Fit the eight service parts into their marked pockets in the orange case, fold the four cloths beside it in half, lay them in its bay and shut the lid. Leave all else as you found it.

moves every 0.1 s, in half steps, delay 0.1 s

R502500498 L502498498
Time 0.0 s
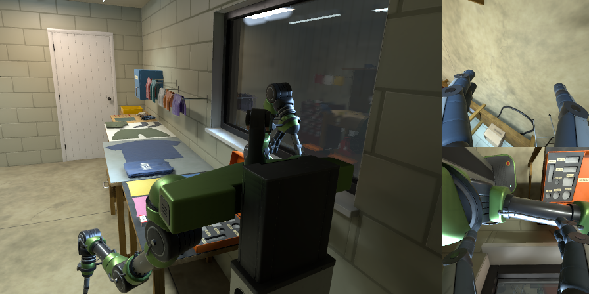C515 R563575514500600500452500588126t500425646i512574647m488574647e544593570 L350739535464588532539545420126t500575645i512426647m488426647e426677471

B504500500
B515500500
B528500500
B537500500
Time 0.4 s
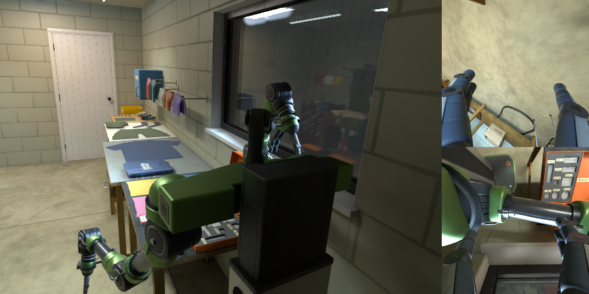C515 R561574518500600500452500588126t500425646i512574647m488574647e541594575 L348738539464588532539545420126t500575645i512426647m488426647e423677476

B539500500
B535500500
B524500500
hold
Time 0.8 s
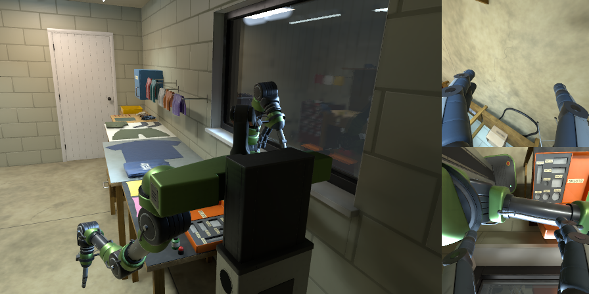C515 R553575533501600499452501588126t500425646i512574647m488574647e535594586 L340740552464588531539544419126t500575645i512426647m488426647e417677487

hold
hold
hold
Rt500497499
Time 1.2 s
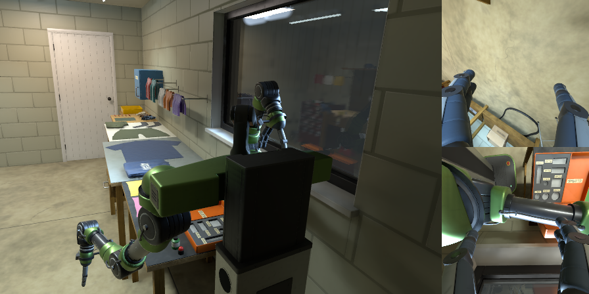C515 R554574531500600500452500588126t500426646i512574647m488574647e535593588 L341738552464588532539545420126t500575645i512426647m488426647e416677489

Rt500499500
hold
hold
hold
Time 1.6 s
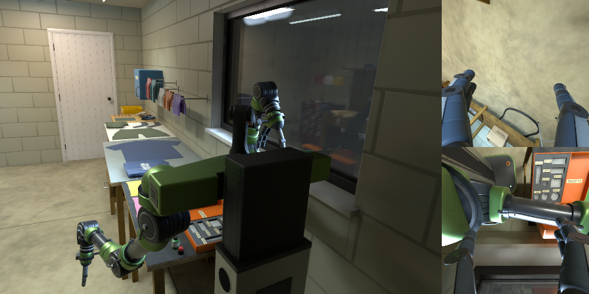C515 R553575532500600500452501588126t500424646i512574647m488574647e534593588 L340739553464588532539545420126t500575645i512426647m488426647e416677489

hold
hold
hold
hold
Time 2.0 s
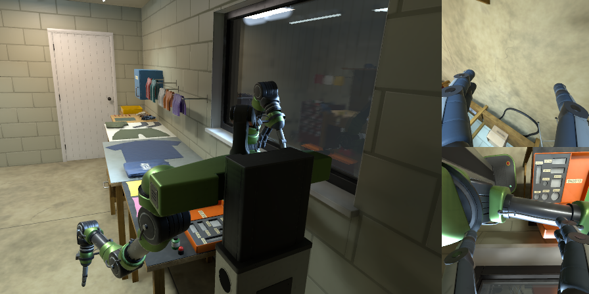C515 R553575532500600500452500588126t500425646i512574647m488574647e534593588 L340739552464588531539545420126t500575645i512426647m488426647e416677489

L502496498
R502492498e498496500 L502490498e498488502
R502478498e498482500 L502478498e498476502
R502462498e498466500 L500460498e498458502
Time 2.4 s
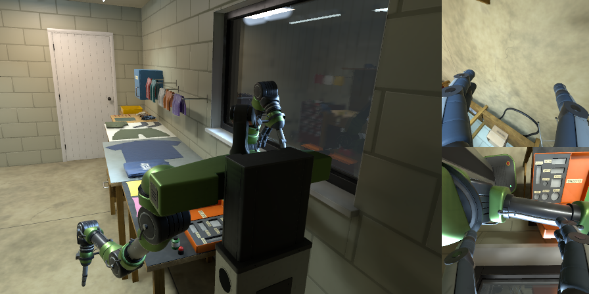C515 R553573532500600500452500588126t500425646i512574647m488574647e534592588 L340738552464588532539545420126t500575645i512426647m488426647e416676489

R502446498e498452500 L502446498e498448502
R502500498e496504502 L502498498e496476504
R502518498e496524500 Le498512502
hold
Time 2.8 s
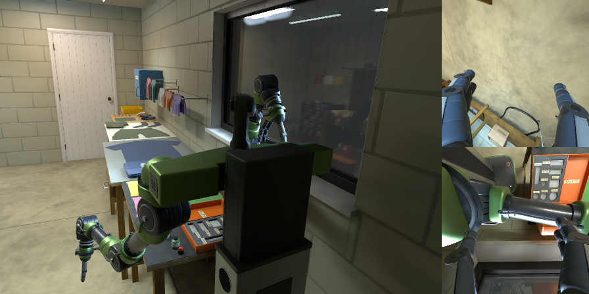C515 R553570532500600500452500588126t500424646i512574647m488574647e534587588 L340734552464588532539545420126t500575645i512426647m488426647e416670489

hold
hold
R504498496
R502490500496500498500
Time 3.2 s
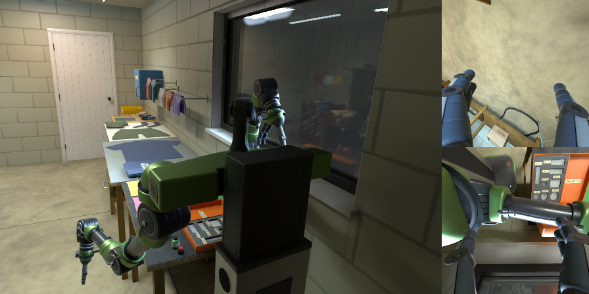C515 R553572532500600500452500588126t500425646i512574647m488574647e534590588 L340736552464588532539545420126t500575645i512426647m488426647e416674489

R497478506490498497500
R493462513481496494500
R490452517477496492500
R490444519475496492500
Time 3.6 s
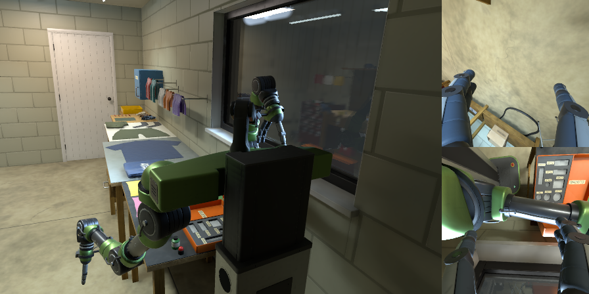C515 R552566534503600491451510587126t500425646i512574647m488574647e533590588 L340736552464588531539545420126t500575645i512426647m488426647e416674489

R490444519473496493500
R490448519475496492500
R492454517477496494500
R493462513483498496500
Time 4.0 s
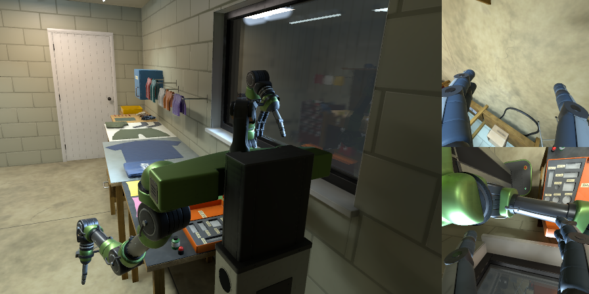C515 R550558537508597476450524583126t500425646i512574647m488574647e531590587 L340736552464588532539545420126t500575645i512426647m488426647e416674489

R497472508488498497500
R498482502
hold
hold
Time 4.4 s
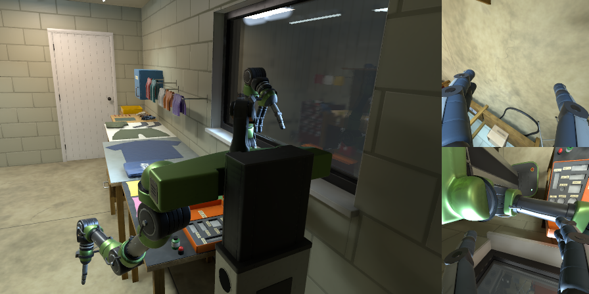C515 R550554538509595471450530581126t500425646i512574647m488574647e530589587 L340736552464588532539545420126t500575645i512426647m488426647e416674489

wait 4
R504500496
hold
hold
R504498498
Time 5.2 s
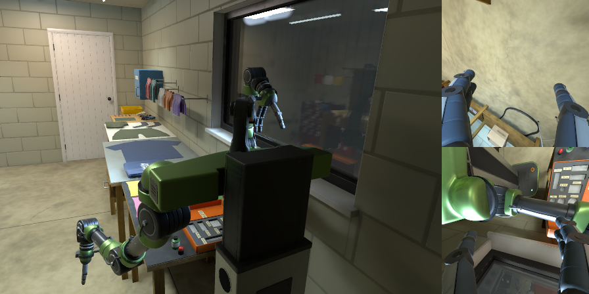C515 R550554538509595471450530581126t500425646i512574647m488574647e530589587 L340736552464588532539545420126t500575645i512426647m488426647e416674489

hold
hold
hold
R502498498 L502494500
R502488498e496494498 L502486500e498488502
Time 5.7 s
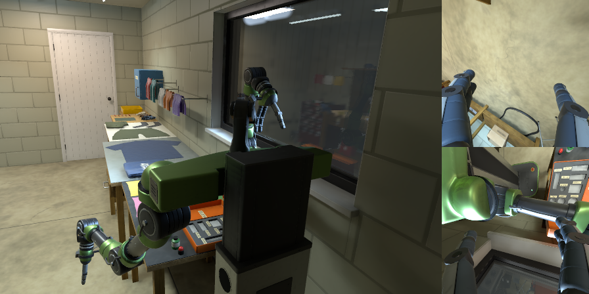C515 R550554538509595471450530581126t500425646i512574647m488574647e530589587 L340736552464588532539545420126t500575645i512426647m488426647e416674489

R502476498e496480498 L500474498e498474502
R502460498e496466498 L500458498e498458502
R502446496e496452498 L502444498e498448502
R502434496e498440498 L502432498e498444502
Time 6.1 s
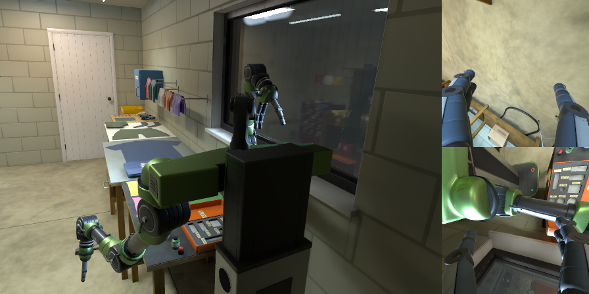C515 R550549538509595471450530581126t500425646i512574647m488574647e530585587 L340731552464588532539545420126t500575645i512426647m488426647e416671489

R504436498e498442498 L502436498e498442502
R504442498e498446500 L502440498e498442502
R502442498e498448500 L500442498e496442502
R502446498e496450500 L500444500e498442504
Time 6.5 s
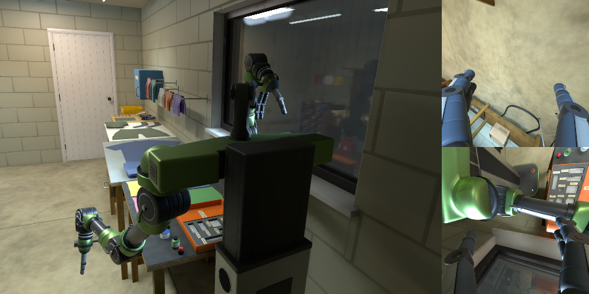C515 R550538538509595471450530581126t500425646i512574647m488574647e530573586 L340720552464588532539545420126t500575645i512426647m488426647e416660489

R502446498e496450500 L500444500e498444504
R502450498e496454500 L502448498e498444502
R502446498e496450500 L502444498e498444502
R502446498e496450500 L502444498e498444502
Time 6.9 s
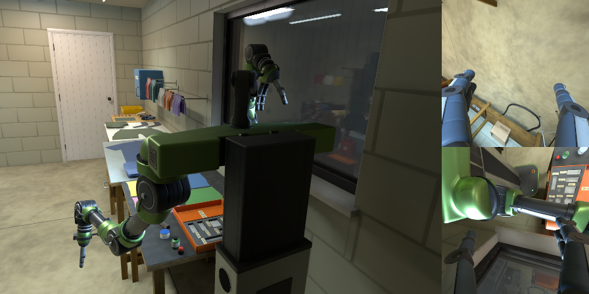C515 R550529538509595471450530581126t500425646i512574647m488574647e530564586 L340711552464588532539545420126t500575645i512426647m488426647e416651489

R502446498e498452500 L502444500e498444504
R504450498e498454500 L502448498e498444504
R504448498e498454500 L502448500e498444504
R504448498e496454500 L502448498e498444502
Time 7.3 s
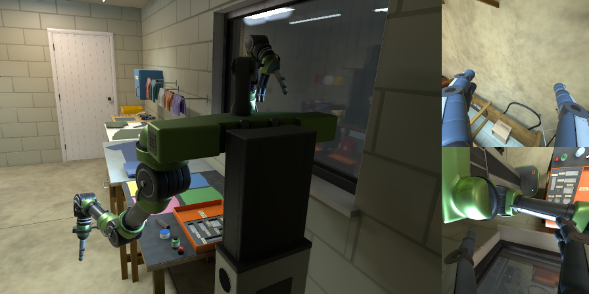C515 R550520538509595471450530581126t500425646i512574647m488574647e531555586 L340702552464588532539545420126t500575645i512426647m488426647e416642489

R502448498e496454500 L502448498e498444502
R502456498e496460500 L502454498e496442504
R502468498e496472502 L502466498e496450504
R502482498
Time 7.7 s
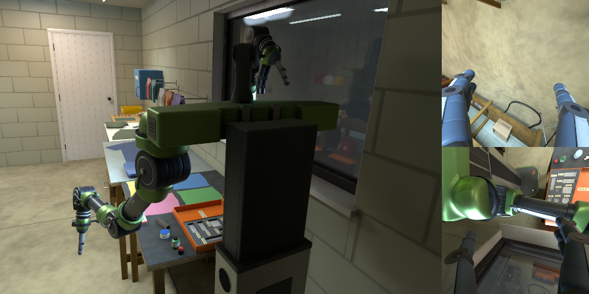C515 R550513538509595471450530581126t500425646i512574647m488574647e530549587 L340695552464588532539545420126t500575645i512426647m488426647e416635489

hold
hold
hold
L508490503500494498500t500492500i500509500m500509500
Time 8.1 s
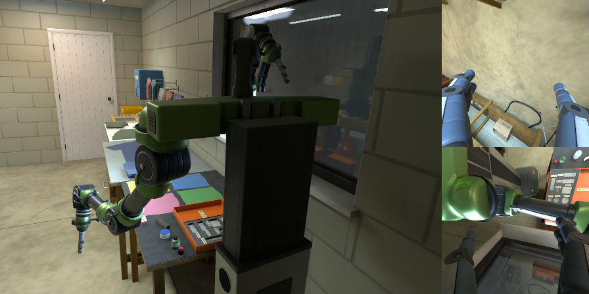C515 R550511538509595471450530581126t500425646i512574647m488574647e530547587 L340694552464588532539545420126t500575645i512426647m488426647e416632489

L517482508499486494500t500488500i500512500m500512500
L530472515501476492500t500488500i500511500m500511500
L538466520501468488500t500489499i500511499m500511499
L542464524501464488500t500489500i500511500m500511500
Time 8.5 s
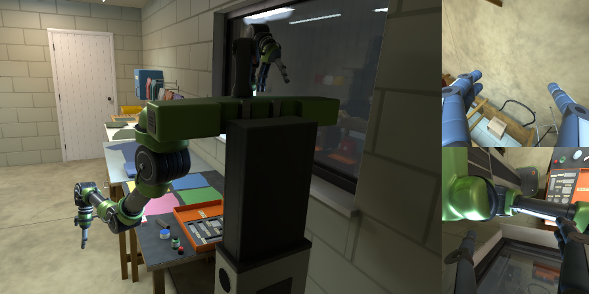C515 R550511538509595471450530581126t500425646i512574647m488574647e530547587 L344691554464589528550543425106t500562646i512439647m488439647e416631491

L545462528501464486500t500489500i500511500m500511500
L545466526501464486500t500488500i500512500m500512500
L534476521501472488500t500488500i500512500m500512500
L521486512t500489500i500512500m500512500
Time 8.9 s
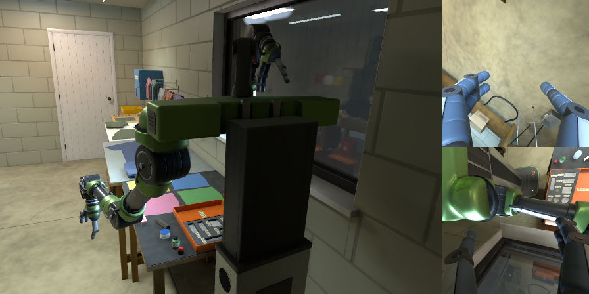C515 R550511538509595471450530581126t500425646i512574647m488574647e530547587 L351685559466592521567539437078t500548646i512453647m488453647e417629494

Lt500488500i500512500m500512500
Lt500488500i500512500m500512500
Lt500492499i500506499m500506499
Lt500498500i500502500m500502500
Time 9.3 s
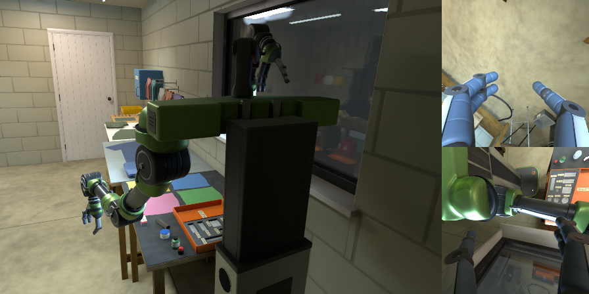C515 R550511538509595471450530581126t500425646i512574647m488574647e530547587 L352685560467592520570538439054t500536646i512465647m488465647e417628495

Lt500494499i500505499m500505499
Lt500484496i500513498m500513498
Lt500495500i500503500m500503500
Lt500503501i500498501m500498501
hold
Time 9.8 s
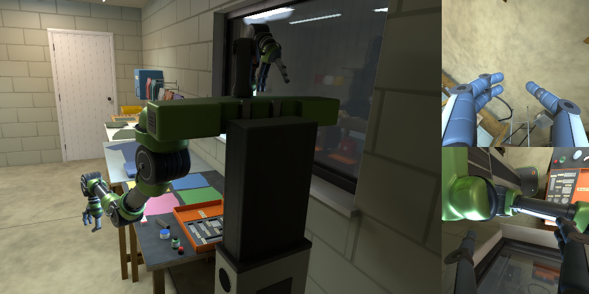C515 R550511538509595471450530581126t500425646i512574647m488574647e530547587 L352685560467592520570538439035t500525644i512473646m488473646e417628495

hold
hold
hold
L508498503504494498500
L515498509507488493500
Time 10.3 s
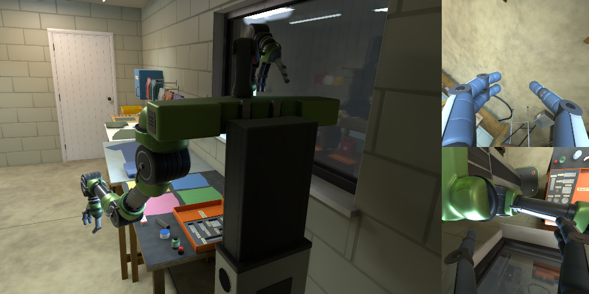C515 R550511538509595471450530581126t500425646i512574647m488574647e530547587 L352685560467592520570538439047t500532645i512468647m488468647e417628495

L526498518511480489500
L532496523513476485500
L539494526514472481500
L541490528514470481500
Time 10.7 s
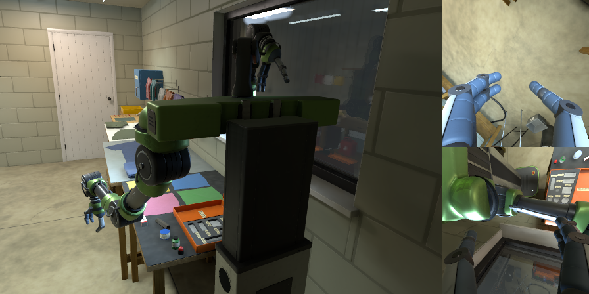C515 R550511538509595471450530581126t500425646i512574647m488574647e530547587 L356685563471593522578536450047t500532645i512468647m488468647e417628495

L545488528512468479500
L545488528510468479500
L545486528508468479500
L545484530506468479500
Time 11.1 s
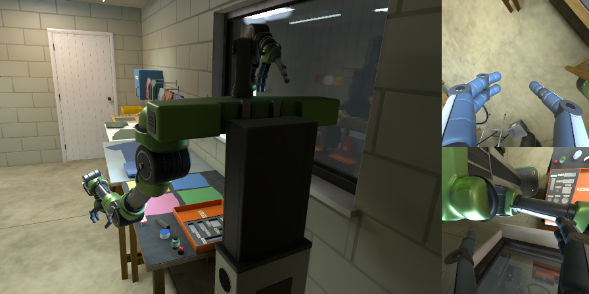C515 R550511538509595471450530581126t500425646i512574647m488574647e530547587 L364683568478595523590529468047t500532645i512468647m488468647e418628495

L545484530504468480500
L547484530502468480500
L547482528500468480500
L547482526498466480500
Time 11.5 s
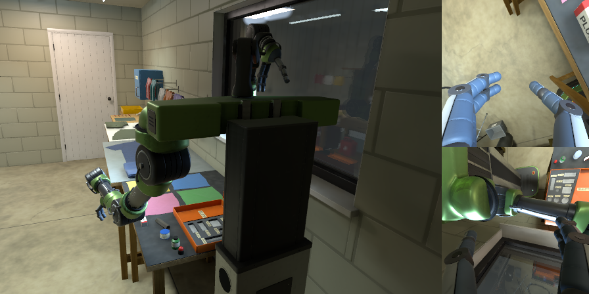C515 R550511538509595471450530581126t500425646i512574647m488574647e530547587 L370681572484596522597520484047t500532645i512468647m488468647e418628497

L547480526496466482500
L544482524494466484500
L544482524491466487500
L547484526489466487500
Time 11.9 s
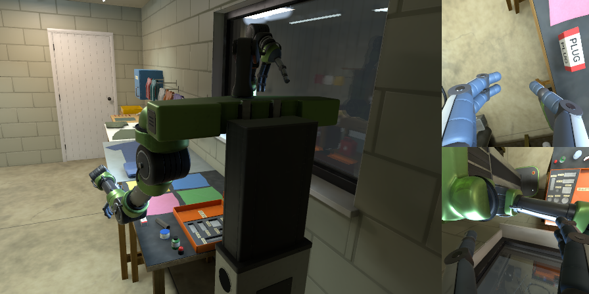C515 R550511538509595471450530581126t500425646i512574647m488574647e530547587 L378678577490598517600509503047t500532645i512468647m488468647e420627499

L555492533489466487500
L562502542489468489500
L573510547489470491500
L575516549489472491500
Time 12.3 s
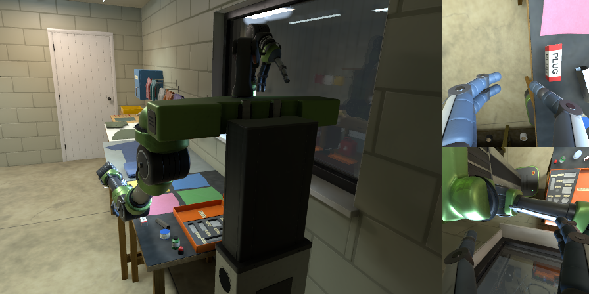C515 R550511538509595471450530581126t500425646i512574647m488574647e530547587 L387677582495600508597503522047t500532645i512468647m488468647e422626502

L575518545491476493500
L566516540493480495500
L553512529495484494500
L540510520496488496500
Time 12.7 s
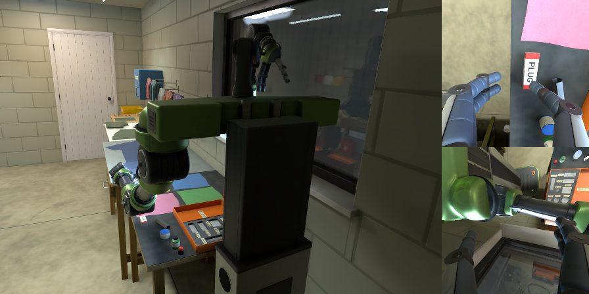C515 R550511538509595471450530581126t500425646i512574647m488574647e530547587 L400680591498600501593501537047t500532645i512468647m488468647e427623508

L525504510
L512502503
hold
hold
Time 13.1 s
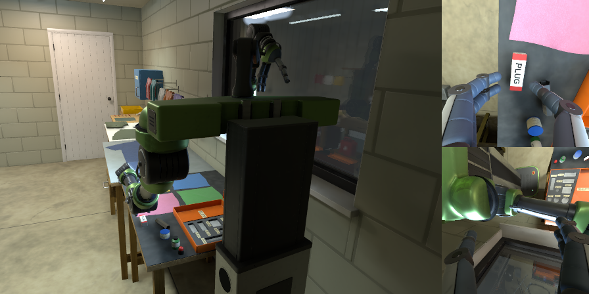C515 R550511538509595471450530581126t500425646i512574647m488574647e530546587 L404682593500600499591501541047t500532645i512468647m488468647e428623509

hold
L500504498
L502512500
L502520500
L502528500
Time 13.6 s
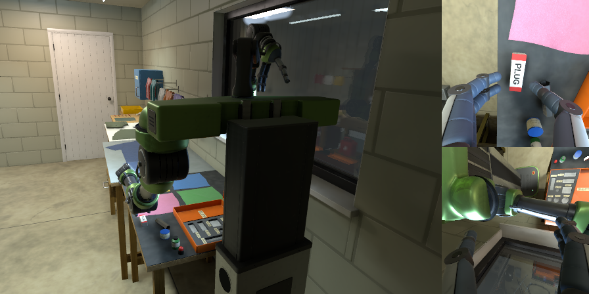C515 R550511538509595471450530581126t500425646i512574647m488574647e530547587 L404682593500600499591500541047t500532645i512468647m488468647e428623509

L502532500
L502532500502500500500
L504530500
L504526500
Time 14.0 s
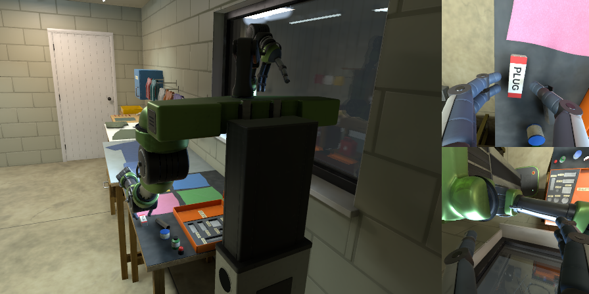C515 R550511538509595471450530581126t500425646i512574647m488574647e530547587 L405688594500600500591500541047t500532645i512468647m488468647e428622510

L504520500
L502514500
hold
hold
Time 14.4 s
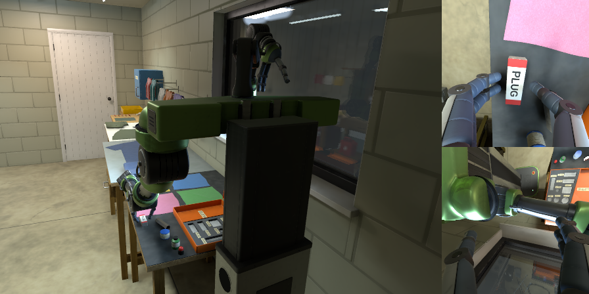C515 R550511538509595471450530581126t500425646i512574647m488574647e530546587 L405692594500600500591500541047t500532645i512468647m488468647e428621511

hold
hold
Lt500495500i500505500m500505500
hold
Lt500495500i500505500m500505500
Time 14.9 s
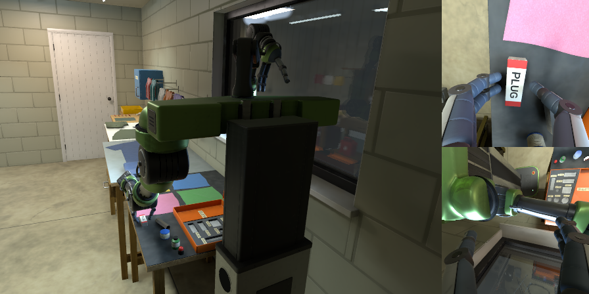C515 R550511538509595471450530581126t500425646i512574647m488574647e530546587 L405692594500600500591500541041t500529646i512471647m488471647e428621511

Lt500495500i500505500m500505500
Lt500495500i500505500m500505500
Lt500495500i500505500m500505500
Lt500495500i500505500m500505500
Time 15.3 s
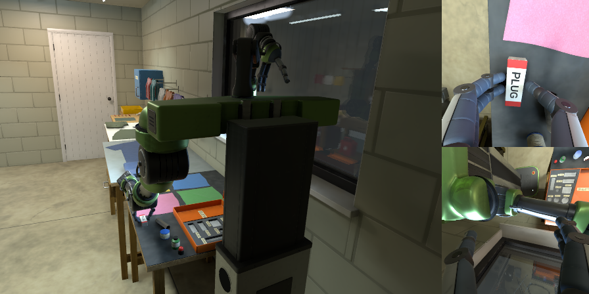C515 R550511538509595471450530581126t500425646i512574647m488574647e530547587 L405692594500600500591500541030t500524645i512477647m488477647e428621511

Lt500495500i500505500m500505500
Lt500495500i500505500m500505500
Lt500498499i500502499m500502499
Lt500494498i500505498m500505498
Lt500490496i500508497m500508497
Lt500489496
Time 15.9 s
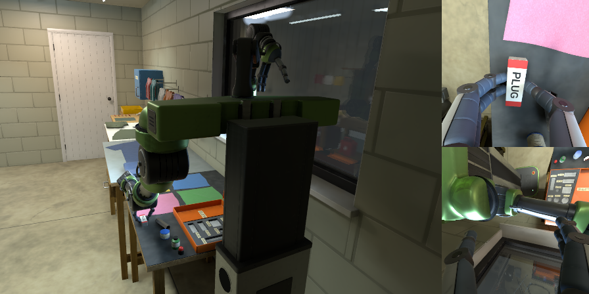C515 R550511538509595471450530581126t500425646i512574647m488574647e530547587 L405693594500600500591500541024t500521645i512480646m488479646e428621511

Lt500489496i500508497m500509497
hold
hold
L502482496
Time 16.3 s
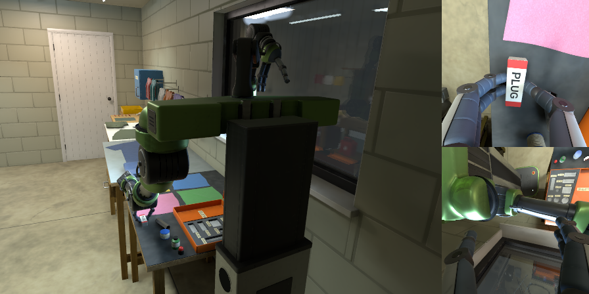C515 R550511538509595471450530581126t500425646i512574647m488574647e530547587 L405692594500600500591500541023t500520645i512480646m488480646e428621511

L504462496
L511438493
L523424492
L545424488
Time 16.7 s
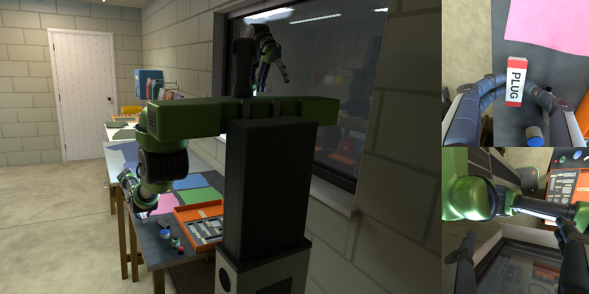C515 R550511538509595471450530581126t500425646i512574647m488574647e530546587 L406686594500600500591500541023t500520645i512480646m488480646e429623509

L565436484
L578450480
L586462480
L590474479
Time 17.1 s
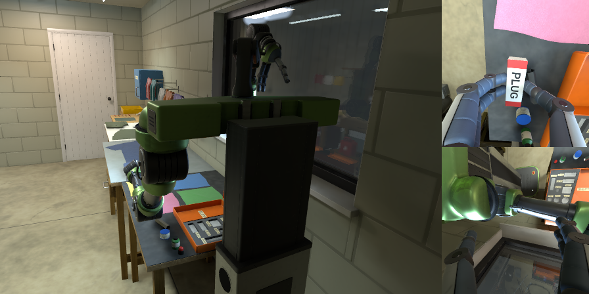C515 R550511538509595471450530581126t500425646i512574647m488574647e530547587 L418675591500600501591500541023t500520645i512480646m488480646e436631504

L594484479
L594492479
L594496479
L594498479
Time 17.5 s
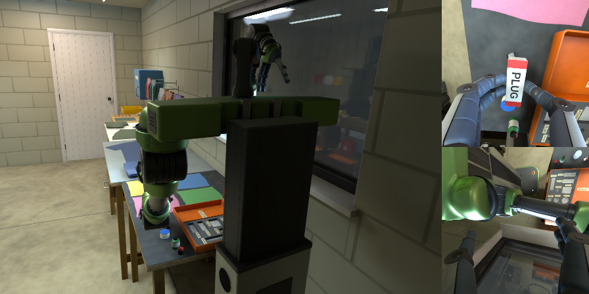C515 R550511538509595471450530581126t500425646i512574647m488574647e530547587 L434673588500600500591500541023t500520645i512480646m488480646e444637500

L596500479
L596500479
L594500479
L594500479
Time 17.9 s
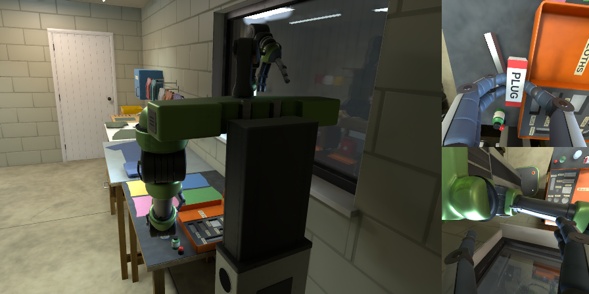C515 R550511538509595471450530581126t500425646i512574647m488574647e530547587 L448673585500600500591500541023t500520645i512480646m488480646e450640496

L594502479
L594502479
L594504477
L594506477
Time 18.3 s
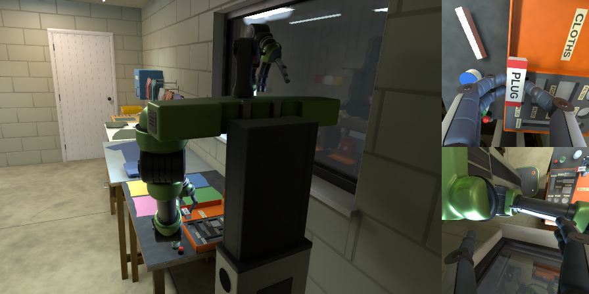C515 R550511538509595471450530581126t500425646i512574647m488574647e530547587 L466674581500600500591500541023t500520645i512480646m488480646e457644491

R500498496500500498500 L590510475
L578522478
L563534482
R498500496500500500500 L543538486
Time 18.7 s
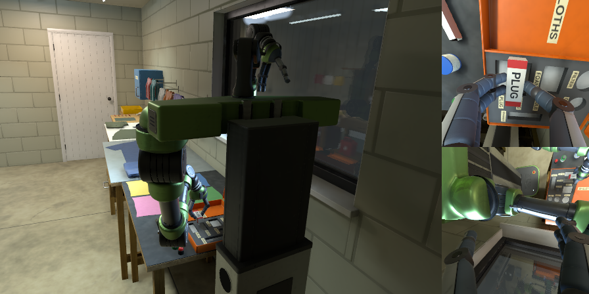C515 R550511538510595471450530581126t500425646i512574647m488574647e530547587 L479676578500600500591500541023t500520645i512480646m488480646e461645488

L527532489
L515518492
R499498494
L502502496
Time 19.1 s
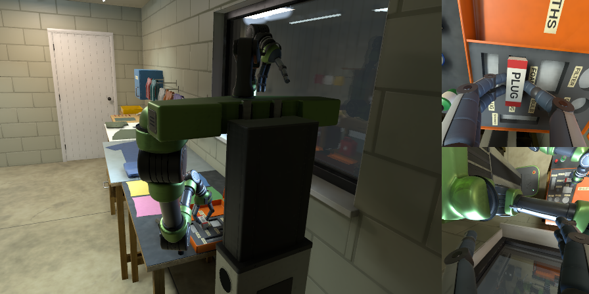C515 R550511539510595471450530581126t500425646i512574647m488574647e530547587 L484682577500600500591500541023t500520645i512480646m488480646e463647486

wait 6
L498498498
hold
hold
L500502496
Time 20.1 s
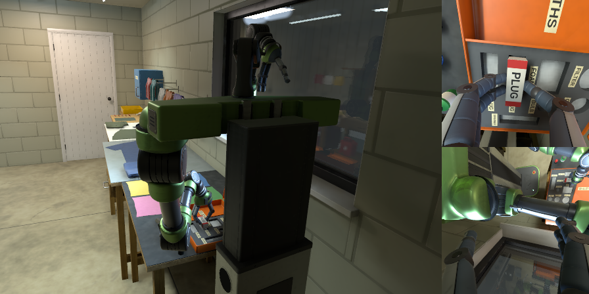C515 R550511538510595471450530581126t500425646i512574647m488574647e530547587 L484682577500600500591500541023t500520645i512480646m488480646e463647485

L500508496
L500512496
L498514496
L498512496
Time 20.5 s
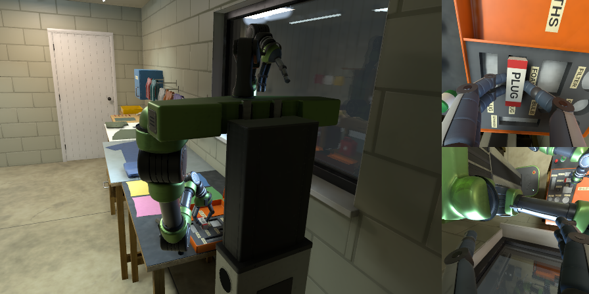C515 R550511538510595471450530581126t500425646i512574647m488574647e530547587 L484684577500600500591500541023t500520645i512480646m488480646e463647485

L500510498
L500506498
hold
hold
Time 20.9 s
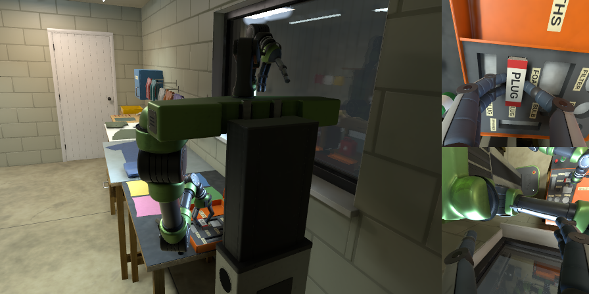C515 R550511538510595471450530581126t500425646i512574647m488574647e530547587 L484685577500600500591500541023t500520645i512480646m488480646e463647485

hold
Lt500493498i500506499m500507498
Lt500497499i500502499m500502499
Lt500501500i500499500m500499500
Lt500502500i500498500m500498500
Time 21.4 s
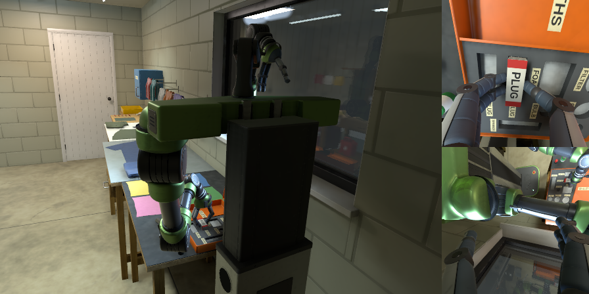C515 R550511538510595471450530581126t500425646i512574647m488574647e530547587 L483685577500600500591500541025t500520645i512479646m488479646e463647484

Lt500503500i500497500m500497500
Lt500504500i500496500m500496500
Lt500506500i500495500m500495500
hold
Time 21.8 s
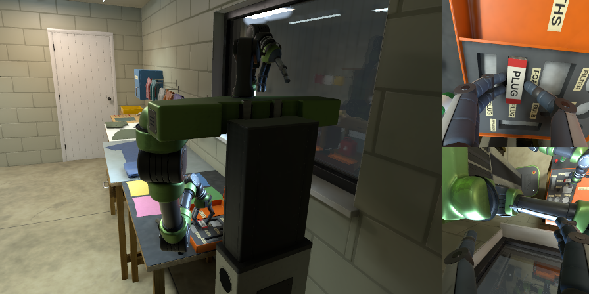C515 R550511538510595471450530581126t500425646i512574647m488574647e530547587 L483685577500600500591500541033t500525645i512475646m488475647e463647484

hold
Lt500502500
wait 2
L500486496t500509500i500491500m500491500
L496470496t500513500i500486500m500486500
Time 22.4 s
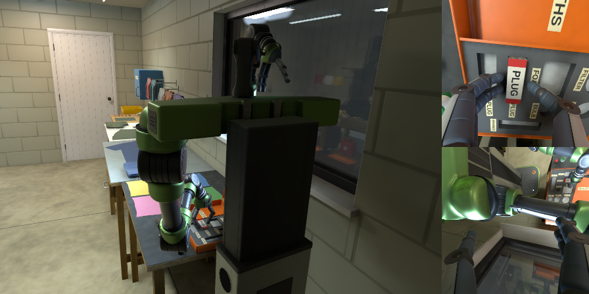C515 R550511538510595471450530581126t500425646i512574647m488574647e530547587 L483685576500600500591500541042t500530645i512471647m488471647e463647484

L485458491
L471454487500498500500
L454466480t500503500i500497500m500497500
L439478476500496500500
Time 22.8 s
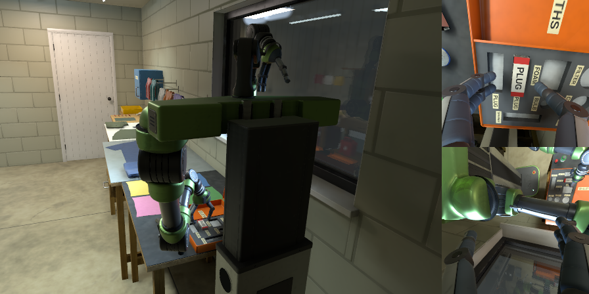C515 R550511538510595471450530581126t500425646i512574647m488574647e530547587 L480678575500600500591500542065t500541645i512459647m488459647e462647484

L431490472
L427494473500496500500
L425496473
L425496473
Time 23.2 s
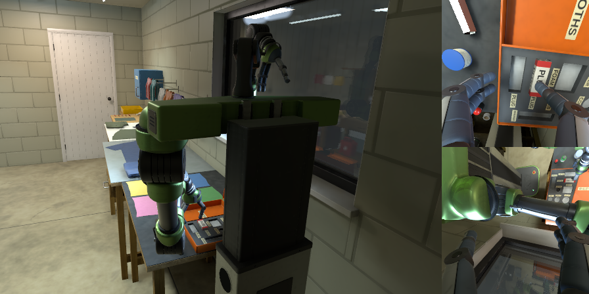C515 R550511538510595471450530581126t500425646i512574647m488574647e530547587 L468677571500600501590500543066t500542645i512459647m488459647e459649481

L425498473500498500500
L425500473
L425502473
L425504475
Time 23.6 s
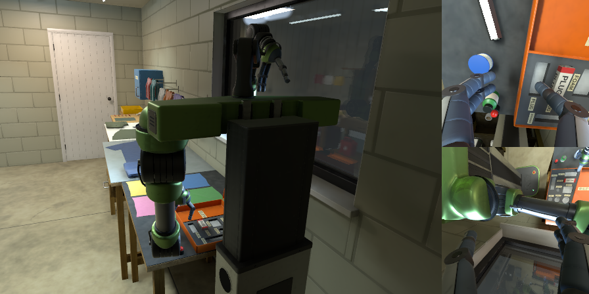C515 R550511538510595471450530581126t500425646i512574647m488574647e530547587 L457677568500600501590499544066t500542645i512459647m488459647e456649479

L427510475
L429514475
L440528478
L452542481
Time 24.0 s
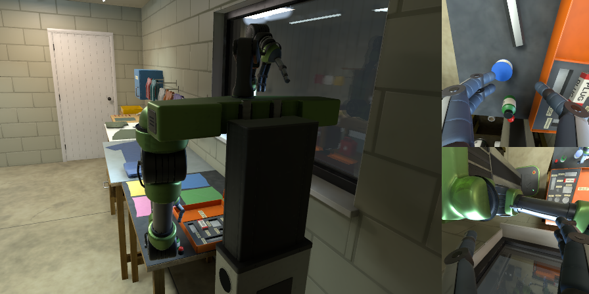C515 R550511538510595471450530581126t500425646i512574647m488574647e530547587 L444679564500600501590499544066t500542645i512459647m488459647e452650477

L469552487
L483554492
L493546495
L498536496
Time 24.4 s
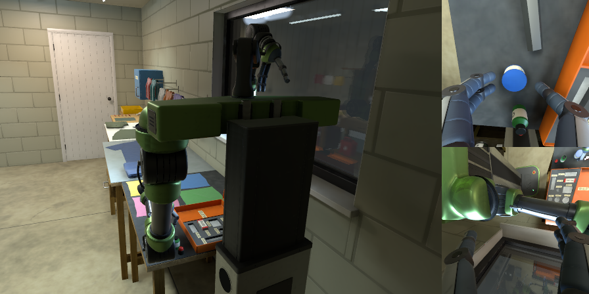C515 R550511538510595471450530581126t500425646i512574647m488574647e530547587 L439687562500600500590499544066t500542645i512459647m488459647e451651474

L500520498
hold
hold
hold
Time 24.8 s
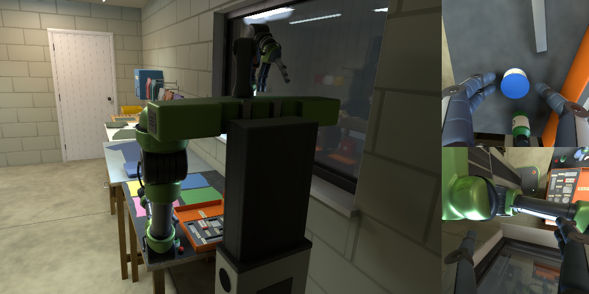C515 R550511538510595471450530581126t500425646i512574647m488574647e530547587 L439691562500600500590500544066t500542645i512459647m488459647e451651474

Lt500496500i500504500m500504500
Lt500495500i500505500m500505500
Lt500495500i500505500
Lt500495500i500505500m500505500
Lt500495500i500505500m500505500
Lt500495500i500505500m500505500
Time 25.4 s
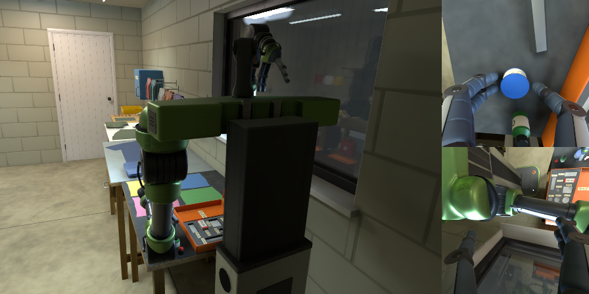C515 R550511538510595471450530581126t500425646i512574647m488574647e530547587 L439691562500600500590500544055t500536645i512465647m488464647e451651473

Lt500495500i500505500m500505500
Lt500495500i500505500m500505500
Lt500495500i500505500m500505500
Lt500495500i500505500m500505500
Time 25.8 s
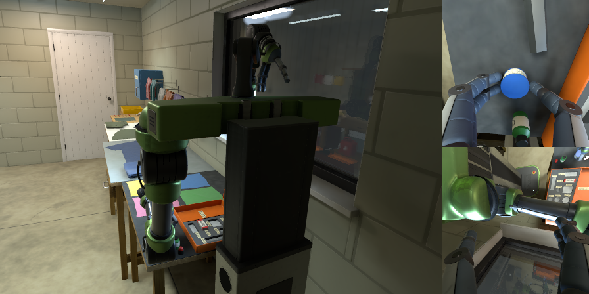C515 R550511538510595471450530581126t500425646i512574647m488574647e530547587 L439691562500600500590500544043t500530645i512470647m488470647e451651473

Lt500501500i500501500m500505500
Lt500497499i500502499m500502499
Lt500493498i500505498m500505498
Lt500488497i500508498m500507498
Lm500508498
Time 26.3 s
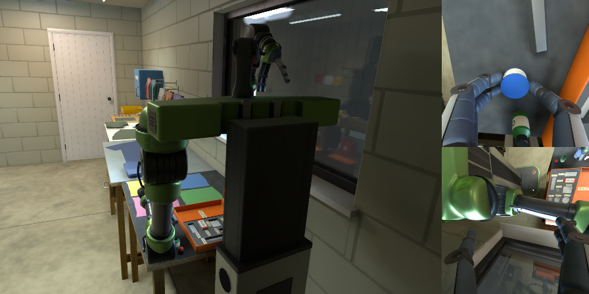C515 R550511538510595471450530581126t500425646i512574647m488574647e530547587 L439691562500600500590500544040t500529645i512472646m488472646e451651473

Li500508498
hold
hold
L502482498
L504462498
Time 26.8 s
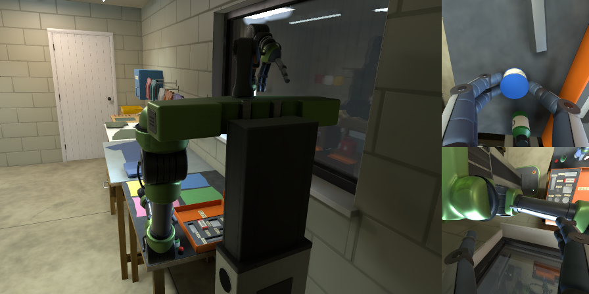C515 R550511538510595471450530581126t500425646i512574647m488574647e530547587 L439691562500600500590500544039t500528645i512472646m488472646e451651473

L510438501
L519424506
L541428510
L562438514
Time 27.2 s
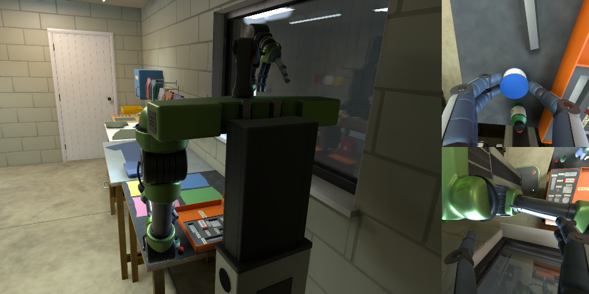C515 R550511538510595471450530581126t500425646i512574647m488574647e530547587 L440683562500600501590500544039t500528645i512472646m488472646e451650475

L580454516
L588466518
L592476517
L594482517
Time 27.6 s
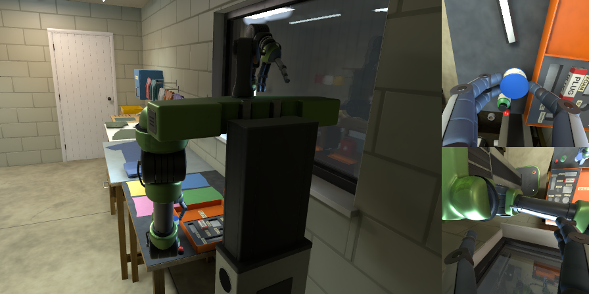C515 R550511538510595471450530581126t500425646i512574647m488574647e530547587 L454674566500600500590500544039t500528645i512472646m488472646e455649479

L594488517
L594492517
L594496517
L594500515
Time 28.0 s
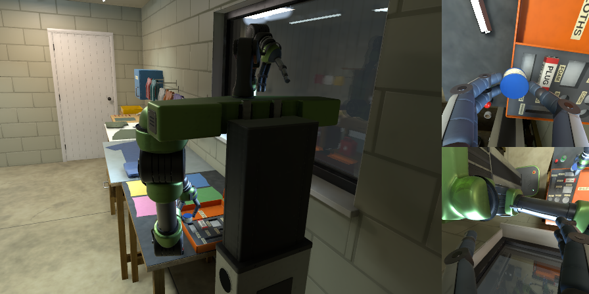C515 R550511538510595471450530581126t500425646i512574647m488574647e530547587 L470672569500600500590500544039t500528645i512472646m488472646e460649481

L596502515
L596502515
L596500515
L594502513
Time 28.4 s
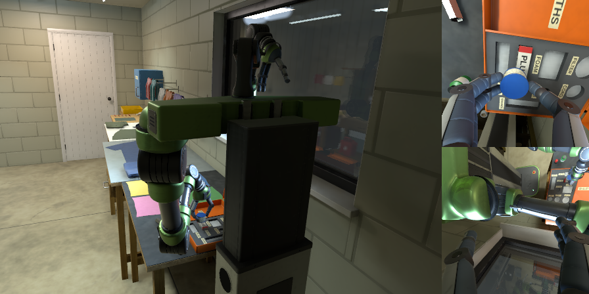C515 R550511538510595471450530581126t500425646i512574647m488574647e530547587 L484672571500600500590500544039t500528645i512472646m488472646e464648483

L594502513
L594502515
L594504517
L594506517
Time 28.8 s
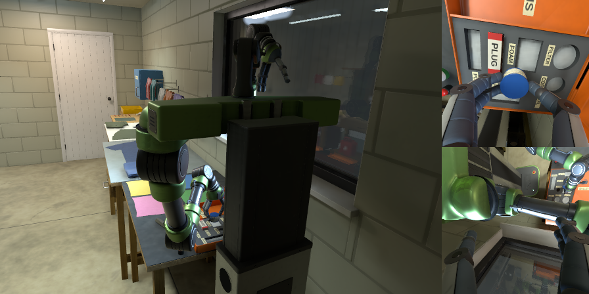C515 R550511538510595471450530581126t500425646i512574647m488574647e530547587 L502673575500600500590500544039t500528645i512472646m488472646e471646487

L592510519
L590514517
L582520516
L569526511
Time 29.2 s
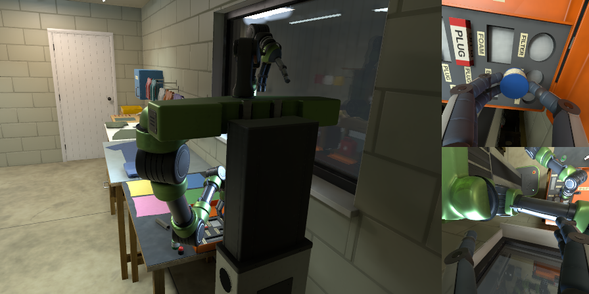C515 R550511538510595471450530581126t500425646i512574647m488574647e530547587 L516675578500600500590500544039t500528645i512472646m488472646e476643490

L547528508
L528528501
L512520501
L504510498
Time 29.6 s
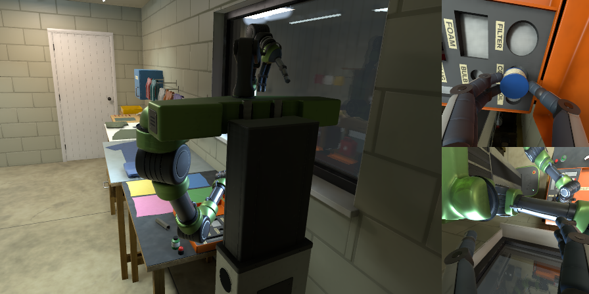C515 R550511538510595471450530581126t500425646i512574647m488574647e530547587 L525680579500600500590500544039t500528645i512472646m488472646e479641492

hold
hold
hold
L500502496
L500506496
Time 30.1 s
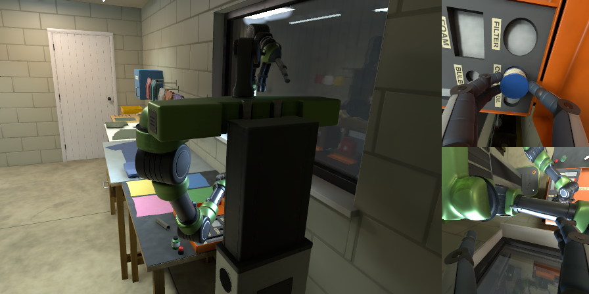C515 R550511538510595471450530581126t500425646i512574647m488574647e530547587 L526681580500600500590500544039t500528645i512472646m488472646e480641492

L500510496
L500512498
L500512498
L500512498
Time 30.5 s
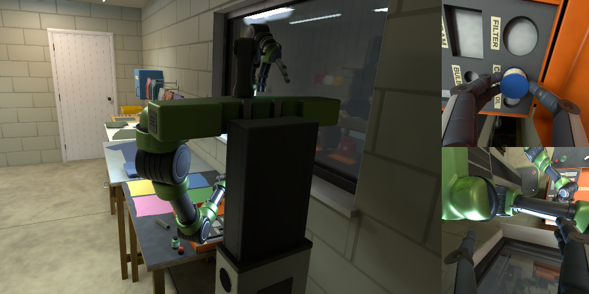C515 R550511538510595471450530581126t500425646i512574647m488574647e530547587 L526683579500600500590500544039t500528645i512472646m488472646e479642492

L500510498
L500508496
hold
hold
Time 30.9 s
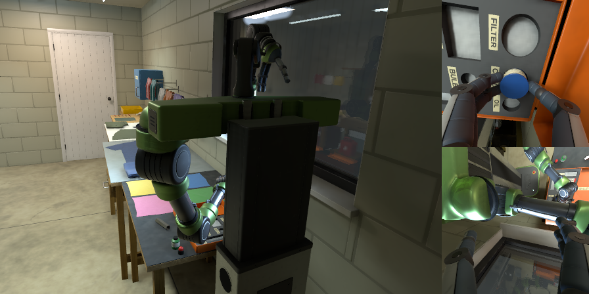C515 R550511538510595471450530581126t500425646i512574647m488574647e530547587 L526685580500600500590500544039t500528645i512472646m488472646e479642491

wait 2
Lt500495499i500504499m500504499
Lt500499500i500501500m500501500
Lt500502500i500498500m500498500
Lt500503500i500497500m500497500
Lt500504500i500496500m500496500
Lt500505500i500495500m500495500
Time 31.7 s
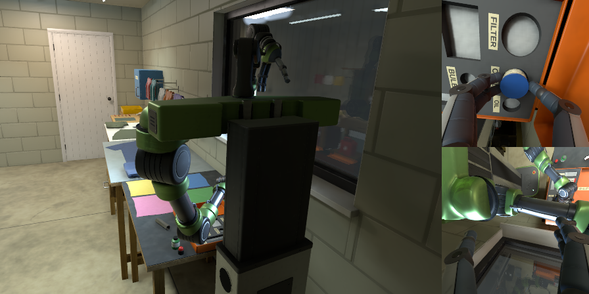C515 R550511538510595471450530581126t500425646i512574647m488574647e530547587 L526685579500600500590500544043t500530645i512470646m488470646e479642491

Lt500505500
Lm500497500
hold
hold
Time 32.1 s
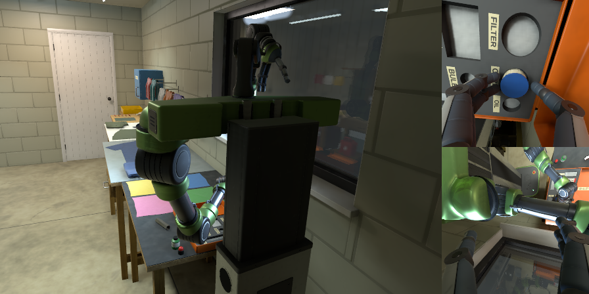C515 R550511538510595471450530581126t500425646i512574647m488574647e530547587 L526685579500600500590500544053t500536645i512466646m488466646e479642491

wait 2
L500482498t500502500i500498500m500498500
L496464496
L483450490
L464446479
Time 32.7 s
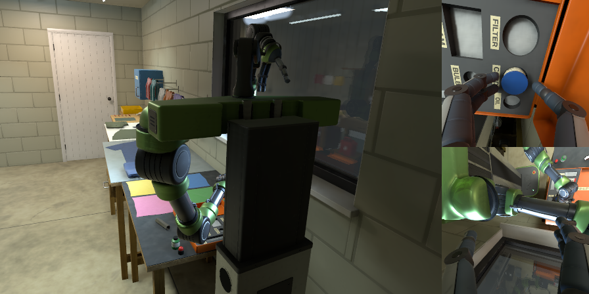C515 R550511538510595471450530581126t500425646i512574647m488574647e530547587 L526681579500600501590500544056t500537645i512464646m488464646e479642491

L443458469
L428472461
L420484458
L417490454
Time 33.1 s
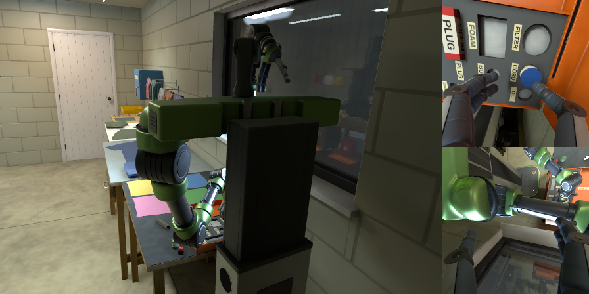C515 R550511538510595471450530581126t500425646i512574647m488574647e530547587 L517675575500600501590499544057t500538645i512464646m488464646e476644488

L415494454498498500500
L417494452
L417494452
L417494452
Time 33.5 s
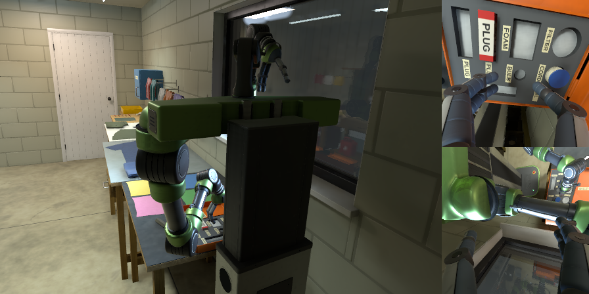C515 R550511538510595471450530581126t500425646i512574647m488574647e530547587 L501674566501600501589499545057t500538645i512464646m488464646e468649479

L417496452498498500500
L417496452
L417496452
L417496452500498502500
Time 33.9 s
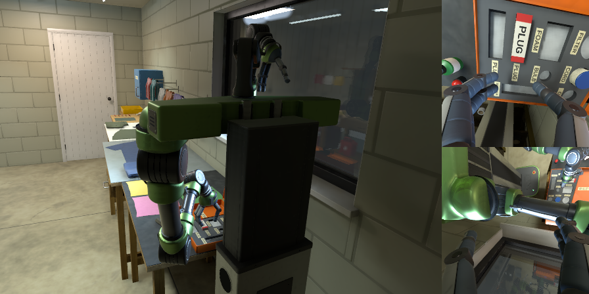C515 R550511538510595471450530581126t500425646i512574647m488574647e530547587 L487673559501600500589499546057t500538645i512464646m488464646e464652471

L417498452
L417498452500496502500
L417498452
L417500452
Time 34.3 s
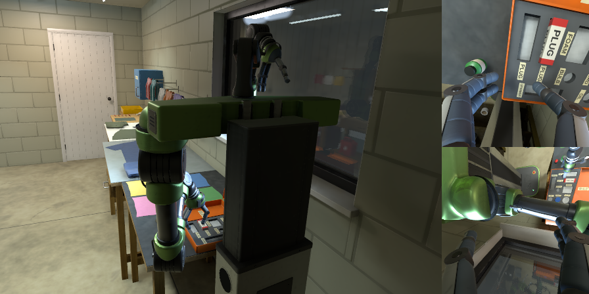C515 R550511538510595471450530581126t500425646i512574647m488574647e530547587 L473673551500600500588499547057t500538645i512464646m488464646e461654464

L419506454
L421516455
L432534460
L445550469
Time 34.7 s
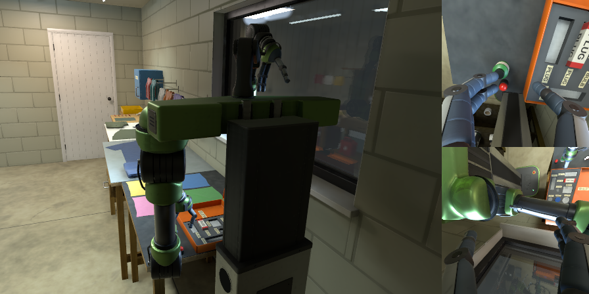C515 R550511538510595471450530581126t500425646i512574647m488574647e530547587 L459676544500600500588499548057t500538645i512464646m488464646e459655458

L466564479
L483566490
L493558495
L498544496
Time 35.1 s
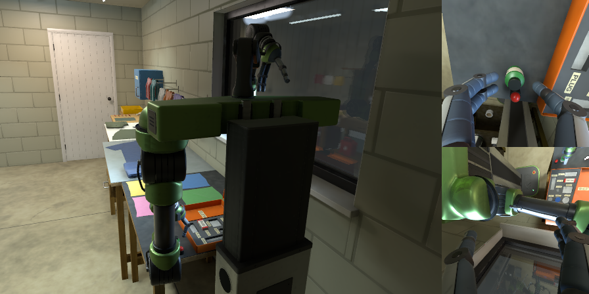C515 R550511538510595471450530581126t500425646i512574647m488574647e530547587 L455685542500600500588500548057t500538645i512464646m488464646e459655454

L500526498
hold
hold
hold
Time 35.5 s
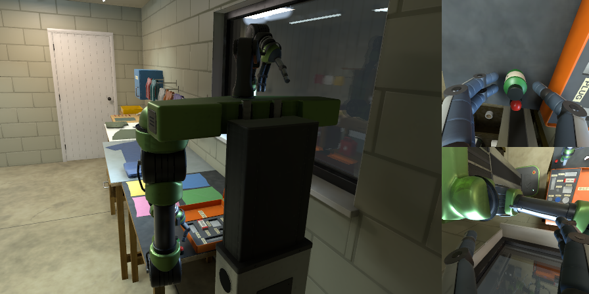C515 R550511538510595471450530581126t500425646i512574647m488574647e530547587 L455690542500600500588500548057t500538645i512464646m488464646e460656452

hold
Lt500495500i500505500m500505500
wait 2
Lt500496500i500504500m500505500
Lt500496500i500504500m500505500
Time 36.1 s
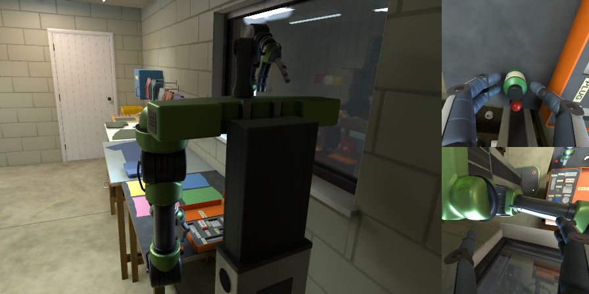C515 R550511538510595471450530581126t500425646i512574647m488574647e530547587 L455690542500600500588500548047t500533645i512469646m488469646e460656452

Lt500496500i500504500m500505500
Lt500496500i500504500m500505500
Lt500496500i500504500m500505500
Lt500496500i500504500m500505500
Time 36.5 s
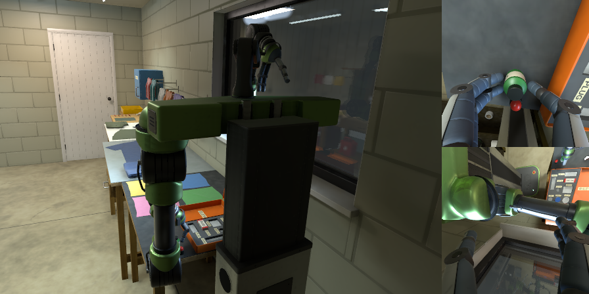C515 R550511538510595471450530581126t500425646i512574647m488574647e530547587 L455690542500600500588500548037t500528645i512473646m488474646e460656452

Lt500496500i500504500m500505500
Lt500496500i500504500m500505500
Lt500501500i500504500m500505500
Li500504500m500499500
Lt500498500i500501500m500501500
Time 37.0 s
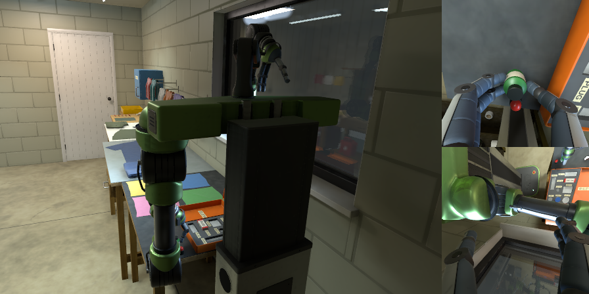C515 R550511538510595471450530581126t500425646i512574647m488574647e530547587 L455690542500600500588500548031t500525645i512477646m488478647e460656452

Lt500492499i500502500m500503499
Lt500488497i500504499m500508498
Lt500492498m500506498
Lt500492498i500506498m500508498
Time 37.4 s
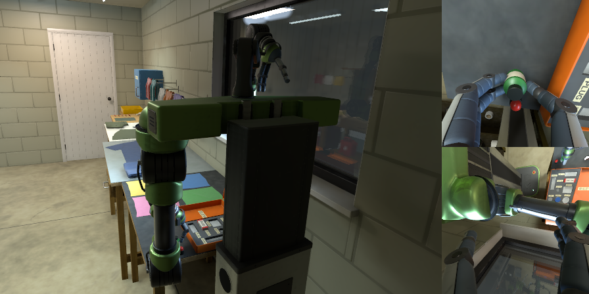C515 R550511538510595471450530581126t500425646i512574647m488574647e530547587 L455690542500600500588500548029t500524645i512478647m488478647e460656452

Lt500493498
hold
hold
L500482498
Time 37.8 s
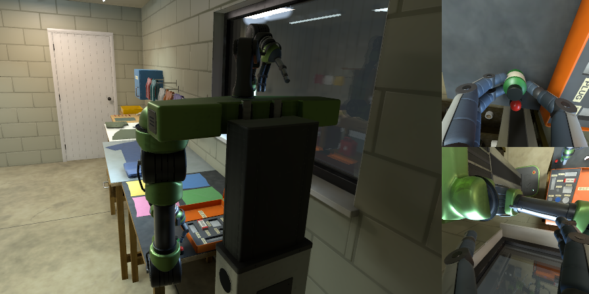C515 R550511538510595471450530581126t500425646i512574647m488574647e530547587 L455690542500600500588500548028t500524645i512478646m488479647e460656452

L502462498
L506436501
L514422503
L537426508
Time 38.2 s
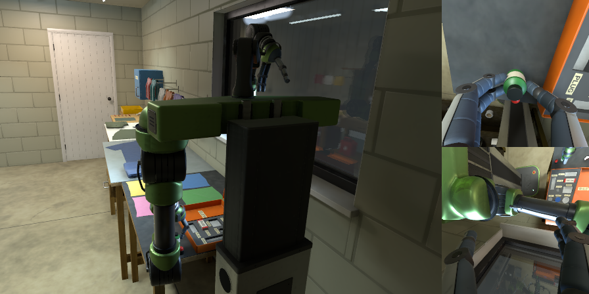C515 R550511538510595471450530581126t500425646i512574647m488574647e530547587 L455683542500600500588500548029t500524645i512478646m488479647e460655453

L562442514
L580460518
L590470519
L594480521
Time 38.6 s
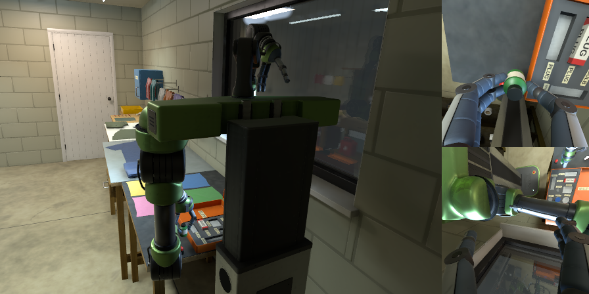C515 R550511538510595471450530581126t500425646i512574647m488574647e530547587 L465674545500600500588500548028t500524645i512478646m488479647e460655458

L594488521
L595494523
L593498523
L593500523
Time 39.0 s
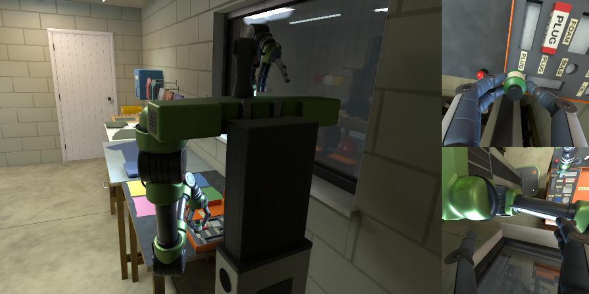C515 R550511538510595471450530581126t500425646i512574647m488574647e530547587 L481672548499600500588501548028t500524645i512478646m488479647e462654462

L593500525t500491497i500507498
L593502525t500490497m500509497
L595500527t500489497i500508498
L593502525t500490497m500510497
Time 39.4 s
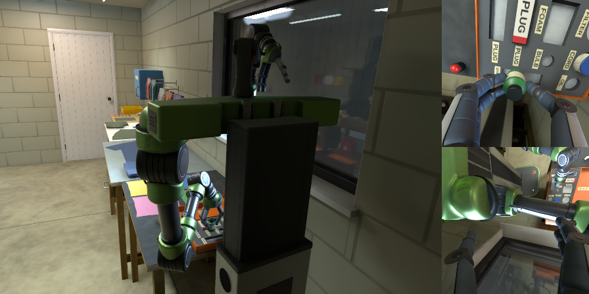C515 R550511538510595471450530581126t500425646i512574647m488574647e530547587 L499672554499600500588501548028t500524645i512478646m488479647e467653469

L593502527
L591502529
L591504529
L591506531
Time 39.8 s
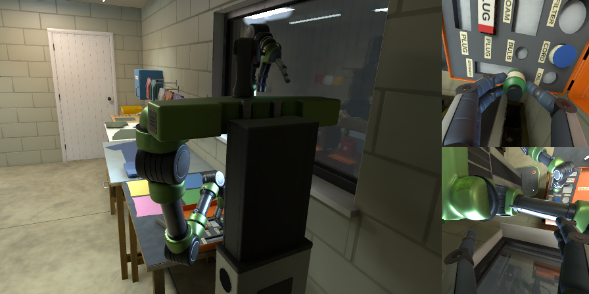C515 R550511538510595471450530581126t500425646i512574647m488574647e530547587 L515673559499600500588501548028t500524645i512478646m488479647e472650475

L589508532
L579514531
L567520526
L544526516
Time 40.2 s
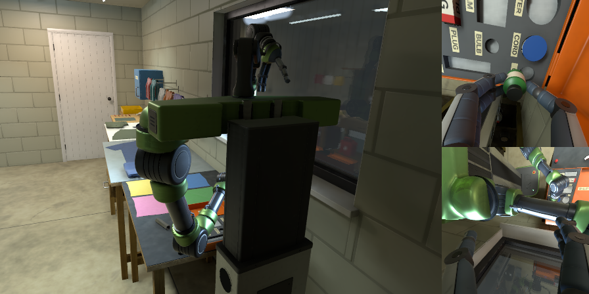C515 R550511538510595471450530581126t500425646i512574647m488574647e530547587 L527675564499600500588501548028t500524645i512478646m488479647e477648480

L525526508
L508520501
Lt500493498i500505498m500507498
hold
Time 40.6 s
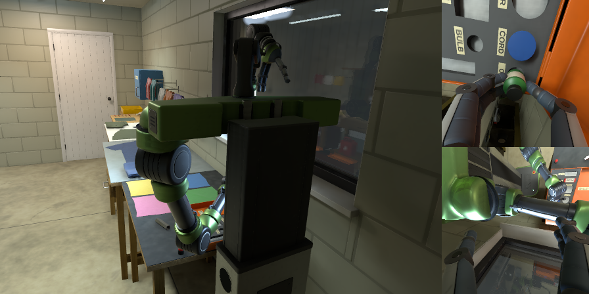C515 R550511538510595471450530581126t500425646i512574647m488574647e530547587 L532679566500600500588500548028t500524645i512478646m488479647e480646482

hold
hold
L500502498
L500506498
L500510498
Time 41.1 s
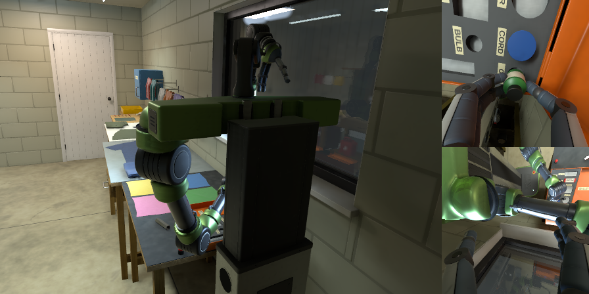C515 R550511538510595471450530581126t500425646i512574647m488574647e530547587 L532680566500600500588500548028t500524645i512478646m488479647e480646482

L500512498
L500512498
L500512498
L500510496
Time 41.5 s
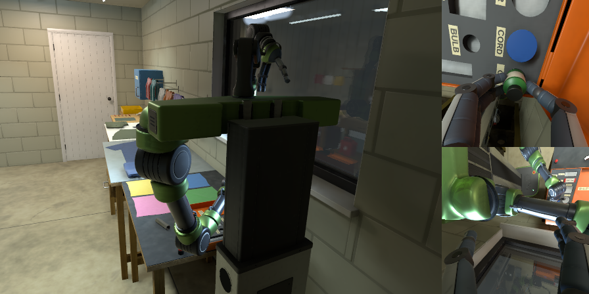C515 R550511538510595471450530581126t500425646i512574647m488574647e530547587 L532682566500600500588500548028t500524645i512478646m488479647e479647482

L500508496
hold
L500502498
hold
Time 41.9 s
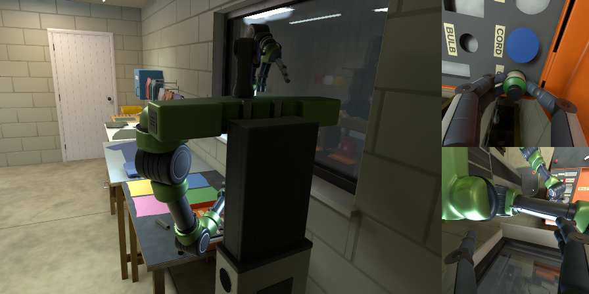C515 R550511538510595471450530581126t500425646i512574647m488574647e530547587 L532684565500600500588500548028t500524645i512478646m488479647e479647481

hold
hold
Lt500495499i500504499m500505499
Lt500498500i500501500m500502500
Lt500501500i500499500m500499500
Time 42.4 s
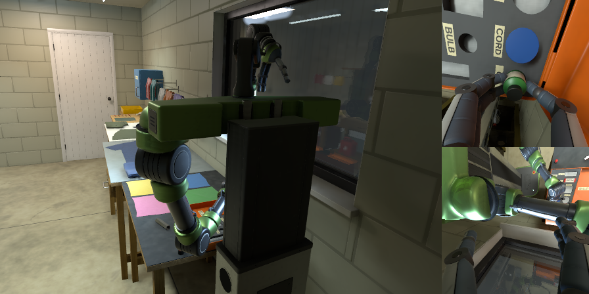C515 R550511538510595471450530581126t500425646i512574647m488574647e530547587 L532684566500600500588500548029t500524645i512478646m488479647e479647481

Lt500502500i500498500m500498500
Lt500503500i500497500m500497500
Lt500504500i500496500m500496500
Lt500506500i500494500m500492500
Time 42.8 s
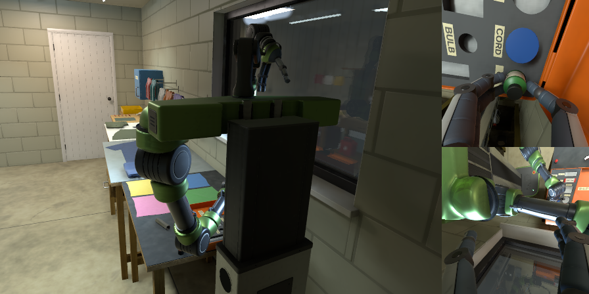C515 R550511538510595471450530581126t500425646i512574647m488574647e530547587 L532684566500600500588500548034t500527645i512475646m488476647e479647481

Li500494500
hold
hold
hold
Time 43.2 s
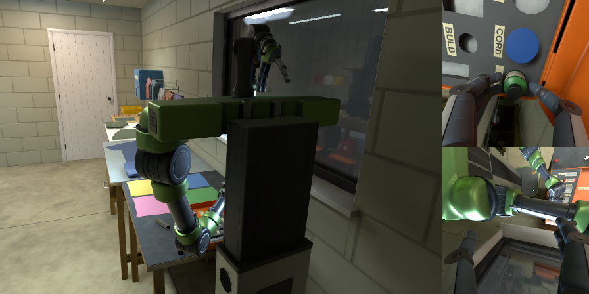C515 R550511538510595471450530581126t500425646i512574647m488574647e530547587 L532684566500600500588500548046t500532645i512469646m488469647e479647481

hold
L498482498
L498462496
L496438496
L489428491
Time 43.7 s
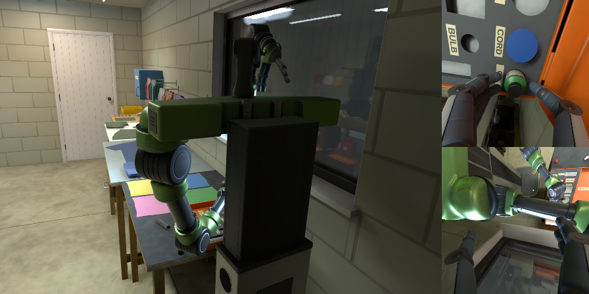C515 R550511538510595471450530581126t500425646i512574647m488574647e530547587 L532682566500600500588500548046t500532645i512469646m488469647e479647482

L466440481
L443460469
L424482459
L417490456
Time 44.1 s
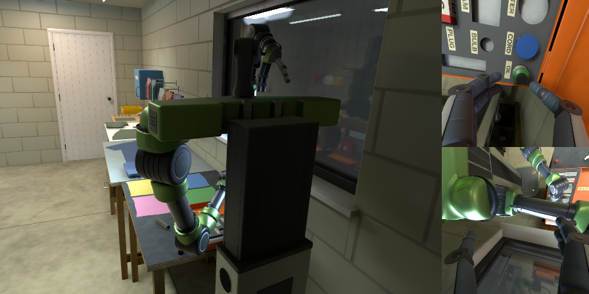C515 R550511538510595471450530581126t500425646i512574647m488574647e530547587 L526671563500600500588500548046t500532645i512469646m488469647e477648480

L415496454
L415500454
L415502454498500500500
L415504456
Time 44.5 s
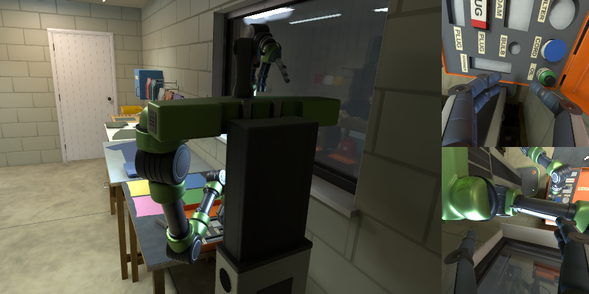C515 R550511538510595471450530581126t500425646i512574647m488574647e530547587 L514671556500600501588499548046t500532645i512469646m488469647e472651474

L415506456
L415508456
L415510456
L417512456
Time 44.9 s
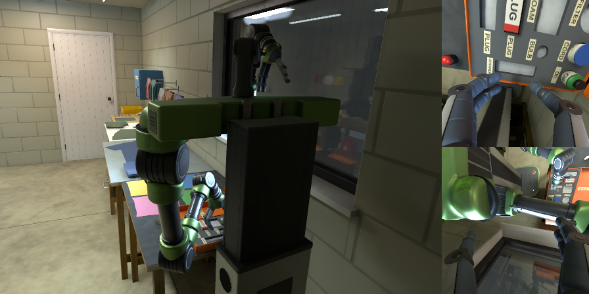C515 R550511538510595471450530581126t500425646i512574647m488574647e530547587 L498672549501600500588499548046t500532645i512469646m488469647e465654463

L417514456
L418516458
L418518458
L418520458
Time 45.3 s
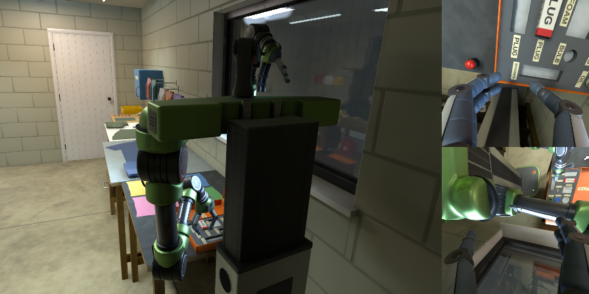C515 R550511538510595471450530581126t500425646i512574647m488574647e530547587 L485674543501600500588499548046t500532645i512469646m488469647e462655456

L418522458
L420526458
L426536461
L434548464
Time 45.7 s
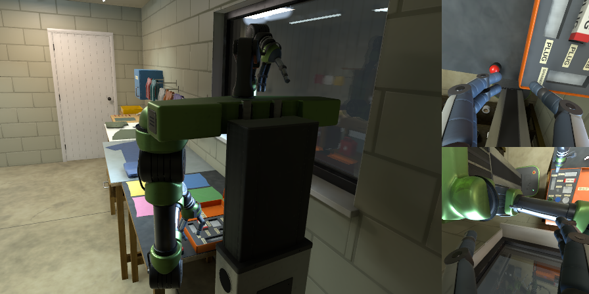C515 R550511538510595471450530581126t500425646i512574647m488574647e530547587 L471678536501600500588499548046t500532645i512469646m488469647e461656448

L453558474
L474562484
L491554493
L498542496
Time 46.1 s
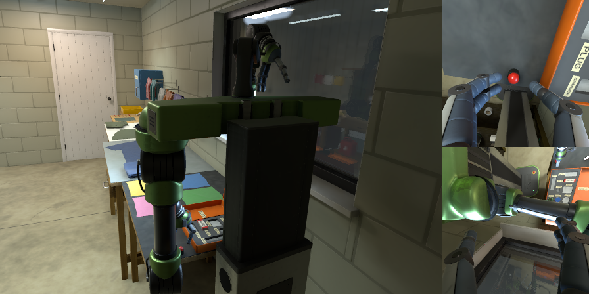C515 R550511538510595471450530581126t500425646i512574647m488574647e530547587 L462688531501600499588500548046t500532645i512469646m488469647e462656441

L500526498
hold
hold
hold
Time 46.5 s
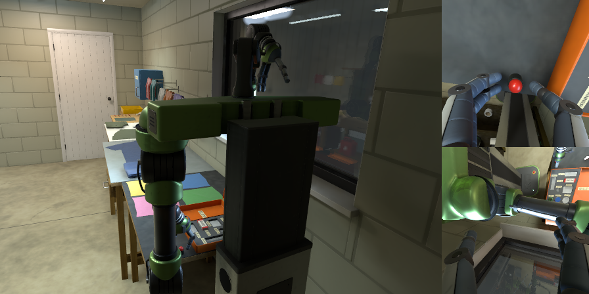C515 R550511538510595471450530581126t500425646i512574647m488574647e530547587 L462692531500600499588500548046t500532645i512469646m488469647e462656440

hold
Lt500495500i500505500m500506499
hold
Lt500495500m500506500
Lt500495500i500504500m500505500
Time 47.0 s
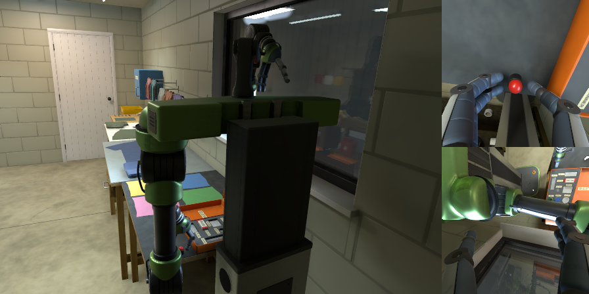C515 R550511538510595471450530581126t500425646i512574647m488574647e530547587 L462693531500600500588500548038t500528645i512473646m488473646e462656440

Lt500495500i500504500m500504500
Lt500495500i500504500m500505500
Lt500495500i500504500m500505500
Lt500495500i500504500m500505500
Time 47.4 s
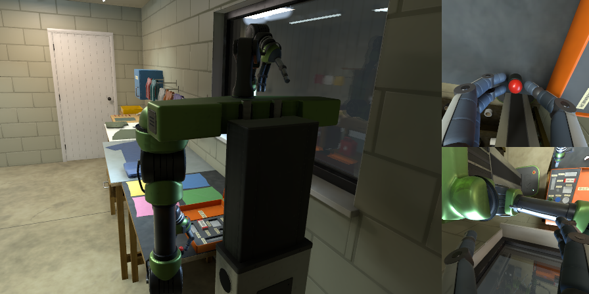C515 R550511538510595471450530581126t500425646i512574647m488574647e530547587 L462693531500600500588500548027t500522645i512477646m488479647e462656440

Lt500495500i500504500m500505500
Lt500495500i500504500m500505500
Lt500495500i500504500m500505500
Lt500501500i500504500m500500499
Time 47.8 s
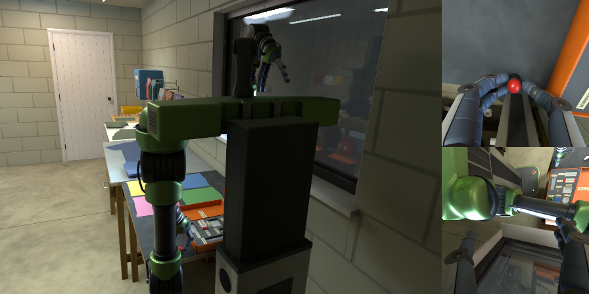C515 R550511538510595471450530581126t500425646i512574647m488574647e530547587 L462693531500600500588500548020t500518646i512481646m488482647e462656440

Lt500497499i500501500m500502499
Lt500494498i500503499m500505498
Lt500490496i500504498m500507498
Lt500493498i500504499m500506499
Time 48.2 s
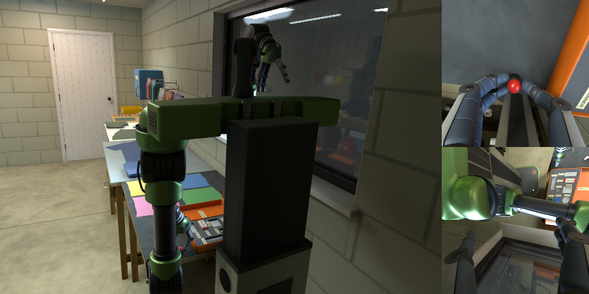C515 R550511538510595471450530581126t500425646i512574647m488574647e530547587 L462693531500600500588500548019t500518646i512482647m488483647e462656440

hold
Lm500506498
Li500505498
hold
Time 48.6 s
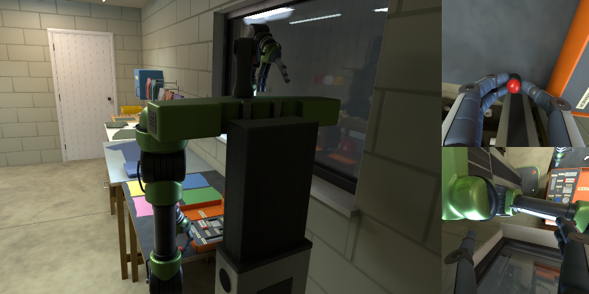C515 R550511538510595471450530581126t500425646i512574647m488574647e530547587 L462693531500600500588500548018t500517645i512481647m488483647e462656440

hold
L500482498
L500464498
L502440500
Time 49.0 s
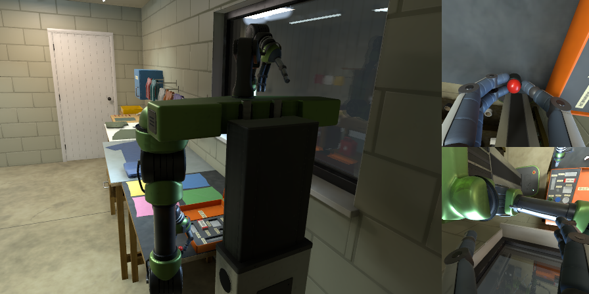C515 R550511538510595471450530581126t500425646i512574647m488574647e530547587 L462690531500600500588500548018t500517646i512482646m488483647e462656441

L508426503500500502500
L526430518498500504500
L545442534497500506500
L561460546495500507500
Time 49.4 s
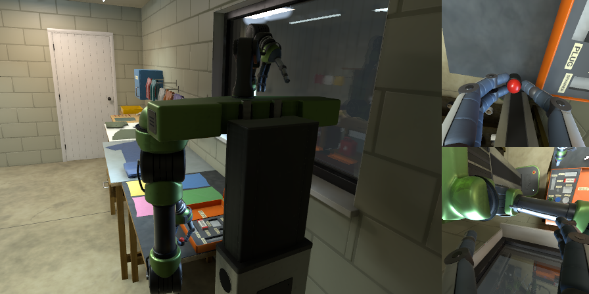C515 R550511538510595471450530581126t500425646i512574647m488574647e530547587 L466679534498600499588502548018t500517646i512482646m488483647e461656447

L569472552495500507500
L572484555497500506500
L572490555498500504500
L572496555
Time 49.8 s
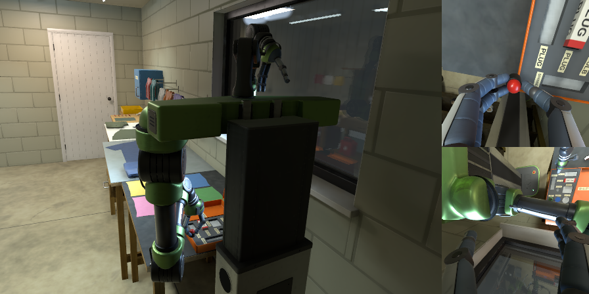C515 R550511538510595471450530581126t500425646i512574647m488574647e530547587 L476676542495600496588506547018t500517646i512482646m488483647e461655455

L570498556
L570498558
L570498558t500493497m500506498
L570498558t500492497i500505499m500507498
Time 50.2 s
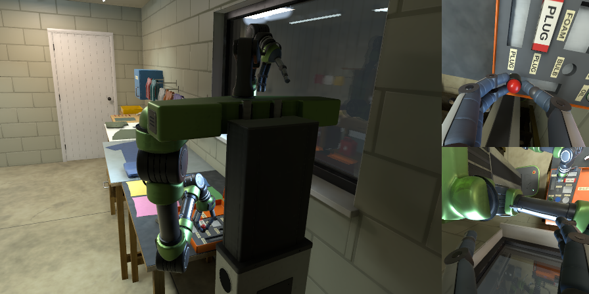C515 R550511538510595471450530581126t500425646i512574647m488574647e530547587 L489676553494600496588507547018t500517646i512482646m488483647e465653468

L570498558t500491497
L570502556i500506498m500508498
L567508554
L561518546
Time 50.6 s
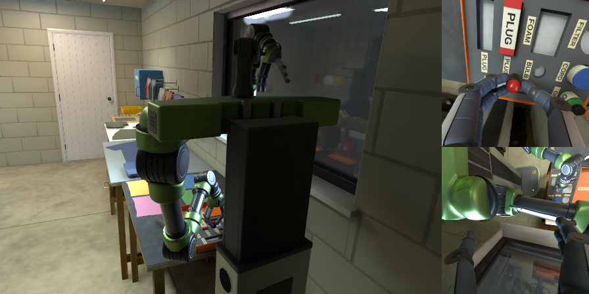C515 R550511538510595471450530581126t500425646i512574647m488574647e530547587 L500676562494600496588507547018t500517645i512482646m488483647e468650476

L550526537
L535530525
L519528512
L508520503
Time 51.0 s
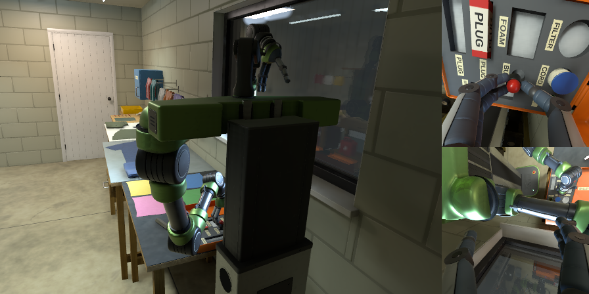C515 R550511538510595471450530581126t500425646i512574647m488574647e530547587 L508681568494600496588507548018t500517645i512482646m488483647e472648482

hold
hold
hold
hold
L498502496
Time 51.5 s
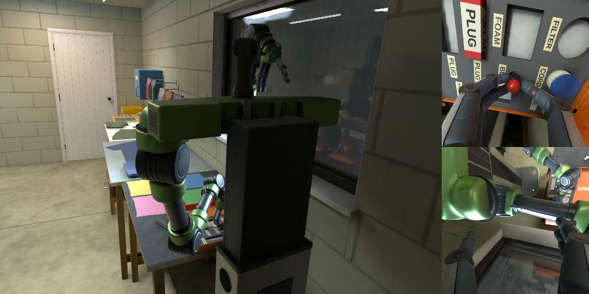C515 R550511538510595471450530581126t500425646i512574647m488574647e530547587 L508683569494600496588507547018t500517645i512482646m488483647e472648482

L498506496
L498510496
L500510498
L500510498
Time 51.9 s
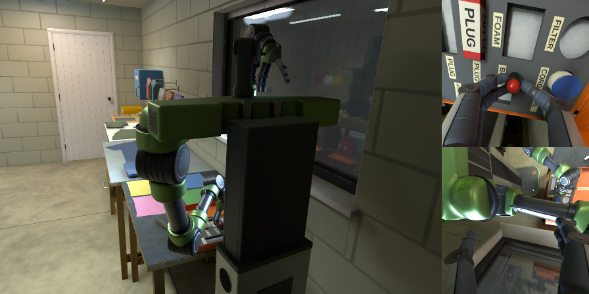C515 R550511538510595471450530581126t500425646i512574647m488574647e530547587 L508684568494600496588507548018t500517645i512482646m488483647e472648481

L500510498
hold
hold
hold
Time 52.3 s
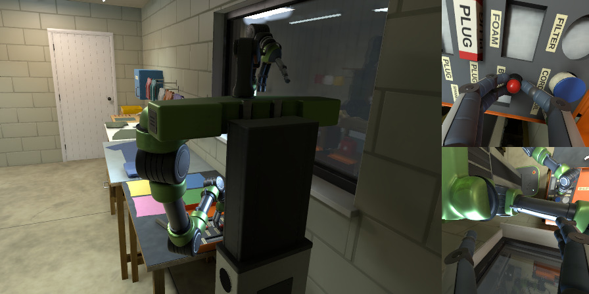C515 R550511538510595471450530581126t500425646i512574647m488574647e530547587 L508686568494600496588507548018t500517645i512482646m488483647e472648481

hold
Lt500496499i500503499m500504499
Lt500499500i500501500m500501500
Lt500501500i500498500m500498500
Lt500503500i500497500m500497500
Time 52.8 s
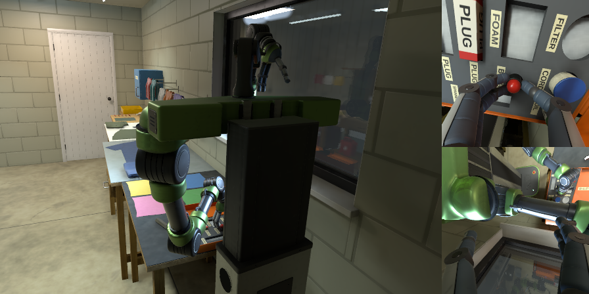C515 R550511538510595471450530581126t500425646i512574647m488574647e530547587 L508686568494600496588507548019t500518646i512481646m488482647e472648481

Lt500504500i500496500m500496500
Lt500508500i500493500m500493500
Li500495500
Li500497500m500496499
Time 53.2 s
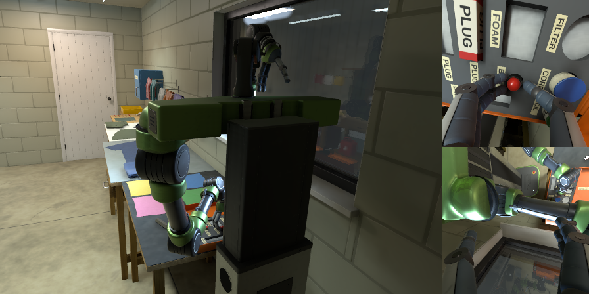C515 R550511538510595471450530581126t500425646i512574647m488574647e530547587 L508686568494600496588507548032t500524646i512475646m488476647e472648481

Lt500503499
hold
Lt500501500
Lt500500501
hold
Lt500499500
hold
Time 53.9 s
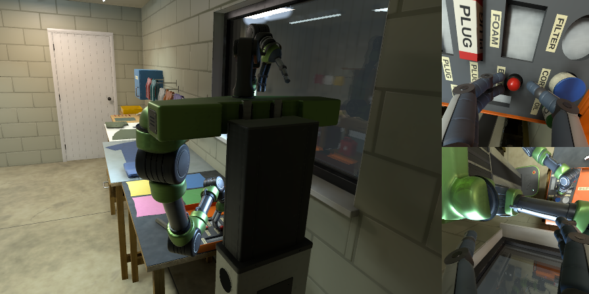C515 R550511538510595471450530581126t500425646i512574647m488574647e530547587 L508685569494600496588507548035t500527646i512475646m488475646e472648481

hold
R501484492 L500482498
R503468486498500498500 L500462498
R506446475496500498500 L500434498
R509432469494500497500 L500416498502500498500
R511422465494500497500 L498406504503502494500
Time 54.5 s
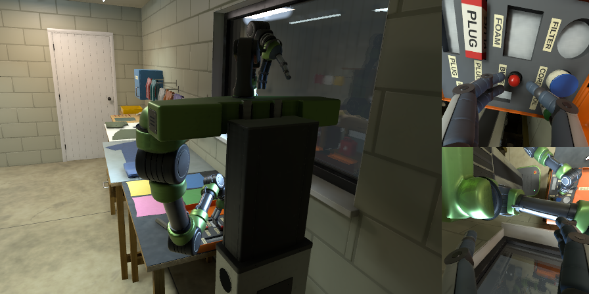C515 R551507537510595470450531581126t500425646i512574647m488574647e530543586 L508681569494600497588507548035t500526645i512475646m488475646e472648482

R512420463494500497500 L497404510505504489500
R512420461494500497500 L498404520505504487500
R512422459494500497500 L499406526505504487500
R514424456491500495500 L499406534507504487500
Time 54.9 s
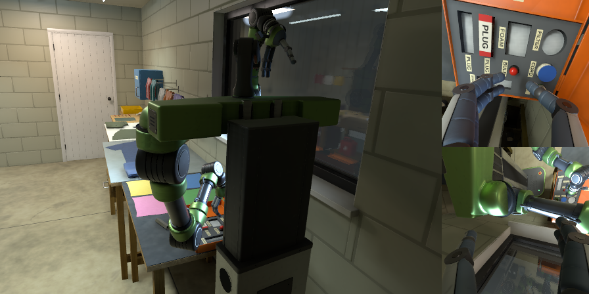C515 R553494532512593466451535579126t500425646i512574647m488574647e531531583 L508665570499600499589501546035t500526645i512475646m488475646e473645487

R514426454 L499410536507504489500
R514430456494502497500 L502412540507506489500
R512438459494502497500 L504412542505506487500
R509452467 L506412542507504487500
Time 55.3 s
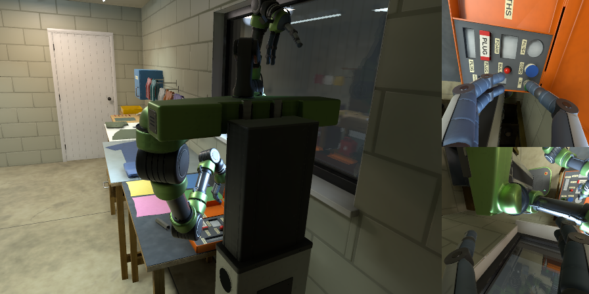C515 R556480524514591462452540578126t500425646i512574647m488574647e533518578 L509648578507600503590493543035t500526645i512475646m488475646e473639498

R505466473 L508416537505504487500
R502480484498500498500 L504440526505502491500
hold
hold
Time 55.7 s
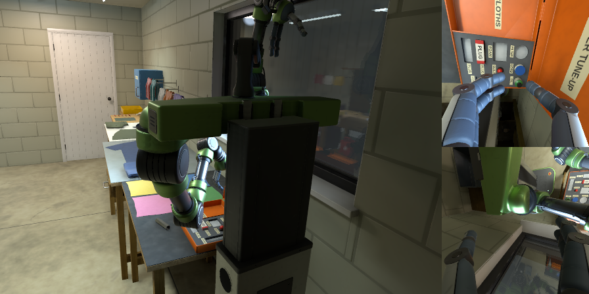C515 R557475521515590460453542577126t500425646i512574647m488574647e534514576 L510636584513599506590486541035t500526645i512475646m488475646e473633505

R499498494 L500496498
hold
hold
hold
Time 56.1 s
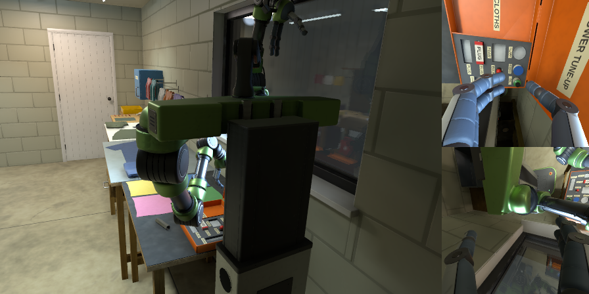C515 R557474520515590460453542577126t500425646i512574647m488574647e534514576 L510635585513599506590485541035t500526645i512475646m488475646e473633505

hold
R495498494
R495498492
hold
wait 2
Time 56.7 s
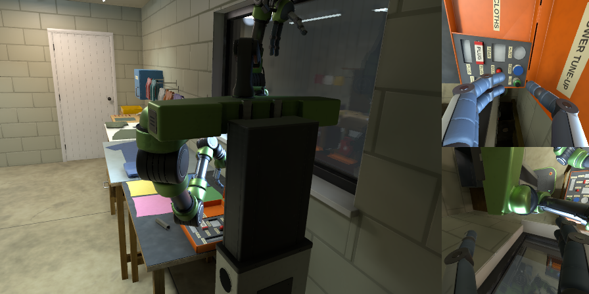C515 R557474520515590460453542577126t500425646i512574647m488574647e533514575 L510635585513599506590485541035t500526645i512475646m488475646e473633505

hold
L505470510t500492500i500508500m500508500
L512440521502502498500t500498500i500501500m500501500
L519416530t500495498i500504499m500504499
L523412532t500495500i500505500m500505500
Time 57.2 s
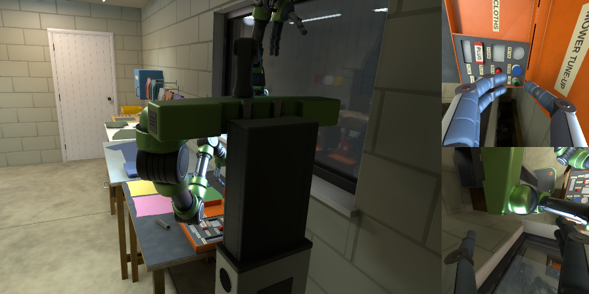C515 R557474520515590460453542577126t500425646i512574647m488574647e533514575 L511629587514599506590485541027t500522645i512478647m488478646e475629510

L527412534t500496500i500504500m500504500
L532414535i500504501m500503501
L538418537i500501500
L544424540t500497499i500502499m500502499
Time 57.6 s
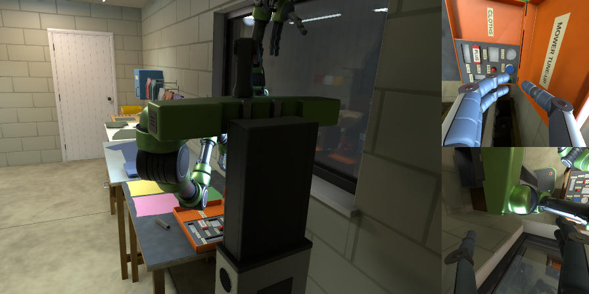C515 R557474520515590460453542577126t500425646i512574647m488574647e533514575 L516617592514599506590484541020t500519645i512482646m488482646e477620517

L552434543t500498500i500503500m500503500
L561446546i500502499m500502499
L571460547t500496499i500504499m500504499
L575468549t500499500i500501500m500501500
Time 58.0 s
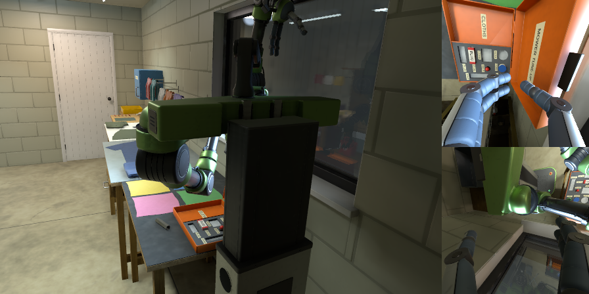C515 R557474520515590460453542577126t500425646i512574647m488574647e533514575 L524606600514599506590485540016t500517645i512484646m488484646e483608525

L579476549t500499500i500501500m500501500
L579482547t500496499i500503500m500503500
L574494541t500500501i500500501m500500501
L566502536t500497499i500502499m500502499
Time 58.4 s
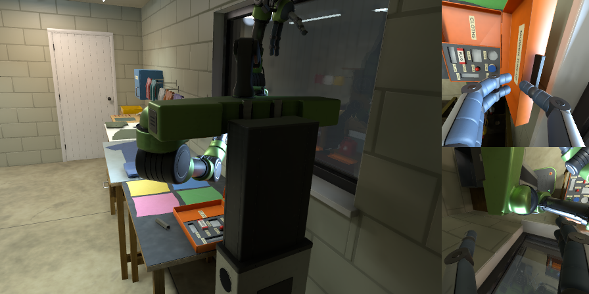C515 R557474520515590460453542577126t500425646i512574647m488574647e533514575 L539601610514599506590485540010t500514644i512487646m488486646e492592529

L553508527t500503501i500498501m500498501
L538510518
L521506508m500498501
hold
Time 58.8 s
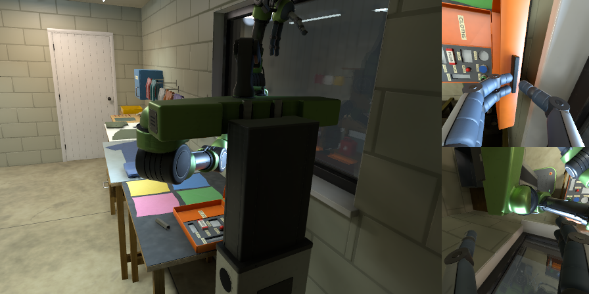C515 R557474520515590460453542577126t500425646i512574647m488574647e533514575 L547602614514599506590485540012t500515645i512486646m488486646e495586530

L502498498
hold
hold
L500504496498500504500
L500508496495500511500
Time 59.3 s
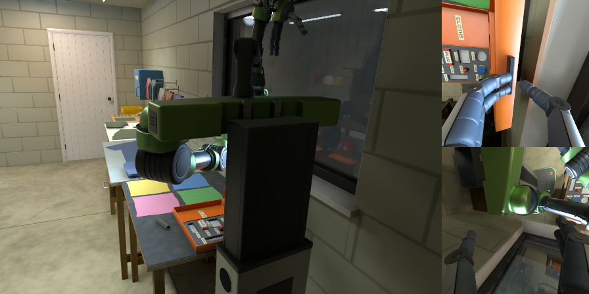C515 R557474520515590460453542577126t500425646i512574647m488574647e533514575 L548603615514599506590484540014t500516645i512485647m488485647e495585530

L500514496493500515500
L500518496493500515500
L498520496495500511500
L495522494
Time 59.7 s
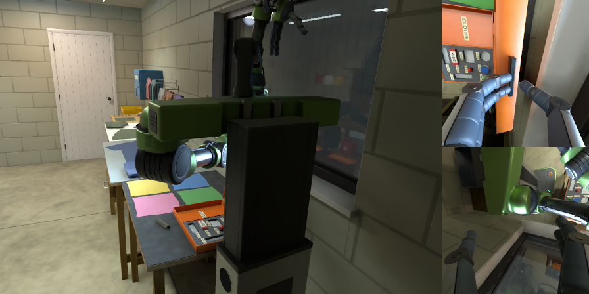C515 R557474520515590460453542577126t500425646i512574647m488574647e533514575 L548606615507600503591493541014t500516645i512485647m488485647e497580531

L495520494
L495518492
L495514494
L495510494
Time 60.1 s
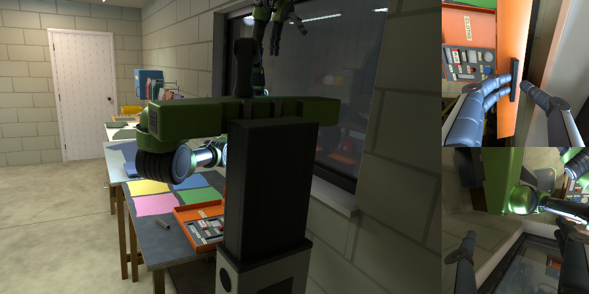C515 R556474520515590460453542577126t500425646i512574647m488574647e533514575 L548609615505600502591494541014t500516645i512485647m488485647e497581530

hold
hold
hold
hold
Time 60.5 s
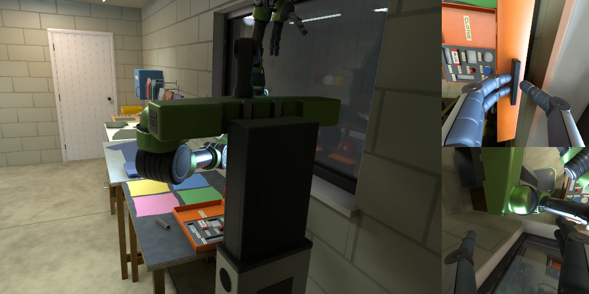C515 R557474520515590460453542577126t500425646i512574647m488574647e533514575 L548610615505600502591494541014t500516645i512485647m488485647e497583530

hold
hold
hold
L499498494
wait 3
L491496493502500500500
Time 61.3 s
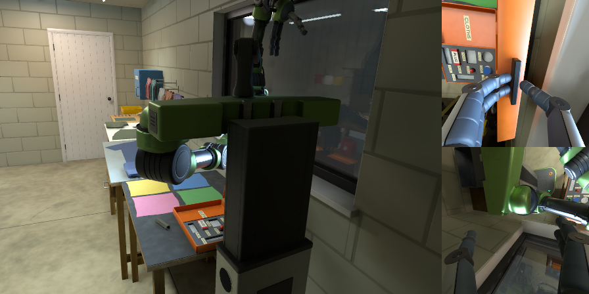C515 R557474520515590460453542577126t500425646i512574647m488574647e533514575 L548610614505600502591494541014t500516645i512485647m488485647e497583530

L481494490504500498500
L468492483505500493500
L456490478505500489500
L443488471505500487500
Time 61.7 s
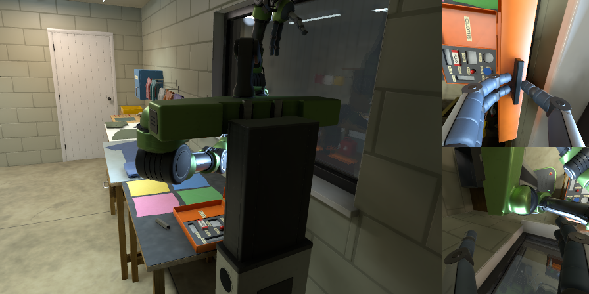C515 R557474520515590460453542577126t500425646i512574647m488574647e533514575 L544609613508600504591491541015t500517646i512485647m488485647e494590529

L434488466507500485500
L430490465506500483500
L428494463506500483500
L428496463506500483500t500498500
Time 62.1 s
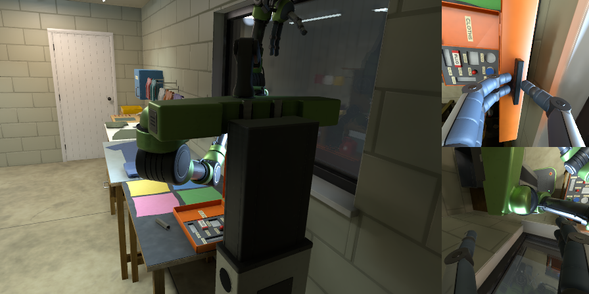C515 R556474520515590460453542577126t500425646i512574647m488574647e533514575 L534608609516598508590482540015t500517646i512485647m488485647e488600527

L428498465506500483500
L428502465506500483500
L428504465506500483500
L428508465508500483500
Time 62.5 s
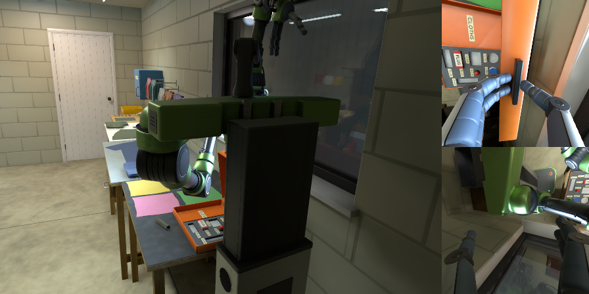C515 R557474520515590460453542577126t500425646i512574647m488574647e533514575 L522608603526596512587471539014t500516646i512485647m488485647e479611523

L428510465508500483500
L430514465508500481500
L430518465506500481500t500501500
L430520465506500483500
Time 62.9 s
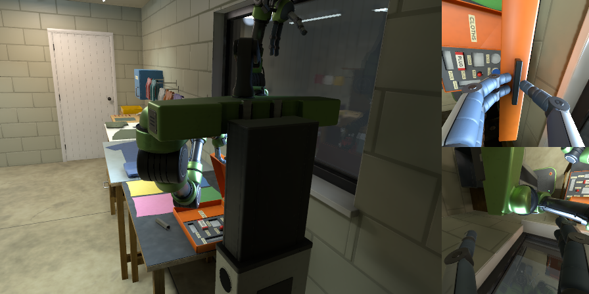C515 R557474520515590460453542577126t500425646i512574647m488574647e533514575 L511610598536592517584460538013t500515646i512485647m488485647e470621518

L430524465506502483500
L432526466506502483500
L434528466508500483500
L437530468508500483500
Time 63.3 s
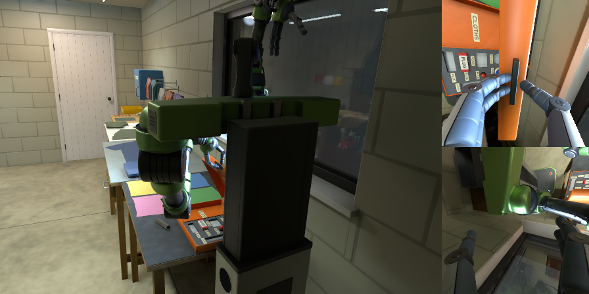C515 R557474520515590460453542577126t500425646i512574647m488574647e533514575 L500614593545587520579451536015t500516646i512485647m488485647e462629511

L439534468508500483500
L443532471506500483500
L451530475505500485500
L464524481505500489500
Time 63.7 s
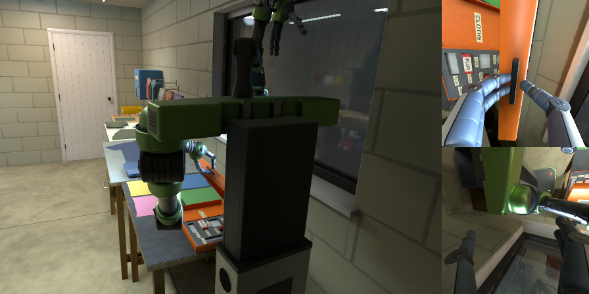C515 R556474520515590460453542577126t500425646i512574647m488574647e533514576 L489620588554581525573441533015t500516646i512485647m488484647e454638500

L475518486503500494500
L485510491502500496500
Lm500501500
Li500501499
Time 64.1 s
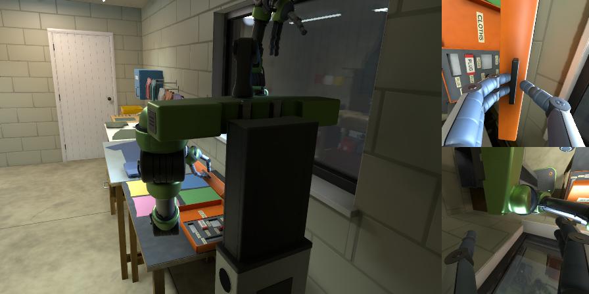C515 R556474520515590460453542577126t500425646i512574647m488574647e533514575 L485622586556578526571438533015t500516646i512484647m488484647e453640497

hold
hold
Lm500501499
hold
L502498498m500502499
Li500501500
hold
Li500502500
L500498498
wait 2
L496502496502502498500
L489508493
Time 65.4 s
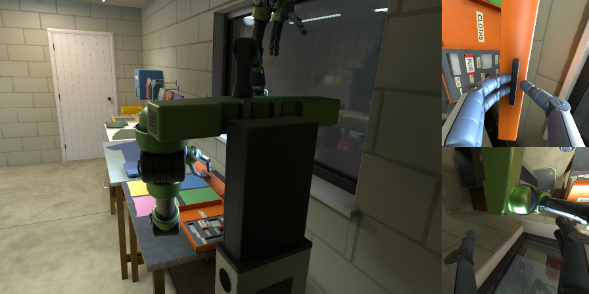C515 R556474520515590460453542577126t500425646i512574647m488574647e533514575 L485622587557578526571438533014t500516646i512485647m488485646e453640497

L481516490503502494500m500501500
L472524485505500491500
L462532480507500487500
L458540478507500485500
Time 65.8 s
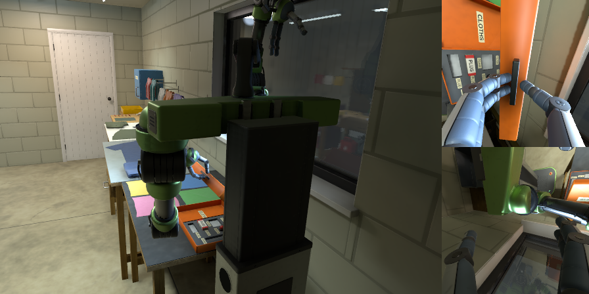C515 R557474520515590460453542577126t500425646i512574647m488574647e533514575 L483625586559576526570436531014t500516646i512486647m488486646e452641495

L454544476507500485500i500500499
L456548476507500485500
L458550476507500485500m500500501
L458552478508500483500m500500501
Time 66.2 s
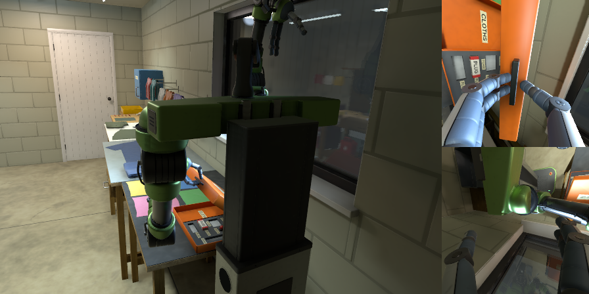C515 R556474520515590460453542577126t500425646i512574647m488574647e533514576 L475633582566569530563428528014t500516646i512485646m488485647e449646485

L460552480508500483500i500501500m500501500
L462554480508500483500m500501499
L464556481507500485500
L466558481507500485500i500502500
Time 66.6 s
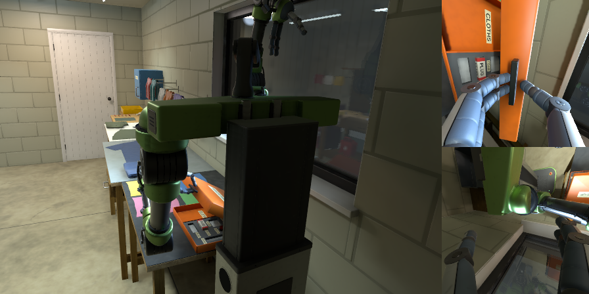C515 R556474520515590460453542577126t500425646i512574647m488574647e533514576 L468642579572561533556421525015t500516646i512484646m488485647e448649479

L468558483507500485500m500501499
L470560483507500485500
L472560485507500485500i500502500
L474562484507500485500m500502499
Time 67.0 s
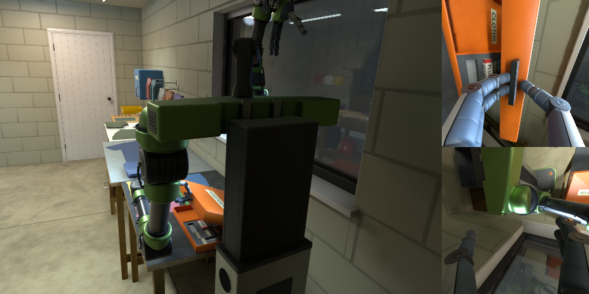C515 R556474520515590460453542577126t500425646i512574647m488574647e533514575 L463652576577553535549415522015t500516646i512484647m488484647e447650475

L477564486507500485500
L479566488509500485500
L481566488509500485500
L483566490507500485500i500503499
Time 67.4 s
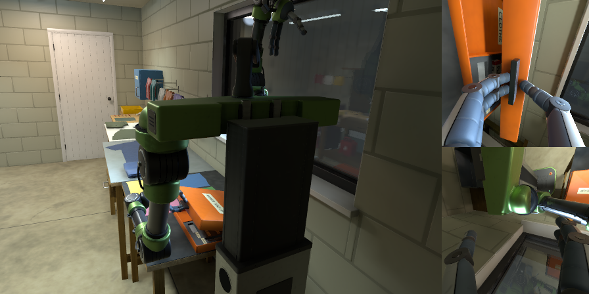C515 R556474520515590460453542577126t500425646i512574647m488574647e533514576 L459661575581545537542411518015t500516645i512484647m488484647e446650474

L485566491507500485500m500503499
L489566493507500485500
L491560495507500487500
L495552494505500489500
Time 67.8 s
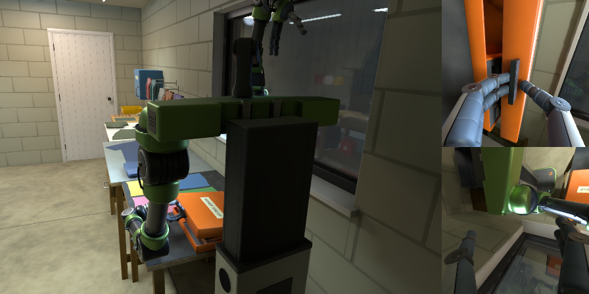C515 R556474520515590460453542577126t500425646i512574647m488574647e533514576 L456674573586534539532406514015t500516645i512484647m488484647e443649477

R502500498 L498540496503500492500
L500528498i500504498m500504499
L502516498502500498500
Li500504498
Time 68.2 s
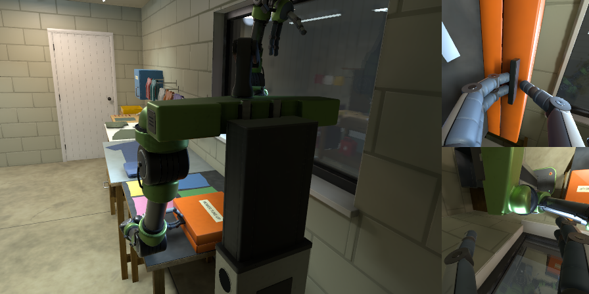C515 R556474520515590460453542577126t500425646i512574647m488574647e533514575 L455680573587529540526404512015t500516645i512484647m488484647e442647479

Lm500501500
Lm500499501
Li500501500
Lt500501501m500498500
Li500500501m500499500
hold
R502496498496500498500t500509500i500492500m500492500 L496498496i500499500
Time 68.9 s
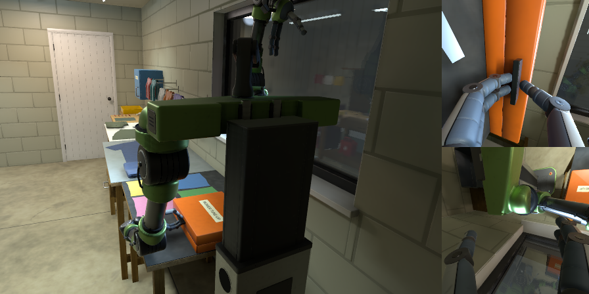C515 R556474520515590460453542577126t500425646i512574647m488574647e533514576 L455681573587529540526404511013t500516646i512487646m488485647e441647480

R500490498490500497500t500512500i500488500m500488500 L483498492i500499500
R498482498479500494500i500489500m500489500 L466498483
R494476499469500491500t500510499i500490499m500490499 L447496475500496500500i500499500
R490468499461500490500t500510499i500489499m500489499 L435492470500492500500t500500499
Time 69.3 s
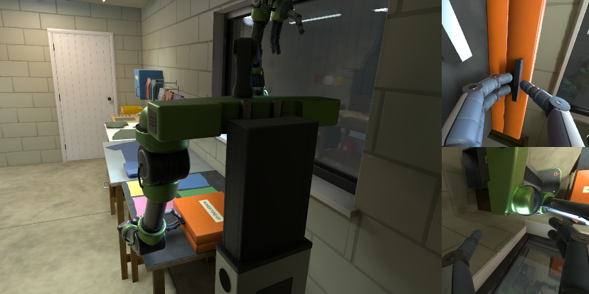C515 R556472520517587453454549574109t500436646i512562647m488562647e533515576 L452681571587529540527404511014t500516646i512486646m488485647e440647480

R486464501457500488500t500511500i500489500m500489500 L429486469500488500500
R486462505457502488500t500511500i500488500m500488500 L427480471500486500500
R485460509457502488500t500512500i500489500m500489500 L427476473500484500500
R485460513457502488500t500504500i500496500m500496500 L429474473500484500500
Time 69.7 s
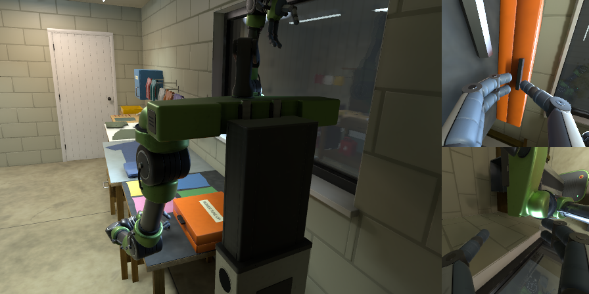C515 R553465521522569432459570558080t500450646i512547647m488547647e530524580 L438678566584529547526404514014t500516645i512485646m488485647e437648475

R481458516457502488500t500516499i500488500m500488500 L429476475500482500500
R478458520457504488500t500501500i500499500m500499500 L429478475500484500500
R474458523457504490500t500514498i500489499m500489499 L427482473500484500500
R472458527457504490500t500497500i500502500m500502500 L427484471500486500500
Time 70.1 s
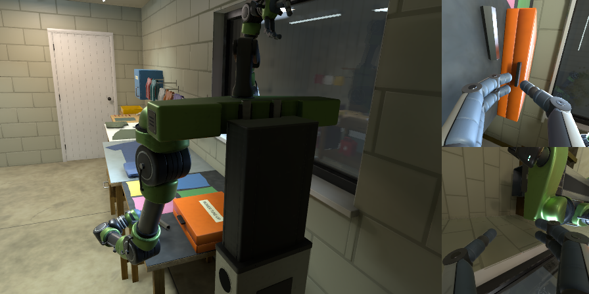C515 R550459523525551418464584541065t500459645i512541647m488541647e529529581 L427675563579529554524404516014t500516645i512485646m488485647e436648472

R473460531457504490500 L427486471500486500500
R469460535455506488500 L427486471500486500500
R468460539455508488500 L427488471500486500500
R466462543457508490500 L429488471500486500500
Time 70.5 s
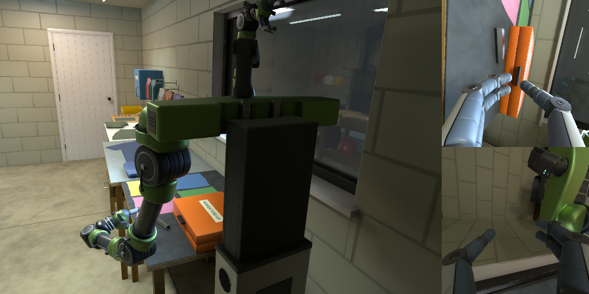C515 R545451529525527407470593519068t500457645i512542647m488542647e527537583 L414673559575529560523404518014t500516645i512485646m488485647e433648470

R464464546457508490500 L429490471500486500500
R461468550457508490500 L433492472500486500500
R459470552457508488500 L437494474500488500500
R457472558457510488500 L446494477500490500500
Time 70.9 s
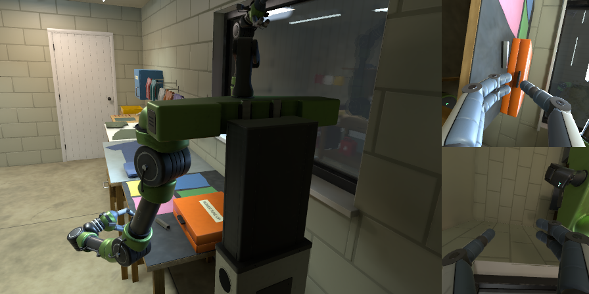C515 R538444538521499402476597494068t500457645i512542647m488542647e525547585 L401672554569529566521404520014t500516645i512485646m488485647e428647468

R456474563457510488500 L458496482500492502500
R456478567459512490500 L475496488
R454482567459512490500 L487496493
R455486571459512488500
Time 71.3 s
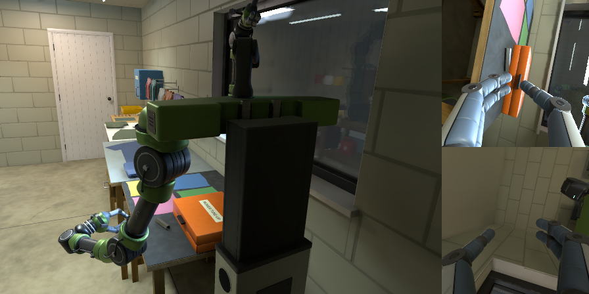C515 R531440548515476404481595474068t500457645i512542647m488542647e524554585 L395671552566529569521404521014t500516645i512485646m488485647e425646467

R453490573459512488500
R451494577459512488500
R449498579459514488500
R450504583458514486500
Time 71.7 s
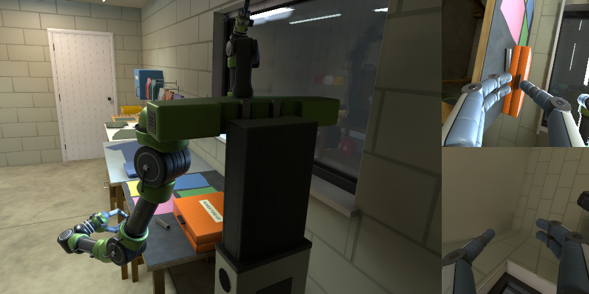C515 R522438561506453412485587453068t500457645i512542647m488542647e523562585 L395671552566529569521404521014t500516645i512485646m488485647e425646467

R450510583458516486500
R450514585460516486500
R450520587460516486500
R450524589460516486500
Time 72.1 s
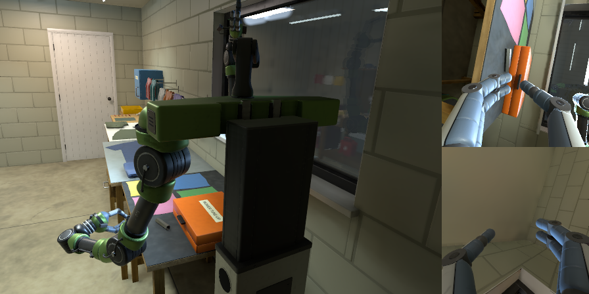C515 R512439579492432427486573433068t500457645i512542647m488542647e523573585 L395671552566529569521404521014t500516645i512485646m488485647e425646467

R452530589460516486500
R452536589460516484500
R452542591460516484500
R454546591462516484500
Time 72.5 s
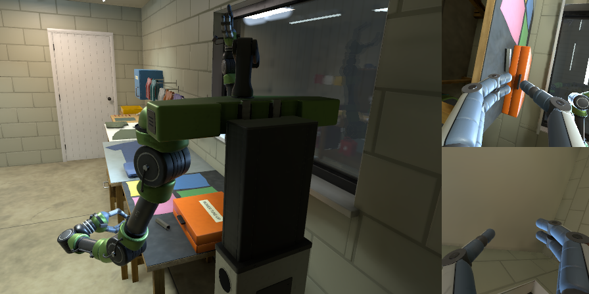C515 R503445595480418446485557419068t500457645i512542647m488542647e523581583 L395671552566529569521404521014t500516645i512485646m488485647e425646467

R456550591462518484500
R458556588462518482500
R458560586462518482500
R462564582464518481500
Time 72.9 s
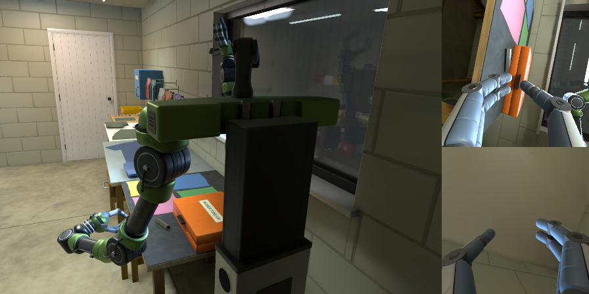C515 R496453609469412465482542411068t500457645i512542647m488542647e523587582 L395671552566529569521404521014t500516645i512485646m488485647e425646467

R463568580464518481500
R465574580464518481500
R469578577464520479500
R473582573466520479500
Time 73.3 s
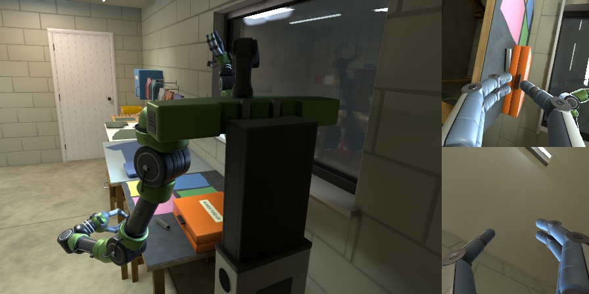C515 R488466625455411491475523406068t500457645i512542647m488542647e524597578 L395671552566529569521404521014t500516645i512485646m488485647e425646467

R475588571466520479500
R478592566466520479500
R480594564466520477500
R484598562466520477500
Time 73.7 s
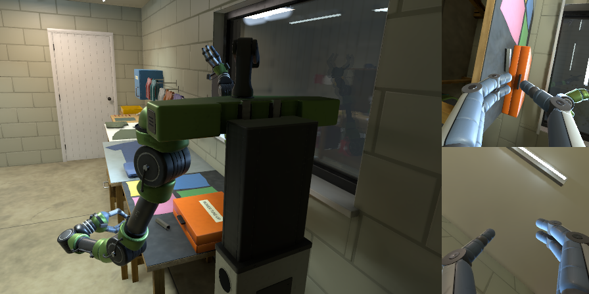C515 R484482638445418514465508406068t500457645i512542647m488542647e525604575 L395671552566529569521404521014t500516645i512485646m488485647e425646467

R487602557466518477500
R493606553466518477500
R497610549466518477500
R500614544467518475500
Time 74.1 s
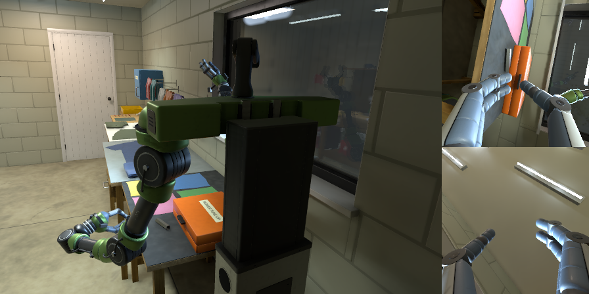C515 R481500648437431535456494410068t500457645i512542647m488542647e527611571 L395671552566529569521404521014t500516645i512485646m488485647e425646467

R502618540467518475500
R503598532474516478500
R504560518483510488500
hold
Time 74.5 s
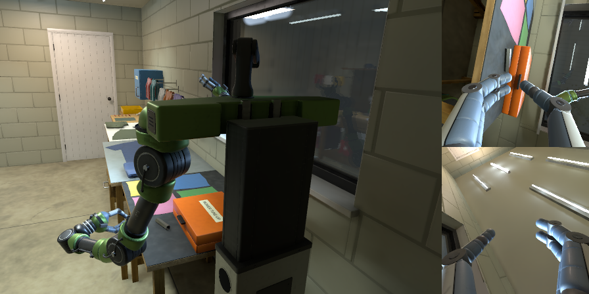C515 R481516654434444550447487416068t500457645i512542647m488542647e528617568 L395671552566529569521404521014t500516645i512485646m488485647e425646467

R502506500
hold
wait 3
R506496499
L504498500
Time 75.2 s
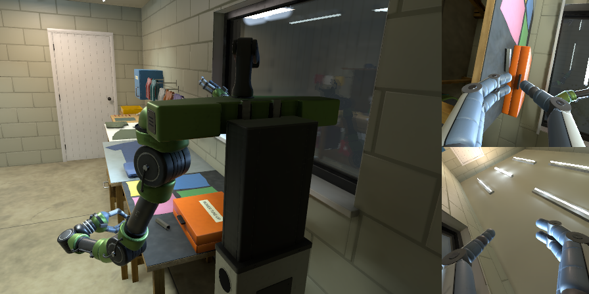C515 R481518655434446552446486417068t500457645i512542647m488542647e528618567 L395671552566529569521404521014t500516645i512485646m488485647e425646467

R506496499
hold
hold
hold
R507540507489506491500
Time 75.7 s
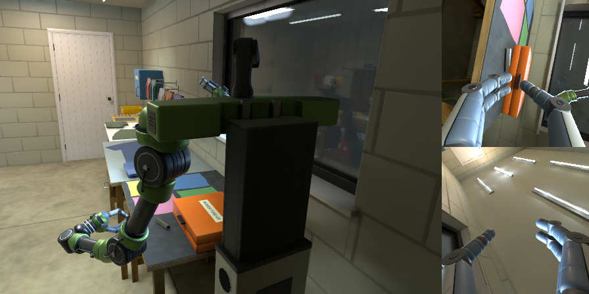C515 R482518655434446552446486417068t500457645i512542647m488542647e528617568 L395671552566529569521404521014t500516645i512485646m488485647e425646467

R509580515478512484500
R516614521472516479500
R518622518470516477500
R521624514470516477500
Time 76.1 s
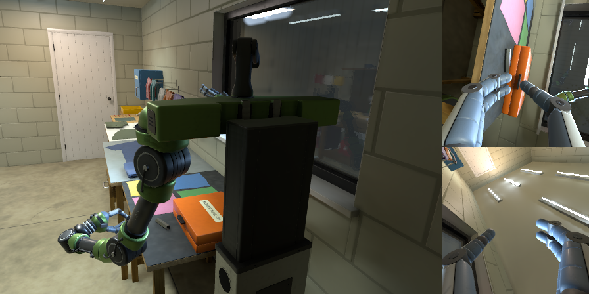C515 R484534658433461563438481424068t500457645i512542647m488542647e530623564 L395671552566529569521404521014t500516645i512485646m488485647e425646467

R523624508470514477500
R526626503469514475500
R528624499469514475500
R531622493470514477500
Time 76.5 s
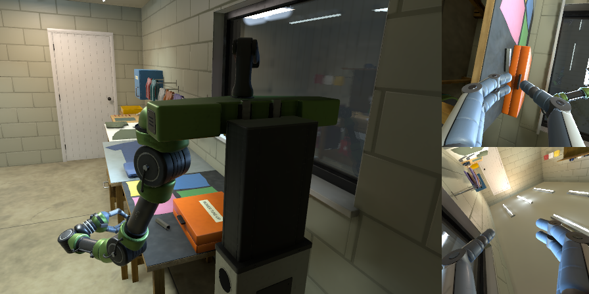C515 R487553660435480573431478432068t500457645i512542647m488542647e532628559 L395671552566529569521404521014t500516645i512485646m488485647e425646467

R533622489470514477500
R537622484470514477500
R538622480470512479500
R542620476470512479500
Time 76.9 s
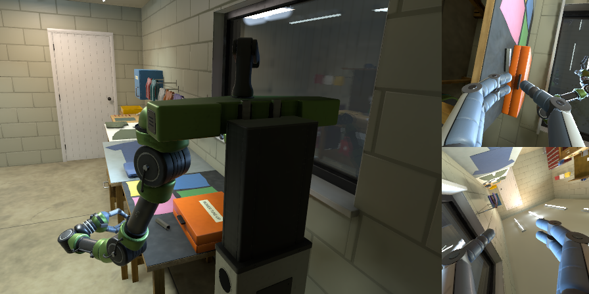C515 R492575658440502580422476442068t500457645i512542647m488542647e535634553 L395671552566529569521404521014t500516645i512485646m488485647e425646467

R548616473470512479500
R553614471472514479500
R557610468472514479500
R561608464472514479500
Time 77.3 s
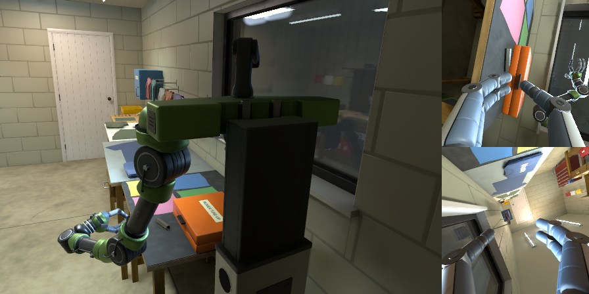C515 R500595654447522582416477452068t500457645i512542647m488542647e538640546 L395671552566529569521404521014t500516645i512485646m488485647e425646467

R563606462472514481500
R566602457474514480500
R568600455474514480500
R572596451474516480500
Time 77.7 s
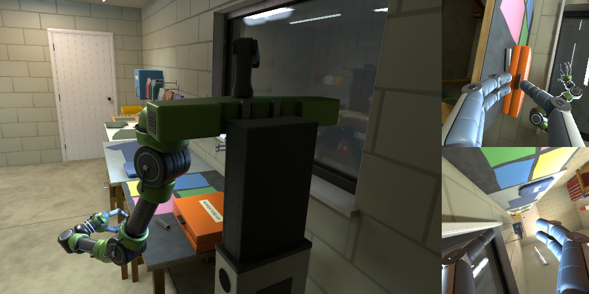C515 R511614648457541581410480462068t500457645i512542647m488542647e542645538 L395671552566529569521404521014t500516645i512485646m488485647e425646467

R573592449474516480500
R575590445474516482500
R575586441474514482500
R576584434474514482500
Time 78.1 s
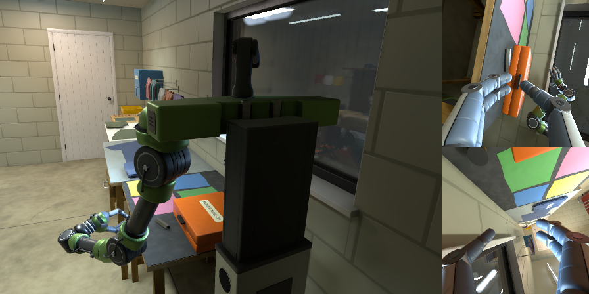C515 R523630639469556577405485473068t500457645i512542647m488542647e547650530 L395671552566529569521404521014t500516645i512485646m488485647e425646467

R576582432472514483500
R575578428472516483500
R575574424472516483500
R575570420474516482500
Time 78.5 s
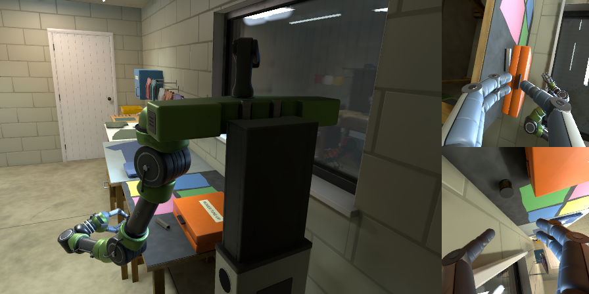C515 R536644627482570569402491483068t500457645i512542647m488542647e551653520 L395671552566529569521404521014t500516645i512485646m488485647e425646467

R575568418474516484500
R574564415472516485500
R572560411472516485500
R566552415475514486500
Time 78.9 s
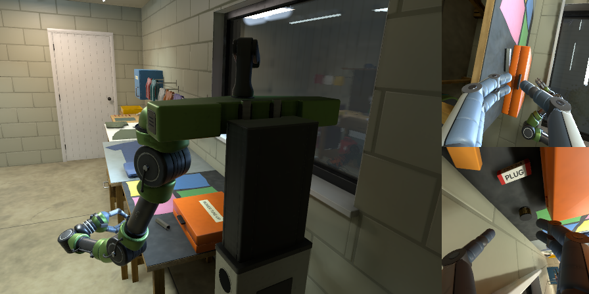C515 R550657611496582557400500493068t500457645i512542647m488542647e556655507 L395671552566529569521404521014t500516645i512485646m488485647e425646467

R557544422477512488500
R544532435481510490500
R533524451485508493500
R521514470
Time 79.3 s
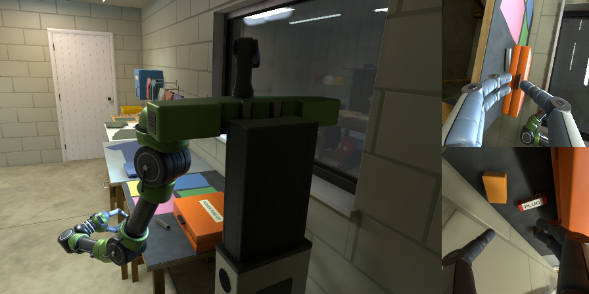C515 R558663599504588547400505499068t500457645i512542647m488542647e558656500 L395671552566529569521404521014t500516645i512485646m488485647e425646467

hold
hold
hold
R500500498500500498500
hold
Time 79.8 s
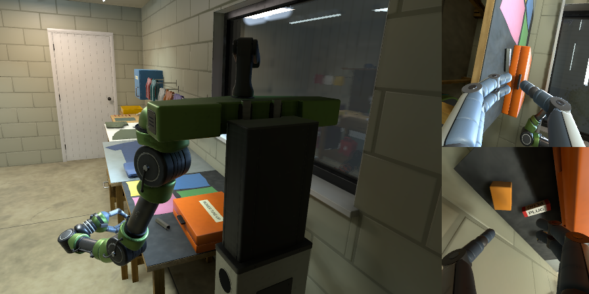C515 R560664598505589545400506500068t500457645i512542647m488542647e558656499 L395671552566529569521404521014t500516645i512485646m488485647e425646467

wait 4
R502500500
hold
hold
R508508499496502502500t500502500i500498500m500498500
R516518498492504503500t500507500i500495500m500495500
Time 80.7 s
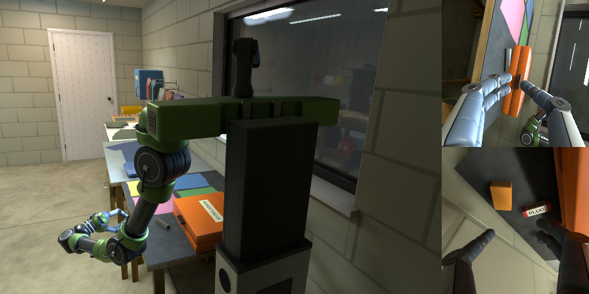C515 R559664598506589545400506500068t500457645i512542647m488542647e558656499 L395671552566529569521404521014t500516645i512485646m488485647e425646467

R528530497488506505500t500503500i500498500m500498500
R534540499484508506500t500500501
R534548499482510506500t500497500
R532552501480512506500t500498500
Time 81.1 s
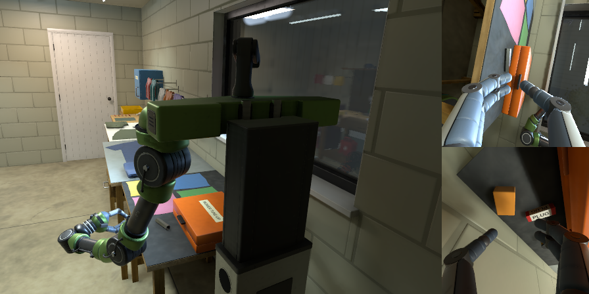C515 R563670597505592539400504504063t500460646i512540647m488540647e558656500 L395671552566529569521404521014t500516645i512485646m488485647e425646467

R526554503480512506500
R522556504480510506500
R517558504482508506500
R512558503486508505500
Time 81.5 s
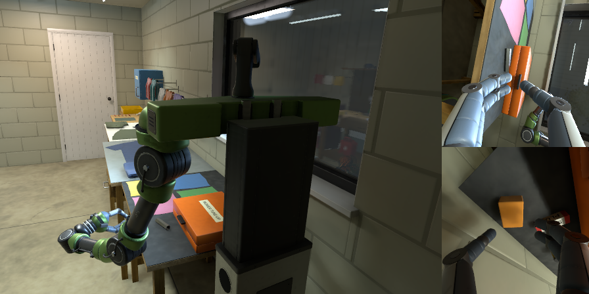C515 R567678598504596529400501509064t500459646i512540647m488540647e558656503 L395671552566529569521404521014t500516645i512485646m488485647e425646467

R506556501
R504550500
R502540500498500500500
R502528498
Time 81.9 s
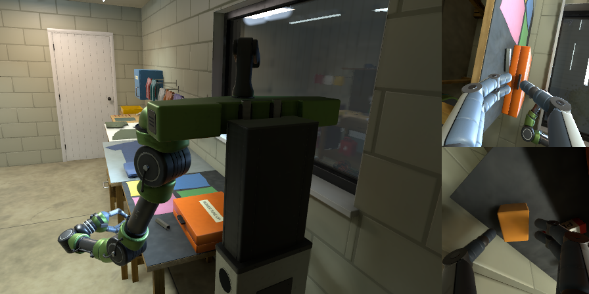C515 R569689598502597523401500513064t500459646i512540647m488540647e558656504 L395671552566529569521404521014t500516645i512485646m488485647e425646467

R500516498
hold
hold
hold
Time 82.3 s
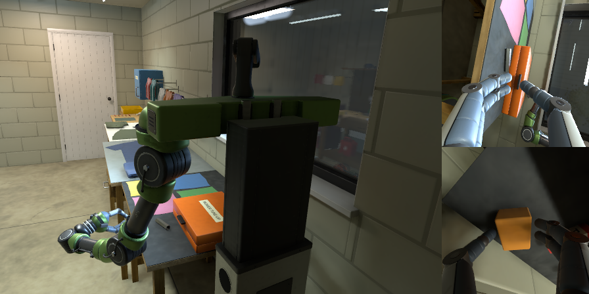C515 R569692598503597522401500512064t500459646i512540647m488540647e558656504 L395671552566529569521404521014t500516645i512485646m488485647e425646467

Rt500504500i500496500m500496500
Rt500505500i500495500m500495500
Rt500505500
Rt500505500i500495500m500495500
Rt500505500i500495500m500495500
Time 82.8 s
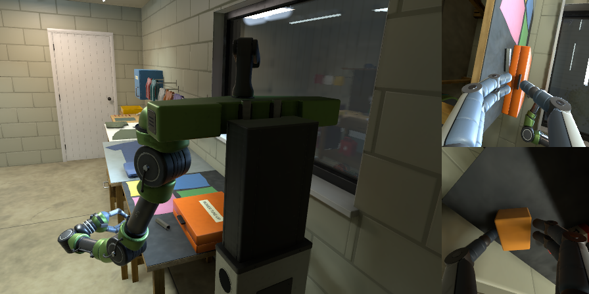C515 R569692598503597522401500512056t500463646i512536647m488536647e558656504 L395671552566529569521404521014t500516645i512485646m488485647e425646467

Rt500505500i500495500m500495500
Rt500505500i500495500m500495500
Rt500501500i500495500m500495500
Rt500502500i500498500m500499500
Rt500506498i500497499m500497499
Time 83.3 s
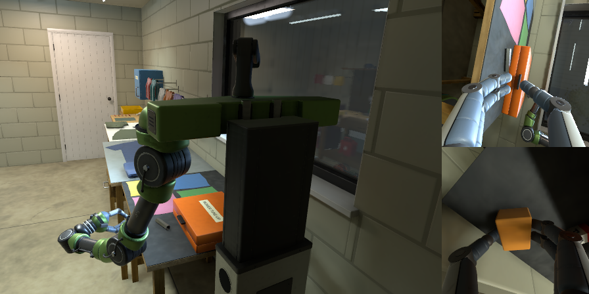C515 R569692598503597522401500512047t500467646i512531647m488531647e558656504 L395671552566529569521404521014t500516645i512485646m488485647e425646467

Rt500510498i500495499m500495499
Rt500509498
Ri500493499m500494499
Rm500493499
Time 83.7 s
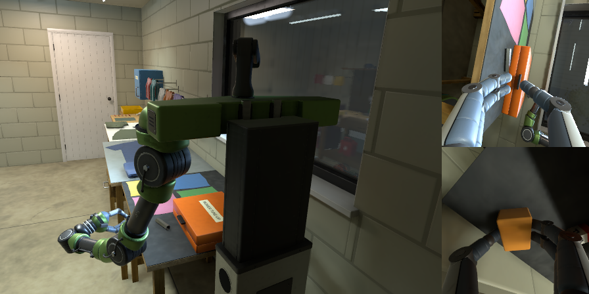C515 R569692598503597522401500512043t500470645i512530647m488530647e558656504 L395671552566529569521404521014t500516645i512485646m488485647e425646467

Rt500507499i500493499
Rm500493499
hold
R502490498502498500500
R499470494504494498500
R491444493506488497500t500507499i500493499m500494499
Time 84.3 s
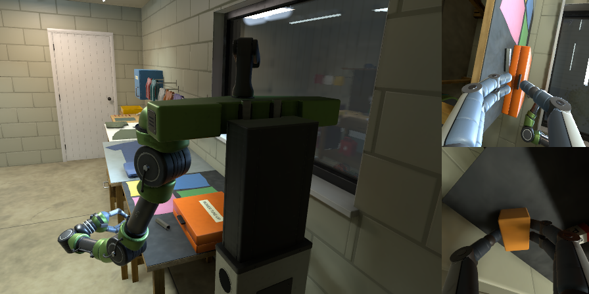C515 R569690598503597523401500511039t500472645i512528647m488528647e558656503 L395671552566529569521404521014t500516645i512485646m488485647e425646467

R479420494510482497500
R466406497514478497500
R450406501518474494500
R436414502518472496500
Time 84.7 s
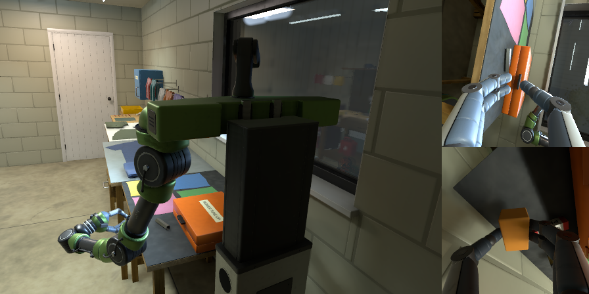C515 R563676598502595530400502500038t500472645i512527647m488527647e558656502 L395671552566529569521404521014t500516645i512485646m488485647e425646467

R420428500516468496500
R409448497512466499500
R399470494506466499500t500507498i500494498m500494498
R395484490502468500500
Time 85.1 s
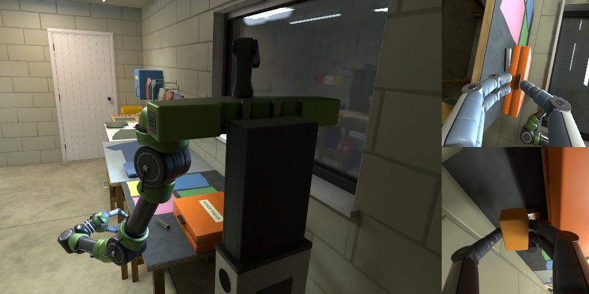C515 R551667598498593537401505484037t500473645i512527647m488527647e557656502 L395671552566529569521404521014t500516645i512485646m488485647e425646467

R392490488498468500500
R390492486498470502500
R390492484498472502500
R392490480498472502500
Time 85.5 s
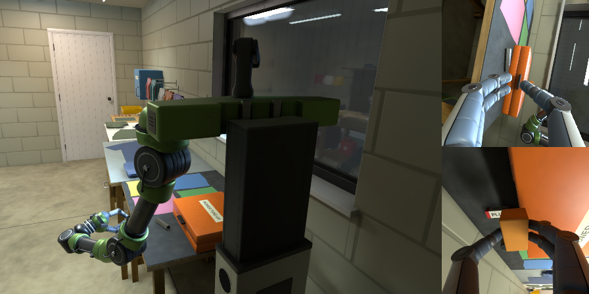C515 R532665597492593536406505466035t500473645i512526646m488526646e556656504 L395671552566529569521404521014t500516645i512485646m488485647e425646467

R393490478496472502500
R395490474496472502500
R394492468496474502500
R396492462498474502500
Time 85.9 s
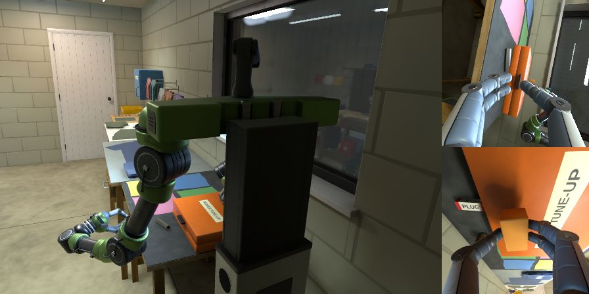C515 R511663592486594532413504450035t500474645i512526646m488526646e551655507 L395671552566529569521404521014t500516645i512485646m488485647e425646467

R399494453498472502500
R402498447498472500500
R406498443498472500500
R410500438498472502500
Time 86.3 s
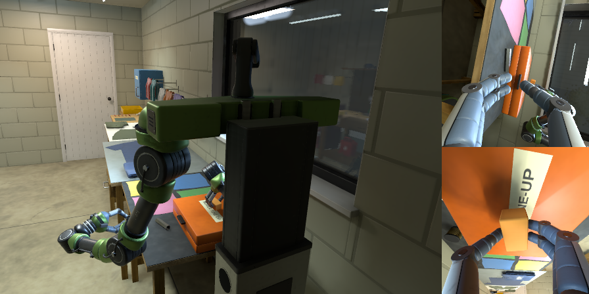C515 R496663586482594529421504439035t500474645i512526646m488526646e548655508 L395671552566529569521404521014t500516645i512485646m488485647e425646467

R413500434498472502500
R415500430498472504500
R416498426500474504500
R420498423500474504500
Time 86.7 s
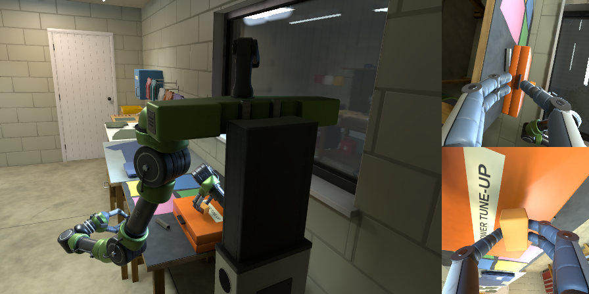C515 R481663575477594525432503427035t500474645i512526646m488526646e545654507 L395671552566529569521404521014t500516645i512485646m488485647e425646467

R424498419500474504500
R428502417498476504500
R431504412498476504500
R437510410498478502500
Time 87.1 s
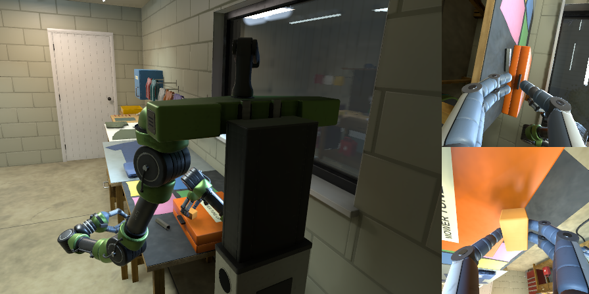C515 R466663559471593521444502417035t500474645i512526646m488526646e542654505 L395671552566529569521404521014t500516645i512485646m488485647e425646467

R443514407498478502500
R451528410496482498500
R462548415493486495500
R477570428491492489500
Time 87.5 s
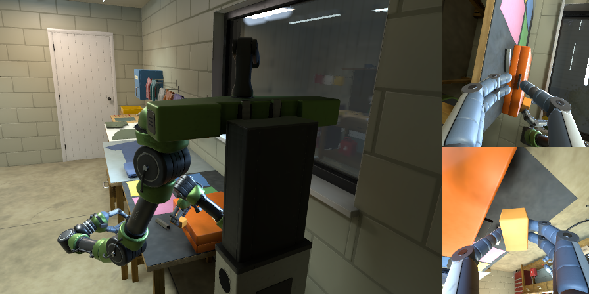C515 R457666546470594517453501412035t500474645i512526646m488526646e541654503 L395671552566529569521404521014t500516645i512485646m488485647e425646467

R490586441491496487500
R502592458491500485500
R508590475493500489500
R509578487493500493500
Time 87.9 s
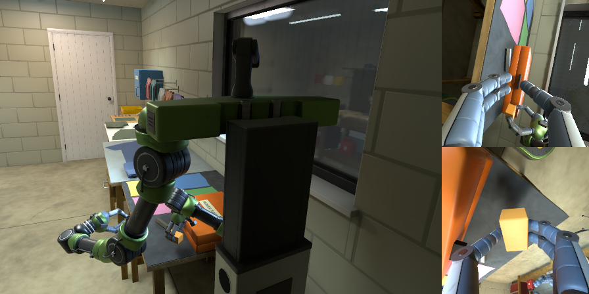C515 R455683536478597512455500411035t500474645i512526646m488526646e541654501 L395671552566529569521404521014t500516645i512485646m488485647e425646467

R508562495495500494500
R506542497
hold
hold
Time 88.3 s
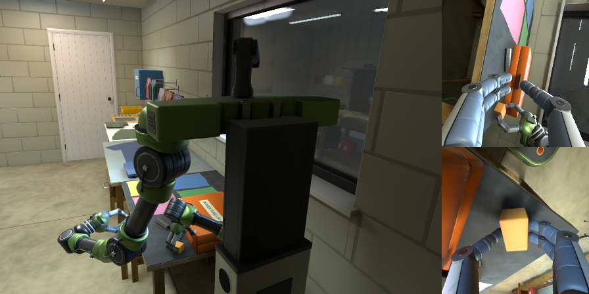C515 R456691535480598510455500411035t500474645i512526646m488526646e543654501 L395671552566529569521404521014t500516645i512485646m488485647e425646467

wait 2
Rt500503500i500497500m500497500
Rt500499500i500499500m500499500
Rt500498500i500502500m500502500
Rt500497500i500503500m500503500
Rt500497500i500504500m500504500
Rt500492500i500508500m500508500
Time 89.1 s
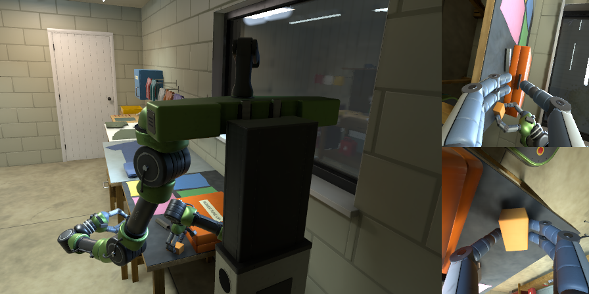C515 R456691535480598510455500411041t500470645i512529646m488528646e543654501 L395671552566529569521404521014t500516645i512485646m488485647e425646467

Rt500490500i500510500m500510500
hold
hold
Rm500503500
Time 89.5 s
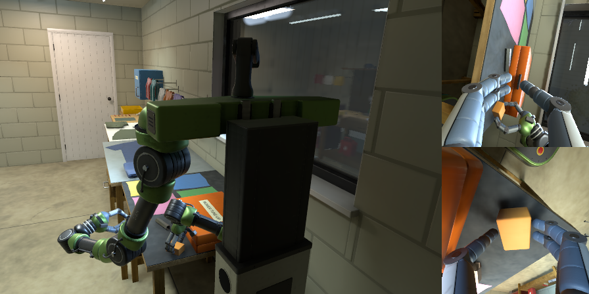C515 R456691535480598510455500411059t500461645i512538646m488537646e543654501 L395671552566529569521404521014t500516645i512485646m488485647e425646467

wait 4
R500480500502498502500
R500458502502496504500
R501430506504488504500
R507414513504480502500
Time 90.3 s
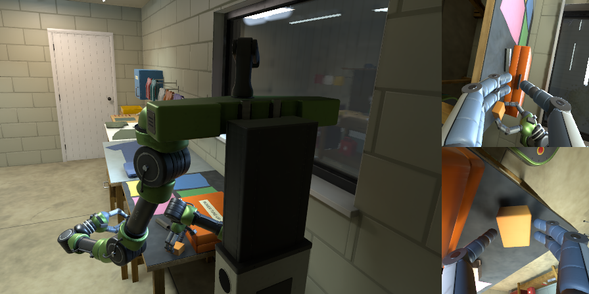C515 R456688536479597510456500410061t500461645i512538646m488539646e542654501 L395671552566529569521404521014t500516645i512485646m488485647e425646467

R516414537506472501500
R526424560508470499500
R538440579510472497500
R545454588511476493500
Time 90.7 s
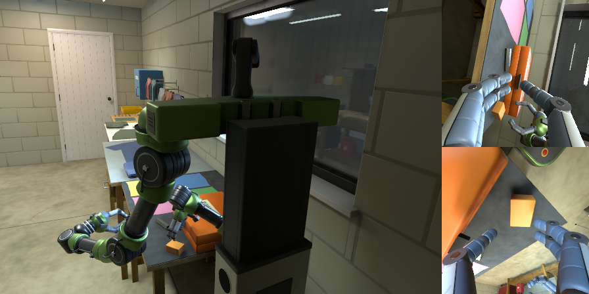C515 R458674542477597510471503404061t500461645i512538646m488539646e543654502 L395671552566529569521404521014t500516645i512485646m488485647e425646467

R553468589511480489500
R559476589509482487500
R565482588505486485500
R571486588501488486500
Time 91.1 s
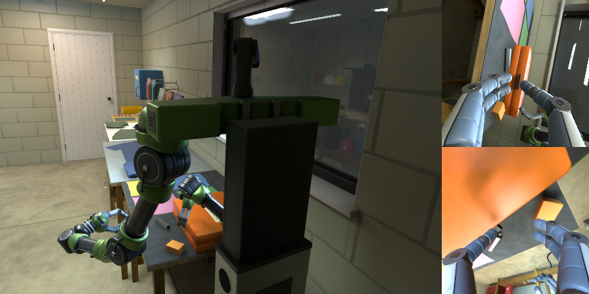C515 R467669557482598512483509402061t500461645i512538646m488539646e545655504 L395671552566529569521404521014t500516645i512485646m488485647e425646467

R575490585499490488500
R576492581499490488500
R580496577499492490500
R584496574499494490500
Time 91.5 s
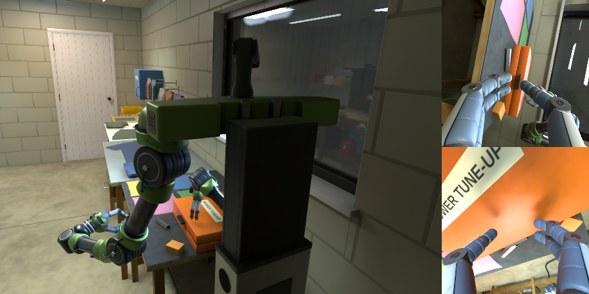C515 R477667570488599510489509401061t500461645i512538646m488539646e546655506 L395671552566529569521404521014t500516645i512485646m488485647e425646467

R587496572497496490500
R589498570497496490500
R591500568497496492500
R592500563497496492500
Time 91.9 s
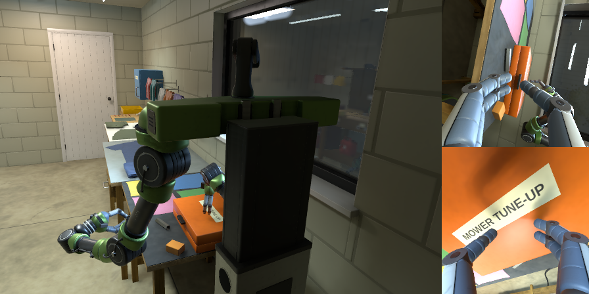C515 R491667582493599508493507401061t500461645i512538646m488539646e548655508 L395671552566529569521404521014t500516645i512485646m488485647e425646467

R594500561497498492500
R594498559495500492500
R596498559495500494500
R596498557496500496500
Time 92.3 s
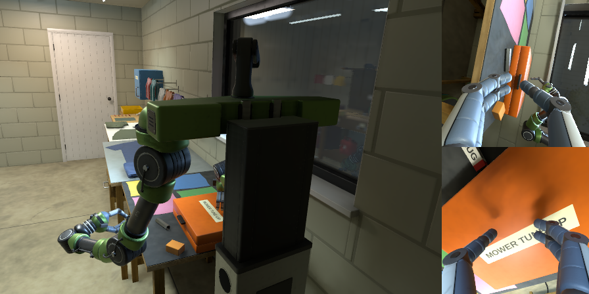C515 R509667594497600505495504400061t500461645i512538646m488539646e550654511 L395671552566529569521404521014t500516645i512485646m488485647e425646467

R598500555496500496500
R600500553
R601504549496502496500
R601512545
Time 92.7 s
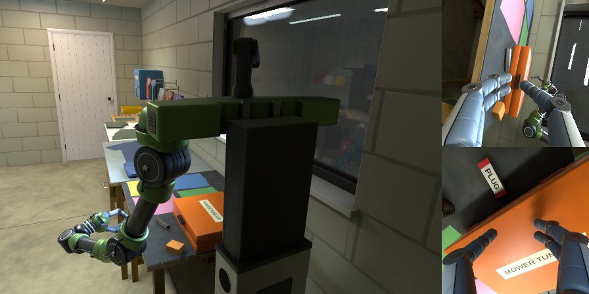C515 R525667603499600502495502400061t500461645i512538646m488539646e552654515 L395671552566529569521404521014t500516645i512485646m488485647e425646467

R594530539498500498500
R586550534
R567572526500498500500
R546588518500498500500
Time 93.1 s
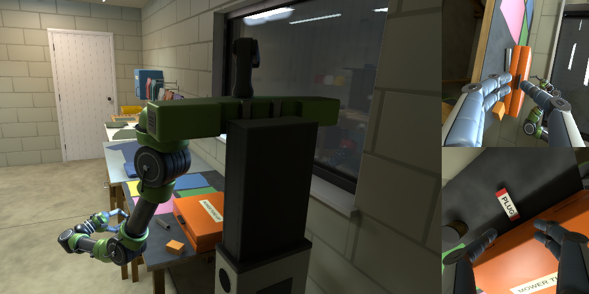C515 R539671609499600500495500400061t500461645i512538646m488539646e555654516 L395671552566529569521404521014t500516645i512485646m488485647e425646467

R525592510
R512586503
R504570500
R502552498
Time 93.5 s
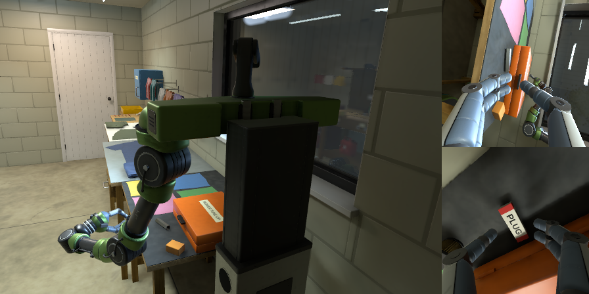C515 R545688612499600499496499400061t500461645i512538646m488539646e557655512 L395671552566529569521404521014t500516645i512485646m488485647e425646467

R502530498
hold
hold
hold
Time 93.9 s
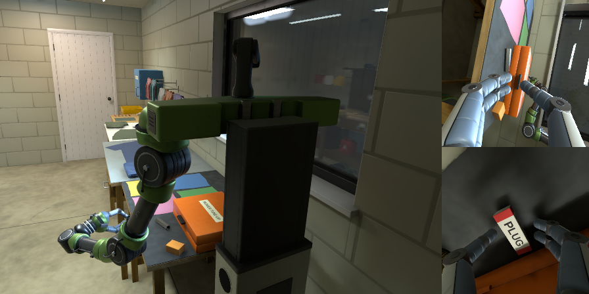C515 R545693612499600500496500400061t500461645i512538646m488539646e557655510 L395671552566529569521404521014t500516645i512485646m488485647e425646467

hold
Rt500505500i500495500m500495500
hold
hold
Rt500504500i500495500m500495500
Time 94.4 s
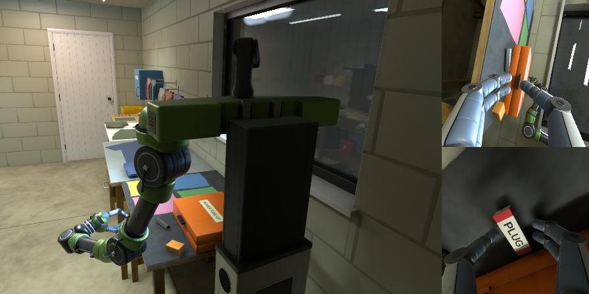C515 R545693612499600500496500400053t500465645i512534646m488535646e557655510 L395671552566529569521404521014t500516645i512485646m488485647e425646467

Rt500504500i500495500m500496500
Rt500504500m500496500
Rt500504500i500495500m500496500
Rt500504500i500496500m500496500
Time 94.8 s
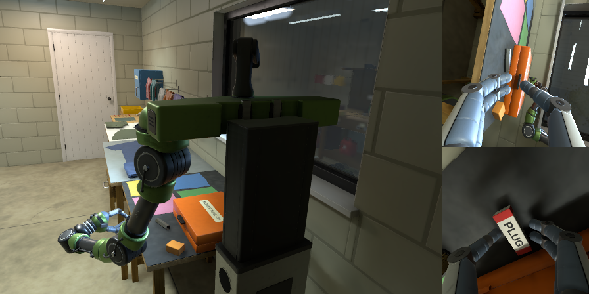C515 R545693612499600500496500400044t500469645i512530646m488531646e557655510 L395671552566529569521404521014t500516645i512485646m488485647e425646467

Rt500504500i500496500m500496500
Rt500504500i500496500m500496500
Rt500504500i500496500m500496500
Rt500504500i500496500m500496500
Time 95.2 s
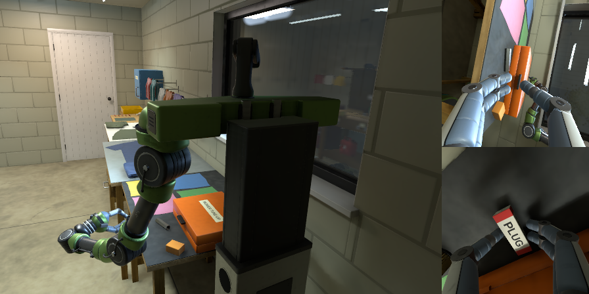C515 R545693612499600500496500400036t500473645i512525646m488527646e557655510 L395671552566529569521404521014t500516645i512485646m488485647e425646467

Rt500504500i500496500m500496500
Rt500499500i500496500m500501500
Ri500496500m500501500
Ri500496500
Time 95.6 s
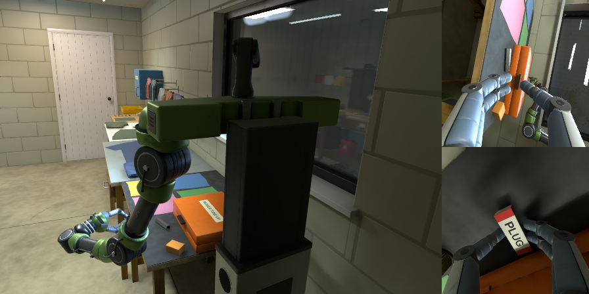C515 R545693612499600500496500400032t500474645i512521646m488525646e557655510 L395671552566529569521404521014t500516645i512485646m488485647e425646467

Ri500496500
Ri500496500
Ri500496500
Ri500496500
Ri500496500
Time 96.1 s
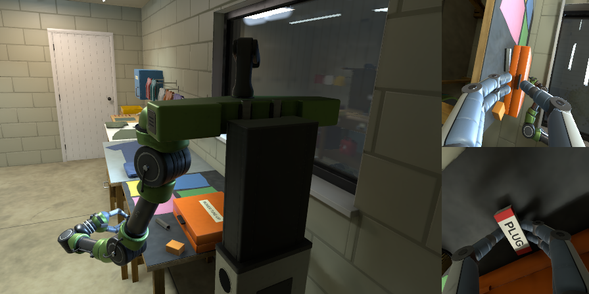C515 R545693612499600500496500400031t500473645i512516646m488526646e557655510 L395671552566529569521404521014t500516645i512485646m488485647e425646467

Rt500502500i500499500m500499500
Rt500506499i500497499m500495499
Rt500508498i500496498m500494499
Ri500495498
Rt500507498i500493498m500495499
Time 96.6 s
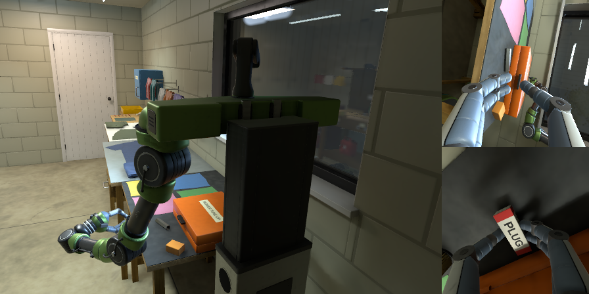C515 R545693612499600500496500400027t500475645i512515646m488524646e557655510 L395671552566529569521404521014t500516645i512485646m488485647e425646467

Rm500495499
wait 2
R502480500
R502456502
R502426502500502498500
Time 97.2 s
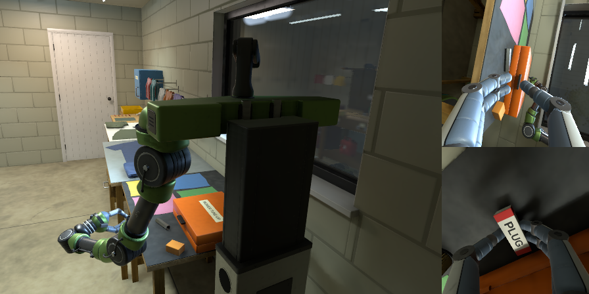C515 R545692612499600500496500400027t500475645i512515647m488523646e557655511 L395671552566529569521404521014t500516645i512485646m488485647e425646467

R502406498502504500500
R493394495506506501500
R483396490509508505500
R456414484509512505500t500507498i500492497m500495499
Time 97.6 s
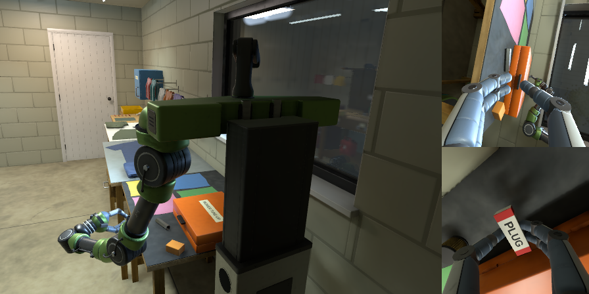C515 R545677612499600502493502400027t500475645i512515647m488523646e556654514 L395671552566529569521404521014t500516645i512485646m488485647e425646467

R430436481509512507500t500508498m500494499
R407458477507512505500
R399470474507510505500t500509498
R395480472505510506500i500491497m500494498
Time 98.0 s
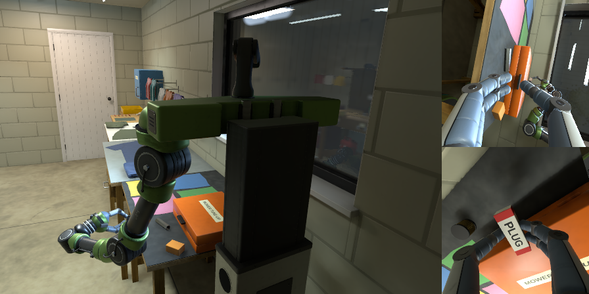C515 R535667609497600507487506401026t500475645i512515647m488523646e554654515 L395671552566529569521404521014t500516645i512485646m488485647e425646467

R394486468505508506500
R394492466503508508500
R396494464503508508500
R398496464503508508500
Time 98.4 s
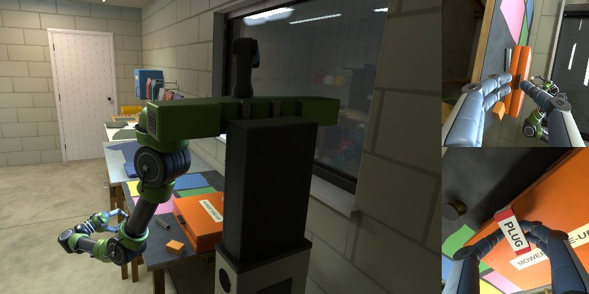C515 R517664605494599510482509402026t500476645i512514647m488523646e550654515 L395671552566529569521404521014t500516645i512485646m488485647e425646467

R398498462503508508500
R398500460503506508500
R399500455503506508500
R401500453501506508500
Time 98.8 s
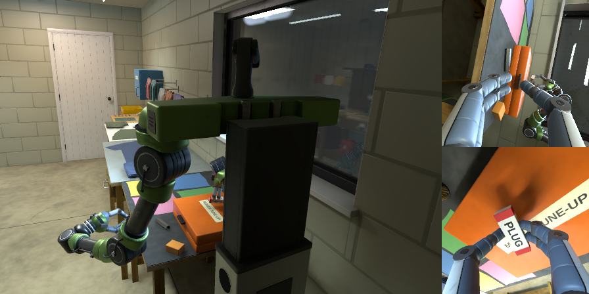C515 R499664599491599512477510403026t500476645i512514647m488523646e545653515 L395671552566529569521404521014t500516645i512485646m488485647e425646467

R403502451501506508500
R404502447501506510500
R406504445499506510500
R408502441499506512500
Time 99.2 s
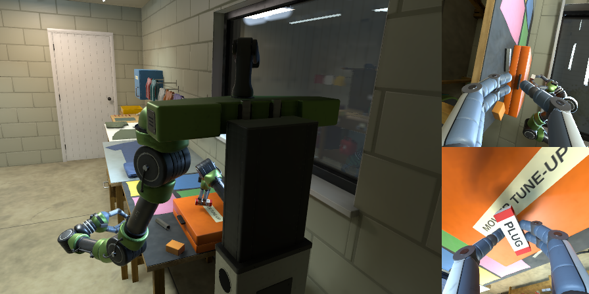C515 R482664591487598514473510404026t500476645i512514647m488523646e540652515 L395671552566529569521404521014t500516645i512485646m488485647e425646467

R410502438497506510500
R411504436497508510500
R413504434495508511500
R413506432495510511500
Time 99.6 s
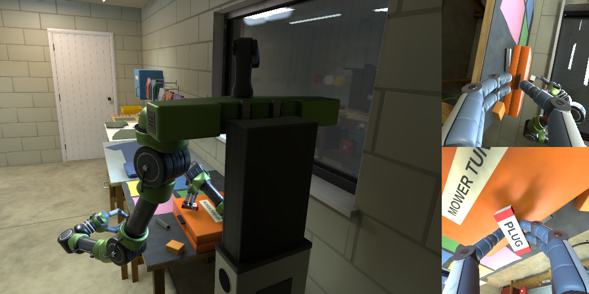C515 R466665581482597513469507405026t500476645i512514647m488523646e534651514 L395671552566529569521404521014t500516645i512485646m488485647e425646467

R417508430493510509500
R419510429495510507500
R421512427492510505500
R422518425492510503500
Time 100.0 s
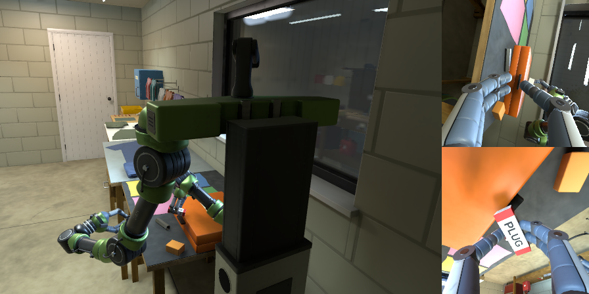C515 R451667570478597512463503407026t500476645i512514647m488523646e528649513 L395671552566529569521404521014t500516645i512485646m488485647e425646467

R424524425492512499500t500510497m500493498
R429536426491512493500
R437546428489510489500i500491496
R449562433488510483500
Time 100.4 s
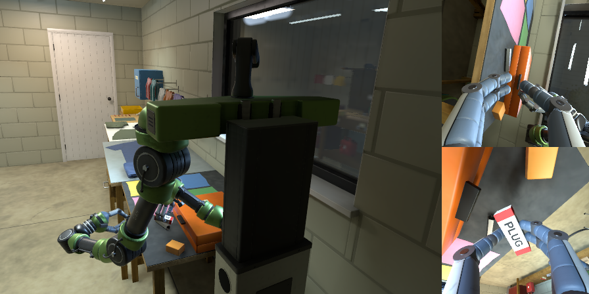C515 R438671558480597509456499410026t500476645i512514647m488523646e519646511 L395671552566529569521404521014t500516645i512485646m488485647e425646467

R462574439488510477500
R478580458490508475500
R492578475490506479500
R501566488492504485500
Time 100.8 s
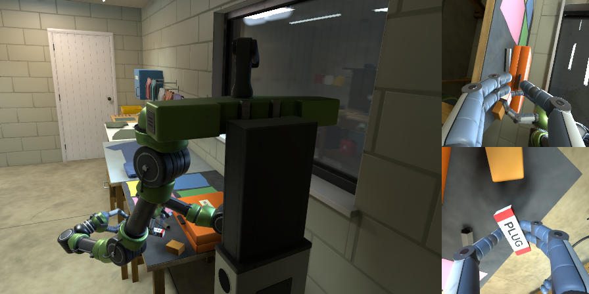C515 R430684547494600503451500413026t500476645i512514646m488523646e508640510 L395671552566529569521404521014t500516645i512485646m488485647e425646467

R503550494495502490500
R504528498
R504514498
hold
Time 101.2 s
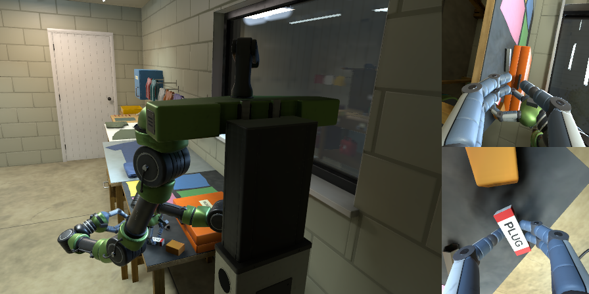C515 R430693546500600500450500414026t500476645i512514646m488523646e506639510 L395671552566529569521404521014t500516645i512485646m488485647e425646467

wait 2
Rt500507498i500493498m500495499
Rt500502499i500498499m500498499
Rt500499500i500501500m500501500
Rt500498500i500502500m500502500
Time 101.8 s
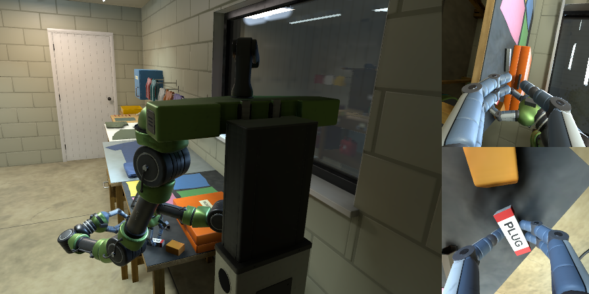C515 R430693546500600500450500414027t500475645i512515646m488523646e506639510 L395671552566529569521404521014t500516645i512485646m488485647e425646467

Rt500497500i500503500m500504500
Rt500496500i500504500m500505500
Rt500488500i500519500m500512500
Rt500491500m500509500
hold
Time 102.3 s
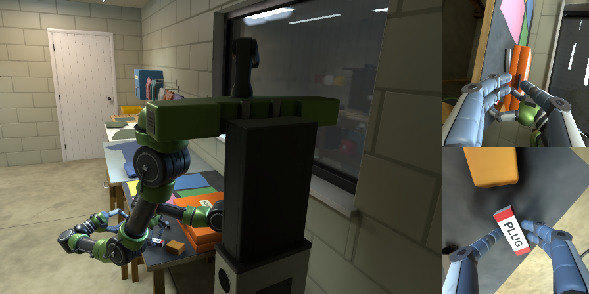C515 R430693546500600500450500414038t500470645i512521647m488529646e506639510 L395671552566529569521404521014t500516645i512485646m488485647e425646467

hold
hold
hold
R502478500502498504500t500496500i500505500m500505500
R502454504503498510500t500489500i500512500m500512500
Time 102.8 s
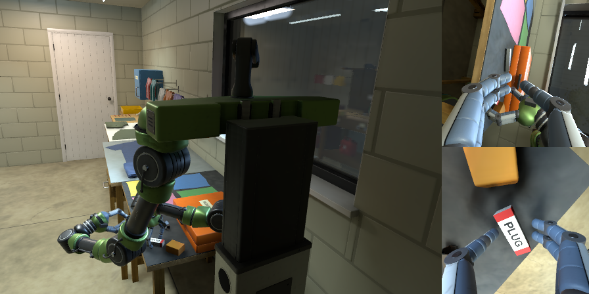C515 R430693546500600500450500414055t500463645i512535646m488535646e506639510 L395671552566529569521404521014t500516645i512485646m488485647e425646467

R507426511506496518500
R516412523508494521500i500508500
R530414543508494523500m500504500
R544426562508494521500
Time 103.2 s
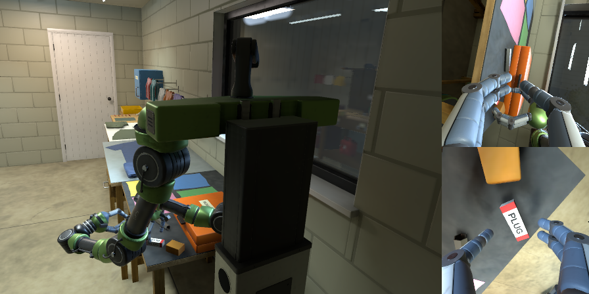C515 R431683548491600503452498412075t500453645i512546647m488545646e510641510 L395671552566529569521404521014t500516645i512485646m488485647e425646467

R556442579508496517500
R560452585509498511500
R563466588
R565476590506500499500
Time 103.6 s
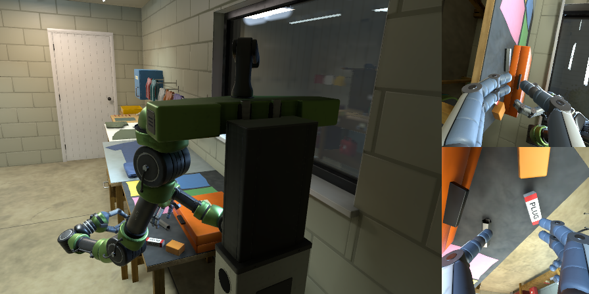C515 R438672559481598507454497411077t500453645i512547647m488547646e518645512 L395671552566529569521404521014t500516645i512485646m488485647e425646467

R565484594506500495500
R567490594503500492500
R569494594503498490500
R571496592501498490500 L504498500
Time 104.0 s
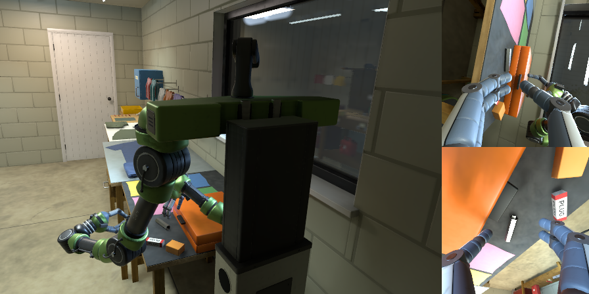C515 R450669577483598510455501411077t500452645i512547647m488547646e523646518 L395671552566529569521404521014t500516645i512485646m488485647e425646467

R573494589501498490500 L517500504500502500500
R575492589499500490500 L529500509500504500500
R579492587499500490500 L548502516500508500500
R579490587499500492500 L562502520500512500500
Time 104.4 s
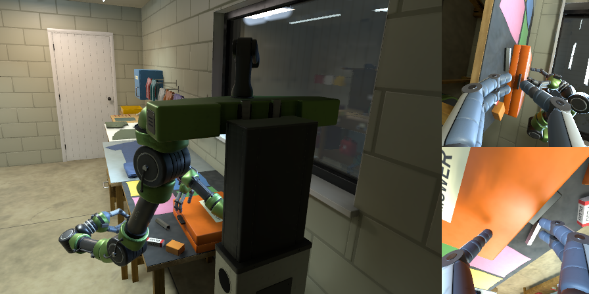C515 R461668590488599509456503410077t500452645i512547647m488547646e525646522 L396671553567529568521404521014t500516645i512485646m488485647e426646467

R580490583499500492500 L571506523500514500500
R582488583501500494500 L573506525500514500500
R584488580501500494500 L573508525500514500500
R584488580501500494500 L575508525500516498500
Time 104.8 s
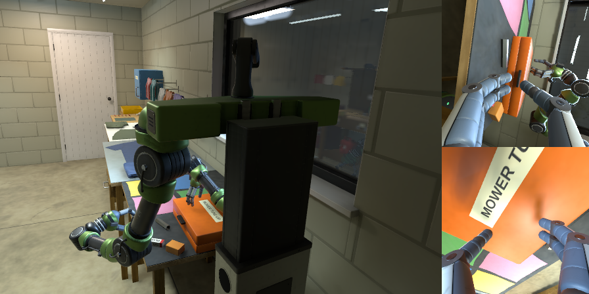C515 R476667606493599508456504410077t500452645i512547647m488547646e529645530 L408672557572529563522404519014t500516645i512485646m488485647e431648469

R584488580499500494500 L575510523500516498500
R584488580499500494500 L573510523500516500500
R582488581497500494500 L573512523500514500500
R584490578495498494500 L573512525500514500500
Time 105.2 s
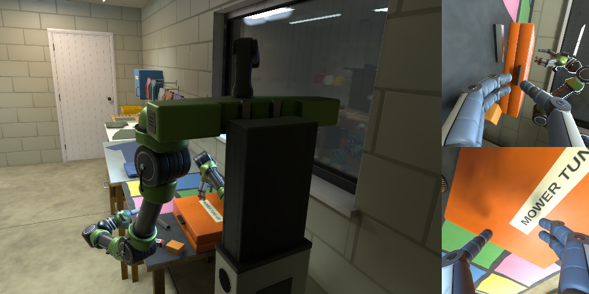C515 R490665620496600507456505410077t500452645i512547647m488547646e532643536 L421674561578529556524404517014t500516645i512485646m488485647e434648471

R584490578495498494500 L573514523500514500500
R586494578495498494500 L571514523500516500500
R586498578496498496500 L571516523500516500500
R588502576494500497500 L571516523500516500500
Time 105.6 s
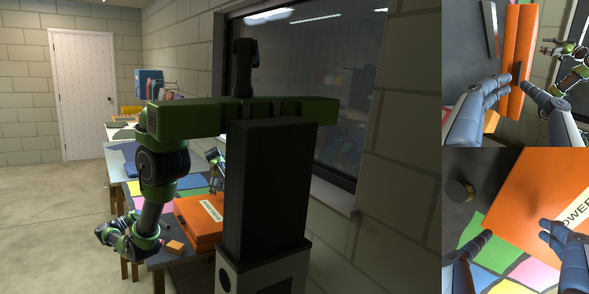C515 R504664633499600504457503410077t500452645i512547647m488547646e535640545 L433677565582529549525404515014t500516645i512485646m488485647e436648475

R589508574 L566516520500514500500
R591516570496502498500 L558516519500512500500
R589528564498504500500 L546512514500510500500
R586540558498504500500 L533508509500508500500
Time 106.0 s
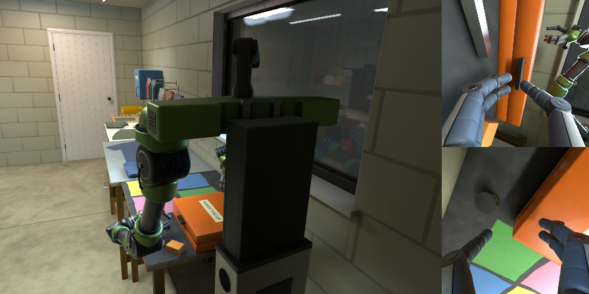C515 R519666646500600500457500410077t500452645i512547647m488547646e540636553 L444680568586529542526404513014t500516645i512485646m488485647e438647479

R575556551 L520504504
R563570544
R539580528
R519582514
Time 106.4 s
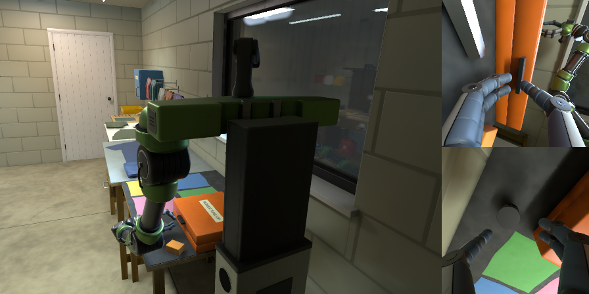C515 R531676655500600499456499410077t500452645i512547647m488547646e544634557 L447681569587529539526404513014t500516645i512485646m488485647e438646480

R504570502
R502552496
R502530496
hold
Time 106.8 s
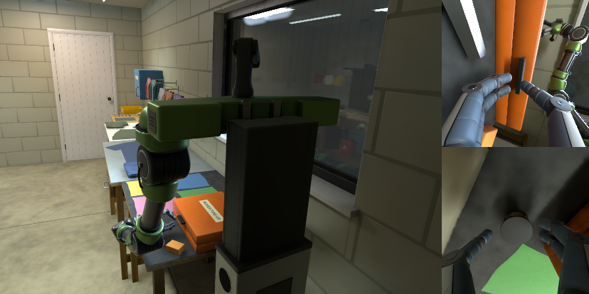C515 R532687656500600499456499410077t500452645i512547647m488547646e545635556 L447681570587529539526404513014t500516645i512485646m488485647e438646480

hold
R500498498
hold
hold
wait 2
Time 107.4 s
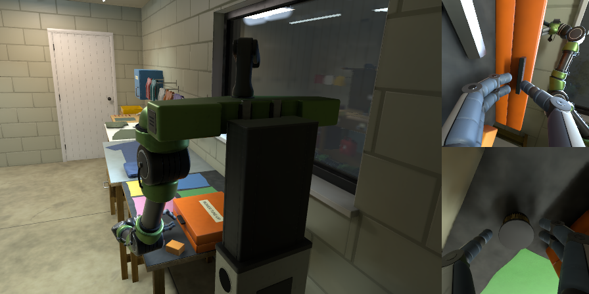C515 R532689656500600500456500410077t500452645i512547647m488547646e545635556 L447681569587529539526404513014t500516645i512485646m488485647e438646480

R500496496 L500500498
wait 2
L500498496
R500498498
hold
L500498498
Rt500506500i500495500m500494500
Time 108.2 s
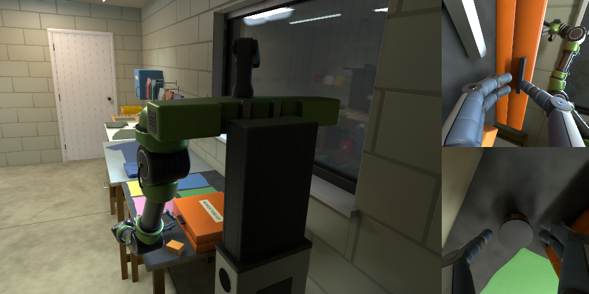C515 R532689656500600500456500410077t500452645i512547647m488547646e545635555 L447681569587529539526404513014t500516645i512485646m488485647e438646480

hold
Ri500495500
Rt500506500i500495500m500495500
Rt500505500i500495500m500495500
Rt500505500i500495500m500495500
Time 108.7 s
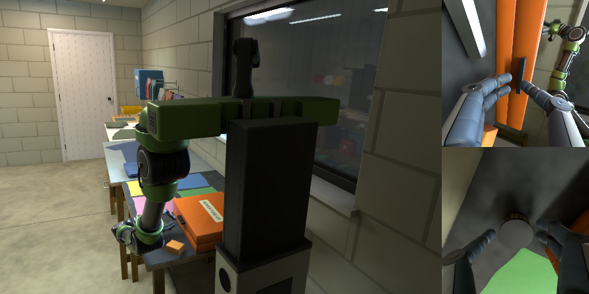C515 R532689656500600500456500410066t500459645i512542647m488541646e545635556 L447681569587529539526404513014t500516645i512485646m488485647e438646480

Rt500505500i500495500m500495500
Rt500505500i500495500m500495500
Rt500505500i500495500m500495500
Rt500504500i500495500m500495500
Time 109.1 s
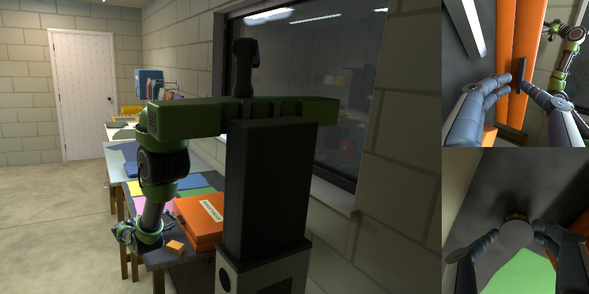C515 R532689656500600500456500410052t500465645i512535647m488535646e545635556 L447681569587529539526404513014t500516645i512485646m488485647e438646480

Rt500499500i500495500m500500501
Rt500501500i500499500m500499500
Rt500506499i500496499m500495499
Rt500512498i500494498m500492498
Rt500512498i500492499m500492499
Rt500512498i500492499m500491499
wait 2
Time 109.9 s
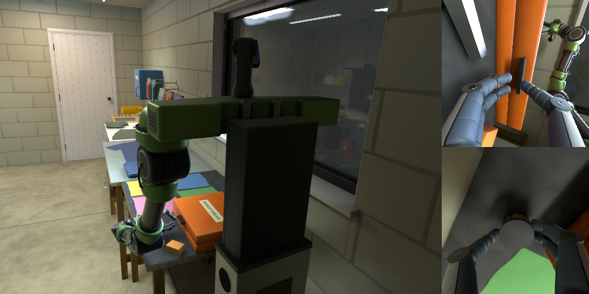C515 R532689656500600500456500410049t500468645i512533647m488534647e545635556 L447681569587529539526404513014t500516645i512485646m488485647e438646480

R499478494i500491498
R501456490
R502426484504502500500
R508414477508504499500
R519428452510506495500
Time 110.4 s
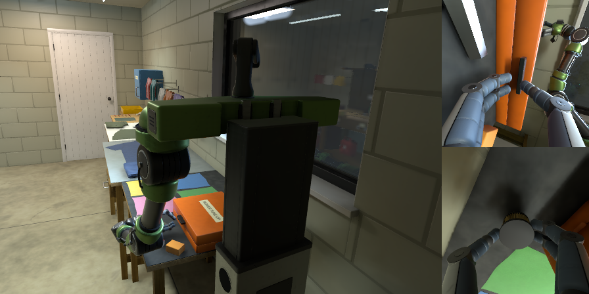C515 R533681654500600501455501411049t500468645i512533646m488534647e545636554 L447681569587529539526404513014t500516645i512485646m488485647e438646480

R531458427509506493500
R539490406505506489500
R545510399503508488500
R546518397503508488500
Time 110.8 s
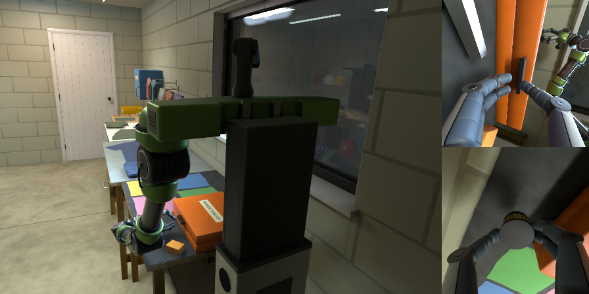C515 R538674643504600506452508412049t500468645i512533646m488534647e548645541 L447681569587529539526404513014t500516645i512485646m488485647e438646480

R546520397503508488500
R548516397503506486500
R548510397503508486500
R550504397507510485500
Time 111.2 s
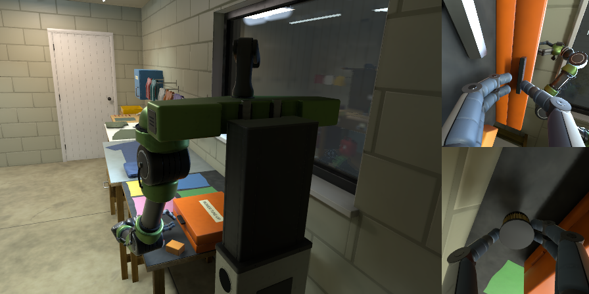C515 R544677628511599508450512414049t500468645i512533646m488534647e550650529 L447681569587529539526404513014t500516645i512485646m488485647e438646480

R551500399509512485500
R553498399510514483500
R553494399510514483500
R551492399513516485500
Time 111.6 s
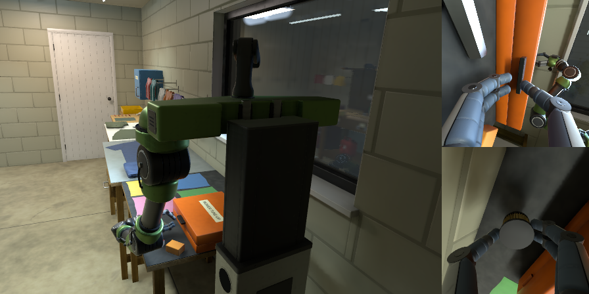C515 R553678611520597511446521419049t500468645i512533646m488534647e555655511 L447681569587529539526404513014t500516645i512485646m488485647e438646480

R550492397513516487500
R548494397513516489500
R544498395511516491500
R540502394507514493500 L506498499
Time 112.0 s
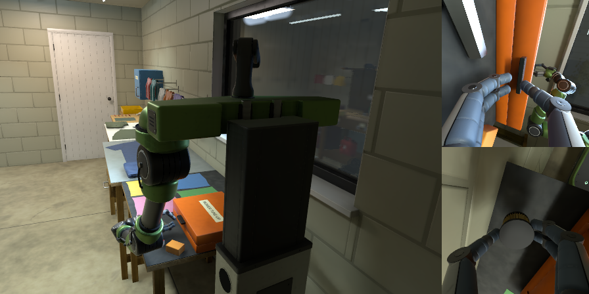C515 R561677594529594517441531426049t500468645i512533646m488534647e560656493 L447681569587529539526404513014t500516645i512485646m488485647e438646480

R536508392506514495500 L510498503
R534510392504514500500 L519498506
R532514392504516504500 L523498508
R528522393503516508500 L527498509502500502500
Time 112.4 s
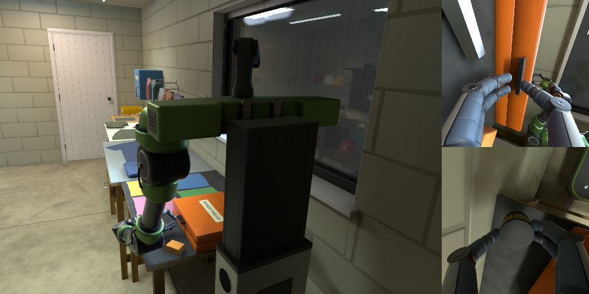C515 R568678574533593518435536433049t500468645i512533646m488534647e569651471 L449681570587529539526404513014t500516645i512485646m488485647e439646480

R522532397499514508500 L527500509
R511538407495512513500 L525500510
R499542422494508517500 L523500508
R492536440492506517500 L517498506
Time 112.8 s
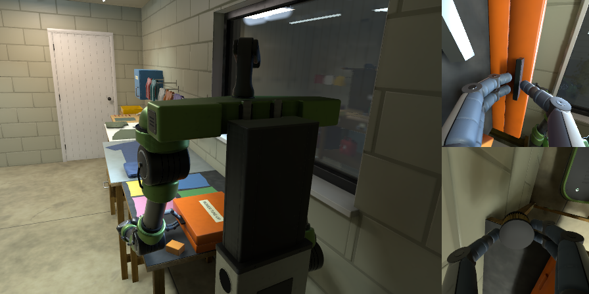C515 R571682559530594516429533438049t500468645i512533646m488534647e574646460 L452681572587529539527404512014t500516645i512485646m488485647e440646480

R490528457493504515500 L513498505
R492516475 L508498501
R497508486
hold
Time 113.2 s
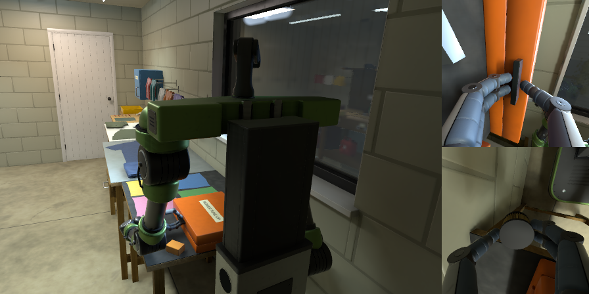C515 R570687551522597512425525439049t500468645i512533646m488534647e577643454 L455681573587529539527404512014t500516645i512485646m488485647e441647480

hold
Lt500500501
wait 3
L502500500
R500500500
R502502500 Lt500501500
hold
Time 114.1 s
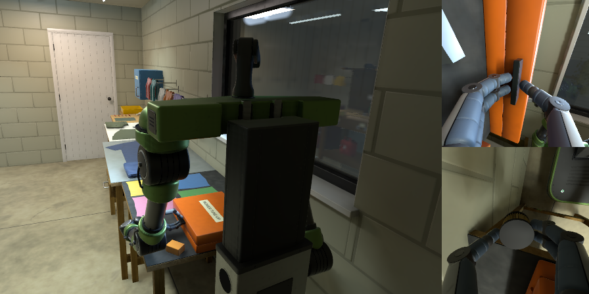C515 R569688550522597512424524439049t500468645i512533646m488534647e577642454 L455681573587529540527404512013t500516646i512485646m488485647e441647480

hold
hold
R500498498 L502490500498502502500
L504480500
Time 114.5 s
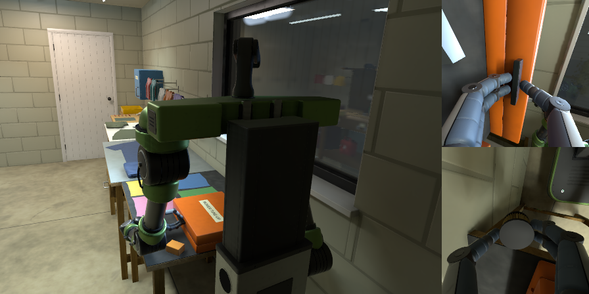C515 R569688550522597512424524439049t500468645i512533646m488534647e577642453 L455681573587530539527404512013t500516645i512485646m488485647e441647480

L506466501497500506500
L508452501495500511500t500502501
L512438503493500515500
L515432505493500515500
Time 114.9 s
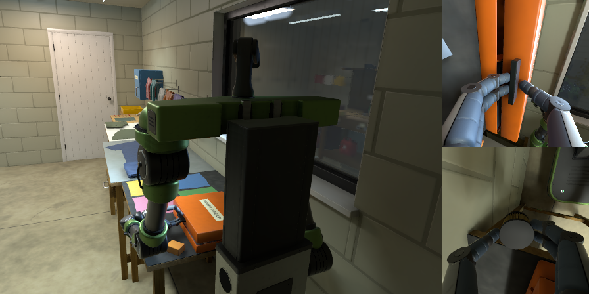C515 R569688550522597512424524439049t500468645i512533646m488534647e577642453 L456674573586535538532406514014t500515645i512484647m488484647e443648477

L512446503495500511500t500503501
Lm500502499
hold
L504496500i500502500
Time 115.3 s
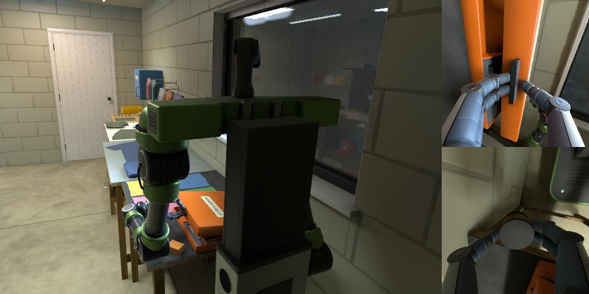C515 R569688550522597512424524439049t500468645i512533646m488534647e577642453 L457668574584540537537409517015t500516646i512484647m488484647e445649475

hold
hold
L510472503499500506500
L517448506495500513500
L525428510494500517500t500502500
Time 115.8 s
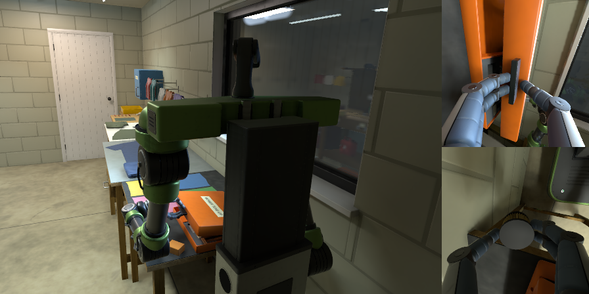C515 R569688550522597512424524439049t500468645i512533646m488534647e577642453 L457667574584541537537409517015t500516646i512485647m488485647e445649475

L527424511492500517500i500502499
L531424511492500517500
L533424513492500519500
L536426515494500519500m500502500
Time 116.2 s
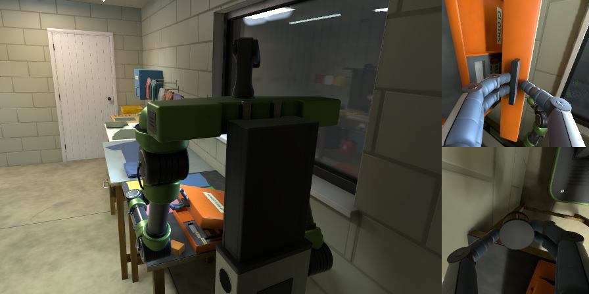C515 R569688550522597512424524439049t500468645i512533646m488534647e577642453 L461656576579550535546414521015t500517645i512485647m488485646e447650475

L538426514494500519500t500500501
L542428516494500517500
L544430518492500517500t500499500
L546434520492500517500
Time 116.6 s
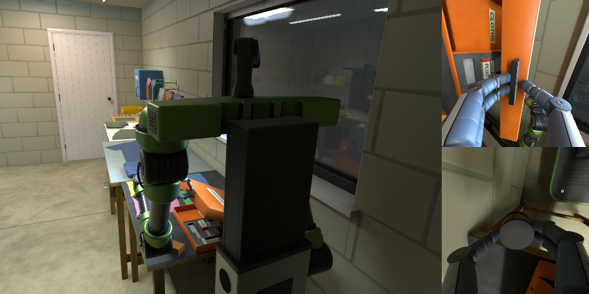C515 R569688550522597512424524439049t500468645i512533646m488534647e577642453 L467644578573560532555420524016t500518646i512485647m488485647e448648479

L548436519492500517500t500499499
L550438521494500517500
L552438521494500517500
L554442523494500519500
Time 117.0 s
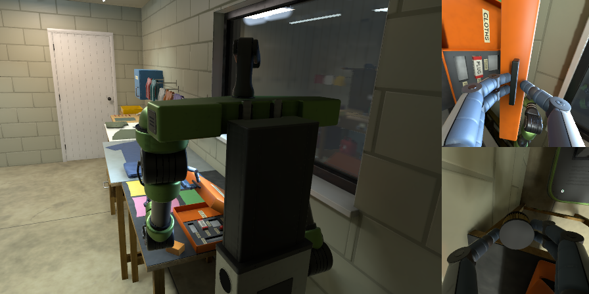C515 R569688550522597512424524439049t500468645i512533646m488534647e577642454 L474633582567569529563428528014t500516645i512485646m488485647e449645486

L556444523492500519500
L558448523492498519500i500501500
L561448524492498517500
L563452526492500517500
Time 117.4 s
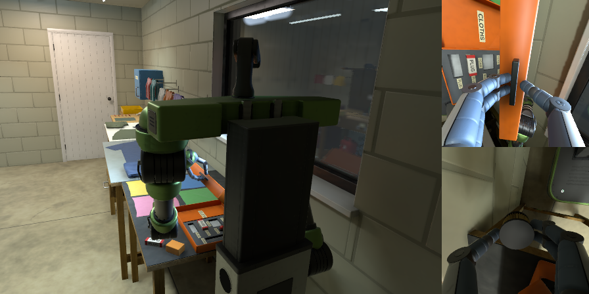C515 R569688550522597512424524439049t500468645i512533646m488534647e577642453 L485623586557578525571437532014t500516645i512485646m488485647e453639498

L563454526492500517500m500501499
L565458526494500519500
L565462528494500519500
L567464528494500519500
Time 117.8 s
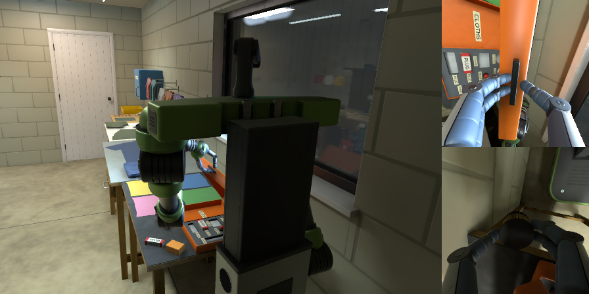C515 R569688550522597512424524439049t500468645i512533646m488534647e577642453 L495616591549585521577447535014t500516645i512485647m488486646e459632508

L567466528492500517500
L569470530492500517500
L571474529492500517500i500499500m500500501
L571476529494500519500
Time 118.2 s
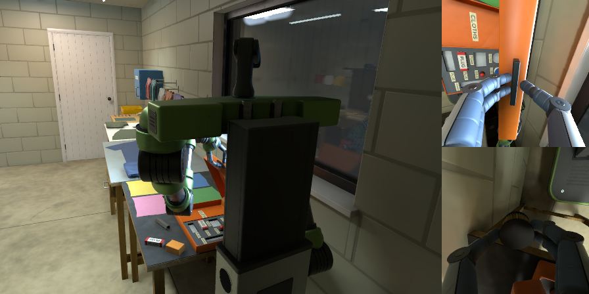C515 R569688550522597512424524439049t500468645i512533646m488534647e577642453 L506611596540590517582457537014t500516645i512486647m488486646e467624516

L571480529494500519500m500499500
L571482529494500519500
L573486529494500519500
L573488529494498517500
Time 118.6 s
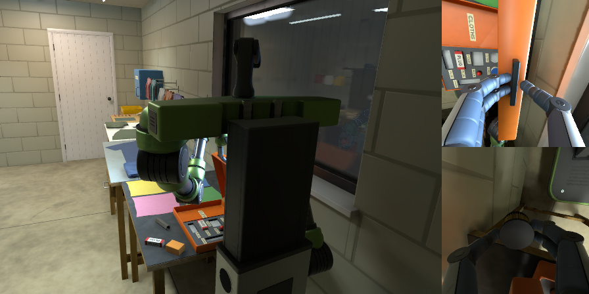C515 R570688550522597512424524439049t500468645i512533646m488534647e577642453 L518609602530595512587468538015t500516645i512485647m488485646e476614522

L573492529494498517500
L571496529494500517500
L571500529494500519500
L571502529494500519500
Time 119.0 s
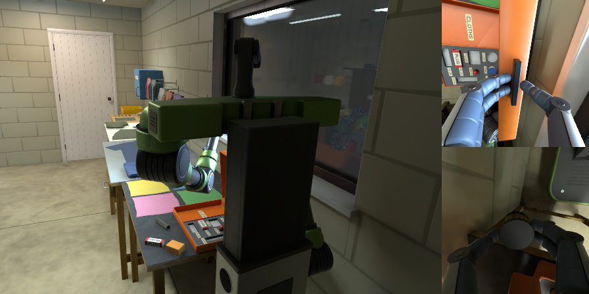C515 R570688550522597512424524439049t500468645i512533646m488534647e577642453 L531608607520598508589479540015t500516645i512485647m488485646e485603527

L571506529494500519500
L565508526494500517500
L556508523495500513500
L542506516497500510500t500499500
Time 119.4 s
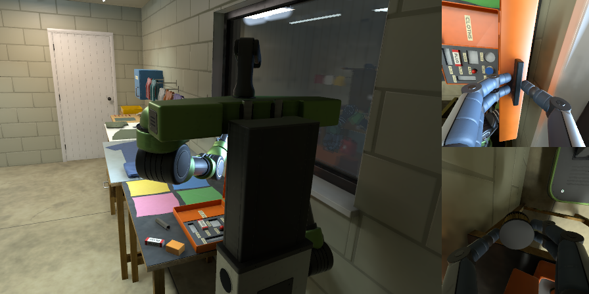C515 R570688550522597512424524439049t500468645i512533646m488534647e577642454 L542609612509600503591490540015t500517645i512485647m488485646e494589529

L529504511
L515502505500500504500
hold
hold
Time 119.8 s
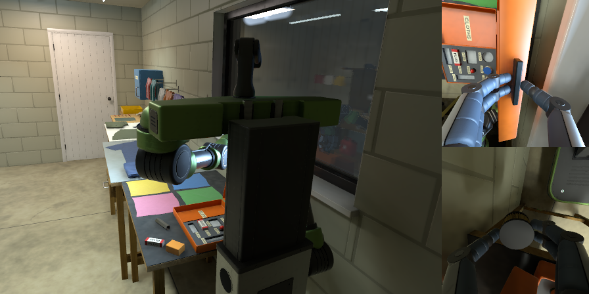C515 R570688550522597512424524439049t500468645i512533646m488534647e577642454 L547610614505600502591494540015t500516645i512485647m488485646e497583530

hold
L500498496
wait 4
L497498494
hold
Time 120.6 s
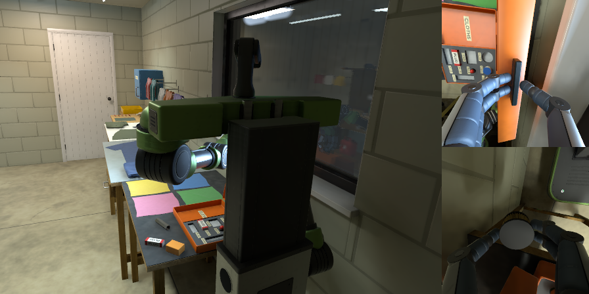C515 R570688550522597512424524439049t500468645i512533646m488534647e577642454 L547610614505600502591494540014t500516645i512485647m488485646e497583530

hold
L498498496
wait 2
L504478500t500509500i500492500m500491500
L504456500t500517500i500483500m500483500
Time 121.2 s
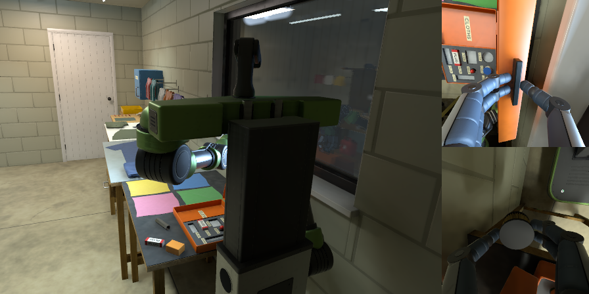C515 R570688550522597512424524439049t500468645i512533646m488534647e577642454 L547610614505600502591494540014t500516645i512485647m488485646e497583530

L493438493502498498500t500525500i500476500m500476500
L470436479502496498500i500480500m500480500
L440452464502494498500
L415472450502494498500
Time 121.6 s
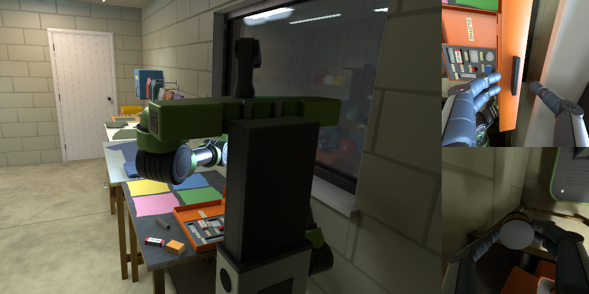C515 R570688550522597512424524439049t500468645i512533646m488534647e577642454 L545601613506600503591493541060t500539646i512462647m488462646e495583531

L402490441502492498500
L398500438502490498500
L400512437500488500500
L402524437500486500500
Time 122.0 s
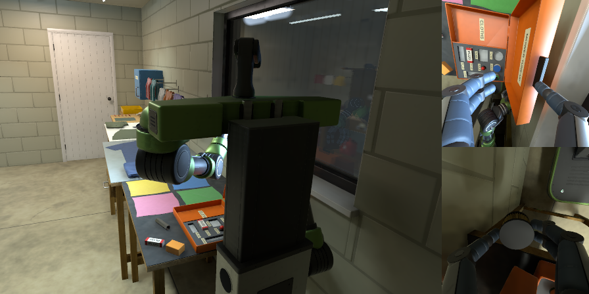C515 R569688550522597512424524439049t500468645i512533646m488534647e577642454 L531599606508600505589491545066t500542645i512459647m488459646e489596529

L408540437500484502500
L413554436500484502500
L420564437500484502500
L426572439500484502500
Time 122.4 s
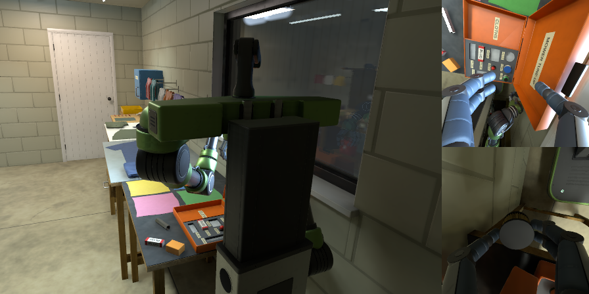C515 R570688550522597512424524439049t500468645i512533646m488534647e577642453 L514606595507600507584491553066t500542645i512459647m488459646e480615521

L430576438500484502500
L432580440500486502500
L434580440500486502500
L434580440500486502500
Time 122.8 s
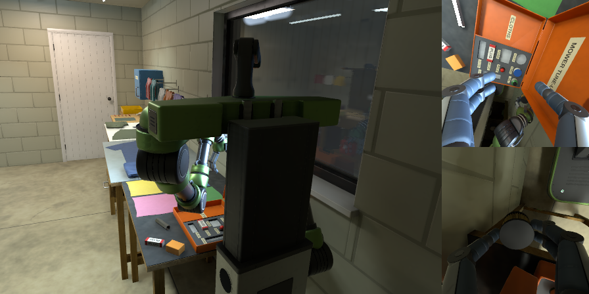C515 R569688550522597512424524439049t500468645i512533646m488534647e577642453 L504617586506600508580491560066t500542645i512459647m488459646e475626513

L436580438500484502500
L434578438502484500500
L434576436500484500500
L431572434498484502500
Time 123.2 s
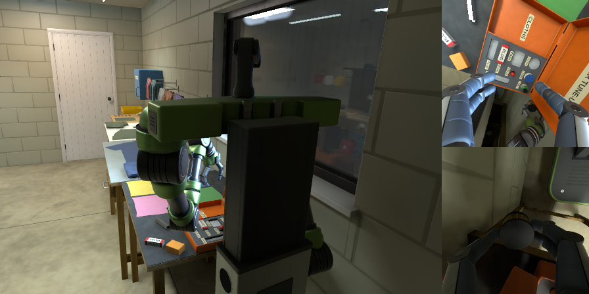C515 R569688550522597512424524439049t500468645i512533646m488534647e577642453 L493631577504599509574490567066t500542645i512459647m488459646e469638500

L433570432496484502500
L433568430496484502500
L435566426496484502500
L436566424496484502500
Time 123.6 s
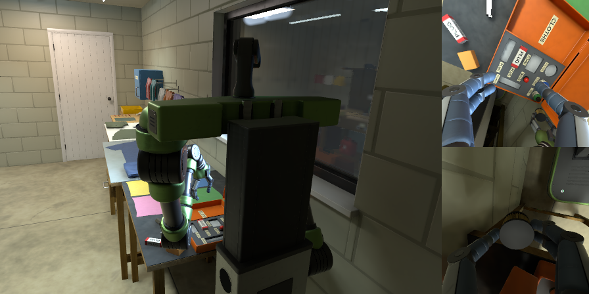C515 R569688550522597512424524439049t500468645i512533646m488534647e577642453 L481643566503600508567492573066t500542645i512459647m488459646e464647485

L438566424496484502500
L438568424496484500500
L441570425496484500500
L443574427496484502500
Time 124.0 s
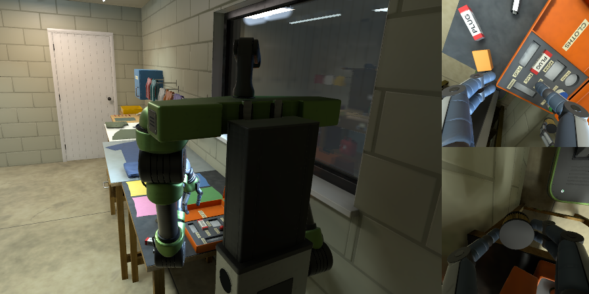C515 R569688550522597512424524439049t500468645i512533646m488534647e577642454 L469656552502600506559494580066t500542645i512459647m488459646e460654464

L447580431496482502500
L451584434496482502500
L456592442494484503500
L463596451492486501500
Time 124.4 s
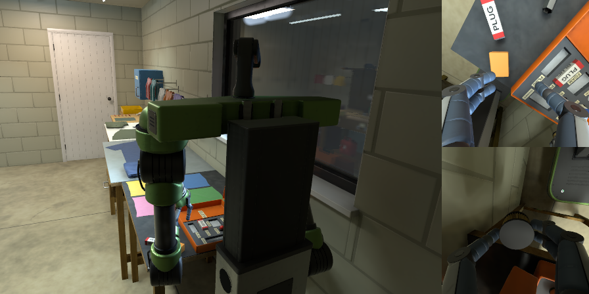C515 R569688550522597512424524439049t500468645i512533646m488534647e577642454 L460670541501600504551496586066t500542645i512459647m488459646e461656447

L473596466492488501500
L484590479
L493574491
L497556494
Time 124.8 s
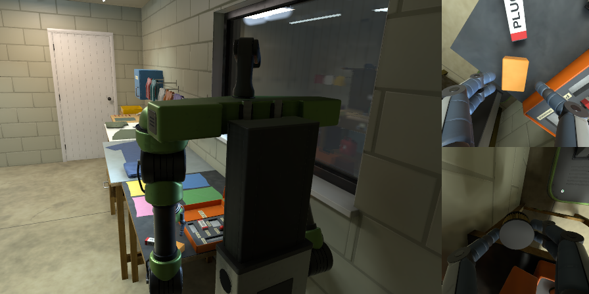C515 R569688550522597512424524439049t500468645i512533646m488534647e577642454 L456684536500600500546500589066t500542645i512459647m488459646e463656440

L500532498500500500500
hold
hold
hold
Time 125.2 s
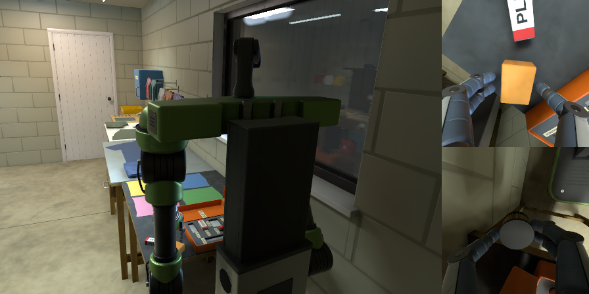C515 R569688550522597512424524439049t500468645i512533646m488534647e577642454 L455691535500600500546500589066t500542645i512459647m488459646e463655437

hold
hold
hold
L502500502
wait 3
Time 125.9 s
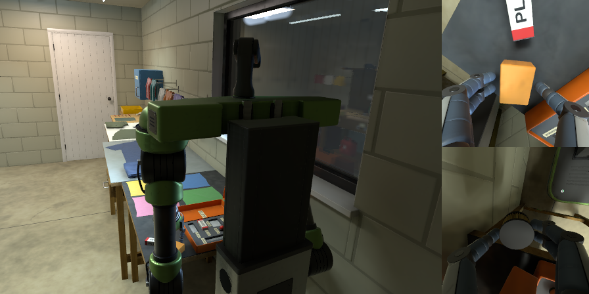C515 R569688550522597512424524439049t500468645i512533646m488534647e577642454 L455691536500600500546500589066t500542645i512459647m488459646e463655437

hold
Lt500495500i500505500m500505500
hold
Lt500495500i500505500
Lt500495500i500505500m500505500
Lt500495500i500505500m500505500
Lt500495500i500505500m500505500
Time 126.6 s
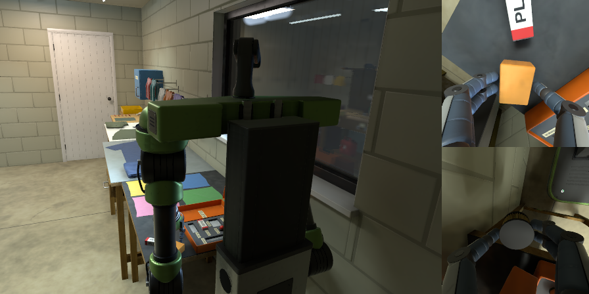C515 R569688550522597512424524439049t500468645i512533646m488534647e577642454 L455691536500600500546500589054t500536645i512465647m488465646e463655437

Lt500495500i500505500m500505500
Lt500495500i500505500m500505500
Lt500499500i500501500m500501500
Lt500496499i500503499m500502500
hold
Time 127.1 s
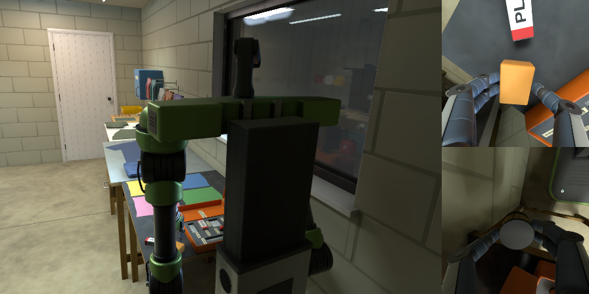C515 R569688550522597512424524439049t500468645i512533646m488534647e577642454 L455691536500600500546500589047t500532646i512469647m488468647e463655437

Lt500495499i500504499m500503500
Lm500504499
hold
hold
L500482500i500504500
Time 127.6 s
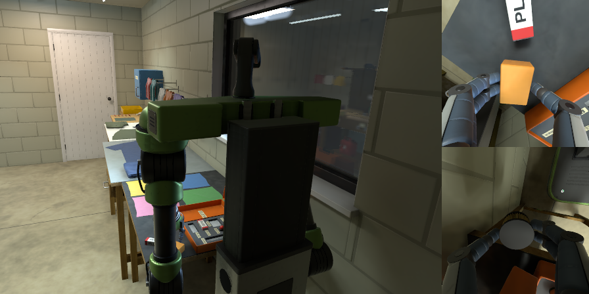C515 R569688550522597512424524439049t500468645i512533646m488534647e577642454 L455691536500600500546500589044t500531645i512470646m488469646e463655437

L500464500500502500500
L502440502500506500500
L507426505500512500500
L516428523500520500500
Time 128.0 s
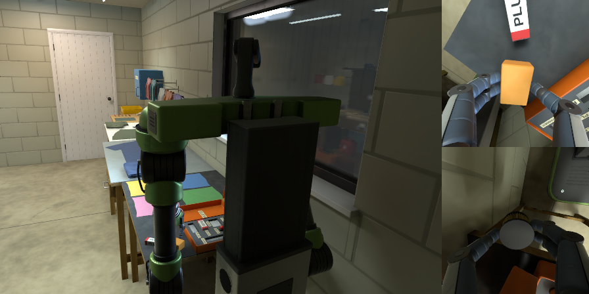C515 R569688550522597512424524439049t500468645i512533646m488534647e577642454 L456685536500600500547500588043t500530645i512470647m488470646e463656439

L530442539500528500500t500496499m500503500
L542458556500530500500
L550468565498530500500
L555476571500528500500
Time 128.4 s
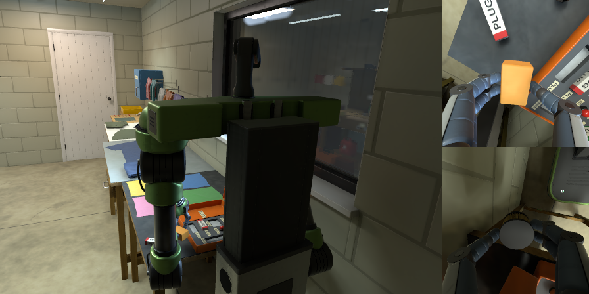C515 R569688550522597512424524439049t500468645i512533646m488534647e577642454 L462675544500600500562500579042t500530645i512471647m488470646e461655453

L557482573500528500500
L557490571500528498500
L557494571500528498500
L559496571500528500500
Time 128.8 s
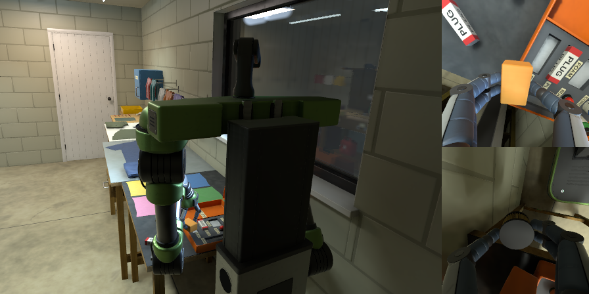C515 R569688550522597512424524439049t500468645i512533646m488534647e577642454 L470673555500600499572501569042t500529645i512471647m488470646e461654463

L559498573502528500500
L559500571502526500500
L561502570502526498500
L563502568502526498500
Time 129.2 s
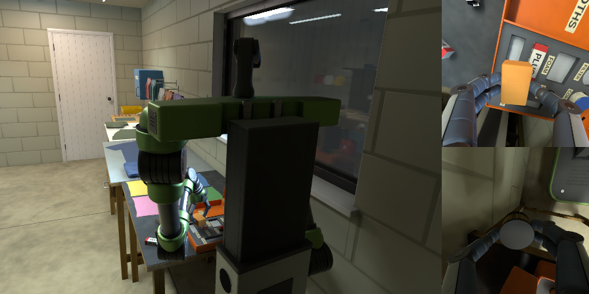C515 R569688550522597512424524439049t500468645i512533646m488534647e577642454 L480673567499600499582501557042t500529645i512471647m488471646e462651476

L565502566502526498500i500504499m500503500
L566506562502522500500
L566510558500516500500
L559522549500510500500
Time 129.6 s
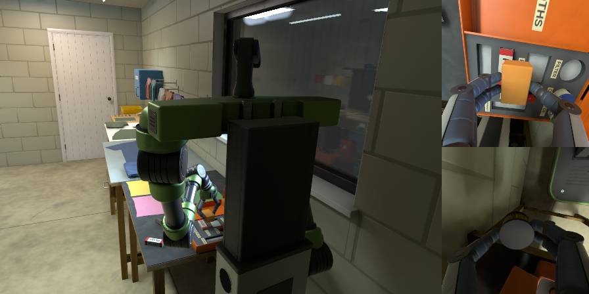C515 R569688550522597512424524439049t500468645i512533646m488534647e577642454 L491674579500600499590500544041t500529645i512472646m488471647e466645488

L548530538502506500500
L530534521
L515532509
L504522500
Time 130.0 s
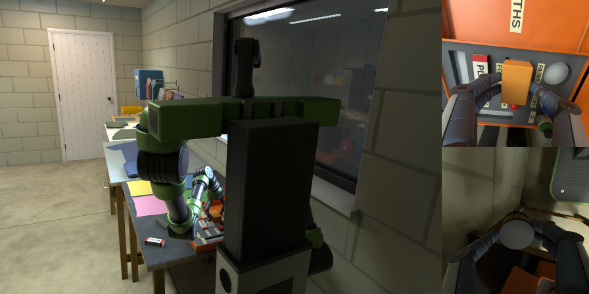C515 R570688550522597512424524439049t500468645i512533646m488534647e577642454 L499679585500600499591501541041t500529645i512472646m488471647e469642495

hold
L500502498
hold
L500498498
hold
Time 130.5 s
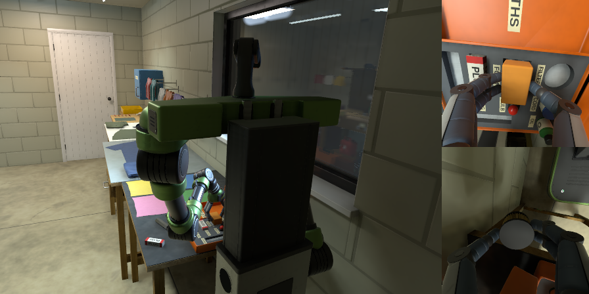C515 R569688550522597512424524439049t500468645i512533646m488534647e577642453 L499681585500600500591500541041t500529645i512472646m488471647e470642494

hold
hold
hold
L498498496
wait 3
L500502496
L500506496
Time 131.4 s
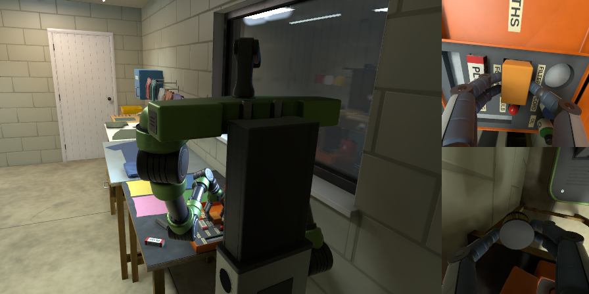C515 R569688550522597512424524439049t500468645i512533646m488534647e577642454 L499681585500600500591500541041t500529645i512472646m488471647e469642494

L500510496
L500512498
L500512498
L500514498
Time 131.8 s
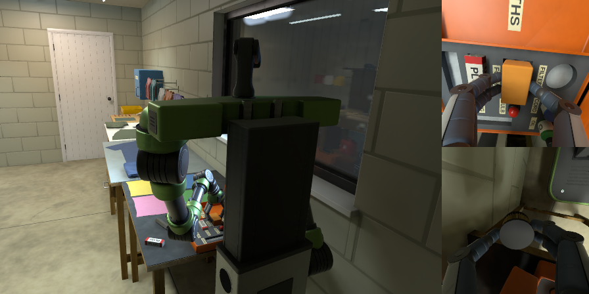C515 R569688550522597512424524439049t500468645i512533646m488534647e577642454 L499683585500600500591500541041t500529645i512472646m488471647e469642494

L498512498
L498510496
hold
hold
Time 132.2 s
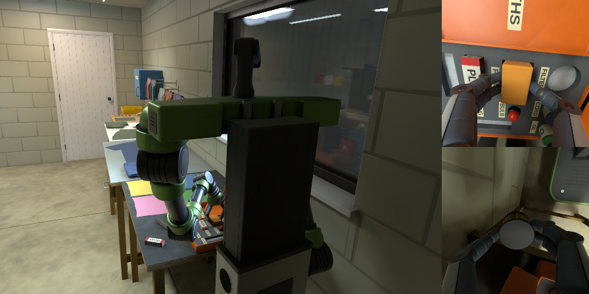C515 R569688550522597512424524439049t500468645i512533646m488534647e577642454 L499685585500600500591500541041t500529645i512472646m488471647e469642493

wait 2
Lt500498500i500501500m500501500
Lt500499500i500501500m500501500
Lt500502500i500498500m500498500
Lt500503500i500497500m500497500
Lt500504500i500496500m500495500
Lt500507500i500492500m500492500
hold
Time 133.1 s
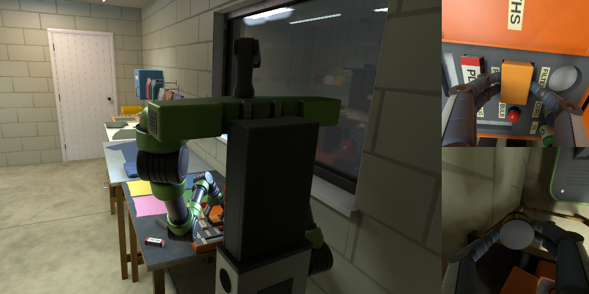C515 R569688550522597512424524439049t500468645i512533646m488534647e577642454 L499686585500600500591500541046t500532645i512469647m488469647e469642493

Lt500505500
Lm500498500
hold
hold
hold
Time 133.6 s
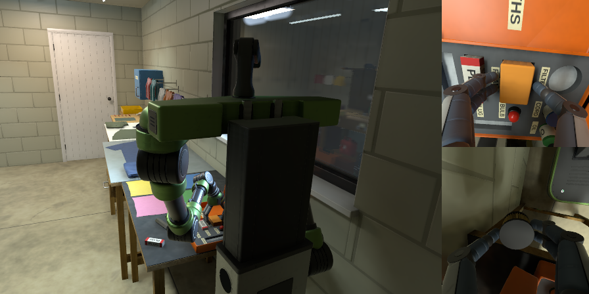C515 R569688550522597512424524439049t500468645i512533646m488534647e577642454 L499685585500600500591500541059t500538645i512463647m488463647e469642493

L500480498
L498462498
L491450493500494500500
L481450486500486500500
L457462474500476500500
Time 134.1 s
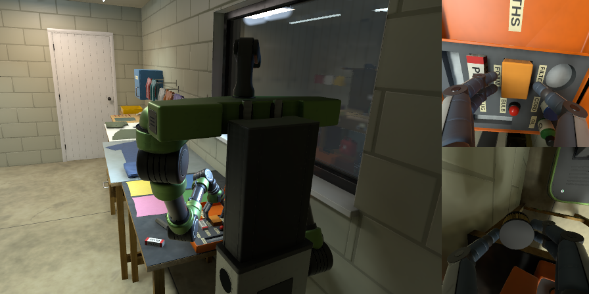C515 R569688550522597512424524439049t500468645i512533646m488534647e577642454 L499681585500600500591500542059t500538645i512463647m488463647e469642494

L436476462500470500500
L419488454500468500500
L413494448500468500500
Rt500511497i500492499 L411496448500468500500
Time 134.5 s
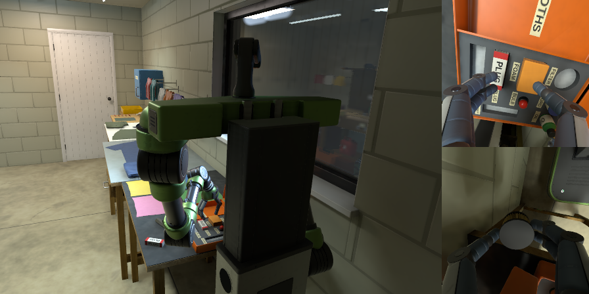C515 R569688550522597512424524439049t500468645i512533646m488534647e577642453 L488676579500600500582500557059t500538645i512463647m488463647e465647485

L413498448498466500500
L413500448498464500500
L412502446500464500500
L412504446500464500500
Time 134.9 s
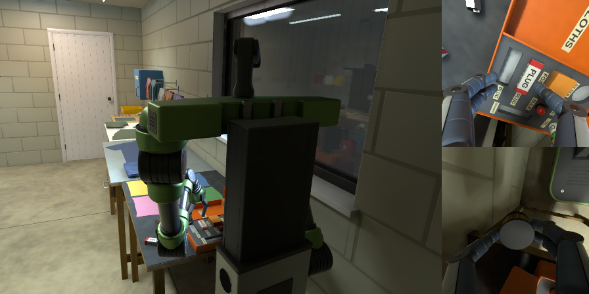C515 R569688550522597512424524439049t500468644i512533647m488534647e577642454 L473676571501600500569500572059t500538645i512463647m488463647e461651476

L412504446500464500500
L412506446500462502500
L415508448500462502500
L415510448498462502500
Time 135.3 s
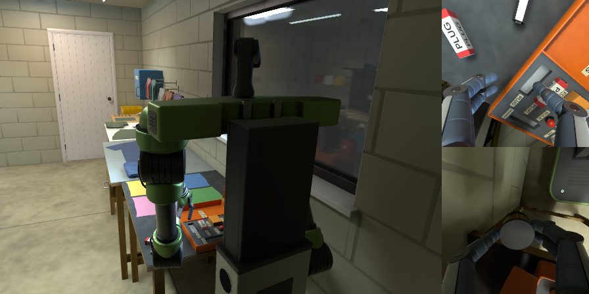C515 R569688550522597512424524439049t500468644i512533647m488534647e577642454 L458677562501600500552499585059t500538645i512463647m488463647e458653466

L415512448498462500500
L415512450500464500500
L415516450500468500500
L417524452500474502500
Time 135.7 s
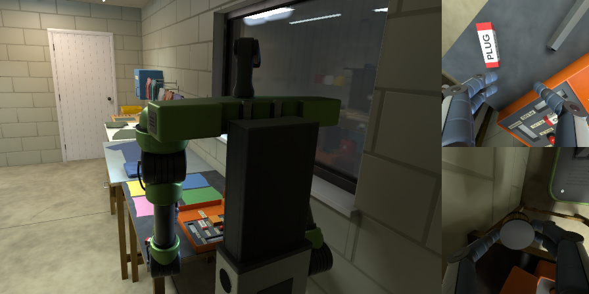C515 R569688550522597512424524439049t500468644i512533647m488534647e577642454 L445679555501600500535500594059t500538645i512463647m488463647e458655460

L421534455500480502500
L440548466500486502500
L462556478
L483554488498494500500
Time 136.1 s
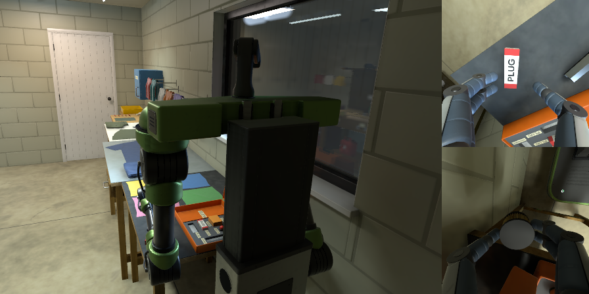C515 R569688550522597512424524439049t500468644i512533647m488534647e577642454 L432684548501600501522499598059t500538645i512463647m488463647e458655454

L493544495
L498528498
hold
hold
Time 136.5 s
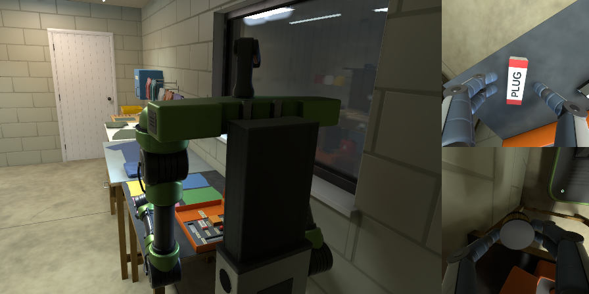C515 R569688550522597512424524439049t500468644i512533647m488534647e577642454 L430692546501600499519500598059t500538645i512463647m488463647e459656452

L502500498
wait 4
L502498500
hold
hold
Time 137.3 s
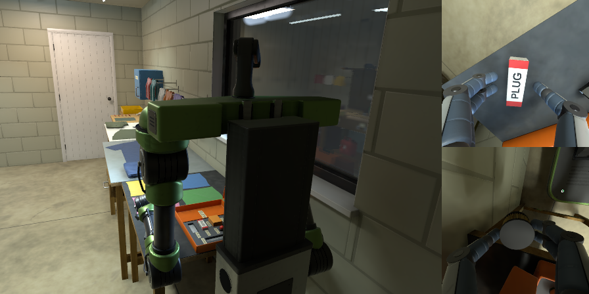C515 R569688550522597512424524439049t500468644i512533647m488534647e577642454 L430692546501600500519500598059t500538645i512463647m488463647e459656452

hold
L500500500t500496501i500504500m500504500
Lt500495501i500505500m500505500
Lm500505500
Lt500495500i500505500m500505500
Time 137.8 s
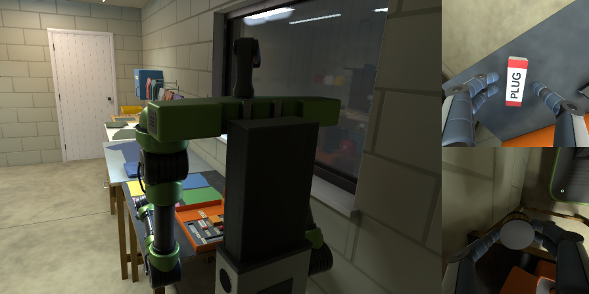C515 R569688550522597512424524439049t500468644i512533647m488534647e577642454 L430693547501600500519500598052t500535646i512466647m488466647e459656452

Lt500495500i500505500m500505500
Lt500494500i500505500m500505500
Lt500495500i500505500m500505500
Lt500494500i500505500m500505500
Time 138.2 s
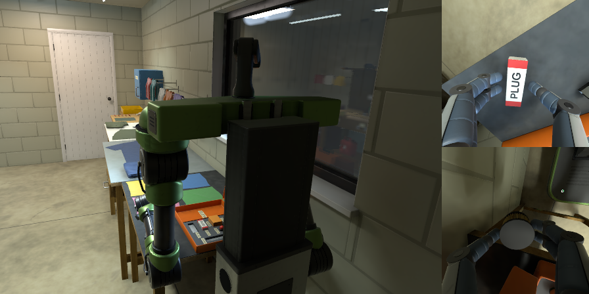C515 R569688550522597512424524439049t500468644i512533647m488534647e577642454 L430693547501600500519500598041t500529646i512471647m488471647e459656452

Lt500494500i500505500m500505500
Lt500494500i500505500m500505500
Lt500494500i500505500m500505500
Lt500494500i500505500m500505500
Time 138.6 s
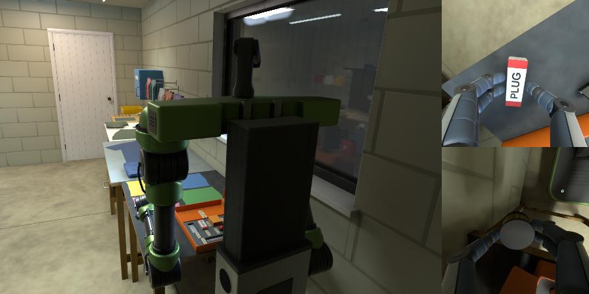C515 R569688550522597512424524439049t500468644i512533647m488534647e577642454 L430693547501600500519500598029t500522646i512476647m488476647e459656452

Lt500494500i500505500m500505500
Lt500497499i500501500m500502500
Lt500494497i500504498m500505498
Lt500490495i500507497m500508497
Lt500488495i500509497m500509497
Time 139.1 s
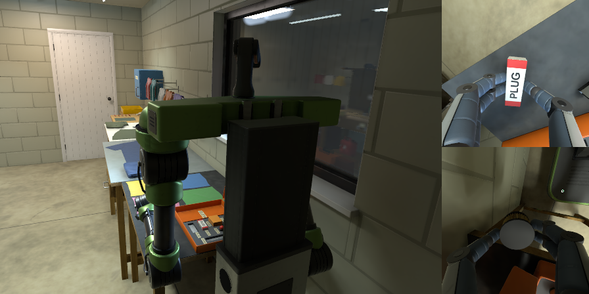C515 R569688550522597512424524439049t500468644i512533647m488534647e577642454 L430693547501600500519500598024t500519645i512478646m488479647e459656452

Lt500489496
hold
Lt500490497m500509497
hold
hold
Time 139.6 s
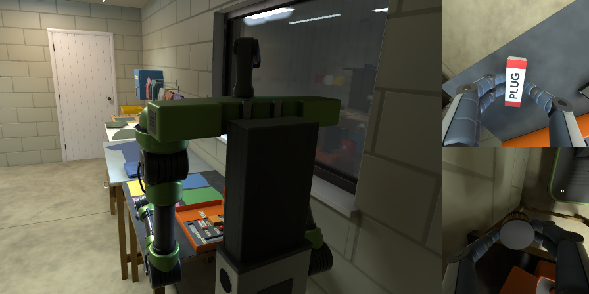C515 R569688550522597512424524439049t500468644i512533647m488534647e577642454 L430693547501600500519500598023t500519645i512479646m488479647e459656452

L500482498502504500500
L502462500502508500500
L504442502500516500500
L509434505500522502500
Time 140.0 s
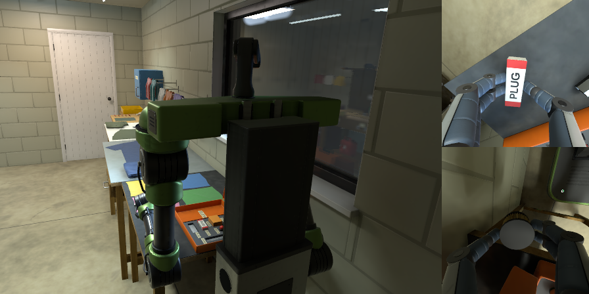C515 R569688550522597512424524439049t500468644i512533647m488534647e577642454 L430688547501600500523500597023t500519645i512479646m488479647e458655453

L515440511500530500500
L526454516500536500500
L536466521500538500500
L547474526500540500500
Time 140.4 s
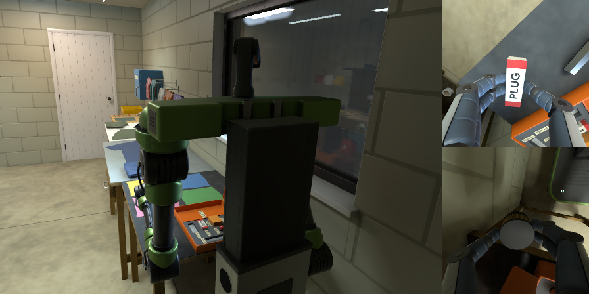C515 R569688550522597512424524439049t500468644i512533647m488534647e577642454 L433680549500600500539500592023t500519645i512479646m488479647e457655457

L555480531500540500500
L560484534500540500500
L564488536500540500500
L566490536500540498500
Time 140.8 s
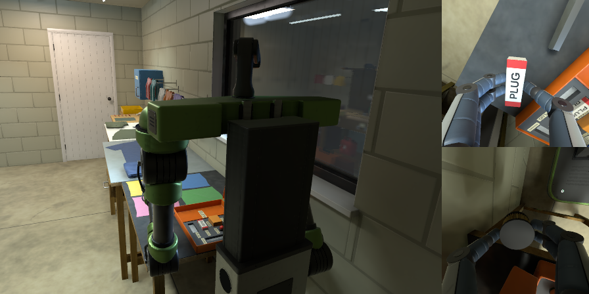C515 R569688550522597512424524439049t500468644i512533647m488534647e577642454 L442677554500600500559500581023t500519645i512479646m488479647e456654463

L568494538500540498500
L572496539500540498500
L576498543500540500500
L579500545500538500500
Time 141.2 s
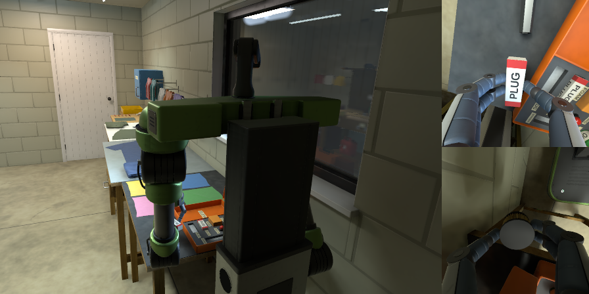C515 R569688550522597512424524439049t500468644i512533647m488534647e577642454 L454676561500600500576500565023t500519645i512479646m488479647e456652470

Rt500510498i500491498m500490498 L579500545500538500500
L576504541500538498500
L564512534500530498500
L551522525502522498500
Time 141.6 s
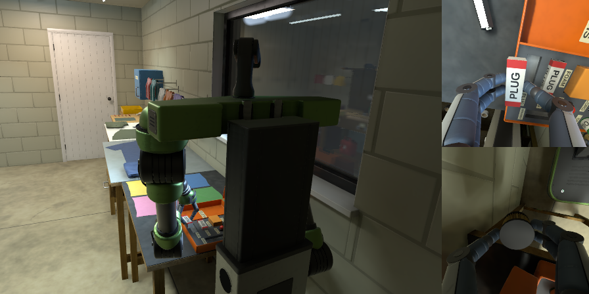C515 R569688550522597512424524439049t500468644i512533646m488534647e577642454 L467677568500600499589501546023t500519645i512479646m488479647e458650478

L532528517
L521530508
L508520503
hold
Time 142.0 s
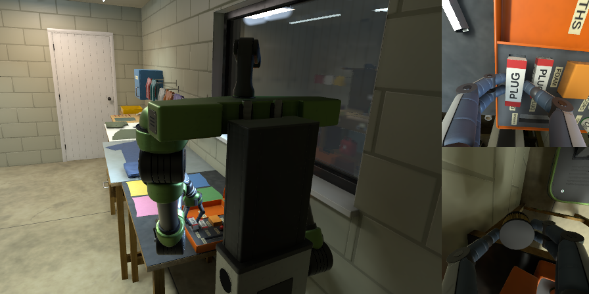C515 R569688550522597512424524439049t500468644i512533646m488534647e577642453 L473682571500600500592500540023t500519645i512479646m488479647e460649481

L500502498
hold
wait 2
L500502498
L500506498
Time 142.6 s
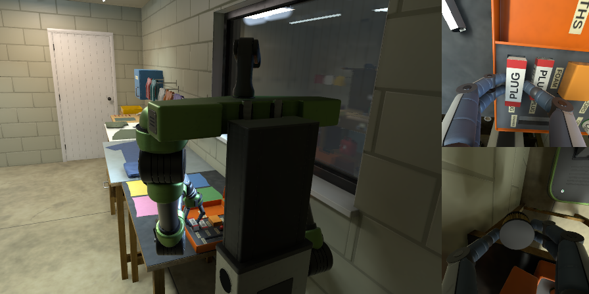C515 R569688550522597512424524439049t500468644i512533646m488534647e577642454 L473682572501600500592500540023t500519645i512479646m488479647e460649481

L500510496
L500510496
L500510496
L500508498
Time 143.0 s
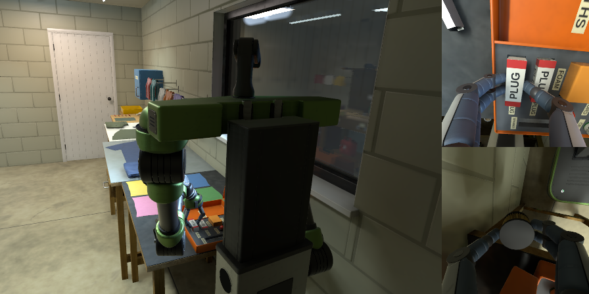C515 R569688550522597512424524439049t500468644i512533646m488534647e577642454 L473684571501600500592500540023t500519645i512479646m488479647e460649481

L500506498
hold
hold
hold
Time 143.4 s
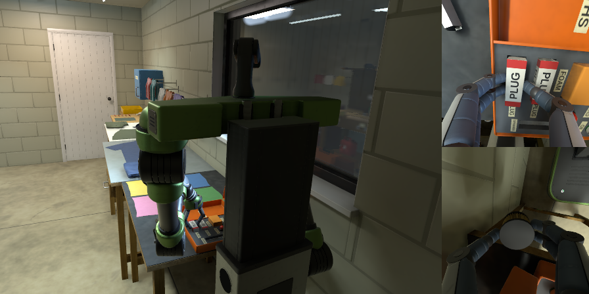C515 R569688550522597512424524439049t500468644i512533646m488534647e577642454 L472685571501600500592500540023t500519645i512479646m488479647e460649480

Lt500493498i500507498m500507498
Lt500498499i500502499m500502499
Lt500501500i500499500m500499500
Lt500502500i500498500m500498500
Lt500503500i500496500m500497500
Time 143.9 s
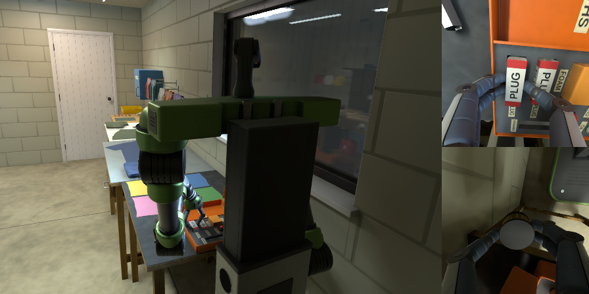C515 R569688550522597512424524439049t500468644i512533646m488534647e577642454 L472685571501600500592500540027t500521645i512477646m488477647e460649480

Lm500497500
Li500498500m500498500
Lt500503500i500501500
Li500501500
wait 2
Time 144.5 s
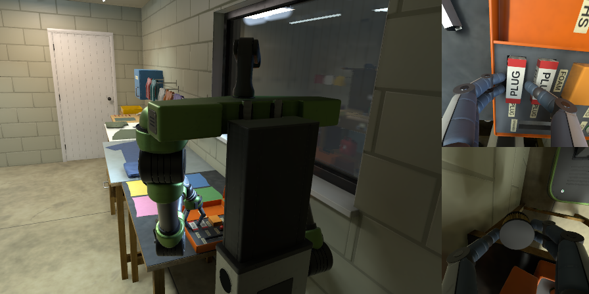C515 R569688550522597512424524439049t500468644i512533646m488534647e577642454 L472685571501600500592500540033t500525645i512476646m488475647e460649480

hold
hold
hold
L500498496
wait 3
L500478498
R498498496498500502500 L496458496500498500500
R485496491497500506500 L483440492502492502500
R469492487493498513500 L464438483504486504500
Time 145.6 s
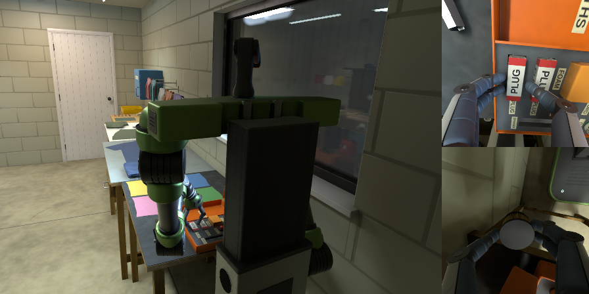C515 R569688550521597511424523439049t500468644i512533646m488534647e577643454 L472681571501600500591499541033t500525645i512476646m488475647e460649481

R446486479490496521500 L439450474506482503500
R429480473484492526500 L416466466508480503500
R417474472485488528500 L402480459506480503500
R411470472484482524500 L397488456506482503500
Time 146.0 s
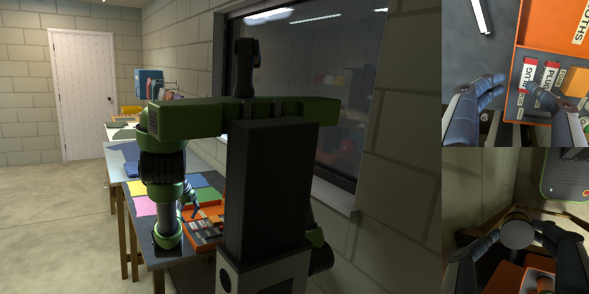C515 R562687548512599507424513437049t500468644i512533646m488534647e579643456 L464674568499600503587499549033t500526645i512476646m488475647e458650478

R409468477488476517500 L395492456506484503500
R408466481491470509500 L397494456506484503500
R406468485496468504500 L397494456506482503500
R406466487500466502500 L397496454504482504500
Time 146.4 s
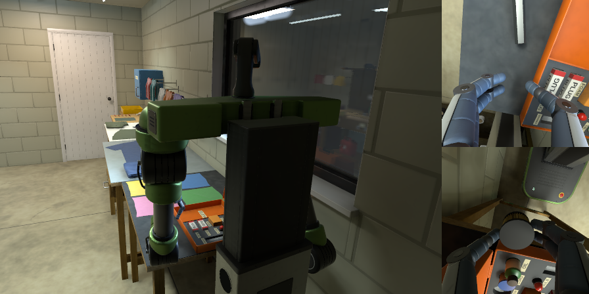C515 R544681544500600500433500426049t500468644i512533646m488534647e585646467 L444672560497600508581498558033t500526645i512476646m488475647e454652470

R407466491504468504500 L397498454504482504500
R409466495507470505500 L397500452504484504500
R415466510511472509500 L399500451504484504500
R422464528513472511500 L399498451504484504500
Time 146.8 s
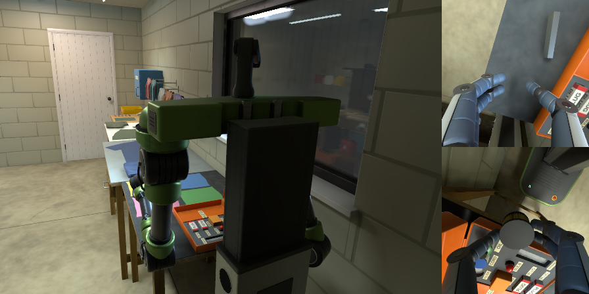C515 R529675543499600503448501415049t500468644i512533646m488534647e585650479 L426672553495599510575497566033t500526645i512476646m488475647e451653465

R430466541515470511500 L399498449504482504500
R436470548515470511500 L399498449504482504500
R439472552515474509500 L401500449504482504500
R439472560511482507500 L401500449504482504500
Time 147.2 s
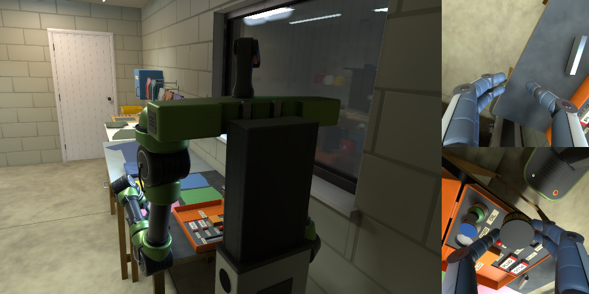C515 R518671549493599509461506408049t500468644i512533646m488534647e580652484 L411672546493599512569496572033t500526645i512476646m488475647e449653463

R449480571507496505500 L401498449504484504500
R462490584502508502500 L401498449504484502500
R479496592500518500500 L409498452502484502500
R491500597498524500500 L420498458502486502500
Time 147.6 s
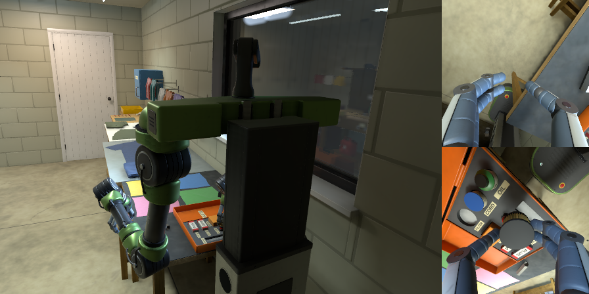C515 R508668563490599513465508407049t500468644i512533646m488534647e565655493 L392672537490599514561495579033t500526645i512476646m488475647e444653461

R501498596496528498500 L436498466502490502500
R509498596494532499500 L455498472502492502500
R517496591492534497500 L474498482
R524500584490536497500
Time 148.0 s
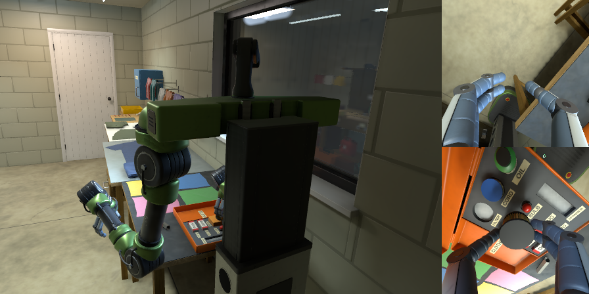C515 R508668579492599511450506413049t500468644i512533646m488534647e553655504 L381672532489598515556494583033t500526645i512476646m488475647e441652461

R538510577487534493500
R547524568485530491500
R547538554485522491500
R540546538487514493500
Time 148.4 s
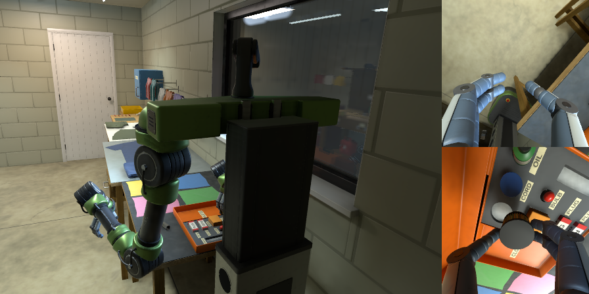C515 R514670592497600504435501424049t500468644i512533646m488534647e548654514 L380672531488598515555494583033t500526645i512476646m488475647e441652461

R526546522
R515538511498504498500
R506524501
hold
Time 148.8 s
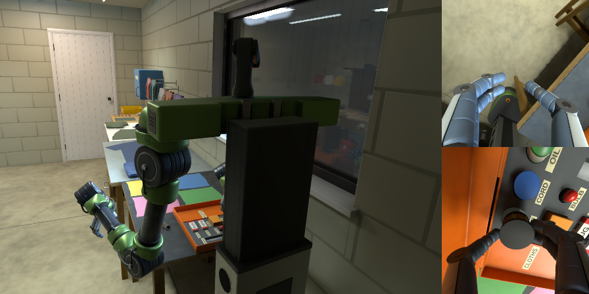C515 R518678596500600499431499427049t500468644i512533646m488534647e548654515 L380672531488598515555494583033t500526645i512476646m488475647e441652461

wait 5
L502498500
hold
hold
R504502500
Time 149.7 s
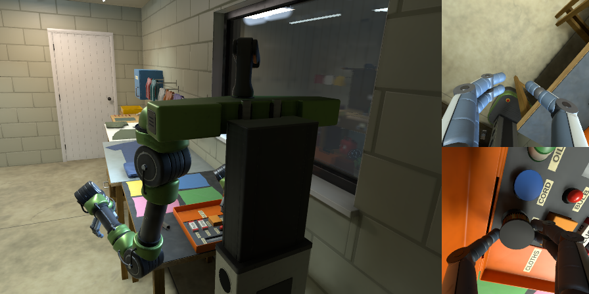C515 R519678596500600500431499427049t500468644i512533646m488534647e548654514 L380672531488598515555494583033t500526645i512476646m488475647e441652461

R504506500
R504510500
R502512500
R502512500t500509499i500491498
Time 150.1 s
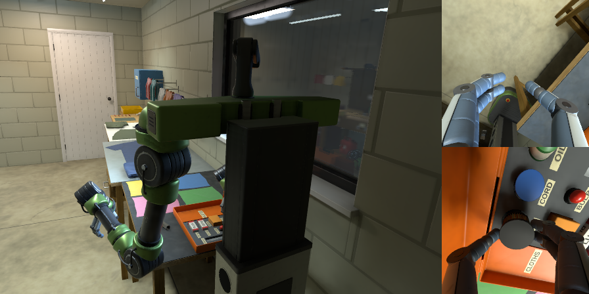C515 R519680596500600499431499427049t500468644i512533646m488534647e549654514 L380672531488598515555494583033t500526645i512476646m488475647e441652461

R502512500
R502514498
R502514498
hold
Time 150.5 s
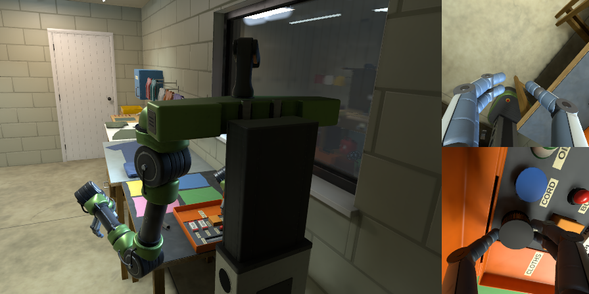C515 R519682596500600499431499427049t500467645i512532646m488533646e549654513 L380672531488598515555494583033t500526645i512476646m488475647e441652461

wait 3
Rt500506499i500496499m500496499
Rt500499500i500499500m500499500
Rt500498500i500502500m500502500
Rt500497500i500503500m500503500
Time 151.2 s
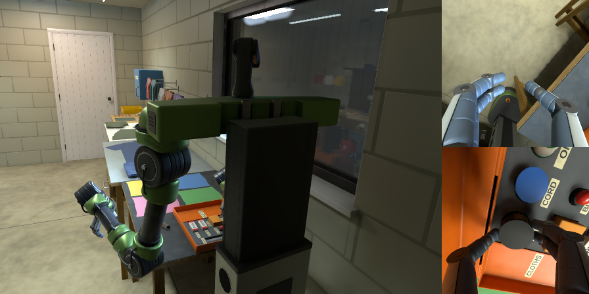C515 R519683596500600499431499427051t500466645i512533646m488534646e549654513 L380672531488598515555494583033t500526645i512476646m488475647e441652461

Rt500497500i500504500m500504500
Rt500495500i500506500m500505500
Rt500495500
hold
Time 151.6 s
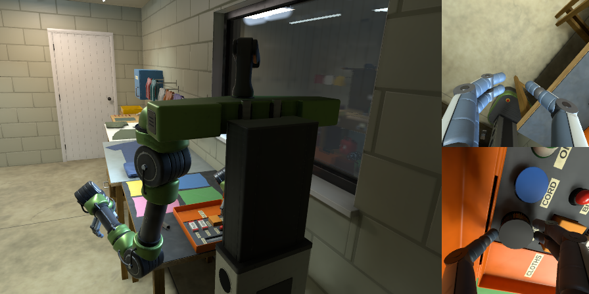C515 R519683596500600500431499427061t500461645i512538646m488539646e549654513 L380672531488598515555494583033t500526645i512476646m488475647e441652461

hold
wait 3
R502480498
R498462498
R484448500502498502500
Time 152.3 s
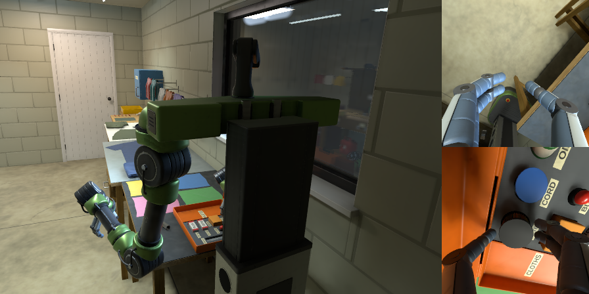C515 R519681596500600500431499427064t500459645i512539646m488540646e549654513 L380672531488598515555494583033t500526645i512476646m488475647e441652461

R464446501506496503500
R438460498511492505500
R419476492513490507500
R408490485513490509500
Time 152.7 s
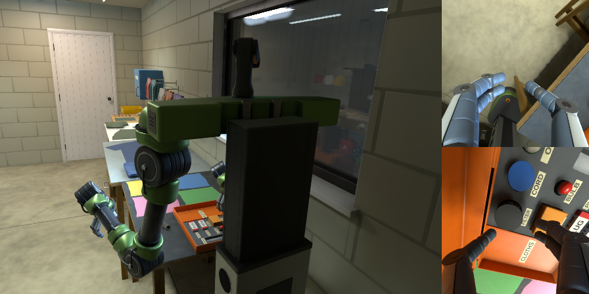C515 R512673596498600504433501426064t500459645i512539646m488540646e547653516 L380672531488598515555494583033t500526645i512476646m488475647e441652461

R404494481511492511500
R402498481509494511500
R400500482505496512500
R400502485
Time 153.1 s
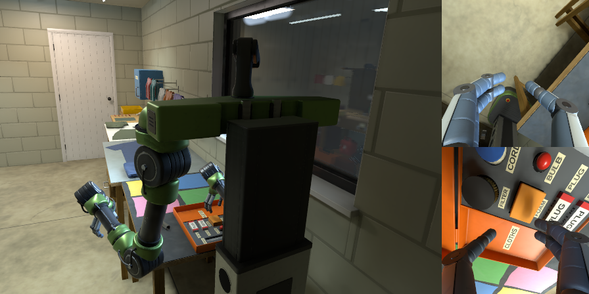C515 R493673593492599510437503423064t500459645i512539646m488540646e541652516 L380672531488598515555494583033t500526645i512476646m488475647e441652461

R400506487501500506500
R401508489498500504500
R401510489496502504500
R403510489494502503500
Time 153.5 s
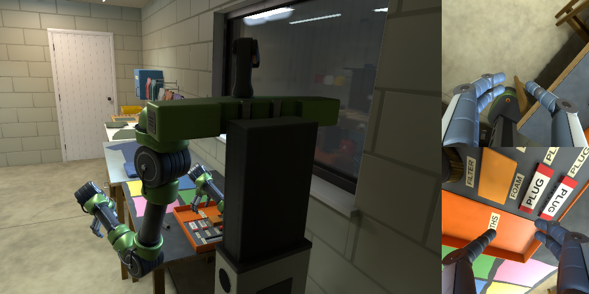C515 R478674592489599510437501423064t500459645i512539646m488540646e535650519 L380672531488598515555494583033t500526645i512476646m488475647e441652461

R403510489494504501500
R402510487494504497500
R400510487494506497500
R400510487495506494500
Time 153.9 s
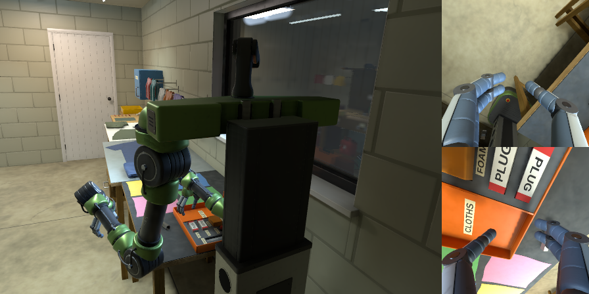C515 R459676590491599506435499424064t500459645i512539646m488540646e521644525 L380672531488598515555494583033t500526645i512476646m488475647e441652461

R402512487495508492500
R400514487495510492500
R403516491495510492500
R409526491493508495500
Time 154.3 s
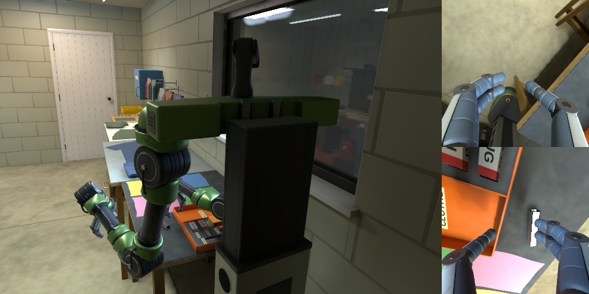C515 R442679589496600504431500428064t500459645i512539646m488540646e506633529 L380672531488598515555494583033t500526645i512476646m488475647e441652461

R421540490493508495500
R449554491493506495500
R475562492
R495558494498502498500
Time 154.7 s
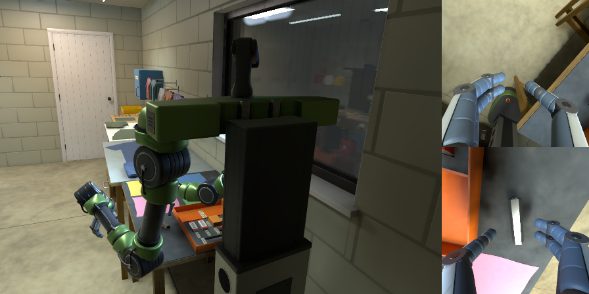C515 R432686587500600500428500431064t500459645i512539646m488540646e496623533 L380672531488598515555494583033t500526645i512476646m488475647e441652461

R504546498
R504526500
hold
hold
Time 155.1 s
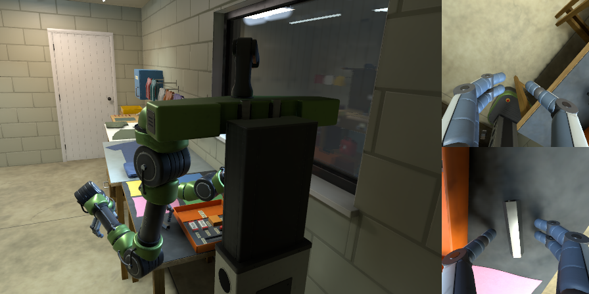C515 R431694587500600500428500431064t500459645i512539646m488540646e492618534 L380672531488598515555494583033t500526645i512476646m488475647e441652461

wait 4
R504496500
hold
hold
hold
Rt500504500i500496500m500496500
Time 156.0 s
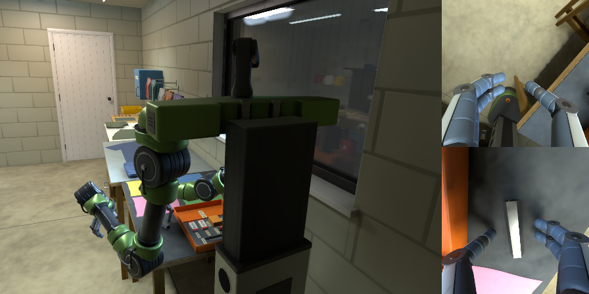C515 R431694587500600500428500431064t500459645i512539646m488540646e493618534 L380672531488598515555494583033t500526645i512476646m488475647e441652461

Rt500505500i500495500m500495500
hold
Rt500505500i500495500m500495500
Rt500505500i500495500m500495500
Rt500505500m500495500
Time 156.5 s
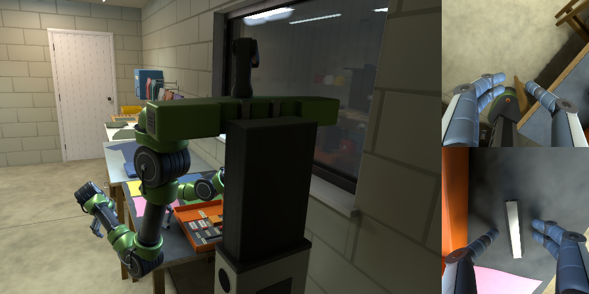C515 R431694587500600500428500431054t500464645i512535646m488535646e493618534 L380672531488598515555494583033t500526645i512476646m488475647e441652461

Rt500505500i500496500m500495500
Rt500505500i500496500m500495500
Rt500504500i500496500m500495500
Rt500504500i500496500m500495500
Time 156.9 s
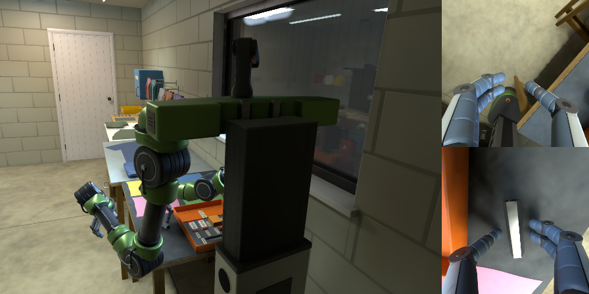C515 R431694587500600500428500431042t500470645i512530646m488529647e493618534 L380672531488598515555494583033t500526645i512476646m488475647e441652461

Rt500504500i500496500m500495500
Rt500504500i500496500m500495500
Rt500504500i500496500m500495500
Rt500504500i500496500m500495500
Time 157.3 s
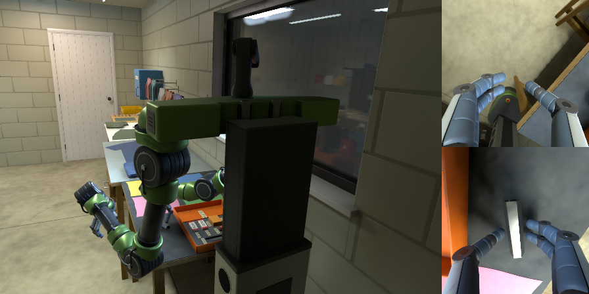C515 R431694587500600500428500431033t500474645i512526646m488524647e493618534 L380672531488598515555494583033t500526645i512476646m488475647e441652461

Rt500504500i500496500m500495500
Rt500504500i500496500m500495500
Rt500504500i500496500m500499500
Rt500499500i500496500
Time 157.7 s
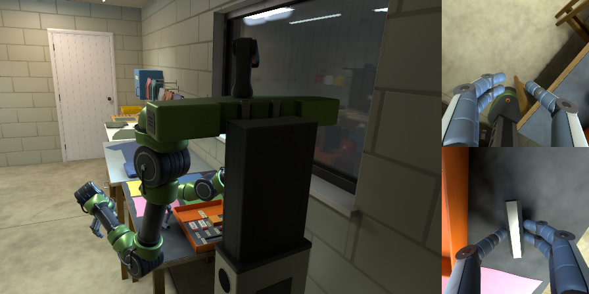C515 R431693587500600500428500431024t500479646i512520646m488519647e493618534 L380672531488598515555494583033t500526645i512476646m488475647e441652461

Ri500496500m500500499
Rt500502499i500499500m500497499
Rt500508498i500497499m500494498
Rt500512497i500495498m500491498
Rt500512496i500493497
Rt500507498i500496499m500494499
Rt500504499i500497499m500495499
hold
Rm500495498
hold
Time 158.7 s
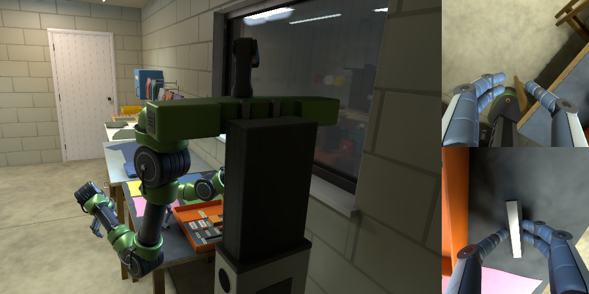C515 R431693587500600500428500431022t500480645i512519646m488519646e493618534 L380672531488598515555494583033t500526645i512476646m488475647e441652461

hold
R504496498
R504492498
R504484498
R504478498
R506470497t500504499
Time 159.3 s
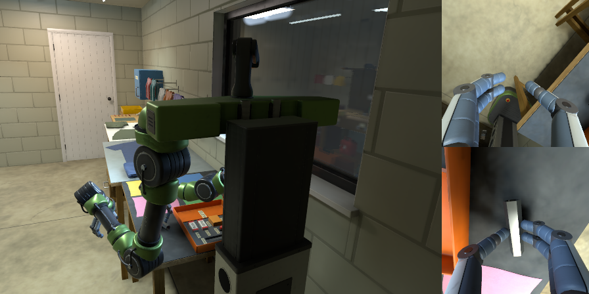C515 R431692587500600500428500431018t500482645i512517645m488516646e493619534 L380672531488598515555494583033t500526645i512476646m488475647e441652461

R508464495t500503499m500498500
R511460491500494500500t500503499i500498500m500498500
R517458484500486500500t500504499i500497500m500497500
R528458477500474500500t500501502i500498502m500498502
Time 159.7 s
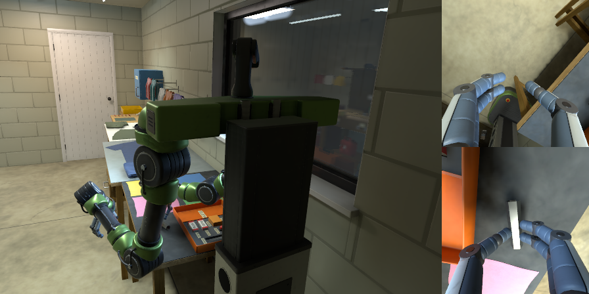C515 R432686586500600500430500429011t500486643i512515645m488513645e496623532 L380672531488598515555494583033t500526645i512476646m488475647e441652461

R537454470500468500500i500498501
R545460468500464500500t500501502i500497501m500498501
R547470467500464500500t500504501i500495500m500495500
R536482476500474500500t500505500i500495500m500494500
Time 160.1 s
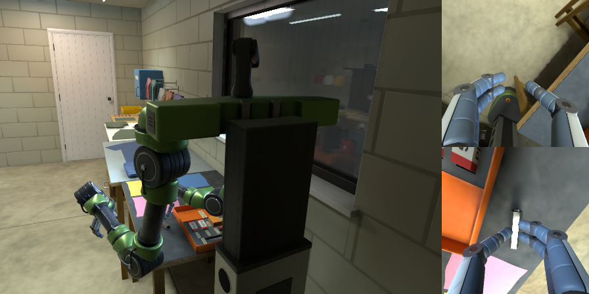C515 R439679581500600500445500417007t500488646i512512647m488511647e505634526 L380672531488598515555494583033t500526645i512476646m488475647e441652461

Rt500505500i500495500m500495500
Rt500505500i500495500m500495500
Ri500495500
Rt500504498i500497499m500496499
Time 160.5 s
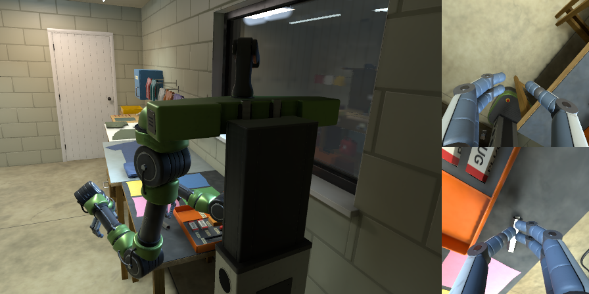C515 R441678579500600500450500413000t500493646i512507647m488506647e508636525 L380672531488598515555494583033t500526645i512476646m488475647e441652461

R502498500
R498498502500504500500t500494500i500508500m500507500
R495500507500508500500t500481501i500519501m500518500
R489500511500512500500t500478501i500523501m500519500
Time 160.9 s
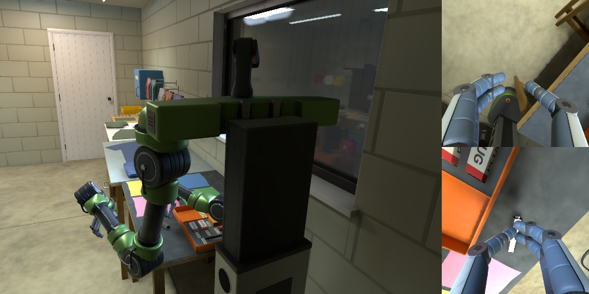C515 R441678580500600500449500414000t500492645i512508646m488506647e508636525 L380672531488598515555494583033t500526645i512476646m488475647e441652461

R485504513500514500500t500481500i500518500m500520500
R483506516500516500500
R485508515500516502500
R485510513500518502500
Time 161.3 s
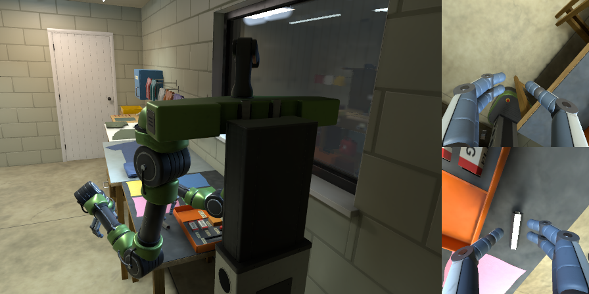C515 R438679582500600500442500418040t500471646i512528647m488527647e504633527 L380672531488598515555494583033t500526645i512476646m488475647e441652461

R485512513500518502500
R485512513500518500500
R487514513500516500500
R487516511502516500500
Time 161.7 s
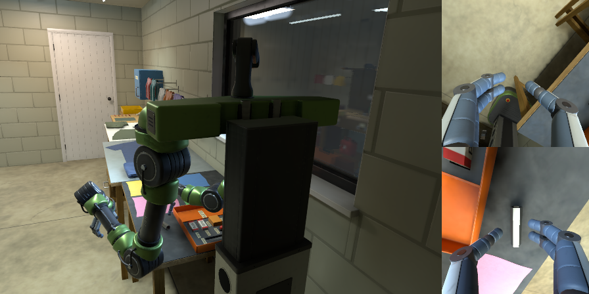C515 R434682585500600500433500426042t500470645i512529647m488529647e499627530 L380672531488598515555494583033t500526645i512476646m488475647e441652461

R487518509502514500500
R489520509500512500500
R491518507
R494516505
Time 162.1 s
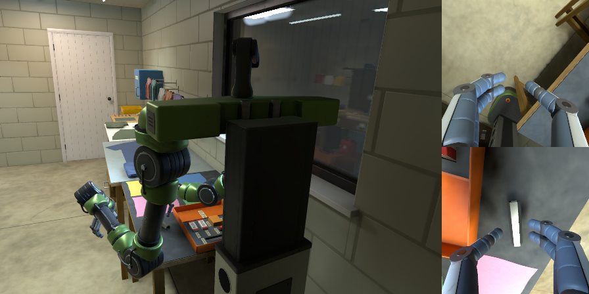C515 R432685586500600500428500430042t500470645i512529647m488529647e496623532 L380672531488598515555494583033t500526645i512476646m488475647e441652461

R498514502500502502500
R502514502
R502516500
R502522500
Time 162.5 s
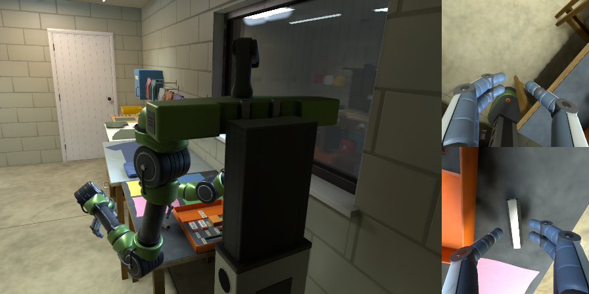C515 R431688587500600500427500431042t500470645i512529647m488529647e494621533 L380672531488598515555494583033t500526645i512476646m488475647e441652461

R502526498
R502528498
R504524500
R504518500
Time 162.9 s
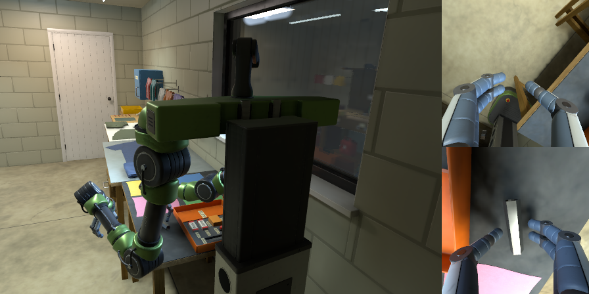C515 R431692587500600500427500431042t500470645i512529647m488529647e493619534 L380672531488598515555494583033t500526645i512476646m488475647e441652461

R504512500
hold
hold
hold
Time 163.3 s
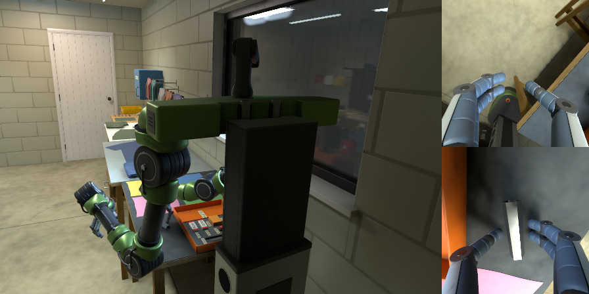C515 R431695587500600500427500431042t500470645i512529647m488529647e493618534 L380672531488598515555494583033t500526645i512476646m488475647e441652461

Rt500503500i500498500m500497500
Rt500505500i500495500m500495500
Rm500495500
Rt500505500i500495500m500495500
Rt500505500i500495500m500495500
Rt500505500i500495500m500495500
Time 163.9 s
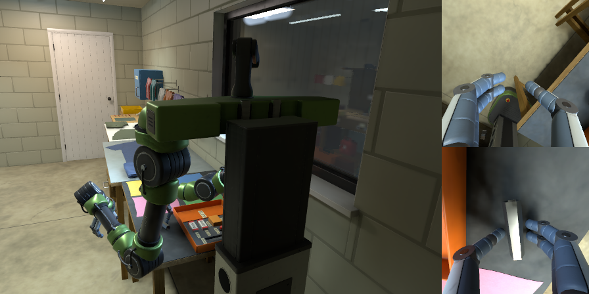C515 R431695587500600500427500431031t500476645i512524647m488524647e493618534 L380672531488598515555494583033t500526645i512476646m488475647e441652461

Rt500505500i500495500m500495500
Rt500499500i500495500m500495500
Rt500501500i500499500m500499500
Rt500506498i500497499m500496499
Rt500511496i500495498m500494498
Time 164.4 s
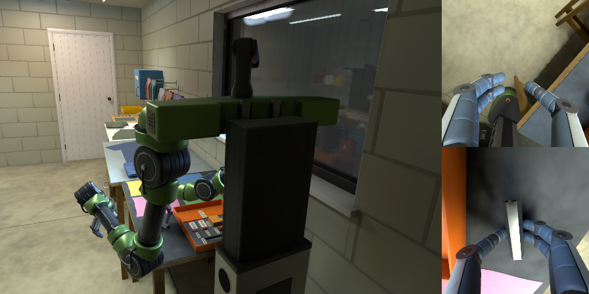C515 R431695587500600500427500431026t500477646i512520647m488520647e493618534 L380672531488598515555494583033t500526645i512476646m488475647e441652461

Rt500513495i500493497m500492497
Rt500511496i500492497
Ri500491497m500491497
Rt500510497
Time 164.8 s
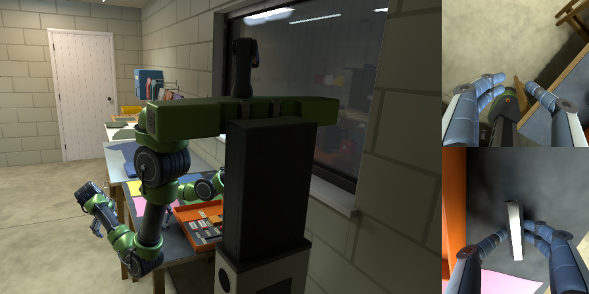C515 R431695587500600500427500431022t500480645i512520646m488520647e493618534 L380672531488598515555494583033t500526645i512476646m488475647e441652461

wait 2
R504494498
R504492498
R504488498
R504484500
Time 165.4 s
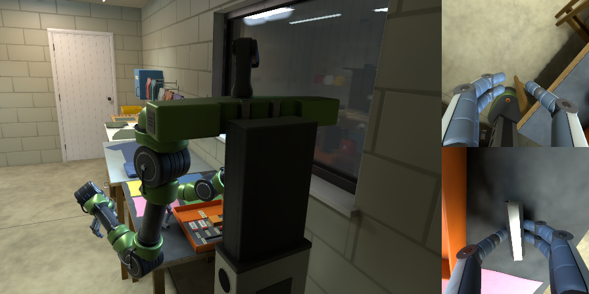C515 R431694587500600500427500431022t500480645i512520646m488520647e493619534 L380672531488598515555494583033t500526645i512476646m488475647e441652461

R504482500
R504484500
R504488500
hold
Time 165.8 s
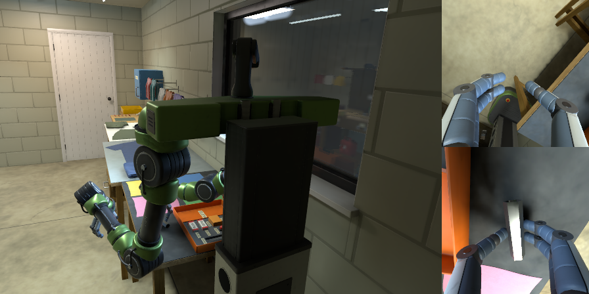C515 R431692587500600500427500431022t500480645i512520646m488520647e493620534 L380672531488598515555494583033t500526645i512476646m488475647e441652461

R502494498
hold
R502496498
hold
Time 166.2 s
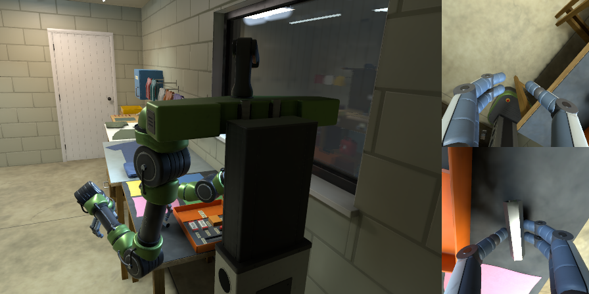C515 R431691587500600500427500431022t500480645i512520646m488520647e493620534 L380672531488598515555494583033t500526645i512476646m488475647e441652461

R504488498500498500500
R508474495500494500500
R513460489500488500500
R522448482500480500500
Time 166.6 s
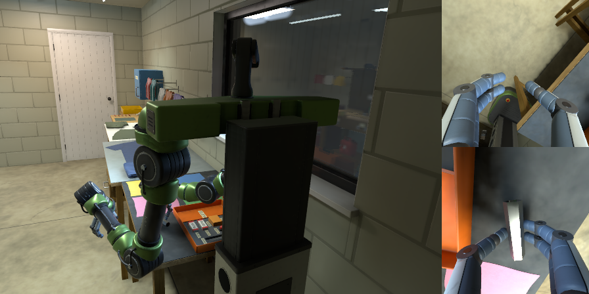C515 R432689587500600500429500430022t500480645i512520646m488520647e494621533 L380672531488598515555494583033t500526645i512476646m488475647e441652461

R534446475500472500500
R545452470500466500500
R553464467500464500500
R557474466500464500500
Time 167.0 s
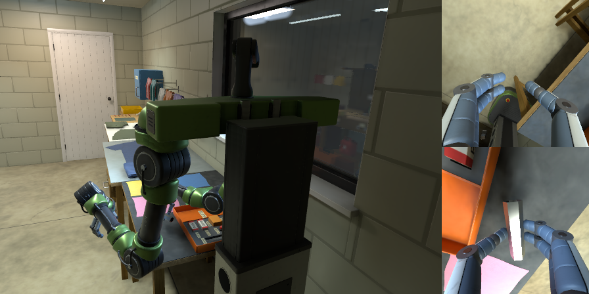C515 R437681583500600500441499419022t500480645i512520646m488520647e501630529 L380672531488598515555494583033t500526645i512476646m488475647e441652461

R559482468500464500500
R559486468500464500500
R561488468502464498500
R563488468502464498500
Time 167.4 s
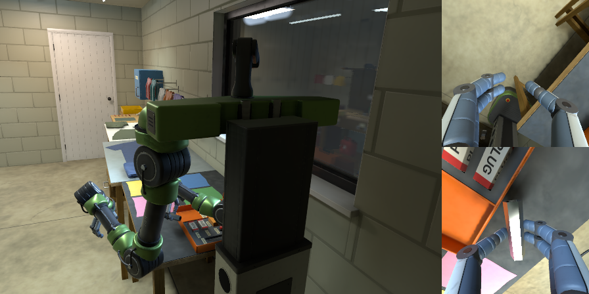C515 R446678577499600500459499409022t500480645i512520646m488520647e512640522 L380672531488598515555494583033t500526645i512476646m488475647e441652461

R565488468500462500500
R565490470500462500500
R567494469500464500500
R567496467500464500500t500509497m500490496
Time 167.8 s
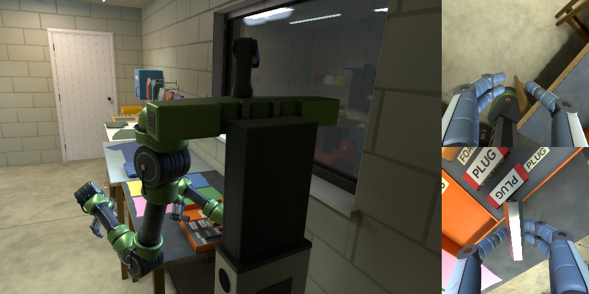C515 R456676572500600500480500402022t500480645i512520646m488520647e524647516 L380672531488598515555494583033t500526645i512476646m488475647e441652461

R571496465500464500500
R573496465500464500500
R577498462500466500500
R579500460500468500500
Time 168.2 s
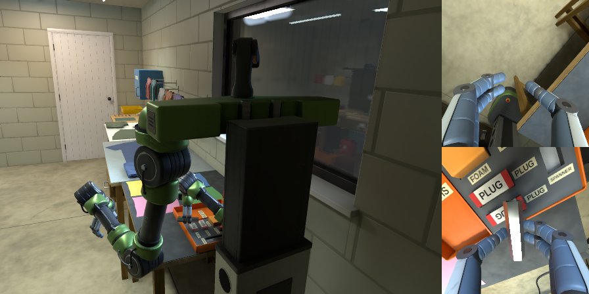C515 R468676566500600500501500400022t500480645i512520646m488519646e536652510 L380672531488598515555494583033t500526645i512476646m488475647e441652461

R579500460500470500500
R579500460500470500500
R579500460500470498500
R581502462500470498500
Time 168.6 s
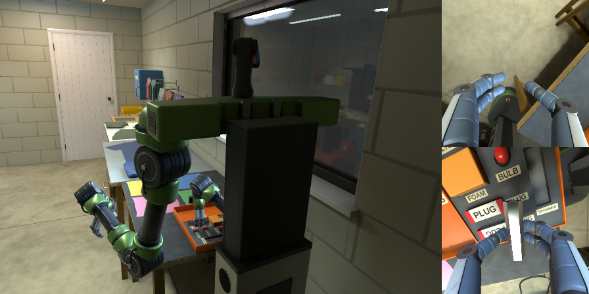C515 R481676560499600500519501402022t500480645i512520646m488519646e550655503 L380672531488598515555494583033t500526645i512476646m488475647e441652461

R581502464500470500500
R581506466498470500500
R574514471500476500500
R560528476500484500500
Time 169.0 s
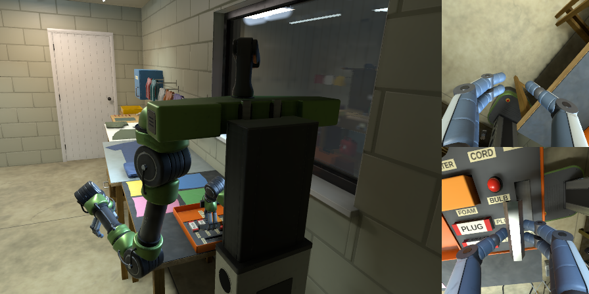C515 R496677553500600500538500407022t500480645i512520646m488519646e568655492 L380672531488598515555494583033t500526645i512476646m488475647e441652461

R541536484500490500500
R521538492
R510528497
R504516498
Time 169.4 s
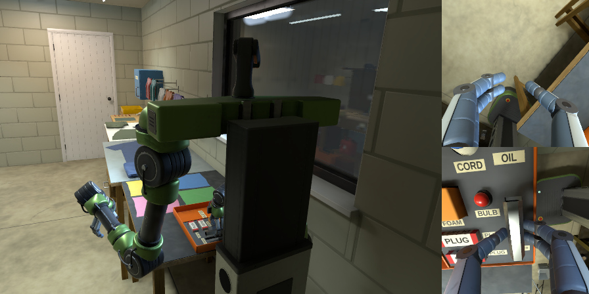C515 R500683551500600500542500409022t500480645i512520646m488519646e574654487 L380672531488598515555494583033t500526645i512476646m488475647e441652461

R502506498
hold
hold
hold
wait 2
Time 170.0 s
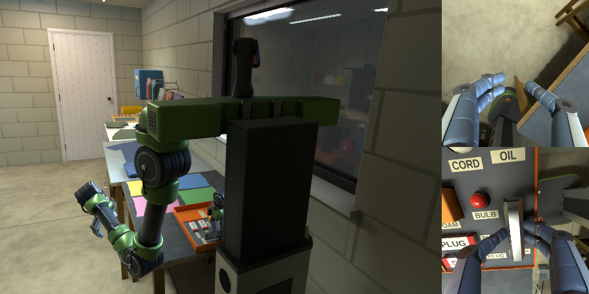C515 R501684551500600500542500409022t500480645i512520646m488519646e574654486 L380672531488598515555494583033t500526645i512476646m488475647e441652461

R500498498
hold
R500500498
R500500500
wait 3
R504500500
R504502500
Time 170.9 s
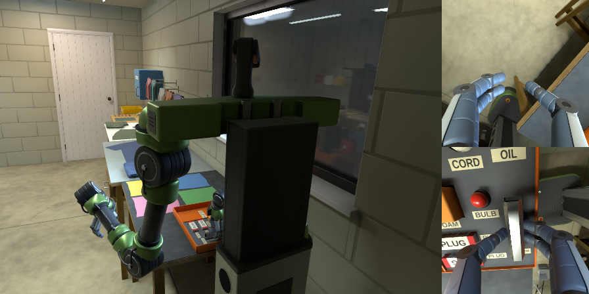C515 R500684551500600500542500409022t500480645i512520646m488519646e574654487 L380672531488598515555494583033t500526645i512476646m488475647e441652461

R504504500
R502506498
R502506498
hold
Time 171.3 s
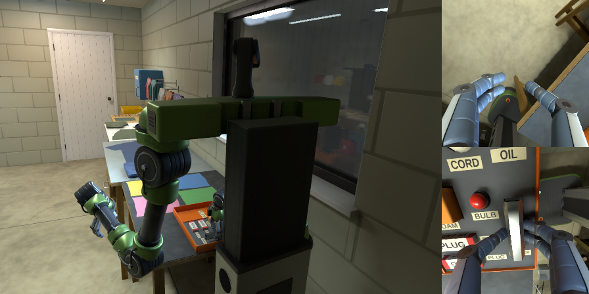C515 R500685551500600500542500409022t500480645i512520646m488519646e575654486 L380672531488598515555494583033t500526645i512476646m488475647e441652461

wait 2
R502500500t500507498i500493498m500493498
Rt500502499i500498499m500498499
Rt500499500i500501500m500501500
Rt500498500i500502500m500502500
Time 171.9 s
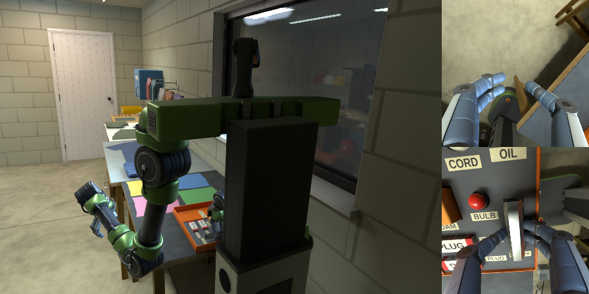C515 R501686551500600500542500409023t500479645i512520646m488519646e575654486 L380672531488598515555494583033t500526645i512476646m488475647e441652461

Rt500497500i500504500m500503500
hold
Rm500503500
Rt500498500
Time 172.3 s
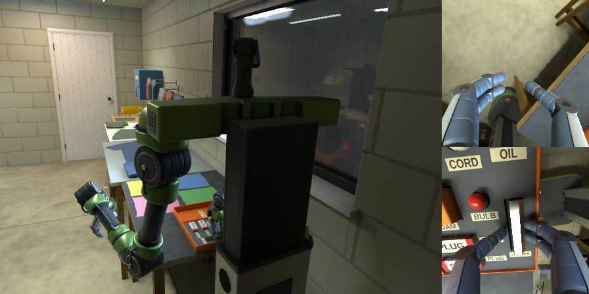C515 R501686551500600500542500409030t500476645i512523646m488522646e575654486 L380672531488598515555494583033t500526645i512476646m488475647e441652461

R502500498i500501500m500502500
hold
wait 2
R502494498 L502494498
R502482498e498484500 L502482498e500484500
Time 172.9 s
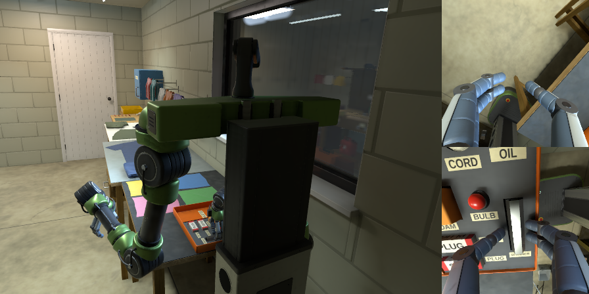C515 R501686551500600500542500409033t500475645i512524646m488524646e575654486 L380672531488598515555494583033t500526645i512476646m488475647e441652461

R500466500e498466500 L502464500e500466500
R500448500e498452502 L502446500e498450502
R502436500e496448502 L502434500e496444502
R502434498e496448502 L502434498e496444502
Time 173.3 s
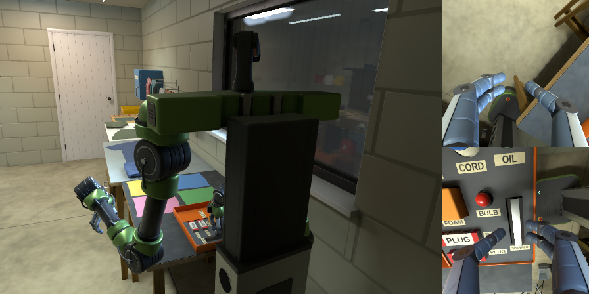C515 R501678551500600500542500409033t500475645i512524646m488524646e575647486 L380664531488598515555494583033t500526645i512476646m488475647e440645461

R502440498e498446502 L502440498e498446502
R502444498e498446500 L502444498e498446500
R502446500e500446500 L502446498e500446500
R502454500e502446500 L502452500e502446500
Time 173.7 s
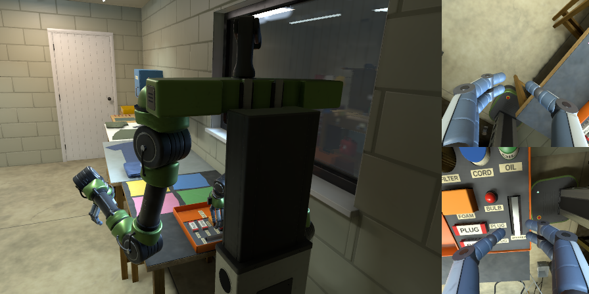C515 R501668551500600500542500409033t500475645i512524646m488524646e574638486 L380655531488598515555494583033t500526645i512476646m488475647e440636461

R502468500e502454498 L502468500e504456498
hold
hold
hold
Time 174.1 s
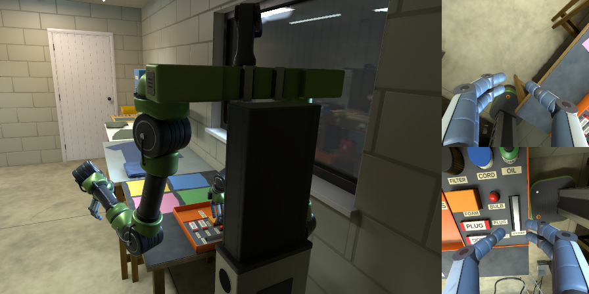C515 R501665551500600500542500409033t500475645i512524646m488524646e575632486 L381651531488598515555494583033t500526645i512476646m488475647e441631461

hold
B500502499
B500509498
B501518495
L495500494 B502527492
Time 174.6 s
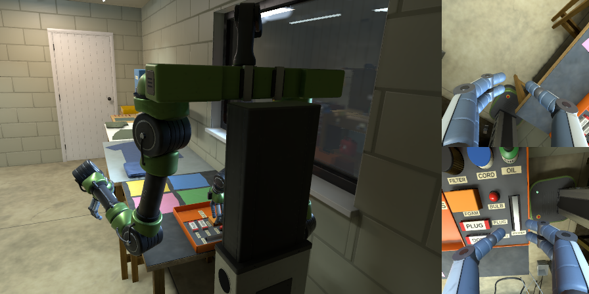C515 R500665551500600500541500409033t500475645i512524646m488524646e574632485 L380651532488598515555494583033t500526645i512476646m488475647e440631460

B502535490
B503542488
B503549486
B504555484
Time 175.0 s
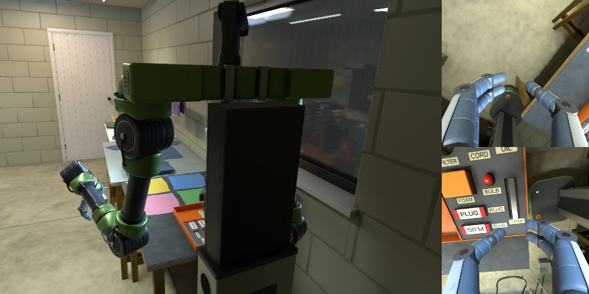C515 R490665545500600500539500408033t500475645i512524646m488524646e562632478 L369651529489598515558494581033t500526645i512476646m488475647e427631457

B504559483
B504563482
B504565481
B505567481
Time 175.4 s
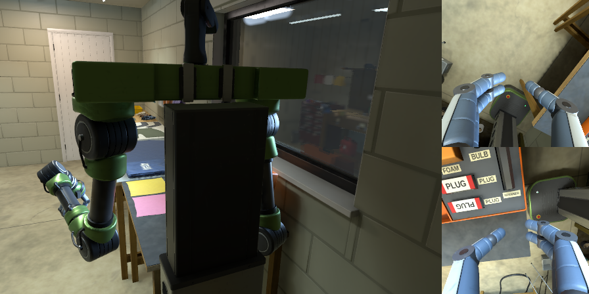C515 R469665535500600500533500406033t500475645i512524646m488524646e534632462 L347651526489598516562494578033t500526645i512476646m488475647e398631450

B505567481
B505565481
L502498500 B504562482
B504559483
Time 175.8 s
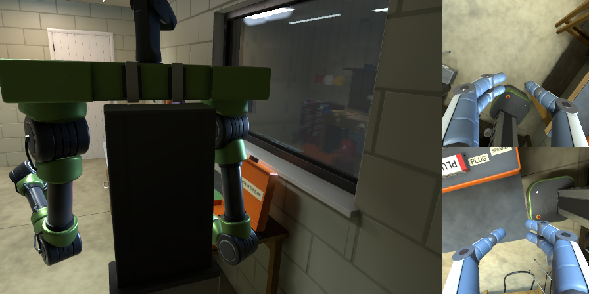C515 R447665527500600500528500404033t500475645i512524646m488524646e508632450 L325651524491598516567494574033t500526645i512476646m488475647e372631446

B504555484
B503549486
B502541488
B502534490
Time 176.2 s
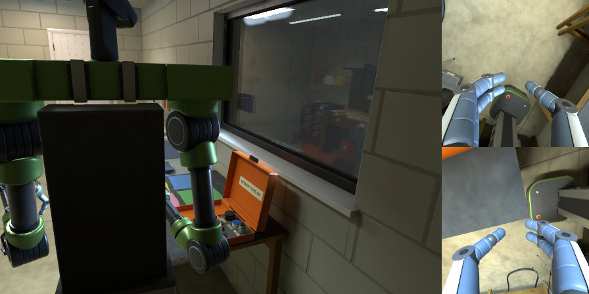C515 R430665521500600500524500403033t500475645i512524646m488524646e489632442 L308651524491598517570494571033t500526645i512476646m488475647e352631443

B502526492
B501517495
B501508498
B501504498
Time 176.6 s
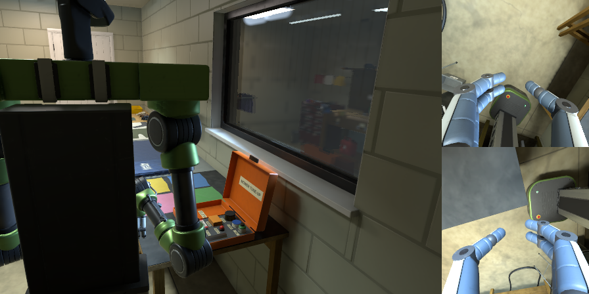C515 R423665518500600500522500402033t500475645i512524646m488524646e482632439 L301651524492598517571494570033t500526645i512476646m488475647e346631442

B502504496
B504507494
B507511491
B510516487
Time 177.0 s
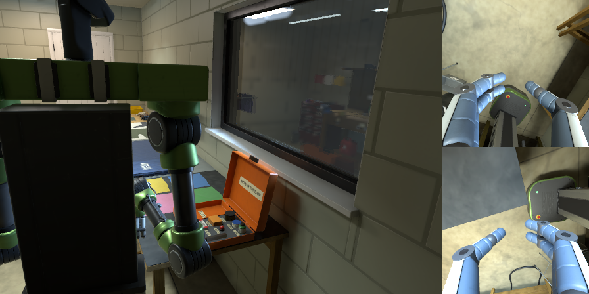C515 R422665519500600500521500402033t500475645i512524646m488524646e480632439 L301650526491598517572494569033t500526645i512476646m488475647e343631444

B512520483
B514523480
B516525477
B519529475
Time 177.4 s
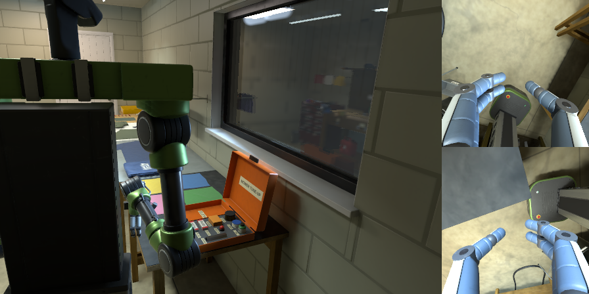C515 R417665521500600500515500401033t500475645i512524646m488524646e469632438 L296651535493598517576494565033t500526645i512476646m488475647e333631452

B521532472
B523536469
B525538466
B527541463
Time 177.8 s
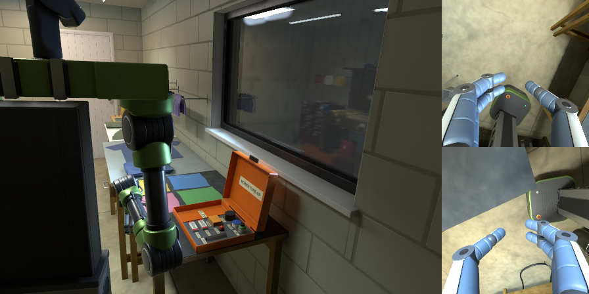C515 R410665526500600500506500400033t500475645i512524646m488524646e453632439 L290651551494598518581494558033t500526645i512476646m488475647e319631465

B528544461
B530547459
B532549456
B534551454
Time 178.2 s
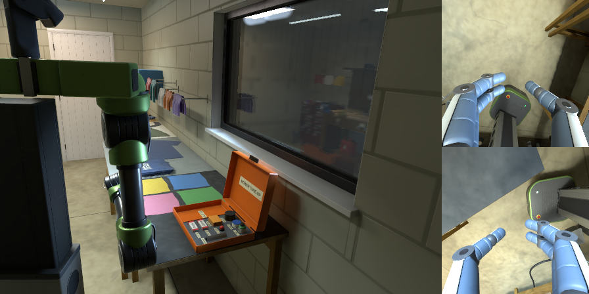C515 R402665533500600500496500400033t500475645i512524646m488524646e438632441 L285651569496598518587494549033t500526645i512476646m488475647e307631479

B535554453
B537556451
B538557449
B539558448
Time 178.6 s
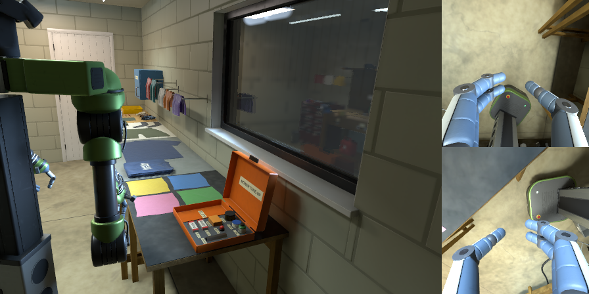C515 R391664545500600500480500402033t500475645i512524646m488524646e409632450 L282651599499598519594494535033t500526645i512476646m488475647e287631510

B540560447
B541561445
B542562444
B542563444
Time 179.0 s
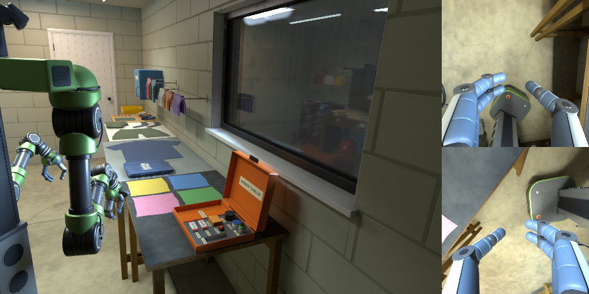C515 R382664558500600500465500406033t500475645i512524646m488524646e385632461 L283651629502598519598494519033t500526645i512476646m488475647e274631541

B542564444
B543564443
R500500498 B543563443
B543563443
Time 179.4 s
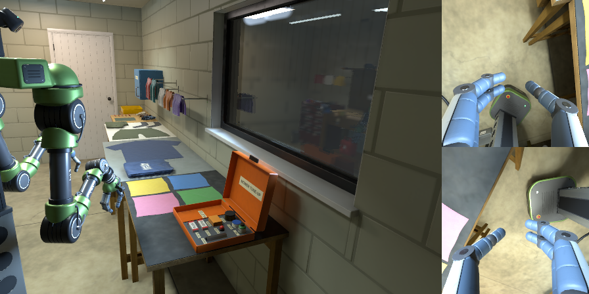C515 R375664571500600500451500413033t500475645i512524646m488524646e367632473 L288651657505598518600494505033t500526645i512476646m488475647e267631566

B543563444
B542563444
B542562444
B541562445
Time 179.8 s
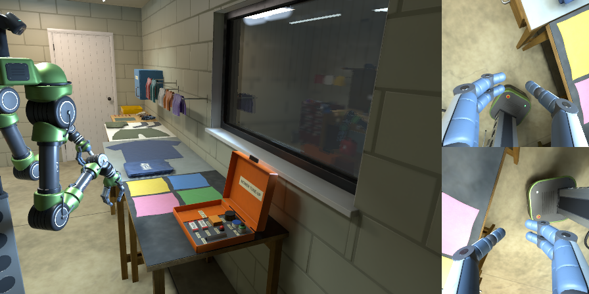C515 R371665590500600500436500423033t500475645i512524646m488524646e341632498 L301651690508598517599494486033t500526645i512476646m488475647e264631610

B540561446
B539559448
B539557449
B537556450
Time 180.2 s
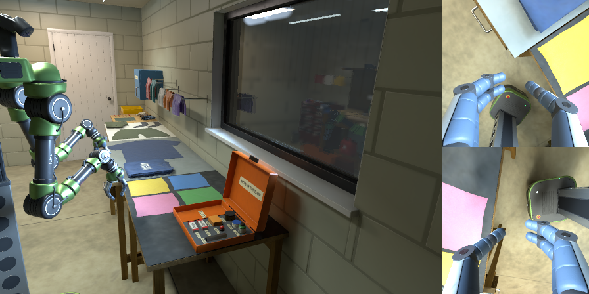C515 R369665606500600500424500435033t500475645i512524646m488524646e326632519 L316651716511598515595494470033t500526645i512476646m488475647e267631642

B536554452
B534552454
B533550456
B531548458
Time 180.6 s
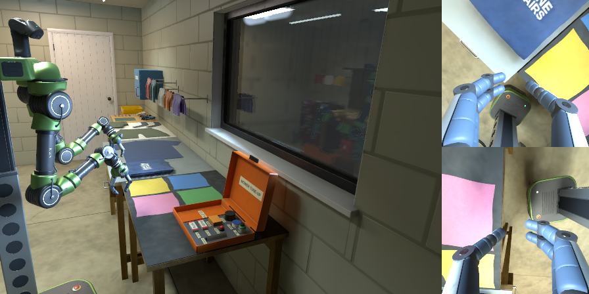C515 R370665620500600500416500446033t500475645i512524646m488524646e315632540 L334651736513598514590494457033t500526645i512476646m488475647e273631670

B529545460
B527542462
B526539465
B524537468
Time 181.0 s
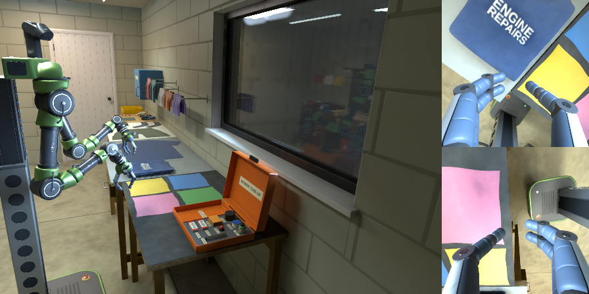C515 R372665631500600500411500455033t500475645i512524646m488524646e310632554 L348651750514598512585494448033t500526645i512476646m488475647e280631687

B521534471
B519530473
B517527476
B515524479
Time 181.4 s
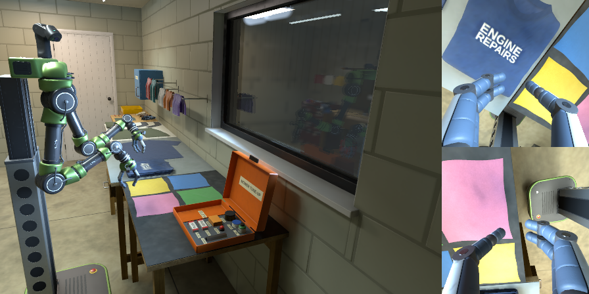C515 R375665640500600500407500464033t500475645i512524646m488524646e305632571 L363651761515598511580494440033t500526645i512476646m488475647e290631706

B512520483
B510516486
B508513489
B506509492
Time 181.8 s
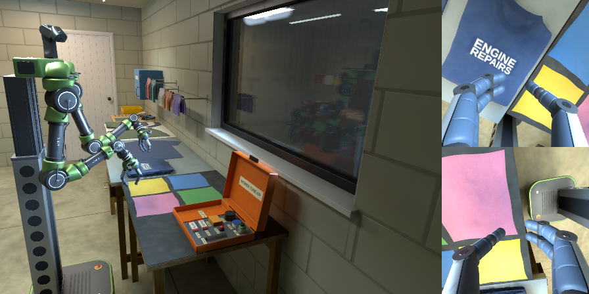C515 R377665645500600500405500469033t500475645i512524646m488524646e304632578 L371651766516598510577494436033t500526645i512476646m488475647e294631714

B503505495
hold
hold
hold
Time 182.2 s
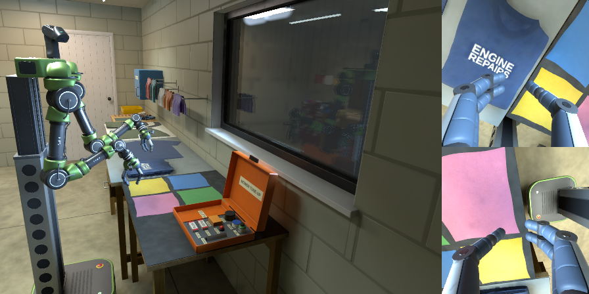C515 R377665646500600500405500470033t500475645i512524646m488524646e303632580 L373651767516598510576494435033t500526645i512476646m488475647e295631716

hold
hold
R493502507504506504500t500497500i500503500m500503500 Lt500502500i500498500m500498500
R483506512509512509500t500489500i500511500m500511500 Lt500511500i500489500m500490500
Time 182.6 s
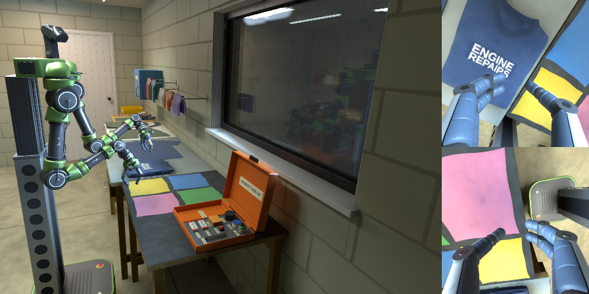C515 R377665645500600500405500470033t500474645i512524646m488524646e303632580 L372651767516598510576494435033t500526645i512476646m488475647e295631716

R474510519514522517500 Lm500490500
R468514525516528523500
R467514531518534524500
R467514533518536524500
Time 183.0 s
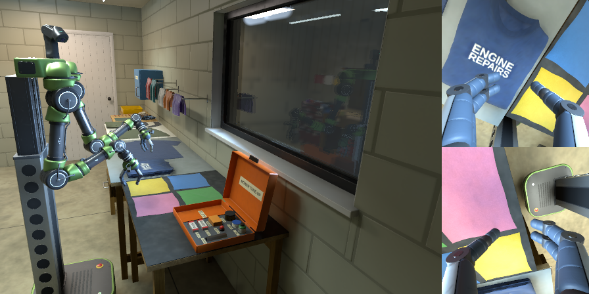C515 R373667649491599508402492482053t500464645i512534646m488534646e304633580 L372651767516598510576494435053t500536645i512466646m488466647e295631716

R469510533518536524500
R469510533518536524500
R471508533518536524500
R473506533516538525500
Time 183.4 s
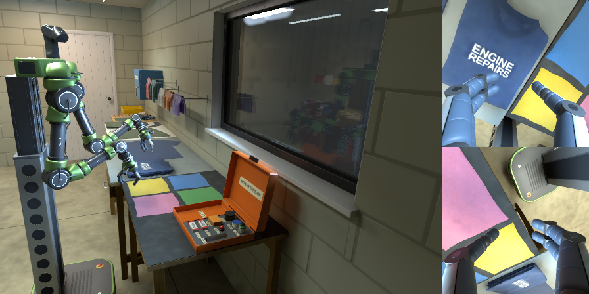C515 R368668655481596520402481499054t500464645i512535646m488535646e305633581 L372651767516598510576494435054t500536645i512465646m488465647e295631716

R475506533514538525500
R479504530514538523500
R481504530512540523500
R483504530512540523500
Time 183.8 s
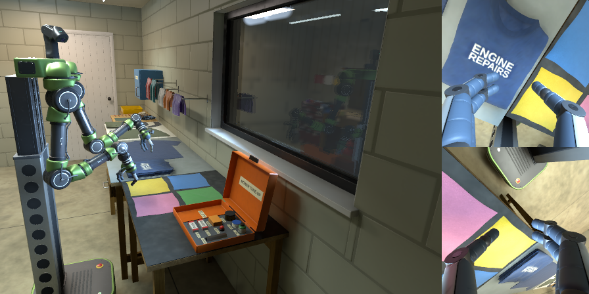C515 R364670661474590536408465520054t500464645i512535646m488535646e307633582 L372651767516598510576494435054t500536645i512465646m488465647e295631716

R485504530512540523500
R487502529512540521500
R491502529510542521500
R491502529508542521500
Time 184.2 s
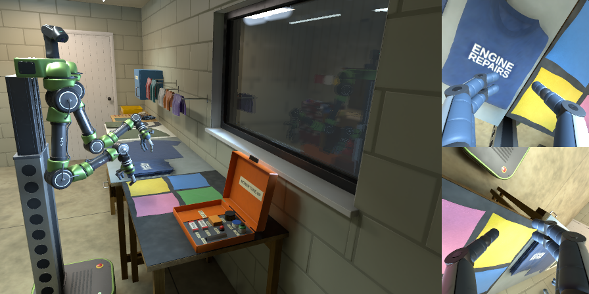C515 R361670667473583548421452538054t500464645i512535646m488535646e308633583 L372651767516598510576494435054t500536645i512465646m488465647e295631716

R495504527508542521500
R494504525506542520500
R496504522506542520500
R498504520504542520500
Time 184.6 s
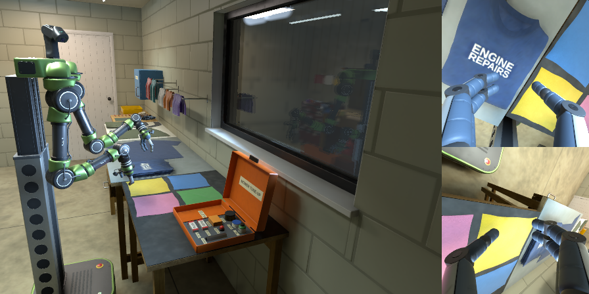C515 R361671672476578558439442553054t500464645i512535646m488535646e309634584 L372651767516598510576494435054t500536645i512465646m488465647e295631716

R500506518504542520500
R500506516502542520500
R501508514500544518500
R501508512500544518500
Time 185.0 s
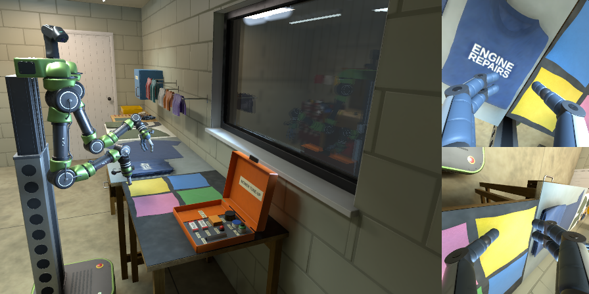C515 R361672675482575564458436564054t500464645i512535646m488535646e310634585 L372651767516598510576494435054t500536645i512465646m488465647e295631716

R503510510498544518500
R503510510498544518500
R505512508498544516500
R507512505498544516500
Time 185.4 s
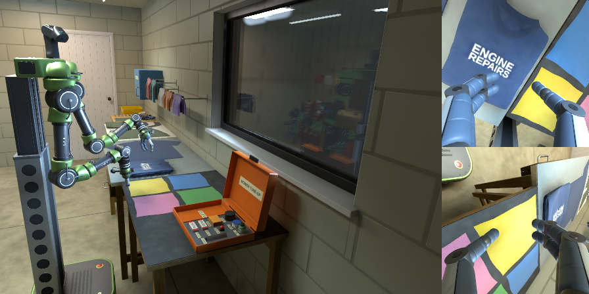C515 R362674678492574567486433573054t500464645i512535646m488535646e311634586 L372651767516598510576494435054t500536645i512465646m488465647e295631716

R507512505498544516500
R509512505495544515500
R509512505495544515500
R513512505495544513500
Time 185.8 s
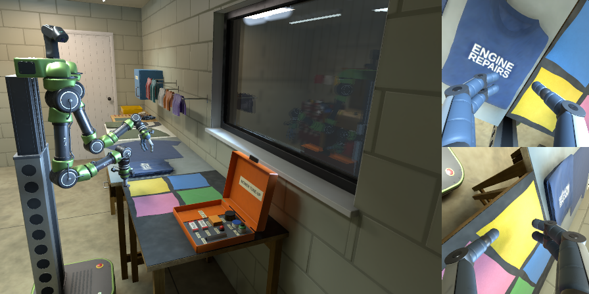C515 R364676679503575566511434575054t500464645i512535646m488535646e312634587 L372651767516598510576494435054t500536645i512465646m488465647e295631716

R513510505497544512500
R515510505497546512500
R517508506497546510500
R519506508499546510500 L500498496
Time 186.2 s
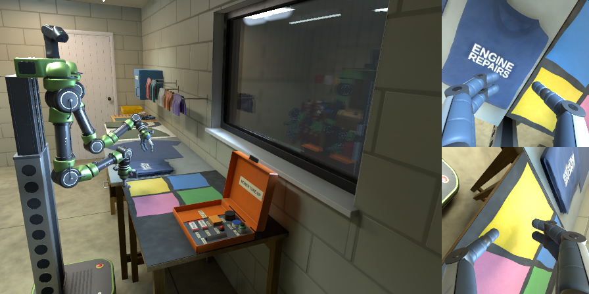C515 R366678680514577562535438570054t500464645i512535646m488535646e313634589 L372651767516598510576494435054t500536645i512465646m488465647e295631716

R519504510501546508500 L505500491500502500500
R521504512501546508500 L512502483500504502500
R521502512503546508500 L524506474498508502500
R523498514503546508500 L531508467498510504500
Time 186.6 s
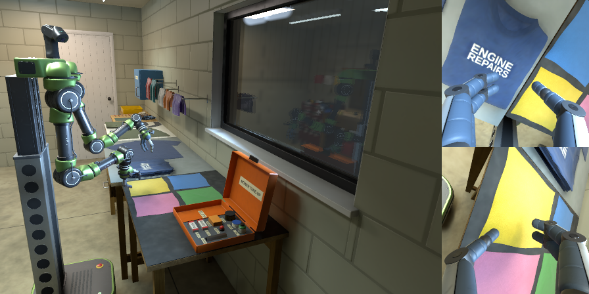C515 R370679682527578556556440558054t500464645i512535646m488535646e315634591 L374651766516598510575495434054t500536645i512465646m488465647e296631716

R523498514505546508500 L535512463498512504500
R522496516505546508500 L536512460498512504500
R520496516505546508500 L536514458498512504500
R518496516505546510500 L534514459498512504500
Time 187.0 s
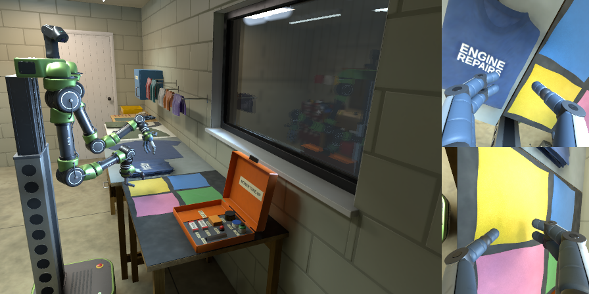C515 R374679684536579550570442542054t500464645i512535646m488535646e317635593 L379653760514599508571496430054t500536645i512465646m488465647e298630716

R515496515505546510500 L534516459498512504500
R513498515505546512500 L532518461498512504500
R511498513505546512500 L532520459498512504500
R509500513505546514500 L532520459498512504500
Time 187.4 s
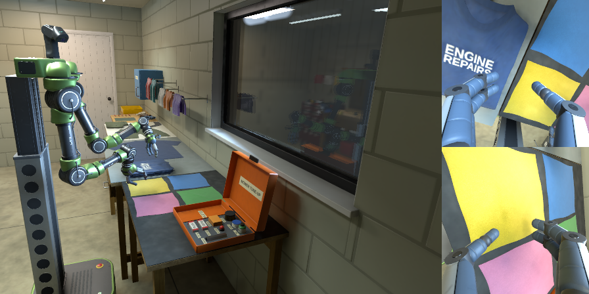C515 R377679686544580541581445519054t500464645i512535646m488535646e319634596 L385656754511599506566497425054t500536645i512465646m488465647e301630715

R507502509505544514500 L530522459498512504500
R503504510506544516500 L530522459498512504500
R499504508504544516500 L528524459498512504500
R495508509504544518500 L528524459498512504500
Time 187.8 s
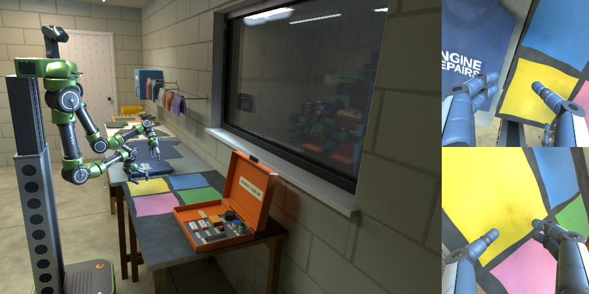C515 R379679688547582531587451495054t500464645i512535646m488535646e320634599 L390660747509600504561498421054t500536645i512465646m488465647e304629714

R493510507502544518500 L528524459498512504500
R491510509502542518500 L526526459498512504500
R489510509502542520500 L526526459498514504500
R487510509504542520500 L524528459498514504500
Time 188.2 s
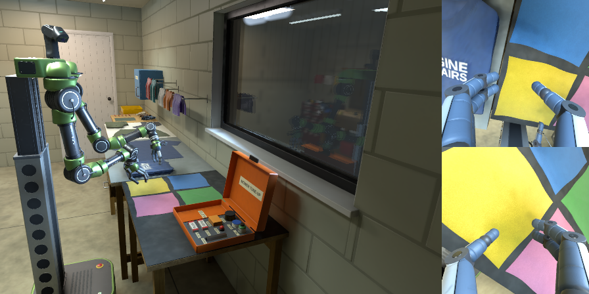C515 R378681690545587520588461472054t500464645i512535646m488535646e322634601 L395664740506600503555499416054t500536645i512465646m488465647e308628714

R483512510504542522500 L524528458498514504500
R481512510502542522500 L522528458498512504500
R479512512502542522500 L522528458498510502500
R479512514502542522500 L520530458498508502500
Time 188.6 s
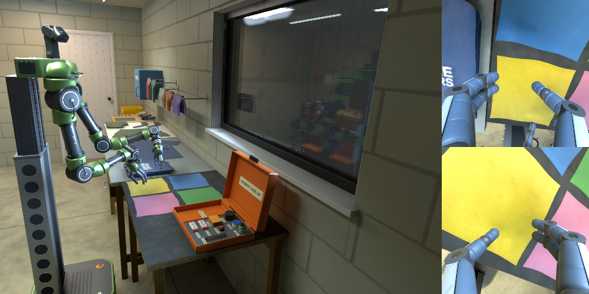C515 R375683692537592510581473448054t500464645i512535646m488535646e323634604 L400670733503600502548500412054t500536645i512465646m488465647e312627712

R477512514502540524500 L518532458498508502500
R475512516502540524500 L516532458498508502500
R473512517502540524500 L514534460
R472510519504540524500 L514536462500506502500
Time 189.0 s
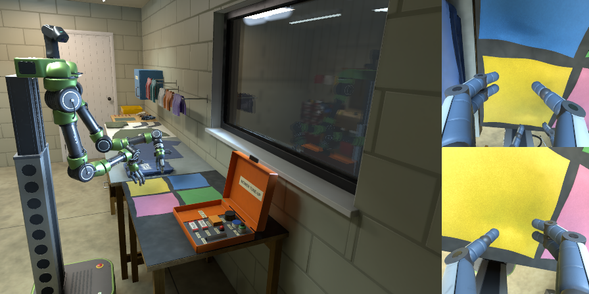C515 R371686694526597503569484429054t500464645i512535646m488535646e325633607 L403676726502600501543500410054t500536645i512465646m488465647e314626711

R470510519502540526500 L513540467500508502500
R470510519502538526500 L511542471498508502500
R470508519502534526500 L508542477
R474508519502530522500 L504540483
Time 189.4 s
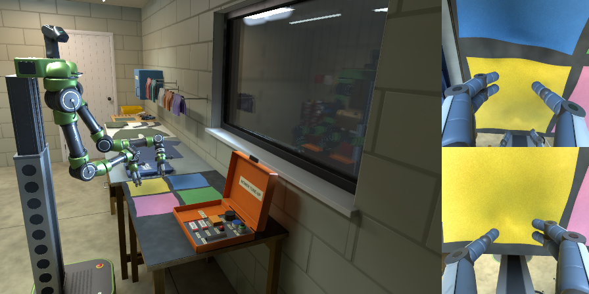C515 R367687697513599500555493416054t500464645i512535646m488535646e325633608 L405682721500600500540500408054t500536645i512465646m488465647e316625710

R477504516502524518500 L503532490500502500500
R483502510501518514500 L499524494
R490500505501512508500 L500514496
hold
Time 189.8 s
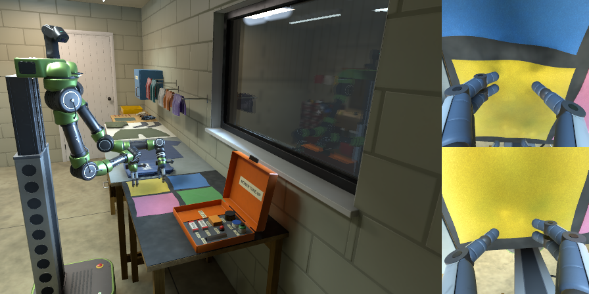C515 R363689700501600500541499409054t500464645i512535646m488535646e326633610 L406688719500600500539500408054t500536645i512465646m488465647e317625710

hold
hold
R498508500 L498506500
R498516500 L500514502502500500500
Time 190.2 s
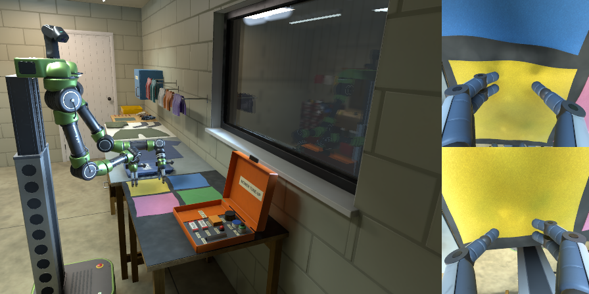C515 R363689701500600500539500408054t500464645i512535646m488535646e326633610 L406689719500600500539500408054t500536645i512465646m488465647e317625710

R498520502 L500520502
R500520500498500498500 L500520502
R500518500 L500516500
R500516498 L498514498
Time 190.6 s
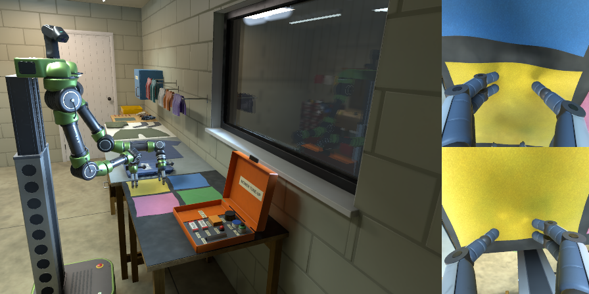C515 R363692701500600499539499408054t500464645i512535646m488535646e326633610 L406692719500600501539501408054t500536645i512465646m488465647e317625710

R498512498 L498510498
R498508498 L498508498
R498506498
L500504498
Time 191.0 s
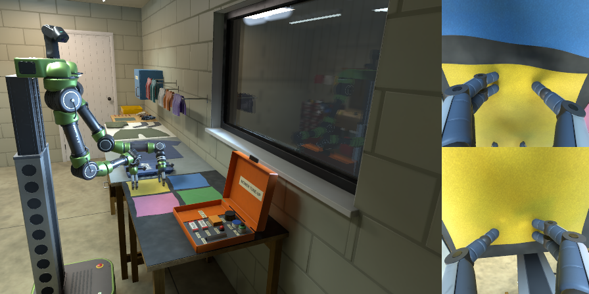C515 R363694701501600499539498408054t500464645i512535646m488535646e326633610 L406694719500600501539501408054t500536645i512465646m488465647e318624710

hold
hold
hold
R500502500 L498502500
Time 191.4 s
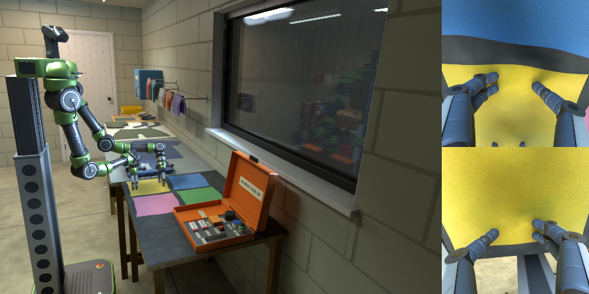C515 R363695701501600499539499408054t500464645i512535646m488535646e326633610 L406694719500600501539501408055t500536645i512465646m488465647e318624710

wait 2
Rt500499501 Li500500501m500499500
Lt500501501
hold
R500502498500500500500
L500504498t500501500i500499500
hold
Rt500498500
Rt500505500i500495500m500495500 Lt500495500i500505500m500505500
L498502500
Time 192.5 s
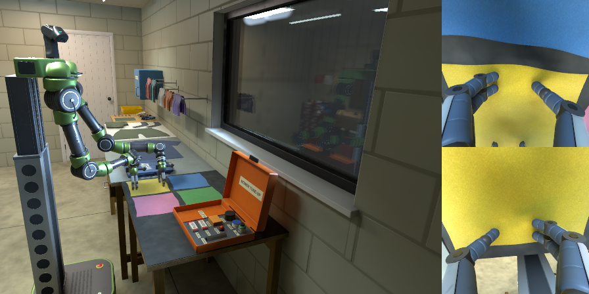C515 R363695701500600499539499408054t500464645i512535646m488535646e327633610 L406694719500600501539501408055t500536646i512464647m488464647e318624710

hold
Rt500505500i500495500m500495500 Lt500495500i500505500m500505500
Rt500505500i500495500m500495500 Lt500495500i500505500m500505500
Rt500505500 L498502498t500494500i500505500m500505500
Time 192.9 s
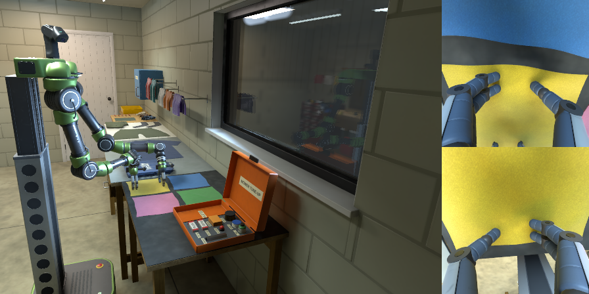C515 R363695701500600499539499408048t500466646i512530646m488531646e327633611 L406694719500600501539500408049t500533646i512467647m488469647e318624710

Rt500502500i500495500m500495500 Li500505500m500505500
Rt500500499i500496500m500495500 Lt500494500i500505500m500505500
Ri500496500 Lt500494500i500505500m500505500
Ri500496500m500495500 Lt500494500i500506500m500505500
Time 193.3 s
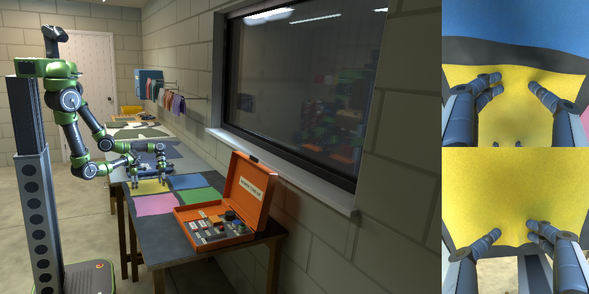C515 R363695701500600499539499408041t500467645i512524646m488526646e327633610 L407694719500600500539500408040t500529646i512470647m488475647e318624710

R498502498i500496500 Lt500494499m500505500
Rt500500501i500496500m500495500 Lt500499499i500506499m500505500
Ri500496500 Li500506499m500505500
Ri500496500m500495500 Lm500505500
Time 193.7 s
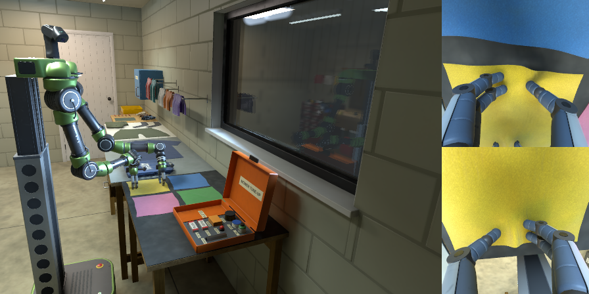C515 R363695701501600499539499408038t500467645i512520646m488524647e327633611 L407694719500600501539500408032t500526646i512474647m488481647e318624710

Rt500499500i500496500m500494500 Lm500505500
Ri500496500m500495500 Li500505500m500505500
Ri500496500m500494500 Li500505500m500505500
Ri500496500m500499499 Li500505500m500505500
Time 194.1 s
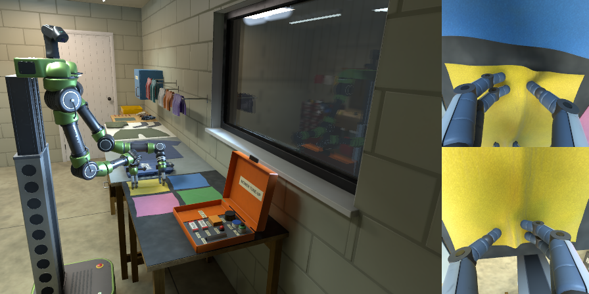C515 R363695701501600499539499408035t500467645i512516646m488522647e327633611 L406694719500600501539501408030t500527645i512476647m488486647e318624710

Ri500496500 Li500506500m500505500
Ri500496500 Li500501500m500506500
Ri500496500
Ri500495500m500500501 Li500501499m500506500
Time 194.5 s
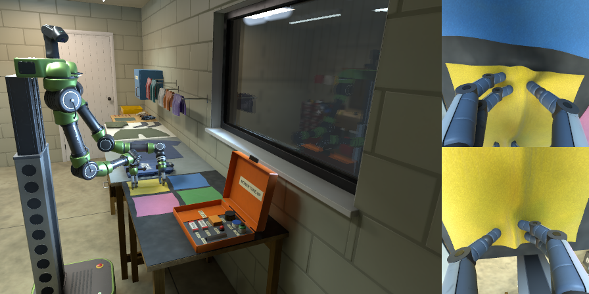C515 R363695701501600499539499408033t500467645i512512646m488522646e327633611 L406694720500600501539501408027t500527645i512476647m488490647e318624710

Ri500495500 Lm500506499
Ri500495500 Lm500506499
Ri500495500 Lt500496499i500504499m500504498
Ri500495500 Lt500490497i500508498m500508496
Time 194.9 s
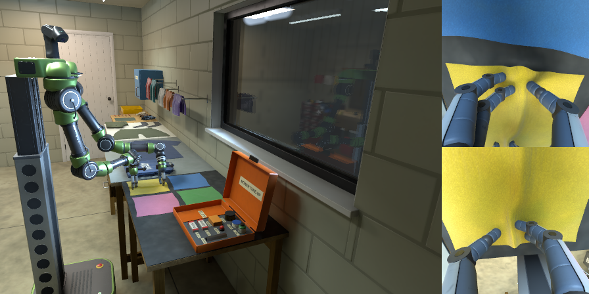C515 R363695701501600499539499408031t500467645i512507647m488522647e327633611 L406694720500600501539501408025t500527645i512477647m488494647e318624710

Ri500494499m500500499 Lt500484495i500513496m500511494
Rt500503500i500497499m500497499 Lt500486496i500513497m500511495
Rt500509498i500493496m500492497 Lt500490497i500510497m500508497
Rt500515496i500489494m500488496 Lt500493498i500506499m500507498
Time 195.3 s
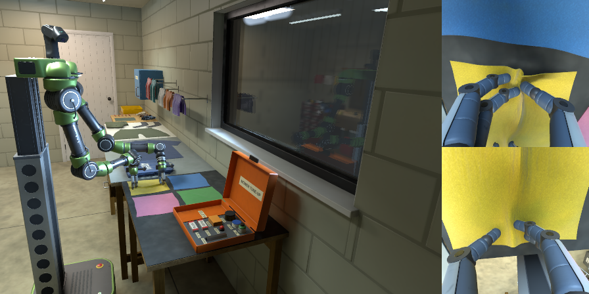C515 R363695701501600499539499408029t500468645i512505647m488521646e326633610 L406695719500600501539501408003t500515642i512488644m488502643e318624710

Rt500516496i500487494m500488497 Lt500492498i500505499m500508497
Rt500513497i500490496m500491498 Lm500508497
Rt500509498i500492498m500493499 Li500503500m500509497
Rt500507498i500492498m500494499 Lt500491497i500503500
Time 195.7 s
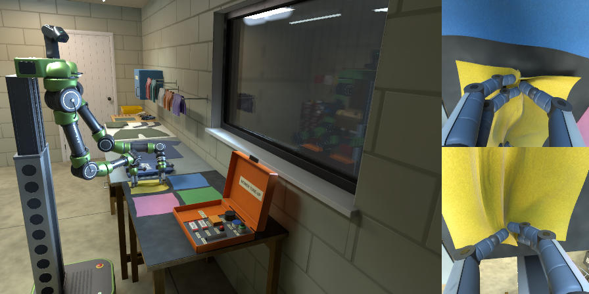C515 R363695701501600499539499408003t500482642i512496643m488508643e326633611 L406695719500600501539500408000t500514643i512493643m488503644e318624710

Rt500507498m500495499
Rt500508498 Lt500490496i500503499
Rm500497500
Rt500509497
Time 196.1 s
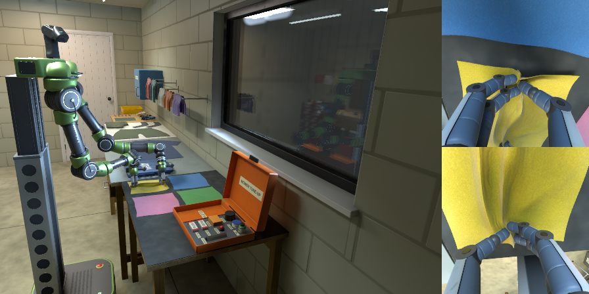C515 R363695701501600499539499408000t500483643i512495644m488503642e326633610 L406695719500600501539501408000t500514643i512495643m488503645e318624710

Rt500509497m500498500
Rm500498499
Rt500509497
Rt500510497m500498499
Rm500498500
hold
hold
Rt500510496m500497499
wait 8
R498496498 L498496498
R498490498 L498490500
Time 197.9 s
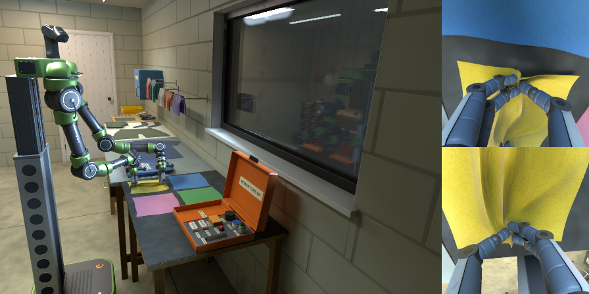C515 R363695701501600499539499408000t500483643i512496645m488501642e326633610 L406695719500600501539501408000t500514643i512495643m488503645e318624710

R498482498 L498482500
R498474498 L500474500t500490496
R498466496 L500464500
R500458496 L500458500
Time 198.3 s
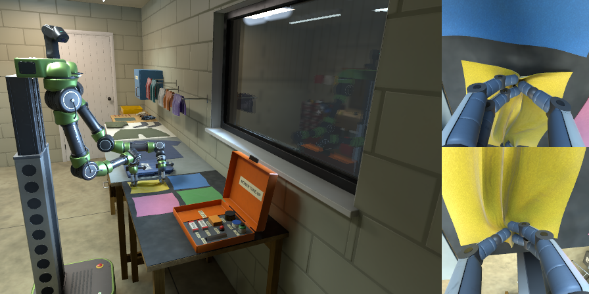C515 R363692701500600499539499408000t500484643i512496645m488501642e326633610 L406692719500600501539501408000t500513643i512496642m488503645e317625710

R500454496 L500452500i500501500
R500448496 L500448500m500510495
R500444496 L498444500
R498442496 L498442500
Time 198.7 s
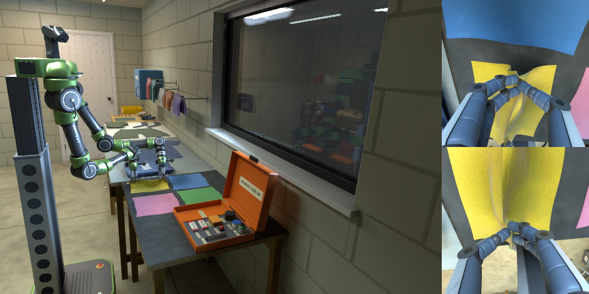C515 R363683700501600499539499408000t500484643i512496645m488501642e326633610 L406683720500600501539501408000t500513643i512497642m488502645e317625710

R498440496 L498440500
R498440496 L500440502
R500440496 L500440502
R500440496 L500440502
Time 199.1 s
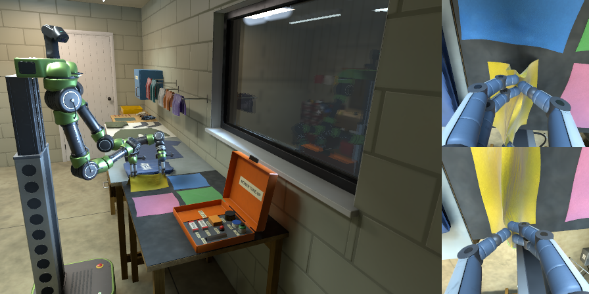C515 R363674700501600499539499408000t500484643i512496645m488501642e326633610 L406674720500600501539501408000t500513643i512497642m488502645e317625710

R500440496 L500440500
R498440496 L498440500
R497444494 L500442500
R497446494 L498446500
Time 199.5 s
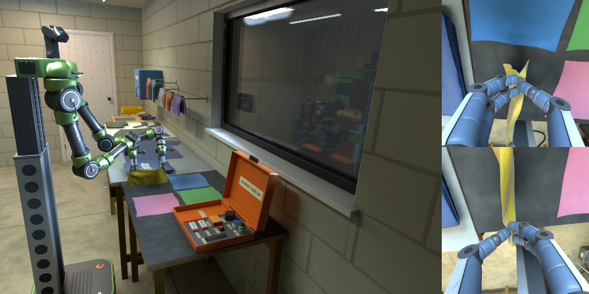C515 R363663699501600499539499408000t500484643i512496645m488501643e328632612 L406663720500600501539501408000t500512643i512497642m488502645e318624710

R498452496 L500450500
R500458496 L500456500
R498464496 L500462500
R498470496 L500468500
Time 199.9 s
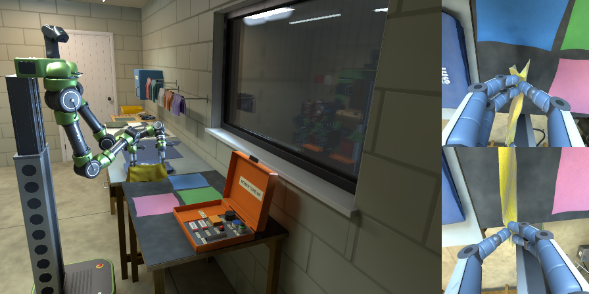C515 R363656699501600499539499408000t500484643i512496645m488501643e329632614 L406656721500600501539500408000t500512643i512497642m488502645e320623711

R498480498
hold
hold
hold
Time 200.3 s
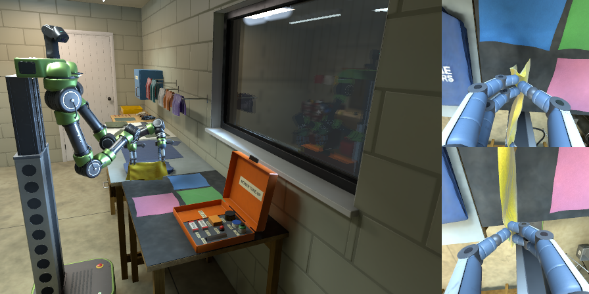C515 R363654699501600499539499408000t500484643i512496645m488501643e329631615 L406654721500600501539501408000t500512643i512497642m488502645e320623711

hold
hold
hold
hold
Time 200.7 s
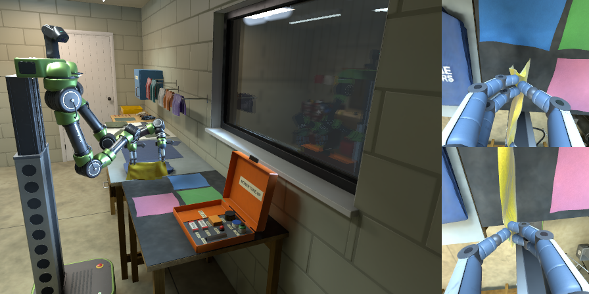C515 R363654699501600499539499408000t500484643i512496645m488501643e329631615 L406654721500600501539501408000t500512643i512497642m488502645e321623711

hold
hold
hold
hold
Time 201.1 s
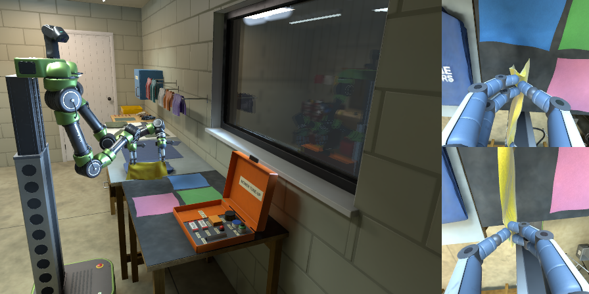C515 R363654699501600499539499408000t500484643i512496645m488501643e329631615 L406654721500600501539501408000t500512643i512497642m488502645e321623711

hold
B502498499
B508493498
L500498498 B516485497
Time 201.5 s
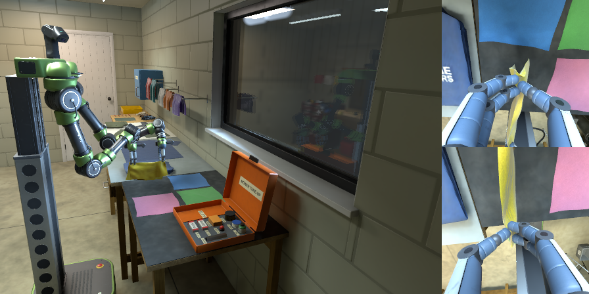C515 R364654699501600499539498408000t500484643i512496645m488501643e330631615 L407654720500600500538500408000t500512643i512497642m488502645e321623711

B525477495
B532470492
B539464491
B544460490
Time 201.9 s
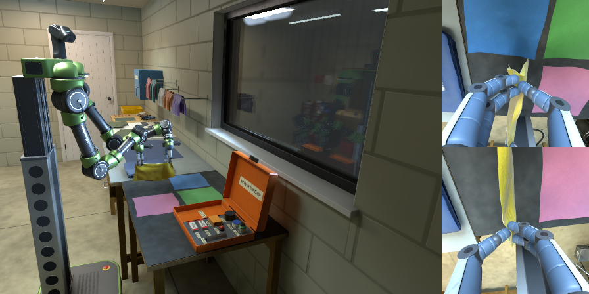C515 R382654690501600499537499407000t500484643i512496645m488501643e347631606 L426654711500600501536500407000t500512643i512497642m488502645e340623703

B547457489
B548455488
B549454489
B548456489
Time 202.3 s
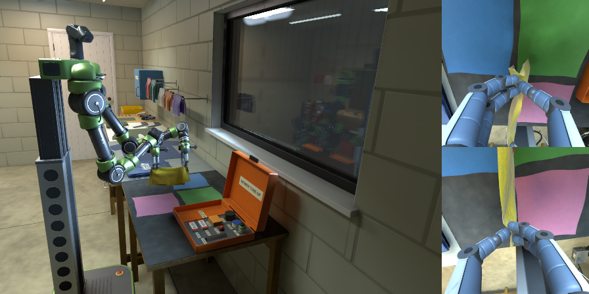C515 R407654678500600499534499406000t500484643i512496645m488501643e365631597 L451654697500600500534500406000t500512643i512497642m488502645e361623694

B544459489
B540463490
B534468492
B527474494
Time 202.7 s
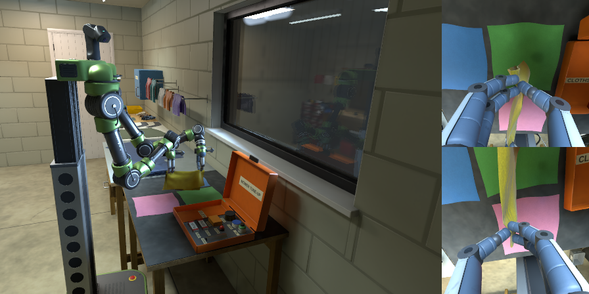C515 R432654664500600499531499405000t500484643i512496645m488501643e388631585 L476654682500600501531501405000t500512643i512497642m488502645e387623681

B519482495
B511490497
hold
hold
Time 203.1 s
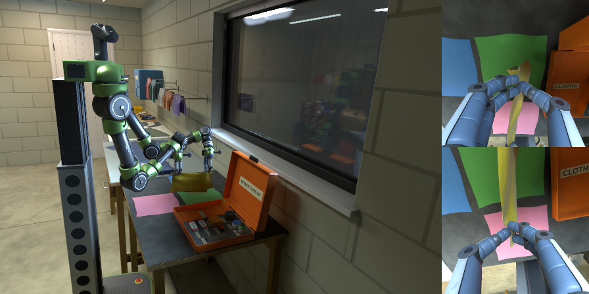C515 R441654658500600499530499405000t500484643i512496645m488501643e399632578 L486654676500600501530501404000t500512643i512497642m488502645e399623675

hold
hold
hold
hold
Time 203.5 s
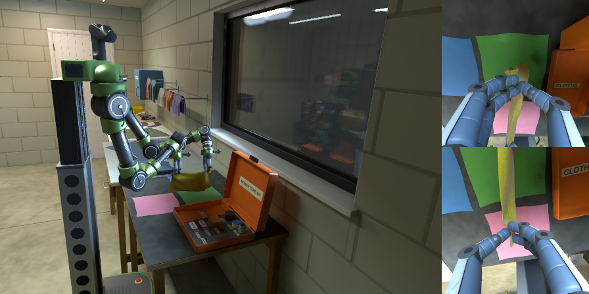C515 R440654659500600499530499405000t500484643i512496645m488501643e399631579 L485654677500600501530500405000t500512643i512497642m488502646e399623675

hold
hold
hold
R496498498
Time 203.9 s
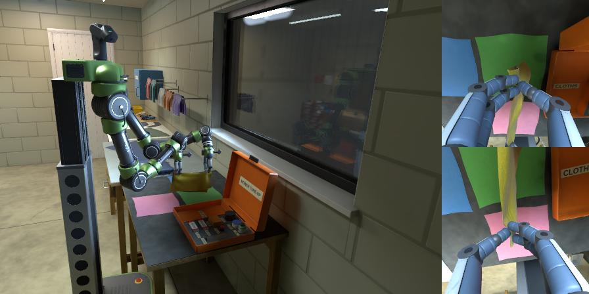C515 R440654659500600499530499405000t500484643i512496645m488501643e399631579 L485654677500600501530501405000t500512643i512497642m488502646e399623675

hold
hold
hold
L498498498
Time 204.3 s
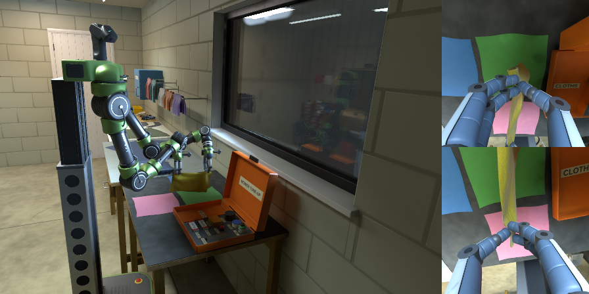C515 R440654659500600499530499405000t500484643i512496645m488501643e399631579 L485654677500600501530501405000t500512643i512497642m488502646e399623675

hold
hold
hold
hold
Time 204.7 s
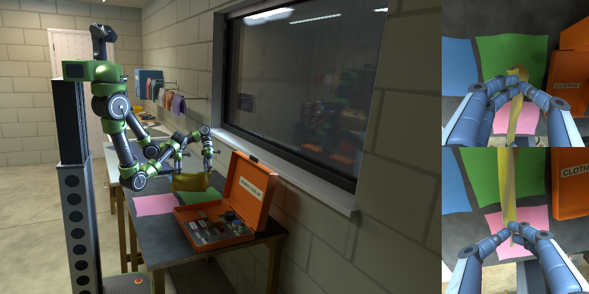C515 R440654659500600499530499405000t500484643i512496645m488501643e399631579 L485654677500600501530501405000t500512642i512497642m488502646e399623675

hold
hold
hold
hold
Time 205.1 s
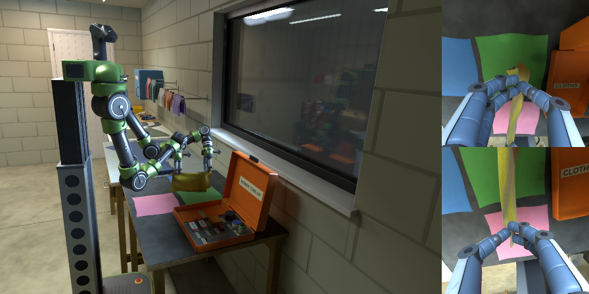C515 R440654659500600499530499405000t500484643i512496645m488501643e399631579 L485654677500600501530501405000t500512642i512497642m488502646e399623675

hold
hold
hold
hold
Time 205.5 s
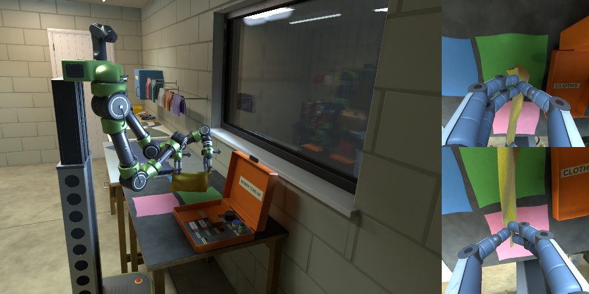C515 R440654659500600499530499405000t500484643i512496645m488501643e399631579 L485654677500600501530501405000t500512642i512497642m488502646e399623675

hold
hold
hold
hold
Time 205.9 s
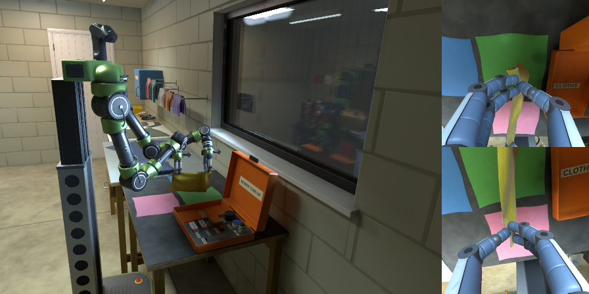C515 R440654659500600499530499405000t500484643i512496645m488501643e399631579 L485654677500600501530501405000t500512642i512497642m488502646e399623675

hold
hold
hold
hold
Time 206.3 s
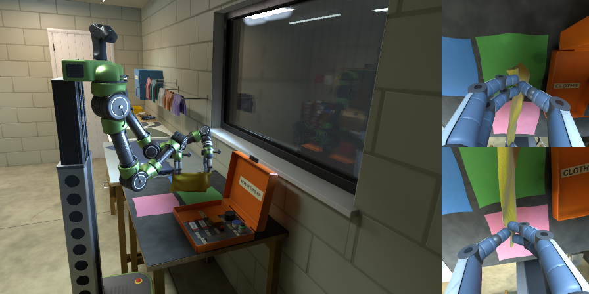C515 R440654659500600499530499405000t500484643i512496645m488501643e399631579 L485654677500600501530501405000t500512642i512497642m488502646e399623675

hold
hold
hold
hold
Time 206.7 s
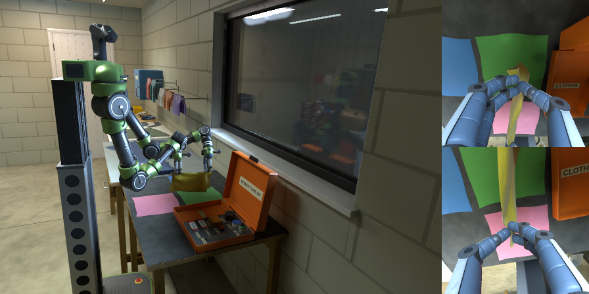C515 R440654659500600499530499405000t500484643i512496645m488501643e399631579 L485654677500600501530501405000t500512642i512497642m488502646e399623675

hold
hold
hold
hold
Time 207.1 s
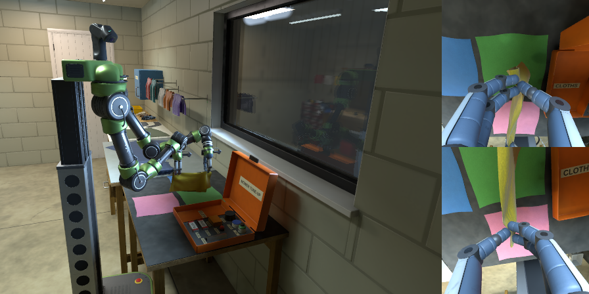C515 R440654659500600499530499405000t500484643i512496645m488501643e399631579 L485654677500600501530501405000t500512642i512497642m488502646e399623675

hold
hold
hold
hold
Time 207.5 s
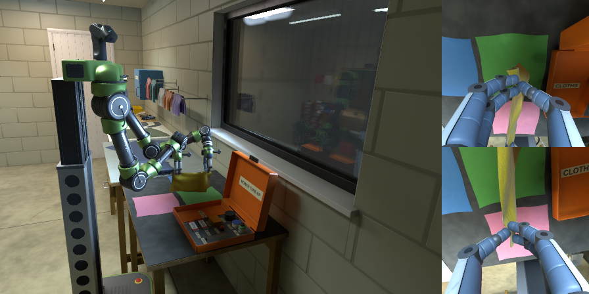C515 R440654659500600499530499405000t500484643i512496645m488501643e399631579 L485654677500600501530501405000t500512642i512497642m488502646e399623675

Lt500491497
hold
Li500501500
hold
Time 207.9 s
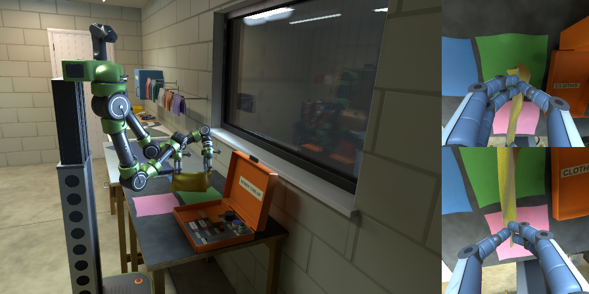C515 R440654659500600499530499405000t500484643i512496645m488501643e399631579 L485654677500600501530501405000t500511643i512497642m488501646e399623675

Lt500491496
Li500501500
hold
hold
hold
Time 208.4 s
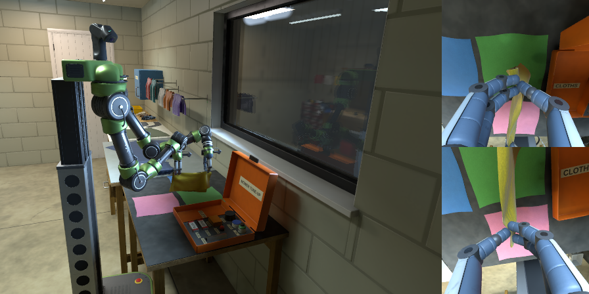C515 R440654659500600499530499405000t500484643i512496645m488501643e399631579 L485654677500600501530501405000t500511643i512498642m488501646e399623675

hold
hold
hold
hold
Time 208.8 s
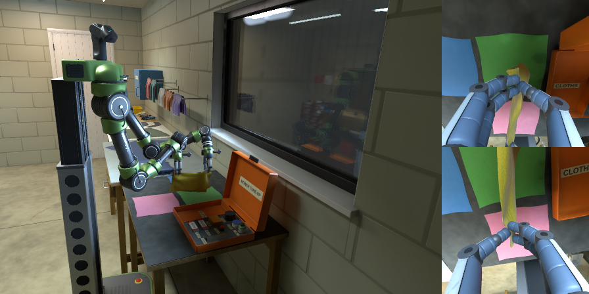C515 R440654659500600499530499405000t500484643i512496645m488501643e399631579 L485654677500600501530501405000t500511643i512498642m488501646e399623675

hold
hold
hold
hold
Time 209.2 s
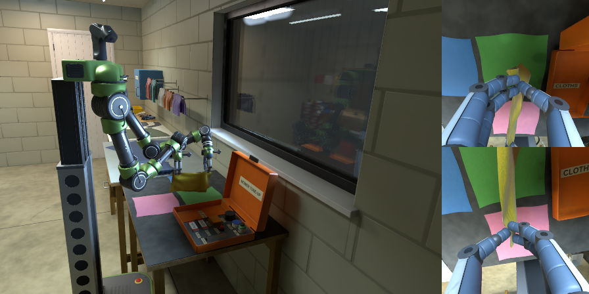C515 R440654659500600499530499405000t500484643i512496645m488501643e399631579 L485654677500600501530501405000t500511643i512498642m488501646e399623675

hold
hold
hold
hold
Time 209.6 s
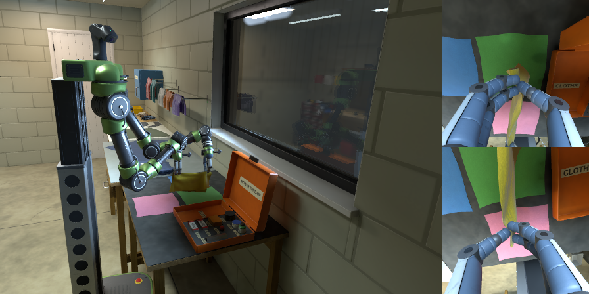C515 R440654659500600499530499405000t500484643i512496645m488501643e399631579 L485654677500600501530501405000t500511643i512498642m488501646e399623675

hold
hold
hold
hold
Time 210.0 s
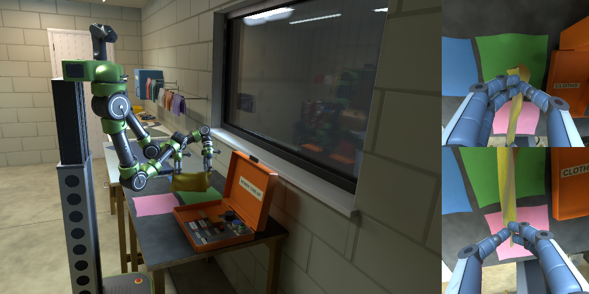C515 R440654659500600499530499405000t500484643i512496645m488501643e399631579 L485654677500600501530501405000t500511643i512498642m488501646e399623675

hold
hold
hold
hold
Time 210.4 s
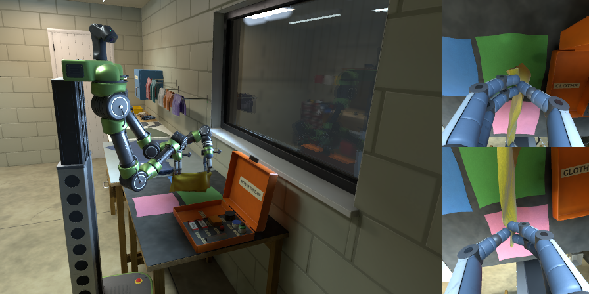C515 R440654659500600499530499405000t500484643i512496645m488501643e399631579 L485654677500600501530501405000t500511643i512498642m488501646e399623675

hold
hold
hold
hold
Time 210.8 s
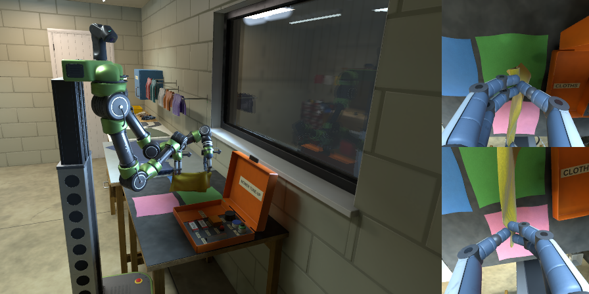C515 R440654659500600499530499405000t500484643i512496645m488501643e399631579 L485654677500600501530501405000t500511643i512498642m488501646e399623675

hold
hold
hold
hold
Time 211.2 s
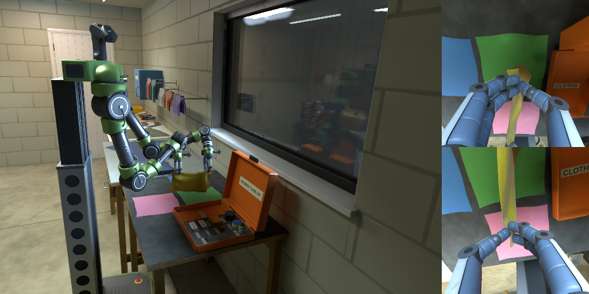C515 R440654659500600499530499405000t500484643i512496645m488501643e399631579 L485654677500600501530501405000t500511643i512498642m488501646e399623675

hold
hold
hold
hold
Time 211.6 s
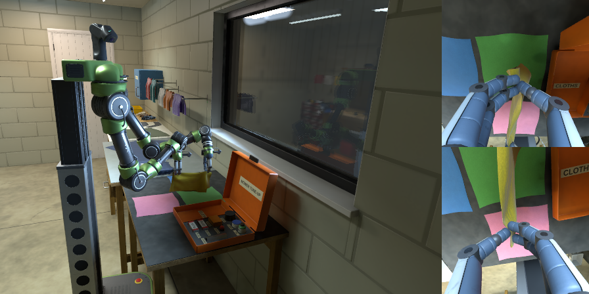C515 R440654659500600499530499405000t500484643i512496645m488501643e399631579 L485654677500600501530501405000t500511643i512498642m488501646e399623675

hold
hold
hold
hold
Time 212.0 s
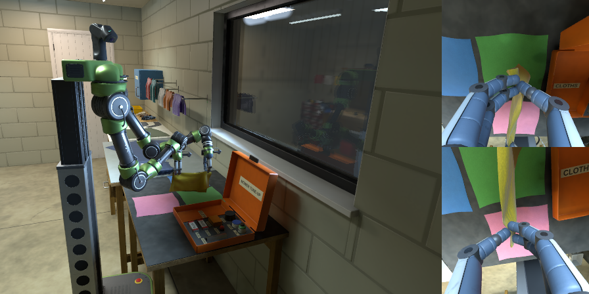C515 R440654659500600499530499405000t500484643i512496645m488501643e399631579 L485654677500600501530501405000t500511643i512498642m488501646e399623675

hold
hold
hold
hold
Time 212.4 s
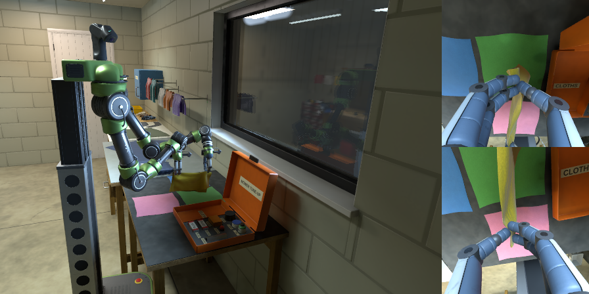C515 R440654659500600499530499405000t500484643i512496645m488501643e399631579 L485654677500600501530501405000t500511643i512498642m488501646e399623675

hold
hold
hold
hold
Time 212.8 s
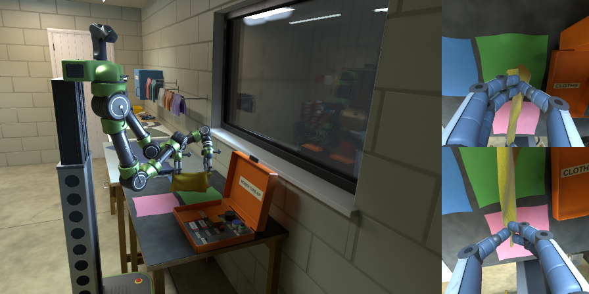C515 R440654659500600499530499405000t500484643i512496645m488501643e399631579 L485654677500600501530501405000t500511643i512498642m488501646e399623675

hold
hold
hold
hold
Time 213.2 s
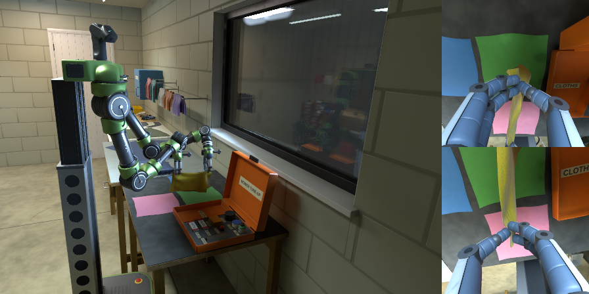C515 R440654659500600499530499405000t500484643i512496645m488501643e399631579 L485654677500600501530501405000t500510643i512498642m488501646e399623675

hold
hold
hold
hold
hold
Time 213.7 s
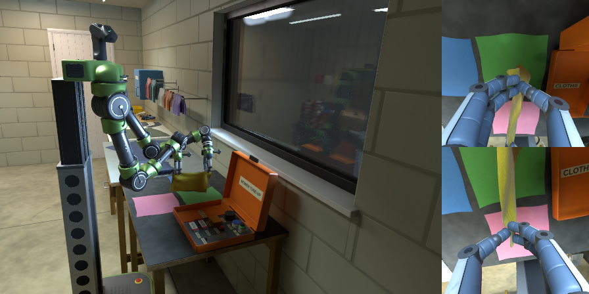C515 R440654659500600499530499405000t500484643i512496645m488501643e399631579 L485654677500600501530501405000t500510643i512498642m488501646e399623675

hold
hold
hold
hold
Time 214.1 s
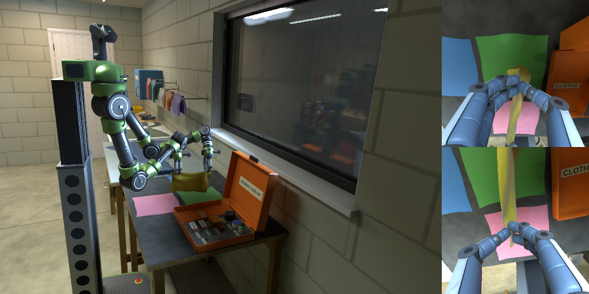C515 R440654659500600499530499405000t500484643i512496645m488501643e399631579 L485654677500600501530501405000t500510643i512498642m488501646e399623675

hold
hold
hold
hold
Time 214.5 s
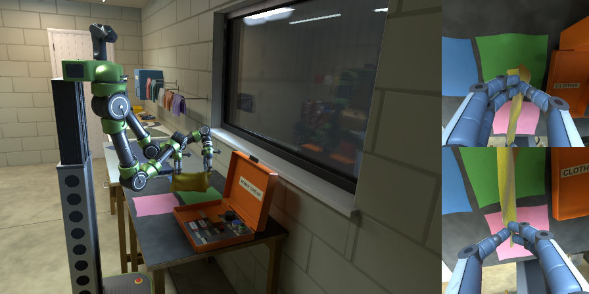C515 R440654659500600499530499405000t500484643i512496645m488501643e399631579 L485654677500600501530501405000t500510643i512498642m488501646e399623675

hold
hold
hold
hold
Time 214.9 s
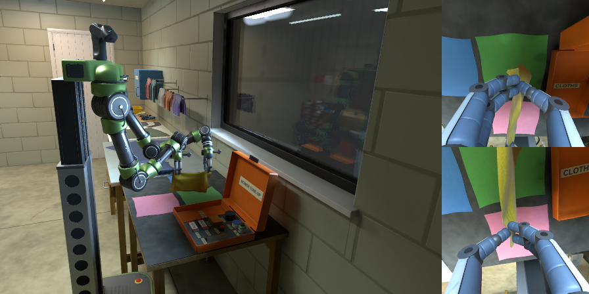C515 R440654659500600499530499405000t500484643i512496645m488501643e399631579 L485654677500600501530501405000t500510642i512498642m488501646e399623675

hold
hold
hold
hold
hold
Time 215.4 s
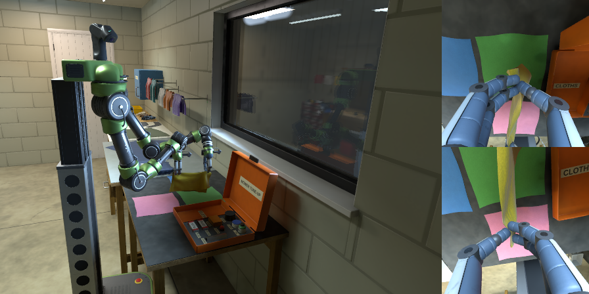C515 R440654659500600499530499405000t500484643i512496645m488501643e399631579 L485654677500600501530501405000t500510642i512498642m488501646e399623675

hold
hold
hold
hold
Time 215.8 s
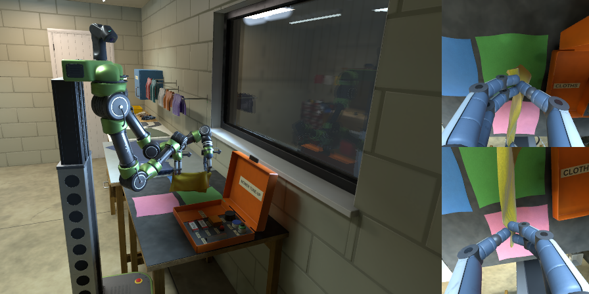C515 R440654659500600499530499405000t500484643i512496645m488501643e399631579 L485654677500600501530501405000t500510642i512498642m488501646e399623675

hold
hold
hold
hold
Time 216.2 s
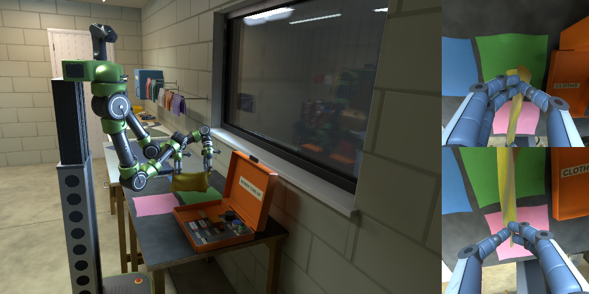C515 R440654659500600499530499405000t500484643i512496645m488501643e399631579 L485654677500600501530501405000t500510642i512498642m488501646e399623675

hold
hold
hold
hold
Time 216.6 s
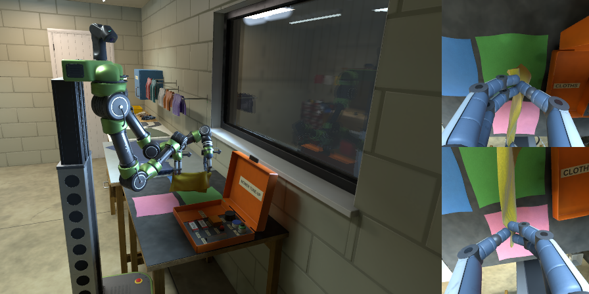C515 R440654659500600499530499405000t500484643i512496645m488501643e399631579 L485654677500600501530501405000t500510642i512498642m488501646e399623675

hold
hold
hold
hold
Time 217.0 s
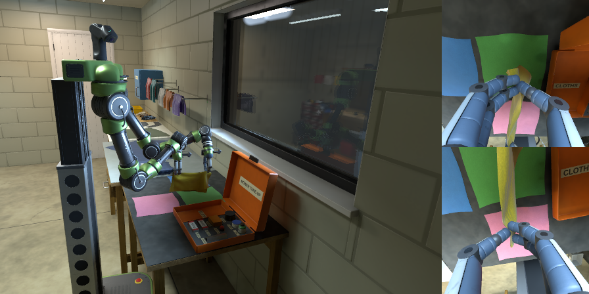C515 R440654659500600499530499405000t500484643i512496645m488501643e399631579 L485654677500600501530501405000t500510642i512498642m488501646e399623675

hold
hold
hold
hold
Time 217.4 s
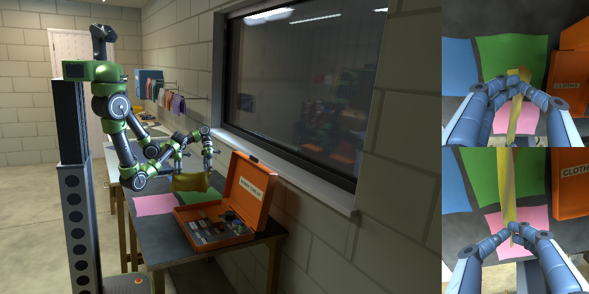C515 R440654659500600499530499405000t500484643i512496645m488501643e399631579 L485654677500600501530501405000t500510642i512498642m488501646e399623675

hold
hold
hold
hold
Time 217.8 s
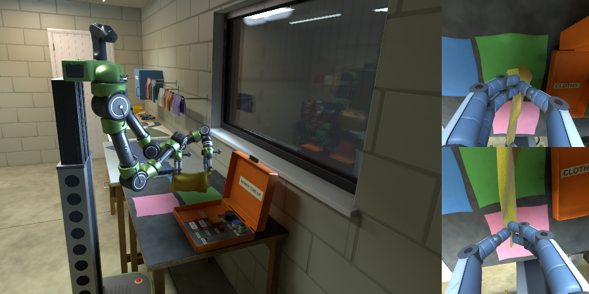C515 R440654659500600499530499405000t500484643i512496645m488501643e399631579 L485654677500600501530501405000t500510642i512498642m488501646e399623675

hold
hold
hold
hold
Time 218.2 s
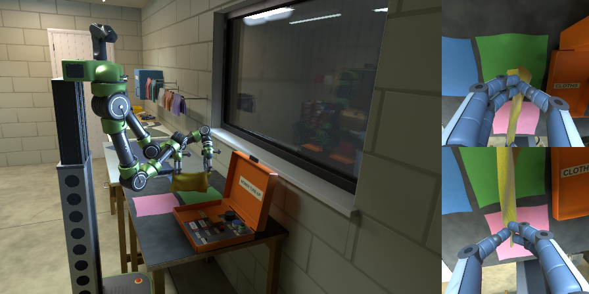C515 R440654659500600499530499405000t500484643i512496645m488501643e399631579 L485654677500600501530501405000t500510642i512498642m488501646e399623675

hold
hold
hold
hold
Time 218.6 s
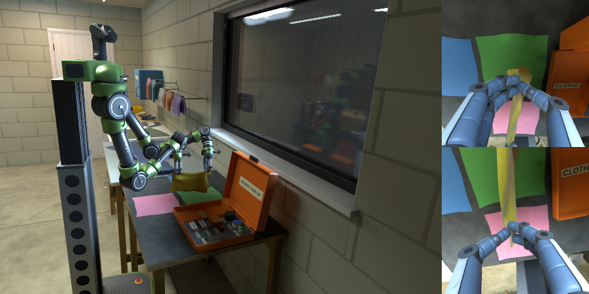C515 R440654659500600499530499405000t500484643i512496645m488501643e399631579 L485654677500600501530501405000t500510642i512498642m488501646e399623675

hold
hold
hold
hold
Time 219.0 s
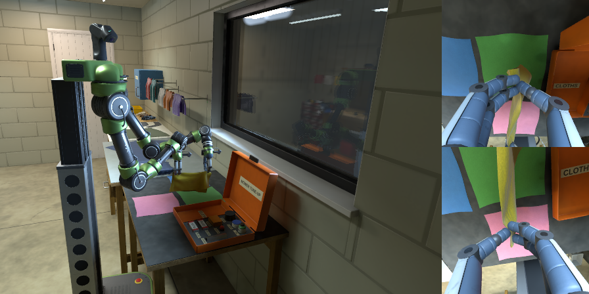C515 R440654659500600499530499405000t500484643i512496645m488501643e399631579 L485654677500600501530501405000t500510642i512498642m488501646e399623675

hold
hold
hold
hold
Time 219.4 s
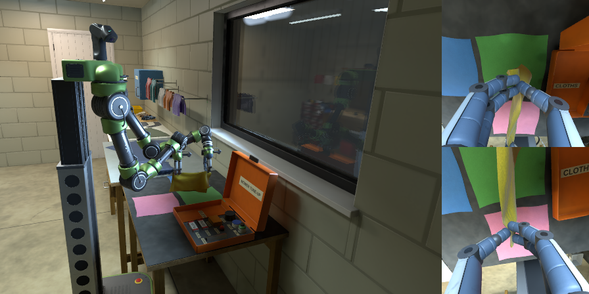C515 R440654659500600499530499405000t500484643i512496645m488501643e399631579 L485654677500600501530501405000t500510642i512498642m488501646e399623675

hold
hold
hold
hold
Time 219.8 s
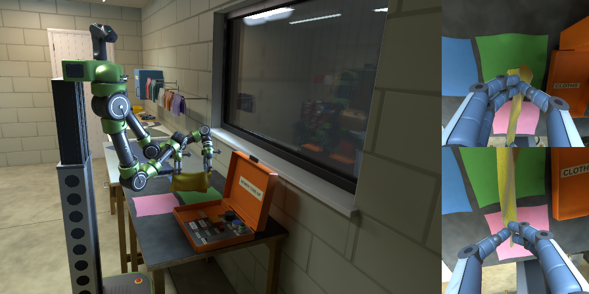C515 R440654659500600499530499405000t500484643i512496645m488501643e399631579 L485654677500600501530501405000t500510642i512498642m488501646e399623675

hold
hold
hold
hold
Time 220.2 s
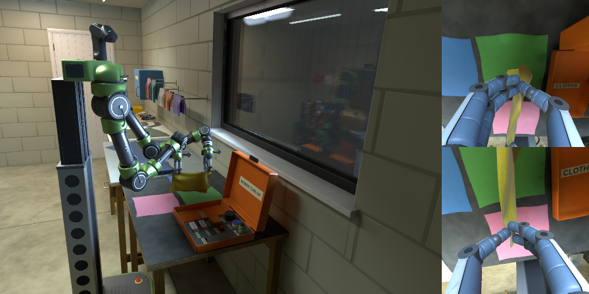C515 R440654659500600499530499405000t500484643i512496645m488501643e399631579 L485654677500600501530501405000t500510642i512498642m488501646e399623675

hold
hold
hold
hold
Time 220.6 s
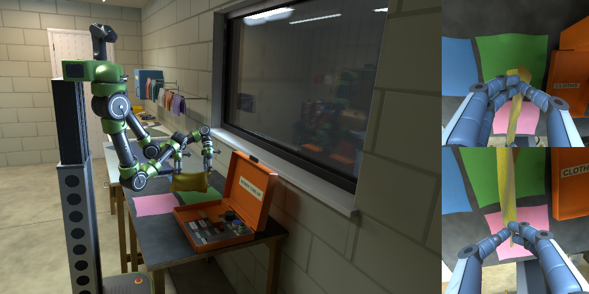C515 R440654659500600499530499405000t500484643i512496645m488501643e399631579 L485654677500600501530501405000t500510642i512498642m488501646e399623675

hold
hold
R501502492502498496500 L499502492502498496500
R502504482503494494500 L503504486503494492500
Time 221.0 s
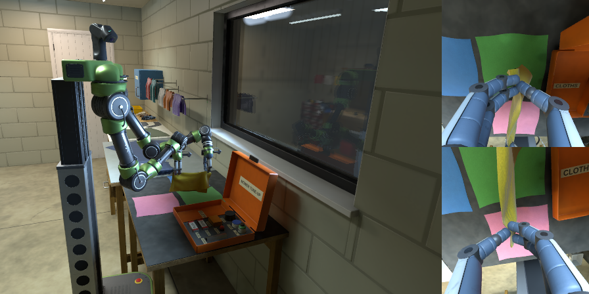C515 R440654659500600499530499405000t500484643i512496645m488501643e399632578 L485654677500600501530501405000t500510642i512498642m488501646e399623675

R509510465505492491500 L505510473505492487500
R513514450505492491500 L508514463505492485500
R518522436505492489500 L511520449505492485500
R523524425505492489500 L515524442505492485500
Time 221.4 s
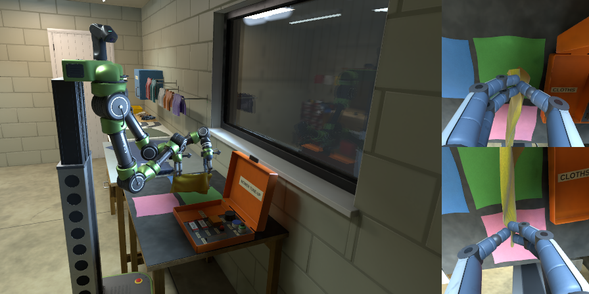C515 R442656653505600501534500406000t500484643i512496645m488501643e395633572 L486656672507600503534501406000t500510642i512498642m488501646e395625672

R524528419505492489500 L518528436507492485500
R526528417503492490500 L520528434507492485500
R526528419503492490500 L520528434504492483500
R527526423503492490500 L520526436505492485500
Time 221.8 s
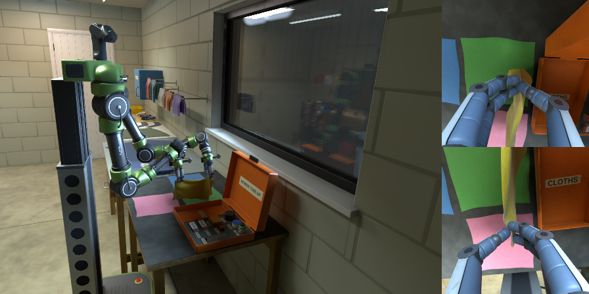C515 R446660642510599504538500407000t500484643i512496645m488501643e391634565 L489660663513599506537501407000t500510642i512498642m488501646e392627669

R525524429 L520524440503494488500
R524522435 L523522442501498492500
R524522439498498496500 L523522442499500494500
R524522439 L526520441498500496500
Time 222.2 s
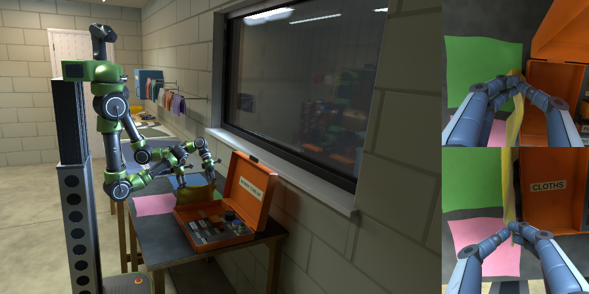C515 R451664630514599507541500409000t500484643i512496645m488501643e385635559 L493664653520598509541500409000t500510642i512498642m488501646e390627665

R526520441498500496500 L526520439498500496500
R525520441 L526520441498500496500
R523522444498502496500 L525520443
R521522446 L523522446498500496500
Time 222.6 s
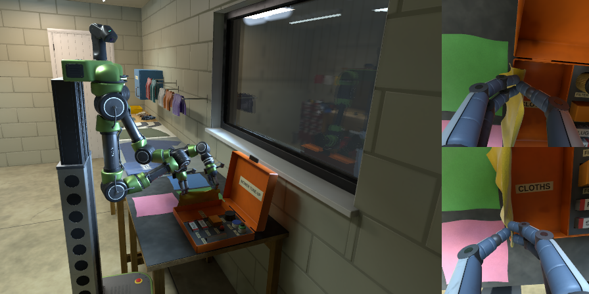C515 R456668619516599506541499409000t500484643i512496645m488501643e382634557 L498668642522597508541498409000t500510642i512498642m488501646e394626661

R521524450496500496500 L521524450498500496500
R519526452496500498500 L519528452496502496500
R518530456494500499500 L520528456496502496500
R516530458494502499500 L518530458496502496500
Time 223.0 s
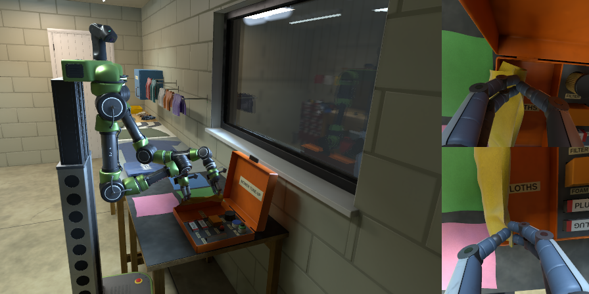C515 R460672610517598504541497409000t500484643i512496645m488501643e380634557 L502673633523597506540497408000t500510642i512498642m488501646e397624659

R514530460494502497500 L516530462496500496500
R513528465 L513528467496500496500
R511526469496500496500 L511524471496500496500
R509524473 L509524473
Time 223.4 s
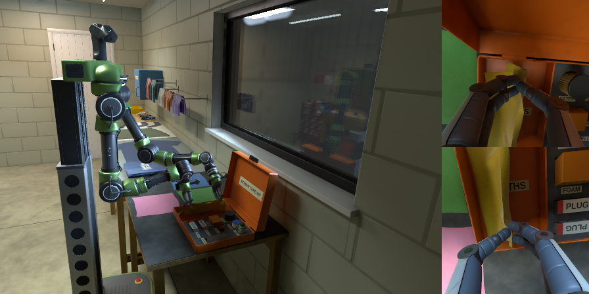C515 R463677604518598501540494408000t500484643i512496645m488501643e379634557 L505677627524597504540494408000t500510642i512498642m488501646e399623657

R508524477 L508524477498502498500
R508522479498500498500 L508522479498502498500
R506520481 L508520481
R506518483498500498500 L506518483498500498500
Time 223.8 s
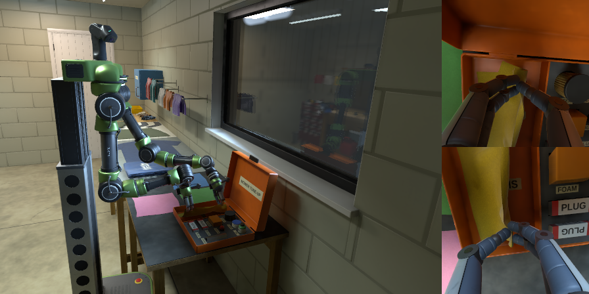C515 R464681600519598500540492409000t500484643i512496645m488501643e379634557 L507682623525597503539493408000t500510642i512498642m488501646e401621655

R503514488 L503514488498500498500
R501510492496500498500 L501510492
R500504496 L502504496498500498500
R498500498498500500500
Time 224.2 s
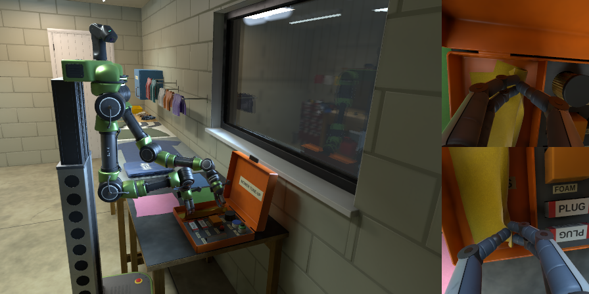C515 R466684597520598498540491409000t500484643i512496645m488501643e379634557 L508685620526597502539491408000t500510642i512498642m488501646e403620654

R498498500
hold
hold
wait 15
R496494504500500502500 L496492504500500502500
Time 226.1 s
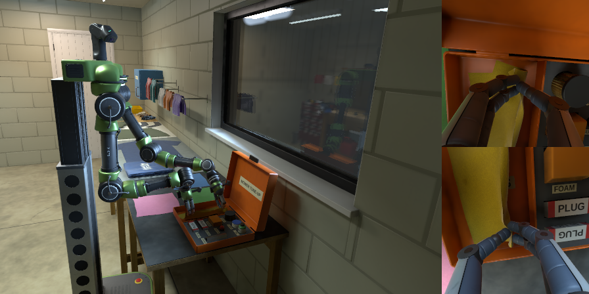C515 R466684597520598498539490409000t500484643i512496645m488501643e379634558 L508685620526597501539491408000t500510642i512498642m488501646e403620654

R493486509500500504500 L493486509500500504500
R487474515501500506500 L489474515501498506500
R484466522501500506500 L484466522501498508500
R479458530501500508500 L481456528501498508500
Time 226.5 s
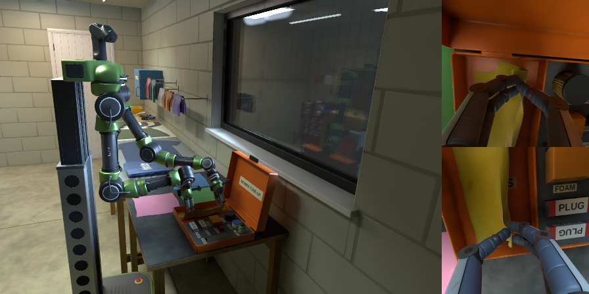C515 R465682598518598498539491409000t500484643i512496645m488501643e380634558 L507682621524597501539492408000t500510642i512498642m488501646e403620655

R477454534503498508500 L477452534501500508500
R475454537503498508500 L475452537501500508500
R476456539 L476454539
R474458543503500506500 L476458541503498506500
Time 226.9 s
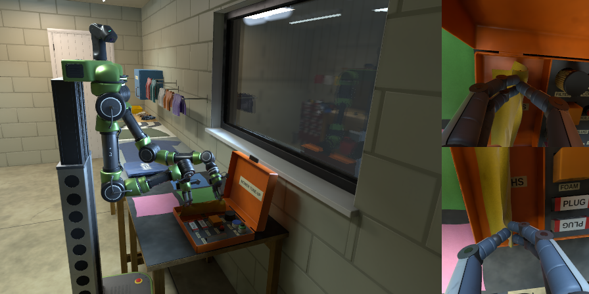C515 R461674605513599499540494409000t500484643i512496645m488501643e382634558 L503674627519598502540494408000t500510642i512498642m488501646e400622657

R474460547 L474462547505498506500
R473464551504500504500 L473464551506498503500
R473466553506498503500 L473464555506498503500
R475472551506498503500 L475470553
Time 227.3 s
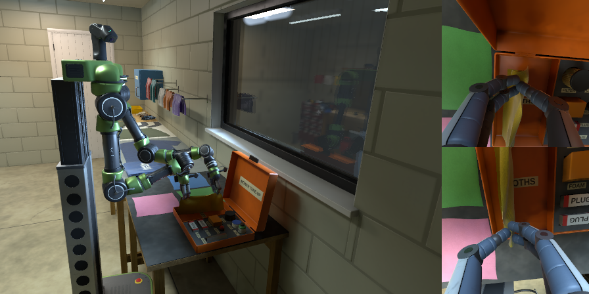C515 R457668613511599501541497409000t500484643i512496645m488501643e384635559 L499668636517598505541497409000t500510642i512498642m488501646e397624660

R476480546506498503500 L479478548504498504500
R482488538 L482488538504500502500
R483496532 L483496532
R486500525 L486500525
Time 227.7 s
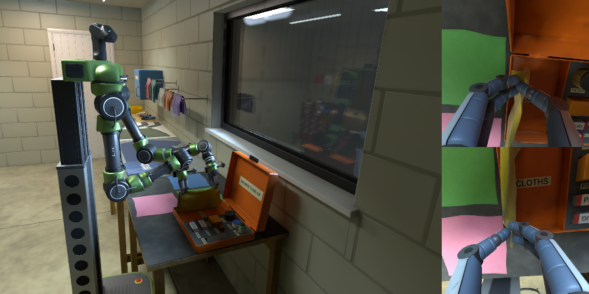C515 R454665620510599504541500409000t500484643i512496645m488501643e385635559 L496665643516598507541500409000t500510642i512498642m488501646e395625662

R486502521 L488502521
R489502515 L492502517
R491502511 L493502513
L495500509
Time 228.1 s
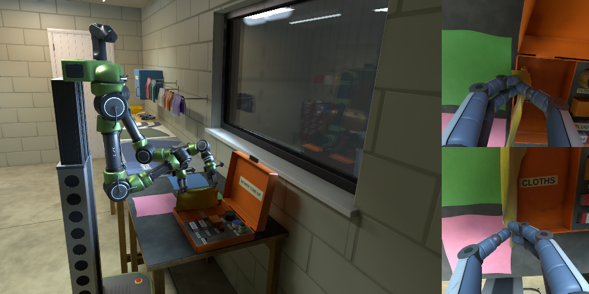C515 R452666623510599504541500409000t500484643i512496645m488501643e385635559 L495666646516598507541500409000t500510642i512498642m488501646e394626663

hold
hold
hold
hold
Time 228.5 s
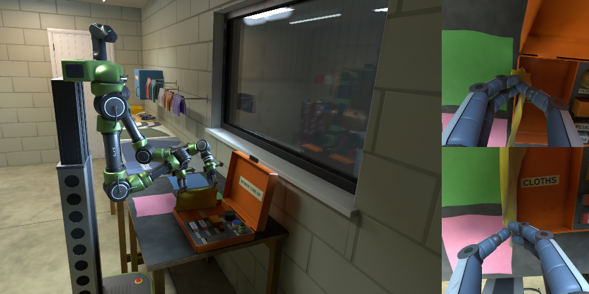C515 R452666624510599504541500409000t500484643i512496645m488501643e385635559 L495666646516598507541500409000t500510642i512498642m488501646e393626663

hold
hold
hold
hold
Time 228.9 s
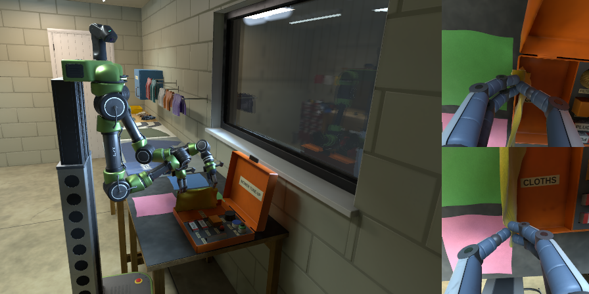C515 R452666624510599504541500409000t500484643i512496645m488501643e385635559 L495666646516598507541500409000t500510642i512498642m488501646e393626663

hold
hold
hold
hold
hold
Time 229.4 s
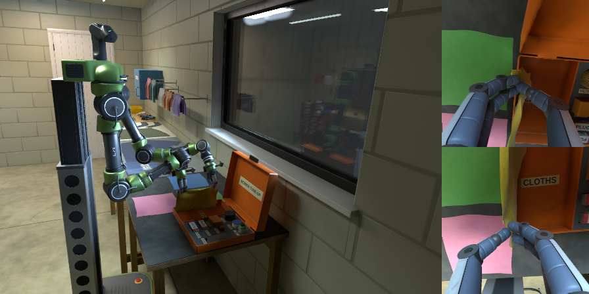C515 R452666624510599504541500409000t500484643i512496645m488501643e385635559 L495666646516598507541500409000t500510642i512498642m488501646e393626663

hold
hold
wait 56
R500500496 L502500496
R503502492 L505502491
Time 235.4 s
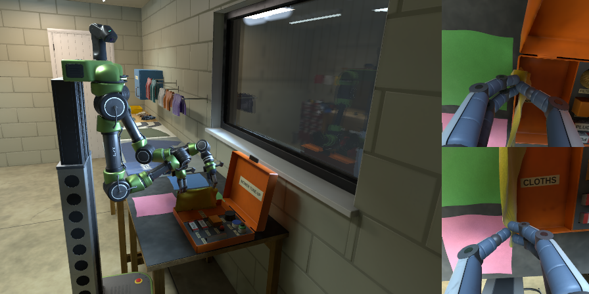C515 R452666624510599504541500409000t500484643i512496645m488501643e385635559 L495666646516598507541500409000t500510642i512498642m488501646e393626663

R506506483 L510506483
R510510477 L514508477
R513512471 L515510472
R515512468 L515512470
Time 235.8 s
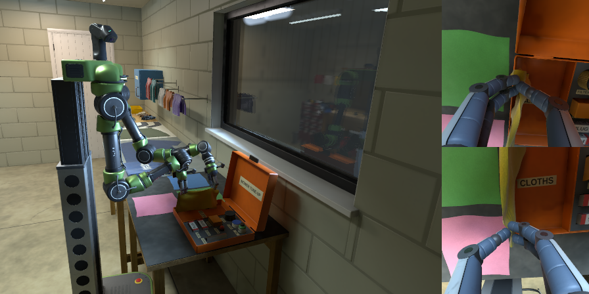C515 R454667621510599504541500409000t500484643i512496645m488501643e385635559 L497667643516598507541500409000t500510642i512498642m488500647e395625662

R515514468 L515514470
R513516469 L515516468
R513518467498500498500 L517516466498500498500
R512520463 L515520464
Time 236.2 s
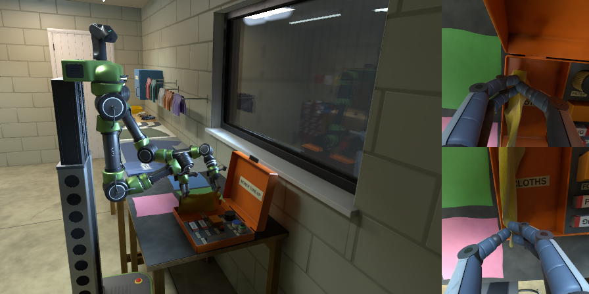C515 R457670615510599504541500409000t500484643i512496645m488501643e384635559 L500670638516598507541500409000t500510642i512498642m488500647e398624660

R514522462 L515522464
R514522462498500498500 L515522464498500498500
R513524465496500498500 L515522466496500498500
R513524465494500499500 L513524467496500496500
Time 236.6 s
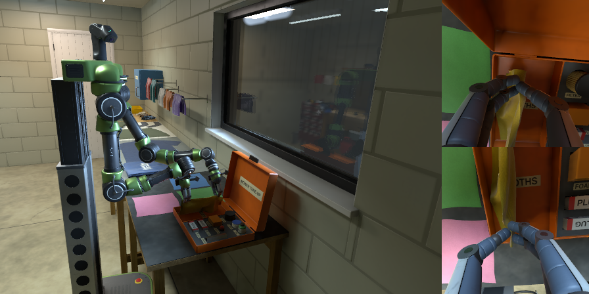C515 R459674609510599504541499409000t500484643i512496645m488501643e383634558 L502674632516598506541499409000t500510642i512498642m488500647e400623658

R511526467494500499500 L513526469494500497500
R511526469494502497500 L513528469494502497500
R511528471494502497500 L513528471494502497500
R511528469494500497500 L511528471
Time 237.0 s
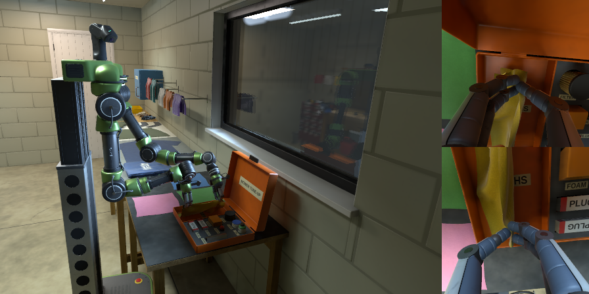C515 R462678604511599500541496409000t500484643i512496645m488501643e382634558 L505678627518598503540496409000t500510642i512498642m488500647e402621657

R511528471494500497500 L511526471494500497500
R509526473 L511524473
R508524477496500498500 L510522477496500496500
R506520479496500498500 L506522481
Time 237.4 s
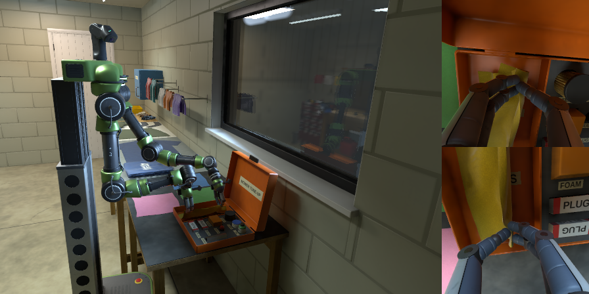C515 R464683599513599497540492409000t500484643i512496645m488501643e382634558 L507683621519598500540492409000t500510642i512498642m488500647e405619655

R504518483 L504518483498500498500
R505516485 L505516485496500498500
R503512488498500498500 L505512487
R503508492 L503508492
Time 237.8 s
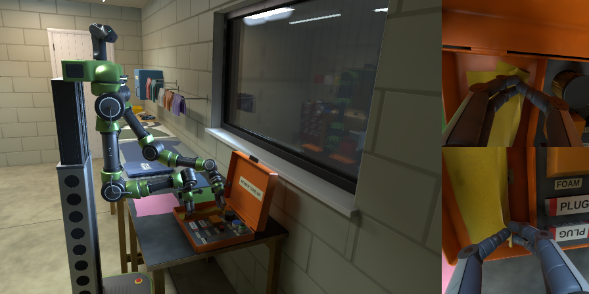C515 R465686596513599496540491409000t500484643i512496645m488501643e382634558 L508687618520598498540491409000t500510642i512498642m488500647e407618654

R500506496 L502504496
R498502498
hold
hold
hold
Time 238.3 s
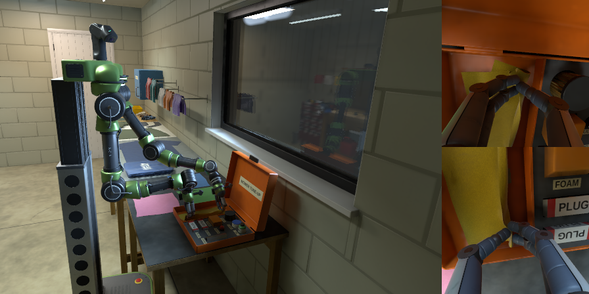C515 R466687595514599495540490409000t500484643i512496645m488501643e382634558 L509688618520598498539490409000t500510642i512498642m488500647e408617653

R498500500t500508497i500494496m500499500 L498502500t500494498i500499501m500509495
R498502500t500503499i500506499m500508502 L498506500t500501500i500492502m500497498
R498504500t500497502i500519502m500516504 L498508500t500509503i500484504m500484500
R498504500t500494502i500523502m500519503 L498508502t500512504i500483504m500484500
Ri500521502m500514502 Lt500512504m500481501
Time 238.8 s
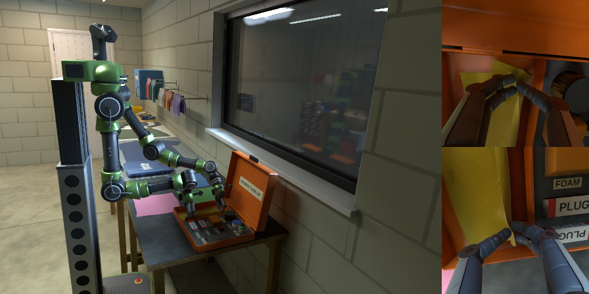C515 R466688595514599495540490409012t500482644i512510646m488513646e382634558 L509689618520598498539490409011t500516644i512486646m488490646e408617653

Rt500496501i500512501 Lt500506501i500493501m500489500
Ri500504500 Lm500494500
Rm500503501
R498500500
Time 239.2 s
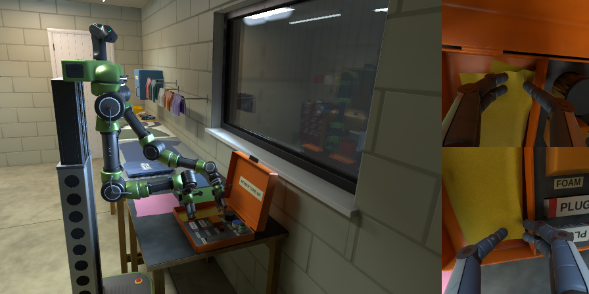C515 R466688595514599495540490409024t500479645i512520647m488519646e382634558 L509689618520598498540490409025t500522645i512479647m488480646e408617653

Rm500503501
hold
Rm500504501
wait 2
R498492500m500504501 L496490498
R496484498m500505501 L496482498
R494472499 L494470499
R492462499m500501500 L492462499
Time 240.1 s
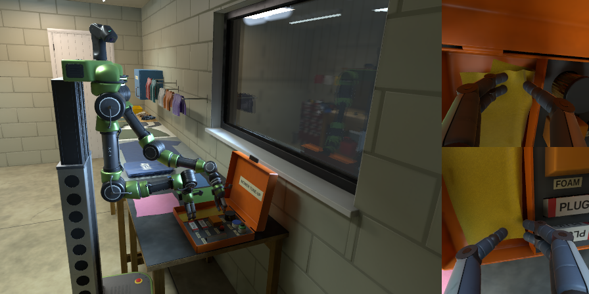C515 R466687595514599495540490409026t500479645i512520647m488522647e382634558 L509688618520598498540490409025t500522645i512479647m488480646e407617653

R488452501m500498500 L488454501
R486446503 L486448503
R486444505 L486444505
R486446505 L486444505
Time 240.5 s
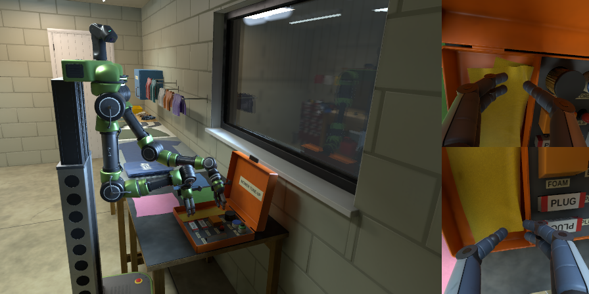C515 R464679595514599495540490409025t500479645i512520647m488521647e381634558 L507680618520598498539490409025t500522645i512479647m488480646e404619654

R486452505 L484450506
R486458505 L486458505
R490470505 L490470505
R492480505 L492480505
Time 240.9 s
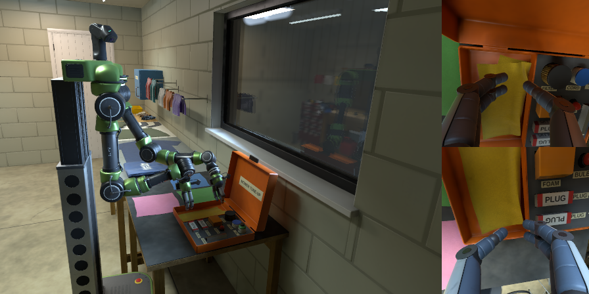C515 R462671595514599495540490409025t500479645i512520647m488521647e381634558 L505672618520598498539490409025t500522645i512479647m488480646e402621655

hold
hold
hold
R498498500 L498498500
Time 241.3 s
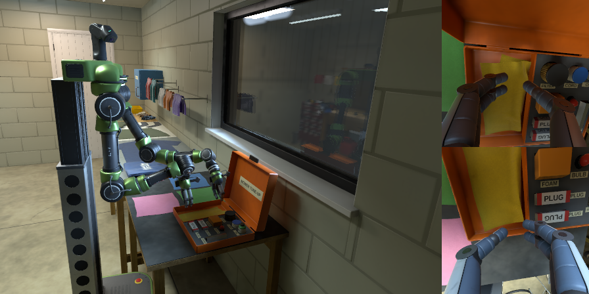C515 R462670596514599495540490409025t500479645i512520647m488521647e381634558 L505671619520598498540490409025t500522645i512479647m488480646e402621655

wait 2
Lt500497501i500501501m500501501
Lt500484502i500504504m500506502
Lt500463498i500508507m500508507
Lt500447488i500510507m500507508
Lt500452483i500509504m500507506
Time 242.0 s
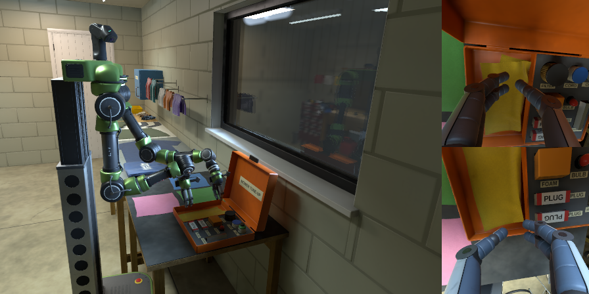C515 R462670596514599495540490409025t500479645i512520647m488521647e381634558 L505671619520598498540490409000t500492646i512483654m488483653e402621655

Li500506502
Li500507500m500508500
Lt500489493i500506499m500508498
Lt500494494i500522489m500522489
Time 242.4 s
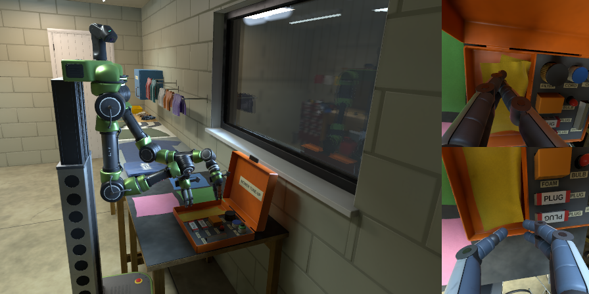C515 R462670596514599495540490409025t500479645i512520647m488521647e381634558 L505671619520598498540490409000t500477643i512476657m488476657e402621655

Lt500508500i500517474m500521475
Lt500519501i500514458m500513459
Lt500519501i500505458m500507459
Lt500518503i500500471m500498471
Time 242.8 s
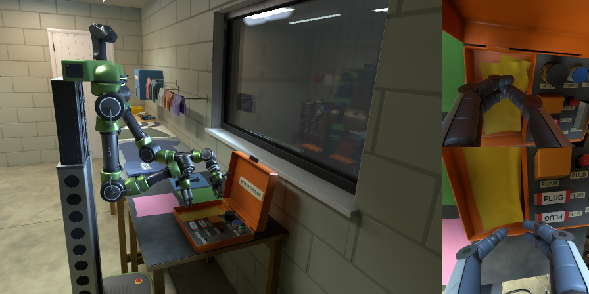C515 R462670596514599495540490409025t500479645i512520647m488521647e381634558 L505671619520598498540490409000t500481638i512491632m488492632e402621655

Lt500517508i500498486m500498483
Lt500518511i500499491m500500488
Lt500520514i500499493m500499490
Lt500521514
Lt500522516i500499494
Lm500499492
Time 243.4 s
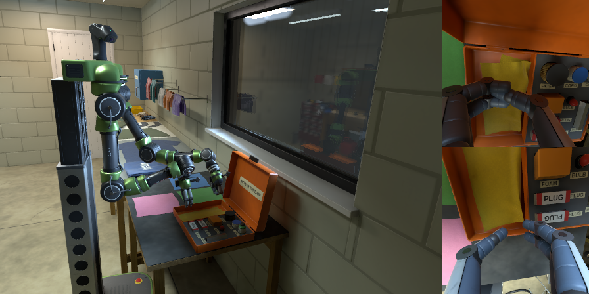C515 R462670596514599495540490409025t500479645i512520647m488521647e381634558 L505671619520598498540490409000t500475624i512486618m488486618e402621655

Lt500526519i500499495m500499492
Lt500523517
Lt500515511i500500492m500499495
hold
Lt500514511i500501492m500500495
Lt500514511
Lt500513511i500502493m500501495
hold
Li500502493
hold
hold
hold
Lt500512511i500503493m500501495
hold
L496498502
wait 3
Lt500513512i500502493
Lt500522518i500499502m500497504
Lt500543526i500484521m500482522
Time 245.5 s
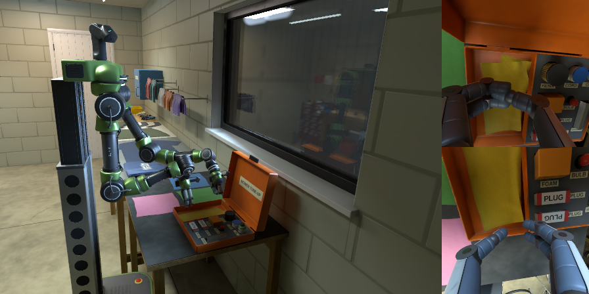C515 R462670596514599495540490409025t500479645i512520647m488521647e381634558 L504671619520598498540490409000t500475624i512486617m488487617e402621655

Lt500577529i500457531m500455531
Lt500589522i500443526m500441525
Lt500584515i500436515m500444514
Lt500549493i500466499
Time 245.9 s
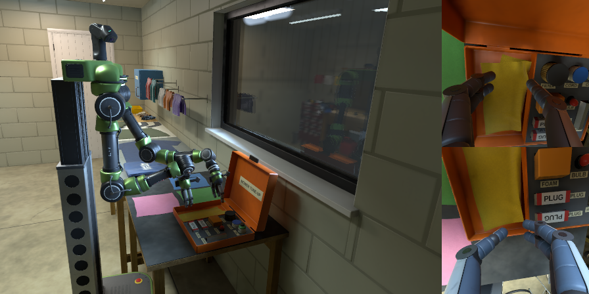C515 R462670596514599495540490409025t500479645i512520647m488521647e381634558 L504671619520598498540490409100t500555653i512438649m488437649e402621655

Lm500488498
Lt500511496
L498498502t500503498
L495498511504500498500t500500499
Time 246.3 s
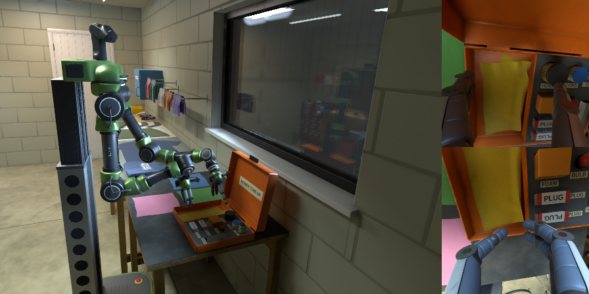C515 R462670596514599495540490409025t500479645i512520647m488521647e381634558 L504671619520598498540490409126t500576646i512425647m488425647e402621655

L492500523508500497500
L488502537514498495500m500501500
L486504548519496492500i500501500
L485508556523494490500
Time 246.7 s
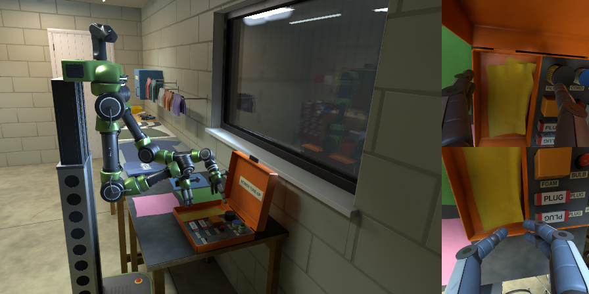C515 R462670596514599495540490409025t500479645i512520647m488521647e381634558 L503671624522597504540495409126t500576645i512425647m488426647e399623656

L485512558527494489500
L487518557529494489500
L489524555529494487500
L493530551527494487500
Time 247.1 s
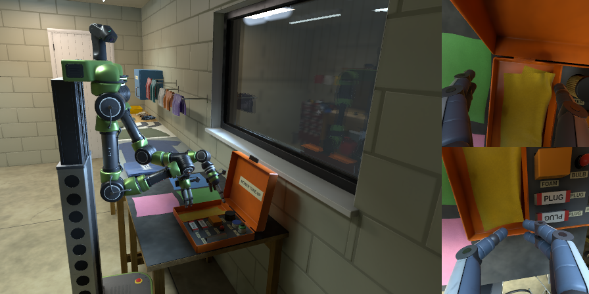C515 R462670596514599495540490409025t500479645i512520647m488521647e381634558 L502674634528594520543506410126t500576645i512426647m488426647e394625657

L494536547523494486500
L500544540515496487500
L501550534509498487500
L502552524505500491500
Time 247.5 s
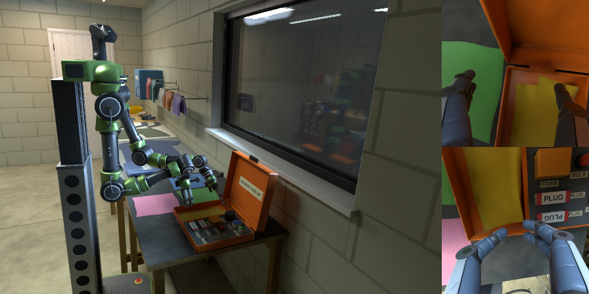C515 R462670596514599495540490409025t500479645i512520647m488521647e381634558 L502681641534589530546512412126t500576645i512426647m488426647e390627658

L502550516503500494500
L501540508
L500530504
L498516502
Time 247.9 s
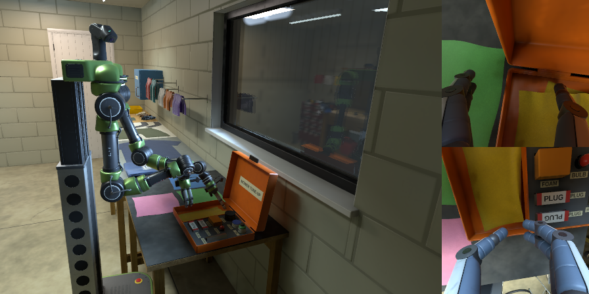C515 R462670596514599495540490409025t500479645i512520647m488521647e381634558 L503688643537587532547512412126t500576645i512426647m488426647e390628658

L498508500
hold
hold
L498498500
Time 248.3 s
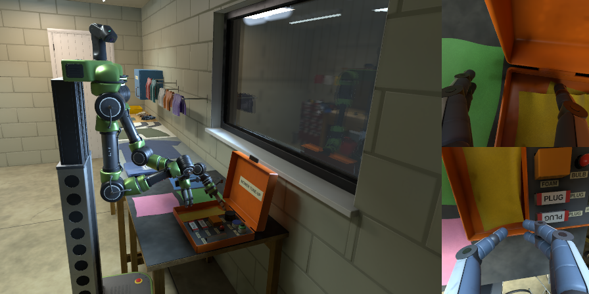C515 R462670596514599495540490409025t500479645i512520647m488521647e381634558 L503690643537587532547512412126t500576645i512426647m488426647e390627658

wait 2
L498502502
L498506502
L496510502
L498510502
L498508500
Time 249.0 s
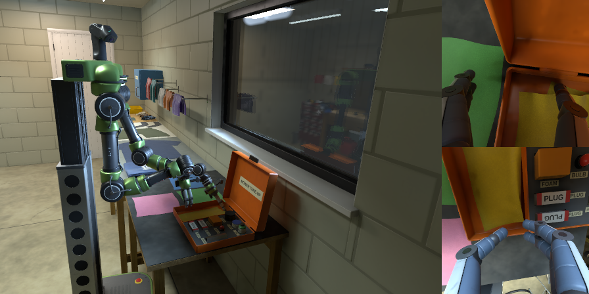C515 R462670596514599495540490409025t500479645i512520647m488521647e381634558 L503691644537587532547512412126t500576645i512426647m488426647e390627658

L498504500
L498502500t500499500
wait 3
L496500502
L493500507
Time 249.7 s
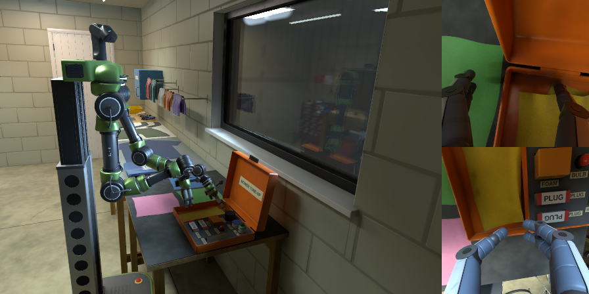C515 R462670596514599495540490409025t500479645i512520647m488521647e381634558 L503692644537587531547512412126t500575645i512426647m488426647e390627658

L491500509
L489500513t500499501
L489500513
L489500515
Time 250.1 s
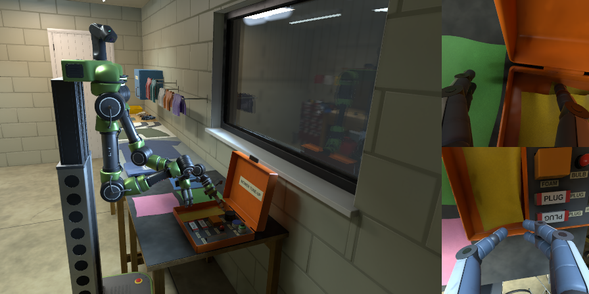C515 R462670596514599495540490409025t500479645i512520647m488521647e381634558 L501692645537587531547512412126t500576645i512426647m488426647e388628659

L489500515t500498501
L489500515t500497501
L488500517
L488500517
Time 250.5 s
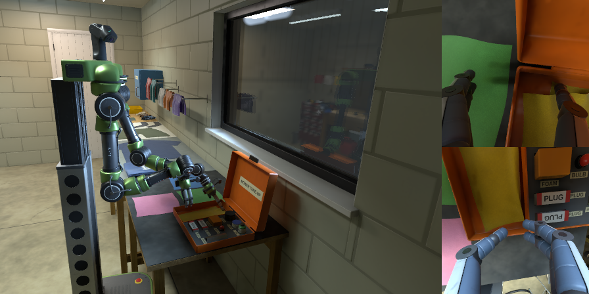C515 R462670596514599495540490409025t500479645i512520647m488521647e381634558 L500692647537587531547512412126t500576645i512426647m488426647e387629660

L488500517
L489500515
L489500513
L491500511
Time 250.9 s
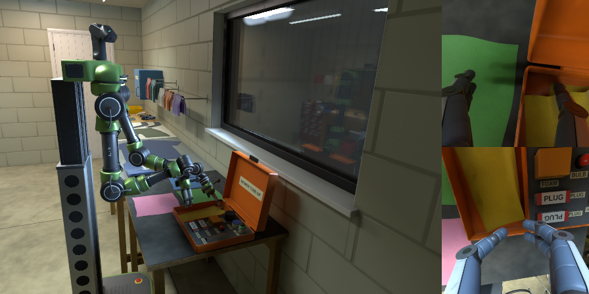C515 R462670596514599495540490409025t500479645i512520647m488521647e381634558 L498692650537587531547511412126t500575646i512426647m488426647e385629661

L493500509
L495500507
hold
hold
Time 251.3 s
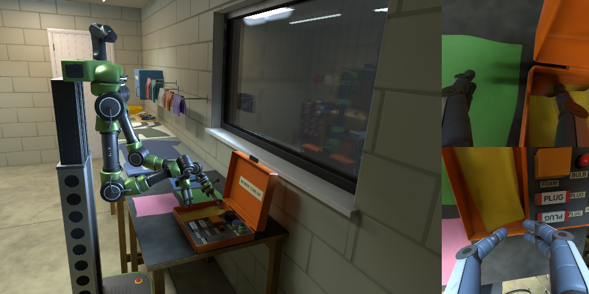C515 R462670596514599495540490409025t500479645i512520647m488521647e381634558 L497692651537587531547512412126t500575646i512426647m488426647e384630661

L498500502
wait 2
L496500502502500502500
L492498505504498502500
L488496505506496503500
L487496507508496503500
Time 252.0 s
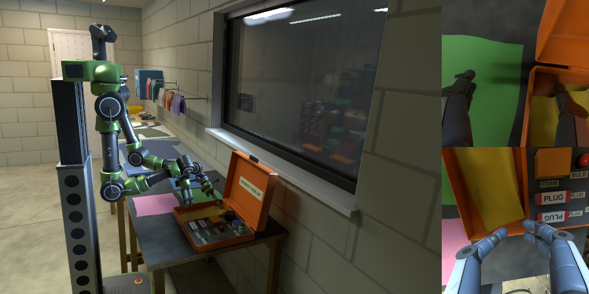C515 R462670596514599495540490409025t500479645i512520647m488521647e381634558 L497692652536587532547513413126t500575646i512426647m488426647e383630661

L487494507511496505500
L485494508511494505500
L485494508511494505500
L485494508511494505500
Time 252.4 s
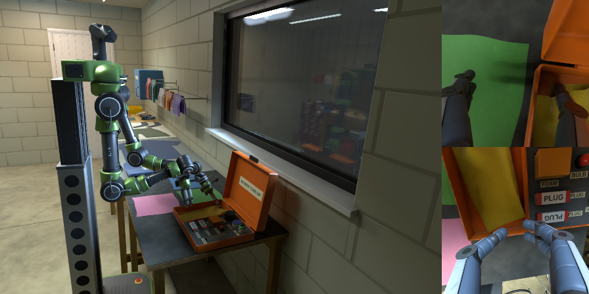C515 R462670596514599495540490409025t500479645i512520647m488521647e381634558 L495691653534586537549518415126t500575646i512426647m488426647e382630661

L487494507511496505500
L488496505
L492498505506498503500
L494498503
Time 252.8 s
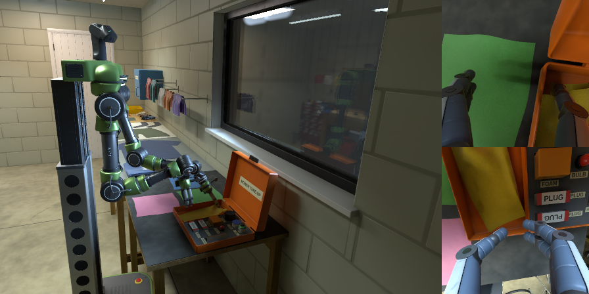C515 R462670596514599495540490409025t500479645i512520647m488521647e381634558 L493690654531585542551522417126t500575646i512426647m488426647e382630661

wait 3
Lt500499501
hold
Lt500499500
hold
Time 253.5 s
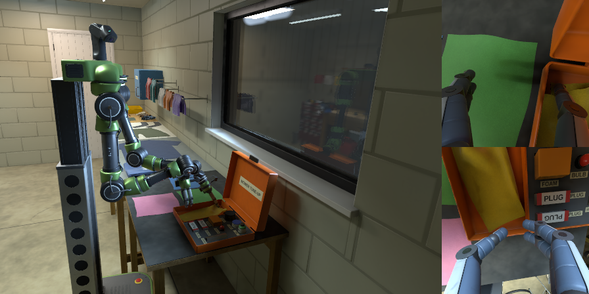C515 R462670596514599495540490409025t500479645i512520647m488521647e381634558 L493689655530585543551524417126t500575646i512426647m488426647e382630661

hold
R511498507502500500500t500505500i500495500m500494500
R524498516506500499500
R543500526510498501500
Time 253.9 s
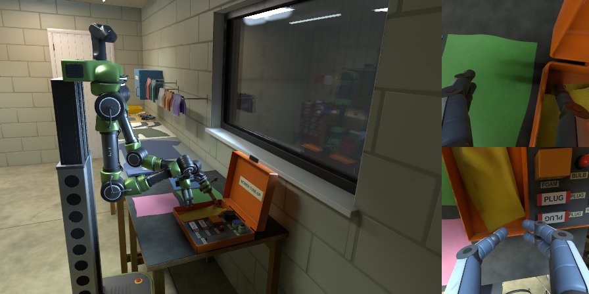C515 R463670596514599496540491409021t500480645i512519647m488519647e382634558 L492690655530585543551524417126t500575645i512426647m488426647e382630661

R553502531514498501500t500504499i500497499m500496499 Lt500500501
R562504536516498500500t500501500i500499500m500499500
R564506536518498500500
R564508538518498500500
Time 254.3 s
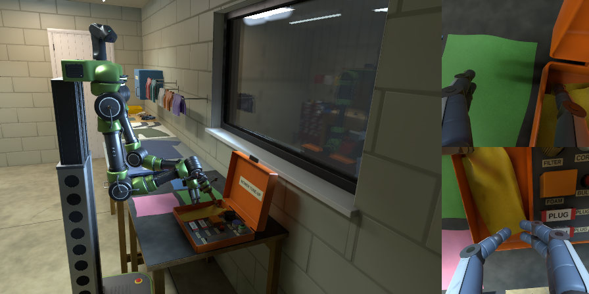C515 R472670602513599504541498409014t500484645i512515646m488515647e389634561 L493689655530585543551524417126t500575646i512426647m488426647e382630661

R562510538520496500500
R562512538520496500500 Lt500500499
R562514538520498500500
R562514540518498502500
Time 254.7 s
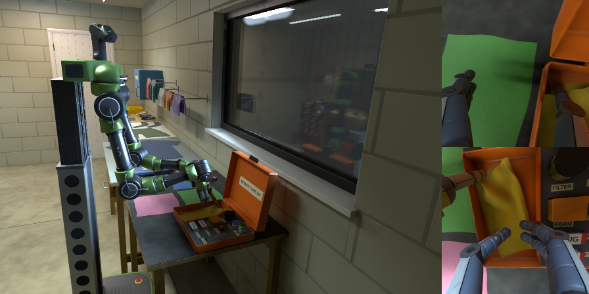C515 R483672608512598515543508410014t500484645i512515647m488515647e399633563 L493689655530585543551524417126t500575646i512426647m488426647e382630661

R562516540518498502500
R560518540518496502500
R558522541520496502500
R556528541518496502500
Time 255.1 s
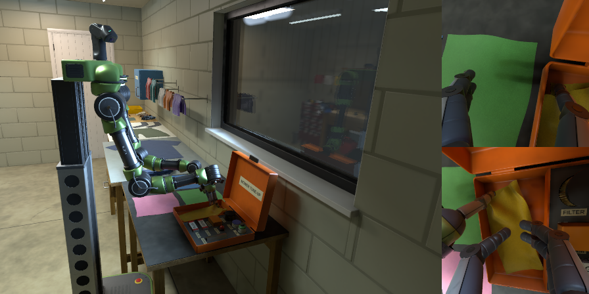C515 R495676616510596527544520413014t500484645i512515647m488515647e413630566 L493690655530585543551524417126t500575645i512426647m488426647e382630661

R554532541518496502500
R548538540518496502500
R540544538518496502500
R528548536514498503500
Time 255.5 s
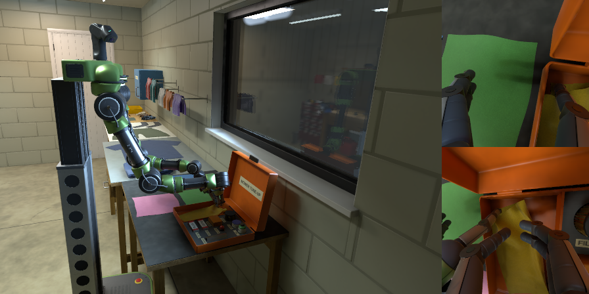C515 R503681622508593536546529416014t500484645i512515647m488515647e421627568 L493690655530585543551524417126t500575645i512426647m488426647e382630661

R513548531
R502540526
R498530518 Lt500501501
R497516510
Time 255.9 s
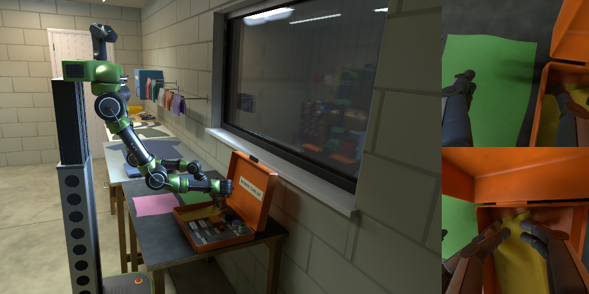C515 R505689627506591541546534418014t500484645i512515647m488515647e428623570 L493690655530585543551524417126t500575645i512426647m488426647e382630661

hold
hold
hold
Lt500500499
Lt500499499
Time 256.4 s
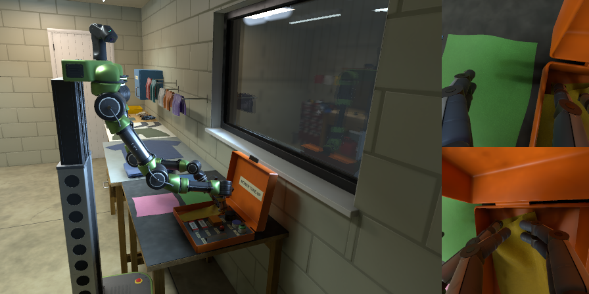C515 R505691628506591541546533418014t500484645i512515647m488515647e429623570 L493689655530585543551524417126t500576646i512426647m488426647e382630661

hold
Lt500499499
hold
hold
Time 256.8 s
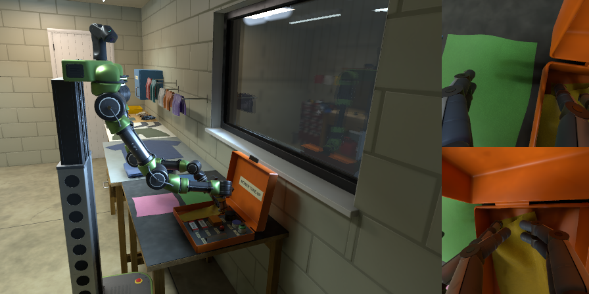C515 R505691628506591541546533418014t500484645i512515647m488515647e429623570 L493690655530585543551524417126t500575645i512426647m488426647e382630661

hold
R498498502
Lt500500501
hold
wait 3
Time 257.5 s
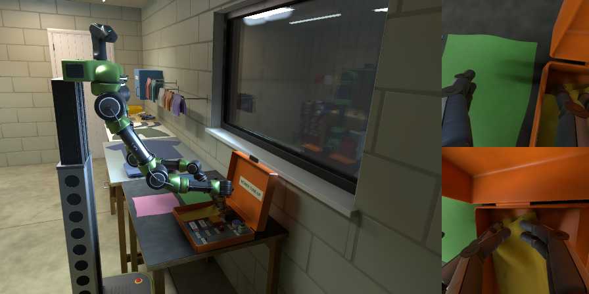C515 R505691629506591541546533418014t500484645i512515647m488515647e429623571 L492690655530585543551524417126t500575645i512426647m488426647e382630660

R498502500
R496504500
R496504500
R498504500
hold
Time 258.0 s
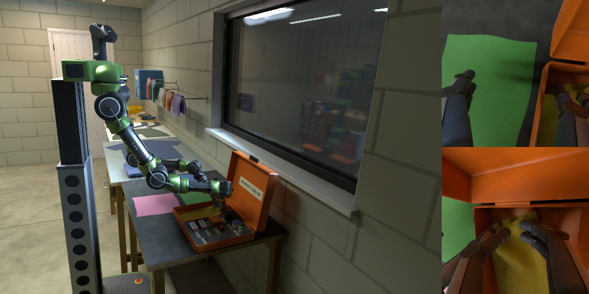C515 R505692629506591541546533418014t500484645i512515647m488515647e429623571 L492690655530585543551524417126t500575645i512426647m488426647e382630661

Lt500499501
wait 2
R498500500498500498500
R500500498496500496500 L498502502
R501500494494502497500 Lt500500499
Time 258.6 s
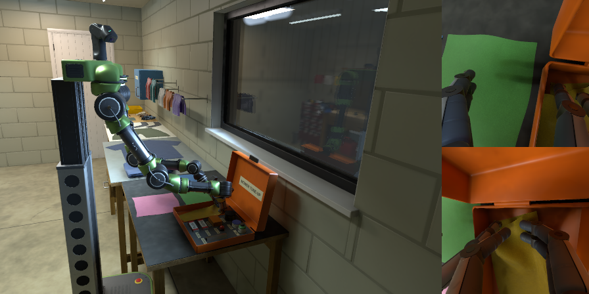C515 R505692628507591540546533418014t500484645i512515647m488515647e429623571 L492689655530585543551524417126t500575646i512426647m488426647e382630661

R505498491489504495500m500501500
R505498489489504495500
R505498489487504493500
R505500489487502493500
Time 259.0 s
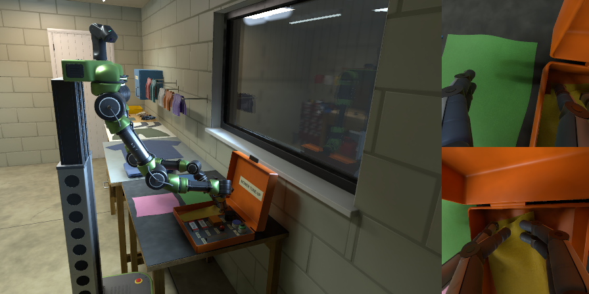C515 R506692627509593536545528415014t500484645i512515647m488514647e428623571 L493690655530585543551524417126t500575645i512426647m488426647e382630661

R505500489487502493500
R505500491487504495500 Lt500499501
R505500491487504495500
R503500492489504495500
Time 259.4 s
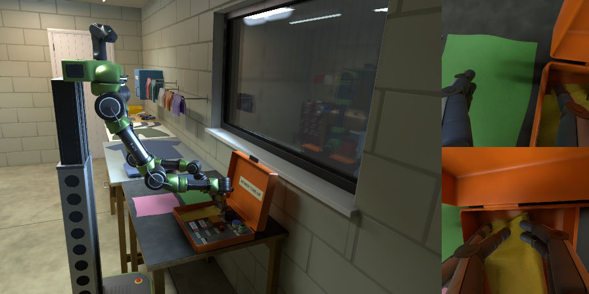C515 R507692625514595528545519413014t500484645i512515646m488515647e426624571 L493690655530585543551524417126t500575645i512426647m488426647e382630661

R503500492491502495500
R501500494494502497500
hold
hold
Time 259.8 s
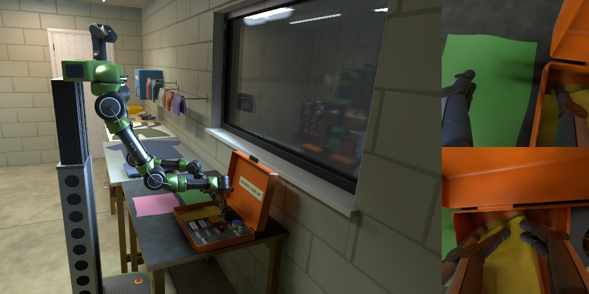C515 R508692624516596523544514411014t500484645i512515646m488514646e426624571 L493690655530585543551524417126t500575645i512426647m488426647e382630661

hold
hold
R500498498498500498500
R502500496496500498500 L500500500500500500500
R503500494492502497500 L502502498
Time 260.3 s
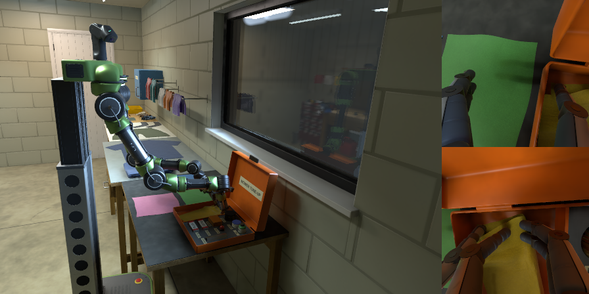C515 R508692623517596522544512411014t500484645i512515646m488514646e425625571 L493690655530585543551523417126t500575646i512426647m488426647e382630661

R503500494489504495500m500502501 L504502498498500500500
R503500492487504493500 L504502498498502500500
R503500492485504493500 L504502498498502498500t500499500
R505502489485504493500 L504502498
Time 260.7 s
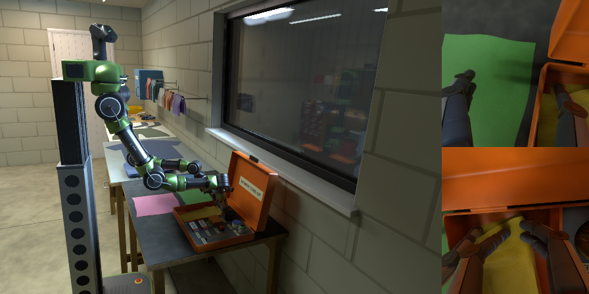C515 R510693622520597515542505409014t500484645i512515646m488514646e424625572 L493690654531586541550522416126t500574646i512426647m488426647e382630661

R505502491485504493500 L504502498498502498500
R505502491487504493500 L504502498
R503500492487502493500m500503501 L504502498t500501500
R501500494
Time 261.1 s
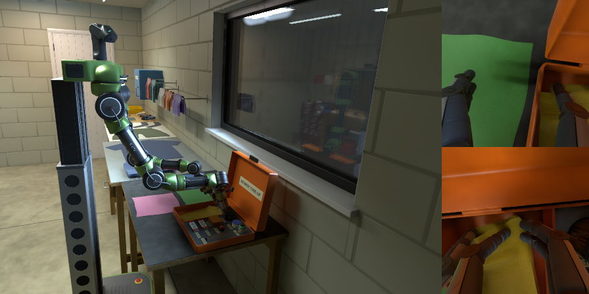C515 R511693620524597506540496408014t500484645i512515646m488514646e424625573 L494690654532586540550520416126t500574645i512426647m488426647e382630661

R500500496494502497500 L502502500500500500500
Rm500503501
hold
hold
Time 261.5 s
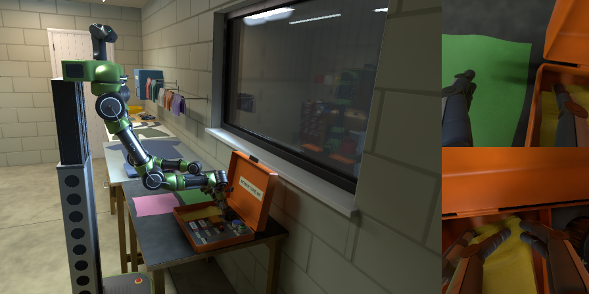C515 R511693620525597504539493408014t500484645i512515646m488515647e423625573 L495690653532586539550519416126t500576645i512426647m488426647e383630661

Rm500503501
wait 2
R498496498 L498494500t500499501
R498490498 L498488500
R496480500 L496478502
R494470501m500500499 L496468502t500499500
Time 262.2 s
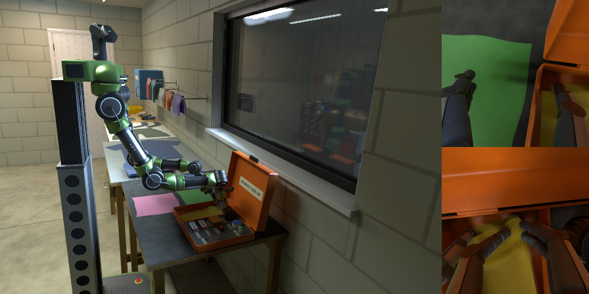C515 R511692619525597504539493408015t500484645i512515646m488517647e423626573 L494689653532586539550520416126t500575646i512426647m488426647e382630661

R492462501m500498499 L496462502
R490460501 L494462501498500500500t500500499
R484458500500498502500 L490466503496502502500
R476458498500498504500 L484466504492502505500
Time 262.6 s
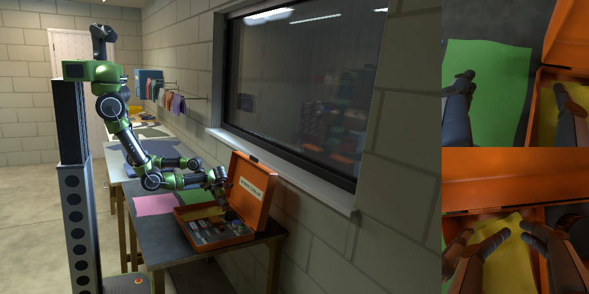C515 R510687620525597504539493408015t500484645i512515646m488516647e421626572 L494684654532586539550520415126t500574646i512426647m488426647e382630661

R463454493501498506500 L476468506489502509500t500501500
R449450491503500506500 L469466507487502509500
R439446488503500506500 L463466508487504509500
R428444485503500506500 L457466508489504509500
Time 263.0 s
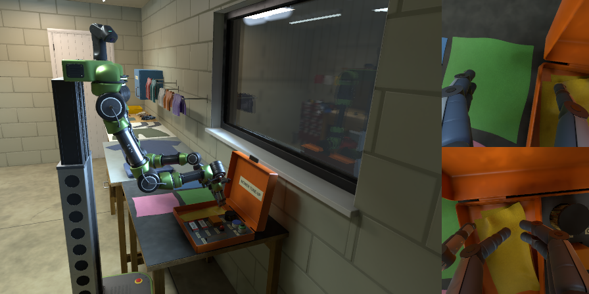C515 R502678618522597505540496408014t500484645i512515646m488515646e416629570 L489678655528590532547516413126t500575645i512426647m488426647e379631662

R426444483 L455468508489504509500
R426448483501498506500 L455470510487502511500
R432454484501498506500 L459474510487502511500
R441460488501500506500 L463478508487502511500
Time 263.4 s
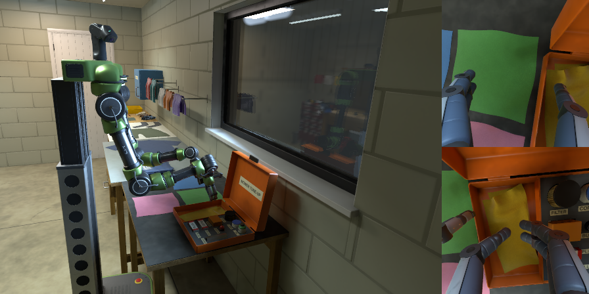C515 R490669616519598506541497409014t500484645i512515646m488515646e407631567 L482673656524594525545512411126t500575646i512426647m488426647e376632664

R453468490503500506500 L471484507487502509500
R465476493503500506500 L478486504489502509500
R479488494 L488492503493502507500
hold
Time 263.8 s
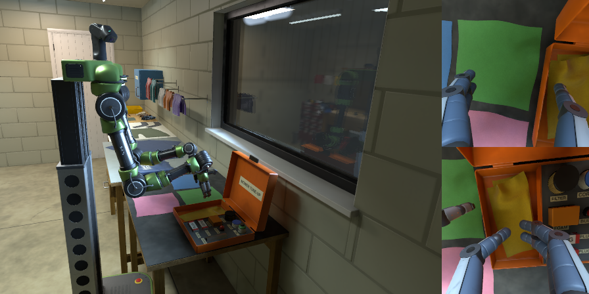C515 R484664614517598507541500409014t500484645i512515646m488515646e403632566 L478671657519596519543509410126t500575646i512426647m488426647e375632665

hold
hold
R498498500
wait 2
R490498499498500502500t500491500i500509500m500509500 L494500501498500502500t500491500i500508500m500509500
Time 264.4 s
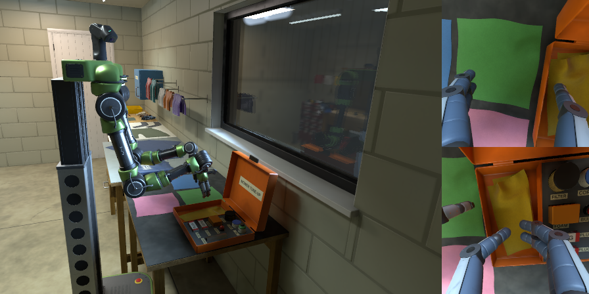C515 R483664614516598507541500409014t500484645i512515646m488515646e403632566 L478671657518597518543509410126t500575646i512426647m488426647e375632665

R480500498t500490500i500510500m500510500 L492500501496500502500t500488500i500512500m500512500
R459500494498500504500 L486502503496502504500t500489500m500511500
R443500491498502504500 L480502506496502504500t500490499i500510499m500510499
R423502489498502504500 L475504506496502504500t500489500i500510500m500511500
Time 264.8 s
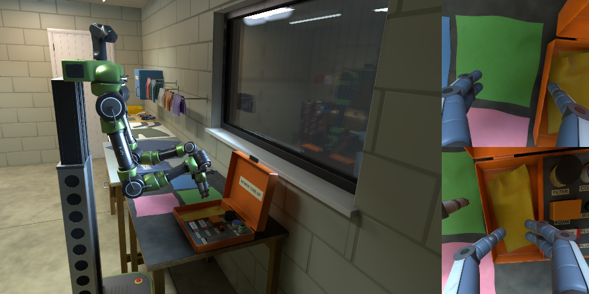C515 R478665613514599506541500409033t500474645i512524647m488525647e400633565 L476671657516597516542508410107t500563646i512439647m488439647e375632665

R409502491498502504500 L469504507494502505500t500489500i500511500m500511500
R395504490 L465506507494502505500t500488500i500512500m500512500
R384504489498502504500 L461508508497502506500t500489500i500511500m500511500
R378506490498502504500 L458508506497502506500t500489500i500511500m500511500
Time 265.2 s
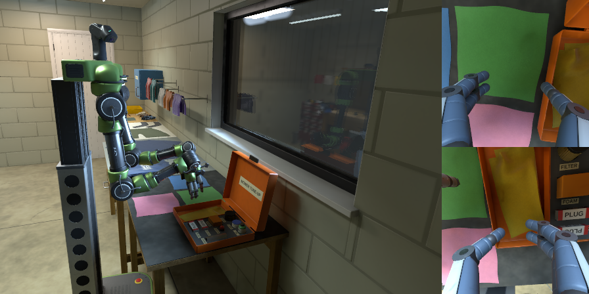C515 R464665612513599505540500408034t500474645i512525647m488525647e390634561 L472672658514598513541507409083t500551646i512451647m488451647e372633666

R374506490499502506500 L456508506496502504500t500489500i500512500m500512500
R375506492 L454510506496502504500t500488500i500512500m500512500
R375506496498500504500 L454510506496502504500t500488500i500512500m500512500
R381506499498500504500 L454510504497502506500t500488500i500512500m500512500
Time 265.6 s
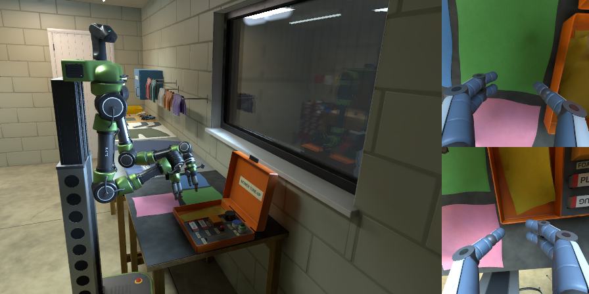C515 R441666611510599504539500408034t500474645i512525647m488525647e370633551 L464674660511599511539506408053t500536646i512466647m488466647e366634666

R390508505499502506500 L456510504495502507500t500497499i500503499m500503499
R404508509 L460512502t500492498i500507499m500507499
R415508516499502506500 L462512500496500504500t500498500i500501500m500501500
R428510521 L464512497496502504500t500492499i500506499m500506499
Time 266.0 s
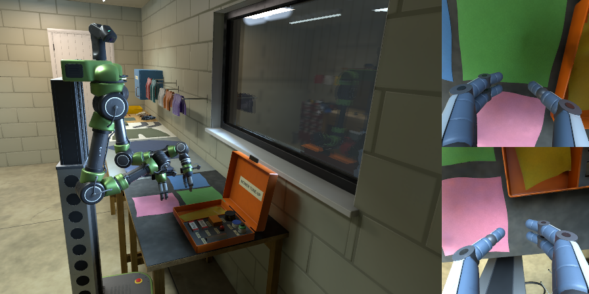C515 R424668612507600503538500407034t500474645i512525647m488525647e362630540 L457676660508599508538505408037t500527645i512473646m488473646e361634666

R432512527 L464510497496502504500t500499501i500502501m500502501
R437516534498502504500 L461510496496502504500t500496499i500504499m500504499
R438518540 L459512494496500504500t500502501i500500501m500500501
R438522544 L459512492496500504500
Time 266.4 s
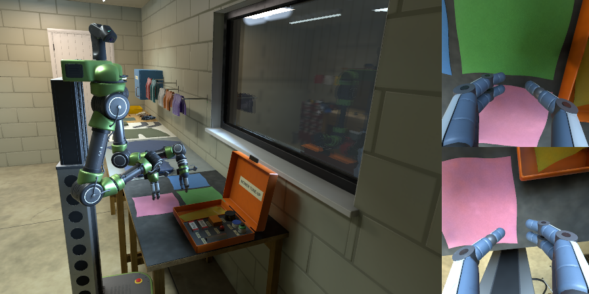C515 R413670618505600501537499407034t500474645i512525647m488525647e365629533 L450678659506600506537504407031t500524645i512476646m488476646e356635666

R438524546500500504500 L459512492496502504500t500502501
R438526546500500504500 L461512492496502504500
R440530548498502504500 L461514490
R444530548 L461516490496500504500
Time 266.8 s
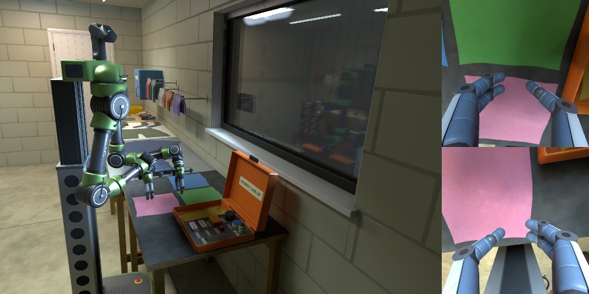C515 R403675626504600500537499407034t500474645i512525647m488525647e372629531 L444680658503600504537503407034t500526646i512475647m488475647e350634665

R448532545 L463516490496502504500
R454530543500500504500 L465516491
R459530538498500504500 L469514493496502504500
R467528533498502504500 L473516493
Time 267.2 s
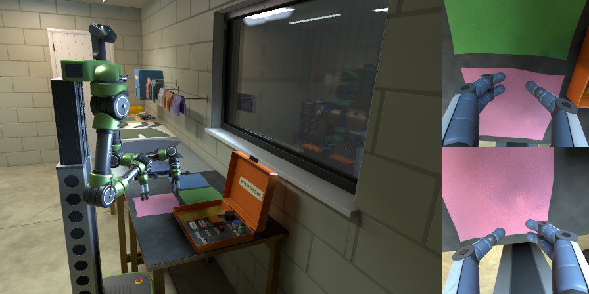C515 R396680633502600499536499407034t500474645i512525647m488525647e378631534 L438683656501600503536502407034t500526646i512475647m488475647e345634665

R474528527 L479516494496502504500
R482528522 L483518496
R486528517 L486520497
R489530513 L486522497
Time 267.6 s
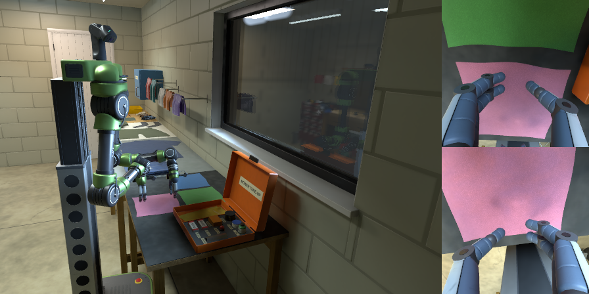C515 R392684637501600499535498406034t500474645i512525647m488525647e380632537 L435686656499600501535501406034t500526646i512475647m488475647e344634665

R491530511 L488522497
R493524509 L492520497
R495518507 L494514497
R496510504 L496508498
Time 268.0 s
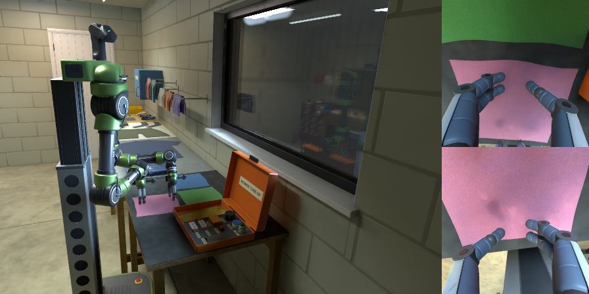C515 R391689639501600499535498406034t500474645i512525647m488525647e381632538 L434690655499600501535501406034t500526646i512475647m488475647e342634664

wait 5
L500500498
R500500498
hold
hold
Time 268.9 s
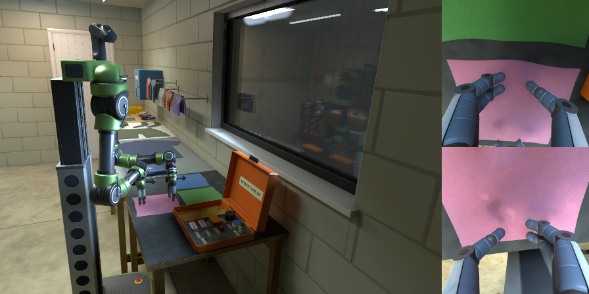C515 R391690639501600499535499406034t500474645i512525647m488525647e381632539 L434690655499600501535501406034t500526646i512475647m488475647e342634664

hold
R500506498 L498506500
R500512498 L498512502
R500516498 L498516502
R500516498 L498516502
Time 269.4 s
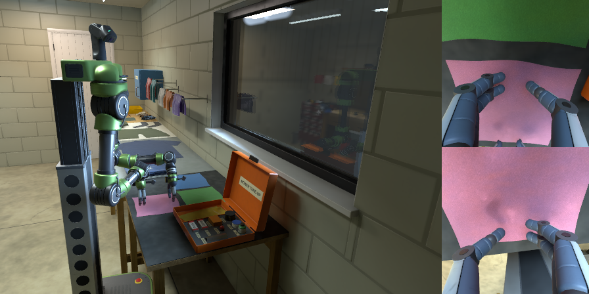C515 R391691639501600499535499406034t500474645i512525647m488525647e381632538 L434691655499600501535501406034t500526646i512475647m488475647e342634664

R498514498 L498512500
R498512498 L498510500
R498510500 L498508500
R500508500 L498506500
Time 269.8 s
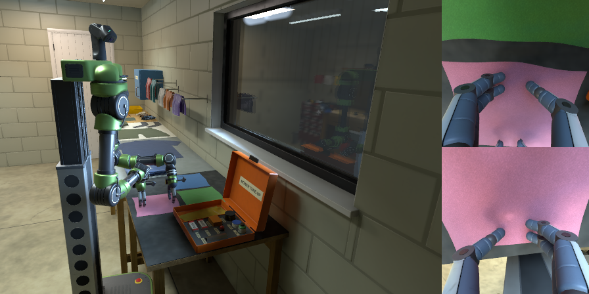C515 R391694639501600499535499406034t500474645i512525647m488525647e381632538 L433694656499600501535501406034t500526646i512475647m488475647e342634664

L500504500
hold
R498502498 L500502500
hold
hold
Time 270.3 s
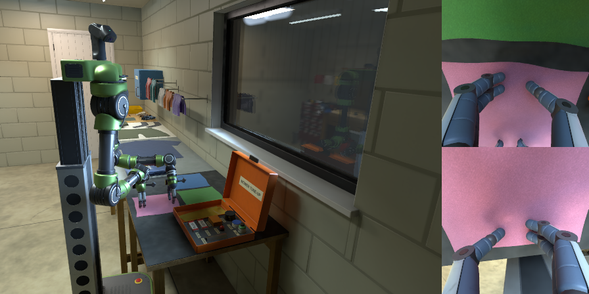C515 R391695639501600499535499406034t500474645i512525647m488525646e381632538 L433694656499600501535501406034t500526646i512475647m488475647e342634664

L500502498504498500500i500500499
L500502498506498501500
hold
hold
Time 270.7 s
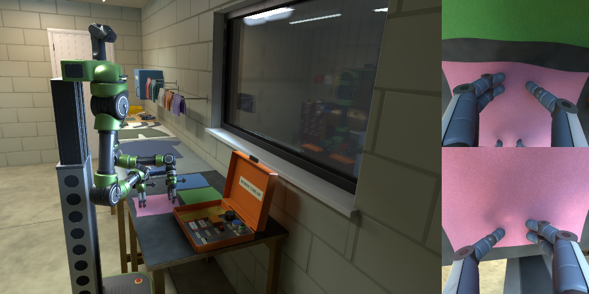C515 R391695639501600499535499406034t500474645i512525647m488525646e381632538 L433694655499600503536503407034t500526645i512475646m488475647e342634665

Rt500500501 Lt500501500
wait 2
Rt500505500i500495500m500495500 Lt500496500i500504500m500506499
Rt500506500 Lm500506500
hold
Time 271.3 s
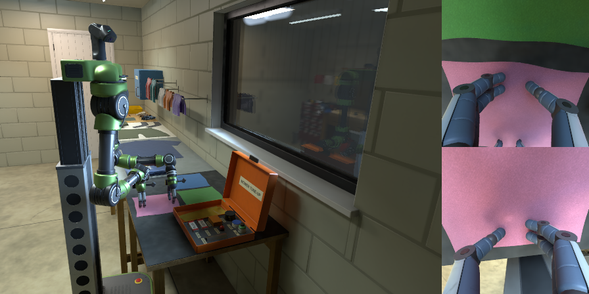C515 R391694639501600499535499406032t500475646i512523647m488523646e381632538 L433694655499600503536503407032t500525645i512476646m488477647e342634665

Rt500504499i500495500m500495500 Lt500495500i500504500m500505500
Rt500501499i500495500m500495500 Lt500499500i500504501m500505500
R500502498498500500500i500495500 Lt500501500m500506500
Ri500495500m500495500 Lt500501500i500504500m500505500
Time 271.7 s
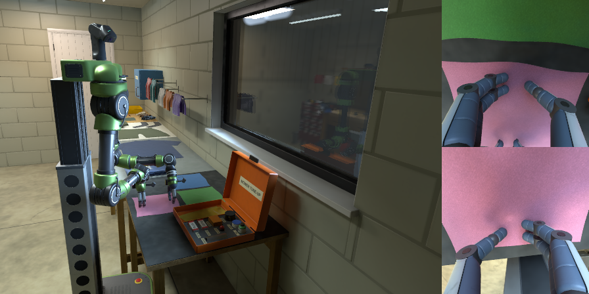C515 R391695639501600499535499406023t500477645i512517647m488517647e381632538 L434694655499600503536503407025t500524646i512481647m488484647e342634665

Ri500495500m500495500 Li500505500m500505500
Ri500495500m500495500 Li500506500m500506500
Ri500495500m500495500 Li500505500m500505500
Ri500495500m500494500 Li500505500m500506500
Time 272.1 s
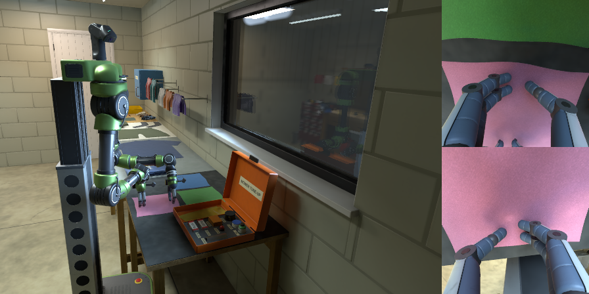C515 R391695639501600499535499406020t500477645i512512647m488514647e381632538 L434694655499600503536503407020t500525645i512486647m488489647e342634665

R500502500i500495500 Li500506500m500506500
Rt500499500i500495500m500498499 Li500505500m500506500
Ri500495500m500499499 Li500506500m500506500
Ri500495500 Li500506499m500505499
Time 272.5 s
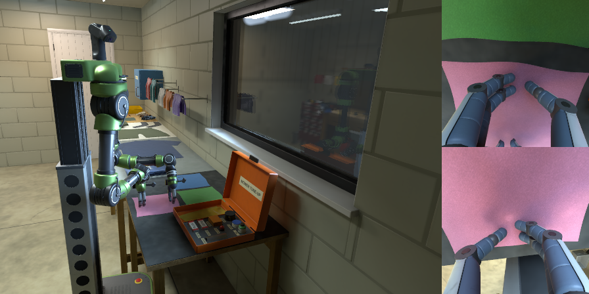C515 R391695638501600498535498406016t500477645i512506647m488513647e381632539 L434694655499600503536503407013t500524645i512492647m488496647e342634665

Ri500494500 Li500506499
Rt500503499i500497498m500497499 Li500506500
Rt500509497i500492496m500493497 Lt500497499i500501499m500502499
Rt500503500i500498499m500497500 Lt500491497i500505497m500507497
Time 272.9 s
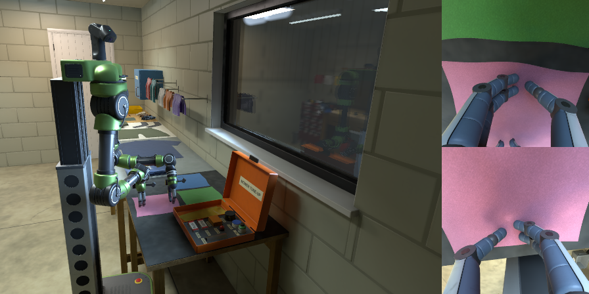C515 R391695638501600498535498406011t500479644i512503646m488511646e381632538 L434694655499600503536503407009t500524645i512498647m488499646e342634665

Rt500503501i500501501m500496501 Lt500496500i500502500m500501500
Rt500501502 Lt500497501m500499501
Rt500503501m500497501 Lt500499502
Rt500504500m500495500 L498500500t500498501
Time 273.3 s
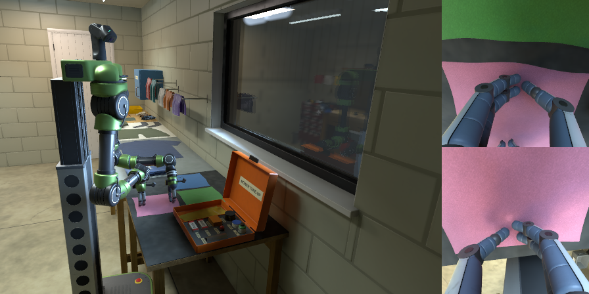C515 R391695639501600499535498406007t500482645i512503647m488508647e381632539 L434694655499600503536504407001t500519645i512500646m488501646e342634665

Rt500505500i500501500m500494500 Lt500496500
Rt500505500m500499500 Lt500495500
Rt500505500m500499499
Rt500505500 Lt500495500
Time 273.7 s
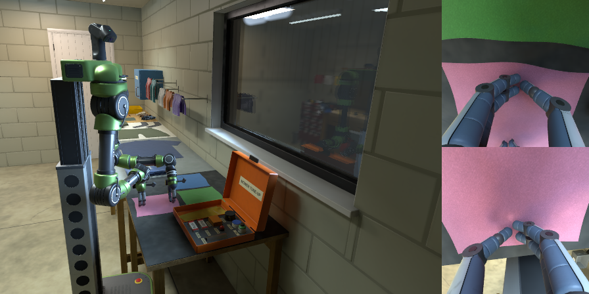C515 R391694638501600498535498406002t500487646i512504647m488507647e381632539 L434694655499600503536504407000t500515645i512500647m488500646e342634665

Rt500506500 Lt500495500
Rt500506500 Lt500495500
Rt500506500 Lt500495500
Rt500505499 Lt500494500
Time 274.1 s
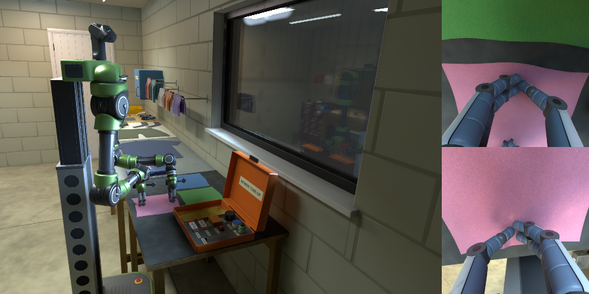C515 R391694639501600499535499406000t500491647i512504647m488508647e381632539 L434694655499600503536503407000t500512646i512500647m488500647e342634665

Rt500508496i500495498m500494498 Lt500494499
Rt500513493i500490496m500489496 Lt500493499
Rt500517491i500487494m500486494 Lt500492499
hold
Rt500513493 Lt500492499
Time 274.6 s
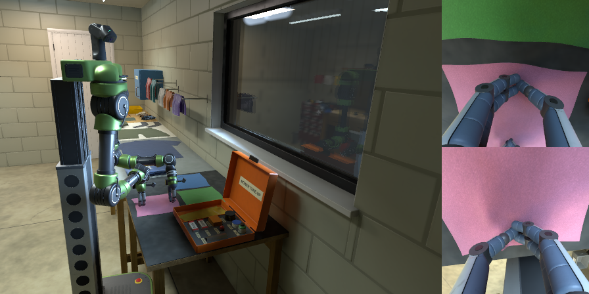C515 R391695638501600499535499406000t500497644i512502646m488503645e381632539 L434694655499600503536503407000t500508647i512499647m488499647e342634665

Lt500492496i500505498m500505498
Lt500486493i500510495m500510495
Lt500481489i500514492m500514492
Lm500514493
Lt500483491
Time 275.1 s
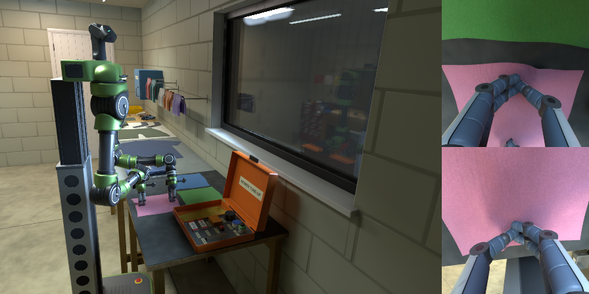C515 R391695639501600499535498406000t500497644i512502646m488503645e381632539 L434694655499600503536504407000t500505646i512500647m488500646e342634665

Li500512494m500512494
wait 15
Lt500484492
Rt500505496i500495497m500496497 Lt500491494i500505496m500505496
Rt500492500i500508500m500508500 Lt500505499i500491500m500490500
Rt500482502i500518501m500518502 Lt500517500i500484500m500480500
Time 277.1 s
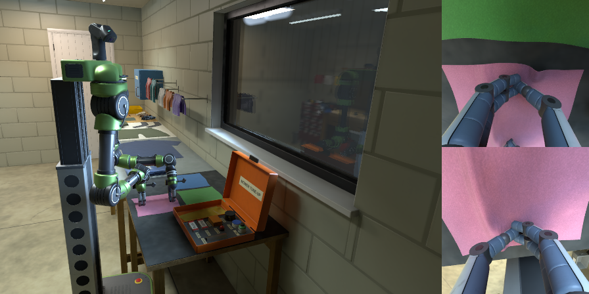C515 R391695639501600499535498406000t500496643i512503645m488504645e381632539 L433695656499600504536504407000t500505644i512499646m488499646e342634665

Rt500481502i500519501m500518502 Lt500518501i500481501m500479501
Li500483501
Rt500491501m500510501 Lt500510501
Rt500494501m500508501 Lt500507501
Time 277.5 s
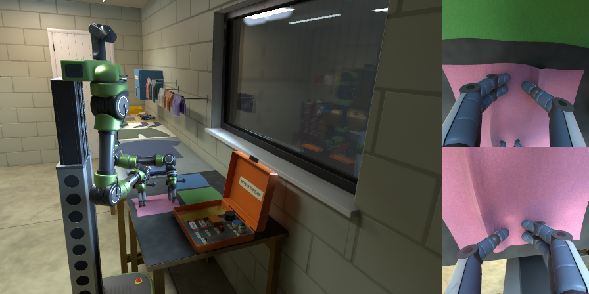C515 R391695639501600499535498406023t500480645i512520646m488519646e381632539 L433694656499600504536504407024t500520645i512480646m488479647e342634665

Rt500494501 Lt500507501
Rt500498500m500505500
hold
hold
Rm500503500 Lt500504501
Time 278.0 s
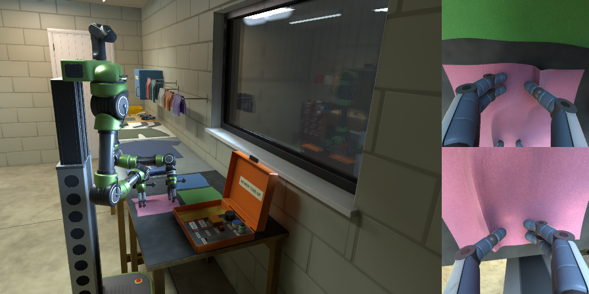C515 R391695639501600499535498406030t500476645i512521646m488524646e381632539 L433694656499600503536504407029t500524645i512478646m488478647e342634665

Rt500504499i500497499m500497500
Rt500509497i500494498m500493498
R498498500t500506498i500496499m500495499 L500500498t500513501i500491500m500492500
R498494500t500490501i500511501m500508501 L500494498t500524500i500483500m500483500
R498488500t500471503i500529502m500526502 L500490498t500536498i500476500m500476500
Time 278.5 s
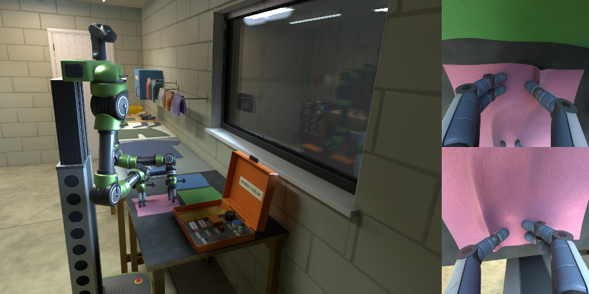C515 R391695639501600499535498406020t500482643i512517645m488520645e381632539 L433694656499600503536504407031t500525645i512477646m488477647e342634665

R500484500t500465502i500534501m500532501 L500486498t500539496i500475500m500475500
R500484500i500526500 L498484500t500520498
R500486500 L498484500t500501501
R498488500 L498488500t500490502
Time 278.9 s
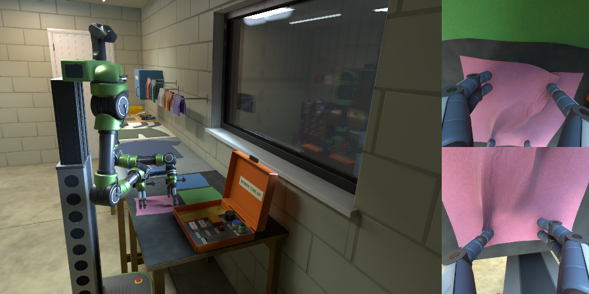C515 R391692639501600499535499406084t500449646i512550647m488550647e381632538 L433692655499600504536504407099t500565643i512449647m488449647e342634665

R498490498 L500490500i500499500
hold
hold
hold
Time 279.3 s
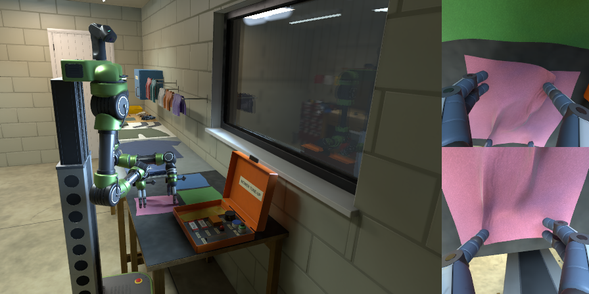C515 R391691639501600499535498406090t500446646i512553647m488553646e381632538 L434691656499600504536504407091t500555645i512447647m488447647e342634665

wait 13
R500498498508500503500 L498498500489500495500
R500498498517500506500 L496498502479500492500
R500500496523500510500 L496502504473500491500
R499504494523500510500 L494504505473500491500
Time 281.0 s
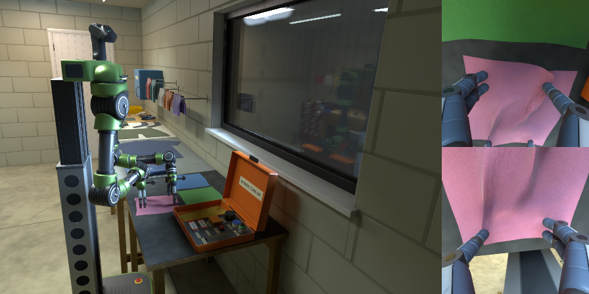C515 R391691639499600504535504407090t500446646i512553647m488553646e379631535 L434691656501600497536496407091t500555645i512447647m488447647e341633664

R501504494521500508500 L496506504477500490500
R501506494519500506500 L498504504481500492500
R500506498 L498504502
R500506498 L498504500
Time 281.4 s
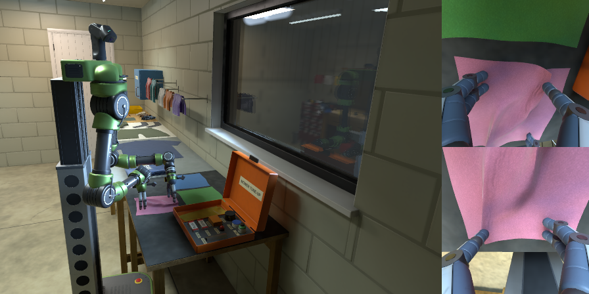C515 R391691638494599515535516408090t500446646i512553647m488553646e377630531 L433691656506599484535483408091t500555645i512447647m488447647e340633662

hold
R500502498502500500500
L496502502
R500500496 L494500505
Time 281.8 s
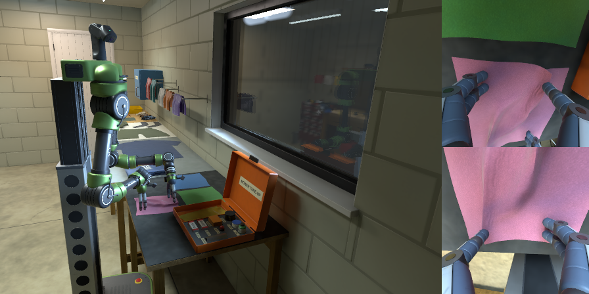C515 R391692638493598518535519408090t500446646i512553647m488553646e376629530 L433692656506598482535481408091t500555645i512447647m488447647e340633662

R499500494 L493500509
R501500492 L489500513
R501500490 L489500515m500499499
R503500488 L487500515
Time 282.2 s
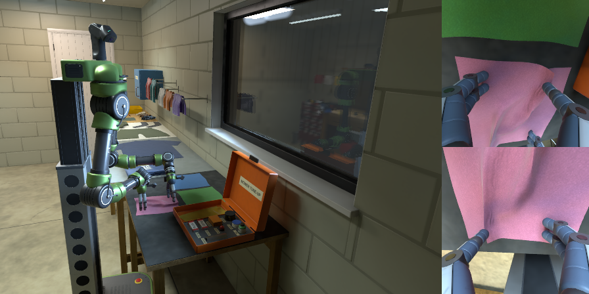C515 R392692637494598518535519408090t500446646i512553647m488552646e375629529 L432692658507598482535481408090t500555645i512448647m488448647e339633661

R503500488 L487500515i500498499m500498499
R503500488 L487500515m500499500
R503500490 L487500515
R501500490i500501500m500501501 L487500515i500498500
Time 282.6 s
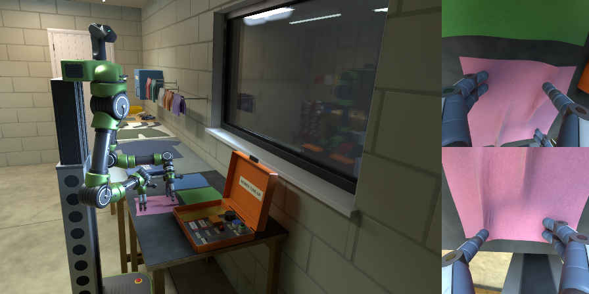C515 R392692635493598518535519408090t500446646i512553647m488552646e374629528 L430692660507598482535481408091t500555645i512448646m488447646e339633660

R501500490m500502501 L487500513i500500501
R501500492 L489500511
R501502494m500503500
R500500496
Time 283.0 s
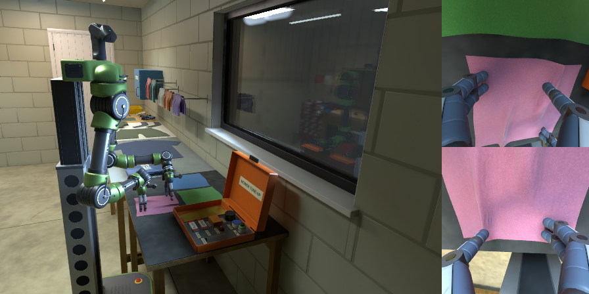C515 R393692634493598518535519408089t500446646i512553647m488551647e373628527 L428692663507598482535481408090t500555645i512449647m488447646e338633659

R500498498m500505499 L498496500i500498500
R500492498 L500492500i500497499
R498486502496500498500m500505499 L500486498502500502500
R498480504492500497500m500501500 L504482496506500501500
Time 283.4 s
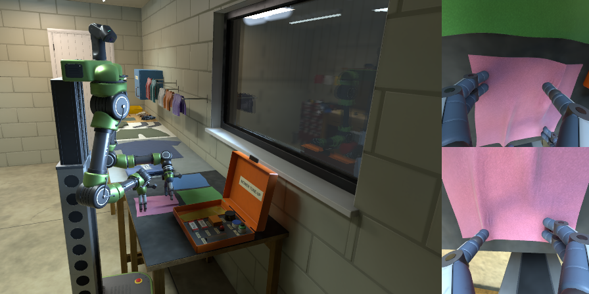C515 R393691633493598518535519408091t500446646i512553647m488554647e373628527 L428691663506598482535481408091t500555645i512447647m488447646e338633659

R495482511485500495500m500499500 L507484487515500505500
R493488515483500494500m500498500 L512488481519500506500i500501500
R492494519481500494500 L516494474519500508500
R492500521481500492500 L519500472517500506500
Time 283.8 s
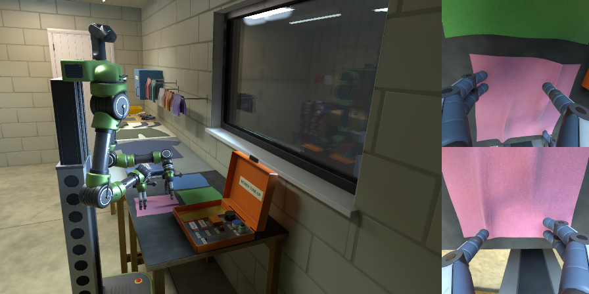C515 R392689634496599511535512407091t500446646i512553647m488554647e376629530 L429689661504599489535488407091t500555645i512446646m488447646e338633661

R494504519483500494500 L517504472515500505500
R494506517487500495500 L516506474512500503500
R495504513 L512504481
R495502509 L507502487504500502500
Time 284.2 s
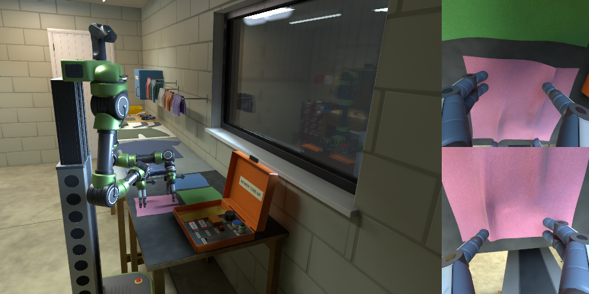C515 R391690638500600501535501407090t500446646i512553647m488554646e380632537 L433690657500600499536499407091t500555645i512447646m488447646e341633664

R496502504 L503502494
hold
L500500498
hold
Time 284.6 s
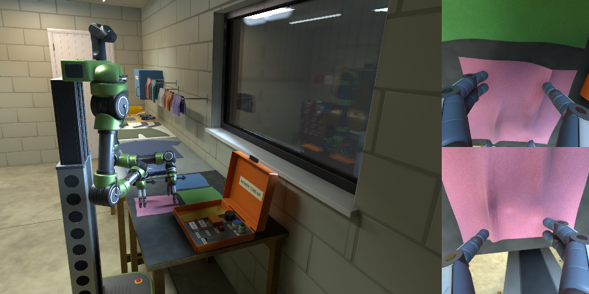C515 R391690639500600500535501406090t500446646i512553647m488554646e381632538 L433690656500600500536500407091t500555645i512447646m488447646e341634664

hold
R498496500t500491500i500508500m500508500 L500494496t500504500i500495500m500495500
R496492502498500498500t500488500i500512500m500511500 L501490494
R495486507 L505486487t500504500
R491484513m500506500 L508486483
R489486515 L510488479502502500500
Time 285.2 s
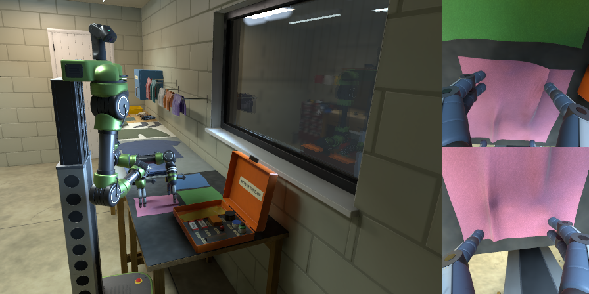C515 R391689639500600500535500406112t500435646i512564647m488563647e381632539 L434689654500600500536500407099t500558645i512443646m488443646e342634665

R488492517 L510490477
R488498519 L512494477
R490504519 L512500477
R492510517 L510506477
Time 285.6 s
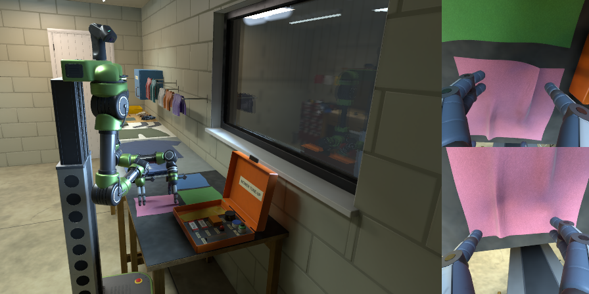C515 R389687642500600499536499407114t500434646i512565647m488565647e382633542 L436687651500600501535501406100t500559645i512443646m488442646e344634665

R493516511 L508512479
R494520505 L505516485
R496522502 L503522492
R498520500 L500522496
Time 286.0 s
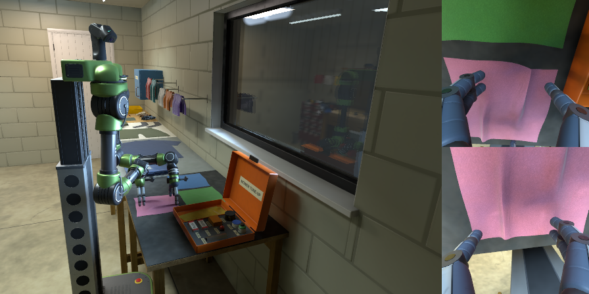C515 R388690644500600499535499406114t500434646i512565647m488565647e383633543 L437689648500600501535501406100t500559645i512443646m488442646e345634666

R498518500 L500522498
R498516500 L498518500
R498512500 L498514500
R498508500 L498510500
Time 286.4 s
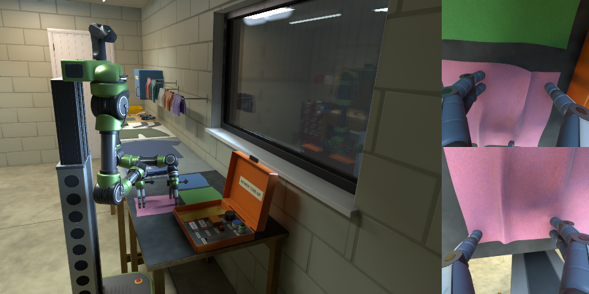C515 R388693645500600499535499406114t500434646i512565647m488565647e383633543 L438693647500600501535501406100t500559645i512443646m488442646e345634666

R498508498 L498508500
hold
R500504498 L500504500
R500502500
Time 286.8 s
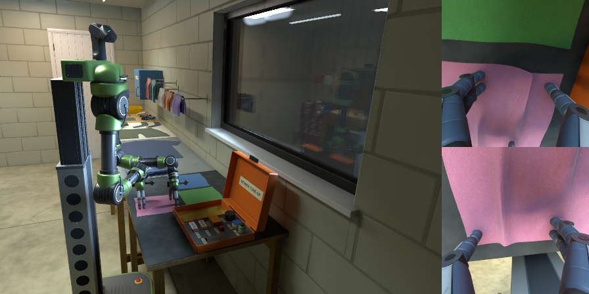C515 R388695644500600499535499406114t500434646i512565647m488565647e383633543 L438694647500600501535501406100t500559645i512443646m488442646e345634666

hold
hold
Rt500495500i500505500m500504500 Lt500504500i500496500m500497500
Rt500490500i500508500m500509500 Lt500514500i500486500m500488500
Rt500489499m500510499 Lt500518500i500483500m500488501
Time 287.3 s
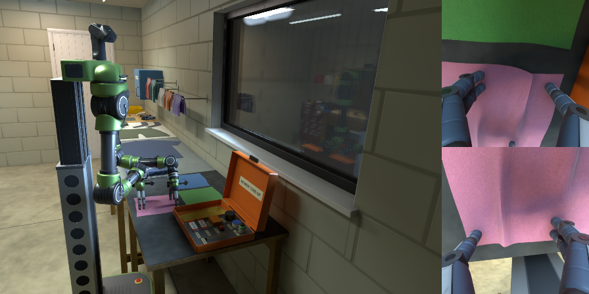C515 R388695644500600500535499406118t500432646i512568647m488567647e383633543 L438695647500600501535501406102t500560645i512441646m488441647e346634666

Rt500491499m500508499 Lt500518498i500482498m500489500
Rm500502500 L498502498t500513497i500493500m500493500
Rt500498499m500498501 Li500500501
Lt500503499
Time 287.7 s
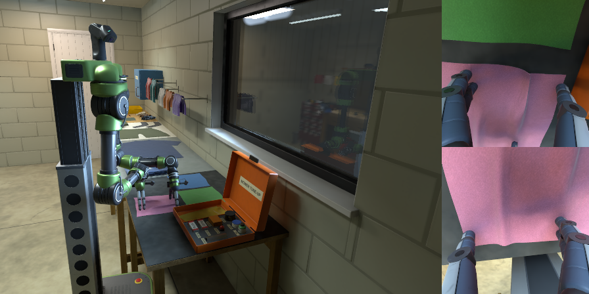C515 R388695644500600500535500406126t500421645i512573647m488576646e383633543 L438695647500600501535501406126t500580644i512422645m488427647e346634666

Rt500501500 Lt500496502i500503501
Rt500503500m500498500 Lt500494502i500503501
Rt500504501 Lt500494502
Rm500498500 Lt500495501i500502500
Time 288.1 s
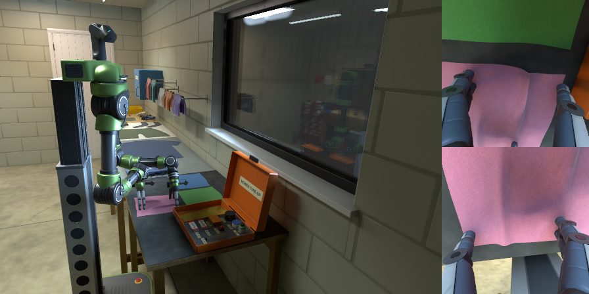C515 R388695644500600499535499406126t500423645i512573647m488574647e383633543 L438695647500600501535501406126t500579645i512425647m488426647e346634666

Rt500503501 Lt500495501i500502500
Li500502500
Rm500501500
Lt500497501
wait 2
R498496498m500499500 Lt500498501
R498492498 Li500500501
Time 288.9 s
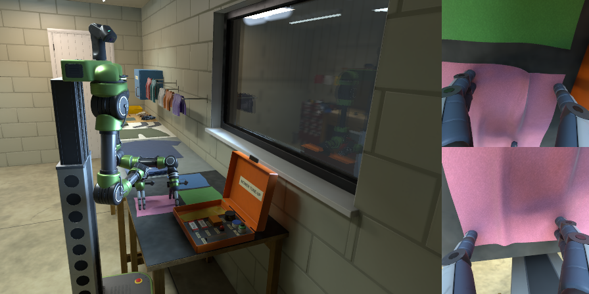C515 R388695645500600500535500406126t500426645i512573647m488574646e383633543 L438695647500600501535501406126t500574645i512427646m488426647e345634666

R498486498 L498500500500500500500t500498502
R498482500
R500486500t500499500 Lt500499501
Li500499500
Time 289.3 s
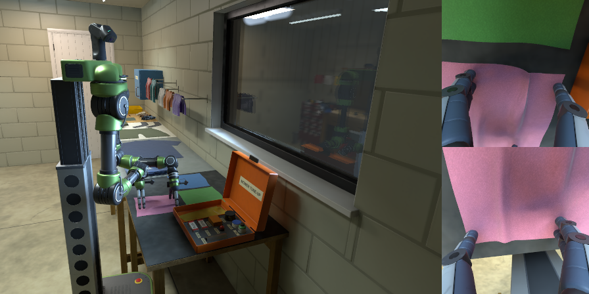C515 R388693644500600500535499407126t500427646i512573647m488573646e383633543 L438694647500600500535500406126t500574646i512427647m488426647e345634666

R500496500 Li500499499
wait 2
Li500498499
R500498498t500508500i500492500m500491500
R501496494t500512500i500488500m500488500 Lt500499500
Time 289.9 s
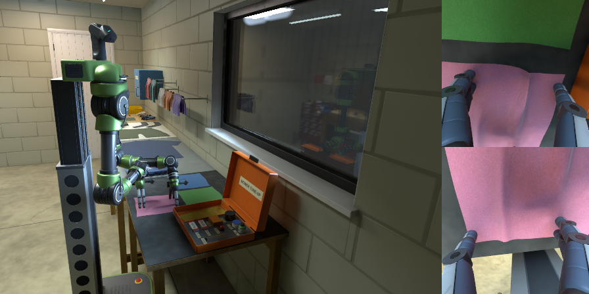C515 R388692644500600499535499406126t500426646i512573647m488572646e383633543 L438695647500600500535500406126t500575646i512426647m488426647e345634666

R505494487500502500500m500488500 Lt500499500i500499500
R506496483t500510499i500490499m500489499 Lt500499500i500501500
R508498481t500511500i500489500m500488500 Lt500500501i500501500
R508498479t500511500i500489500m500488500 Lt500500501
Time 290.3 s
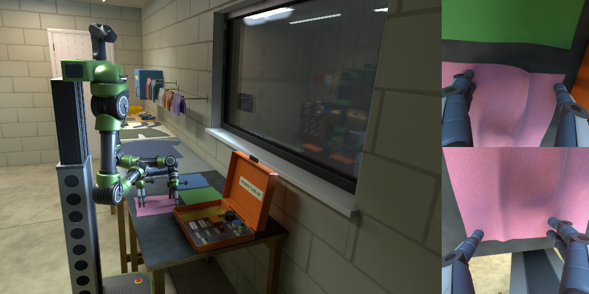C515 R389691643500600499535499406105t500438646i512560647m488559647e382633542 L438695647500600500535500406126t500575645i512425646m488426647e345634666

R508500483t500512500i500488500m500494500
R507506485t500504500i500496500m500495500 Lt500500499
R505512489498500500500t500504500i500496500m500496500
R501514494i500499500m500498500
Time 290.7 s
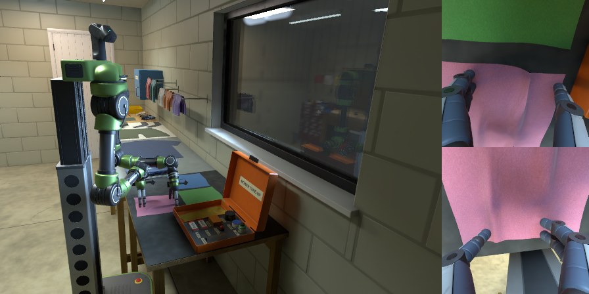C515 R390692640500600499535499406081t500450646i512548647m488548646e381632539 L438695648500600500535500406126t500575646i512426646m488426647e345634666

R500514498t500507500i500494500m500495500 L500500498
R498512500t500501500i500499500m500498500 L500498496502500502500
R498510500t500508500i500494500m500493500 L501498494504500502500
R500508500t500499500i500501500m500501500 L502498496504500502500
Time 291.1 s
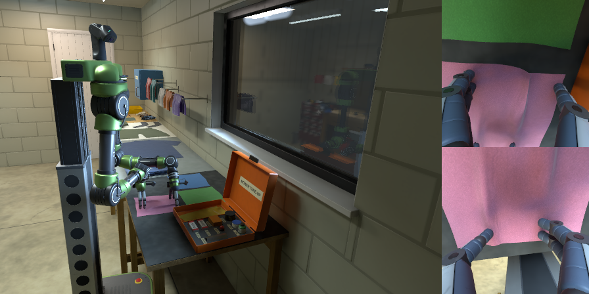C515 R391694639500600499535499406073t500454646i512545647m488545646e381632539 L438695647500600501535501406126t500575645i512426646m488426647e346634666

Rm500501500 L500500496504500502500
R500504498i500502500 Lt500501500
hold
Lt500502500
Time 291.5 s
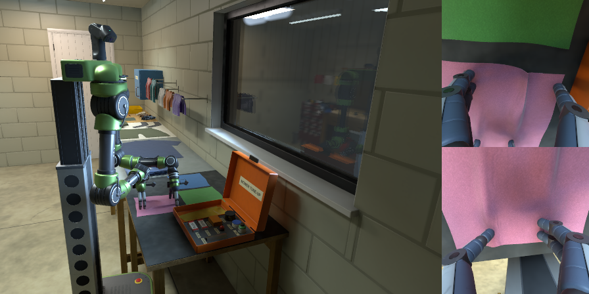C515 R391695639500600499535499406071t500456646i512544647m488544646e381632539 L438694647499600502535503406126t500574646i512426646m488426647e346634666

Rt500497500
Rt500496499 L500502496
Rm500502500 L501502494t500503499
L503502490
Rt500499500i500502500 L503502490
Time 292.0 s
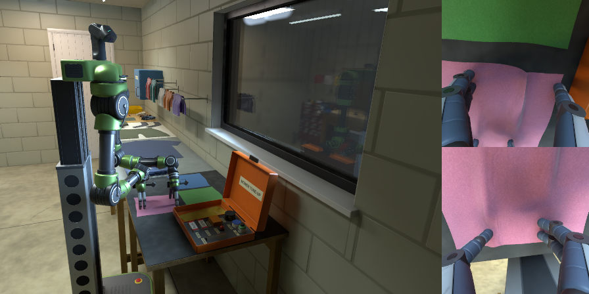C515 R391695640500600499535499406075t500452645i512544647m488544646e381632539 L438694646499600502535502406126t500576646i512426646m488426647e347634666

Rt500501501 L503502488t500501499
L503500488
L503500488
Rt500501500 L503500488
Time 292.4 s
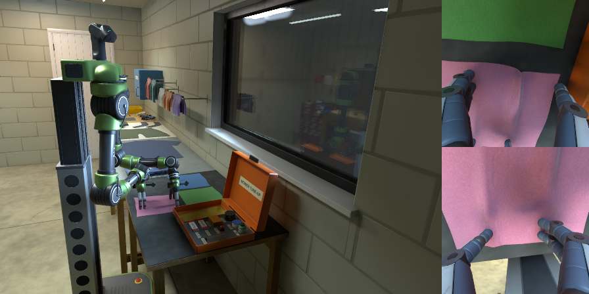C515 R391695640500600499535499406075t500453646i512545647m488545646e381632539 L439694644499600503535503406126t500576645i512426646m488426647e347634666

Rt500502500m500502501 L503500488t500499500
L503500490
L503500490
L503500492
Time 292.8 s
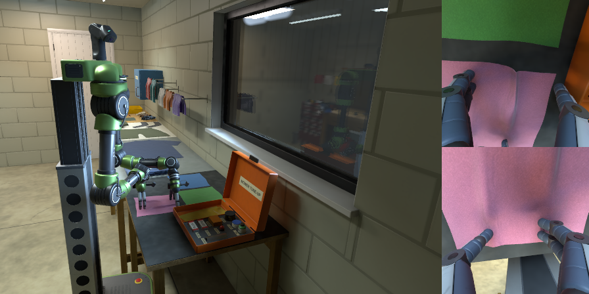C515 R391695640500600499535499406074t500454646i512545647m488545647e381632539 L439695643499600503535503406126t500575645i512426646m488426647e348634666

Ri500500499 Lt500501500
Ri500499500m500502500
Lt500504499
hold
L500500498t500505498
Lt500506498
Lt500506497
Lt500507497
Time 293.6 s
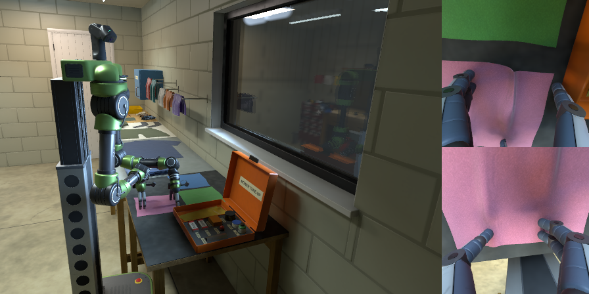C515 R391695640500600499535499406074t500454646i512545647m488545647e381632539 L439694642499600503535503406126t500573647i512426646m488426647e348634666

hold
Lt500507497
L502494496t500508496
Rm500502499 L502488496
L500480498t500508496
L500476498t500509496
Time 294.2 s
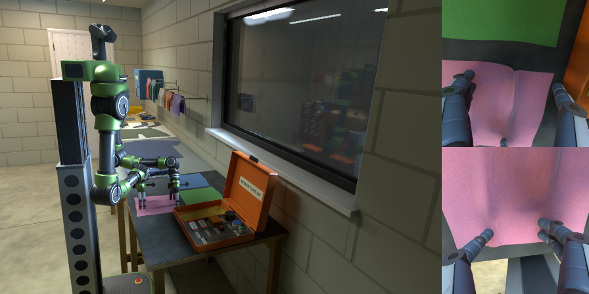C515 R391695640500600499535499406074t500454645i512545647m488545646e381632539 L439694642498600503535504406126t500573646i512426646m488426647e348634666

L500480498
Rm500500501 Lt500509496
Rm500499501
Lt500509496
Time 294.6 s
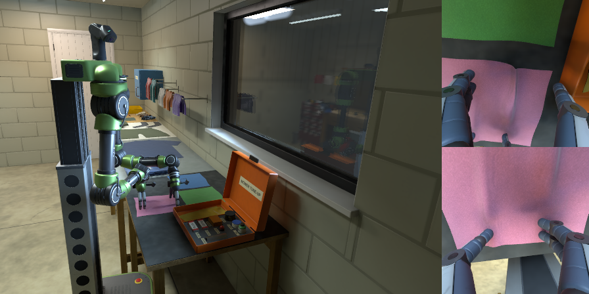C515 R391695640500600499535499406075t500454645i512545647m488546647e381632539 L439691643498600504535504406126t500574646i512426646m488426647e348634666

hold
Rm500498500
L500492498t500495499i500509501m500509500
Rt500502500 L500484500t500489499i500513500m500512500
L497480506i500512500m500511499
L491482515498502498500t500489499i500510499m500510499
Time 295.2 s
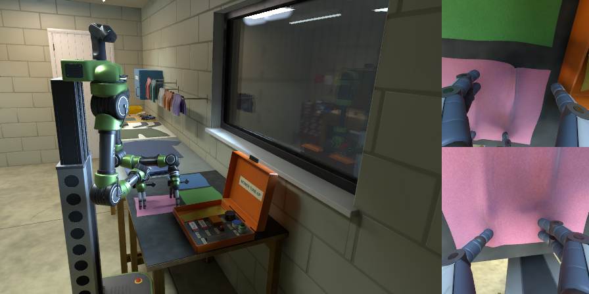C515 R391695639500600499535499406074t500454645i512544647m488545646e381632539 L439689643499600503535503406111t500566646i512438647m488437647e348634666

Ri500501500 L490486521t500488500i500511500m500511500
L488490525498504500500t500487500i500512500m500512500
L488494525t500487500i500512500m500513500
Rm500498500 L488496525t500488500i500512500m500512500
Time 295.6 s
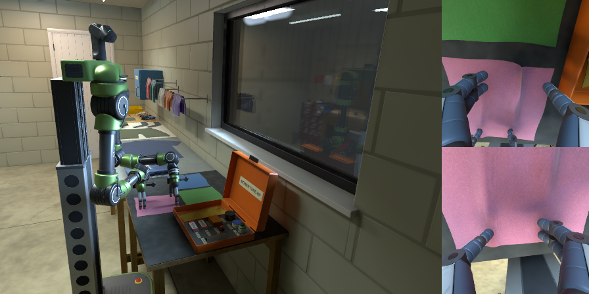C515 R391695640500600499535499406074t500454645i512544647m488545646e381632539 L438687646499600502533502406085t500552645i512450647m488450647e346634666

L488496525500502500500t500488500i500512500m500512500
L488496525t500498500i500501500m500501500
Ri500502500 L488500523498502498500t500494500i500504500m500504500
Rt500501500 L488504519i500503500m500503500
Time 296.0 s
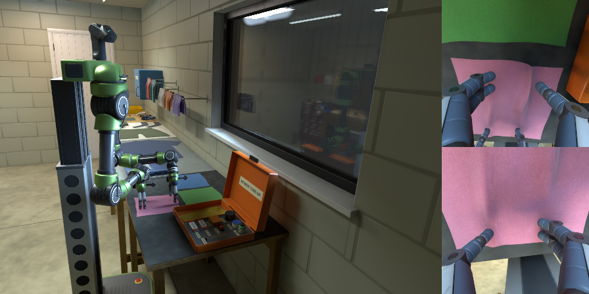C515 R391695640500600499535499406074t500454645i512544647m488545646e381632539 L436687651499600501532502405069t500543645i512458647m488457647e344634665

L489506515500502500500t500495500i500505500m500505500
L493508511t500496500i500505500m500505500
L495506507t500494500i500504500m500504500
Ri500500501m500498501 Lt500498500i500502500
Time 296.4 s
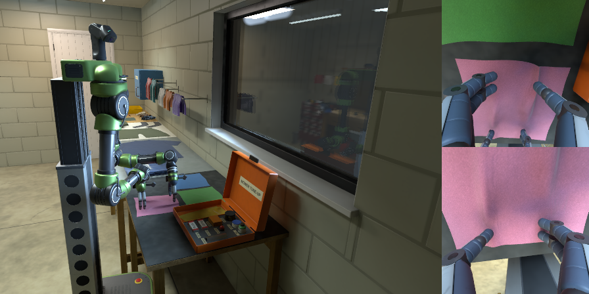C515 R391695640500600499535499406074t500454645i512546647m488545646e381632539 L435688653499600501532501405059t500538645i512463647m488462647e343634665

Ri500499500 Lt500494499i500504499m500504499
Ri500499500 Lt500501500i500501500m500501500
Li500499500
Rm500498500
Li500499500m500499500
hold
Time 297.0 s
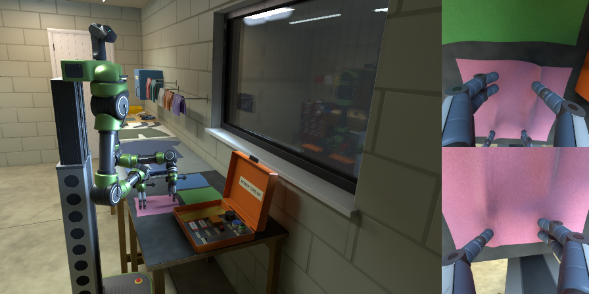C515 R391695639500600499535499406074t500454645i512545647m488545647e381632539 L435688653499600501532502405056t500537645i512464646m488464646e343634665

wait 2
L500502500
L500506500
Rt500501501 L498512500
L498516500
L498518500
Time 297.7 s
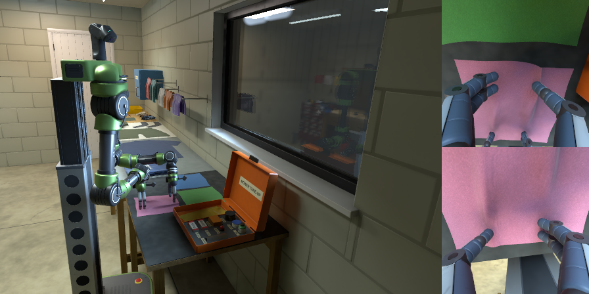C515 R391695640500600499535499406074t500454646i512545647m488545647e381632539 L435690653499600501532502405056t500537645i512464646m488464646e343634665

L498518500
L500518500
L500516500
L498514500
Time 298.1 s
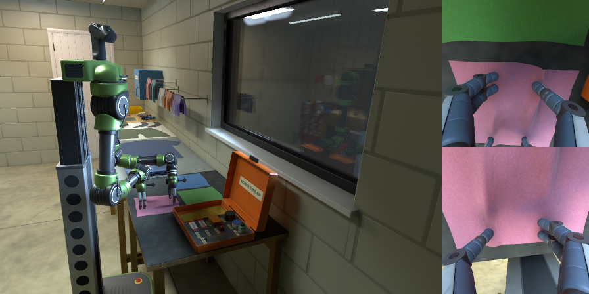C515 R391695640500600499535499406074t500454646i512545647m488545647e381632539 L435693653499600501532502405056t500537645i512464646m488464646e343634665

Rt500500499 L498510500
L498508498
L498508498t500502500
Rm500498500
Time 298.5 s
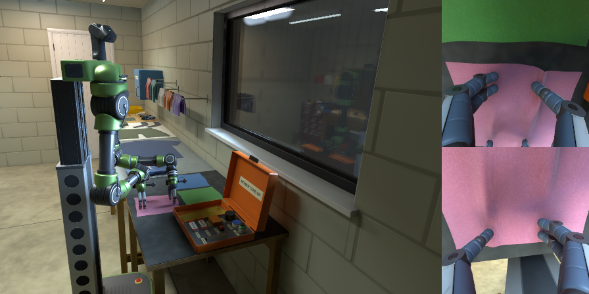C515 R391695639500600499535499406074t500454645i512544647m488545647e381632539 L435694653500600501532501405054t500535645i512464646m488464646e343634665

Lt500503501
Lt500504501
Ri500501500
Lt500505501
hold
Lt500506501
hold
Rt500505501i500496500m500495500 Lt500498501i500504500m500504500
Rt500513500i500488500m500488500 Lt500489500i500512500m500512500
hold
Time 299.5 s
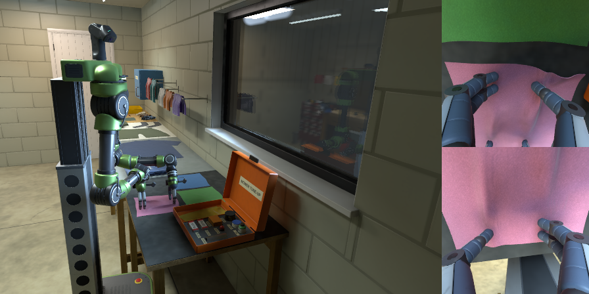C515 R391695640500600499535499406072t500455645i512544647m488544647e381632539 L435694653500600501532501405052t500535645i512465646m488465646e343634665

Rt500512500i500488500m500488500 Lt500494499i500504500m500504500
Rt500506499i500496499m500495499 Lt500480494i500513497m500512497
Rt500518496i500486497m500483497 Lt500469488i500521493m500521493
Rt500530490i500477494m500474494 Lt500468485i500525491m500524491
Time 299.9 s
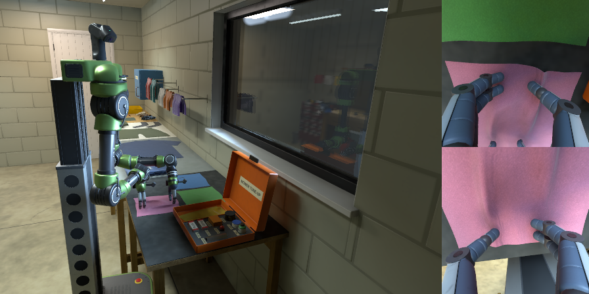C515 R391695639500600499535499406053t500465645i512533647m488537647e381632539 L435695653500600501532501405036t500527645i512474646m488474646e343634665

Rt500533488i500475493m500473493 Lt500480492i500519494m500518494
Rt500522492i500480495m500480495 Lt500520509i500487505m500487505
Rt500508500i500490499m500490499 Li500483507
Rt500497505i500498502m500498502
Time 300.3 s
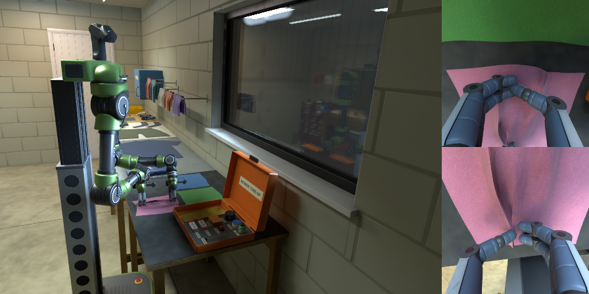C515 R391695639500600499535499406000t500496635i512509640m488510640e381632539 L435695653499600501532501405000t500501636i512493641m488493641e343634665

Rt500491508i500503504m500503504
Rt500491506i500504503 Lt500507502i500494501
R500498500t500494504 L500500500t500506502i500495501
R500498500t500499501i500501501m500501501 Lt500507502i500495501m500499501
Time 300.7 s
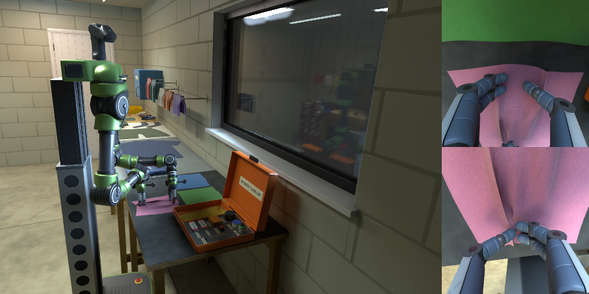C515 R391695639500600499535499406003t500490642i512509644m488510644e381632539 L435695653500600501532501405025t500521644i512479646m488478646e343634665

Ri500500501m500500501 Lt500507502i500496501
Li500497501
Ri500499500 Lt500506502
Rt500500501i500500501
Rt500499501i500501501m500501501 Lt500506502i500499501
Rt500498501m500502501 Lt500506501
R498500500t500490502i500510502m500510502 L498504498
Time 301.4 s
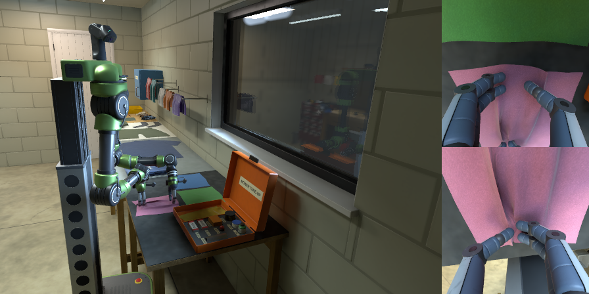C515 R391695639500600499535499406004t500489643i512510645m488510645e381632539 L435694653500600501532501405030t500523646i512476647m488477647e344634665

R498502502t500472504i500528503m500527503 L498506498502500500500t500506501i500499500
Rt500461502i500537502m500534503 Lt500506501
Rt500463500i500536501m500537500 Li500499500
R498504500t500466497i500533497m500533497 Li500500499
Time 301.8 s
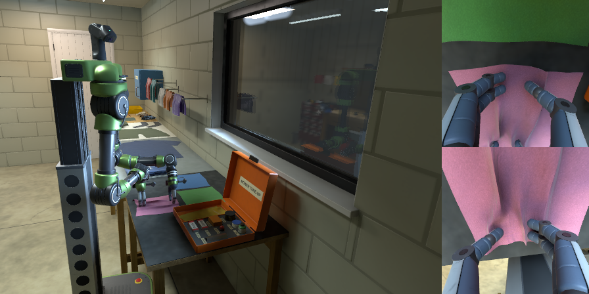C515 R391694640500600499535499406052t500465647i512534648m488532648e381632539 L435694653500600502532502405030t500524645i512476647m488477647e343634665

R498506502t500476496i500525496m500529496 Li500501500
R498504502t500490498i500519496m500522496
R498502502i500513497
R498500502t500508502i500496501m500495501
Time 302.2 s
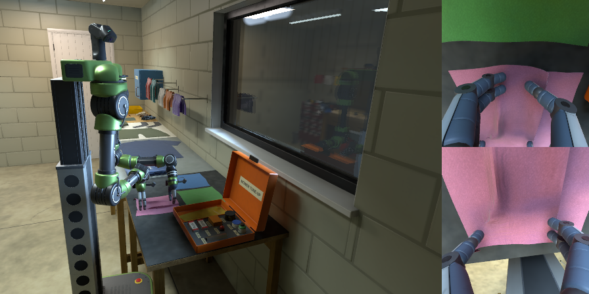C515 R390695640500600499535499406109t500438644i512564644m488565644e381632540 L435694653500600502532502405030t500524645i512476647m488477647e343634665

Rt500520502i500481503m500479503
R498500502t500532500i500470502m500469502
R498502502t500536497i500469500m500469500
R498502502t500527496i500477498m500477498 Li500501500
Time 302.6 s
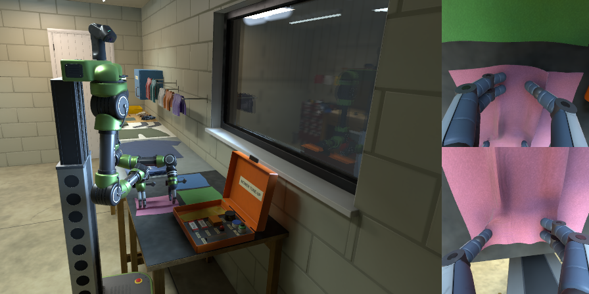C515 R390695641500600499535499406069t500458645i512544647m488544646e382632540 L435694653500600502532502405030t500524645i512477647m488477647e343634665

R498502502t500517496i500482497m500481497
Rt500506500i500489499m500487499 Li500501499
R498500504t500489504i500504502m500504502
R498500504t500479504i500517503m500516503
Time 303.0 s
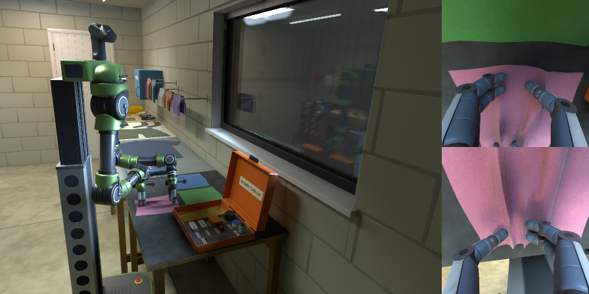C515 R390695641500600499535499406028t500479642i512524645m488524644e382633541 L435694653500600502532502405030t500524645i512477647m488477647e343634665

Rt500472502i500528501m500526501
R498502502t500468500i500532499m500531500 Li500499501
Rt500472498i500529497m500528498
R498502502t500478497m500522497
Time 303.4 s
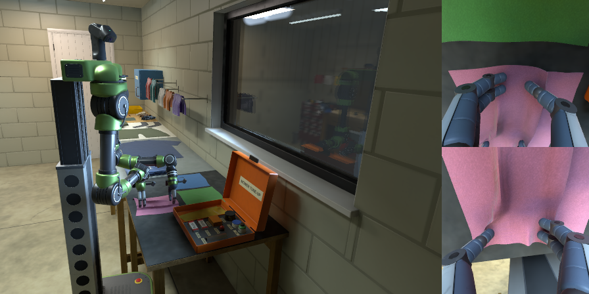C515 R390695642500600499535499406086t500450646i512553647m488553647e382633541 L435694653500600502532502405030t500524645i512477647m488477647e343634665

R498502502t500482497i500510498m500514497
R498502502t500488498
R498500502t500495499i500495501m500497501
R498500502t500501501i500491502m500490502
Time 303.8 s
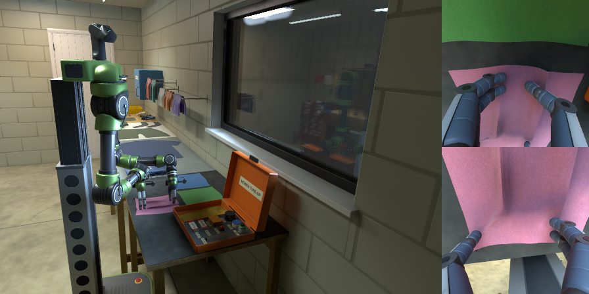C515 R390695643500600499535499406114t500433643i512562645m488565644e382633542 L435694653500600502532502405030t500524645i512477647m488477647e343634665

R498500502t500504501i500491502m500488502
R498500502t500507501 Lt500506502
R498500502t500508501m500493501
R498500502t500509502
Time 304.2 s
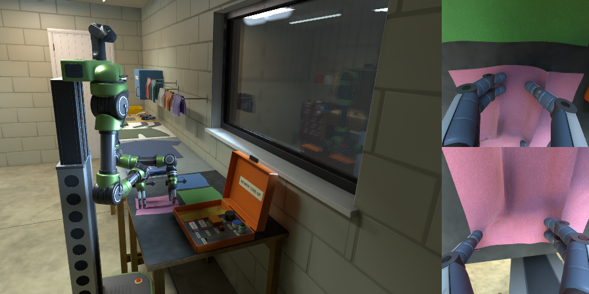C515 R389695643500600499535499406100t500438644i512555647m488554646e382633542 L435694653500600502532502405030t500524645i512477647m488477647e343634665

R498500502t500509502i500498500m500499501
Rt500508502
Rt500507501i500499500
Rt500506501 Li500500499
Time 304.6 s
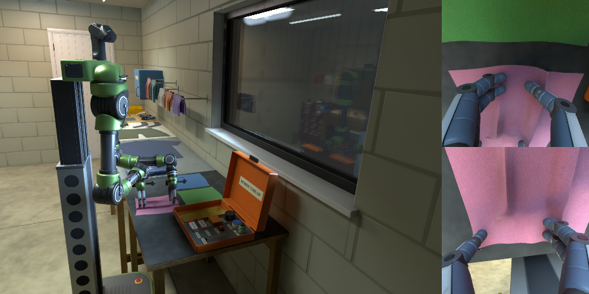C515 R389695644500600499535499406092t500444645i512553647m488554647e382633543 L435694653500600502532502405030t500524646i512477647m488477647e343634665

R500502498t500506501
Rm500499500
Rt500504500
Li500500501
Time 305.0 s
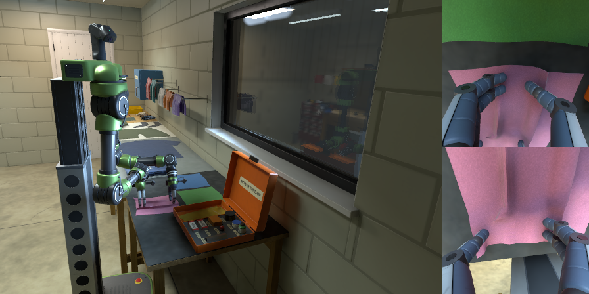C515 R389695644500600499535499406090t500446646i512553647m488554647e382633543 L435694653500600502532502405030t500524646i512477646m488477647e343634665

hold
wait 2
R498502500t500497500i500505500m500504499 Lt500506501
R498502504t500487500i500513500m500515499
R497502506t500484500m500517499 L498504498
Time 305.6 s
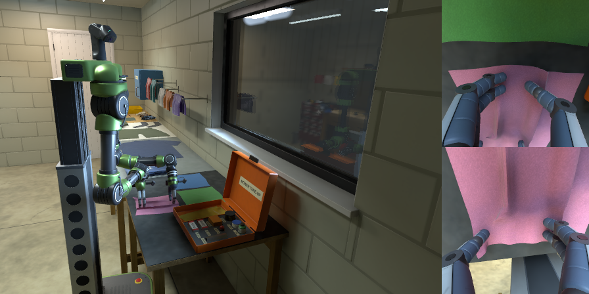C515 R389695644500600499535499406091t500447646i512555647m488555647e382633543 L435694653500600502532502405030t500524646i512477647m488477647e343634665

R497502508t500483500m500510500
R495502511t500486498m500502500
R495504511t500488498
R495504513t500493498i500499500
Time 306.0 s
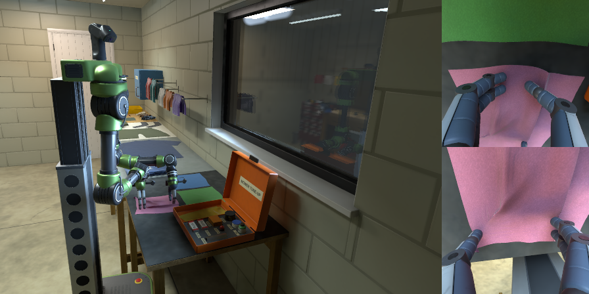C515 R388694645500600499535500406118t500432646i512565647m488567646e383633544 L435694653500600502532502405030t500524645i512477647m488477647e343634665

R495502511t500504501i500496501m500496501 Li500500499
R497500508t500514503i500491502m500491503
Rt500521503i500486502m500486503
R498502500t500519503i500488502m500487503 L498504500
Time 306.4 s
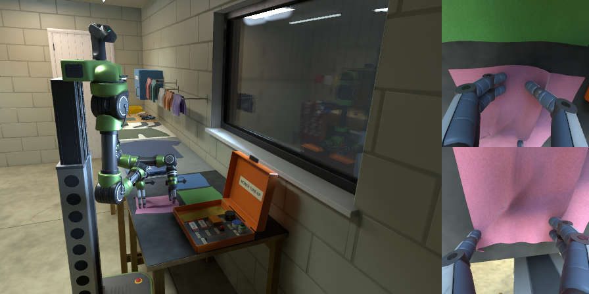C515 R388694647500600499535499406107t500437647i512559648m488563648e383634546 L435694653500600502532502405031t500525645i512477646m488477647e343634665

R498502502t500512501i500493500m500491501 L496504502i500500501
R496504504t500505500i500499500m500494500 L495504507
R497504506t500500499i500502499m500499499 L493504509
R495504509t500499499 L493504513t500503501
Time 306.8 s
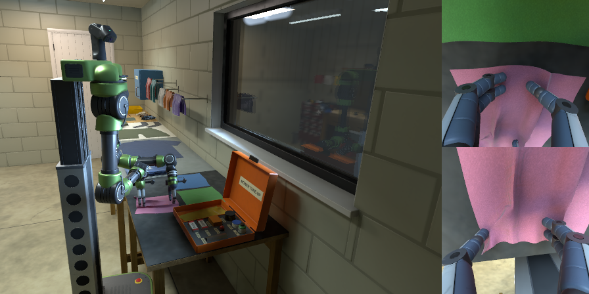C515 R388694648500600499535499406092t500446648i512552648m488556648e383634546 L434694654500600502532502405033t500527646i512477647m488477647e343634665

R495504511t500497499i500502499 L491506513t500501501
R493504515m500500499 L491506515t500499501
R494504517t500495499 L492506517t500496500
R494504517i500500499 L490506519t500494500
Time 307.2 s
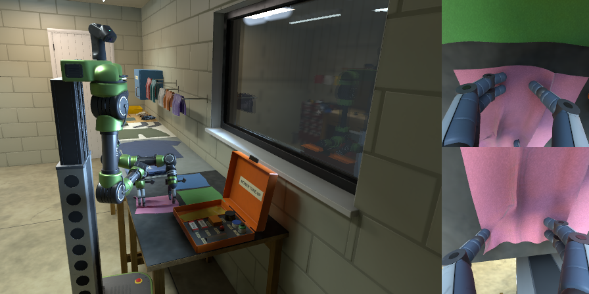C515 R387694649500600499535499406092t500447647i512555647m488557647e384634548 L434694656500600501532501405039t500533647i512477647m488477647e342634664

R494502517 L490508519t500491499
R493502515t500496499m500499500 L490508519t500489498
R493502515 L490508519t500487498
R493502515 L492506517t500486498
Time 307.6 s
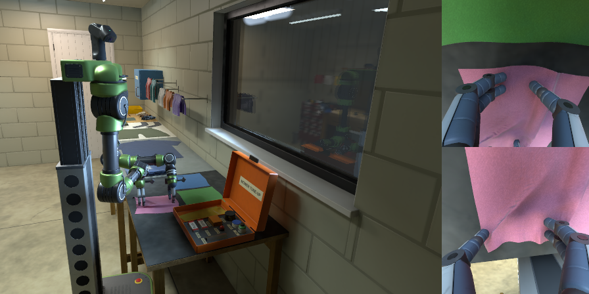C515 R386695652500600499535499406093t500446646i512555647m488557647e384634550 L433694658500600501532501405036t500530647i512477647m488477647e342634664

R495502515i500499500 L491506515t500487498
R495502511 L493506513t500489497
R497502508
Lt500495498
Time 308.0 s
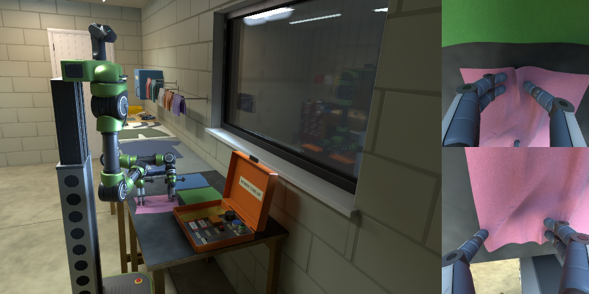C515 R386695653500600499535499406093t500445646i512554647m488557647e384634552 L432694660500600501532501405022t500518644i512479646m488478646e341634663

L496502504t500502500
Rm500498500 Lt500506501i500496500
Lt500507502m500497501
Li500495501
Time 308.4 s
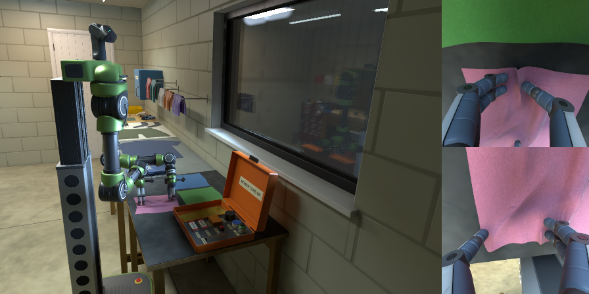C515 R386695654500600499535499406093t500445646i512554647m488557647e384634552 L432695661500600502532502405024t500520644i512479646m488479646e341634664

Rt500498499 L498502500t500505502
Lt500505501i500499500m500497500
Ri500499500 Lt500506501m500497500
Rt500499500i500498500m500498500 Lm500497500
Lt500506501
R500498500 L498500498t500506502i500500501
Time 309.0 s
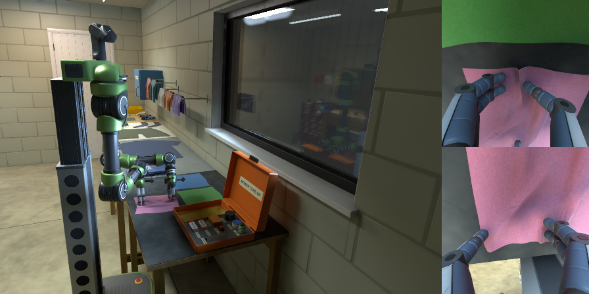C515 R385695654500600499535499406092t500446646i512553647m488556647e384634552 L432694661500600502532502405029t500522645i512476646m488476647e341634663

R500494498m500498500 L498494498t500507502
R502488496i500499500 L498488498m500501500
R503482494 L500480498i500501500
R503482492t500492500i500509500m500507500 L500480500t500498500
R501486494t500488500i500514500m500512500 Lt500496499m500501500
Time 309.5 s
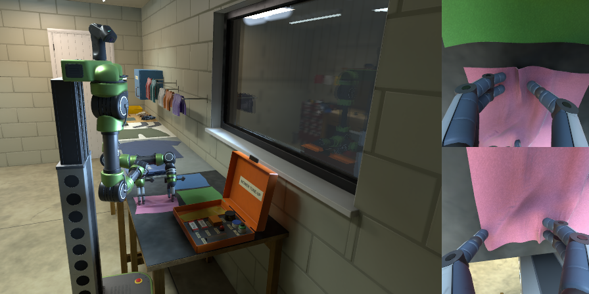C515 R386693653500600499535499406092t500445646i512552647m488554647e384634551 L432692661500600502532502405035t500529647i512476647m488476647e341634663

Rm500511500
L498498498
hold
Lt500499500
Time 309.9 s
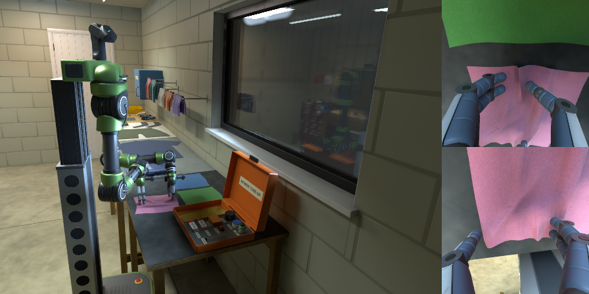C515 R386692653500600499535499406116t500433646i512566647m488566647e384634551 L432691661500600502532502405031t500525646i512477647m488477647e341634663

Rt500504500i500496500m500496500 Lt500504500i500496500m500496500
R500498496t500512500i500488500m500488500 L500496498t500505500i500494500m500494500
R501494492i500488500 Lt500505500
R503494488t500511500i500488500m500489500 L500496496m500497500
R503496488t500511500i500488500m500488500 L499498494
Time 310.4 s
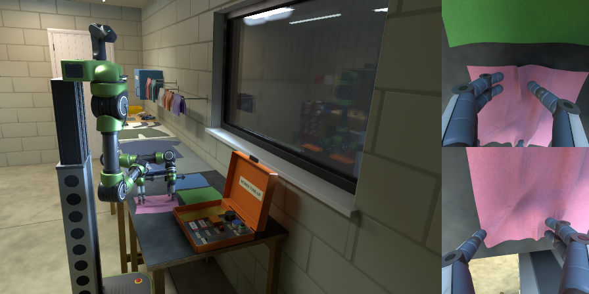C515 R387691652500600499535499406093t500444646i512554647m488554647e384634550 L432691661499600502532502405041t500529646i512471647m488471647e341634663

R503500488t500511500i500488500m500488500 L501498492
R503500488t500511500i500488500m500488500 L501500490500498500500
R503500488t500511500i500488500m500488500 L501500490
R503500486500502500500t500512500i500488500m500488500 L499500490
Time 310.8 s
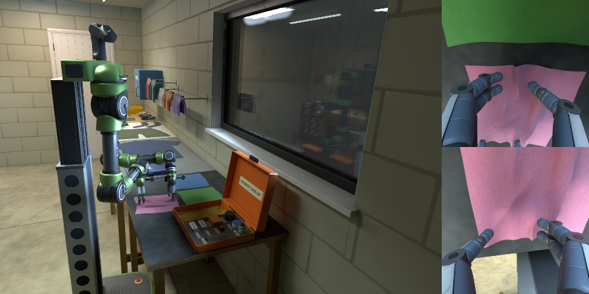C515 R387691650500600499535499406067t500457646i512540647m488541647e384634548 L432691659499600502532502405042t500530646i512471647m488471647e341634664

R503500486t500512500i500488500m500488500 L499500490
R502500484t500512500i500490500m500489500 L501500490
R505500485t500508498i500494499m500494499 L501500490
R505500485t500503500i500497500m500497500 L501500490
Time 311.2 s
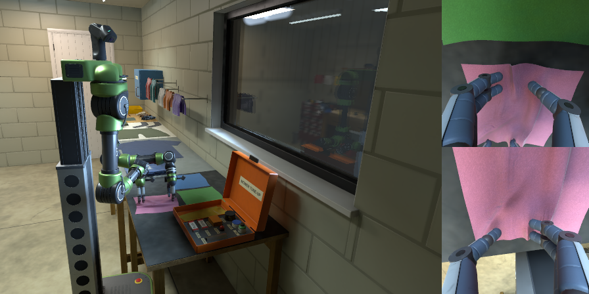C515 R388691647500600499534499406041t500470646i512529647m488528647e383634546 L432691658499600502532502405042t500530646i512471647m488471647e341634664

R505500485t500508498i500493499m500493499 L501500490500498500500
R503500486t500517495i500486497m500486497 L501500490
R501498488t500504499i500497499m500497499 L501498492
R501498490t500495502i500503501m500503501 L499498492
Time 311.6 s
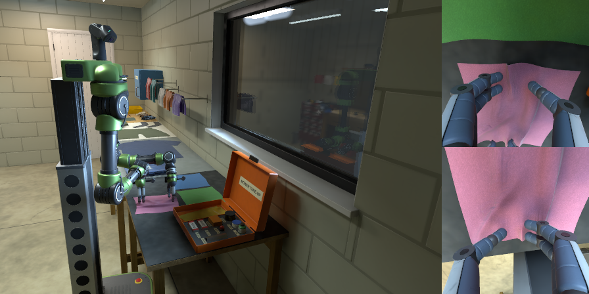C515 R389691645500600499534499406022t500481643i512520645m488520645e383633545 L433691656499600502533502406042t500530646i512471647m488471647e341634664

R501498492 L499500494
R501500492m500505501 L499500494
hold
Ri500501500
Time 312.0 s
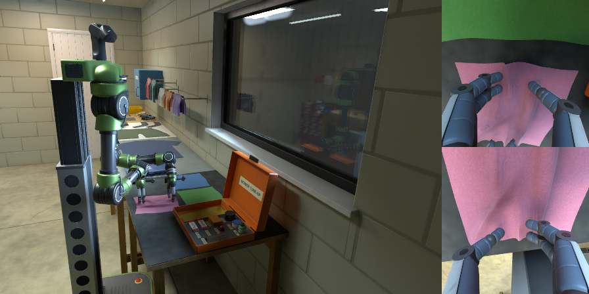C515 R389691644500600499534499406036t500473646i512526647m488526646e383633543 L433691655499600502533502406042t500530646i512471647m488471647e341634665

R498504498 L500502500
R498508500 L500508500
R498512498 L498512500
R500514500 L498514500
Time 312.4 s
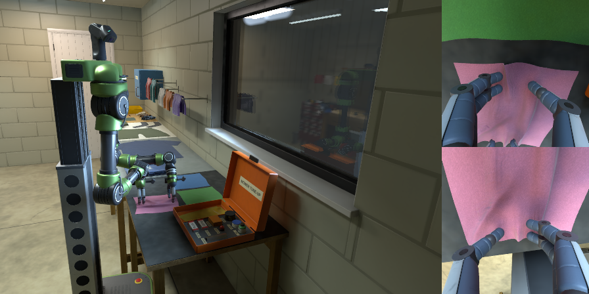C515 R389692644500600499534499406037t500473646i512526647m488526646e383633543 L433692655499600502533502406042t500530646i512471647m488471647e342634665

R500514500 L498514498
R500514500 L498512498
R498510500 L498510498
R498508498500502498500 L498508500
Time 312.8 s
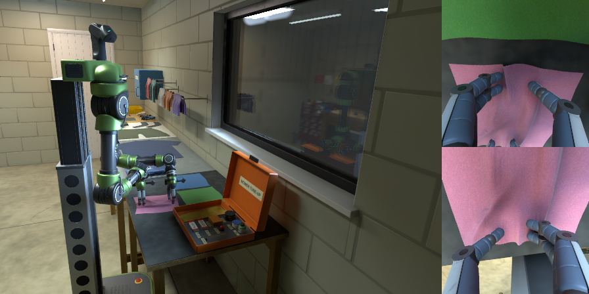C515 R389694644500600499534499406037t500473646i512526647m488526646e383633543 L433694655499600502533502406042t500530645i512471647m488471647e342634665

hold
Lt500501500
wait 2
Rt500505500i500495500m500496500 Lt500496501i500505500m500505500
hold
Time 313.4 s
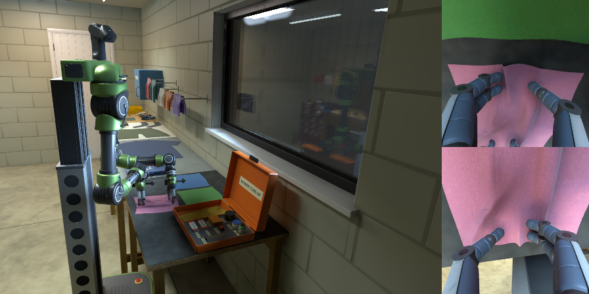C515 R389695644501600499533499406037t500473646i512526647m488526646e383633543 L433694655500600502533502406042t500530645i512471647m488471647e341634664

Rt500506500i500495500m500496500 Lt500496500i500505500m500505500
Rt500506499i500495500m500496500 Lt500500499i500506500m500505500
Rt500501499i500495500m500496500 Li500506500m500505500
Ri500495500m500496500 Lm500505500
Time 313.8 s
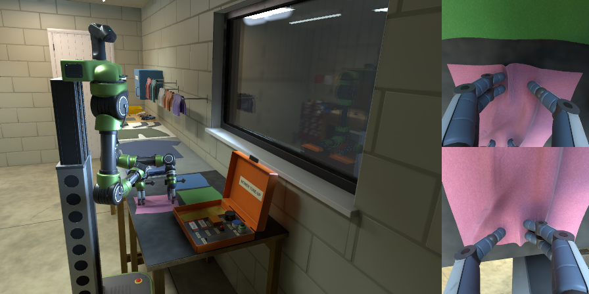C515 R389694644501600499533499406029t500476646i512521647m488522646e383633543 L433694655500600501533501406036t500529645i512475647m488476647e341634664

Ri500495500m500496500 Lt500501501i500506500m500505500
Ri500495500m500496500 Li500506500m500505500
Rt500499500i500494500m500495500 Li500501500m500505500
Ri500494499m500495500 Li500501499m500505500
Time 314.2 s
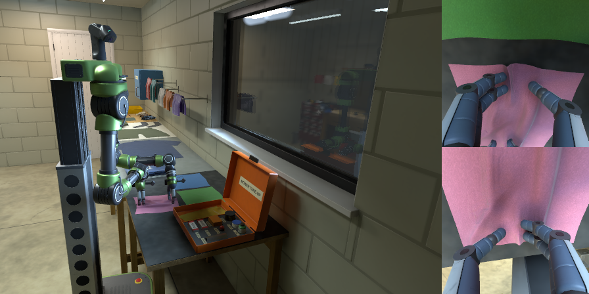C515 R389695644501600499533498406026t500475645i512517647m488519647e383633543 L433694655500600502533502406034t500530645i512477647m488482647e341634664

Ri500493499m500495500 Lt500501500m500506500
Ri500498499m500495500 Lm500506500
Rm500494500 Lm500506500
Ri500499500m500499500 Lt500500501m500502499
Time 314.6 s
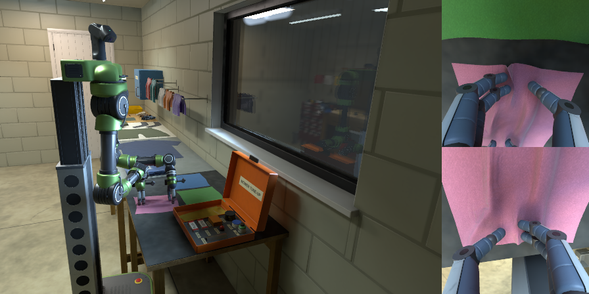C515 R389694644501600498533498406023t500475645i512513646m488516647e383633543 L433694655500600502533502406031t500530645i512479646m488487647e342634664

Rt500506499i500494499m500494498 Lt500493499i500504499m500506498
Rt500512497i500489497m500490496 L500506498t500487497i500509498m500510496
Rt500516495i500487495m500486495 Lt500483495i500513496m500512495
Rt500513495i500489495m500487495 Lt500484495m500510496
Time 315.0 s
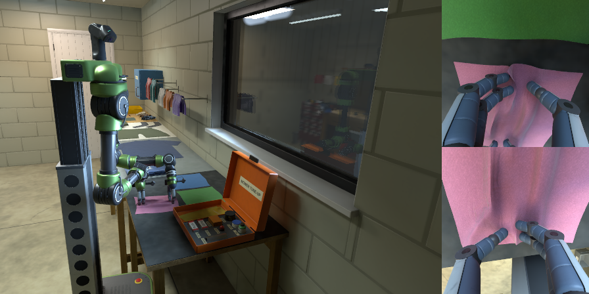C515 R389695644501600498533498406005t500484643i512505644m488508645e383633543 L433695655499600502533502406015t500522643i512485645m488495644e342634664

Rt500509497i500492497m500491497 Lt500488497i500509498m500508497
Rt500505499i500494499 Li500506499m500508498
Rm500495499 Lt500494499i500505499m500508498
Rt500505499i500495499m500494499 Lt500494498i500504499m500509497
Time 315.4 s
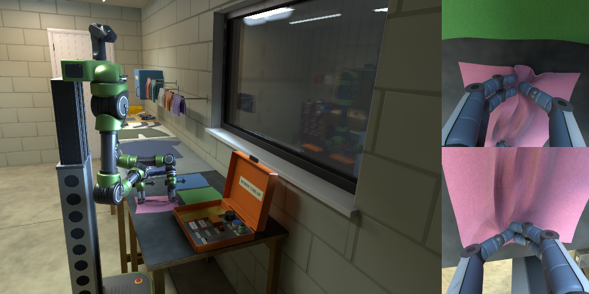C515 R389695644501600498533498406000t500490641i512499643m488503643e383633543 L433695655499600502533502406001t500514642i512494643m488497644e342634665

Rt500506498i500495498m500494498 Lt500493498i500504500m500510497
Rt500507498i500494498m500494498
Rm500493497 Lt500492498
Li500504499m500511496
Rt500508497i500493497m500492497 Lt500491497
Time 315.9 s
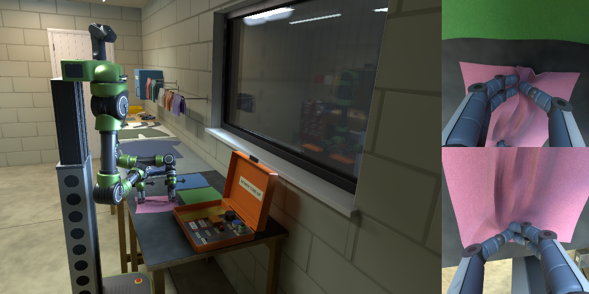C515 R389695644501600498533498406000t500490642i512498644m488502644e383633543 L433695655499600502533502406000t500514643i512496643m488498645e342634665

Li500504498
R500500500 L498500498t500490496i500504498m500512495
R500496500 L498496498
R498492500m500492497 L500492498
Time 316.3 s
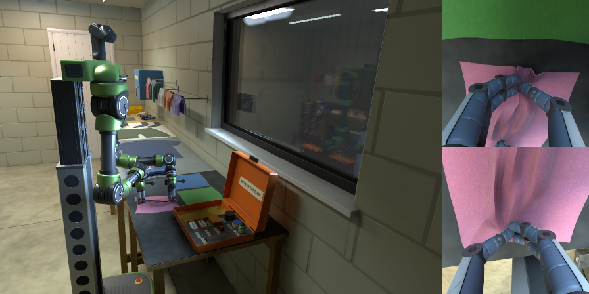C515 R389694644501600498533498406000t500490642i512498644m488502644e383633543 L433694655499600502533502406000t500513643i512496643m488498645e342634665

R498488500 L500490498
R498484498t500508497i500493497m500492497 L500484500i500504498
R500480498 L498480500
R500478500t500508497 L498478500i500504499m500510496
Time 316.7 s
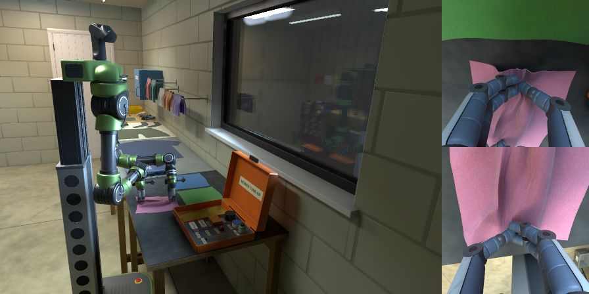C515 R389693644501600498533498406000t500492642i512498644m488499644e383633543 L433693655499600502533502406000t500512642i512498643m488500645e342634665

R500478500i500492496m500494497 L498478500t500492497
R498478500 L500478500
R498478500t500508496 L500478500t500491497i500503499m500511495
L500484498
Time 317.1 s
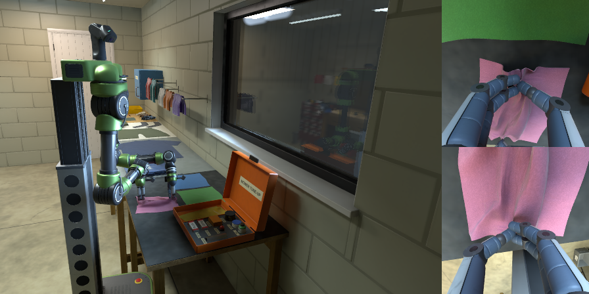C515 R389688644501600499533498406000t500492642i512498644m488499644e383633543 L433688655499600502533502406000t500511642i512499643m488500646e341634664

Li500504499m500512495
Lt500491496
Rt500506498i500496498m500495498 Lt500490496m500512494
Rt500500501i500501500m500500501 Li500505498
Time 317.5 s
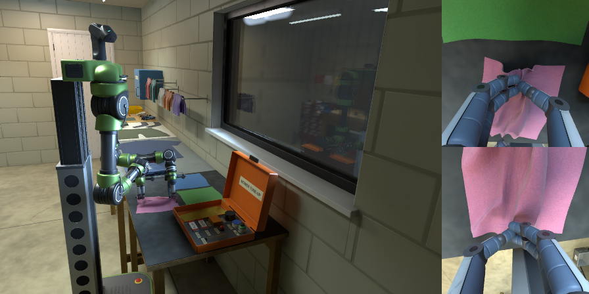C515 R389688644501600498533498406000t500492642i512498644m488499644e383633543 L433688655499600502533502406000t500511643i512499644m488501646e342634665

Rt500495502i500504501m500503502
R500498498t500494502i500507502m500506502 L498498500
R500496498t500486503i500518503m500517503 L498494500
R498494498t500479502i500525502m500524502 L498488500
R498494500t500478501i500526501m500526501 L498484500
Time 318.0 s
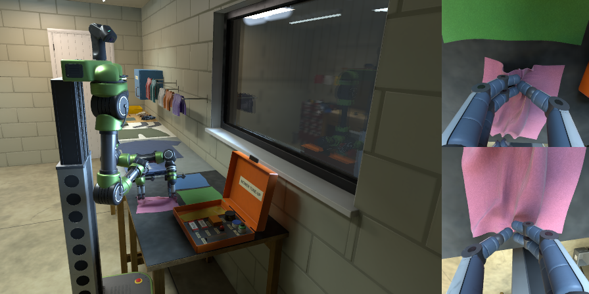C515 R389687644501600498533498406003t500485645i512505646m488505646e383633543 L433687655499600502533502406000t500511643i512499644m488501646e342634665

R498494500i500523499m500523499 L498482500
R498492500 L498480498
R498492500 L500480498
R498492498 L500478498
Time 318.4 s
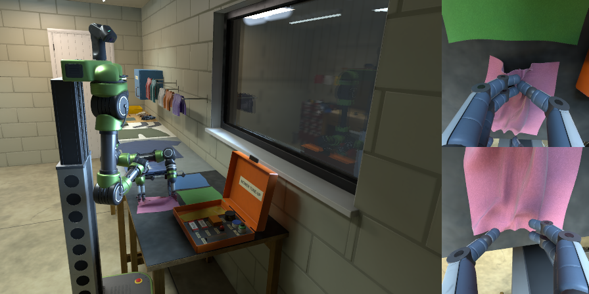C515 R389686644501600499533498406053t500464646i512534647m488533647e383633543 L433684655499600502533502406000t500511643i512499644m488501646e342634665

R500492498i500501500 L500480500
R500492498 L498484500
L498486500
R498496500
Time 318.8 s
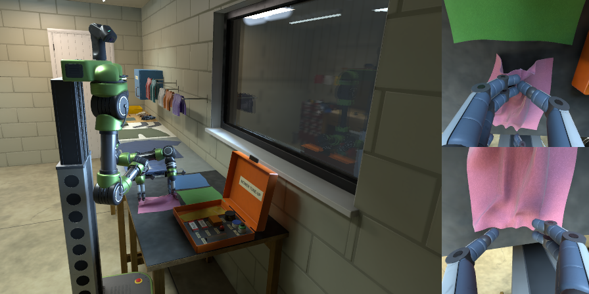C515 R389685644501600499533498406055t500463646i512535646m488535647e383633543 L433681655499600502533502406000t500511643i512499644m488501646e342634665

L500492498
hold
hold
hold
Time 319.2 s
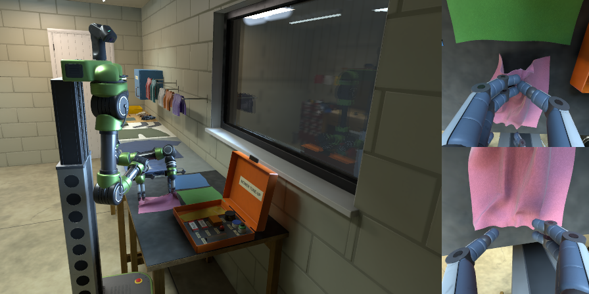C515 R389685644501600498533498406055t500463646i512535646m488535646e383633543 L433680655499600502533502406000t500511643i512499644m488501646e342634665

L498500500
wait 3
R508512499500502500500t500504500i500496500m500496500
R514526501500504500500t500505500i500495500m500495500
R518536500500506500500t500505500
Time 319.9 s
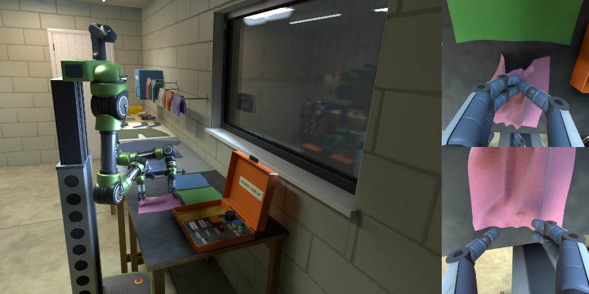C515 R390685644501600498532498405052t500465646i512534646m488534647e383633543 L433680655499600502533502406000t500511643i512499644m488501646e342634665

R514538501t500505500i500495500m500495500
R508534501t500503499i500498500m500498500
R502530500t500509498i500494499m500494499
R500522500t500503500i500499500m500498500
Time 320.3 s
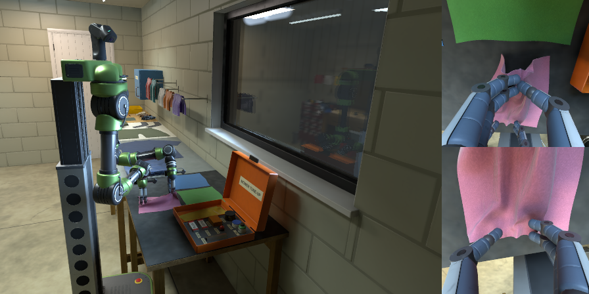C515 R392692644501600498530498405041t500471645i512529646m488529646e382633544 L433680655499600502533502406000t500511643i512499644m488501646e342634665

R500516500t500507499i500495499m500494499
R500510500t500497501i500501501m500501501
R498508498
R498504498
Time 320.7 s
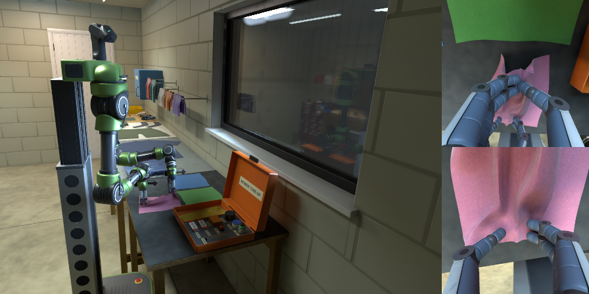C515 R392694644501600498530498405035t500474645i512527646m488526646e382633544 L433680655499600502533502406000t500511643i512499644m488501646e342634665

Rm500502500
Rt500498500
hold
Rt500497500m500503500
Ri500501500
Rt500498501
hold
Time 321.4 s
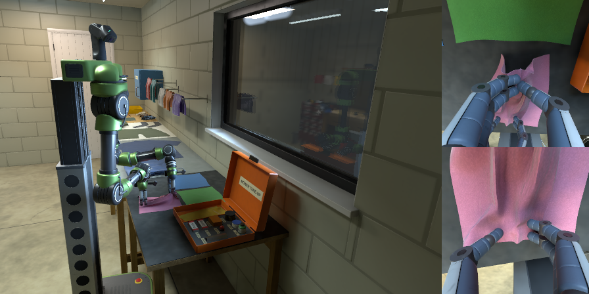C515 R392695644501600499530498405040t500471646i512528647m488528646e382633544 L433680655499600502533502406000t500511643i512499644m488501646e342634665

Rm500502501
hold
Rt500505500i500495500m500496501
Rm500495500
Rt500505500m500495500
Rt500506500i500495500m500494500
Rt500505500i500495500
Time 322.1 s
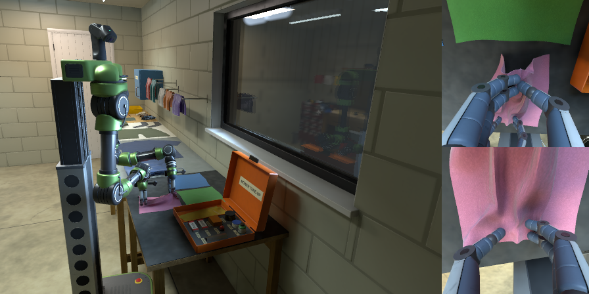C515 R392695644501600498530498405033t500476646i512523647m488527647e382633544 L433680655499600502533502406000t500511643i512499644m488501646e342634665

Rt500506500i500495500m500498500
Rt500506500i500495500
Rt500506500i500495500m500499499
Rt500506500i500495500
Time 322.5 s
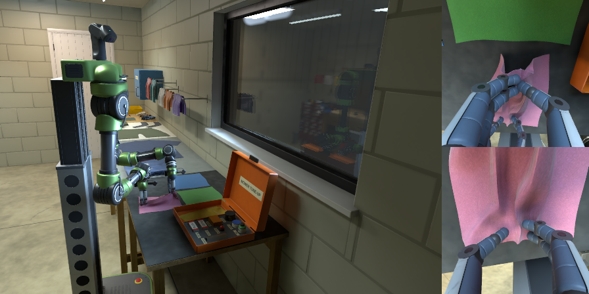C515 R392695644501600498530498405024t500482646i512518647m488527647e382633544 L433680655499600502533502406000t500511643i512499644m488501646e342634665

Rt500506500i500494500
Rt500506500i500494500
Rt500507499i500494499
Rt500507499i500493499
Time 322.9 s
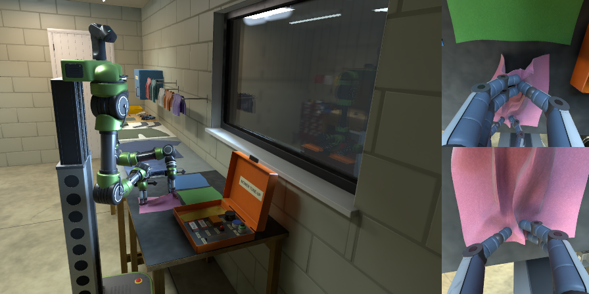C515 R392694645501600499530499405017t500486647i512514647m488526646e382633544 L433680655499600502533502406000t500511643i512499644m488501646e342634665

Rt500508499i500493499
Rt500503499i500498499
Rt500508496i500493497m500495499
Rt500515493i500488495m500490498
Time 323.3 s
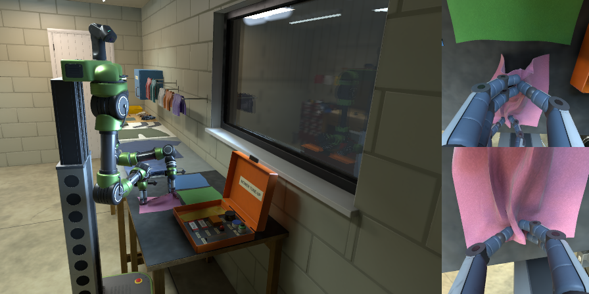C515 R392694644501600499530499405015t500488647i512514648m488526646e382633544 L433680655499600502533502406000t500511643i512499644m488501646e342634665

Rt500519491i500483494m500487497
Ri500487495
hold
Rm500493498
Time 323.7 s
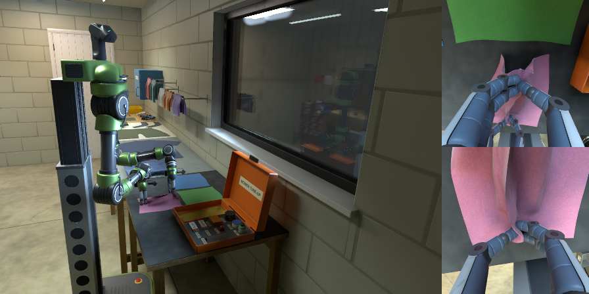C515 R392695644501600498530498405000t500497643i512510646m488518645e382633544 L433680655499600502533502406000t500511643i512499644m488501646e342634665

Ri500487495
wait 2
R498498500
R498494500 L498496500
R498486500 L498494500
R500478500 L500492498
R500472498 L500490498
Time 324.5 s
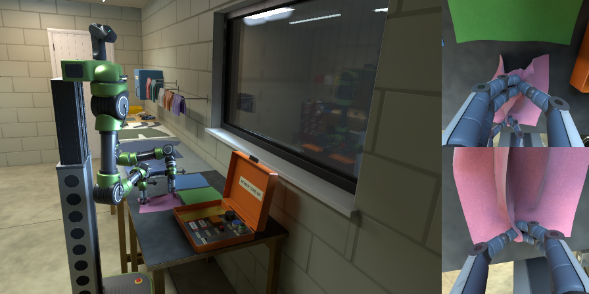C515 R392693644501600498530498405000t500497643i512510646m488517645e382633544 L433680655499600502533502406000t500511643i512499644m488501646e342634665

R500468498 L500488498
R498466498 L498486500
R498466498 L498486500
R500464498 L500484500500498498500
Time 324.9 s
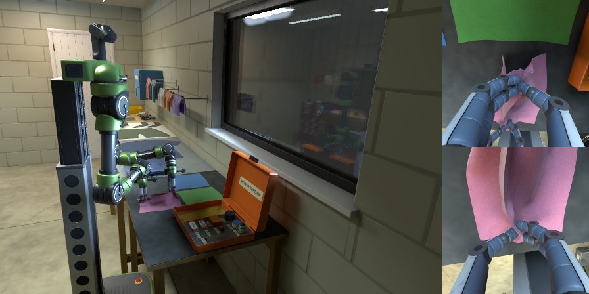C515 R392688644501600499530498405000t500497643i512510646m488517645e382633543 L433678655499600502533502406000t500511643i512499644m488501646e342634665

R500462498500498500500 L500482500
R502458496500496500500 L502478500498496500500
R503454494500494500500 L502472502
R505450489500494500500 L506468501500496500500
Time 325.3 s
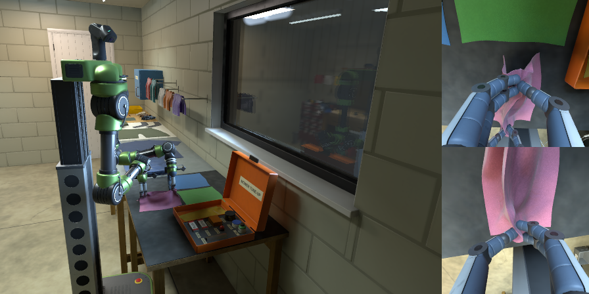C515 R392681644501600499532499405000t500497643i512510646m488517645e382633543 L433674655500600501535501406000t500511643i512499644m488501646e343634665

R505446489 L506464501500496500500
R505444487502496500500 L506462501
R505442487502494500500 L506460503500496500500
R505444485 L508460503
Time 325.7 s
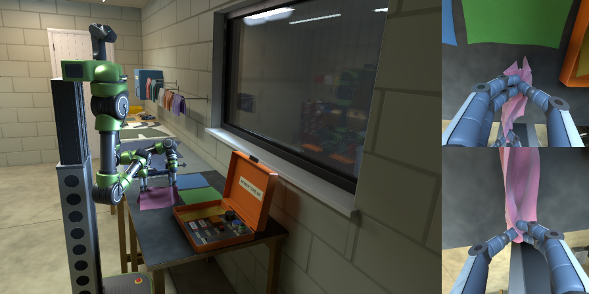C515 R393673642501600499534499406000t500497643i512510646m488517645e382633543 L434669656500600501536501407000t500511643i512499644m488501646e345634665

R507446485500494500500 L508462503500496500500
R505450485 L508464503
R505452487500494500500 L506466503498496500500
R505458487 L506468501
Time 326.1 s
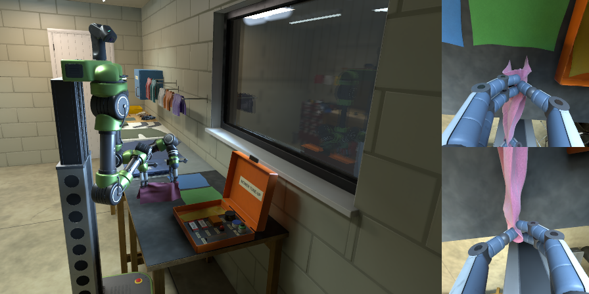C515 R395664640501600500537500407000t500497643i512510646m488517645e381633543 L436663656500600501538501408000t500511643i512499644m488501646e348634665

R505464489500494500500 L506474501498496498500
R503474492 L504480500
R500482496500494500500 L502486500500496500500
R498490498
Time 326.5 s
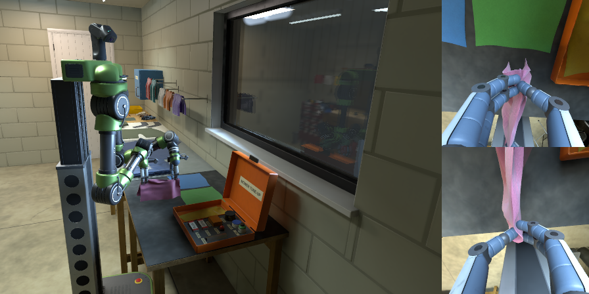C515 R396658638500600500540500408000t500497643i512510646m488517645e381633544 L437658657500600500540500409000t500511643i512499644m488501646e350634665

R498494498
hold
hold
hold
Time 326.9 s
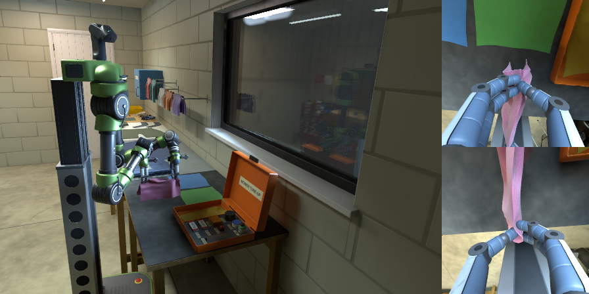C515 R396657638500600500541500409000t500497643i512510646m488517645e381633545 L437658657500600500541500409000t500511643i512499644m488501646e351634665

hold
hold
hold
hold
hold
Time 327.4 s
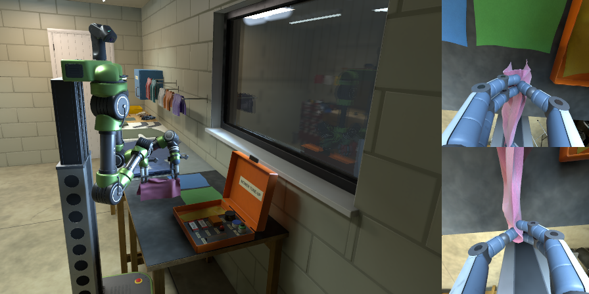C515 R396657638500600500541500409000t500497643i512510646m488517645e381633545 L437658657500600500541500409000t500511643i512499644m488501646e351634665

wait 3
R506496499 L506496499502500496500
R514492497502500498500 L514492497501500494500
R530486495 L528486495503500494500
R541482492502500496500 L541482492503500494500
R553480491502500496500 L553478491503500494500
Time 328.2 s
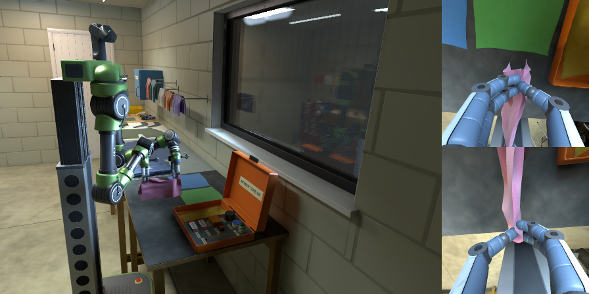C515 R399656638501600501541500409000t500497643i512510646m488517645e380633546 L440657656503600501541500409000t500511643i512499644m488501646e354635665

R561480488501500494500 L561478490503500492500
R563482488 L563480488503500492500
R563484488502500496500 L565484488503500492500
R563488486502500496500 L563488486
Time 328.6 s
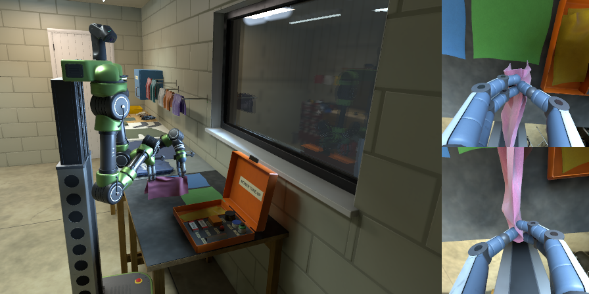C515 R408653636503600502541500409000t500497643i512510646m488517645e380634548 L449654655506600503541500409000t500511643i512499644m488501646e361634666

R561492484502500496500 L563492486501500494500
R565496484501500494500 L563494484501500494500
R567496484 L567496484503500492500
R571496481501500494500 L571496481
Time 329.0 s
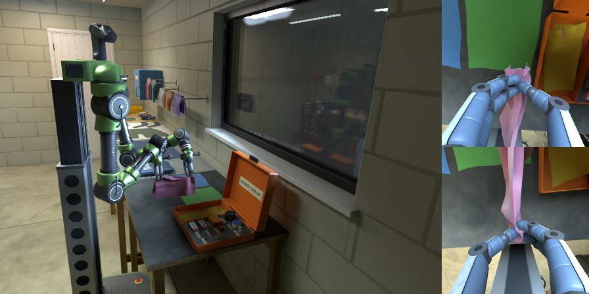C515 R420652633506600503541500409000t500497643i512510646m488517645e380634553 L462652652510599504541500409000t500511643i512499644m488501646e372633665

R571496481 L572496479503500492500
R570498479502500496500 L572496479
R570498479502500496500 L570498479501500494500
R566498478 L566498480501500494500
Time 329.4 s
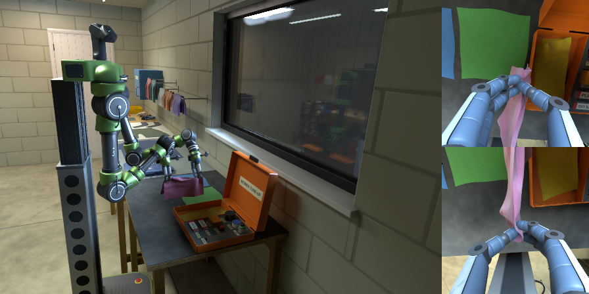C515 R431651631507600504541501409000t500497643i512510646m488517645e382634556 L473652649513599506541500409000t500511643i512499644m488501646e379631665

R562498478501500494500 L562498478503500492500
R556498479 L556498479503500492500
R550498479 L550498479
R544500478502500496500 L542500480501500494500
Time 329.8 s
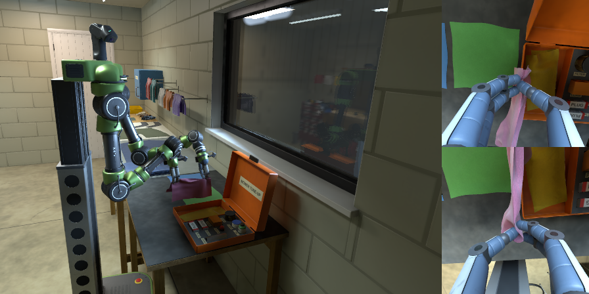C515 R442651627510599505541501409000t500497643i512510647m488517645e384635559 L484652646516598507541500409000t500511643i512500644m488501646e388628663

R540504478 L540502480
R536508478 L536508478
R532510481500500496500 L534510479
R525514484 L527514483502500498500
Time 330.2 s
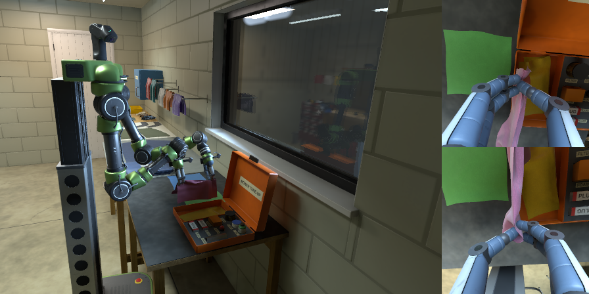C515 R451652623511599506541501409000t500497643i512510647m488517645e387634561 L492653642518598508541500409000t500511643i512500644m488501646e394626661

R517514486 L519514488
R509516493 L507516493
R502520498 L502520498
R498524502 L498524502500500498500
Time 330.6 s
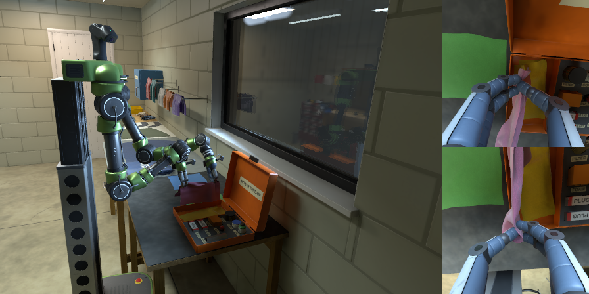C515 R454654621512599506541500409000t500497643i512510647m488517645e387634561 L496655640519598509541500409000t500511643i512500644m488501646e395625661

R496524502 L496526504
R496522502 L496522504
R496516502 L496516502
R496510502
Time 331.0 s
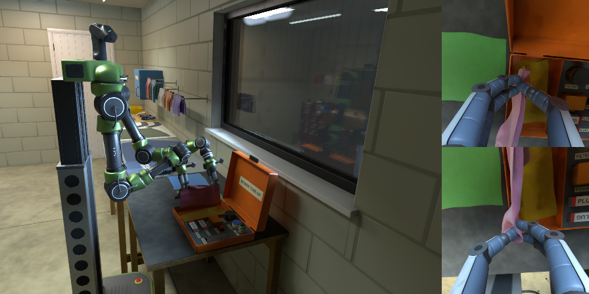C515 R454659621512599505541500409000t500497643i512510647m488517645e386635560 L495659640519598509541500409000t500511643i512500644m488501646e394626661

hold
hold
hold
hold
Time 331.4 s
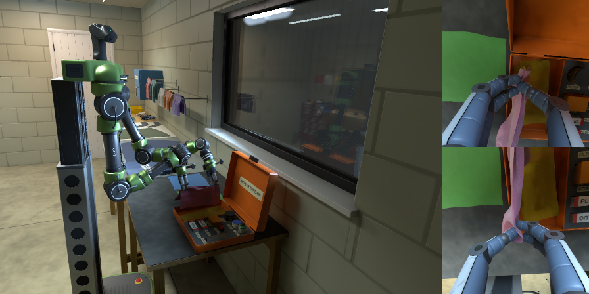C515 R454660621512599505541500409000t500497643i512510647m488517645e385635559 L495660640519598509541500409000t500511643i512500644m488501646e394626661

hold
hold
R496498504500500502500 L497500506
R495498509498500504500 L495500513500500502500
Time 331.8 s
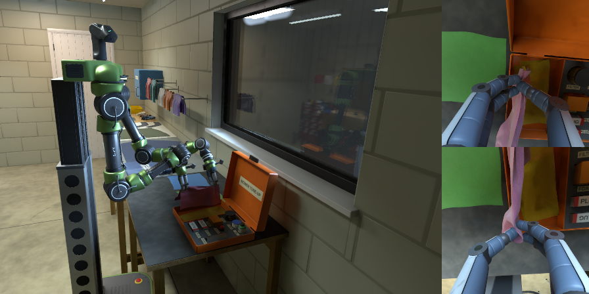C515 R454660621512599505541500409000t500497643i512510647m488517645e385635560 L495660640519598509541500409000t500511643i512500644m488501646e393626661

R491500515497500506500 L492500523498500502500
R490500519497500508500 L489500529498500502500
R490500523497500508500 L487500533498500502500
R490500523497500508500 L487500535
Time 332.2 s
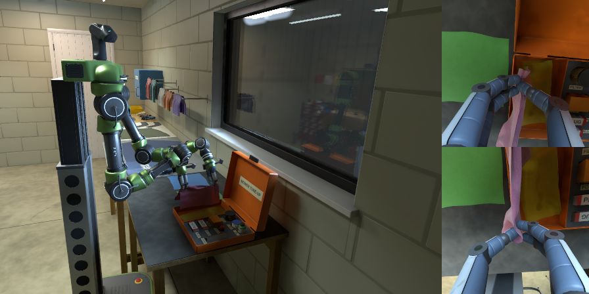C515 R453660624508600504541500409000t500497643i512510647m488517645e388634561 L494661644518598508541500409000t500511643i512500644m488501646e393626663

R490500519497500508500 L489500531498500502500
R491502515497500506500 L490502523
R495508509 L493508515500500502500
R496516504498500502500 L495516509
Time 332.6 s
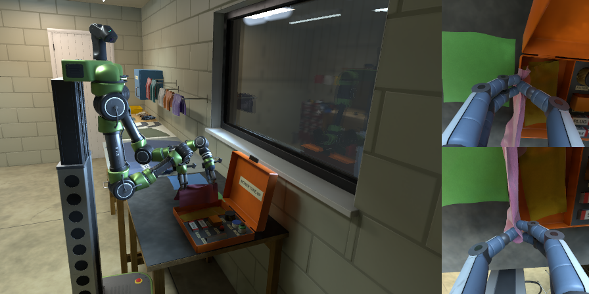C515 R451660627504600502541500409000t500497643i512510647m488517645e390634563 L493661648517598507541499409000t500511643i512500643m488501646e392627664

R496520500 L496522504
R496520498 L498522500
R498512498 L498516500
hold
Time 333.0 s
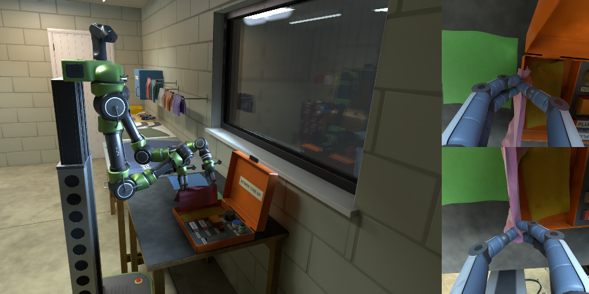C515 R451663627503600501541500409000t500497643i512510647m488517645e390634563 L492664649517598507541500409000t500511643i512500643m488501646e391627664

hold
R498500500
hold
hold
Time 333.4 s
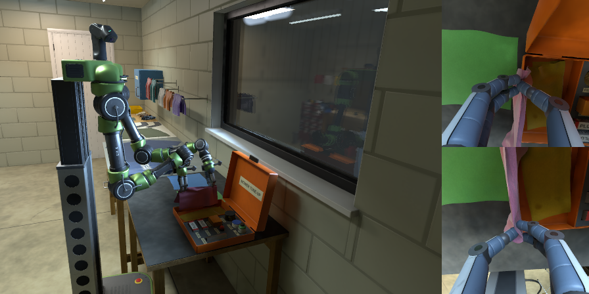C515 R451664627503600501541500409000t500497643i512510647m488517645e390634563 L492665649517598507541500409000t500511643i512500643m488501646e391627664

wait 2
R498502496 L500502496
R499506494 L501506494
R503512488 L505514487
R504514483 L506518483
R508516477 L510520475498500500500
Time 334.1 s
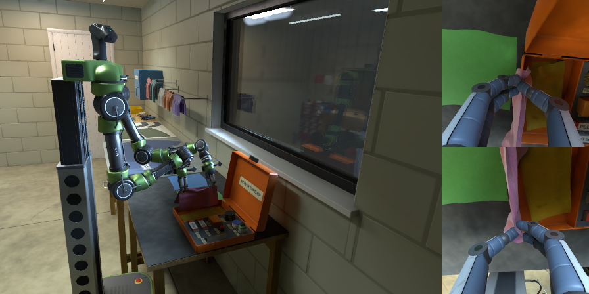C515 R452666626503600501541500409000t500497643i512510647m488517645e389634562 L493667648517598507541500409000t500511643i512500643m488501646e391627664

R511516471 L513520469
R513516467498500498500 L516518460498500498500t500490496
R515516464 L518520458498500498500
R515518464496500498500 L516518460498500498500
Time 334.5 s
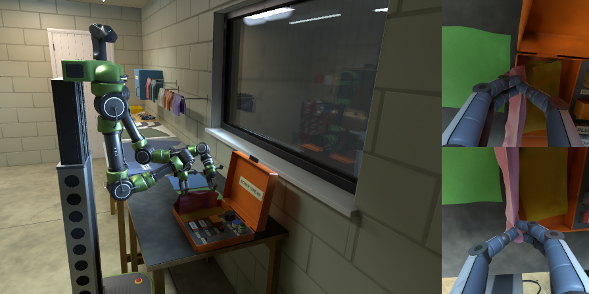C515 R454668622503600501541500409000t500497643i512510647m488517645e388634561 L495670644517598507541499409000t500510643i512501643m488501646e393626662

R513518465 L514518462496500498500
R513518465496500498500 L515516464
R513518467 L513518467496500498500
R513516471 L511516469
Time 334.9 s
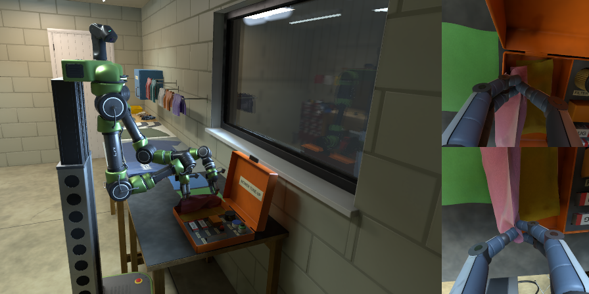C515 R456671616504600499541498409000t500497643i512510647m488517645e387634560 L498673637517598505541498409000t500509642i512501643m488500646e395625661

R511514473498500498500 L509514473498502498500
R508510479496500498500 L508510481498502498500
R505508485 L505506487
R501504492 L501502492498500498500
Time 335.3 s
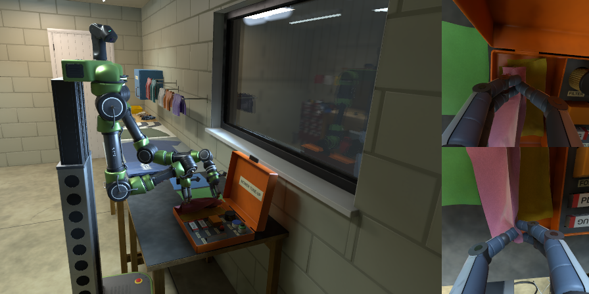C515 R458674611505600498541496409000t500497643i512510647m488517645e386634560 L500676632518598504540496409000t500509642i512501643m488500646e397624659

L500500496498500498500i500504498
R498500498500500498500
hold
hold
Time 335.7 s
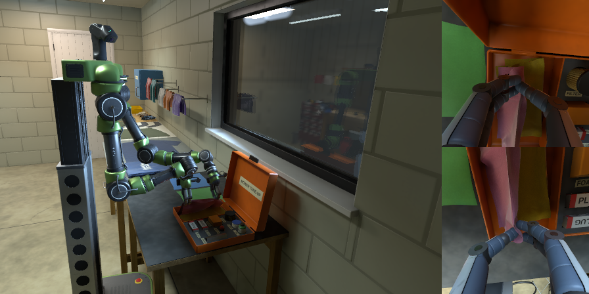C515 R459675610505600497541495409000t500497643i512510647m488517645e386635560 L501677631518598502540495409000t500509642i512501643m488500647e398624659

hold
hold
hold
R496498502
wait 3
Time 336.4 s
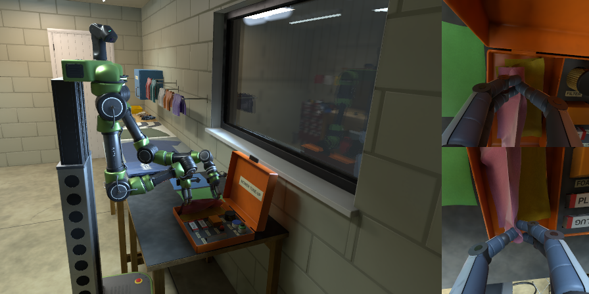C515 R459675610505600497541495409000t500497643i512510647m488517645e386635560 L501677631518598502540495409000t500509642i512501643m488500647e398624659

hold
hold
hold
hold
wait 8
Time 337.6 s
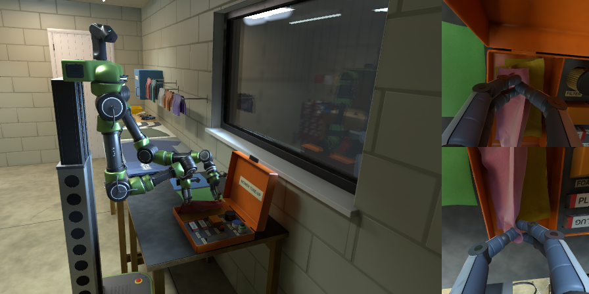C515 R459675610505600497541495409000t500497643i512510647m488517645e386635560 L501677631518598502540495409000t500508642i512501643m488503645e398624659

hold
Lm500507495
Lm500505495
hold
Lm500506496
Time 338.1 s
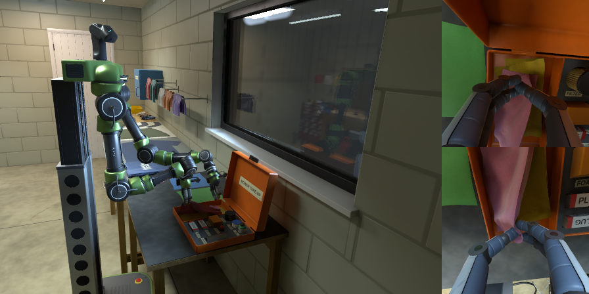C515 R459675610505600497541495409000t500497643i512510647m488517645e386635560 L501677631518598502540495409000t500507642i512501643m488502644e398624659

L496496500t500495498i500501499m500503497
L496490500502500500500t500509502i500487503m500487502
L494482501t500526504i500475504m500474503
L494474499504498500500t500529504i500469504m500468503
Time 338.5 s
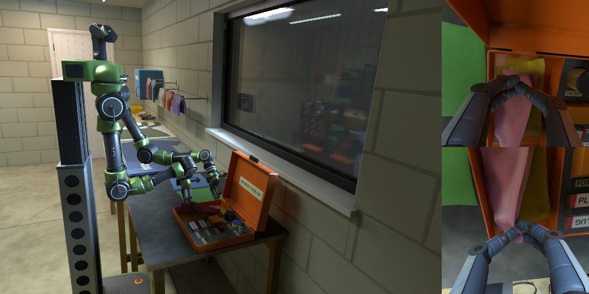C515 R459675610505600497541495409000t500497643i512510647m488517645e386635560 L500675631518598503540495408006t500514643i512491645m488492646e397624659

L494470499506498499500t500525502i500472502m500472502
L494466499506498499500i500481500m500480500
L492466499506500499500m500489499
L494468499
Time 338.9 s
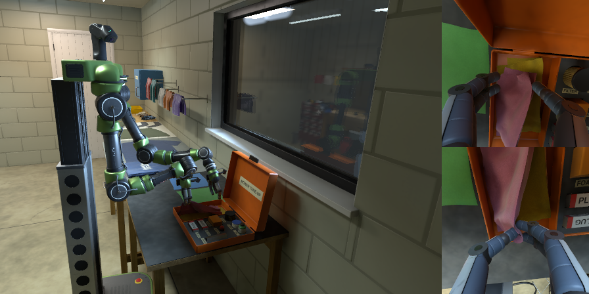C515 R459675610505600497541495409000t500497643i512510647m488517645e386635560 L500670631519598506541498409058t500538646i512464647m488464647e397624658

L494474499504500500500
L496478498
L496486500502498500500
hold
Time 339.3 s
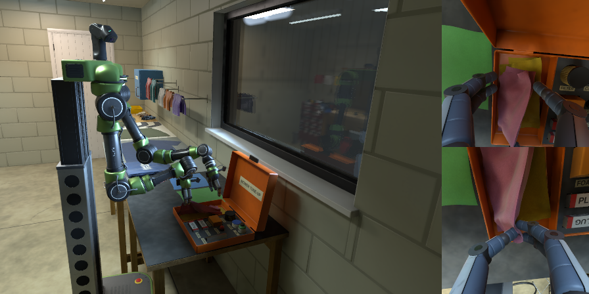C515 R459675610505600497541495409000t500497643i512510647m488517645e386635560 L499667631519598508541500409060t500539645i512462647m488462647e397624658

hold
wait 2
L497506490500500502500t500497500i500504500m500503500
L498516480498500504500t500495500i500505500m500510500
L499528466497500508500i500505500m500506500
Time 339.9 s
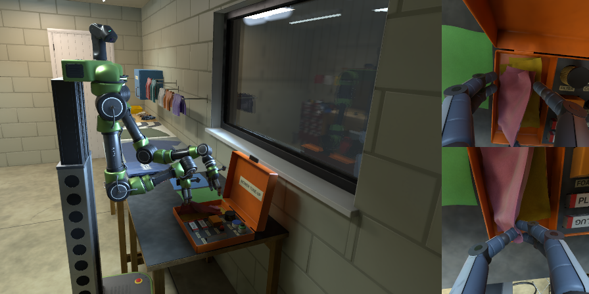C515 R459675610505600497541495409000t500497643i512510647m488517645e386635560 L499667631518598508541500409060t500539645i512462647m488462647e397624658

L500540460495500513500t500495500i500505500m500505500
L500550458493500515500t500495500i500506500m500504500
L501556464493500515500t500495500
L498560474493500513500t500496499i500504499m500504499
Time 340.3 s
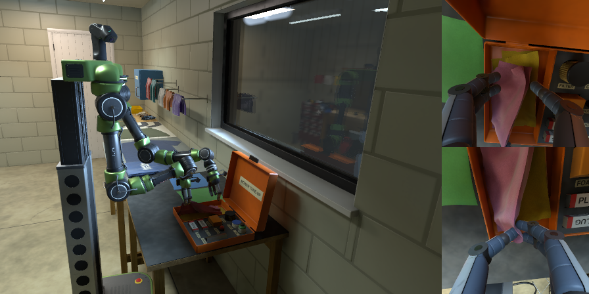C515 R459675610505600497541495409000t500497643i512510647m488517645e386635560 L499674624511599506541501409046t500532646i512469647m488470647e402621655

L498560484493500511500t500498500m500501500
L497560494i500501500
L498554498
L496546500
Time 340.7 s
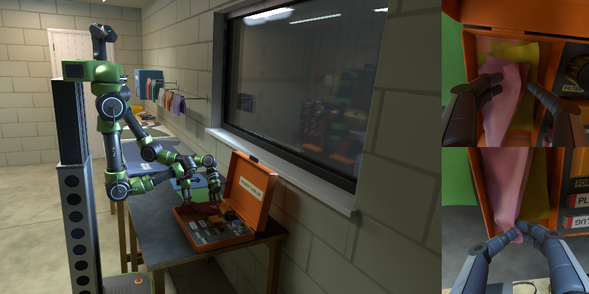C515 R459675610505600497541495409000t500497643i512510647m488517645e386635560 L499685621505600503541500409041t500529645i512472646m488472647e405619654

L498532500
L498518500
hold
hold
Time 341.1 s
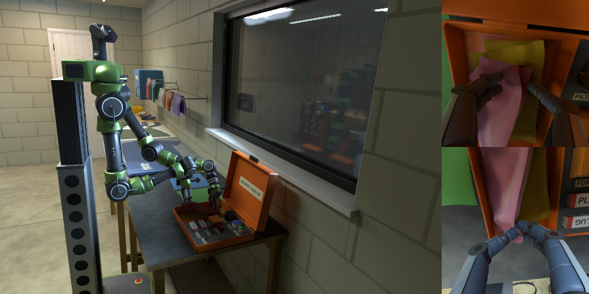C515 R459675610505600497541495409000t500497643i512510647m488517645e386635560 L499690621505600502541500409041t500529646i512472647m488471647e406619654

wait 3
L498498502
hold
hold
L492498505t500497499i500503499m500503499
L489500509t500490497i500508498m500507498
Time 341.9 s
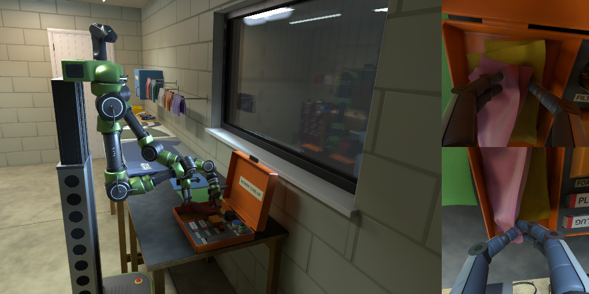C515 R459675610505600497541495409000t500497643i512510647m488517645e386635560 L499690621505600502541500409040t500529645i512472647m488472647e405619654

L489502509t500484495i500512497m500512497
L493506507t500485495i500512497m500511497
L496506502t500492499i500507499m500507499
Lt500499502m500502501
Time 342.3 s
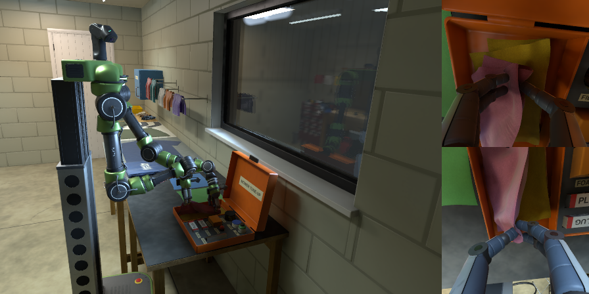C515 R459675610505600497541495409000t500497643i512510647m488517645e386635560 L498691622505600502541500409014t500514641i512484644m488482644e404620655

L498502500t500503503i500499502
hold
Lt500503501m500500501
Lt500502501m500499501
Lt500502501
Lt500502501i500499500
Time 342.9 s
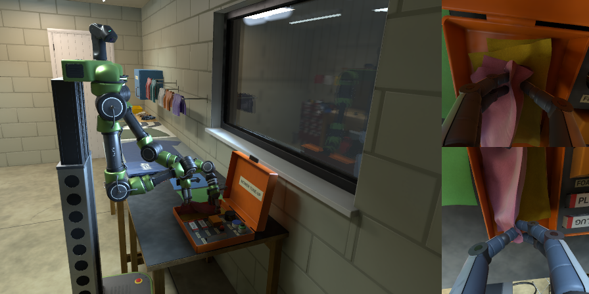C515 R459675610505600497541495409000t500497643i512510647m488517645e386635560 L498692622505600502541500409018t500518644i512483646m488482646e404620655

Li500499501
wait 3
Lm500499501
hold
Lt500497500i500503499m500502500
Lt500492498i500507498m500507498
Lt500486495i500511496m500511496
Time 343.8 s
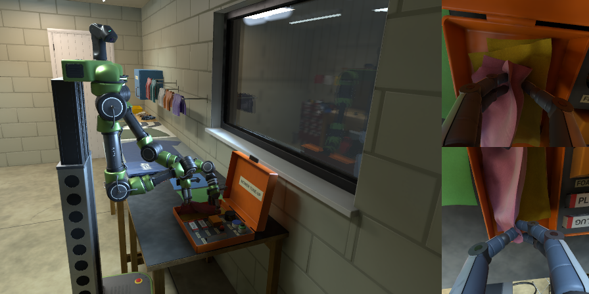C515 R459675610505600497541495409000t500497643i512510647m488517645e386635560 L498692622505600502541500409018t500518645i512483646m488482647e404620655

Lt500486494i500511496m500512496
Li500509497m500509497
Lt500494498i500507498
Lm500505499
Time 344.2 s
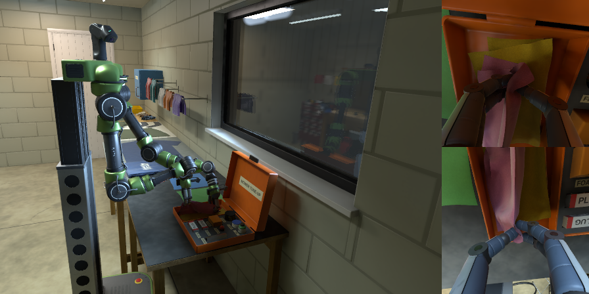C515 R459675610505600497541495409000t500497643i512510647m488517645e386635560 L498692622505600502541500409000t500507641i512491644m488492643e404620655

Lt500494498
Li500507498
Lt500493497m500506498
Li500508497
L498494500i500508497
R496496500 L498490502t500492497
R496492500502500500500 L498482504502500498500
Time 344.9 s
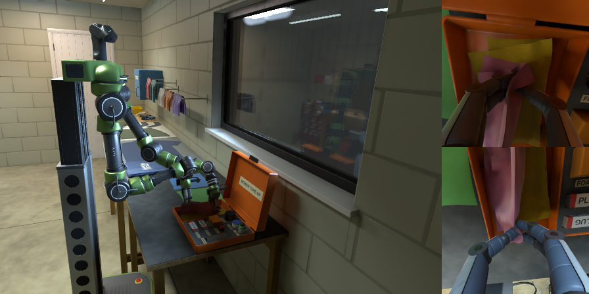C515 R459675610505600497541495409000t500497643i512510647m488517645e386635560 L498692622505600502541500409000t500507641i512492644m488493644e404620655

R494490501 L498476504
R494488501 L501468506502500496500m500506498
R492488501502500498500 L501462506
R494486501 L503460508i500509497
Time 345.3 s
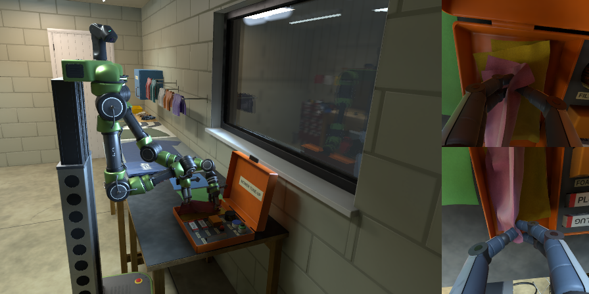C515 R458674610505600498541496409000t500497643i512510647m488517645e386635560 L498688623506600503541500409000t500507642i512492645m488492644e403620655

R494484503 L501458508502500498500t500492497m500507497
R494482503502500500500 L501458510502500496500
R494480505 L501454512504500496500
R496478504504500502500 L502450516501500494500t500491496m500508497
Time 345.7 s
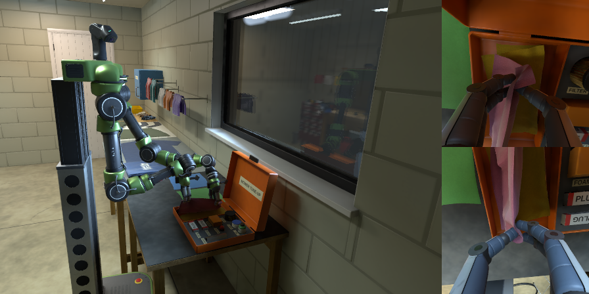C515 R458671611506600499541496409000t500497643i512510647m488517645e385635559 L499681624508600504541500409000t500506642i512492645m488492645e402621655

R497476506 L500446518503500494500i500509496
R495474507 L500444520
R493472509502500502500 L498442522504500496500
R493470511 L496444524502500496500
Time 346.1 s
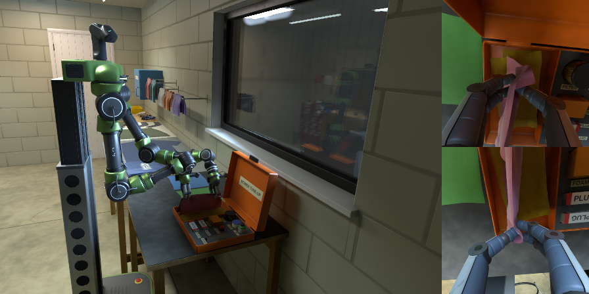C515 R457668611505600501541498409000t500497643i512510647m488517645e386635560 L499673627511599505541500409000t500506642i512492645m488492645e400622656

R493468513502500502500 L493448527501500494500
R490464517502500500500 L491450529502500496500
R486460523 L487452531
R481458534 L483452536502500498500
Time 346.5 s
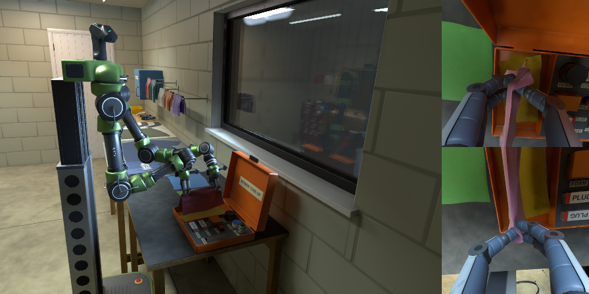C515 R456662614505600502541500409000t500497643i512510647m488517645e388634561 L498663632514599506541500409000t500506642i512492645m488493645e399623658

R478458540 L480454540
R478464544 L478462542
R476472546 L476472544502500500500
R477484548 L476484546
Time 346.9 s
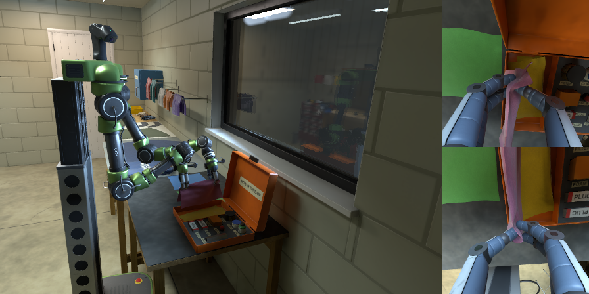C515 R454656619505600502541500409000t500497643i512510647m488517645e390634562 L496657637515599507541500409000t500506642i512492645m488493645e397624660

R477492548 L476494546
R476500546 L476500546
R476502544 L476504544
R480502538 L480504540500500500500
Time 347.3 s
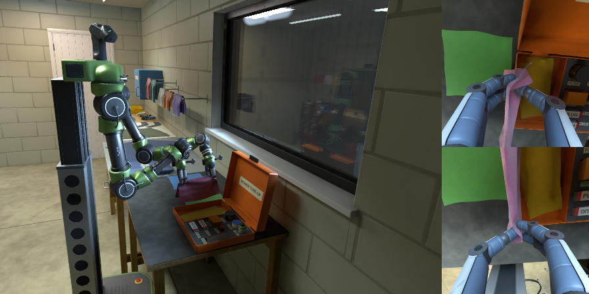C515 R450654628505600502541499409000t500497643i512510647m488517645e391634564 L492655645516599507541500409000t500506642i512492645m488493645e394626663

R485502530 L485502530
R490500517 L490500517
L495500507
hold
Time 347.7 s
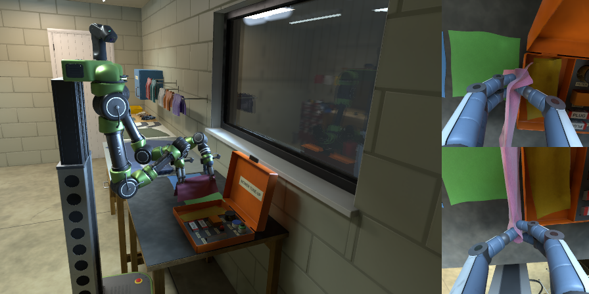C515 R447654633505600502541500409000t500497643i512510647m488517645e392634565 L490656651516599507541500409000t500506642i512492645m488493645e391627665

hold
hold
hold
R495502509 L495500509
R494506517 L492504517
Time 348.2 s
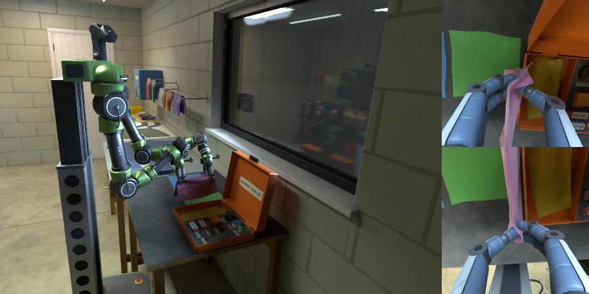C515 R447654633505600502541500409000t500497643i512510647m488517645e392634565 L490656651516599507541500409000t500506642i512492645m488493645e391627665

R489512529 L487510529
R487518535 L484516538
R487522533 L482520538
R489524527 L485522530
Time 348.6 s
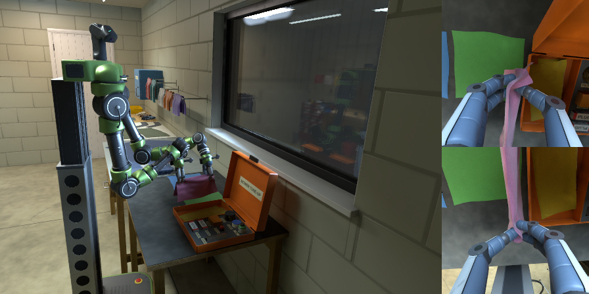C515 R446657638505600502541500409000t500497643i512510647m488517645e392634566 L488658656516599507541500409000t500506642i512492645m488493645e389628666

R493528513 L491524515
R500530500 L498530498
R505532485 L505532485
R510532477 L510532477
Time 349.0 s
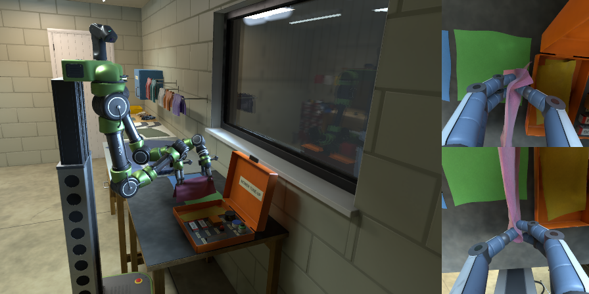C515 R445662640505600502541500409000t500497643i512510647m488517645e391634566 L487662658516599507541500409000t500506642i512492645m488493645e387629667

R511526469 L513526469
R514520462 L514520462498500498500
R520516454 L518514454
R521512448498500498500 L521512448
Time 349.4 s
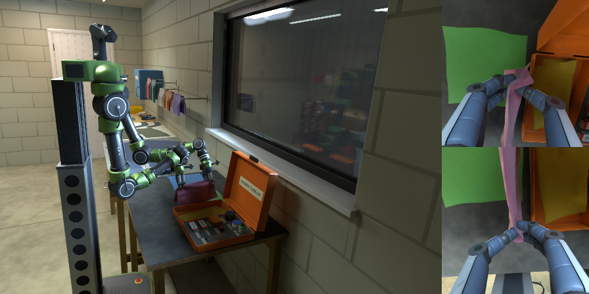C515 R448666635505600502541500409000t500497643i512510647m488517645e389634563 L489667653516599507541500409000t500506642i512492645m488493645e388628665

R523512446 L523510446
R521510448 L521510448498502498500
R519512452498500498500 L520510454
R518512458 L518510458
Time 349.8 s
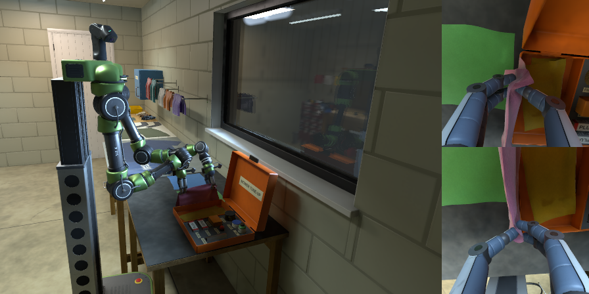C515 R451668627505600502541499409000t500497643i512510647m488517645e388634561 L493669645516599506541499409000t500506642i512492645m488493645e391627663

R516512462496500498500 L516512462498500498500
R515512464 L514514462
R515514464 L513514465498500498500
R513516467 L513514467498500498500
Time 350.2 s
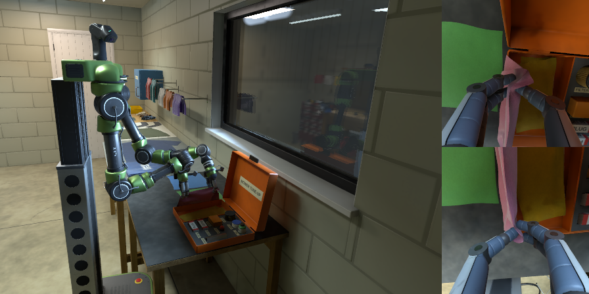C515 R455671620506600500541498409000t500497643i512510647m488517645e386634560 L496671638516599505541498409000t500506642i512492645m488493645e394626661

R515518464498502498500 L513516467
R513520465496500498500 L513518465496500498500
R515524464496500498500 L513522465496502498500
R513524467496500498500 L515522466496502496500
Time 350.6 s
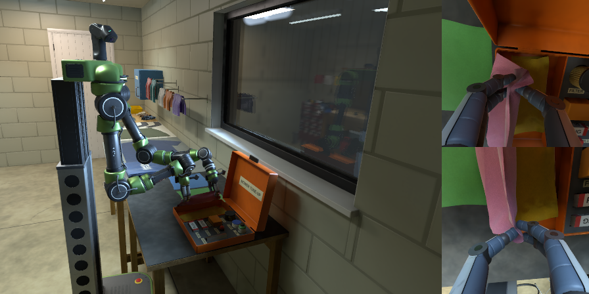C515 R457674614506600499541496409000t500497643i512510647m488517645e385635560 L499675632517598504541496409000t500506642i512492645m488493645e397624659

R511522473496500498500 L511520473
R506516479496500498500 L508514479496500498500
R503510488 L503508488
R499504494498500498500
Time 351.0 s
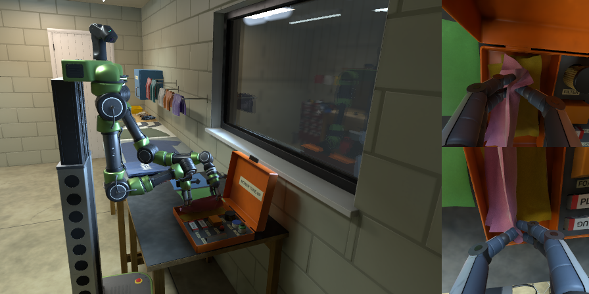C515 R459678609507600497541494409000t500497643i512510647m488517645e385635559 L501678627518598502540494409000t500506642i512492645m488493645e398623658

hold
hold
R498498502
hold
hold
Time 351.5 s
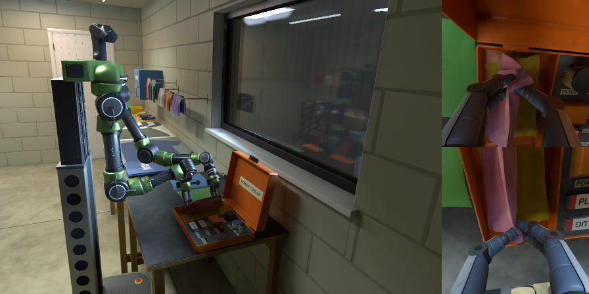C515 R460678609508600496541493409000t500497643i512510647m488517645e385635559 L501678627518598501540494409000t500506642i512492645m488493645e399623658

R500502496 L500502498500500498500
R503506492 L503506492
R507512485498500498500 L507512485498500498500
R508518481 L510516479
R510522479 L512518475
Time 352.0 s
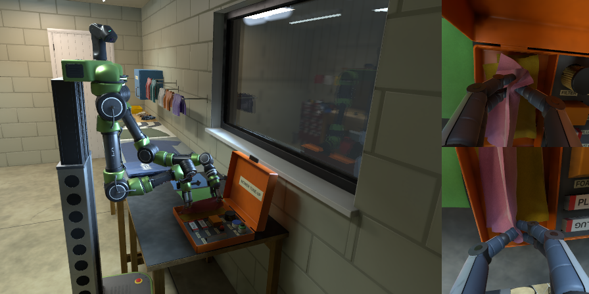C515 R460679608508600496541493409000t500497643i512510647m488517645e385635559 L502679626519598501540493409000t500506642i512492645m488493645e399623657

R510522479498500500500 L512520475498502498500
R510522479 L510522475
R508522479 L510522477
R506524481 L508522479
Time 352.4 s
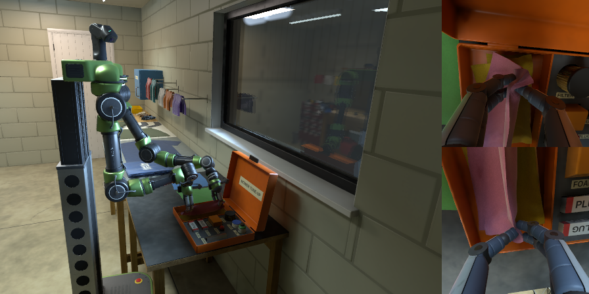C515 R462683604508600495541492409000t500497643i512510647m488517645e385635559 L504683621519598499539492408000t500506642i512492645m488493645e403621655

R506524483 L506522479
R505520485 L506516483
R503514490 L505512485
R499508494
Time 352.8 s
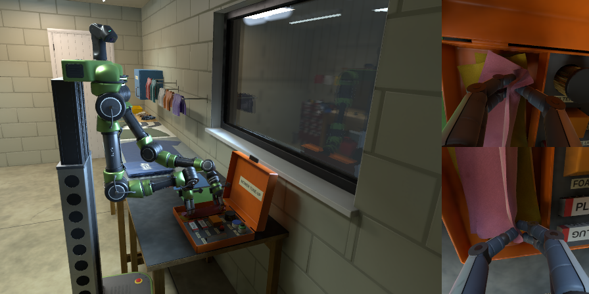C515 R464687601508600495541492409000t500497643i512510647m488517645e385635559 L506687618519598499539492408000t500506642i512492645m488493645e405619654

hold
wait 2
Rt500508495i500489495m500495498 Lt500494497i500507497m500505497
Rt500497500i500499498m500499500 Lt500504501i500498500m500497500
Rt500484502i500509500m500504501 Lt500514503i500488501m500488501
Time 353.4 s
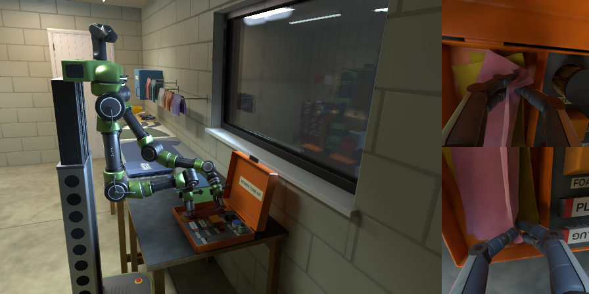C515 R464688600508600495541492409000t500497643i512510646m488517645e385635559 L506688617519598499539492408000t500506642i512492645m488493645e405619653

Rt500480503i500513501m500506502 Lt500518503i500485501m500485502
Rt500481502i500514501 Lt500516503i500486502m500486502
Rt500490501i500508500 Lt500508501i500492501m500492501
hold
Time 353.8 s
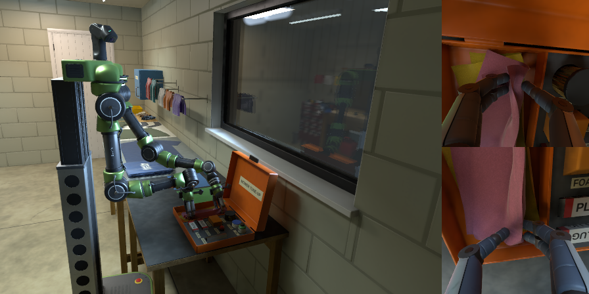C515 R464688600508600495541492409027t500477645i512521647m488522647e385635559 L506688617519598499539491408027t500523645i512479646m488479646e405619653

Ri500501500 Li500499500
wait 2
R498498500
hold
R500494500 L498494500
R500490498 L498490498
R500482498 L500482498
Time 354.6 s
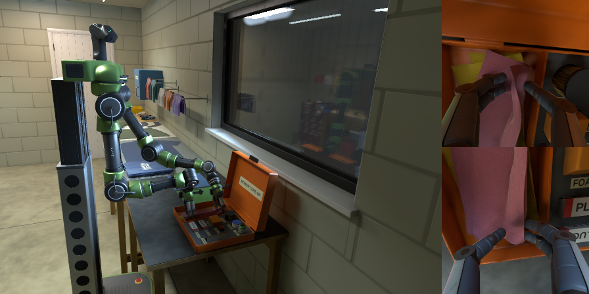C515 R464688600508600495541492409031t500475646i512523647m488523647e385635559 L506688617519598499539491408030t500524645i512477647m488477646e405619653

R500476496 L500476496
R498468498 L498468500
R498460502 L496458504502498502500
R495452507502500500500 L493452511
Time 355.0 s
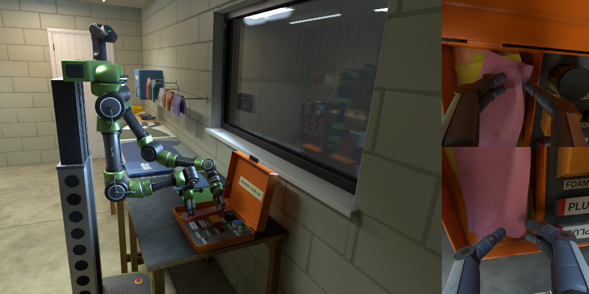C515 R464684599508600495541492409031t500475646i512523647m488523647e385635559 L506684616519598499539491408030t500524645i512477647m488477646e405619653

R493448513 L489448515
R490446517502500502500 L488448521502500502500
R488448521502500502500 L486448523504500502500
R486452523504500502500 L486452525
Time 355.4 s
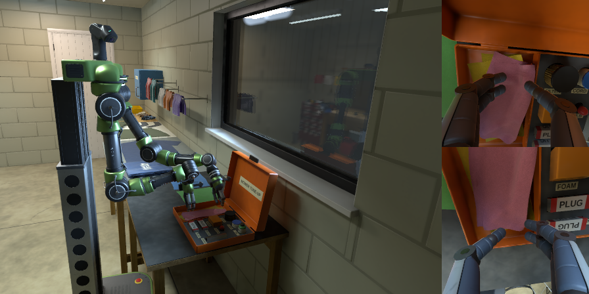C515 R464676601508600496541493409031t500475646i512523647m488523647e386635560 L505676618519598500540493409030t500524645i512477647m488477646e403620654

R486456525504500502500 L487454527504500502500
R486460525504500502500 L486462525
R488468521504500502500 L488468521504498502500
R492478517 L491480515
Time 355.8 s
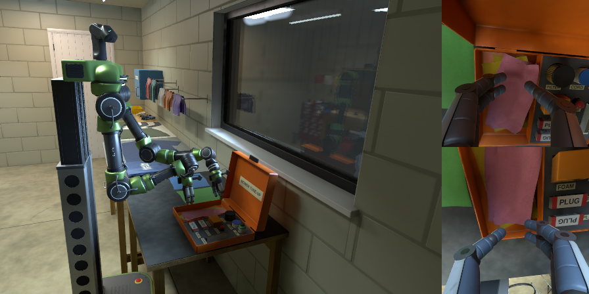C515 R462669605507600498541495409031t500475646i512523647m488523647e387634560 L503669623518598502540495409030t500524645i512477647m488477646e402621655

hold
hold
hold
hold
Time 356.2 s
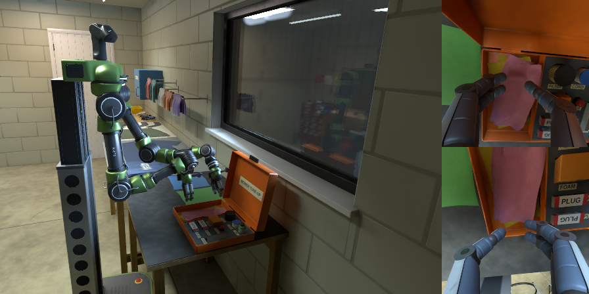C515 R461666607506600499541497409031t500475646i512523647m488523647e388634560 L503666624517598504541496409030t500524645i512477647m488477646e401622656

L493498507502500500500t500509500i500491500m500492500
L489498513t500517500i500483500m500483500
L484498524504500500500t500524500i500476500m500476500
L481498530506500499500t500527500i500473500m500472500
L477500534508498499500t500528500i500471500m500471500
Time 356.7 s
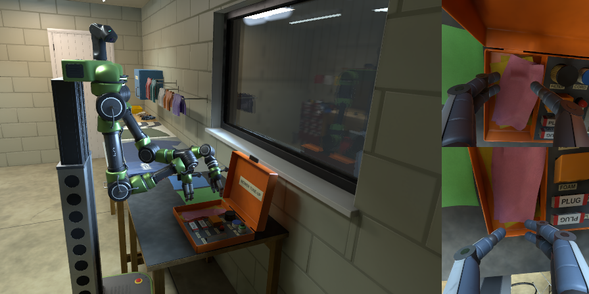C515 R461666607506600499541497409031t500475646i512523647m488523647e388634560 L502666626517598505541497409057t500538646i512463647m488464647e400622656

L475502535508498499500t500528500i500472500m500472500
L477500534508498499500t500519500i500483500m500483500
L477502534508498499500t500512499i500489499m500489499
L477502536508498499500
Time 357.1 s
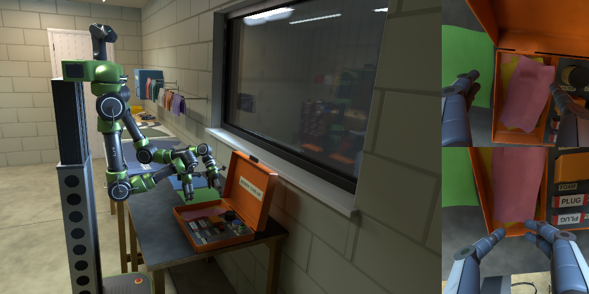C515 R461666607506600499541497409031t500475646i512523647m488523647e388634560 L498666632518598509542501409124t500571646i512430647m488430647e396624658

L477502536508498497500
L475504537510498499500
L477504534510498497500
L477506534512498499500
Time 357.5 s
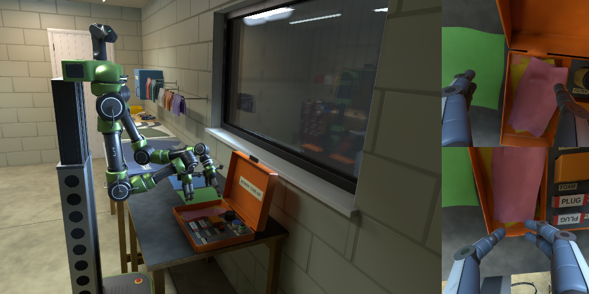C515 R461666607506600499541497409031t500475646i512523647m488523647e388634560 L494667639519597515543506410126t500575645i512426647m488426647e391627660

L477506532512498497500
L479510530514498499500
L480512526514498499500
L486516519514498499500
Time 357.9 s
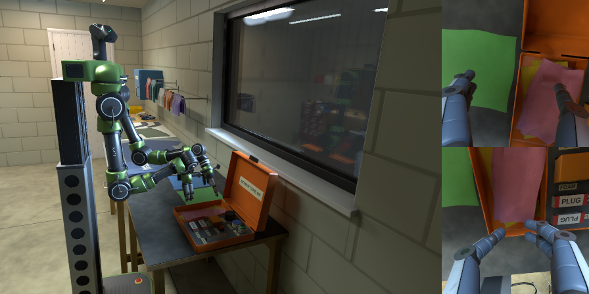C515 R461666607506600499541497409031t500475646i512523647m488523647e388634560 L491668644520596521544510411126t500575645i512426647m488426647e388628660

L489522511512498497500
L494530505
L496536502504498500500
L498538500
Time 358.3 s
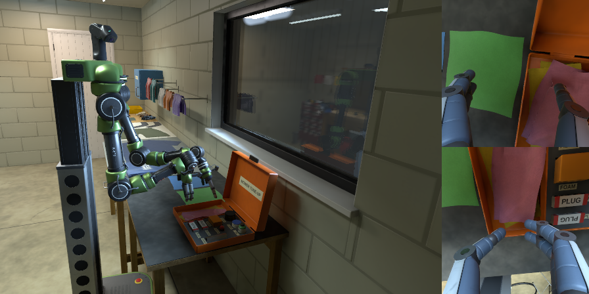C515 R461666607506600499541497409031t500475646i512523647m488523647e388634560 L490672647521594528545516412126t500575645i512426647m488426647e386629660

L498540500
L498540500
L498540500
L498536500
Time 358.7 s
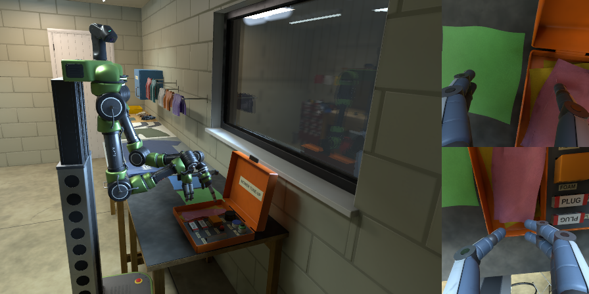C515 R461666607506600499541497409031t500475646i512523647m488523647e388634560 L490679647520594529546517413126t500575645i512426647m488426647e385629660

L496532500
L498524500
L498518500
L498510500
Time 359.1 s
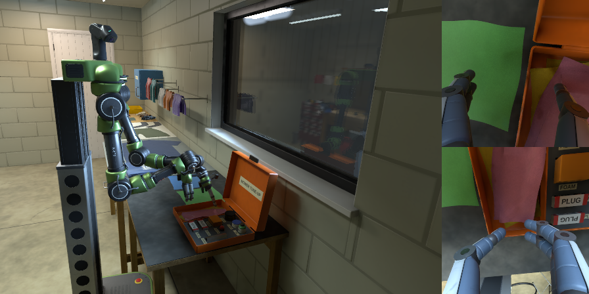C515 R461666607506600499541497409031t500475646i512523647m488523647e388634560 L490685647520594528545517413126t500575645i512426647m488426647e385629660

hold
hold
hold
L500504498
L500510498
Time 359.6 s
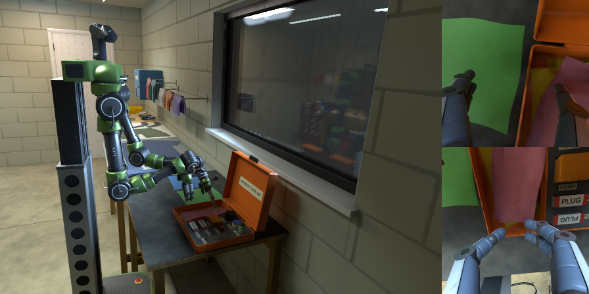C515 R461666607506600499541497409031t500475646i512523647m488523647e388634560 L490686647520594528546517413126t500575645i512426647m488426647e385629660

L500514498
L500514498
hold
L498506500
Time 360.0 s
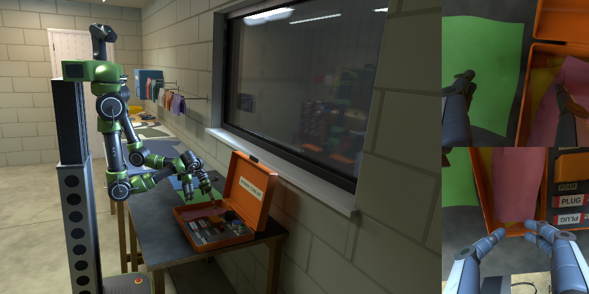C515 R461666607506600499541497409031t500475646i512523647m488523647e388634560 L490689646520594528546517413126t500575645i512426647m488426647e385629660

L496502504
L495500509
L493500511
L491498511
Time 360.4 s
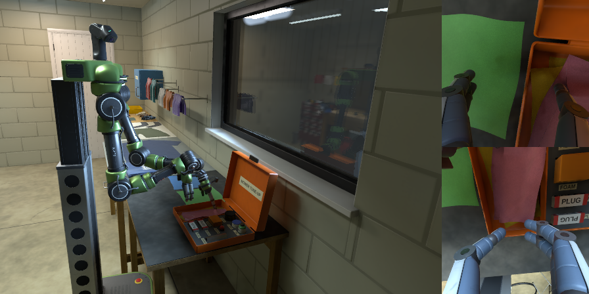C515 R461666607506600499541497409031t500475646i512523647m488523647e388634560 L490689647520594528545517413126t500575645i512426647m488426647e385629661

L491500511
L491500509
hold
L496498502
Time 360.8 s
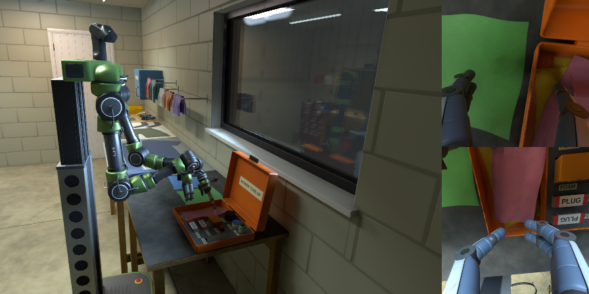C515 R461666607506600499541497409031t500475646i512523647m488523647e388634560 L488689649520594528546517413126t500575645i512426647m488426647e384630661

hold
hold
L500494498
L500490496
L501490488
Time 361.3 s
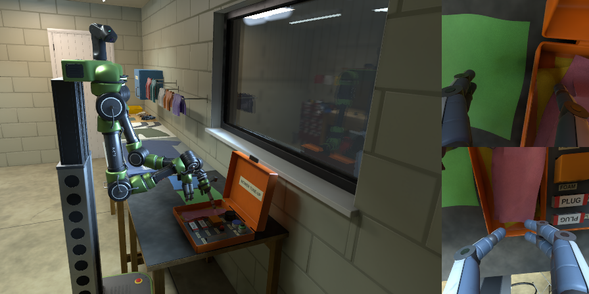C515 R461666607506600499541497409031t500475646i512523647m488523647e388634560 L488689649520594528545517413126t500575645i512426647m488426647e384630661

L502494482
L502502484
L501506490
L500508496
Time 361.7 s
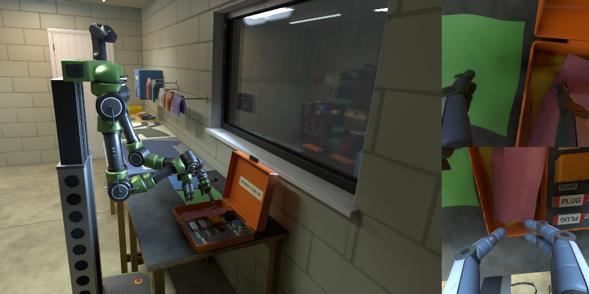C515 R461666607506600499541497409031t500475646i512523647m488523647e388634560 L489689646520594528546517413126t500575645i512426647m488426647e385629660

L498506500
L496504504
L495502509
L491500511
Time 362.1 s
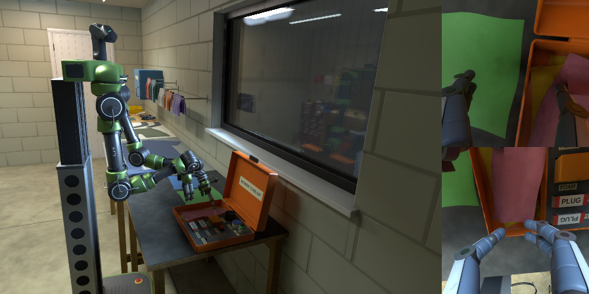C515 R461666607506600499541497409031t500475646i512523647m488523647e388634560 L489690646520594528545517413126t500575645i512426647m488426647e384630660

L491498511
L489498511
L491498511
hold
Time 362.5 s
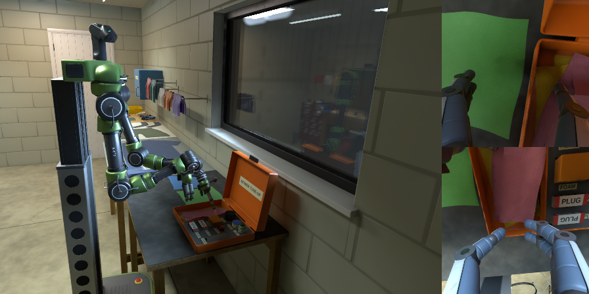C515 R461666607506600499541497409031t500475646i512523647m488523647e388634560 L488690648520594528545517413126t500575645i512426647m488426647e383630661

hold
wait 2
L500494498496502498500
L502492496492502499500
L505496491488504497500
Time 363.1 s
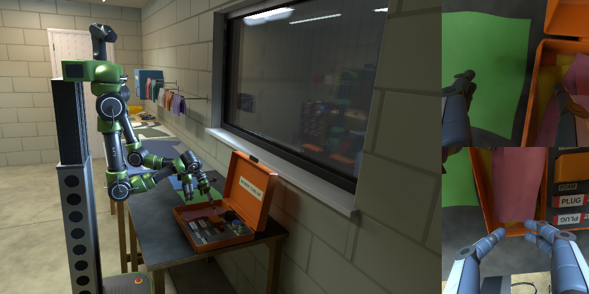C515 R461666607506600499541497409031t500475646i512523647m488523647e388634560 L488689649521594527545516412126t500575645i512426647m488426647e383630661

L505502485485504495500
L505510487487504495500
L501514492
L500514496496502498500
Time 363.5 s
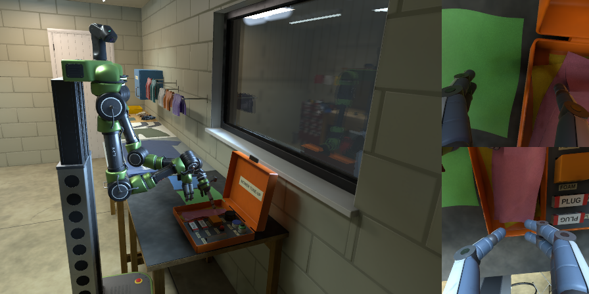C515 R461666607506600499541497409031t500475646i512523647m488523647e388634560 L489690646523595520543508410126t500575645i512426647m488426647e382630662

L500510498
hold
L498502500
L496500502
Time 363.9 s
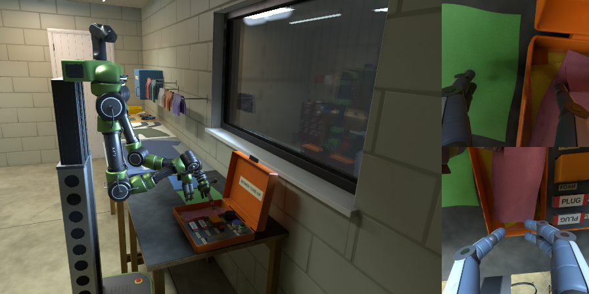C515 R461666607506600499541497409031t500475646i512523647m488523647e388634560 L489692646523595519543507410126t500575645i512426647m488426647e383630662

L495500507
L493500511t500499500
L491500513
L489500513
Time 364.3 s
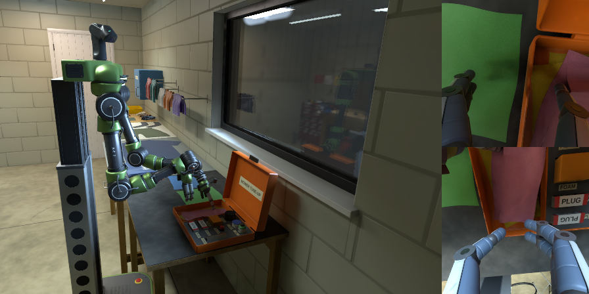C515 R461666607506600499541497409031t500475646i512523647m488523647e388634560 L489692647523595518543507410126t500576645i512426647m488426647e382630662

L491500511t500499501
hold
L496498504
hold
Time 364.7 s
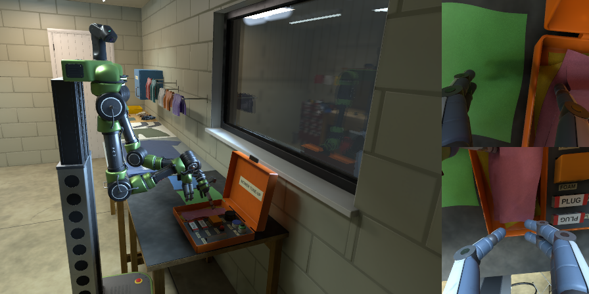C515 R461666607506600499541497409031t500475646i512523647m488523647e388634560 L487692649524595518543507410126t500576645i512426647m488426647e381631663

hold
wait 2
L498494500
L498488500
L498480500
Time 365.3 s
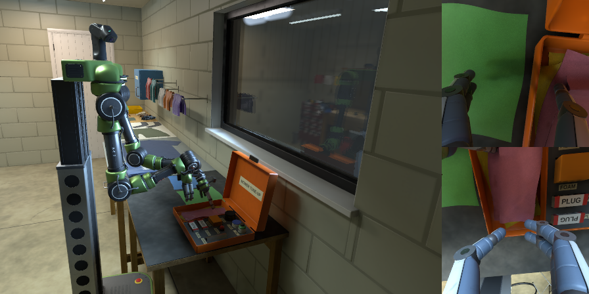C515 R461666607506600499541497409031t500475646i512523647m488523647e388634560 L487691649523595518543507410126t500575646i512426647m488426647e381631663

L498474500
L498478500
hold
Lt500501500
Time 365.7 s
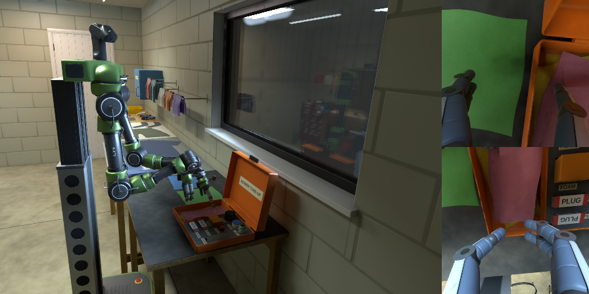C515 R461666607506600499541497409031t500475646i512523647m488523647e388634560 L487688649523595519543507410126t500575646i512426647m488426647e380631663

hold
hold
Rt500492500i500508500m500509500 L498484500t500491500i500508500m500508500
Rt500487500i500513500m500514500 L498472500t500487500i500512500m500512500
R495498507 L501458506498500502500t500489499i500511500m500511500
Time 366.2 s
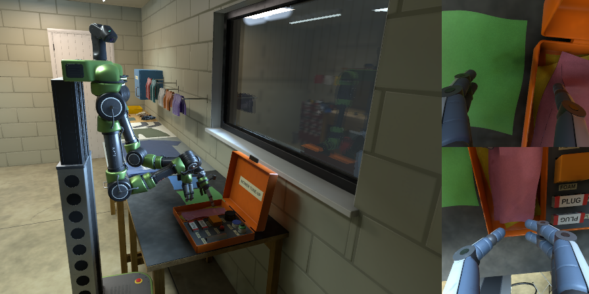C515 R461666607506600499541497409042t500470646i512529647m488529647e388634560 L487686649523595519543507410118t500568647i512433647m488433647e380631663

R492498517 L504452516496500504500t500491499i500510500m500511500
R485500534 L507446529495500507500t500490500i500511500m500511500
R482500546 L510446541493502509500t500489500i500511500m500511500
R479500556 L513454549493502509500t500489500i500511500m500511500
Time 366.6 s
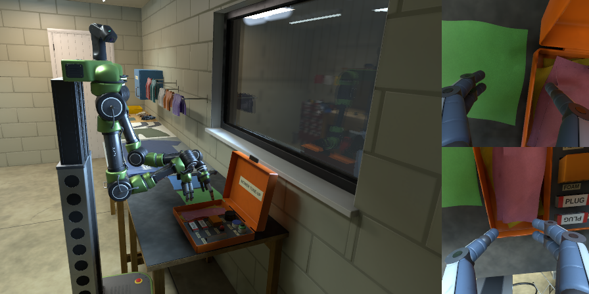C515 R459666611506600499541496409056t500463645i512536647m488536647e388634561 L488678653520597516542506410093t500556646i512446647m488446647e383630664

R480498560 L513462551495502509500t500490500i500511500m500511500
R480500566500500502500 L513478551495500509500t500489500i500511500m500511500
R483500570 L515488549495500509500t500489500i500511500m500511500
R484502580 L515498553495500509500t500498500i500502500m500502500
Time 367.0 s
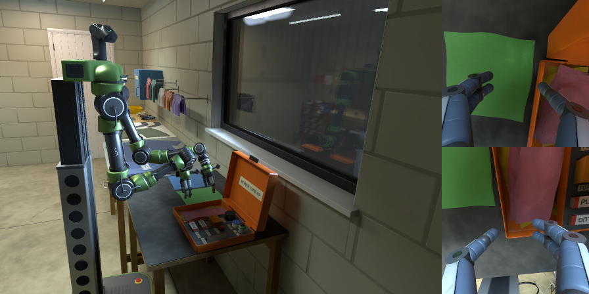C515 R457666621506600499541496409057t500463645i512536647m488536647e389634562 L491674660516598513542505409071t500545646i512457647m488457647e388629666

R486504588502502502500 L519500554495502509500t500487498i500511499m500511499
R489506595502502504500 L520502558495502509500t500499500i500501500m500501500
R490508601 L522502560495502509500t500486497i500511498m500511498
R492508605 L520504560495500509500t500501500i500499500m500499500
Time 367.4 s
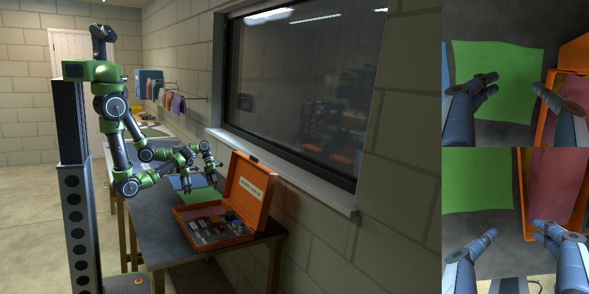C515 R455667636504600499540497408057t500463645i512536647m488536647e394634567 L494674669511599509540504409056t500537645i512464647m488464647e394626670

R492510605500500502500 L520504558495500509500
R493512599500502502500 L517506555495500509500
R495514593500502504500 L517506551495502509500
R496516583 L516508545493502509500
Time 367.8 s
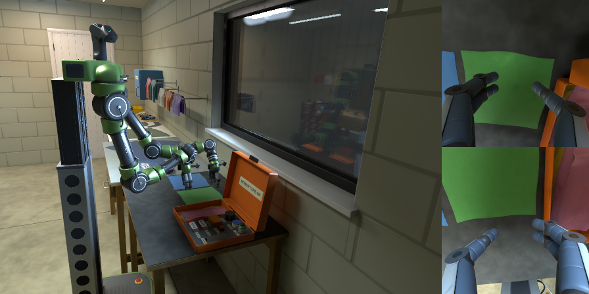C515 R454669653503600498539497408057t500463645i512536647m488536647e401632576 L497675679506600506540503408056t500537645i512464647m488464646e401622674

R497518571 L514506537493502509500
R497518553502500502500 L511508527495500509500
R497520534502502502500 L506508518495500507500
R498526518 L503514510
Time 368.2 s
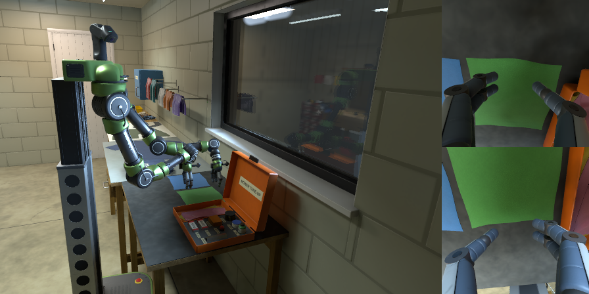C515 R454673665501600498539498408057t500463645i512536647m488536647e405629584 L500677686500600502539502408057t500537645i512464647m488464646e409616679

R499536506 L500520504498500502500
R498546500 L498528500
R500550498 L498532498
R498546498 L498530498
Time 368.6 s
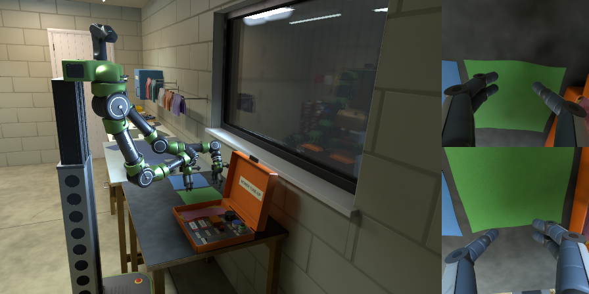C515 R454679667501600499538498408057t500463645i512536647m488536647e405629584 L500681686499600501539501408057t500537645i512464647m488464646e410615680

R498536498 L500524498
R498522498 L498514498
hold
hold
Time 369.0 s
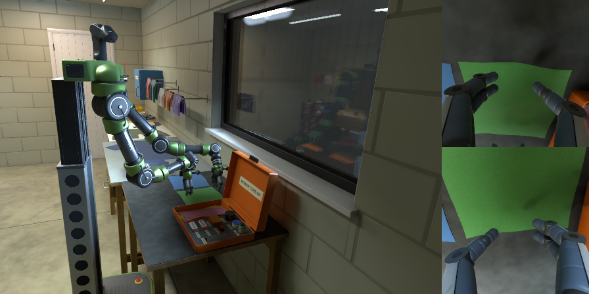C515 R454685667501600499538499408057t500463645i512536647m488536647e405629584 L500685686499600501539501408057t500537645i512464647m488464646e411614680

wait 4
R500498498 L500498496
hold
hold
R500498498 L498498498
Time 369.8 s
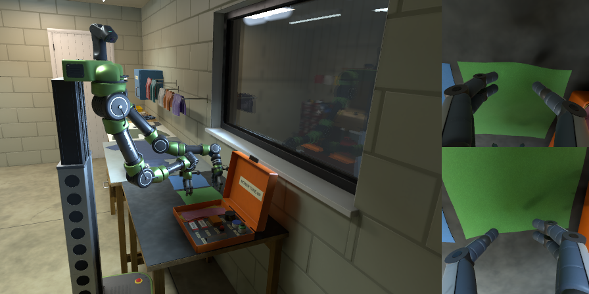C515 R454685666501600499538499408057t500463645i512536647m488536647e405629584 L500685686499600501539501408057t500537645i512464647m488464646e411614680

hold
hold
R498512498 L496512500
R498526498 L496524500
R498534496 L496532500
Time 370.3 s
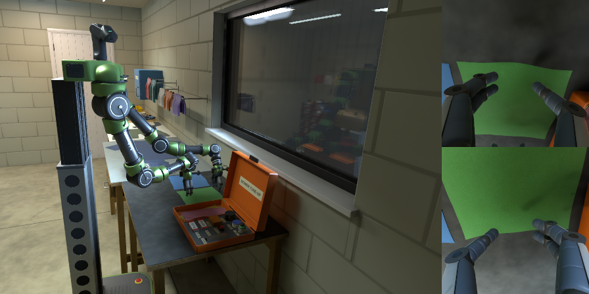C515 R454687666501600499538499408057t500463645i512536647m488536647e405629584 L500687686499600501539501408057t500537645i512464647m488464646e411614680

R500534498 L498532500
R500530498 L498530500
R500526498 L498524498
R498520498 L498518498
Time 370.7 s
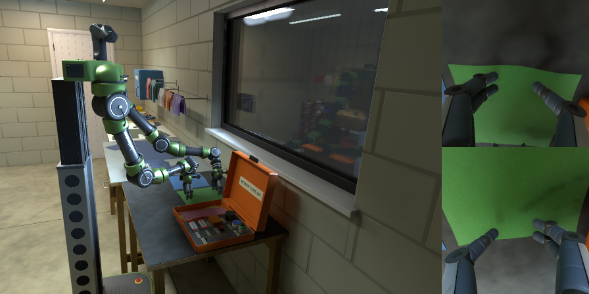C515 R454692666501600499538499408057t500463645i512536647m488536647e405629584 L500692686499600501539501408057t500537645i512464647m488464646e412613681

R498514498 L498512498
R498510498 L498508498
R498506498 L498506498
hold
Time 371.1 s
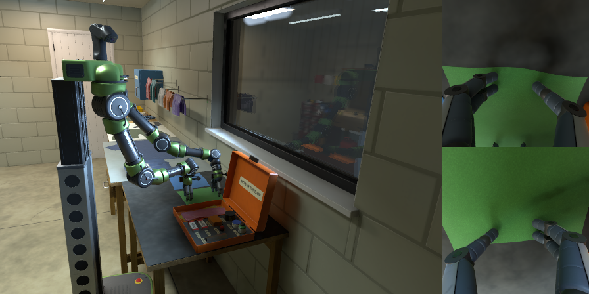C515 R454695666501600499538499408057t500463645i512536647m488536647e406629584 L500694686499600501539501408057t500537645i512464647m488464646e413612681

hold
hold
Lt500501501
hold
hold
Rt500499500 L498502498
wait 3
Rt500505500i500495500m500495500 Lt500495500i500505500m500505500
hold
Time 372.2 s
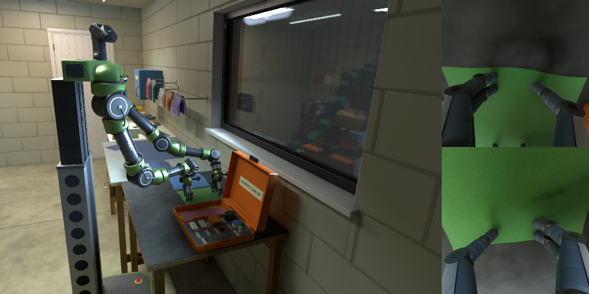C515 R454695666501600499538498408057t500462645i512536647m488536647e406629584 L500694686500600501539501408056t500537646i512463647m488464646e414612681

Ri500495500 Lt500495500
Rt500505500i500495500m500495500 Lt500495500i500505500m500505500
R498502500t500505500i500495500m500495500 Lt500495500i500505500m500505500
R498502500t500505500i500495500 Lt500499500i500505500m500505500
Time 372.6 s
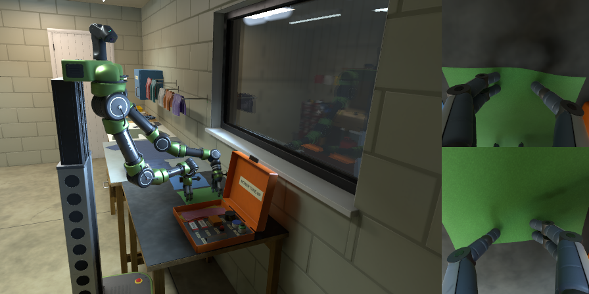C515 R454695666501600499538499408050t500466646i512531647m488535647e406629584 L500694686500600501539501408050t500535646i512467647m488469647e414612681

Rt500505500i500495500m500495500 Li500505500m500505500
Rt500505500i500495500 Li500505500m500505500
Rt500505500i500495500 Li500505500m500505500
Rt500506500i500495500 Li500505500m500505500
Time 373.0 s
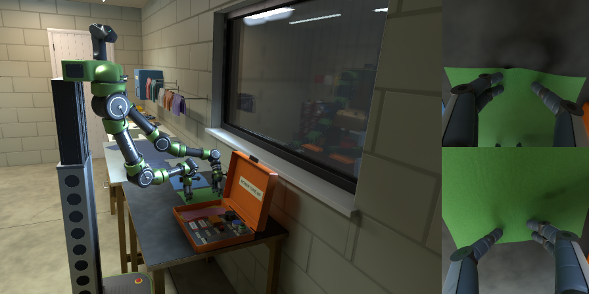C515 R454695666501600499538499408041t500471646i512525647m488534647e406629585 L500694686500600501539501408044t500535646i512473647m488475647e414612681

Rt500506500i500495500m500494500 Lt500499500i500506500m500505500
Rt500506500i500495500 Li500506500m500505500
Rt500506500i500495500m500494500 Lt500499500i500506500m500505500
Rt500506500i500495500m500494500 Li500507500m500505500
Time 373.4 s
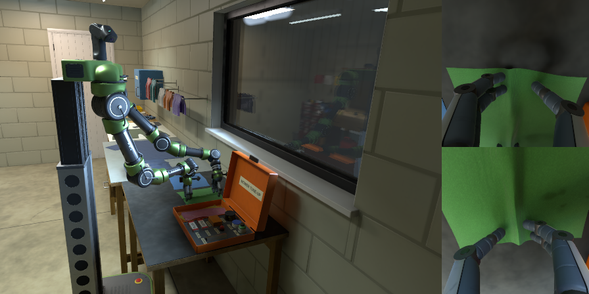C515 R454695666501600499538499408034t500475646i512520647m488532647e406629585 L500694686500600501539501408041t500536646i512475647m488480647e414612681

Rt500507499i500495500 Li500507499m500505500
Rt500507499i500495500m500494499 Li500502499m500505500
Rt500507499i500495500m500493499 Lm500506500
Rt500506500i500495500 Lm500506500
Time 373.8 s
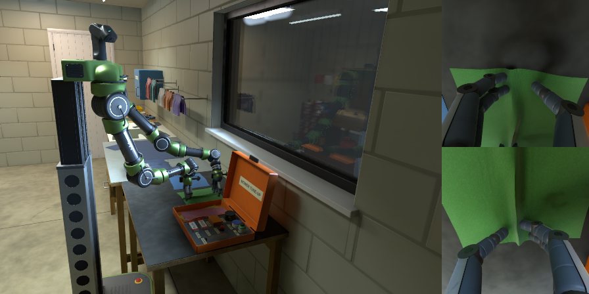C515 R454695666501600499538498408023t500482646i512514647m488529647e406629585 L500694686500600501539501408036t500535646i512479647m488485647e414612681

Rt500505500i500494500 Lm500506500
Rt500506500i500494500m500495500 Lt500501500m500506500
Rt500506500i500494500m500495500 Lm500507499
Rt500507499i500494499m500495500 Lm500507499
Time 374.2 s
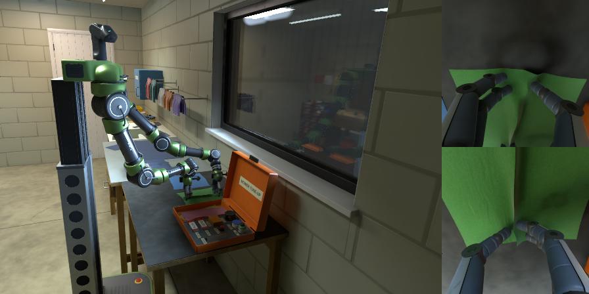C515 R454695667501600499538499408013t500485646i512508647m488523647e406629585 L500694687499600501539501408035t500535646i512478647m488489648e414612681

Rt500507499i500494500m500495500 Lt500493499i500504499m500506498
Rt500508499i500494500m500495500 Lt500486497i500509497m500509495
Rt500503499m500495500 Lt500481495i500513496m500513493
Ri500497499m500495500 Lt500484496i500512497m500511495
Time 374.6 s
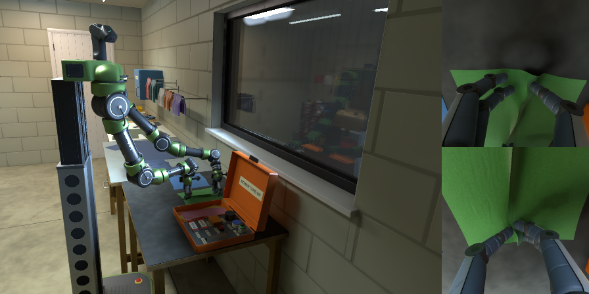C515 R454694667501600499538499408007t500488647i512505648m488518647e406629585 L500694686499600501539501408027t500532645i512481646m488494646e414612681

Rm500495500 Lt500489497i500509498m500509497
Rm500495500 Lt500493499i500507499m500506499
Rm500494500 Lt500494499i500505499m500506499
Rt500503499m500493499 Lt500494499i500504500m500507499
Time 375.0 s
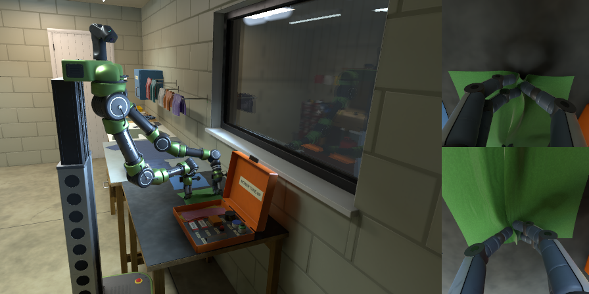C515 R454694666501600499538499408005t500487647i512504648m488515647e406629584 L500695686499600501539501408002t500517641i512493643m488503642e414612681

Rt500509497i500493497m500494498 Lt500493498i500504500m500508498
Rt500515494i500489495m500490496 Lt500492498
Rt500519490i500485492m500487494 Lt500491497i500504499m500508497
Lt500490497
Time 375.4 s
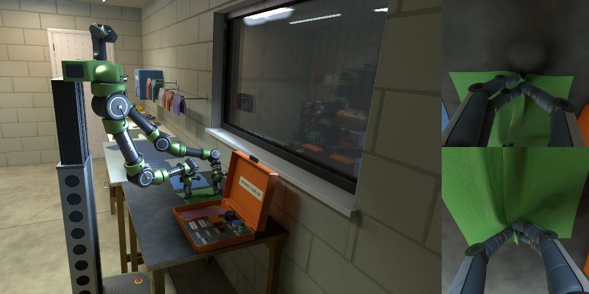C515 R454694666501600499538499408000t500489646i512504648m488510646e406629584 L500695686499600501539501408000t500518643i512497643m488504644e414612681

Li500503499
Rt500515493i500484493
Lt500490496i500502499
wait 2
R498500498 L498496500i500502500
R498498498 L498494500
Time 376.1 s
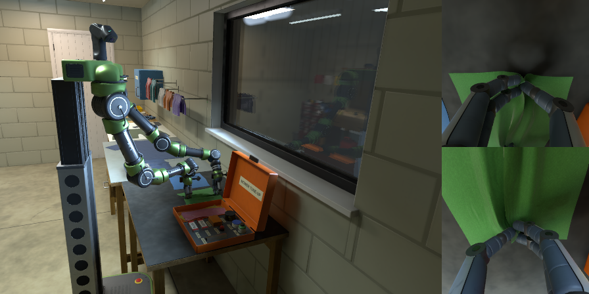C515 R455694666501600499538499408000t500492645i512505647m488506644e406629584 L500695686499600501539501408000t500517643i512500642m488504644e414612681

R498492498 L498494500
R498488500 L498494498t500489496
R498482500
R500478500m500495498
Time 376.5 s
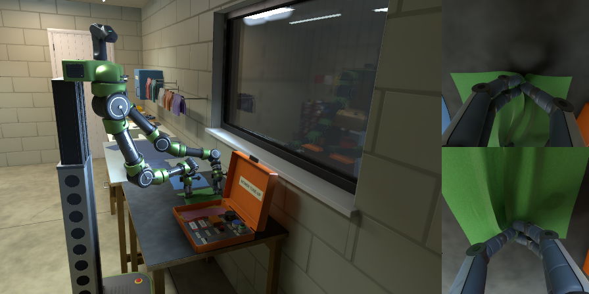C515 R455693666501600499538499408000t500492645i512505647m488506644e406629584 L500694686499600501539501408000t500517643i512501642m488504644e413612681

R500474500
R502472500
R502470500
R502472500
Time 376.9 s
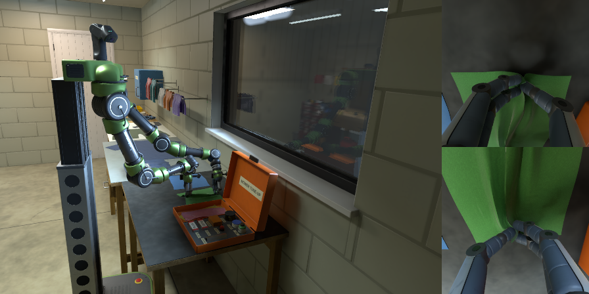C515 R455689667501600499538499408000t500492645i512505647m488505644e406629584 L500694686499600501539501408000t500517643i512501642m488504645e413612681

R502476500
R500480500
hold
hold
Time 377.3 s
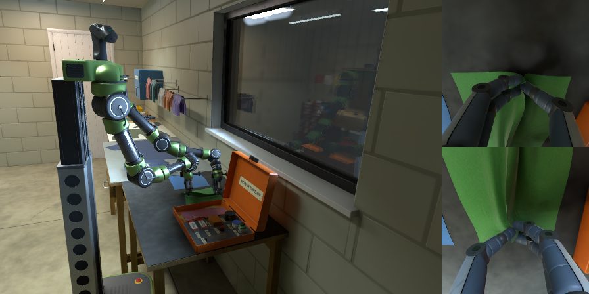C515 R455685667501600499538499408000t500492645i512504647m488505644e406629585 L500694686499600501539501408000t500517643i512501642m488504645e413612681

hold
hold
Lt500492497i500498500m500505497
L498496498t500501500i500486503m500489501
L498494498t500512502i500473504m500474502
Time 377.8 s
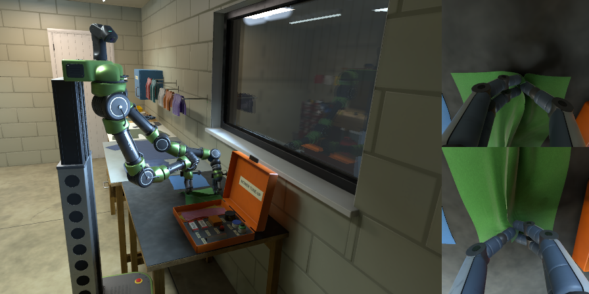C515 R455685667501600499538499408000t500492645i512504647m488505644e406629585 L500694686499600501539501408000t500517643i512500642m488503645e413612681

L498492498t500516502i500472504m500469502
L492494503i500478502m500472501
L488496505m500484501
L487496507i500495500m500492500
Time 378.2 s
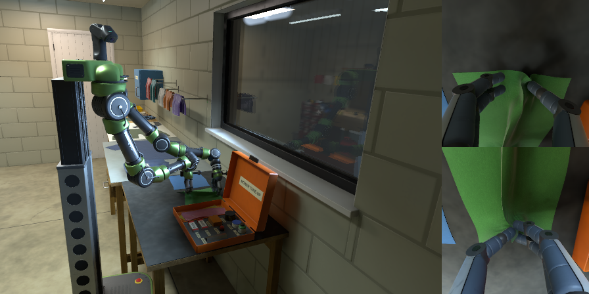C515 R455685667501600499538499408000t500492645i512504647m488505644e406629585 L500693687499600501539501408040t500530645i512472647m488474646e413613681

L488494505
L490494505m500499500
L490494503
L492494503
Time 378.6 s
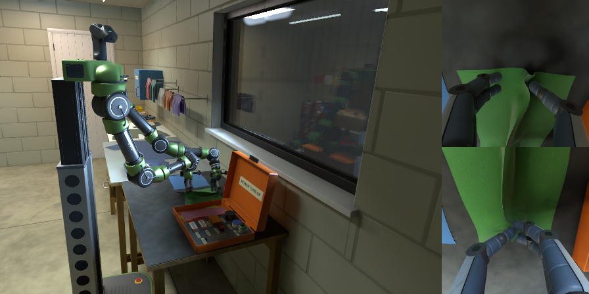C515 R455685667501600499538499408000t500492645i512504647m488505644e406629585 L498693688499600501539501408046t500532645i512469647m488469647e411614681

L492494503
hold
hold
hold
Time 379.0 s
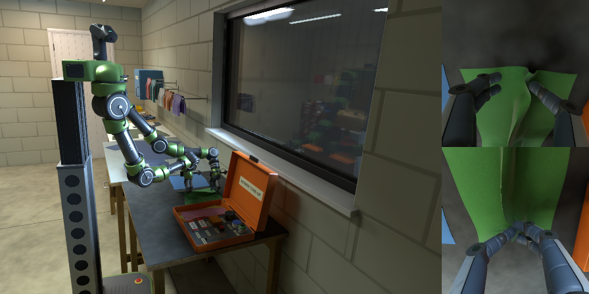C515 R455685667501600499538499408000t500492645i512504647m488505644e406629585 L497692688499600501539501408046t500532645i512469647m488469647e410615681

hold
Lt500504500i500496500m500497500
L500498496
Lm500497500
hold
L500502498
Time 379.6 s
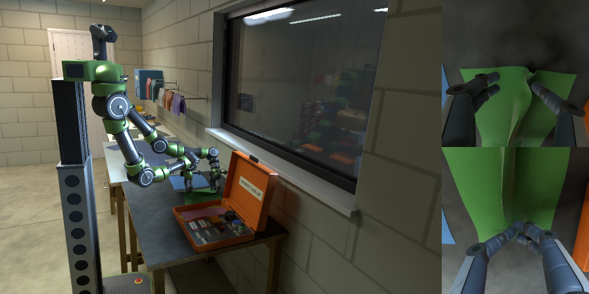C515 R455685667501600499538499408000t500492645i512504647m488505644e406629585 L497692688499600501539501408052t500535645i512466646m488466647e410615681

L498506498
L498508498
L498510498
L498508498
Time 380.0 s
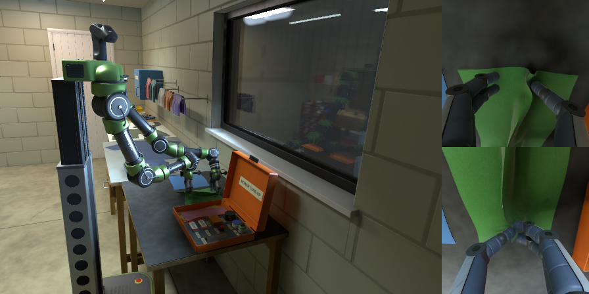C515 R455685667501600499538499408000t500492645i512504647m488505644e406629585 L497693688499600501539501408053t500536645i512466646m488466647e410615681

L498506498
L498504498
hold
hold
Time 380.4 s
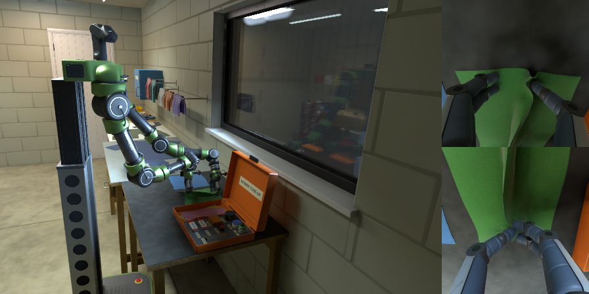C515 R455685667501600499538499408000t500492645i512504647m488505644e406629585 L497694688499600501539501408053t500536645i512466646m488466647e411614681

hold
hold
Lm500499500
Lt500495500i500505500m500505500
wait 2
Lt500495500i500505500m500505500
Li500505500m500505500
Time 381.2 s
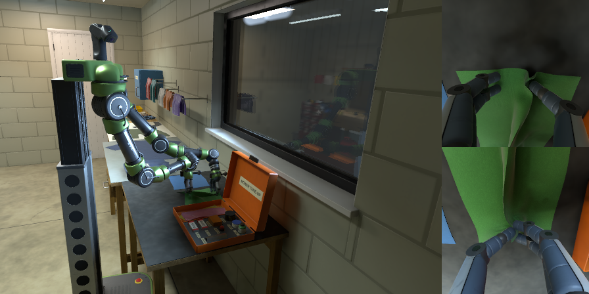C515 R455685667501600499538499408000t500492645i512504647m488505644e406629585 L497694688499600501539502408046t500532645i512468647m488469647e411614681

Lt500496500m500505500
Lt500496500i500505500m500505500
Lt500496500i500505500m500505500
Lt500496500m500505500
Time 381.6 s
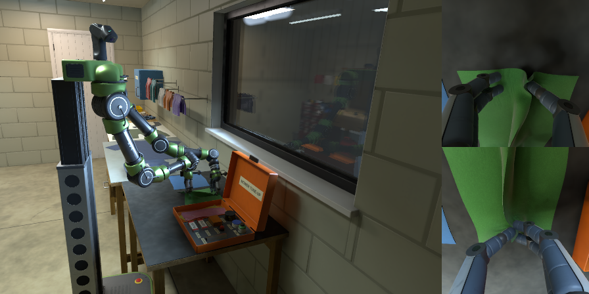C515 R455685667501600499538499408000t500492645i512504647m488505644e406629585 L497694688499600501539502408039t500527645i512469647m488475647e411614681

Lt500496500i500502500m500505500
Lt500496501i500501500m500505500
Lt500496501m500505500
Lt500495500m500505500
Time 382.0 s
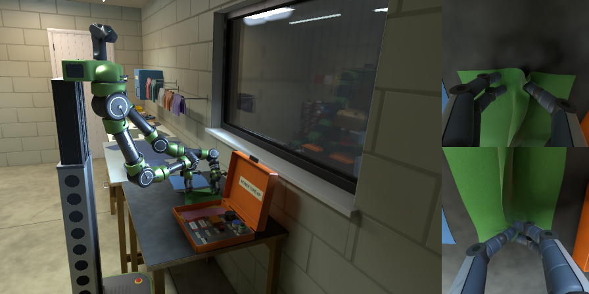C515 R455685667501600499538499408000t500492645i512504647m488505644e406628585 L497694688499600501539502408032t500523646i512468647m488480647e411614681

Lt500494500m500505500
Lt500493500m500505500
Lm500505500
Lt500493499m500506500
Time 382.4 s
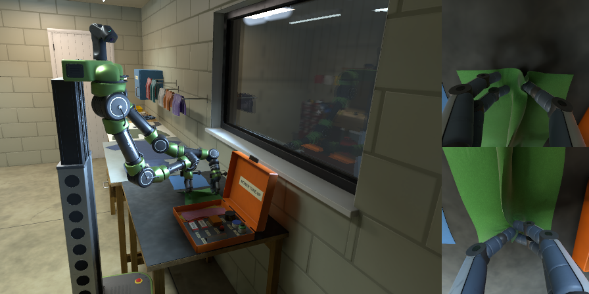C515 R455685667501600499538499408000t500492645i512504647m488505644e406628585 L498694688500600501539501408025t500519646i512469647m488485647e411614681

Lt500492499m500506500
Lt500492499m500506500
Lt500493499m500506499
Lt500494500m500506500
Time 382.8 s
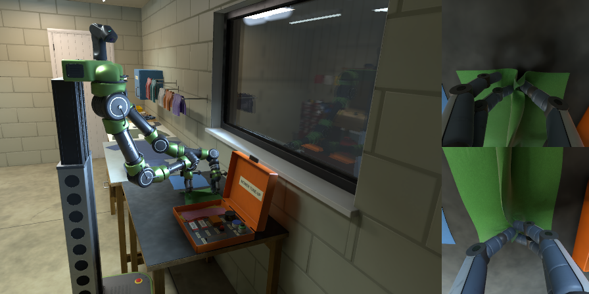C515 R455685667501600499538499408000t500492645i512504647m488505644e406629585 L498694688499600501539501408015t500513646i512470647m488492647e411614681

Lt500494500m500506500
Lt500499500m500505500
Lt500495498i500503499m500504498
Lt500489495i500509498m500509496
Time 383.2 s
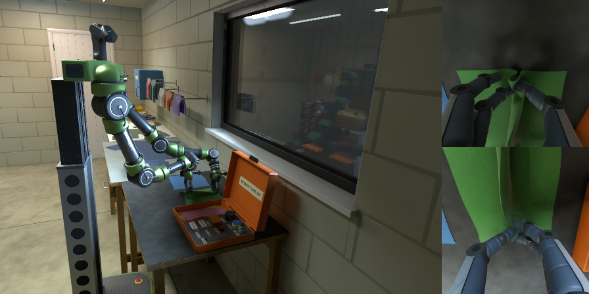C515 R455685667501600499538499408000t500492645i512504647m488505644e406628585 L498694688499600501539501408012t500511647i512470647m488495648e411614681

Lt500483492i500513497m500513494
Lt500481491i500513497m500513493
hold
Lm500514493
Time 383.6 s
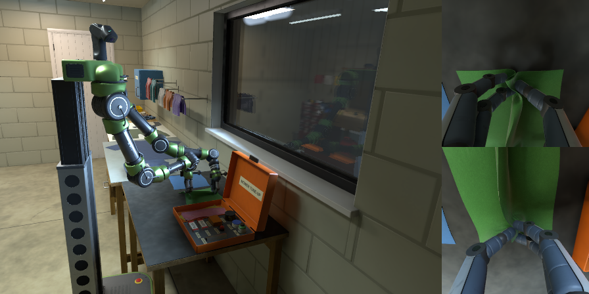C515 R455685667501600499538499408000t500492645i512504647m488505644e406629585 L498694688499600501539501408002t500507645i512481644m488496647e411614681

Lm500515493
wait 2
R498498498500498500500 L498494500
R498496498 L498488500500498500500
R498492498502498502500 L498476500
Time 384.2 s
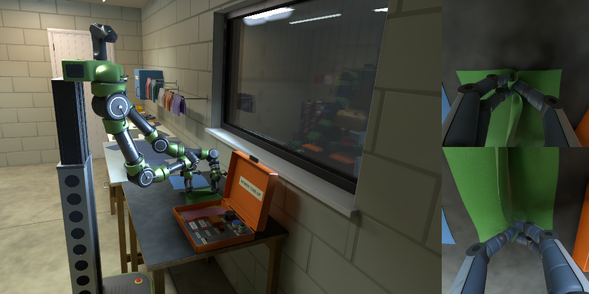C515 R455685667501600499539499408000t500492645i512504647m488505644e406629585 L498694688499600501539501408000t500506645i512485644m488495647e411614681

R498488498502498502500 L498464498498498498500
R498486496502496502500 L498456498498498498500t500485492
R496484496 L498452498
R496478496 L498450498500498498500
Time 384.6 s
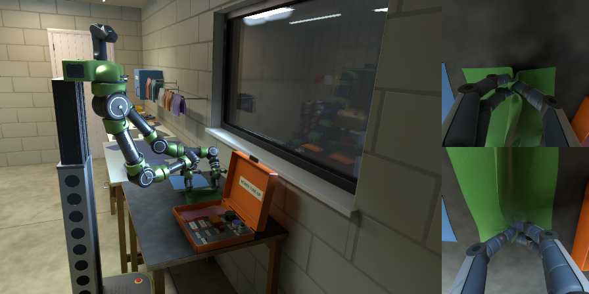C515 R455683667500600500540500409000t500492645i512504647m488505644e406629585 L497689688500600500540500409000t500506645i512485644m488495647e408616681

R496472496 L496448496502498496500
R494462497500500498500 L495446494
R491456495 L495442492504500496500
R489450495502500498500 L495440490504500496500
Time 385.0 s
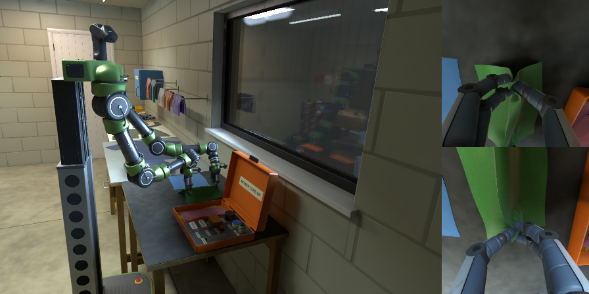C515 R455679666500600500541500409000t500492645i512505647m488505644e406629584 L497681688502600500541500409000t500506645i512485644m488495647e406618680

R489450493 L495442488503500494500
R489454491 L493448487
R487458489500500498500 L491454485501500494500
R483464486 L488460481503500494500
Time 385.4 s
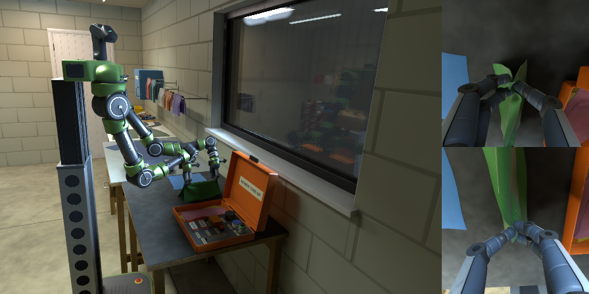C515 R453671666501600501541500409000t500492645i512505647m488505644e405629583 L497672686505600502541500409000t500506645i512485644m488495647e403620679

R478468480500500498500 L482466476503500492500
R473472468502500498500 L472472464505500491500
R468474459 L468474457505500491500m500516493
R465476451502500498500 L465476449505500491500
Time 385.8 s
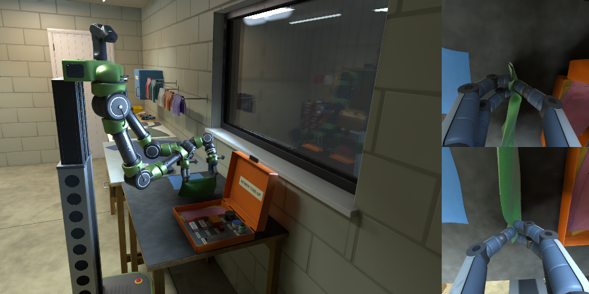C515 R450665662503600501541500409000t500492645i512505648m488505644e401631579 L494666682510599504541500409000t500506645i512485644m488495647e396624675

R465480447 L465480445503500492500
R471484447500500498500 L469484447503500490500
R479490448500500498500 L475490448503500490500
R489496447500500498500 L487496447503500492500
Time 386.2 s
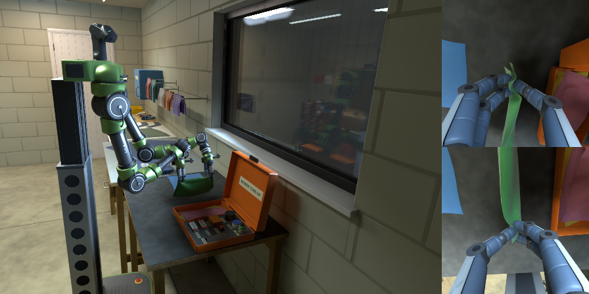C515 R444662654504600502541500409000t500492645i512505648m488505644e396633572 L488662674515599507541500409000t500506645i512485644m488494647e389628671

R497502446502500498500 L497502444
R504508441 L504506441502500496500
R508510441500500498500 L508510439
R509512447 L509512447502500496500
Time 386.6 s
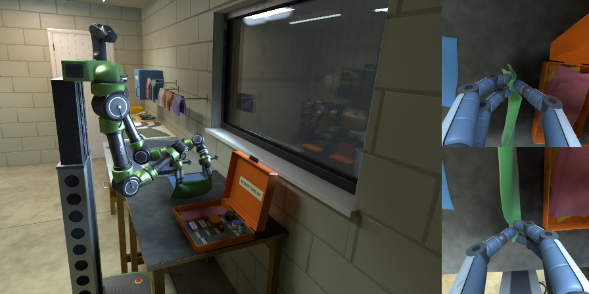C515 R444663644505600503541501409000t500492645i512505648m488505644e392634566 L488663664519598508542500409000t500505645i512485644m488494647e386629668

R508508459500500498500 L508508459
R506506475 L504504476
R501502488500500498500
L500500496
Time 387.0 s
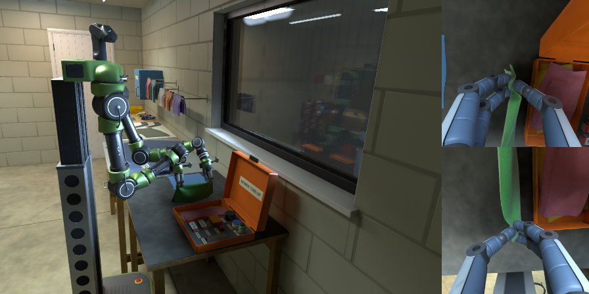C515 R445664638506600503541501409000t500492645i512505648m488505644e390634564 L489664658520598509541500409000t500505645i512485644m488494647e386629666

hold
hold
R498498500
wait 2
R501504490 L501502490
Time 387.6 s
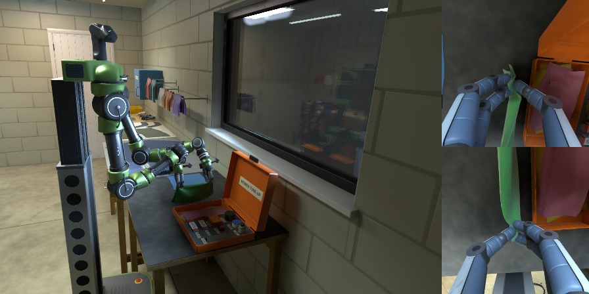C515 R446664638506600503541500409000t500492645i512505648m488505644e389634564 L489664658520598509541500409000t500505645i512485644m488494647e387629666

R504510480 L504508480
R509516467 L511512467500500502500
R510518459 L514516458
R514518456 L516514456
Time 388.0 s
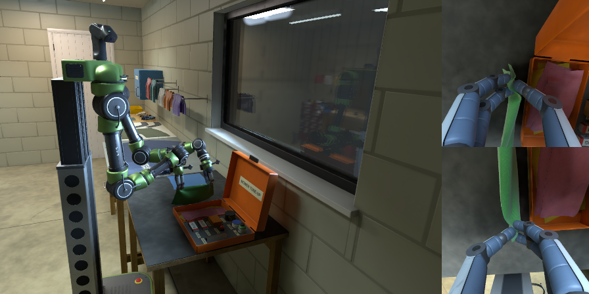C515 R447666633506600503541500409000t500492645i512505648m488505644e388634562 L491666653519598509541500409000t500505645i512485644m488494647e388628665

R514516458 L514512458498500500500
R514512460498500498500 L514508460
R514508462 L514508462498502498500
R515508464 L515508464498502498500
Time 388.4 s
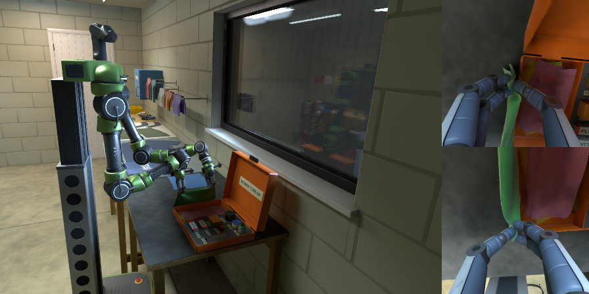C515 R450669626507600502541500409000t500492645i512505648m488505644e386635560 L494668646519598508541499409000t500505645i512485644m488494647e391627663

R515508464498500498500 L515508464
R515510464 L515508464498500498500
R515510464496500498500 L515508466498500498500
R513510467 L513510467
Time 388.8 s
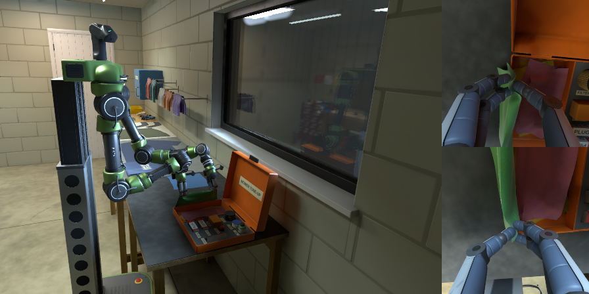C515 R452670621507600502541499409000t500492645i512505648m488505644e385635559 L496670641520598507541498409000t500505645i512485644m488494647e392627662

R513510469 L511510469498500498500
R511510471 L511510469
R511510471498500498500 L511510471498500498500
R511514471 L513512471
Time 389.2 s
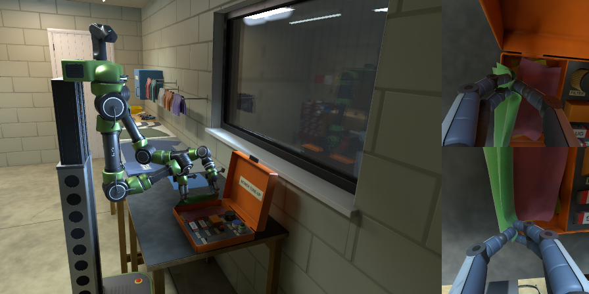C515 R455672615508600501541497409000t500492645i512505648m488505644e384635559 L499672635520598506541497409000t500505645i512485644m488494647e395625660

R513516469 L513516471498502498500
R513518469498500498500 L511518469
R511518471 L511518469498500498500
R508516475496500498500 L508516475496500498500
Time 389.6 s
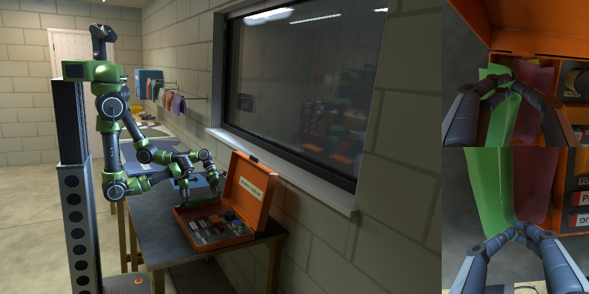C515 R457675610508600500541496409000t500492645i512505648m488505644e383634558 L501675630521598505540496408000t500505645i512485644m488494647e397624658

R506512481 L506512483
R503506490 L503506490
hold
hold
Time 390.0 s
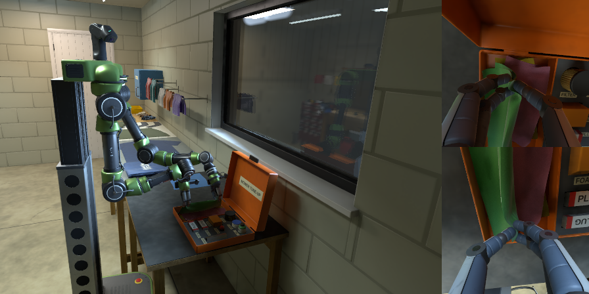C515 R458677608509600498541495409000t500492645i512505648m488505644e383634558 L502677627521598504540495409000t500505645i512485644m488494647e398623657

R498500500
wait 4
R496498502 L496498502
hold
hold
L498498502
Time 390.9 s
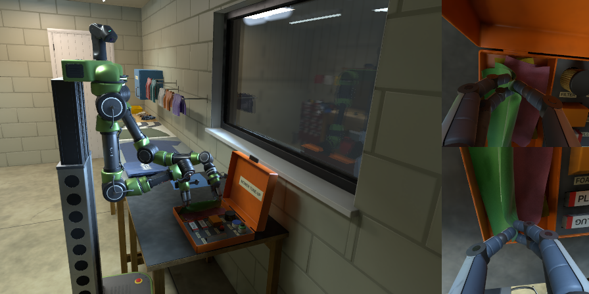C515 R458677608509600498541495409000t500492645i512505648m488505644e382634558 L502677628521598504540495409000t500505645i512485644m488494647e398623657

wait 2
R500502496 L502502498
R503506492 L503506494
R507512485 L509512487
R510518481498502500500 L510516483498500500500
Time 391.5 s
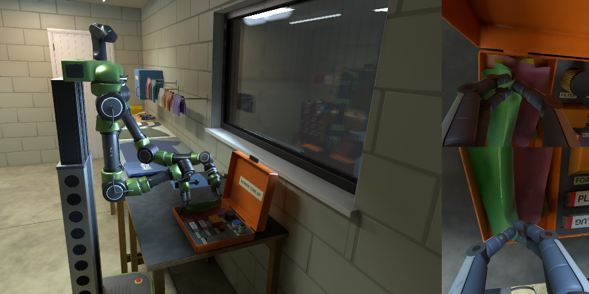C515 R458678607509600498541495409000t500492645i512505648m488505644e382634558 L503678627521598504540495409000t500505645i512485644m488494647e399623657

R512520479498500498500 L514518481
R512520479498500498500 L512520481498500498500
R510520479498500498500 L512520479
R508522479 L510520479
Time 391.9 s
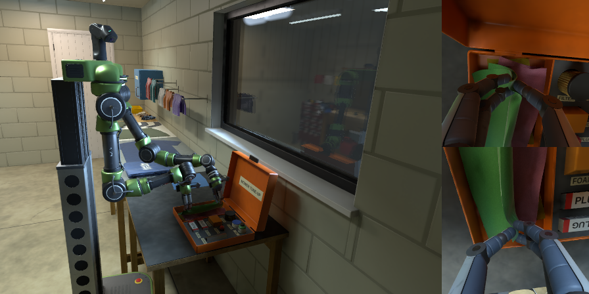C515 R461681603509600497541494409000t500492645i512505648m488505644e383634558 L505681624521598503540494409000t500505645i512485644m488494647e402621656

R508522479 L508520481
R506520479 L506520481
R504518483 L505518485
R503512488 L503514488
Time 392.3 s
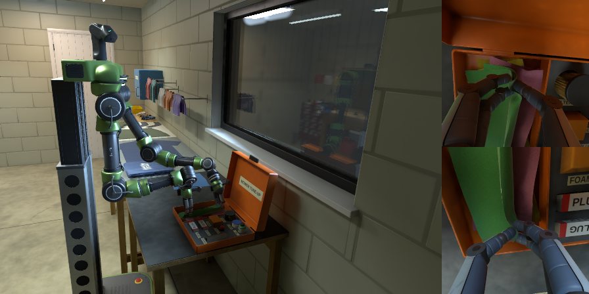C515 R462685600509600497540493409000t500492645i512505648m488505644e383634558 L507684621522598502540493409000t500505645i512485644m488494647e404620654

R501508494
hold
hold
hold
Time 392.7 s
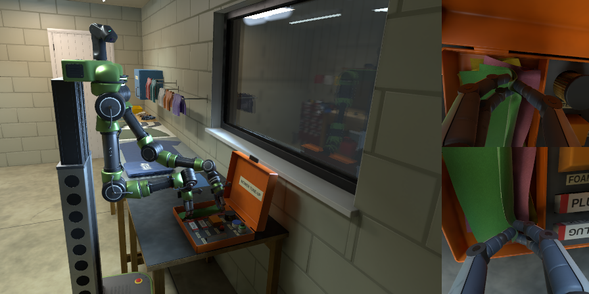C515 R463687599509600497540493409000t500492645i512505648m488505644e383634559 L508686619522598502540493409000t500505645i512485644m488494647e405619653

Lm500516493
Rt500509495i500490494m500499499 Lt500492495i500500501m500510495
Rt500496499i500505498m500509502 Lt500505499i500496502m500496499
Rt500486501i500515499m500515503 Lt500516501i500494503m500485500
Rt500484502i500518500m500516503 Lt500518501i500494502m500483500
Rm500511502 Lt500515501m500485500
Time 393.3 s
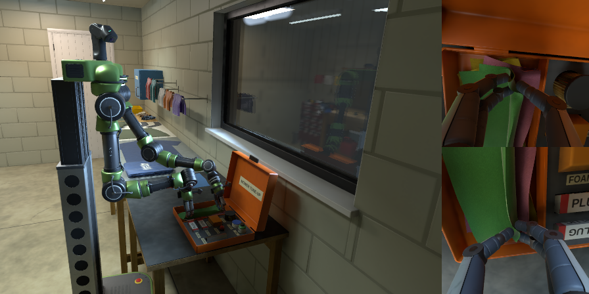C515 R463687599509600497540493409010t500486645i512511646m488514646e383634559 L508686619522598502540493409012t500513645i512481646m488488646e405619653

Rt500494500i500507500 Lt500507500m500493500
Lt500502500
hold
Lt500499500
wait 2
L498498500
R498498498 L500498498
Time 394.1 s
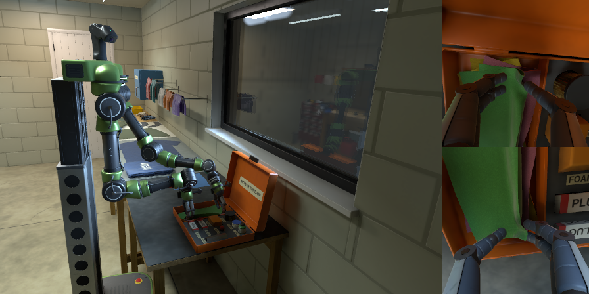C515 R463687599509600497540493409029t500476645i512522646m488522647e383634559 L508686619522598502540493409028t500523645i512478646m488478647e405619653

R499496494 L501496494498502500500
R501494490498500498500 L503494492
R505494487 L503492488496502498500
R505492487 L503490488498500498500
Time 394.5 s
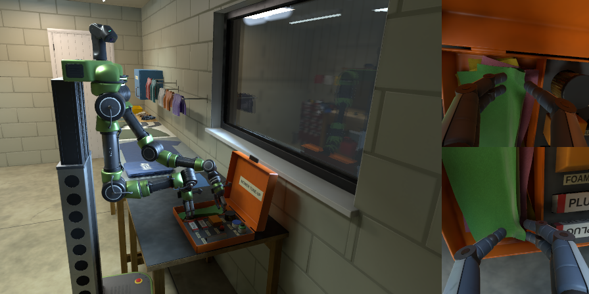C515 R463686598510599496540493409029t500476645i512522646m488522647e382634559 L508686618522598502539493408028t500523645i512478646m488478647e406618653

R505490487 L503490488
R503486490 L503486490
R503482492498500500500 L501482490
R500472498 L500472496
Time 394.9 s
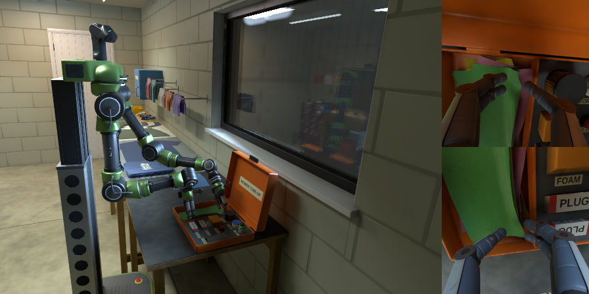C515 R464685595510599496540492409029t500476645i512522646m488522647e383634559 L509684616522597501540492409028t500523645i512478646m488478647e407618652

R496462504500500500500 L496462502
R491454513502500500500 L493454511502500502500
R490448519504500502500 L490448517
R488448523 L488448523504500502500
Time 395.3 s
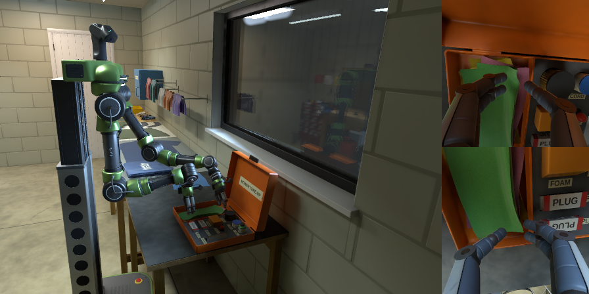C515 R464679596510599496540492409029t500476645i512522646m488522647e383635559 L509678616522598501540492408028t500523645i512478646m488478647e406618653

R487450527502500502500 L485450528
R483454532502500502500 L483454532504498502500
R481458534504500502500 L481458534504498502500
R483464532504500502500 L485464532504498502500
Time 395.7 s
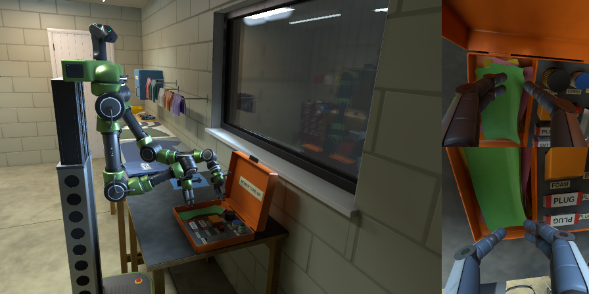C515 R462670601509600498540494409029t500476645i512522646m488522647e384635559 L507670621521598503540494409028t500523645i512478646m488478647e404620654

R486472525504500502500 L486472525504500502500
L492482517
R495492507
hold
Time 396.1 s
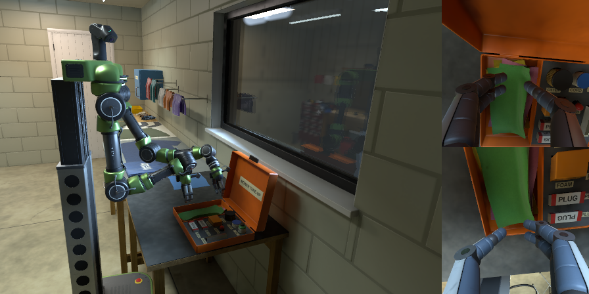C515 R460666605508600500540496409029t500476645i512522646m488522647e385635559 L505666625521598505540496409028t500523645i512478646m488478647e402621656

L498498500
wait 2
R500498500497500494500t500492500i500508500m500508499 L495500507502500500500t500508500i500492500m500492500
R502496500497502490500t500484500i500517500m500516499 L491500513502498498500t500517500i500483500m500484500
R506496497495504486500t500477500i500524500m500524499 L486500525504498498500t500524500i500476500m500476500
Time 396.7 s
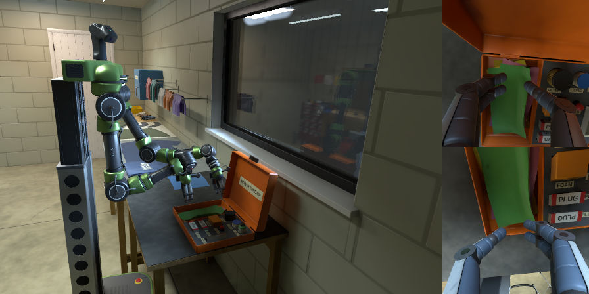C515 R460666605508600499540496409031t500475645i512523646m488523647e385635559 L505666625520598506540497409030t500524645i512477646m488477647e402621656

R511494493494504484500t500473500i500527500m500527500 L483500536504498496500t500527500i500473500m500473500
R515494491492504483500t500472500i500529500m500529500 L480500546506500495500t500528500i500471500m500471500
R521492490492504483500t500472500i500528500m500526501 L477502552t500528500i500474500m500472500
R523490490492504485500t500479500i500522500m500521500 L474504559504500496500t500521500i500478500m500478500
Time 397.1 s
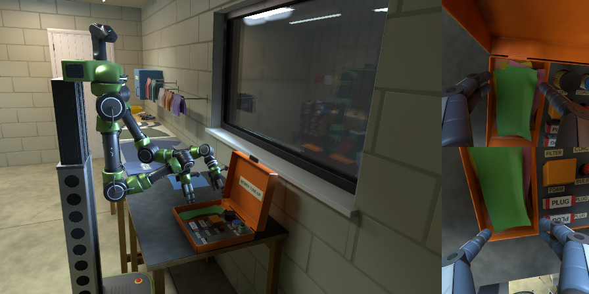C515 R462665604517599496538490408088t500446646i512552647m488552647e383634559 L503666630522597508541498409088t500553646i512448647m488448647e399623657

R527490489494504484500i500513499m500513499 L472504563504498496500t500513499i500487499m500487499
R529492489494504484500 L474504565506498495500
R529492489494504482500 L474504563t500502500
R529492489492504483500t500499500 L477506556506500497500
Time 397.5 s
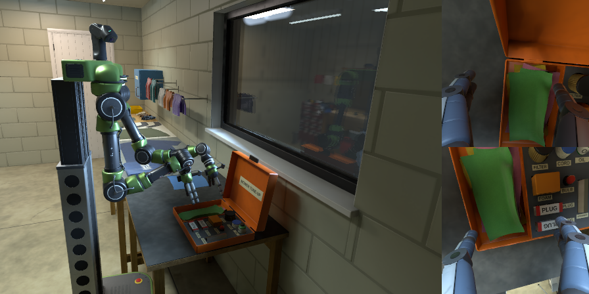C515 R467664602525596492535483408126t500426646i512573647m488573647e383635559 L499667641525596510541499409126t500574645i512427647m488426647e393626661

R531492491492504483500m500501500 L479506550506500497500
R530494495492504485500 L486506538
R530496499494504484500 L491508529504498496500
R528498501494504484500 L496508517504498496500
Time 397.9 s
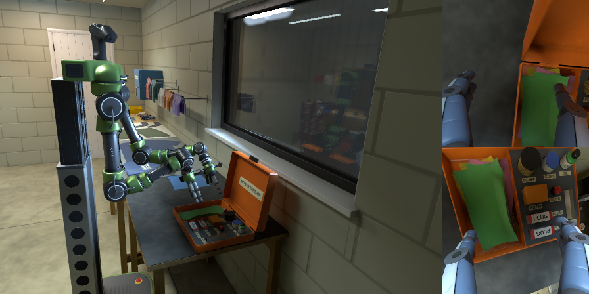C515 R473663600534593487531476408126t500424646i512574647m488574646e384635559 L496668649526596513541501409126t500576646i512426646m488426647e389628663

R530500503494504482500 L499508510
R535504507492504483500 L499510506504500498500
R539506510492504483500 L500512504504500498500
R542508514494504484500 L500516504504500498500
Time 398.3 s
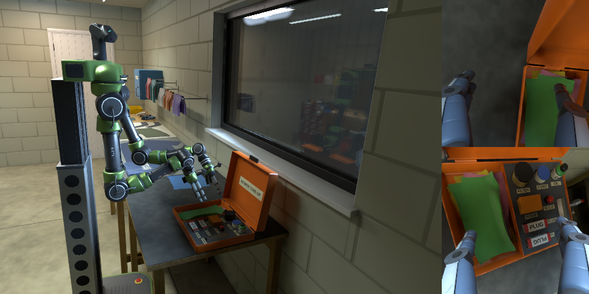C515 R479663600543589482525469408126t500424646i512574647m488574646e386635560 L496670652528595515542502409126t500576646i512426646m488426647e387629664

R544510516494504484500 L500516502504500498500
R546512518494504484500 L500518502504500498500
R548512519494504482500 L500520502
R546514520494504482500 L500520502504500496500
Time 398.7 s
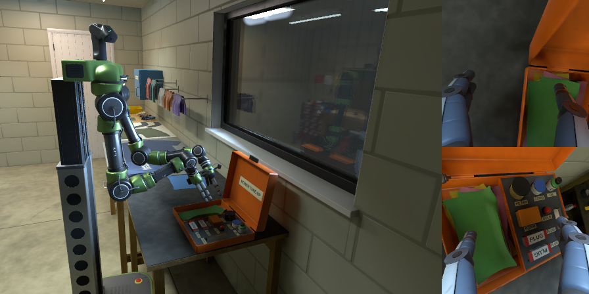C515 R486665603549584478521465409126t500424646i512574647m488574646e388634561 L496673652529594517542503409126t500576646i512426646m488426647e387629664

R544514520494504482500 L500520502
R542516518492504483500 L500522500
R538516516492504485500 L500522500502498498500
R534516517494504484500 L500520500504498498500
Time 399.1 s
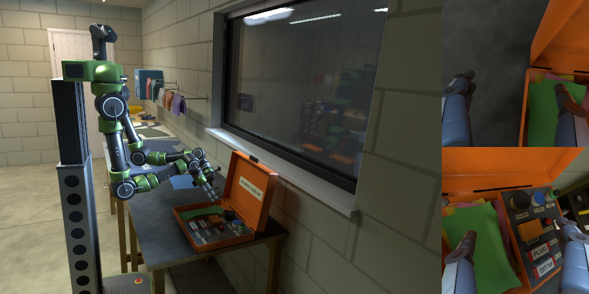C515 R495668606556578474515459410126t500424646i512574647m488574646e392634563 L497676653531593518542504409126t500576646i512426646m488426647e386629664

R528516515494502484500 L500520502
R521518514497502488500 L500520502502500498500
R519520512 L500522500
R517522510 L498524500
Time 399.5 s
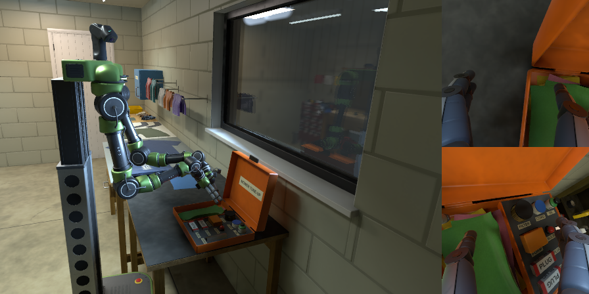C515 R501671608562572470509455411126t500424646i512574647m488574646e395634565 L497680653531593520543505410126t500576646i512426646m488426647e385629663

R517524510 L500526500
R515526509 L500524500
R515526509 L500524500
R513524507 L500522498
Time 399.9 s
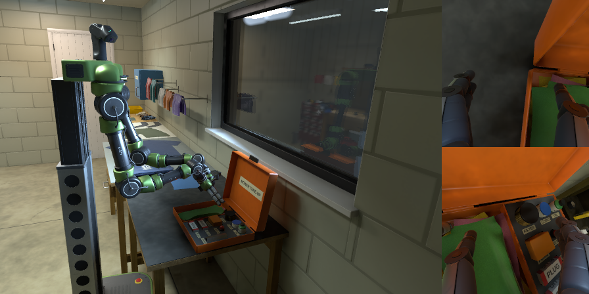C515 R503675610562572469509455411126t500424646i512574647m488574646e396634566 L497684653531593520543505410126t500576646i512426646m488426647e386629663

R511522507 L500520498
R507518505 L500516498
R502512504 L500510500
R500506502
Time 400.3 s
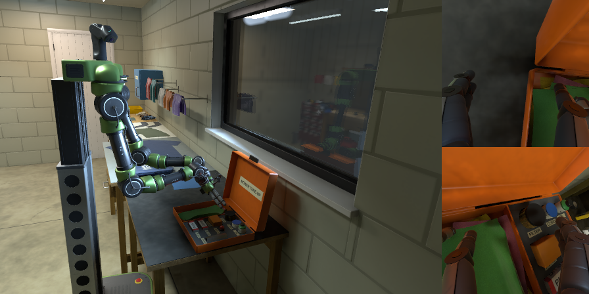C515 R506679611562572469509455411126t500424646i512574647m488574646e399633568 L498688653532593520543505410126t500576646i512426646m488426647e386629663

hold
hold
hold
R500506500 L500504500
R500512500 L502510500
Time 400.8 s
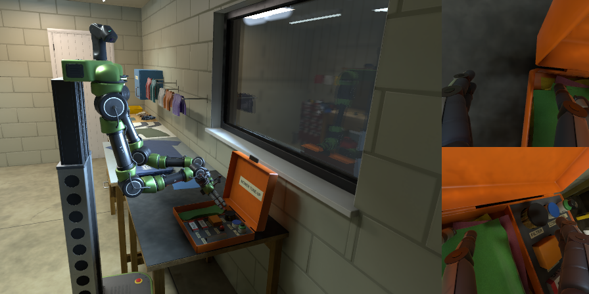C515 R506680611563572470509455411126t500424646i512574647m488574646e399633568 L498689653532593520543505410126t500576646i512426646m488426647e386629663

R500516500 L502514500
R500516500 L500514500
R500516500 L498512498
R500514500 L496508498
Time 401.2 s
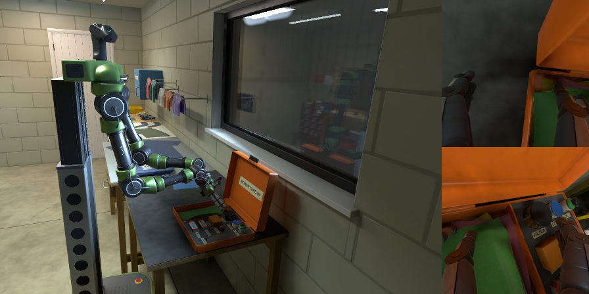C515 R506683611563572470509455411126t500424646i512574647m488574646e399633568 L498691653532593520543505410126t500576646i512426646m488426647e387629663

R498512500
R498508500 L498502500
L498502500
Lt500499500
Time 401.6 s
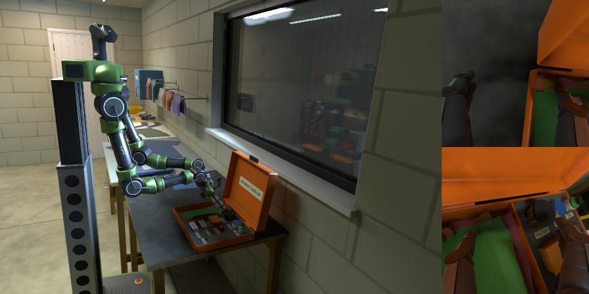C515 R507685611563572470509455411126t500425646i512574647m488574646e399633568 L498692653532593520543504410126t500576646i512426646m488426647e387629663

R500502498
R501502494t500500499
R503500492
R505500489
R505500489t500501500
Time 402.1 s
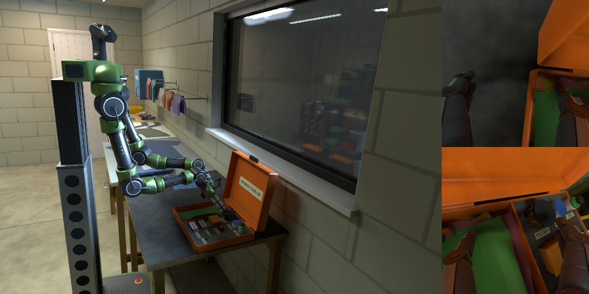C515 R507685611563572470509455411126t500424645i512574647m488574646e399633568 L498692653532593520543504410126t500576645i512426646m488426647e387629663

R507500489
R505500491t500502501
Lt500498501
Rt500502501
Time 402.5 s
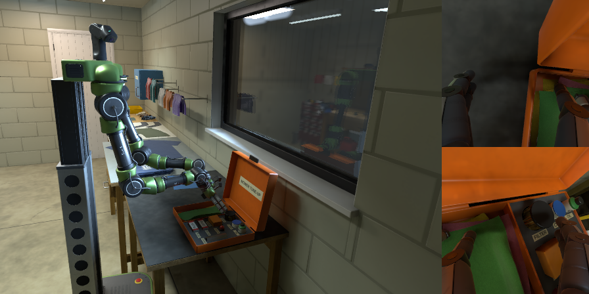C515 R508685609562572470509455411126t500424645i512574647m488574646e400633568 L498692653532593520543504410126t500576645i512426646m488426647e387629663

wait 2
R502500496t500503502
R501500494
R503500490
R505500487
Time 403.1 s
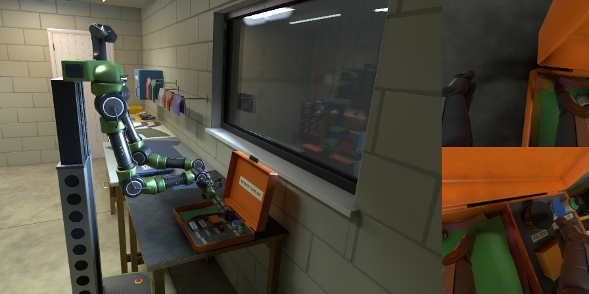C515 R508685609563572470509456411126t500424645i512574647m488574646e400633568 L498692653532593519543504410126t500576645i512426646m488426647e387629663

R507500487t500503501
R505500489 Lt500498501
R505500491
R503500492 Lt500497501
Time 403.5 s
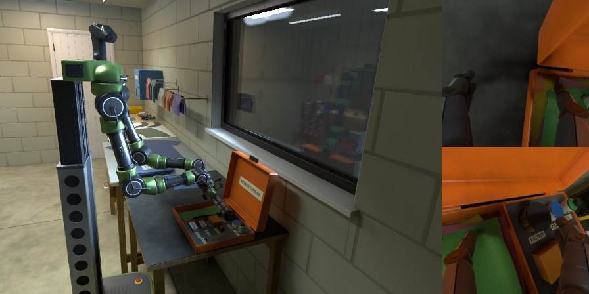C515 R509685607562572470509456411126t500426646i512574647m488574646e400633567 L498692653532593519543504410126t500576645i512426646m488426647e387629663

R503500494
R501498494
R500492496t500501500
R496484498t500501500 L498498500
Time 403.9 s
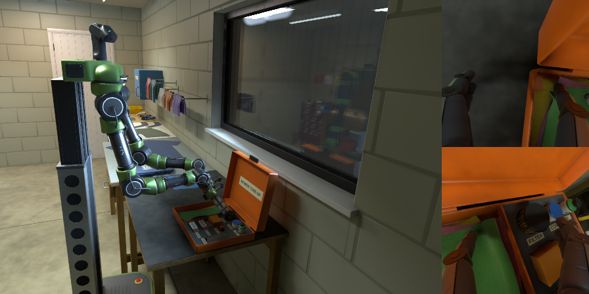C515 R510685606563572470509455411126t500426646i512574647m488574646e400633567 L498692653532593519543504410126t500574646i512426646m488426647e387629663

R492470503 L496490500t500499501
R488456505t500499500 L494478501
R480444506t500498500 L492460501
R476440506 L492448501t500501499
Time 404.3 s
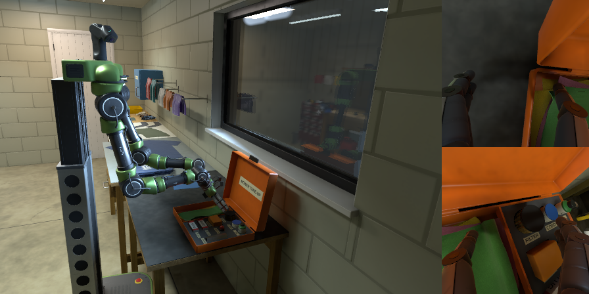C515 R509680606563572470509455411126t500426646i512574647m488574646e399633567 L498691653532593520543504410126t500574646i512426646m488426647e386629663

R480454504 L492456501
hold
hold
R498498500 Lt500501500
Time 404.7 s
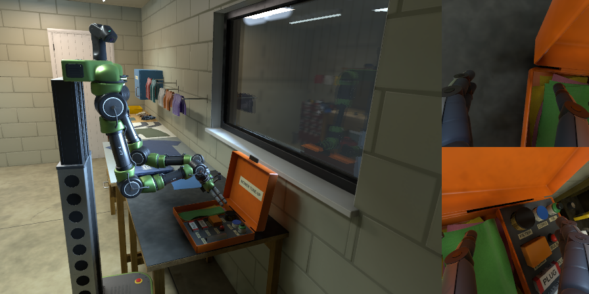C515 R506673607563572470509455411126t500425646i512574647m488574646e398633566 L497684653532593520543505410126t500574645i512426646m488426647e385629663

hold
hold
R490496497 L494494501504498500500
R483492492 L488492499506498501500
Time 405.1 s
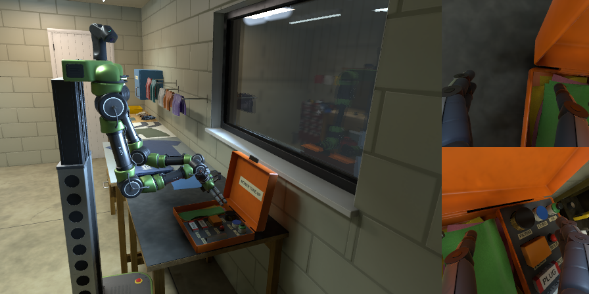C515 R506673607563572470509455411126t500425646i512574647m488574646e398633566 L497684653532593520543505410126t500575645i512426646m488426647e385629663

R475488486 L480490498510496503500
R470484483 L474492499514494503500
R466484479 L474492499517494504500
R464484479 L474494500517492504500
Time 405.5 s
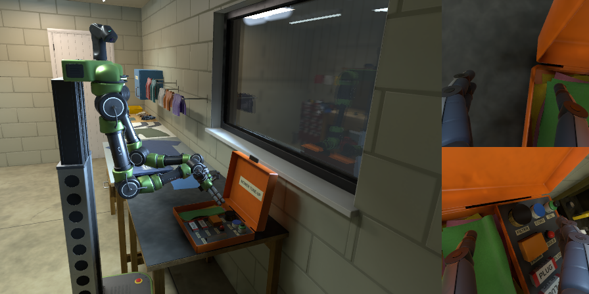C515 R503671605563572470509455411126t500425646i512574647m488574646e395634565 L494683653530592525545510411126t500575645i512426646m488426647e383630663

R466484481 L478494502517492504500
R470486483 L478498502517492504500
R475488486 L480504504514494503500
R481492490 L482512506
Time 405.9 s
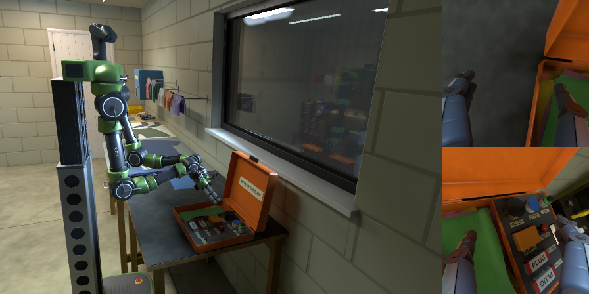C515 R498669602563572470509455411126t500425646i512574647m488574646e390634562 L490682654527590535548519414126t500575645i512426646m488426647e381630661

R487494495 L485520508506498501500
L489524507
L492522505
L496518502
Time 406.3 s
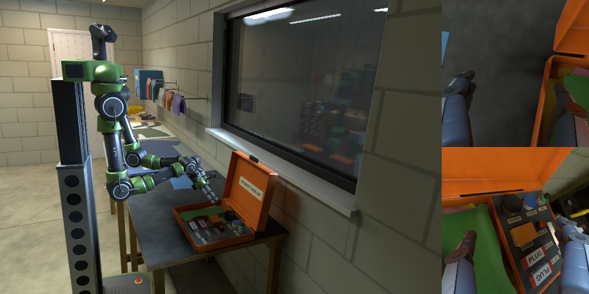C515 R495668601563572470509455411126t500425646i512574647m488574646e388634561 L488686655525588540549524416126t500575645i512426646m488426647e380631661

L496516502
L498514502
L498512500
L498508500
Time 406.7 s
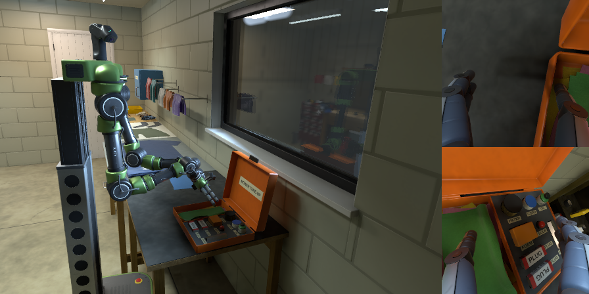C515 R495668601563572470509455411126t500425646i512574647m488574646e388634561 L488689655525588540549524416126t500575645i512426646m488426647e380631661

L502504502
L504502504
L509502505
L511502505
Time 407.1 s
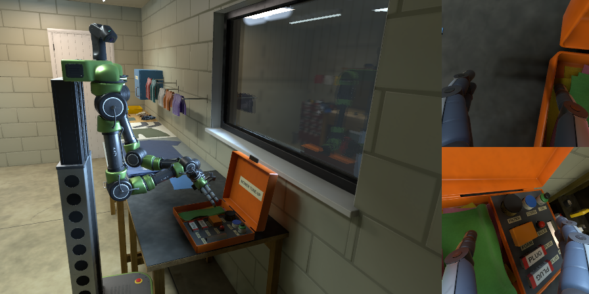C515 R495668601563572470509455411126t500425646i512574647m488574646e388634561 L488689655525588540549523416126t500576645i512426646m488426647e380631661

L513500505t500499500
L511500505
L511500505
L511500505
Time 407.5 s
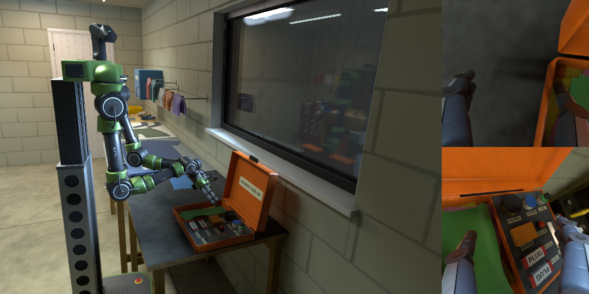C515 R495668601563572470509455411126t500425646i512574647m488574646e388634561 L490690656525588540549524416126t500575645i512426646m488426647e383630661

hold
L504498502
L500492500
L500482496
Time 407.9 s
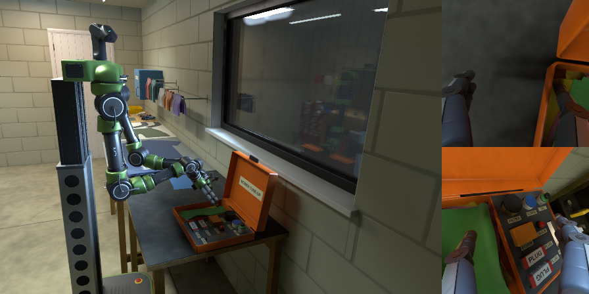C515 R495668601563572470509455411126t500425646i512574647m488574646e388634561 L492689656525588540549524416126t500575645i512426646m488426647e384630661

L499464488
L498452482
L496460484
hold
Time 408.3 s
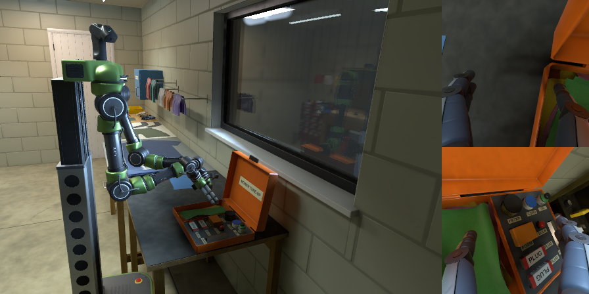C515 R495668601563572470509455411126t500425646i512574647m488574646e388634561 L492685655525588540549524416126t500575645i512426646m488426647e384630661

L498492496
hold
hold
hold
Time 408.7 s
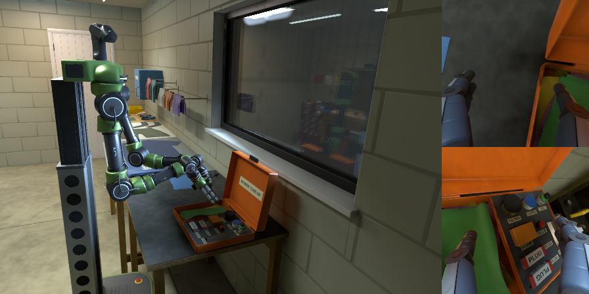C515 R495668601563572470509455411126t500425646i512574647m488574646e388634561 L492682654525588540549524416126t500575645i512426646m488426647e384630661

R496496498500500502500 L496490502
R490492497502498504500 L494478503
R483488494503498506500 L490464505
R479486492503498508500 L487454507
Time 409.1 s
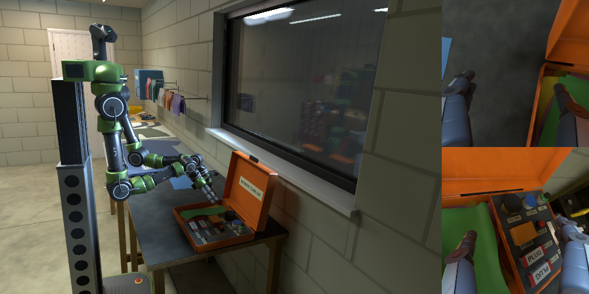C515 R494667600561573471510456411126t500425646i512574647m488574646e387634560 L491680654525588540549524416126t500575645i512426646m488426647e383630661

R477484492503500508500 L485454509
R478484496503500508500 L487458509
R482490498 L491472507
R490494499 L494486505
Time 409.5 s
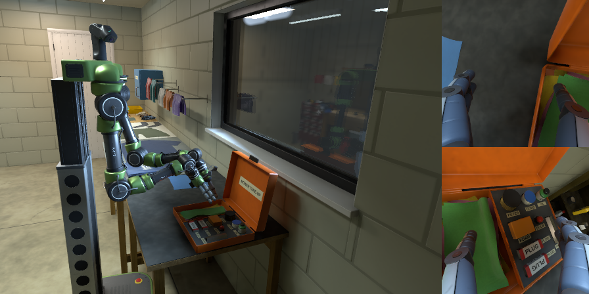C515 R491665599558576472512458410126t500425646i512574647m488574646e386635560 L489673656525588540549524416126t500575645i512426646m488426647e382630661

R496498498500500502500
hold
R498498500
hold
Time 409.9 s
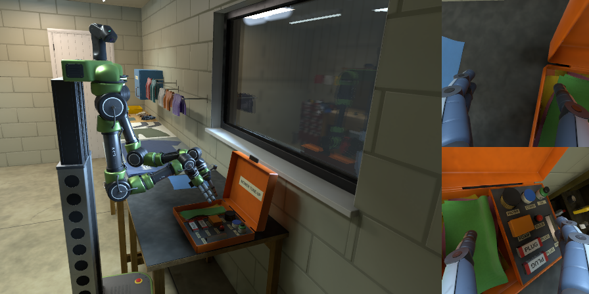C515 R491665599558577472513458410126t500425646i512574647m488574646e386635560 L489672656525588540549524416126t500575645i512426646m488426647e382630661

R492498503502500504500t500508499i500491500m500491500 L496496504498500500500t500491500i500509500m500508500
R484494506505498510500t500512499i500488500m500488500 L495494513494502503500t500488500i500513500m500512500
R475492512508498515500t500511499i500488500m500488500 L494492523491504507500t500488500i500512500m500511500
R466490523508498519500t500511500i500489500m500489500 L495490533489504509500t500489500i500511500m500510500
R457490536508498521500t500512500i500489500m500489500 L496490539489504509500t500488500i500512500m500511500
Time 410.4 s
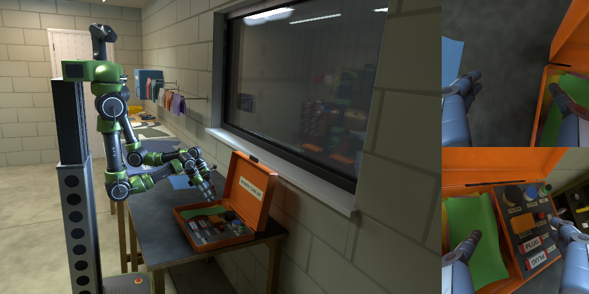C515 R489664600554580474515461409110t500435645i512563647m488563647e387634560 L489672657524590538548523415110t500564646i512438647m488437647e382630662

R452492545508498521500t500512500i500489500m500489500 L496490545489502507500t500489500i500512500m500511500
R447492553508498521500t500511500i500489500m500489500 L497490551489504507500t500489500i500511500m500511500
R441492560508498521500t500512500i500489500m500489500 L497492555489504509500t500489500i500512500m500511500
R440492566508496521500t500512500i500489500m500488500 L498492558489504509500t500489500i500512500m500511500
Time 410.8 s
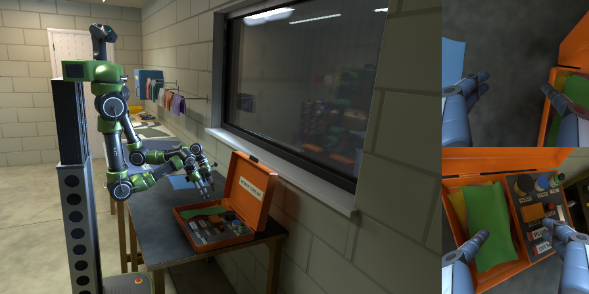C515 R481663607545587479520467408085t500448646i512550647m488551647e388634561 L488670664520593531545519413085t500551646i512451647m488449647e384630665

R439492572508496521500t500506500i500494500m500494500 L500494560489504509500t500490500i500510500m500511500
R441494574508498521500t500508499i500493499m500493499 L500494562489502509500t500495500i500505500m500504500
R441496576510498521500t500503500i500497500m500497500 L500496564489502509500t500496500i500503500m500505500
R445496576510498521500t500508499i500494499m500494499 L498496564489504509500t500497500i500503500m500502500
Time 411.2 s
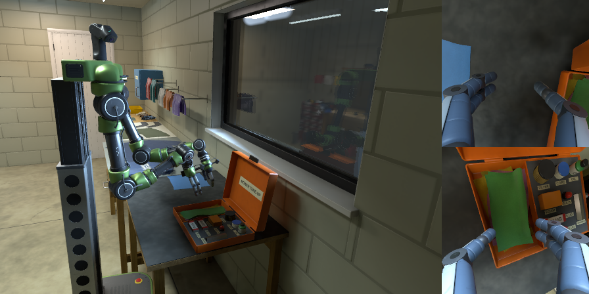C515 R470662621533593484526475407063t500460645i512540646m488540646e391634564 L489670676515596524542515411061t500540646i512462647m488460647e389628670

R449496575510498521500t500520496i500484498m500484498 L498496562489504507500t500491498i500507499m500507499
R455498573508498519500t500505500i500496500m500496500 L498496562491504507500t500497500i500502500m500502500
R459500572508498515500t500496501i500502501m500502501 L496500565491502507500t500501500i500499500
R463506574505498514500t500489502 L497502571493502507500m500499500
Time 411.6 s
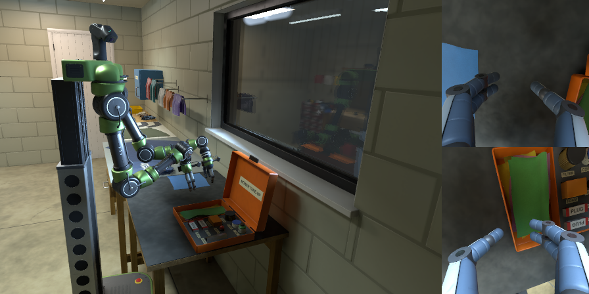C515 R462662634522597489529483406041t500472644i512530646m488530646e395634569 L489669686511598517540511409052t500534645i512467646m488464647e393626675

R465510580505498512500 L495504575493502507500
R468514583505498512500 L496506581492502505500
R470518585505498510500 L494508585492502505500
R472522587505498510500 L494510587492502505500
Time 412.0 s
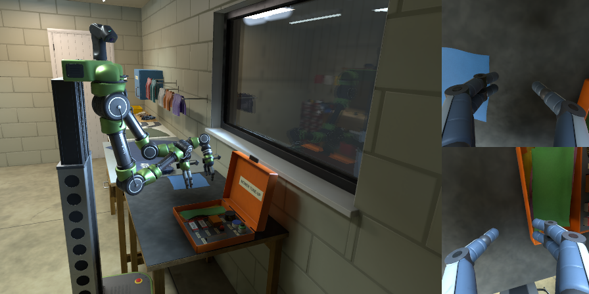C515 R457664645516598491531487406056t500463645i512536647m488536647e397633573 L488670697508599513538509408056t500537645i512464647m488464647e395624679

R476526589507498509500 L494512585493504507500
R476528589507500511500 L494512583493504507500
R478530586507500511500 L495512577495502507500
R478530584505498512500 L495514571494502505500
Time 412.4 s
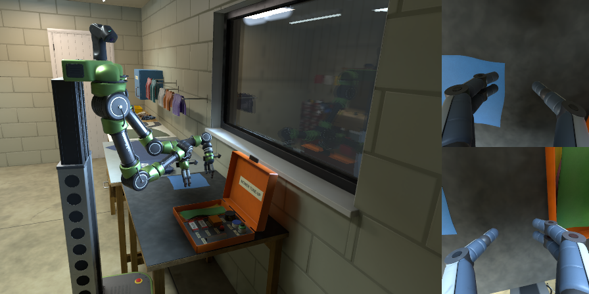C515 R452669663509599495532492406057t500463645i512536647m488536647e402630583 L488673713504600507536505407056t500537645i512464647m488464647e401619689

R480530582505498510500 L496514561494502505500
R479528576505498510500 L497514549492502505500
R479528570507500509500 L497512534493502507500
R478528566507500507500 L498512520494502505500
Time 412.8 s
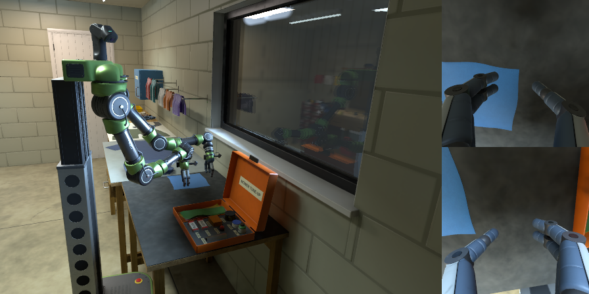C515 R449674675504600496533495406057t500463645i512536647m488536647e405627589 L487675723502600504535503406056t500537645i512464647m488464647e405615694

R476528563505500506500 L499514508
R474528563 L498514500
R474530561 L498516498
R474528559 L498516498
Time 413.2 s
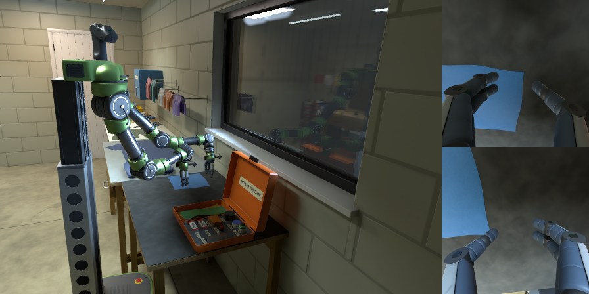C515 R445679688500600498534498406057t500463645i512536647m488536647e407623598 L487678726500600501534501406056t500537645i512464647m488464647e407612697

R477528552 L498514498
R480524544 L498512496
R485518532 L500508496
R490510519 L500506496
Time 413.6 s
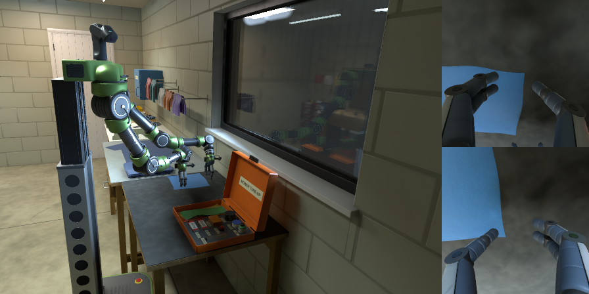C515 R442684696500600498534498406057t500463645i512536647m488536647e408620604 L487681726500600501534501406056t500537645i512464647m488464647e408611697

hold
hold
R498498498
hold
hold
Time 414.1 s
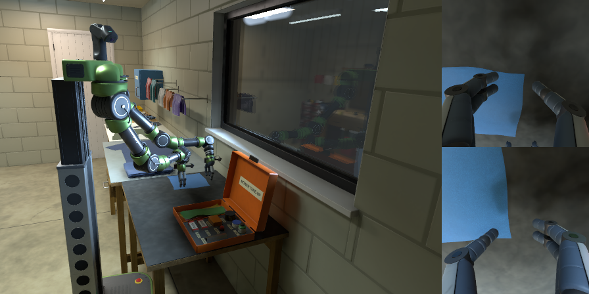C515 R441685699500600499534499406057t500463645i512536647m488536647e408619606 L487682726500600501534501406056t500537645i512464647m488464647e408611697

hold
hold
R500498496 L497496494
hold
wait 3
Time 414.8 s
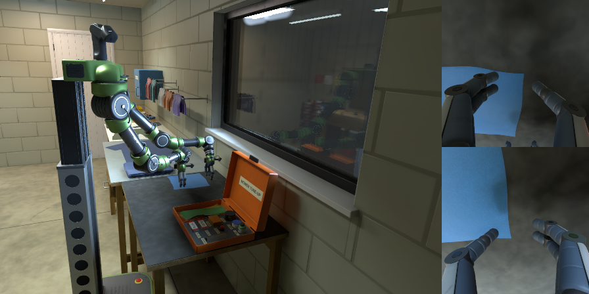C515 R441685699500600499534499406057t500463645i512536647m488536647e408619606 L487682725500600501534501406056t500537645i512464647m488464647e408611697

B499504500
B496514500
B492528500
B489540500
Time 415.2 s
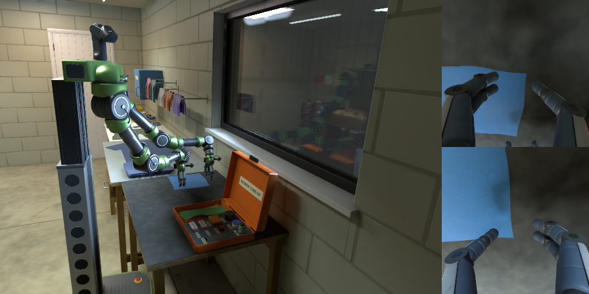C515 R440685701500600499534500406057t500463645i512536647m488536647e407619608 L486682728499600502534502406056t500537645i512464647m488464647e406611699

B487546500
B487546500
B488540500
B492529500
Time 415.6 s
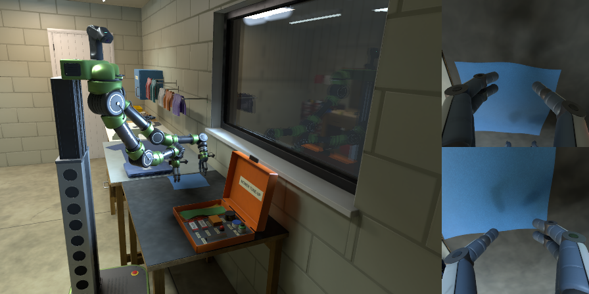C515 R427686722500600498534498406057t500463645i512536647m488536647e395619628 L473682748500600501534501406056t500537645i512464647m488464647e394611719

B496514500
hold
hold
hold
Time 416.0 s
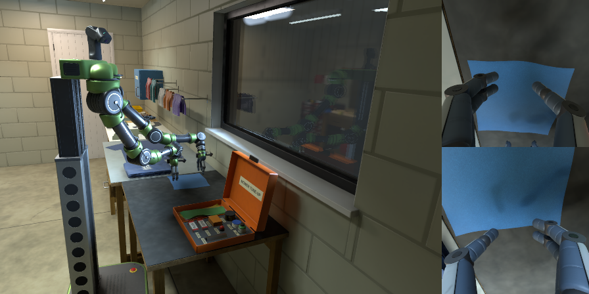C515 R426685724500600499534499406057t500463645i512536647m488536647e393619630 L472682750500600501534501406056t500537645i512464647m488464647e392611722

hold
hold
R496498502
hold
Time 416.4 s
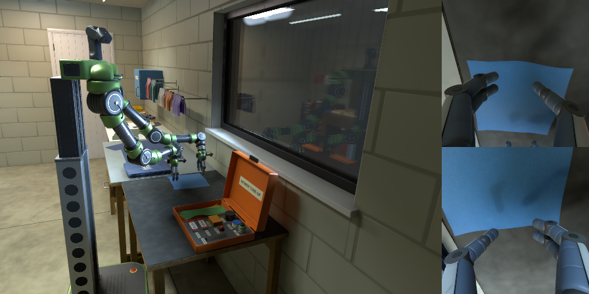C515 R425685724500600499534499406057t500463645i512536647m488536647e393619631 L472682750500600501534501406056t500537645i512464647m488464647e392611722

hold
hold
hold
hold
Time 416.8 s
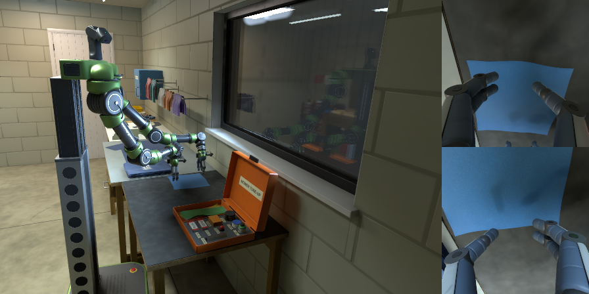C515 R426685723500600499534499406057t500463645i512536647m488536647e393619631 L472682750500600502534502406056t500537645i512464647m488464647e392611722

hold
R498506502 L498510498
R498514504 L500522498
R499520510 L502532498
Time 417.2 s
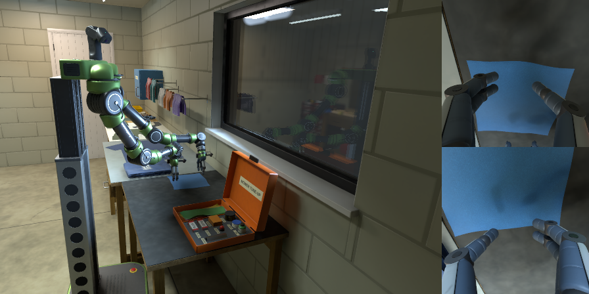C515 R426686724500600499534499406057t500463645i512536647m488536647e393619631 L472684750500600501534501406056t500537645i512464647m488464647e393611722

R500524516 L504534498
R500524520 L500534498
R500524520500498498500 L498532498
R500522516 L498528498
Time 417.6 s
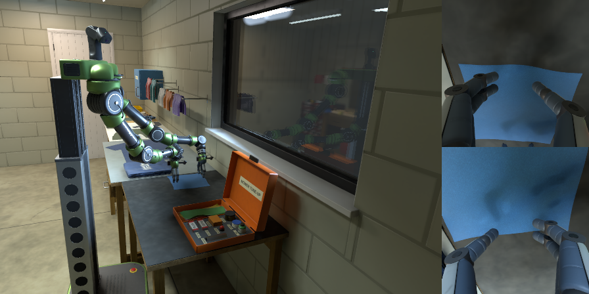C515 R426691727500600499534499406057t500463645i512536647m488536647e394615636 L472690750500600501534501406056t500537645i512464647m488464647e395609723

R497520510 L498524496
R498516504 L498518496
R498512502 L498512496
L498508498
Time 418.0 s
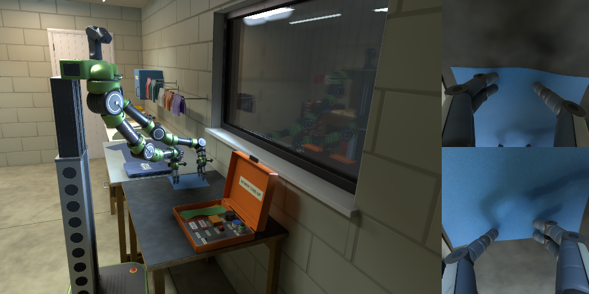C515 R426694729501600499534498406057t500463645i512536647m488536647e395613638 L472694750500600501534501406056t500537645i512464647m488464647e397607724

R498504498 L498504498
L498502498
R498500496
Li500499500
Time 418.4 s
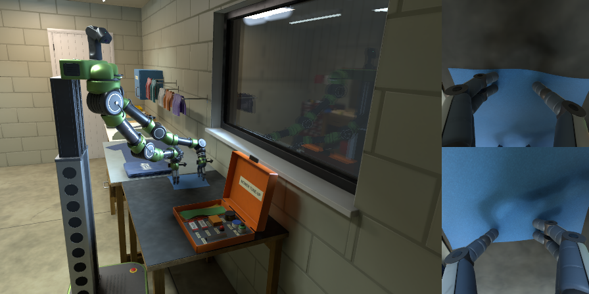C515 R426695729501600499534498406057t500463645i512536647m488537647e396612639 L472694750500600501534501406056t500537645i512464647m488464647e397606725

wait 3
R498502496 L498500496
Rt500499501 Lt500501500i500498500
hold
hold
Rm500500499 L498502498
hold
hold
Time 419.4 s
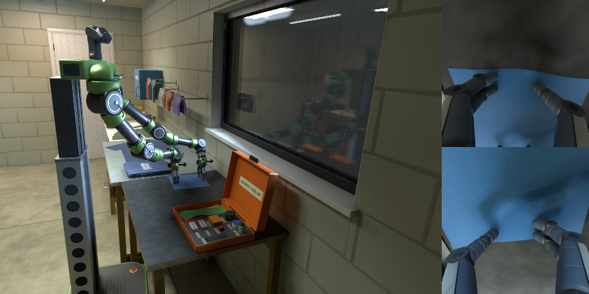C515 R426695729501600499534499406057t500463646i512536647m488536646e396613639 L472695750500600501534501406057t500537645i512464646m488463647e397606725

Rt500498500 Li500498501
Rm500500501
hold
Lt500502500
hold
Rt500505500i500495500m500495500 Lt500495500i500505500m500505500
hold
Ri500495500m500495500
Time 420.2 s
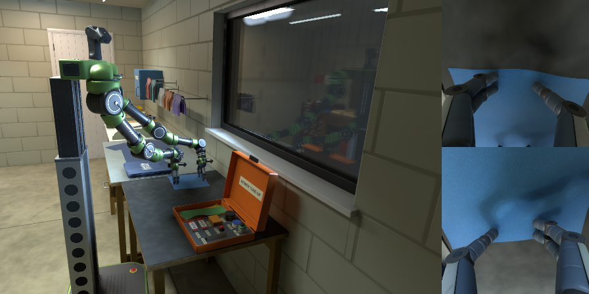C515 R426695729501600499534499406055t500463646i512535647m488535647e396613639 L472694750500600502534502406055t500537645i512465647m488465647e398605725

Rt500505500i500494500m500495500 Lt500495500i500505500m500505500
R500504496t500505500i500494500m500495500 Lt500495500i500505500m500505500
Rt500505500i500494500m500495500 Lm500505500
Rt500501500i500494500m500494500 Lt500495500i500505500m500505500
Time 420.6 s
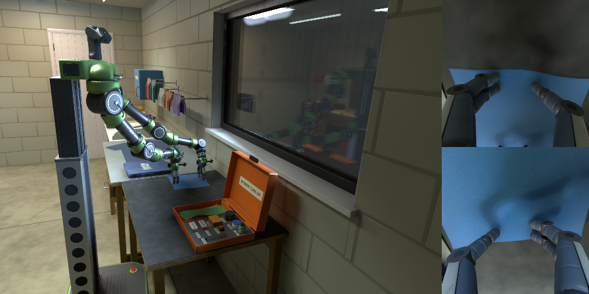C515 R426695729501600499534499406049t500465646i512529647m488532647e396612639 L473694751500600502534501406050t500534645i512467647m488468647e398605725

Ri500494500 Lt500495500i500505500m500505500
Ri500494500m500494500 Lt500495500i500505500m500505500
Ri500494500 Lt500495500i500505500m500506500
Rt500501500i500494500m500494500 Lt500495500i500505500
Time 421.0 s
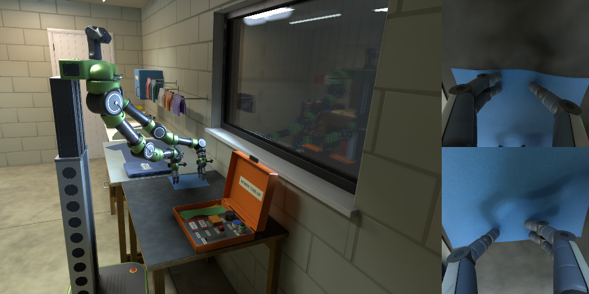C515 R426695729501600499534499406044t500464646i512522647m488529647e396612639 L473694751500600502534502406043t500530646i512470647m488470647e398605725

Ri500494500m500493500 Lt500495500i500505500
Ri500494499m500498499 Lt500495500i500506500m500501500
Rt500501500i500494500 Lt500494500i500506500
Ri500494500 Li500506500
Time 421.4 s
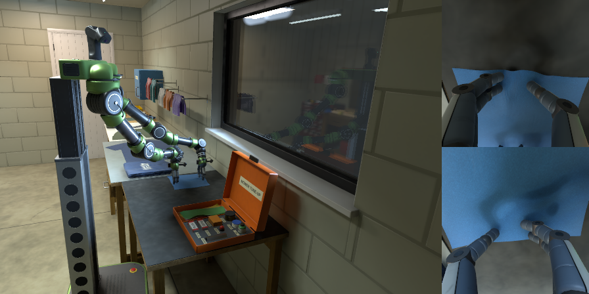C515 R426695729501600499534499406041t500464646i512515647m488529647e396612639 L473694751500600502534502406038t500527646i512473647m488471647e398605725

Ri500495500 Lt500494499i500507499m500501499
Ri500494500 Lt500494499i500502499
Ri500494500 Lt500494499
Ri500494500 Lt500495500
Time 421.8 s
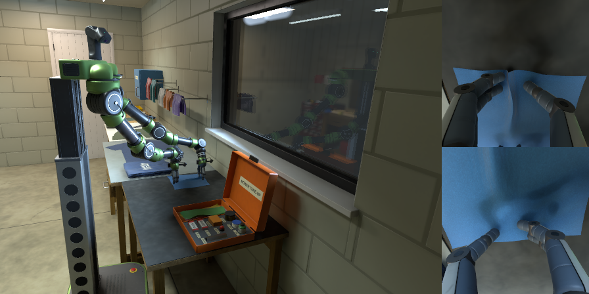C515 R426695729501600499535499406038t500464646i512511647m488527647e396612639 L472694751500600502534502406031t500521645i512475647m488472647e398605725

Rt500504499i500496498m500497499 Lt500496500i500501500
Rt500511498i500492496m500492499 Lt500496500i500501500
Rt500517496i500488494m500488497 Lt500495500i500501500
Rt500518496i500489495m500489497 Li500501500
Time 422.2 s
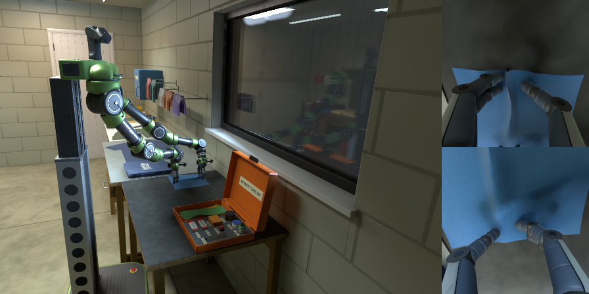C515 R426695729501600499534499406033t500466645i512507646m488525646e396612639 L473694750500600502534502406028t500518645i512473647m488472646e398605725

Rt500515496i500491496m500490497 Lt500495500
Rt500510498i500493499m500492499 Lt500494500
Rt500507499i500493499m500493500 Li500501500
Rt500506499i500493499m500495500 Lt500494499
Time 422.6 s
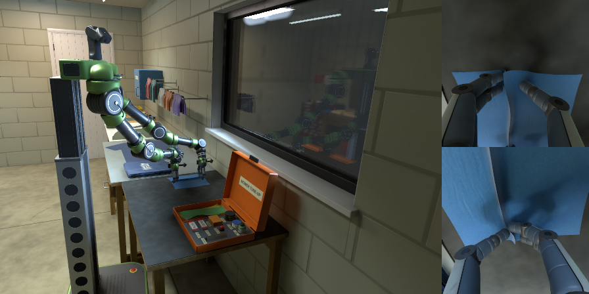C515 R426695729501600499534499406005t500483642i512497642m488513643e396612639 L473694750500600501534501406026t500515646i512473647m488472646e398605725

Rt500507498i500492498m500495499 Lt500493499
Rt500509497i500492497m500496499 Lt500493499
Rm500496499 Lt500493499
Lt500494499
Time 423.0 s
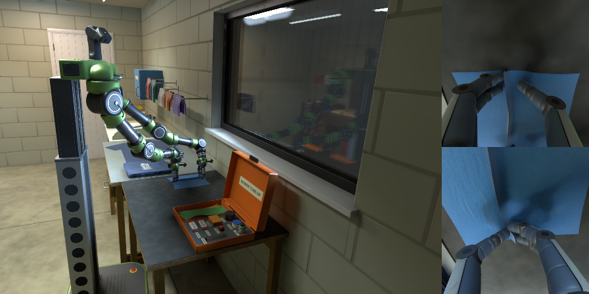C515 R426695729501600499534499406002t500483643i512496644m488506643e396612639 L473694750500600501534501406020t500510646i512474647m488472646e398605725

Rt500510497 Lt500494499
Lt500494500
Lt500495500
Rm500499500 Lt500497499i500503500m500503500
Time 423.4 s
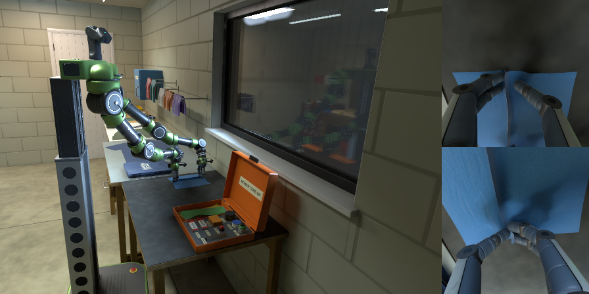C515 R426695729501600499534499406000t500483643i512496644m488505642e396612639 L473694750500600501534501406015t500505646i512474647m488472646e398605725

Lt500491495i500509498m500508499
Rt500510496 Lt500485491i500514496m500513497
Lt500486492m500513497
Lt500491495i500510498
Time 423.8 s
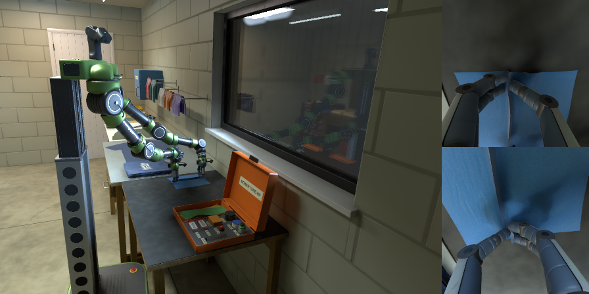C515 R426695729501600499534499406000t500483643i512497644m488504642e396612639 L472695751500600502534502406000t500496641i512481645m488478645e398605725

Li500508498
Lm500508498
Lt500492496
hold
Lm500507498
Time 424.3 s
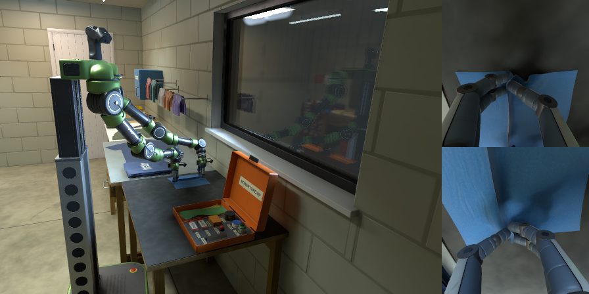C515 R426695729501600499534499406000t500483643i512497644m488504642e396612639 L472695751500600502534502406000t500495641i512481645m488481645e398605725

Li500509498
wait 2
R500498496500498500500 L498498496498498500500
R500496496 L497494494m500508498
R502490496500496500500 L498490496498496500500
R502486496 L496486496500496500500t500492496i500510497
R501480494500496500500 L498480496
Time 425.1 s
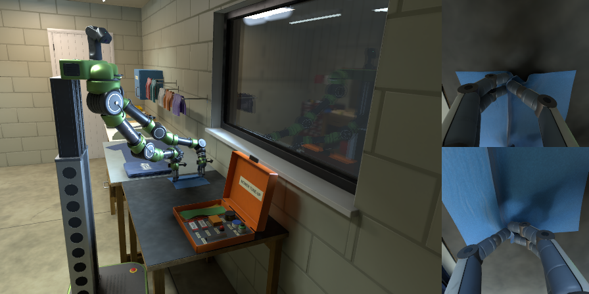C515 R426694729501600499536498407000t500484643i512497644m488504642e396613638 L473694750500600501536501407000t500495641i512482646m488481645e397607725

R501478492500496500500i500491496m500499500 L496478496500496500500t500491496
R503472492502494500500 L498474496500494500500i500510497
R505468489502492500500 L498470496500492500500m500508498
R507464489502492498500t500510496 L498466496500492500500m500509497
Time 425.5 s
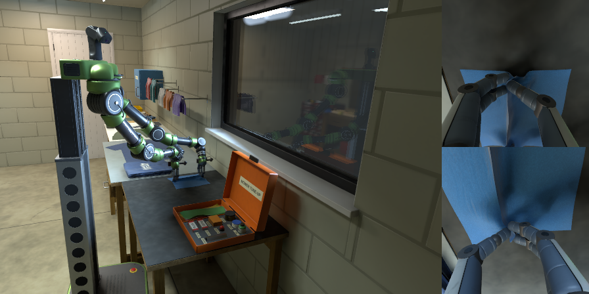C515 R427691728501600499538499408000t500484643i512497645m488503642e395614636 L472691750500600501538501408000t500495642i512481646m488481645e394609723

R509464485502490498500 L498462498500490500500i500511496
R507468485502490498500 L498466498500490500500
R505474487502490498500 L498474498500490500500t500492495
R501484492 L498482496
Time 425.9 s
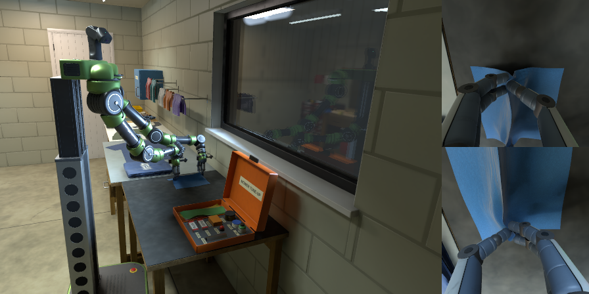C515 R428685726502600501543500410000t500484643i512497645m488503642e395616634 L472685750500600501543501410000t500494642i512481646m488481646e392612722

R500492496
hold
hold
hold
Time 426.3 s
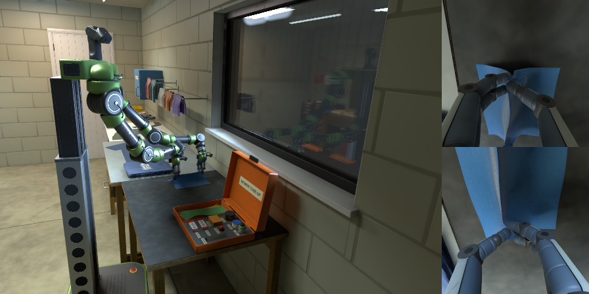C515 R429684726503600501545499411000t500484643i512497645m488503642e395616634 L472684750499600501545501411000t500495642i512481646m488481645e391612721

R501490492500496500500 L500490496500496498500
R503480488502490498500 L499480492500490498500
R506466479502488498500 L501464488500488498500
R509454473502486498500 L502452484500486500500
R513446467502486498500 L504444482500486500500
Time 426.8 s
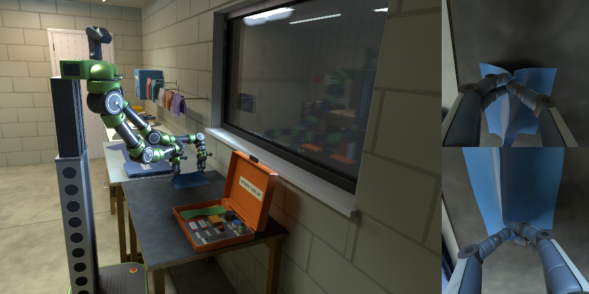C515 R429681724503600501550500413000t500484643i512497645m488503642e395618631 L473680749500600500550500413000t500495642i512481646m488481645e389615720

R515446464502488498500 L506444477498486500500
R513450465502492498500 L508446475
R513450465 L507450471500496498500
R510454463500498500500 L507452467502498498500
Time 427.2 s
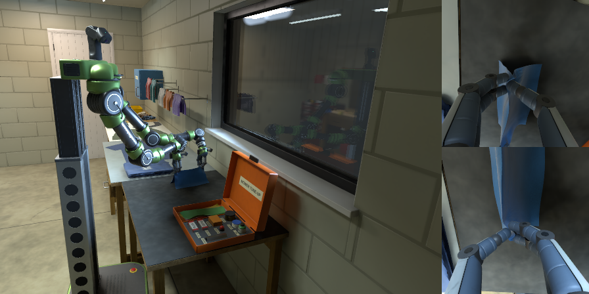C515 R432672719505600503555500417000t500484643i512497645m488503642e395620627 L474672746500600500555500417000t500494642i512481646m488481645e388616718

R510454461 L508454461504500498500
R510458457 L510456455504500496500
R510460453 L511460451
R509466449498502500500 L511466443502502496500
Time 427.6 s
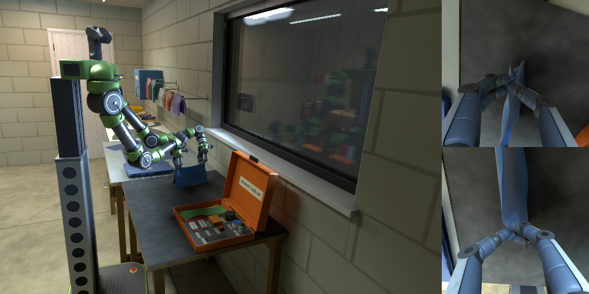C515 R434665712504600503556500417000t500484643i512497645m488503642e395622623 L476664740502600502556500417000t500494642i512481646m488481645e387618714

R507468443498506500500 L510470437502506496500
R506474437500508500500 L511472427504508496500
R503476431500508500500 L510474421504508496500
R499480430500508500500 L508478417504508496500
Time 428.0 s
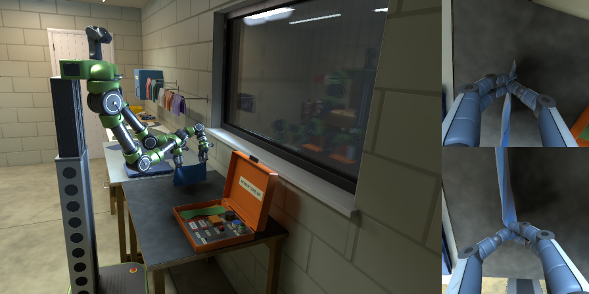C515 R435659703505600503553500415000t500484643i512497645m488503642e393625617 L478659729505600503553500415000t500494642i512481646m488481645e387620709

R499482432500508500500 L504482419504508496500
R498486436500506500500 L503486423501508494500
R496488440498506500500 L501488426501506494500
R492492440498506500500 L499492428502506496500
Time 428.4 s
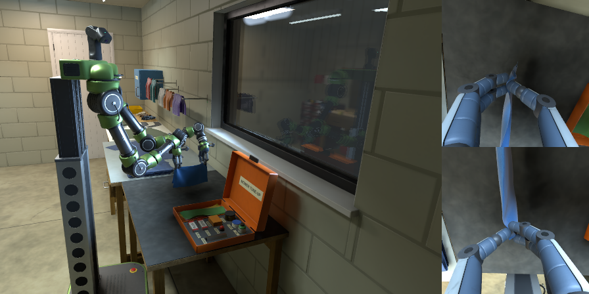C515 R435657693505600503550501413000t500484643i512497645m488503642e391628611 L479657718507600505550500413000t500494642i512481646m488481645e385621705

R490492443498506500500 L497490430502506496500
R491494445500506500500 L496492434502506496500
R491494451500506500500 L496494440502506496500
R492494463500506500500 L495494452502506496500
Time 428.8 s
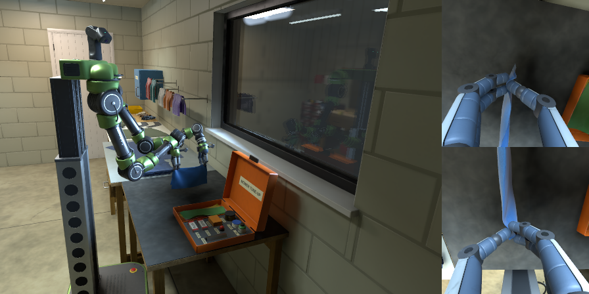C515 R434656684505600503547500412000t500484643i512497645m488503642e387630605 L479655706510599505547500412000t500494642i512481646m488481645e383623700

R495496472498506500500 L497496468502506496500
R496498484 L498498482
hold
L498498496
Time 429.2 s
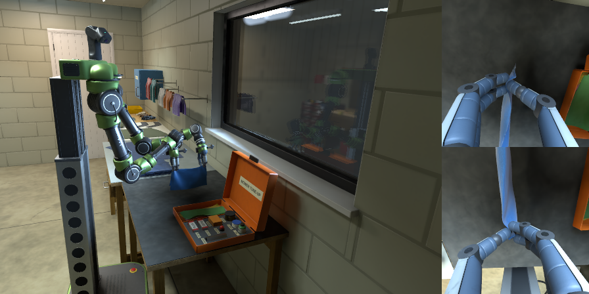C515 R433655678505600502544500410000t500484643i512497645m488503642e385632602 L478655699513599506544500410000t500494642i512481646m488481645e382624698

hold
hold
hold
hold
hold
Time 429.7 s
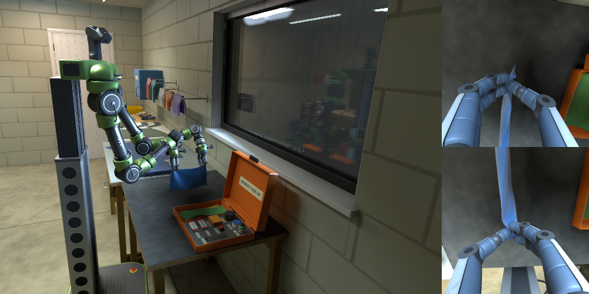C515 R433655678505600502544500410000t500484643i512497645m488503642e385632602 L478655699513599506544500410000t500494642i512481646m488481645e382624698

hold
hold
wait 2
B500498500
B502490500
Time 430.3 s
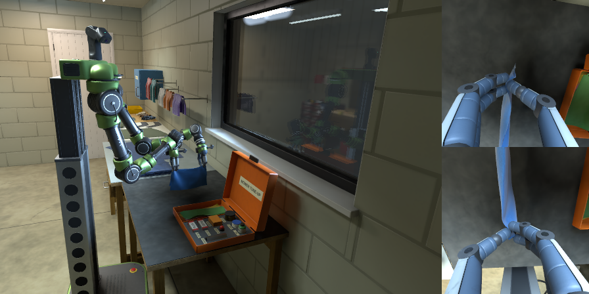C515 R433655678505600502544500410000t500484643i512497645m488503642e385632601 L478655699513599506544500410000t500494642i512481646m488481645e382624697

B505476500
R501498494502500500500 B509461501
B511450501
B512443501
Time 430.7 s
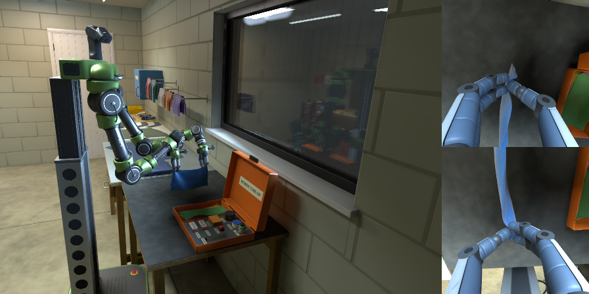C515 R437655672505600501544499410000t500484643i512497645m488503642e389632593 L482655693513599505544499410000t500494642i512481646m488481645e386624689

B512443500
B511448501
B509457501
B506469501
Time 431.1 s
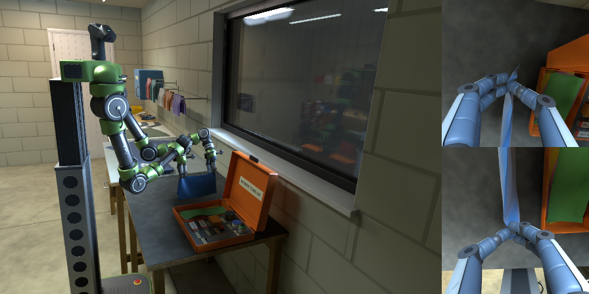C515 R451655646505600503544501410000t500484643i512497645m488503642e403632568 L496655667512599506544500410000t500494642i512481646m488481645e399624664

B503485500
hold
hold
hold
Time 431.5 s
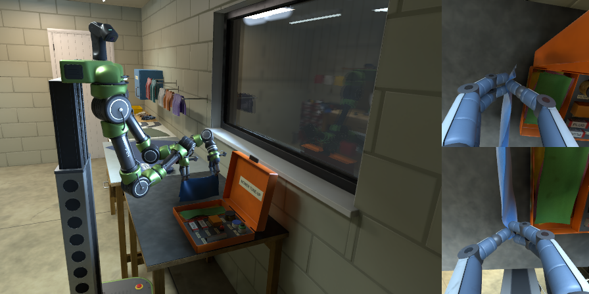C515 R453655641505600503544500410000t500484643i512497645m488503642e405632565 L498655662512599506544500410000t500494642i512481646m488481645e401624661

hold
hold
hold
hold
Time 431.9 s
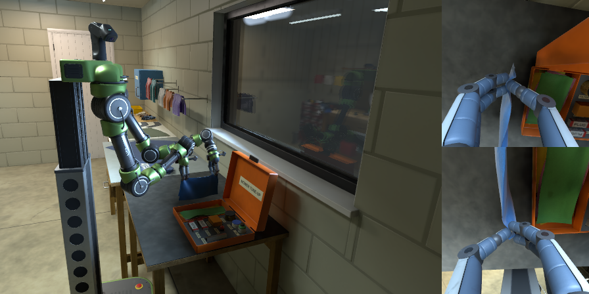C515 R452655642505600502544500410000t500484643i512497645m488503642e405632565 L497655663513599506544500410000t500494642i512481646m488481645e401624661

hold
hold
hold
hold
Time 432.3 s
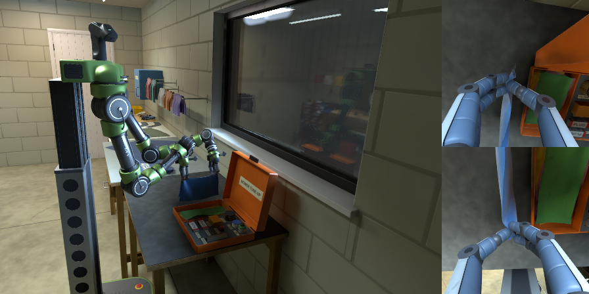C515 R453655642505600502544500410000t500484643i512497645m488503642e405632565 L498655663513599506544500410000t500494642i512481646m488481645e401624661

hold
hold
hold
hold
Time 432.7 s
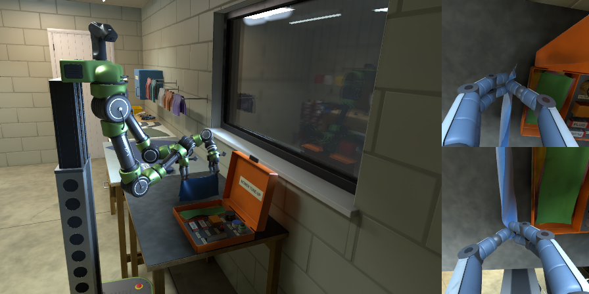C515 R453655642505600502544500410000t500484643i512497645m488503642e405632565 L498655663513599506544500410000t500494642i512481646m488481645e401624661

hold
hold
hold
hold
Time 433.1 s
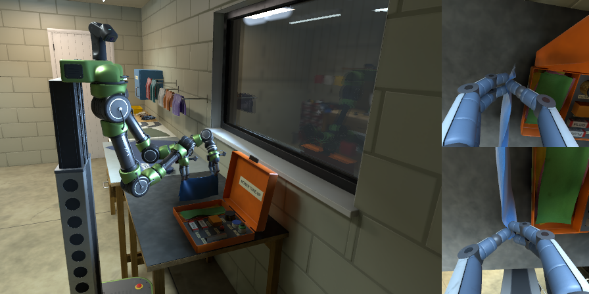C515 R453655642505600502544500410000t500484643i512497645m488503642e405632565 L498655663513599506544500410000t500494642i512481646m488481645e401624661

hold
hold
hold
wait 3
R493496493 L493494493502500498500
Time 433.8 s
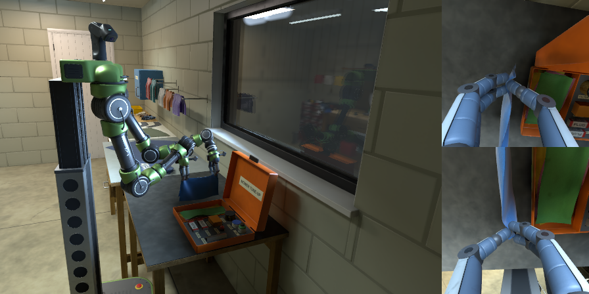C515 R453655642505600502544500410000t500484643i512497645m488503642e405632565 L498655663513599506544500410000t500494642i512481646m488481645e401624661

R487492485500502498500 L486492483502502496500
R477486474 L477486472503502494500
R473482466502504498500 L472484462503504492500
R474484462 L474484458505504491500
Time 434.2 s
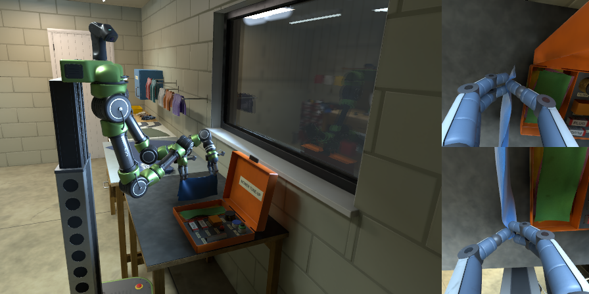C515 R450653639506600502543500410000t500484643i512497645m488503642e402632562 L495653659516599507543500410000t500494642i512481646m488481645e397626659

R480486462 L482486460
R493492465 L494492460502502496500
R505496465 L506496461
R512502463 L514500460
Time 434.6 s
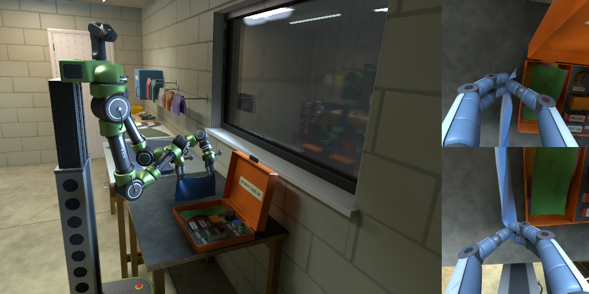C515 R448652633506600503542500409000t500484643i512497645m488503642e399633558 L493652653519598508542500409000t500494642i512481646m488481645e395627657

R516502460 L518502458
R516504460 L518502458
R516504460 L516504460
R513508467 L513506467
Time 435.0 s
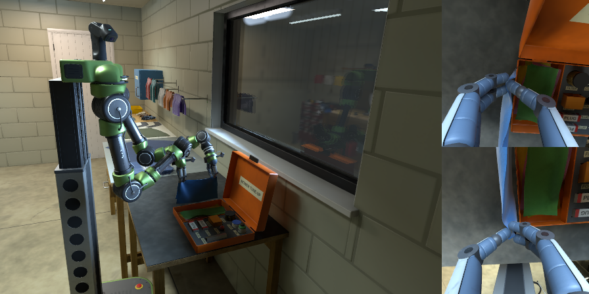C515 R451652626506600503542500409000t500484643i512497645m488503642e398634555 L497652646519598508542500409000t500494642i512481646m488481645e397626655

R511510473 L509510471
R508514477 L508514477
R508518479 L506518479
R506520483 L506520483
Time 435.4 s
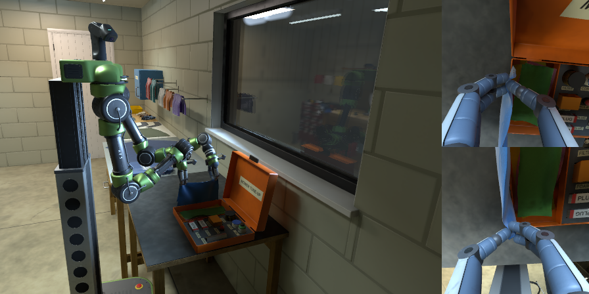C515 R453655622506600503542500409000t500484643i512497645m488503642e397634553 L498655642519598508542500409000t500494642i512481646m488481645e398626653

R505522485 L505522485
R503522488 L505520487
R503522490 L503520490
R503520490 L501520490
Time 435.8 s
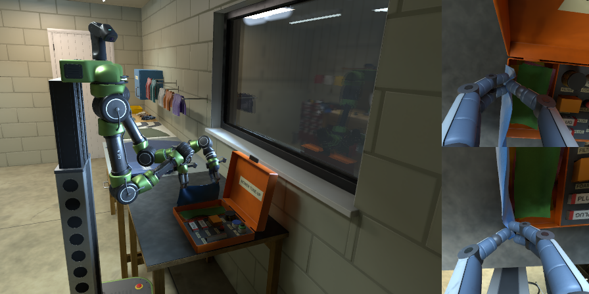C515 R454659620506600503542500409000t500484643i512497645m488503642e395634552 L500658639519598508542500409000t500494642i512481646m488481645e398626652

R501520492 L501520492
R499516494500502498500 L499516494
R500512496 L500512496
hold
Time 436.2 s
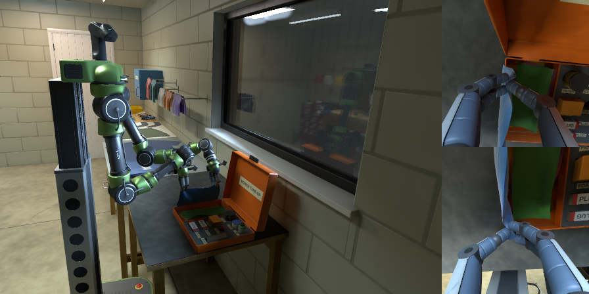C515 R455662619507600503542500409000t500484643i512497645m488503642e394634551 L500662638519598508542500409000t500494642i512481646m488481645e398626652

R498504498
L498500498
hold
hold
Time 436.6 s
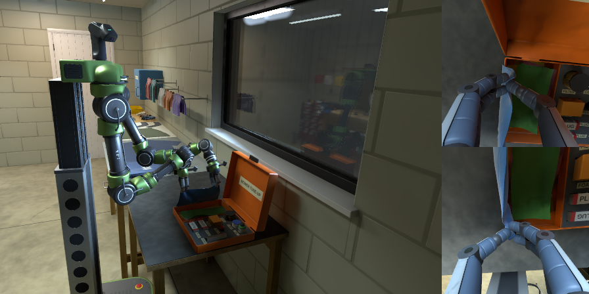C515 R455662618507600503541500409000t500484643i512497645m488503642e394634551 L500662638519598508542499409000t500494642i512481646m488481645e398626652

R498498500 L498498500
hold
hold
L498498502
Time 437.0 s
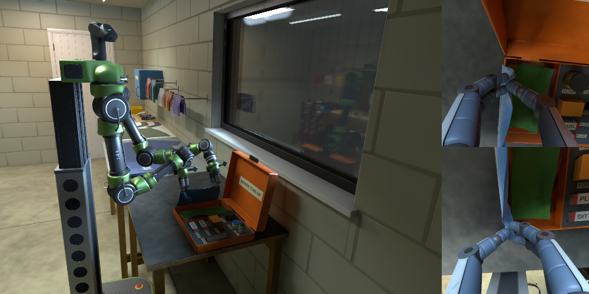C515 R455662618507600503541500409000t500484643i512497645m488503642e394634551 L500662638519598508542499409000t500494642i512481646m488481645e398626652

R498498502
hold
hold
hold
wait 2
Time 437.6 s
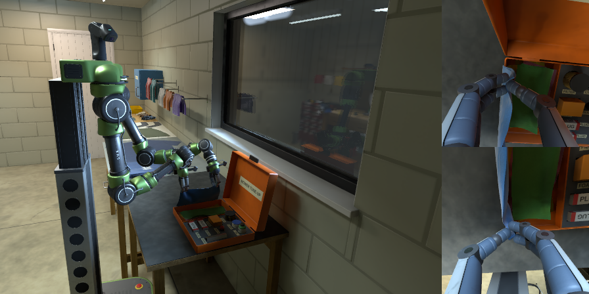C515 R455662619507600503541500409000t500484643i512497645m488503642e394634551 L500662638519598508542499409000t500494642i512481646m488481645e398626652

R499488494 L500488496
R501476490 L503476492
R503464488 L505462487
R505456487 L505456485
R503456490 L501456490
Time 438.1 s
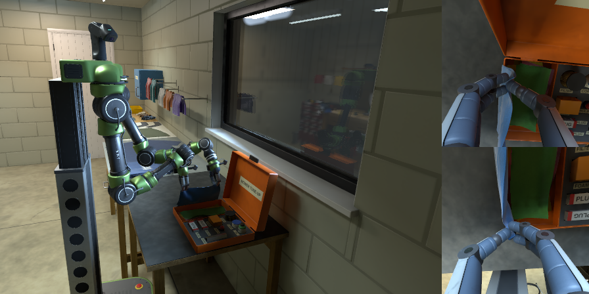C515 R455659618507600503541500409000t500484643i512497645m488503642e394634551 L501659637519598508542499409000t500494642i512481646m488481645e399625652

R501460494 L500460496
R498468498 L498468498
R498476500 L498474500
R496484502 L498484502
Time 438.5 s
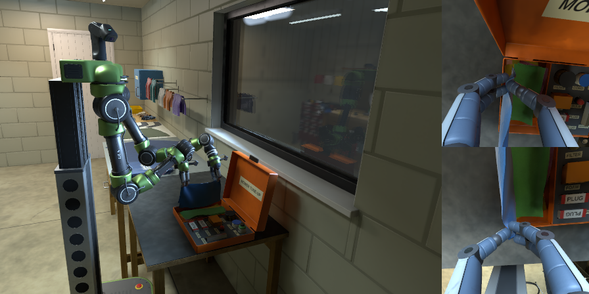C515 R456652616507600503541500409000t500484643i512497645m488503642e397634553 L501652636519598508542499409000t500494642i512481646m488481645e401624651

R496492504 L496492504
R495500507 L495500507
R495504507 L495502507
R494506505 L495506507
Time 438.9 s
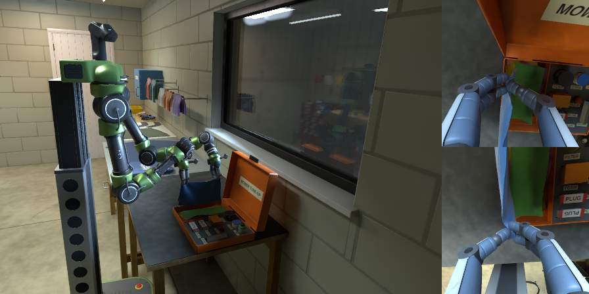C515 R455651617507600503541500409000t500484643i512497645m488503642e397634553 L501651637519598508542499409000t500494642i512481646m488481645e401624652

R496510504 L496510504
R496514502 L496514502
R496518502 L496516500
R496516500 L498516500
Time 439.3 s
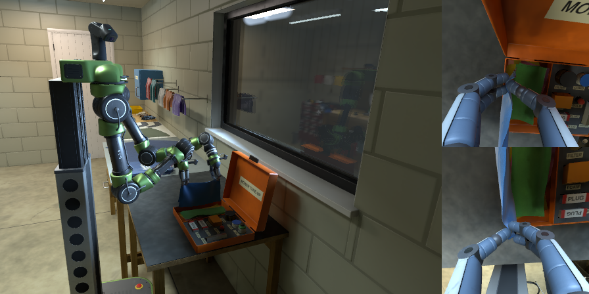C515 R455652618507600503541500409000t500484643i512497645m488503642e397634553 L501652637519598508542499409000t500494642i512481646m488481645e400625652

R498514500 L498514500
R498508500
hold
hold
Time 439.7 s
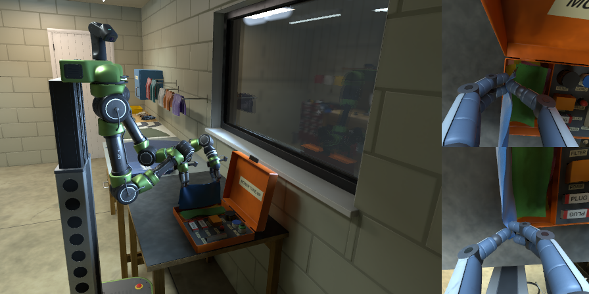C515 R455655618507600503541500409000t500484643i512497645m488503642e396634552 L501655638519598508542499409000t500494642i512481646m488481645e400625652

hold
hold
hold
hold
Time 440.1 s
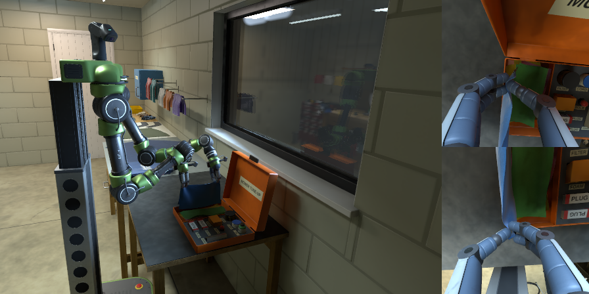C515 R455655618507600503541500409000t500484643i512497645m488503642e396634552 L501655638519598508542499409000t500494642i512481646m488481645e400625652

hold
hold
hold
hold
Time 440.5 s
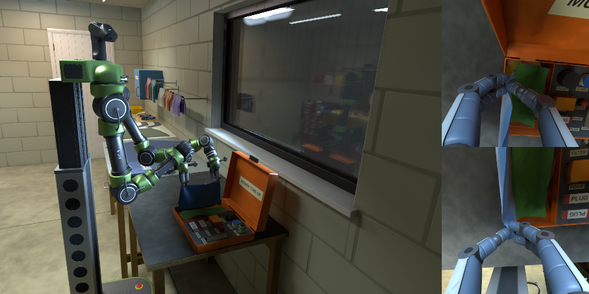C515 R455655618507600503541500409000t500484643i512497645m488503642e396634552 L501655638519598508542499409000t500494642i512481646m488481645e400625652

L496500502
R496502502 L495502507
R496508504 L493508511
R496514504 L491514515
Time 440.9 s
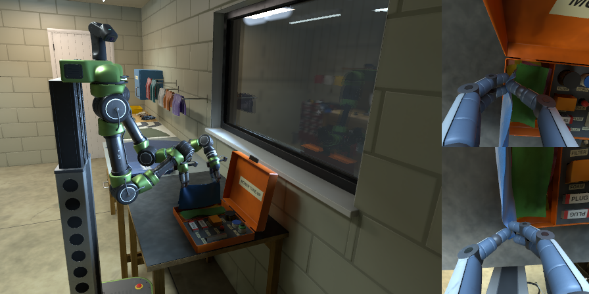C515 R455655618507600503541500409000t500484643i512497645m488503642e396634552 L500655638519598508542499409000t500494642i512481646m488481645e399625652

R496518504 L491518515
R496518502 L493518511
R498518498 L496516502
R499516494 L500514496
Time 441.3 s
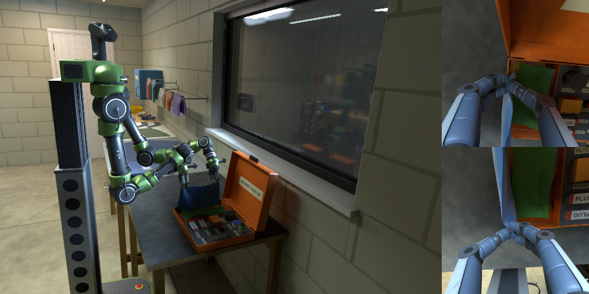C515 R455658619507600503541500409000t500484643i512497645m488503642e395634552 L499659640519598508542499409000t500494642i512481646m488481645e398626653

R501516492 L501514492
R503516490 L503514490
R505516487 L505516487
R505516487 L505516485
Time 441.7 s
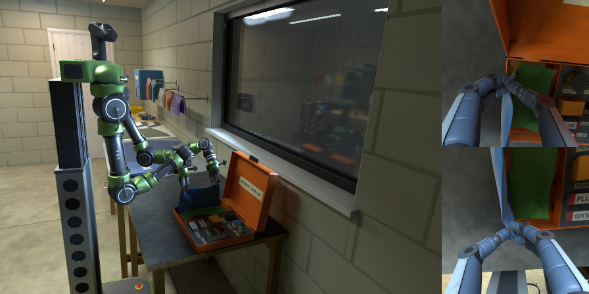C515 R455662617507600503541500409000t500484643i512497645m488503642e394634551 L500662639519598508542500409000t500494642i512481646m488481645e398626652

R503516490 L503516488
R500516496 L499516494
R496516502 L496516504
R493514509 L495514511
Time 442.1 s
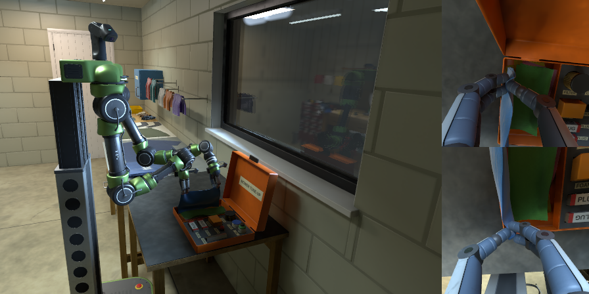C515 R456664616507600503541500409000t500484643i512497645m488503642e393634550 L500664637519598508542500409000t500494642i512481646m488481645e398626652

R493512511 L493512513
R493508509
hold
L496500500
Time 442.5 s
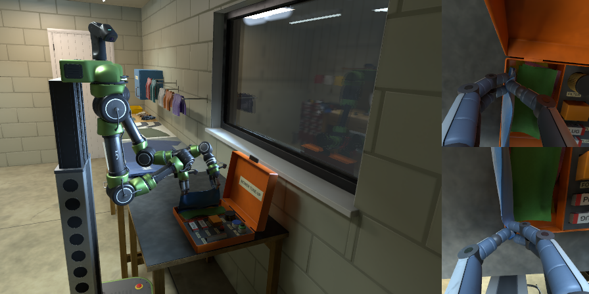C515 R455666618507600503541500409000t500484643i512497645m488503642e393634550 L500666639519598508542499409000t500494642i512481646m488481645e397626652

hold
R498498500
hold
R498500500 L498500500
R498504500 L498504500
R498510500 L498510500
R498516500 L498516500
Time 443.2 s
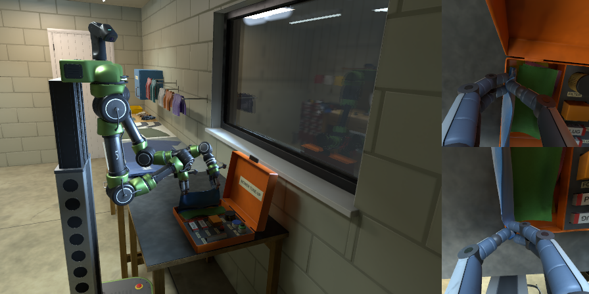C515 R455667618507600503541500409000t500484643i512497645m488503642e392634550 L500667639519598508542499409000t500494642i512481646m488481645e397627652

R498520500 L500518498
R500520496 L501520494
R501520492 L503518488
R505520485 L504520483
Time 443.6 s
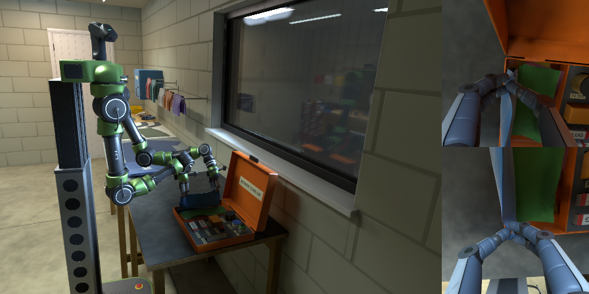C515 R455670618507600503541500409000t500484643i512497645m488503642e392634549 L500670639519598508542500409000t500494642i512481646m488481645e396627652

R506520481 L508520479
R510520477 L510520475
R510520477498500498500 L509520473500500498500
R508518479 L510516475498500498500
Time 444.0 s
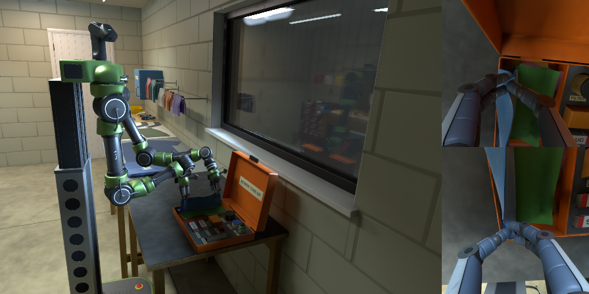C515 R456674614507600503541500409000t500484643i512497645m488503642e390635548 L502674635519598508542500409000t500494642i512481646m488481645e398626651

R506514483 L506512481
R503508490498500500500 L503506490498500498500
R500502496
hold
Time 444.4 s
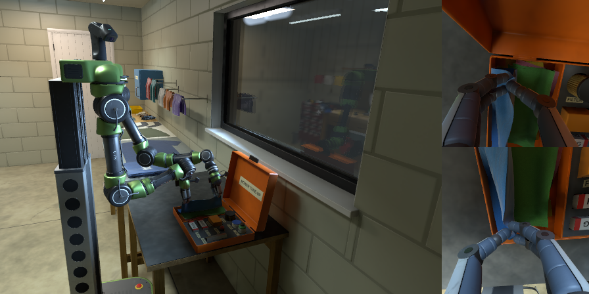C515 R458676612507600502542499409000t500484643i512497645m488503642e390635548 L503676632519598507542498409000t500494642i512481646m488481645e398626650

hold
R500498496 L501492494
R503498492 L505488487
R505498485 L510482479
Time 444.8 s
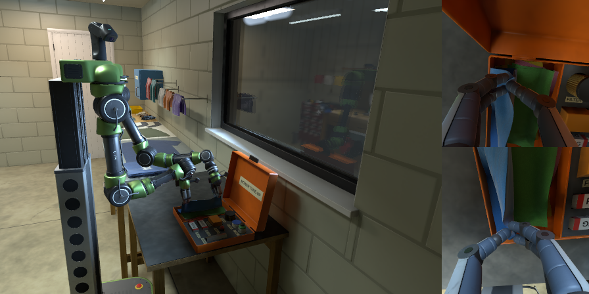C515 R458676612507600501542498409000t500484643i512497645m488503642e390635548 L503676632520598507542498409000t500494642i512481646m488481645e398626650

R506498481 L510484475
R506500479 L509486473
R506502481498500498500 L508490475498500498500
R506506483 L508494479
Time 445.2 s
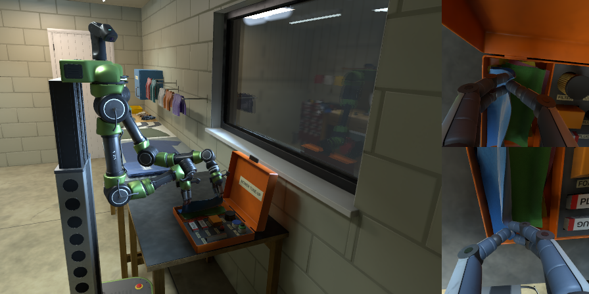C515 R459676608507600501542498409000t500484643i512497645m488503642e390635548 L505673627520598507542498409000t500494642i512481646m488481645e401624649

R505506487496500498500 L505496485496502498500
R501504492 L503498492
hold
L498500498500500500500
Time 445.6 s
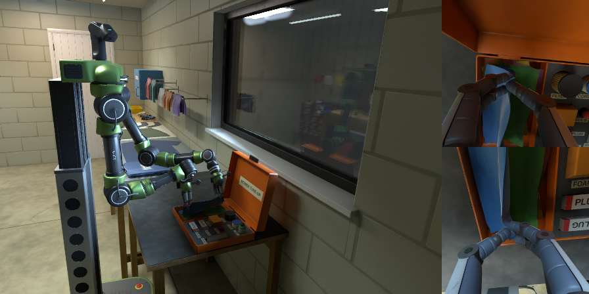C515 R460677606507600500542497409000t500484643i512497645m488503642e390635547 L506673625520598505541496409000t500494642i512481646m488481645e402624648

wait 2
L498498500
hold
R500500500 L498500500
R502506496500500498500 L500508496
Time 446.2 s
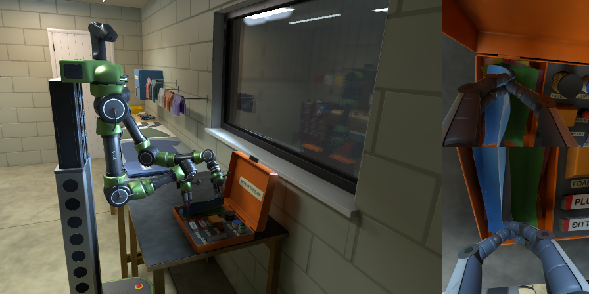C515 R460677606507600500542496409000t500484643i512497645m488503642e390635547 L506673625520598505541496409000t500494642i512481646m488481645e402624648

R501510492 L501516492498500498500
R503516488498500498500 L503526488
R505520485 L505532485498500498500
R505520487496500498500 L505530485
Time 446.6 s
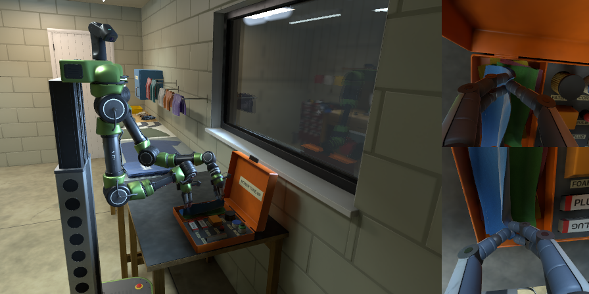C515 R461679605508600499542496409000t500484643i512497645m488503642e389635547 L507676624521598505541496409000t500494642i512481646m488481645e402624648

R505520487 L505528487498500498500
R503516490 L503522490
R503516490 L503520490498502498500
R501512492498500498500 L501514492498502498500
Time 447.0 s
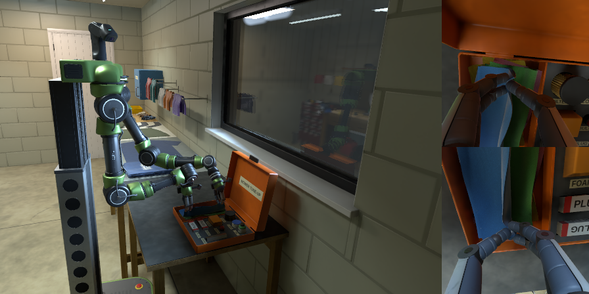C515 R462682603509600498542494409000t500484643i512497645m488503642e389635547 L508681621521598504541494409000t500494642i512481646m488481645e403623647

R501508494 L501510494
hold
hold
hold
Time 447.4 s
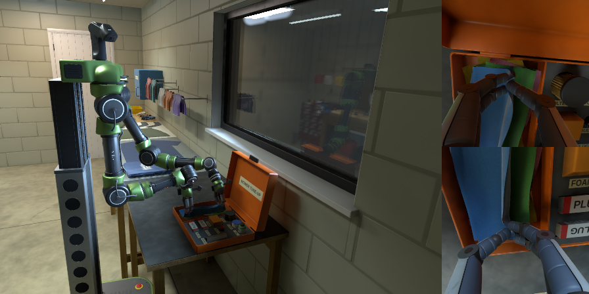C515 R462684602509600497542493409000t500484643i512497645m488503642e389635547 L508683620522598503540494409000t500494642i512481646m488481645e404623647

hold
R500500498 L500500498498500500500
R501502494 L501502494
R503504490498500498500 L503504490498500498500
R505506485 L503506488
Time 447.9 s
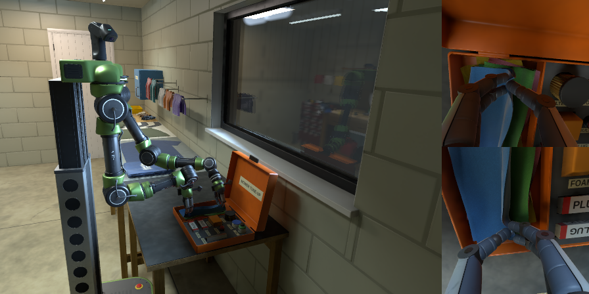C515 R463684601510599496542493409000t500484643i512497645m488503642e389635547 L509684620522598502540493409000t500494642i512481646m488481645e404622647

R505506485 L503506488498500498500
R503504488 L503504490
R501502492498500500500
L500500496
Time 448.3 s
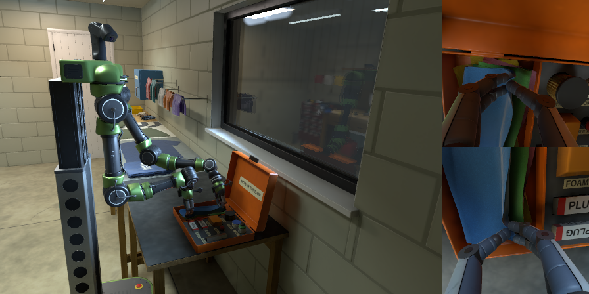C515 R464685599510599496541492409000t500484643i512497645m488503642e388635547 L510685618522597501540492409000t500494642i512481646m488481645e405622646

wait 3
Rt500508497i500494496m500501500 Lt500495497i500510497m500508498
Rt500502500i500506500m500509503 Lt500508501i500505499m500504499
Rt500494502i500520502m500517504 Lt500523503i500499500m500499501
Rt500491503i500523502m500519504 Lt500527503i500496500m500497501
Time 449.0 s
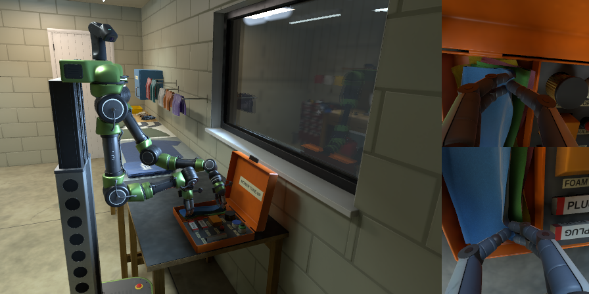C515 R464685599510599495541491409000t500486643i512500645m488507643e389635547 L510685617522597501540491409000t500498642i512483646m488482645e405622646

Rt500490502i500522501 Lt500523502i500494501m500495501
Rt500495501i500512500m500507501 Lt500512501
hold
hold
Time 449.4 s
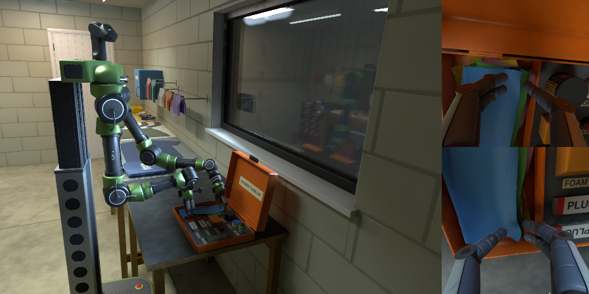C515 R464685599510599495541491409028t500476645i512521646m488522646e389635547 L510685617522597501540491409027t500522645i512479646m488479646e405622646

hold
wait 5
R498488500 L498488500
R498476502 L496476502
R496462502 L496460502
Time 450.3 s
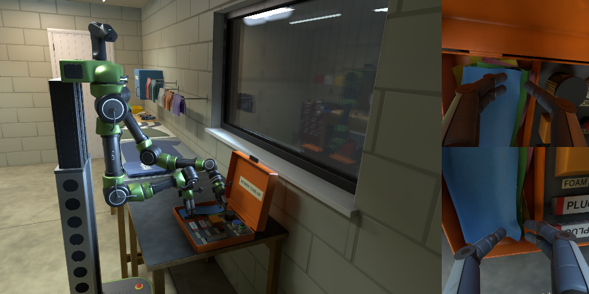C515 R464685599510599495541491409030t500476645i512523646m488522646e389635547 L510684617522597501540491409028t500523645i512478646m488478646e405622646

R494452505 L496450504
R493442507 L493442507
R489438511 L487438511
R483434516 L483436516
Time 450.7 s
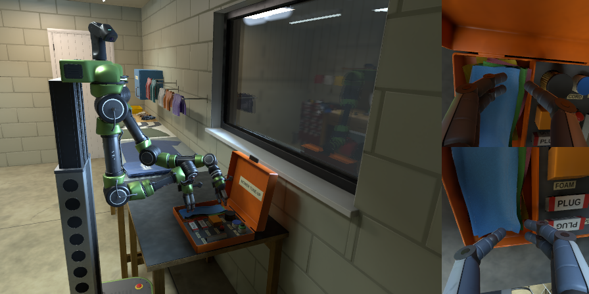C515 R463677599510599495541491409030t500476645i512523646m488522646e389635547 L509676618523597501540491409029t500523645i512478646m488478646e404623646

R480436518 L480434518
R479444516 L481442516
R483456514 L483456514
R489474507 L489474509
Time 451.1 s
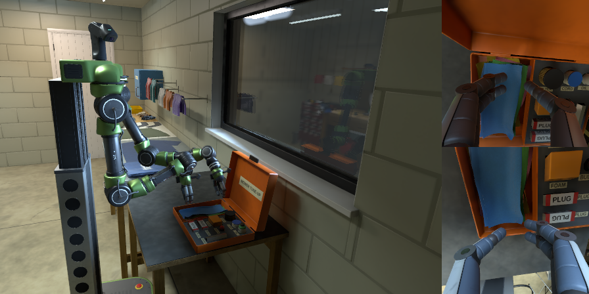C515 R460666602510599495541491409030t500476645i512523646m488522646e391635548 L506665621523597501540491409029t500523645i512478646m488478646e401624648

hold
hold
R498498500
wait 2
R513498487500508498500t500491500i500509500m500509500 L498490504503504494500t500495500i500505500m500504500
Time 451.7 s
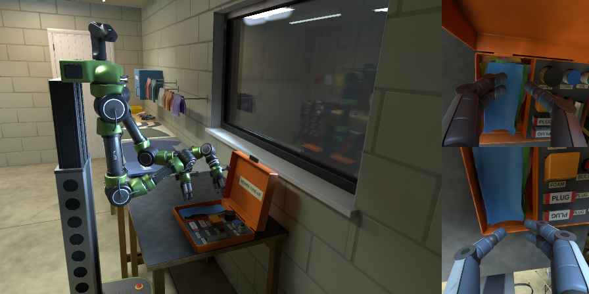C515 R460664603510599495541491409030t500476645i512523646m488522646e391634548 L506663622522597501540491409029t500523645i512478646m488478646e401624648

R529498469500516498500t500483500i500517500m500518500 L501478508509510485500
R549496447500526496500t500476500i500524500m500525500 L501464514514516475500m500504500
R564496430499532494500t500473500i500528500m500528500 L502452518519520468500t500497499i500502499
R573494421499534492500t500472500i500528500m500528500 L500444520523524464500t500491497i500507498m500507498
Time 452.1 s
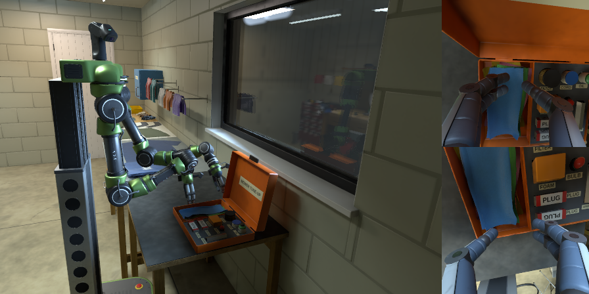C515 R465664597510599494532491406066t500458646i512540647m488541647e391634548 L506660623532595504534493406020t500519645i512482646m488482646e399625648

R574492416499536492500t500472500i500529500m500529500 L502440520524524461500t500498500i500502500m500501500
R572490413499536492500m500520500 L500436518527524463500t500494498i500505499m500505499
R570488411499536490500t500489499m500511499 L502434518527524463500t500504502i500497501m500498501
R568486409499534490500 L502432516529522463500
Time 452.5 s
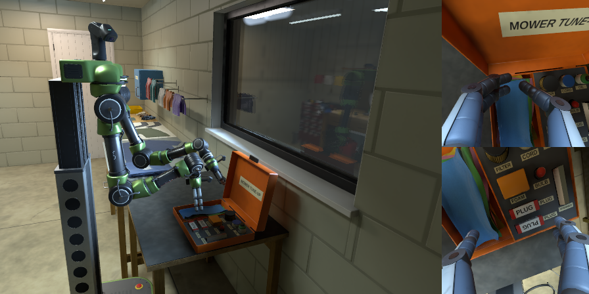C515 R479663581513599492509490401126t500426646i512573647m488573647e394634549 L507648627555583511518502402011t500514644i512486645m488486646e392628649

R566484409497534490500 L502430516529522463500
R564482409497532490500 L503428514529522465500
R564478409497530488500 L505428514531524467500
R564472411497528488500 L509428509531524467500
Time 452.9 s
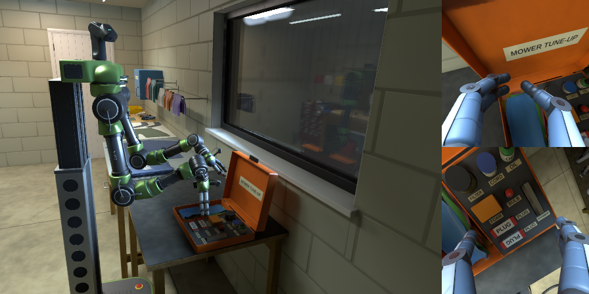C515 R489660567516598488492490401126t500425645i512574647m488574647e398634548 L509637629570569515508514401017t500517646i512483646m488483646e389629649

R564468411497528488500 L511430507533522467500
R564464413497526486500 L513430505533522469500
R562462414497524486500 L512428503533522469500
R560460414497524486500 L512426501535522468500
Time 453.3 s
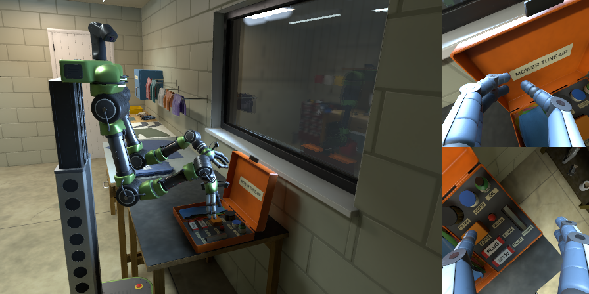C515 R502655550521596484474490404126t500425645i512574647m488574647e406633546 L512624631585549516498534406017t500518646i512483646m488483646e388630649

R560456414497522486500 L510424499535522468500
R556454412495522486500 L510424497535522470500
R554450412495522486500 L508426495535520470500
R550448413495520486500 L507428493538520472500
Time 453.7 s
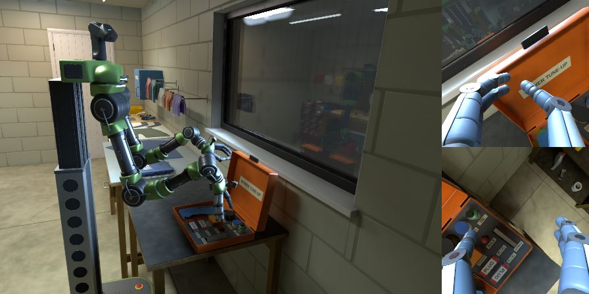C515 R512647535526594479461490408126t500425645i512574647m488574647e414631543 L514611630594530513494553415017t500518646i512483646m488483646e389629649

R548446413495520486500 L505430493538520472500
R546444413495520488500 L505432491538520472500
R544442413495520488500 L505436489538520474500
R540440412495518486500 L505440485540520476500
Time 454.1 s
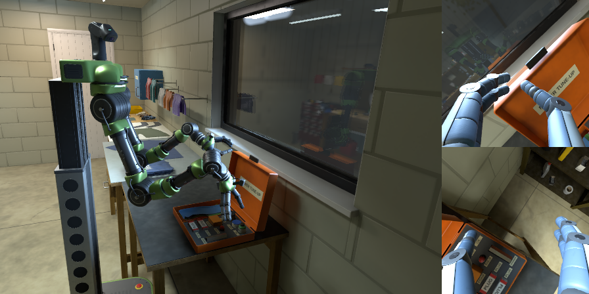C515 R520638520529592473450491414126t500425645i512574647m488574647e422628539 L516599628599513506495571430017t500518646i512483646m488483646e391629648

R536440412495518486500 L505444485542520476500
R532438411495518486500 L504450483542520476500
R530434413493518487500 L504454483542520478500
R528432413493516487500 L508456481542520480500
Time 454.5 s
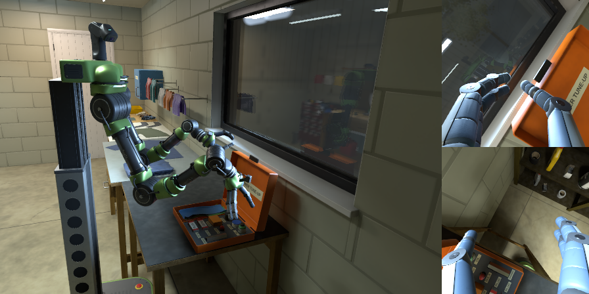C515 R526630507533589469442493419126t500425645i512574647m488574647e428625535 L517591625600500497498585447017t500518646i512483646m488483646e393628648

R526432413493516489500 L512458479542520480500
R522430414493516489500 L516460476542520482500
R518430412493516489500 L518460476542520482500
R514428412493516487500 L520462474542520482500
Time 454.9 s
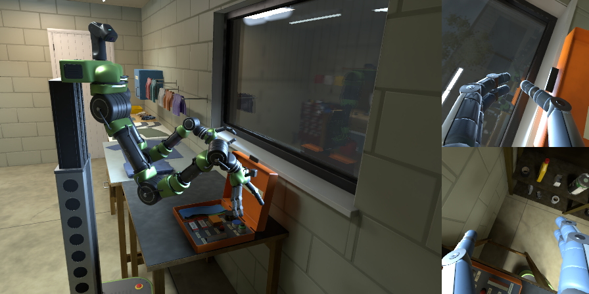C515 R531619492535586462434494425126t500425645i512574647m488574647e434621528 L519584621598491484503595469017t500518646i512483646m488483646e396626647

R512426414493516487500 L522462474543520484500
R508430421493514489500 L524464474545520484500
R505438431495512490500 L526464473545520484500
R503450445495510492500 L528468473545520486500
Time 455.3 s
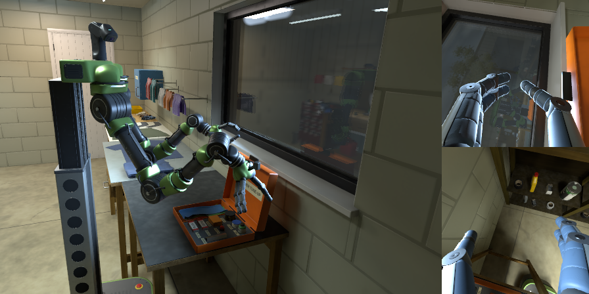C515 R533607477537582456427496431126t500425645i512574647m488574647e439616522 L523578616594488470511599494017t500518646i512483646m488483646e402623646

R500460462495508494500 L528468473545520486500
R498476478 L528470473545520488500
L526474473545520488500
L526476475545518490500
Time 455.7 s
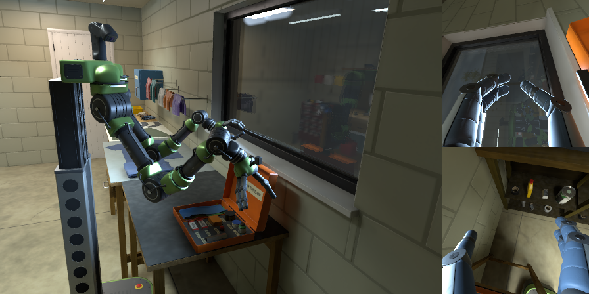C515 R534601471537580453424497435126t500425645i512574647m488574647e442612518 L529573611589490456520596518017t500518646i512483646m488483646e410619644

L524480476545518490500
L524482478545518490500
L524488478545520492500
L526496479546520494500
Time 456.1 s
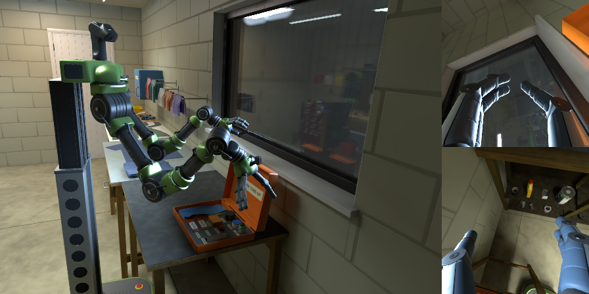C515 R533601470537580452424496435126t500425645i512574647m488574647e442612517 L534570605582499443530586542017t500518646i512483646m488483646e418612642

L528502481548520495500
L531510485548520497500
L531516487546520500500
L531522487546520502500
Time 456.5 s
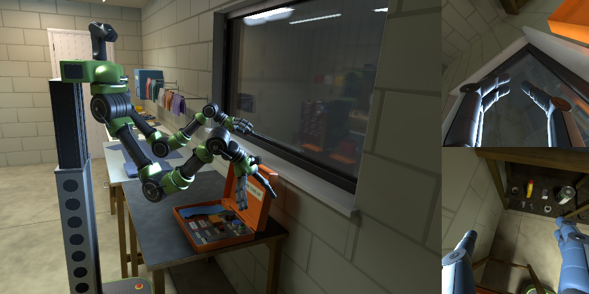C515 R533601470537580452424496435126t500425645i512574647m488574647e442612517 L538572602576512436537573558017t500518646i512483646m488483646e423608641

L531526489547520504500
L529528491547522506500
L528532495545522508500
L524534498545522508500
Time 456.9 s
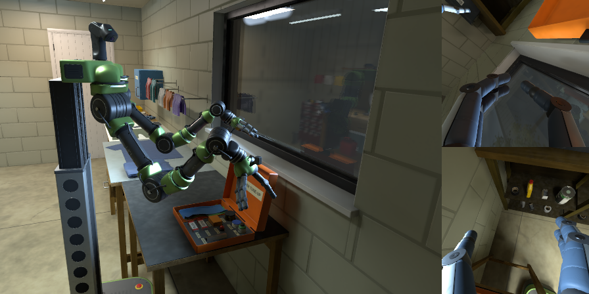C515 R533601470537580452424496435126t500425645i512574647m488574647e442612517 L544577600567532433544556570017t500518646i512483646m488483646e429601639

L522534500545522508500
L518534504545524508500
L517532506543524510500
L513532509543524510500
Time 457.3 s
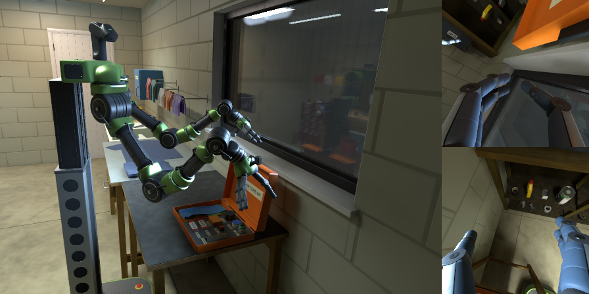C515 R533601470537580452424496435126t500425645i512574647m488574647e442612517 L548584600556552435552539576017t500518646i512483646m488483646e434594638

L509530511543524510500
L505528514543526510500
L504528516541526510500
L502526520541526510500
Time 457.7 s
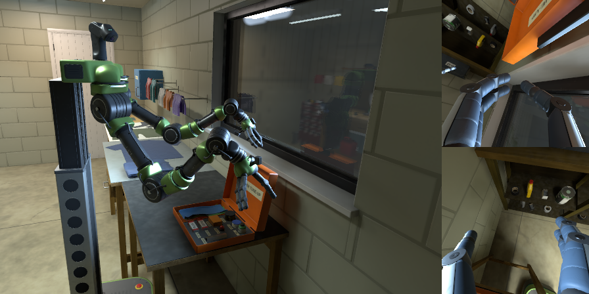C515 R533601470537580452424496435126t500425645i512574647m488574647e442612517 L550590602542572445563521575017t500518646i512483646m488483646e440585636

L500526522541528510500
L498524524541528512500
L497524526541528512500
L497520526539528512500
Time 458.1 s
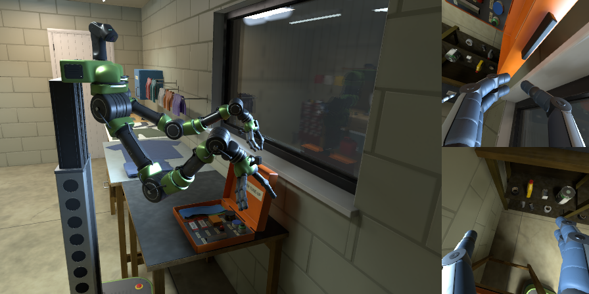C515 R533601470537580452424496435126t500425645i512574647m488574647e442612517 L550595606528586458574509567017t500518646i512483646m488483646e443578635

L495520529539528512500
L493520531539530512500
L491518533539530512500
L491516533535528513500
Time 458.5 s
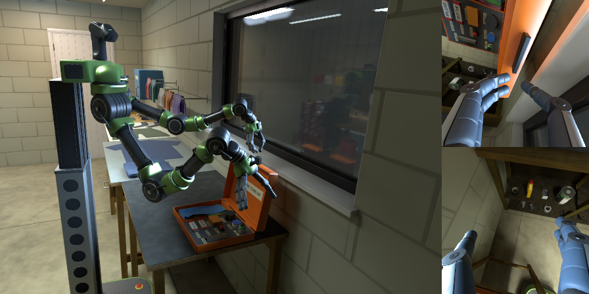C515 R533601470537580452424496435126t500425645i512574647m488574647e442612517 L550599610517595473583501556017t500518646i512483646m488483646e445573634

L491510531531524513500
L491508527525520510500
L492504519519514506500
L493504513510508503500
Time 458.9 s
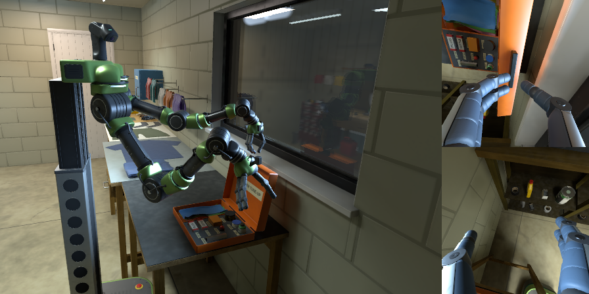C515 R533601470537580452424496435126t500425645i512574647m488574647e442612517 L549601615508599488590498544017t500518646i512483646m488483646e446568633

L495500507504504502500
hold
hold
hold
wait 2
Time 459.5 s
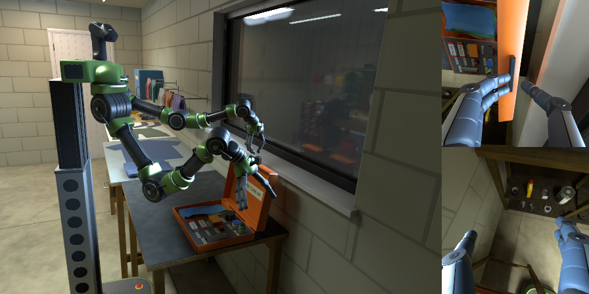C515 R533601470537580452424496435126t500425645i512574647m488574647e442612517 L549602616506599491591498542017t500518646i512483646m488483646e447567633

R496496502 L492498503
hold
hold
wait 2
L494506503500500502500
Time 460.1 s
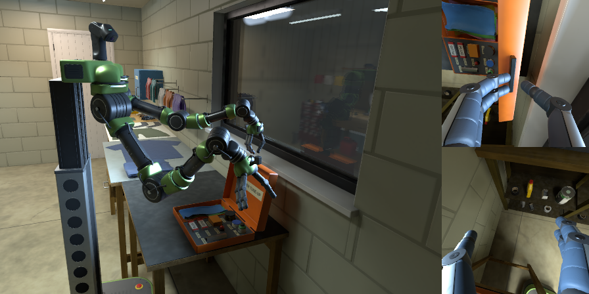C515 R533601471537580452424496435126t500425645i512574647m488574647e442612517 L548602616506599491591498542017t500518646i512483646m488483646e446568633

L492514501
L490524499498500504500
L490530499497500506500
L490532499497500506500
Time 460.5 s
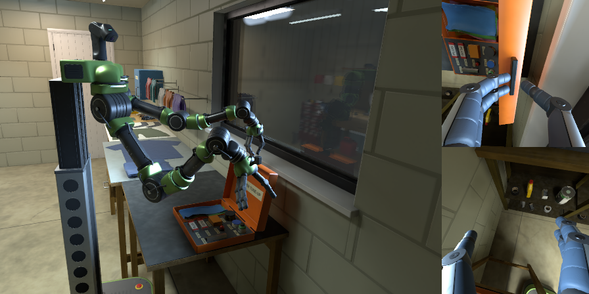C515 R533601471537580452424496435126t500425645i512574647m488574647e442612517 L548605616505599491591500542017t500518646i512483646m488483646e446568633

L490530501497500506500
L490524501496500504500
L492518501496500504500
hold
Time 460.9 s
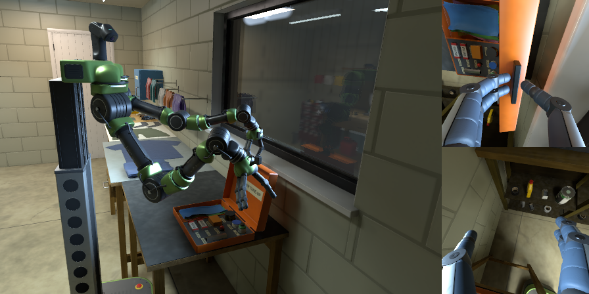C515 R533601471537580452424496435126t500425645i512574647m488574647e442612517 L547610616501599489591504542017t500518646i512483646m488483646e446568634

hold
hold
hold
L490498501
L486496497502500498500
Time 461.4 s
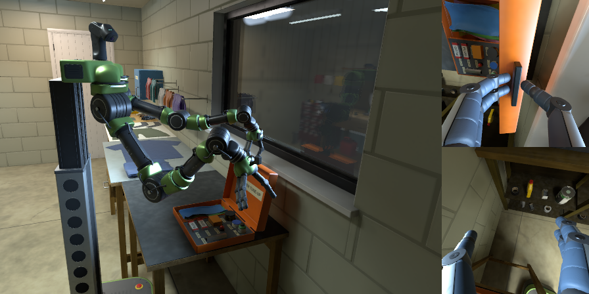C515 R533601471537580452424496435126t500425645i512574647m488574647e442612517 L547611616500599488591505542017t500518646i512483646m488483646e447568634

L477494494504500496500
L471492489503500494500
L460490484505500489500
L450488481505500487500
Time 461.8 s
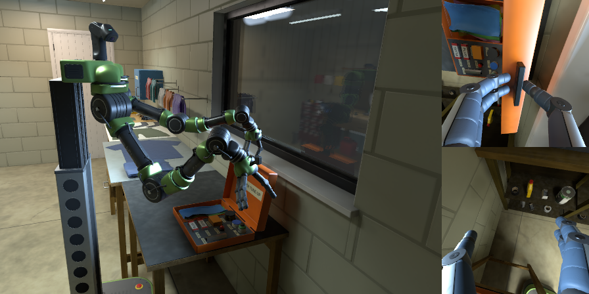C515 R534601471537580452424496435126t500425645i512574647m488574647e442612517 L544610615502599490591503542018t500519646i512483646m488483646e444573633

L439488476507500485500
L431488472507500485500
L427492469508500483500t500499499
L423494467508500483500
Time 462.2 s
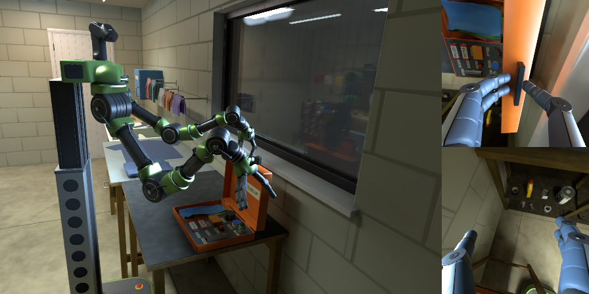C515 R533601471537580452424496435126t500425645i512574647m488574647e442612517 L535608610511599493591492542018t500519646i512483646m488483646e435591629

L420498465510500481500
L420502465510500481500
L420506465510500481500
L420508465508500481500t500499500
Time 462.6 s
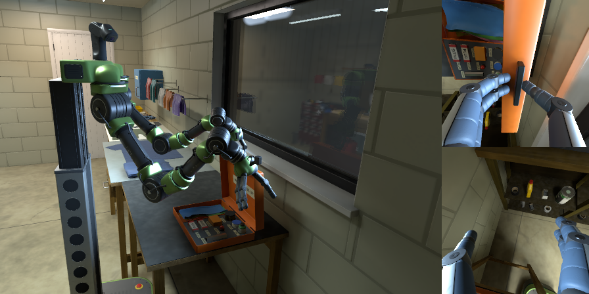C515 R533601470537580452424496435126t500425645i512574647m488574647e442612517 L522608605523597499589480541018t500518645i512483646m488483646e423603626

L421512467508500481500
L423516467508500481500
L425520469510500483500
L429520471508500483500t500501500
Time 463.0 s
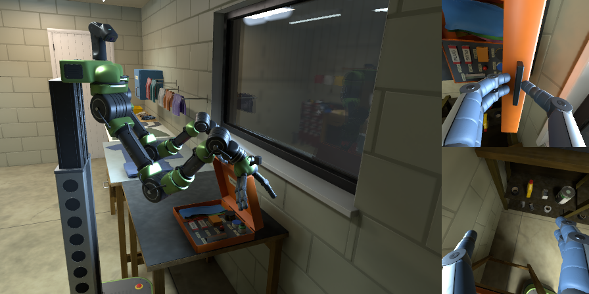C515 R533601470537580452424496435126t500425645i512574647m488574647e442612517 L509610599534594504586468540017t500518645i512483646m488483646e411613624

L437520474509500485500t500501500
L450518479507500487500
L467512487
L483506494502500496500
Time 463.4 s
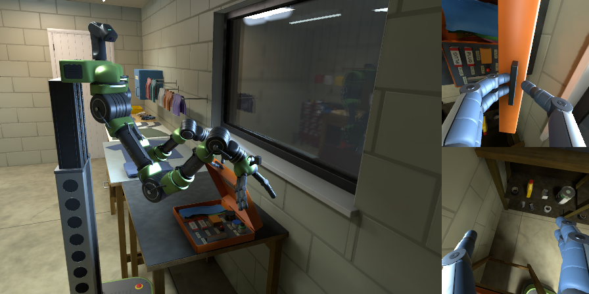C515 R533601470537580452424496435126t500425645i512574647m488574647e442612517 L501613595541591507583459538018t500518645i512483646m488483646e403618624

hold
hold
hold
hold
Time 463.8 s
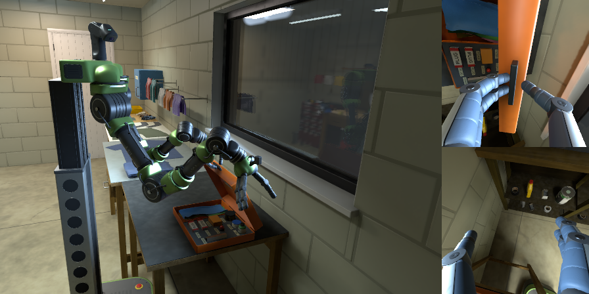C515 R533601471537580452424496435126t500425645i512574647m488574647e442612518 L499614594543590508582457538019t500518645i512483646m488483646e401619624

L496498502
L494500503t500505500i500495500m500495500
L488504499502500496500t500512500i500488500m500488500
L477508494503500494500
L467516487505500489500
L456520482505500487500
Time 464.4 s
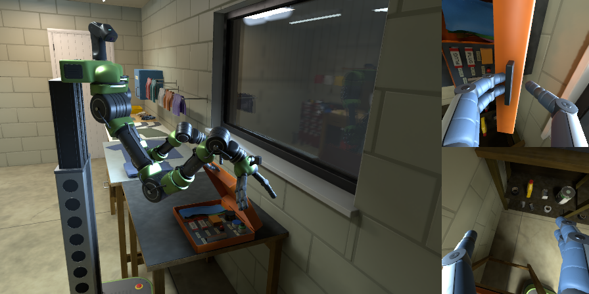C515 R533601471537580452424496435126t500425645i512574647m488574647e442612518 L497615593545589509581455537039t500529645i512473646m488473647e398621624

L450528479507500485500
L446532477507500485500
L443538475507500485500
L443542475507500485500m500501500
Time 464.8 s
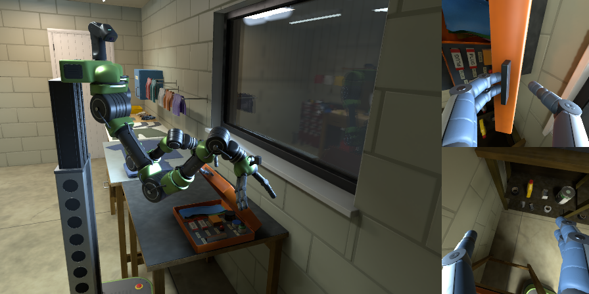C515 R533601470537580452424496435126t500425645i512574647m488574647e442612518 L490619590551585512578449536043t500530645i512471646m488470647e391624626

L443546475507500485500
L446548477506500483500
L448552477508500483500
L448554479508500483500m500502500
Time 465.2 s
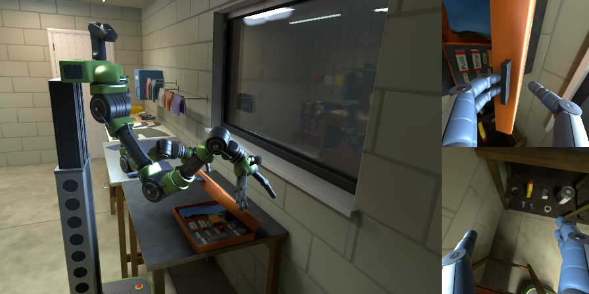C515 R533601471537580452424496435126t500425645i512574647m488574647e442612518 L480628586559579515572439533043t500530645i512470646m488470647e379629630

L450558479509500485500
L450560481507500485500i500501500
L452564481507500485500
L454566482506500483500m500502500
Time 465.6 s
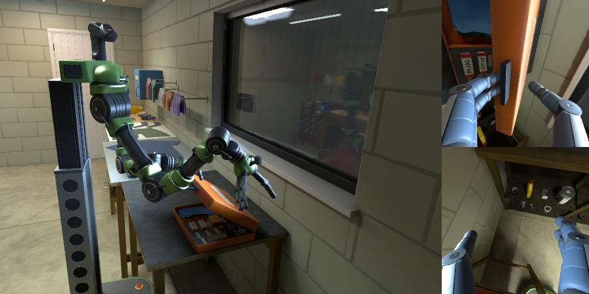C515 R533601470537580452424496435126t500425645i512574647m488574647e442612518 L472637582566573519566432530043t500530645i512470646m488470647e373631634

L458568482506500483500
L460568484507500485500
L464568485507500485500m500503499
L467568487507500485500
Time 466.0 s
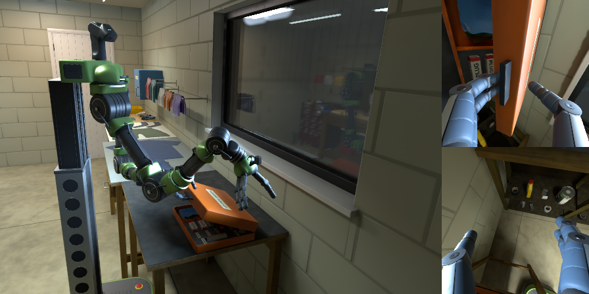C515 R533601471537580452424496435126t500425645i512574647m488574647e442612518 L466647579572566521560425528043t500530645i512470647m488470647e370632635

L471568489507500485500i500502500
L473566491507500485500i500501500
L477562492507500487500
L481558494505500489500m500503500
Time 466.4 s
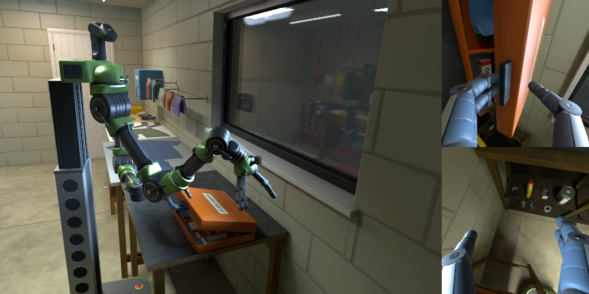C515 R533601470537580452424496435126t500425645i512574647m488574647e442612518 L461660577578558524553418524043t500530645i512471647m488471646e368632635

L483552496505500489500
L486550497503500492500
L490544497503500492500
L492540497503500492500
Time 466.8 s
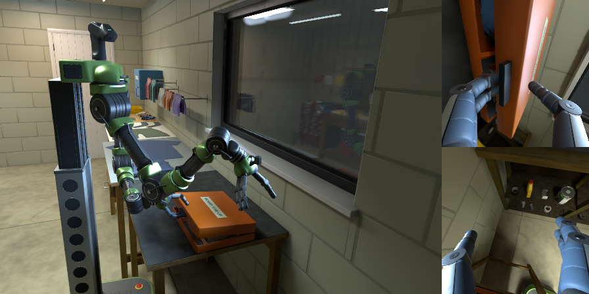C515 R533601470537580452424496435126t500425645i512574647m488574647e442612518 L459669576581552526548415522043t500530645i512471647m488471647e369632632

L492534499503500492500
L492530501
L494524501502500496500
L496518500
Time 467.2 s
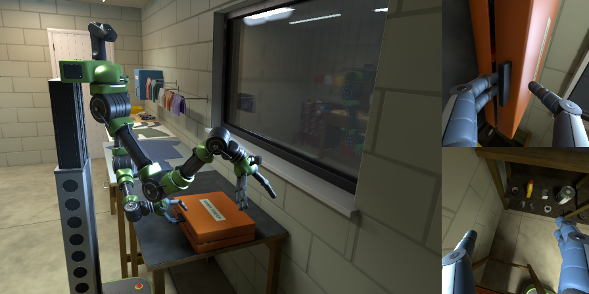C515 R533601471537580452424496435126t500425645i512574647m488574647e442612518 L458675575583548527544413520043t500530645i512471647m488471647e370631630

L496514500502500498500
L496512500m500504499
L498510500
L498508500m500500499
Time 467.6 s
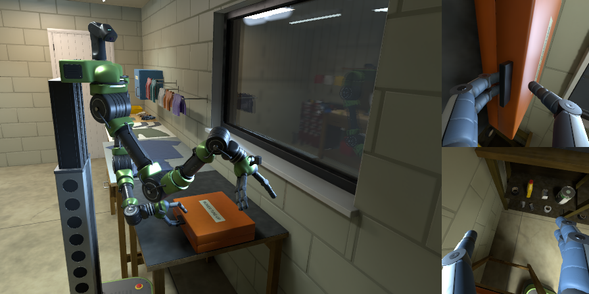C515 R533601471537580452424496435126t500425645i512574647m488574647e442612518 L458678575584547527543412520042t500530645i512471647m488472647e370630628

Lm500498500
hold
Lm500498501
hold
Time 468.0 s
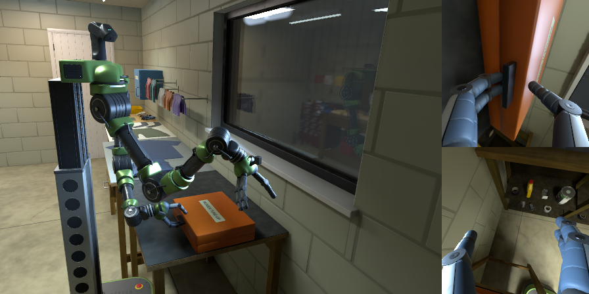C515 R533601471537580452424496435126t500425645i512574647m488574647e442612518 L458679575584547527543412520042t500530645i512471647m488471647e371630627

hold
hold
hold
L500500502
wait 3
L488498497t500504500i500495500m500496500
L477496492t500513500i500487500m500487500
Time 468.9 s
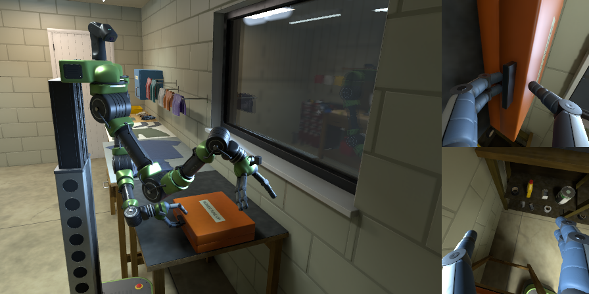C515 R533601471537580452424496435126t500425645i512574647m488574647e442612518 L458679575584547527543412520042t500530645i512471647m488471647e371630627

L462496486498500502500t500521500i500479500m500479500
L454492480497500506500t500526500i500474500m500474500
L452480483495500509500t500527500i500472500m500472500
L454466484495500511500t500526500i500473500m500476500
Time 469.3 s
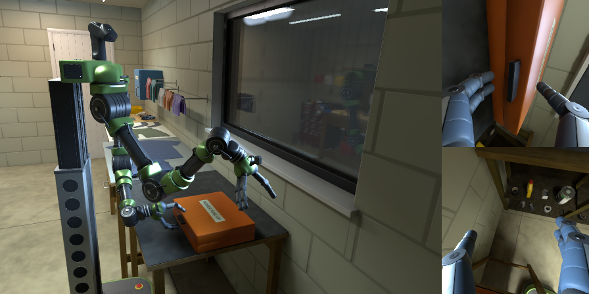C515 R533601471537580452424496435126t500425645i512574647m488574647e442612518 L453679573583548527544413520079t500549646i512453647m488453647e369630627

L461456492493500513500
L467450495493500513500i500491499m500490499
L472446501493500513500
L474444504493500515500
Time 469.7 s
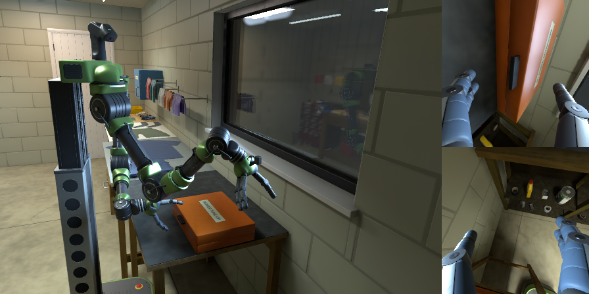C515 R533601471537580452424496435126t500425645i512574647m488574647e442612518 L446672571579556525551417524126t500575646i512426647m488428647e365632632

L477442508493500515500
L479442512495500513500
L479442514495500513500
L481444516495500513500
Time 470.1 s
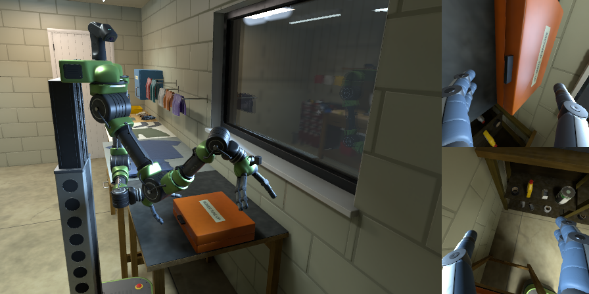C515 R533601471537580452424496435126t500425645i512574647m488574647e442612518 L443663572575562522557422526126t500575646i512426647m488426646e364633636

L482442518493500513500
L484444520493498513500
L484444522493498513500
L484444522493500513500
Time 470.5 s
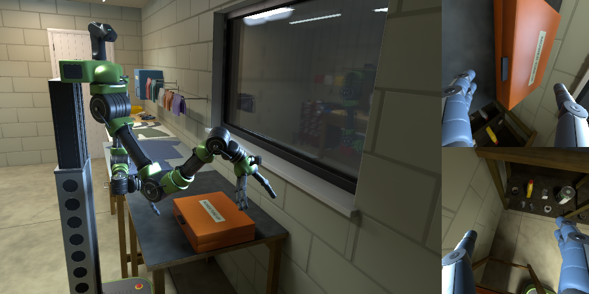C515 R533601471537580452424496435126t500425645i512574647m488574647e442612518 L440653575569570520564429529126t500575646i512426647m488426646e363634641

L482444524493500513500
L482446524495500513500
L482446524495500513500
L482446524495500513500
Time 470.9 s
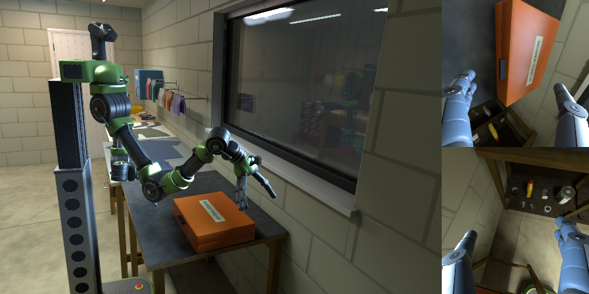C515 R533601471537580452424496435126t500425645i512574647m488574647e442612518 L437645578564575518568434531126t500575646i512426647m488426646e362634642

L484450524495500511500
L486456523495500511500
L488466519497500508500
L491474515497498506500
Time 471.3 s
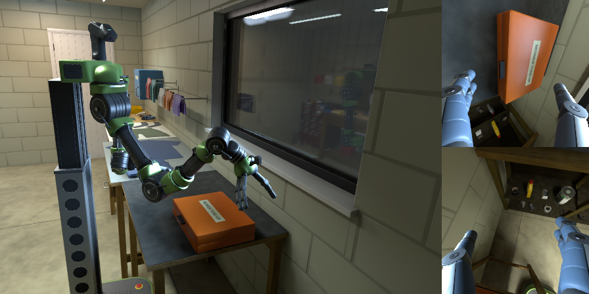C515 R533601471537580452424496435126t500425645i512574647m488574647e442612518 L435636582558580515573441533126t500575646i512426647m488426646e362634643

L493484509
hold
L496496502500500500500
hold
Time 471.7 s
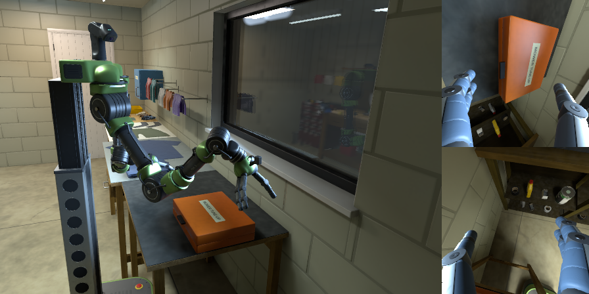C515 R533601471537580452424496435126t500425645i512574647m488574647e442612518 L434634583556581514574443535126t500575646i512426647m488426646e362634643

hold
hold
hold
hold
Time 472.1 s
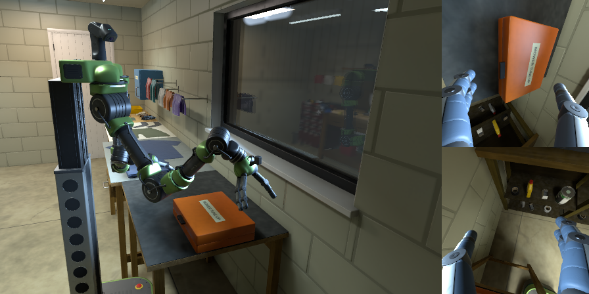C515 R533601471537580452424496435126t500425645i512574647m488574647e442612518 L434634583556581514574443534126t500575646i512426647m488426646e362634643

hold
hold
hold
hold
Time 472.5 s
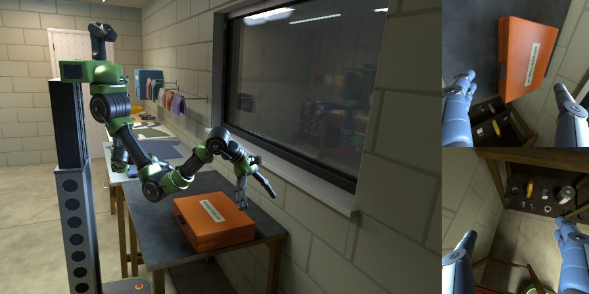C515 R533601471537580452424496435126t500425645i512574647m488574647e442612518 L434634583556581514574443534126t500575646i512426647m488426646e362634643

done
